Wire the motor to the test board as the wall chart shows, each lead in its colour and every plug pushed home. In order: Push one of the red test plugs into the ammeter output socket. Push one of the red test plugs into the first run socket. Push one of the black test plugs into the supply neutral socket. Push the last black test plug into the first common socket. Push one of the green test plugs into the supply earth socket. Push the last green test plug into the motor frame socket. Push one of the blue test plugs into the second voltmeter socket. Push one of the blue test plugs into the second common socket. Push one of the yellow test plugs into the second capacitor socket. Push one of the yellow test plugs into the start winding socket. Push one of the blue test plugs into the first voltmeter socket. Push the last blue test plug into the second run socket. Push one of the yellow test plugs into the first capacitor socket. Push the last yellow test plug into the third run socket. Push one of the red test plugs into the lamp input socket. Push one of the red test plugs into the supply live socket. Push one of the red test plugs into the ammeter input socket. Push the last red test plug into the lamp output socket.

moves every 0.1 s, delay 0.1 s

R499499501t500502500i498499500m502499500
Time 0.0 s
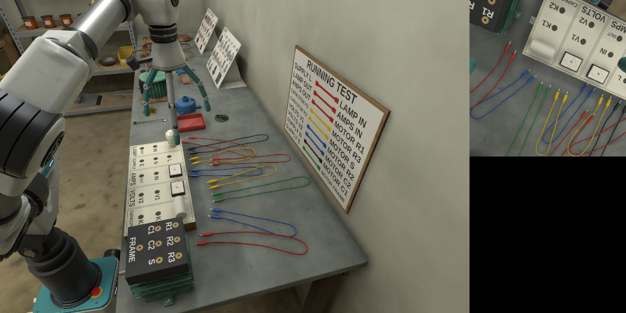C540 R462594402500600500485500599175t500404700i583548700m417548700e425549323

Rt500506500i494497501m506497501
Rt500524505i478487506m522487506
R498499501t500526506i477487506m523487506
Rt500526504i477487504m523487504
Rt500527502i477487502m523487502
Rt500527501i477487501m523487501
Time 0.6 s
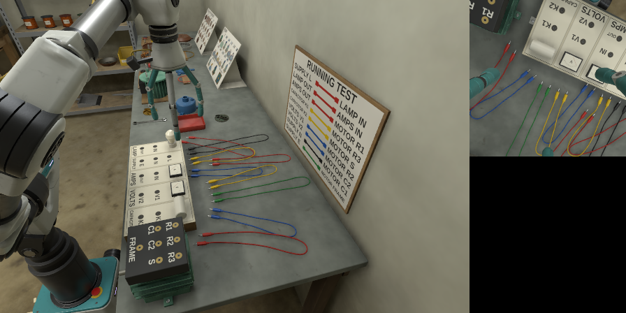C540 R462594402500600500485500599120t500434705i558533706m442533706e425549323

Rt500526499i477487499m523487499
Rt500526497i483490498m517490498
Rt500526495i488493497m512493497
Rt500525494i492495497m508495497
Rt500525492i493496496m507496496
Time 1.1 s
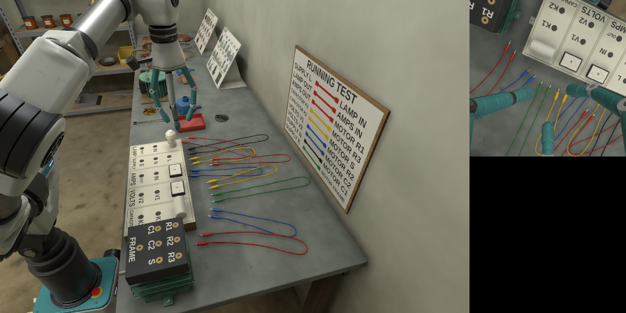C540 R462594402500600500485500599041t500479703i526515704m474515704e425549323

Rt500524491i494496496m506496496
Rt500523489
Rt500522488
Rt500521487
Rt500520485
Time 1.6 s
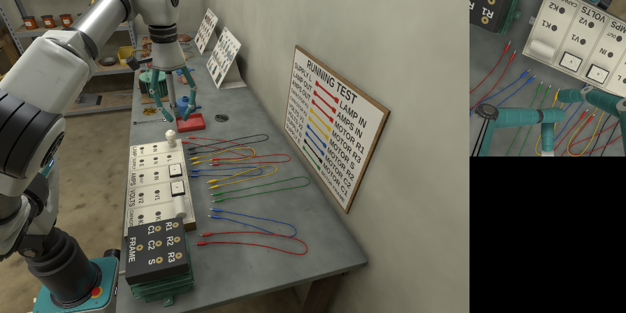C540 R462594402500600500485500599026t500519687i517510699m483510699e425549323

R498498502t500519484
Rt500517483
R497498502t500513485
Rt500508488
R498499501
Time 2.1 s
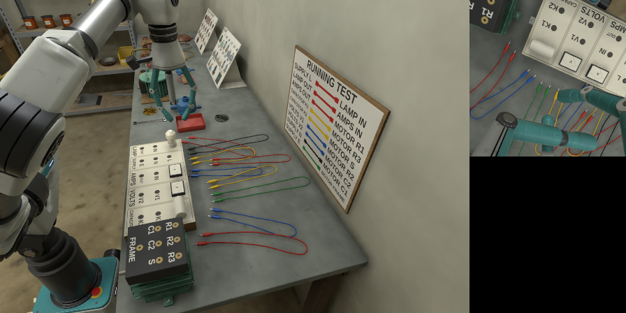C540 R462594402500600500485500599047t500550661i517510699m483510699e425549323

hold
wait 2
R498495501e507504499
R497490501500500499500e513507499
R496484501e516506499
R496479500e515503501
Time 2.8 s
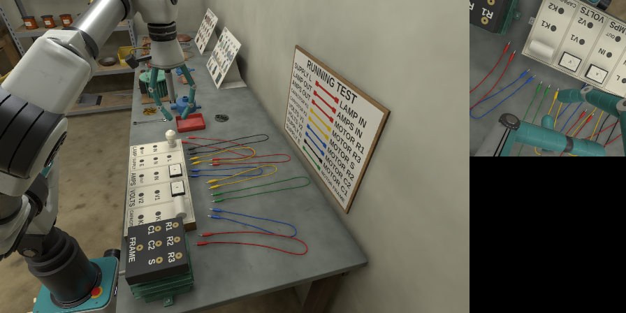C540 R461593402500600500484500599049t500553654i517510699m483510699e427550323

R497473500e513499503
R497468500e510494506
R497466501e507490508
R498467501e504487508
R498468501e502485507
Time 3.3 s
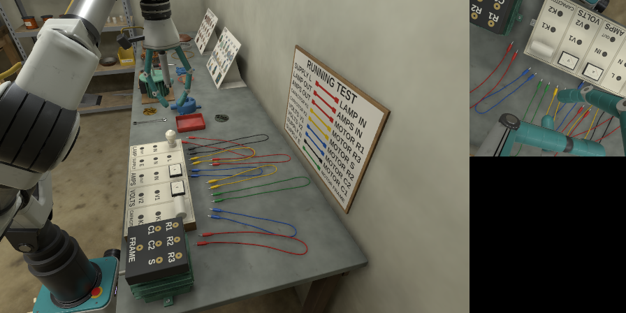C540 R460582402501600500485500599049t500553654i517510699m483510699e431548324

R499470501500500499500e499482506
R499473501e497480504
R499471502e494477505
R499472501e493476505
R499474501e494477504
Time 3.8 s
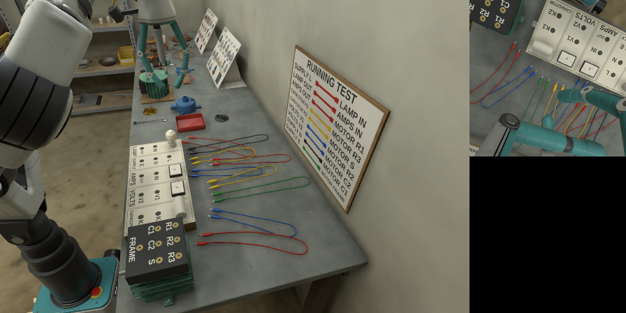C540 R460569402501600500484500599049t500553654i517510699m483510699e430540327

R499476501e494477502
R500474501500500500500e494476503
R499474501e494475503
R499472501e494475504
R499475501e495476503
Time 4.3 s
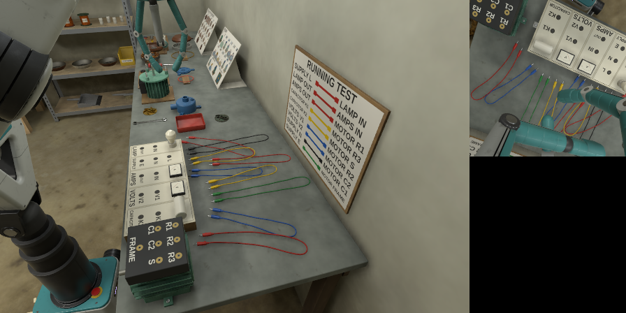C540 R460559402501600500485500599049t500553654i517510699m483510699e426529328

R500475501e495476503
R500476501500500500500e496476503
R500474501e496476503
R499476502e497476503
R499474502e497476503
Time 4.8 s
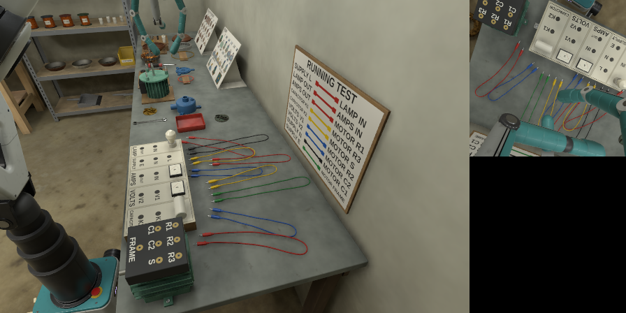C540 R461549402501600500484500599049t500553654i517510699m483510699e424519330

R499474502e497476503
R499475501500500500500e497476502
R499476501e498477502
R500476501e498477502
R500476501e499477502
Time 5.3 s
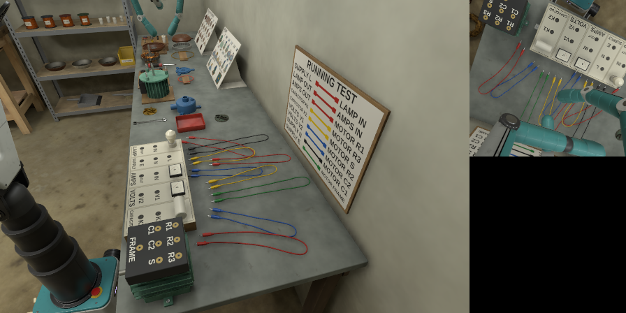C540 R461539402500600500484500599049t500553654i517510699m483510699e422509331

R499477501e499477501
R499480501e500478500
R499484501e501482498
Re502488498
hold
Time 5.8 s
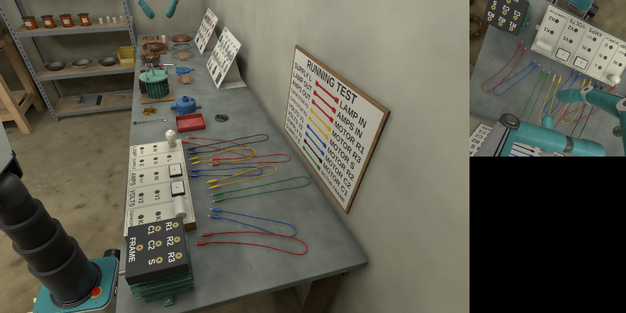C540 R461530402500600500484500599049t500553654i517510699m483510699e421499331

hold
hold
R498497502500500500500
hold
hold
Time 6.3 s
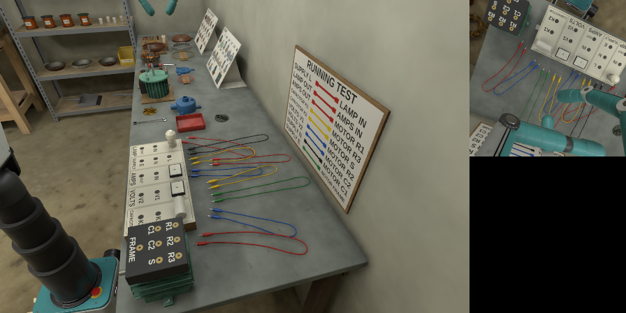C540 R462529402500600500484500599049t500553654i517510699m483510699e421498330

B501501500
B505508500
R499499501 B513520500
B522533500
B526540500
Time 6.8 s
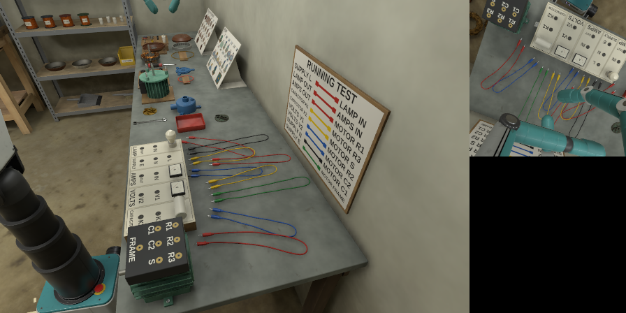C540 R464529406500600501484499599049t500553654i517510699m483510699e423498335

R499500512 B526540500
R496498506499500500500 B522533500
B514520500
B505505501
B501498507
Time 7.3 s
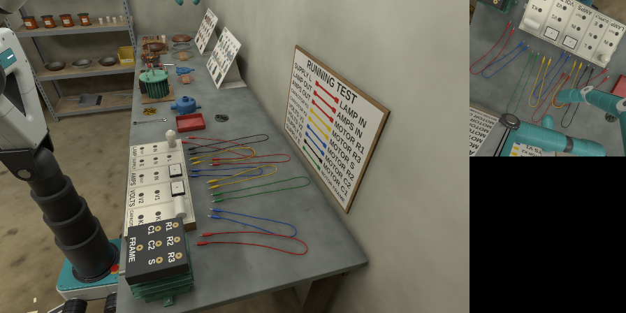C540 R472529431500600499484501599049t500553654i517510699m483510699e432497356

B500497517
B501500527
B502503537
B503505545
B503504553
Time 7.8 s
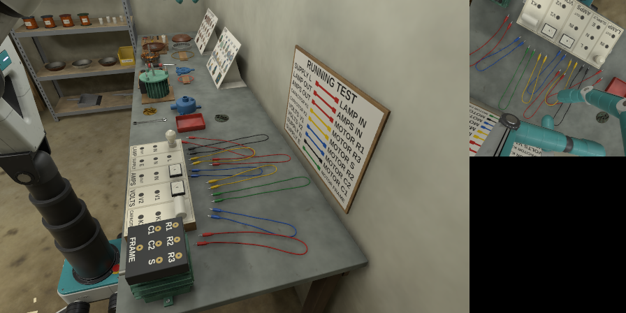C540 R471529436500600501475499597049t500553654i517510699m483510699e437498361

B503503561
B504502568
B504502572
R500499498 B504501576
B504502579
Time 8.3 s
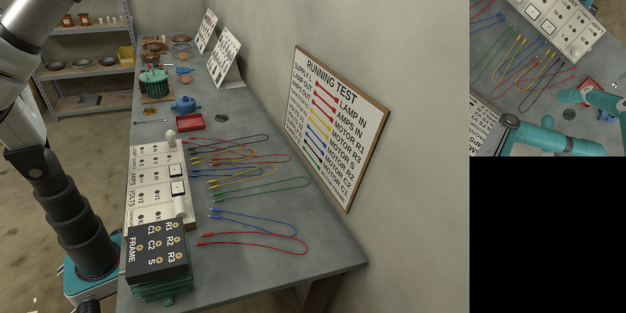C540 R460529471500600500452500588049t500553654i517510699m483510699e445498387

B505503580
B505503580
B504503579
B504503577
B504503573
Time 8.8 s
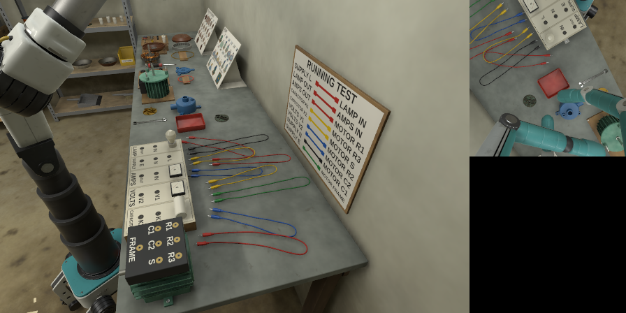C540 R437529504500600500428500570049t500553654i517510699m483510699e448498420

B504502568
B504502562
B503502554
B503502546
B502501538
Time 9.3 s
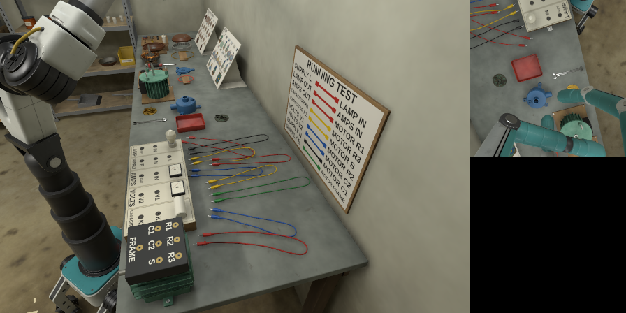C540 R413529525500600500414500551049t500553654i517510699m483510699e443498447

B502501529
B501501519
hold
hold
hold
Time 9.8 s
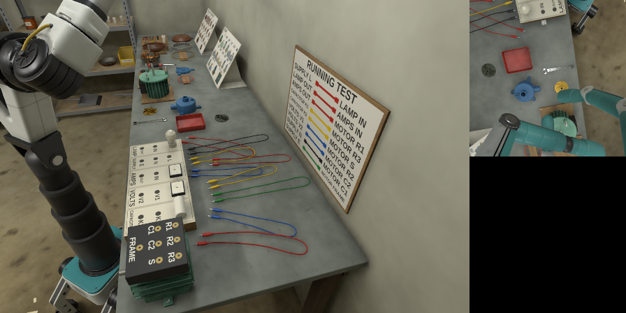C540 R404529531500600500410500544049t500553654i517510699m483510699e439498457

hold
hold
hold
hold
hold
R493516514503506504500e503501498
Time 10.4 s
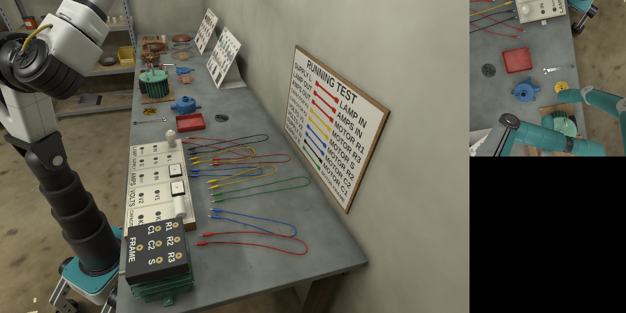C540 R404529530500600500410500544049t500553654i517510699m483510699e439498457

R489533529506513508500e509508501
R487547542509518512500e516517505
R488552549510520514500e520526508
R490552552511521516500e524535511
R490551553512523518500
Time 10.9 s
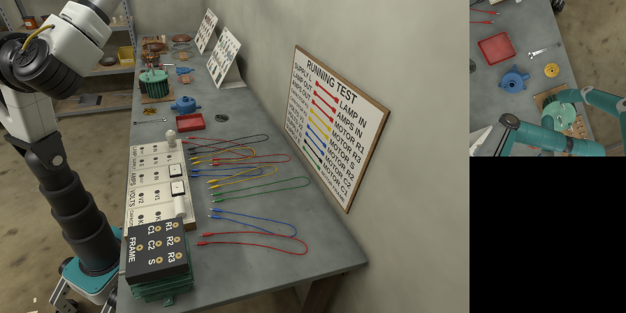C540 R400544545488599510422484560049t500553654i517510699m483510699e443502458

R491549555513524520500
R493547556514525522500
R496544558515526523500
R499541559517526525500e528542500
R504535560518526526500e527542497
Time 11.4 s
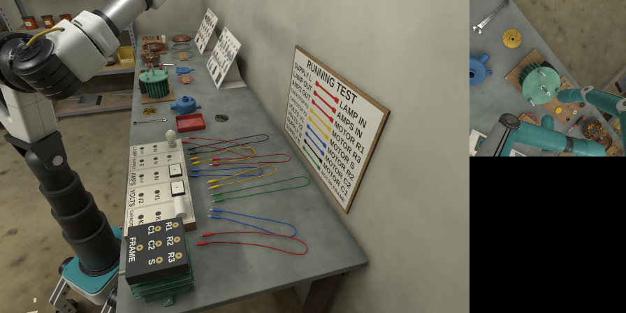C540 R396564570469588535455454577049t500554654i517510699m483510699e452517462

R510529559520526527500e527541494
R516521556523524528500
R522513552525522527500
R526504543527518525500
R527496534529514523500
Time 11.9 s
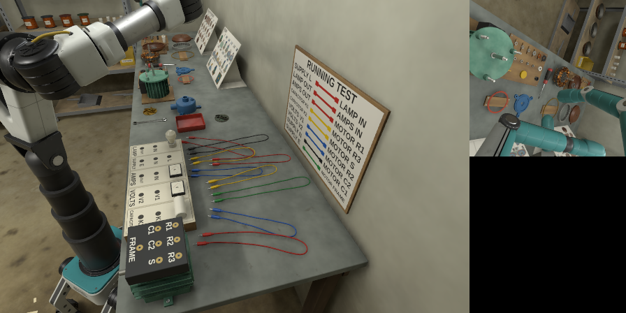C540 R401572597459559570504425566049t500554654i517510699m483510699e463534460

R525489523531509519500
R523484512532504516500
R520481499533499511500
R517479488534495507500
R511481476533490501500
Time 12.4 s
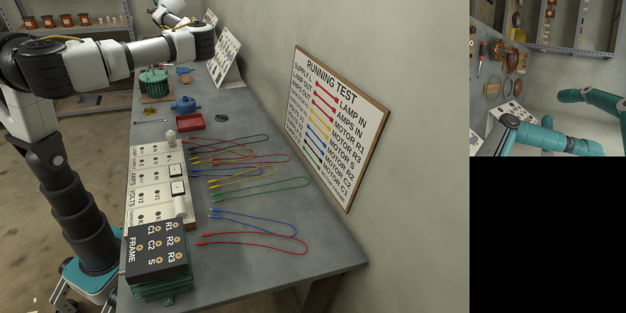C540 R411565606456515589529409530049t500554654i517510699m483510699e471560455

R504485466532486495500
R495493456530481490500e514507476
R489503447528478485500
R485516440523475482500
R485526437519474479500
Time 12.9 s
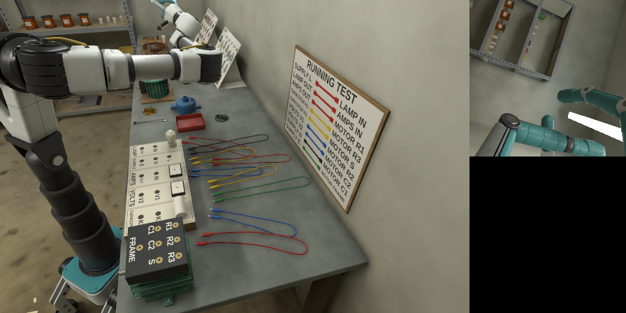C540 R410559589437485576517402494049t500554654i517510699m483510699e476573446

R489533437514474478500
R494539439510474477500
R500542441507475477500
R506544443505477477500
R512545444502478478500
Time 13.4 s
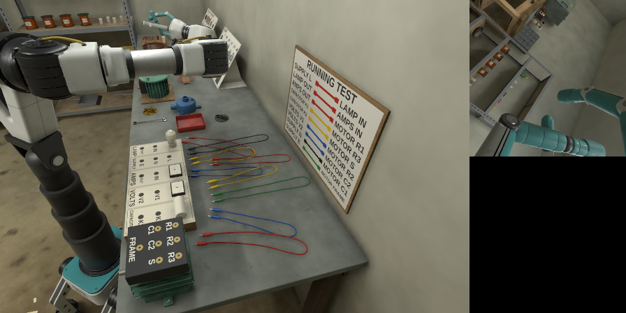C540 R406575562412497547492403478049t500554654i517510699m483510699e481566439

R517545445500479479500e504480494
R522543446498480479500e504482493
R527541447498481480500e503482492
R531538448496482480500e503486494
R535535448495483481500e503487494
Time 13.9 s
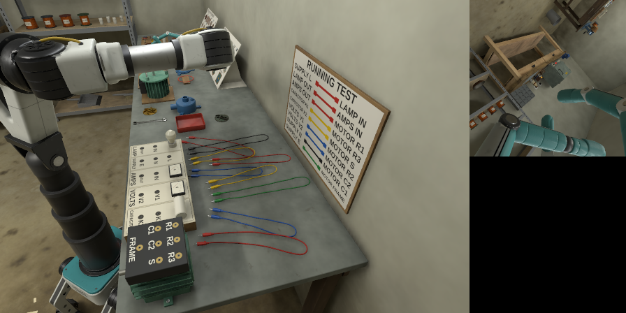C540 R414595538405523521471408473049t500554654i517510699m483510699e484559434

R538533449494484482500e503487495
R542529449493485483500
R544525448492485483500e503494492
R546521448491486484500e504497492
R548517448490487485500
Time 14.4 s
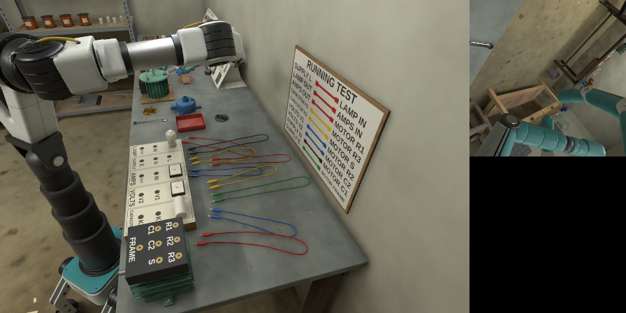C540 R431610515411546498456415473049t500554654i517510699m483510699e485554429

R550514448489488486500
R550508448489489486500
R549506449488490487500
R537520461491493490500
R521540478494495494500
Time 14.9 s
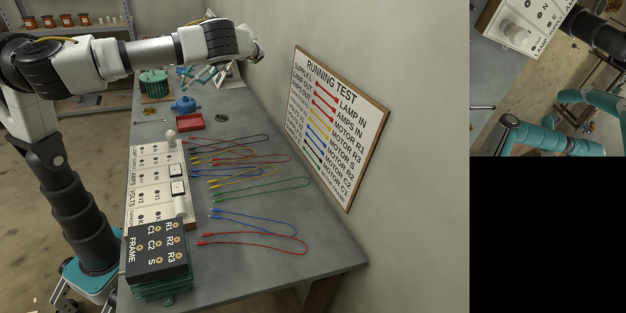C540 R453616492423560477444420478049t500554654i517510699m483510699e487551424

R508557491
R501562498
R499547499
R498526499
hold
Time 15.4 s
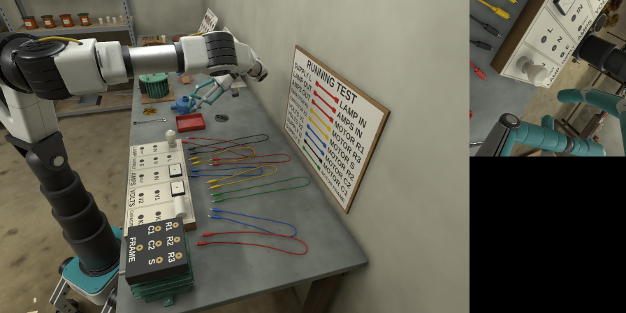C540 R457637489426561472442421479049t500554654i517510699m483510699e486559427

hold
hold
hold
R498509500
R498517500
R498517499
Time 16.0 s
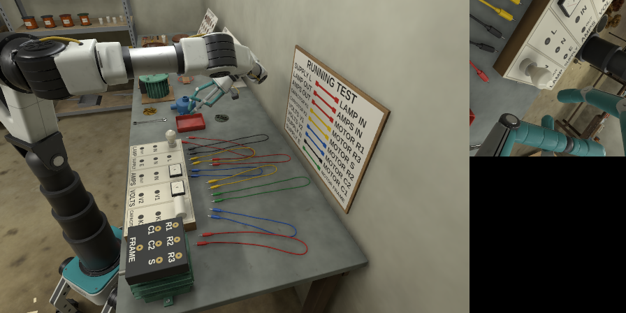C540 R457639489426562472442421479049t500554654i517510699m483510699e486560428

hold
hold
hold
hold
R499511501
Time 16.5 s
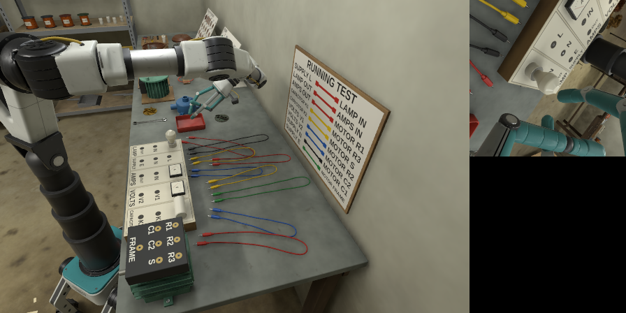C540 R457643489426562472442421479049t500554654i517510699m483510699e485563429

R499525502501500498500
R498544503502500496500
R497556504502500494500e492533510
R494563502503500493500e492536508
R492563500503501493500
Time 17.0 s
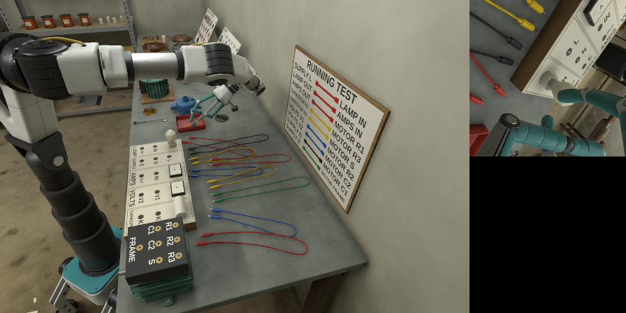C540 R457656490428564473440423477049t500554654i517510699m483510699e484569431

R491553498
R490540497
R493524498
hold
hold
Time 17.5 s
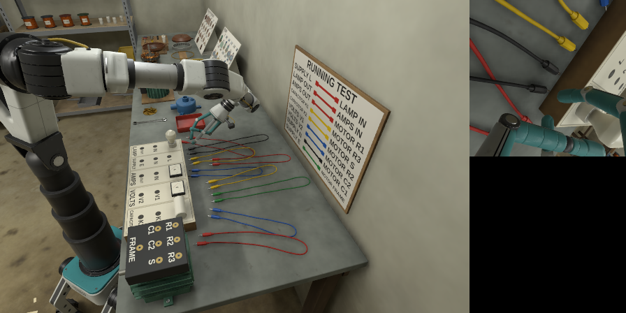C540 R454677490432569475435427476049t500554654i517510699m483510699e481580433

hold
R498498499500500499500
hold
hold
hold
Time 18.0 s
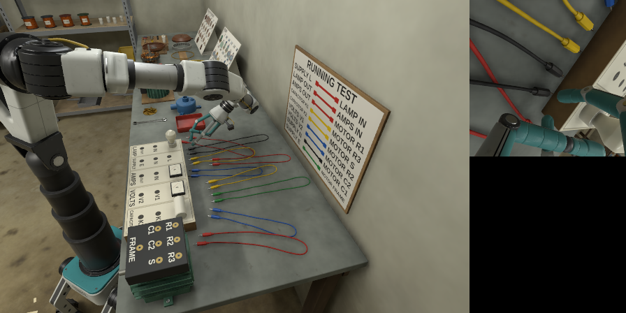C540 R454678489432569475435428476049t500554654i517510699m483510699e481580433

R499508500500500501500
R499517500
R499523499
R499521499500501501500
R499514499
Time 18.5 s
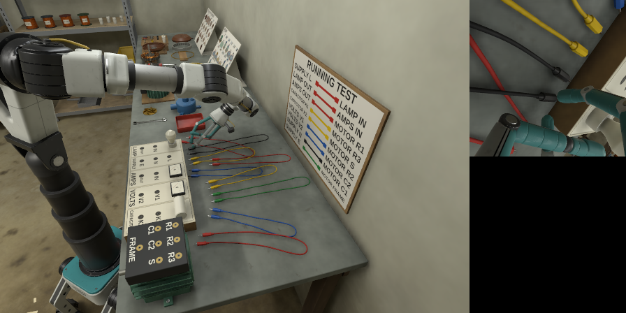C540 R454682490432569475436427476049t500554654i517510699m483510699e479583435

hold
hold
hold
hold
Ri492496501m508496501
Ri489494498m511494498
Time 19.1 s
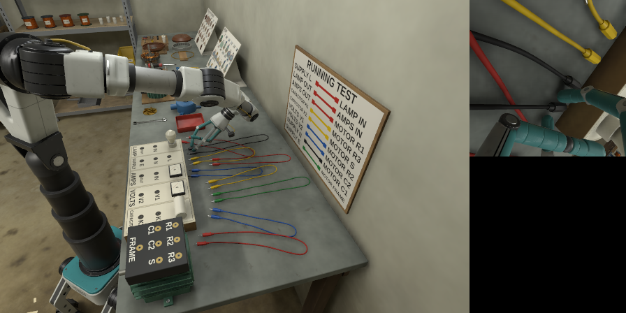C540 R454686490431568476436427477049t500554654i517510699m483510699e478587436

Ri488493497m512493497
Ri486490494m514490494
Ri486490494m514491494
Ri486491494m514491494
Rm514493494
Ri486494495m514494495
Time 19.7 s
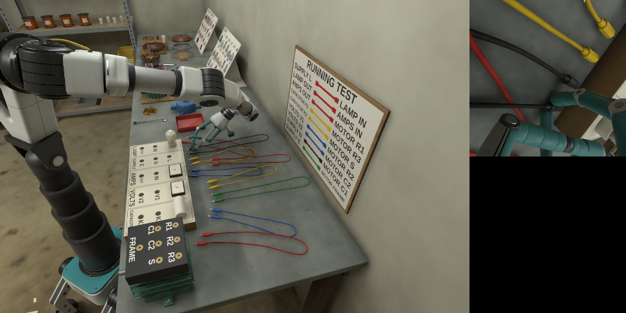C540 R454685490431568476436427477037t500554654i510504699m490504698e478587436

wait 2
R502492500500501499500
R506485502500504499500
R515481506500510499500
R522483510500517499500
R527489512500522499500
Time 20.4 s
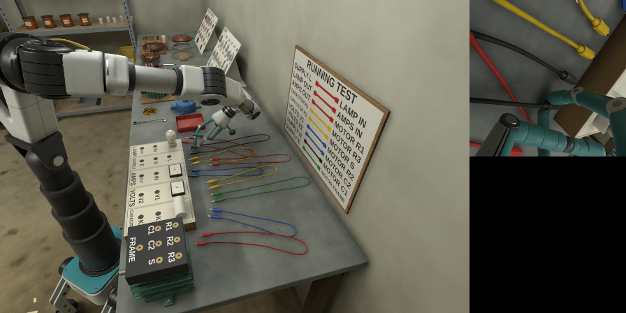C540 R456682491430569479435427479036t500554654i510501698m490500698e480584434

R530494513500524499500
R529501513500524500500
R528506512500523501500
R521513509501517501500
R514516506501510501500
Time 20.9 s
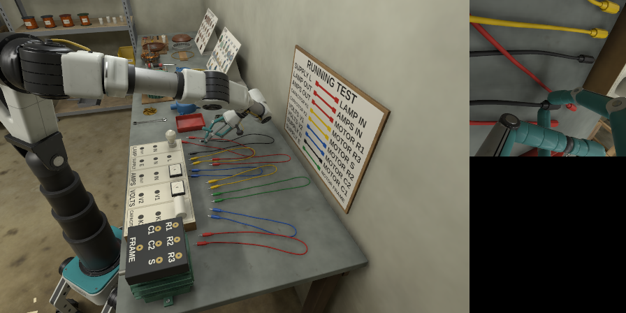C540 R468681498427569501431427501036t500554654i510501698m490500698e481586428

R505512503
R501506502
R499501500500501499500
hold
hold
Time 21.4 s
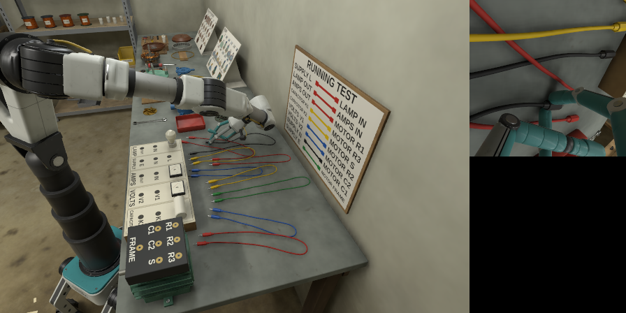C540 R472685500427568508433426507036t500554654i511502699m491502698e479591429

hold
Ri508505500m493504499
Ri506504498m494503498
Ri506503498m494503498
Ri506503500m492505501
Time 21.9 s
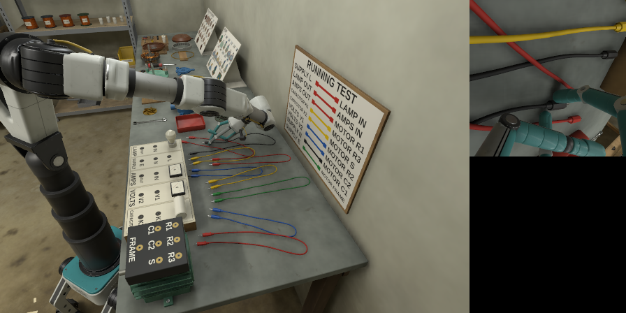C540 R472686500427568508432427507044t500554654i516506697m486504697e479591429

Ri503503502m496504502
Ri500503503m499504503
hold
hold
hold
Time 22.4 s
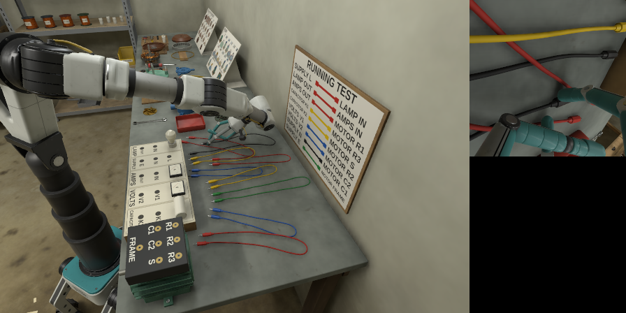C540 R472686500427568508432427507050t500554654i518509700m482510699e479591429

Ri499501500
hold
hold
hold
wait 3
R496487498
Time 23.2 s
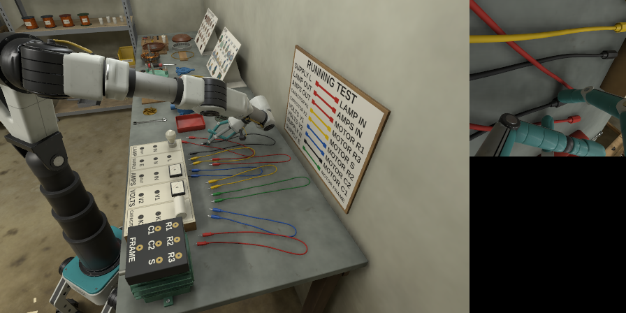C540 R472686500427568508432427507050t500554654i517510700m482510699e480591429

R492476498
R481464498500502502500e515472477
R467460496500504503500e518469469
R452462496501506505500e517472463
R443469495501507506500
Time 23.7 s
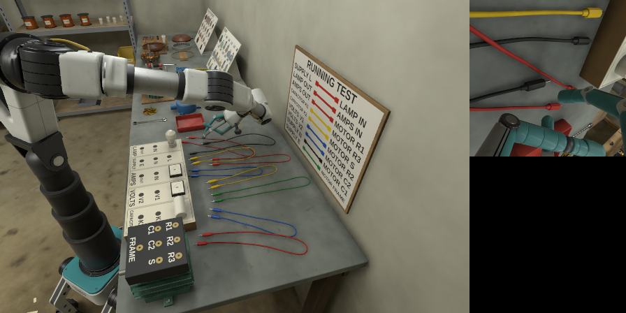C540 R465675500427567510434426509050t500554654i517510700m482510699e484583422

R443489496501507506500
R451509498501506505500
R464523500500504504500
R477525501
R488518501
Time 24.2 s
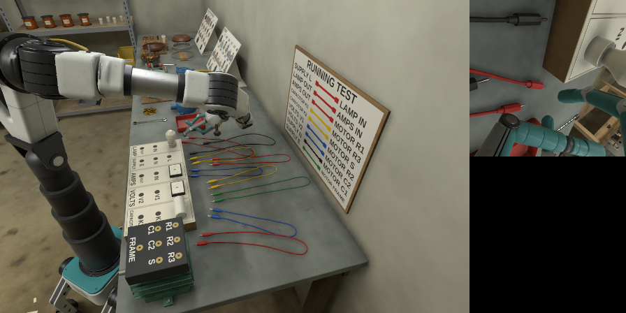C540 R446675499423562517440421514050t500554654i517510700m482510699e488580412

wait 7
R499499500
hold
hold
hold
R499507500500501499500
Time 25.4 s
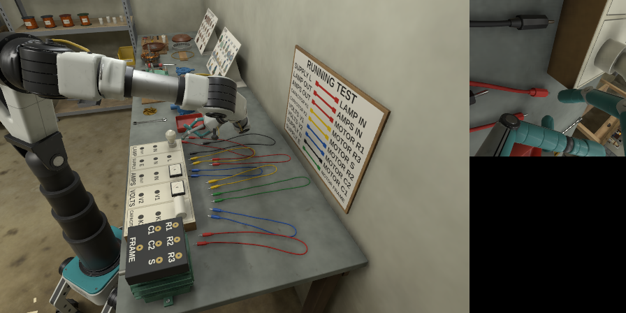C540 R444678500423561517440421514050t500554654i517510700m482510699e486583413

R499516500501501499500
R499521500
R499520500
R498514500
hold
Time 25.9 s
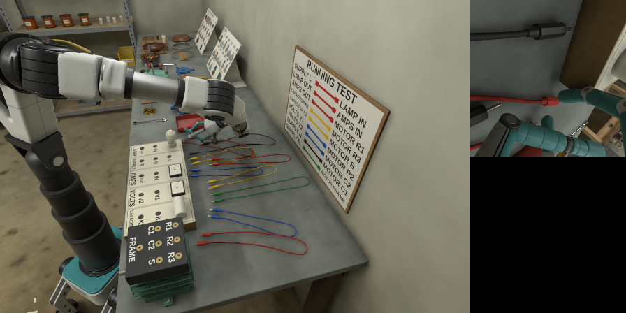C540 R444684500423562518440421514050t500554654i517510700m482510699e485586414

hold
hold
hold
Ri488493498m511494498
hold
Ri488493497m511494498
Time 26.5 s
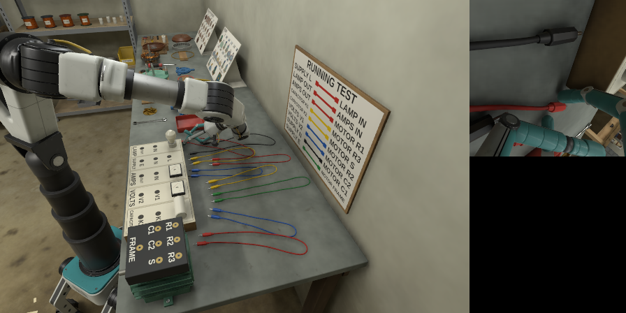C540 R444686500423562518440421514046t500554654i515509699m485509699e485588415

Ri488491496m511493497
Ri487491495m512493497
Rm512494496
hold
Ri488494495
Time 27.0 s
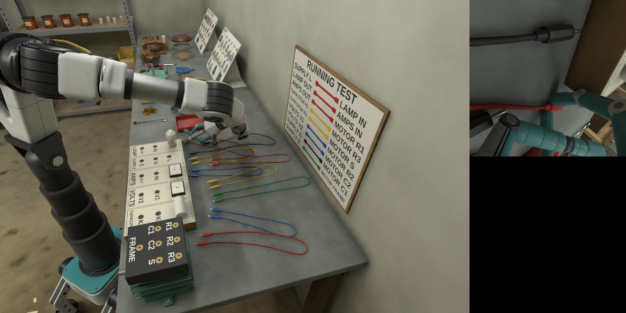C540 R444686500423561519440421514038t500554654i510505699m490505699e485587415

hold
hold
R500489499
R499475498501499499500
R499457499507495497500
R498445499514489495500
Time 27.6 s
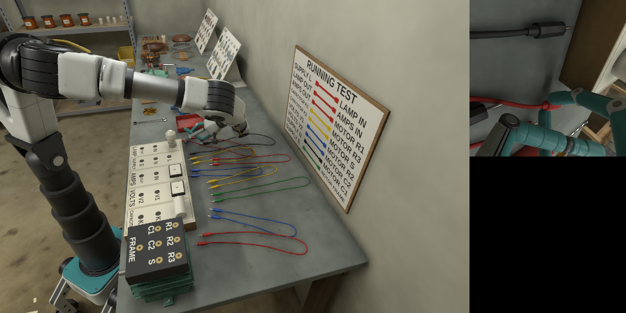C540 R444682500424562519440421513036t500554654i510501698m490502699e485586414

R498442499521483492500e510471480
R498445499526479490500e508474479
R498449497528477489500e507476480
R498451494528476489500
R498453489528476489500
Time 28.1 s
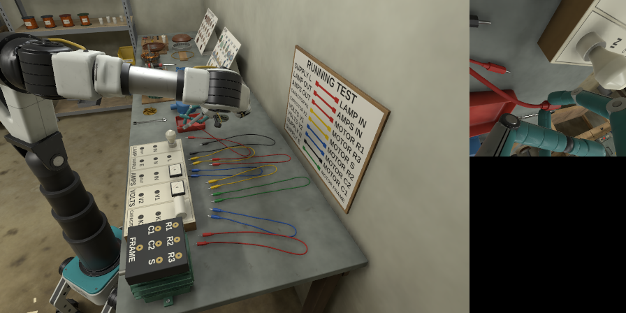C540 R444660500427565520432432473036t500554654i510501698m490501699e490574405

R498455483528475489500
R499461475528475489500
R499468467528475489500
R499477461527474489500
R499484456527474488500
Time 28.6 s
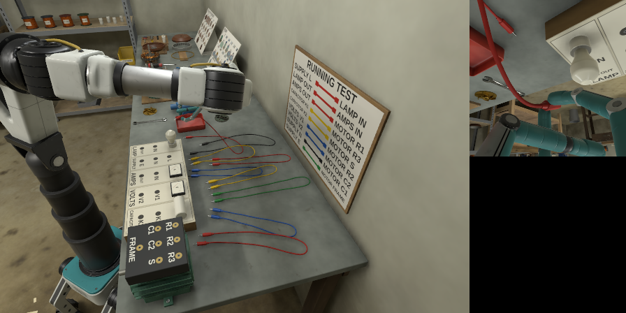C540 R445644491430568522441463428036t500554654i510501698m490501699e491567391

R496490454526474488500
R493494454526474488500
R488497455526473488500
R483500455526473488500
R479502457525473488500
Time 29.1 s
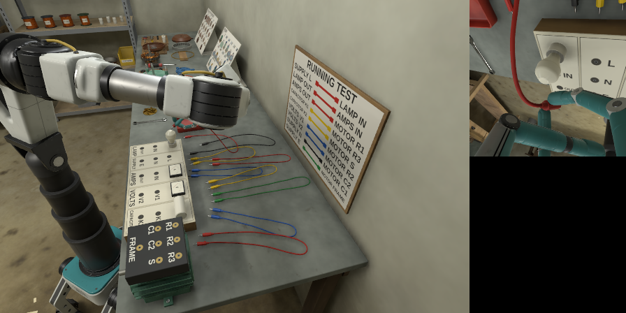C540 R443642472434572523470504405036t500554654i510501698m490501699e488564371

R476503459525472488500
R473505461524472488500
R471506463524472487500
R469507463524472487500
R469507464524472487500
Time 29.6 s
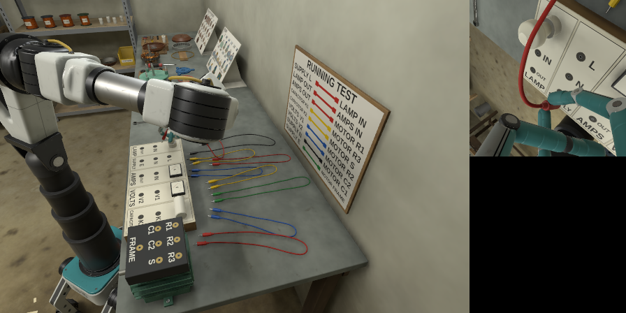C540 R433644456438575524512540409036t500554654i510501698m490501699e483561356

R468508465524471487500
R468509465524471487500
R468511466523471487500e482494470
R468514466522472487500e481497473
R467523469519475488500
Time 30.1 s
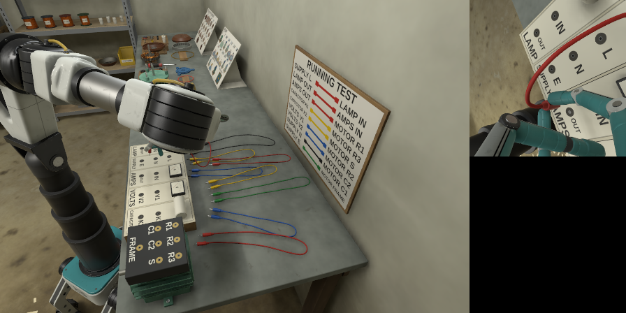C540 R421649441442577526553560440036t500554654i510501698m490501699e476557343

R468532473516479490500
R475535482510486494500
R483531491
R491521497
hold
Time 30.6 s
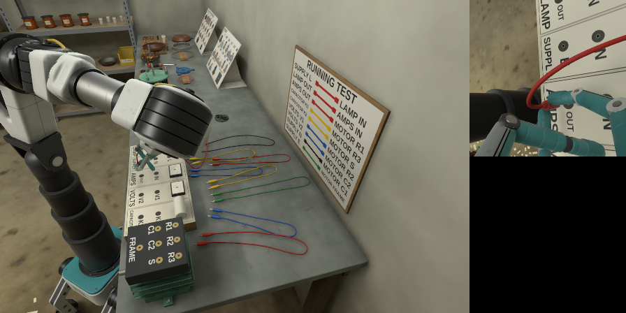C540 R411661433444579527571562466036t500554654i510501698m490501699e474557341

hold
R499500500500500499500
hold
hold
hold
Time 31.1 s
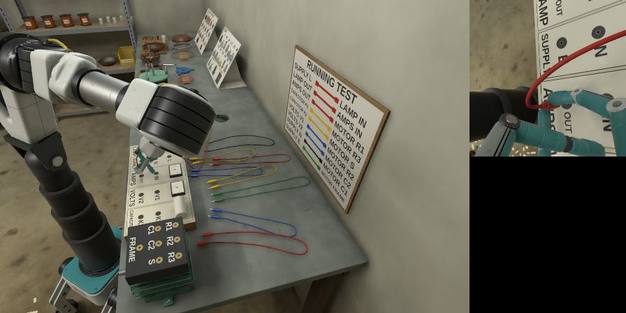C540 R411663433445579526571561466036t500554654i510501698m490501699e476558343

R499503502498500499500
R499507503496500498500
R499509503
R499509502498500498500
R498507500501500498500
R498505499502500498500
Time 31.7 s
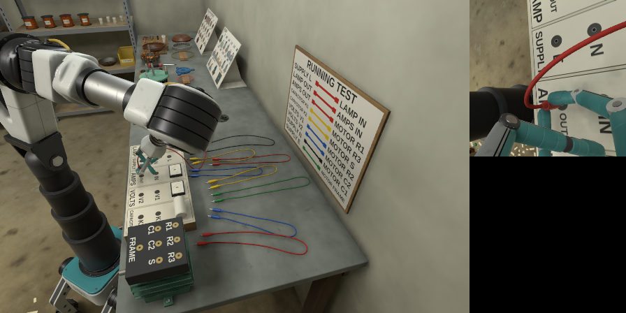C540 R411666434446581524572559464036t500554654i510501698m490501699e478559347

hold
R499501499
hold
hold
hold
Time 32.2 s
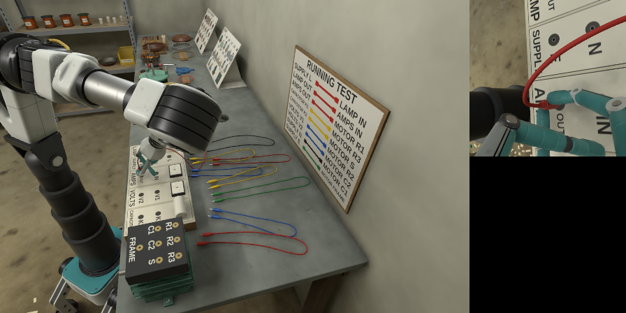C540 R411667433447581525573558465036t500554654i510500698m490499698e478559347

Ri484500496m517501496
Ri478502495m523503494
Ri476504494m525504493
Ri474503492m526503491
Ri473502491m527502491
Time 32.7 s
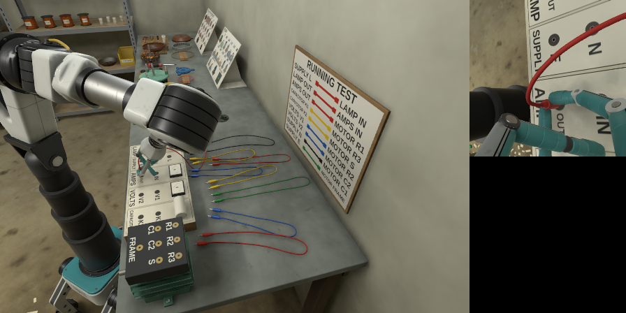C540 R411667433447581525573558465035t500554654i510502699m492502699e478559347

Ri473502491m527502491
hold
hold
hold
hold
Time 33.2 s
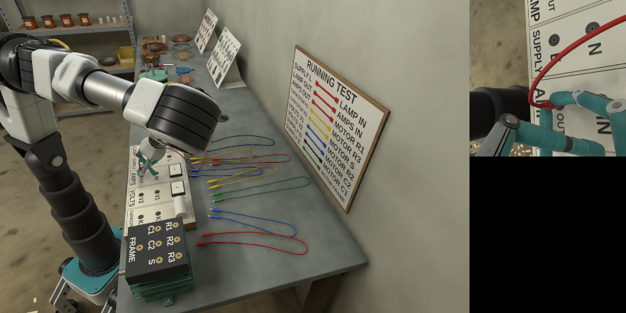C540 R411667433447581525573559465036t500554654i510503700m492502699e478559347

R498502500
R498503499
R498504499
R499504500
hold
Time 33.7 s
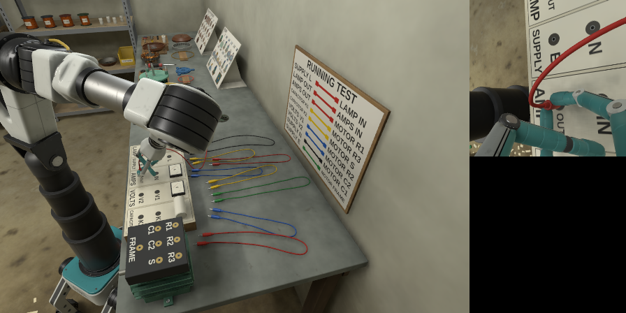C540 R411668433447581525573559465036t500554654i510504700m492503699e478559347

hold
hold
Ri511506500m490506500
Ri510506499m492505498
Ri509505499m492505498
Ri506503500m492504500
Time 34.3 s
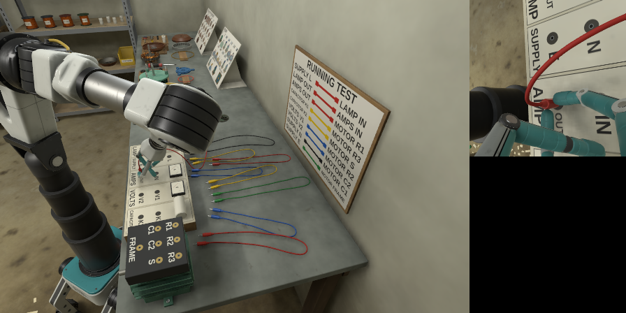C540 R412669433447581525573558465044t500554654i516508699m487507698e478560347

R498499500i500501501m497503502
Ri498500501
Rm502500502
hold
Ri499500500
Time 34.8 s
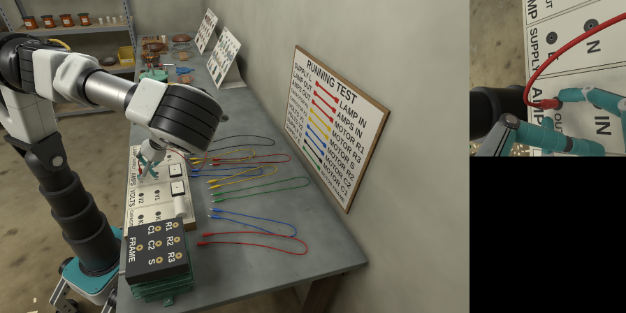C540 R412669433447581525573558465051t500554654i518510699m482510699e478560347

hold
hold
hold
hold
R498499501
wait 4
R498496500502500504500
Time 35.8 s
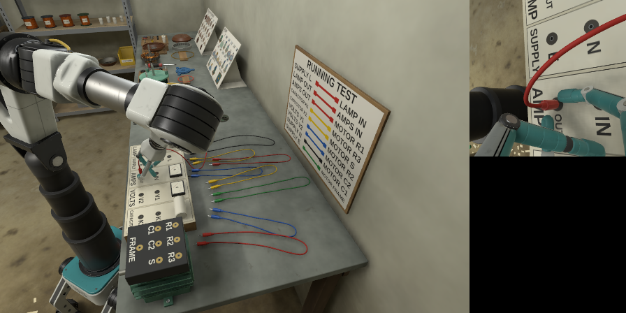C540 R411669433447581525573558465050t500554654i518510699m483510700e479560348

R498493499504500508500
R499490499506500511500
R500490499506501512500
R500492500505501509500
hold
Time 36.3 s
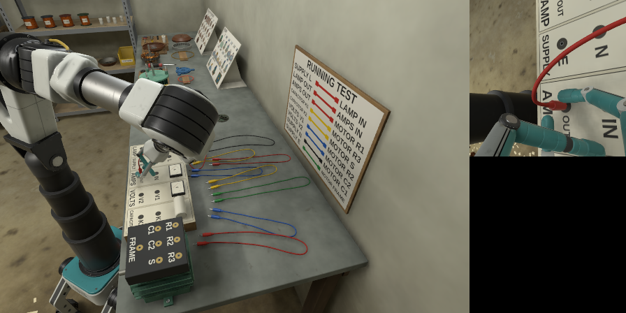C540 R411665433438573529566569469050t500554654i517510699m483510700e477559345

hold
hold
hold
hold
Ri497498501m504498501
hold
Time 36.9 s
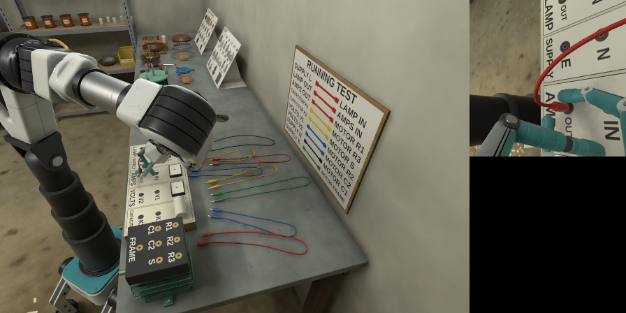C540 R411665433436570531563571470049t500554654i517510699m483510700e476559343

Ri496498501m504498501
Ri495497500m506497499
Ri495497500m506496499
Ri494497499m506496499
Ri494497499m504497499
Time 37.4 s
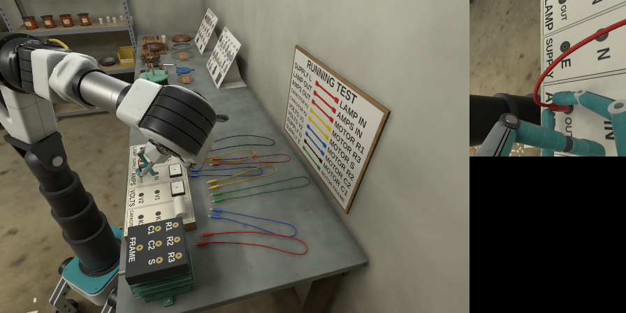C540 R411665433436570531563571470038t500554654i511506701m491505700e476559343

Ri493497499m505498499
Ri493498499m507498499
Ri491498497m508499498
Ri490498497m509499498
Ri490499497m510500497
Ri490499497m510501497
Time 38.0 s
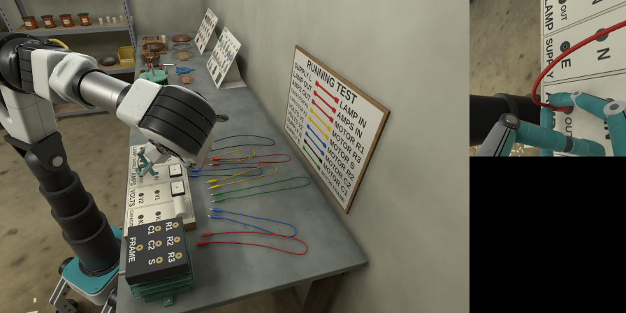C540 R411665433436570531563571470034t500554654i508504701m493503700e476559343

hold
R499501500
R500506498
R501510497
R502514496
R503515497i493503499m509505499
R503515497i494507500m507508500
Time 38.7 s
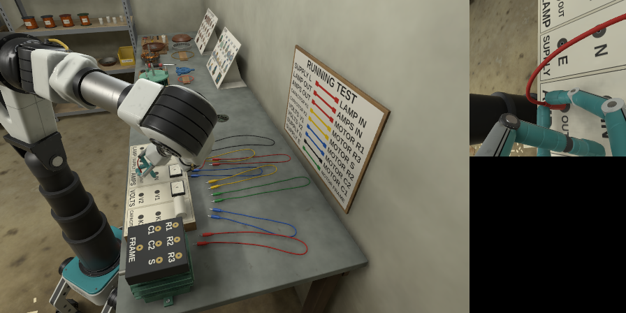C540 R411667433436570531563572470034t500554654i509497699m493497698e476559344

R502513498i496511501m505512501
hold
Ri491508500m508510500
Ri494505500m505506500
hold
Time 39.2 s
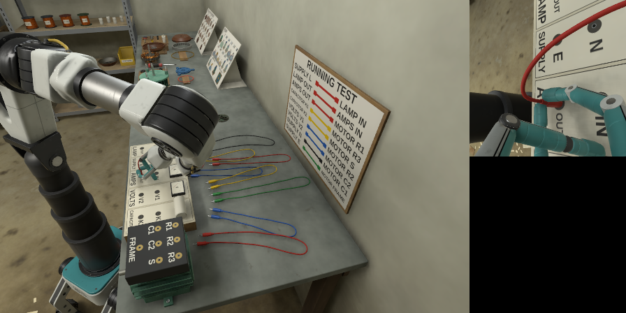C540 R412669432435570531563572470037t500554654i510493698m494493697e477560345

hold
R497498501
R495492502
R495491502
Ri493503499m507504499
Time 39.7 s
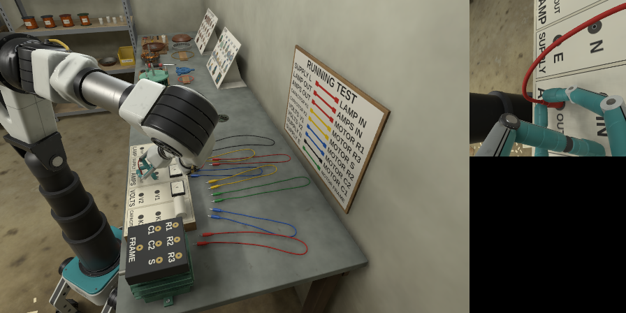C540 R412668432436570531563571470035t500554654i510496699m494496698e477559345

Ri492499498m508499498
Rm508498497
hold
hold
Ri503502499m497502499
Re501498500
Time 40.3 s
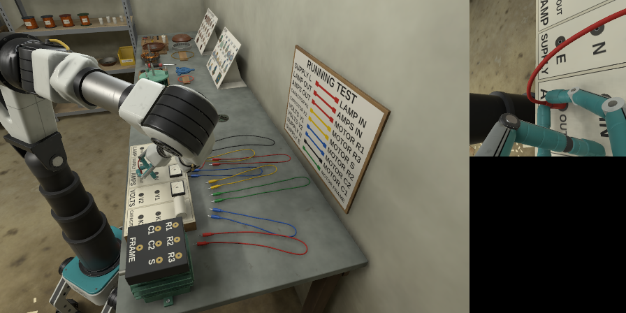C540 R411667433436570531563571470034t500554654i510498700m494498699e477559344

Ri503502499m496502499
Ri504503500m496503500
Ri504506501m495505501
Ri504507501m495507502
Ri503506501m495507502
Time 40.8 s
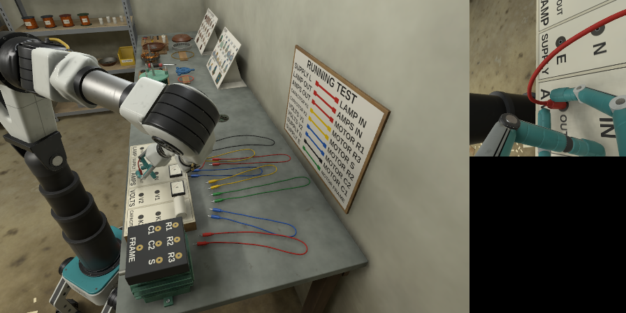C540 R411667433436570531563571470041t500554654i515503699m488503698e477559345

Ri502504500
Rm498502500
Ri500501500m499501500
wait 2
R506490497
R515480495
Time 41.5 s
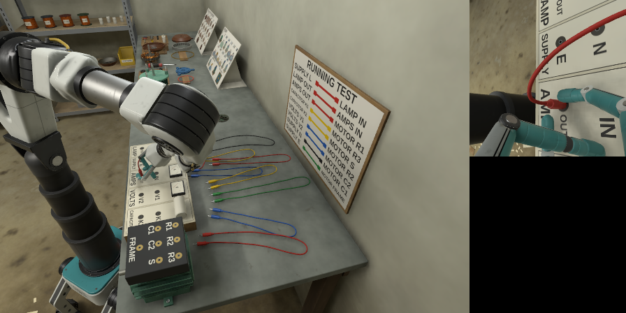C540 R411667433436570531563571470049t500554654i518509700m483510700e477559345

R528469501496504499500e485482480
R536465509491508499500
R536469520483515499500
R531477527478521499500
R524486531475526500500
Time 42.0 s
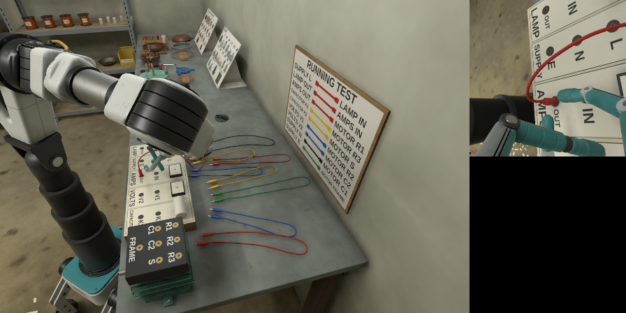C540 R422657434439573530561568459049t500554654i518509700m483510700e473553339

R520491532474529500500
R518494534475531501500
R517495535476533501500
R517496535477533501500
R517496534478534502500
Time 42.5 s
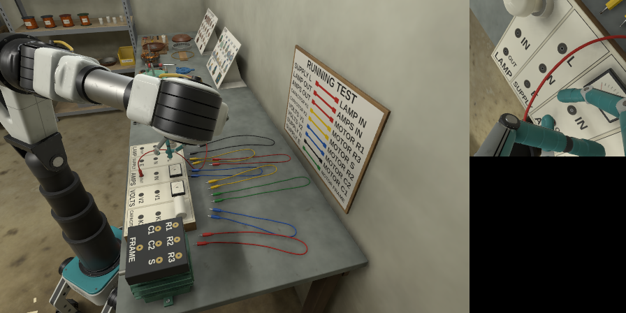C540 R432654447449583524535546418049t500554654i518509700m483510700e479557349

R517496534479534503500
R517497534480535504500
R516497535481535505500
R515499536482535506500
R513500537482535507500
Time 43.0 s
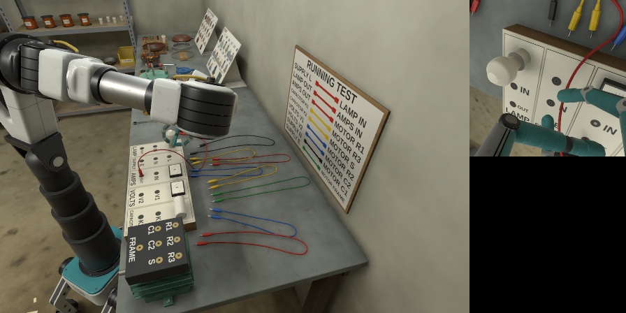C540 R440653461456587521489518402049t500554654i518509700m483510700e485563362

R511502537483535508500e509509532
R509503537483535510500
R507505537484535511500
R505507537484535512500
R502509537484534513500
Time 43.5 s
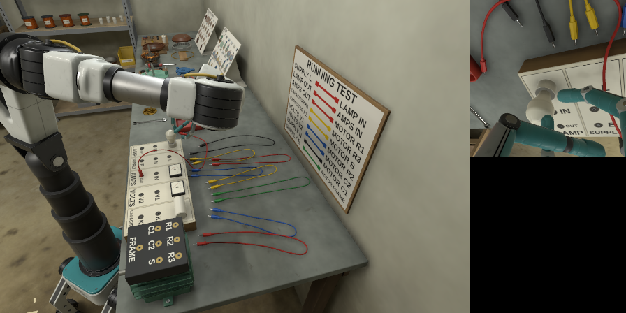C540 R446654477455587521443490419049t500554654i518509700m483510700e489568376

R500510536485534514500
R498512536485533515500
R496513535485532517500
R495514534484531518500
R494515533484530520500
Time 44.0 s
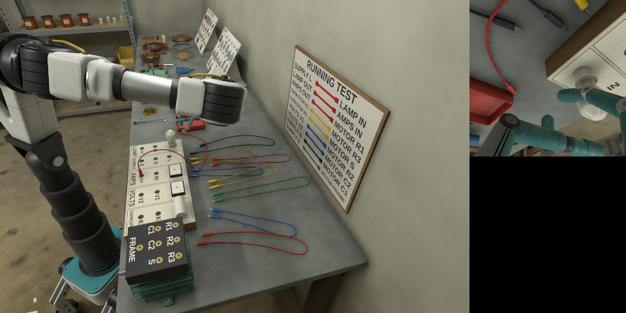C540 R446659492448582525418461458049t500554654i518509700m483510700e490573389

R494515533484530521500
R494517531484529522500
R494520531484527523500
R492527530485524522500
R490532529487520520500
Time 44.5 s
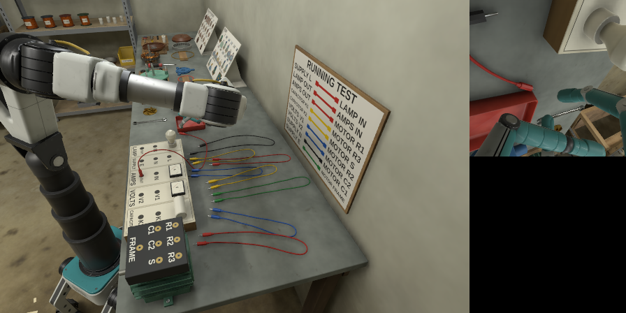C540 R443665506436571530427432505049t500554654i518509700m483510700e488582400

R488534523491514514500
R489530515
R492520507
R495510502
hold
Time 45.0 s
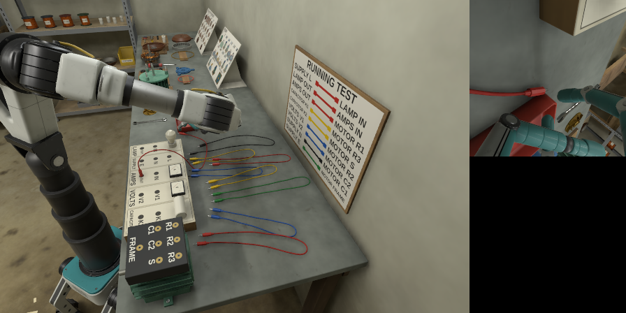C540 R439677515429562534444421527049t500554654i518509700m483510700e484594409

hold
R499499500500500500500
hold
hold
hold
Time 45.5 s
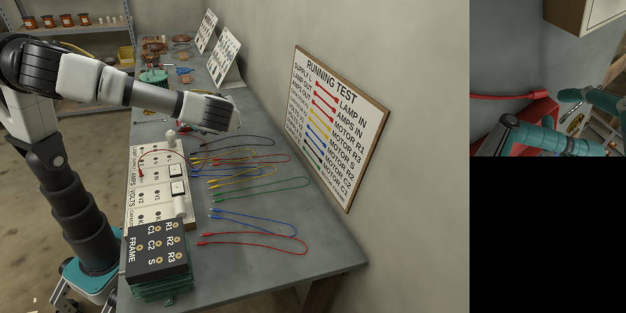C540 R439678516429562534444421527049t500554654i518509700m483510700e483594410

hold
hold
R499498499
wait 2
R499508499500499500500
R499516500500498500500
R499522500500497500500
R499520500
R499514500
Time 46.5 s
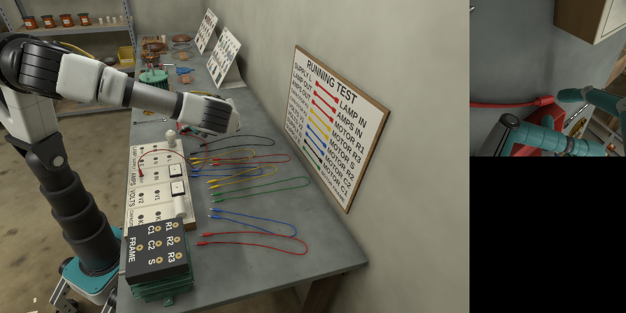C540 R439683515428562533444421526049t500554654i518509700m483510700e482597411

Rm498500500
Rm497500500
Rm496500500
Rm496500501
Rm496500501
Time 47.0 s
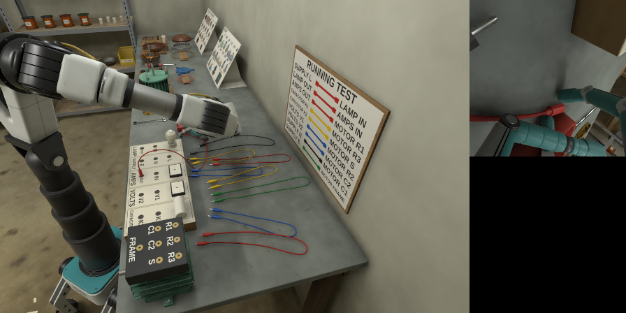C540 R439686515428562533444421525049t500554654i518509700m483510699e481599413

Rm498500501
Ri488494498m501500500
Rm513494498
Ri488493498
Ri489491496
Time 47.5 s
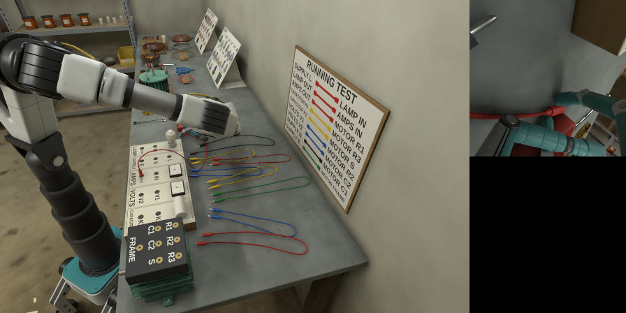C540 R439686515428562533444421525043t500554654i510507699m484509700e481599413

Ri488490495m506497498
Ri487489494
Ri487488494
Ri487488494
Ri487488493
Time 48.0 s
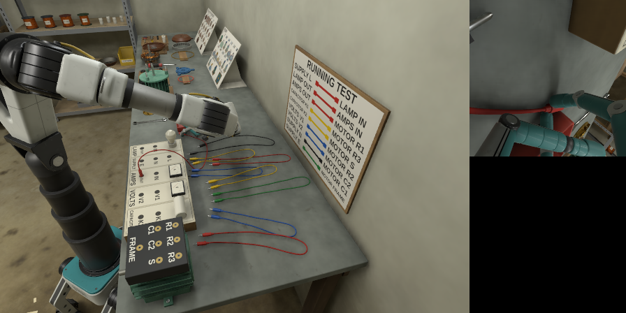C540 R438686515428561532444421525038t500554654i508505698m487506699e481599413

hold
hold
Ri487489493
hold
hold
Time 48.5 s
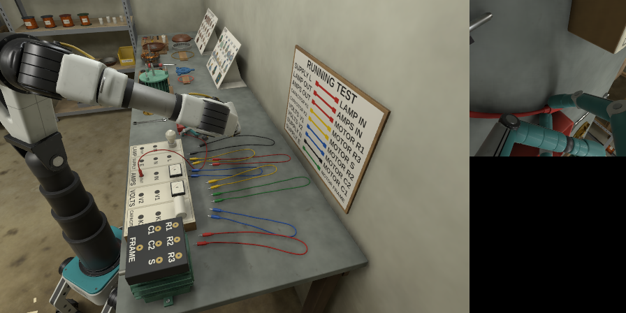C540 R438686515428561532444421525037t500554654i506503697m486505700e481599413

Ri488490494
hold
R502501496
R503501494
R505501491
R505501490i490491495m509498497
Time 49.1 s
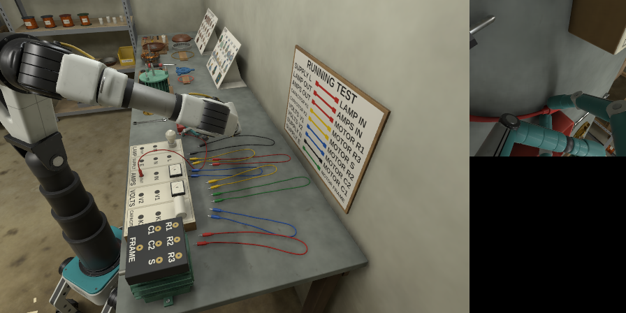C540 R439686515428561533444421525037t500554654i505503697m485505700e481599412

R504502492m510498497
hold
hold
hold
Ri491491496
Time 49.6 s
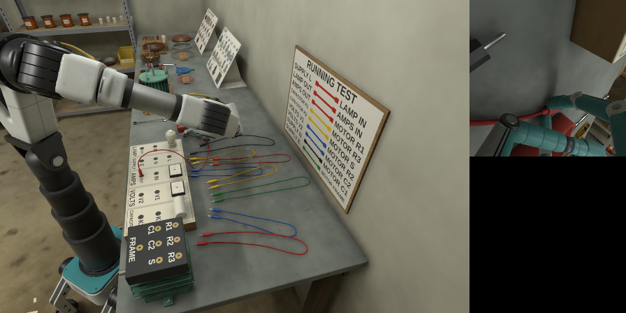C540 R440686513428561533444421525037t500554654i504503697m484505700e481598411

Ri507502498m502499499
Rm500500499
Ri507502498m499501499
R499500498i509505500m496499500
Ri507505502m495498501
Ri503504502m495496501
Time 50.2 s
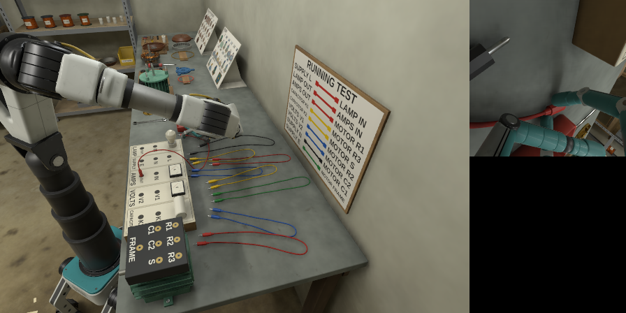C540 R441686513428562533444421525044t500554654i513506694m483508699e481598411

Rm496494502
Rm497493502
Rm498492501
Rm498491499
Rm499491498
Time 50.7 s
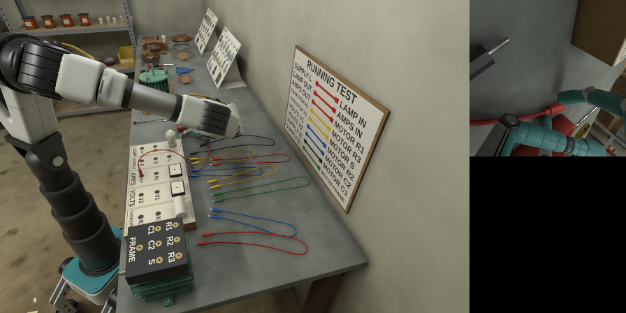C540 R441686512428561533444421525048t500554654i516510696m482507701e482598410

Rm499491497
Rm499492497
Rm499493497
R499501500499499500500m500493498
R499501504499490500500m501494499
R500501508500482500500m502495501
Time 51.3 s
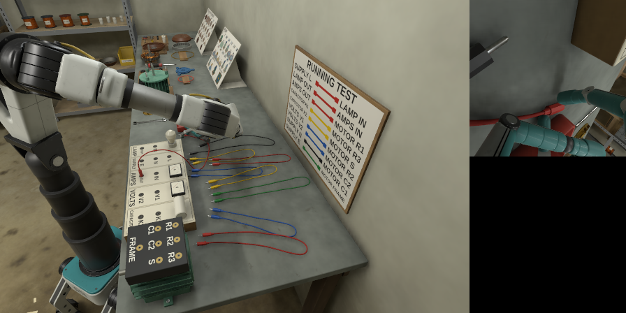C540 R441686513428561532444421524048t500554654i516510696m481505698e481598411

R499500508500482500500m502496502
Rm503496502
R497500501499495499500m499497502
Rm496498502
Rm493498502
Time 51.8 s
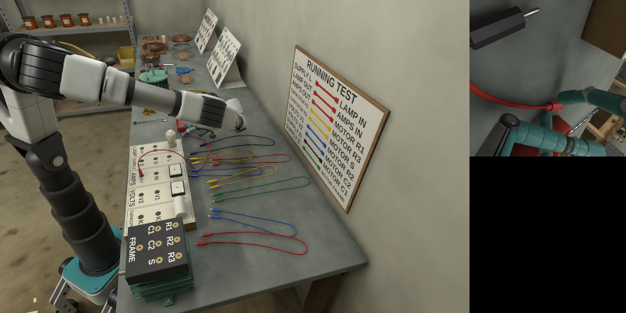C540 R441686514423561519440421514046t500554654i516510696m485506700e478600422

Rm491499501
Ri494496502m508496499
Rm517493495
R498500499i492495501
Ri490494498m511493495
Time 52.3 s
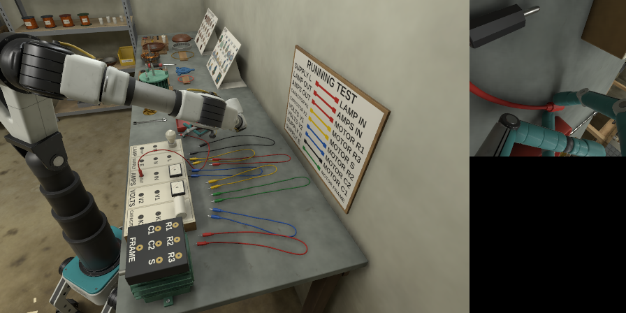C540 R441686514423562519440421514040t500554654i512506699m491507700e478600422

Ri488494497
hold
hold
Ri490496497m510495496
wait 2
R499488499i490495497
R500475497e509484492
R503458489504497499500
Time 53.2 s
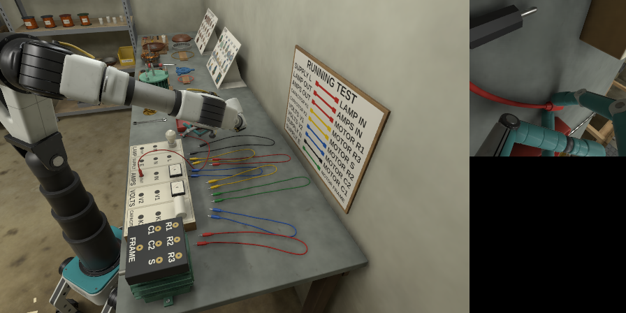C540 R440686514423562519440421515037t500554654i510504699m490504699e478599422

R507447478508493497500
R512445464514487495500
R515448454520482493500
R517455448524478492500
R518460445526475492500
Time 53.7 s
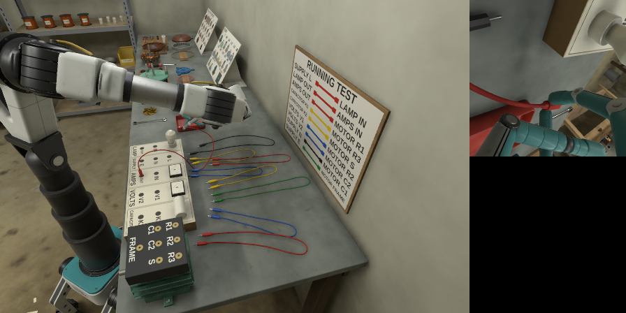C540 R444667504425563518435424497037t500554654i510502699m490503699e486587408

R519462444527474491500
R519464444527473491500
R519464444527473491500
R519464444527472492500
R519464444526472492500
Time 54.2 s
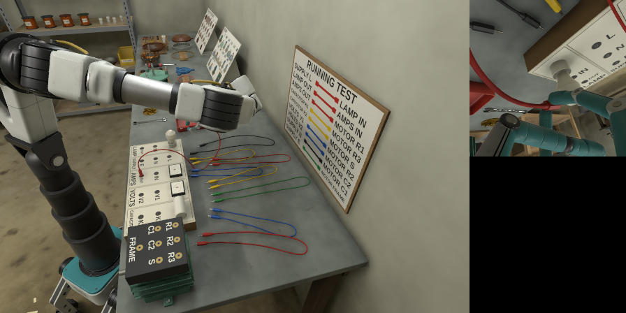C540 R453652481427566517437444447037t500554654i510502699m490503699e489576385

R519464444526472492500
R519464444526472492500
R518464443526472492500
R517465443526471492500
R515468441526471492500
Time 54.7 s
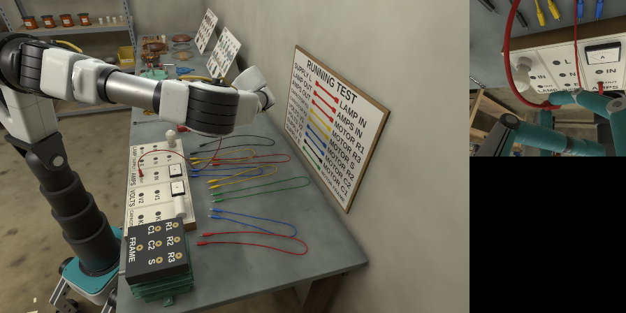C540 R462637458429569514461478411037t500554654i510502699m490503699e486564365

R512471439526471493500
R509475437525471493500e477477455
R505480435525470493500e474477457
R501485434525470493500e471479457
R498489432525470493500e468480458
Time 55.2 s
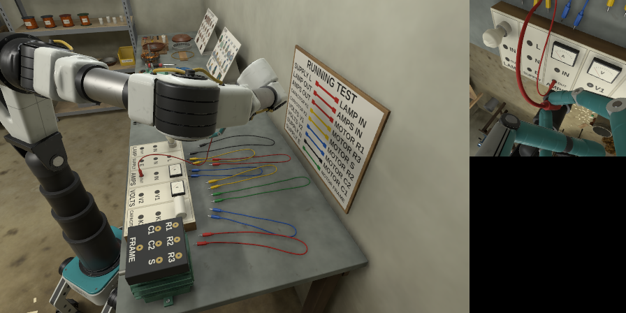C540 R468626433432572512500516401037t500554654i510502699m490503699e477553346

R495491431525470494500
R494493431524470494500
R493494432524469494500
R493495432524469494500
R493494432524469494500e459495466
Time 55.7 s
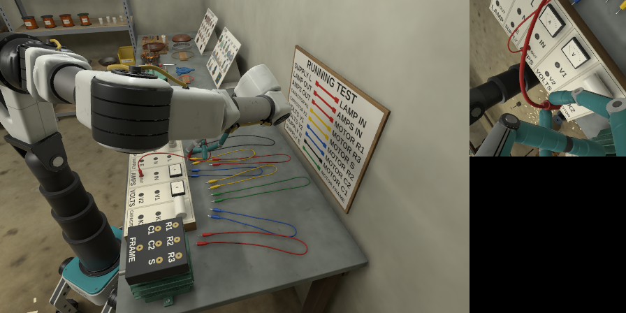C540 R467623405435575510541546422037t500554654i510502699m490503699e462544328

R493494432523469494500e458498468
R493495432523469494500e458499471
R493497430522469495500e460491476
R493500430520471495500e462489480
R491510435515477496500
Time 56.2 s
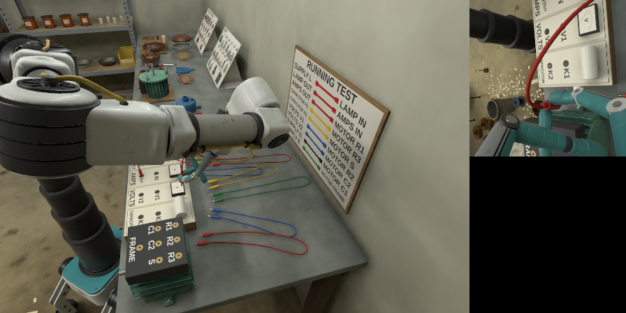C540 R465622376438578508571561466037t500554654i510502699m490503699e443542314

R490521446511484497500
R490528465506490499500
R492529482
R495520494
hold
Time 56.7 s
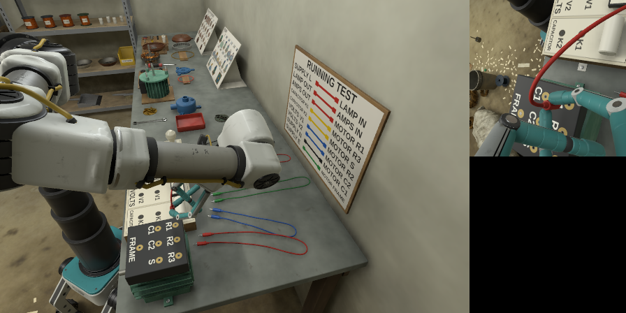C540 R462630355439579506578562493037t500554654i510502699m490503699e433541309

hold
hold
hold
hold
R499499502
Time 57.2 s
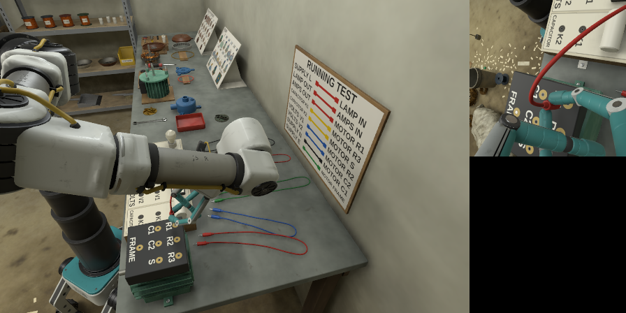C540 R461633355439579506578562493037t500554654i510502699m490503699e433542309

R499499503
hold
hold
R500499502
hold
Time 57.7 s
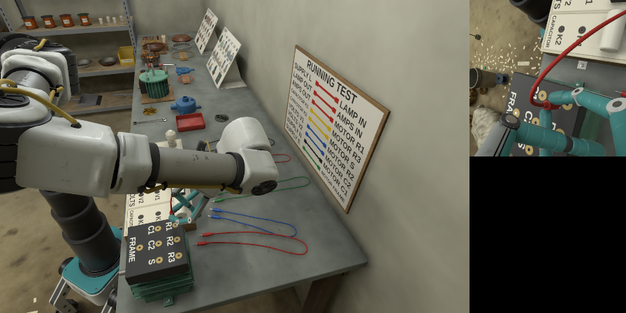C540 R461633355439579506578562493037t500554654i510502699m490503699e433542309

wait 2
R499499501
R499500501501500499500
R499504500503500497500
R499507500504500495500
R499509500504500496500
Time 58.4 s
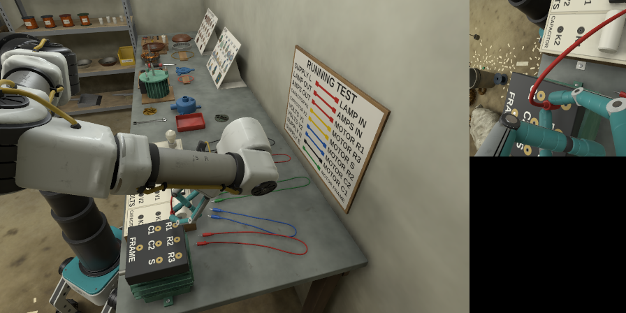C540 R461634355439579507579561494037t500554654i510502699m490503699e432542308

R499508501501500497500
R500506502498500499500
R500504502495500500500
R500502502
hold
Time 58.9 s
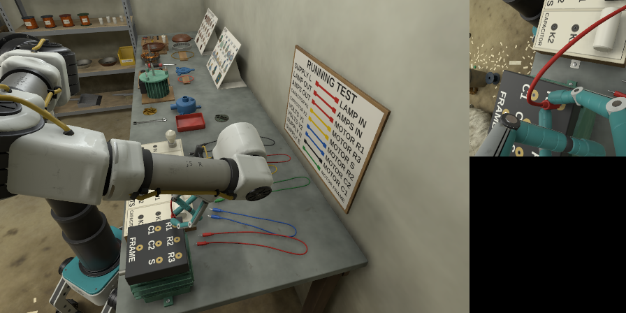C540 R461637355442581507581558494036t500554654i511501699m491502698e431543308

hold
hold
Ri485500496m513498496
Ri477500493m520497494
Ri474503492m523499493
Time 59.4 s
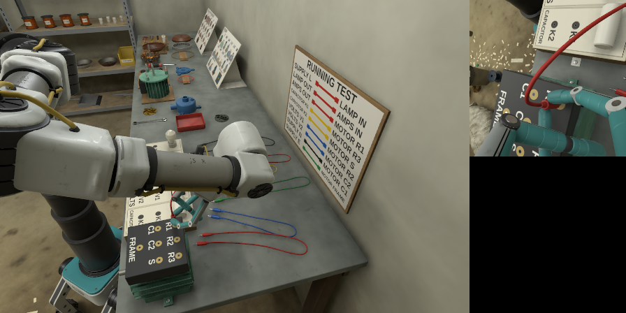C540 R461637355442581505581558493036t500554654i510500699m491502698e432542308

Ri473502491m525501491
Ri473502491m527502491
Ri473502491m527502491
hold
hold
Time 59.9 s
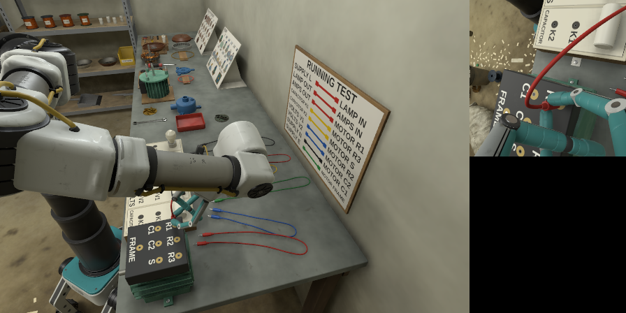C540 R461637355442581505581558493035t500554654i509502699m491504699e432542308

hold
R500502501
R500503501
R500504501
R500504501
hold
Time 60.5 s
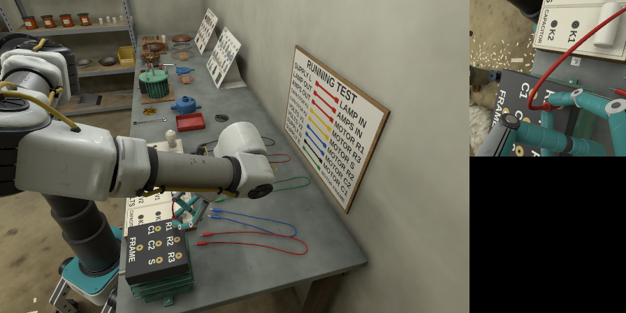C540 R462638355442581505581558493036t500554654i509502699m491505699e433543308

hold
hold
hold
Ri510506500m489506500
Ri508505498m490506499
Ri508505498m491505499
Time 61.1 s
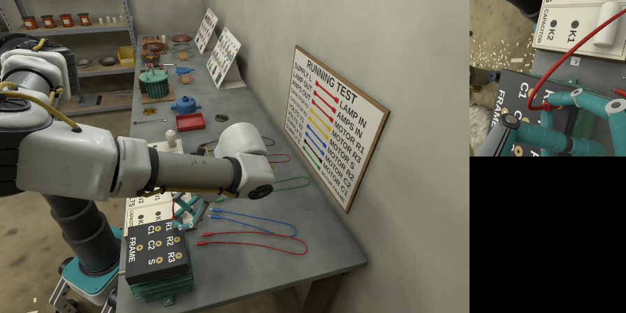C540 R462638355442581505581558493037t500554654i509502698m490505699e433543308

Ri508504500m494503500
Ri503503502m500500501
Ri500502502
Rm503499501
Ri498500501
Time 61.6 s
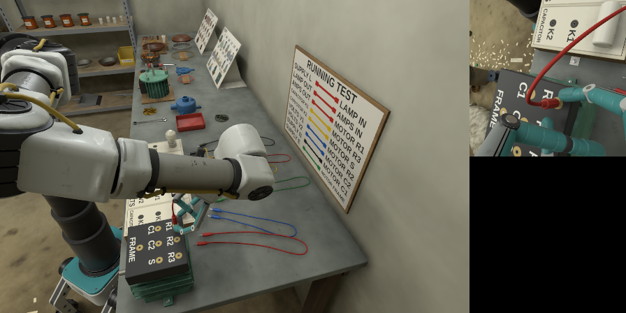C540 R462639355442581505581558493052t500554654i519510699m481510699e433543308

hold
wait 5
R499496502500500505500
R499493502500500509500e519508508
R500490503500500513500
R500489503501500513500
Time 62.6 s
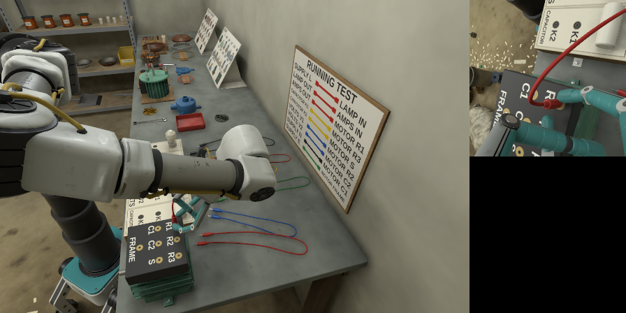C540 R461638355439579505579562493049t500554654i517510700m483510700e435543309

R500491502501500510500
hold
hold
hold
hold
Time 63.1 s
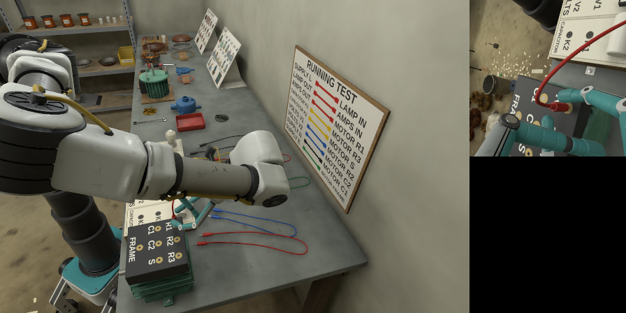C540 R461634356429571506570571494049t500554654i517510700m483510700e440545312

Ri497498501m504498501
Rm503498501
Ri496498501m504498501
Ri495497500m505497500
Ri494497499m506497499
Ri494496499m506496499
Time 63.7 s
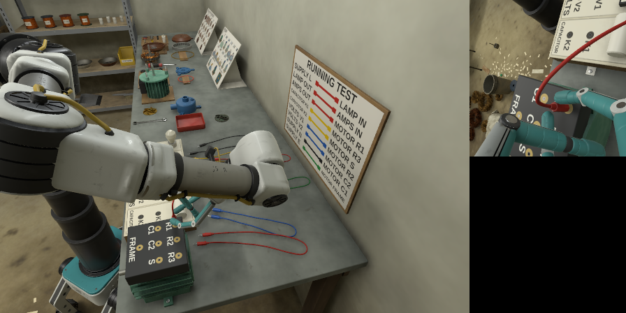C540 R461634356429570506570571494042t500554654i513507701m488507701e440545312

Ri495497499m505497499
Ri494497499m505497499
Ri493497498m507497498
Ri492497498m508497498
Ri490497497m510498497
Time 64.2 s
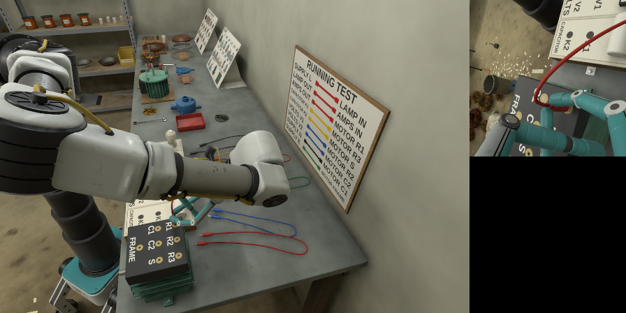C540 R461634356429571506570571494035t500554654i508504700m492503700e440545312

Ri490498497
Ri490499497m510500497
hold
R500501501
R501506500
R503511500
R504514499
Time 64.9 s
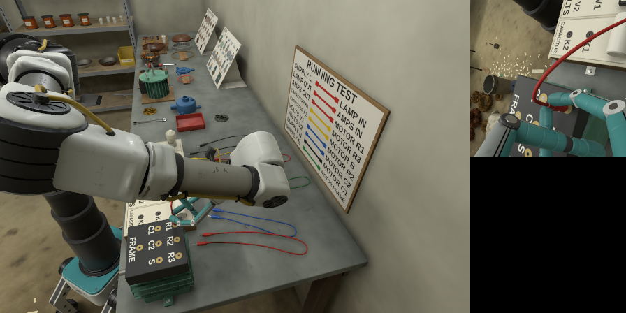C540 R461635356429570506570571494033t500554654i508501700m493501700e440545312

R505515499i493503499m506504499
R504515500i494507500m505508501
R503513500i496510501m504511502
hold
Ri493508500m508509500
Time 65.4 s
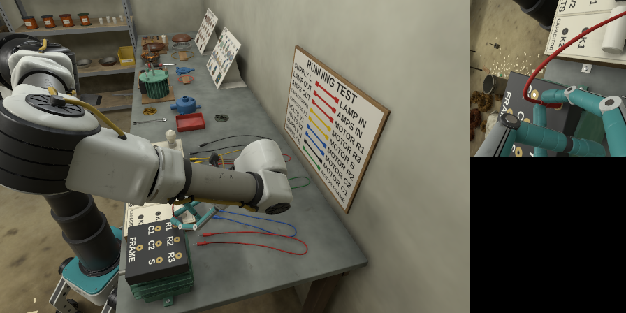C540 R463639355429570507569572494036t500554654i508494698m493493698e443547313

Ri495505500m505506500
hold
hold
hold
R497497501
R495491501
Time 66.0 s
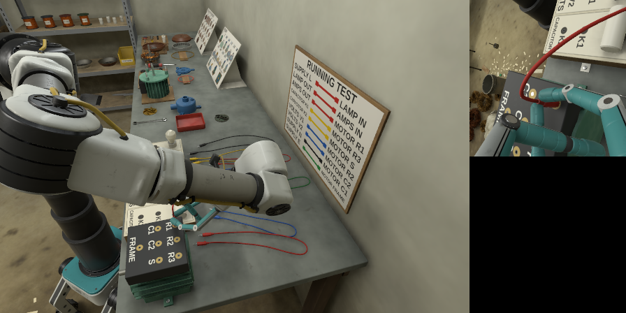C540 R463640355429570506570571494039t500554654i508490697m493490697e444547313

R495491501
R496494501i494503499m506504499
Ri492498498m507499498
hold
hold
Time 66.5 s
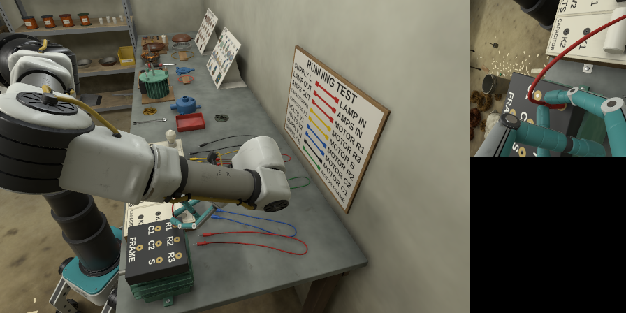C540 R462637355429571506570571494034t500554654i508498699m493498699e442546312

Ri493498497
hold
R498498501
hold
hold
Ri504502499m496502499
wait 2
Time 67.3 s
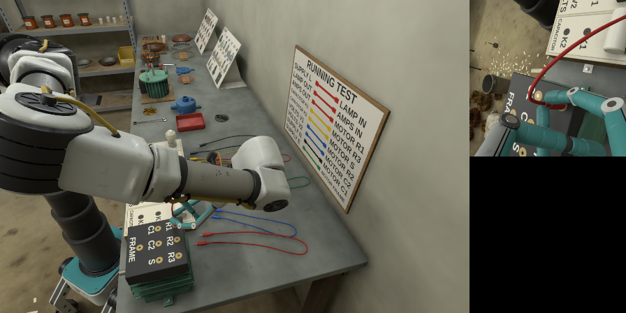C540 R462637355429571506570571494034t500554654i509498699m492498699e441545312

R499499501i504504500m496504500
Ri504507501m496506501
Ri504508501m496507501
Ri503506501m496507501
Ri502504501
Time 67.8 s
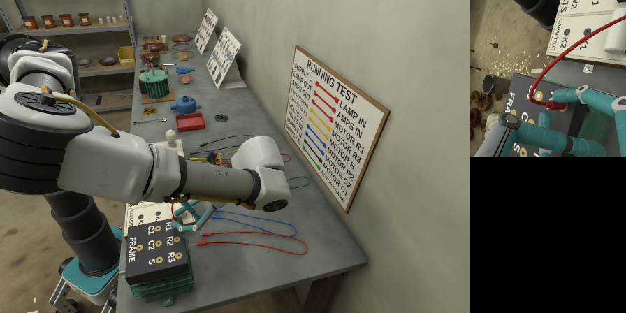C540 R462637355429570506570571494044t500554654i515506699m486505699e441545312

hold
hold
hold
R508490501
R516480503499501500500
R524471516497502500500e519501511
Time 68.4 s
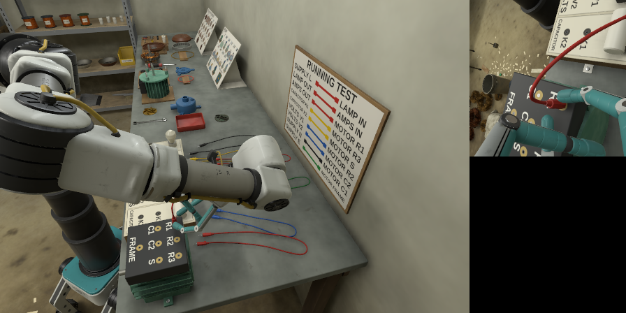C540 R463636355429571506570571493049t500554654i517510700m483510699e442545312

R526469532494505501500
R520477549487510502500e536495525
R510489561479517502500e541488532
R501500565474521503500
R495505565471524503500
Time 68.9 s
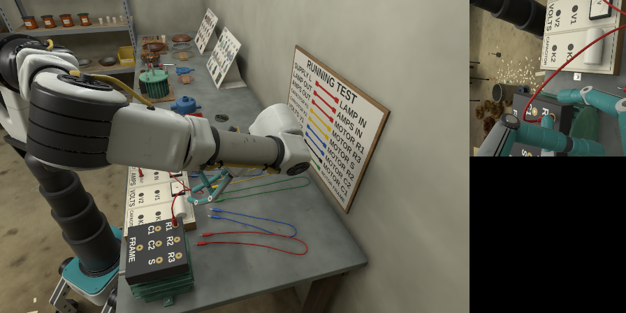C540 R471627371429570504567569473049t500554654i517510700m483510699e451543319

R494507563470525502500
R493507561469525501500
R493507561469525501500
R493508561469525501500
R493509560468526500500
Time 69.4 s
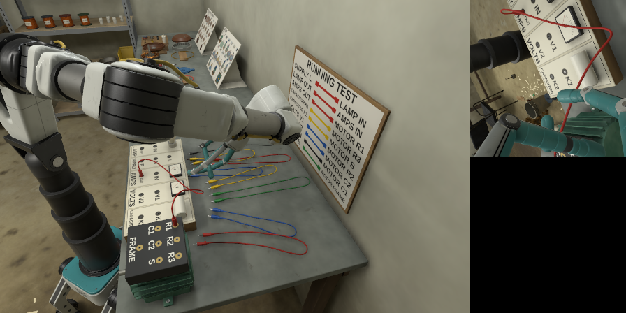C540 R469630396427569498548548426049t500554654i517510700m483510699e466544333

R493511560468526500500
R493513559468525499500
R493516558468525499500
R494519557468524498500
R493521556468524498500
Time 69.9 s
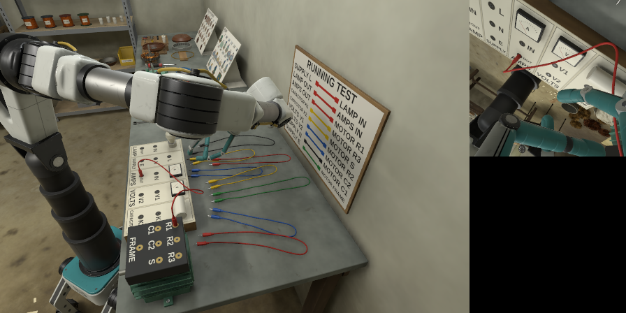C540 R467636420426567493516507402049t500554654i517510700m483510699e479554349

R493523555468524497500
R493525554468524496500
R493527553468524496500e513531553
R493527553468524496500e511528557
R494527553468523495500
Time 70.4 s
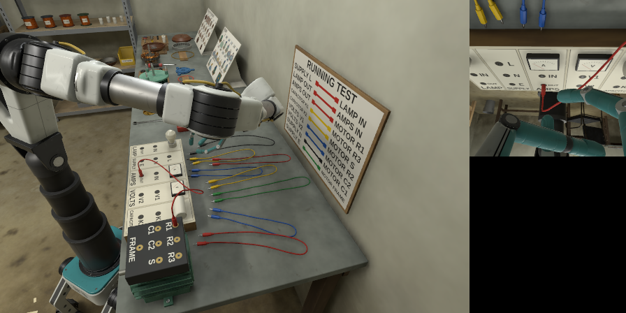C540 R465646442425565487483462409049t500554654i517510700m483510699e487569370

R494527553468523494500
R494527553468523494500
R493528553467523494500
R493529553467522493500
R492532552468521493500
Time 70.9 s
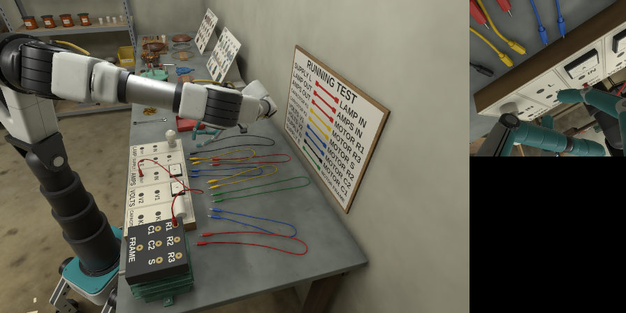C540 R463658464424563482455429446049t500554654i517510700m483510699e489580395

R489538547473518493500
R487543540479515495500
R486542525487509496500
R488535512
R492522503
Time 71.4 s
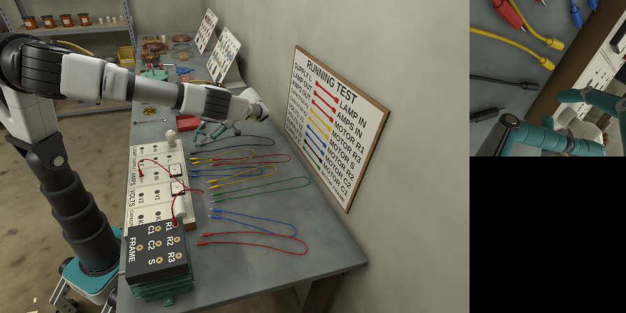C540 R459675481424561477442421482049t500554654i517510700m483510699e482592420

R495511500500501499500
hold
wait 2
R499498499
hold
hold
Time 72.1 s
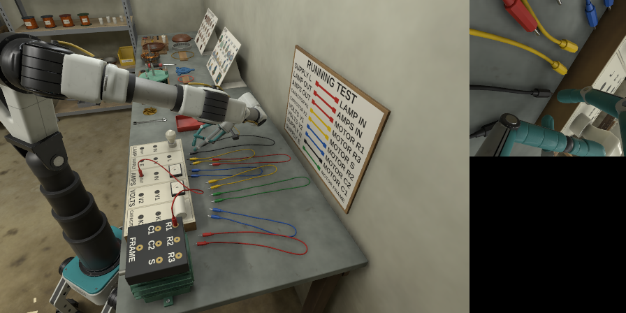C540 R458679481424561478441421484049t500554654i517510700m483510699e480595423

R499498498
R499498497
hold
hold
hold
R497506500
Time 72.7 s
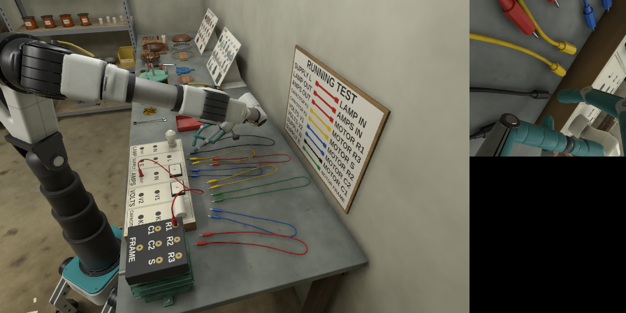C540 R458679481424561478441421484049t500554654i517510700m483510699e480594422

R496514501501500500500
R496520501
R497519500
R498513499
hold
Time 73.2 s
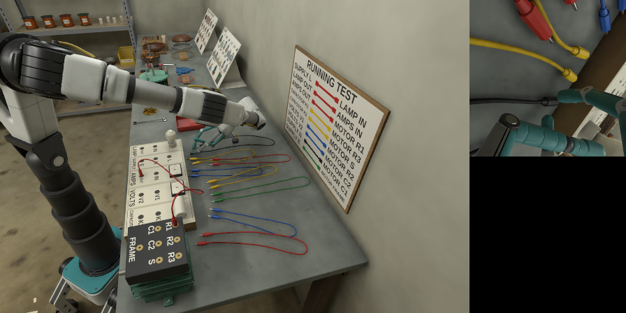C540 R457685481424561478441421483049t500554654i517510700m483510699e478598424

hold
hold
hold
Ri491495500m508496501
Ri488493497m511494498
Ri487493496m512493497
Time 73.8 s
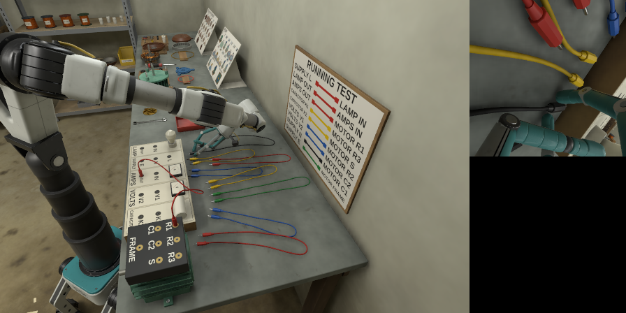C540 R457686481424561478441421483044t500554654i513508700m487508700e478599425

Ri486490494m514490494
Ri486490494m514490494
Ri486490494
Rm514492494
Ri486492494m514493495
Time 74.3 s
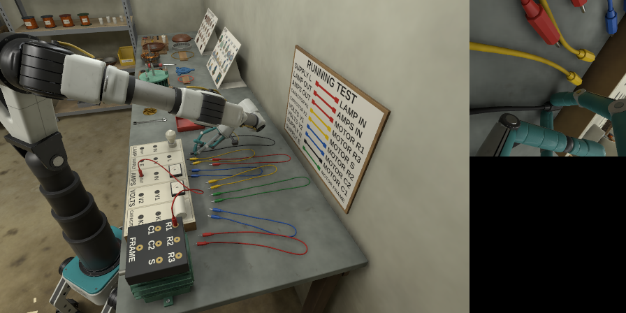C540 R457686481424561478441421483037t500554654i510504699m490504699e478598425

hold
R499501499m513494495
hold
hold
R499489499501499499500
R499476499503498499500
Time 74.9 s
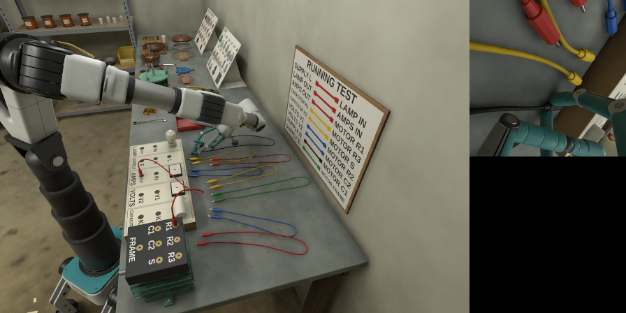C540 R457686481424561478441421483037t500554654i510504698m490504699e478598425

R499463499511495499500
R498456497521491500500
R496455495529488500500
R495457495533485499500
R493460494534484498500e514474453
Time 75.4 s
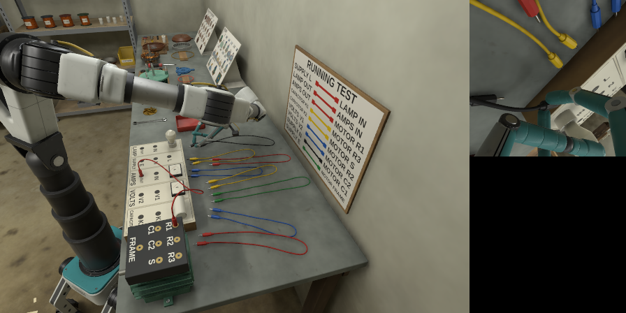C540 R457672481427566486443429459036t500554654i509499697m490501698e484590414

R490463492534483497500
R486465489534482496500
R482468486534481495500
R478473484534481493500
R474478481533481492500
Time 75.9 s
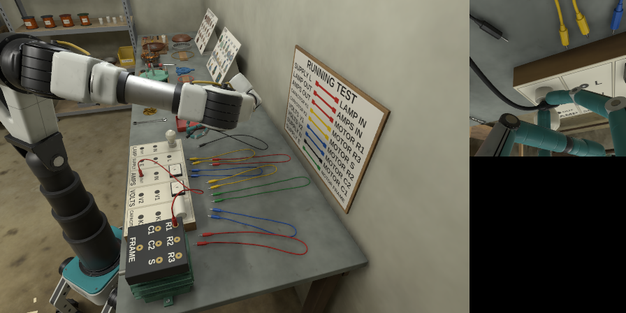C540 R453658478432574502457463418036t500554654i509499697m490501698e489580393

R471484480532480491500
R469488478531480490500
R468490478531480488500
R468492478531480487500
R467493478530479486500
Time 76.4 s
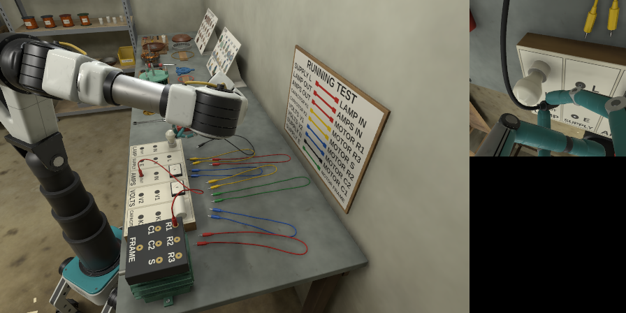C540 R442653471441578519481509402036t500554654i509499697m490501698e488571373

R467493478529479485500
R467494478528479483500
R467496477527479482500
R467499478526478481500
R467503479525479481500
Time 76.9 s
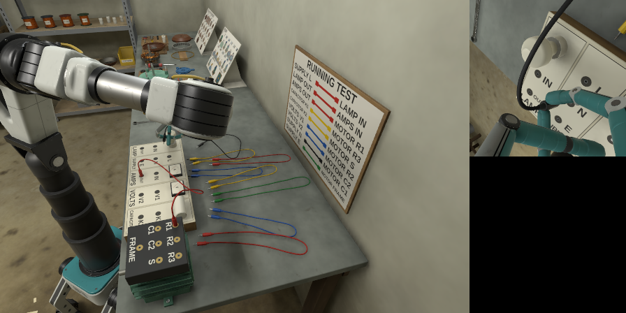C540 R430651463451580535517548414036t500554654i509499697m490501698e484561358

R468513483523480481500
R470523487520483483500
R477528494514488488500
R484528499507493493500
R491519501
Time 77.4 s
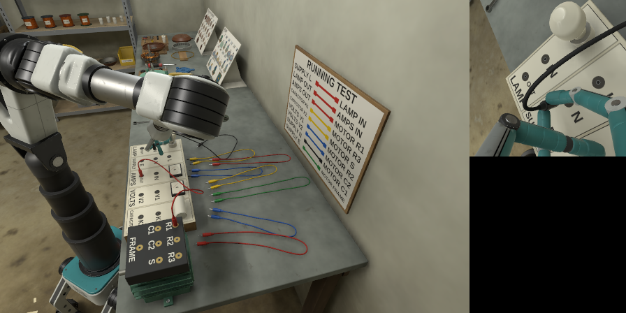C540 R420659458460578548548562438036t500554654i509499697m490501698e482558354

hold
R497503500
hold
hold
hold
hold
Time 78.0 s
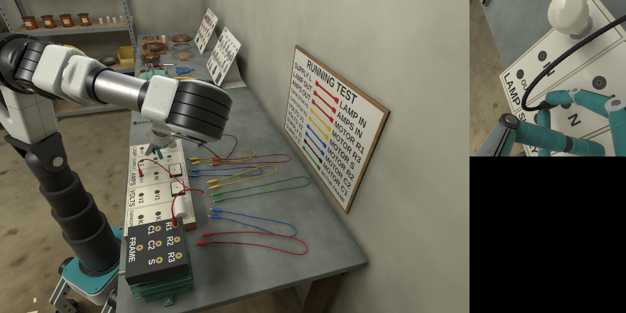C540 R419663458461579547550562439036t500554654i509499697m490501698e483561356

R497499501
R496499502
hold
hold
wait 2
R498502500496500501500
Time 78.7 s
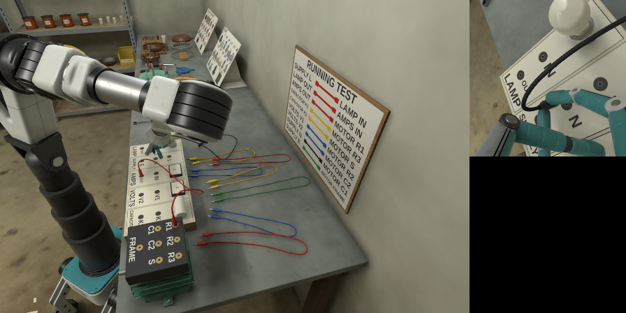C540 R418663459461579547550562439036t500554654i509499697m490501698e483561357

R499504501493500503500
R500507502491500504500
R500508502491500503500
R499508501
R498507500
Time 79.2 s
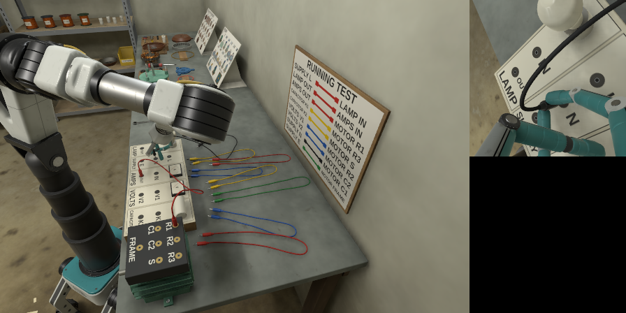C540 R419666459457581540548557434036t500554654i509499697m490501698e484564359

R498506498503500496500
R496504497507500492500
R496502497507500492500
R497501499
hold
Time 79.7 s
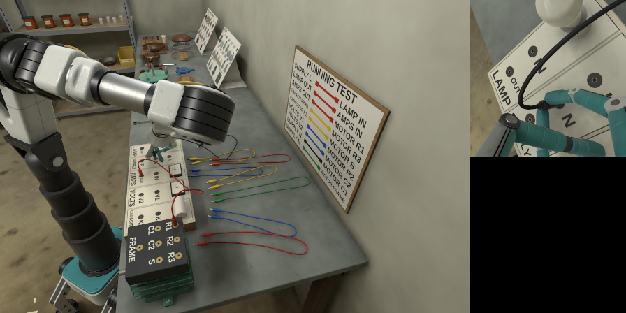C540 R418668458463582544552557437036t500554654i509498697m489499698e484565360

hold
hold
hold
hold
Ri484505498m517503497
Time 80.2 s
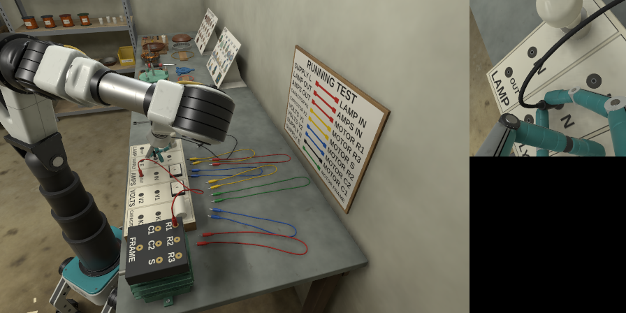C540 R419668458464582544552557437036t500554654i509497697m490498698e484565360

Ri478506496m522505496
Rm523505495
Ri475503492m526503492
Ri473502491m527502491
Rm527502491
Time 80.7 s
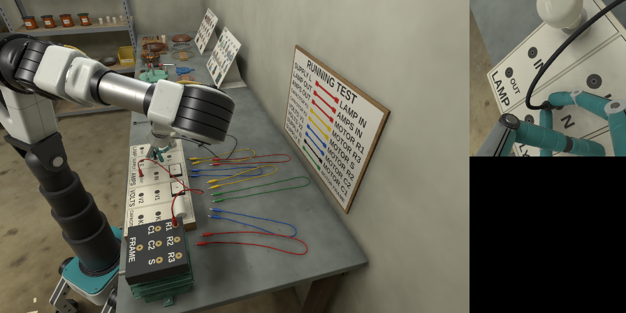C540 R419668458464582544552557437036t500554654i509503700m490503700e484565360

hold
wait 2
R499502500
R499503499
R499505499
R499505499
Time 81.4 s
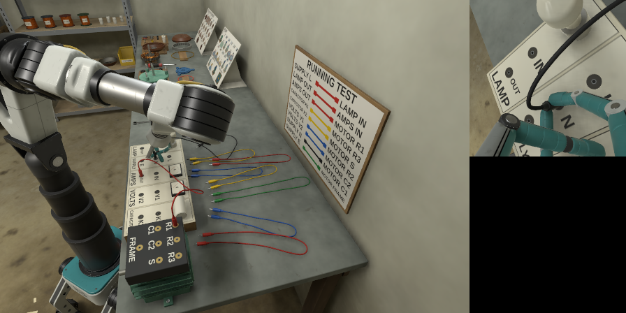C540 R419668458464582545552558437036t500554654i509503700m491504700e484565360

hold
R499504500
hold
hold
Ri511506500m489506500
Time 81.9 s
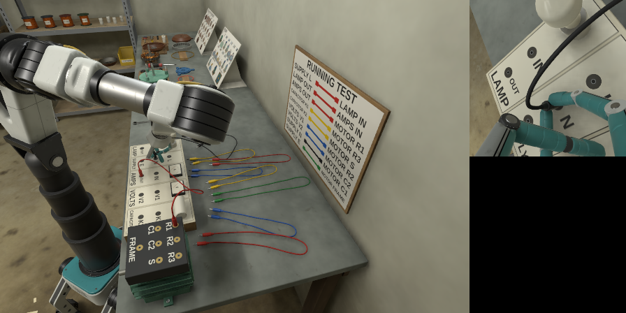C540 R419668458463582545552558437036t500554654i509503700m491504699e484565360

Ri510506499m490506499
Ri510505499m491505499
Ri506503500m494503500
Ri501502501m500501501
Ri498501501
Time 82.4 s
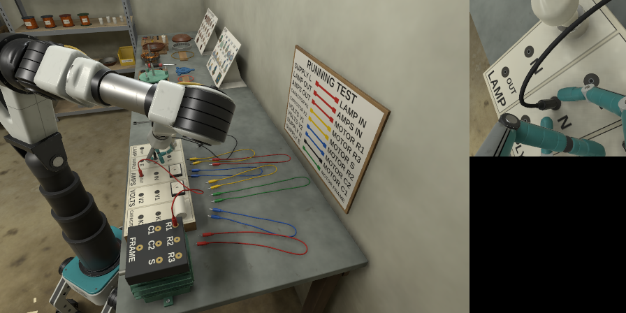C540 R419670458464582544552557437052t500554654i520510699m480510699e484566360

Rm502499501
Rm502500500
Rm501500500
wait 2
R496495499504500503500
R496491499508500507500
R496489499510500508500
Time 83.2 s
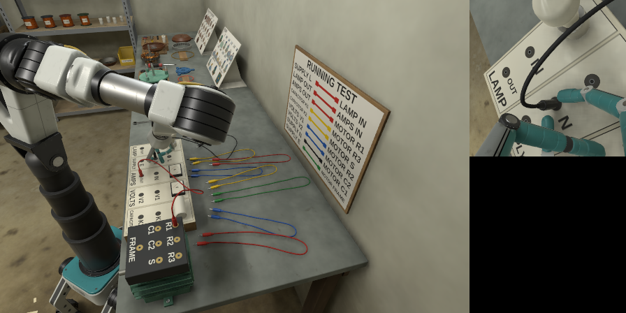C540 R419669458463581545552558438049t500554654i517510699m482510699e484565360

R497489500510501508500
R499492501508501506500
R500496501
R500498501503501501500
hold
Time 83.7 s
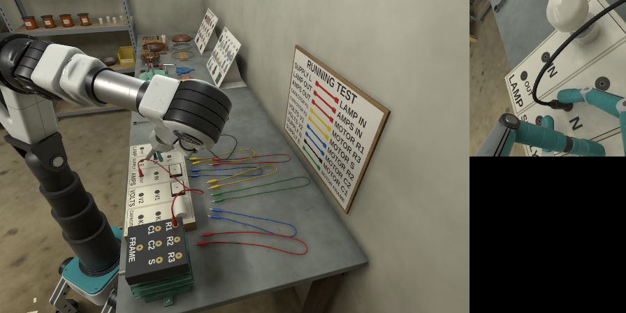C540 R418665458455571553545570445049t500554654i517510699m482510699e482561355

hold
hold
hold
Ri496498501m504498501
Rm503498501
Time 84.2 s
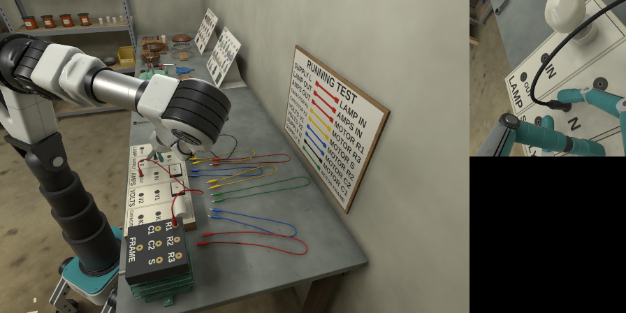C540 R419665458455571555545571445049t500554654i517509700m483510700e482560354

Ri496498501m504498501
Ri495497500m505497500
Ri494497500m505497500
Ri494497499m506497499
Ri494497499m505497499
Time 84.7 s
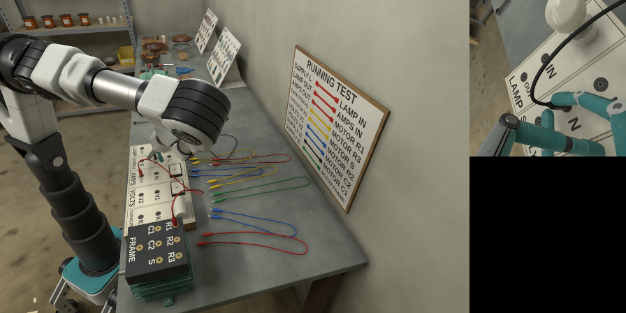C540 R419665458455570555545571445038t500554654i510505701m490506700e482561354

Ri492496498
R496499502i492496497m506497499
Ri491497497m507497498
Ri491498497m509497497
Ri490499497m510498497
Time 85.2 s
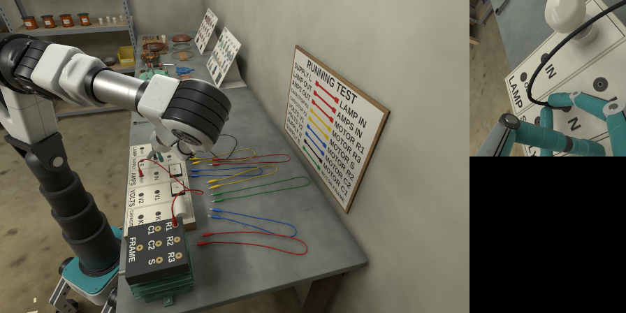C540 R419665458455571555545571445034t500554654i508503700m492503700e482561354

Ri490500497m511499497
Ri489501497m511500497
R496500502
R497504500
R498509499
R500513498
R500515498
R500515498i489506498m509506499
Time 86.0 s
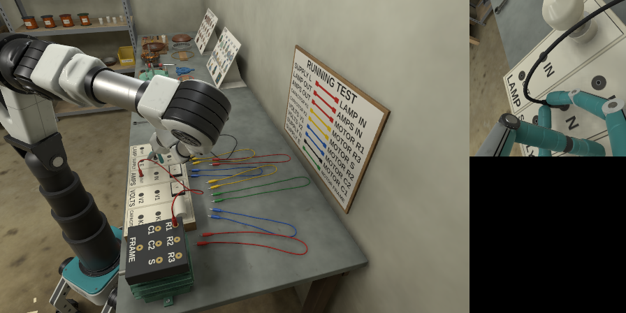C540 R419666458455570555545571446034t500554654i509499700m492499699e482561354

R499511500i491503498
Ri492499498m507500498
R498500501
hold
Ri492498497
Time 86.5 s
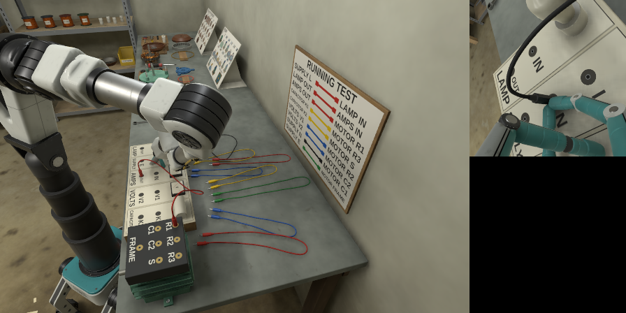C540 R420671456455570555545571446032t500554654i505506700m496505700e482563355

hold
R497497502
R496491504
R494485506
R494486506
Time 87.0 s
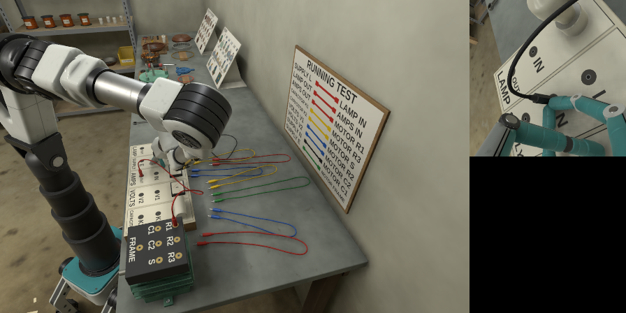C540 R420670457455570555545571446032t500554654i504506700m496505700e482563355

hold
R496495503
hold
hold
hold
Ri505499499m495500499
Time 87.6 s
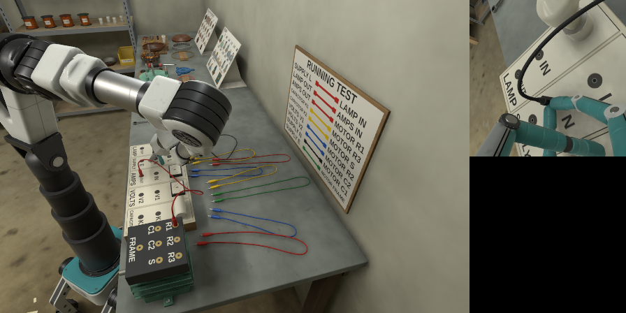C540 R419668457455571555545571445033t500554654i505507700m496506700e482561354

hold
Ri505499499
Ri505500499m495502500
Ri505502500m495503500
Ri506503501m494503501
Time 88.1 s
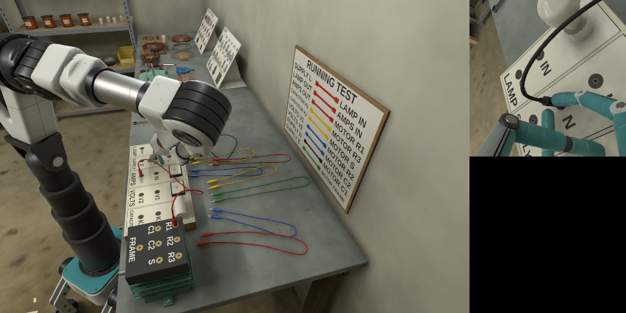C540 R419668457455570555545571445040t500554654i511506699m489506699e482562354

Ri505504501m494503501
hold
Rm498501500
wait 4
R496497503
R496497504
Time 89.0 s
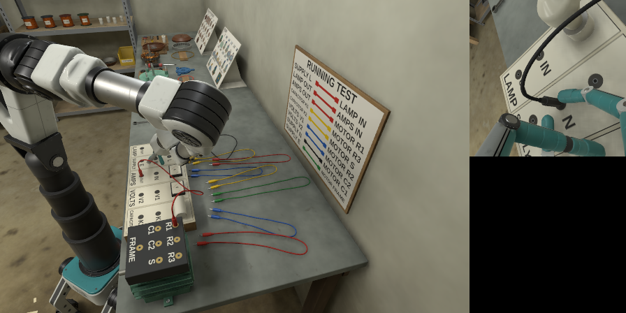C540 R419668457455570555545571445049t500554654i517510700m483510700e482562354

hold
hold
hold
hold
hold
R495492504
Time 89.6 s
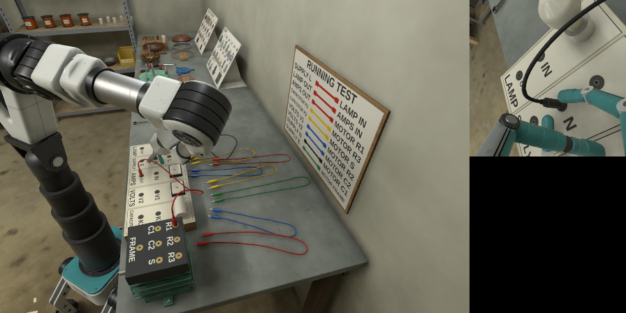C540 R419667458455570555545571445049t500554654i517510700m483510700e482562355

R494487506
R495488506
hold
hold
hold
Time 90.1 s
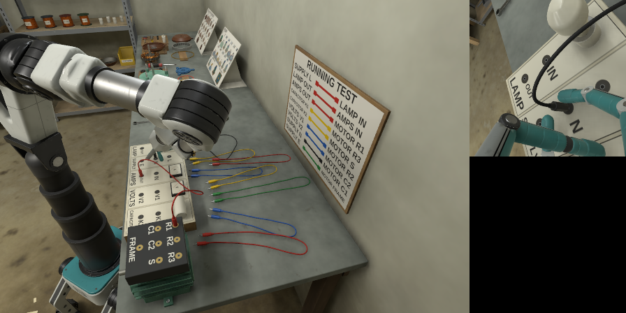C540 R418665459455571555545571445049t500554654i517510700m483510700e482561355

R496498502
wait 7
Ri497498501m503498501
hold
Ri496498501m504498501
Ri495497500m505497500
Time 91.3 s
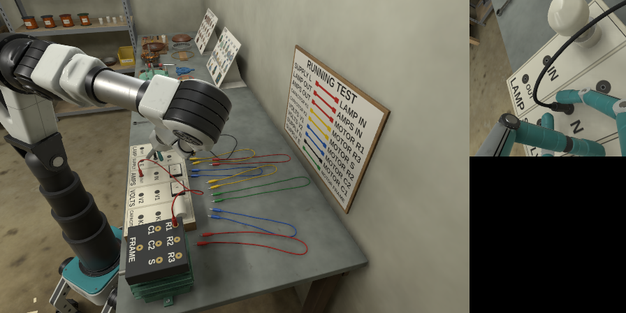C540 R418664459455570555545571445045t500554654i515509701m485508701e482561355

Ri494497499m506497499
Ri494496499m506496499
Ri495497499m505497499
Ri495497499m504498499
Ri494497499m506497499
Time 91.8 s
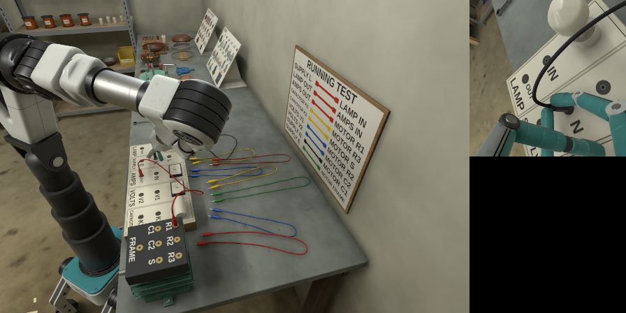C540 R418664459455570555545571445036t500554654i509505700m492504700e482561355

Ri493497498m507497498
R496498501i492496498m509497498
Ri491497497m510498497
Rm510499497
Ri491498497m509500497
R497500501
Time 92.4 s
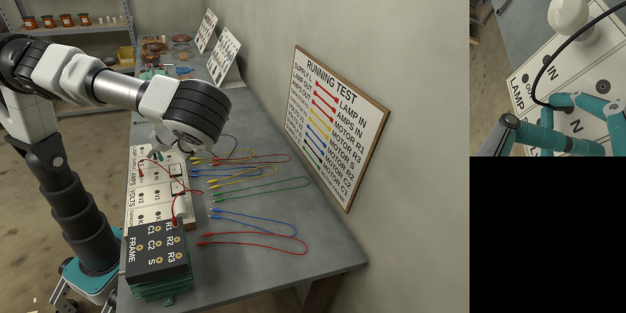C540 R418664459455571555545571445034t500554654i508504701m493503701e482561355

R497505499
R498509497
R499513496
R500514496i491502498
R501514497499500499500i495506500m505506500
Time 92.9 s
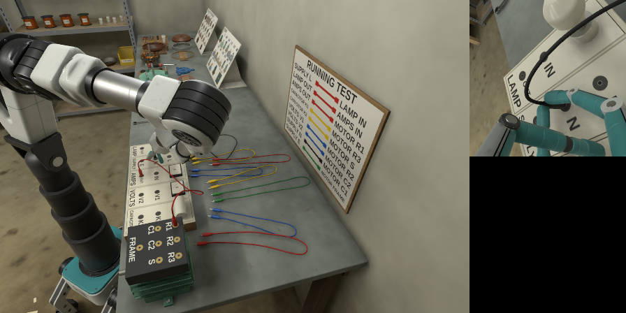C540 R418667458455570555545571446034t500554654i508496699m493497699e482561355

R501512498i496510502m503510502
R500510499i497512502m502512502
hold
Ri492508500m506508500
hold
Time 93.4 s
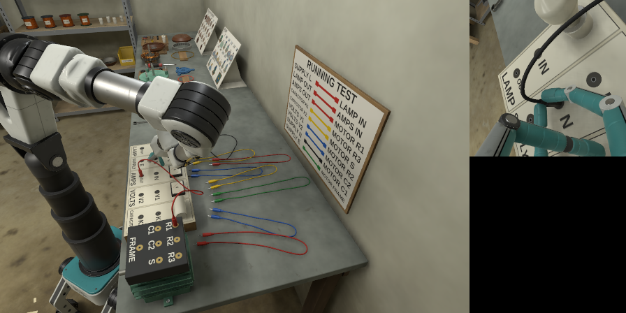C540 R419669457455570555545571446037t500554654i509493698m493494698e482562355

hold
R496498503
R495492504
R495492504
hold
Ri492502498m507502498
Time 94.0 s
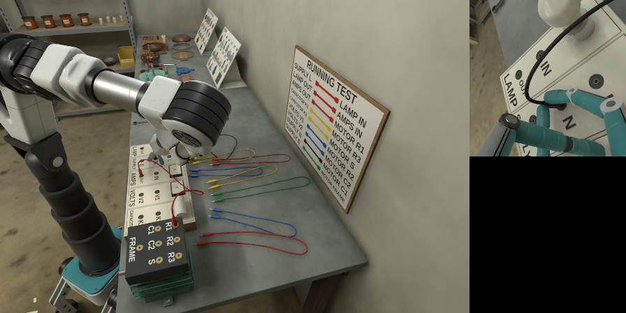C540 R419667458455571555545571446033t500554654i508498700m493499699e482562355

Ri491501498m507500498
hold
hold
Ri503502499m497502499
hold
Ri503502499
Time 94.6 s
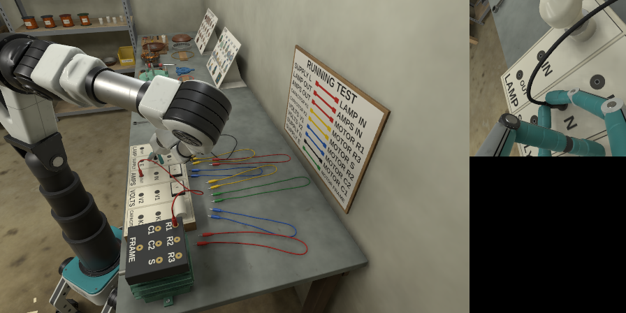C540 R419667458455571555545571445034t500554654i509499700m493500699e482562355

Ri504503500m496503500
Ri505504501m495503501
Ri506505501m494504501
Ri504505501m495505501
Ri502505500m497505500
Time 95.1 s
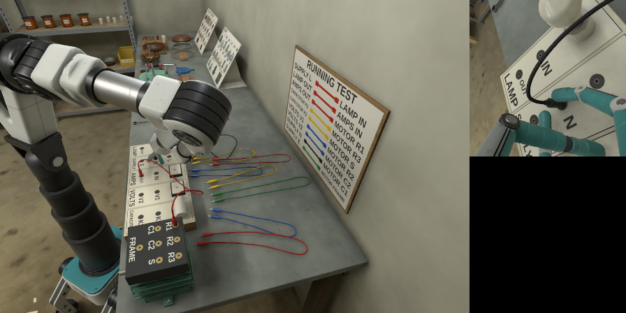C540 R419667458455571555545571445044t500554654i516504699m486504699e482562355

Ri500504500
hold
hold
R502489496
R508479492
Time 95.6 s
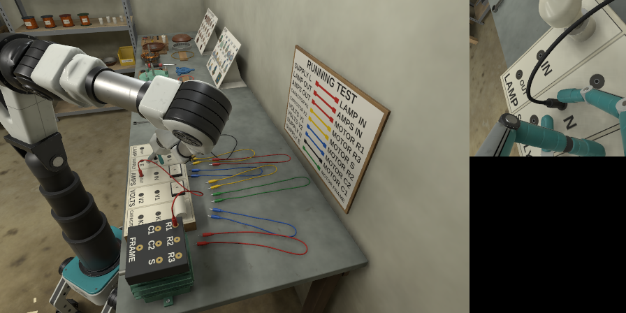C540 R419667458455571555545571445049t500554654i517509700m483509699e482562355

R521467491497501501500e486470475
R530461496492503504500
R535463508484506507500
R536470517477509509500
R535477526471511510500
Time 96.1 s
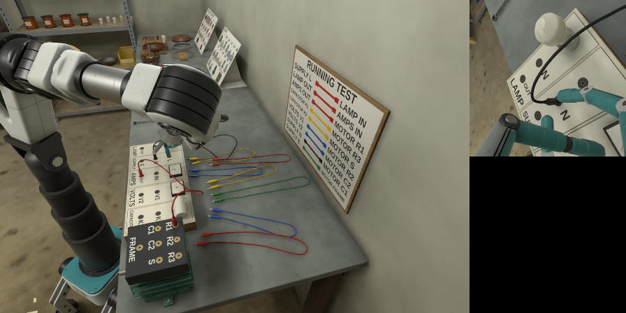C540 R429655456454574549539566436049t500554654i517509700m483509699e478552348

R536481531468513509500
R536484535466515508500
R535486537465516506500
R533489538465517504500
R532492539465517502500e514542576
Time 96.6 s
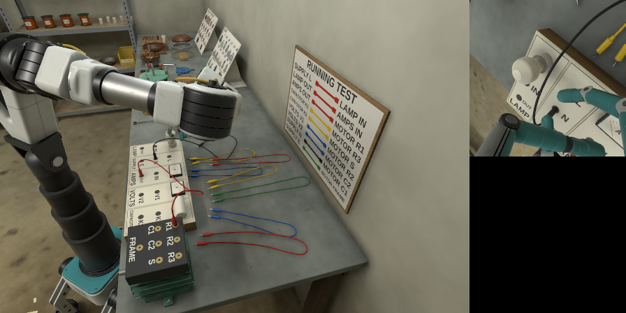C540 R444649467450584522517534408049t500554654i517509700m483509699e485564363

R529497540465517500500
R527502542465517498500
R523509543465516496500
R520515543465516494500
R515522541466516492500
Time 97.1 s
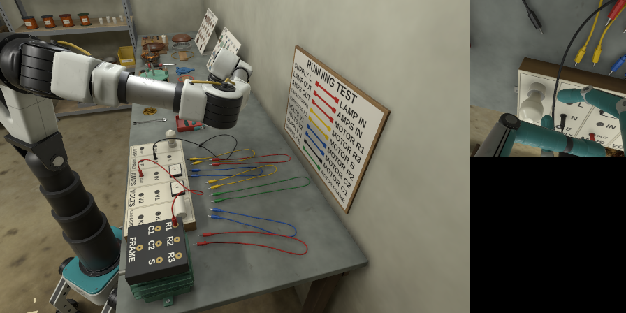C540 R457650483451587491493486401049t500554654i517509700m483509699e489580396

R512527540466516490500
R509532537467516488500
R507536535467515486500
R504541529471514486500
R501545522475511486500
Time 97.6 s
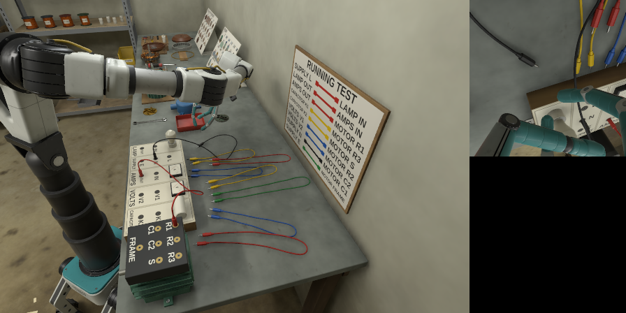C540 R462662497457581460468445423049t500554654i517509700m483509699e478586435

R499543511483507489500
R496537502490504492500
R497526496
hold
R499506497
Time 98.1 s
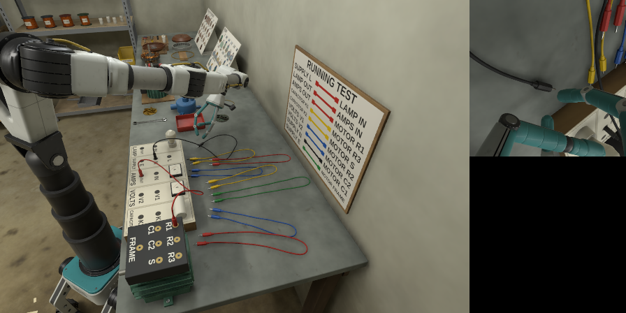C540 R462676500461576448455435439049t500554654i517509700m483509699e461591458

hold
hold
hold
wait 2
R499498497
R500498496
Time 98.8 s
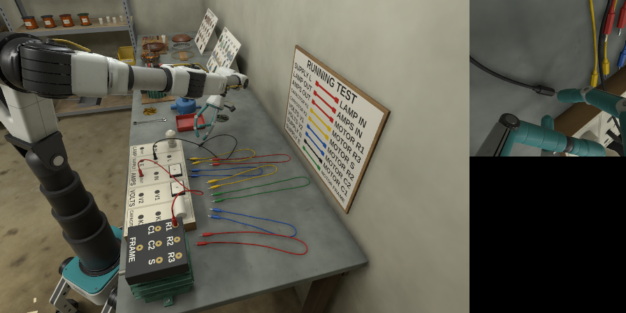C540 R462678500462577448454436439049t500554654i517509700m483509699e461592458

hold
hold
hold
hold
R498507498
R498516497
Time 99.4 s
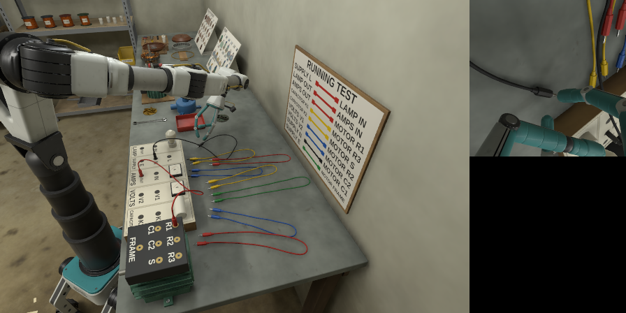C540 R463678499462577448454436439049t500554654i517509700m483509699e462592457

R498522497
R498520498501500500500
R498513498
hold
hold
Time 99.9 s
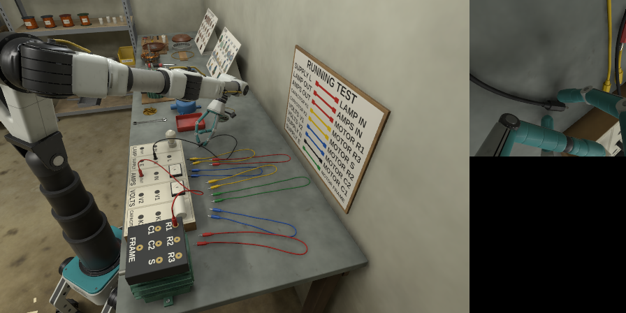C540 R462685499461577449454436438049t500554654i517509700m483509699e457595459

R498499499500500500500
hold
hold
hold
hold
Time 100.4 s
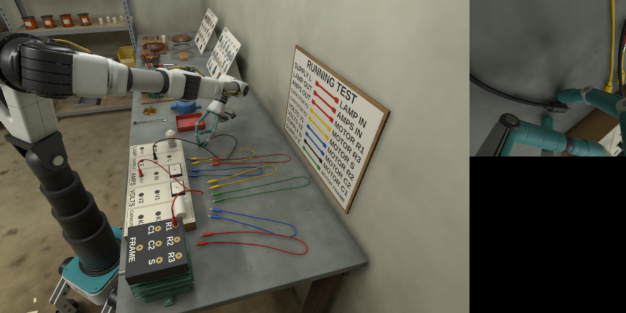C540 R462686499461577448455436438049t500554654i517509700m483509699e456596460

Ri488494498m511494499
hold
Ri488493497m511494498
Ri487492496m513493496
Ri487492495
hold
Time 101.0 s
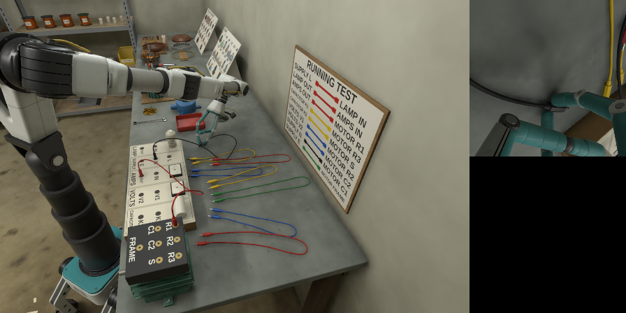C540 R462685499461576448455436439038t500554654i509505699m490505699e456595460

hold
hold
Ri487494495
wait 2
R499488498
R499475496501500500500
R498458487503498503500
R497448474505495506500
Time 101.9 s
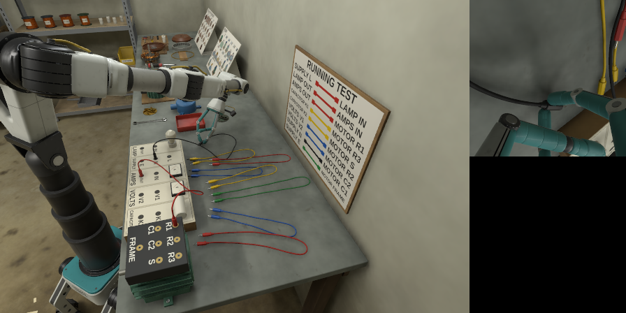C540 R463681499461577449455436438036t500554654i509501698m490502699e459594458

R497445458510490511500
R497448445515486516500
R496453436519482520500
R496457431521480522500
R495460429522479522500
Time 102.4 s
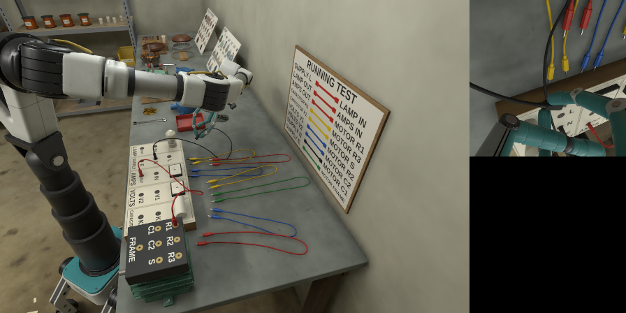C540 R462661480456578456478443421036t500554654i509501698m490501699e481587429

R495461428523479521500
R495461428524479520500
R495461429525479519500
R495461429526479519500
R495462429526479518500
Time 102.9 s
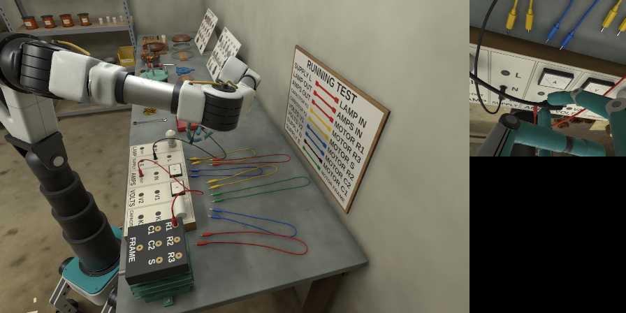C540 R460646452446578468517473405036t500554654i509501698m490501699e489578391

R496465428527479517500
R496468426527479515500
R495472425528479514500e470440423
R494476424529480513500e463443429
R494480423530480512500e456446433
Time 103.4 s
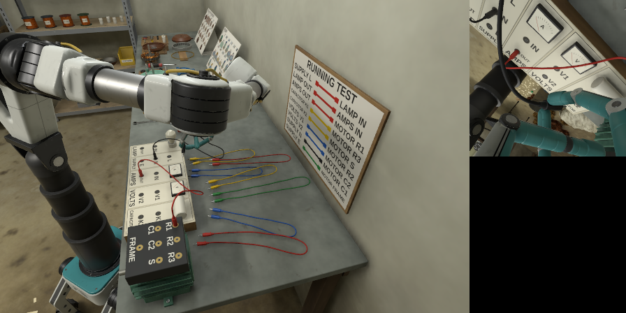C540 R458633422437575480547516413036t500554654i509501698m490501699e483557356

R495484422530480512500
R495487421531480511500
R495489421531481510500
R494489421532481508500
R494489420532482507500e448486459
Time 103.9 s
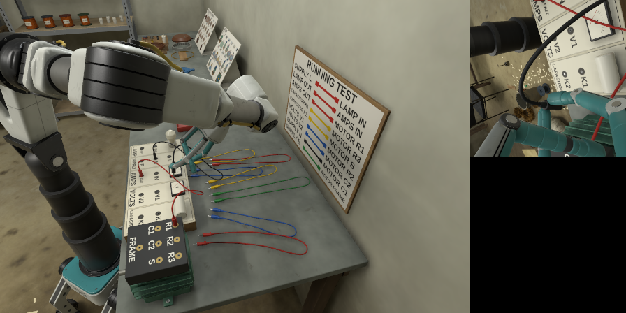C540 R456627391429570494561557445036t500554654i509501698m490501699e463537331

R494491420532482505500
R493494422530483505500
R491504428524486503500
R489515438517490503500
R490523458510494501500
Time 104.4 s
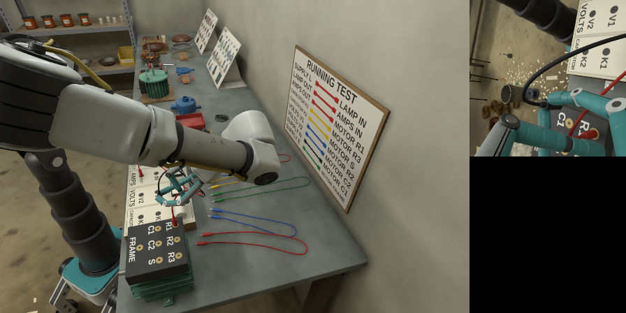C540 R453625360425565506564575487036t500554654i509501698m490501699e442533315

R491527477
R494520492
hold
R499504501
hold
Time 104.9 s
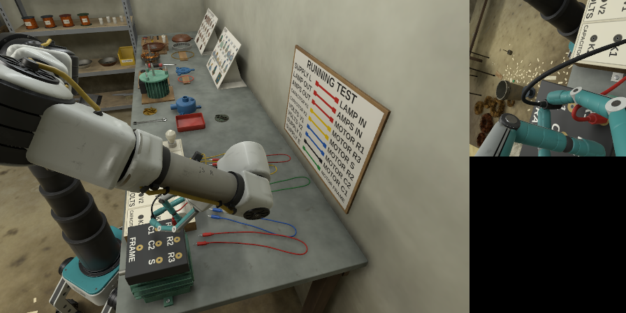C540 R451633352424564507564577494036t500554654i510500698m490501699e439535313

hold
hold
hold
R499500502497500499500
R500502503494500498500
R500504504493500497500
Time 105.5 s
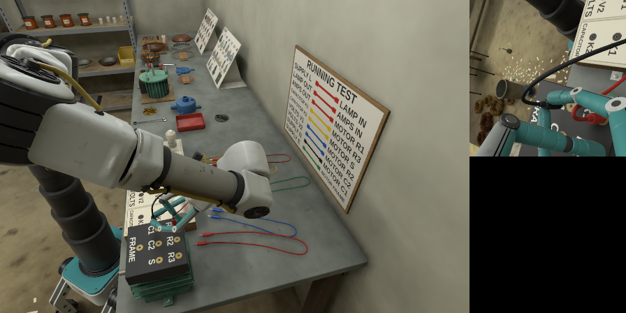C540 R451634352424565506565576493036t500554654i510500698m490501699e439535313

R500505504493500497500
R499506503
R499507501498500499500
R499506500504500499500e500510497
R499504499508500499500
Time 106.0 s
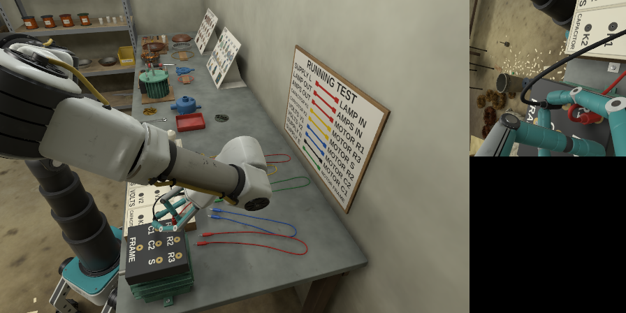C540 R451636352426567501567573488036t500554654i510500698m490501699e441534314

R499502499508501500500
hold
R500501501
hold
hold
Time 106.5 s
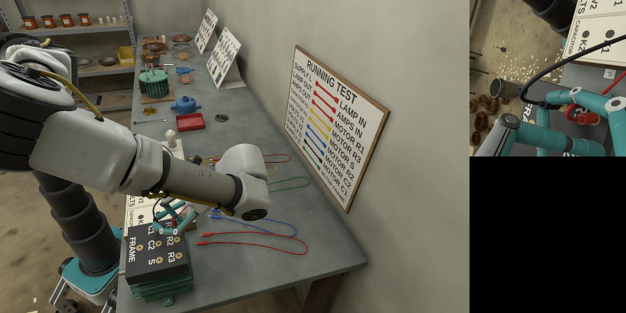C540 R451637352426567507567574494036t500554654i509499698m490499698e439537312

hold
Ri483502496m517502496
Ri477503494m525502493
Ri475504493m526503491
Ri473502491m527502491
Ri473502491m527502491
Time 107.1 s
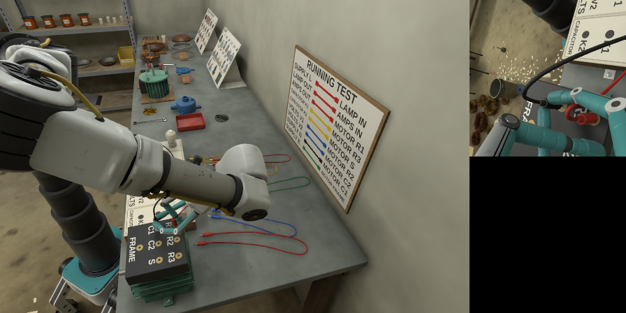C540 R451637352426567507567574494035t500554654i510501699m492500699e439537312

Ri473502491
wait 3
R499502501
R499503501
R499504501
R499504501
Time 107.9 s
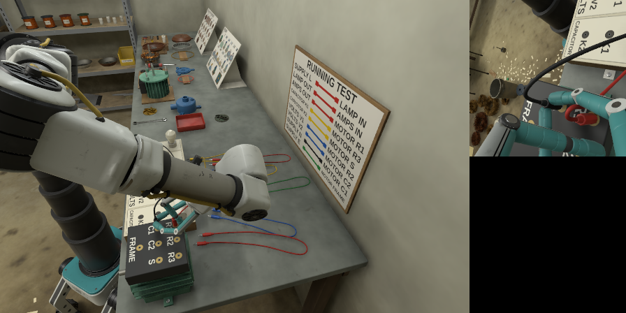C540 R451638353426567507567574494035t500554654i510503699m492502699e439537312

hold
hold
hold
R499502500i511506500m490506500
Ri510506499m492505498
Ri509505499m492505498
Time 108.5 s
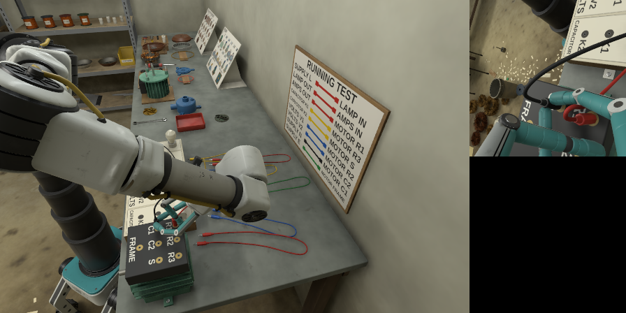C540 R451638352426567507567574494039t500554654i512505699m490504698e439538313

Ri506504500m492505500
Ri500502501m496504502
Ri498501501m499502502
Ri497500501
Rm502500501
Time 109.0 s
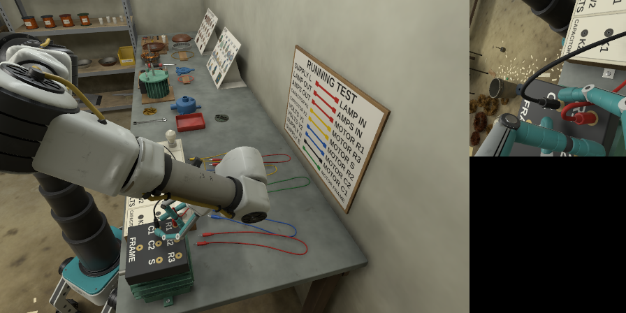C540 R451639352426567507567574494051t500554654i519510699m481510699e439538312

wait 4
R499499502
R500499503
R500499504
hold
hold
hold
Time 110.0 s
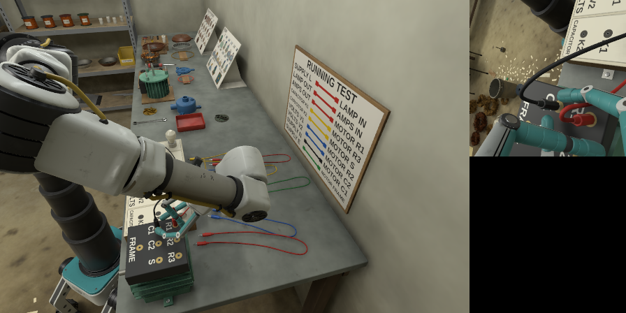C540 R452639353426567507567574494049t500554654i518509700m483510700e440538313

R496490500500499497500
R494483500499499495500
R493483500499499495500
hold
R498495501
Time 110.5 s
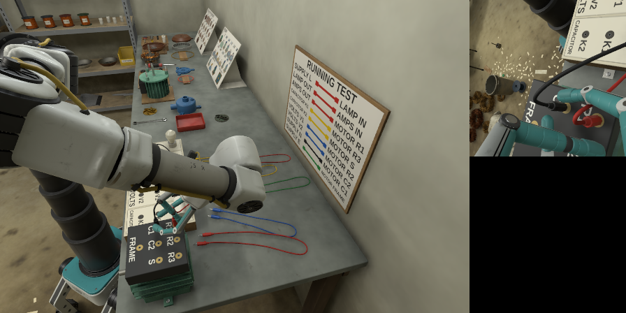C540 R450635353429571506570571494049t500554654i517509700m483510700e436535311

hold
hold
hold
Ri496498501m504498501
hold
Ri496498501m504498501
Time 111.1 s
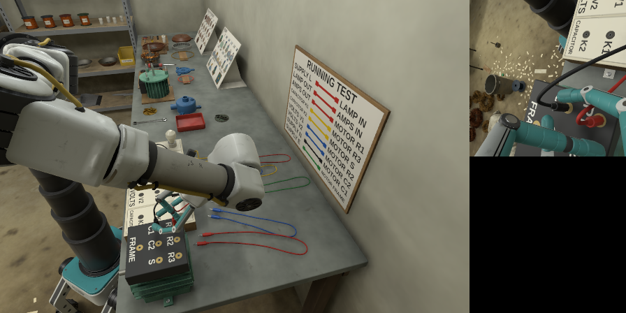C540 R450634353430571506570571494048t500554654i517509700m483509700e435534311

Ri495497500m505497500
Ri494497499m506497499
Ri494497499m506496499
Ri495498499m505497499
Ri494497499m504498499
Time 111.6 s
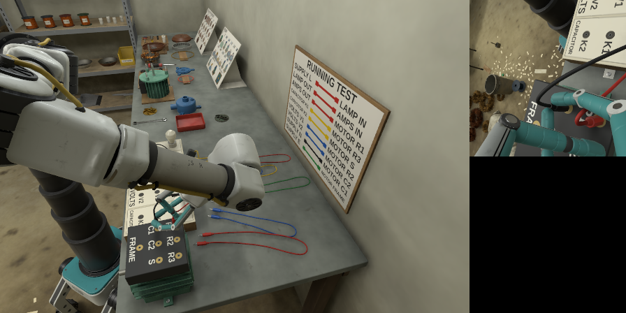C540 R450634353430571506570571494037t500554654i510505700m491505700e435534311

Ri493497498m506498498
Ri492497498m508497498
Ri491497497m509498497
Ri490498497m510498497
Rm510499497
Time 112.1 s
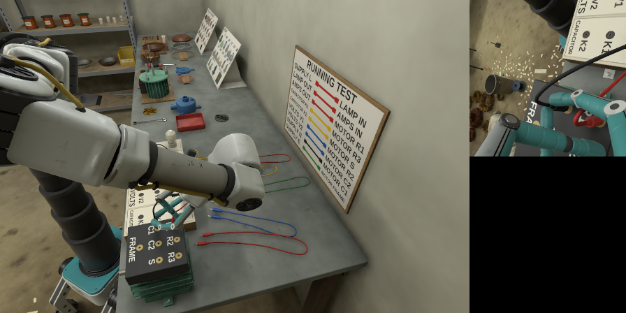C540 R450634353430571506570571494034t500554654i508504700m493503700e435534311

hold
R500501500
R501505500
R503510499
R504514499
R505515499i490503498m506503499
R504514500i494506500m504507501
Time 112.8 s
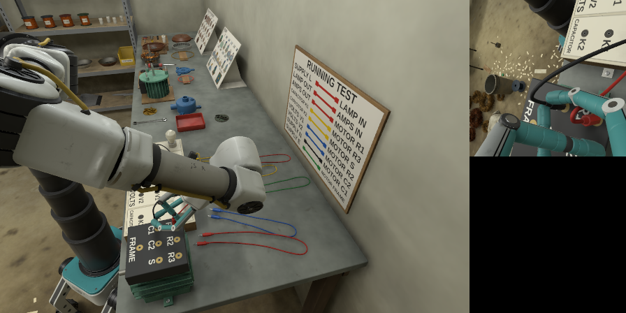C540 R451636352429570506570571494034t500554654i509498699m494497699e436535312

R503512500i496510501m503510501
hold
R501507500i498512502m503511502
Ri492508500m505505500
hold
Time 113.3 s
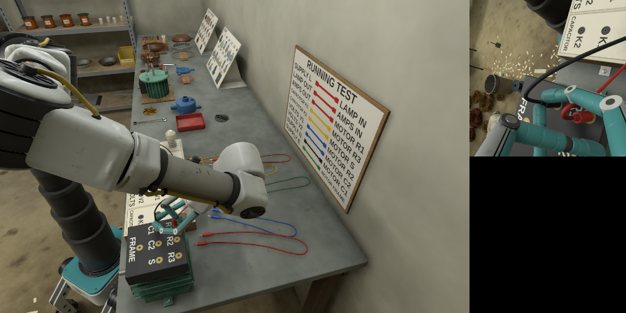C540 R452639352429570506570571494037t500554654i509493698m493493697e438537312

hold
R497498500
R495492500
R495491500
Ri492506499
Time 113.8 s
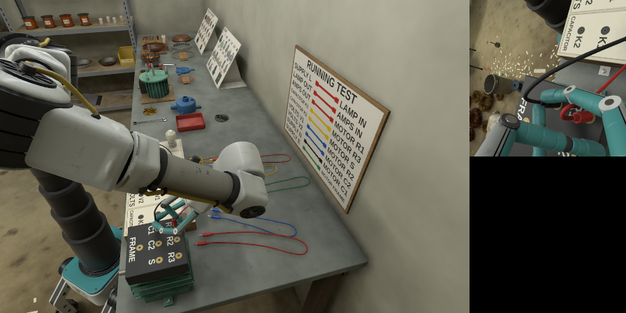C540 R452638352429570506570571494036t500554654i508495698m492494698e438536312

Ri491501498m507499498
Ri490499497m507497497
hold
hold
Ri503502499m497502499
hold
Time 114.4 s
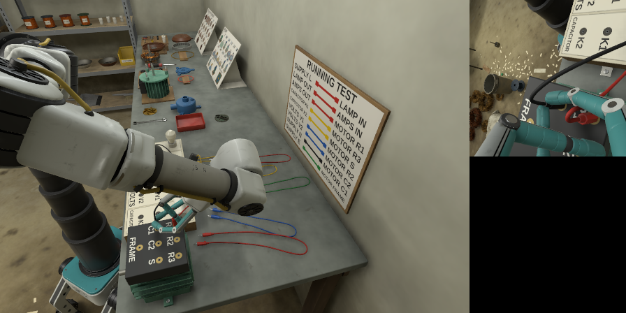C540 R451637352430571506570571494034t500554654i508499699m493498699e437535312

Ri503502499m497502499
Ri504503500m496503500
Ri504505501m495505501
Ri504507501m495507502
Ri503506501m495507502
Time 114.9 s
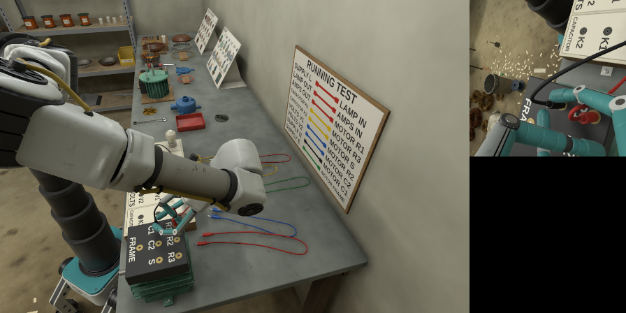C540 R451637352430571506570571494041t500554654i514503699m487502698e436535312

Ri502505501m497505501
Ri501503500
hold
hold
R507490501
R516481502500501500500
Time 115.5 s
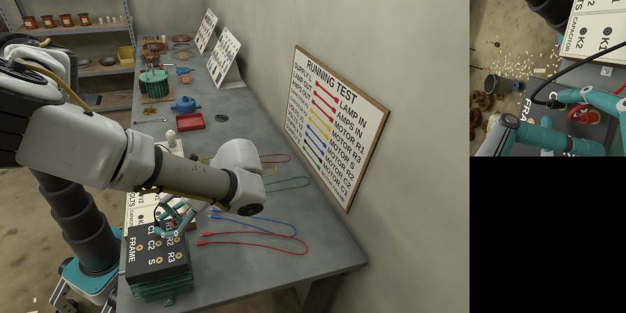C540 R451637352430571506570571494049t500554654i517509699m483509700e436535312

R529474511497504500500e517501509
R537472521492507501500e528502515
R536479530484513502500
R531489536477518503500
R523498538473522503500
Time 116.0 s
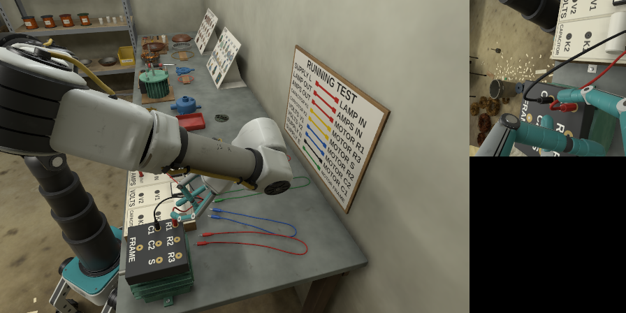C540 R464628358429571505568570479049t500554654i517510699m483509700e443534315

R518503538471524502500
R515506537470524502500
R513508537470524501500
R513510537470524501500
R513512536469524500500
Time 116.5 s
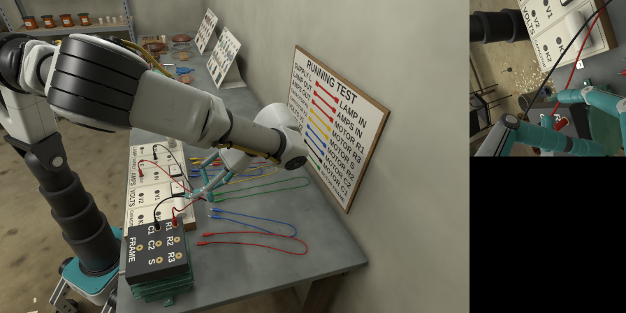C540 R471630373428569499551553433049t500554654i517510699m483509700e458534327

R512513535469524500500
R512515535469524500500
R512516534470524499500
R511518533470524499500
R511520532469524498500
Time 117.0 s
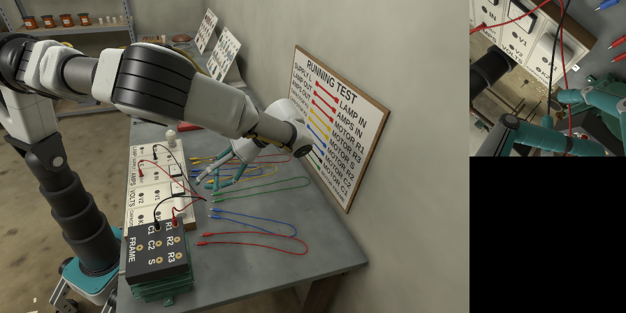C540 R477636387426567494523516404049t500554654i517510699m483509700e470540338

R510521531469524498500
R510523530469523497500
R510523529469523497500
R510524528469523497500
R510525528469523496500
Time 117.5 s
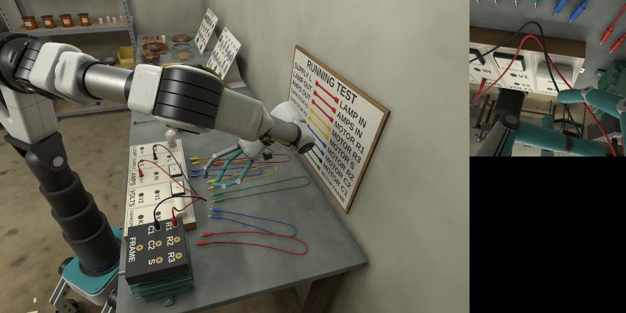C540 R482646399425566489490472404049t500554654i517510699m483509700e480552350

R509525528469522496500
R509525527468522496500
R508526527468522495500
R508526526468522495500
R507528525469522494500
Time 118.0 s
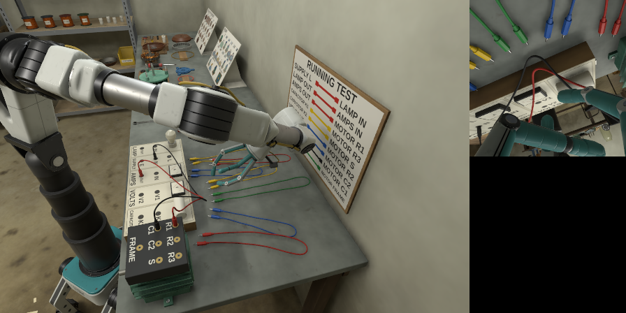C540 R486657410424563484461436434049t500554654i517510699m483509700e485567363

R506529524469521494500
R503535523471519494500e503533542
R500540520475516494500
R496539513483511495500
R493533506
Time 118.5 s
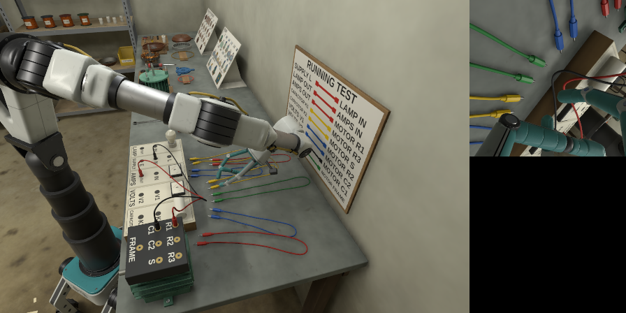C540 R489671420424561479443421477049t500554654i517510699m483509700e487580378

R493521500
hold
hold
hold
R498499500500500500500
hold
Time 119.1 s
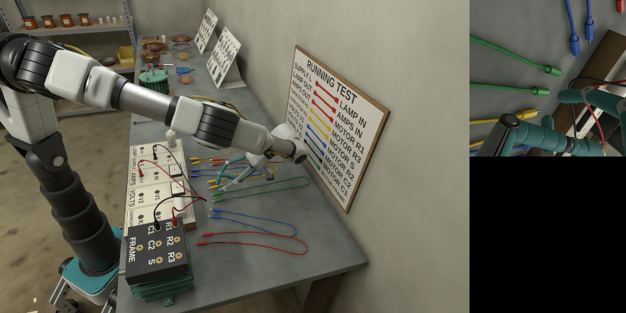C540 R487678420424562479441421483049t500554654i517510699m483509700e486585382

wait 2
R498498499
R498499499
R498507498500501500500
R497515497500502500500
R497521497
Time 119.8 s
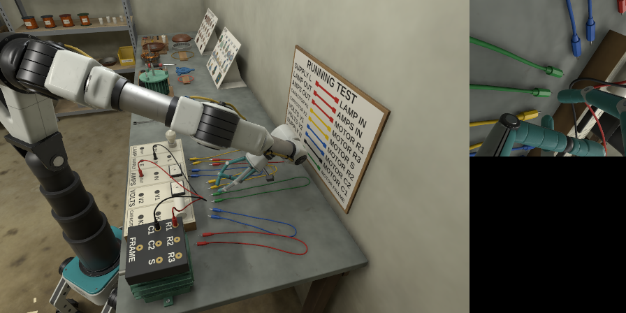C540 R487680420424562479441421484049t500554654i517510699m483509700e486586383

R497520498
R498514499
hold
hold
hold
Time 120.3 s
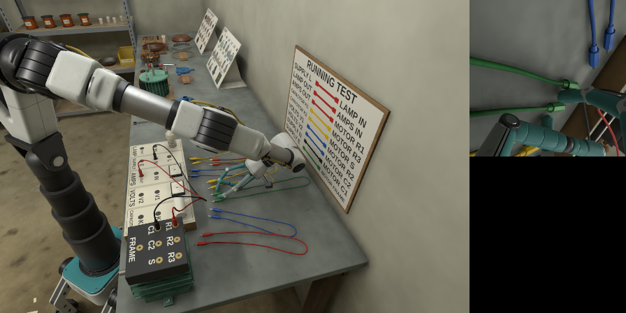C540 R487686420424561480441421484049t500554654i517510699m483509700e485590385

hold
hold
hold
R498498499
R498497498
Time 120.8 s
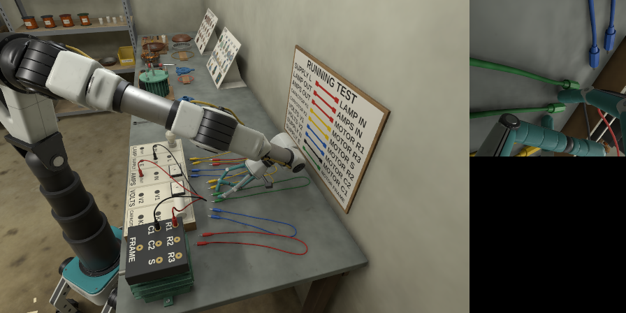C540 R487686420424562480441421484049t500554654i517510699m483509700e485590385

hold
R498498499
hold
hold
hold
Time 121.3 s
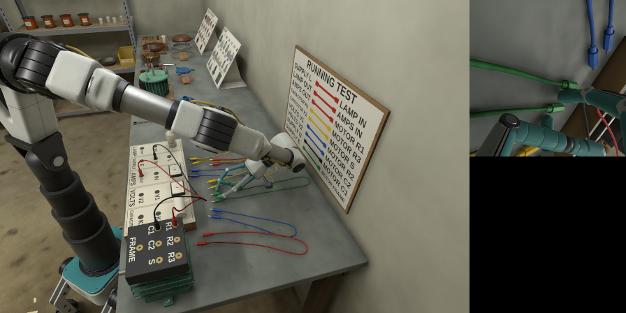C540 R487686420424562480440421484049t500554654i517510699m483509700e485590385

Ri489493498m512494497
hold
Ri489494498m512494498
Ri488493497m511494498
Rm511494497
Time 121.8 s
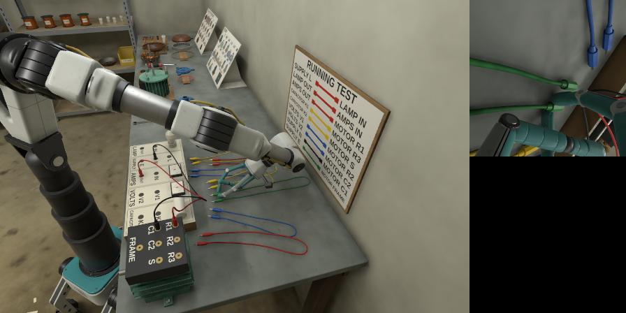C540 R487686420424561480441421484039t500554654i511506699m490506699e485590385

Ri488494496
hold
Rm511495496
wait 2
R498488499
R498474499501499500500
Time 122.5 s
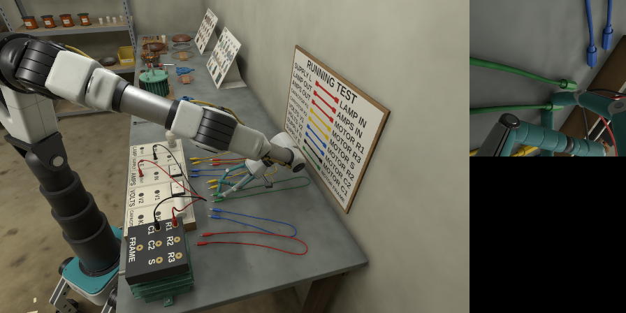C540 R486686420424561480441421484038t500554654i510505699m490505699e485590385

R498455499507496500500
R498442499514493501500
R498437498522488502500
R498437498528484502500
R496439499531481502500
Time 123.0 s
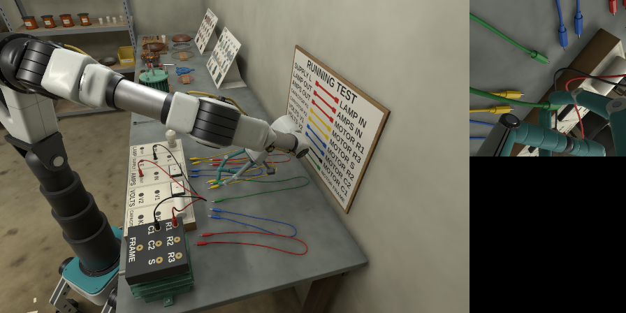C540 R487667420425564483444425466036t500554654i510502699m490502699e487578375

R493441500532480501500
R485444503532480501500
R476450507532479501500
R464460512532479500500
R456471517532478499500
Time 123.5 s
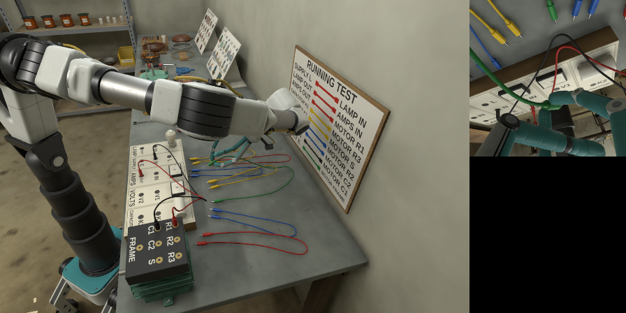C540 R482645421428569492461451422036t500554654i510502699m490502699e485563360

R450484519532478498500
R447492520532478498500
R446498520531478497500
R446501520531478496500
R446503521531478495500
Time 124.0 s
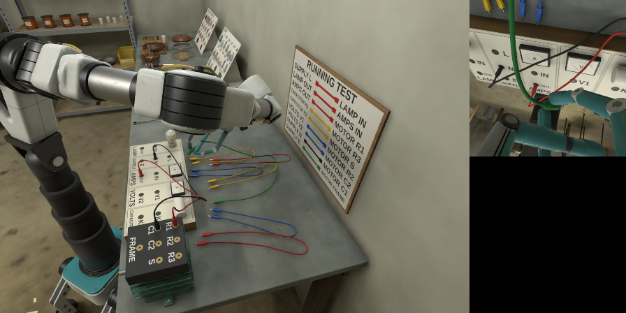C540 R462640430432573501490492401036t500554654i510502699m490501699e481554352

R446504521531477494500e495497491
R446505521530477494500
R446505521530477493500
R446507520529476492500
R446508520529476491500
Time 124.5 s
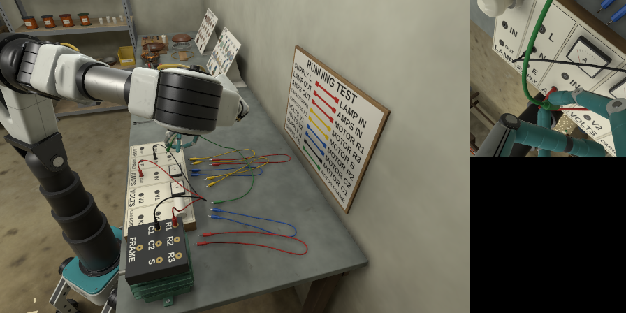C540 R441643440436576512524534409036t500554654i510502699m490501699e479552349

R446509520529476490500
R447510520528476490500
R447512520528476489500
R447516520527476489500
R450525520523479490500
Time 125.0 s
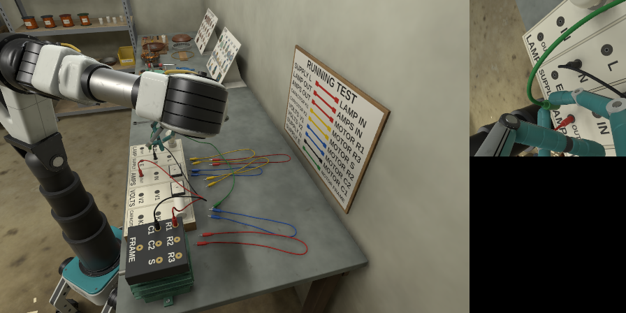C540 R420648449442578521557558443036t500554654i510502699m490501699e481556353

R455532518517484492500
R467534513510490495500
R479531508
R489521503
R494511500501500499500
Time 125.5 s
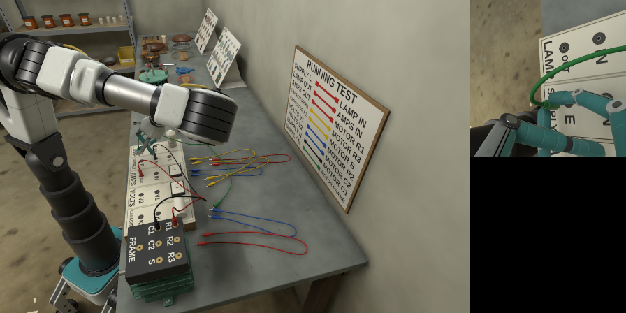C540 R406661455444579526571562466036t500554654i510502699m490501699e485569364

R497503499
hold
hold
hold
R499501500503500498500
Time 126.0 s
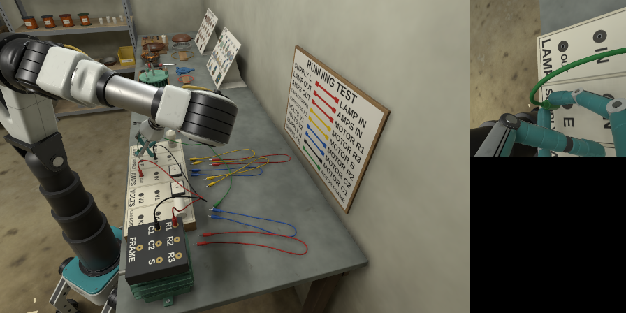C540 R405663455445579526571561466036t500554654i510502699m490501699e486570365

R499503500505500495500
R498506499506500494500
R497507499506500494500
R498508499
R498507500
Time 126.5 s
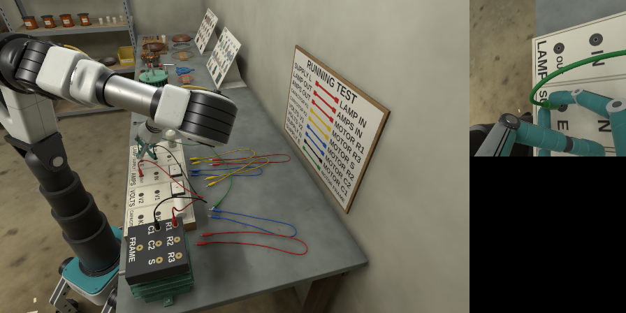C540 R406665455449580532575559470036t500554654i510502699m490501699e485570364

R499506501496500502500
R499504502491500505500
R500503502491500505500
hold
hold
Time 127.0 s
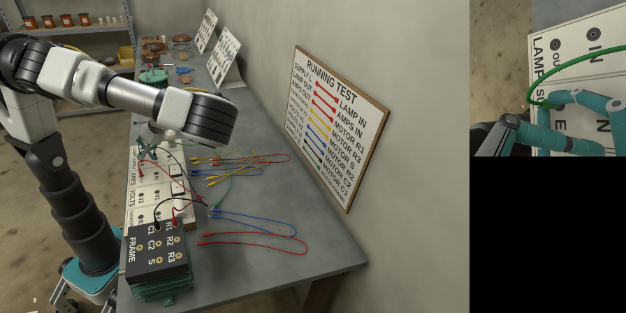C540 R406667455447580527573559466036t500554654i510501699m491500698e486572367

hold
hold
Ri487500497m512501497
Ri479500494m520501495
Ri475502492m525503492
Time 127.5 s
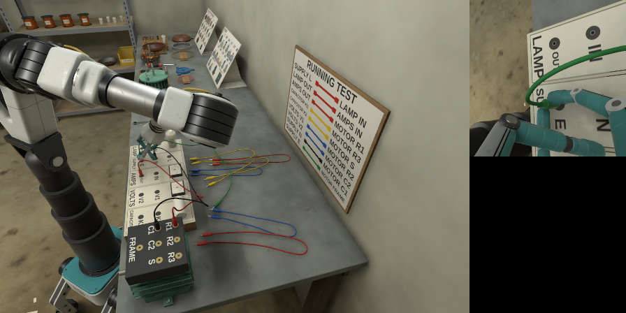C540 R406667455446580526573559466036t500554654i510500699m491500698e486573367

Ri473502491m527502491
Ri473502491m527502491
Ri473502491m527502491
hold
hold
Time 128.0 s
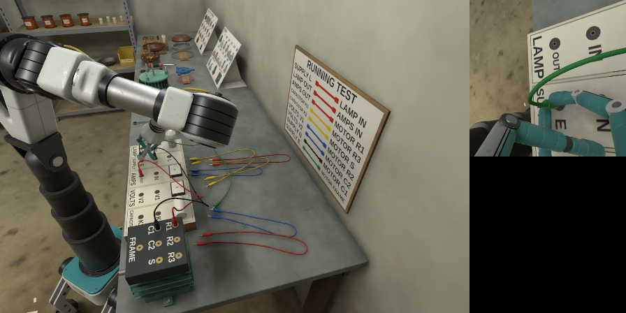C540 R406667455446580526573559466035t500554654i510503699m491501699e486573367

hold
R498502499
R498503499
R498505499
R498505499
hold
R498503499
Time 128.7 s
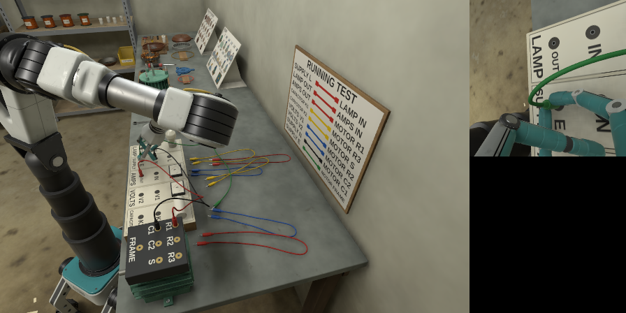C540 R406668455446580526573559466035t500554654i510503699m491501699e486573367

hold
hold
Ri511506500m490506500
Ri510506499m492505498
Ri509506499m492505498
Ri507506501m492505500
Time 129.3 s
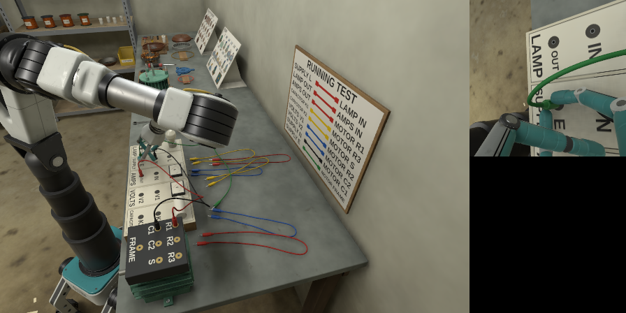C540 R406668455447581526573559466043t500554654i515504698m487505698e486573367

Ri501503501m497503502
Ri498501501m500502502
hold
Ri495500501
Ri494499501
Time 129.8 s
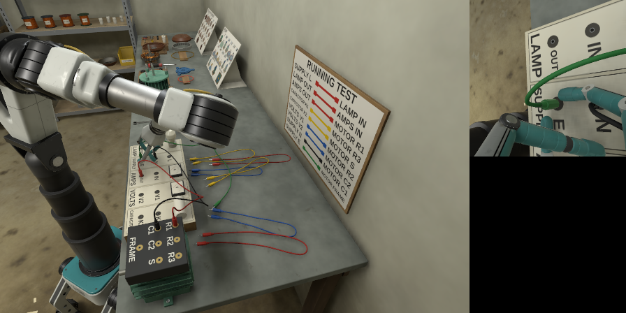C540 R406669455446580526573559466051t500554654i519509699m482509699e486573367

Ri493499501
Ri493499500
Ri494499498
Ri496500497
Ri499501497
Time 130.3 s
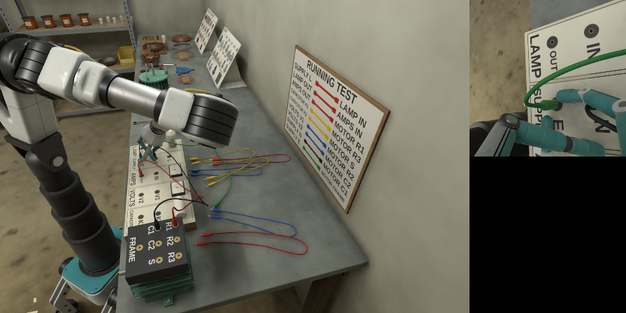C540 R406669455446580526573559466048t500554654i516509701m482509699e486573367

R497497498501500502500i503503499
R497494498502500506500i504504500
R498491499504500509500i504503502
R499489500505500511500i501500502
R499490500505500509500i499498501
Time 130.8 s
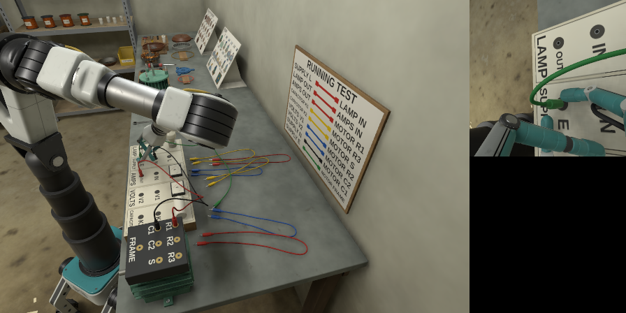C540 R405667455441576527569565468052t500554654i520512700m482509699e485572366

Ri497497500
R498497500502501503500
hold
hold
R498499500500500500500
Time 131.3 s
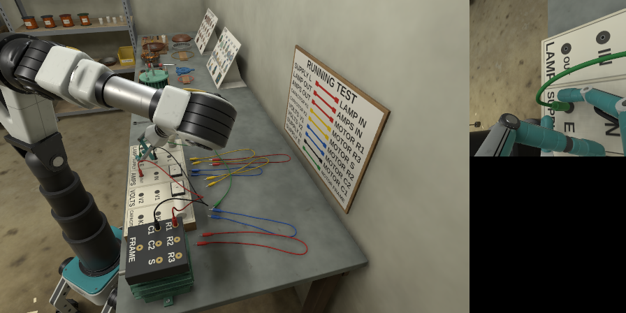C540 R405664455436571530564571470050t500554654i518509700m482509699e485571363

Ri495498500m504499501
Ri496498501
Ri495498500
Ri494497500m504498501
Ri494497499m504497500
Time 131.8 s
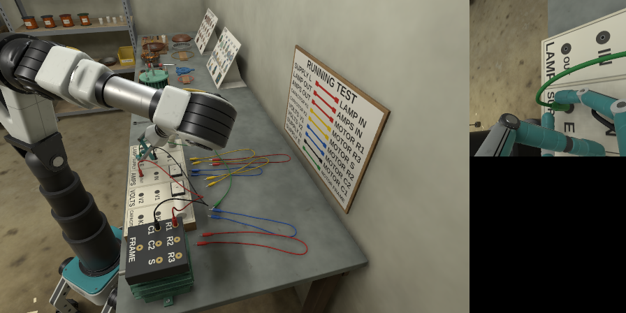C540 R405664455436570530564571470044t500554654i514508701m486508700e485571363

Ri494497499m505497500
Ri495497499m506497499
Ri495498499m505497499
Ri493497498m505497499
Ri492498498m506497499
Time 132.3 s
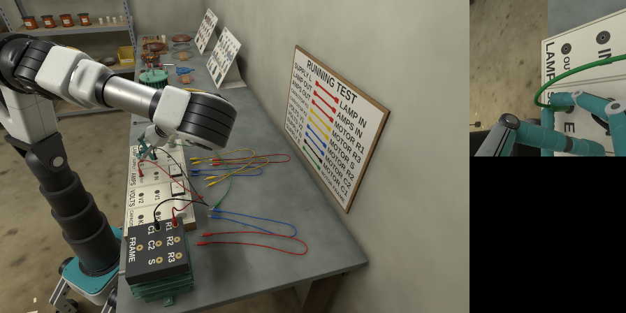C540 R405664455436571530564571470035t500554654i509504700m492504700e485571363

Ri491498497m507497498
Ri490499497m509498497
Ri489499497m509498497
Ri489500497m510499497
hold
R499501499
R500506498
R501510497
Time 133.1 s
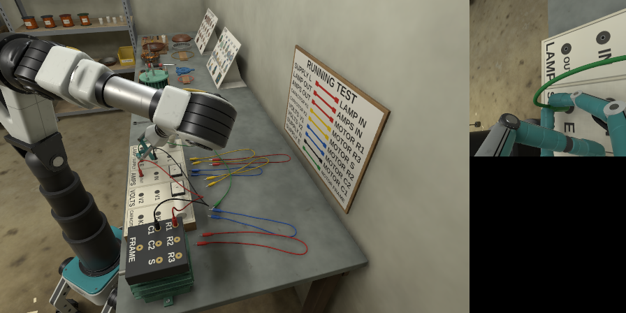C540 R405665455436570530564571470034t500554654i508503700m493503700e485571363

R502514496
R502515497i493504499m509503498
R502515497i494508500m506505500
R501514498i495512501m504509501
Ri491509500m507507500
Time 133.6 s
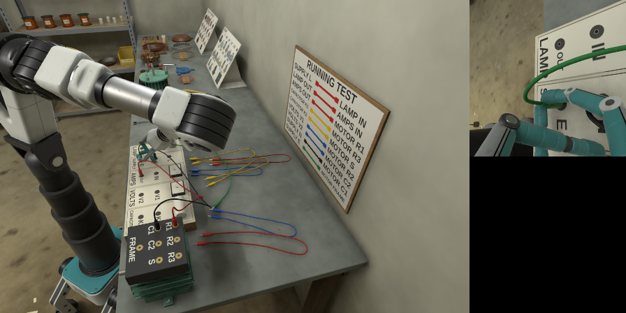C540 R406668454436570530564571470036t500554654i508493698m493494698e485571363

hold
Ri495506500
hold
R499506499
R499505500
R497499501
R495493502
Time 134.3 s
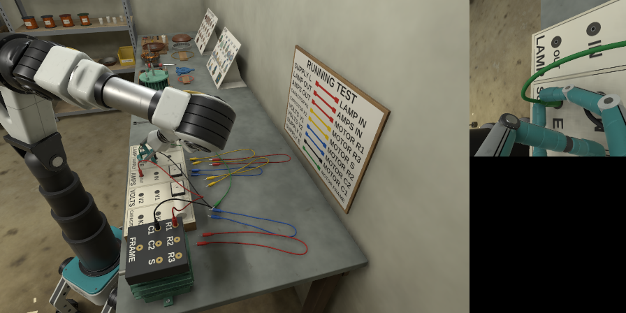C540 R407669454436571531564571470038t500554654i509491698m494492698e485572363

R495493502
R496495501i492503499m507504499
Ri491499497m508500497
Ri491499497
Ri491500498
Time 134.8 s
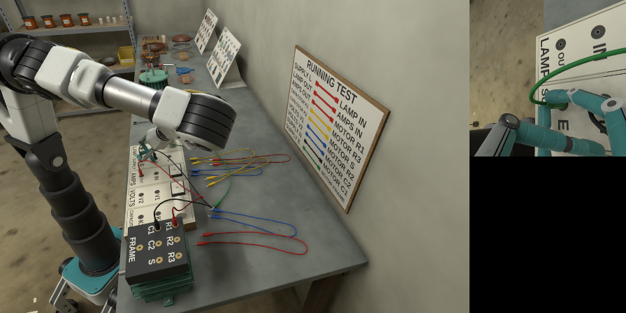C540 R406667455436571530564571470033t500554654i509498699m494499699e485571363

hold
hold
hold
R497500500
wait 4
Ri503502499m497502499
hold
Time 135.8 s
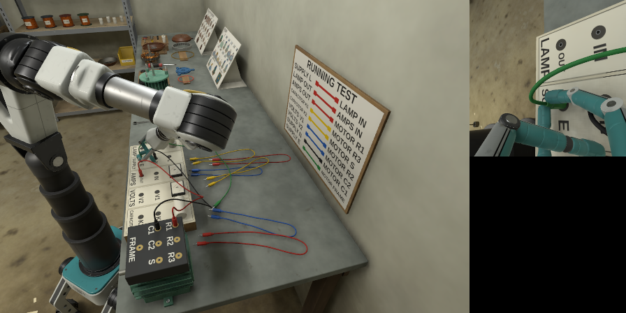C540 R405667455436571530564571470033t500554654i509498700m494499699e485572363

Ri503502499m497502499
Ri504504500m496502500
Ri506505501m494503501
Ri504507501m495505501
Ri504509501m495506501
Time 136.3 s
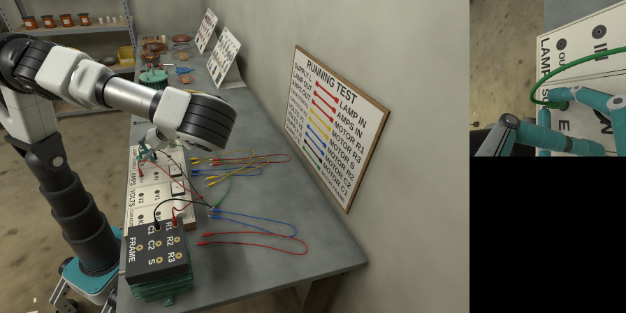C540 R405667454436571530564571470040t500554654i514499698m488502698e485572363

Ri503509501m497506501
hold
Ri502507501
hold
hold
R507491497
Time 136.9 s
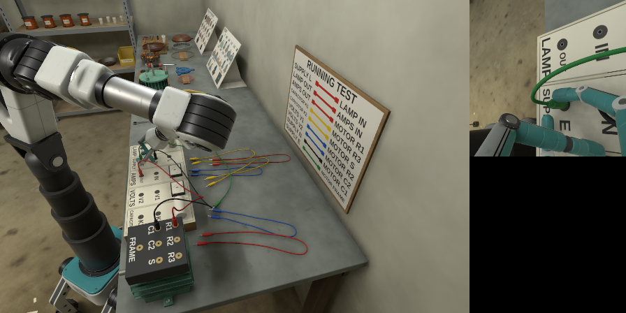C540 R405667454436571530564571470046t500554654i515504699m483509700e485572363

R517481493
R532470487496502501500
R543464483491504502500
R549466482482508503500
R550471485473512505500
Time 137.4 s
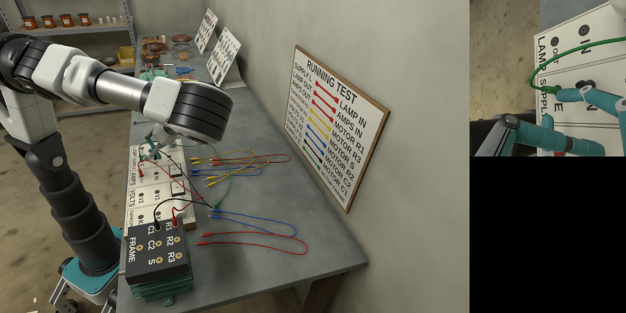C540 R416658450436572527563569464048t500554654i517509699m483509700e483563357

R549478487467515504500
R549482488465517503500
R548485488464517501500
R548487487464517500500
R548488488464517498500
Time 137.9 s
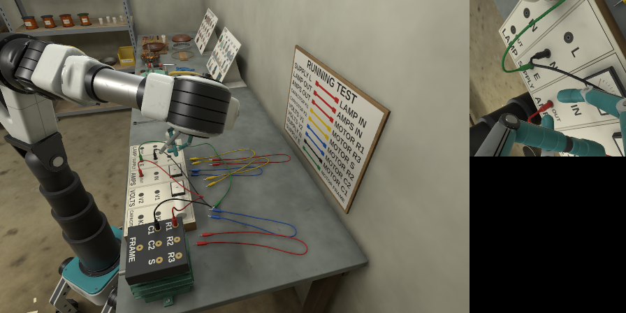C540 R437651443436577507547546425049t500554654i517510699m483510700e483558356

R549490487464518496500
R548493486464518494500
R547497484465518492500
R545503482465517490500e507515522
R544508479465517489500e507512524
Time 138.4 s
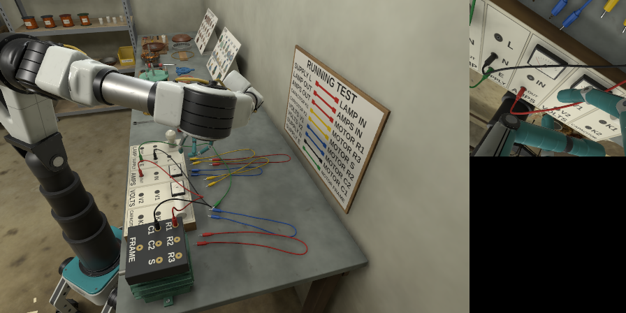C540 R458648436440578484525499403049t500554654i517510699m483509700e485565363

R541514478466517487500e506514524
R539519476467517486500
R535524475467517484500
R532528474468517482500
R529531474469516480500
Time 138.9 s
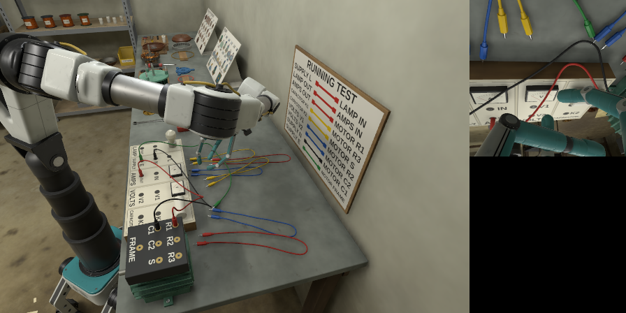C540 R475655425447575461496452412049t500554654i517510699m483510700e488570372

R526534474470515479500
R522540474473513480500
R517543475478511483500
R510542479485507488500
R503535484
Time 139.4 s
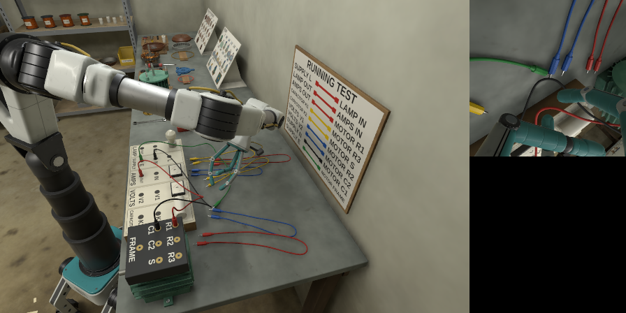C540 R486671414456569443465428441049t500554654i517510699m483509700e488578381

R498522491
hold
hold
hold
hold
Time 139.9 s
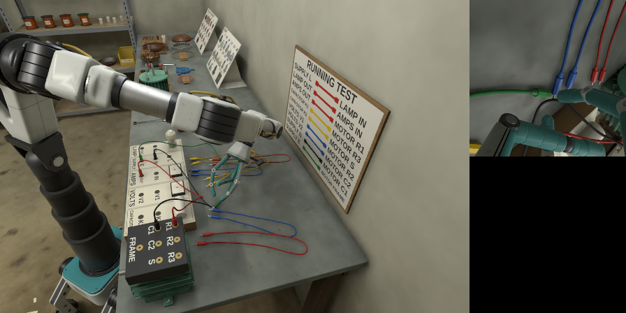C540 R486679410457568440461427444049t500554654i517510699m483509700e487582383

hold
hold
hold
R500498500
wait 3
R497507499500499499500
R496516498
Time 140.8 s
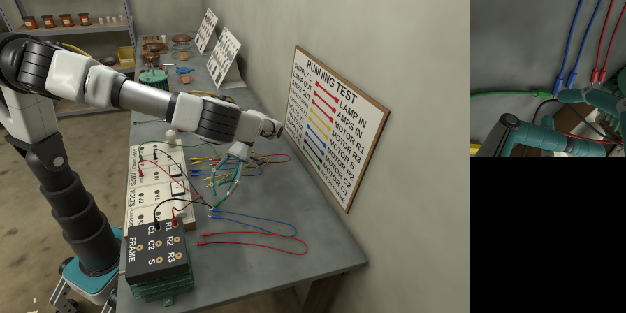C540 R487678410457568440461427444049t500554654i517510699m483509700e487582383

R496521498
R498520499
R499513499500499499500
hold
hold
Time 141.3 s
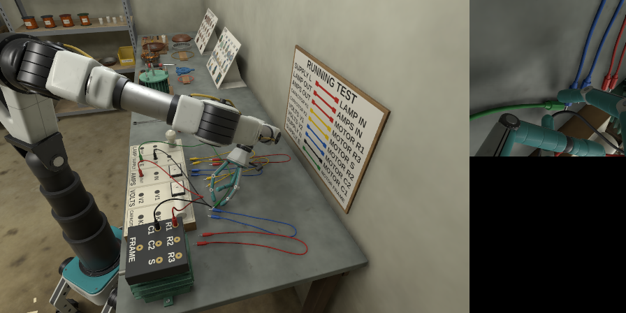C540 R486686410458568440461427444049t500554654i517510699m483509700e487585385

hold
hold
Ri488494498m512493498
hold
Ri489493498m512492497
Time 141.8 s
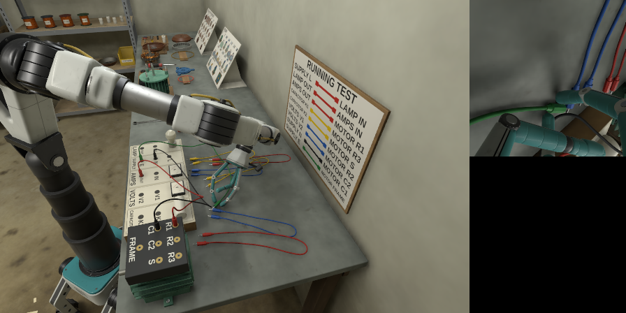C540 R486686410459568440461427444042t500554654i512508699m488508699e487586385

Ri488492496m513490495
Ri487491495m513490494
hold
R499501500
Ri488493495m512493495
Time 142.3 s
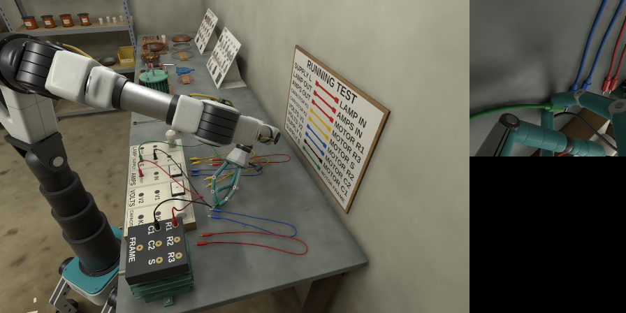C540 R486686410459568439461427444038t500554654i510505699m490505699e487585385

hold
hold
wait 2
R504494508
R508484514
R507465512502499502500
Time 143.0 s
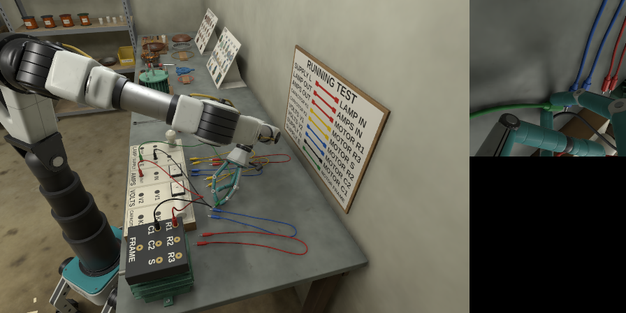C540 R487685411459568440461427444036t500554654i510502698m490502698e487586386

R501448502505496505500
R493439488512491512500i488499496m512498496
R487440476518486518500
R483445469523483521500
R481449466525482522500
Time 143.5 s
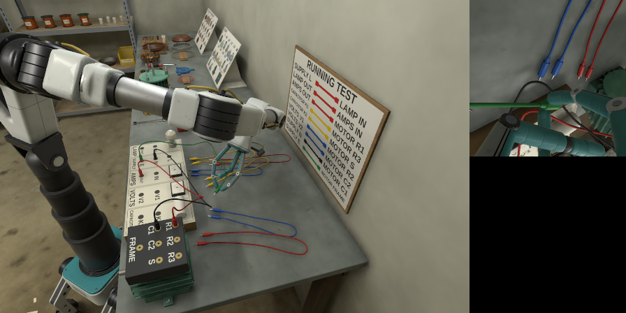C540 R486665409456571445478432430036t500554654i510500698m490501698e488576377

R480452465526481522500
R479453464527480521500
R479454463527480520500
R479454463528480519500e472456450
R479455463529479518500e468460452
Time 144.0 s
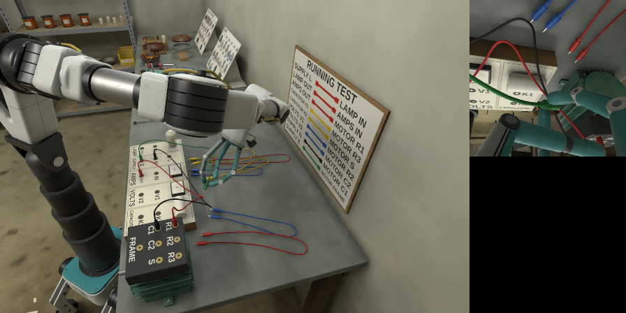C540 R478646395448575459518462409036t500554654i510500698m490501698e482556353

R479456463530479517500
R478458461530479516500
R477461459530479515500
R475466456531479513500e451476455
R473471453531479512500
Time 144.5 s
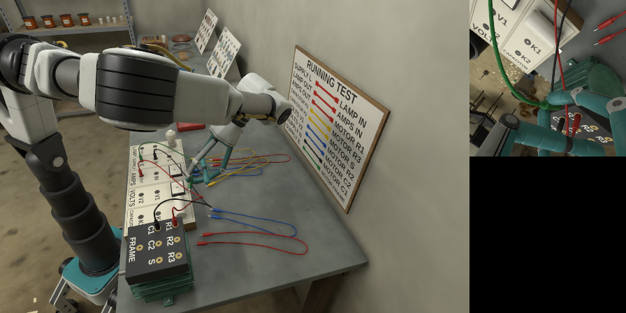C540 R469629380441577475549509413036t500554654i510500698m490501698e466539333

R472478450532478510500
R470484449532478509500e444485464
R470490448533478508500e445485470
R470494448533479507500e448484476
R470498448533479506500e450487480
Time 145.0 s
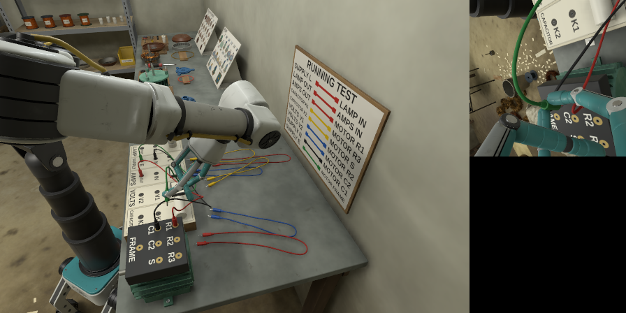C540 R457622361436576491567550446036t500554654i510501698m490501698e442531316

R470503448532479504500
R469513451528481503500
R469523456523485502500
R475530470515490501500
R484530485
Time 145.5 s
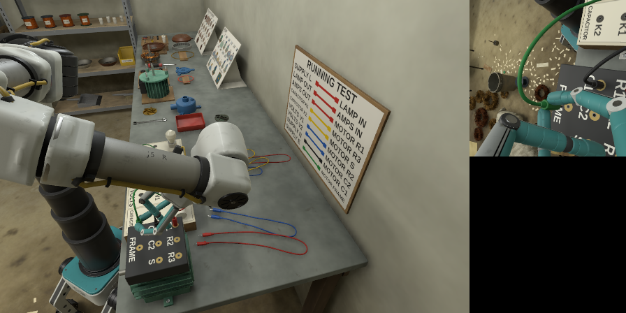C540 R445626341433574505573568488036t500554654i510501698m490501698e421530307

R492521496
hold
hold
hold
hold
hold
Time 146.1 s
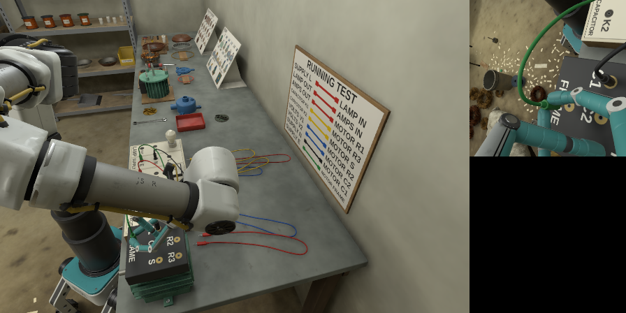C540 R442633338432573506573568493036t500554654i510501698m490501698e418534305

hold
hold
R500499503
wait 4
R501503501502500500500
R502508501504500500500
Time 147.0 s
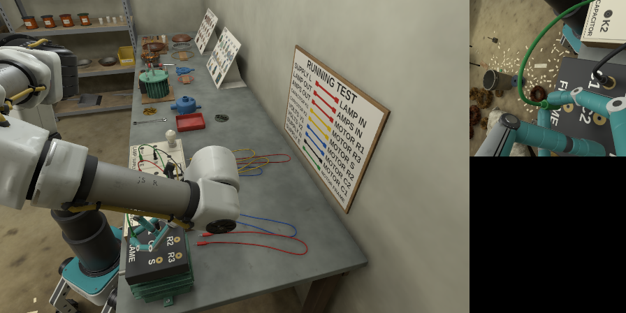C540 R442633339432573506573568493036t500554654i510501698m490501698e419534305

R502510501
R501510501
R500507501499500500500
R500504502496500500500
R500502502
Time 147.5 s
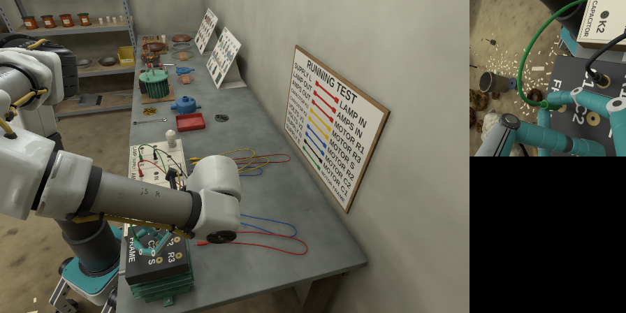C540 R443637339432573509573568496036t500554654i510500698m490500698e420537305

hold
hold
hold
Ri487501498m512501498
Ri480503496m520502496
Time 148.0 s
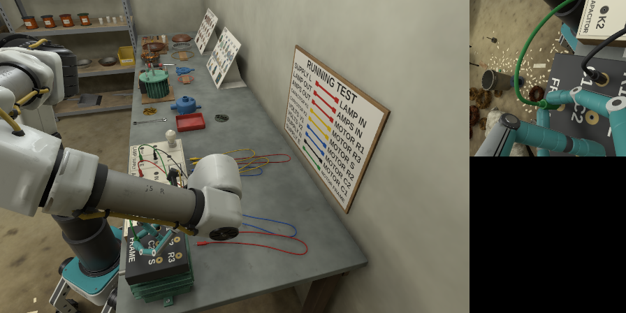C540 R443638339432573506573568493036t500554654i510499697m490499698e421537305

Ri478505496m523505495
Ri476504494m525504493
Ri473502491m527502491
Ri473502491m527502491
hold
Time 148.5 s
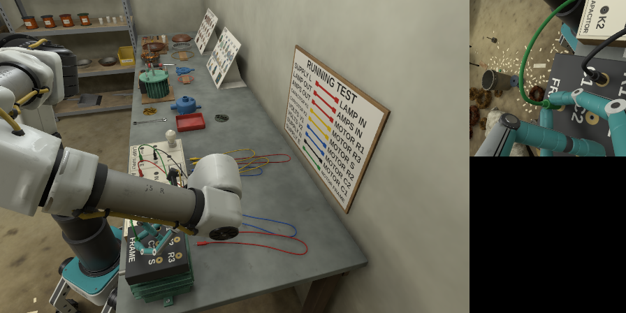C540 R443637339432573506573568493036t500554654i510503700m492504700e421537305

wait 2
R499502501
R499503501
R499504501
R500504501
R500504501
hold
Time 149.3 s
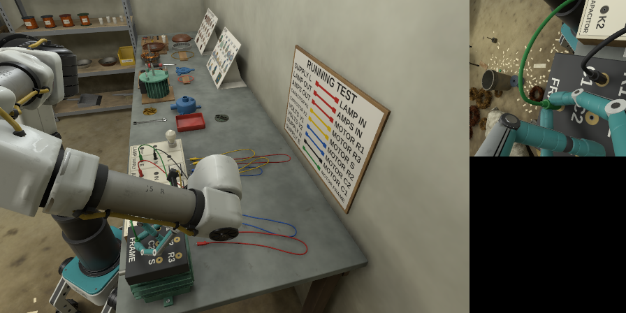C540 R443638339432573506573568493036t500554654i509503700m492504700e421537305

R499503501
hold
hold
Ri511506500m489506500
Ri510505499m490505499
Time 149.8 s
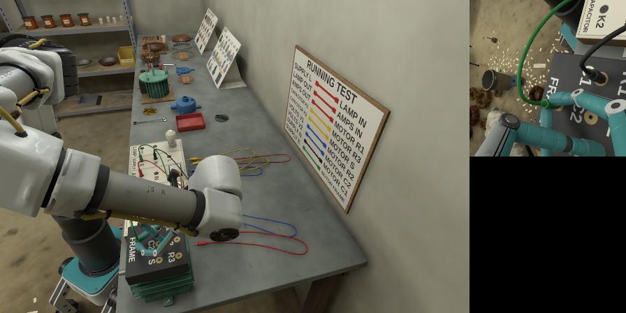C540 R443638339432573506573568494035t500554654i509503700m492504699e422537305

Ri511504499m489504499
Ri507503500m493503500
Ri501502501m499502501
Ri498501501m501501501
hold
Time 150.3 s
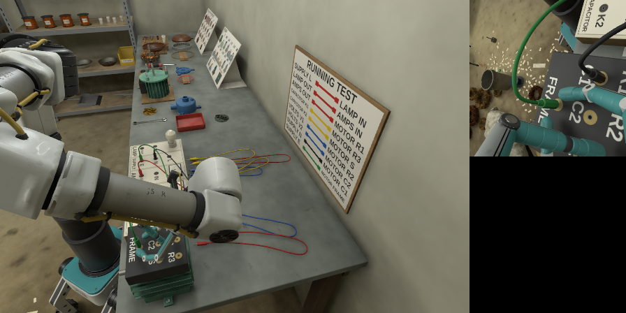C540 R443639339432573506573568494052t500554654i520510699m481510699e422537305

hold
hold
R497490502500500502500
R495483502500500503500
R495483502500500503500
hold
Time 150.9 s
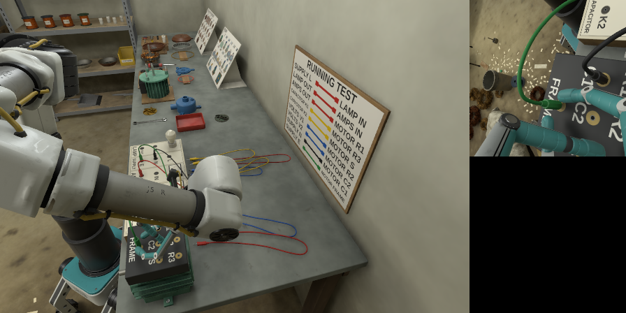C540 R443637339431572506572569494050t500554654i518510700m483510699e421536306

hold
hold
hold
Ri496498501m503498501
hold
Ri496498501m503498501
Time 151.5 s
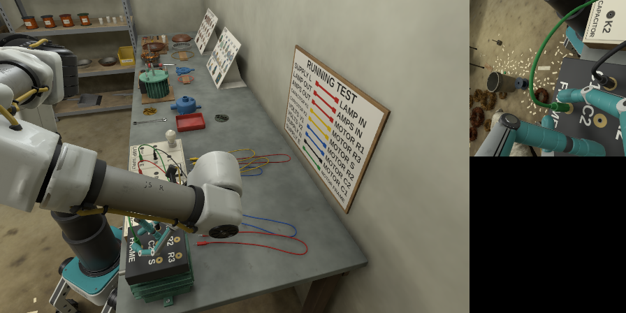C540 R442634339430571506571570494049t500554654i517509700m483510699e421535306

Ri495497500m504498501
Ri494497499m505497500
Ri494497499m506497500
Ri495497499m506496499
hold
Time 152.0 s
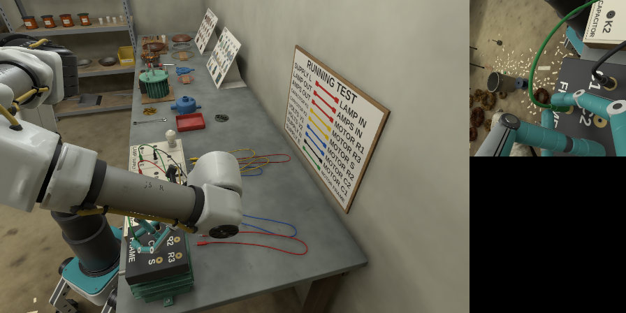C540 R442634339430571506571570494037t500554654i509505700m490506700e421535306

Ri494497499m507496498
Ri493497498m509497497
Ri492497498m510497497
Ri491497497m510498497
Ri490498497m510499497
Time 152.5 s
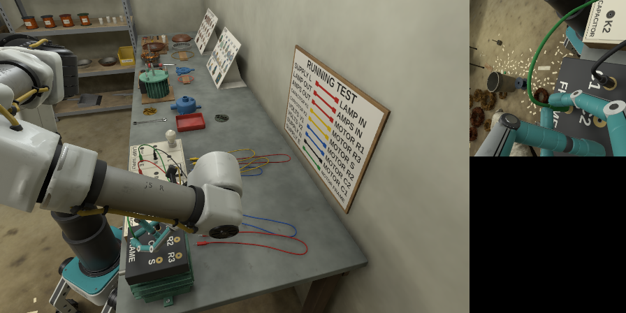C540 R442635339430571506571570494034t500554654i508504700m492504700e421535306

Ri490499497
R500501501
R502505500
R504509500e510512500
R505513500
R505515500i493502499
R505515500i494506500m506506500
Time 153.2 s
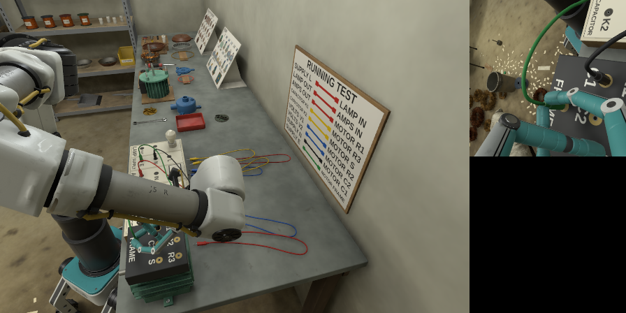C540 R443637339430571506570571494034t500554654i508497699m493497699e422537306

R504512500i495510501m504510501
R502508501
Ri496512502m503512502
Ri495506500m507509500
hold
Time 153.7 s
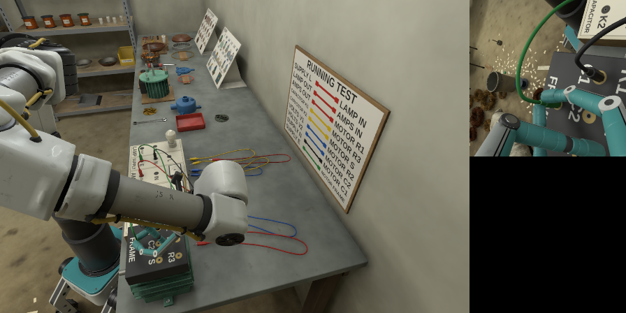C540 R444639339429570506570571494037t500554654i508493698m492493698e425539306

hold
R498498501
R496492501
R495491501
hold
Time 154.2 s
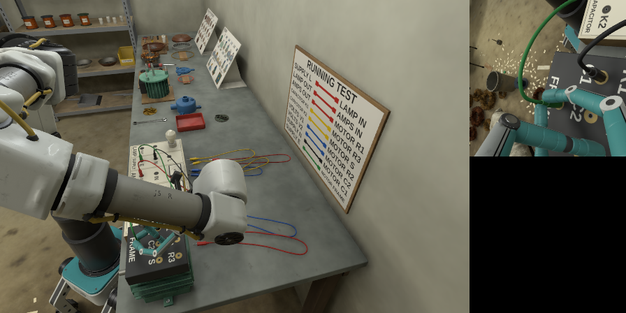C540 R444638338430571506570571494035t500554654i509496699m493496698e424539306

Ri492500498m507502498
Ri491497497m507499498
Rm508499497
Ri492498497
Ri503502499m497502499
hold
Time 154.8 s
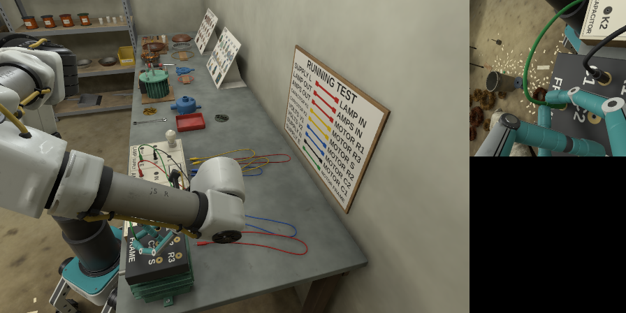C540 R443637338430571506571570494033t500554654i509498700m494499699e422537306

Ri503502499m497502499
R500499502i504503500m496503500
Ri504506501m495505501
Ri504507501m495506501
Ri503506501m495506501
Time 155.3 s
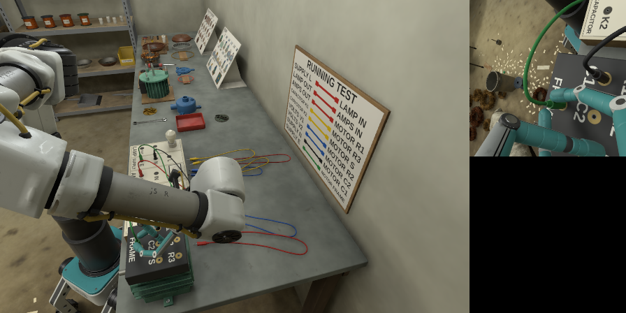C540 R443637338430571506571570494041t500554654i515503699m488503698e422537306

Rm496504501
Ri501502500
hold
Ri500501500
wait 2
R508490501
R518480502499501500500
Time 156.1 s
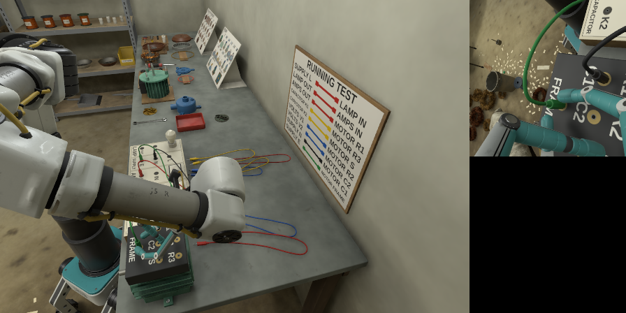C540 R443637338430571506571570494049t500554654i517510700m483509700e422537306

R532472507496504501500
R543470514492508502500
R545475521485515503500
R541484525479522503500
R535492527475526504500e540500520
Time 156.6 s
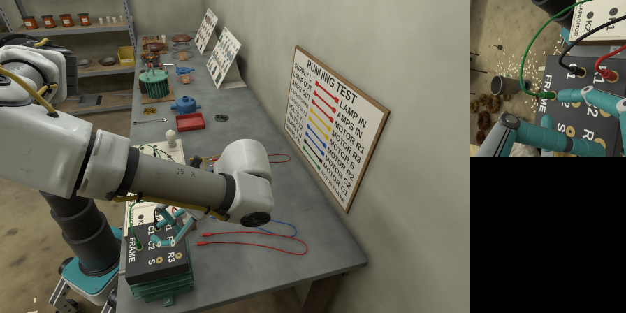C540 R456628341429570507569571482049t500554654i517510700m483509700e431534310

R531496527474528504500
R529499528473528504500
R528501528472528504500
R527502528472528505500
R527502528472528505500
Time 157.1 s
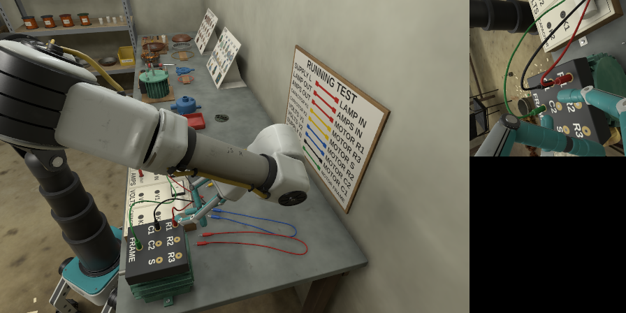C540 R470626352428569508549558435049t500554654i517510700m483509700e446533318

R527503528472528505500
R526504529472528505500
R524507529472528505500
R523510529472528505500
R520514529472528505500
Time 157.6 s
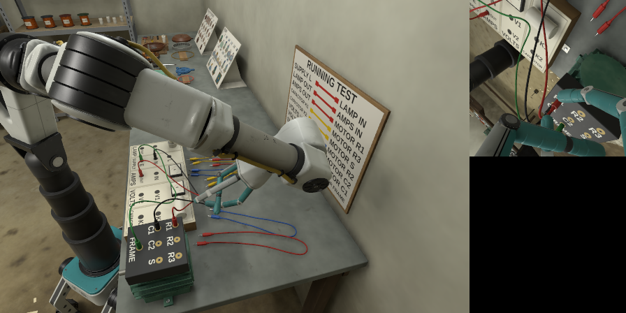C540 R481628364426567510512527405049t500554654i517510700m483509700e460535328

R518517529472527505500
R515520529472527505500
R512523528471527505500
R509526526471527506500
R506528525471527506500
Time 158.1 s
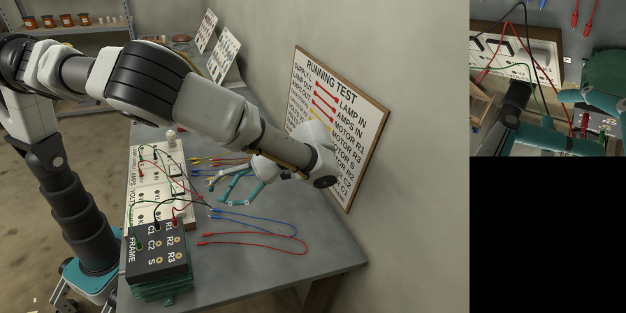C540 R489635376425565512473487404049t500554654i517510700m483509700e470540338

R503530524471527506500
R501531522471527506500
R501532522471526506500
R500532521471526506500
R500532521471526507500
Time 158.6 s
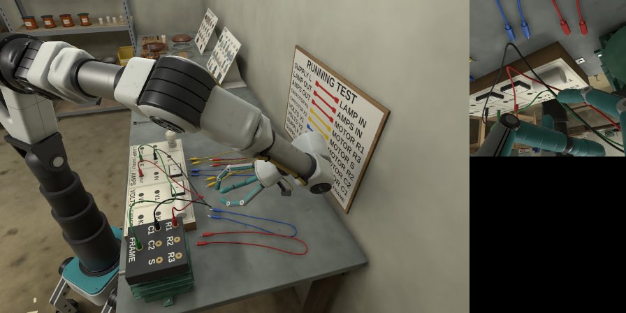C540 R491648386424564514445448434049t500554654i517510700m483509700e477548346

R499532521471526507500
R498533519471526507500
R497534519471525507500
R495539518473523506500
R493543517476520505500
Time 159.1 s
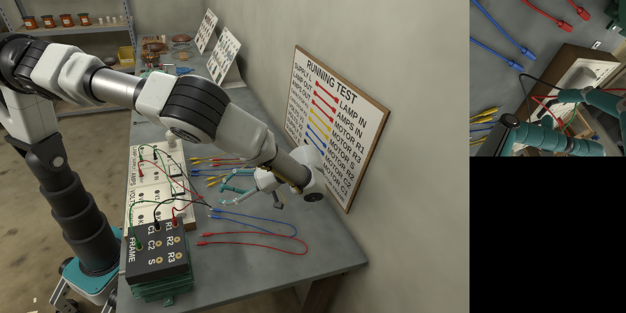C540 R491662394423562516436425484049t500554654i517510700m483509700e482559354

R491542513484514503500
R490535508491508502500
R492522503
hold
hold
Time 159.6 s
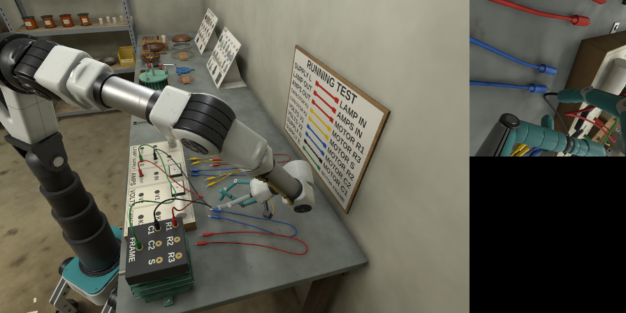C540 R488678399422561517441421513049t500554654i517510700m483509700e484570360

hold
R498499500
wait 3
R497498499
R497498498
hold
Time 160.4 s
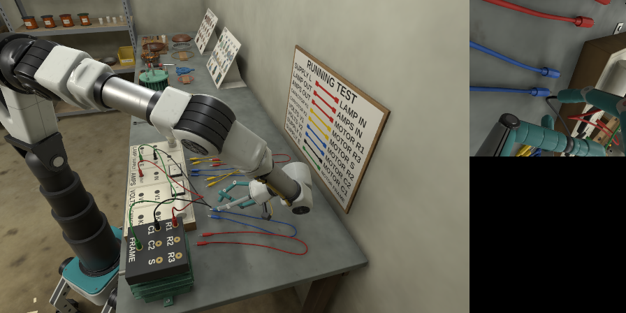C540 R488679399423561517440421514049t500554654i517510700m483509700e484571360

hold
hold
R499507500500499499500
R500515500
R499520500
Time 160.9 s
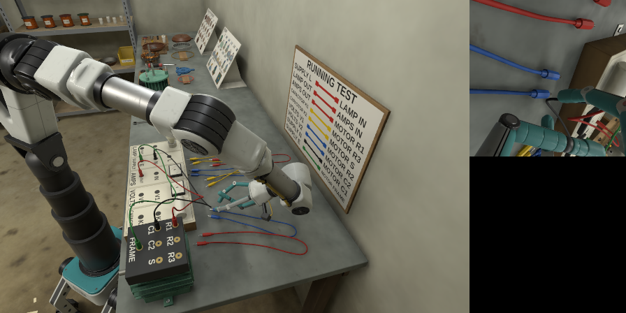C540 R488680399423562516440421513049t500554654i517510700m483509700e484570360

R499519500501499500500
R498513500
hold
hold
hold
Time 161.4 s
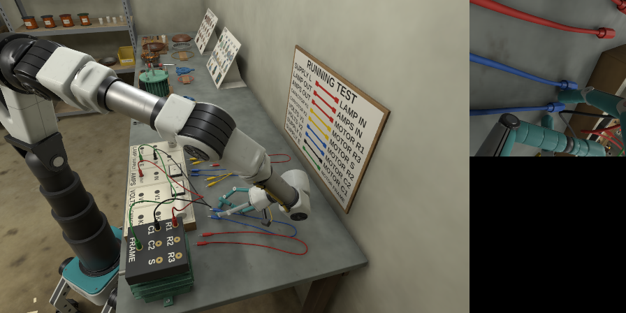C540 R488686399423561516440421512049t500554654i517511700m483509700e484577363

Ri501499500
hold
hold
Ri488493498m512494498
hold
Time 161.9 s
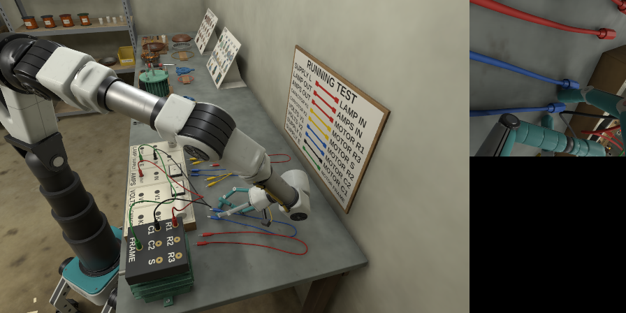C540 R488686399423561516440421512049t500554654i517510699m483509700e484577363

Ri488493498m512494498
Ri488492496m512492496
Ri487492495m513491495
Rm513492495
hold
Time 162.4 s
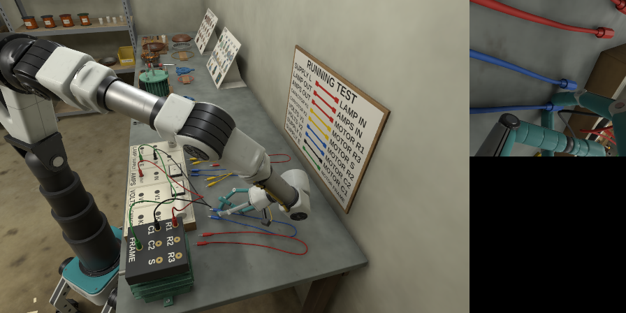C540 R488686399422561516440421512038t500554654i510505699m490505699e484577363

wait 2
R509494497
R517486495500500499500
R518467496504497498500
R510450497509493497500
R502443498516488494500
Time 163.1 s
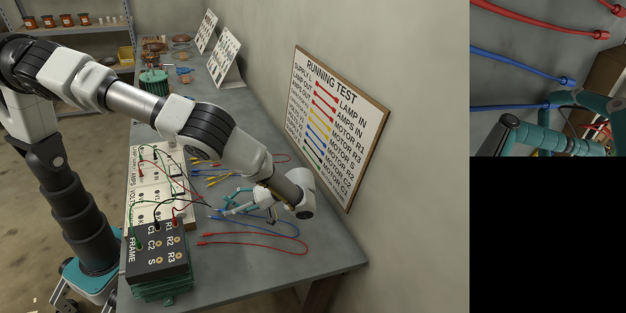C540 R492682398423561516439421511036t500554654i510501699m491500699e484576363

R495446499523482492500
R489453500527479491500
R483459502529477490500e490466476
R476466503530476490500
R469472503530476490500
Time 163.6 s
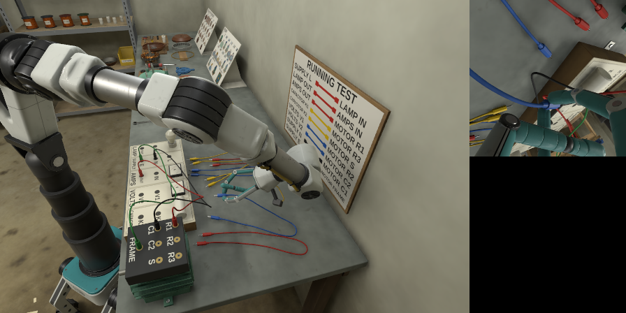C540 R491662398426565517433431472036t500554654i510501699m491500699e481557353

R464478503529475490500
R462483504529475489500
R460488504529475489500
R459491504528475489500
R459493505528475489500e484487481
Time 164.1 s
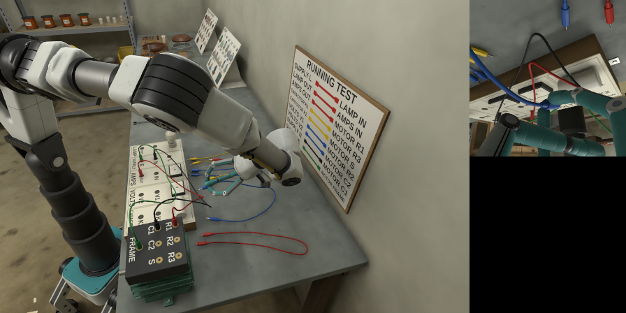C540 R478654400430568519444463426036t500554654i510501699m491500699e474545343

R459494505528474489500e483491480
R459495505528474489500
R458495505527474488500
R458496505527474488500
R458496505526473488500
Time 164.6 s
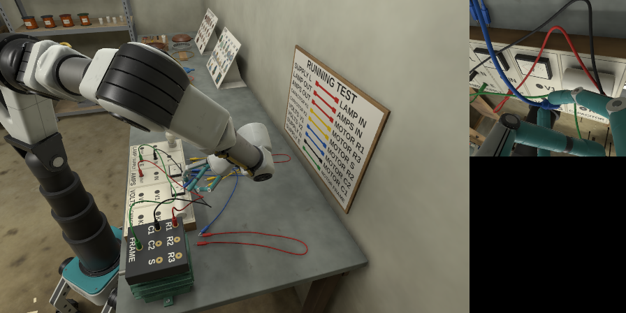C540 R462652402433571521473504404036t500554654i510501699m491500698e467539334

R459496506526473488500
R459496506525473488500
R459497505525473487500
R458497505525472487500
R458498505525472487500e482504483
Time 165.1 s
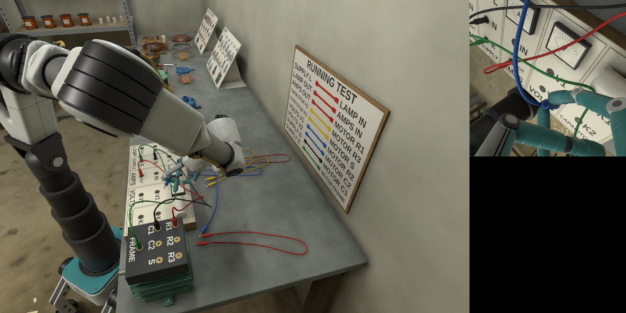C540 R445651404438575523515540410036t500554654i510501699m491500698e459537327

R459499506524471487500e484507484
R459501506524471487500
R459505506523472487500
R458513507521474488500
R460522507518477490500
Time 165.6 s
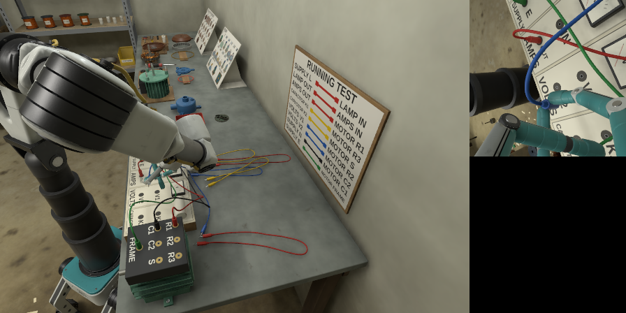C540 R429652406442578525556560443036t500554654i510501699m491499698e453538321

R469527507512484493500
R480528505
R490520503
hold
hold
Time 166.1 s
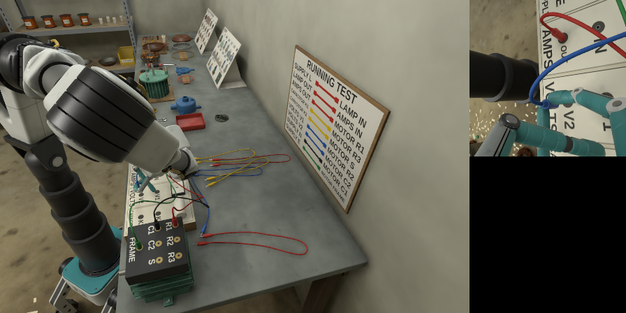C540 R418662408444579526571562467036t500554654i510501699m491499698e458544324

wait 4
R499499501
R499499502
hold
hold
hold
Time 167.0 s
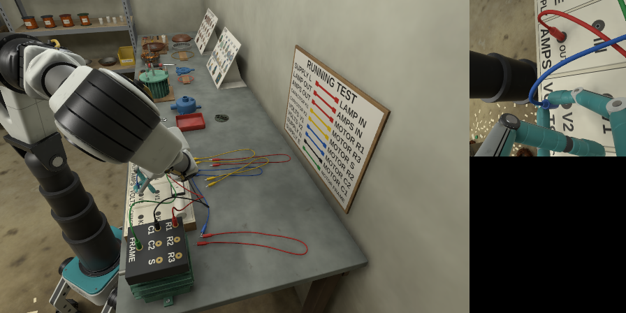C540 R417663409444579526571562466036t500554654i510501699m491499698e459545325

R499501500501500496500
R499503500502500493500
R498505500502500491500
R498506500502500492500
R499507501502500494500
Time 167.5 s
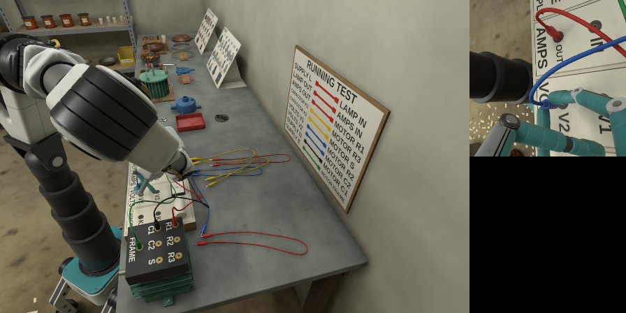C540 R418665409450582528576557468036t500554654i510501699m491499698e458544324

R499507501500500497500
R499505502497500501500
R500504502494500503500
R500502502494500503500
R500502501
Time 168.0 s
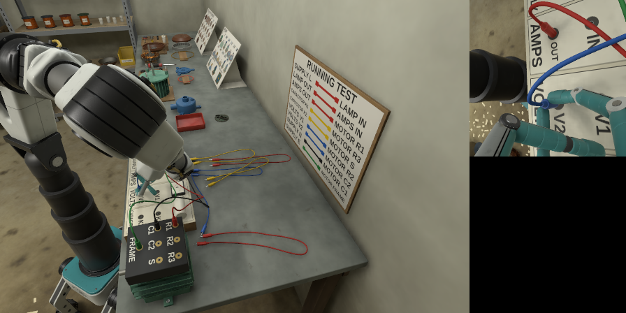C540 R418667409451583526576555466036t500554654i510500698m491499698e460544326

hold
hold
hold
Ri483501496m516503496
Ri477504494m523505493
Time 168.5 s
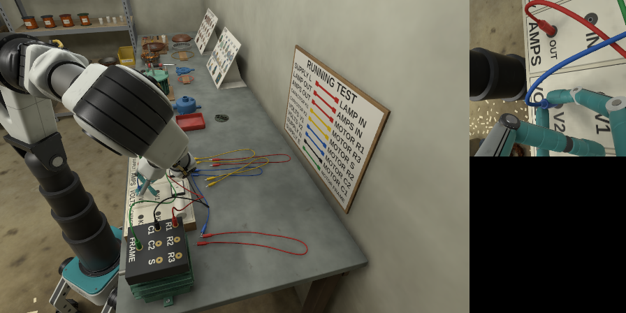C540 R418667409450583524576555465036t500554654i510499698m491498698e462545328

Ri476504494m526503492
Ri474503492m526502491
Ri473502491m526502490
Ri473502491
hold
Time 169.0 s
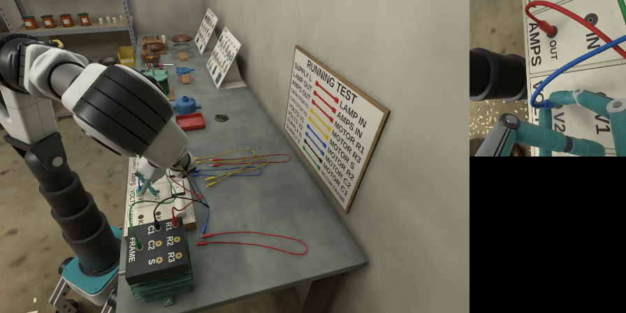C540 R418667409450583524576555465035t500554654i510503699m492501698e462545328

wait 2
R499502500
R499503500
R499504500
R499504501
hold
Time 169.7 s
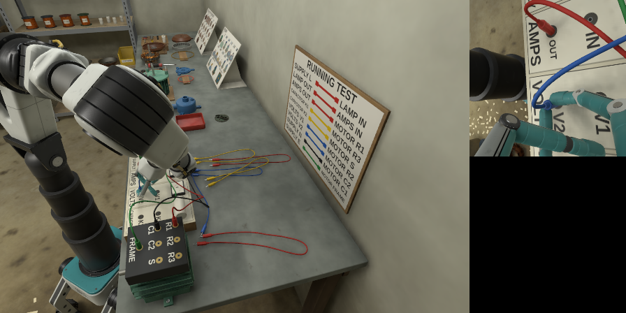C540 R418668409450583524576555465035t500554654i510503699m492502698e463545328

R499503500
hold
hold
Ri509505500m491506500
Ri510506499m491505499
R499502501i510505499m491505498
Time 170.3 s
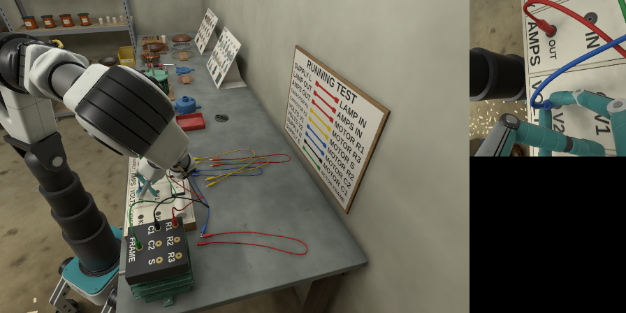C540 R418668409450583524576555465036t500554654i511504699m491502697e463545328

Ri507504501m491504501
Ri500502501m497503502
Ri497501501m500502503
hold
Rm502501501
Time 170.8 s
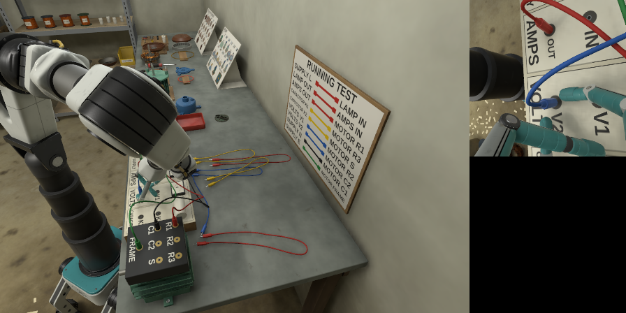C540 R418669409450583524576555465052t500554654i519510699m481509699e463546329

hold
hold
R499496500502500505500e493505493
R500492500504500510500e489507488
R500490501506500514500
R500489501507500515500
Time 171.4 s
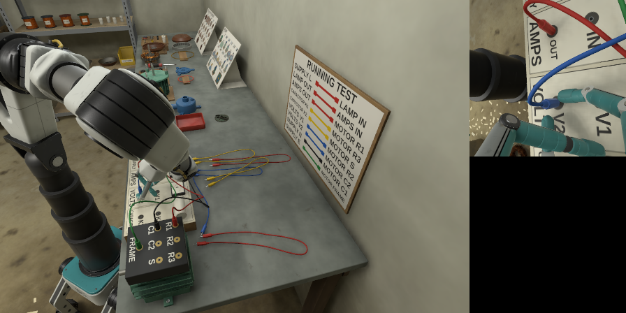C540 R418668409447581525573559466050t500554654i518510699m483510699e462546327

R500491502505500511500
hold
hold
hold
hold
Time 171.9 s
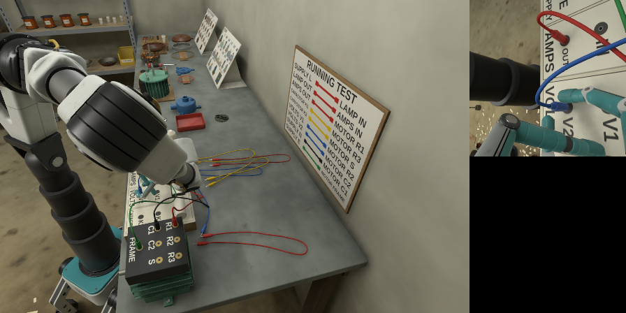C540 R417664409436571529564570470050t500554654i518510699m483510699e460549325

Ri497498501m503498501
hold
Ri497498501m504498501
Ri496498501m505497500
Ri495498500m505497500
Ri495497500m506496499
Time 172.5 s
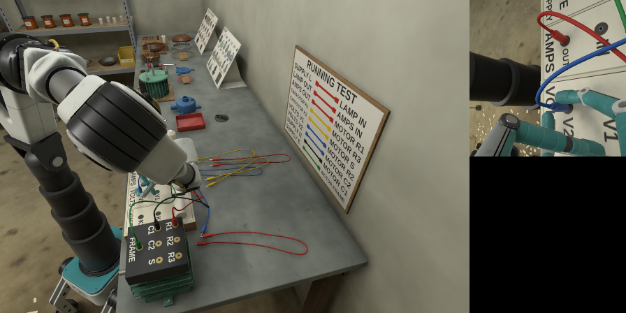C540 R417664409436571529564570470043t500554654i514508700m487508701e460549325

Ri494496499m505497499
Ri495497499
Ri493496498m504498499
Ri492497498m506498499
Ri491497497m508498498
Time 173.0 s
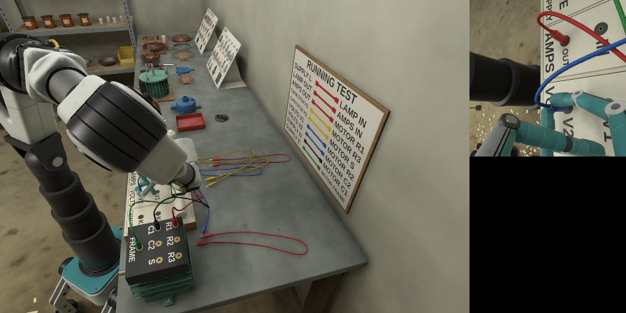C540 R417664409436571529564570470035t500554654i508504700m492504700e460549325

Ri491497497m509498497
Ri491498497m510499497
Ri490498497
R499502500
R500506499
R501510498
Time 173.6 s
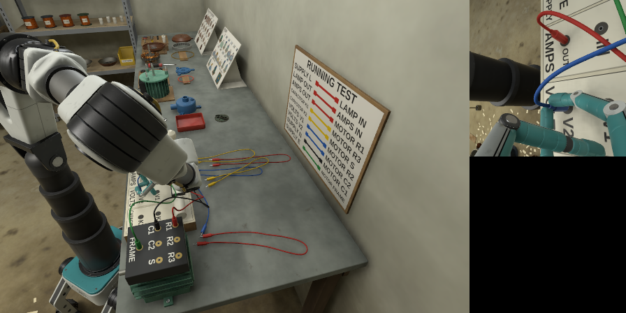C540 R417665409436571529564571470034t500554654i508503700m493503700e460549325

R503514497
R504515497e508505507
R504515498i494505500m505506500e510503509
R503513498i496510501m504510501e509503509
Re506501505
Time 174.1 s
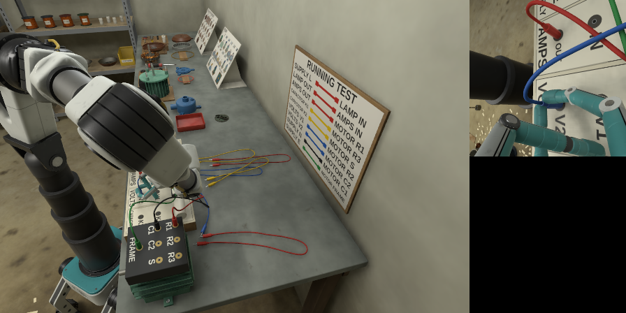C540 R418669408435570530564571470036t500554654i508494698m492494698e462551327

Ri497512502m503512502
Ri492508501m507509501
hold
hold
R498498501500500499500
R496492502
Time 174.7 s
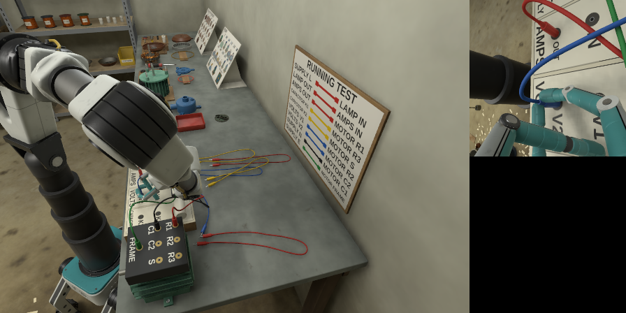C540 R419669408435570530564571470038t500554654i508491698m493492698e463550328

R495492502
hold
Ri491502498m508502498
Ri491500497m508500498
Ri490499497
hold
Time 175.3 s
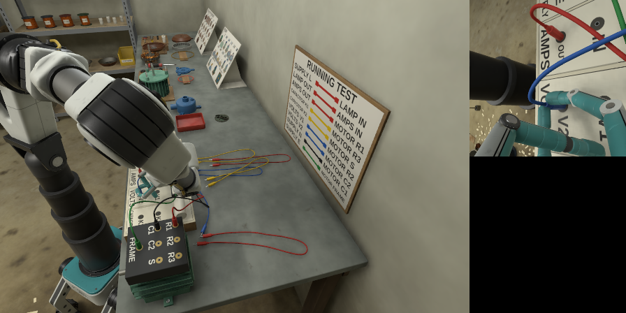C540 R418667409436571530564571470033t500554654i508499700m492499700e462549327

Ri503502499m497502499
hold
Ri503502499m497502499
Ri504503500m496503500
Ri505504501m494504501
Ri506505501m494504501
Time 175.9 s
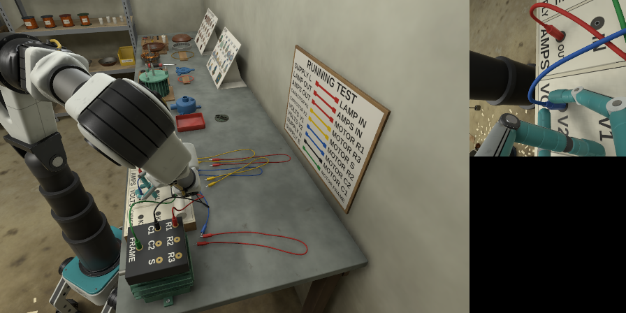C540 R418667409436571530564571470040t500554654i512502699m488502699e462549327

Ri504505501m496505501
Ri502505500m498504500
Rm499503500
Rm500502500
hold
Ri500501500
hold
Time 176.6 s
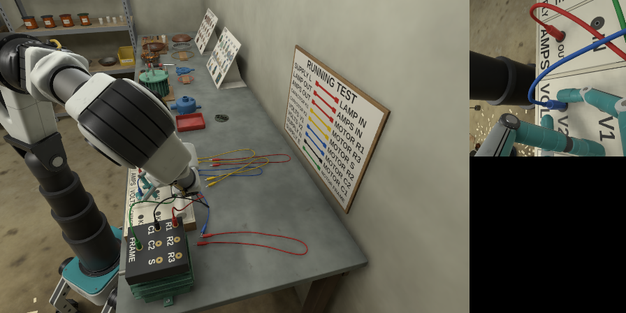C540 R418667409436571530564571470049t500554654i517510700m483509700e462549327

hold
R507490497
R515480493499501500500
R525466489497503499500
R531457487493506499500
R532455487486513497500
R530457490479519496500
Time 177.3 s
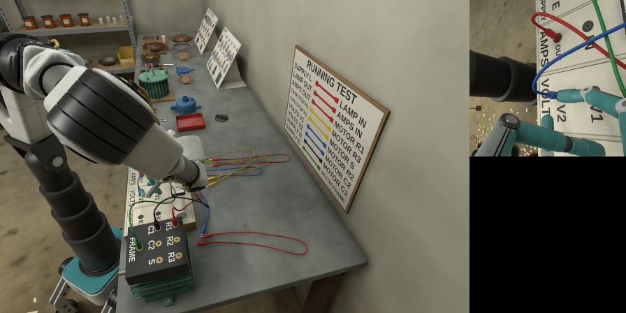C540 R425659406437572530564569466049t500554654i517510700m483509700e456543322

R526461492475524496500
R524463494475527496500
R523465494476529497500
R523466495477530497500
R522466495478531497500e484462510
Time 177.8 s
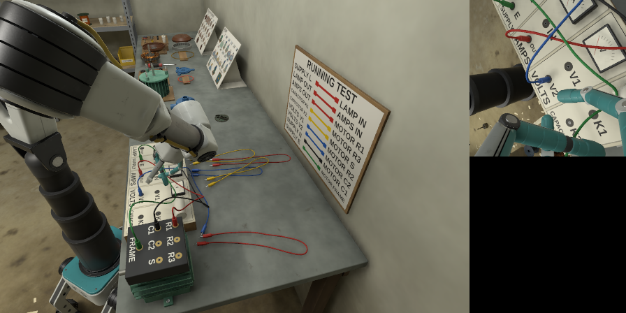C540 R438643401451584523549549428049t500554654i517510700m483509700e446524322

R523466496479532498500
R524466495480533498500
R524466494481533499500
R527469493482534500500
R529473492483534501500
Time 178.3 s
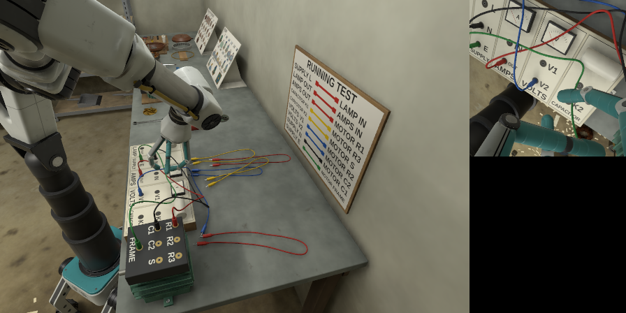C540 R448630398462591516511522403049t500554654i517510700m483509700e439507327

R532484490484535501500
R533496489485535502500
R531512488485535503500
R526524488486535504500
R521533489486535505500
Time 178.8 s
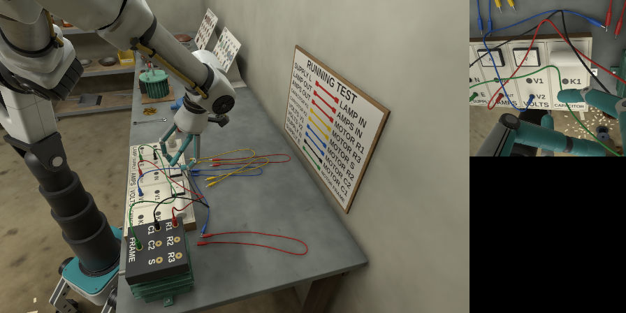C540 R462625394467594512462499407049t500554654i517510700m483509700e439497336

R517537490486535506500
R515539490486535507500
R514540491486535508500
R514540491486535509500
R513539490486534510500
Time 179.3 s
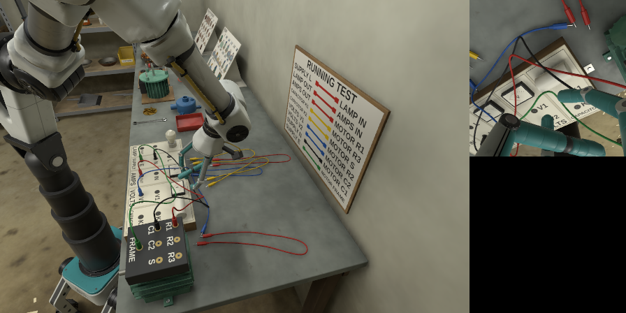C540 R469640390463592511424477439049t500554654i517510700m483509700e454501345

R513539491486533511500
R513540491486533512500
R512541491485532514500
R510542492485531515500
R507546493486527514500
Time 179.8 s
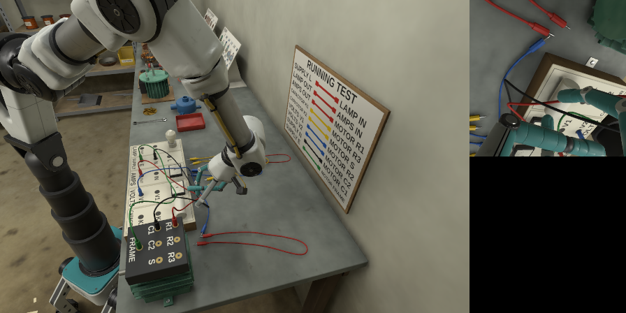C540 R475657386453587512412454487049t500554654i517510700m483509700e469515351

R503550495488523512500
R498546498492515508500
R494537500
R494522501
hold
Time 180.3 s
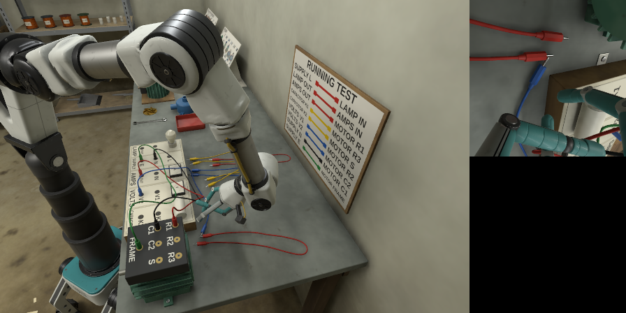C540 R476675384443581515422441520049t500554654i517510700m483509700e479535354

R497502500
hold
hold
hold
hold
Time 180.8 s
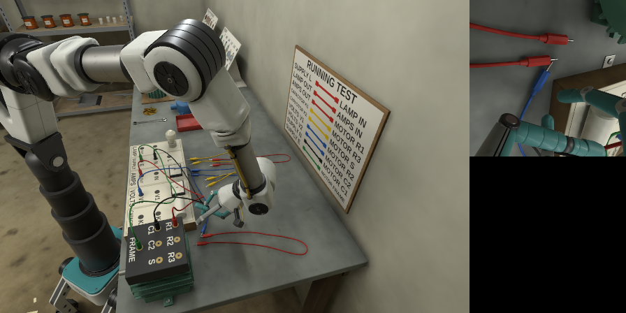C540 R475678384443581515422441521049t500554654i517510700m483509700e479537354

hold
R499498499
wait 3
R498507500500501500500
R498516500
R498522500
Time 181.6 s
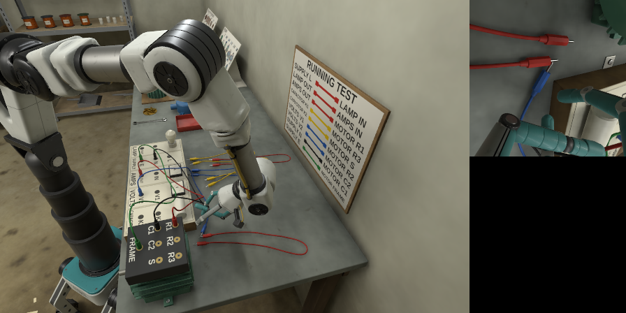C540 R475679384443581515422441521049t500554654i517510700m483509700e479537354

R500521499500501500500
R507514498
R515507495
R523502494
R526499493
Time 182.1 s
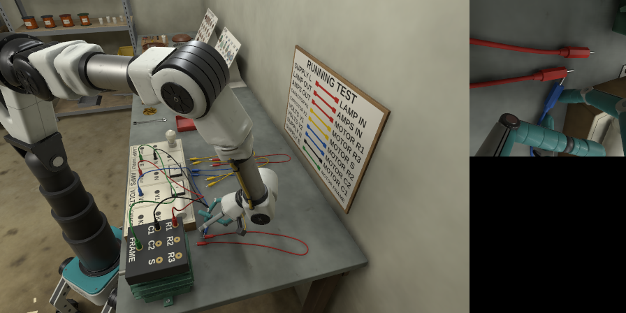C540 R478686383443581516422441522049t500554654i517510700m483509700e481545354

R522493494
R516486495i500499499m499500499
R506479498
R500476500
R497482501
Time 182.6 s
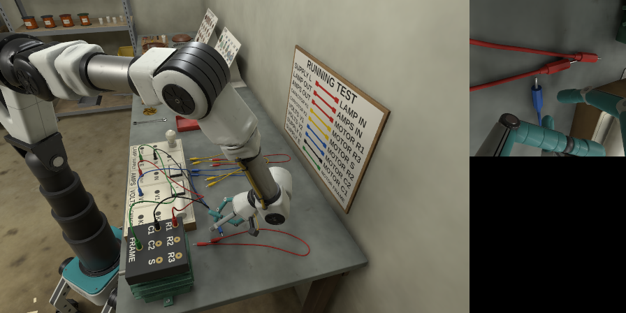C540 R485682381443581516422441522049t500554654i517510699m483510699e481545354

hold
R498496500
hold
hold
hold
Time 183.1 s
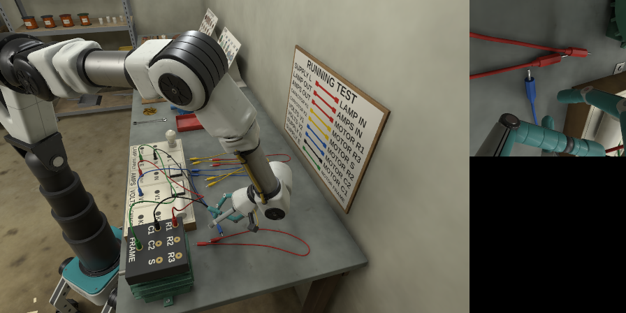C540 R485678381443581516422441522049t500554654i517510699m482510699e480541354

R497496504500494497500
R496495509501488494500
R494493513501480491500
R493493514501474488500
R493493515500469487500
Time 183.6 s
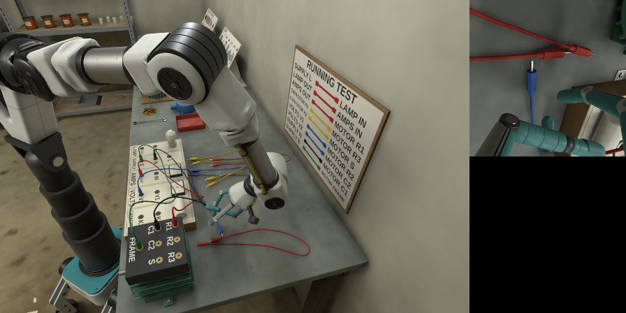C540 R484677384447584508416446509049t500554654i517510699m482510699e480539355

R493492515499465488500
R493493516498463489500
R493493516497463490500
R492494516496463492500
R491495515495462493500
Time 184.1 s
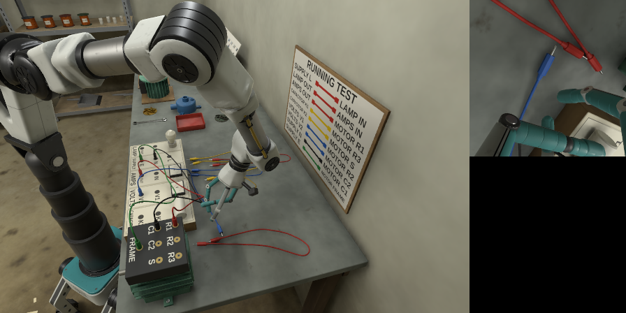C540 R482676388464592484414460467049t500554654i517510699m482510699e480533359

R491496515494462495500
R492496515492462496500
R492496515491463498500
R493497515489463499500
R493497515488464500500
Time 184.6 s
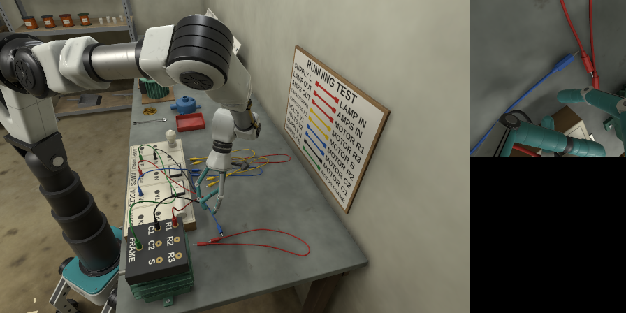C540 R480674393484591461441459430049t500554654i517510699m482510699e484538364

R493498514487465501500e495598475
R494498513486466501500e485615476
R494498513484466502500e483608493
R494500511482467504500e488583512
R495502508481467505500e497551525
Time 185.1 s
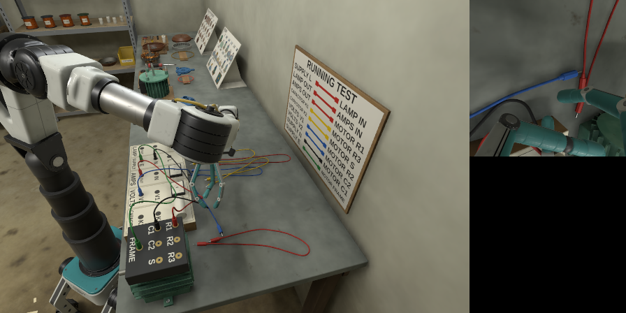C540 R480674397506581442481444420049t500554654i517510699m482510699e482575358

R497504502481470506500e505524532
R499504497482473506500e511503534
R502504490483477506500e512492530
R507506478486483505500e510484516
R512509467490488504500
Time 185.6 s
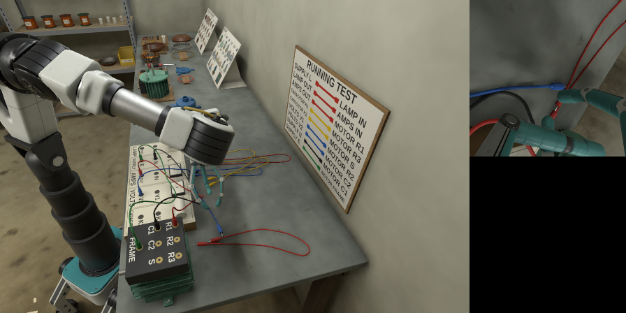C540 R481675396526566429516425436049t500554654i517510699m482510699e483587370

R513509463
R511507467
R506504479499499500500
hold
hold
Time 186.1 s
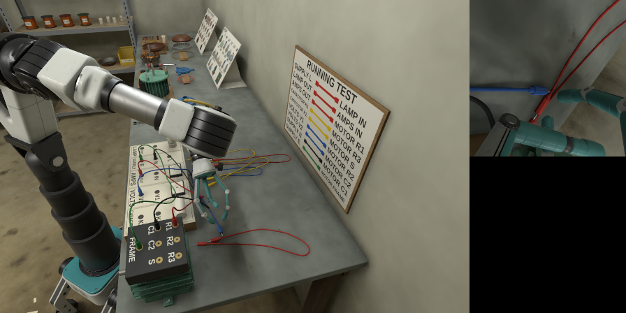C540 R486678384530561427523421443049t500554654i517510699m482510699e485581368

hold
hold
R499508500501501500500
R499517500
R499523500
R499522500
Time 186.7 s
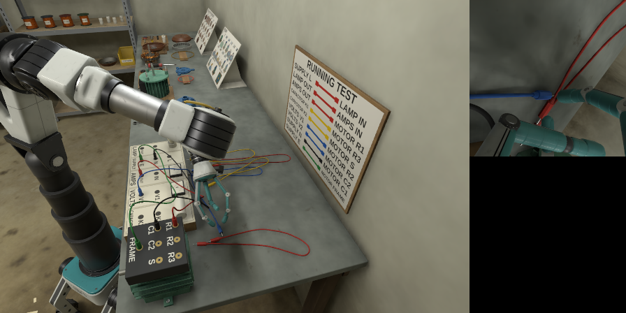C540 R486681384529562427523421443049t500554654i517510699m482510699e484582368

R498515500
hold
hold
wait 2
Ri493496501m508496501
Ri489494498m511494498
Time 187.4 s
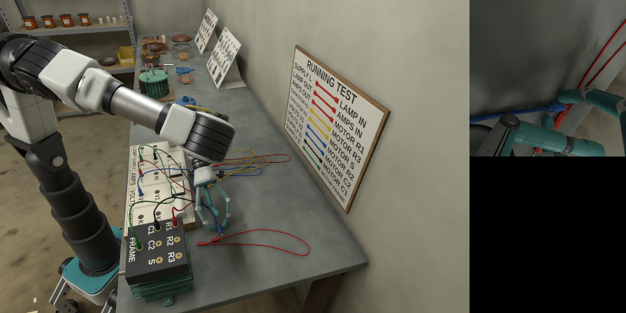C540 R486686384529562427523421443049t500554654i517510699m482510699e484585370

Ri488493498m511493498
Ri486490494m513491495
R499500500i486490494m513490495
Rm514491494
hold
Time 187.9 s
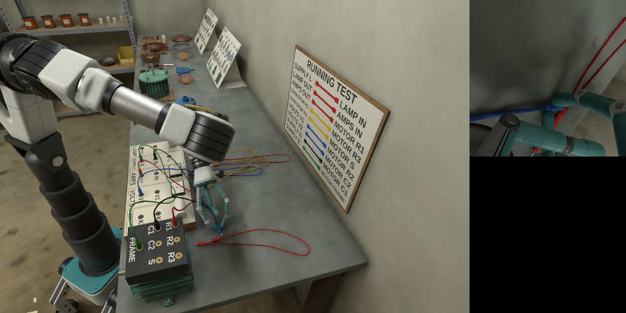C540 R486686383529561427523421443038t500554654i510506699m490506699e484585370

hold
hold
R507493503
R516483505
R522465506501500501500
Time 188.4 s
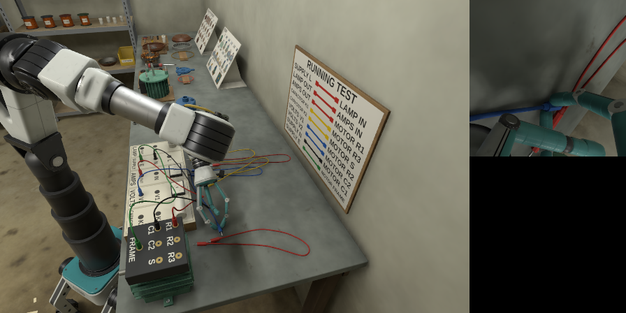C540 R487685384529562427523421443036t500554654i510501698m490501698e484585370

R521449505501500504500
R517437503504498513500
R512432499506495523500
R506433493509493530500
R499436488512491534500
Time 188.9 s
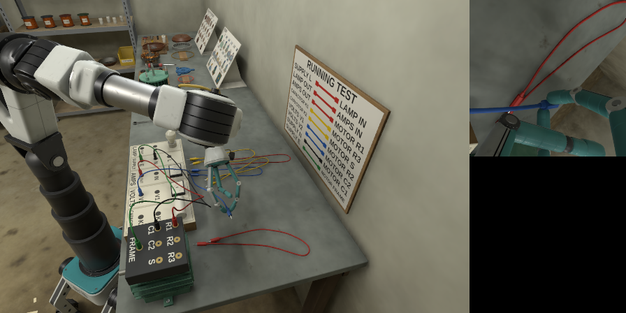C540 R494664385521569431537429440036t500554654i510500698m490500698e485568363

R492441481514490534500
R486445476516489534500e464422456
R480450470518489533500e456428456
R476455466519488532500e450438456
R474459463521488530500e445448456
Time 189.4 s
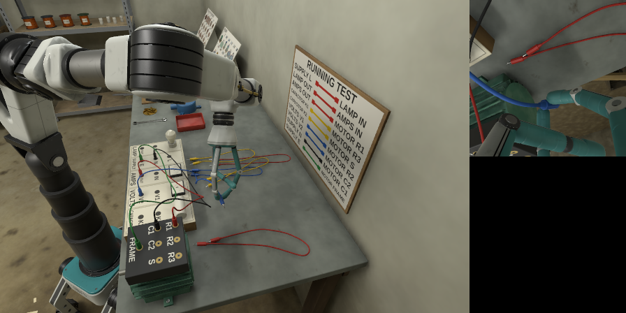C540 R488642378493585448572469439036t500554654i510500698m490500698e474536345

R472463461523487529500e443461457
R470466459524487528500e442473458
R468470457526486526500
R467475456527486525500
R465479455529486523500
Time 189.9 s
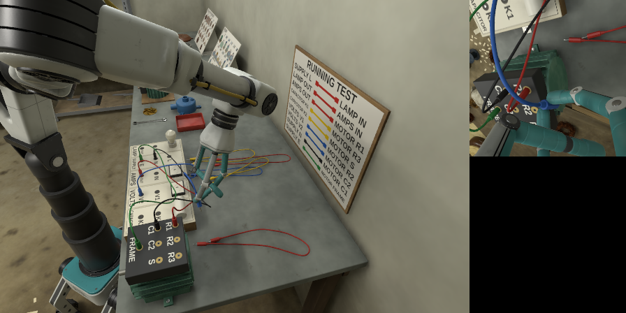C540 R475629363465590473586519452036t500554654i510500698m490500698e450519327

R464485454530486522500
R463491454531487520500
R463504458528489516500
R465517464523491512500
R473526477515494507500
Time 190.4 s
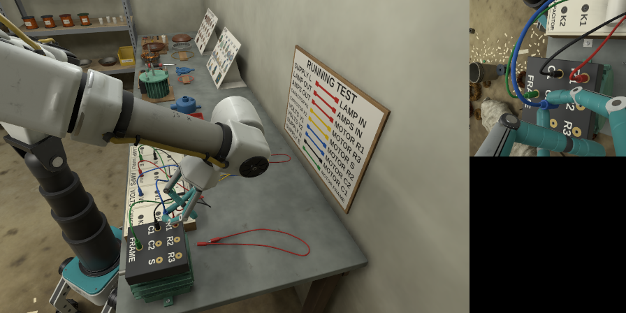C540 R459625346443582501581556484036t500554654i510500698m490500697e429522313

R482527488e499523491
R491520497502498502500
hold
hold
hold
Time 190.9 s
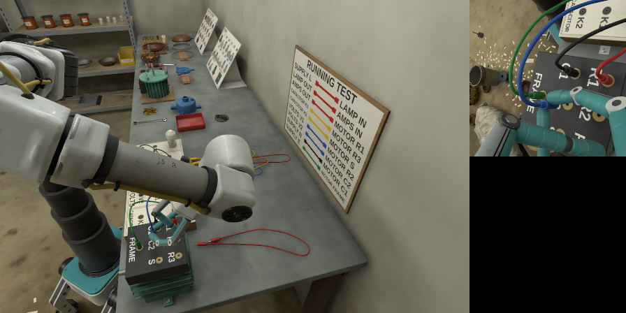C540 R453633341438579506578562493036t500554654i510500698m490500697e425529309

hold
hold
hold
R500499502
R500499503
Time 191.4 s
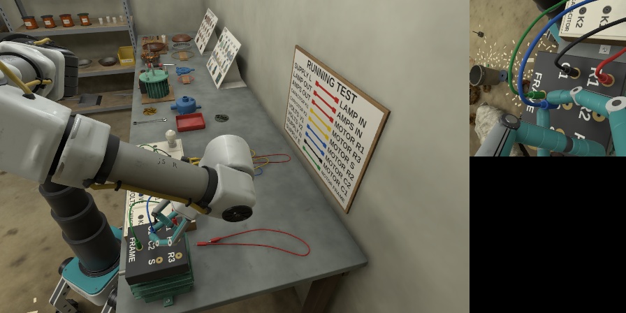C540 R453633341438579506578562493036t500554654i510500698m490500697e425529309

hold
hold
hold
R501504501501500499500
R502508501502500498500
R502511501
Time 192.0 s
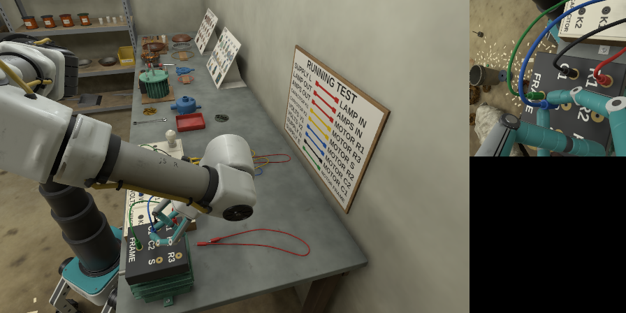C540 R453634342439579506578562493036t500554654i510500698m490500697e426529309

R501509501
R500507501499500500500
R500504502498500500500
R500502502
hold
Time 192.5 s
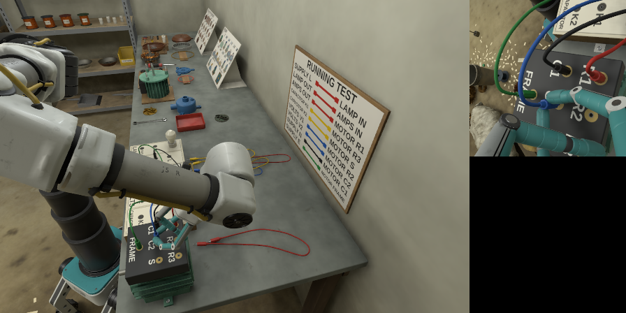C540 R454637342440579507579561493036t500554654i510499698m491499697e427531309

hold
R499500501
hold
hold
Ri483503497m516503498
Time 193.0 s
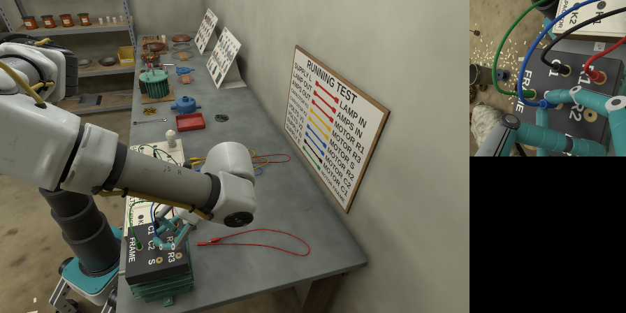C540 R454638342440579506579561493036t500554654i510498698m491498697e427531309

Ri477505495m521506497
hold
Ri474503491m525504493
Ri473502491m527502491
hold
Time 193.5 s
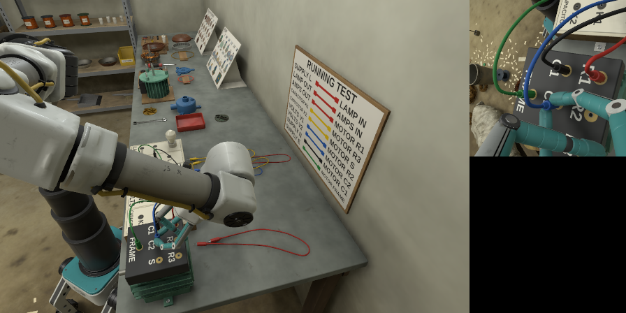C540 R454638342440579506579561493036t500554654i509504700m491503700e427531309

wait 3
R500502502
R500503502
R500504501
R500504501
R500504501
hold
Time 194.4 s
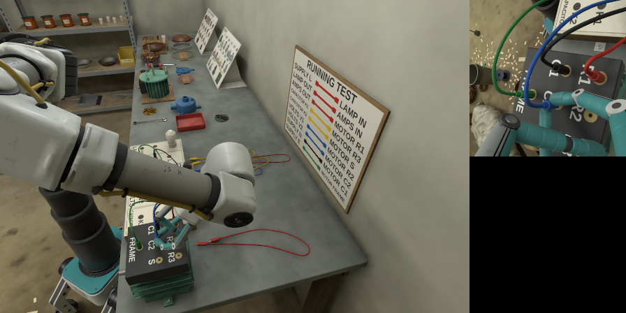C540 R454638342439579506579561493036t500554654i509504700m491502700e428531309

hold
R499503501
hold
hold
Ri511506500m490506500
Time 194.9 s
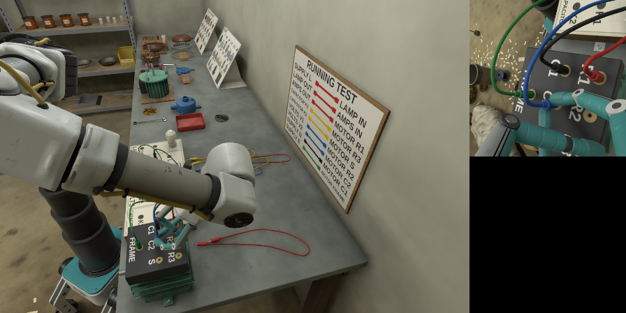C540 R454638342439579506579561493035t500554654i509504700m491501699e428531309

Ri510505499m492505498
Ri510504498m492505498
Ri506503500m492504500
Ri500501501m497503502
Rm499503502
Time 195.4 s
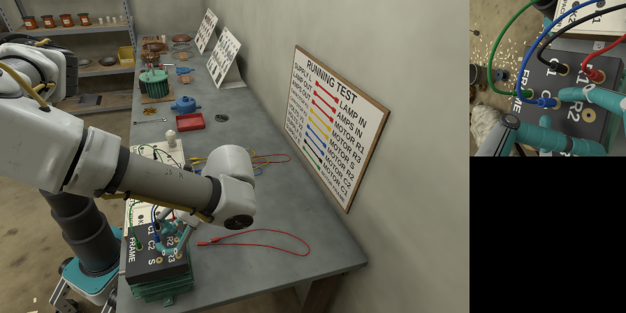C540 R454639342440579506579561493051t500554654i520510698m481508698e428532309

Ri497499501m502501501
hold
Ri499500500
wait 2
R499495502500500504500
R498491502500500508500
R498487503500500511500
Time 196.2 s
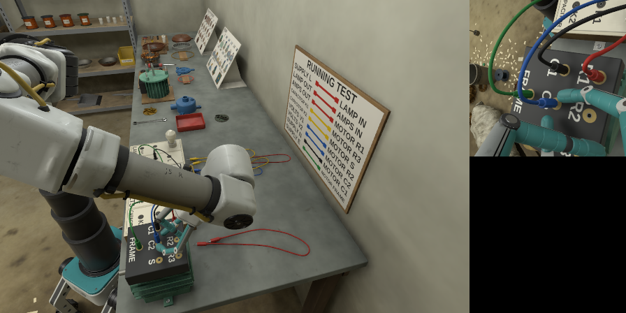C540 R454639342439579506579561493049t500554654i517510699m482510699e428531309

R498487503501500511500
R499490502
R499494501500500504500
hold
R499498502
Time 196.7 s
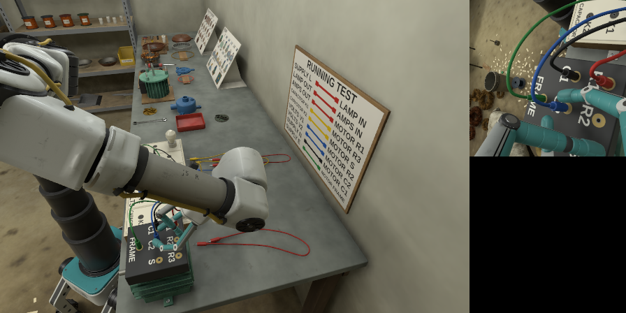C540 R453634342430571507571570493049t500554654i517510699m483510699e433532311

hold
hold
Ri496498501m504498501
hold
hold
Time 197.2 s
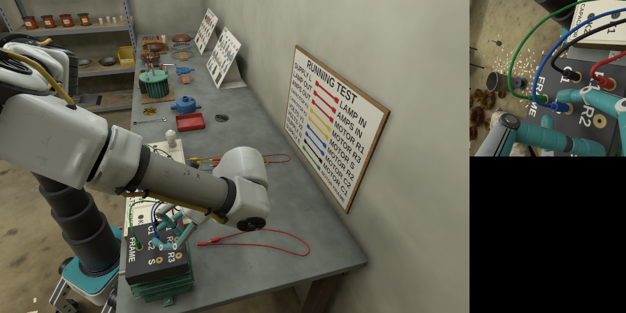C540 R453634342429571506570571493047t500554654i515509700m484509700e433532311

Ri495497500m504498500
Ri495497500m505497500
Ri494497499m505497500
Ri495497499m505497499
Ri496498499m504498499
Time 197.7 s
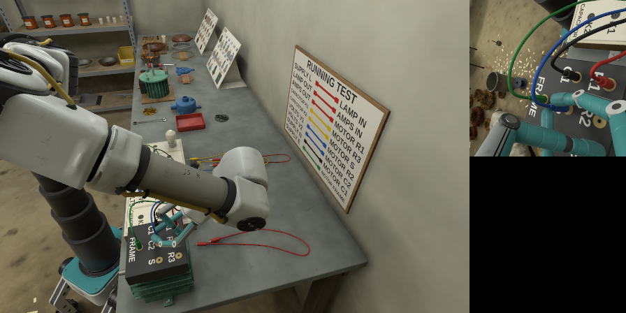C540 R453634342429571506570571493037t500554654i509505700m491505700e434532311

Ri493497499m506497499
Ri492497498m507498499
Ri491497497m508498498
Rm510498497
Ri491499497m510499497
Rm511500497
R500501501
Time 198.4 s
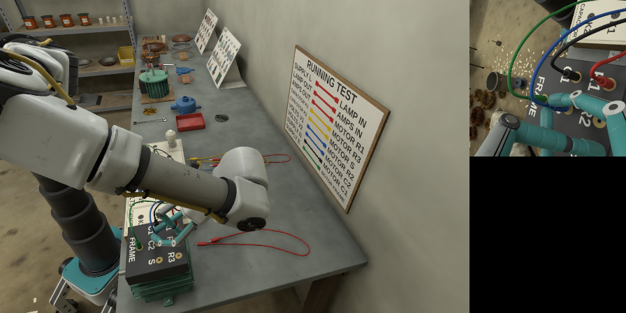C540 R453634342429571506570571493034t500554654i507503701m492504701e433532311

R502506500
R504511499
R505514499
R505515500i491503498m507504499
R504515500i495506500m505508500
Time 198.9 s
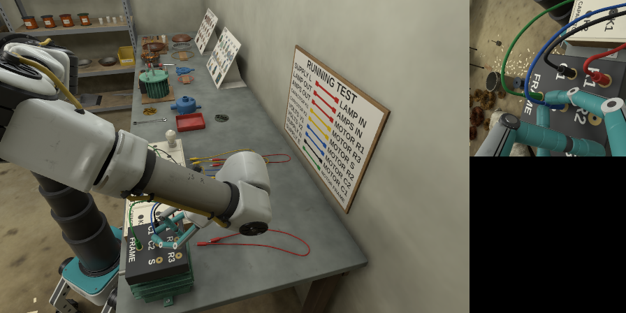C540 R454637342429570506570571493034t500554654i508497699m493497699e435533312

R503513500i496510502m504511502
Ri497510502
Ri493508500m508509500
R500506501m505506500
R500506501
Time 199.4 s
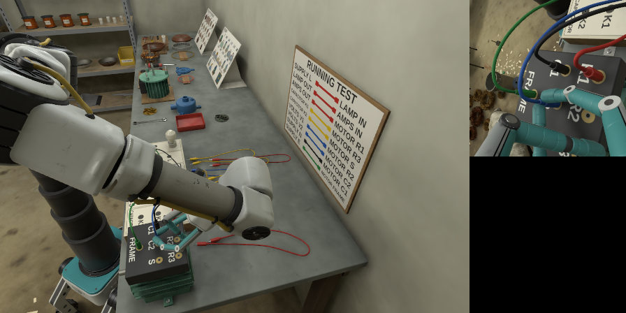C540 R455639341429570506570571493037t500554654i508492698m492492698e438535312

hold
R499503501
R497497501
R495492501
R495492501
R496494501i493506499m507503499
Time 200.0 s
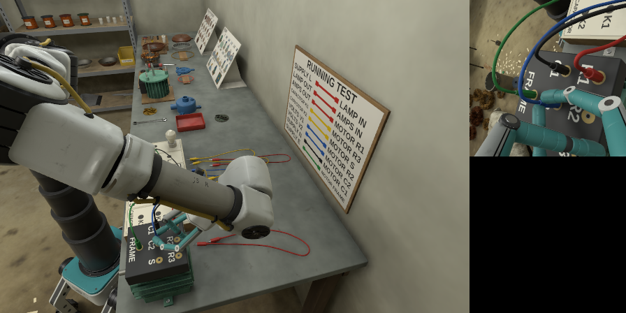C540 R455638342429570506570571493036t500554654i507495698m492494698e437534312

Ri492501498m508499498
hold
Ri491499497
hold
hold
hold
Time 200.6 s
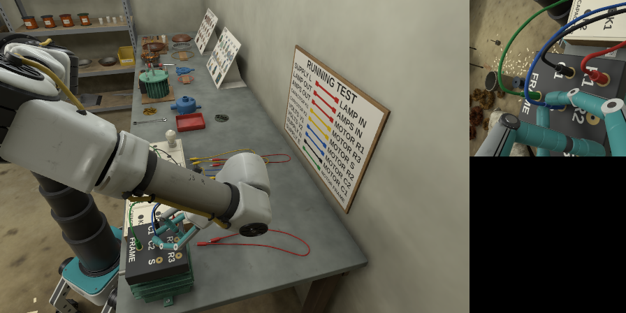C540 R454637342429571506570571493034t500554654i508499699m492498700e435533312

R498499501
hold
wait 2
Ri503502499m497502499
hold
Ri503502499m497502499
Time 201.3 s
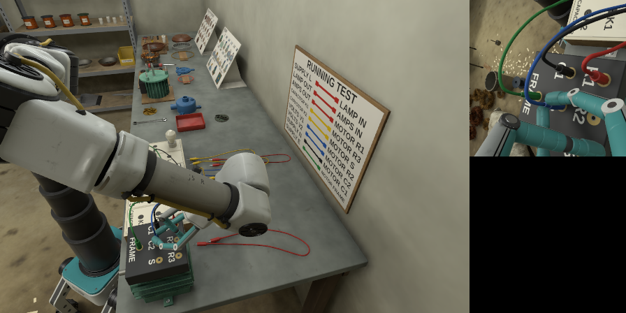C540 R454637342429571506570571493034t500554654i508499699m491499699e435533312

Ri504502500m496502500
Ri505504501m496505501
Ri505506501m496506501
Ri504507501m496507501
Rm497505500
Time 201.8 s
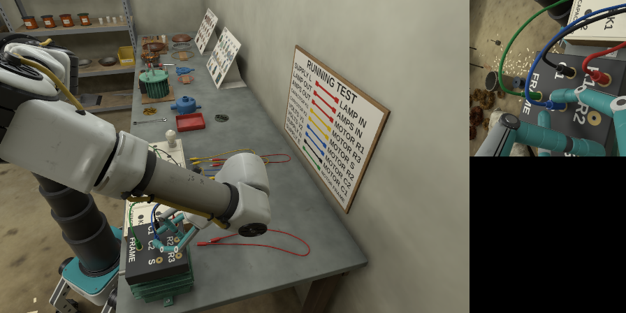C540 R454637342429571506570571493043t500554654i515504699m486504699e435533312

hold
Ri501501500
Rm500501500
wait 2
R507490501
R517480502
R528472513497502500500
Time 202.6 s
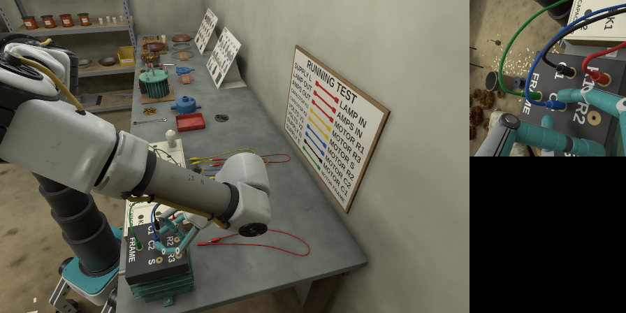C540 R454637341429571506570571493049t500554654i517509699m483510699e435533312

R535471526493505500500
R532479541484511501500e536500521
R525489550477516501500e540501525
R517498554471520500500e541502527
R512504554469522499500
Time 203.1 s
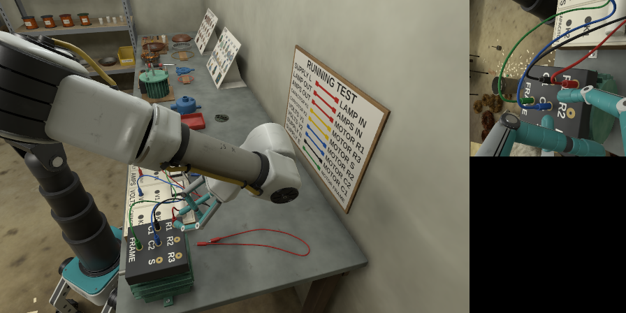C540 R467628352430571503568569476049t500554654i517509699m483510699e445531318

R509506554468523498500
R508508553468523498500
R508509552468523497500
R508511551468524496500
R508513551468524495500
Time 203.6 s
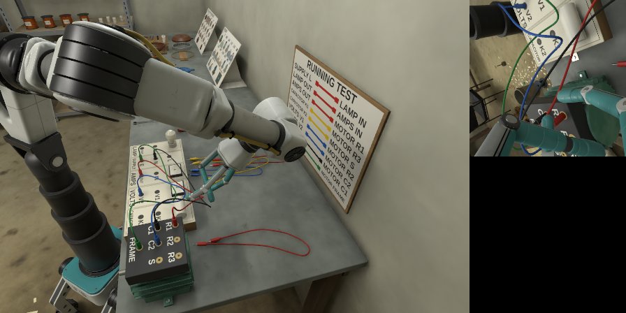C540 R471630373430571492554546430049t500554654i517509699m483510699e460532330

R507515550469524494500
R507518549469523493500
R507520548469523492500
R507522546469523492500
R506524545469523491500
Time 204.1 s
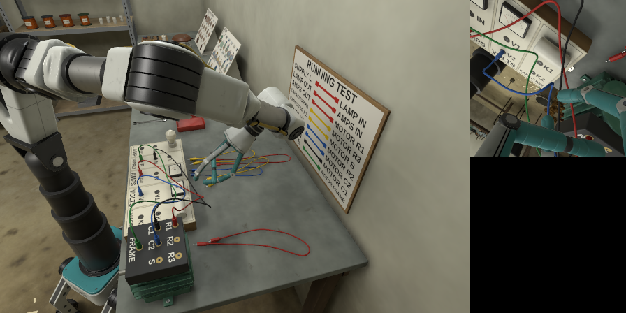C540 R475637393432571483528504404049t500554654i517509699m483510699e474542344

R506526544469523490500
R506527544469523489500
R506528543470523488500
R506528543470522488500
R506528542470522487500
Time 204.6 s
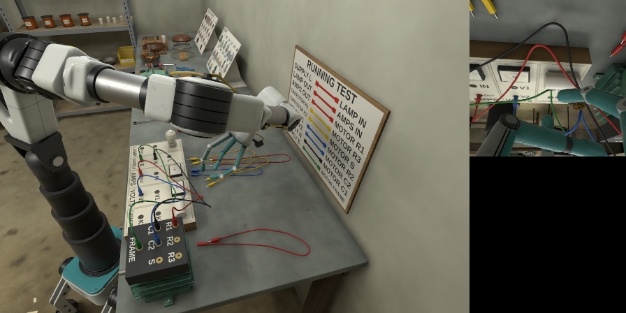C540 R479648410434570473494460409049t500554654i517509699m483510699e484561359

R505528542470522486500
R504530542470522485500e506540553
R503533540471521485500
R501539536475519486500
R499544530479515488500
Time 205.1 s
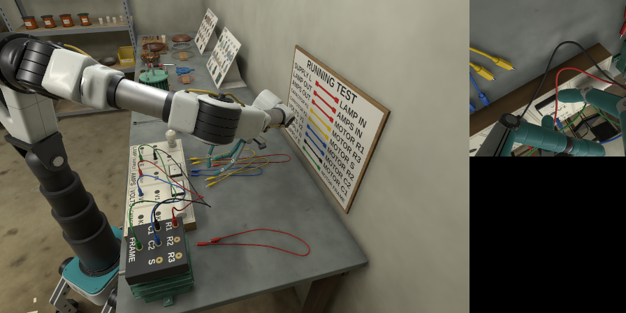C540 R482661427437569463459431440049t500554654i517509699m483510699e488579379

R495542519487510491500
R493535508493505495500
R494522501
hold
R498503499
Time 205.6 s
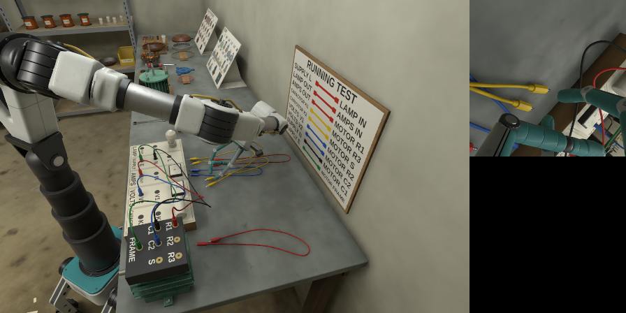C540 R481677435439567459445426461049t500554654i517509699m483510699e486590393

hold
hold
hold
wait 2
R498498498
hold
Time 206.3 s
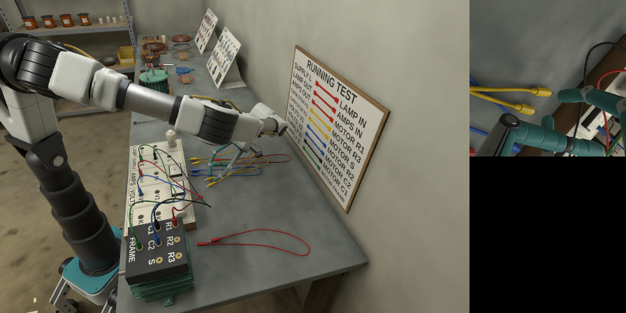C540 R481678434439568459444427461049t500554654i517509699m483510699e486590393

hold
hold
hold
R498508499500500499500
R498516498
R498522498
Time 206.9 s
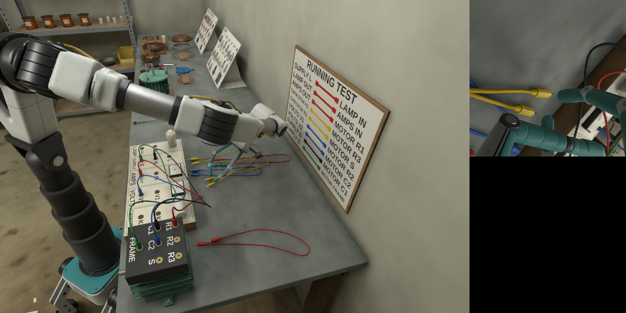C540 R481679434440568459444427461049t500554654i517509699m483510699e486590392

R499521499
R499514500
hold
hold
hold
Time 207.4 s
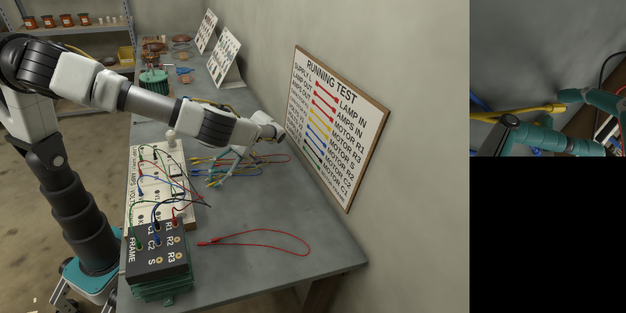C540 R481686434440568459444427461049t500554654i517509699m483510699e485594395

R498499499
hold
hold
Ri488494498m511493498
hold
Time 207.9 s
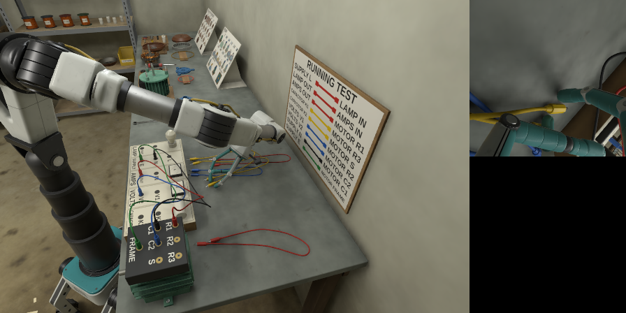C540 R481686434440568459444427461049t500554654i517509699m483510699e485594395

Ri489494498m511493498
Ri489492497m512492497
Ri488492496m512492496
hold
hold
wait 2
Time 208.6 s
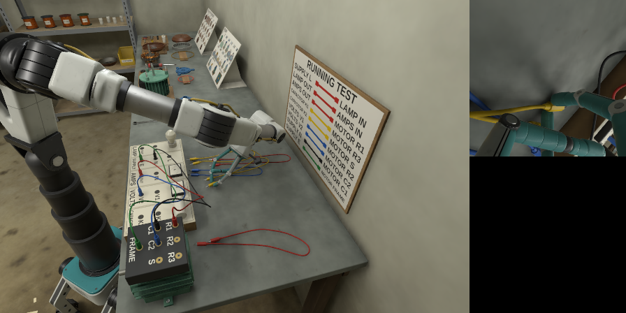C540 R480686434440568459444427461038t500554654i510505699m490505699e485594395

R499489500
R498475499501499499500
R495456496507495499500i489497496m511497496
R491443491513489499500
R488439488520483500500
R485441485524478501500
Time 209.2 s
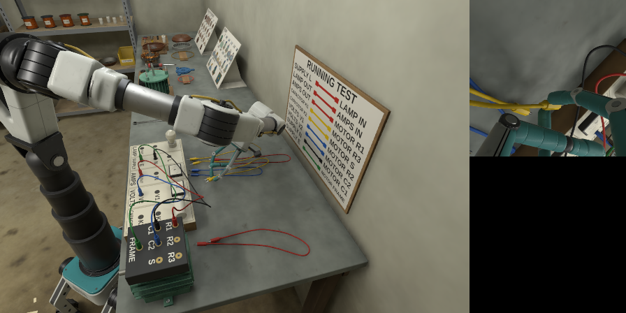C540 R480675433443571460445430454036t500554654i510501699m490501699e487586387

R483445484526475502500
R482447482526472502500
R481449481526471502500
R480449481525470503500
R480450481523469503500
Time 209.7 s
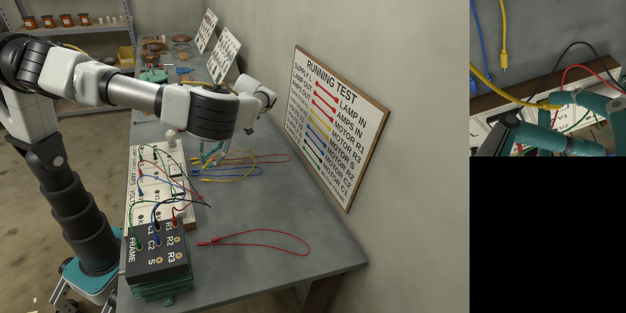C540 R475653427455584470470453417036t500554654i510501699m490501699e486567366

R481450481522469504500
R481450481521468505500
R481451480520467505500e478467464
R479452479519467506500
R476455477518467506500
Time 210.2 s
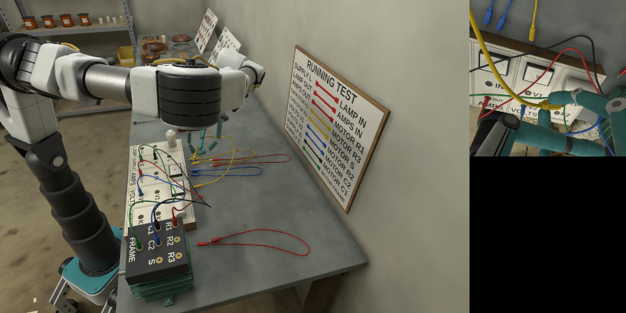C540 R468634420462590479513483402036t500554654i510501699m490501699e479549349

R471465473517466508500
R466477469517466508500
R463495468517466510500
R463510469517466511500
R464523472517466512500
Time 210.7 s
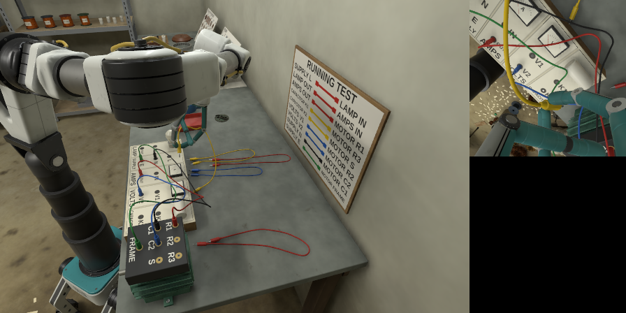C540 R456621409462591484558510419036t500554654i510502699m490501699e467538335

R466530474517467512500
R467534475517468513500e485503485
R468535476517468514500
R469536476517468516500
R470536477517469517500
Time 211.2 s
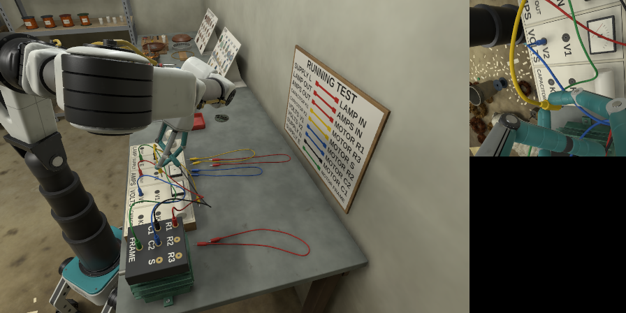C540 R442633398453587486583538459036t500554654i510502699m490501699e459537327

R471538478518470518500
R471541479518472518500
R472546480516477517500
R474549482513482514500e519519515
R479545487508489509500e518520515
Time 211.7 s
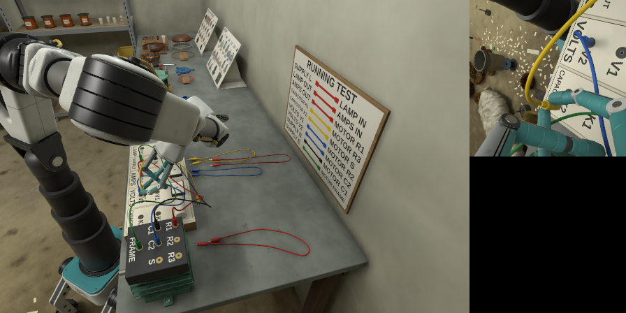C540 R429649389438577484577563506036t500554654i510502699m490501699e462541329

R486537493
R492523497
hold
hold
hold
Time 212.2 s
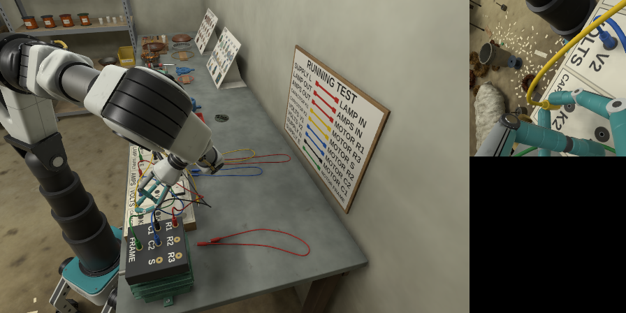C540 R424663385434573483571568518036t500554654i510502699m490501699e468547334

hold
hold
hold
R499499501
R500500502
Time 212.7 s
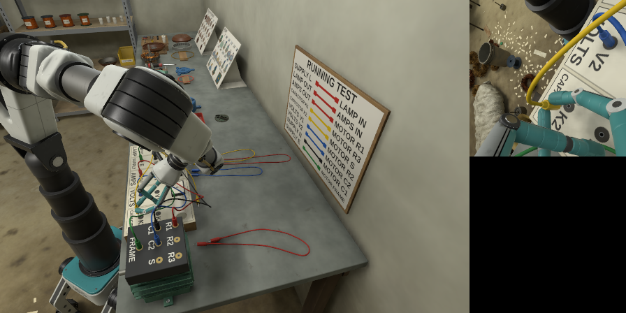C540 R424663385434573483571568518036t500554654i510502699m490501699e468547334

hold
hold
hold
hold
R499500499503500499500
R499502498506500498500
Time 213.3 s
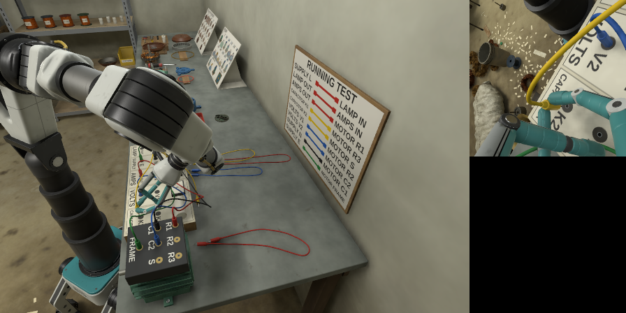C540 R424663385434573483571568518036t500554654i510502699m490501699e468548334

R499504498507500498500
R499505498506500498500
R499506499
R499507500
R499506501497500499500
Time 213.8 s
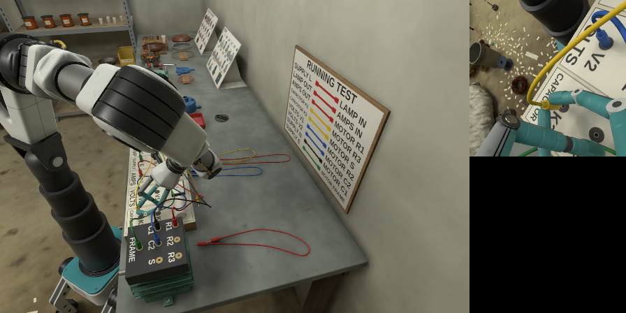C540 R424665385436576488572565523036t500554654i510502699m490501699e466546332

R500505503494500498500
R500503503494500498500
hold
R499500500
hold
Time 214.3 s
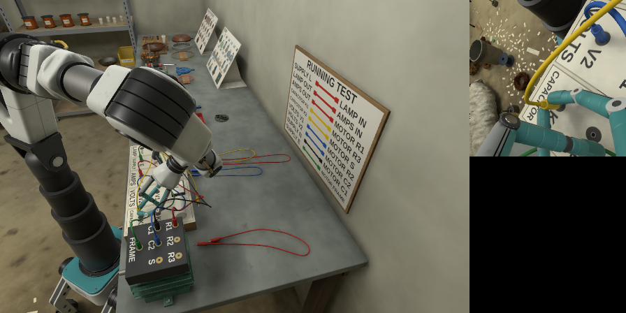C540 R424667386437576484573565519036t500554654i510501698m490500698e469548335

hold
hold
Ri488500497m512500497
Ri479499494m520501495
Ri476502493m524503494
Ri474503491m525503492
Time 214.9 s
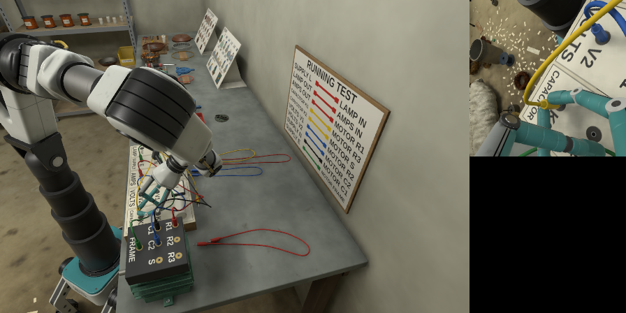C540 R424667385437576484574565519035t500554654i510501699m491500698e469548335

Ri473502491m527502491
Ri473502491m527502491
hold
hold
hold
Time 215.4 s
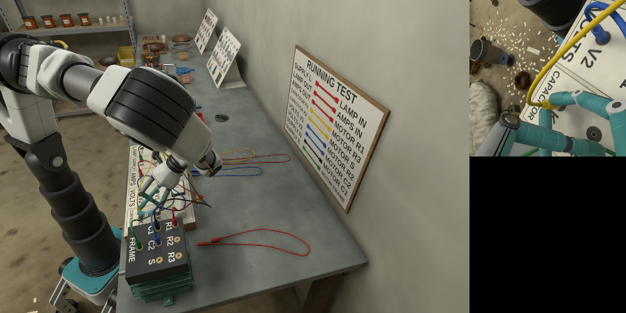C540 R424667385437576484573565519035t500554654i509503699m491502699e469548335

R499502499
R499503499
R499504498
R498504499
hold
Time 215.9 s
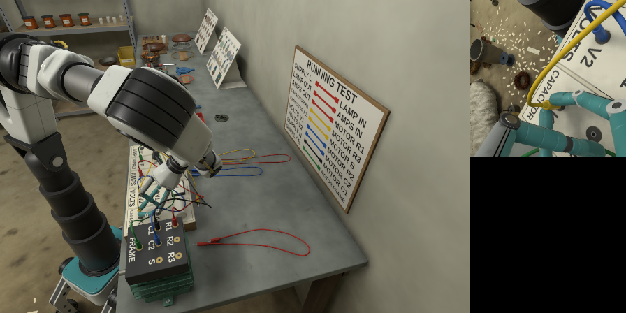C540 R424668385437576484573565519036t500554654i509503699m491502699e469548335

hold
R499502499
hold
hold
Ri511506500m490506500
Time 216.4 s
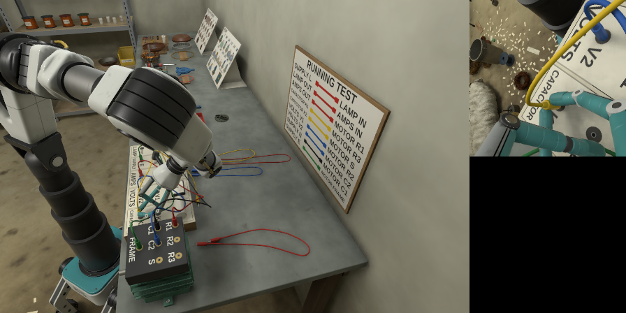C540 R424668385437576484573565519035t500554654i509503699m491502699e469548335

Ri509506499m492505498
Ri509506499m492505498
Ri506503500m492504500
Ri501501501m497503502
R499499501500500501500i499500501m500502502
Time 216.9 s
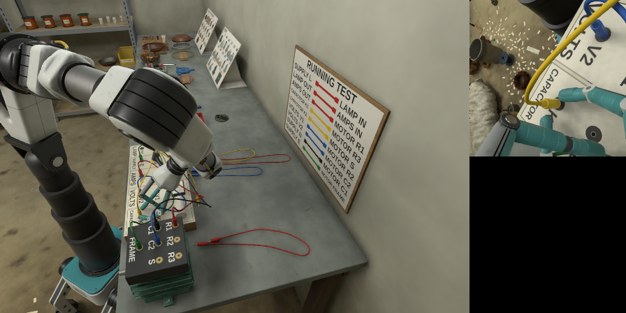C540 R424669385437576484574565519052t500554654i520510698m481509698e469548335

Ri497500501
hold
R499499500
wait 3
R498492501498500503500
R497485501497500506500
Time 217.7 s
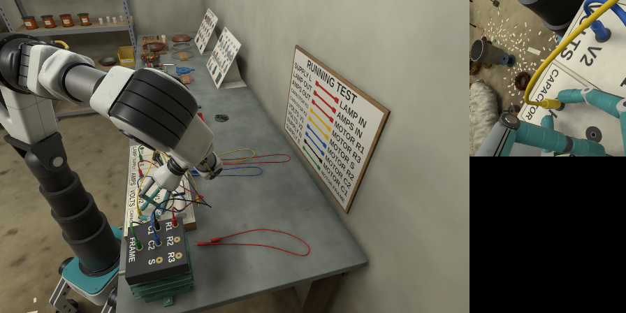C540 R424669385436575484573566519050t500554654i517510700m482510699e470549335

R497486502498500506500
R498491501499500504500
hold
hold
hold
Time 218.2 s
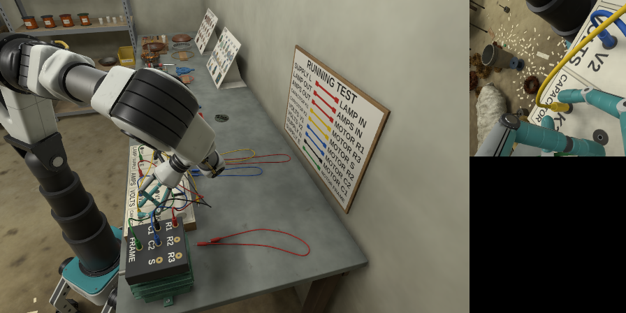C540 R423665385432571482569570518050t500554654i517510700m482510699e470549336

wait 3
R498500499
hold
hold
R499499500
hold
hold
Ri497498501m504498501
hold
Ri497498501
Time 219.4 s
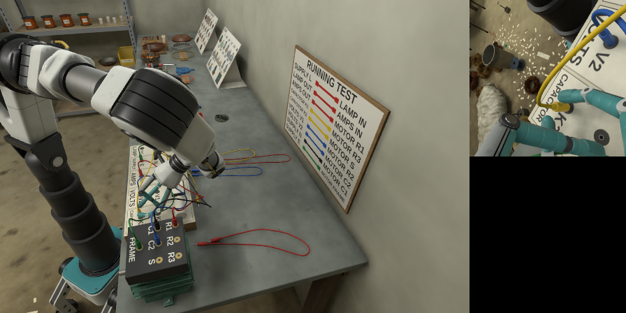C540 R423665385432571482569571518049t500554654i516510700m483510699e470549336

Ri495497500m504498500
Ri495497500m505497500
Ri494496499m505497500
Ri494497499m505497500
Ri493496498m504498499
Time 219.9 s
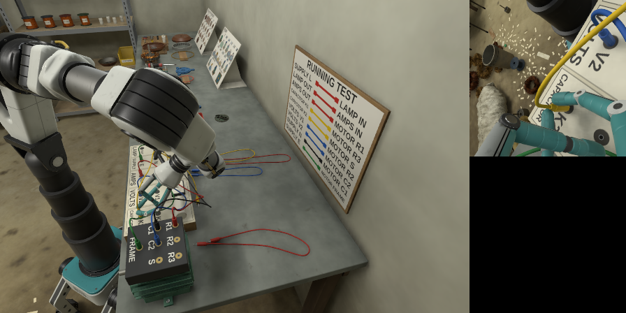C540 R423665385432571482569570518038t500554654i510505700m490505700e470549336

Ri493497498m506497499
Ri492497497m508497498
Ri491497497m509497497
Ri490498497m510498497
Ri490499497m510499497
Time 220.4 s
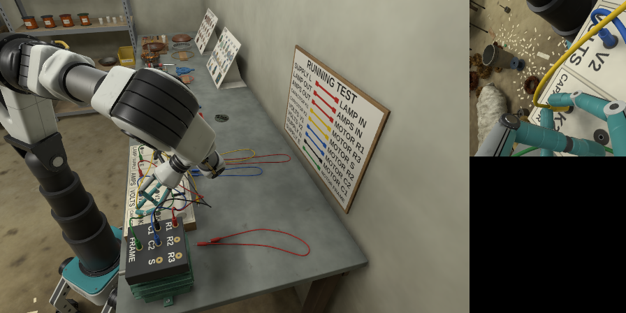C540 R423665385432571482569570518034t500554654i507503700m492504700e470549336

Ri489500497
R499501501
R501505501
R503510501
R504513501
R504515501i493504499m507503499
R504515500i495508501m506507500
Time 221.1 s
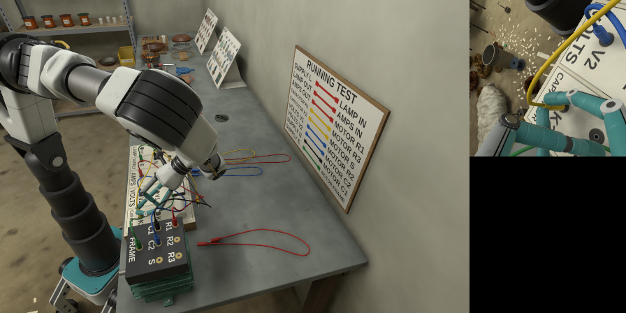C540 R424667385431570482568571518034t500554654i507496698m492497699e471550337

R503513500i497511502m504510501
hold
Ri492509500m508508500
Ri495506500m505506500
hold
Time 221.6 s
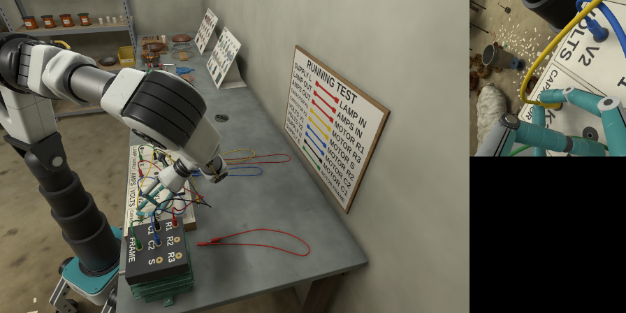C540 R425669386431570482568571517038t500554654i507492697m492492698e473551339

hold
hold
R497497499
R495491499
R495491499
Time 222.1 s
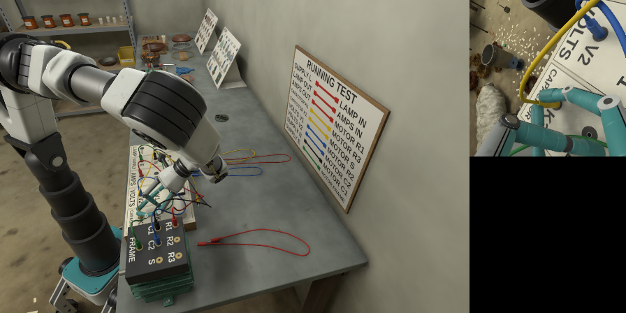C540 R425669385431570482568571518038t500554654i507492697m492492697e473551339

R496494499i493504499m506504499
Ri492499498m507499498
hold
hold
Ri503502499m497502499
hold
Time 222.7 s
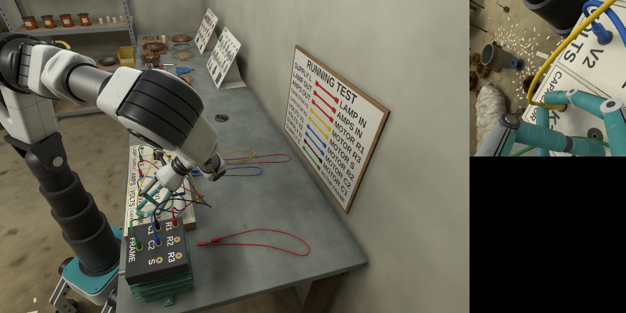C540 R424667385432571482569570518034t500554654i507497699m492498699e471550338

Ri503503499m497503499
Ri503503500m496503500
Ri504505501m496506501
Ri504506501m495507501
Ri504507501m496507501
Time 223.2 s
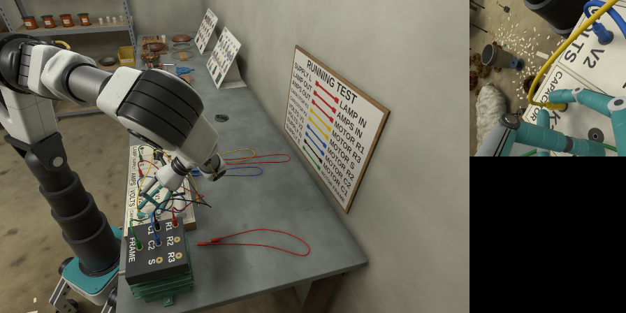C540 R424667385432571482569571518040t500554654i512502698m487502698e471550338

Ri504505501
hold
Ri501502500
hold
hold
R507490502m500501501
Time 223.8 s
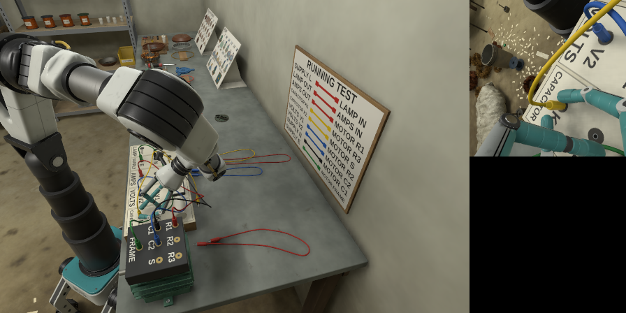C540 R424667385432571482569570518049t500554654i517510699m483509699e471550338

R516480505499500500500e493498491
R527468511496504498500m500501500
R533462516491509496500
R531464518485516494500
R527469519479522492500
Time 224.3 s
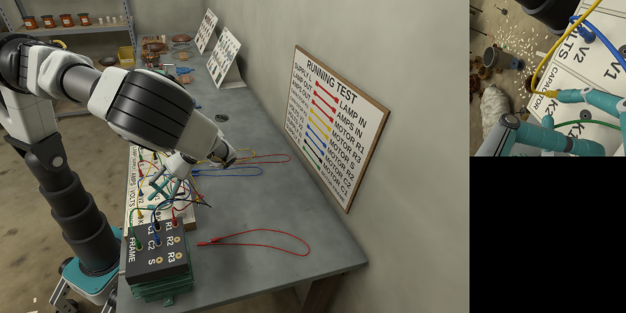C540 R433658389433572482572569510049t500554654i517510699m483510699e469548335

R522475518476526490500
R520478518475527489500
R519479518475528489500
R518481518476527490500
R512486513483520493500
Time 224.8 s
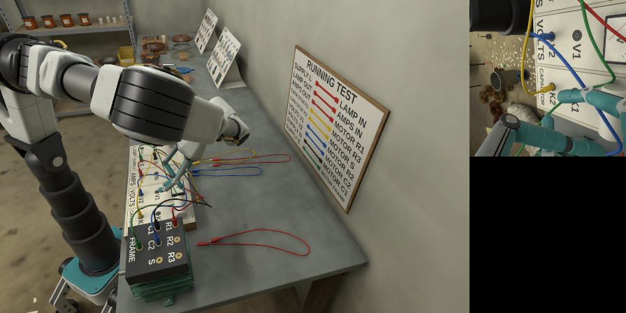C540 R443648396437575482575554461049t500554654i517510699m483510699e469547335

hold
hold
R499498501499501499500
R499499500
hold
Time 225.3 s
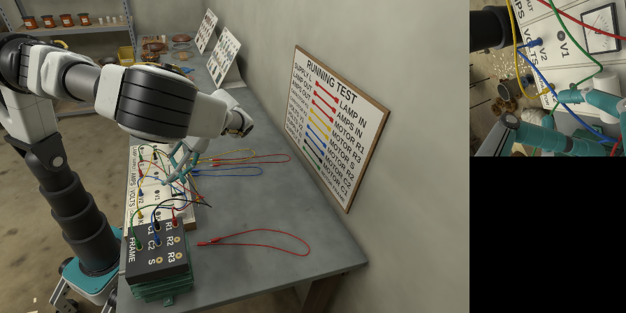C540 R446646399438576481571545445049t500554654i517510699m483510699e470547337

hold
R499499500
R502496504496505498500
R508491510489514495500
R514486516482522492500
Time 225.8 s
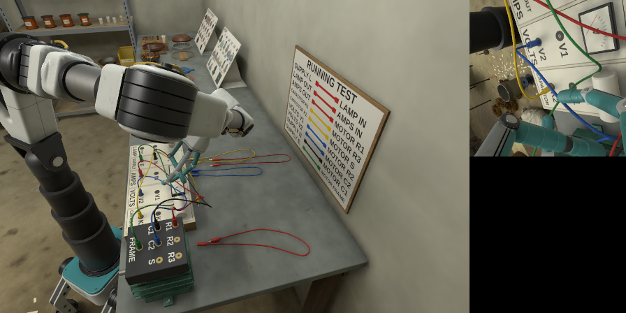C540 R446645399438576481570542442049t500554654i517510699m483510699e470547337

R517484520478527490500
R518484521477529489500e508508509
R518486523477530488500
R519489524478531488500
R519493525478531488500
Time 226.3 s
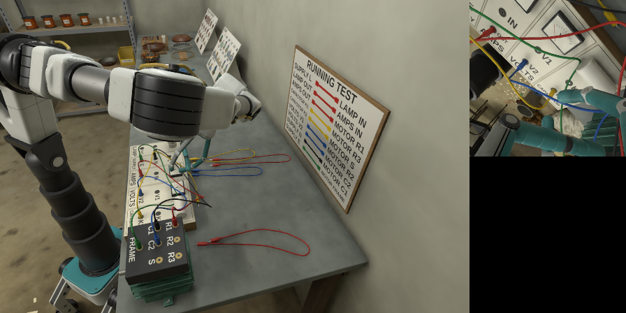C540 R454640407442579481545511411049t500554654i517510699m483510699e473549341

R518498525478531488500
R517502525479531488500
R516507526479531488500
R514511525480532488500
R512516524480532488500
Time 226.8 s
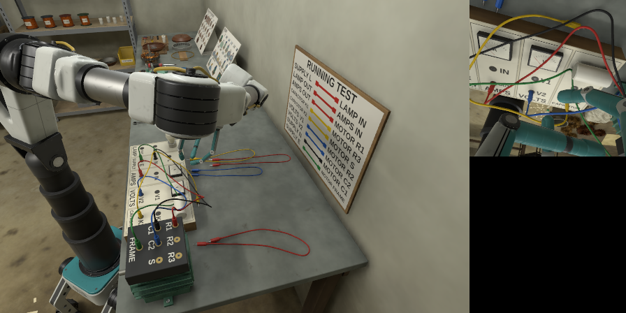C540 R462641418447583480501478403049t500554654i517510699m483510699e479553348

R510519522481532488500
R508521521481533488500
R508522520481533488500
R506524519482533488500
R505525518482533488500
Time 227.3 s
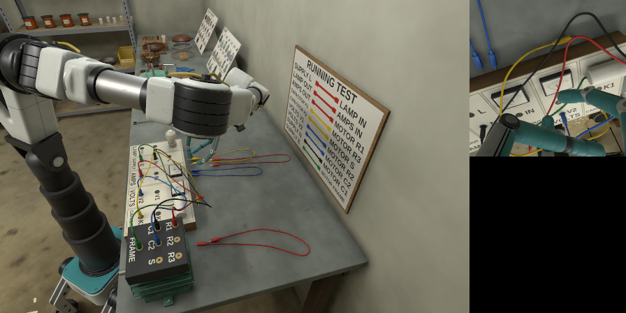C540 R467649427452585480454456423049t500554654i517510699m483510699e483559357

R501529516483532488500
R497534515485530489500
R492535511488524491500
R489533505493515494500
R488525501
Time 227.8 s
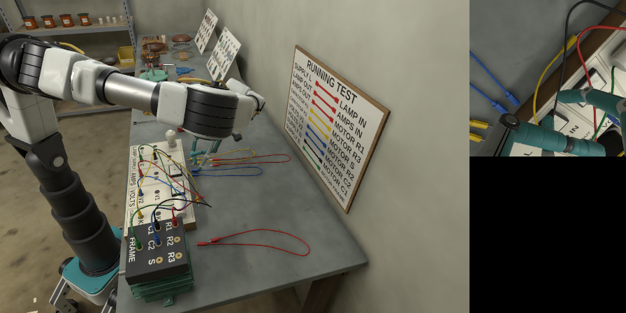C540 R467663433456588480422452459049t500554654i517510699m483510699e486566365

hold
hold
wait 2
R498499499
R498500499
R494506497
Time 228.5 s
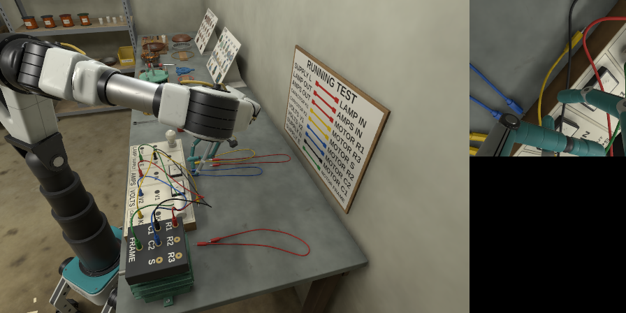C540 R465668433457588480420453463049t500554654i517510699m483510699e486568366

R491514496
R488521495500501500500
R487524496
R489526496
R493527498e501508507
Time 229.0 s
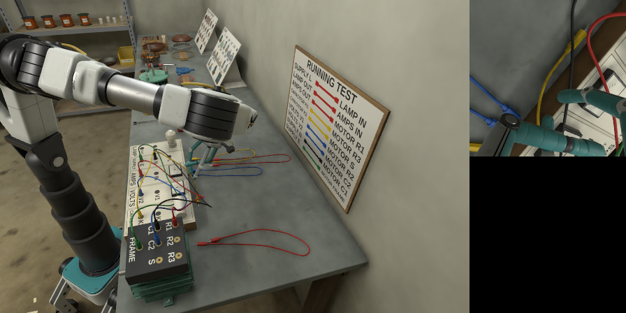C540 R462674432457588480420453463049t500554654i517510699m483510699e486569367

R496526498e501508508
R499523500e501509509
R507515501e501507508
R518508503
R527502506500500499500
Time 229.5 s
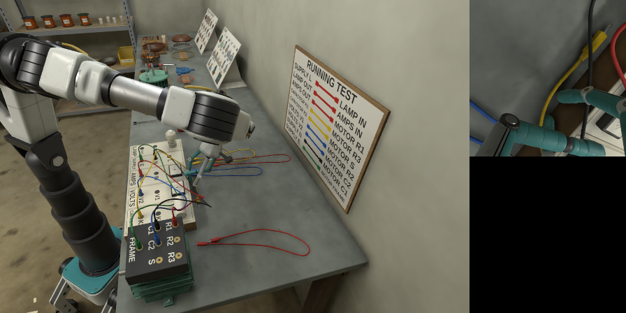C540 R461685432457588480420453463049t500554654i517510699m483510699e487573370

R533500507
R536498508
R537498508
R537498508i501499500
R538498507
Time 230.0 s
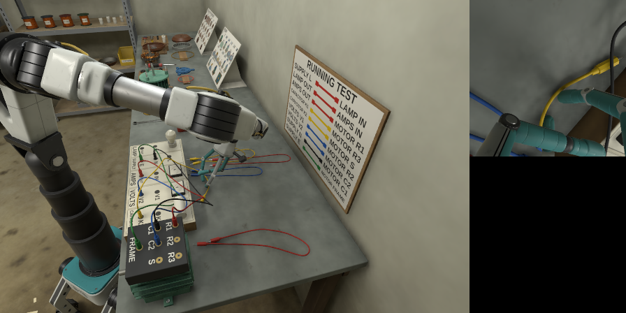C540 R475685435457588480420453464049t500554654i517510699m483510699e487575374

R537499508
R536497507
R527488506
R516478503i500501500
R506470501
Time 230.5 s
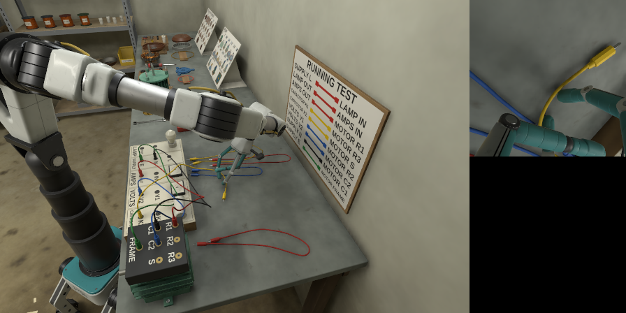C540 R490685438457588480420453464049t500554654i517509699m483510699e488578380

R500469499
R498477499
hold
hold
hold
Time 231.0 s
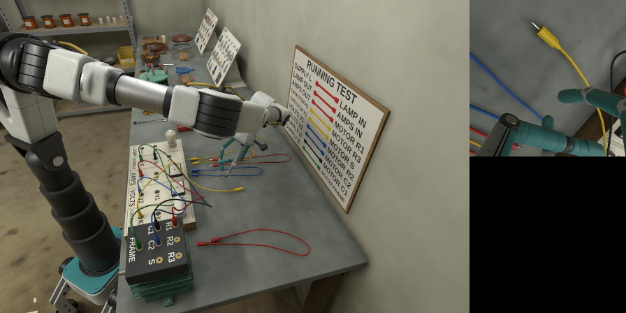C540 R492675438458588481419453463050t500554654i517510699m483510699e488574377

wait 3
R498494500
R498490500
R499490500
hold
hold
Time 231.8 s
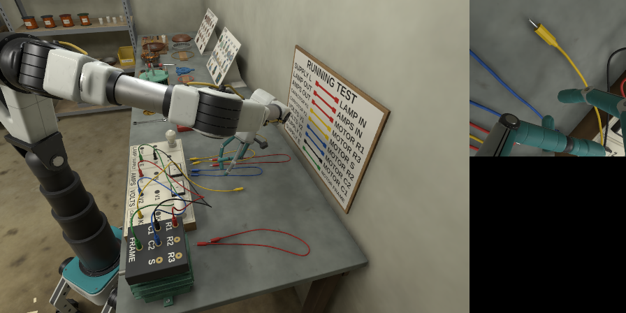C540 R492673438458588481419453463050t500554654i517510699m483510699e488573377

R498498499
hold
hold
B503503500
B511511500
B523522500
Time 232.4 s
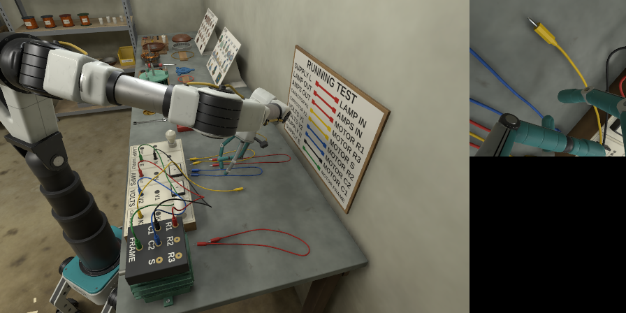C540 R492673439457588481420453463050t500554654i517510699m483510699e488573377

B533531499
B538537499
B538537500
B533532500
B525523500
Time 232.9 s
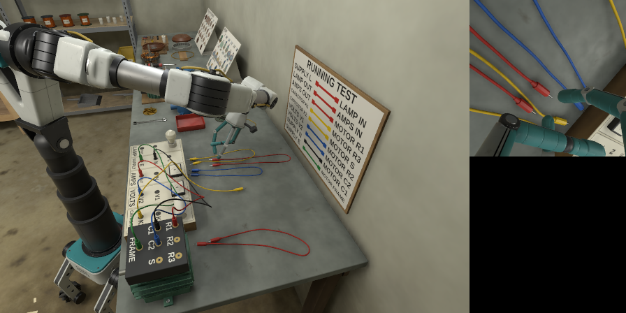C540 R483672464458588480419453464050t500554654i517510699m483510699e481573399

B514511500
hold
hold
hold
hold
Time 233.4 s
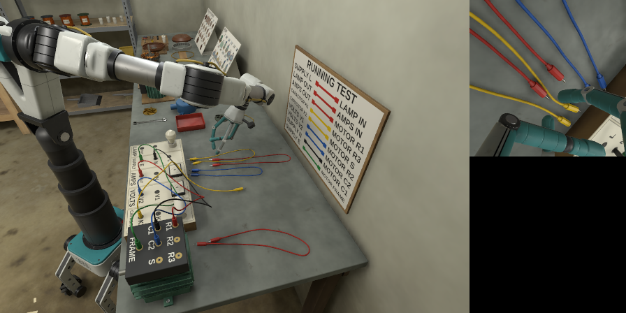C540 R483673469457588481420453464050t500554654i517510699m483510699e478573408

hold
hold
hold
hold
hold
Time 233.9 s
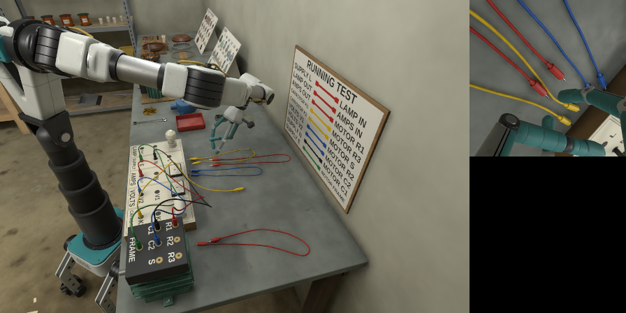C540 R482672470458588480419453464050t500554654i517510699m483510699e478573408

R499498499
R499493499
R498487499
R498480500
R499475499500502499500
R502472494503512494500
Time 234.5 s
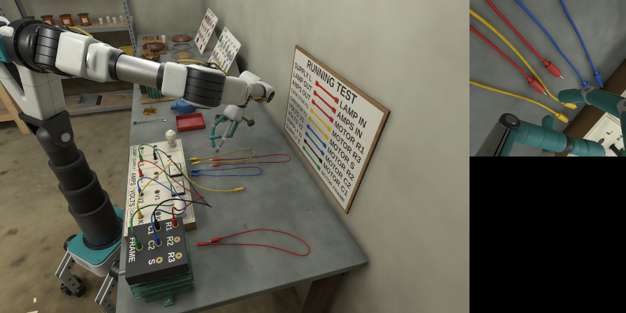C540 R482669469457588480420453464050t500554654i517510699m483510699e478572407

R504471488506523489500
R503472484508532487500
R499473485509536488500
R493475490510538491500
R489476494511539494500
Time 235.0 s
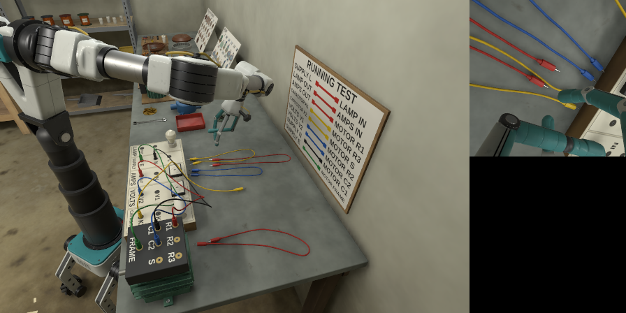C540 R484659467467594499406467488050t500554654i517510699m483510699e474560390

R486477496512540497500
R484478499513540499500e469469457
R483479502513539502500
R483479505514539503500
R484480506514539505500
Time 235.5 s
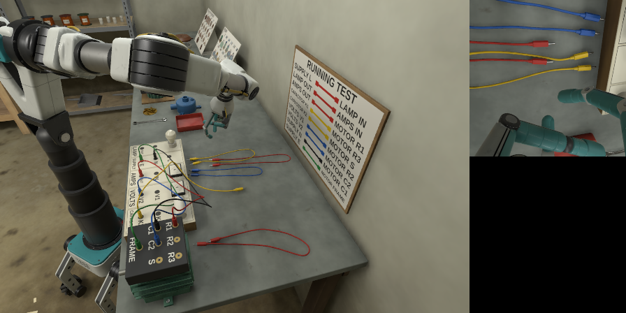C540 R480650467480593530411470535050t500554654i517510699m483510699e462545371

R485481506514539507500
R488482507514538508500e474486477
R491483507514538509500e476489480
R495484506514538510500e478490482
R498486504513537510500e482489487
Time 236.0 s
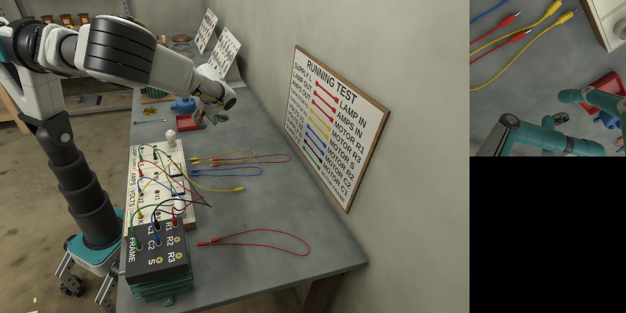C540 R476642472496584554445453569050t500554654i517510699m483510699e451536360

R501489501513537511500e485488491
R504491499513537511500e488487494
R509494495513538510500
R512497491512539509500
R516501485511539509500e498490503
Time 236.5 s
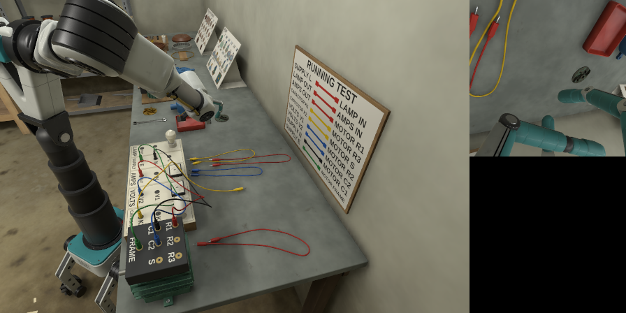C540 R478638472516574565494435576050t500554654i517510699m483510699e445528358

R518505479511539508500e500495502
R520508471510540506500e501501500
R521512464509540505500e502505499
R522516454507540503500e503508499
R522519447506539501500e505511500
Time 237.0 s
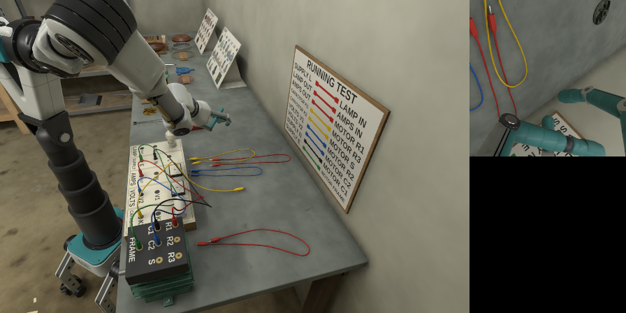C540 R488640463544568559540427555050t500554654i517510699m483510699e445525360

R519521440504538498500e506513498
R515520436502535496500
R511519433499532495500
R507521435498528494500
R504534453497519495500
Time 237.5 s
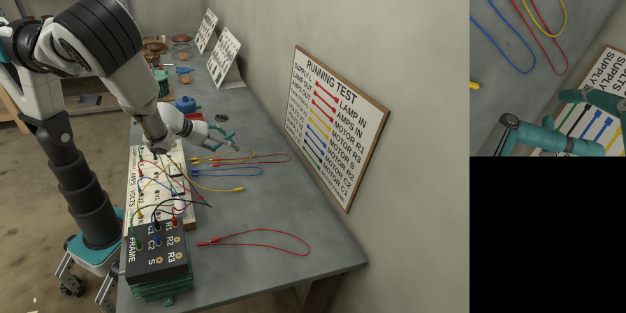C540 R498648437569564533560423523050t500554654i517510699m483510699e447529359

R501550475498510497500
R500561492
R500562499
R500552501e535542536
R499540501e528531533
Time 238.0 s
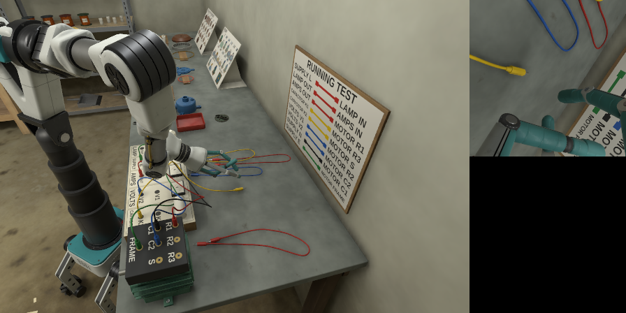C540 R500668423576561520560421515050t500554654i517510699m483510699e459545366

R498524501
hold
hold
hold
R499499500
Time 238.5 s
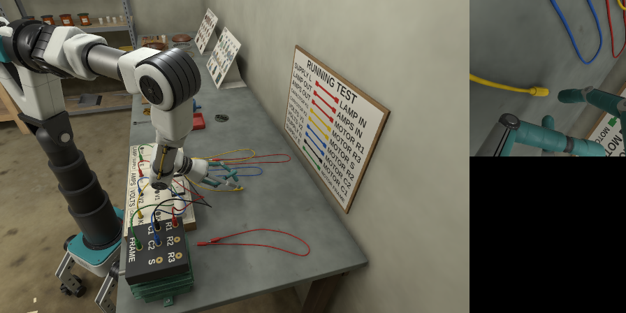C540 R500678424576561520560421515050t500554654i517510699m483510699e466554375

hold
R499504500
R499512501500501500500
R499519501
R498522502
R498517501
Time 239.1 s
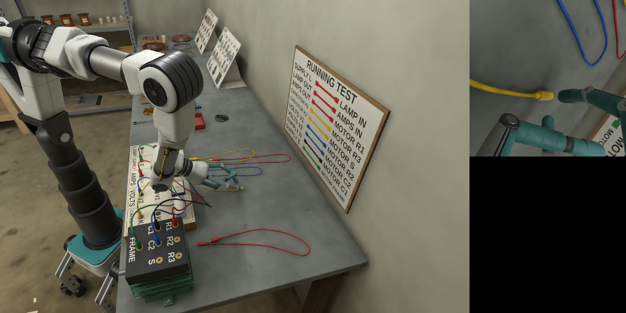C540 R500682424576562519560421515050t500554654i517510699m483510699e468557377

R498510501
hold
hold
hold
hold
hold
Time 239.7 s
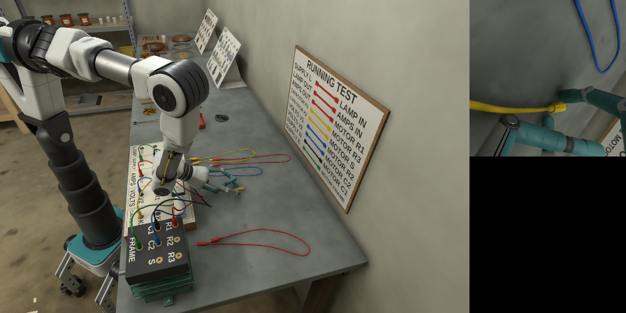C540 R499687424576562519560421515050t500554654i517510699m483510699e469561381

hold
hold
R499498501
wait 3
Ri492495501m508495501
Ri489493498m511493498
Ri488493497m512493497
Ri486490494m514490494
Ri486490494m514490494
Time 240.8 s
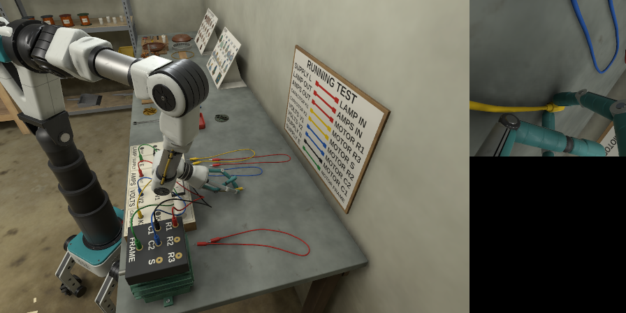C540 R499686424577561519560421514040t500554654i511507699m489507699e469561380

hold
Ri486492494
Ri487493495m514493495
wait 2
R498489499
R497475497500500502500
R495457490500500505500e482449475
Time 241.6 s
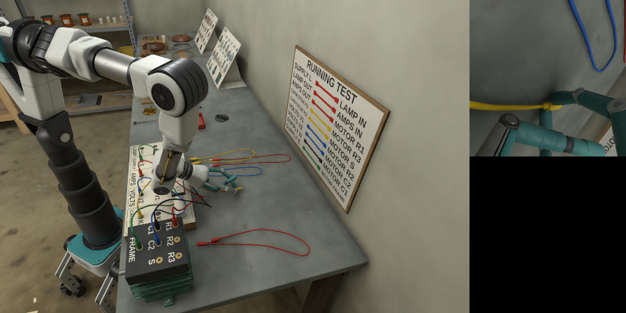C540 R499685424577562519560421514036t500554654i510501698m491501698e469560380

R492444482501500511500
R489438470502500518500
R486436461503501524500
R482439453502502529500e411402459
R479443447501502531500e401420461
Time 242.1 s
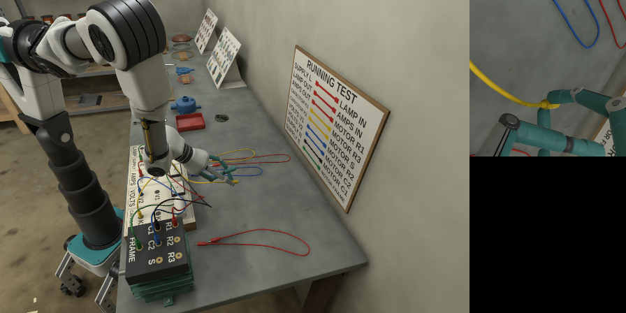C540 R496664413562576519575435512036t500554654i510500698m491500698e454530367

R478446445501503532500e409436474
R478446445502503533500
R479447447502504533500
R481448447501504532500e486454534
R482453444499504532500e507465539
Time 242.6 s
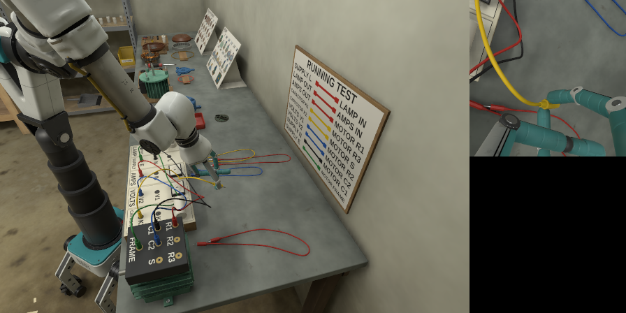C540 R484643390523596517597475508036t500554654i510500698m491500698e422499360

R481458442498504532500
R480465439497504532500
R477471437496504532500
R476477435495504531500e548518518
R475482434494504531500e551529512
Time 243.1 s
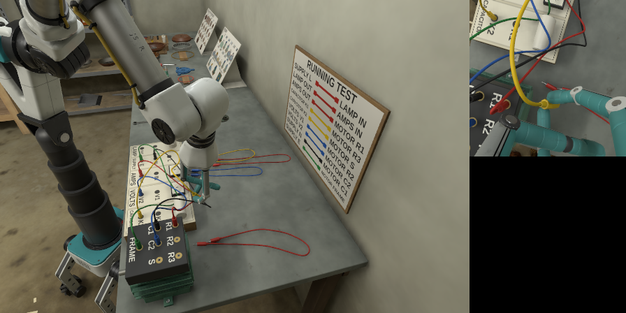C540 R473629365480597513598519502036t500554654i510500698m491500698e428489375

R474486433493504531500e553540506
R473491433492503530500e553548502
R473502440493502525500e545551495
R474514450495501519500
R478523467496501511500
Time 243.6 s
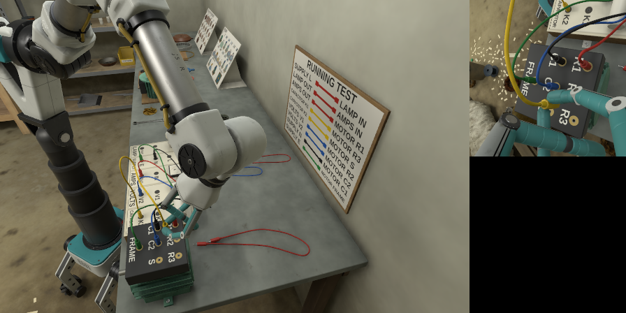C540 R461625337444583508583556494036t500554654i510500698m491500698e446502377

R484526483
R491519495
hold
hold
hold
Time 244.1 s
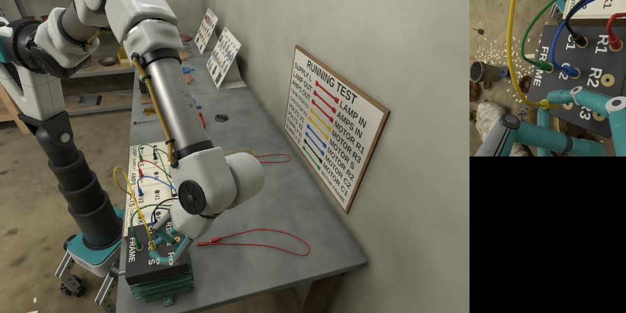C540 R456633330439579506578562492036t500554654i510500698m491500698e452512375

hold
hold
hold
hold
hold
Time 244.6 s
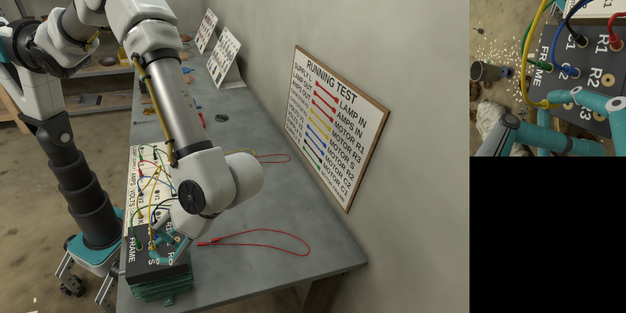C540 R456633330439579506579561492036t500554654i510500698m491500698e452512375

hold
hold
hold
hold
hold
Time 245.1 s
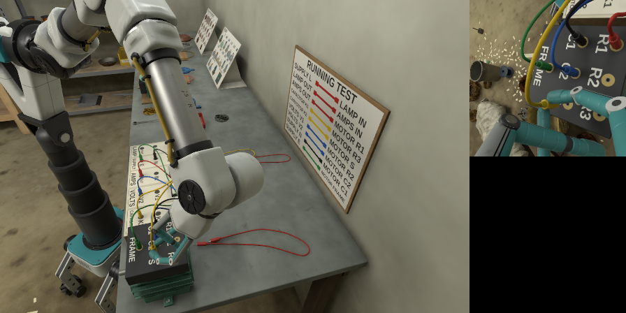C540 R456633330439579506579561492036t500554654i510500698m491500698e452512375

hold
hold
hold
hold
hold
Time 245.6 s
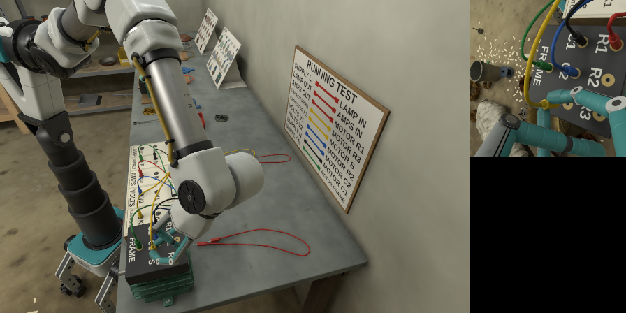C540 R456633330439579506579561492036t500554654i510500698m491500698e452513375

hold
hold
hold
hold
R500504502501500499500
R502509502
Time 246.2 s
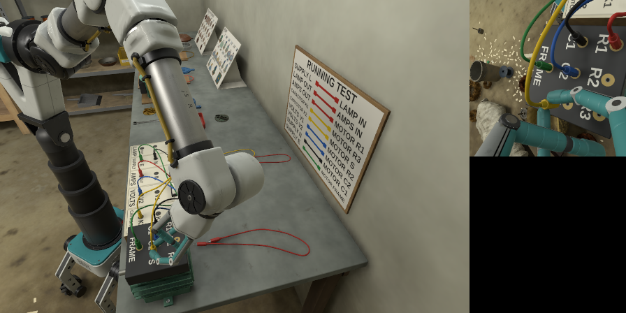C540 R456633330439579506579561492036t500554654i510500698m491500698e452513375

R502511502
R501510501500500499500
R500507501
R499504501
R499502501
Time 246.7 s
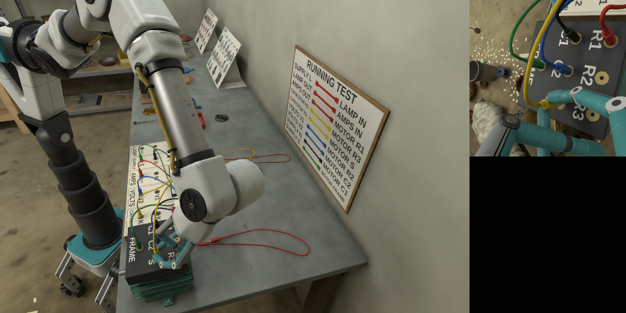C540 R457637331440580507579561493036t500554654i510500698m491500698e453515374

hold
hold
hold
R499500502499500500500
Ri487502498m512502498
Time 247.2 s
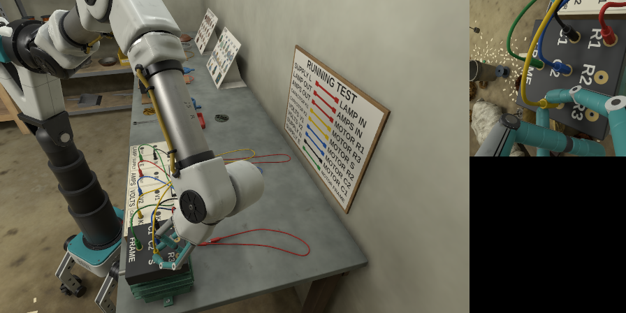C540 R457638330440580506579560493036t500554654i511498698m491498698e453516374

Ri478504495m519504495
Ri476504494m525504493
Ri474503491m526503491
Ri473502491m527502491
Ri473502491m527502491
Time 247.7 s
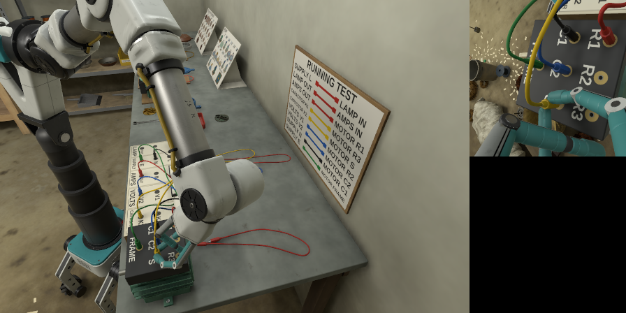C540 R457637331440580506579560492035t500554654i510501699m492501699e453515374

hold
hold
hold
hold
R499502501
R499503501
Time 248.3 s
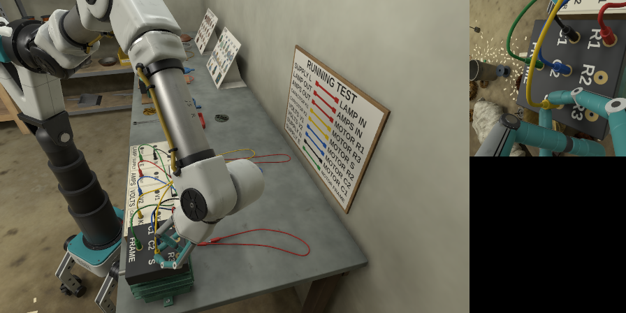C540 R457637331440580506579560492035t500554654i510502699m492502699e453515374

R499504501
R499504501
hold
hold
hold
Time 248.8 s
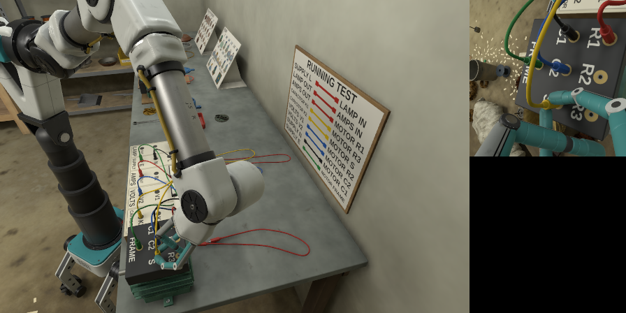C540 R457638331440580506579561492035t500554654i510502699m492502699e454516374

Ri509505500m492505500
Ri510506500m491505499
Ri510506499m492505498
Ri507504500m491505500
Ri500502501m497503502
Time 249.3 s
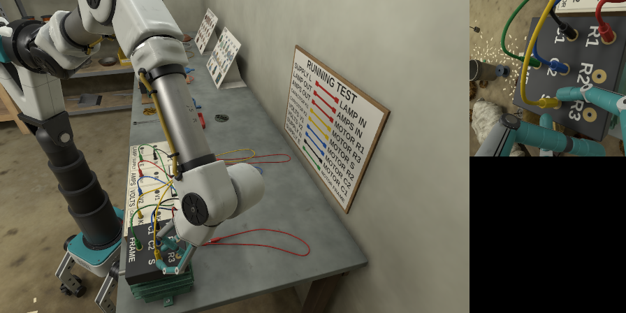C540 R457639330440580506579561492049t500554654i520508698m484507697e454517374

Ri497501501m499502502
Rm502500501
Ri498500500
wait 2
R499495501501500504500
R499491502501500507500
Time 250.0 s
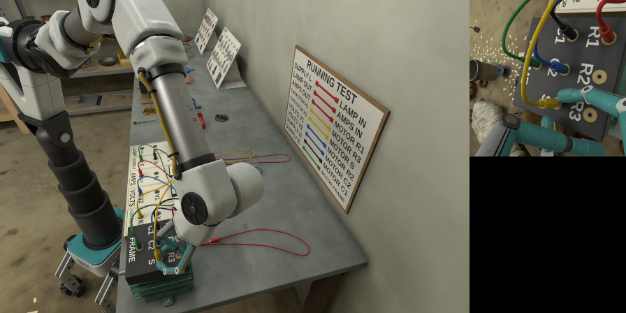C540 R457639331440580506579560492050t500554654i518510700m482510699e454516374

R498488502501500510500
R498487502501499511500
R498490502
R498494502500500505500
hold
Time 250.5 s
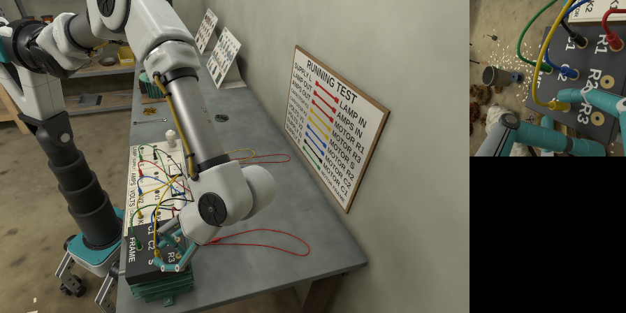C540 R456635331431572506572569494050t500554654i517510700m482510699e457521375

hold
R499498501500500500500
hold
Ri496498501m504498501
hold
Ri496498501
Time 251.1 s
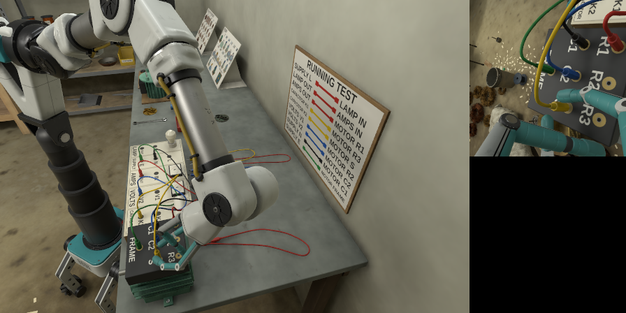C540 R456634331430571507571571494047t500554654i516509700m484509700e458521376

Ri495497500m505498500
Ri494497499m505497500
Ri494497499m505497500
Ri495498499m505497499
Ri496498499
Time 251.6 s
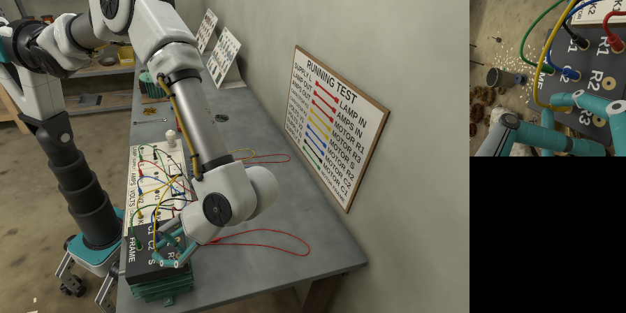C540 R456634331430571507571571494036t500554654i508505700m491505700e458521376

Ri494497499m507497499
Ri493497499m507497498
Ri492497498m508497498
Ri491498497m509498497
Ri492499497m510499497
Ri491500497
R499499501
R500503501
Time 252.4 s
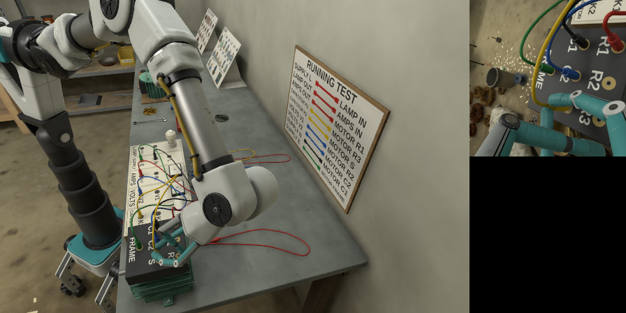C540 R456634331430571507571571494034t500554654i508503701m492504701e458521376

R502507501
R503512501
R504514501
R504515501i494504499m506504499
R504514501i495508500m505507500e505521494
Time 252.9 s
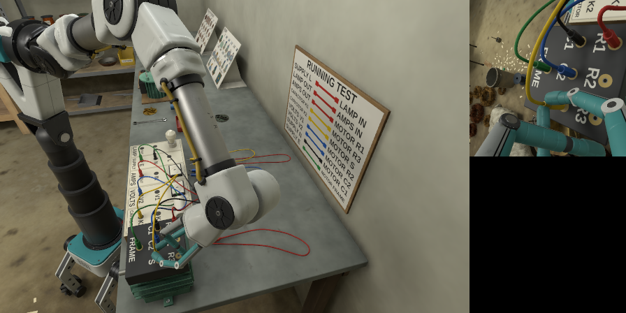C540 R457636331430571507570571493034t500554654i508497699m492497699e459524376

R502512501i496511502m504510502e505518496
Re504514497
R500507501i497512502m503512502
Ri496505500m504505500
hold
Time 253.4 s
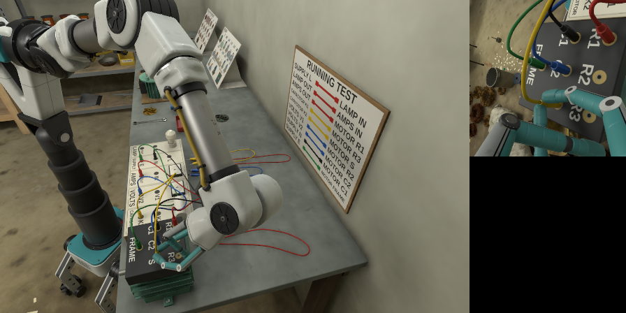C540 R458638331429570507570571493036t500554654i508494698m492494699e460527375

hold
R497498502
R495492502
R494491502
Ri495504500m505504500
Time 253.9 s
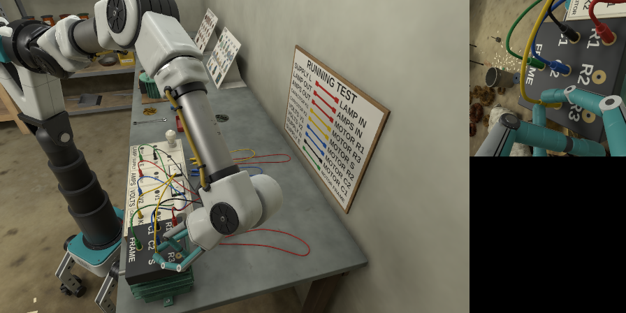C540 R458638331429571507570571494036t500554654i508495698m492494698e459526375

Ri494499498m506499498
hold
hold
hold
hold
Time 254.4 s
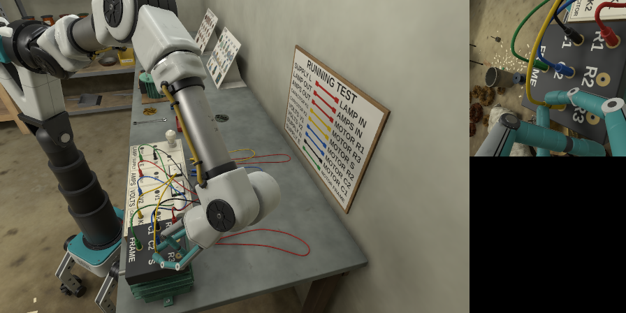C540 R457637331430571507571571494034t500554654i508498699m492498699e459524375

hold
R497497502
hold
hold
R498498501
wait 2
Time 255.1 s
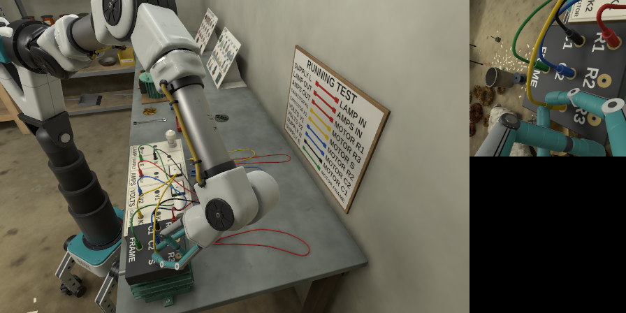C540 R457637331430571507571571494034t500554654i508499699m492499699e458523375

Ri503502499m497502499
hold
Ri503502499m497502499
Ri504503500m496504500
Ri504506501m496506501
Ri505507501m495507501
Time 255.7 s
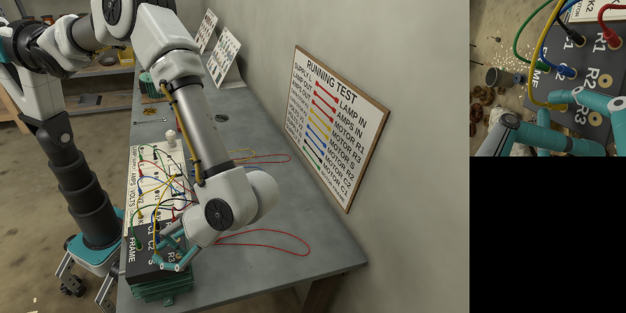C540 R456637331430571507571571494039t500554654i512501698m488502698e458523375

Ri504506501m496505501
Rm497503501
Rm499502500
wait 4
R500499501
hold
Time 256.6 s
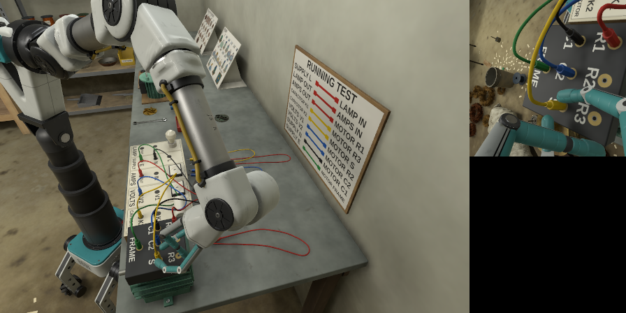C540 R457637331430571507571571494049t500554654i517509699m483510699e458523375

hold
hold
hold
R506490501
R515481502
R527472510502498500500
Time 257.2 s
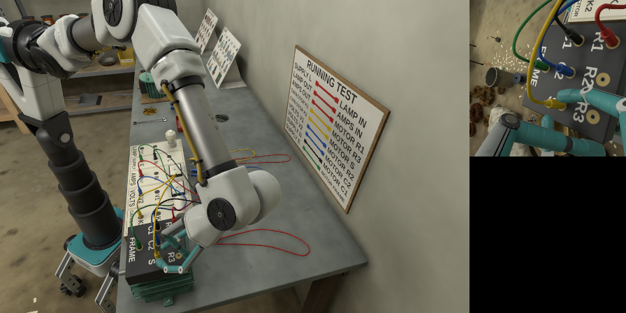C540 R458636331430571507571571494049t500554654i517509699m483510699e459524375

R534468522504496500500
R534473537511489500500e503499506
R529482548517482500500e501499503
R522491552523477499500e501501501
R517497552526474499500e502504500
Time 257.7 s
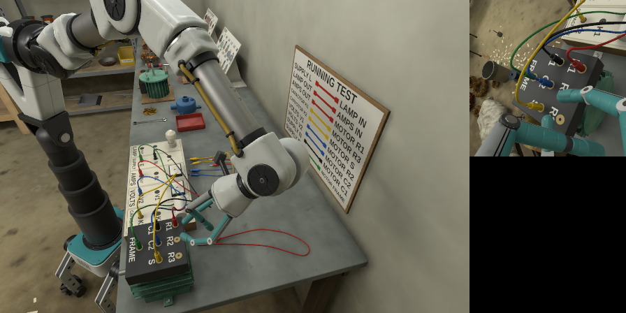C540 R471626342429570506570570513049t500554654i517509699m483510699e459520378

R513500551527474499500
R512501551527473500500
R512501550527474500500
R512501550527474500500
R512502550527474500500
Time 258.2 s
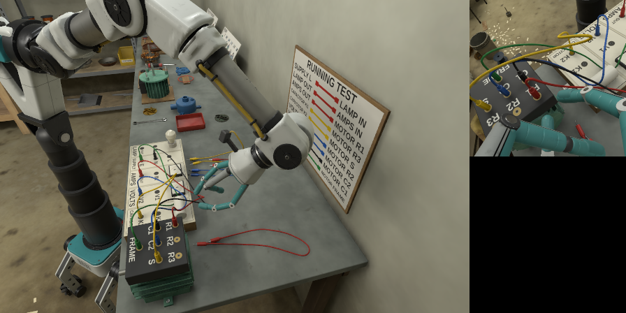C540 R477626363427569505556555562049t500554654i517509699m483510699e458519378

R511503550528474500500
R510505550528474500500
R508506550528474500500e509526498
R505509549528474499500
R502513548528474500500
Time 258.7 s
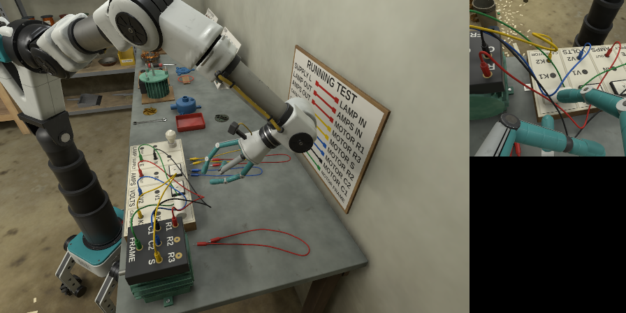C540 R482629383426567504526523594049t500554654i517509699m483510699e461524378

R498516547528475500500
R495519547528475500500
R492522545528475500500
R490524543528475500500
R488527541528475500500
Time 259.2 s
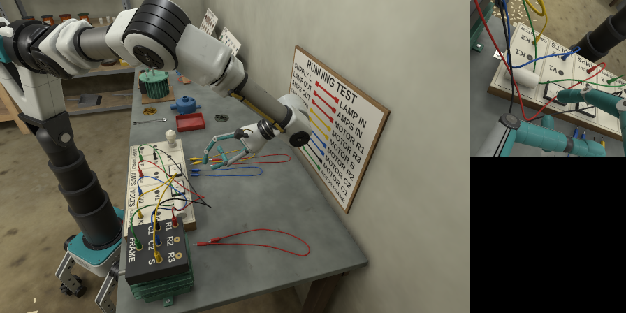C540 R481636402424565503489484598049t500554654i517509699m483510699e464534378

R487528540529475500500
R486528540529475500500
R485527540529475501500
R486528540529476501500
R486528540529476501500
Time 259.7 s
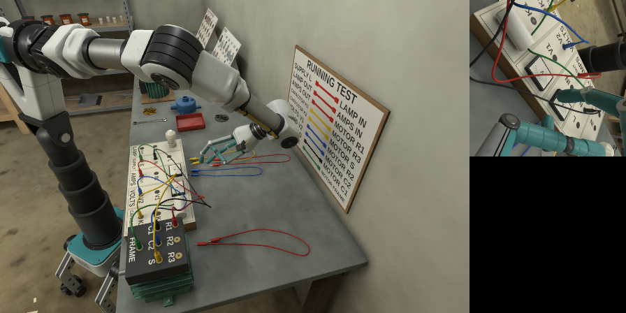C540 R476648419423564502458447574049t500554654i517509699m483510699e468545380

R486528539529476500500
R486528539529476500500
R485530539529476500500
R484534538529477501500
R482539535525480501500
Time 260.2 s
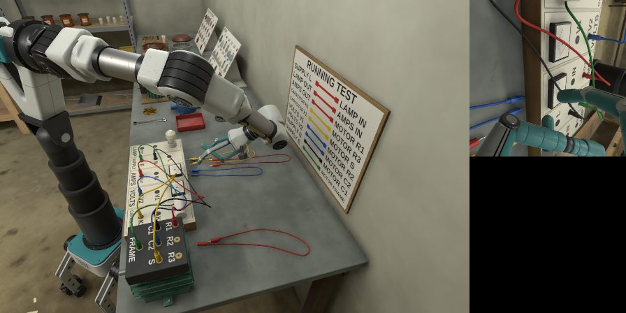C540 R470661435421562500441425528049t500554654i517509699m483510699e472558386

R481544530519484500500
R483541520512490500500
R486533511
R491520503
R494510500
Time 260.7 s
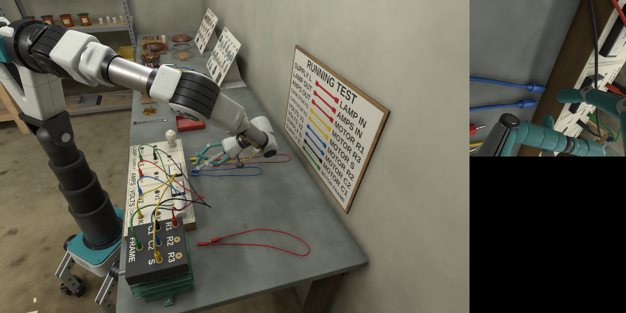C540 R464677445420561500439420500049t500554654i517509699m483510699e475573394

hold
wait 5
R499498499
hold
hold
R498507497500501499500
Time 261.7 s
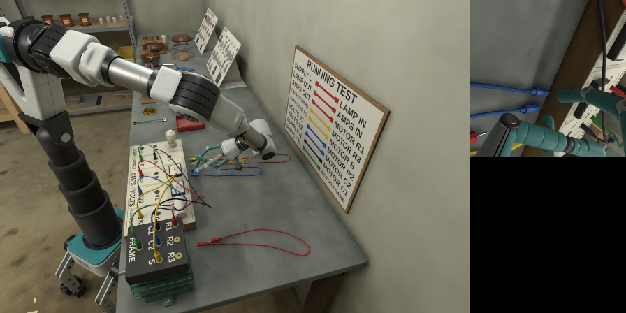C540 R463678445421561500439421500049t500554654i517509699m483510699e474574395

R497515496
R497520496501501499500
R498519498
R499513500
R499507501
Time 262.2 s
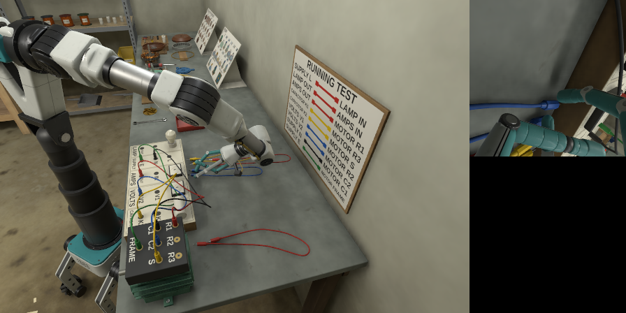C540 R463685444421561501439421500049t500554654i517509699m483510699e474577396

hold
hold
hold
Rm499500500
Ri492496501m505496500
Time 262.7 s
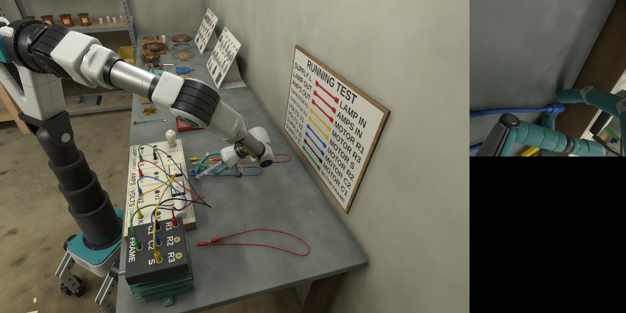C540 R463686444421562501438421500049t500554654i517509699m483510699e474578396

Ri489494498m511493498
Ri488493497m511493498
Ri486490494m512493497
Ri486490494m513493496
hold
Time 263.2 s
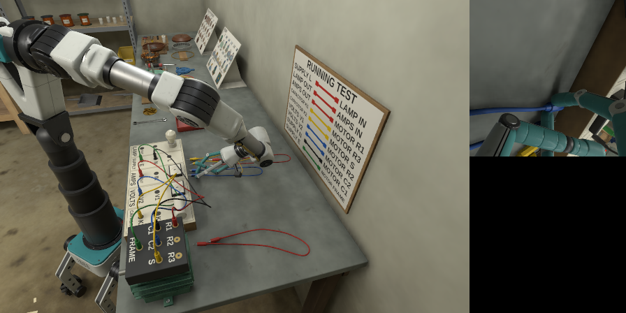C540 R463686444421562501438421500038t500554654i510505699m489505699e474578396

Rm513494495
Ri487493494
hold
Ri487493495
hold
hold
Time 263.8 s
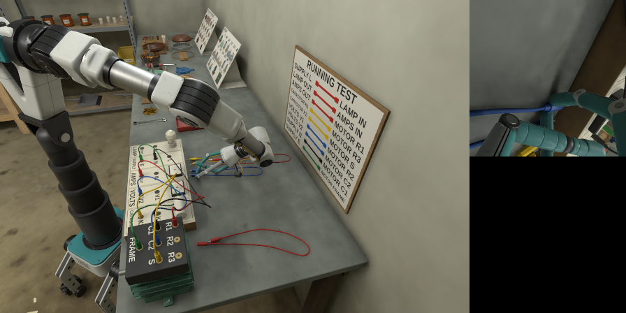C540 R463686444421561501439421500037t500554654i509504698m490505699e474578396

R499489499
R499476499502499499500
R499464497510494498500
R499458495519488497500
R498460492526482496500
R499463491529480495500
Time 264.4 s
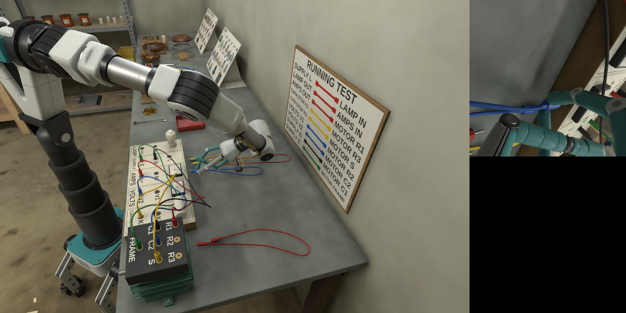C540 R463677444422563502437423490036t500554654i509500698m490501698e474570392

R499467489531478495500
R499469488531478494500
R499470486531477494500
R499470485531477494500e490471483
R497471484531477493500e488471482
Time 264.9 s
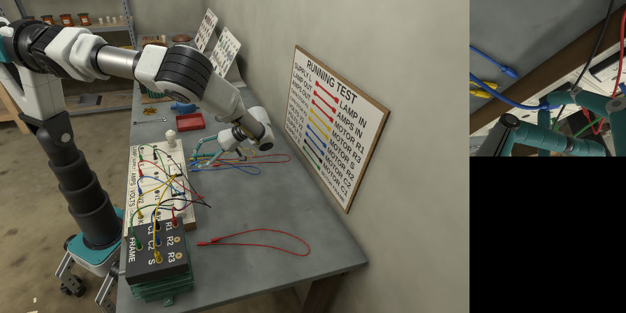C540 R464664440426567507443443441036t500554654i509500698m490501698e472554385

R494473482531477493500e486471481
R490476480530476492500e484472480
R486480479529475492500
R482483479529475491500
R478486479529475491500
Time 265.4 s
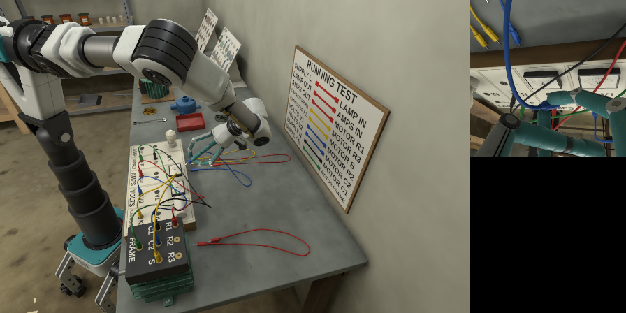C540 R462654433430570512465481408036t500554654i509500698m490501698e465541376

R476490479529475491500
R474493480528475490500
R474495481528475490500
R473496481527474489500
R472498482527474489500
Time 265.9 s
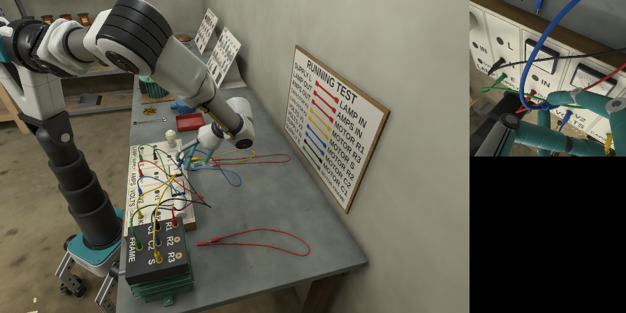C540 R453650425435574517500523403036t500554654i509500698m490501698e456532367

R472499483527474489500
R472501483526473488500e472500474
R472503483526473488500
R472505484525473487500
R473508485524473487500
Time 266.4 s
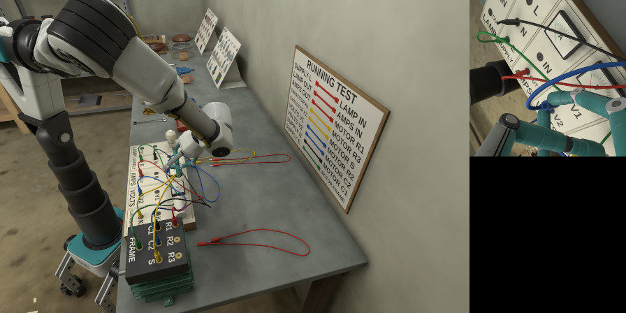C540 R442651418440577522540553426036t500554654i509501698m490501698e444529356

R473515487523474488500
R473522489520477489500
R478527493514484492500
R485527497
R492519500
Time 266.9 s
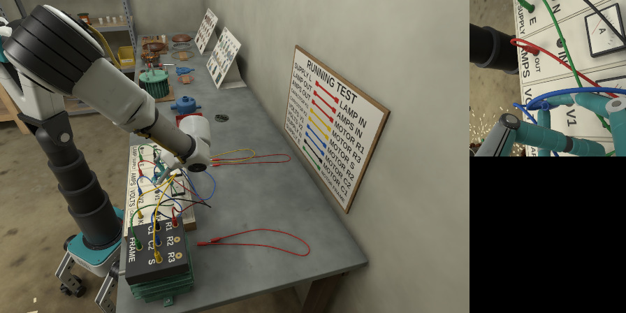C540 R432658412444579527569562463036t500554654i509501698m490501698e434533348

hold
hold
hold
hold
hold
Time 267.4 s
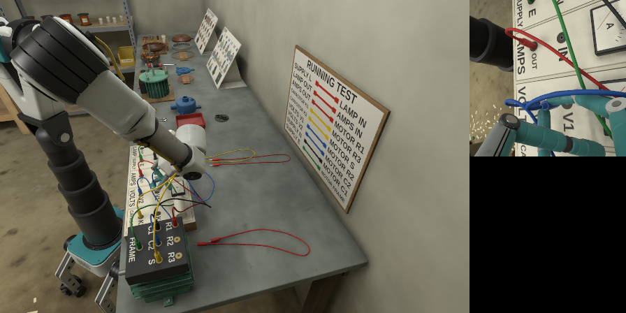C540 R430663412445579527571562466036t500554654i509500698m490501698e435535348

R499499502
hold
R500500503
hold
hold
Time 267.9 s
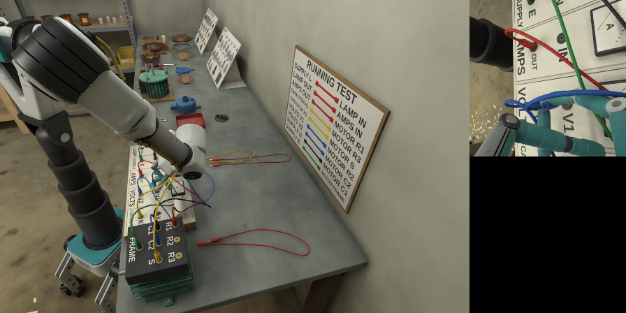C540 R430663412445579527571562466036t500554654i509500698m490501698e436535348

hold
hold
R499500501498500497500
R499501501496500494500
R499503501495500493500
R499504502496500493500
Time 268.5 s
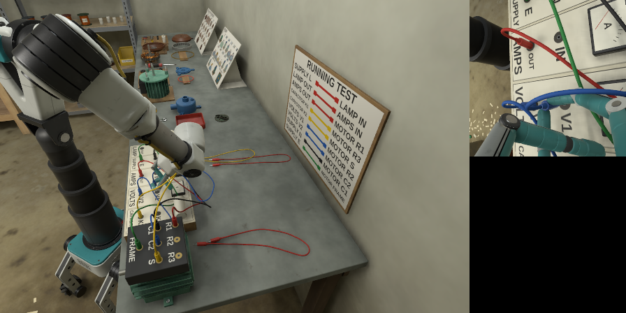C540 R431664412447581525573558465036t500554654i509500698m490501698e436535349

R499506501497500495500
R500507501
R500506501
R500505501501500499500
hold
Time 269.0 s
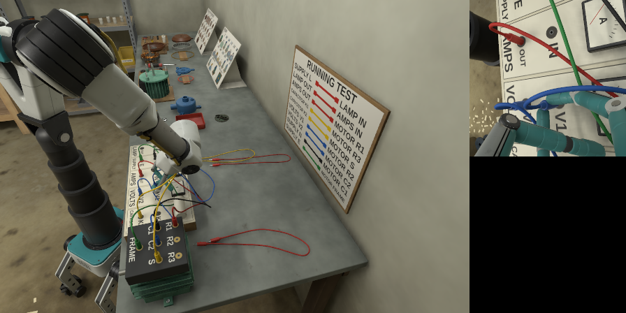C540 R431667412452585522576553463036t500554654i509499698m490499698e437533350

hold
hold
hold
Ri484502497m517502497
Ri477503494m523505495
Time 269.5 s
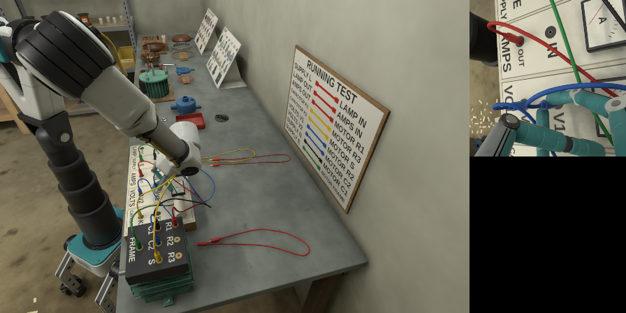C540 R431667412452585523577553464036t500554654i509499698m490499698e437534350

Ri475504493m524504494
Ri473502491m526503491
Ri473502491m527502491
Ri473502491
hold
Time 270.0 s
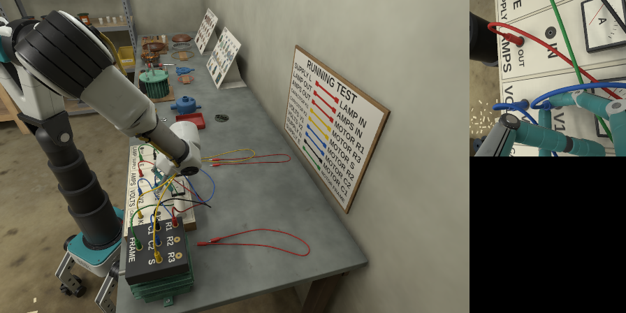C540 R431667413452585523577553464035t500554654i509504699m491501699e437534350

hold
hold
R499502500
R499503500
R499504500
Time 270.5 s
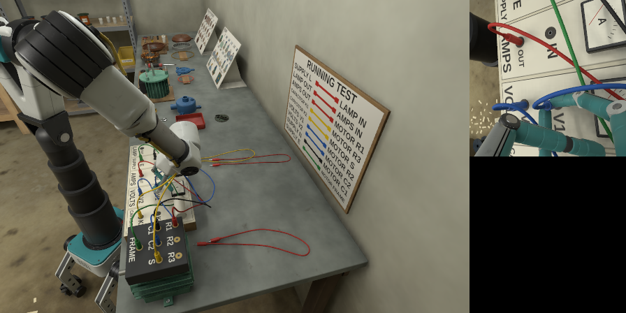C540 R431667413452585523577553464036t500554654i509506700m491502699e437534349

R499504500
hold
hold
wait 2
Ri509505500m492506500
Ri510506500m491505499
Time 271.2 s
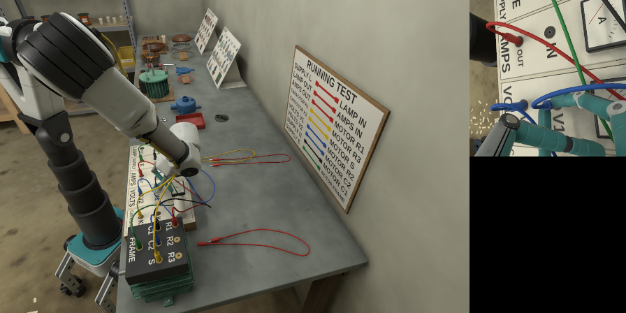C540 R431668413452585523577553464036t500554654i509506699m491501699e437534350

Ri510505499m492505498
Ri508503500m490505500
Ri501500501m497504502
Ri498499501m500503502
hold
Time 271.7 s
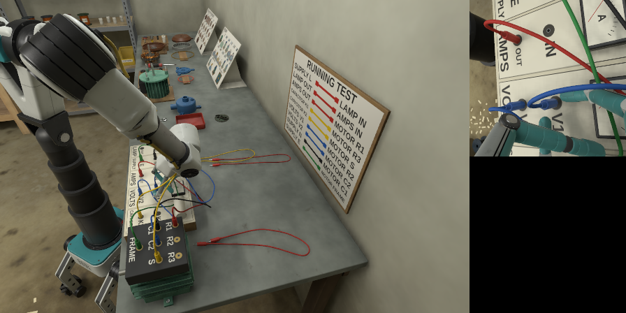C540 R431669412452585523577553464053t500554654i520512699m480509698e438535350

hold
hold
R499497498502511501500
R498496494504522502500e464506477
R498496490507532504500e448510469
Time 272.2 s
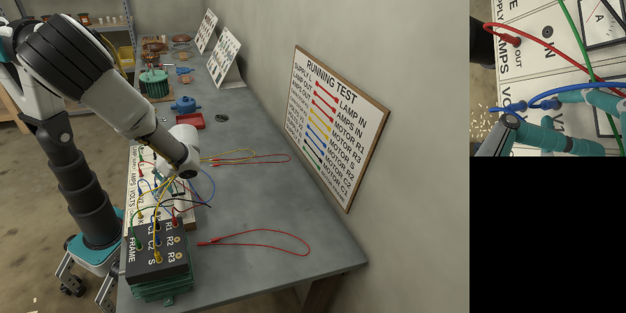C540 R431668412453584526574554460050t500554654i517510700m482509699e437535349

R496498489508535506500e443517468
R496502492509536508500e444524471
R497507495510535509500e448530475
R497512497509529509500e461532482
R497515499507521507500e473531488
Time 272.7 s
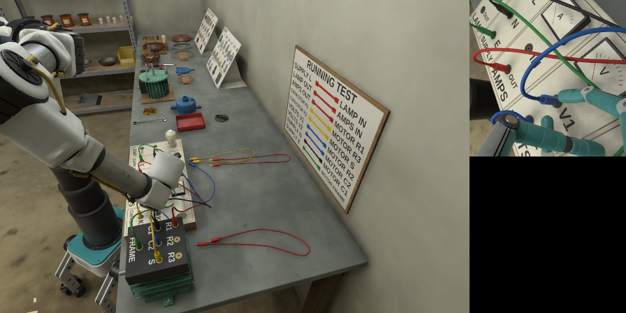C540 R431668411466575556542566438050t500554654i517510700m482510699e415540337

R496512505504512504500
R495506512
R492502518500502501500
R491499520m501500500
R493494516m501501501
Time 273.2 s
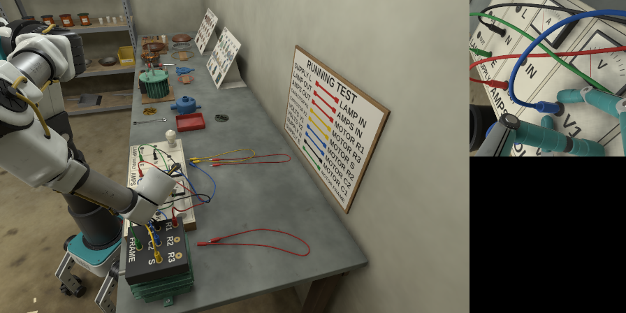C540 R429672414471571564529571436049t500554654i517509699m482509699e408548334

R496488510i502502501
R499483502i501501500e502484502
R502481496e505478504
R503481493i500499500
R504482492i500499500
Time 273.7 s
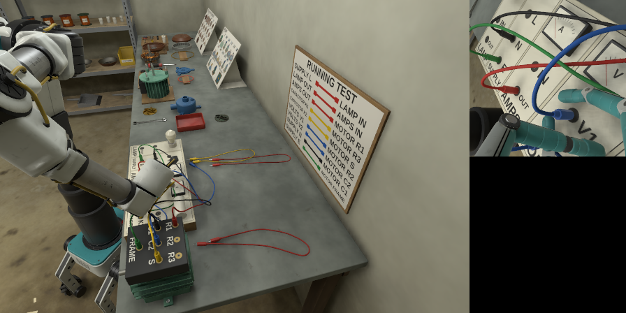C540 R429667416471571564529571435050t500554654i518511700m483511700e409543335

R503487494
R501492497
hold
hold
hold
hold
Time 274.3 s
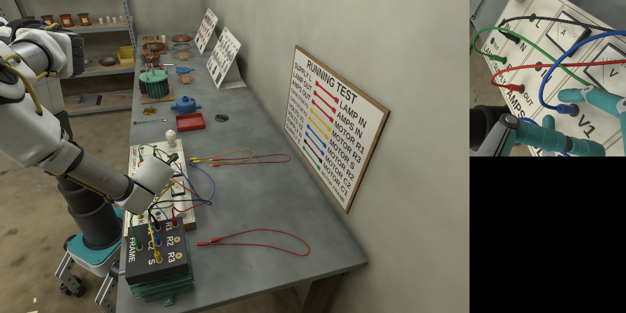C540 R430663414471571564529571436050t500554654i518510700m483511700e408538336

R501502499
R502505497
R502505497
hold
hold
hold
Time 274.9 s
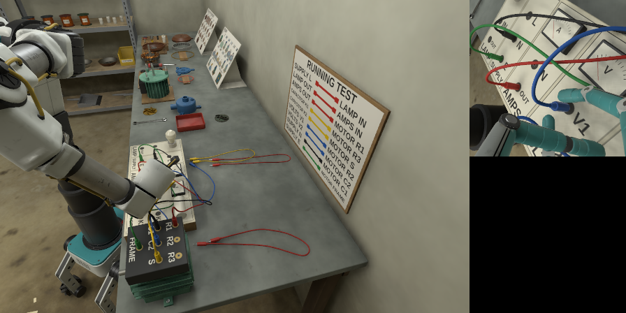C540 R430664413470571564529571436050t500554654i518510700m483511700e408540335

Ri496498501m503497501
hold
Ri496498501m504497500
Ri495497500m506496499
Ri494497499m506496499
Ri494496499m506497499
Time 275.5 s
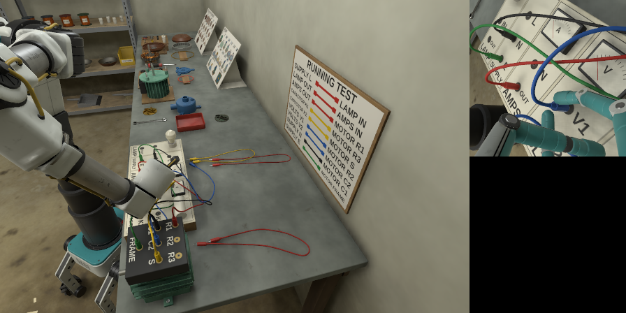C540 R430664413471571564529571436040t500554654i512507701m490506700e408540335

Ri493497499m504498500
Ri493497498m505497499
Ri492497498m506497499
Ri491497497m508497498
Ri490497497m509498497
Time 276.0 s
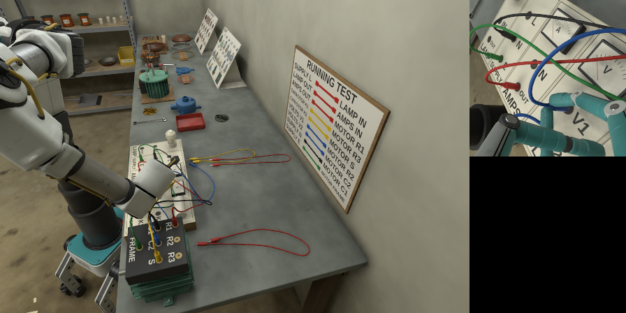C540 R430664413471571564529571436034t500554654i508504700m492503701e408540335

Ri490498497m509499497
Ri490499497m510500497
hold
R499501500
R500506498
R500510497
R501514496
R501515496i493503499m506504499
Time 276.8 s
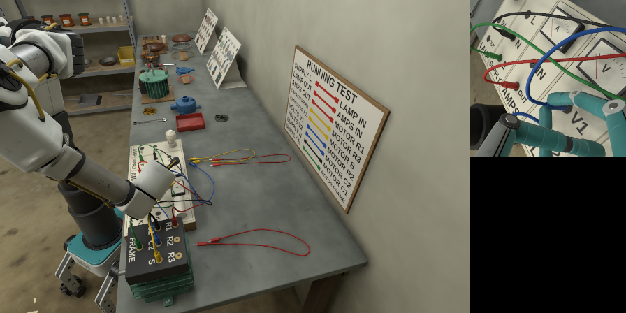C540 R430665412470570565529571436033t500554654i508500700m493500700e408541335

R502515496i494507500m505507500
R501513497i496511502m504510502
hold
Ri492508500m507508500
Ri495505500m504505500
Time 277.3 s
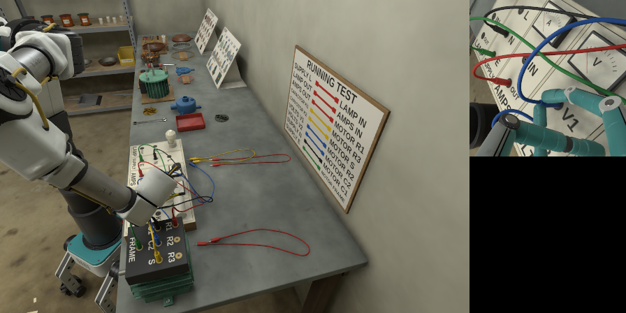C540 R431669411470570565529572436036t500554654i508494698m493494698e409544335

hold
hold
hold
R499497503
R498491505
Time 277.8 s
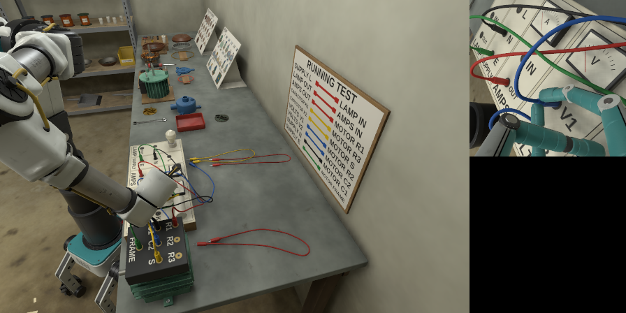C540 R431669411470570565529571436039t500554654i508491697m492491697e409545335

R498491505
Ri495503499m506503499
Ri494498498m507498498
hold
hold
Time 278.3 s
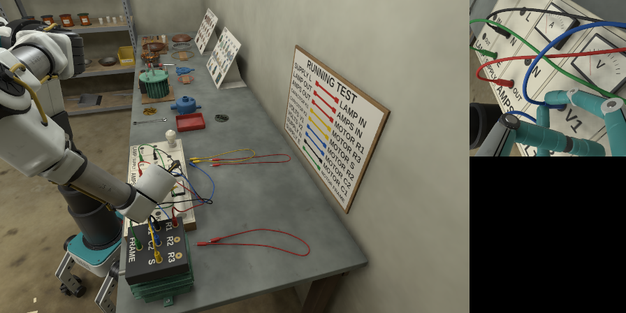C540 R431667411471571564529571436034t500554654i508498699m492498699e409542335

hold
Ri503502499m497502499
hold
Ri503502499m497502499
R499499501i504503500m496503500
Ri504506501m496506501
Ri504507501m496507501
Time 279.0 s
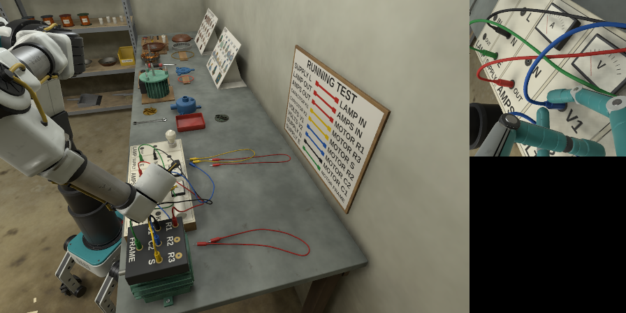C540 R431667412471571564529571436038t500554654i512500698m489500698e408542335

Ri504507501m496507501
Ri503505501m496505501
hold
hold
R501487499
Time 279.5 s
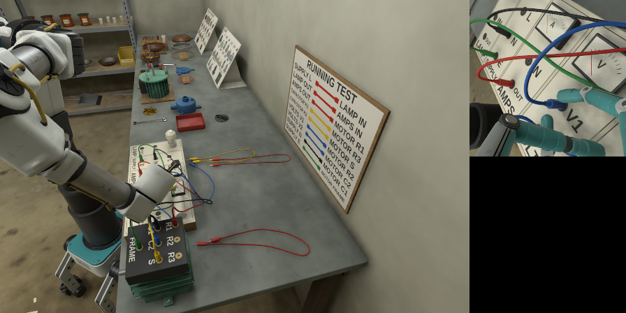C540 R431667411470571564529571436049t500554654i517509700m483509700e408542335

R502473496e495479503
R503455492m500501500e495458509
R504443491500501501500e495445514
R509437494497505506500e502438522
R513438500495510512500e514437530
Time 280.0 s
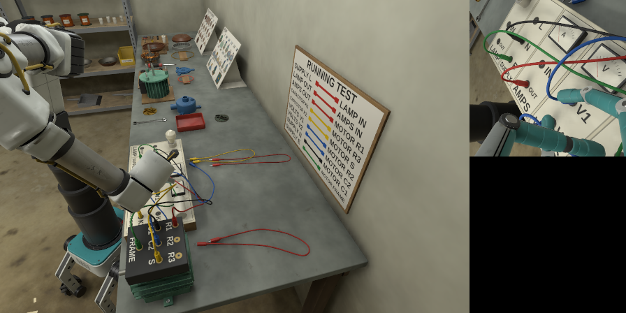C540 R432653408471571564529570435049t500554654i517509700m483510700e406530337

R516451510492516519500e536442539
R517466517490519523500e546456539
R512482516492516519500e538476528
Re521492514
hold
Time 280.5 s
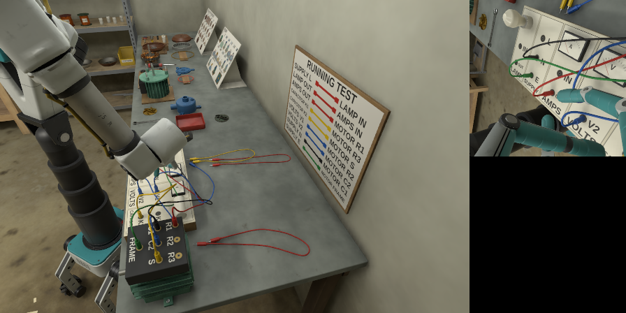C540 R438637412466571562497565424049t500554654i517509700m483510700e417507351

hold
hold
hold
R505500511495507509500
R511501520491515518500
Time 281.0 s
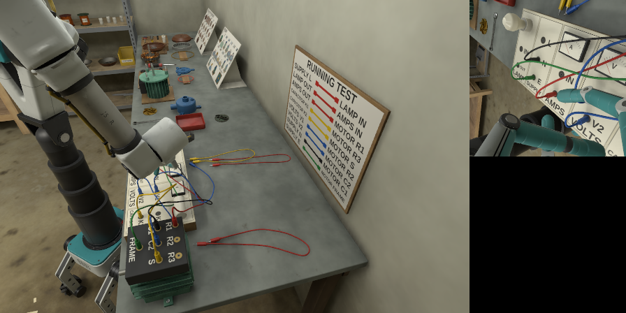C540 R438636412466570563494565424049t500554654i517509700m483510700e418507353

R516504528487521525500
R517507531485523527500
R516509531484523527500
R516511530483523527500
R515513530483523526500
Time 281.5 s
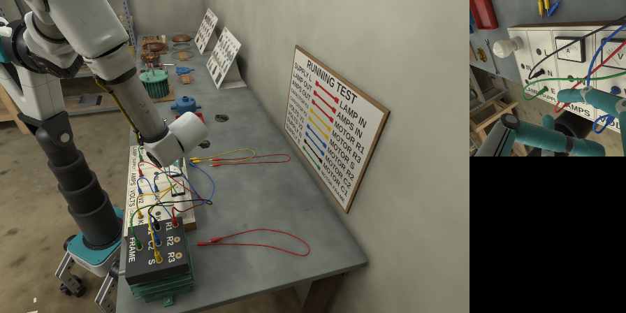C540 R444639423459569560453540422049t500554654i517509700m483510700e434506362

R515515529482523526500
R514516528481523526500
R514518527481523526500
R513519527480523525500
R513520526480523525500
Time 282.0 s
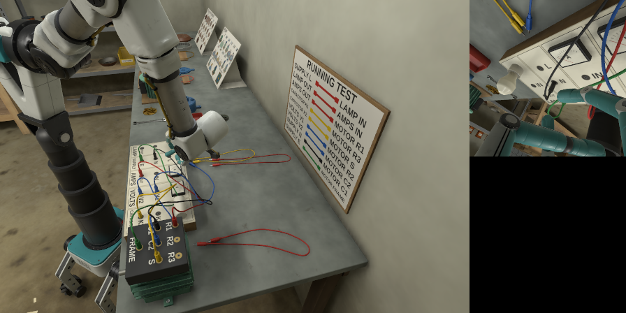C540 R450646434452567556422496438049t500554654i517509700m483510700e451511375

R513520525479523525500
R512521524479523525500
R512522524479522524500
R511523523478522524500
R511524523477522523500
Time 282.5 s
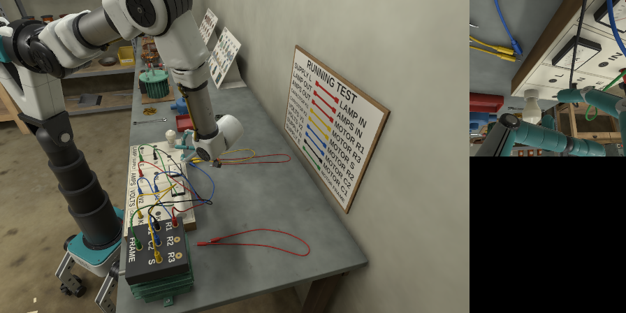C540 R455655444445565553417453472049t500554654i517509700m483510700e464521386

R510524522477522523500
R509525521476521523500
R507527520476521523500
R506531520477520521500
R503535520479518518500
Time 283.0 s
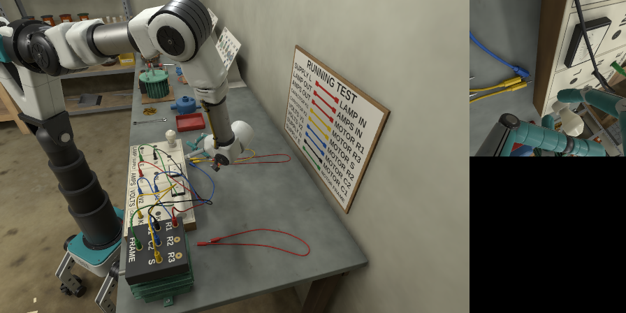C540 R459665453439563548436425516049t500554654i517509700m483510700e472535392

R499535516485513513500
R496531511
R495520506
hold
hold
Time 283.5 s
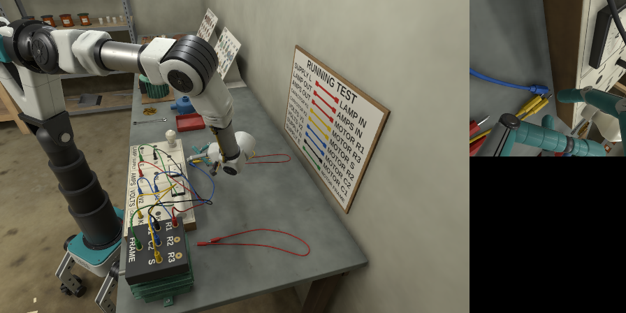C540 R459678458436561547451421537049t500554654i517509700m483510700e474553391

hold
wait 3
R498499499
R498498498
hold
hold
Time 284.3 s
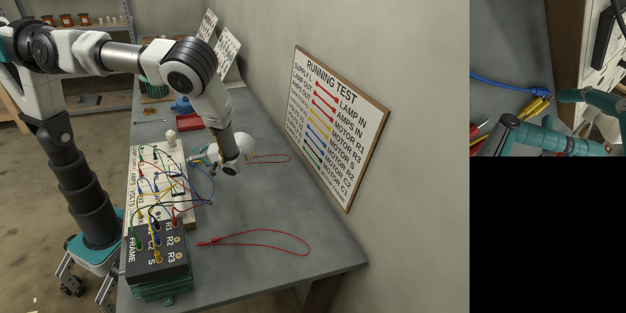C540 R459678458437562547451421537049t500554654i517509700m483510700e474553391

hold
R502507496
R505515493
R505521493
R502521496
R496515501
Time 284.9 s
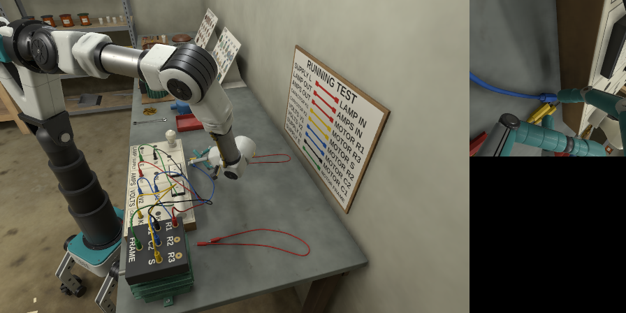C540 R460682456437561547451421537049t500554654i517509700m483510700e474558389

R491507505
R491501506
hold
hold
hold
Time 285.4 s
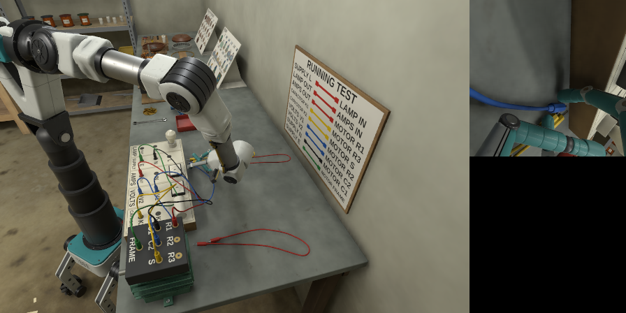C540 R458686458437562547451421537049t500554654i517509700m483510700e473563388

hold
Ri488493497m512493497
hold
Ri488494497m511493497
Ri488493496m511493497
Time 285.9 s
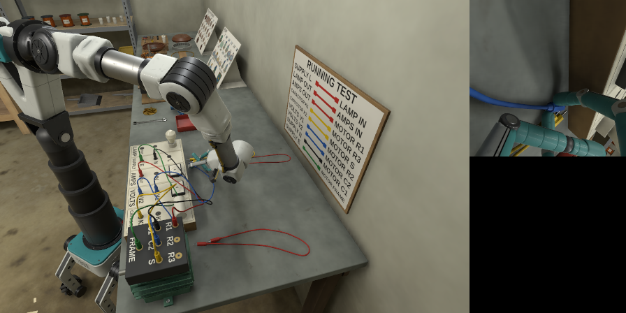C540 R458686458437561547451421537040t500554654i511507699m490506698e473563388

Ri488493496m512493497
hold
hold
Ri488495496
hold
hold
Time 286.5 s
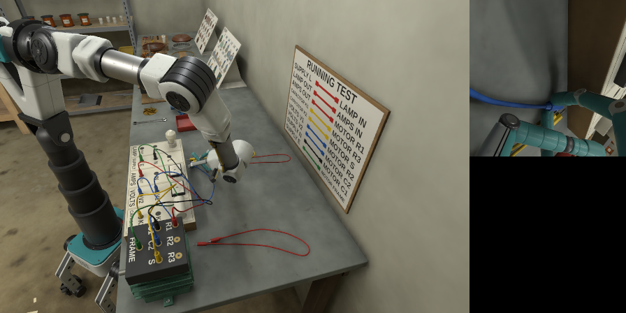C540 R458686458437561547451421536038t500554654i510505699m490505699e473563388

R504490497
R510477495
R513458495499501500500
R511442496497503501500e505439522
R508431498491507505500e501427527
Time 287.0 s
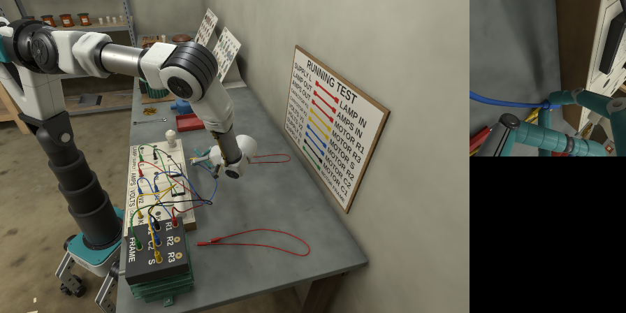C540 R461678457437562547451421537036t500554654i510502699m490501699e474556390

R506425499485513509500e496423531
R506426499480518513500e491426533
R506429497476521515500e486431535
R506433491474523516500e483438536
R507436484473524516500e481444536
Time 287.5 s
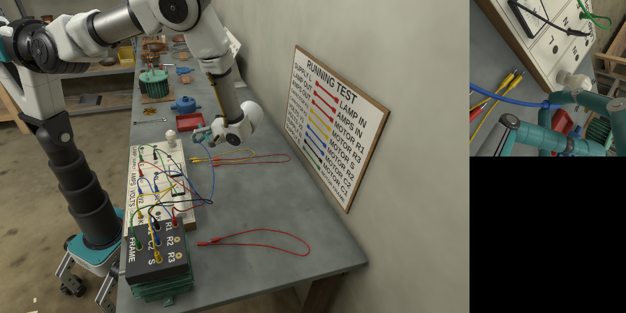C540 R465649456438564545473429565036t500554654i510502699m490501699e472523403

R508442473473524516500e481453535
R510449463474524515500e483464533
R511457453474525515500
R512464447474525515500
R512469444474525515500
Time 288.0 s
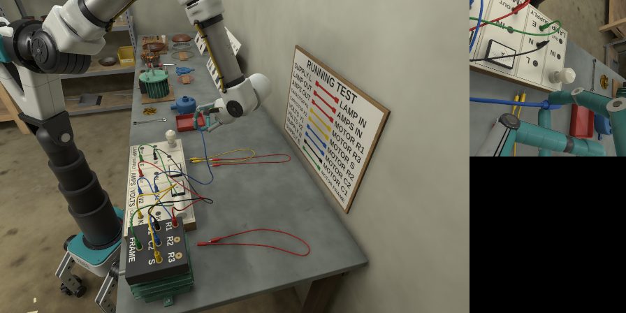C540 R469628442439568541514458590036t500554654i510502699m490501699e463502417

R512472442473525514500
R511473441473526514500
R511474440473526513500
R508477439474526513500e513516512
R506481438474526513500
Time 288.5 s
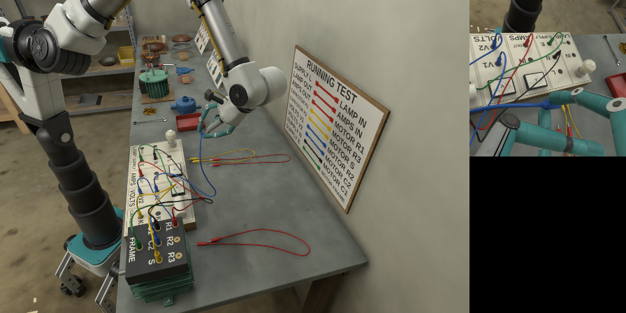C540 R475617418440571537552499585036t500554654i510502699m490501699e462499426

R502486437474527512500
R498491436474527512500
R494496435474527512500
R491501435474527512500
R488505436474528511500e520538485
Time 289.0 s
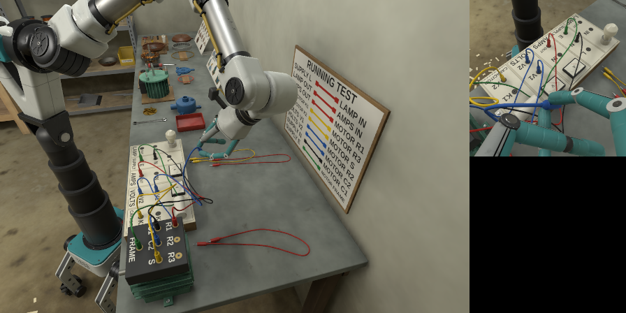C540 R476613391442574534577536553036t500554654i510502699m490501699e467507427

R486507436474528510500
R485508436474528510500
R485509436474528510500
R484511436475528509500e511537465
R483515436476527509500e506533457
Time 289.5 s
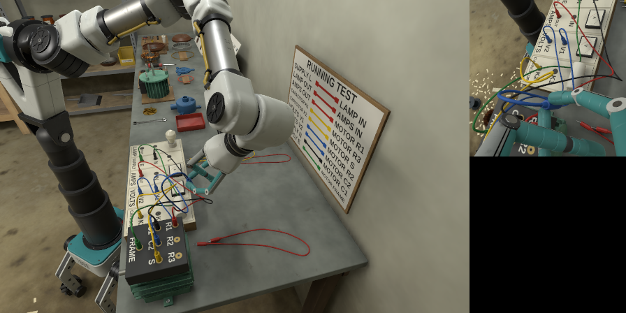C540 R471617365443577529581559502036t500554654i510502699m490501699e474521421

R483525442480522507500
R483534452486516505500
R486537469491509502500
R489533485
R493521496
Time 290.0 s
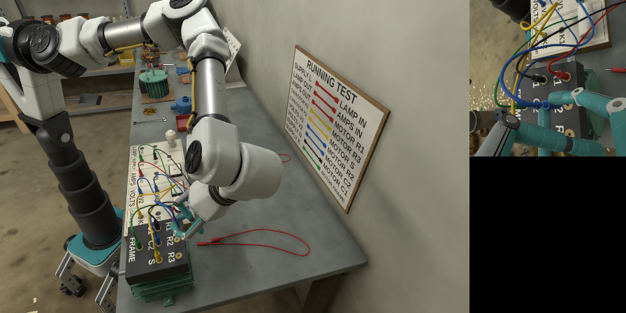C540 R466629344444578527571562468036t500554654i510502699m490501699e476533406

hold
hold
hold
R499499501500500500500
hold
R499501501501500501500
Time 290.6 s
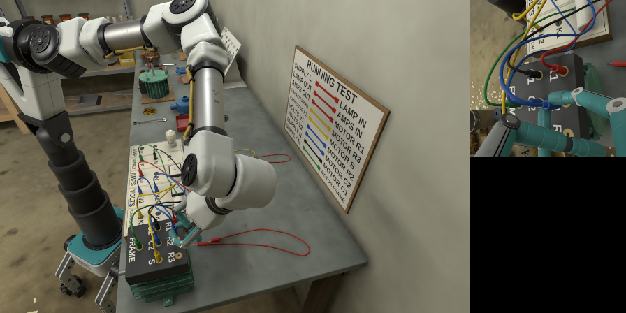C540 R464633344444579526571561467036t500554654i510502699m490501699e476535404

R499505502502500502500
R499509502502500503500
R499510502
R499508501
R499505501
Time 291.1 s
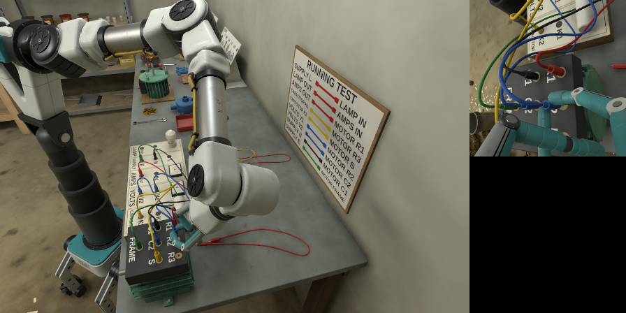C540 R465636344442577528570564468036t500554654i510502699m490501699e476537402

R499503500
hold
R499501500
hold
hold
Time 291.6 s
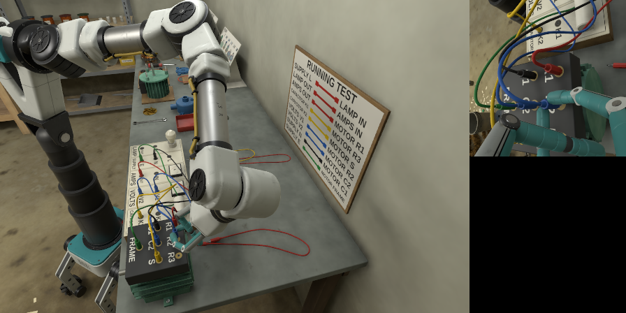C540 R465637344442577528569564468036t500554654i510500698m490499699e476538401

Ri484500496m516502495
Ri478501494m524502492
Ri475504493m527502491
Ri473503491m527502491
Rm527502491
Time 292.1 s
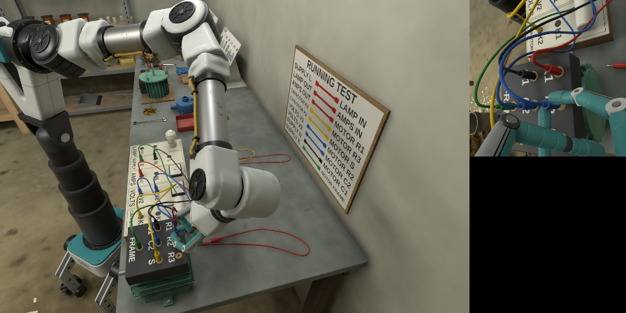C540 R465637344442577528569564468035t500554654i510502699m492501699e476538401

Ri473502491m527502490
hold
hold
hold
R498502500
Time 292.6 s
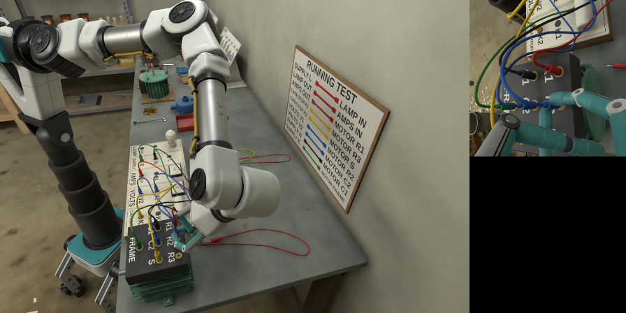C540 R465637344442577528569564468035t500554654i509503699m491502699e476538401

R499503500
R499504500
R499504501
R498503501
hold
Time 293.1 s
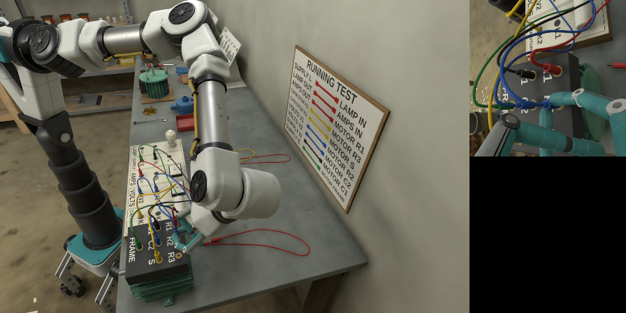C540 R465638344442577528569564468035t500554654i509503699m492503699e476539401

hold
Ri511506500m490506500
Ri509506499m492505498
Ri510505499m492504498
Ri506503500m492504500
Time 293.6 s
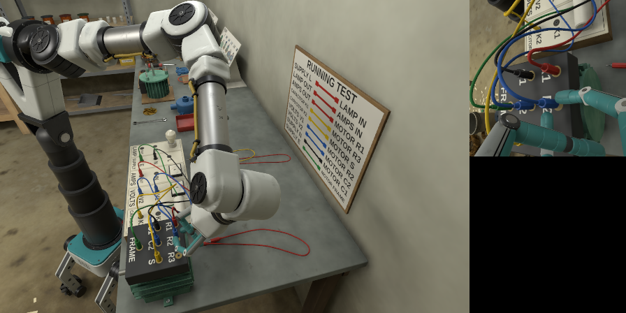C540 R465639344442577528569564468046t500554654i517509698m486507697e476539401

Ri501501501m497503502
Ri498500501m499502503
Rm502500502
hold
hold
hold
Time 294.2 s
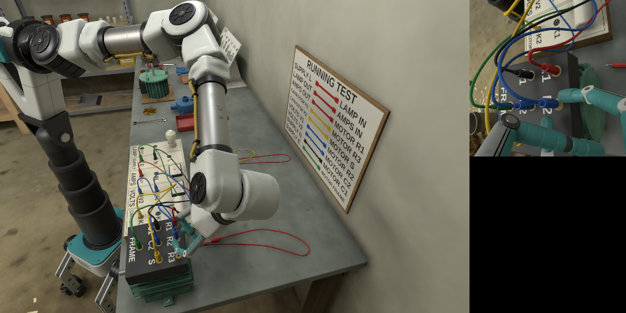C540 R465638344442577528569564468049t500554654i518510699m483510699e476539401

hold
hold
R499499501
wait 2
R497491502501500505500
R496485502503500509500
R496485502503500508500
R497491501502500505500
hold
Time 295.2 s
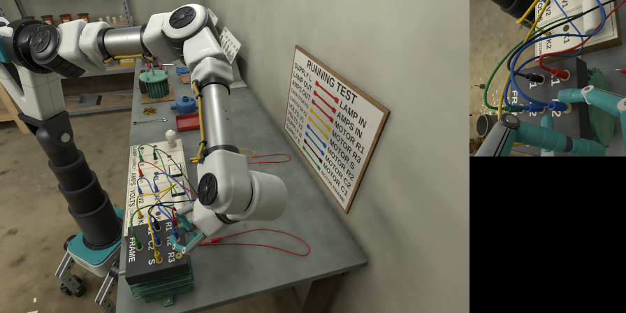C540 R464635345436571529565570469049t500554654i518510699m483510699e476540400

hold
hold
Ri496498501m504498501
hold
Rm504498501
Ri496498501m505497500
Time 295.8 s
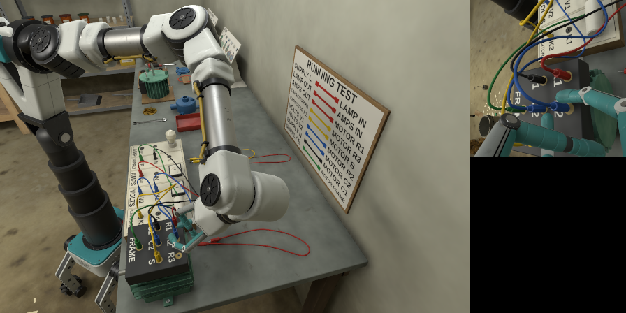C540 R464634345436571530564571470045t500554654i515508700m485508700e476540399

Ri495498500m506497499
Ri495497500m506497499
Ri494497499m505498499
Ri495497499m504498500
Ri493497498m506497499
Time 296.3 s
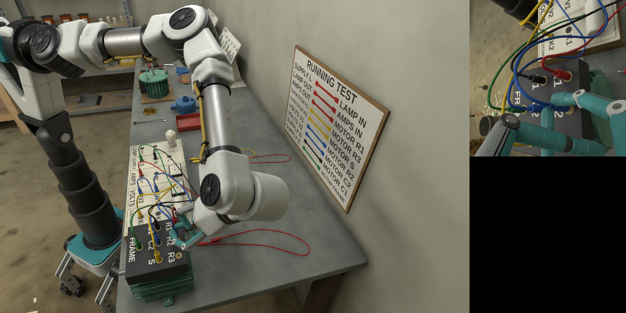C540 R464634345436571530564571470036t500554654i509505700m492504700e476540399

Ri492496498m507497498
Ri491497497m508497497
Ri490497497m509498497
Rm510500497
Ri490498497
R500501500
R501505499
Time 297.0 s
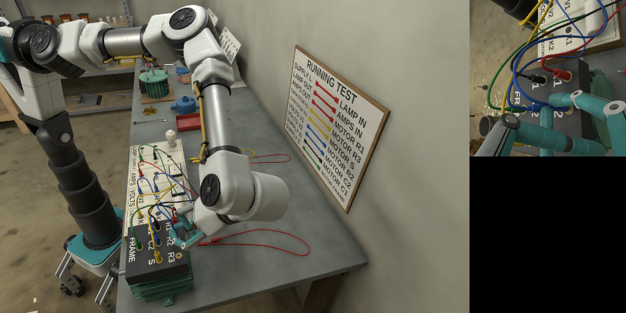C540 R464634345436571530564571470034t500554654i508504701m492503701e476540399

R503510498
R504514497
R504515498i493502499
R503515498i494506500m508507499
R502513499i495509501m507511501
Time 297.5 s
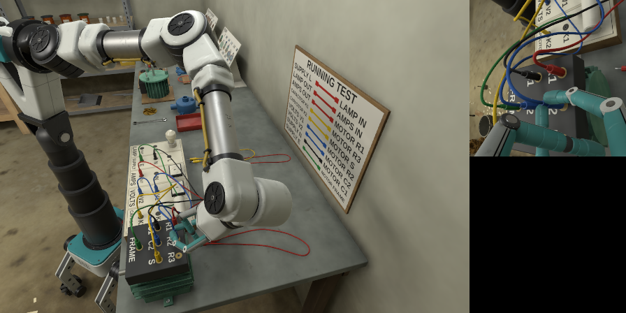C540 R465637344435570530563571470035t500554654i508496699m493496699e475543397

Ri495511501m506512501
Ri496511501m505512501
Ri495505500m506506500
hold
hold
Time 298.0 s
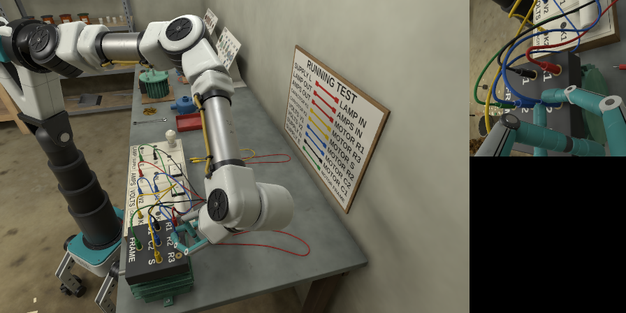C540 R466639344435570530563571470037t500554654i508493698m493493698e475545395

R497498502
R495492503
R494491503
Ri494503499m507504499
Ri493498498m508499498
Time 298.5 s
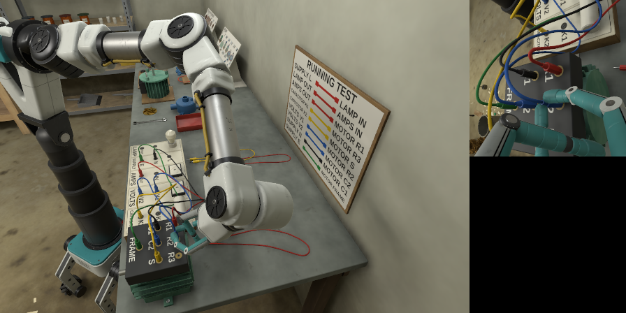C540 R465638344435570530564571470034t500554654i509497699m493497699e475543396

Rm508498497
hold
Ri493498498
Ri503502499m497502499
hold
Ri504502499m496502499
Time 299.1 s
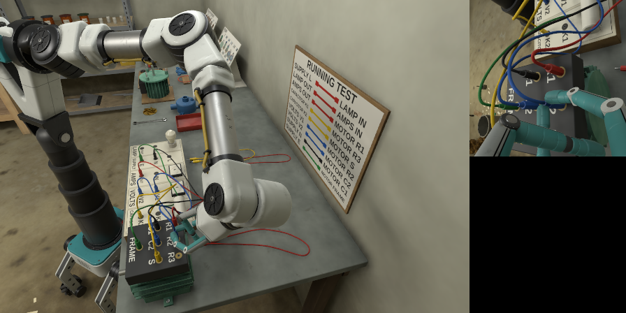C540 R465637344436571530564571470034t500554654i509498699m492498699e475542397

Ri504503500m496503500
Ri504506501m496505501
Ri504507501m496507501
Ri504507501m496507501
Ri502504500m496505500
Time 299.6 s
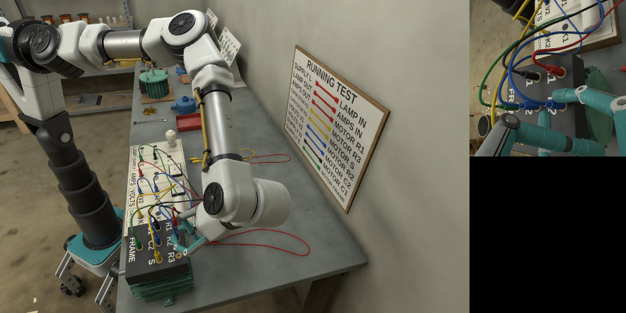C540 R465637344436571530564571470043t500554654i515505699m486505699e475542397

hold
Ri500501500m499501500
hold
hold
R505492498
R511484495
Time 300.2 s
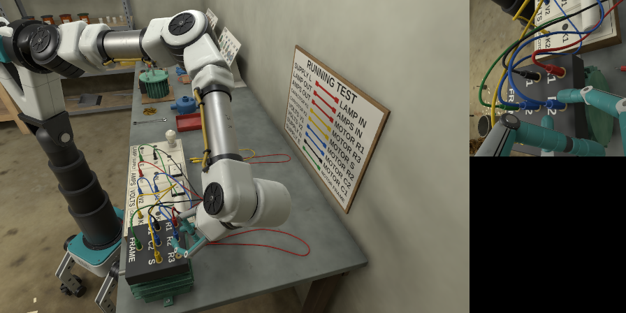C540 R465637344436571530564571470049t500554654i517510700m483510699e475542397

R519473491
R523464489
R522455490e495504485
R517454494502499500500
R513483508511494496500
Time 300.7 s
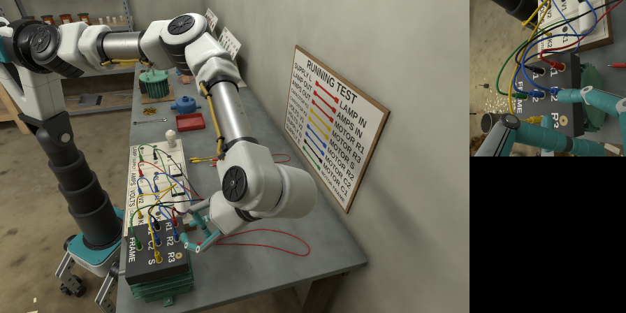C540 R473625340436571529564571470049t500554654i517510700m483510699e475543395

R511520521521488493500
R511547534528483490500
R512556541531481489500
R513555548532481487500
R513552553531481486500
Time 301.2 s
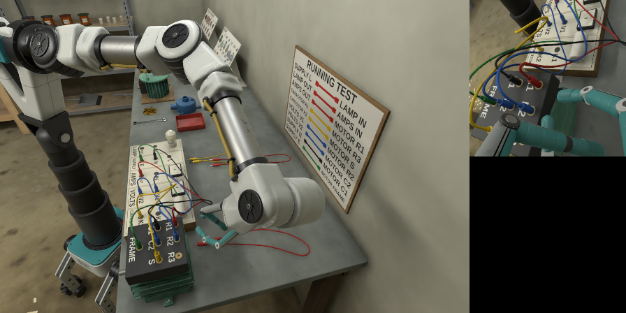C540 R479635351436566539574568506049t500554654i517510700m483510699e473546391

R513547557531481485500
R512543561531481485500
R512538564530482484500
R511534567530482484500
R510528570529481484500
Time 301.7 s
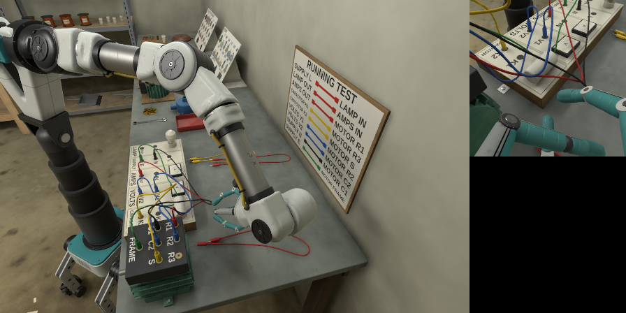C540 R484654375436559550576539551049t500554654i517510700m483510699e472553386

R508524572529481484500
R507519573529480484500
R505515574529480484500
R502510576529479484500
R499506577529478484500
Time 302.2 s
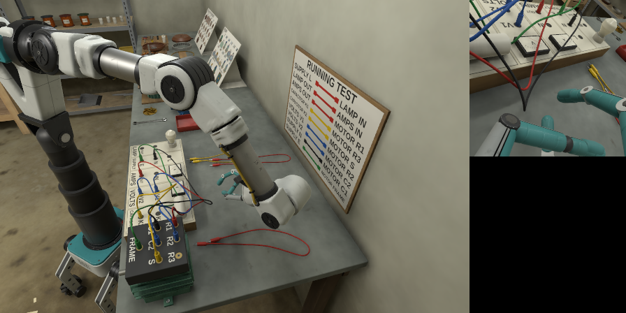C540 R488663405433551554561495579049t500554654i517510700m483510699e472560385

R495501577529477484500
R492498576529476485500
R489494573528475485500
R487491570528474485500
R483487565527473484500
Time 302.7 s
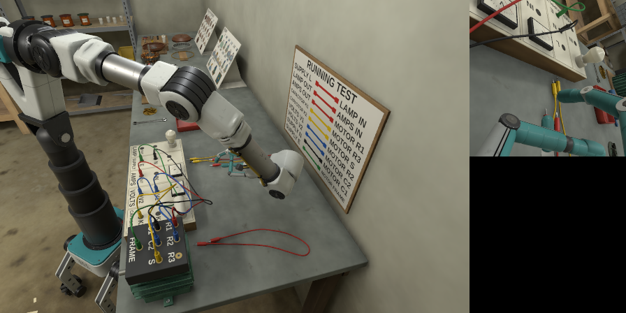C540 R485663436425544550526451583049t500554654i517510700m483510699e472567387

R480485560526471485500
R478483554525470485500
R476483549524469486500
R475482542522469486500
R474483536521468486500
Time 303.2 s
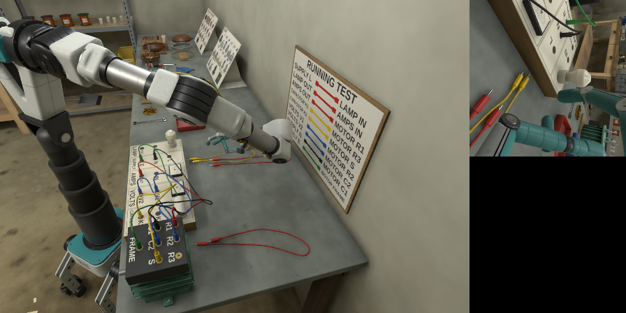C540 R477658459417545532481423561049t500554654i517510700m483510699e473574392

R474483529520467486500
R474484523519466486500
R476485516518465486500
R478487510516464487500
R480489504514463487500
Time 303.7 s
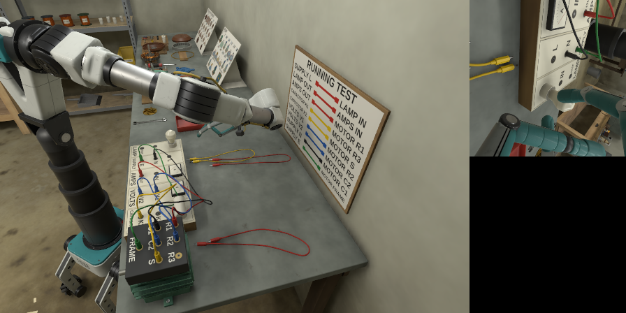C540 R467652468418557505445419520049t500554654i517510700m483510699e475576397

R483494500513465488500
R488516498509475491500
R493540498
R497558498
R499562499
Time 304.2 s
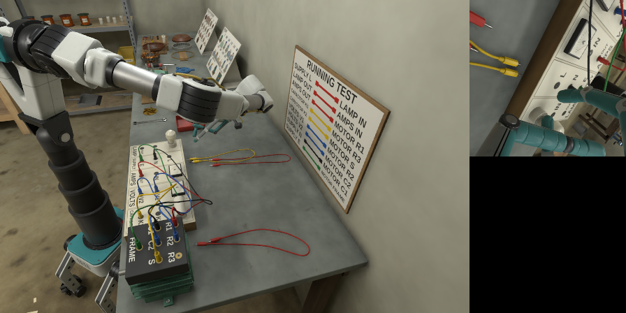C540 R462659467428567485434426486049t500554654i517510700m483510699e475580402

R499553499
R498540499
R498524499
hold
hold
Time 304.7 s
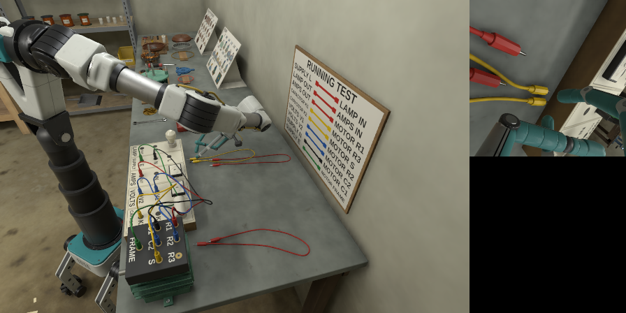C540 R462678467428567485434426486049t500554654i517510700m483510699e474591407

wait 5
R499498499
hold
hold
R499506495
R500514492500500499500
R500520491
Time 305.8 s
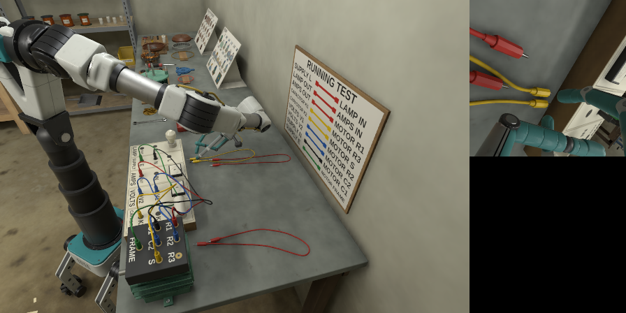C540 R462678466428568485434426486049t500554654i517510700m483510699e473591407

R499520495
R498515501
R497508505
R497502506
hold
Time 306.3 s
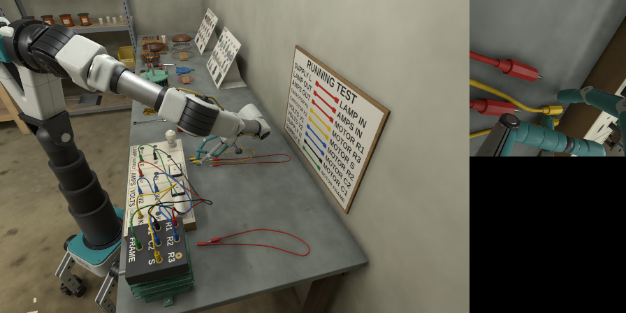C540 R463686465428568485434427486049t500554654i517510700m483510699e472594408

hold
hold
hold
Ri494497500m506497500
Ri488493498m511494498
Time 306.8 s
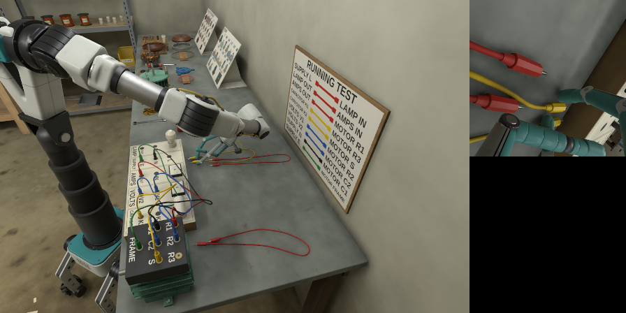C540 R462686466428568485433427486049t500554654i517510700m483510699e472595409

Ri488493497m511493498
Ri487492496m512493497
Ri486491494m513493496
hold
Ri487493495
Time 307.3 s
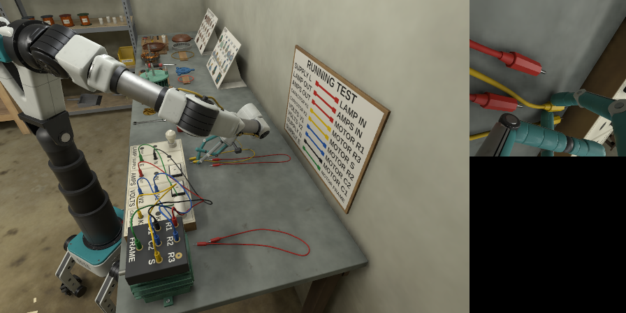C540 R462686466428568485434427486038t500554654i510505699m490505699e472595409

Ri487494495
hold
hold
R499489499
R499476498501499499500
R498458495505493500500
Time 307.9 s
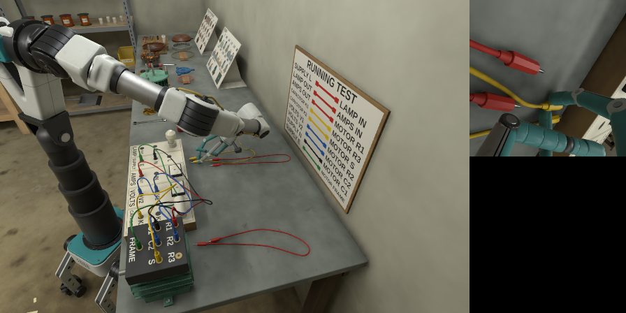C540 R462684466428568485433427486036t500554654i509501698m490502699e472594409

R496447491511486501500
R495445487516479502500
R495450485519474503500
R494456483521470504500
R494460483522469504500
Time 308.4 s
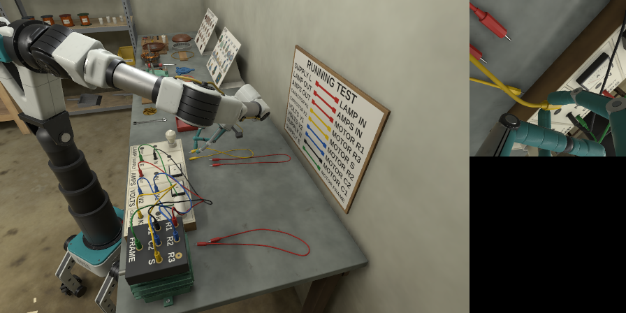C540 R462665462432570480441431457036t500554654i509501698m490501699e475582401

R494462482521468505500
R493462481521468506500
R493462481520468506500
R494463481520468507500
R493463480519468507500
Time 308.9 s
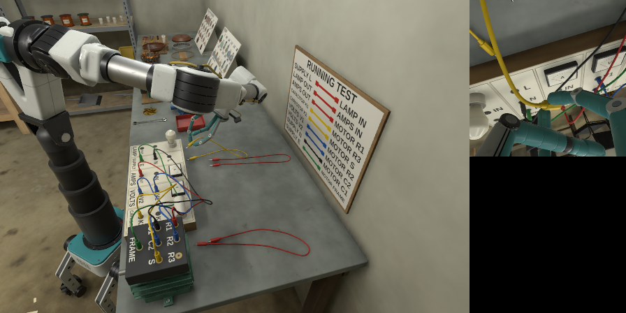C540 R460650454438573472475448419036t500554654i509501698m490501699e475569395

R494463481519468508500
R494463481518467508500
R494463481518467509500
R493464480517467510500
R493464480517467510500
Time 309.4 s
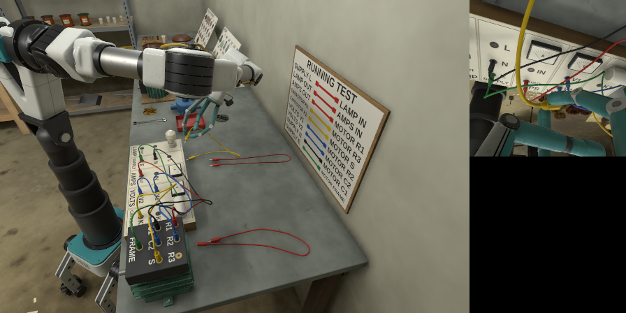C540 R459635445444575464522472407036t500554654i509501698m490501699e474556389

R493464479516467511500
R493464478516467511500e490475485
R491467476515467512500e489475486
R489472473515467512500e486473483
R486480470514467513500
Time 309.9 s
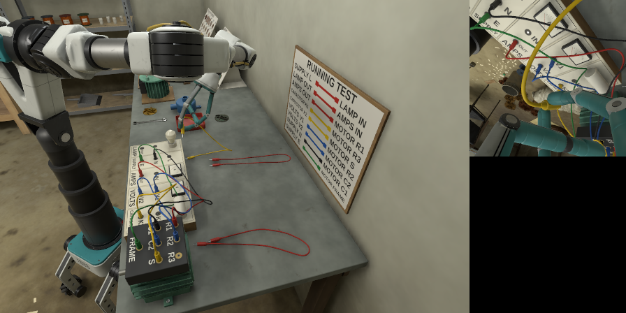C540 R457621436452576457565499424036t500554654i509501698m490501699e470544384

R484488467513466514500
R483499466513466514500
R482508467512466514500
R482516468512467515500
R482520471511467516500
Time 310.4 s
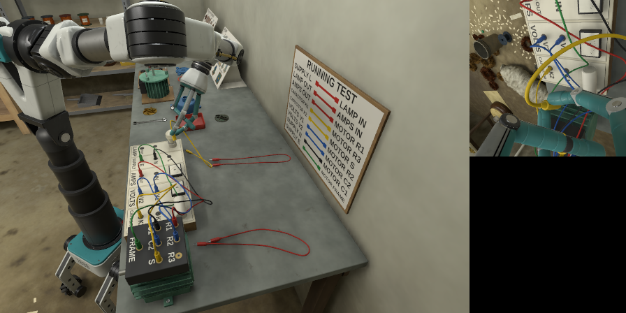C540 R451620422460577450590525465036t500554654i509501698m490501699e463534377

R482523472511467516500
R482524473510467516500
R482525473510467516500
R483525474509467517500
R483526474508466517500
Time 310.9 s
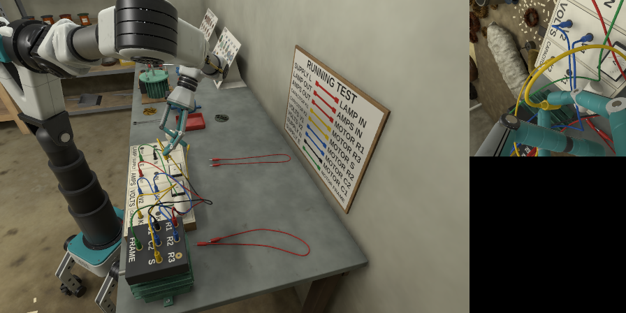C540 R445630410467576444587548514036t500554654i509501698m490501699e460531374

R483526474508466518500
R483526475507467518500
R483527475507467519500
R484530475506467519500
R485534475505468519500
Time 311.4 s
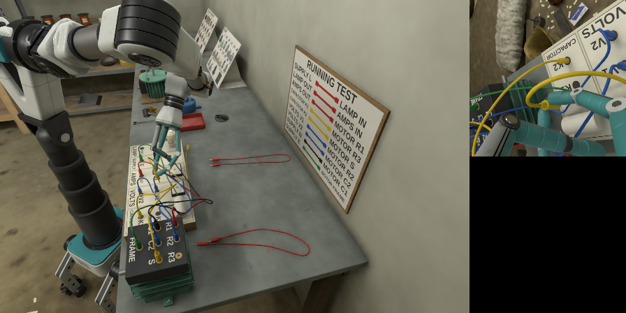C540 R439641399476575438555563554036t500554654i509501698m490501699e461531374

R488541477504472517500
R490547479503478514500
R494544484502486509500
R498536489
R499522495
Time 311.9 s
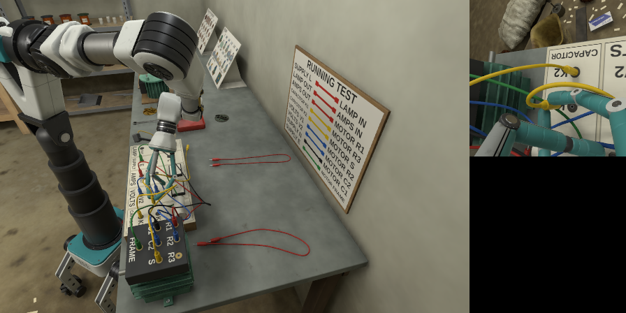C540 R436658390482573434520568570036t500554654i509501698m490501699e466540379

R499511498
hold
hold
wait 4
R499499501
hold
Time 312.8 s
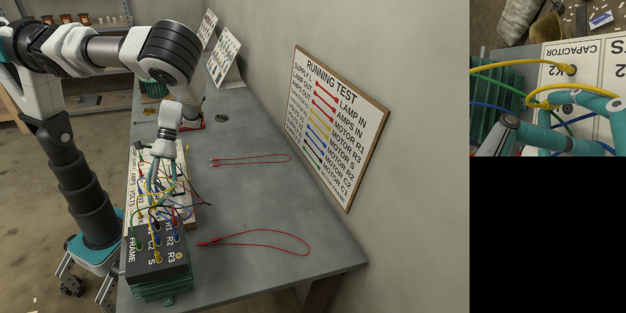C540 R436663389482573434519568571036t500554654i509501698m490501699e468544380

hold
R500504500501500497500
R501508500503500495500
R501511500503500495500
R500509500
R500507500502500501500
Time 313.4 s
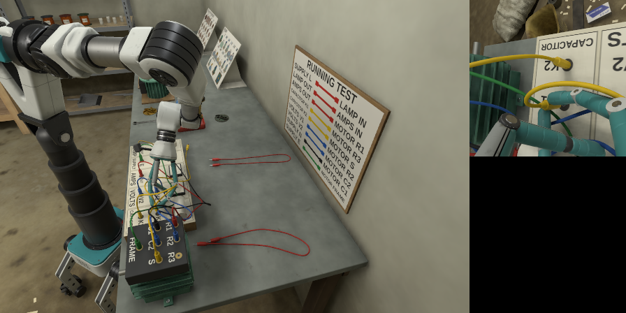C540 R437666389485576436522565572036t500554654i509501698m490501699e468544381

R500505501502500503500
R500503501501500503500
hold
hold
R499500500
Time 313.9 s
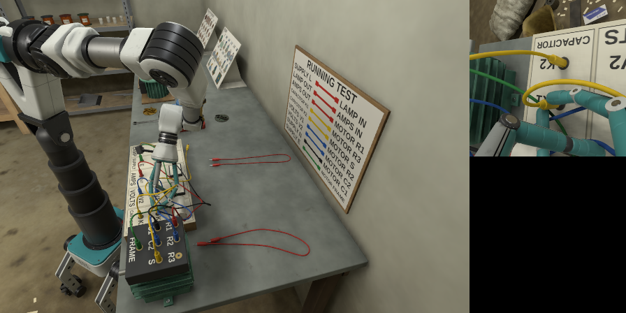C540 R437667390483576437520565573036t500554654i509499698m490499698e468545381

hold
hold
hold
Ri484501497m517502496
Ri478503495m525503493
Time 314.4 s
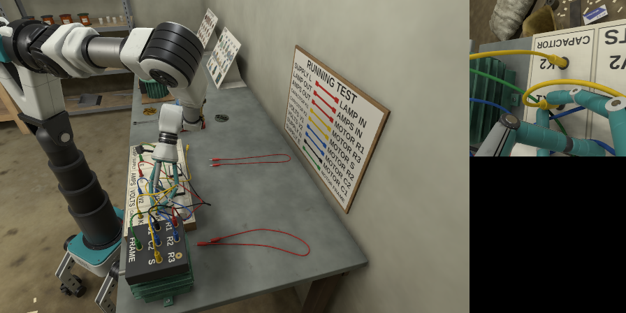C540 R437667390483576437520565573036t500554654i509499698m490499698e468545381

Ri476504494m526503492
Ri473502491m527502491
Ri473502491m527502491
Ri473502491
hold
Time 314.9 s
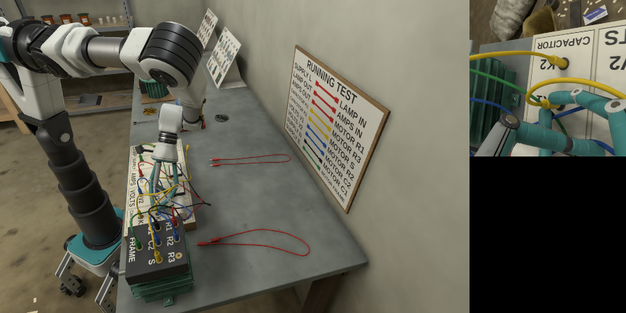C540 R437667390483576437520565573035t500554654i510502699m492501699e468544381

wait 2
R499502500
R498503500
R498505500
hold
R499504500
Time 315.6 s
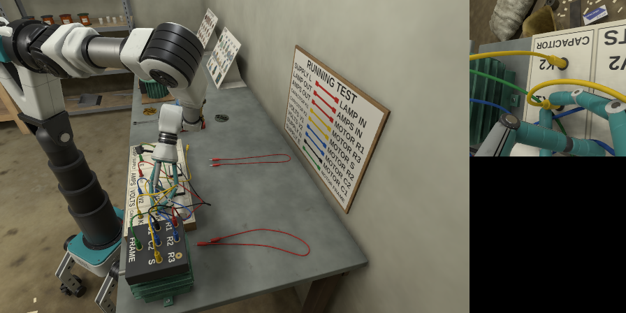C540 R437668390483576437520565573035t500554654i509503700m491502699e469545381

hold
hold
hold
Ri511507500m490506500
Ri510506499m492505498
Ri510505499m492505498
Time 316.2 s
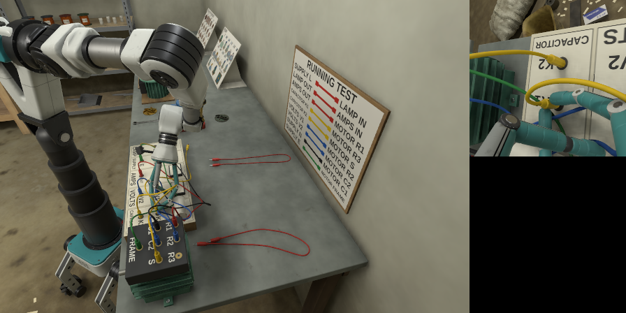C540 R437669390483576437520565573039t500554654i511506699m490504698e469545381

Ri506502500m491505500
Ri500502501m495504503
Ri498501501m497504503
hold
hold
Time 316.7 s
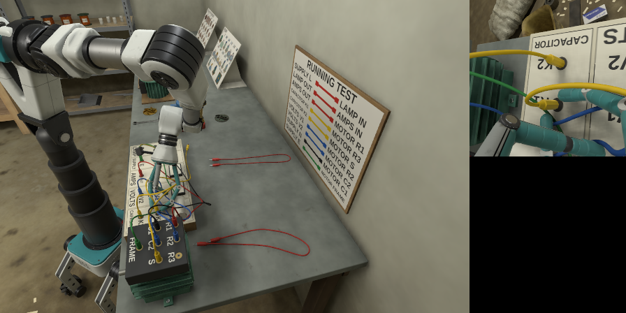C540 R437669390483576437520565573048t500554654i518509699m484507698e469546381

hold
R499499500
hold
Ri500501500
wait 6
R499491499496499502500
R498484498492499503500
R498484498
R498490499495500502500
Rm500500501
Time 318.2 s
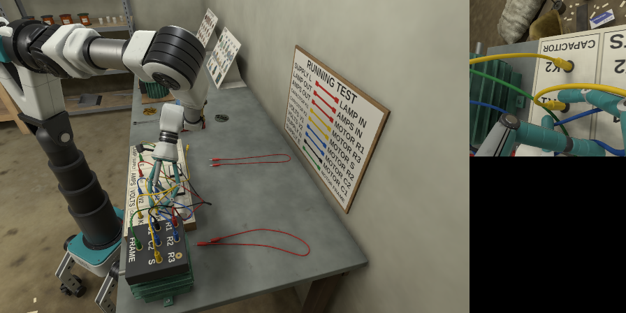C540 R436665389482572433518569570049t500554654i517510699m483510699e469546382

hold
hold
hold
hold
Ri497498501m504498501
hold
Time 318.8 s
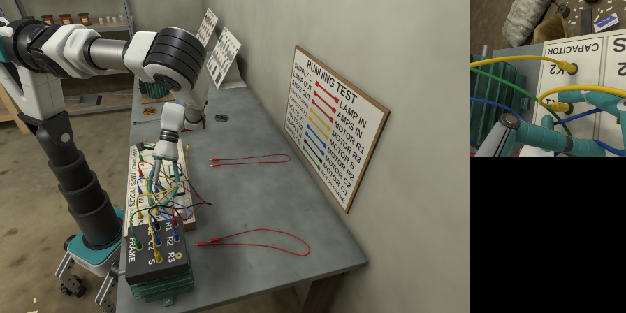C540 R436664389481571432518571568049t500554654i517510699m483510700e469547382

Ri497498501m504498500
Ri495497500m506497499
Ri495497500m506497499
Ri495497500m506497500
Ri494497499m505498499
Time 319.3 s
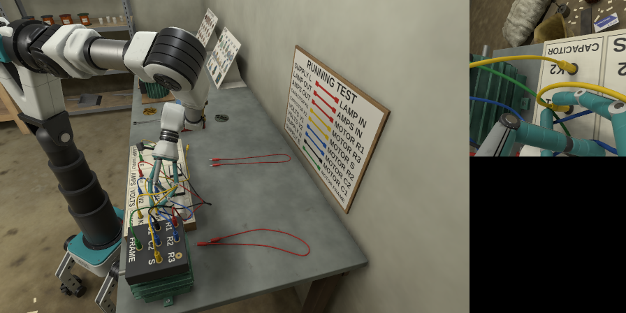C540 R436664389481570432518571568039t500554654i511506700m490504700e469547382

Ri493497498m505499499
Ri492497498
Ri491497497
Ri491496497
Ri491496497
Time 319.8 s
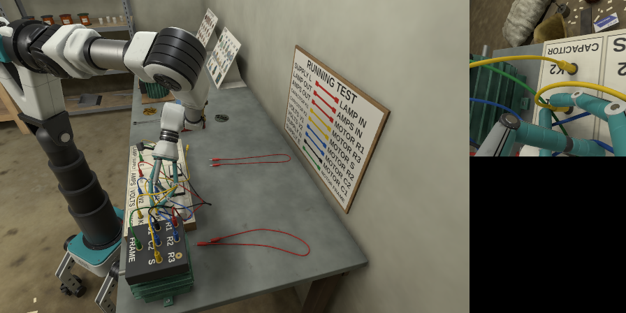C540 R436664389481571432518571568036t500554654i508505700m489502701e469547382

Ri491496497
hold
hold
R499504501i493497497
R499509503i494497497m507503499
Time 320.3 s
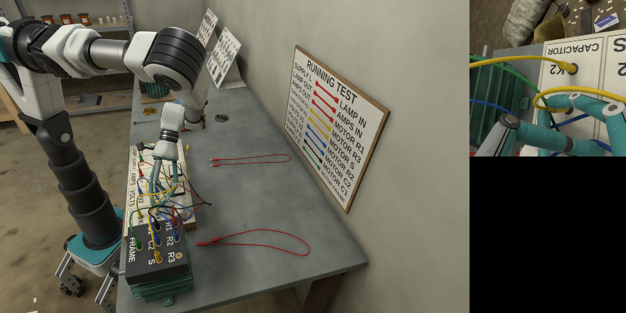C540 R436664389481570432518571568034t500554654i505503700m489501700e469547382

R499513504i495498498m509503499
R500515505i496501499m510502499
R500515505i496505500m508503499
R500514504i498507501m505505500
R500512503i500508502m499508502
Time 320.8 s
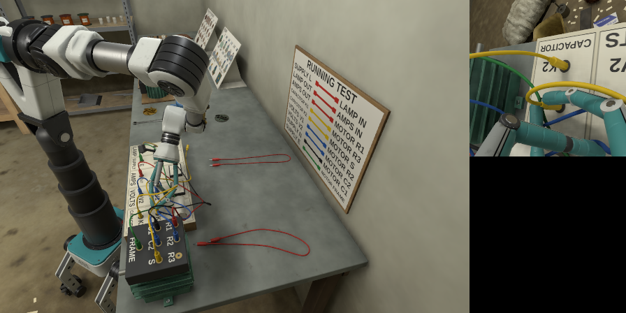C540 R436668390481570431518572568037t500554654i507496698m491490698e471551383

Ri501508503m500508502
R500505501i502509503m498509502
Ri501509502m499509501
Ri498507501m503506499
Ri497504500m505505499
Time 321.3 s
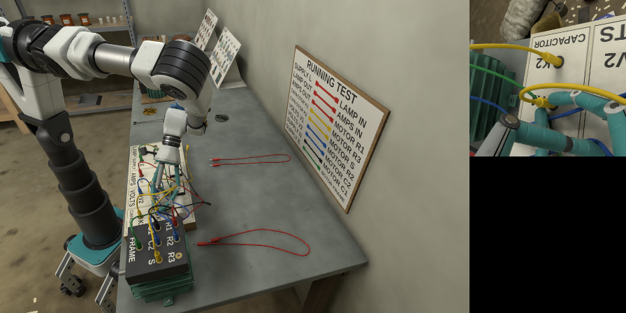C540 R437671391481571432518571568038t500554654i509504700m488498700e471553384

Ri497499499m507504499
R499498500i498497499m509503499
R498491498i498496499m509503499
R497487496i496495498m509503499
Ri495493497m510502498
R497493497i494493497
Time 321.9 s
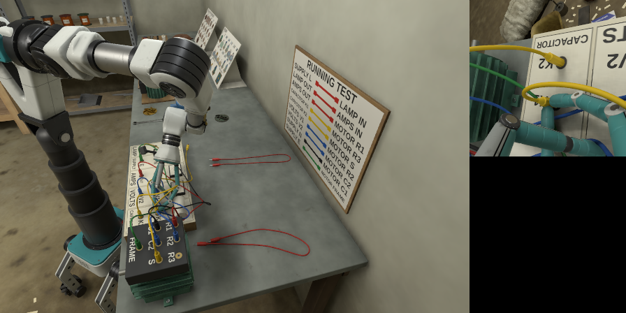C540 R437669390482571432518571569034t500554654i507505700m494505700e471551384

Ri494493497m507495497
Rm505491497
hold
hold
hold
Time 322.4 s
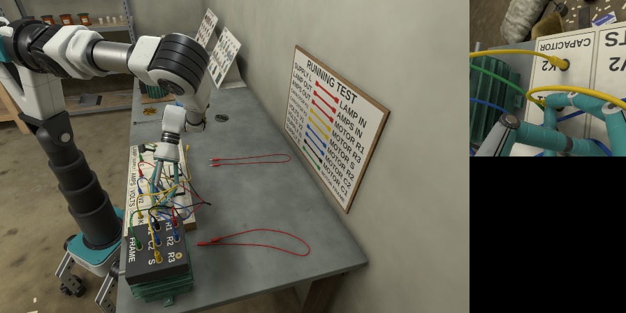C540 R437667390481571432518571569032t500554654i505500699m495506700e470550383

Ri503502499m497502499
hold
Rm497502499
Ri504503500m495502500
Ri505503500m494501500
Ri506503501m492502501
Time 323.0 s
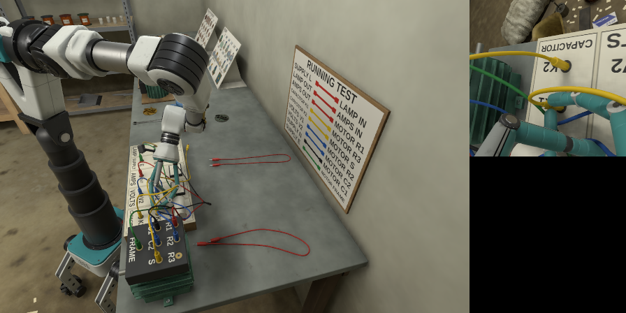C540 R436667390481571432518571568037t500554654i509502698m491509699e470550383

Ri507504501m493502501
Ri505504501m496501501
Ri503504501
hold
hold
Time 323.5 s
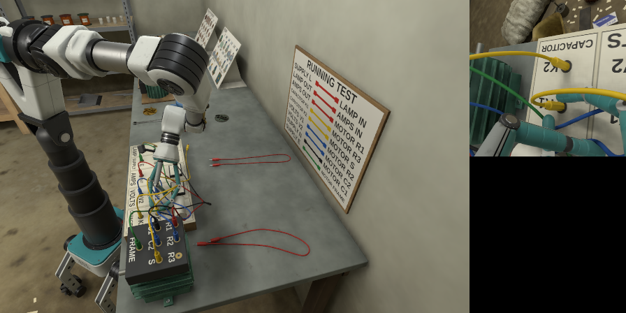C540 R436667390481570432518571568048t500554654i517509699m484510700e470550383

R501491509
R504482519500501499500
R507473533500506496500i500501500m499500500
R508470542500512492500
R508474542499520487500e499503496
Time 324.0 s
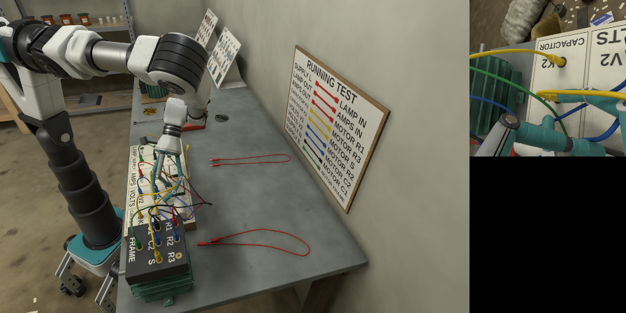C540 R438662396481571432522570568049t500554654i517509699m483510700e470549383

R507480536499527484500e498500497
R506485529498532482500e497496495
R505488525497534481500
R505491524497535481500
R505492523496535482500
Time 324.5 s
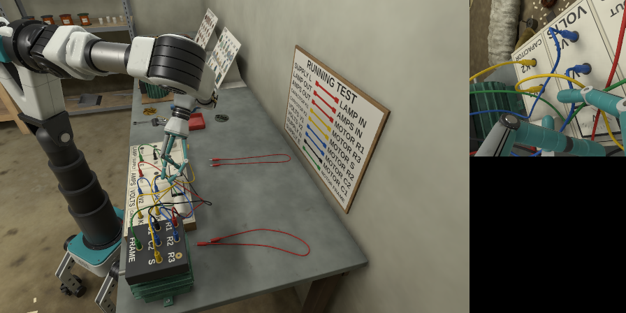C540 R441655411472575440561562549049t500554654i517510699m483510700e470549382

R505493522495536483500
R504494522495534485500
R502495516497525489500
hold
hold
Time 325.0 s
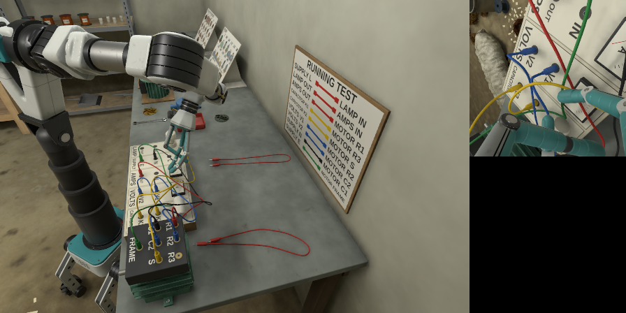C540 R442653420464579450587547512049t500554654i517510699m483510700e469548381

hold
R499499500
hold
hold
R501498507497512496500
R502496515495523491500
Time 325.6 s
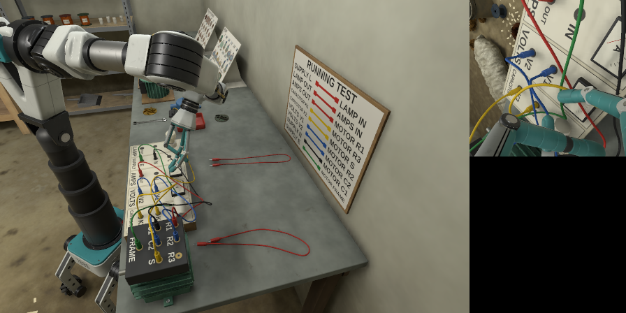C540 R442653421464579451588546509049t500554654i517510699m483510700e469547381

R504496521493532488500
R504495523492535488500
R504496523491537488500
R504496523491537489500
R504497523490537490500
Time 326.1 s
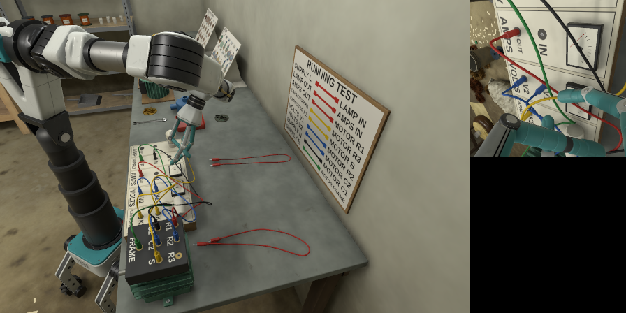C540 R444652430456581461588531464049t500554654i517510699m483510700e469548381

R504498523489537491500
R504499523489538492500
R504500523488538493500
R504501523488538494500
R504502523487537495500
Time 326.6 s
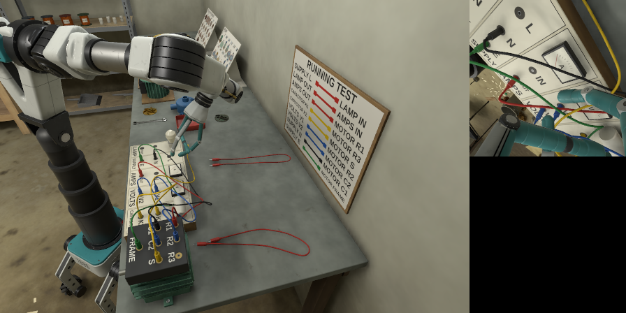C540 R446651440448581474559512420049t500554654i517510699m483510700e470549382

R504502523487537496500
R503503523486537497500
R503504522485537498500
R503505523485537499500
R504506522485537500500
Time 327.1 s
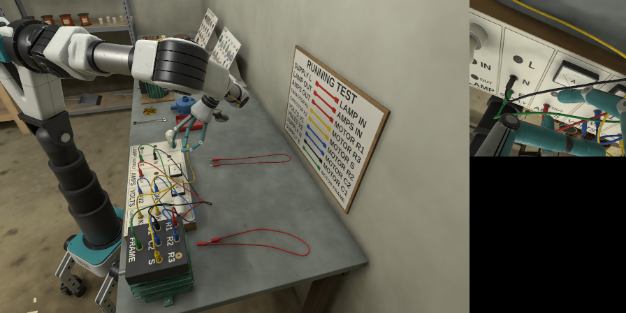C540 R447653451441580487510491401049t500554654i517510699m483510700e471551384

R504507522485536501500
R504508521484536502500
R503508522483536503500
R504509522483536504500
R503509521483535506500
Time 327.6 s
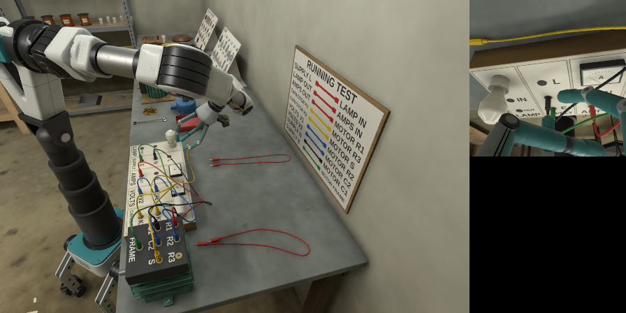C540 R449656461436577501461468414049t500554654i517510699m483510700e472555386

R503510521482535507500
R503510521482534508500
R503510521482534508500
R502510520481534509500
R502511520481533510500
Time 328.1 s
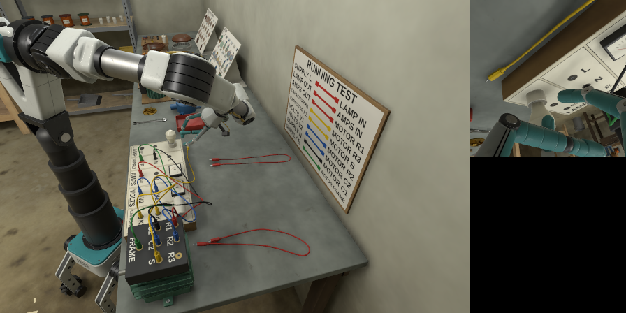C540 R451660471432572514432444452049t500554654i517510699m483510700e473560389

R501512520481533512500
R502514521481532513500
R500516520481532514500
R499522521482530513500
R497527522484526513500e502525514
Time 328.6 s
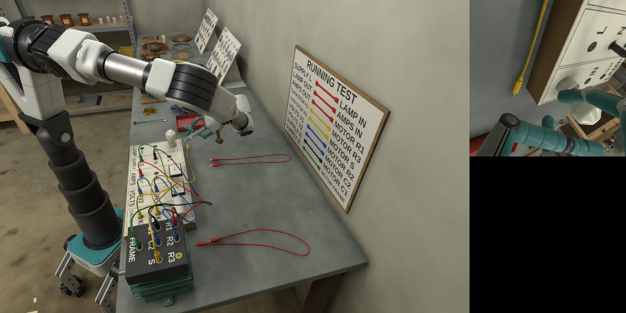C540 R451666480429565528433426503049t500554654i517510699m483510700e474566391

R494530518489518509500
R493528513494510505500
R493520507
hold
hold
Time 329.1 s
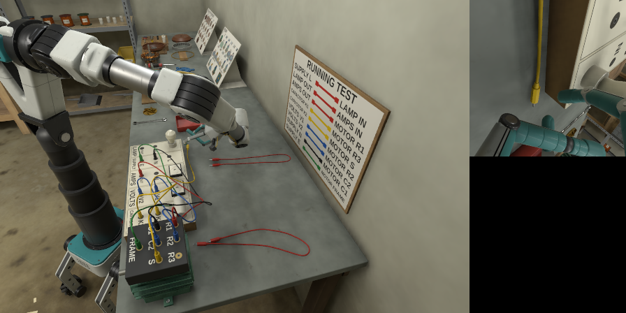C540 R450677487429561534445421526049t500554654i517510699m483510700e475575396

hold
hold
R498505493500503500500
R498512488500506501500
R497519487500506501500
R497522491500505501500
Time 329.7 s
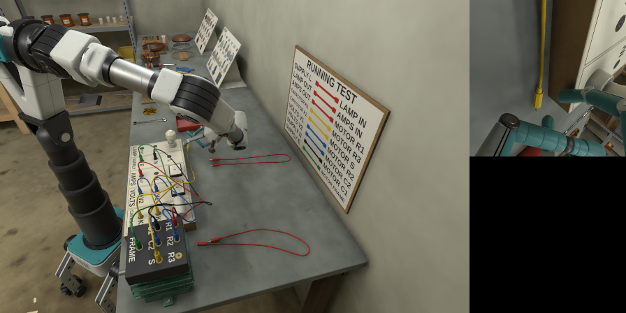C540 R449679486430561536445421527049t500554654i517510699m483510700e474576396

R497519496
R498513499
R499507499
R500502500i502500501
R505500500500504499500i503499501
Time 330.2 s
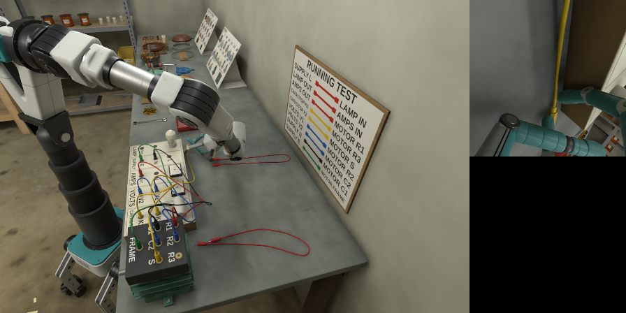C540 R449686484430560539447420530049t500554654i516510699m483510700e474579396

R511499500499510499500i503499501
R513498500499518498500i501499500
R513497499499524498500i499500500
R512498498499528498500i498500499
R512498498500529499500
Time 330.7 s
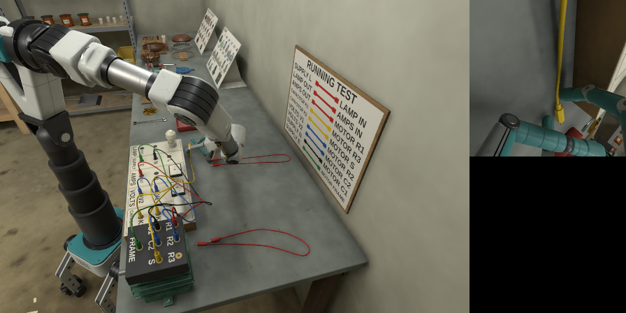C540 R454686485438562549452421539051t500554654i519510700m483510700e473575392

R512499499500528499500
R512500498500525500500
R508501498500517500500
hold
hold
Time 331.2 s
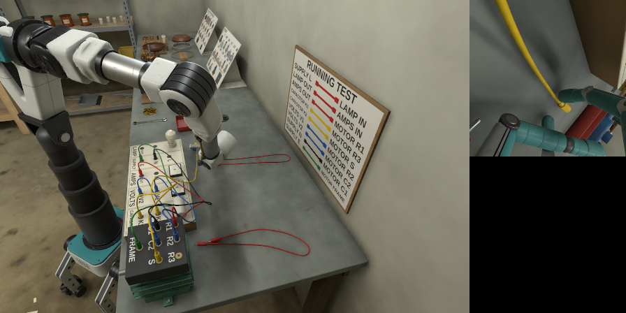C540 R460686486460562568469421553050t500554654i518510699m483510700e473565388

hold
hold
hold
R496497503500506499500
R494497506499511499500
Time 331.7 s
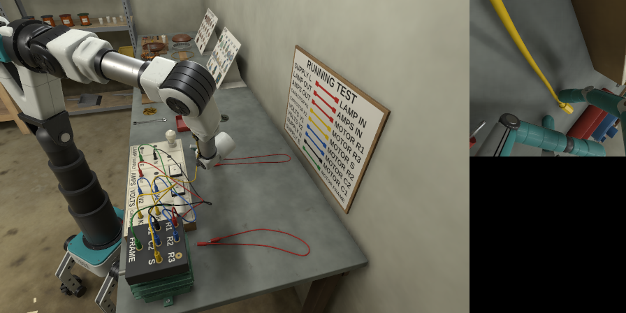C540 R461686486462562569470421554050t500554654i518510699m483510700e473565387

R491497507498515499500
R491498506498515499500
R490499505498514499500
R490500504498513499500
R489500504498512500500
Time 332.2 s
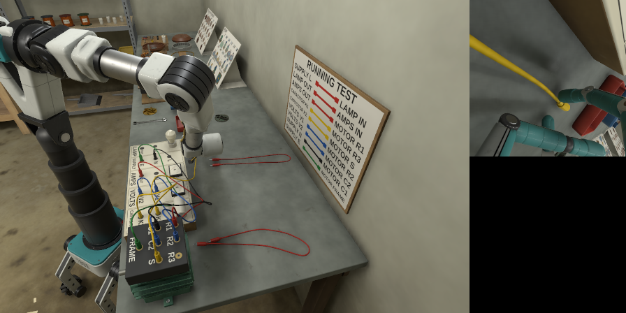C540 R460686489475563574479422559050t500554654i518510699m483510700e473562387

R489499503498508500500
hold
hold
R497499501499501500500
hold
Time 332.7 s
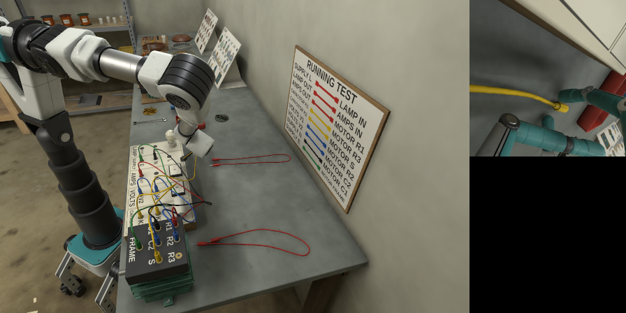C540 R458686490483564575486423562050t500554654i518510699m483510700e473561387

hold
hold
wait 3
R496498502
R495498502
hold
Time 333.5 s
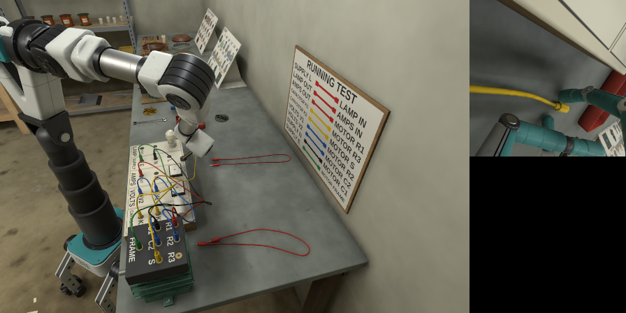C540 R458686490483564575486423563050t500554654i518510699m483510700e473561387

hold
hold
Ri496497500m504497500
Ri489493498m512493497
Ri489493498m512493497
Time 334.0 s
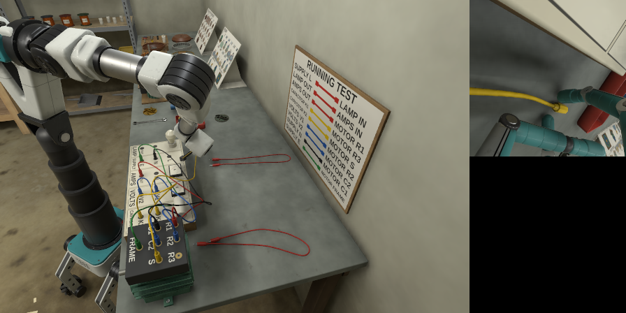C540 R458686490483564575486423563046t500554654i515509699m485509700e473561387

Ri488493497m512493497
Ri488492497m511492497
Ri488492495m511491496
Ri486491494m512490495
Ri485492493m514490493
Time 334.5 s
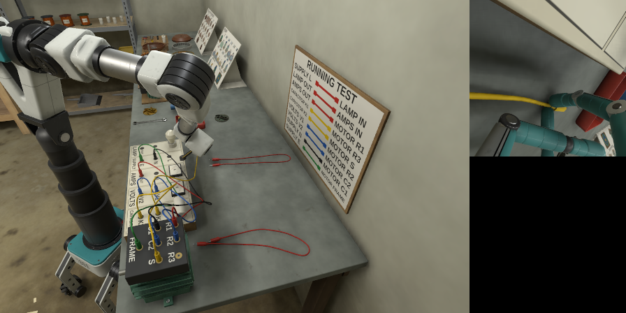C540 R458686490484564575486423562033t500554654i508503698m493503698e473561387

hold
Ri484494493m515492493
Ri483495493m515493493
Ri483496493m516494493
Ri482497493m517495493
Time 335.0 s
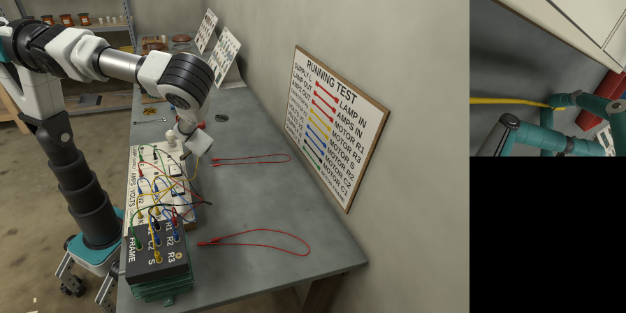C540 R458685491484564575486423562032t500554654i507502698m494502698e473561387

Ri482498493m517496493
Ri504507498m495505498
hold
Ri505505498m494503498
Ri511503501m490504501
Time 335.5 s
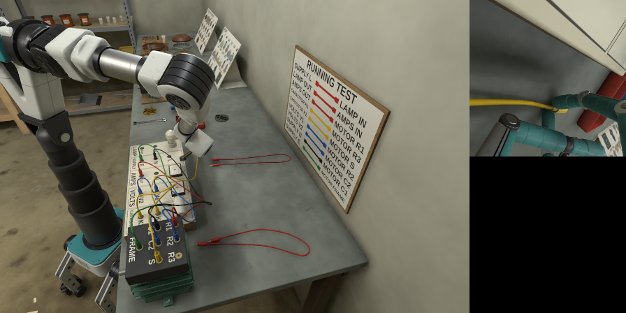C540 R458686490483564575487423563040t500554654i510509696m490507696e473561387

Ri508501503m492503503
Ri504500503m496502503
Rm500500502
hold
Ri499500501m501500501
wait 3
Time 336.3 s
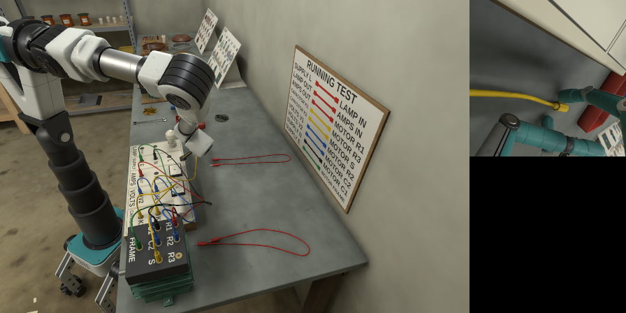C540 R458686490483564575486423563050t500554654i517510700m482510700e473561387

R495499504501505499500
R493499506502510499500
R491499508503513500500
R491499508503512500500
R493500505502508500500
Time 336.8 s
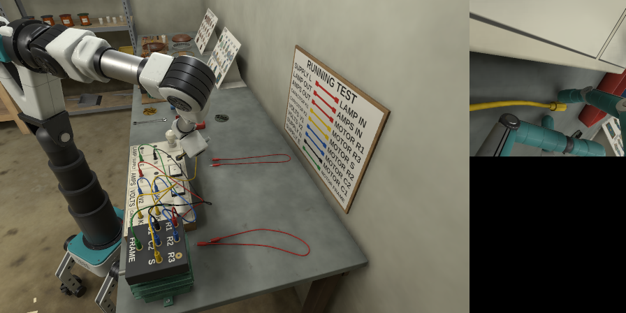C540 R457686492491562578493422562049t500554654i517510700m483510700e473562388

R496499503
R498499501500502500500
hold
hold
R498498501
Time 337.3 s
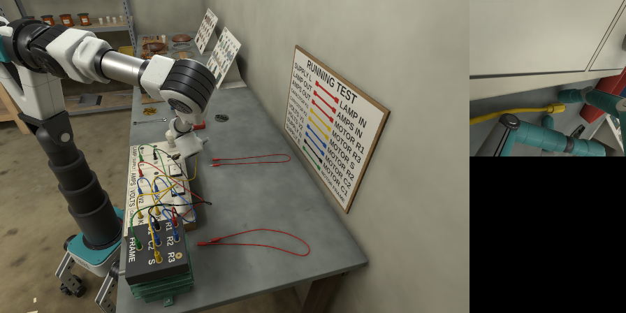C540 R456686493496561579496421561049t500554654i517510700m483510700e473564388

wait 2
Ri488493498m512493498
hold
Ri488493497m512493497
Ri487492496m513492496
Ri487492495m513493495
hold
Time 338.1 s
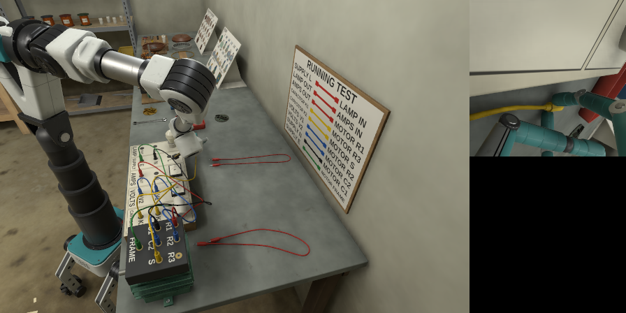C540 R456686493496561579496421561038t500554654i510506699m489505699e473564388

hold
hold
hold
R498489499
R499476497
R502459490498501502500
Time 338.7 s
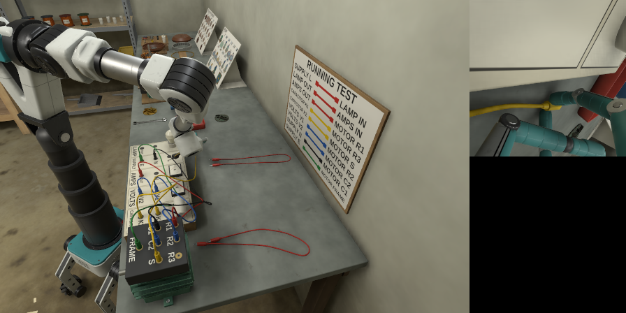C540 R456685493496561579496421561036t500554654i510501699m490502698e473563388

R504449482498502505500
R507451475496503509500e483445476
R508459471496504511500
R509466470495504512500
R506476475496504510500e476479469
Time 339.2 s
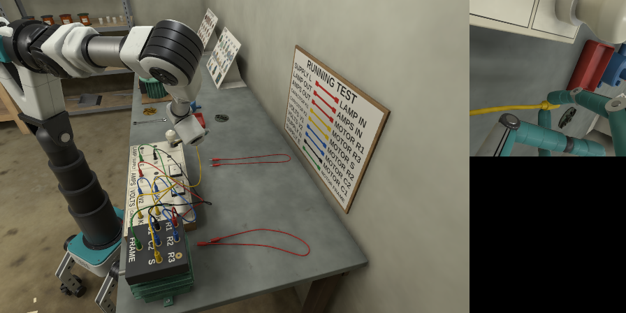C540 R459667484492564576506424565036t500554654i510500698m490501698e468544381

R502485485
hold
hold
hold
hold
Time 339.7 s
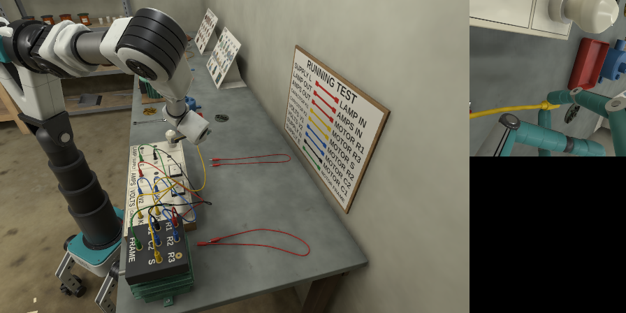C540 R461662478490566575513427567036t500554654i510500698m490501698e462537373

R500495496499502503500
R503491489497503506500
R504487483496504508500
R502485481496504508500e499470512
R502485481496504509500e501468518
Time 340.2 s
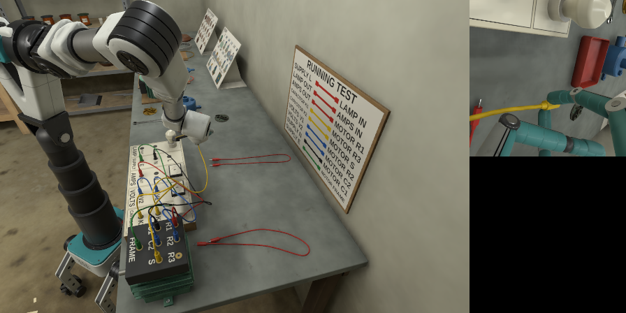C540 R463660474488568573520430568036t500554654i510500698m490501698e460534371

R506481474495505511500e499461522
R511474461492507516500e497448533
R514467450489509520500e496438547
R516463443486511523500e497438558
R516461442485511524500
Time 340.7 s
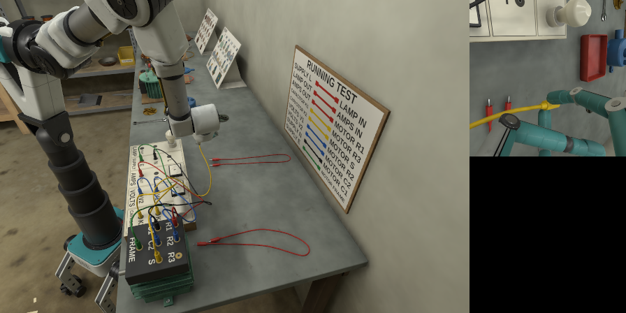C540 R467651458482572567540443572036t500554654i510500698m490501698e458515381

R518460441484512523500
R518460440484513522500
R519460440483513521500
R517462439483514521500
R514466436482514520500
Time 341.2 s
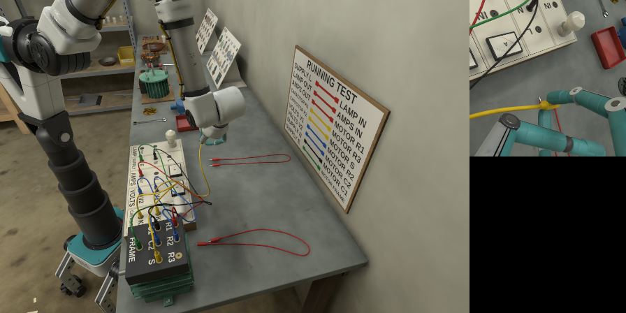C540 R474635433469579553566477572036t500554654i510500698m490501698e456496405

R510471434482514519500
R505476431481514518500
R501481430480514517500
R496487429479514516500
R493491428479514515500
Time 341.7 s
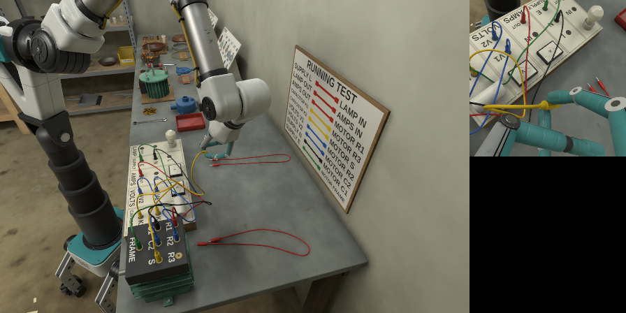C540 R477625404457581539581514557036t500554654i510500698m490502698e459497417

R491493427478514515500e524534502
R491494427478514514500e524537499
R491494428477514513500
R490494428477514512500
R490494428476514511500
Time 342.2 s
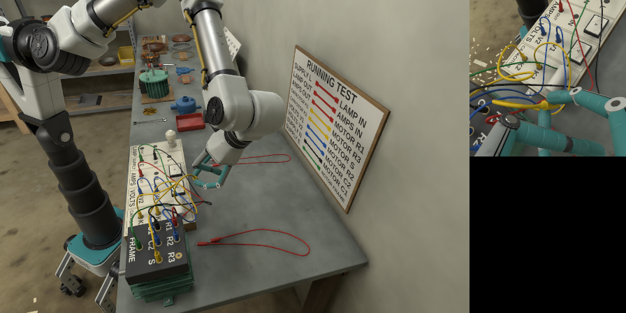C540 R474623373447582524584545531036t500554654i510500698m490502698e468509419

R489496427476514509500
R489498428477513508500
R488505432480511506500
R487516440485507505500
R487525455491504503500
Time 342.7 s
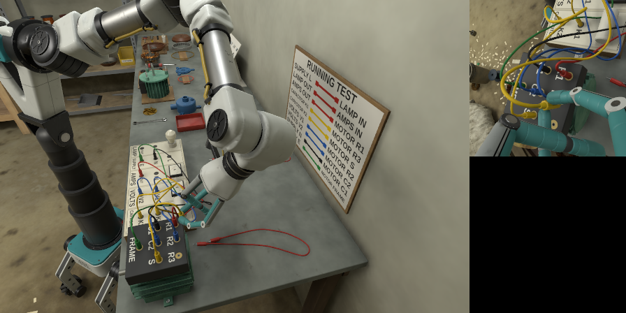C540 R470623343440580509580560498036t500554654i510500698m490501698e474523412

R489529473
R492525488
R495516497
hold
hold
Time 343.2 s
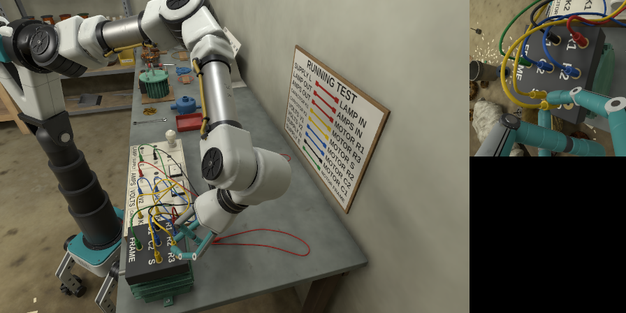C540 R467633333439579506579561493036t500554654i510500698m490501698e475532404

hold
hold
R498498501499500500500
hold
R499500501498500500500
R502502502496500501500
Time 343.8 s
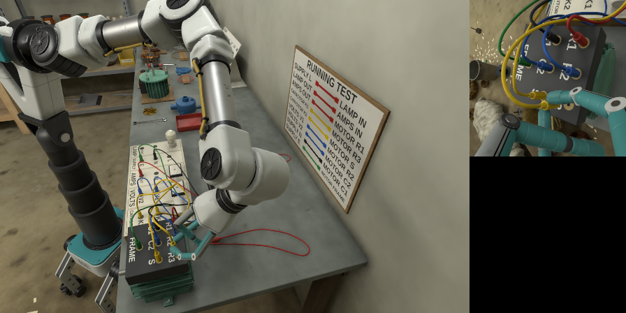C540 R466633333439579506579561492036t500554654i510500698m490501698e475532404

R503505503494500501500
R503506503494500501500
R501507502495500501500
R500507501
R499507500500500500500
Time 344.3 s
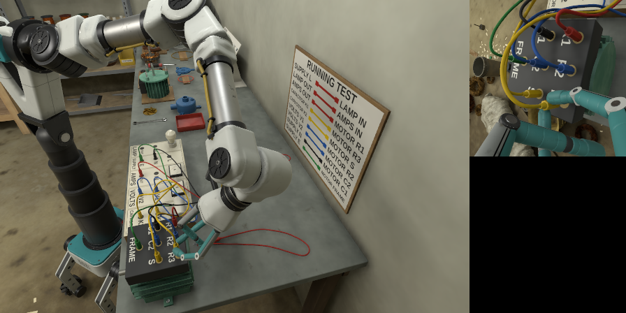C540 R467635334438578500578562488036t500554654i510500698m490501698e476532406

R499505499505500500500
R499503499507500500500
R499502499506500500500
hold
hold
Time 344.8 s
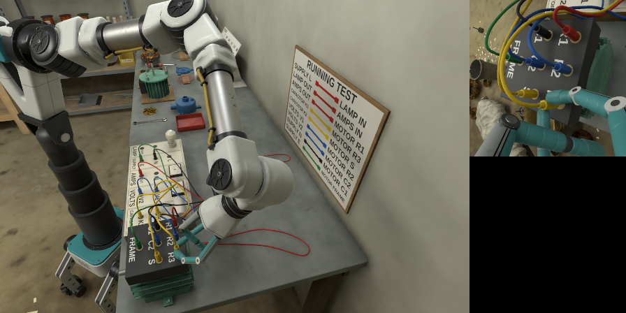C540 R468637333438578505578563492036t500554654i509499698m490500698e475535403

hold
hold
Ri488502497m512500498
Ri480503495m520501496
Ri475504493m523504495
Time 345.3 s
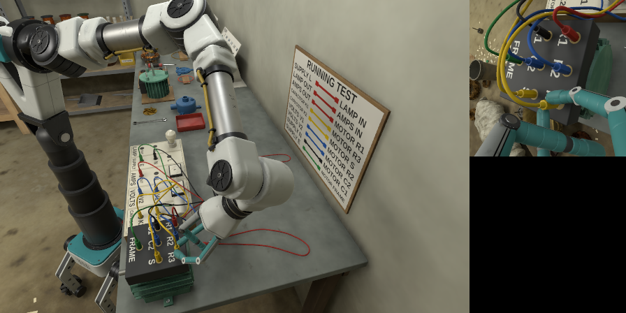C540 R468637334438578505578563492036t500554654i509499698m490500698e475535402

Ri474503491m525503492
Ri473502491m527502491
Ri473502491m527502491
hold
hold
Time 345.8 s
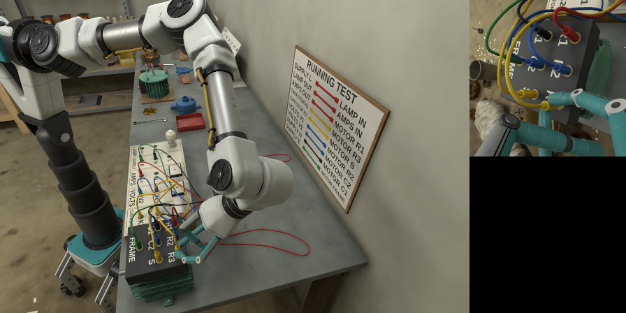C540 R468637334437578505577563492035t500554654i509502699m490502699e475535402

hold
R498502500
R497503500
R497504500
R498504500
R498504501
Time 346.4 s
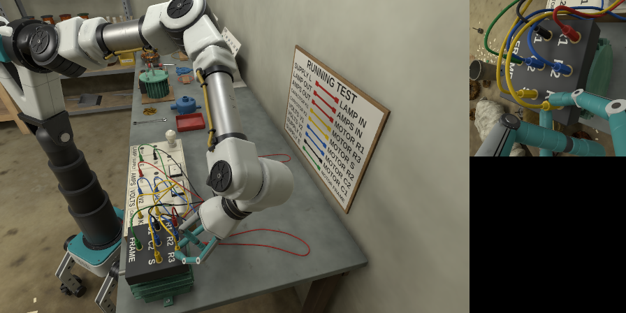C540 R468638333437578505577563492036t500554654i509503699m491503700e475535402

hold
hold
hold
Ri511507500m489506500
Ri510506499m490506499
Ri510505499m491506499
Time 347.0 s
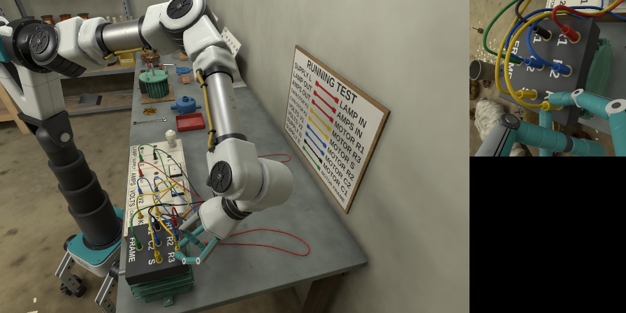C540 R468638334437578505577563492037t500554654i509504699m490503699e475536402

Ri506503500m494503500
Ri501501501m500501501
Ri499501501m502501501
Ri498500501
hold
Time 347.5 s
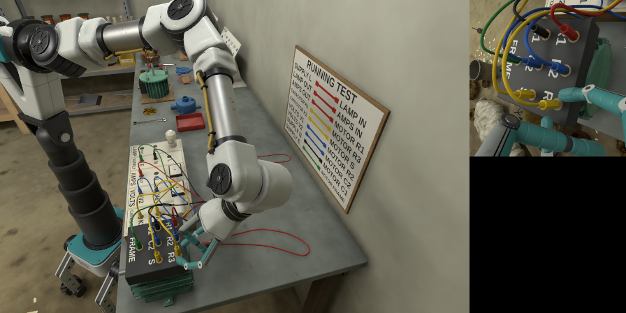C540 R468639334438578505578563492050t500554654i518510699m482510699e475536402

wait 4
R500499500
hold
hold
hold
R497490500501500505500
R496484500502500510500
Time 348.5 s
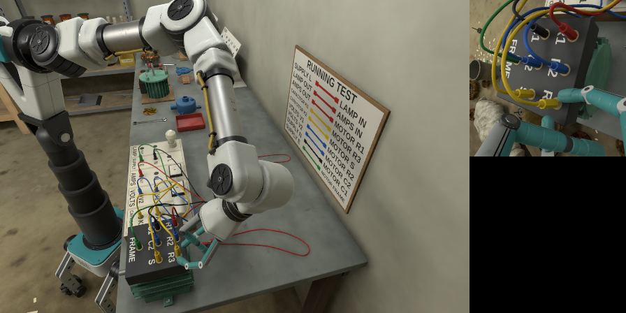C540 R468639334437578505577563492050t500554654i518510699m482510699e475536402

R497484499502500510500
hold
hold
hold
hold
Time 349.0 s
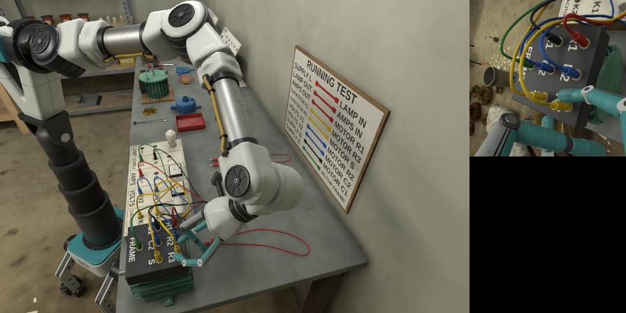C540 R467634333430571507571570493050t500554654i518510699m482510699e476539400

R498499501
Ri496498501m503498501
hold
Rm503498501
Ri495497500m505497500
Ri495497500m505497500
Ri495497500m506497500
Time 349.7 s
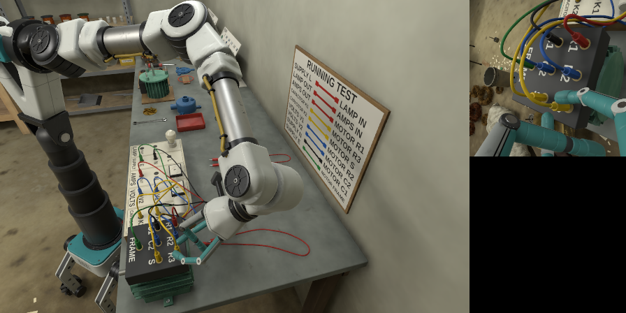C540 R467634333430571507571570493043t500554654i513507700m486508701e476539400

Ri495497499m506497499
hold
Ri494497498m505497498
Ri492497498m507496498
Ri491497497m508496497
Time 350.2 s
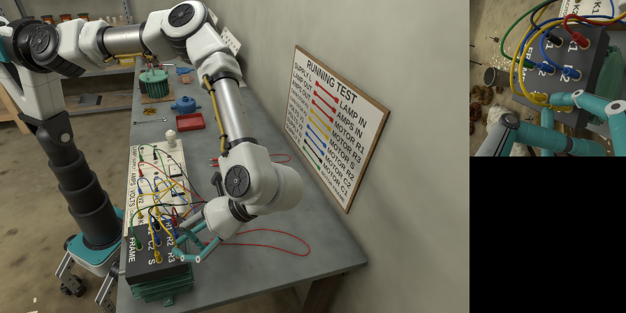C540 R467634333430571507571570493035t500554654i509504700m492504700e476539400

Ri490497497m509497497
Ri490498497m510498497
Ri490499497m510499497
R499499500
R501502500
R502507500
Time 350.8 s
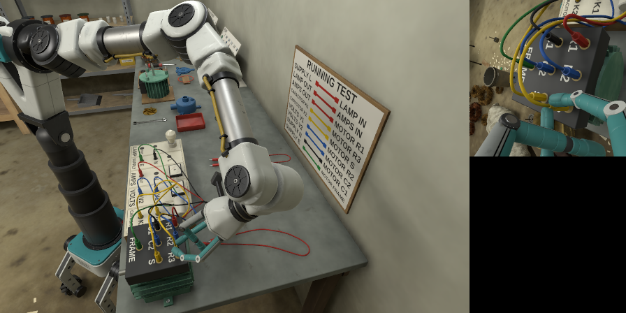C540 R467635333430571507571570493034t500554654i508504700m492504700e476539400

R504511500
R504514500
R504515500i494504499m506503499
R502515500i495507500m505507500
R501512500i496511502m504510501
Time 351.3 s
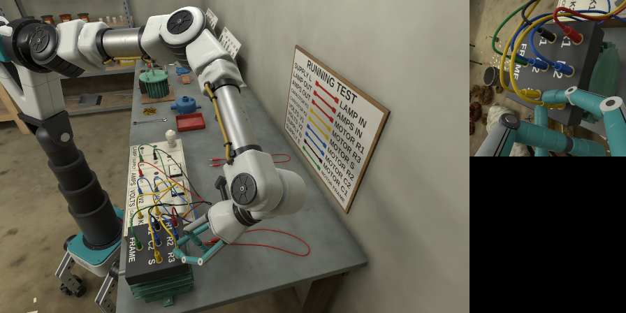C540 R468638333430571506570571493035t500554654i508494698m492495698e475541397

hold
Ri497512502m502511502
Ri500509502m499509502
hold
R500506500
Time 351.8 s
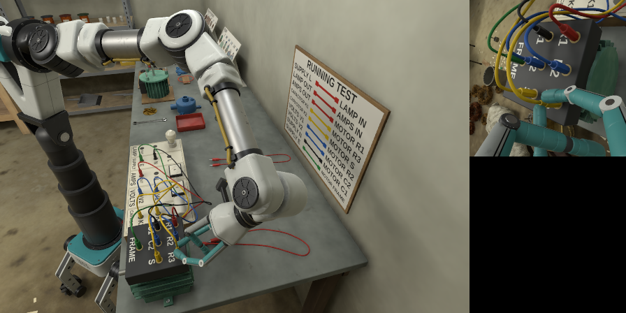C540 R469639333430571506570571493037t500554654i508493698m492494698e475543396

R498502500
R496495501
R494491500i500507502m504498499
Ri501507502m504494498
R496495501i500504501m504494498
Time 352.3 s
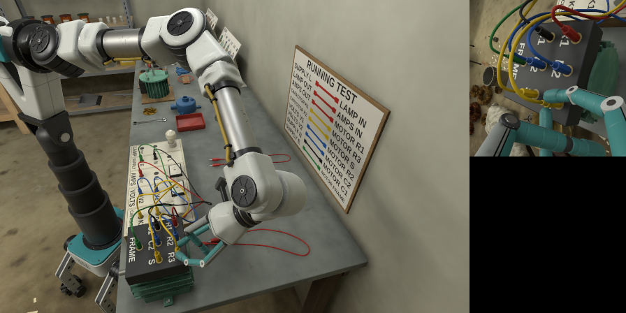C540 R468638333430571507571570493036t500554654i510497699m491502700e475542397

Ri497501500m505498499
Ri498501500m501508501
Ri498502500
Ri504502499m496502499
Rm495499499
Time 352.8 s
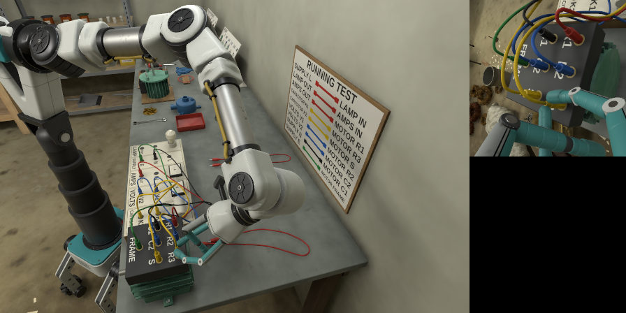C540 R468637333430571507571570493035t500554654i510500700m492501699e475540398

Ri505500499m494498499
Ri504504500m495502500
Ri504507501m496507501
Ri503508501m496509501
hold
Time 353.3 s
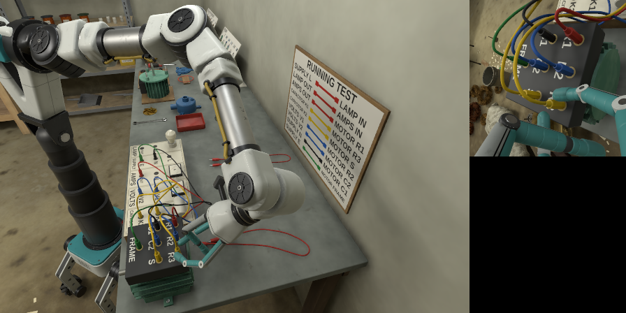C540 R468637333430571507571570493045t500554654i517506699m485505699e475540398

Ri500503500
hold
Rm500501500
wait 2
R504492500
R510486499
R519478498
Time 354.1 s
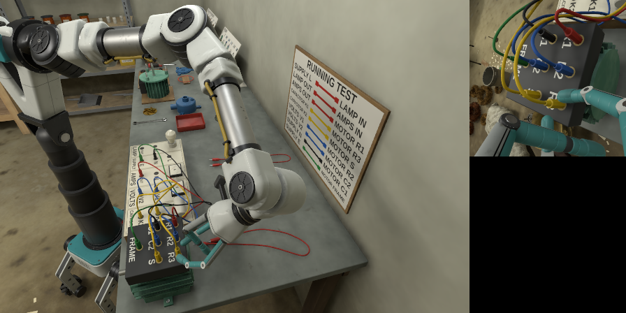C540 R469636333430571507571570494049t500554654i517510700m482510699e475540398

R525473498
R532469497
R535469498502499499500
R532482502509491495500
R525498507517482489500
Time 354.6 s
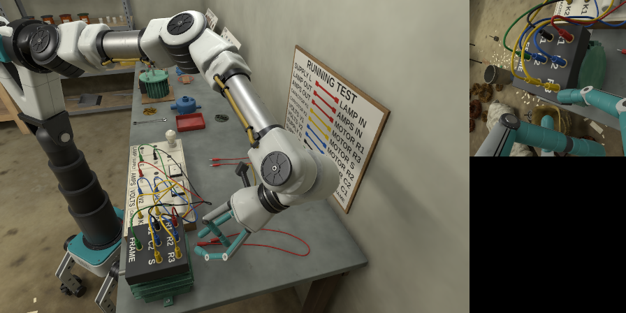C540 R481625332431572507571570495049t500554654i517510700m482510699e475542396

R521511512522476485500
R520515514524473482500
R519517514523471481500
R519518514522470480500
R518518515521469479500
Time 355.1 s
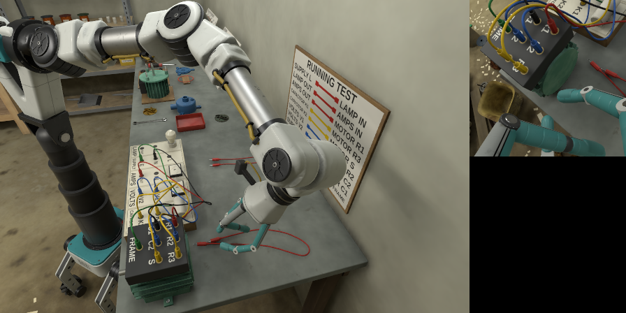C540 R492631336445583509578548540049t500554654i517510700m482510699e474538396

R518518516520469479500
R517520517518468478500
R516521518516468478500
R515523520514467478500
R514525523512466477500e493485496
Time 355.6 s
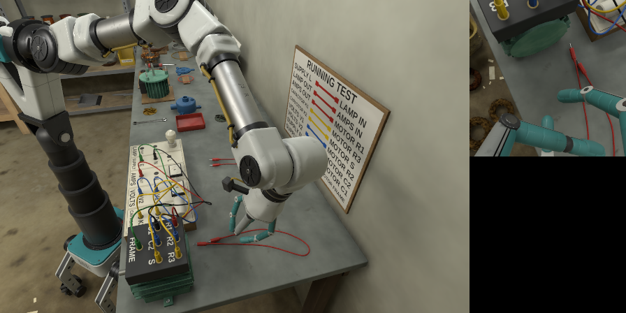C540 R501641343467593513559510580049t500554654i517510700m482510699e472529397

R512528527510466477500
R510531532509466477500
R507534540506465477500
R506537548504465477500
R505537556501466478500
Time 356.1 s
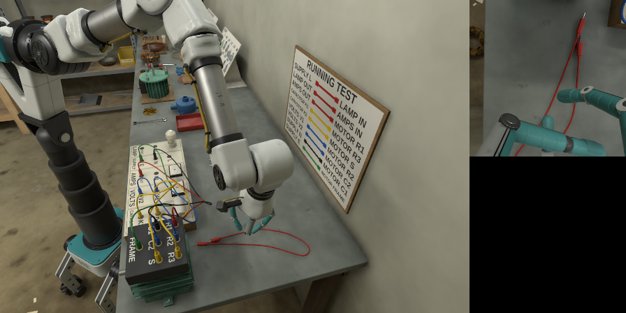C540 R508654356491598516512485598049t500554654i517510700m482510699e468520395

R505535563499468479500
R506531568497470480500
R507525572495473480500
R511518574493476481500
R515511575492479482500
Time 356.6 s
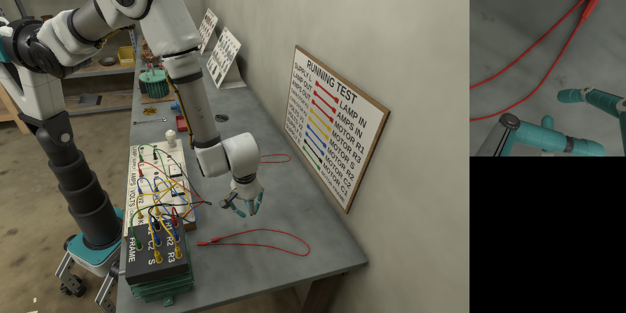C540 R512668383513598514466491593049t500554654i517510700m482510699e460515384

R520503573490482482500
R525497570488484483500
R529491565486487484500
R529488557485489486500
R521490539489493490500
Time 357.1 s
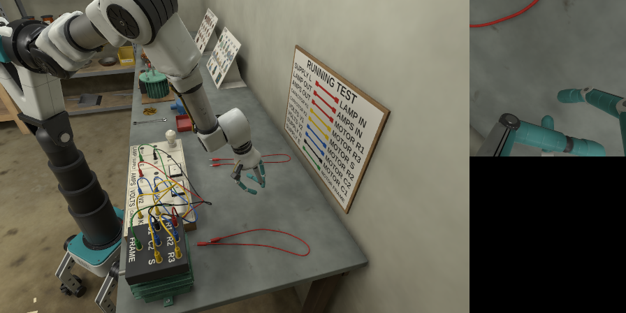C540 R523669411533594505444516582049t500554654i517510700m482510699e459521377

hold
R503496506
hold
R499498501
hold
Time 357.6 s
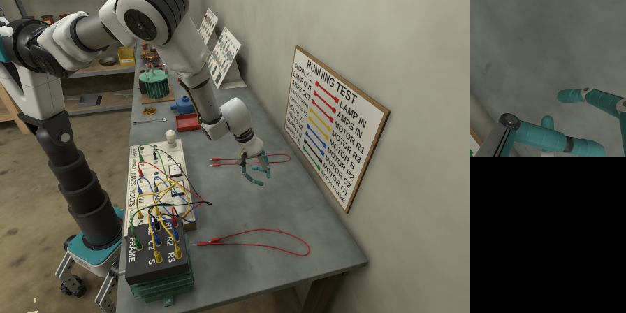C540 R528667418539592499442525577049t500554654i517510700m482510699e463523382

R502502504499506500500
R508507511498516500500e514521510
R501510518498523504500
R482511522499523511500
R461506523503518518500
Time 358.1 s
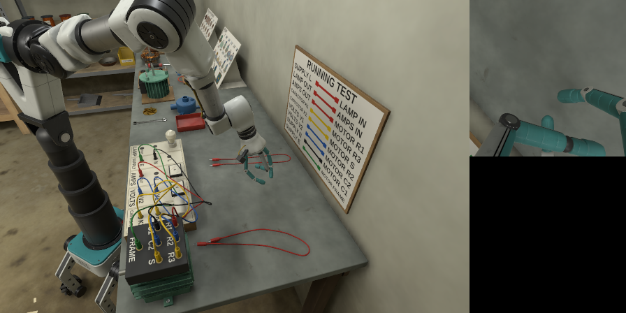C540 R529669421537593492456525586049t500554654i517510700m482510699e466527384

R445500524506512522500
R438494526510506524500
R437488529513501524500e493488495
R443485531516496523500
R452484532517491520500
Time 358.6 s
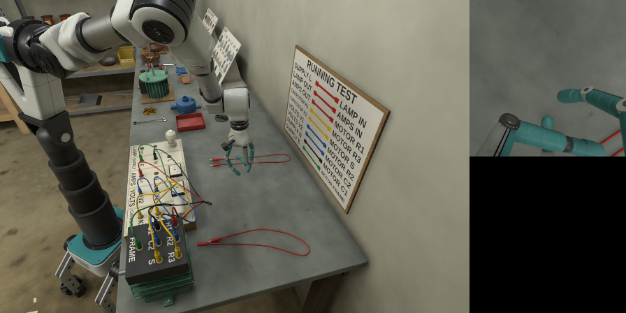C540 R506669432506600499463503593049t500554654i517510700m482510699e466525386

R464486532517486517500
R476490531516482514500
R488495532515478513500
R497499533514474512500
R502503535513469513500
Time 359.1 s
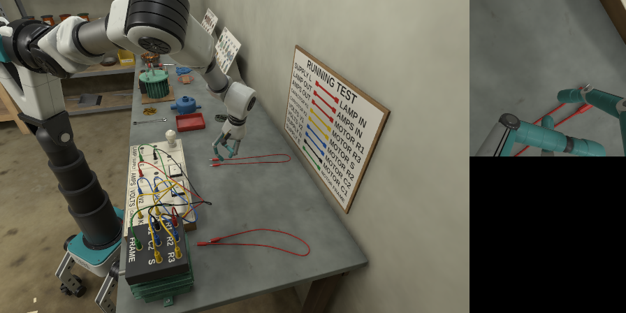C540 R493665446481596519445473579049t500554654i517510700m482510699e464528381

R503506536512465514500
R502507536511463515500
R500508535510463516500
R496506532510464518500
R490505529509465521500
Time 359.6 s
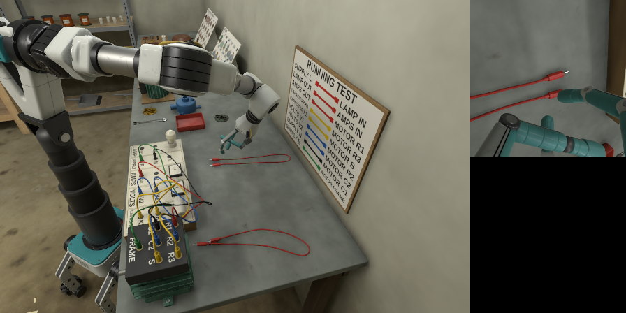C540 R492667461452586518424449540049t500554654i517510700m482510699e473554387

R484502525509466523500
R478499521508467525500
R479505516506473522500
R485520509503483514500
R491530504
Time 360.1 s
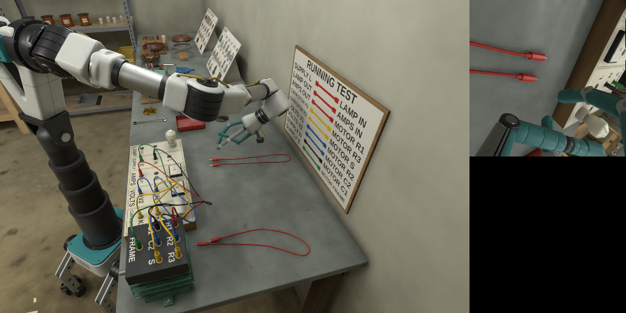C540 R484668469423564499436423500049t500554654i517510700m482510699e477583410

R496531500
R497523499500499500500
R498513499
hold
hold
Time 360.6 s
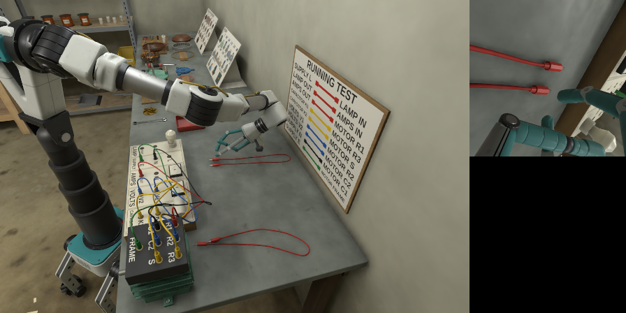C540 R483678470421561496439421496049t500554654i517510700m482510699e475593420

hold
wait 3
R498498498
hold
hold
hold
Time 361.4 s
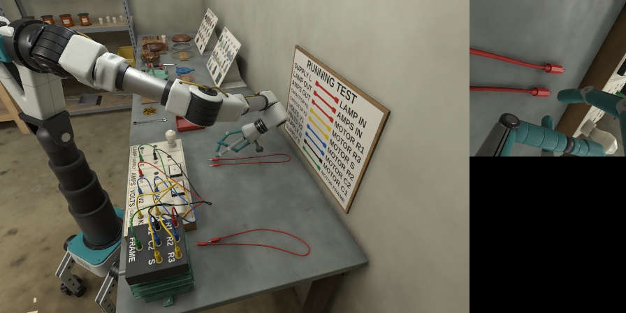C540 R483679469421562496438421496049t500554654i517510700m482510699e475593420

hold
R498506499
R497515499500501500500
R497520499
R497519499
R498513499
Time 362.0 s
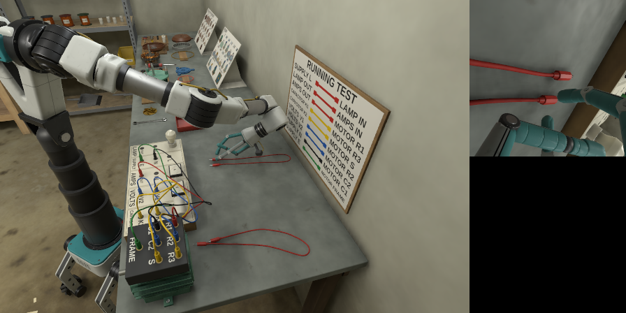C540 R483684469421561496439421497049t500554654i517510700m482510699e474595421

R498506499
hold
hold
hold
Ri488493498m511494498
hold
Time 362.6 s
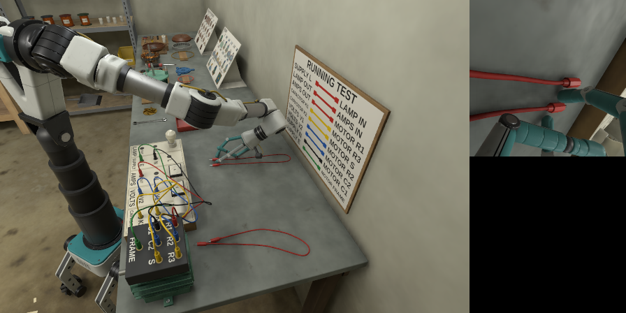C540 R483686469421562496439421497049t500554654i517510700m483510699e473597424

Ri488493497m511494498
Ri488491496m511494498
Ri487491495
Ri488492495
Ri488493495m511495496
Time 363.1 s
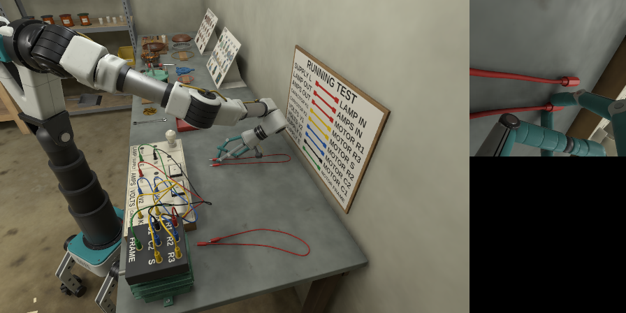C540 R483686469421561496439421497038t500554654i510505699m489505699e473597424

hold
Ri488494496
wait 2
R498488499
R497474500499500499500e506484488
R493455501495502497500e510472476
R488442503489504494500e510462469
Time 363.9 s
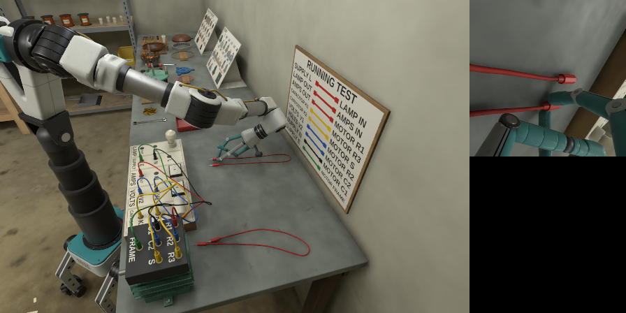C540 R483683469421562496438421497036t500554654i509502699m489502699e474595421

R481434505481507490500e509458468
R475430508475510487500
R470430510471512484500
R467431510470514482500
R466433511471515481500
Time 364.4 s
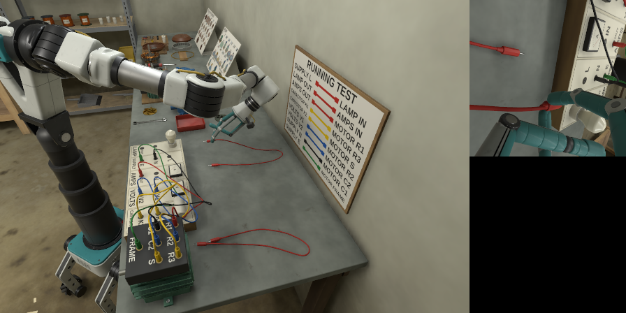C540 R477658471430570486429434523036t500554654i509501699m489502699e477578408

R465433511471516480500
R464434511473516479500
R464436511474516477500e505489516
R461444511477516477500e505487520
R457453511479516478500e506481524
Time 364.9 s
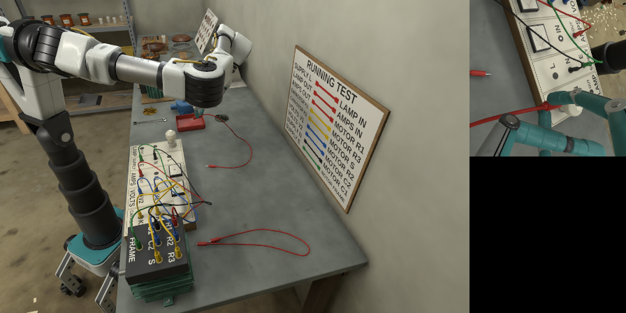C540 R464632475448580469423473558036t500554654i509501699m489502699e479570408

R451471511480516478500e506480528
R444493510481517476500e505487533
R439514510481518473500e504498539
R438531509482518472500
R439540509484518471500e500509552
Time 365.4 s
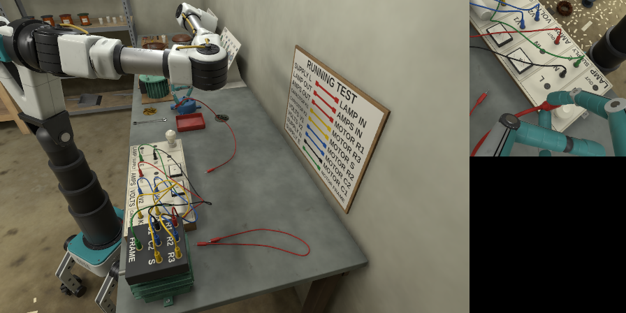C540 R445623479468583455438518576036t500554654i509500699m489502699e481565421

R441545508486518470500e496504561
R443547507488518468500e492499568
R445550505490518467500e487503571
R451553503492516471500
R459555499495512477500
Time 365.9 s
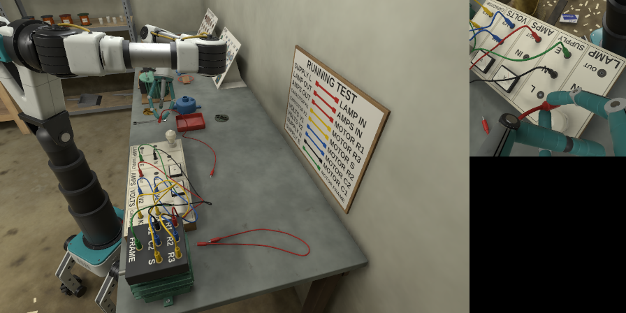C540 R423641481492581442474555580036t500554654i509500699m489502699e479567449

R471551496498508485500
R483543494
R492530495501502497500
R497517496
hold
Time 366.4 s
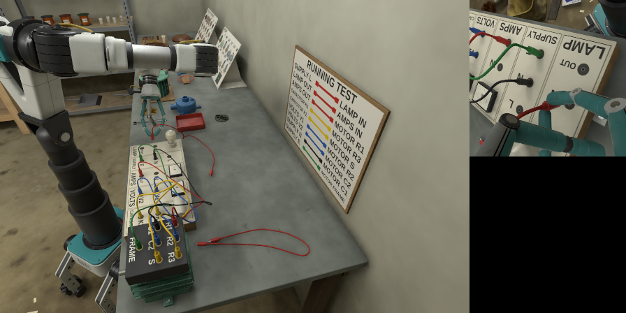C540 R413661480503579438496562578036t500554654i509500699m489502699e473577463

hold
hold
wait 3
R499499501
hold
hold
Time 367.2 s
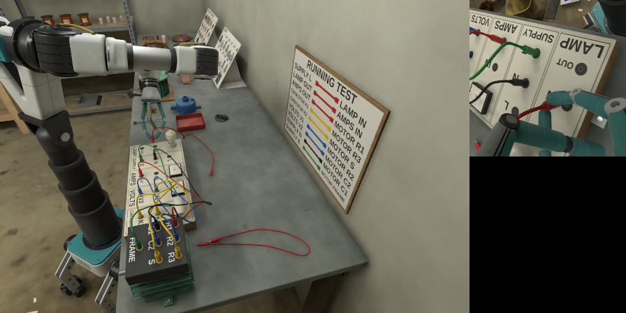C540 R412663480503579439496561579036t500554654i509500699m489502699e472578463

hold
hold
R497500500502500495500
R496502500504500491500
R495504500505500489500
R496505500505500489500
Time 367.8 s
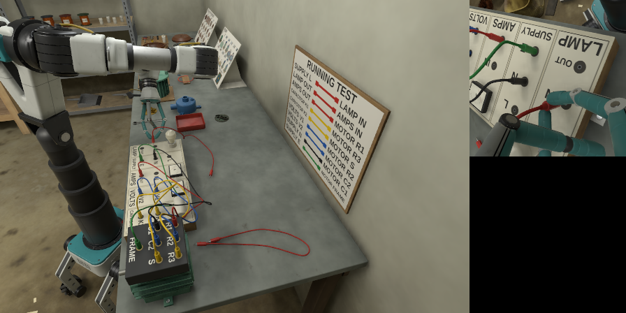C540 R412663480506580440499560580036t500554654i509500699m489502699e472578464

R497506499
R498507499
R501506500500500506500
R502504500498500513500
R502502500498501513500
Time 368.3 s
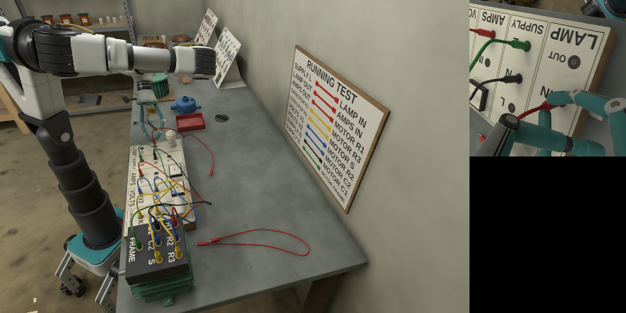C540 R412666481513581443503557582036t500554654i509500699m489502699e471580466

R501501500
hold
hold
R498500500
hold
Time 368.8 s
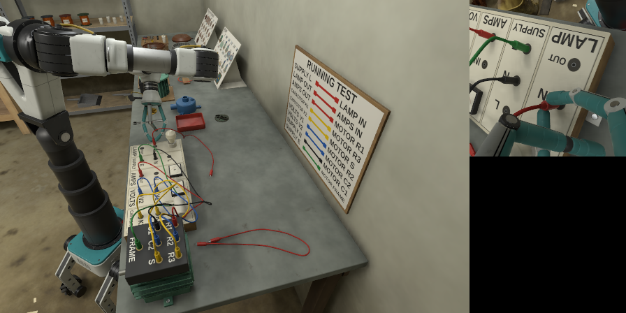C540 R413667481503581442497559581036t500554654i509500698m489501698e472580462

hold
Ri485501495m518499495
Ri478501492m523502494
Ri473502491m525503493
Ri473502490m526503491
Ri473502490
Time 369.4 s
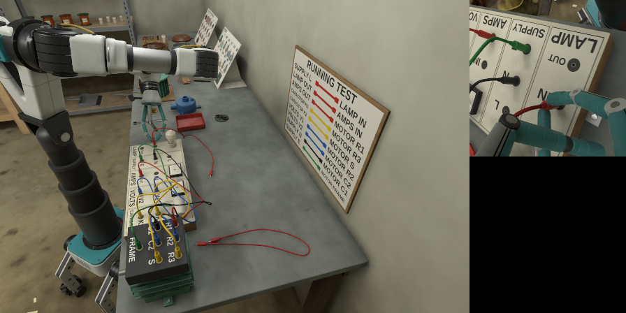C540 R412667481503581442497559581035t500554654i508501698m490501699e472580462

Ri473502490m527502491
hold
hold
hold
R498502500
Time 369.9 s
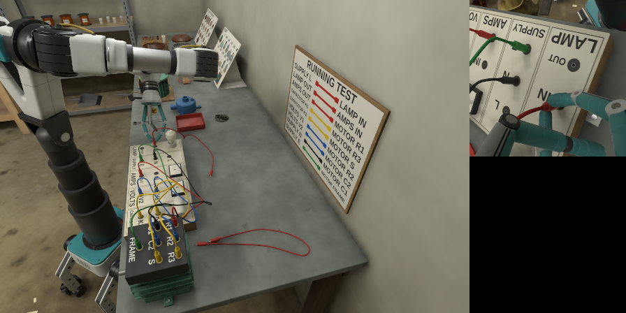C540 R412667481503581442497559581036t500554654i508503699m489503699e472580462

R498503500
R498504500
R498504499
hold
hold
Ri509506500m491505500
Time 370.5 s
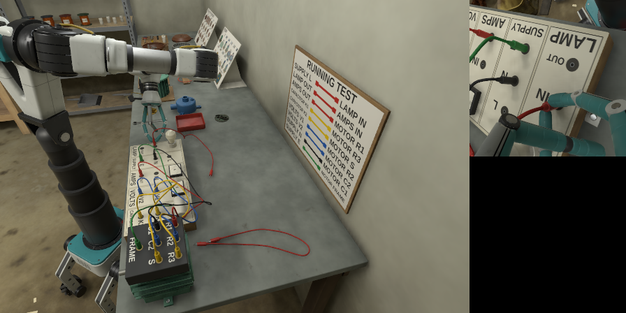C540 R412667481503581442497559581036t500554654i507503698m489503699e472580462

Ri509505499m490506499
Ri509505498m490506499
R499500500i509504500m493504500
Ri503503502m500501501
Rm503500502
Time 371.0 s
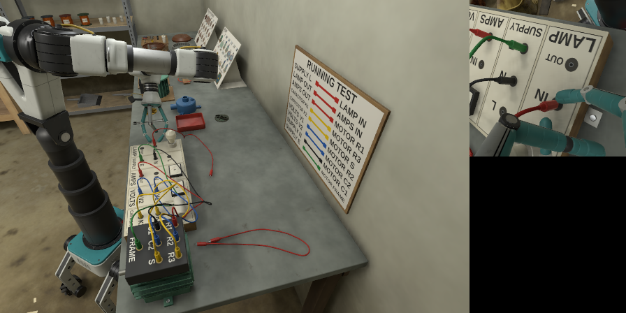C540 R412668481503581442497558581051t500554654i517509697m479509698e472580462

Ri498500502
hold
Rm501500500
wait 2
R499495499496500500500m501500500
R499492499491500500500
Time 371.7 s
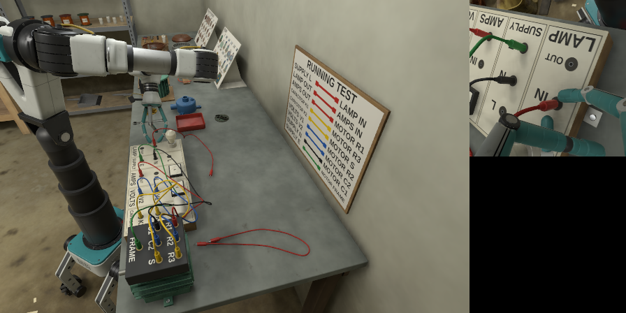C540 R412668481503581442497558581050t500554654i518510700m482510700e472580462

R499490500488500500500e493496518
R500490500487500500500e492492521
R500492500491500500500e494492516
hold
R499497500498499500500
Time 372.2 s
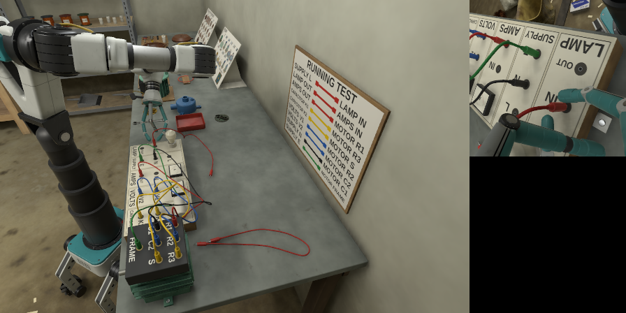C540 R413665480503572431497569572050t500554654i518510700m483510700e470579469

hold
hold
hold
Ri497498501m504498501
hold
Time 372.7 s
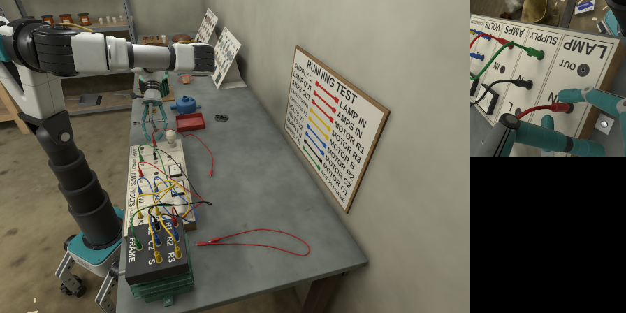C540 R413664480503571430496571571049t500554654i518510700m483510700e469578470

Ri496498501m504498501
Ri495497500m505497500
Ri494497499m506497499
Ri494496499m506496499
Ri495497499m505497499
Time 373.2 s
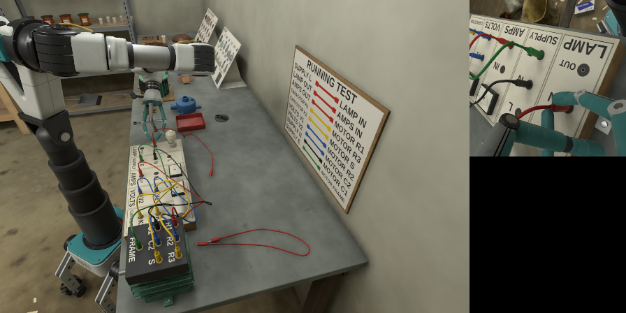C540 R413664480503571430496571571038t500554654i510506700m491505700e469578470

Ri495498499m504498499
Ri493497498m506498498
Ri492497498m509497497
Ri491497498m510498497
Ri491498497
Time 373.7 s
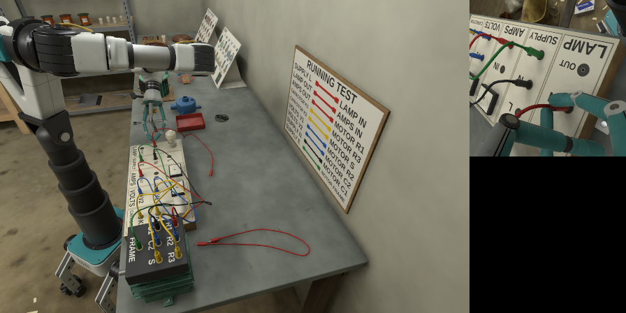C540 R413664480503571430496571571034t500554654i508504700m492503700e469578470

Rm510500497
Ri490499497m511501497
R499501500
R498506501
R498511502
R498514503
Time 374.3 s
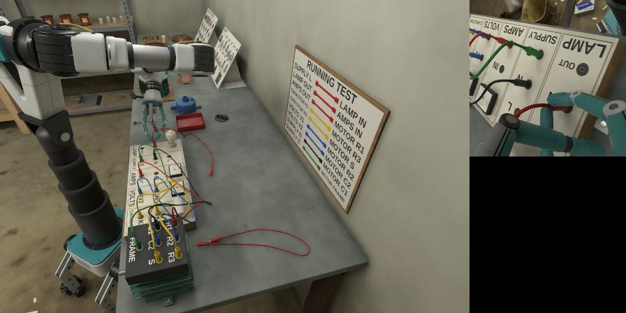C540 R413665480503571430496571571033t500554654i508502700m493502700e469579470

R499515504i493503499m507504499
R499514504i494507500m505508500
R499513502i496510501m504511501
hold
Ri493508500m508509500
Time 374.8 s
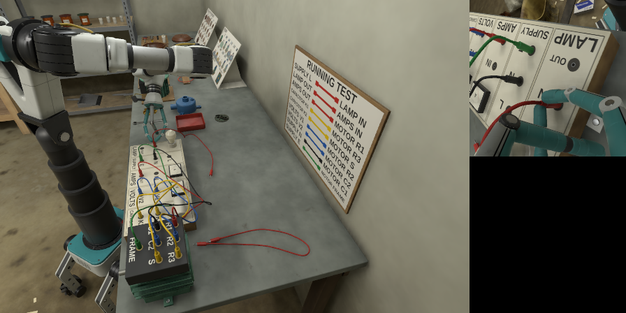C540 R413669482503570429496571570036t500554654i508493698m492494698e468581472

Ri495506501m505506501
hold
hold
hold
R499497496
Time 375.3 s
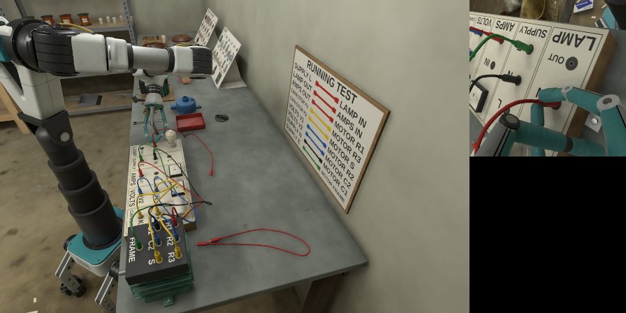C540 R413669482503570429496571570039t500554654i508490697m492490697e467581472

R499491494
R499491494
R499494496i494503499m506503499
Ri492498498m507498498
hold
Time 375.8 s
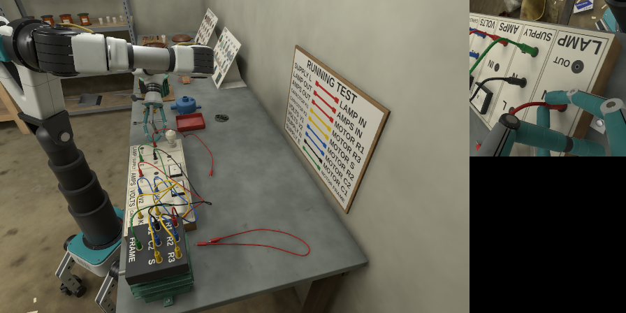C540 R413667481503571430496570571034t500554654i508498700m492498700e468580470

hold
Ri503502499m497502499
hold
Ri503502499m497503499
Ri503503499m497503499
Ri503505500m496505500
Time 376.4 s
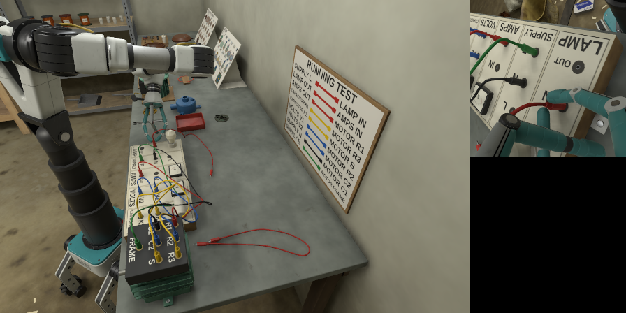C540 R413667480503571430496571571037t500554654i511500699m489501699e469580470

Ri503506501m496506501
Ri504507501m495507501
Ri504505501
hold
hold
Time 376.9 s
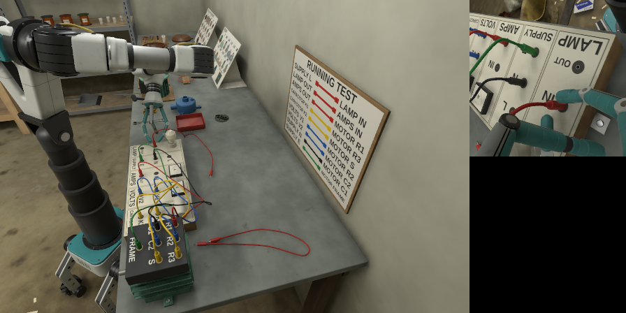C540 R413667481503571430496571571049t500554654i517509700m483509699e469580470

Ri501501500
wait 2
R498490507
R499479515e499481511
R505464522500498502500e500464514
R512452522499495505500e502451512
R521448515499488513500e506447501
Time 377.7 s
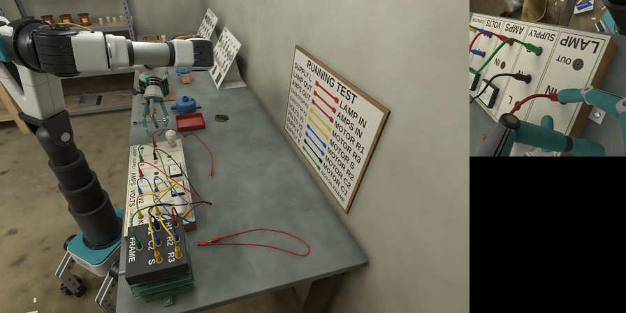C540 R414660485503571430495570571050t500554654i518510700m482509699e468575473

R527450505498481520500e508443493
R529456496498477525500e510453483
R530461491497475527500e510460480
R530465488497474528500e510469476
R530467487497473528500e509471475
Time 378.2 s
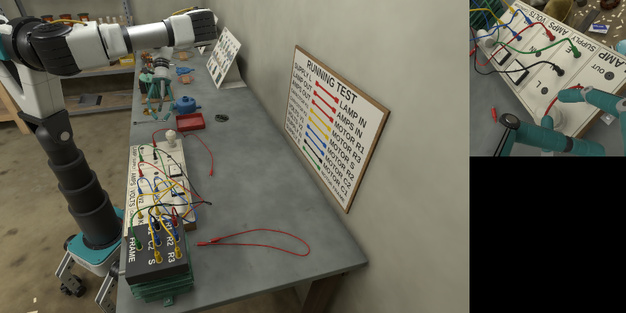C540 R425641486501570429455564562050t500554654i517510700m482509699e471554470

R530466487498473528500e508472474
R529467486498474528500e506471475
R529468486498474528500e507478472
R531469486498474528500e506482473
R533474484498474529500e507488470
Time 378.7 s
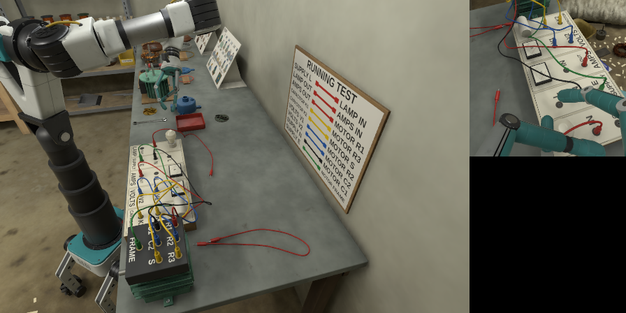C540 R438628481500569427415538536050t500554654i517510700m482509699e475542460

R535480482498474529500e508496468
R536493480498474529500e509506468
R535505479498474529500e507506474
R531518480498474529500e506510480
R526527481499475529500
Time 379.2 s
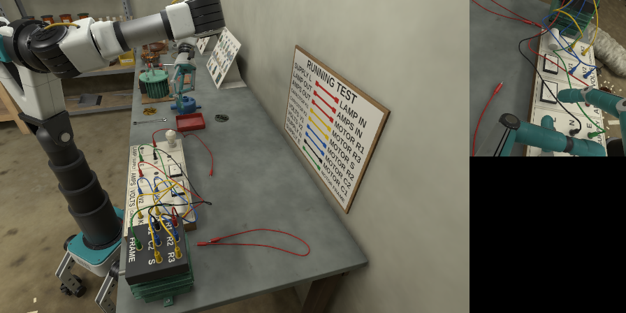C540 R453624473499567425400499501050t500554654i517510700m482509699e478540447

R522534483499475529500
R520537484499475529500
R518538484499475529500
R517539484500475529500
R517539484500475530500
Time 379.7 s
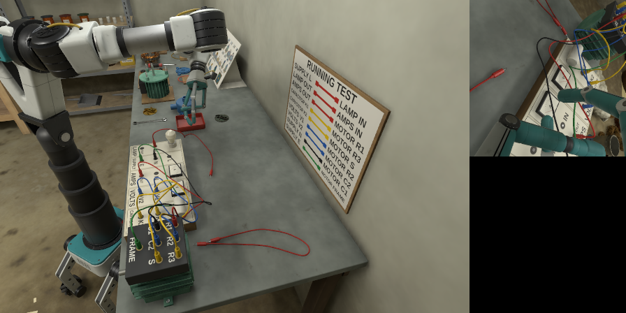C540 R462639466497564423415458468050t500554654i518510700m482509699e480549442

R518539484501475530500e502519493
R517539485501476530500
R517539484501476530500
R516540484500476530500
R515541483500476529500
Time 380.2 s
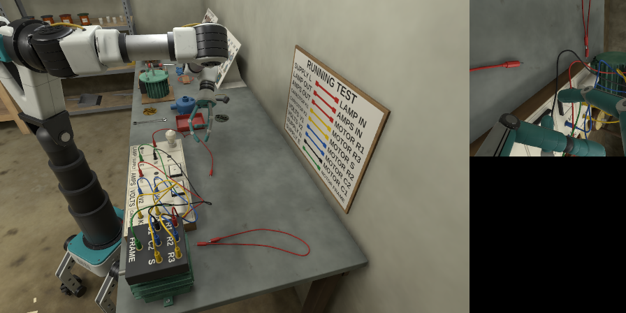C540 R470655460496563422456429445050t500554654i517510700m482509699e481557440

R514546483501479526500
R512548482501483522500
R508544483501489514500
R503536486501494507500
R500522492
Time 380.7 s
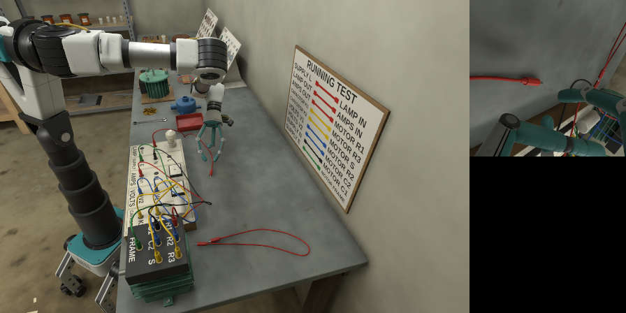C540 R475674453495561421494421439050t500554654i518510700m482509699e480567441

hold
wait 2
R498499499
hold
hold
R499507500
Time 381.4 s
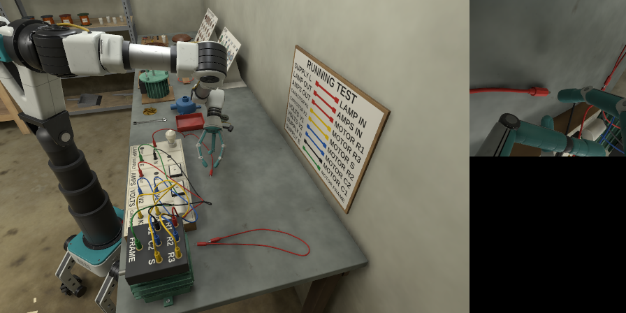C540 R475678452496562421496421438050t500554654i518510700m482509699e480570441

R499516500500500501500
R499521500
R499521500
R499514500
hold
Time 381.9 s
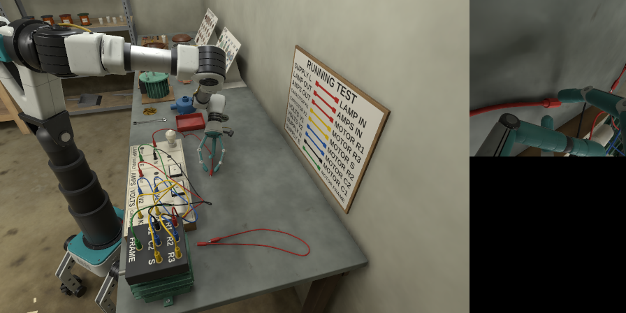C540 R475685452495561421497421439050t500554654i518510700m482509699e479573444

hold
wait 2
Ri491495500m507496501
Ri488493497m511494498
Ri487493497m512494498
Ri486490494m514491495
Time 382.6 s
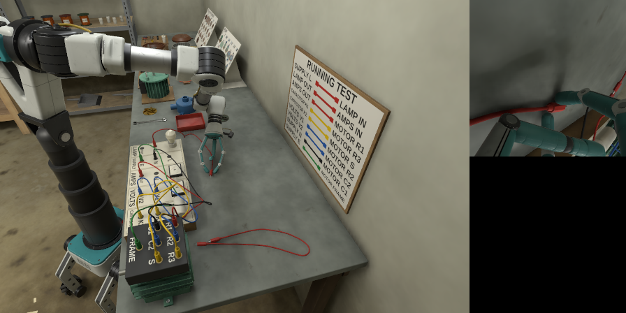C540 R476686452495562421497421439042t500554654i511508700m487508700e479574445

Ri486489494m514491494
Rm514491494
Ri487491494m514492494
Rm513493495
hold
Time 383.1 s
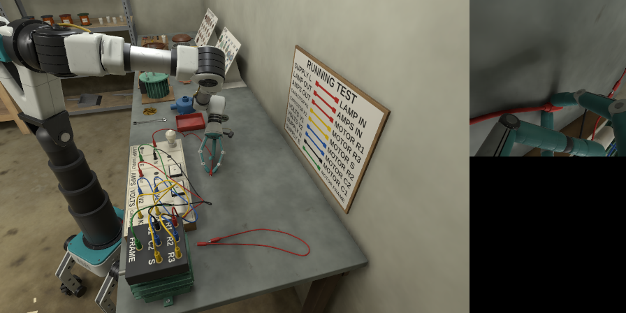C540 R476686452495561421497421439038t500554654i510505699m490505699e479574445

hold
R499489500501501499500
R498477500501503497500
R497468500501509491500
R495466500501517485500e505480481
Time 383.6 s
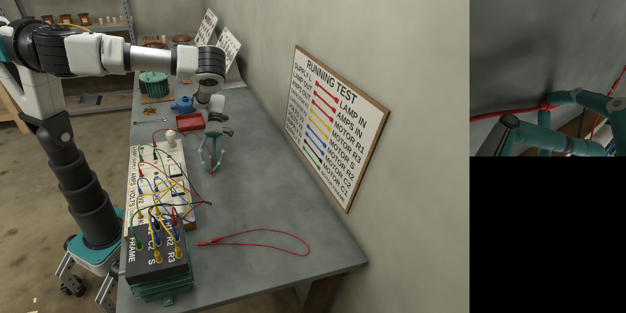C540 R476684452495562422495421438036t500554654i509500698m490501698e479573443

R494470500502523480500e504483481
R494474501501527477500e503485481
R494478500501529476500e503487481
R492480501500530476500
R492480501500530476500
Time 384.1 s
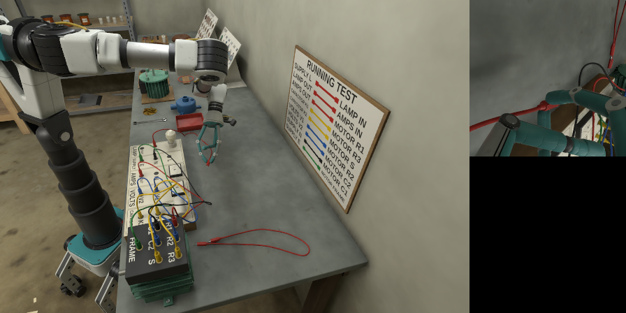C540 R473672452489566426457429444036t500554654i509499697m490501698e481565435

R491480501499530476500
R491481501498531477500
R490481501498531478500
R490482502497532478500
R489482502497532479500
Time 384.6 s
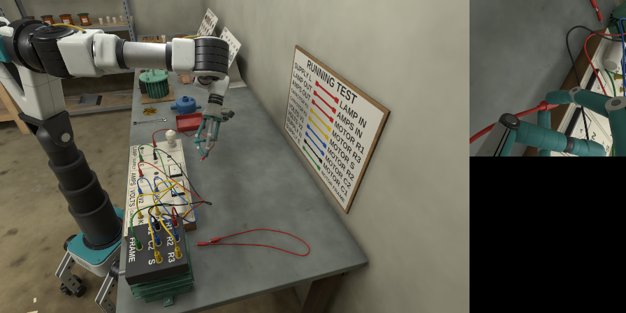C540 R470665453481571432417451473036t500554654i509498697m490501698e481562426

R488482501496532479500e499493483
R488482502495532480500e499493483
R488483502495533480500e499493484
R487484502494533481500e499494484
R488484502494533481500
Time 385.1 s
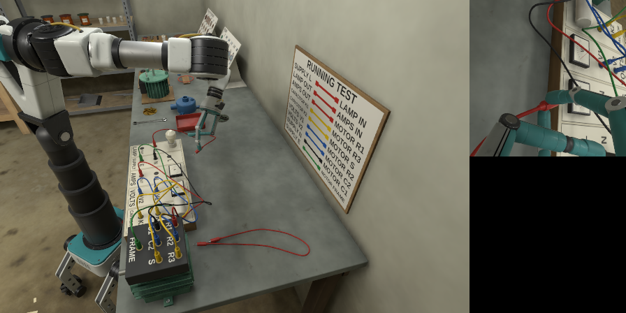C540 R465659455473574439404478517036t500554654i509498697m490501698e481559419

R487484502493533482500
R486485502492533483500
R485486502492534484500
R485487503492534484500
R485487502491534484500
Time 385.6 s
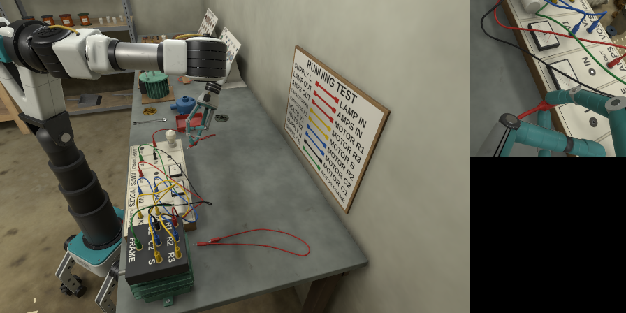C540 R460653456465577446420506560036t500554654i509498697m490501698e480557412

R484488502490534485500
R483489503490534486500
R482491504490535487500
R482493503489535487500
R481495503488535488500
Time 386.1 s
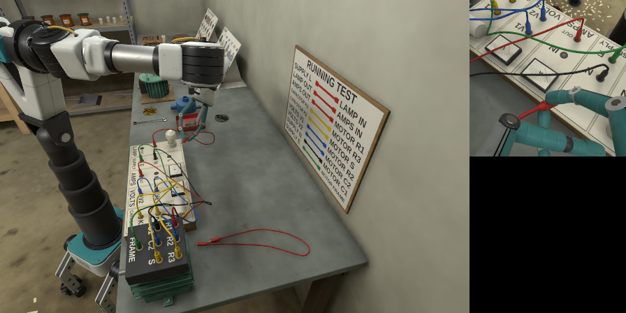C540 R453649458458579455461529587036t500554654i509498697m490501698e479558405

R481496503488535488500
R481498504488534489500e498500488
R481500503487534490500e496500488
R481502503487535491500e497501489
R482504503486535491500
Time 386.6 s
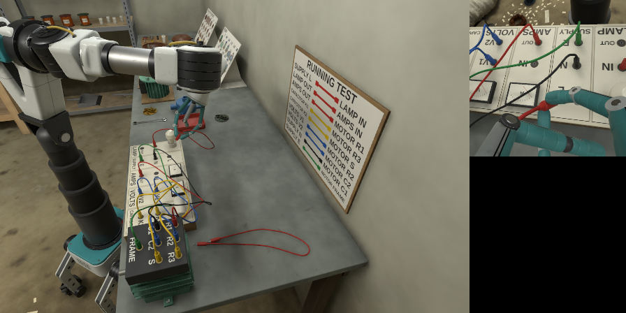C540 R445648460451579464512547588036t500554654i509498697m490501698e478558400

R482506502486535491500
R483507502485535492500
R483509502485535493500
R484512502485534494500
R484517501486532495500
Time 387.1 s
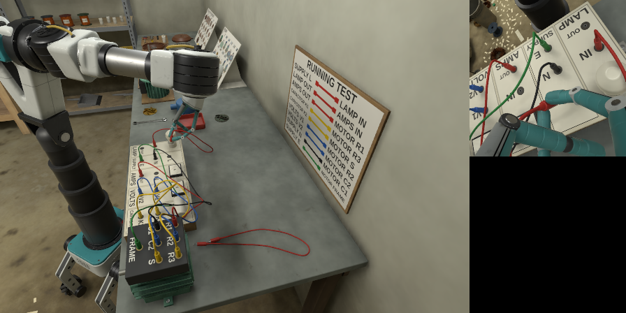C540 R438651462445579474556558559036t500554654i509498697m490501698e476559396

R485522500487529496500
R487526499491521497500
R490526498
R493519498
hold
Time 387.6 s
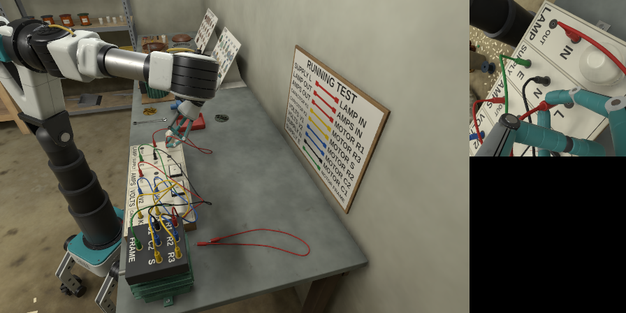C540 R432660463441579481574562525036t500554654i509498697m490501698e476561395

hold
hold
hold
R498501501494500495500
R498502503489500491500
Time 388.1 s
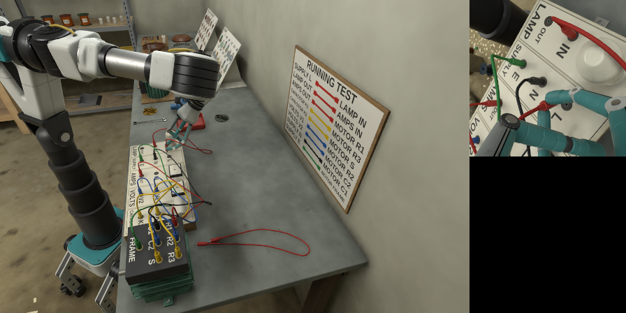C540 R432663462441579482575562524036t500554654i509498697m490501698e476561395

R498503504487500488500
R498503504488500488500
R498502502491500491500
R498501500
hold
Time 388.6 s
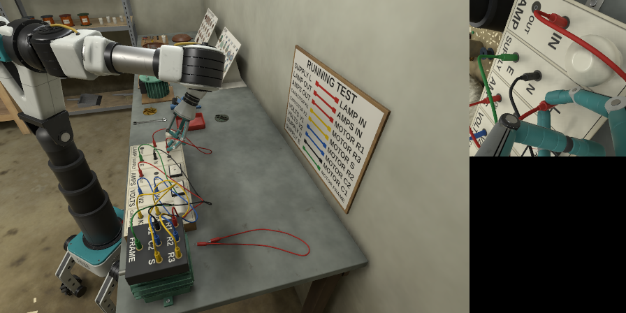C540 R432665463453582469583553515036t500554654i509498697m490501698e479560405

hold
hold
hold
R499501500
R498504500500500501500
R498507500
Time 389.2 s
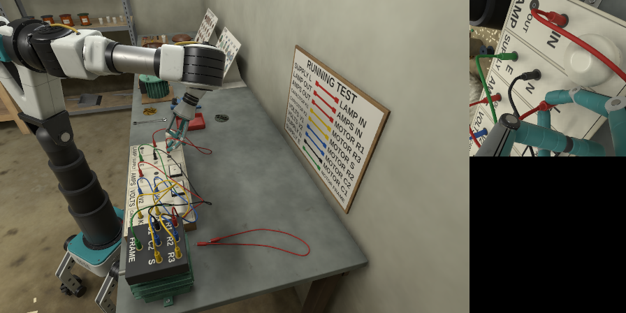C540 R432665463453582468584553514036t500554654i509498697m490501698e479560407

R499507500502500501500
R500505498510500505500
R501503495519500508500
R501502495518501508500
hold
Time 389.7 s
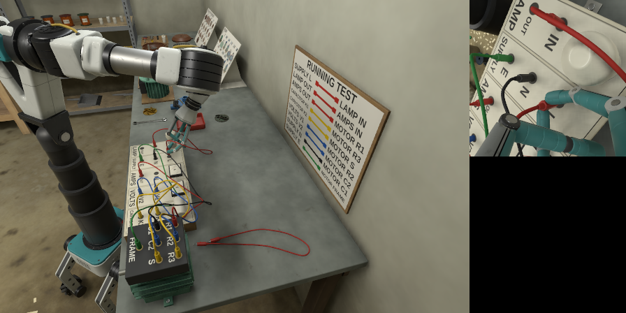C540 R432668463448582478580556521036t500554654i509498697m489499698e478561402

hold
hold
hold
hold
Ri488503499m514502498
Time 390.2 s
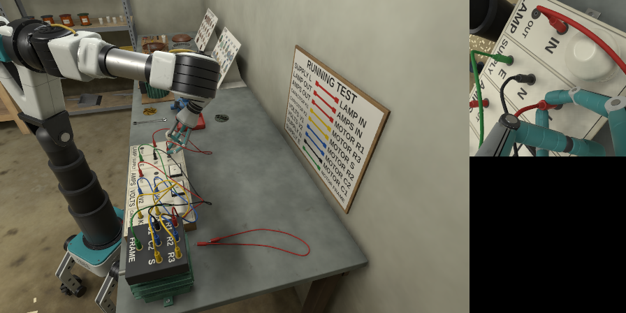C540 R432668463445582484578557524036t500554654i509498697m490498697e476561396

R498500500i480505497m521505496
Ri478506496m522505496
Ri475504493m524504494
Ri473502491m527502491
Ri473502491m527502491
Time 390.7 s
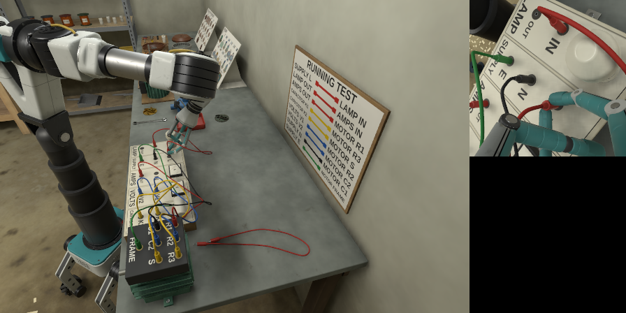C540 R432668463445582484578557524036t500554654i509503700m491503700e476561396

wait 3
R499502500
R499503500
R499504500
R499504500
R499504500
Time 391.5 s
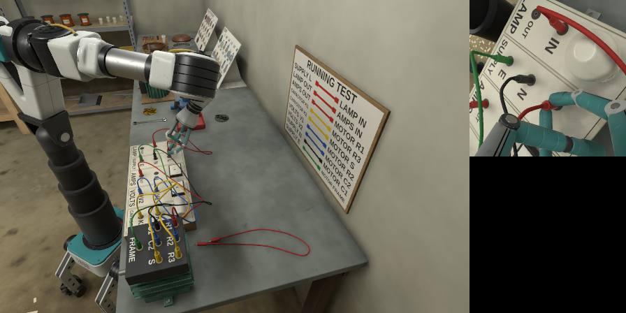C540 R432668463445582484578557524036t500554654i509503700m491503699e476561396

hold
hold
hold
R498503499i511506500m490506500
Ri510505499m492505498
Ri510504498m492505497
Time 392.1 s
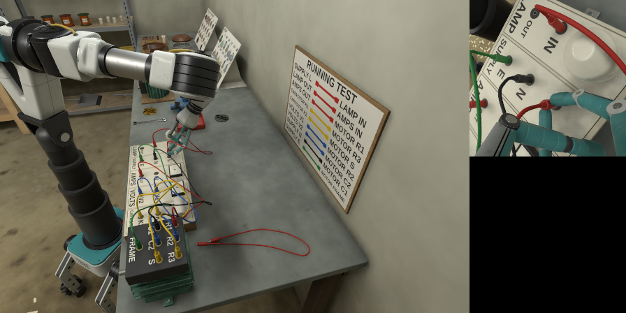C540 R432669463445582484579557524039t500554654i511506699m489505698e476562396

Ri506503500m492504500
Ri501502501m497503502
Ri499501502m500502503
Ri498500501
Ri498500500m502500501
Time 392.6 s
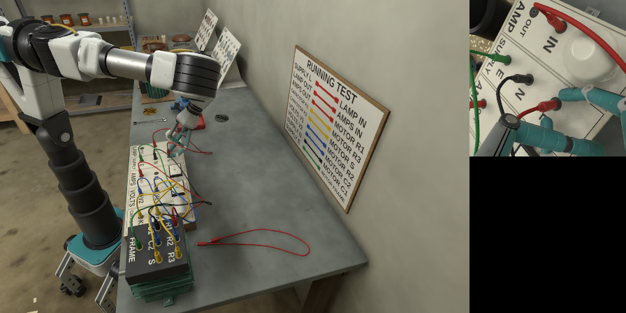C540 R432669463445582484579557524051t500554654i519510700m481510699e476562396

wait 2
R499495500498499505500
R500491499497499509500
R500488499496499513500
R500487499496500514500
R499490499497500510500
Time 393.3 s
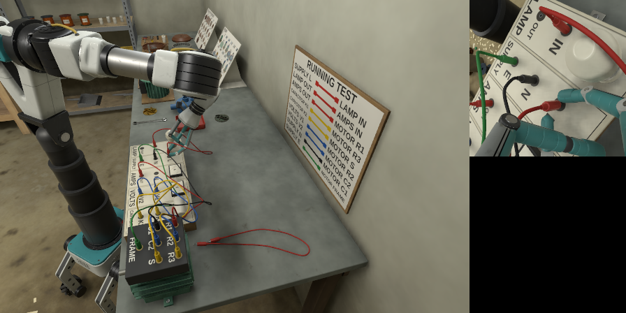C540 R432667463439577481574564523050t500554654i517510700m482510700e477561399

hold
R498497499499500502500
R498498499
hold
hold
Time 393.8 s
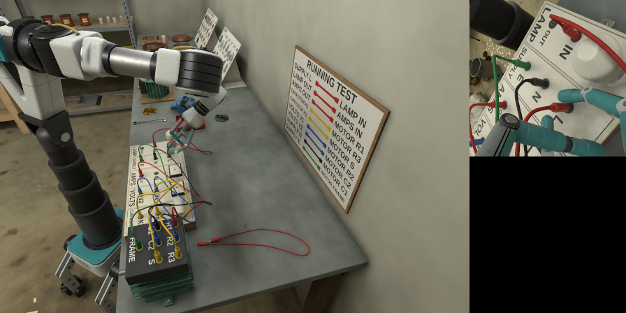C540 R432664462433571479568571521050t500554654i517510700m482510700e478561401

Ri497498501m504498501
hold
Ri496498501m504498501
Ri495497500m506497500
Ri494497499m506497499
Ri494497499m507496499
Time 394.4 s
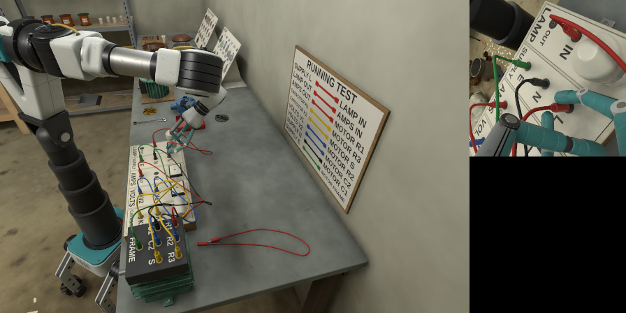C540 R432664462432571479567571521042t500554654i513507701m488507701e478561401

Ri495497499
Ri495497499m505498499
Ri494497499m507497498
Ri493498498m508497497
Ri491498498
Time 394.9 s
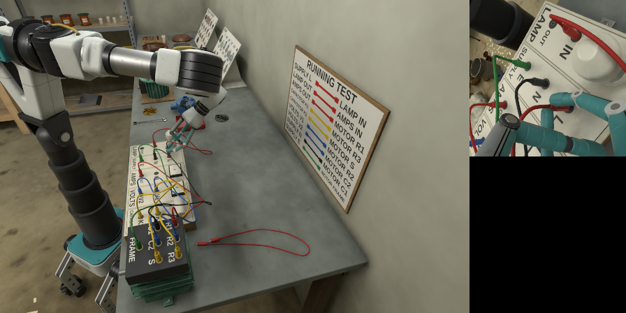C540 R432664462433571479568571521035t500554654i509504700m492504701e478561401

Ri490498497m509498497
Ri489499497m509499497
hold
R500501500
R501506501
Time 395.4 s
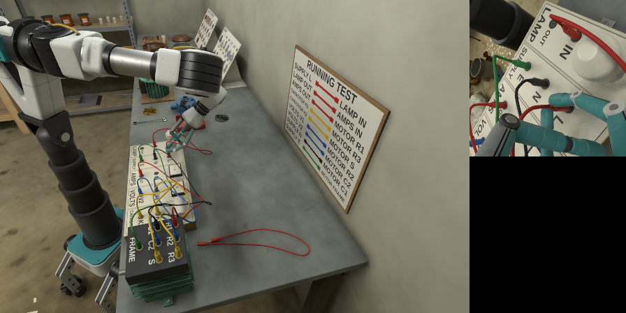C540 R432664462433571479568571521034t500554654i507504701m492504701e478561401

R502510502
R503514502m503501499
R503515501i494504499m502504500
R503514501i497508501m502508501
R502512500i500511503m502511502
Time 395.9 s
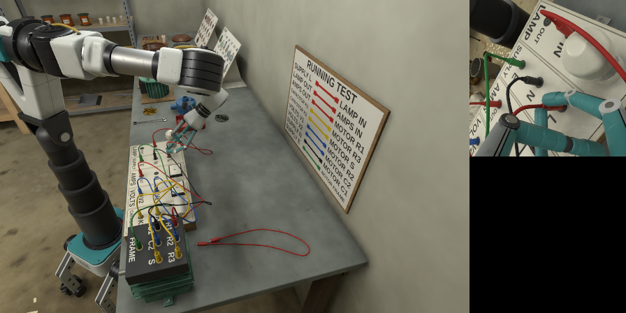C540 R433667463432570479567571521035t500554654i505495698m490495699e479562404

Rm501511502
Ri494509501m505508501
hold
hold
hold
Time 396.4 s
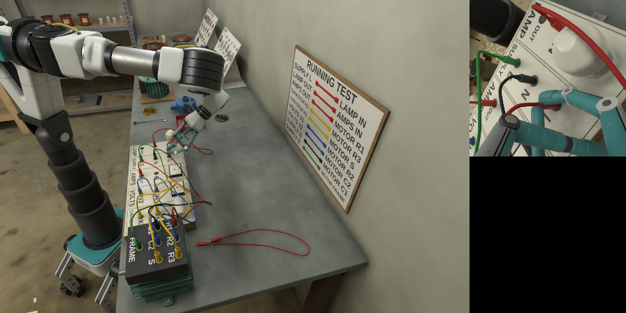C540 R433669463432570479567571521039t500554654i505491697m490492698e479562406

R497498498
R495492497
R495492497
hold
Ri492503499m505503499
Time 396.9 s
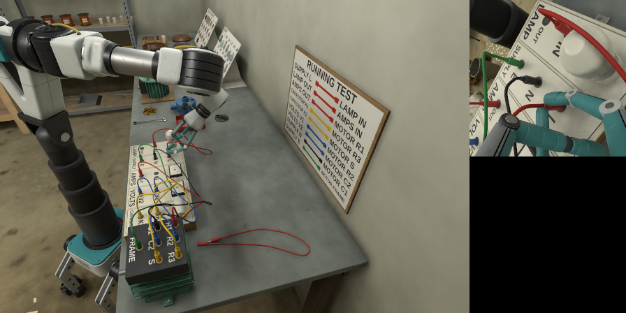C540 R433667463432571479567571521034t500554654i506498700m490499700e479562404

R499499499i492501498m506500499
Ri491501498
hold
Ri503502499m497502499
hold
Ri503502499m497502499
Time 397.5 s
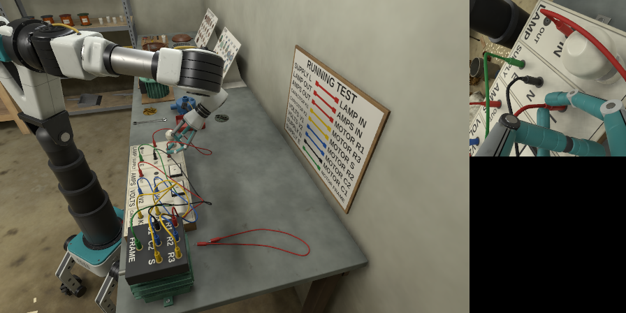C540 R432667463432571479567571521035t500554654i508499699m489500700e478562403

Ri503503499m496503500
Ri503504500m495503501
Ri505504501m494503501
Ri506505501m496504500
Ri505505501m499505500
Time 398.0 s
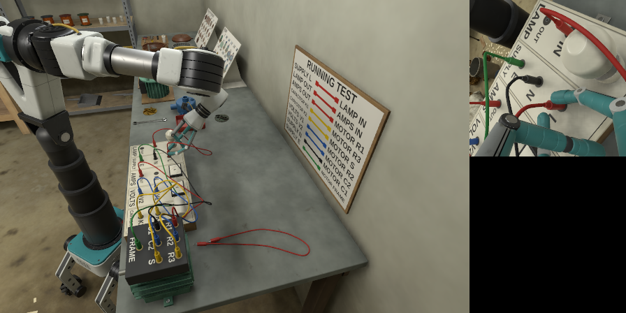C540 R433667463433571479568571521044t500554654i513504699m482504700e478562403

hold
Ri501503500m501503500
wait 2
R504492504
R510484509
R519473515
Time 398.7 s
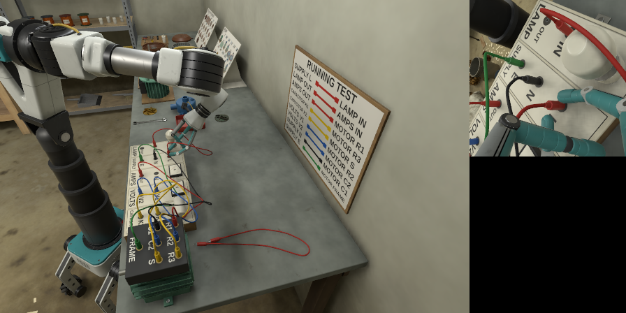C540 R433667463432571479567571521049t500554654i517510699m483510700e478562403

R525465518
R531457519e502490505
R534452517
R535450515
R534451512
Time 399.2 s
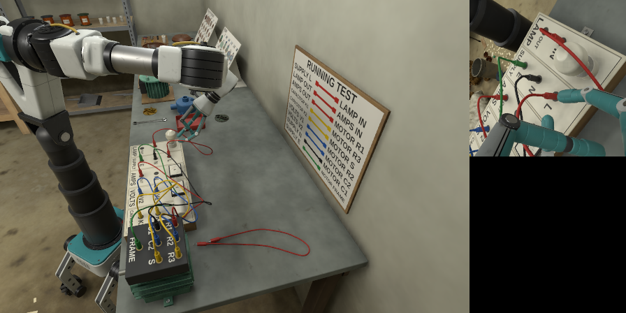C540 R444653470433571479568570521049t500554654i517510699m483510700e479559404

R530457509
R524465507
R515477505
hold
hold
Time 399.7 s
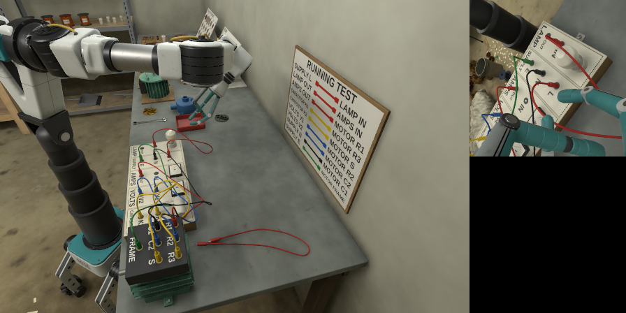C540 R456637474433571479568571521049t500554654i517510699m483510700e479556405

hold
hold
R498499499
B494495500
B484486500
B474476500
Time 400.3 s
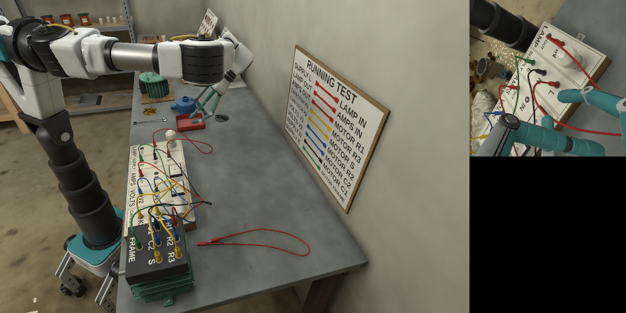C540 R457636474433571479568571521049t500554654i517510699m483510700e479556405

B465468500
B459462500
B456460500
B457461500
B461466500
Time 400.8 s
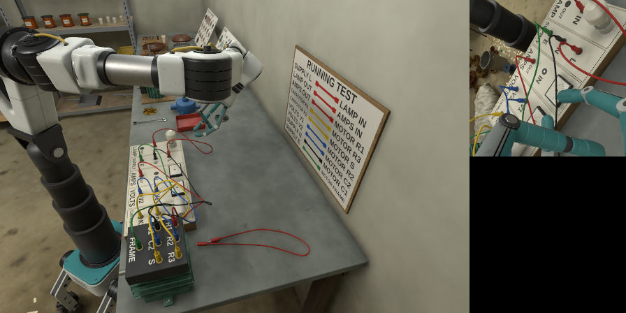C540 R464636448432571479567571521049t500554654i517510699m483510700e486556380

B468472500
B477481500
B488490500
hold
hold
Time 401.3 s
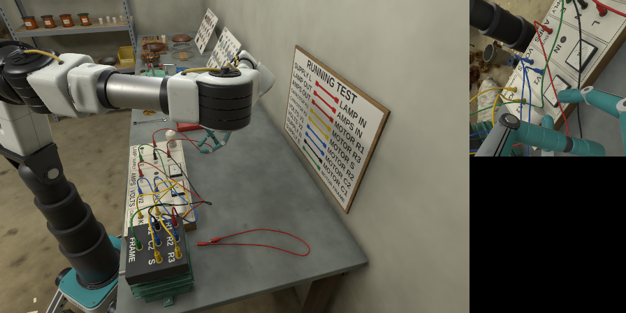C540 R470636428432571479567571521049t500554654i517510699m483510700e492556361

hold
hold
hold
hold
hold
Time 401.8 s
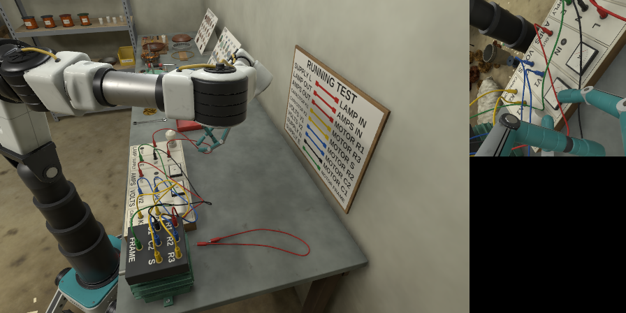C540 R469636429433571479568571521049t500554654i517510699m483510700e492556361

hold
hold
hold
R506499490503497501500
R514500481507494502500
R520500474514488505500
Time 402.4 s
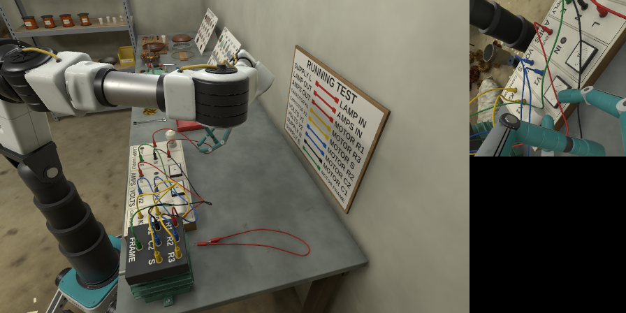C540 R470636429432571479567571522049t500554654i517510699m483510700e492556360

R522500471520482507500
R523500472525477508500
R522500472527475509500
R521501472528475509500
R520502471529474509500
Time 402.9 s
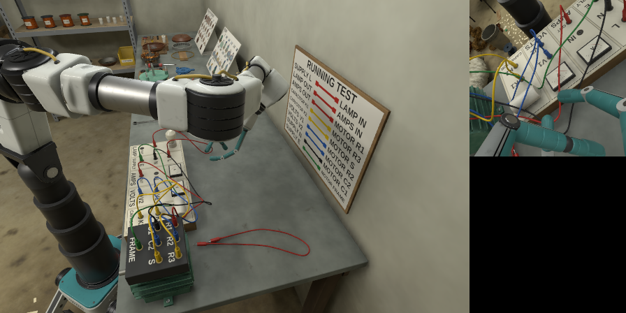C540 R479637418431570482551565556049t500554654i517510699m483510700e489558353

R518504470529474508500
R516506469529474508500
R513508469529475507500
R511510468530475507500
R507512468530475507500
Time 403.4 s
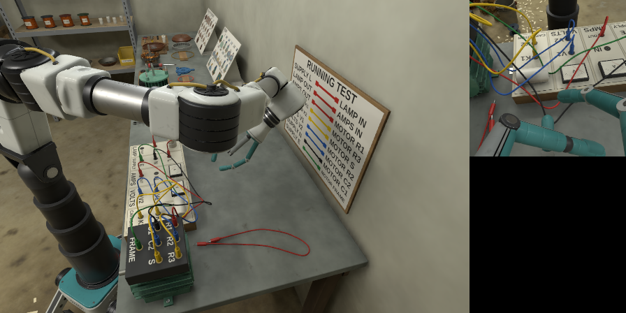C540 R487639406428568485517539591049t500554654i517510699m483510700e487559346

R504514468530475507500
R501516469530475507500
R498518470531475507500
R495520471531475506500
R494520472531475506500
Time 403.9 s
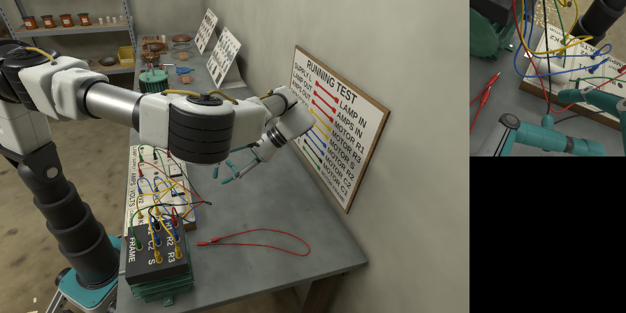C540 R489645393426566488481496598049t500554654i517510699m483510700e484560340

R492521472531476505500e493505490
R491521472531476505500e494506490
R491521473532476505500
R490521473532476505500
R490521474532477505500
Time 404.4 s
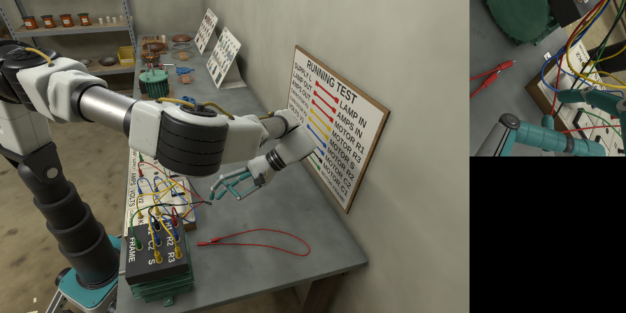C540 R486654382424564491452454575049t500554654i517510699m483510700e481562334

R490522475532477504500
R490523475532477504500
R490525476532477503500
R488530478530479503500e507499511
R487534480527481502500e511499518
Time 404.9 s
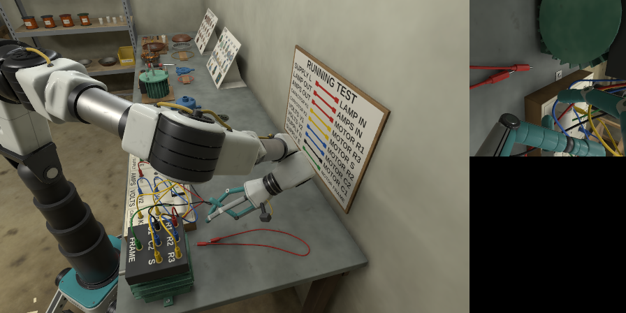C540 R483664372422562495439426528049t500554654i517510699m483510700e480562332

R487535485519487501500e515499524
R488531491511492500500
R491521496
hold
hold
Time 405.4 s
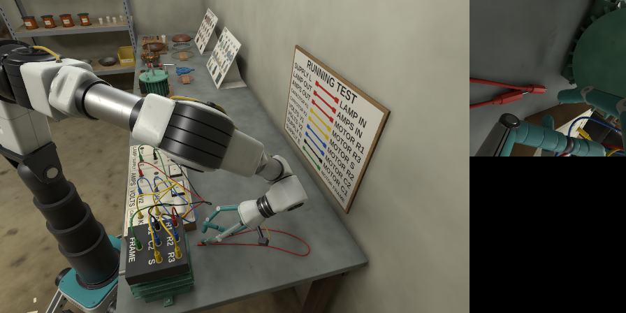C540 R478677367421561496439421497049t500554654i517510699m483510700e484562339

hold
hold
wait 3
R499497500
hold
hold
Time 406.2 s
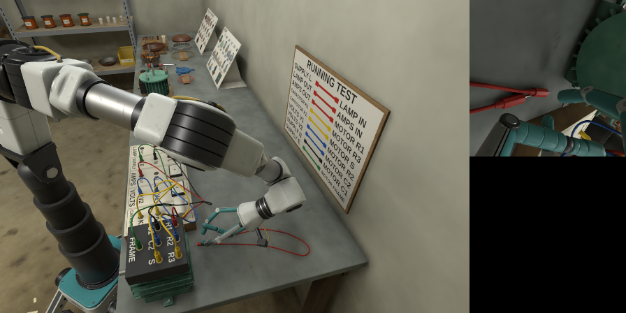C540 R478678367421561496439421497049t500554654i517510699m483510700e484562339

hold
R498507499
R497516499
R497522500
R498521500
R498514500
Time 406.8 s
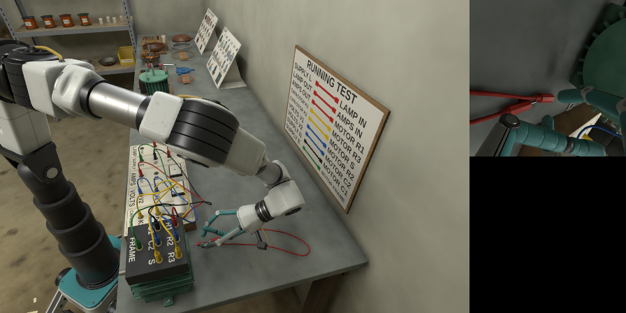C540 R478683367421561496439421497049t500554654i517510699m483510700e486563343

hold
hold
hold
hold
Ri489493498m512493498
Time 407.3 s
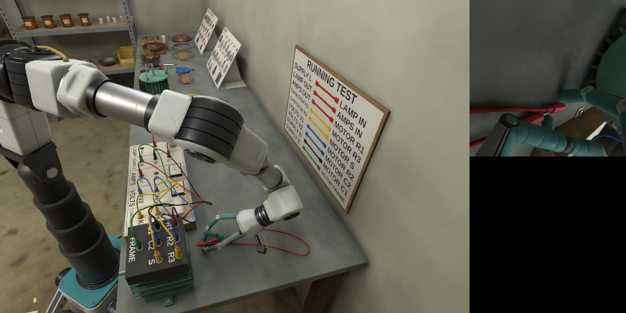C540 R478687367421561496439421497049t500554654i517510699m483510700e487565347

hold
Ri489493498m512493497
Ri488492496m513490495
Ri488491496m513490494
hold
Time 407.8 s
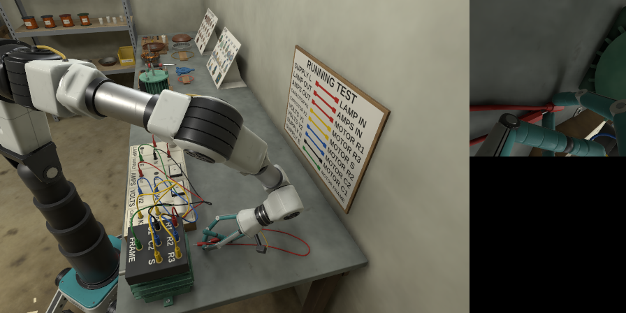C540 R478686367421561496439421497039t500554654i511506699m490506699e487565347

hold
Ri488493496m512492495
Rm512493495
hold
hold
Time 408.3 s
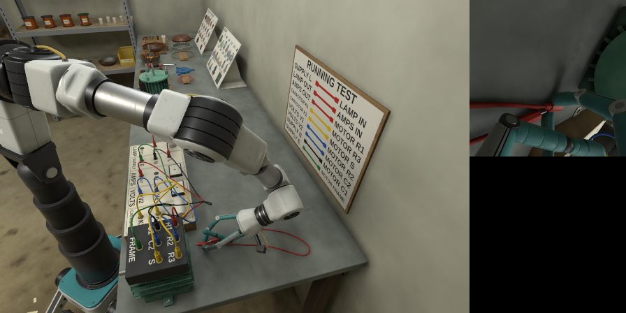C540 R478686367421561496439421497038t500554654i511506699m491505699e487565347

R501489499i488492495
R505477500500501499500
R516464503499501499500
R526455508496502498500i488499496m512498496
R528448517488504495500m512499496
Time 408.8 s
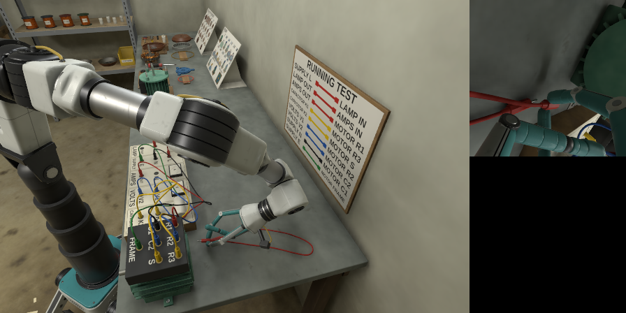C540 R481679367421562496438421498036t500554654i510500698m491500698e485563342

R523443526480507492500
R507443534474510488500
R491446539471512486500m512498496
R478450543470514484500
R470454545470515482500
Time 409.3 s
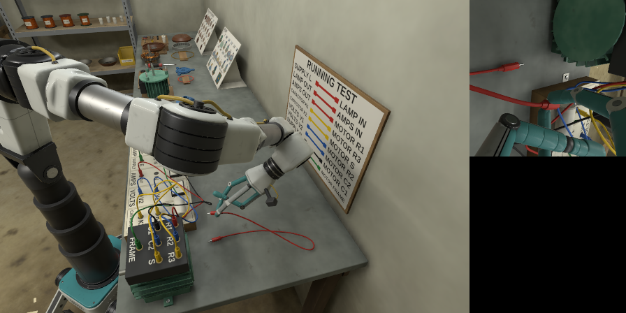C540 R487658379430570485429435528036t500554654i510500698m491501698e481559334

R466456545471516481500
R463457545472516480500
R462460546474517479500
R460464547475518478500
R457471547476518477500
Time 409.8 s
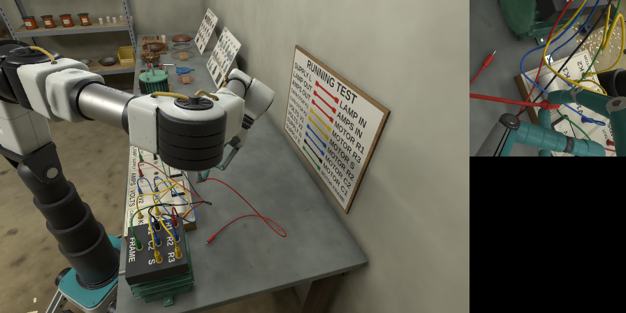C540 R474641397447579469426475563036t500554654i510500698m491501698e482558335

R453480547477519476500
R449492547478519475500
R447502545480519475500e522501567
R445511543481519474500e519503573
R446516541483519472500e514505580
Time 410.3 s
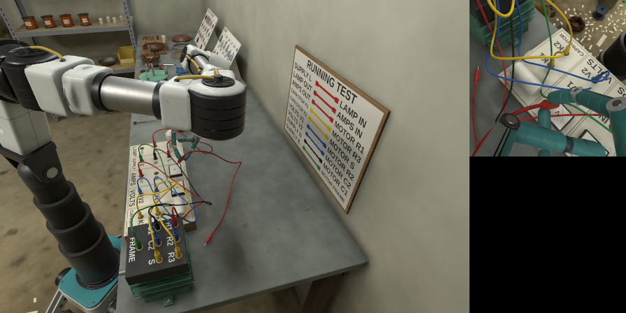C540 R456637415466582454445522580036t500554654i510500698m491501698e491559356

R445520540485519471500e508507587
R445522539486519470500
R445525539488519470500
R447529537490518471500
R453536530493514476500
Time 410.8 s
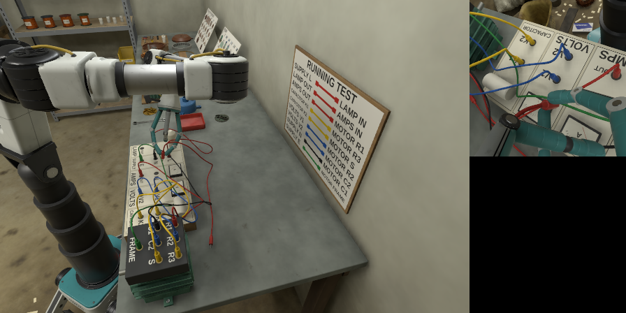C540 R436645431487580442483556581036t500554654i510500698m491501698e493562395

R462541521495510482500
R475540510498506489500
R487534501
R495522498e497509503
hold
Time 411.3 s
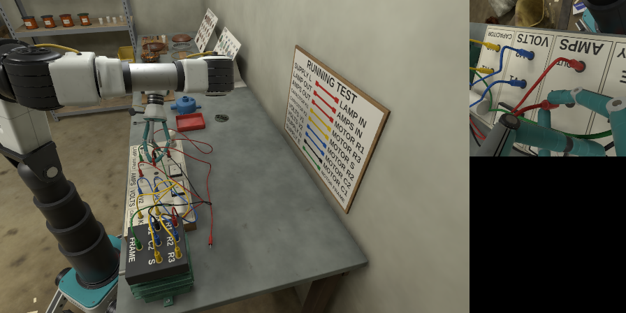C540 R424661438496578438505562578036t500554654i510500698m491501698e486571420

R498503499
hold
hold
hold
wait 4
R498505499501500501500
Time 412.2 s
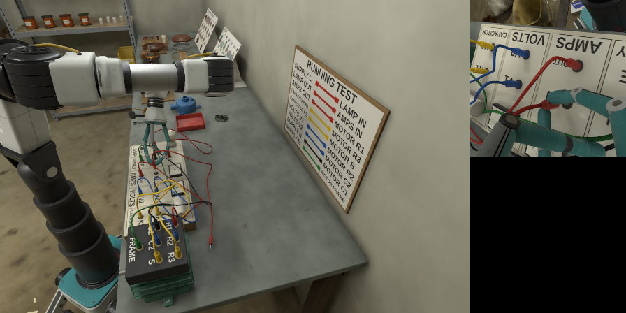C540 R424663437496579439505561579036t500554654i510500698m491501698e485572420

R498510499503500501500
R498513499
R498511500
R498508501
R499505501500500499500
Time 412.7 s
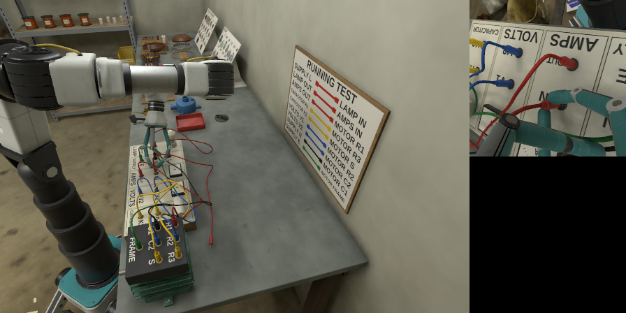C540 R424667437495581441504559580036t500554654i510500698m491501698e486573419

R499503500
hold
R499501499500500499500
hold
hold
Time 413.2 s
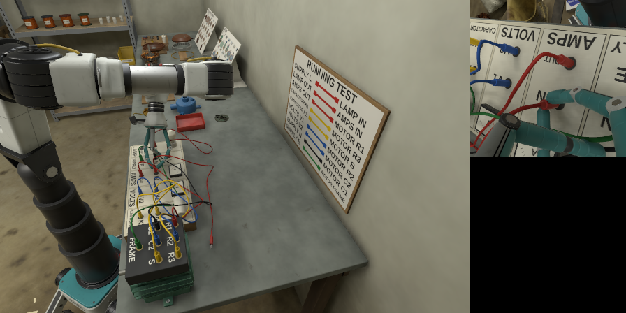C540 R424668438496581441505559581036t500554654i510499698m490500697e485574419

hold
Ri483502497m517501497
Ri478505495m521504496
Ri477505495m523505495
Ri475503492m525503492
Ri473502490m527502490
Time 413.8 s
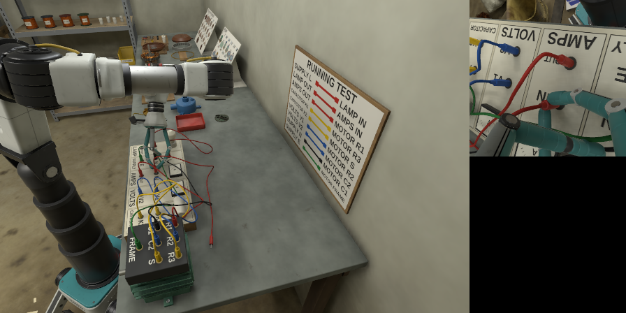C540 R424668438496581441505559581036t500554654i509503699m491503700e485574419

hold
hold
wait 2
R499502500
R499503500
R499504500
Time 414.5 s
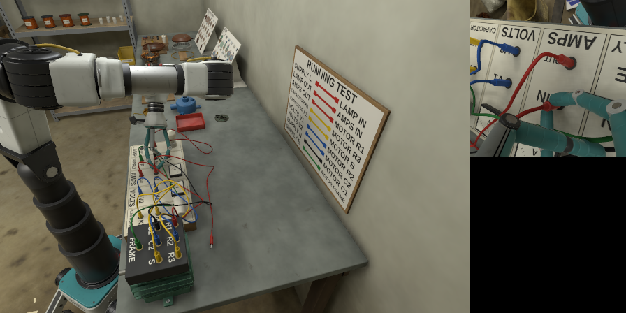C540 R424668438496581441505559581036t500554654i509503699m491504699e485574419

R499505500
hold
hold
hold
Ri508506500m492505500
Ri509506499m490506500
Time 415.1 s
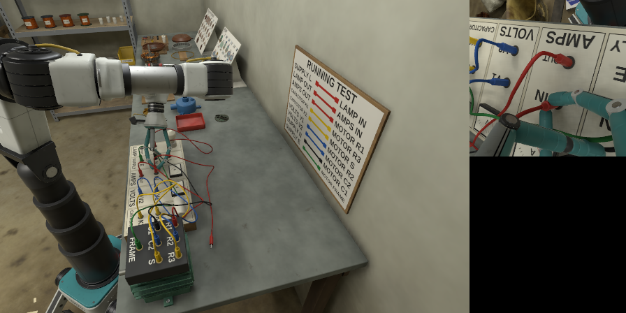C540 R424668438496581441505559581036t500554654i509502698m491503699e485574420

Ri509505498m490506499
Ri509504500m492504500
Ri503502502m499502501
Ri500502502
Ri497500501m502500501
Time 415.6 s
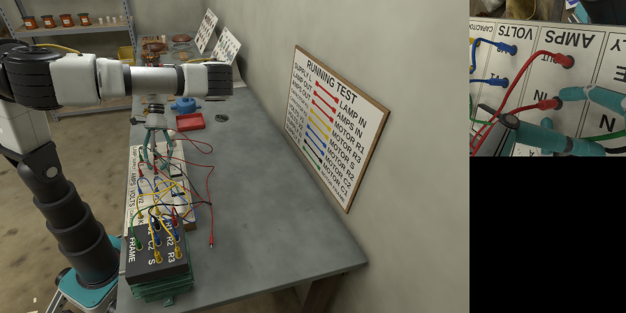C540 R424669438496581441505559581053t500554654i520510698m481510699e485575419

hold
Rm501500500
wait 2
R498495499495500500500
R498491499491500500500
R498488500488500501500
R498487500488500501500
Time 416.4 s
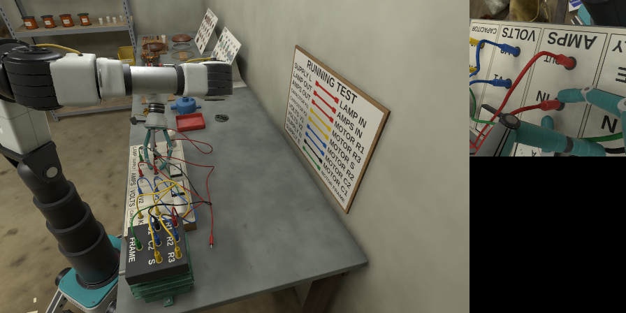C540 R424668437496578438505562578050t500554654i518510699m482510699e484575421

R498490499491500501500i500500501
hold
hold
hold
hold
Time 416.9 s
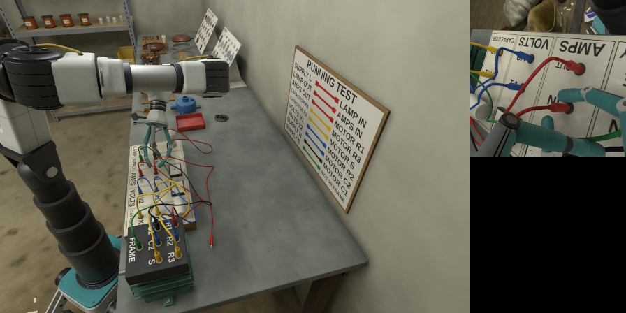C540 R424664437495571430504571571050t500554654i518510700m482510699e482575425

Ri496498501m504498501
hold
Ri496498501
Ri494497499m505498500
Ri494497499m505497500
R499499500i494497499m505497500
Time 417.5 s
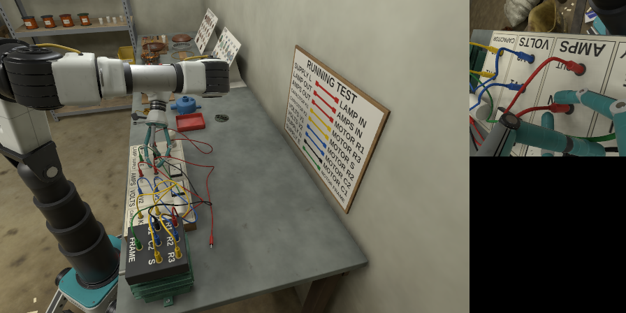C540 R424664437495571430504571571043t500554654i512507701m487508700e482575425

Ri496498499m506497499
Ri497498500m506497499
Ri495497499m507497498
Ri493497499m508497498
Ri491498498m509497497
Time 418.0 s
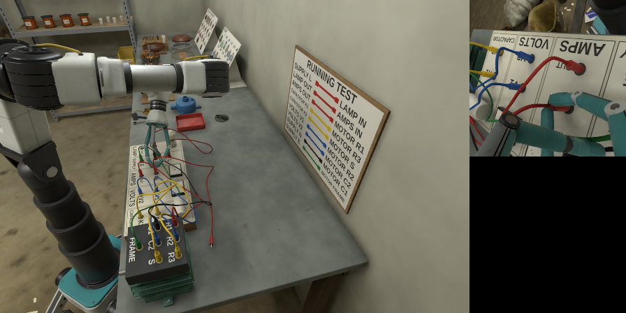C540 R424664437495571430504571571035t500554654i508504701m492504700e482575425

Ri490498497
Ri491500497m510498497
Ri491501497m510499497
R499501500
R498506502
R498510503
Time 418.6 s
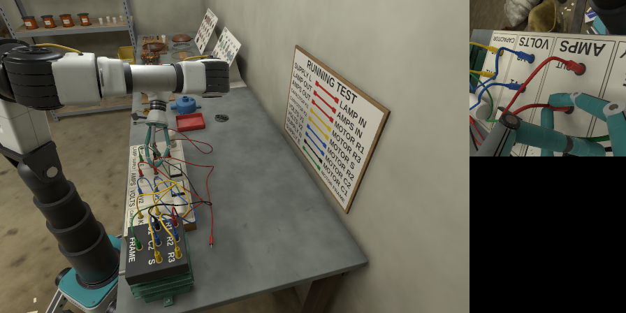C540 R424664437495571430504571571034t500554654i508504701m492504700e482575425

R499514505
R499515505500500499500i494504499m506503499
R499515504i495507500m505507500
R499513503i496511501m504511501
R500509501
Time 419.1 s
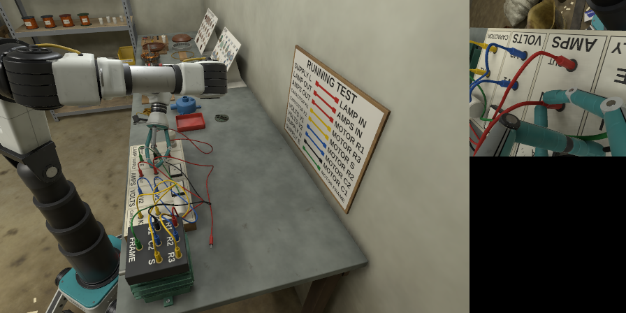C540 R424668439496570429504571570035t500554654i508496698m492495698e481577427

Ri493509500m508508500
Ri496506500m505505500
hold
hold
hold
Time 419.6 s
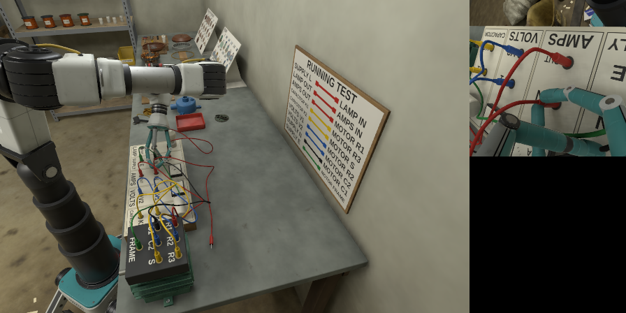C540 R424669439496570429504571570039t500554654i508492697m492491697e480578428

R499497496
R499491494500500500500
R498491495
R498494496i494503499m505502499
Ri493498498m506497498
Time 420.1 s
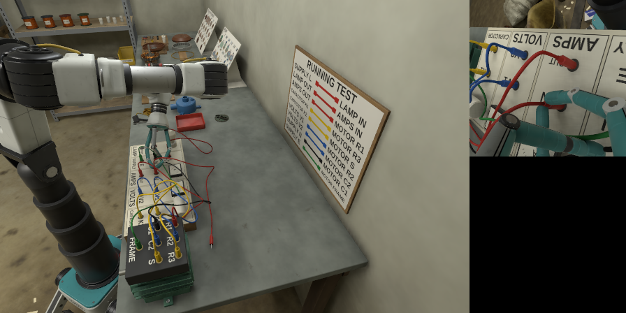C540 R424667438496571429504571570034t500554654i508499698m492498699e481577426

Ri494497498
hold
Rm506497498
Ri503502499m497502499
hold
Ri503502499m497502499
Ri504503500m496504500
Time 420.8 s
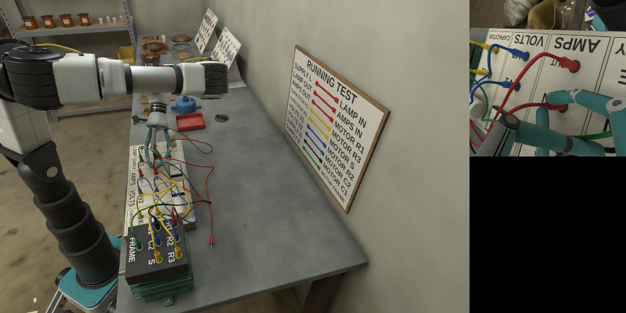C540 R424667438496570429504571570037t500554654i510500698m490499698e481577426

Ri505506501m496506501
Ri505507502m496508501
R499499500i505506502m495507502
Ri503504501m497505501
hold
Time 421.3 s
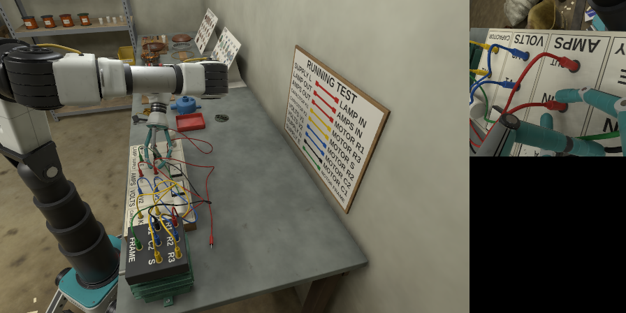C540 R424667438496570429504571570047t500554654i517508699m484508699e481577426

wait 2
R499487502
R499474504
R502457509e506473499
R506446511501498502500
R518447505505491508500
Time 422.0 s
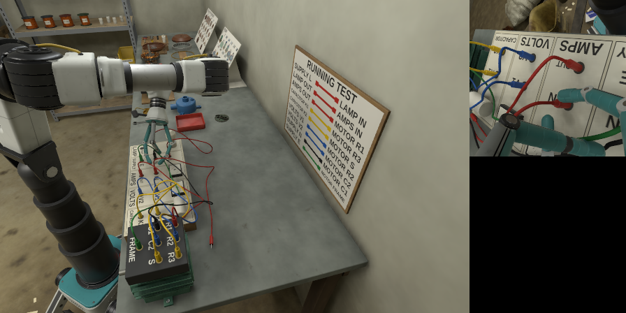C540 R424661439496571429504571571049t500554654i518510700m483510699e482573426

R527456495508485513500
R524472491508486512500
hold
R505495498
hold
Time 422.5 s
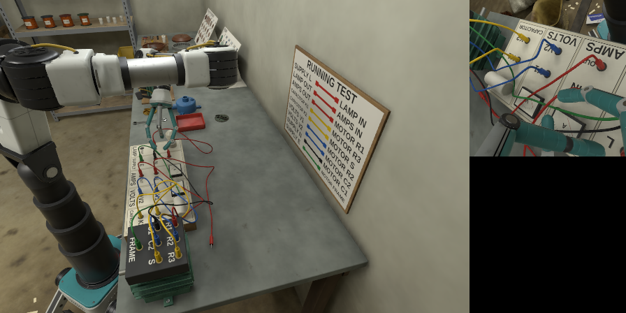C540 R432645439496576436485563576049t500554654i518510700m483510699e488564416

hold
hold
R509497493504491507500
R521495486508482514500
R530494479512474519500
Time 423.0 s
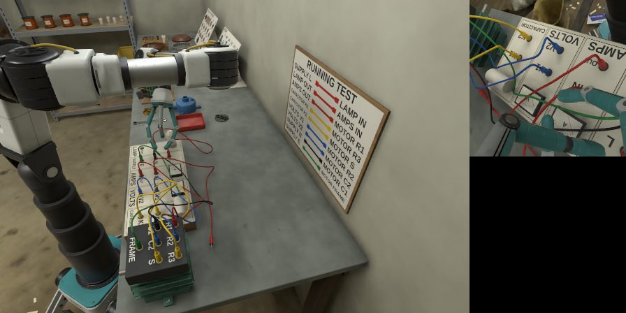C540 R434645439496577436482562576049t500554654i518510700m483510699e488563415

R533495476512471520500
R533497476511469520500
R534498476510468519500
R534498477509467518500
R534497476508466518500
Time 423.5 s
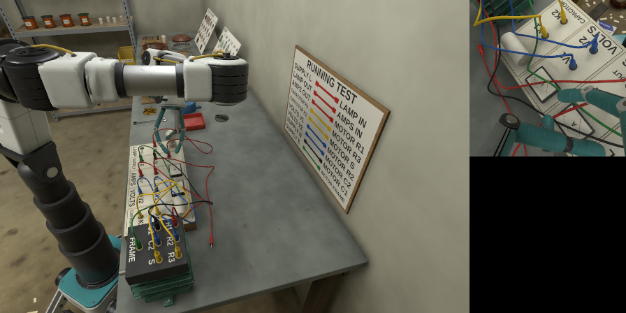C540 R447644431496585448438539568049t500554654i518510700m483510699e494563391

R534498476507466517500
R533499476506466517500
R533500475504465517500
R532502474503465516500
R530504472502464516500
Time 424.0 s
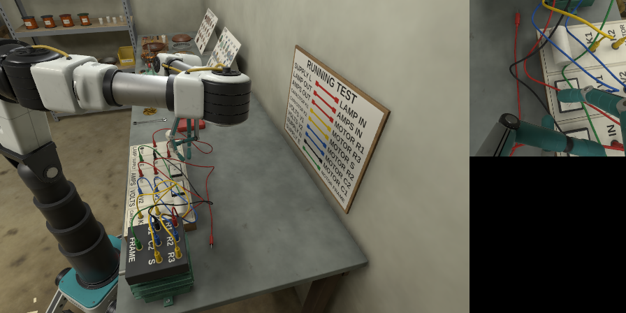C540 R462644422497589455406513532049t500554654i518510700m483510699e493562369

R528507471501465516500
R526509470500465517500
R524512469498465517500
R521514468497465517500
R518516467496465517500
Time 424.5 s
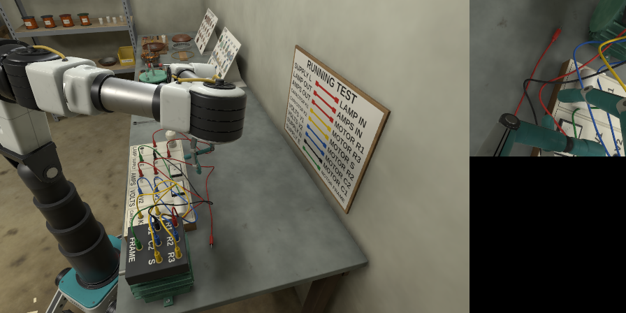C540 R474648410497589455402488483049t500554654i518510700m483510699e490561355

R515517467495466518500
R513519467494466519500
R512520468493467519500
R511520468492468520500
R510521468491469521500
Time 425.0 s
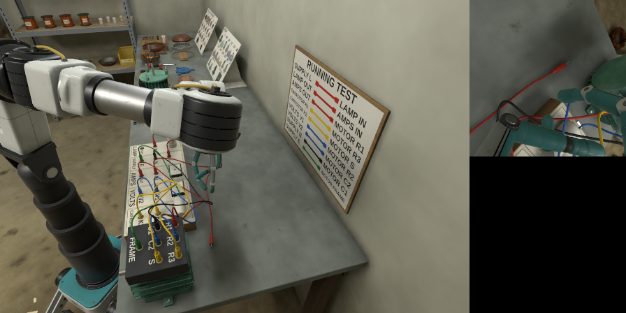C540 R481655396498585447427462442049t500554654i518510700m483510699e488561348

R509522468490470522500
R507524470489470523500
R504526471488472523500
R499532472489475521500e506510518
R492538472490480518500
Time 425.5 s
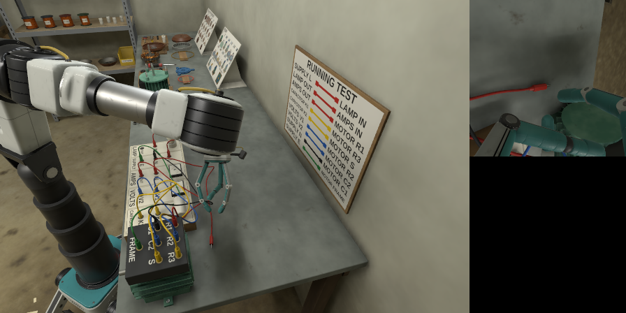C540 R485665383497575434473436428049t500554654i518510700m483510699e488564350

R487536479493486512500
R485530486
R488518493499497503500
hold
hold
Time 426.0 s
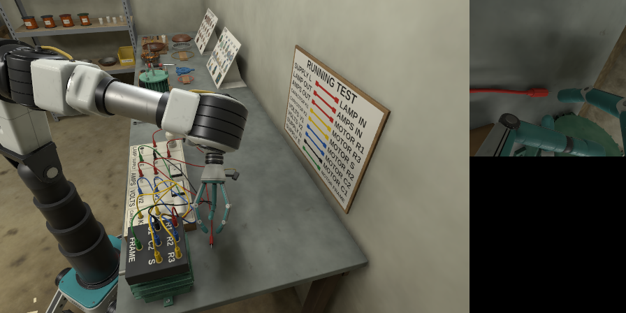C540 R482678374498568427498427432049t500554654i518510700m483510699e490568358

hold
hold
R498508500500499499500
R497516499499498499500
R497521499
R498520499
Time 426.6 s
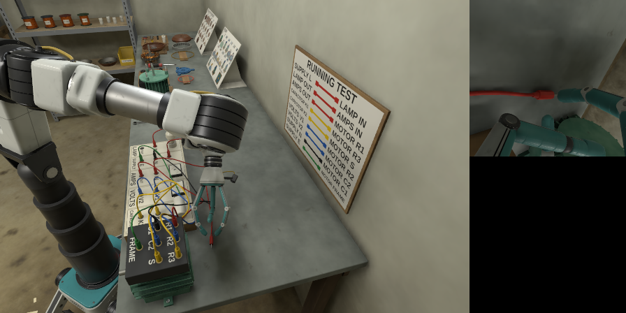C540 R481681374499568427499427432049t500554654i518510700m483510699e491570359

R499513500500499499500
hold
hold
R499500500500500500500
hold
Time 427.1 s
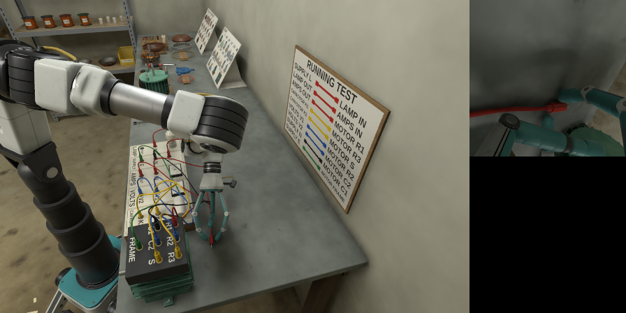C540 R481686374500567426499426433049t500554654i518510700m483510699e491572363

hold
hold
Ri488494498m511493498
hold
Ri488492497m512492497
Ri488490495m512490496
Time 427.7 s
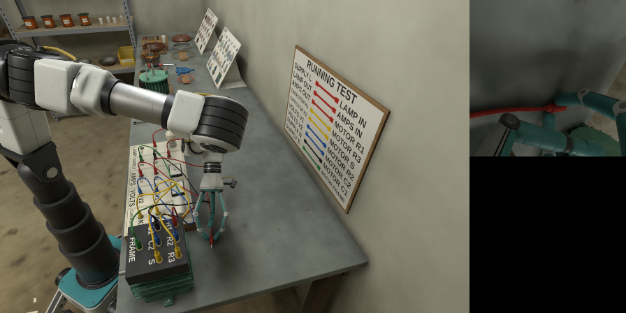C540 R481686374500567426499426433041t500554654i511508699m489508699e491572363

Ri487489495m512489495
R499500500i488490495
Ri488492495m511491495
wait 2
R510496504
R521490507
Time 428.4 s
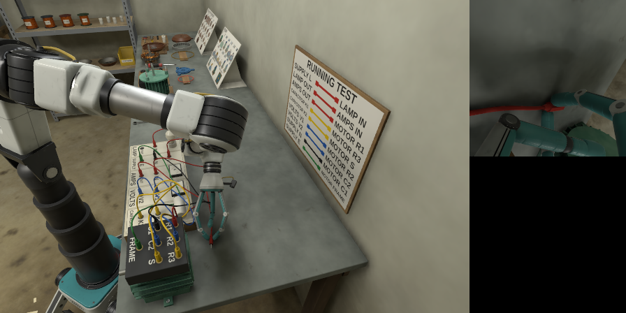C540 R481686373500567426499426433038t500554654i510505699m490506699e491572363

R534477512i489495496m512493495
R539463514501501499500i490500497m512500497
R535447518503505495500
R527438521506510490500
R512439526509516484500
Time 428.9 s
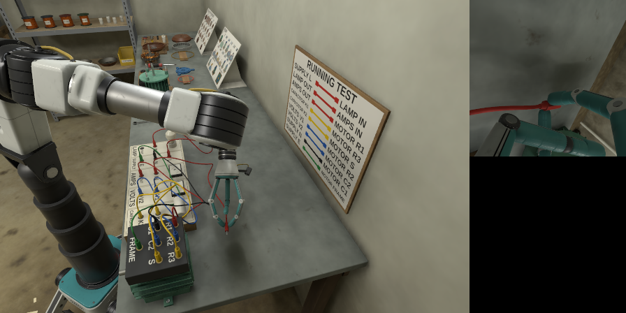C540 R495673379500569427495427431036t500554654i509501698m490502698e491568360

R497445530511522479500
R483454534512526477500
R475461537512529477500
R469467538511530478500
R466471538511532479500
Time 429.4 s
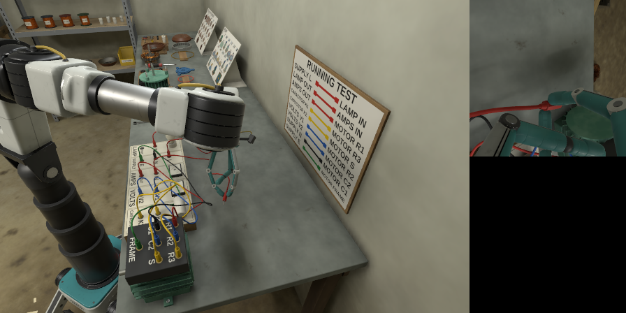C540 R492654394500580440453447429036t500554654i509502698m490502698e489562352

R464472539510533480500
R463473539509534481500
R462473540508534482500
R462473540506535482500e508493524
R462473541505535483500
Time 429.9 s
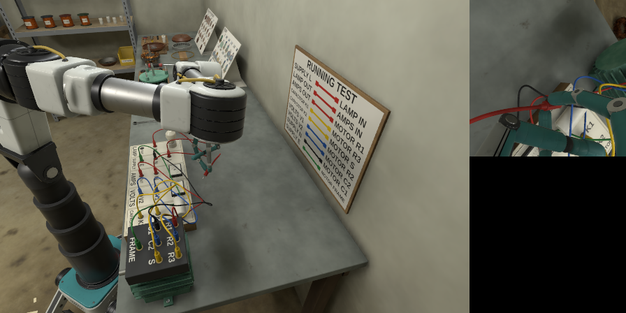C540 R477644411499588452414475456036t500554654i509502698m490502698e490561356

R462473541504536483500
R460477541503537484500
R458481542502537485500
R456487542501537485500
R455492542500537485500
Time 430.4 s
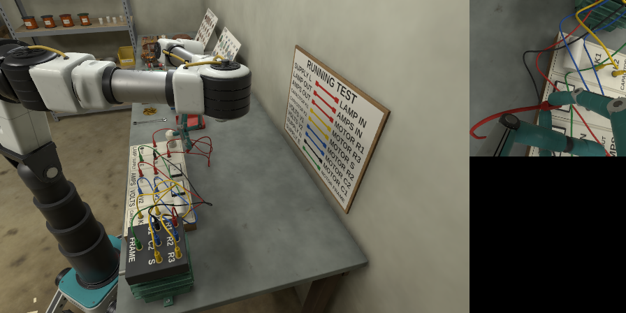C540 R461635429497591458400499504036t500554654i509502698m490503698e494558372

R454499541498537485500e500497556
R453504540497537485500e496498560
R453510540496537485500e493501561
R453513539495537485500e489503561
R453515538493536485500e485506562
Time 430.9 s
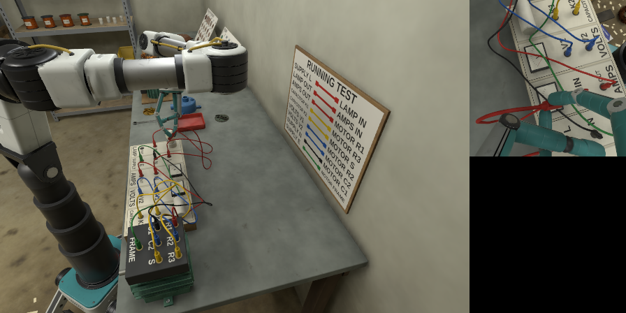C540 R443636446495590456417521552036t500554654i509502698m490503699e493557397

R453516537492536484500e481507562
R453516537491535483500e477507562
R453516537490534483500e473507561
R454516537489533482500e468507561
R454517537488532482500e464509559
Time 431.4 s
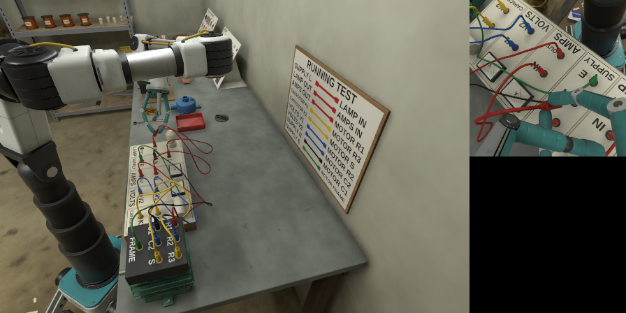C540 R424642461492585448459545579036t500554654i509502698m490503699e484559425

R453519538486532481500e458511559
R453523537486530481500e453515557
R455531533488524484500e452521551
R460539525491517488500
R472539514495510493500
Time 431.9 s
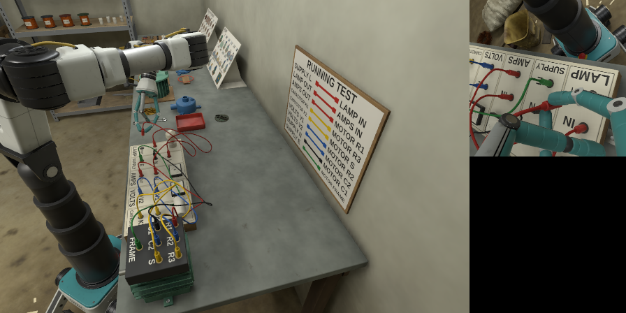C540 R405652475489576436506565576036t500554654i509501698m490503699e466565450

R485535504
R494522499
R498511498
hold
hold
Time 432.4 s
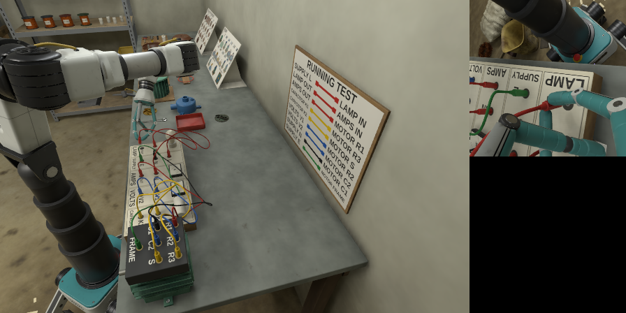C540 R400663477488574434514567573036t500554654i509501698m490503699e458573456

hold
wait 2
R497500500500500496500
R496502500500500492500
R495503500499500489500
R496503500499500489500
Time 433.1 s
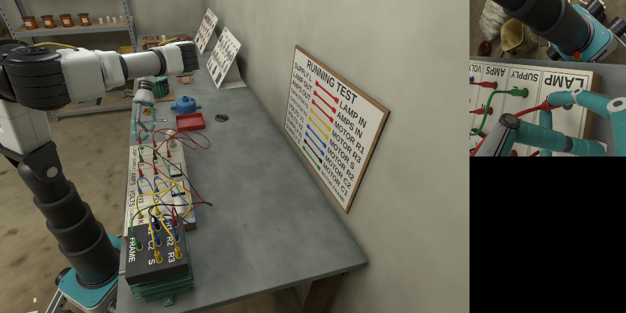C540 R400663477490575434516566573036t500554654i509501698m490503699e457573457

R496503500499500490500
R497504499499500491500
R497506499
R498507499500500498500
R500506499501500508500
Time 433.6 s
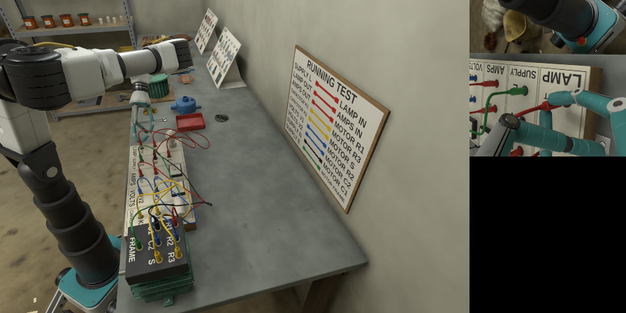C540 R399665477501574433525565572036t500554654i509501698m490503699e452573461

R503504499502500517500e519507484
R503502500502500517500
R502501500
hold
hold
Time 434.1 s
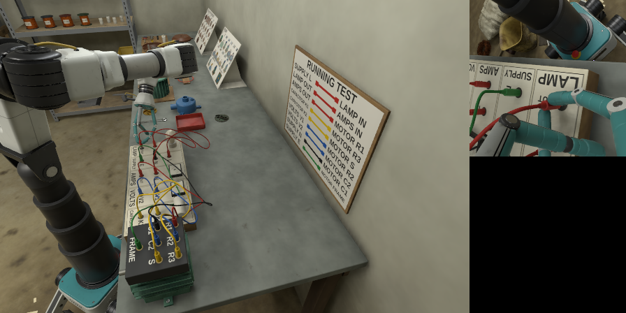C540 R400667477489575434514567573036t500554654i509501698m490501698e456575457

hold
hold
hold
Ri488498498m513499497
Ri482498496m520499495
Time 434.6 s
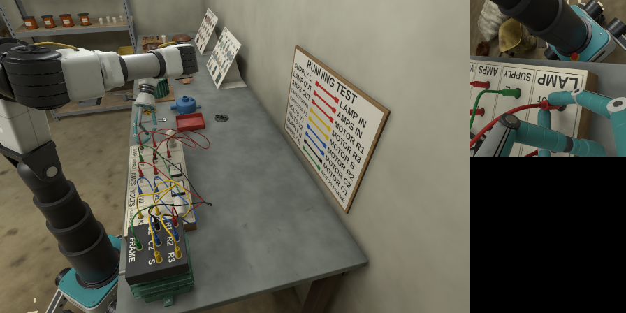C540 R399667477488575434514567573036t500554654i509501698m490501698e457575457

Ri479500495m522502494
Ri474502491m525503492
Ri473502491m527502491
Ri473502491m527502491
R499501499
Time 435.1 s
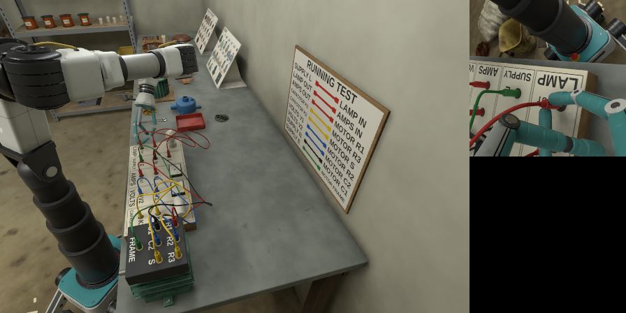C540 R399667477488575434514567573035t500554654i509502699m491502699e457575457

hold
hold
R499502498
R499503498
R498504498
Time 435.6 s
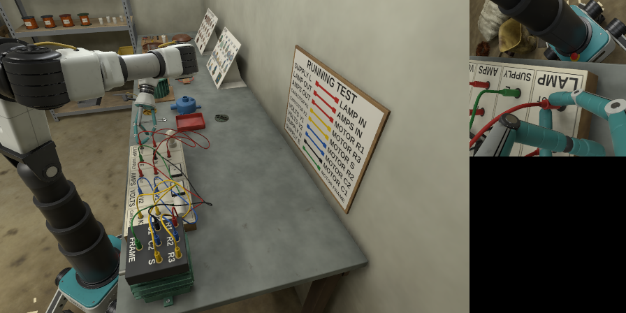C540 R399667477488575434514567573035t500554654i509503700m491502699e457575457

R498505498
hold
hold
R499502499
hold
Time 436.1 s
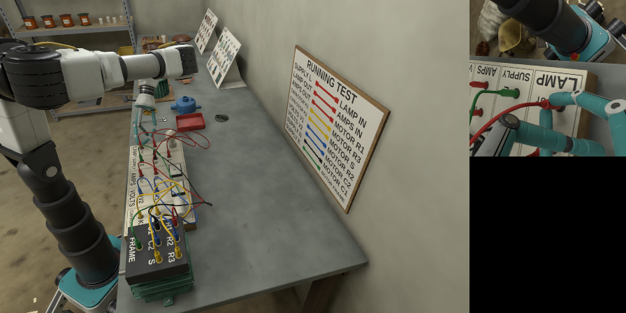C540 R399668477488575434514567573035t500554654i509503700m491503699e456575457

hold
hold
Ri511506500m490506499
Ri510506499m492505498
Ri509505498m492504497
Ri506503500m492504500
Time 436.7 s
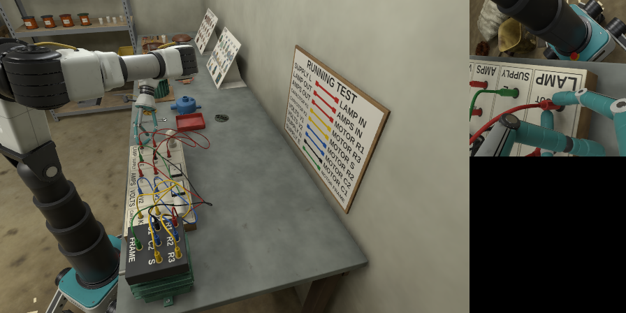C540 R399669477488575434514567573044t500554654i515507699m486507697e456576456

Ri501501501m497503502
Ri499501502m500502503
hold
Ri498500500
hold
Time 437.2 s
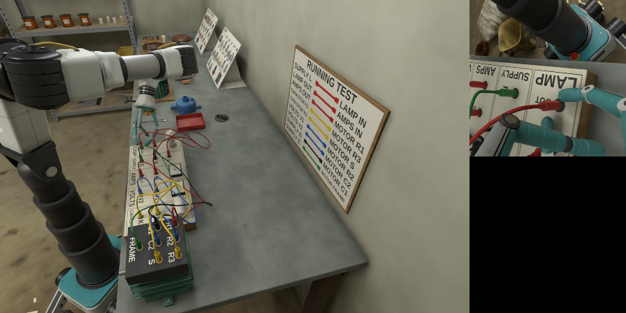C540 R399669477488575434514567573051t500554654i518510700m482510699e456576456

Rm501500500
hold
hold
R499491499497500501500
R499485498494500502500
R499485498
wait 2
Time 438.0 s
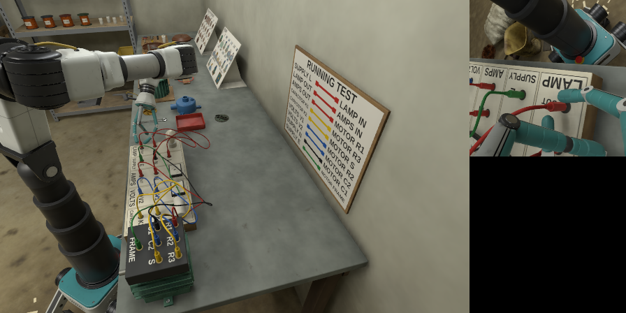C540 R399665476487571431513570570049t500554654i517510700m483510699e456575457

hold
R499499500
hold
Ri497498501m503498501
hold
Ri496498501m503498501
Ri495497500m504497500
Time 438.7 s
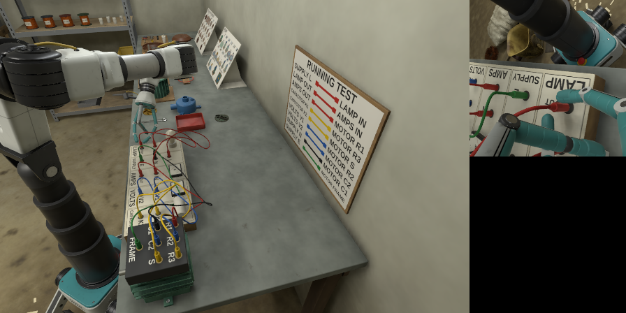C540 R399665476487571431512571570046t500554654i515509700m485509700e456575457

Ri494497500m505497500
Ri494497499m505497500
Ri495497499m506497499
hold
Ri496498499m507497498
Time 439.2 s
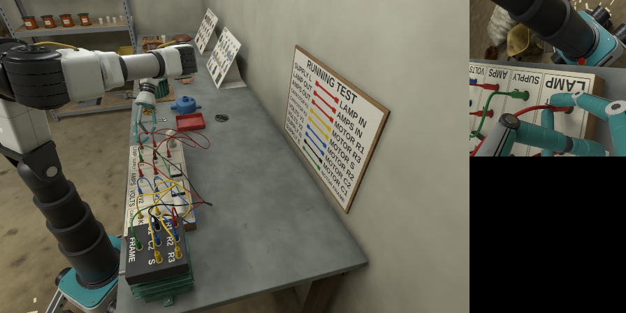C540 R399665476487571431512571570036t500554654i508505700m491505700e456575457

Ri493497498m507497498
Ri492497497m508497498
Ri491497497m508497498
Ri490498497m509497497
Rm510498497
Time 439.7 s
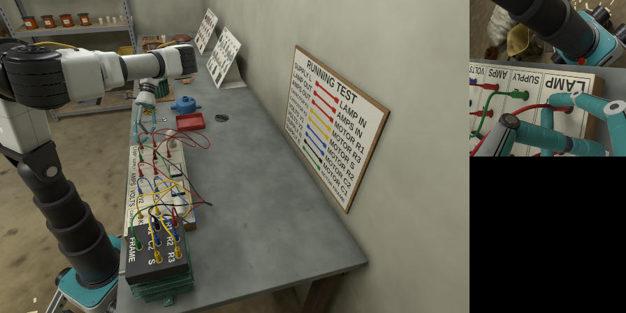C540 R399665476487571431512571570034t500554654i508503700m492504700e456575457

hold
R499503501
R499507503
R499511504
R499514504i498503499
R500515504i498507500m506504499
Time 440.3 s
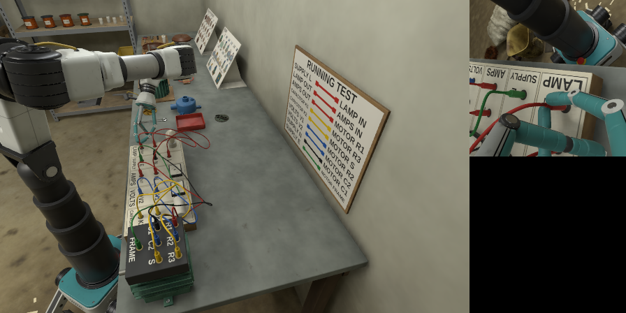C540 R399666477487571430512571570033t500554654i507499699m492499699e455576458

R500514503i499508501m504509501
Ri499510503m501512503
R499509500i496509502m506510501
R499508499500501499500
hold
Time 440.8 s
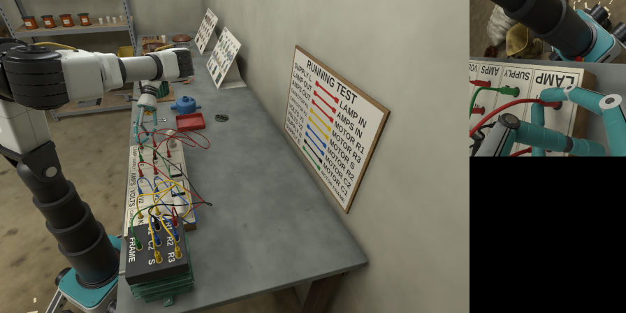C540 R400669479487570430512571569039t500554654i509491697m493490697e453578459

hold
hold
hold
R500507499
R500509499
hold
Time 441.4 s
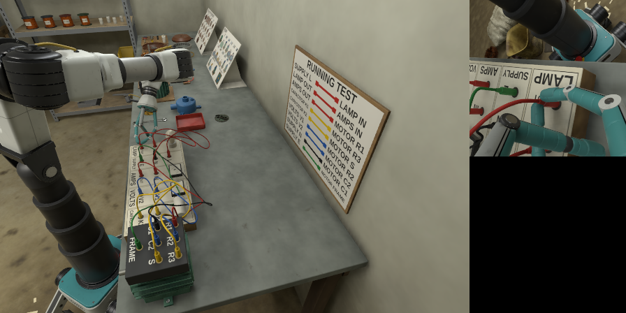C540 R400669479487570430513571569039t500554654i509491697m493490697e452579459

R500508499
hold
hold
R499502497
R499498495
R499493493
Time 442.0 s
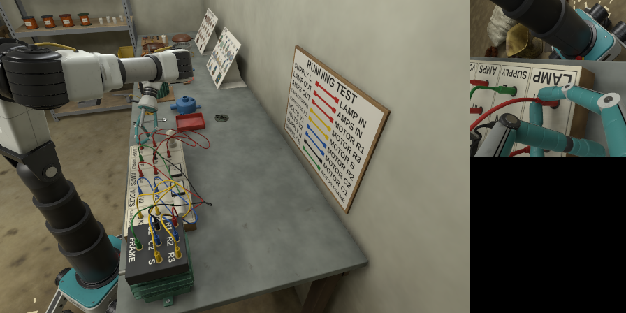C540 R400670479487570430513572569041t500554654i509489697m493488696e452579459

R498491493
R498493494
Ri494504500m507504499
R499498498i494500499m508500498
Ri493500498
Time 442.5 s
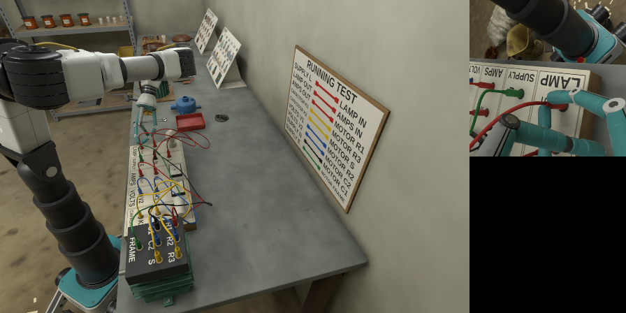C540 R400667477487570430513571569033t500554654i510500700m494500699e455577457

Ri494501499
Ri494502499m508499497
hold
Ri504502500m497502499
Ri504502499
Rm496502499
Ri504503500m496502500
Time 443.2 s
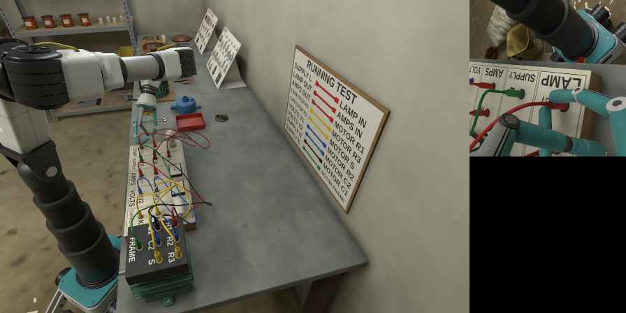C540 R400667477487570430513571569037t500554654i513502700m492501698e455577457

Ri505505501m495504501
Ri503505500m495506501
Ri502504500m495506501
Ri500503500m496504501
Ri500502500
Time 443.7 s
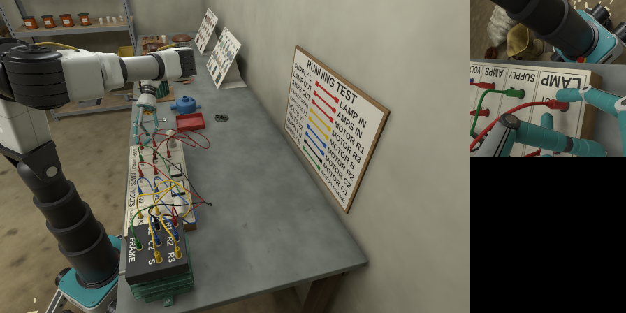C540 R400667477487570430513571569047t500554654i517508700m484508699e455577457

Rm499501500
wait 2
R500492506
R501482514e495489507
R501468521e493482510
R500457522e494476509
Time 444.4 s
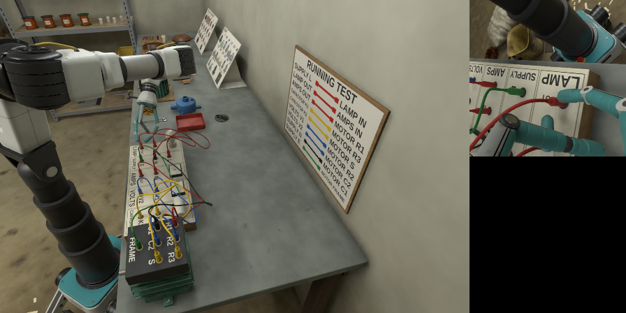C540 R400664479487570430513571569049t500554654i517510700m483510699e455576458

R493448511e499472506
R486443495
R479442480
R478446472
R483461477
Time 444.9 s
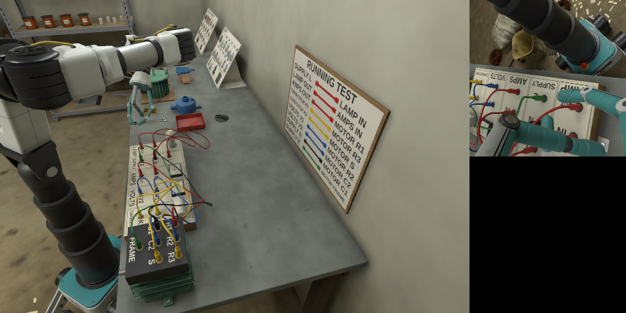C540 R396643480487571431513571570049t500554654i517510700m483510699e456565459

hold
hold
hold
hold
R490482488t500472527i495497500m505497500
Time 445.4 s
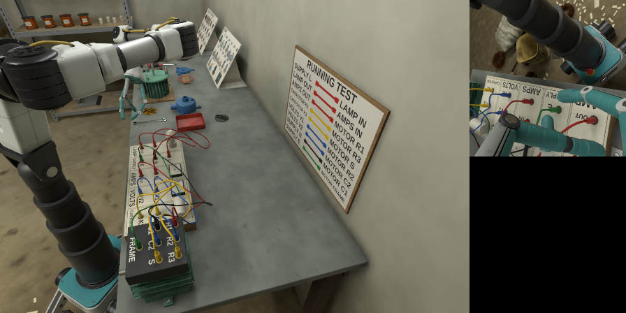C540 R393636476487571430513571569049t500554654i517510700m483510699e458559457

R482465477t500441541i499500500m501500500e507478494
R476451469t500434536i505503500m495503500
R476449467t500449517i512507500m488507500
R479455471t500467505i515508500m485509500
R483464477t500476502i515509500m485509500
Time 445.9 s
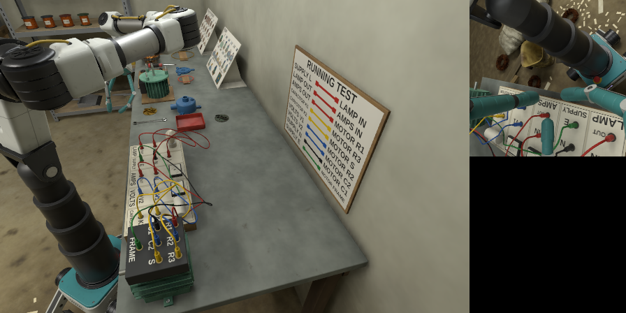C540 R386621466487571431513570570039t500477699i523513700m477513700e460551455

R488477485t500481500i515509500m485509500
Rt500483500i515509500m485509500
Rt500483500i515509500m485509500
Rt500483500i515509500m485509500
Rt500483500i515509500m485508500
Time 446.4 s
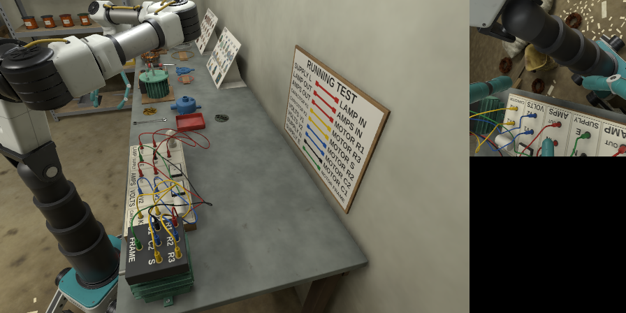C540 R383614461487571430513571569098t500444700i548528700m452528700e461546454

Rt500484500i515508500m485508500
Rt500484500i515508500m485508500
Rt500484500i515508500m485509500
Rt500483499i515509499m485509499
Rt500485499i513508499m487508499
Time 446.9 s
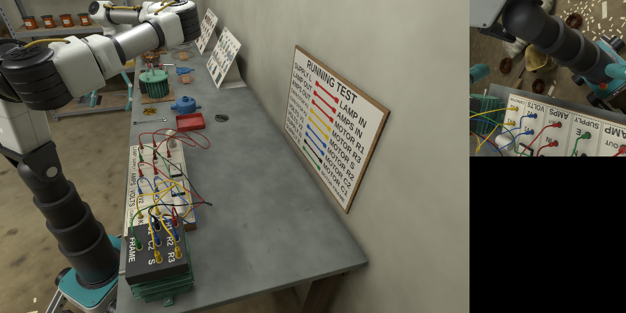C540 R383614461487570430513571569155t500416700i573542700m427542700e461546454

Rt500491500
hold
hold
hold
hold
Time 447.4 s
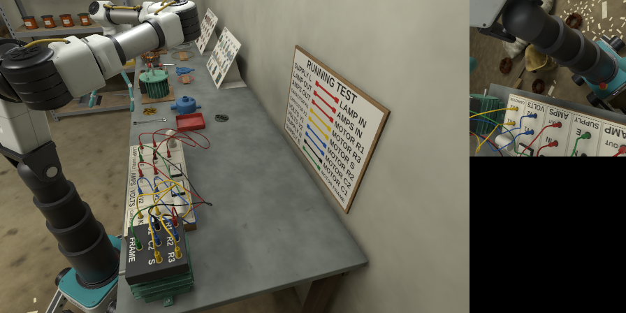C540 R383614461487570430513571569175t500404700i583548699m417548699e461546454

hold
hold
hold
hold
hold
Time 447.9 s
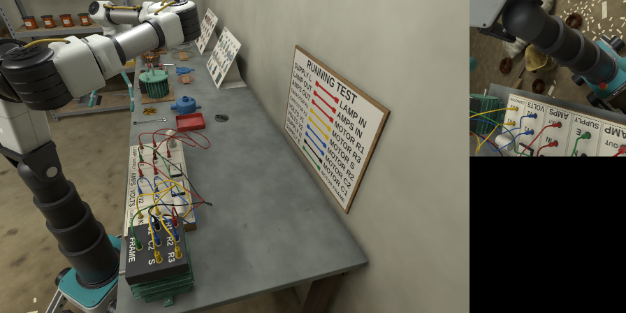C540 R383614461487570430513571569175t500404700i583548699m417548699e461546454

done
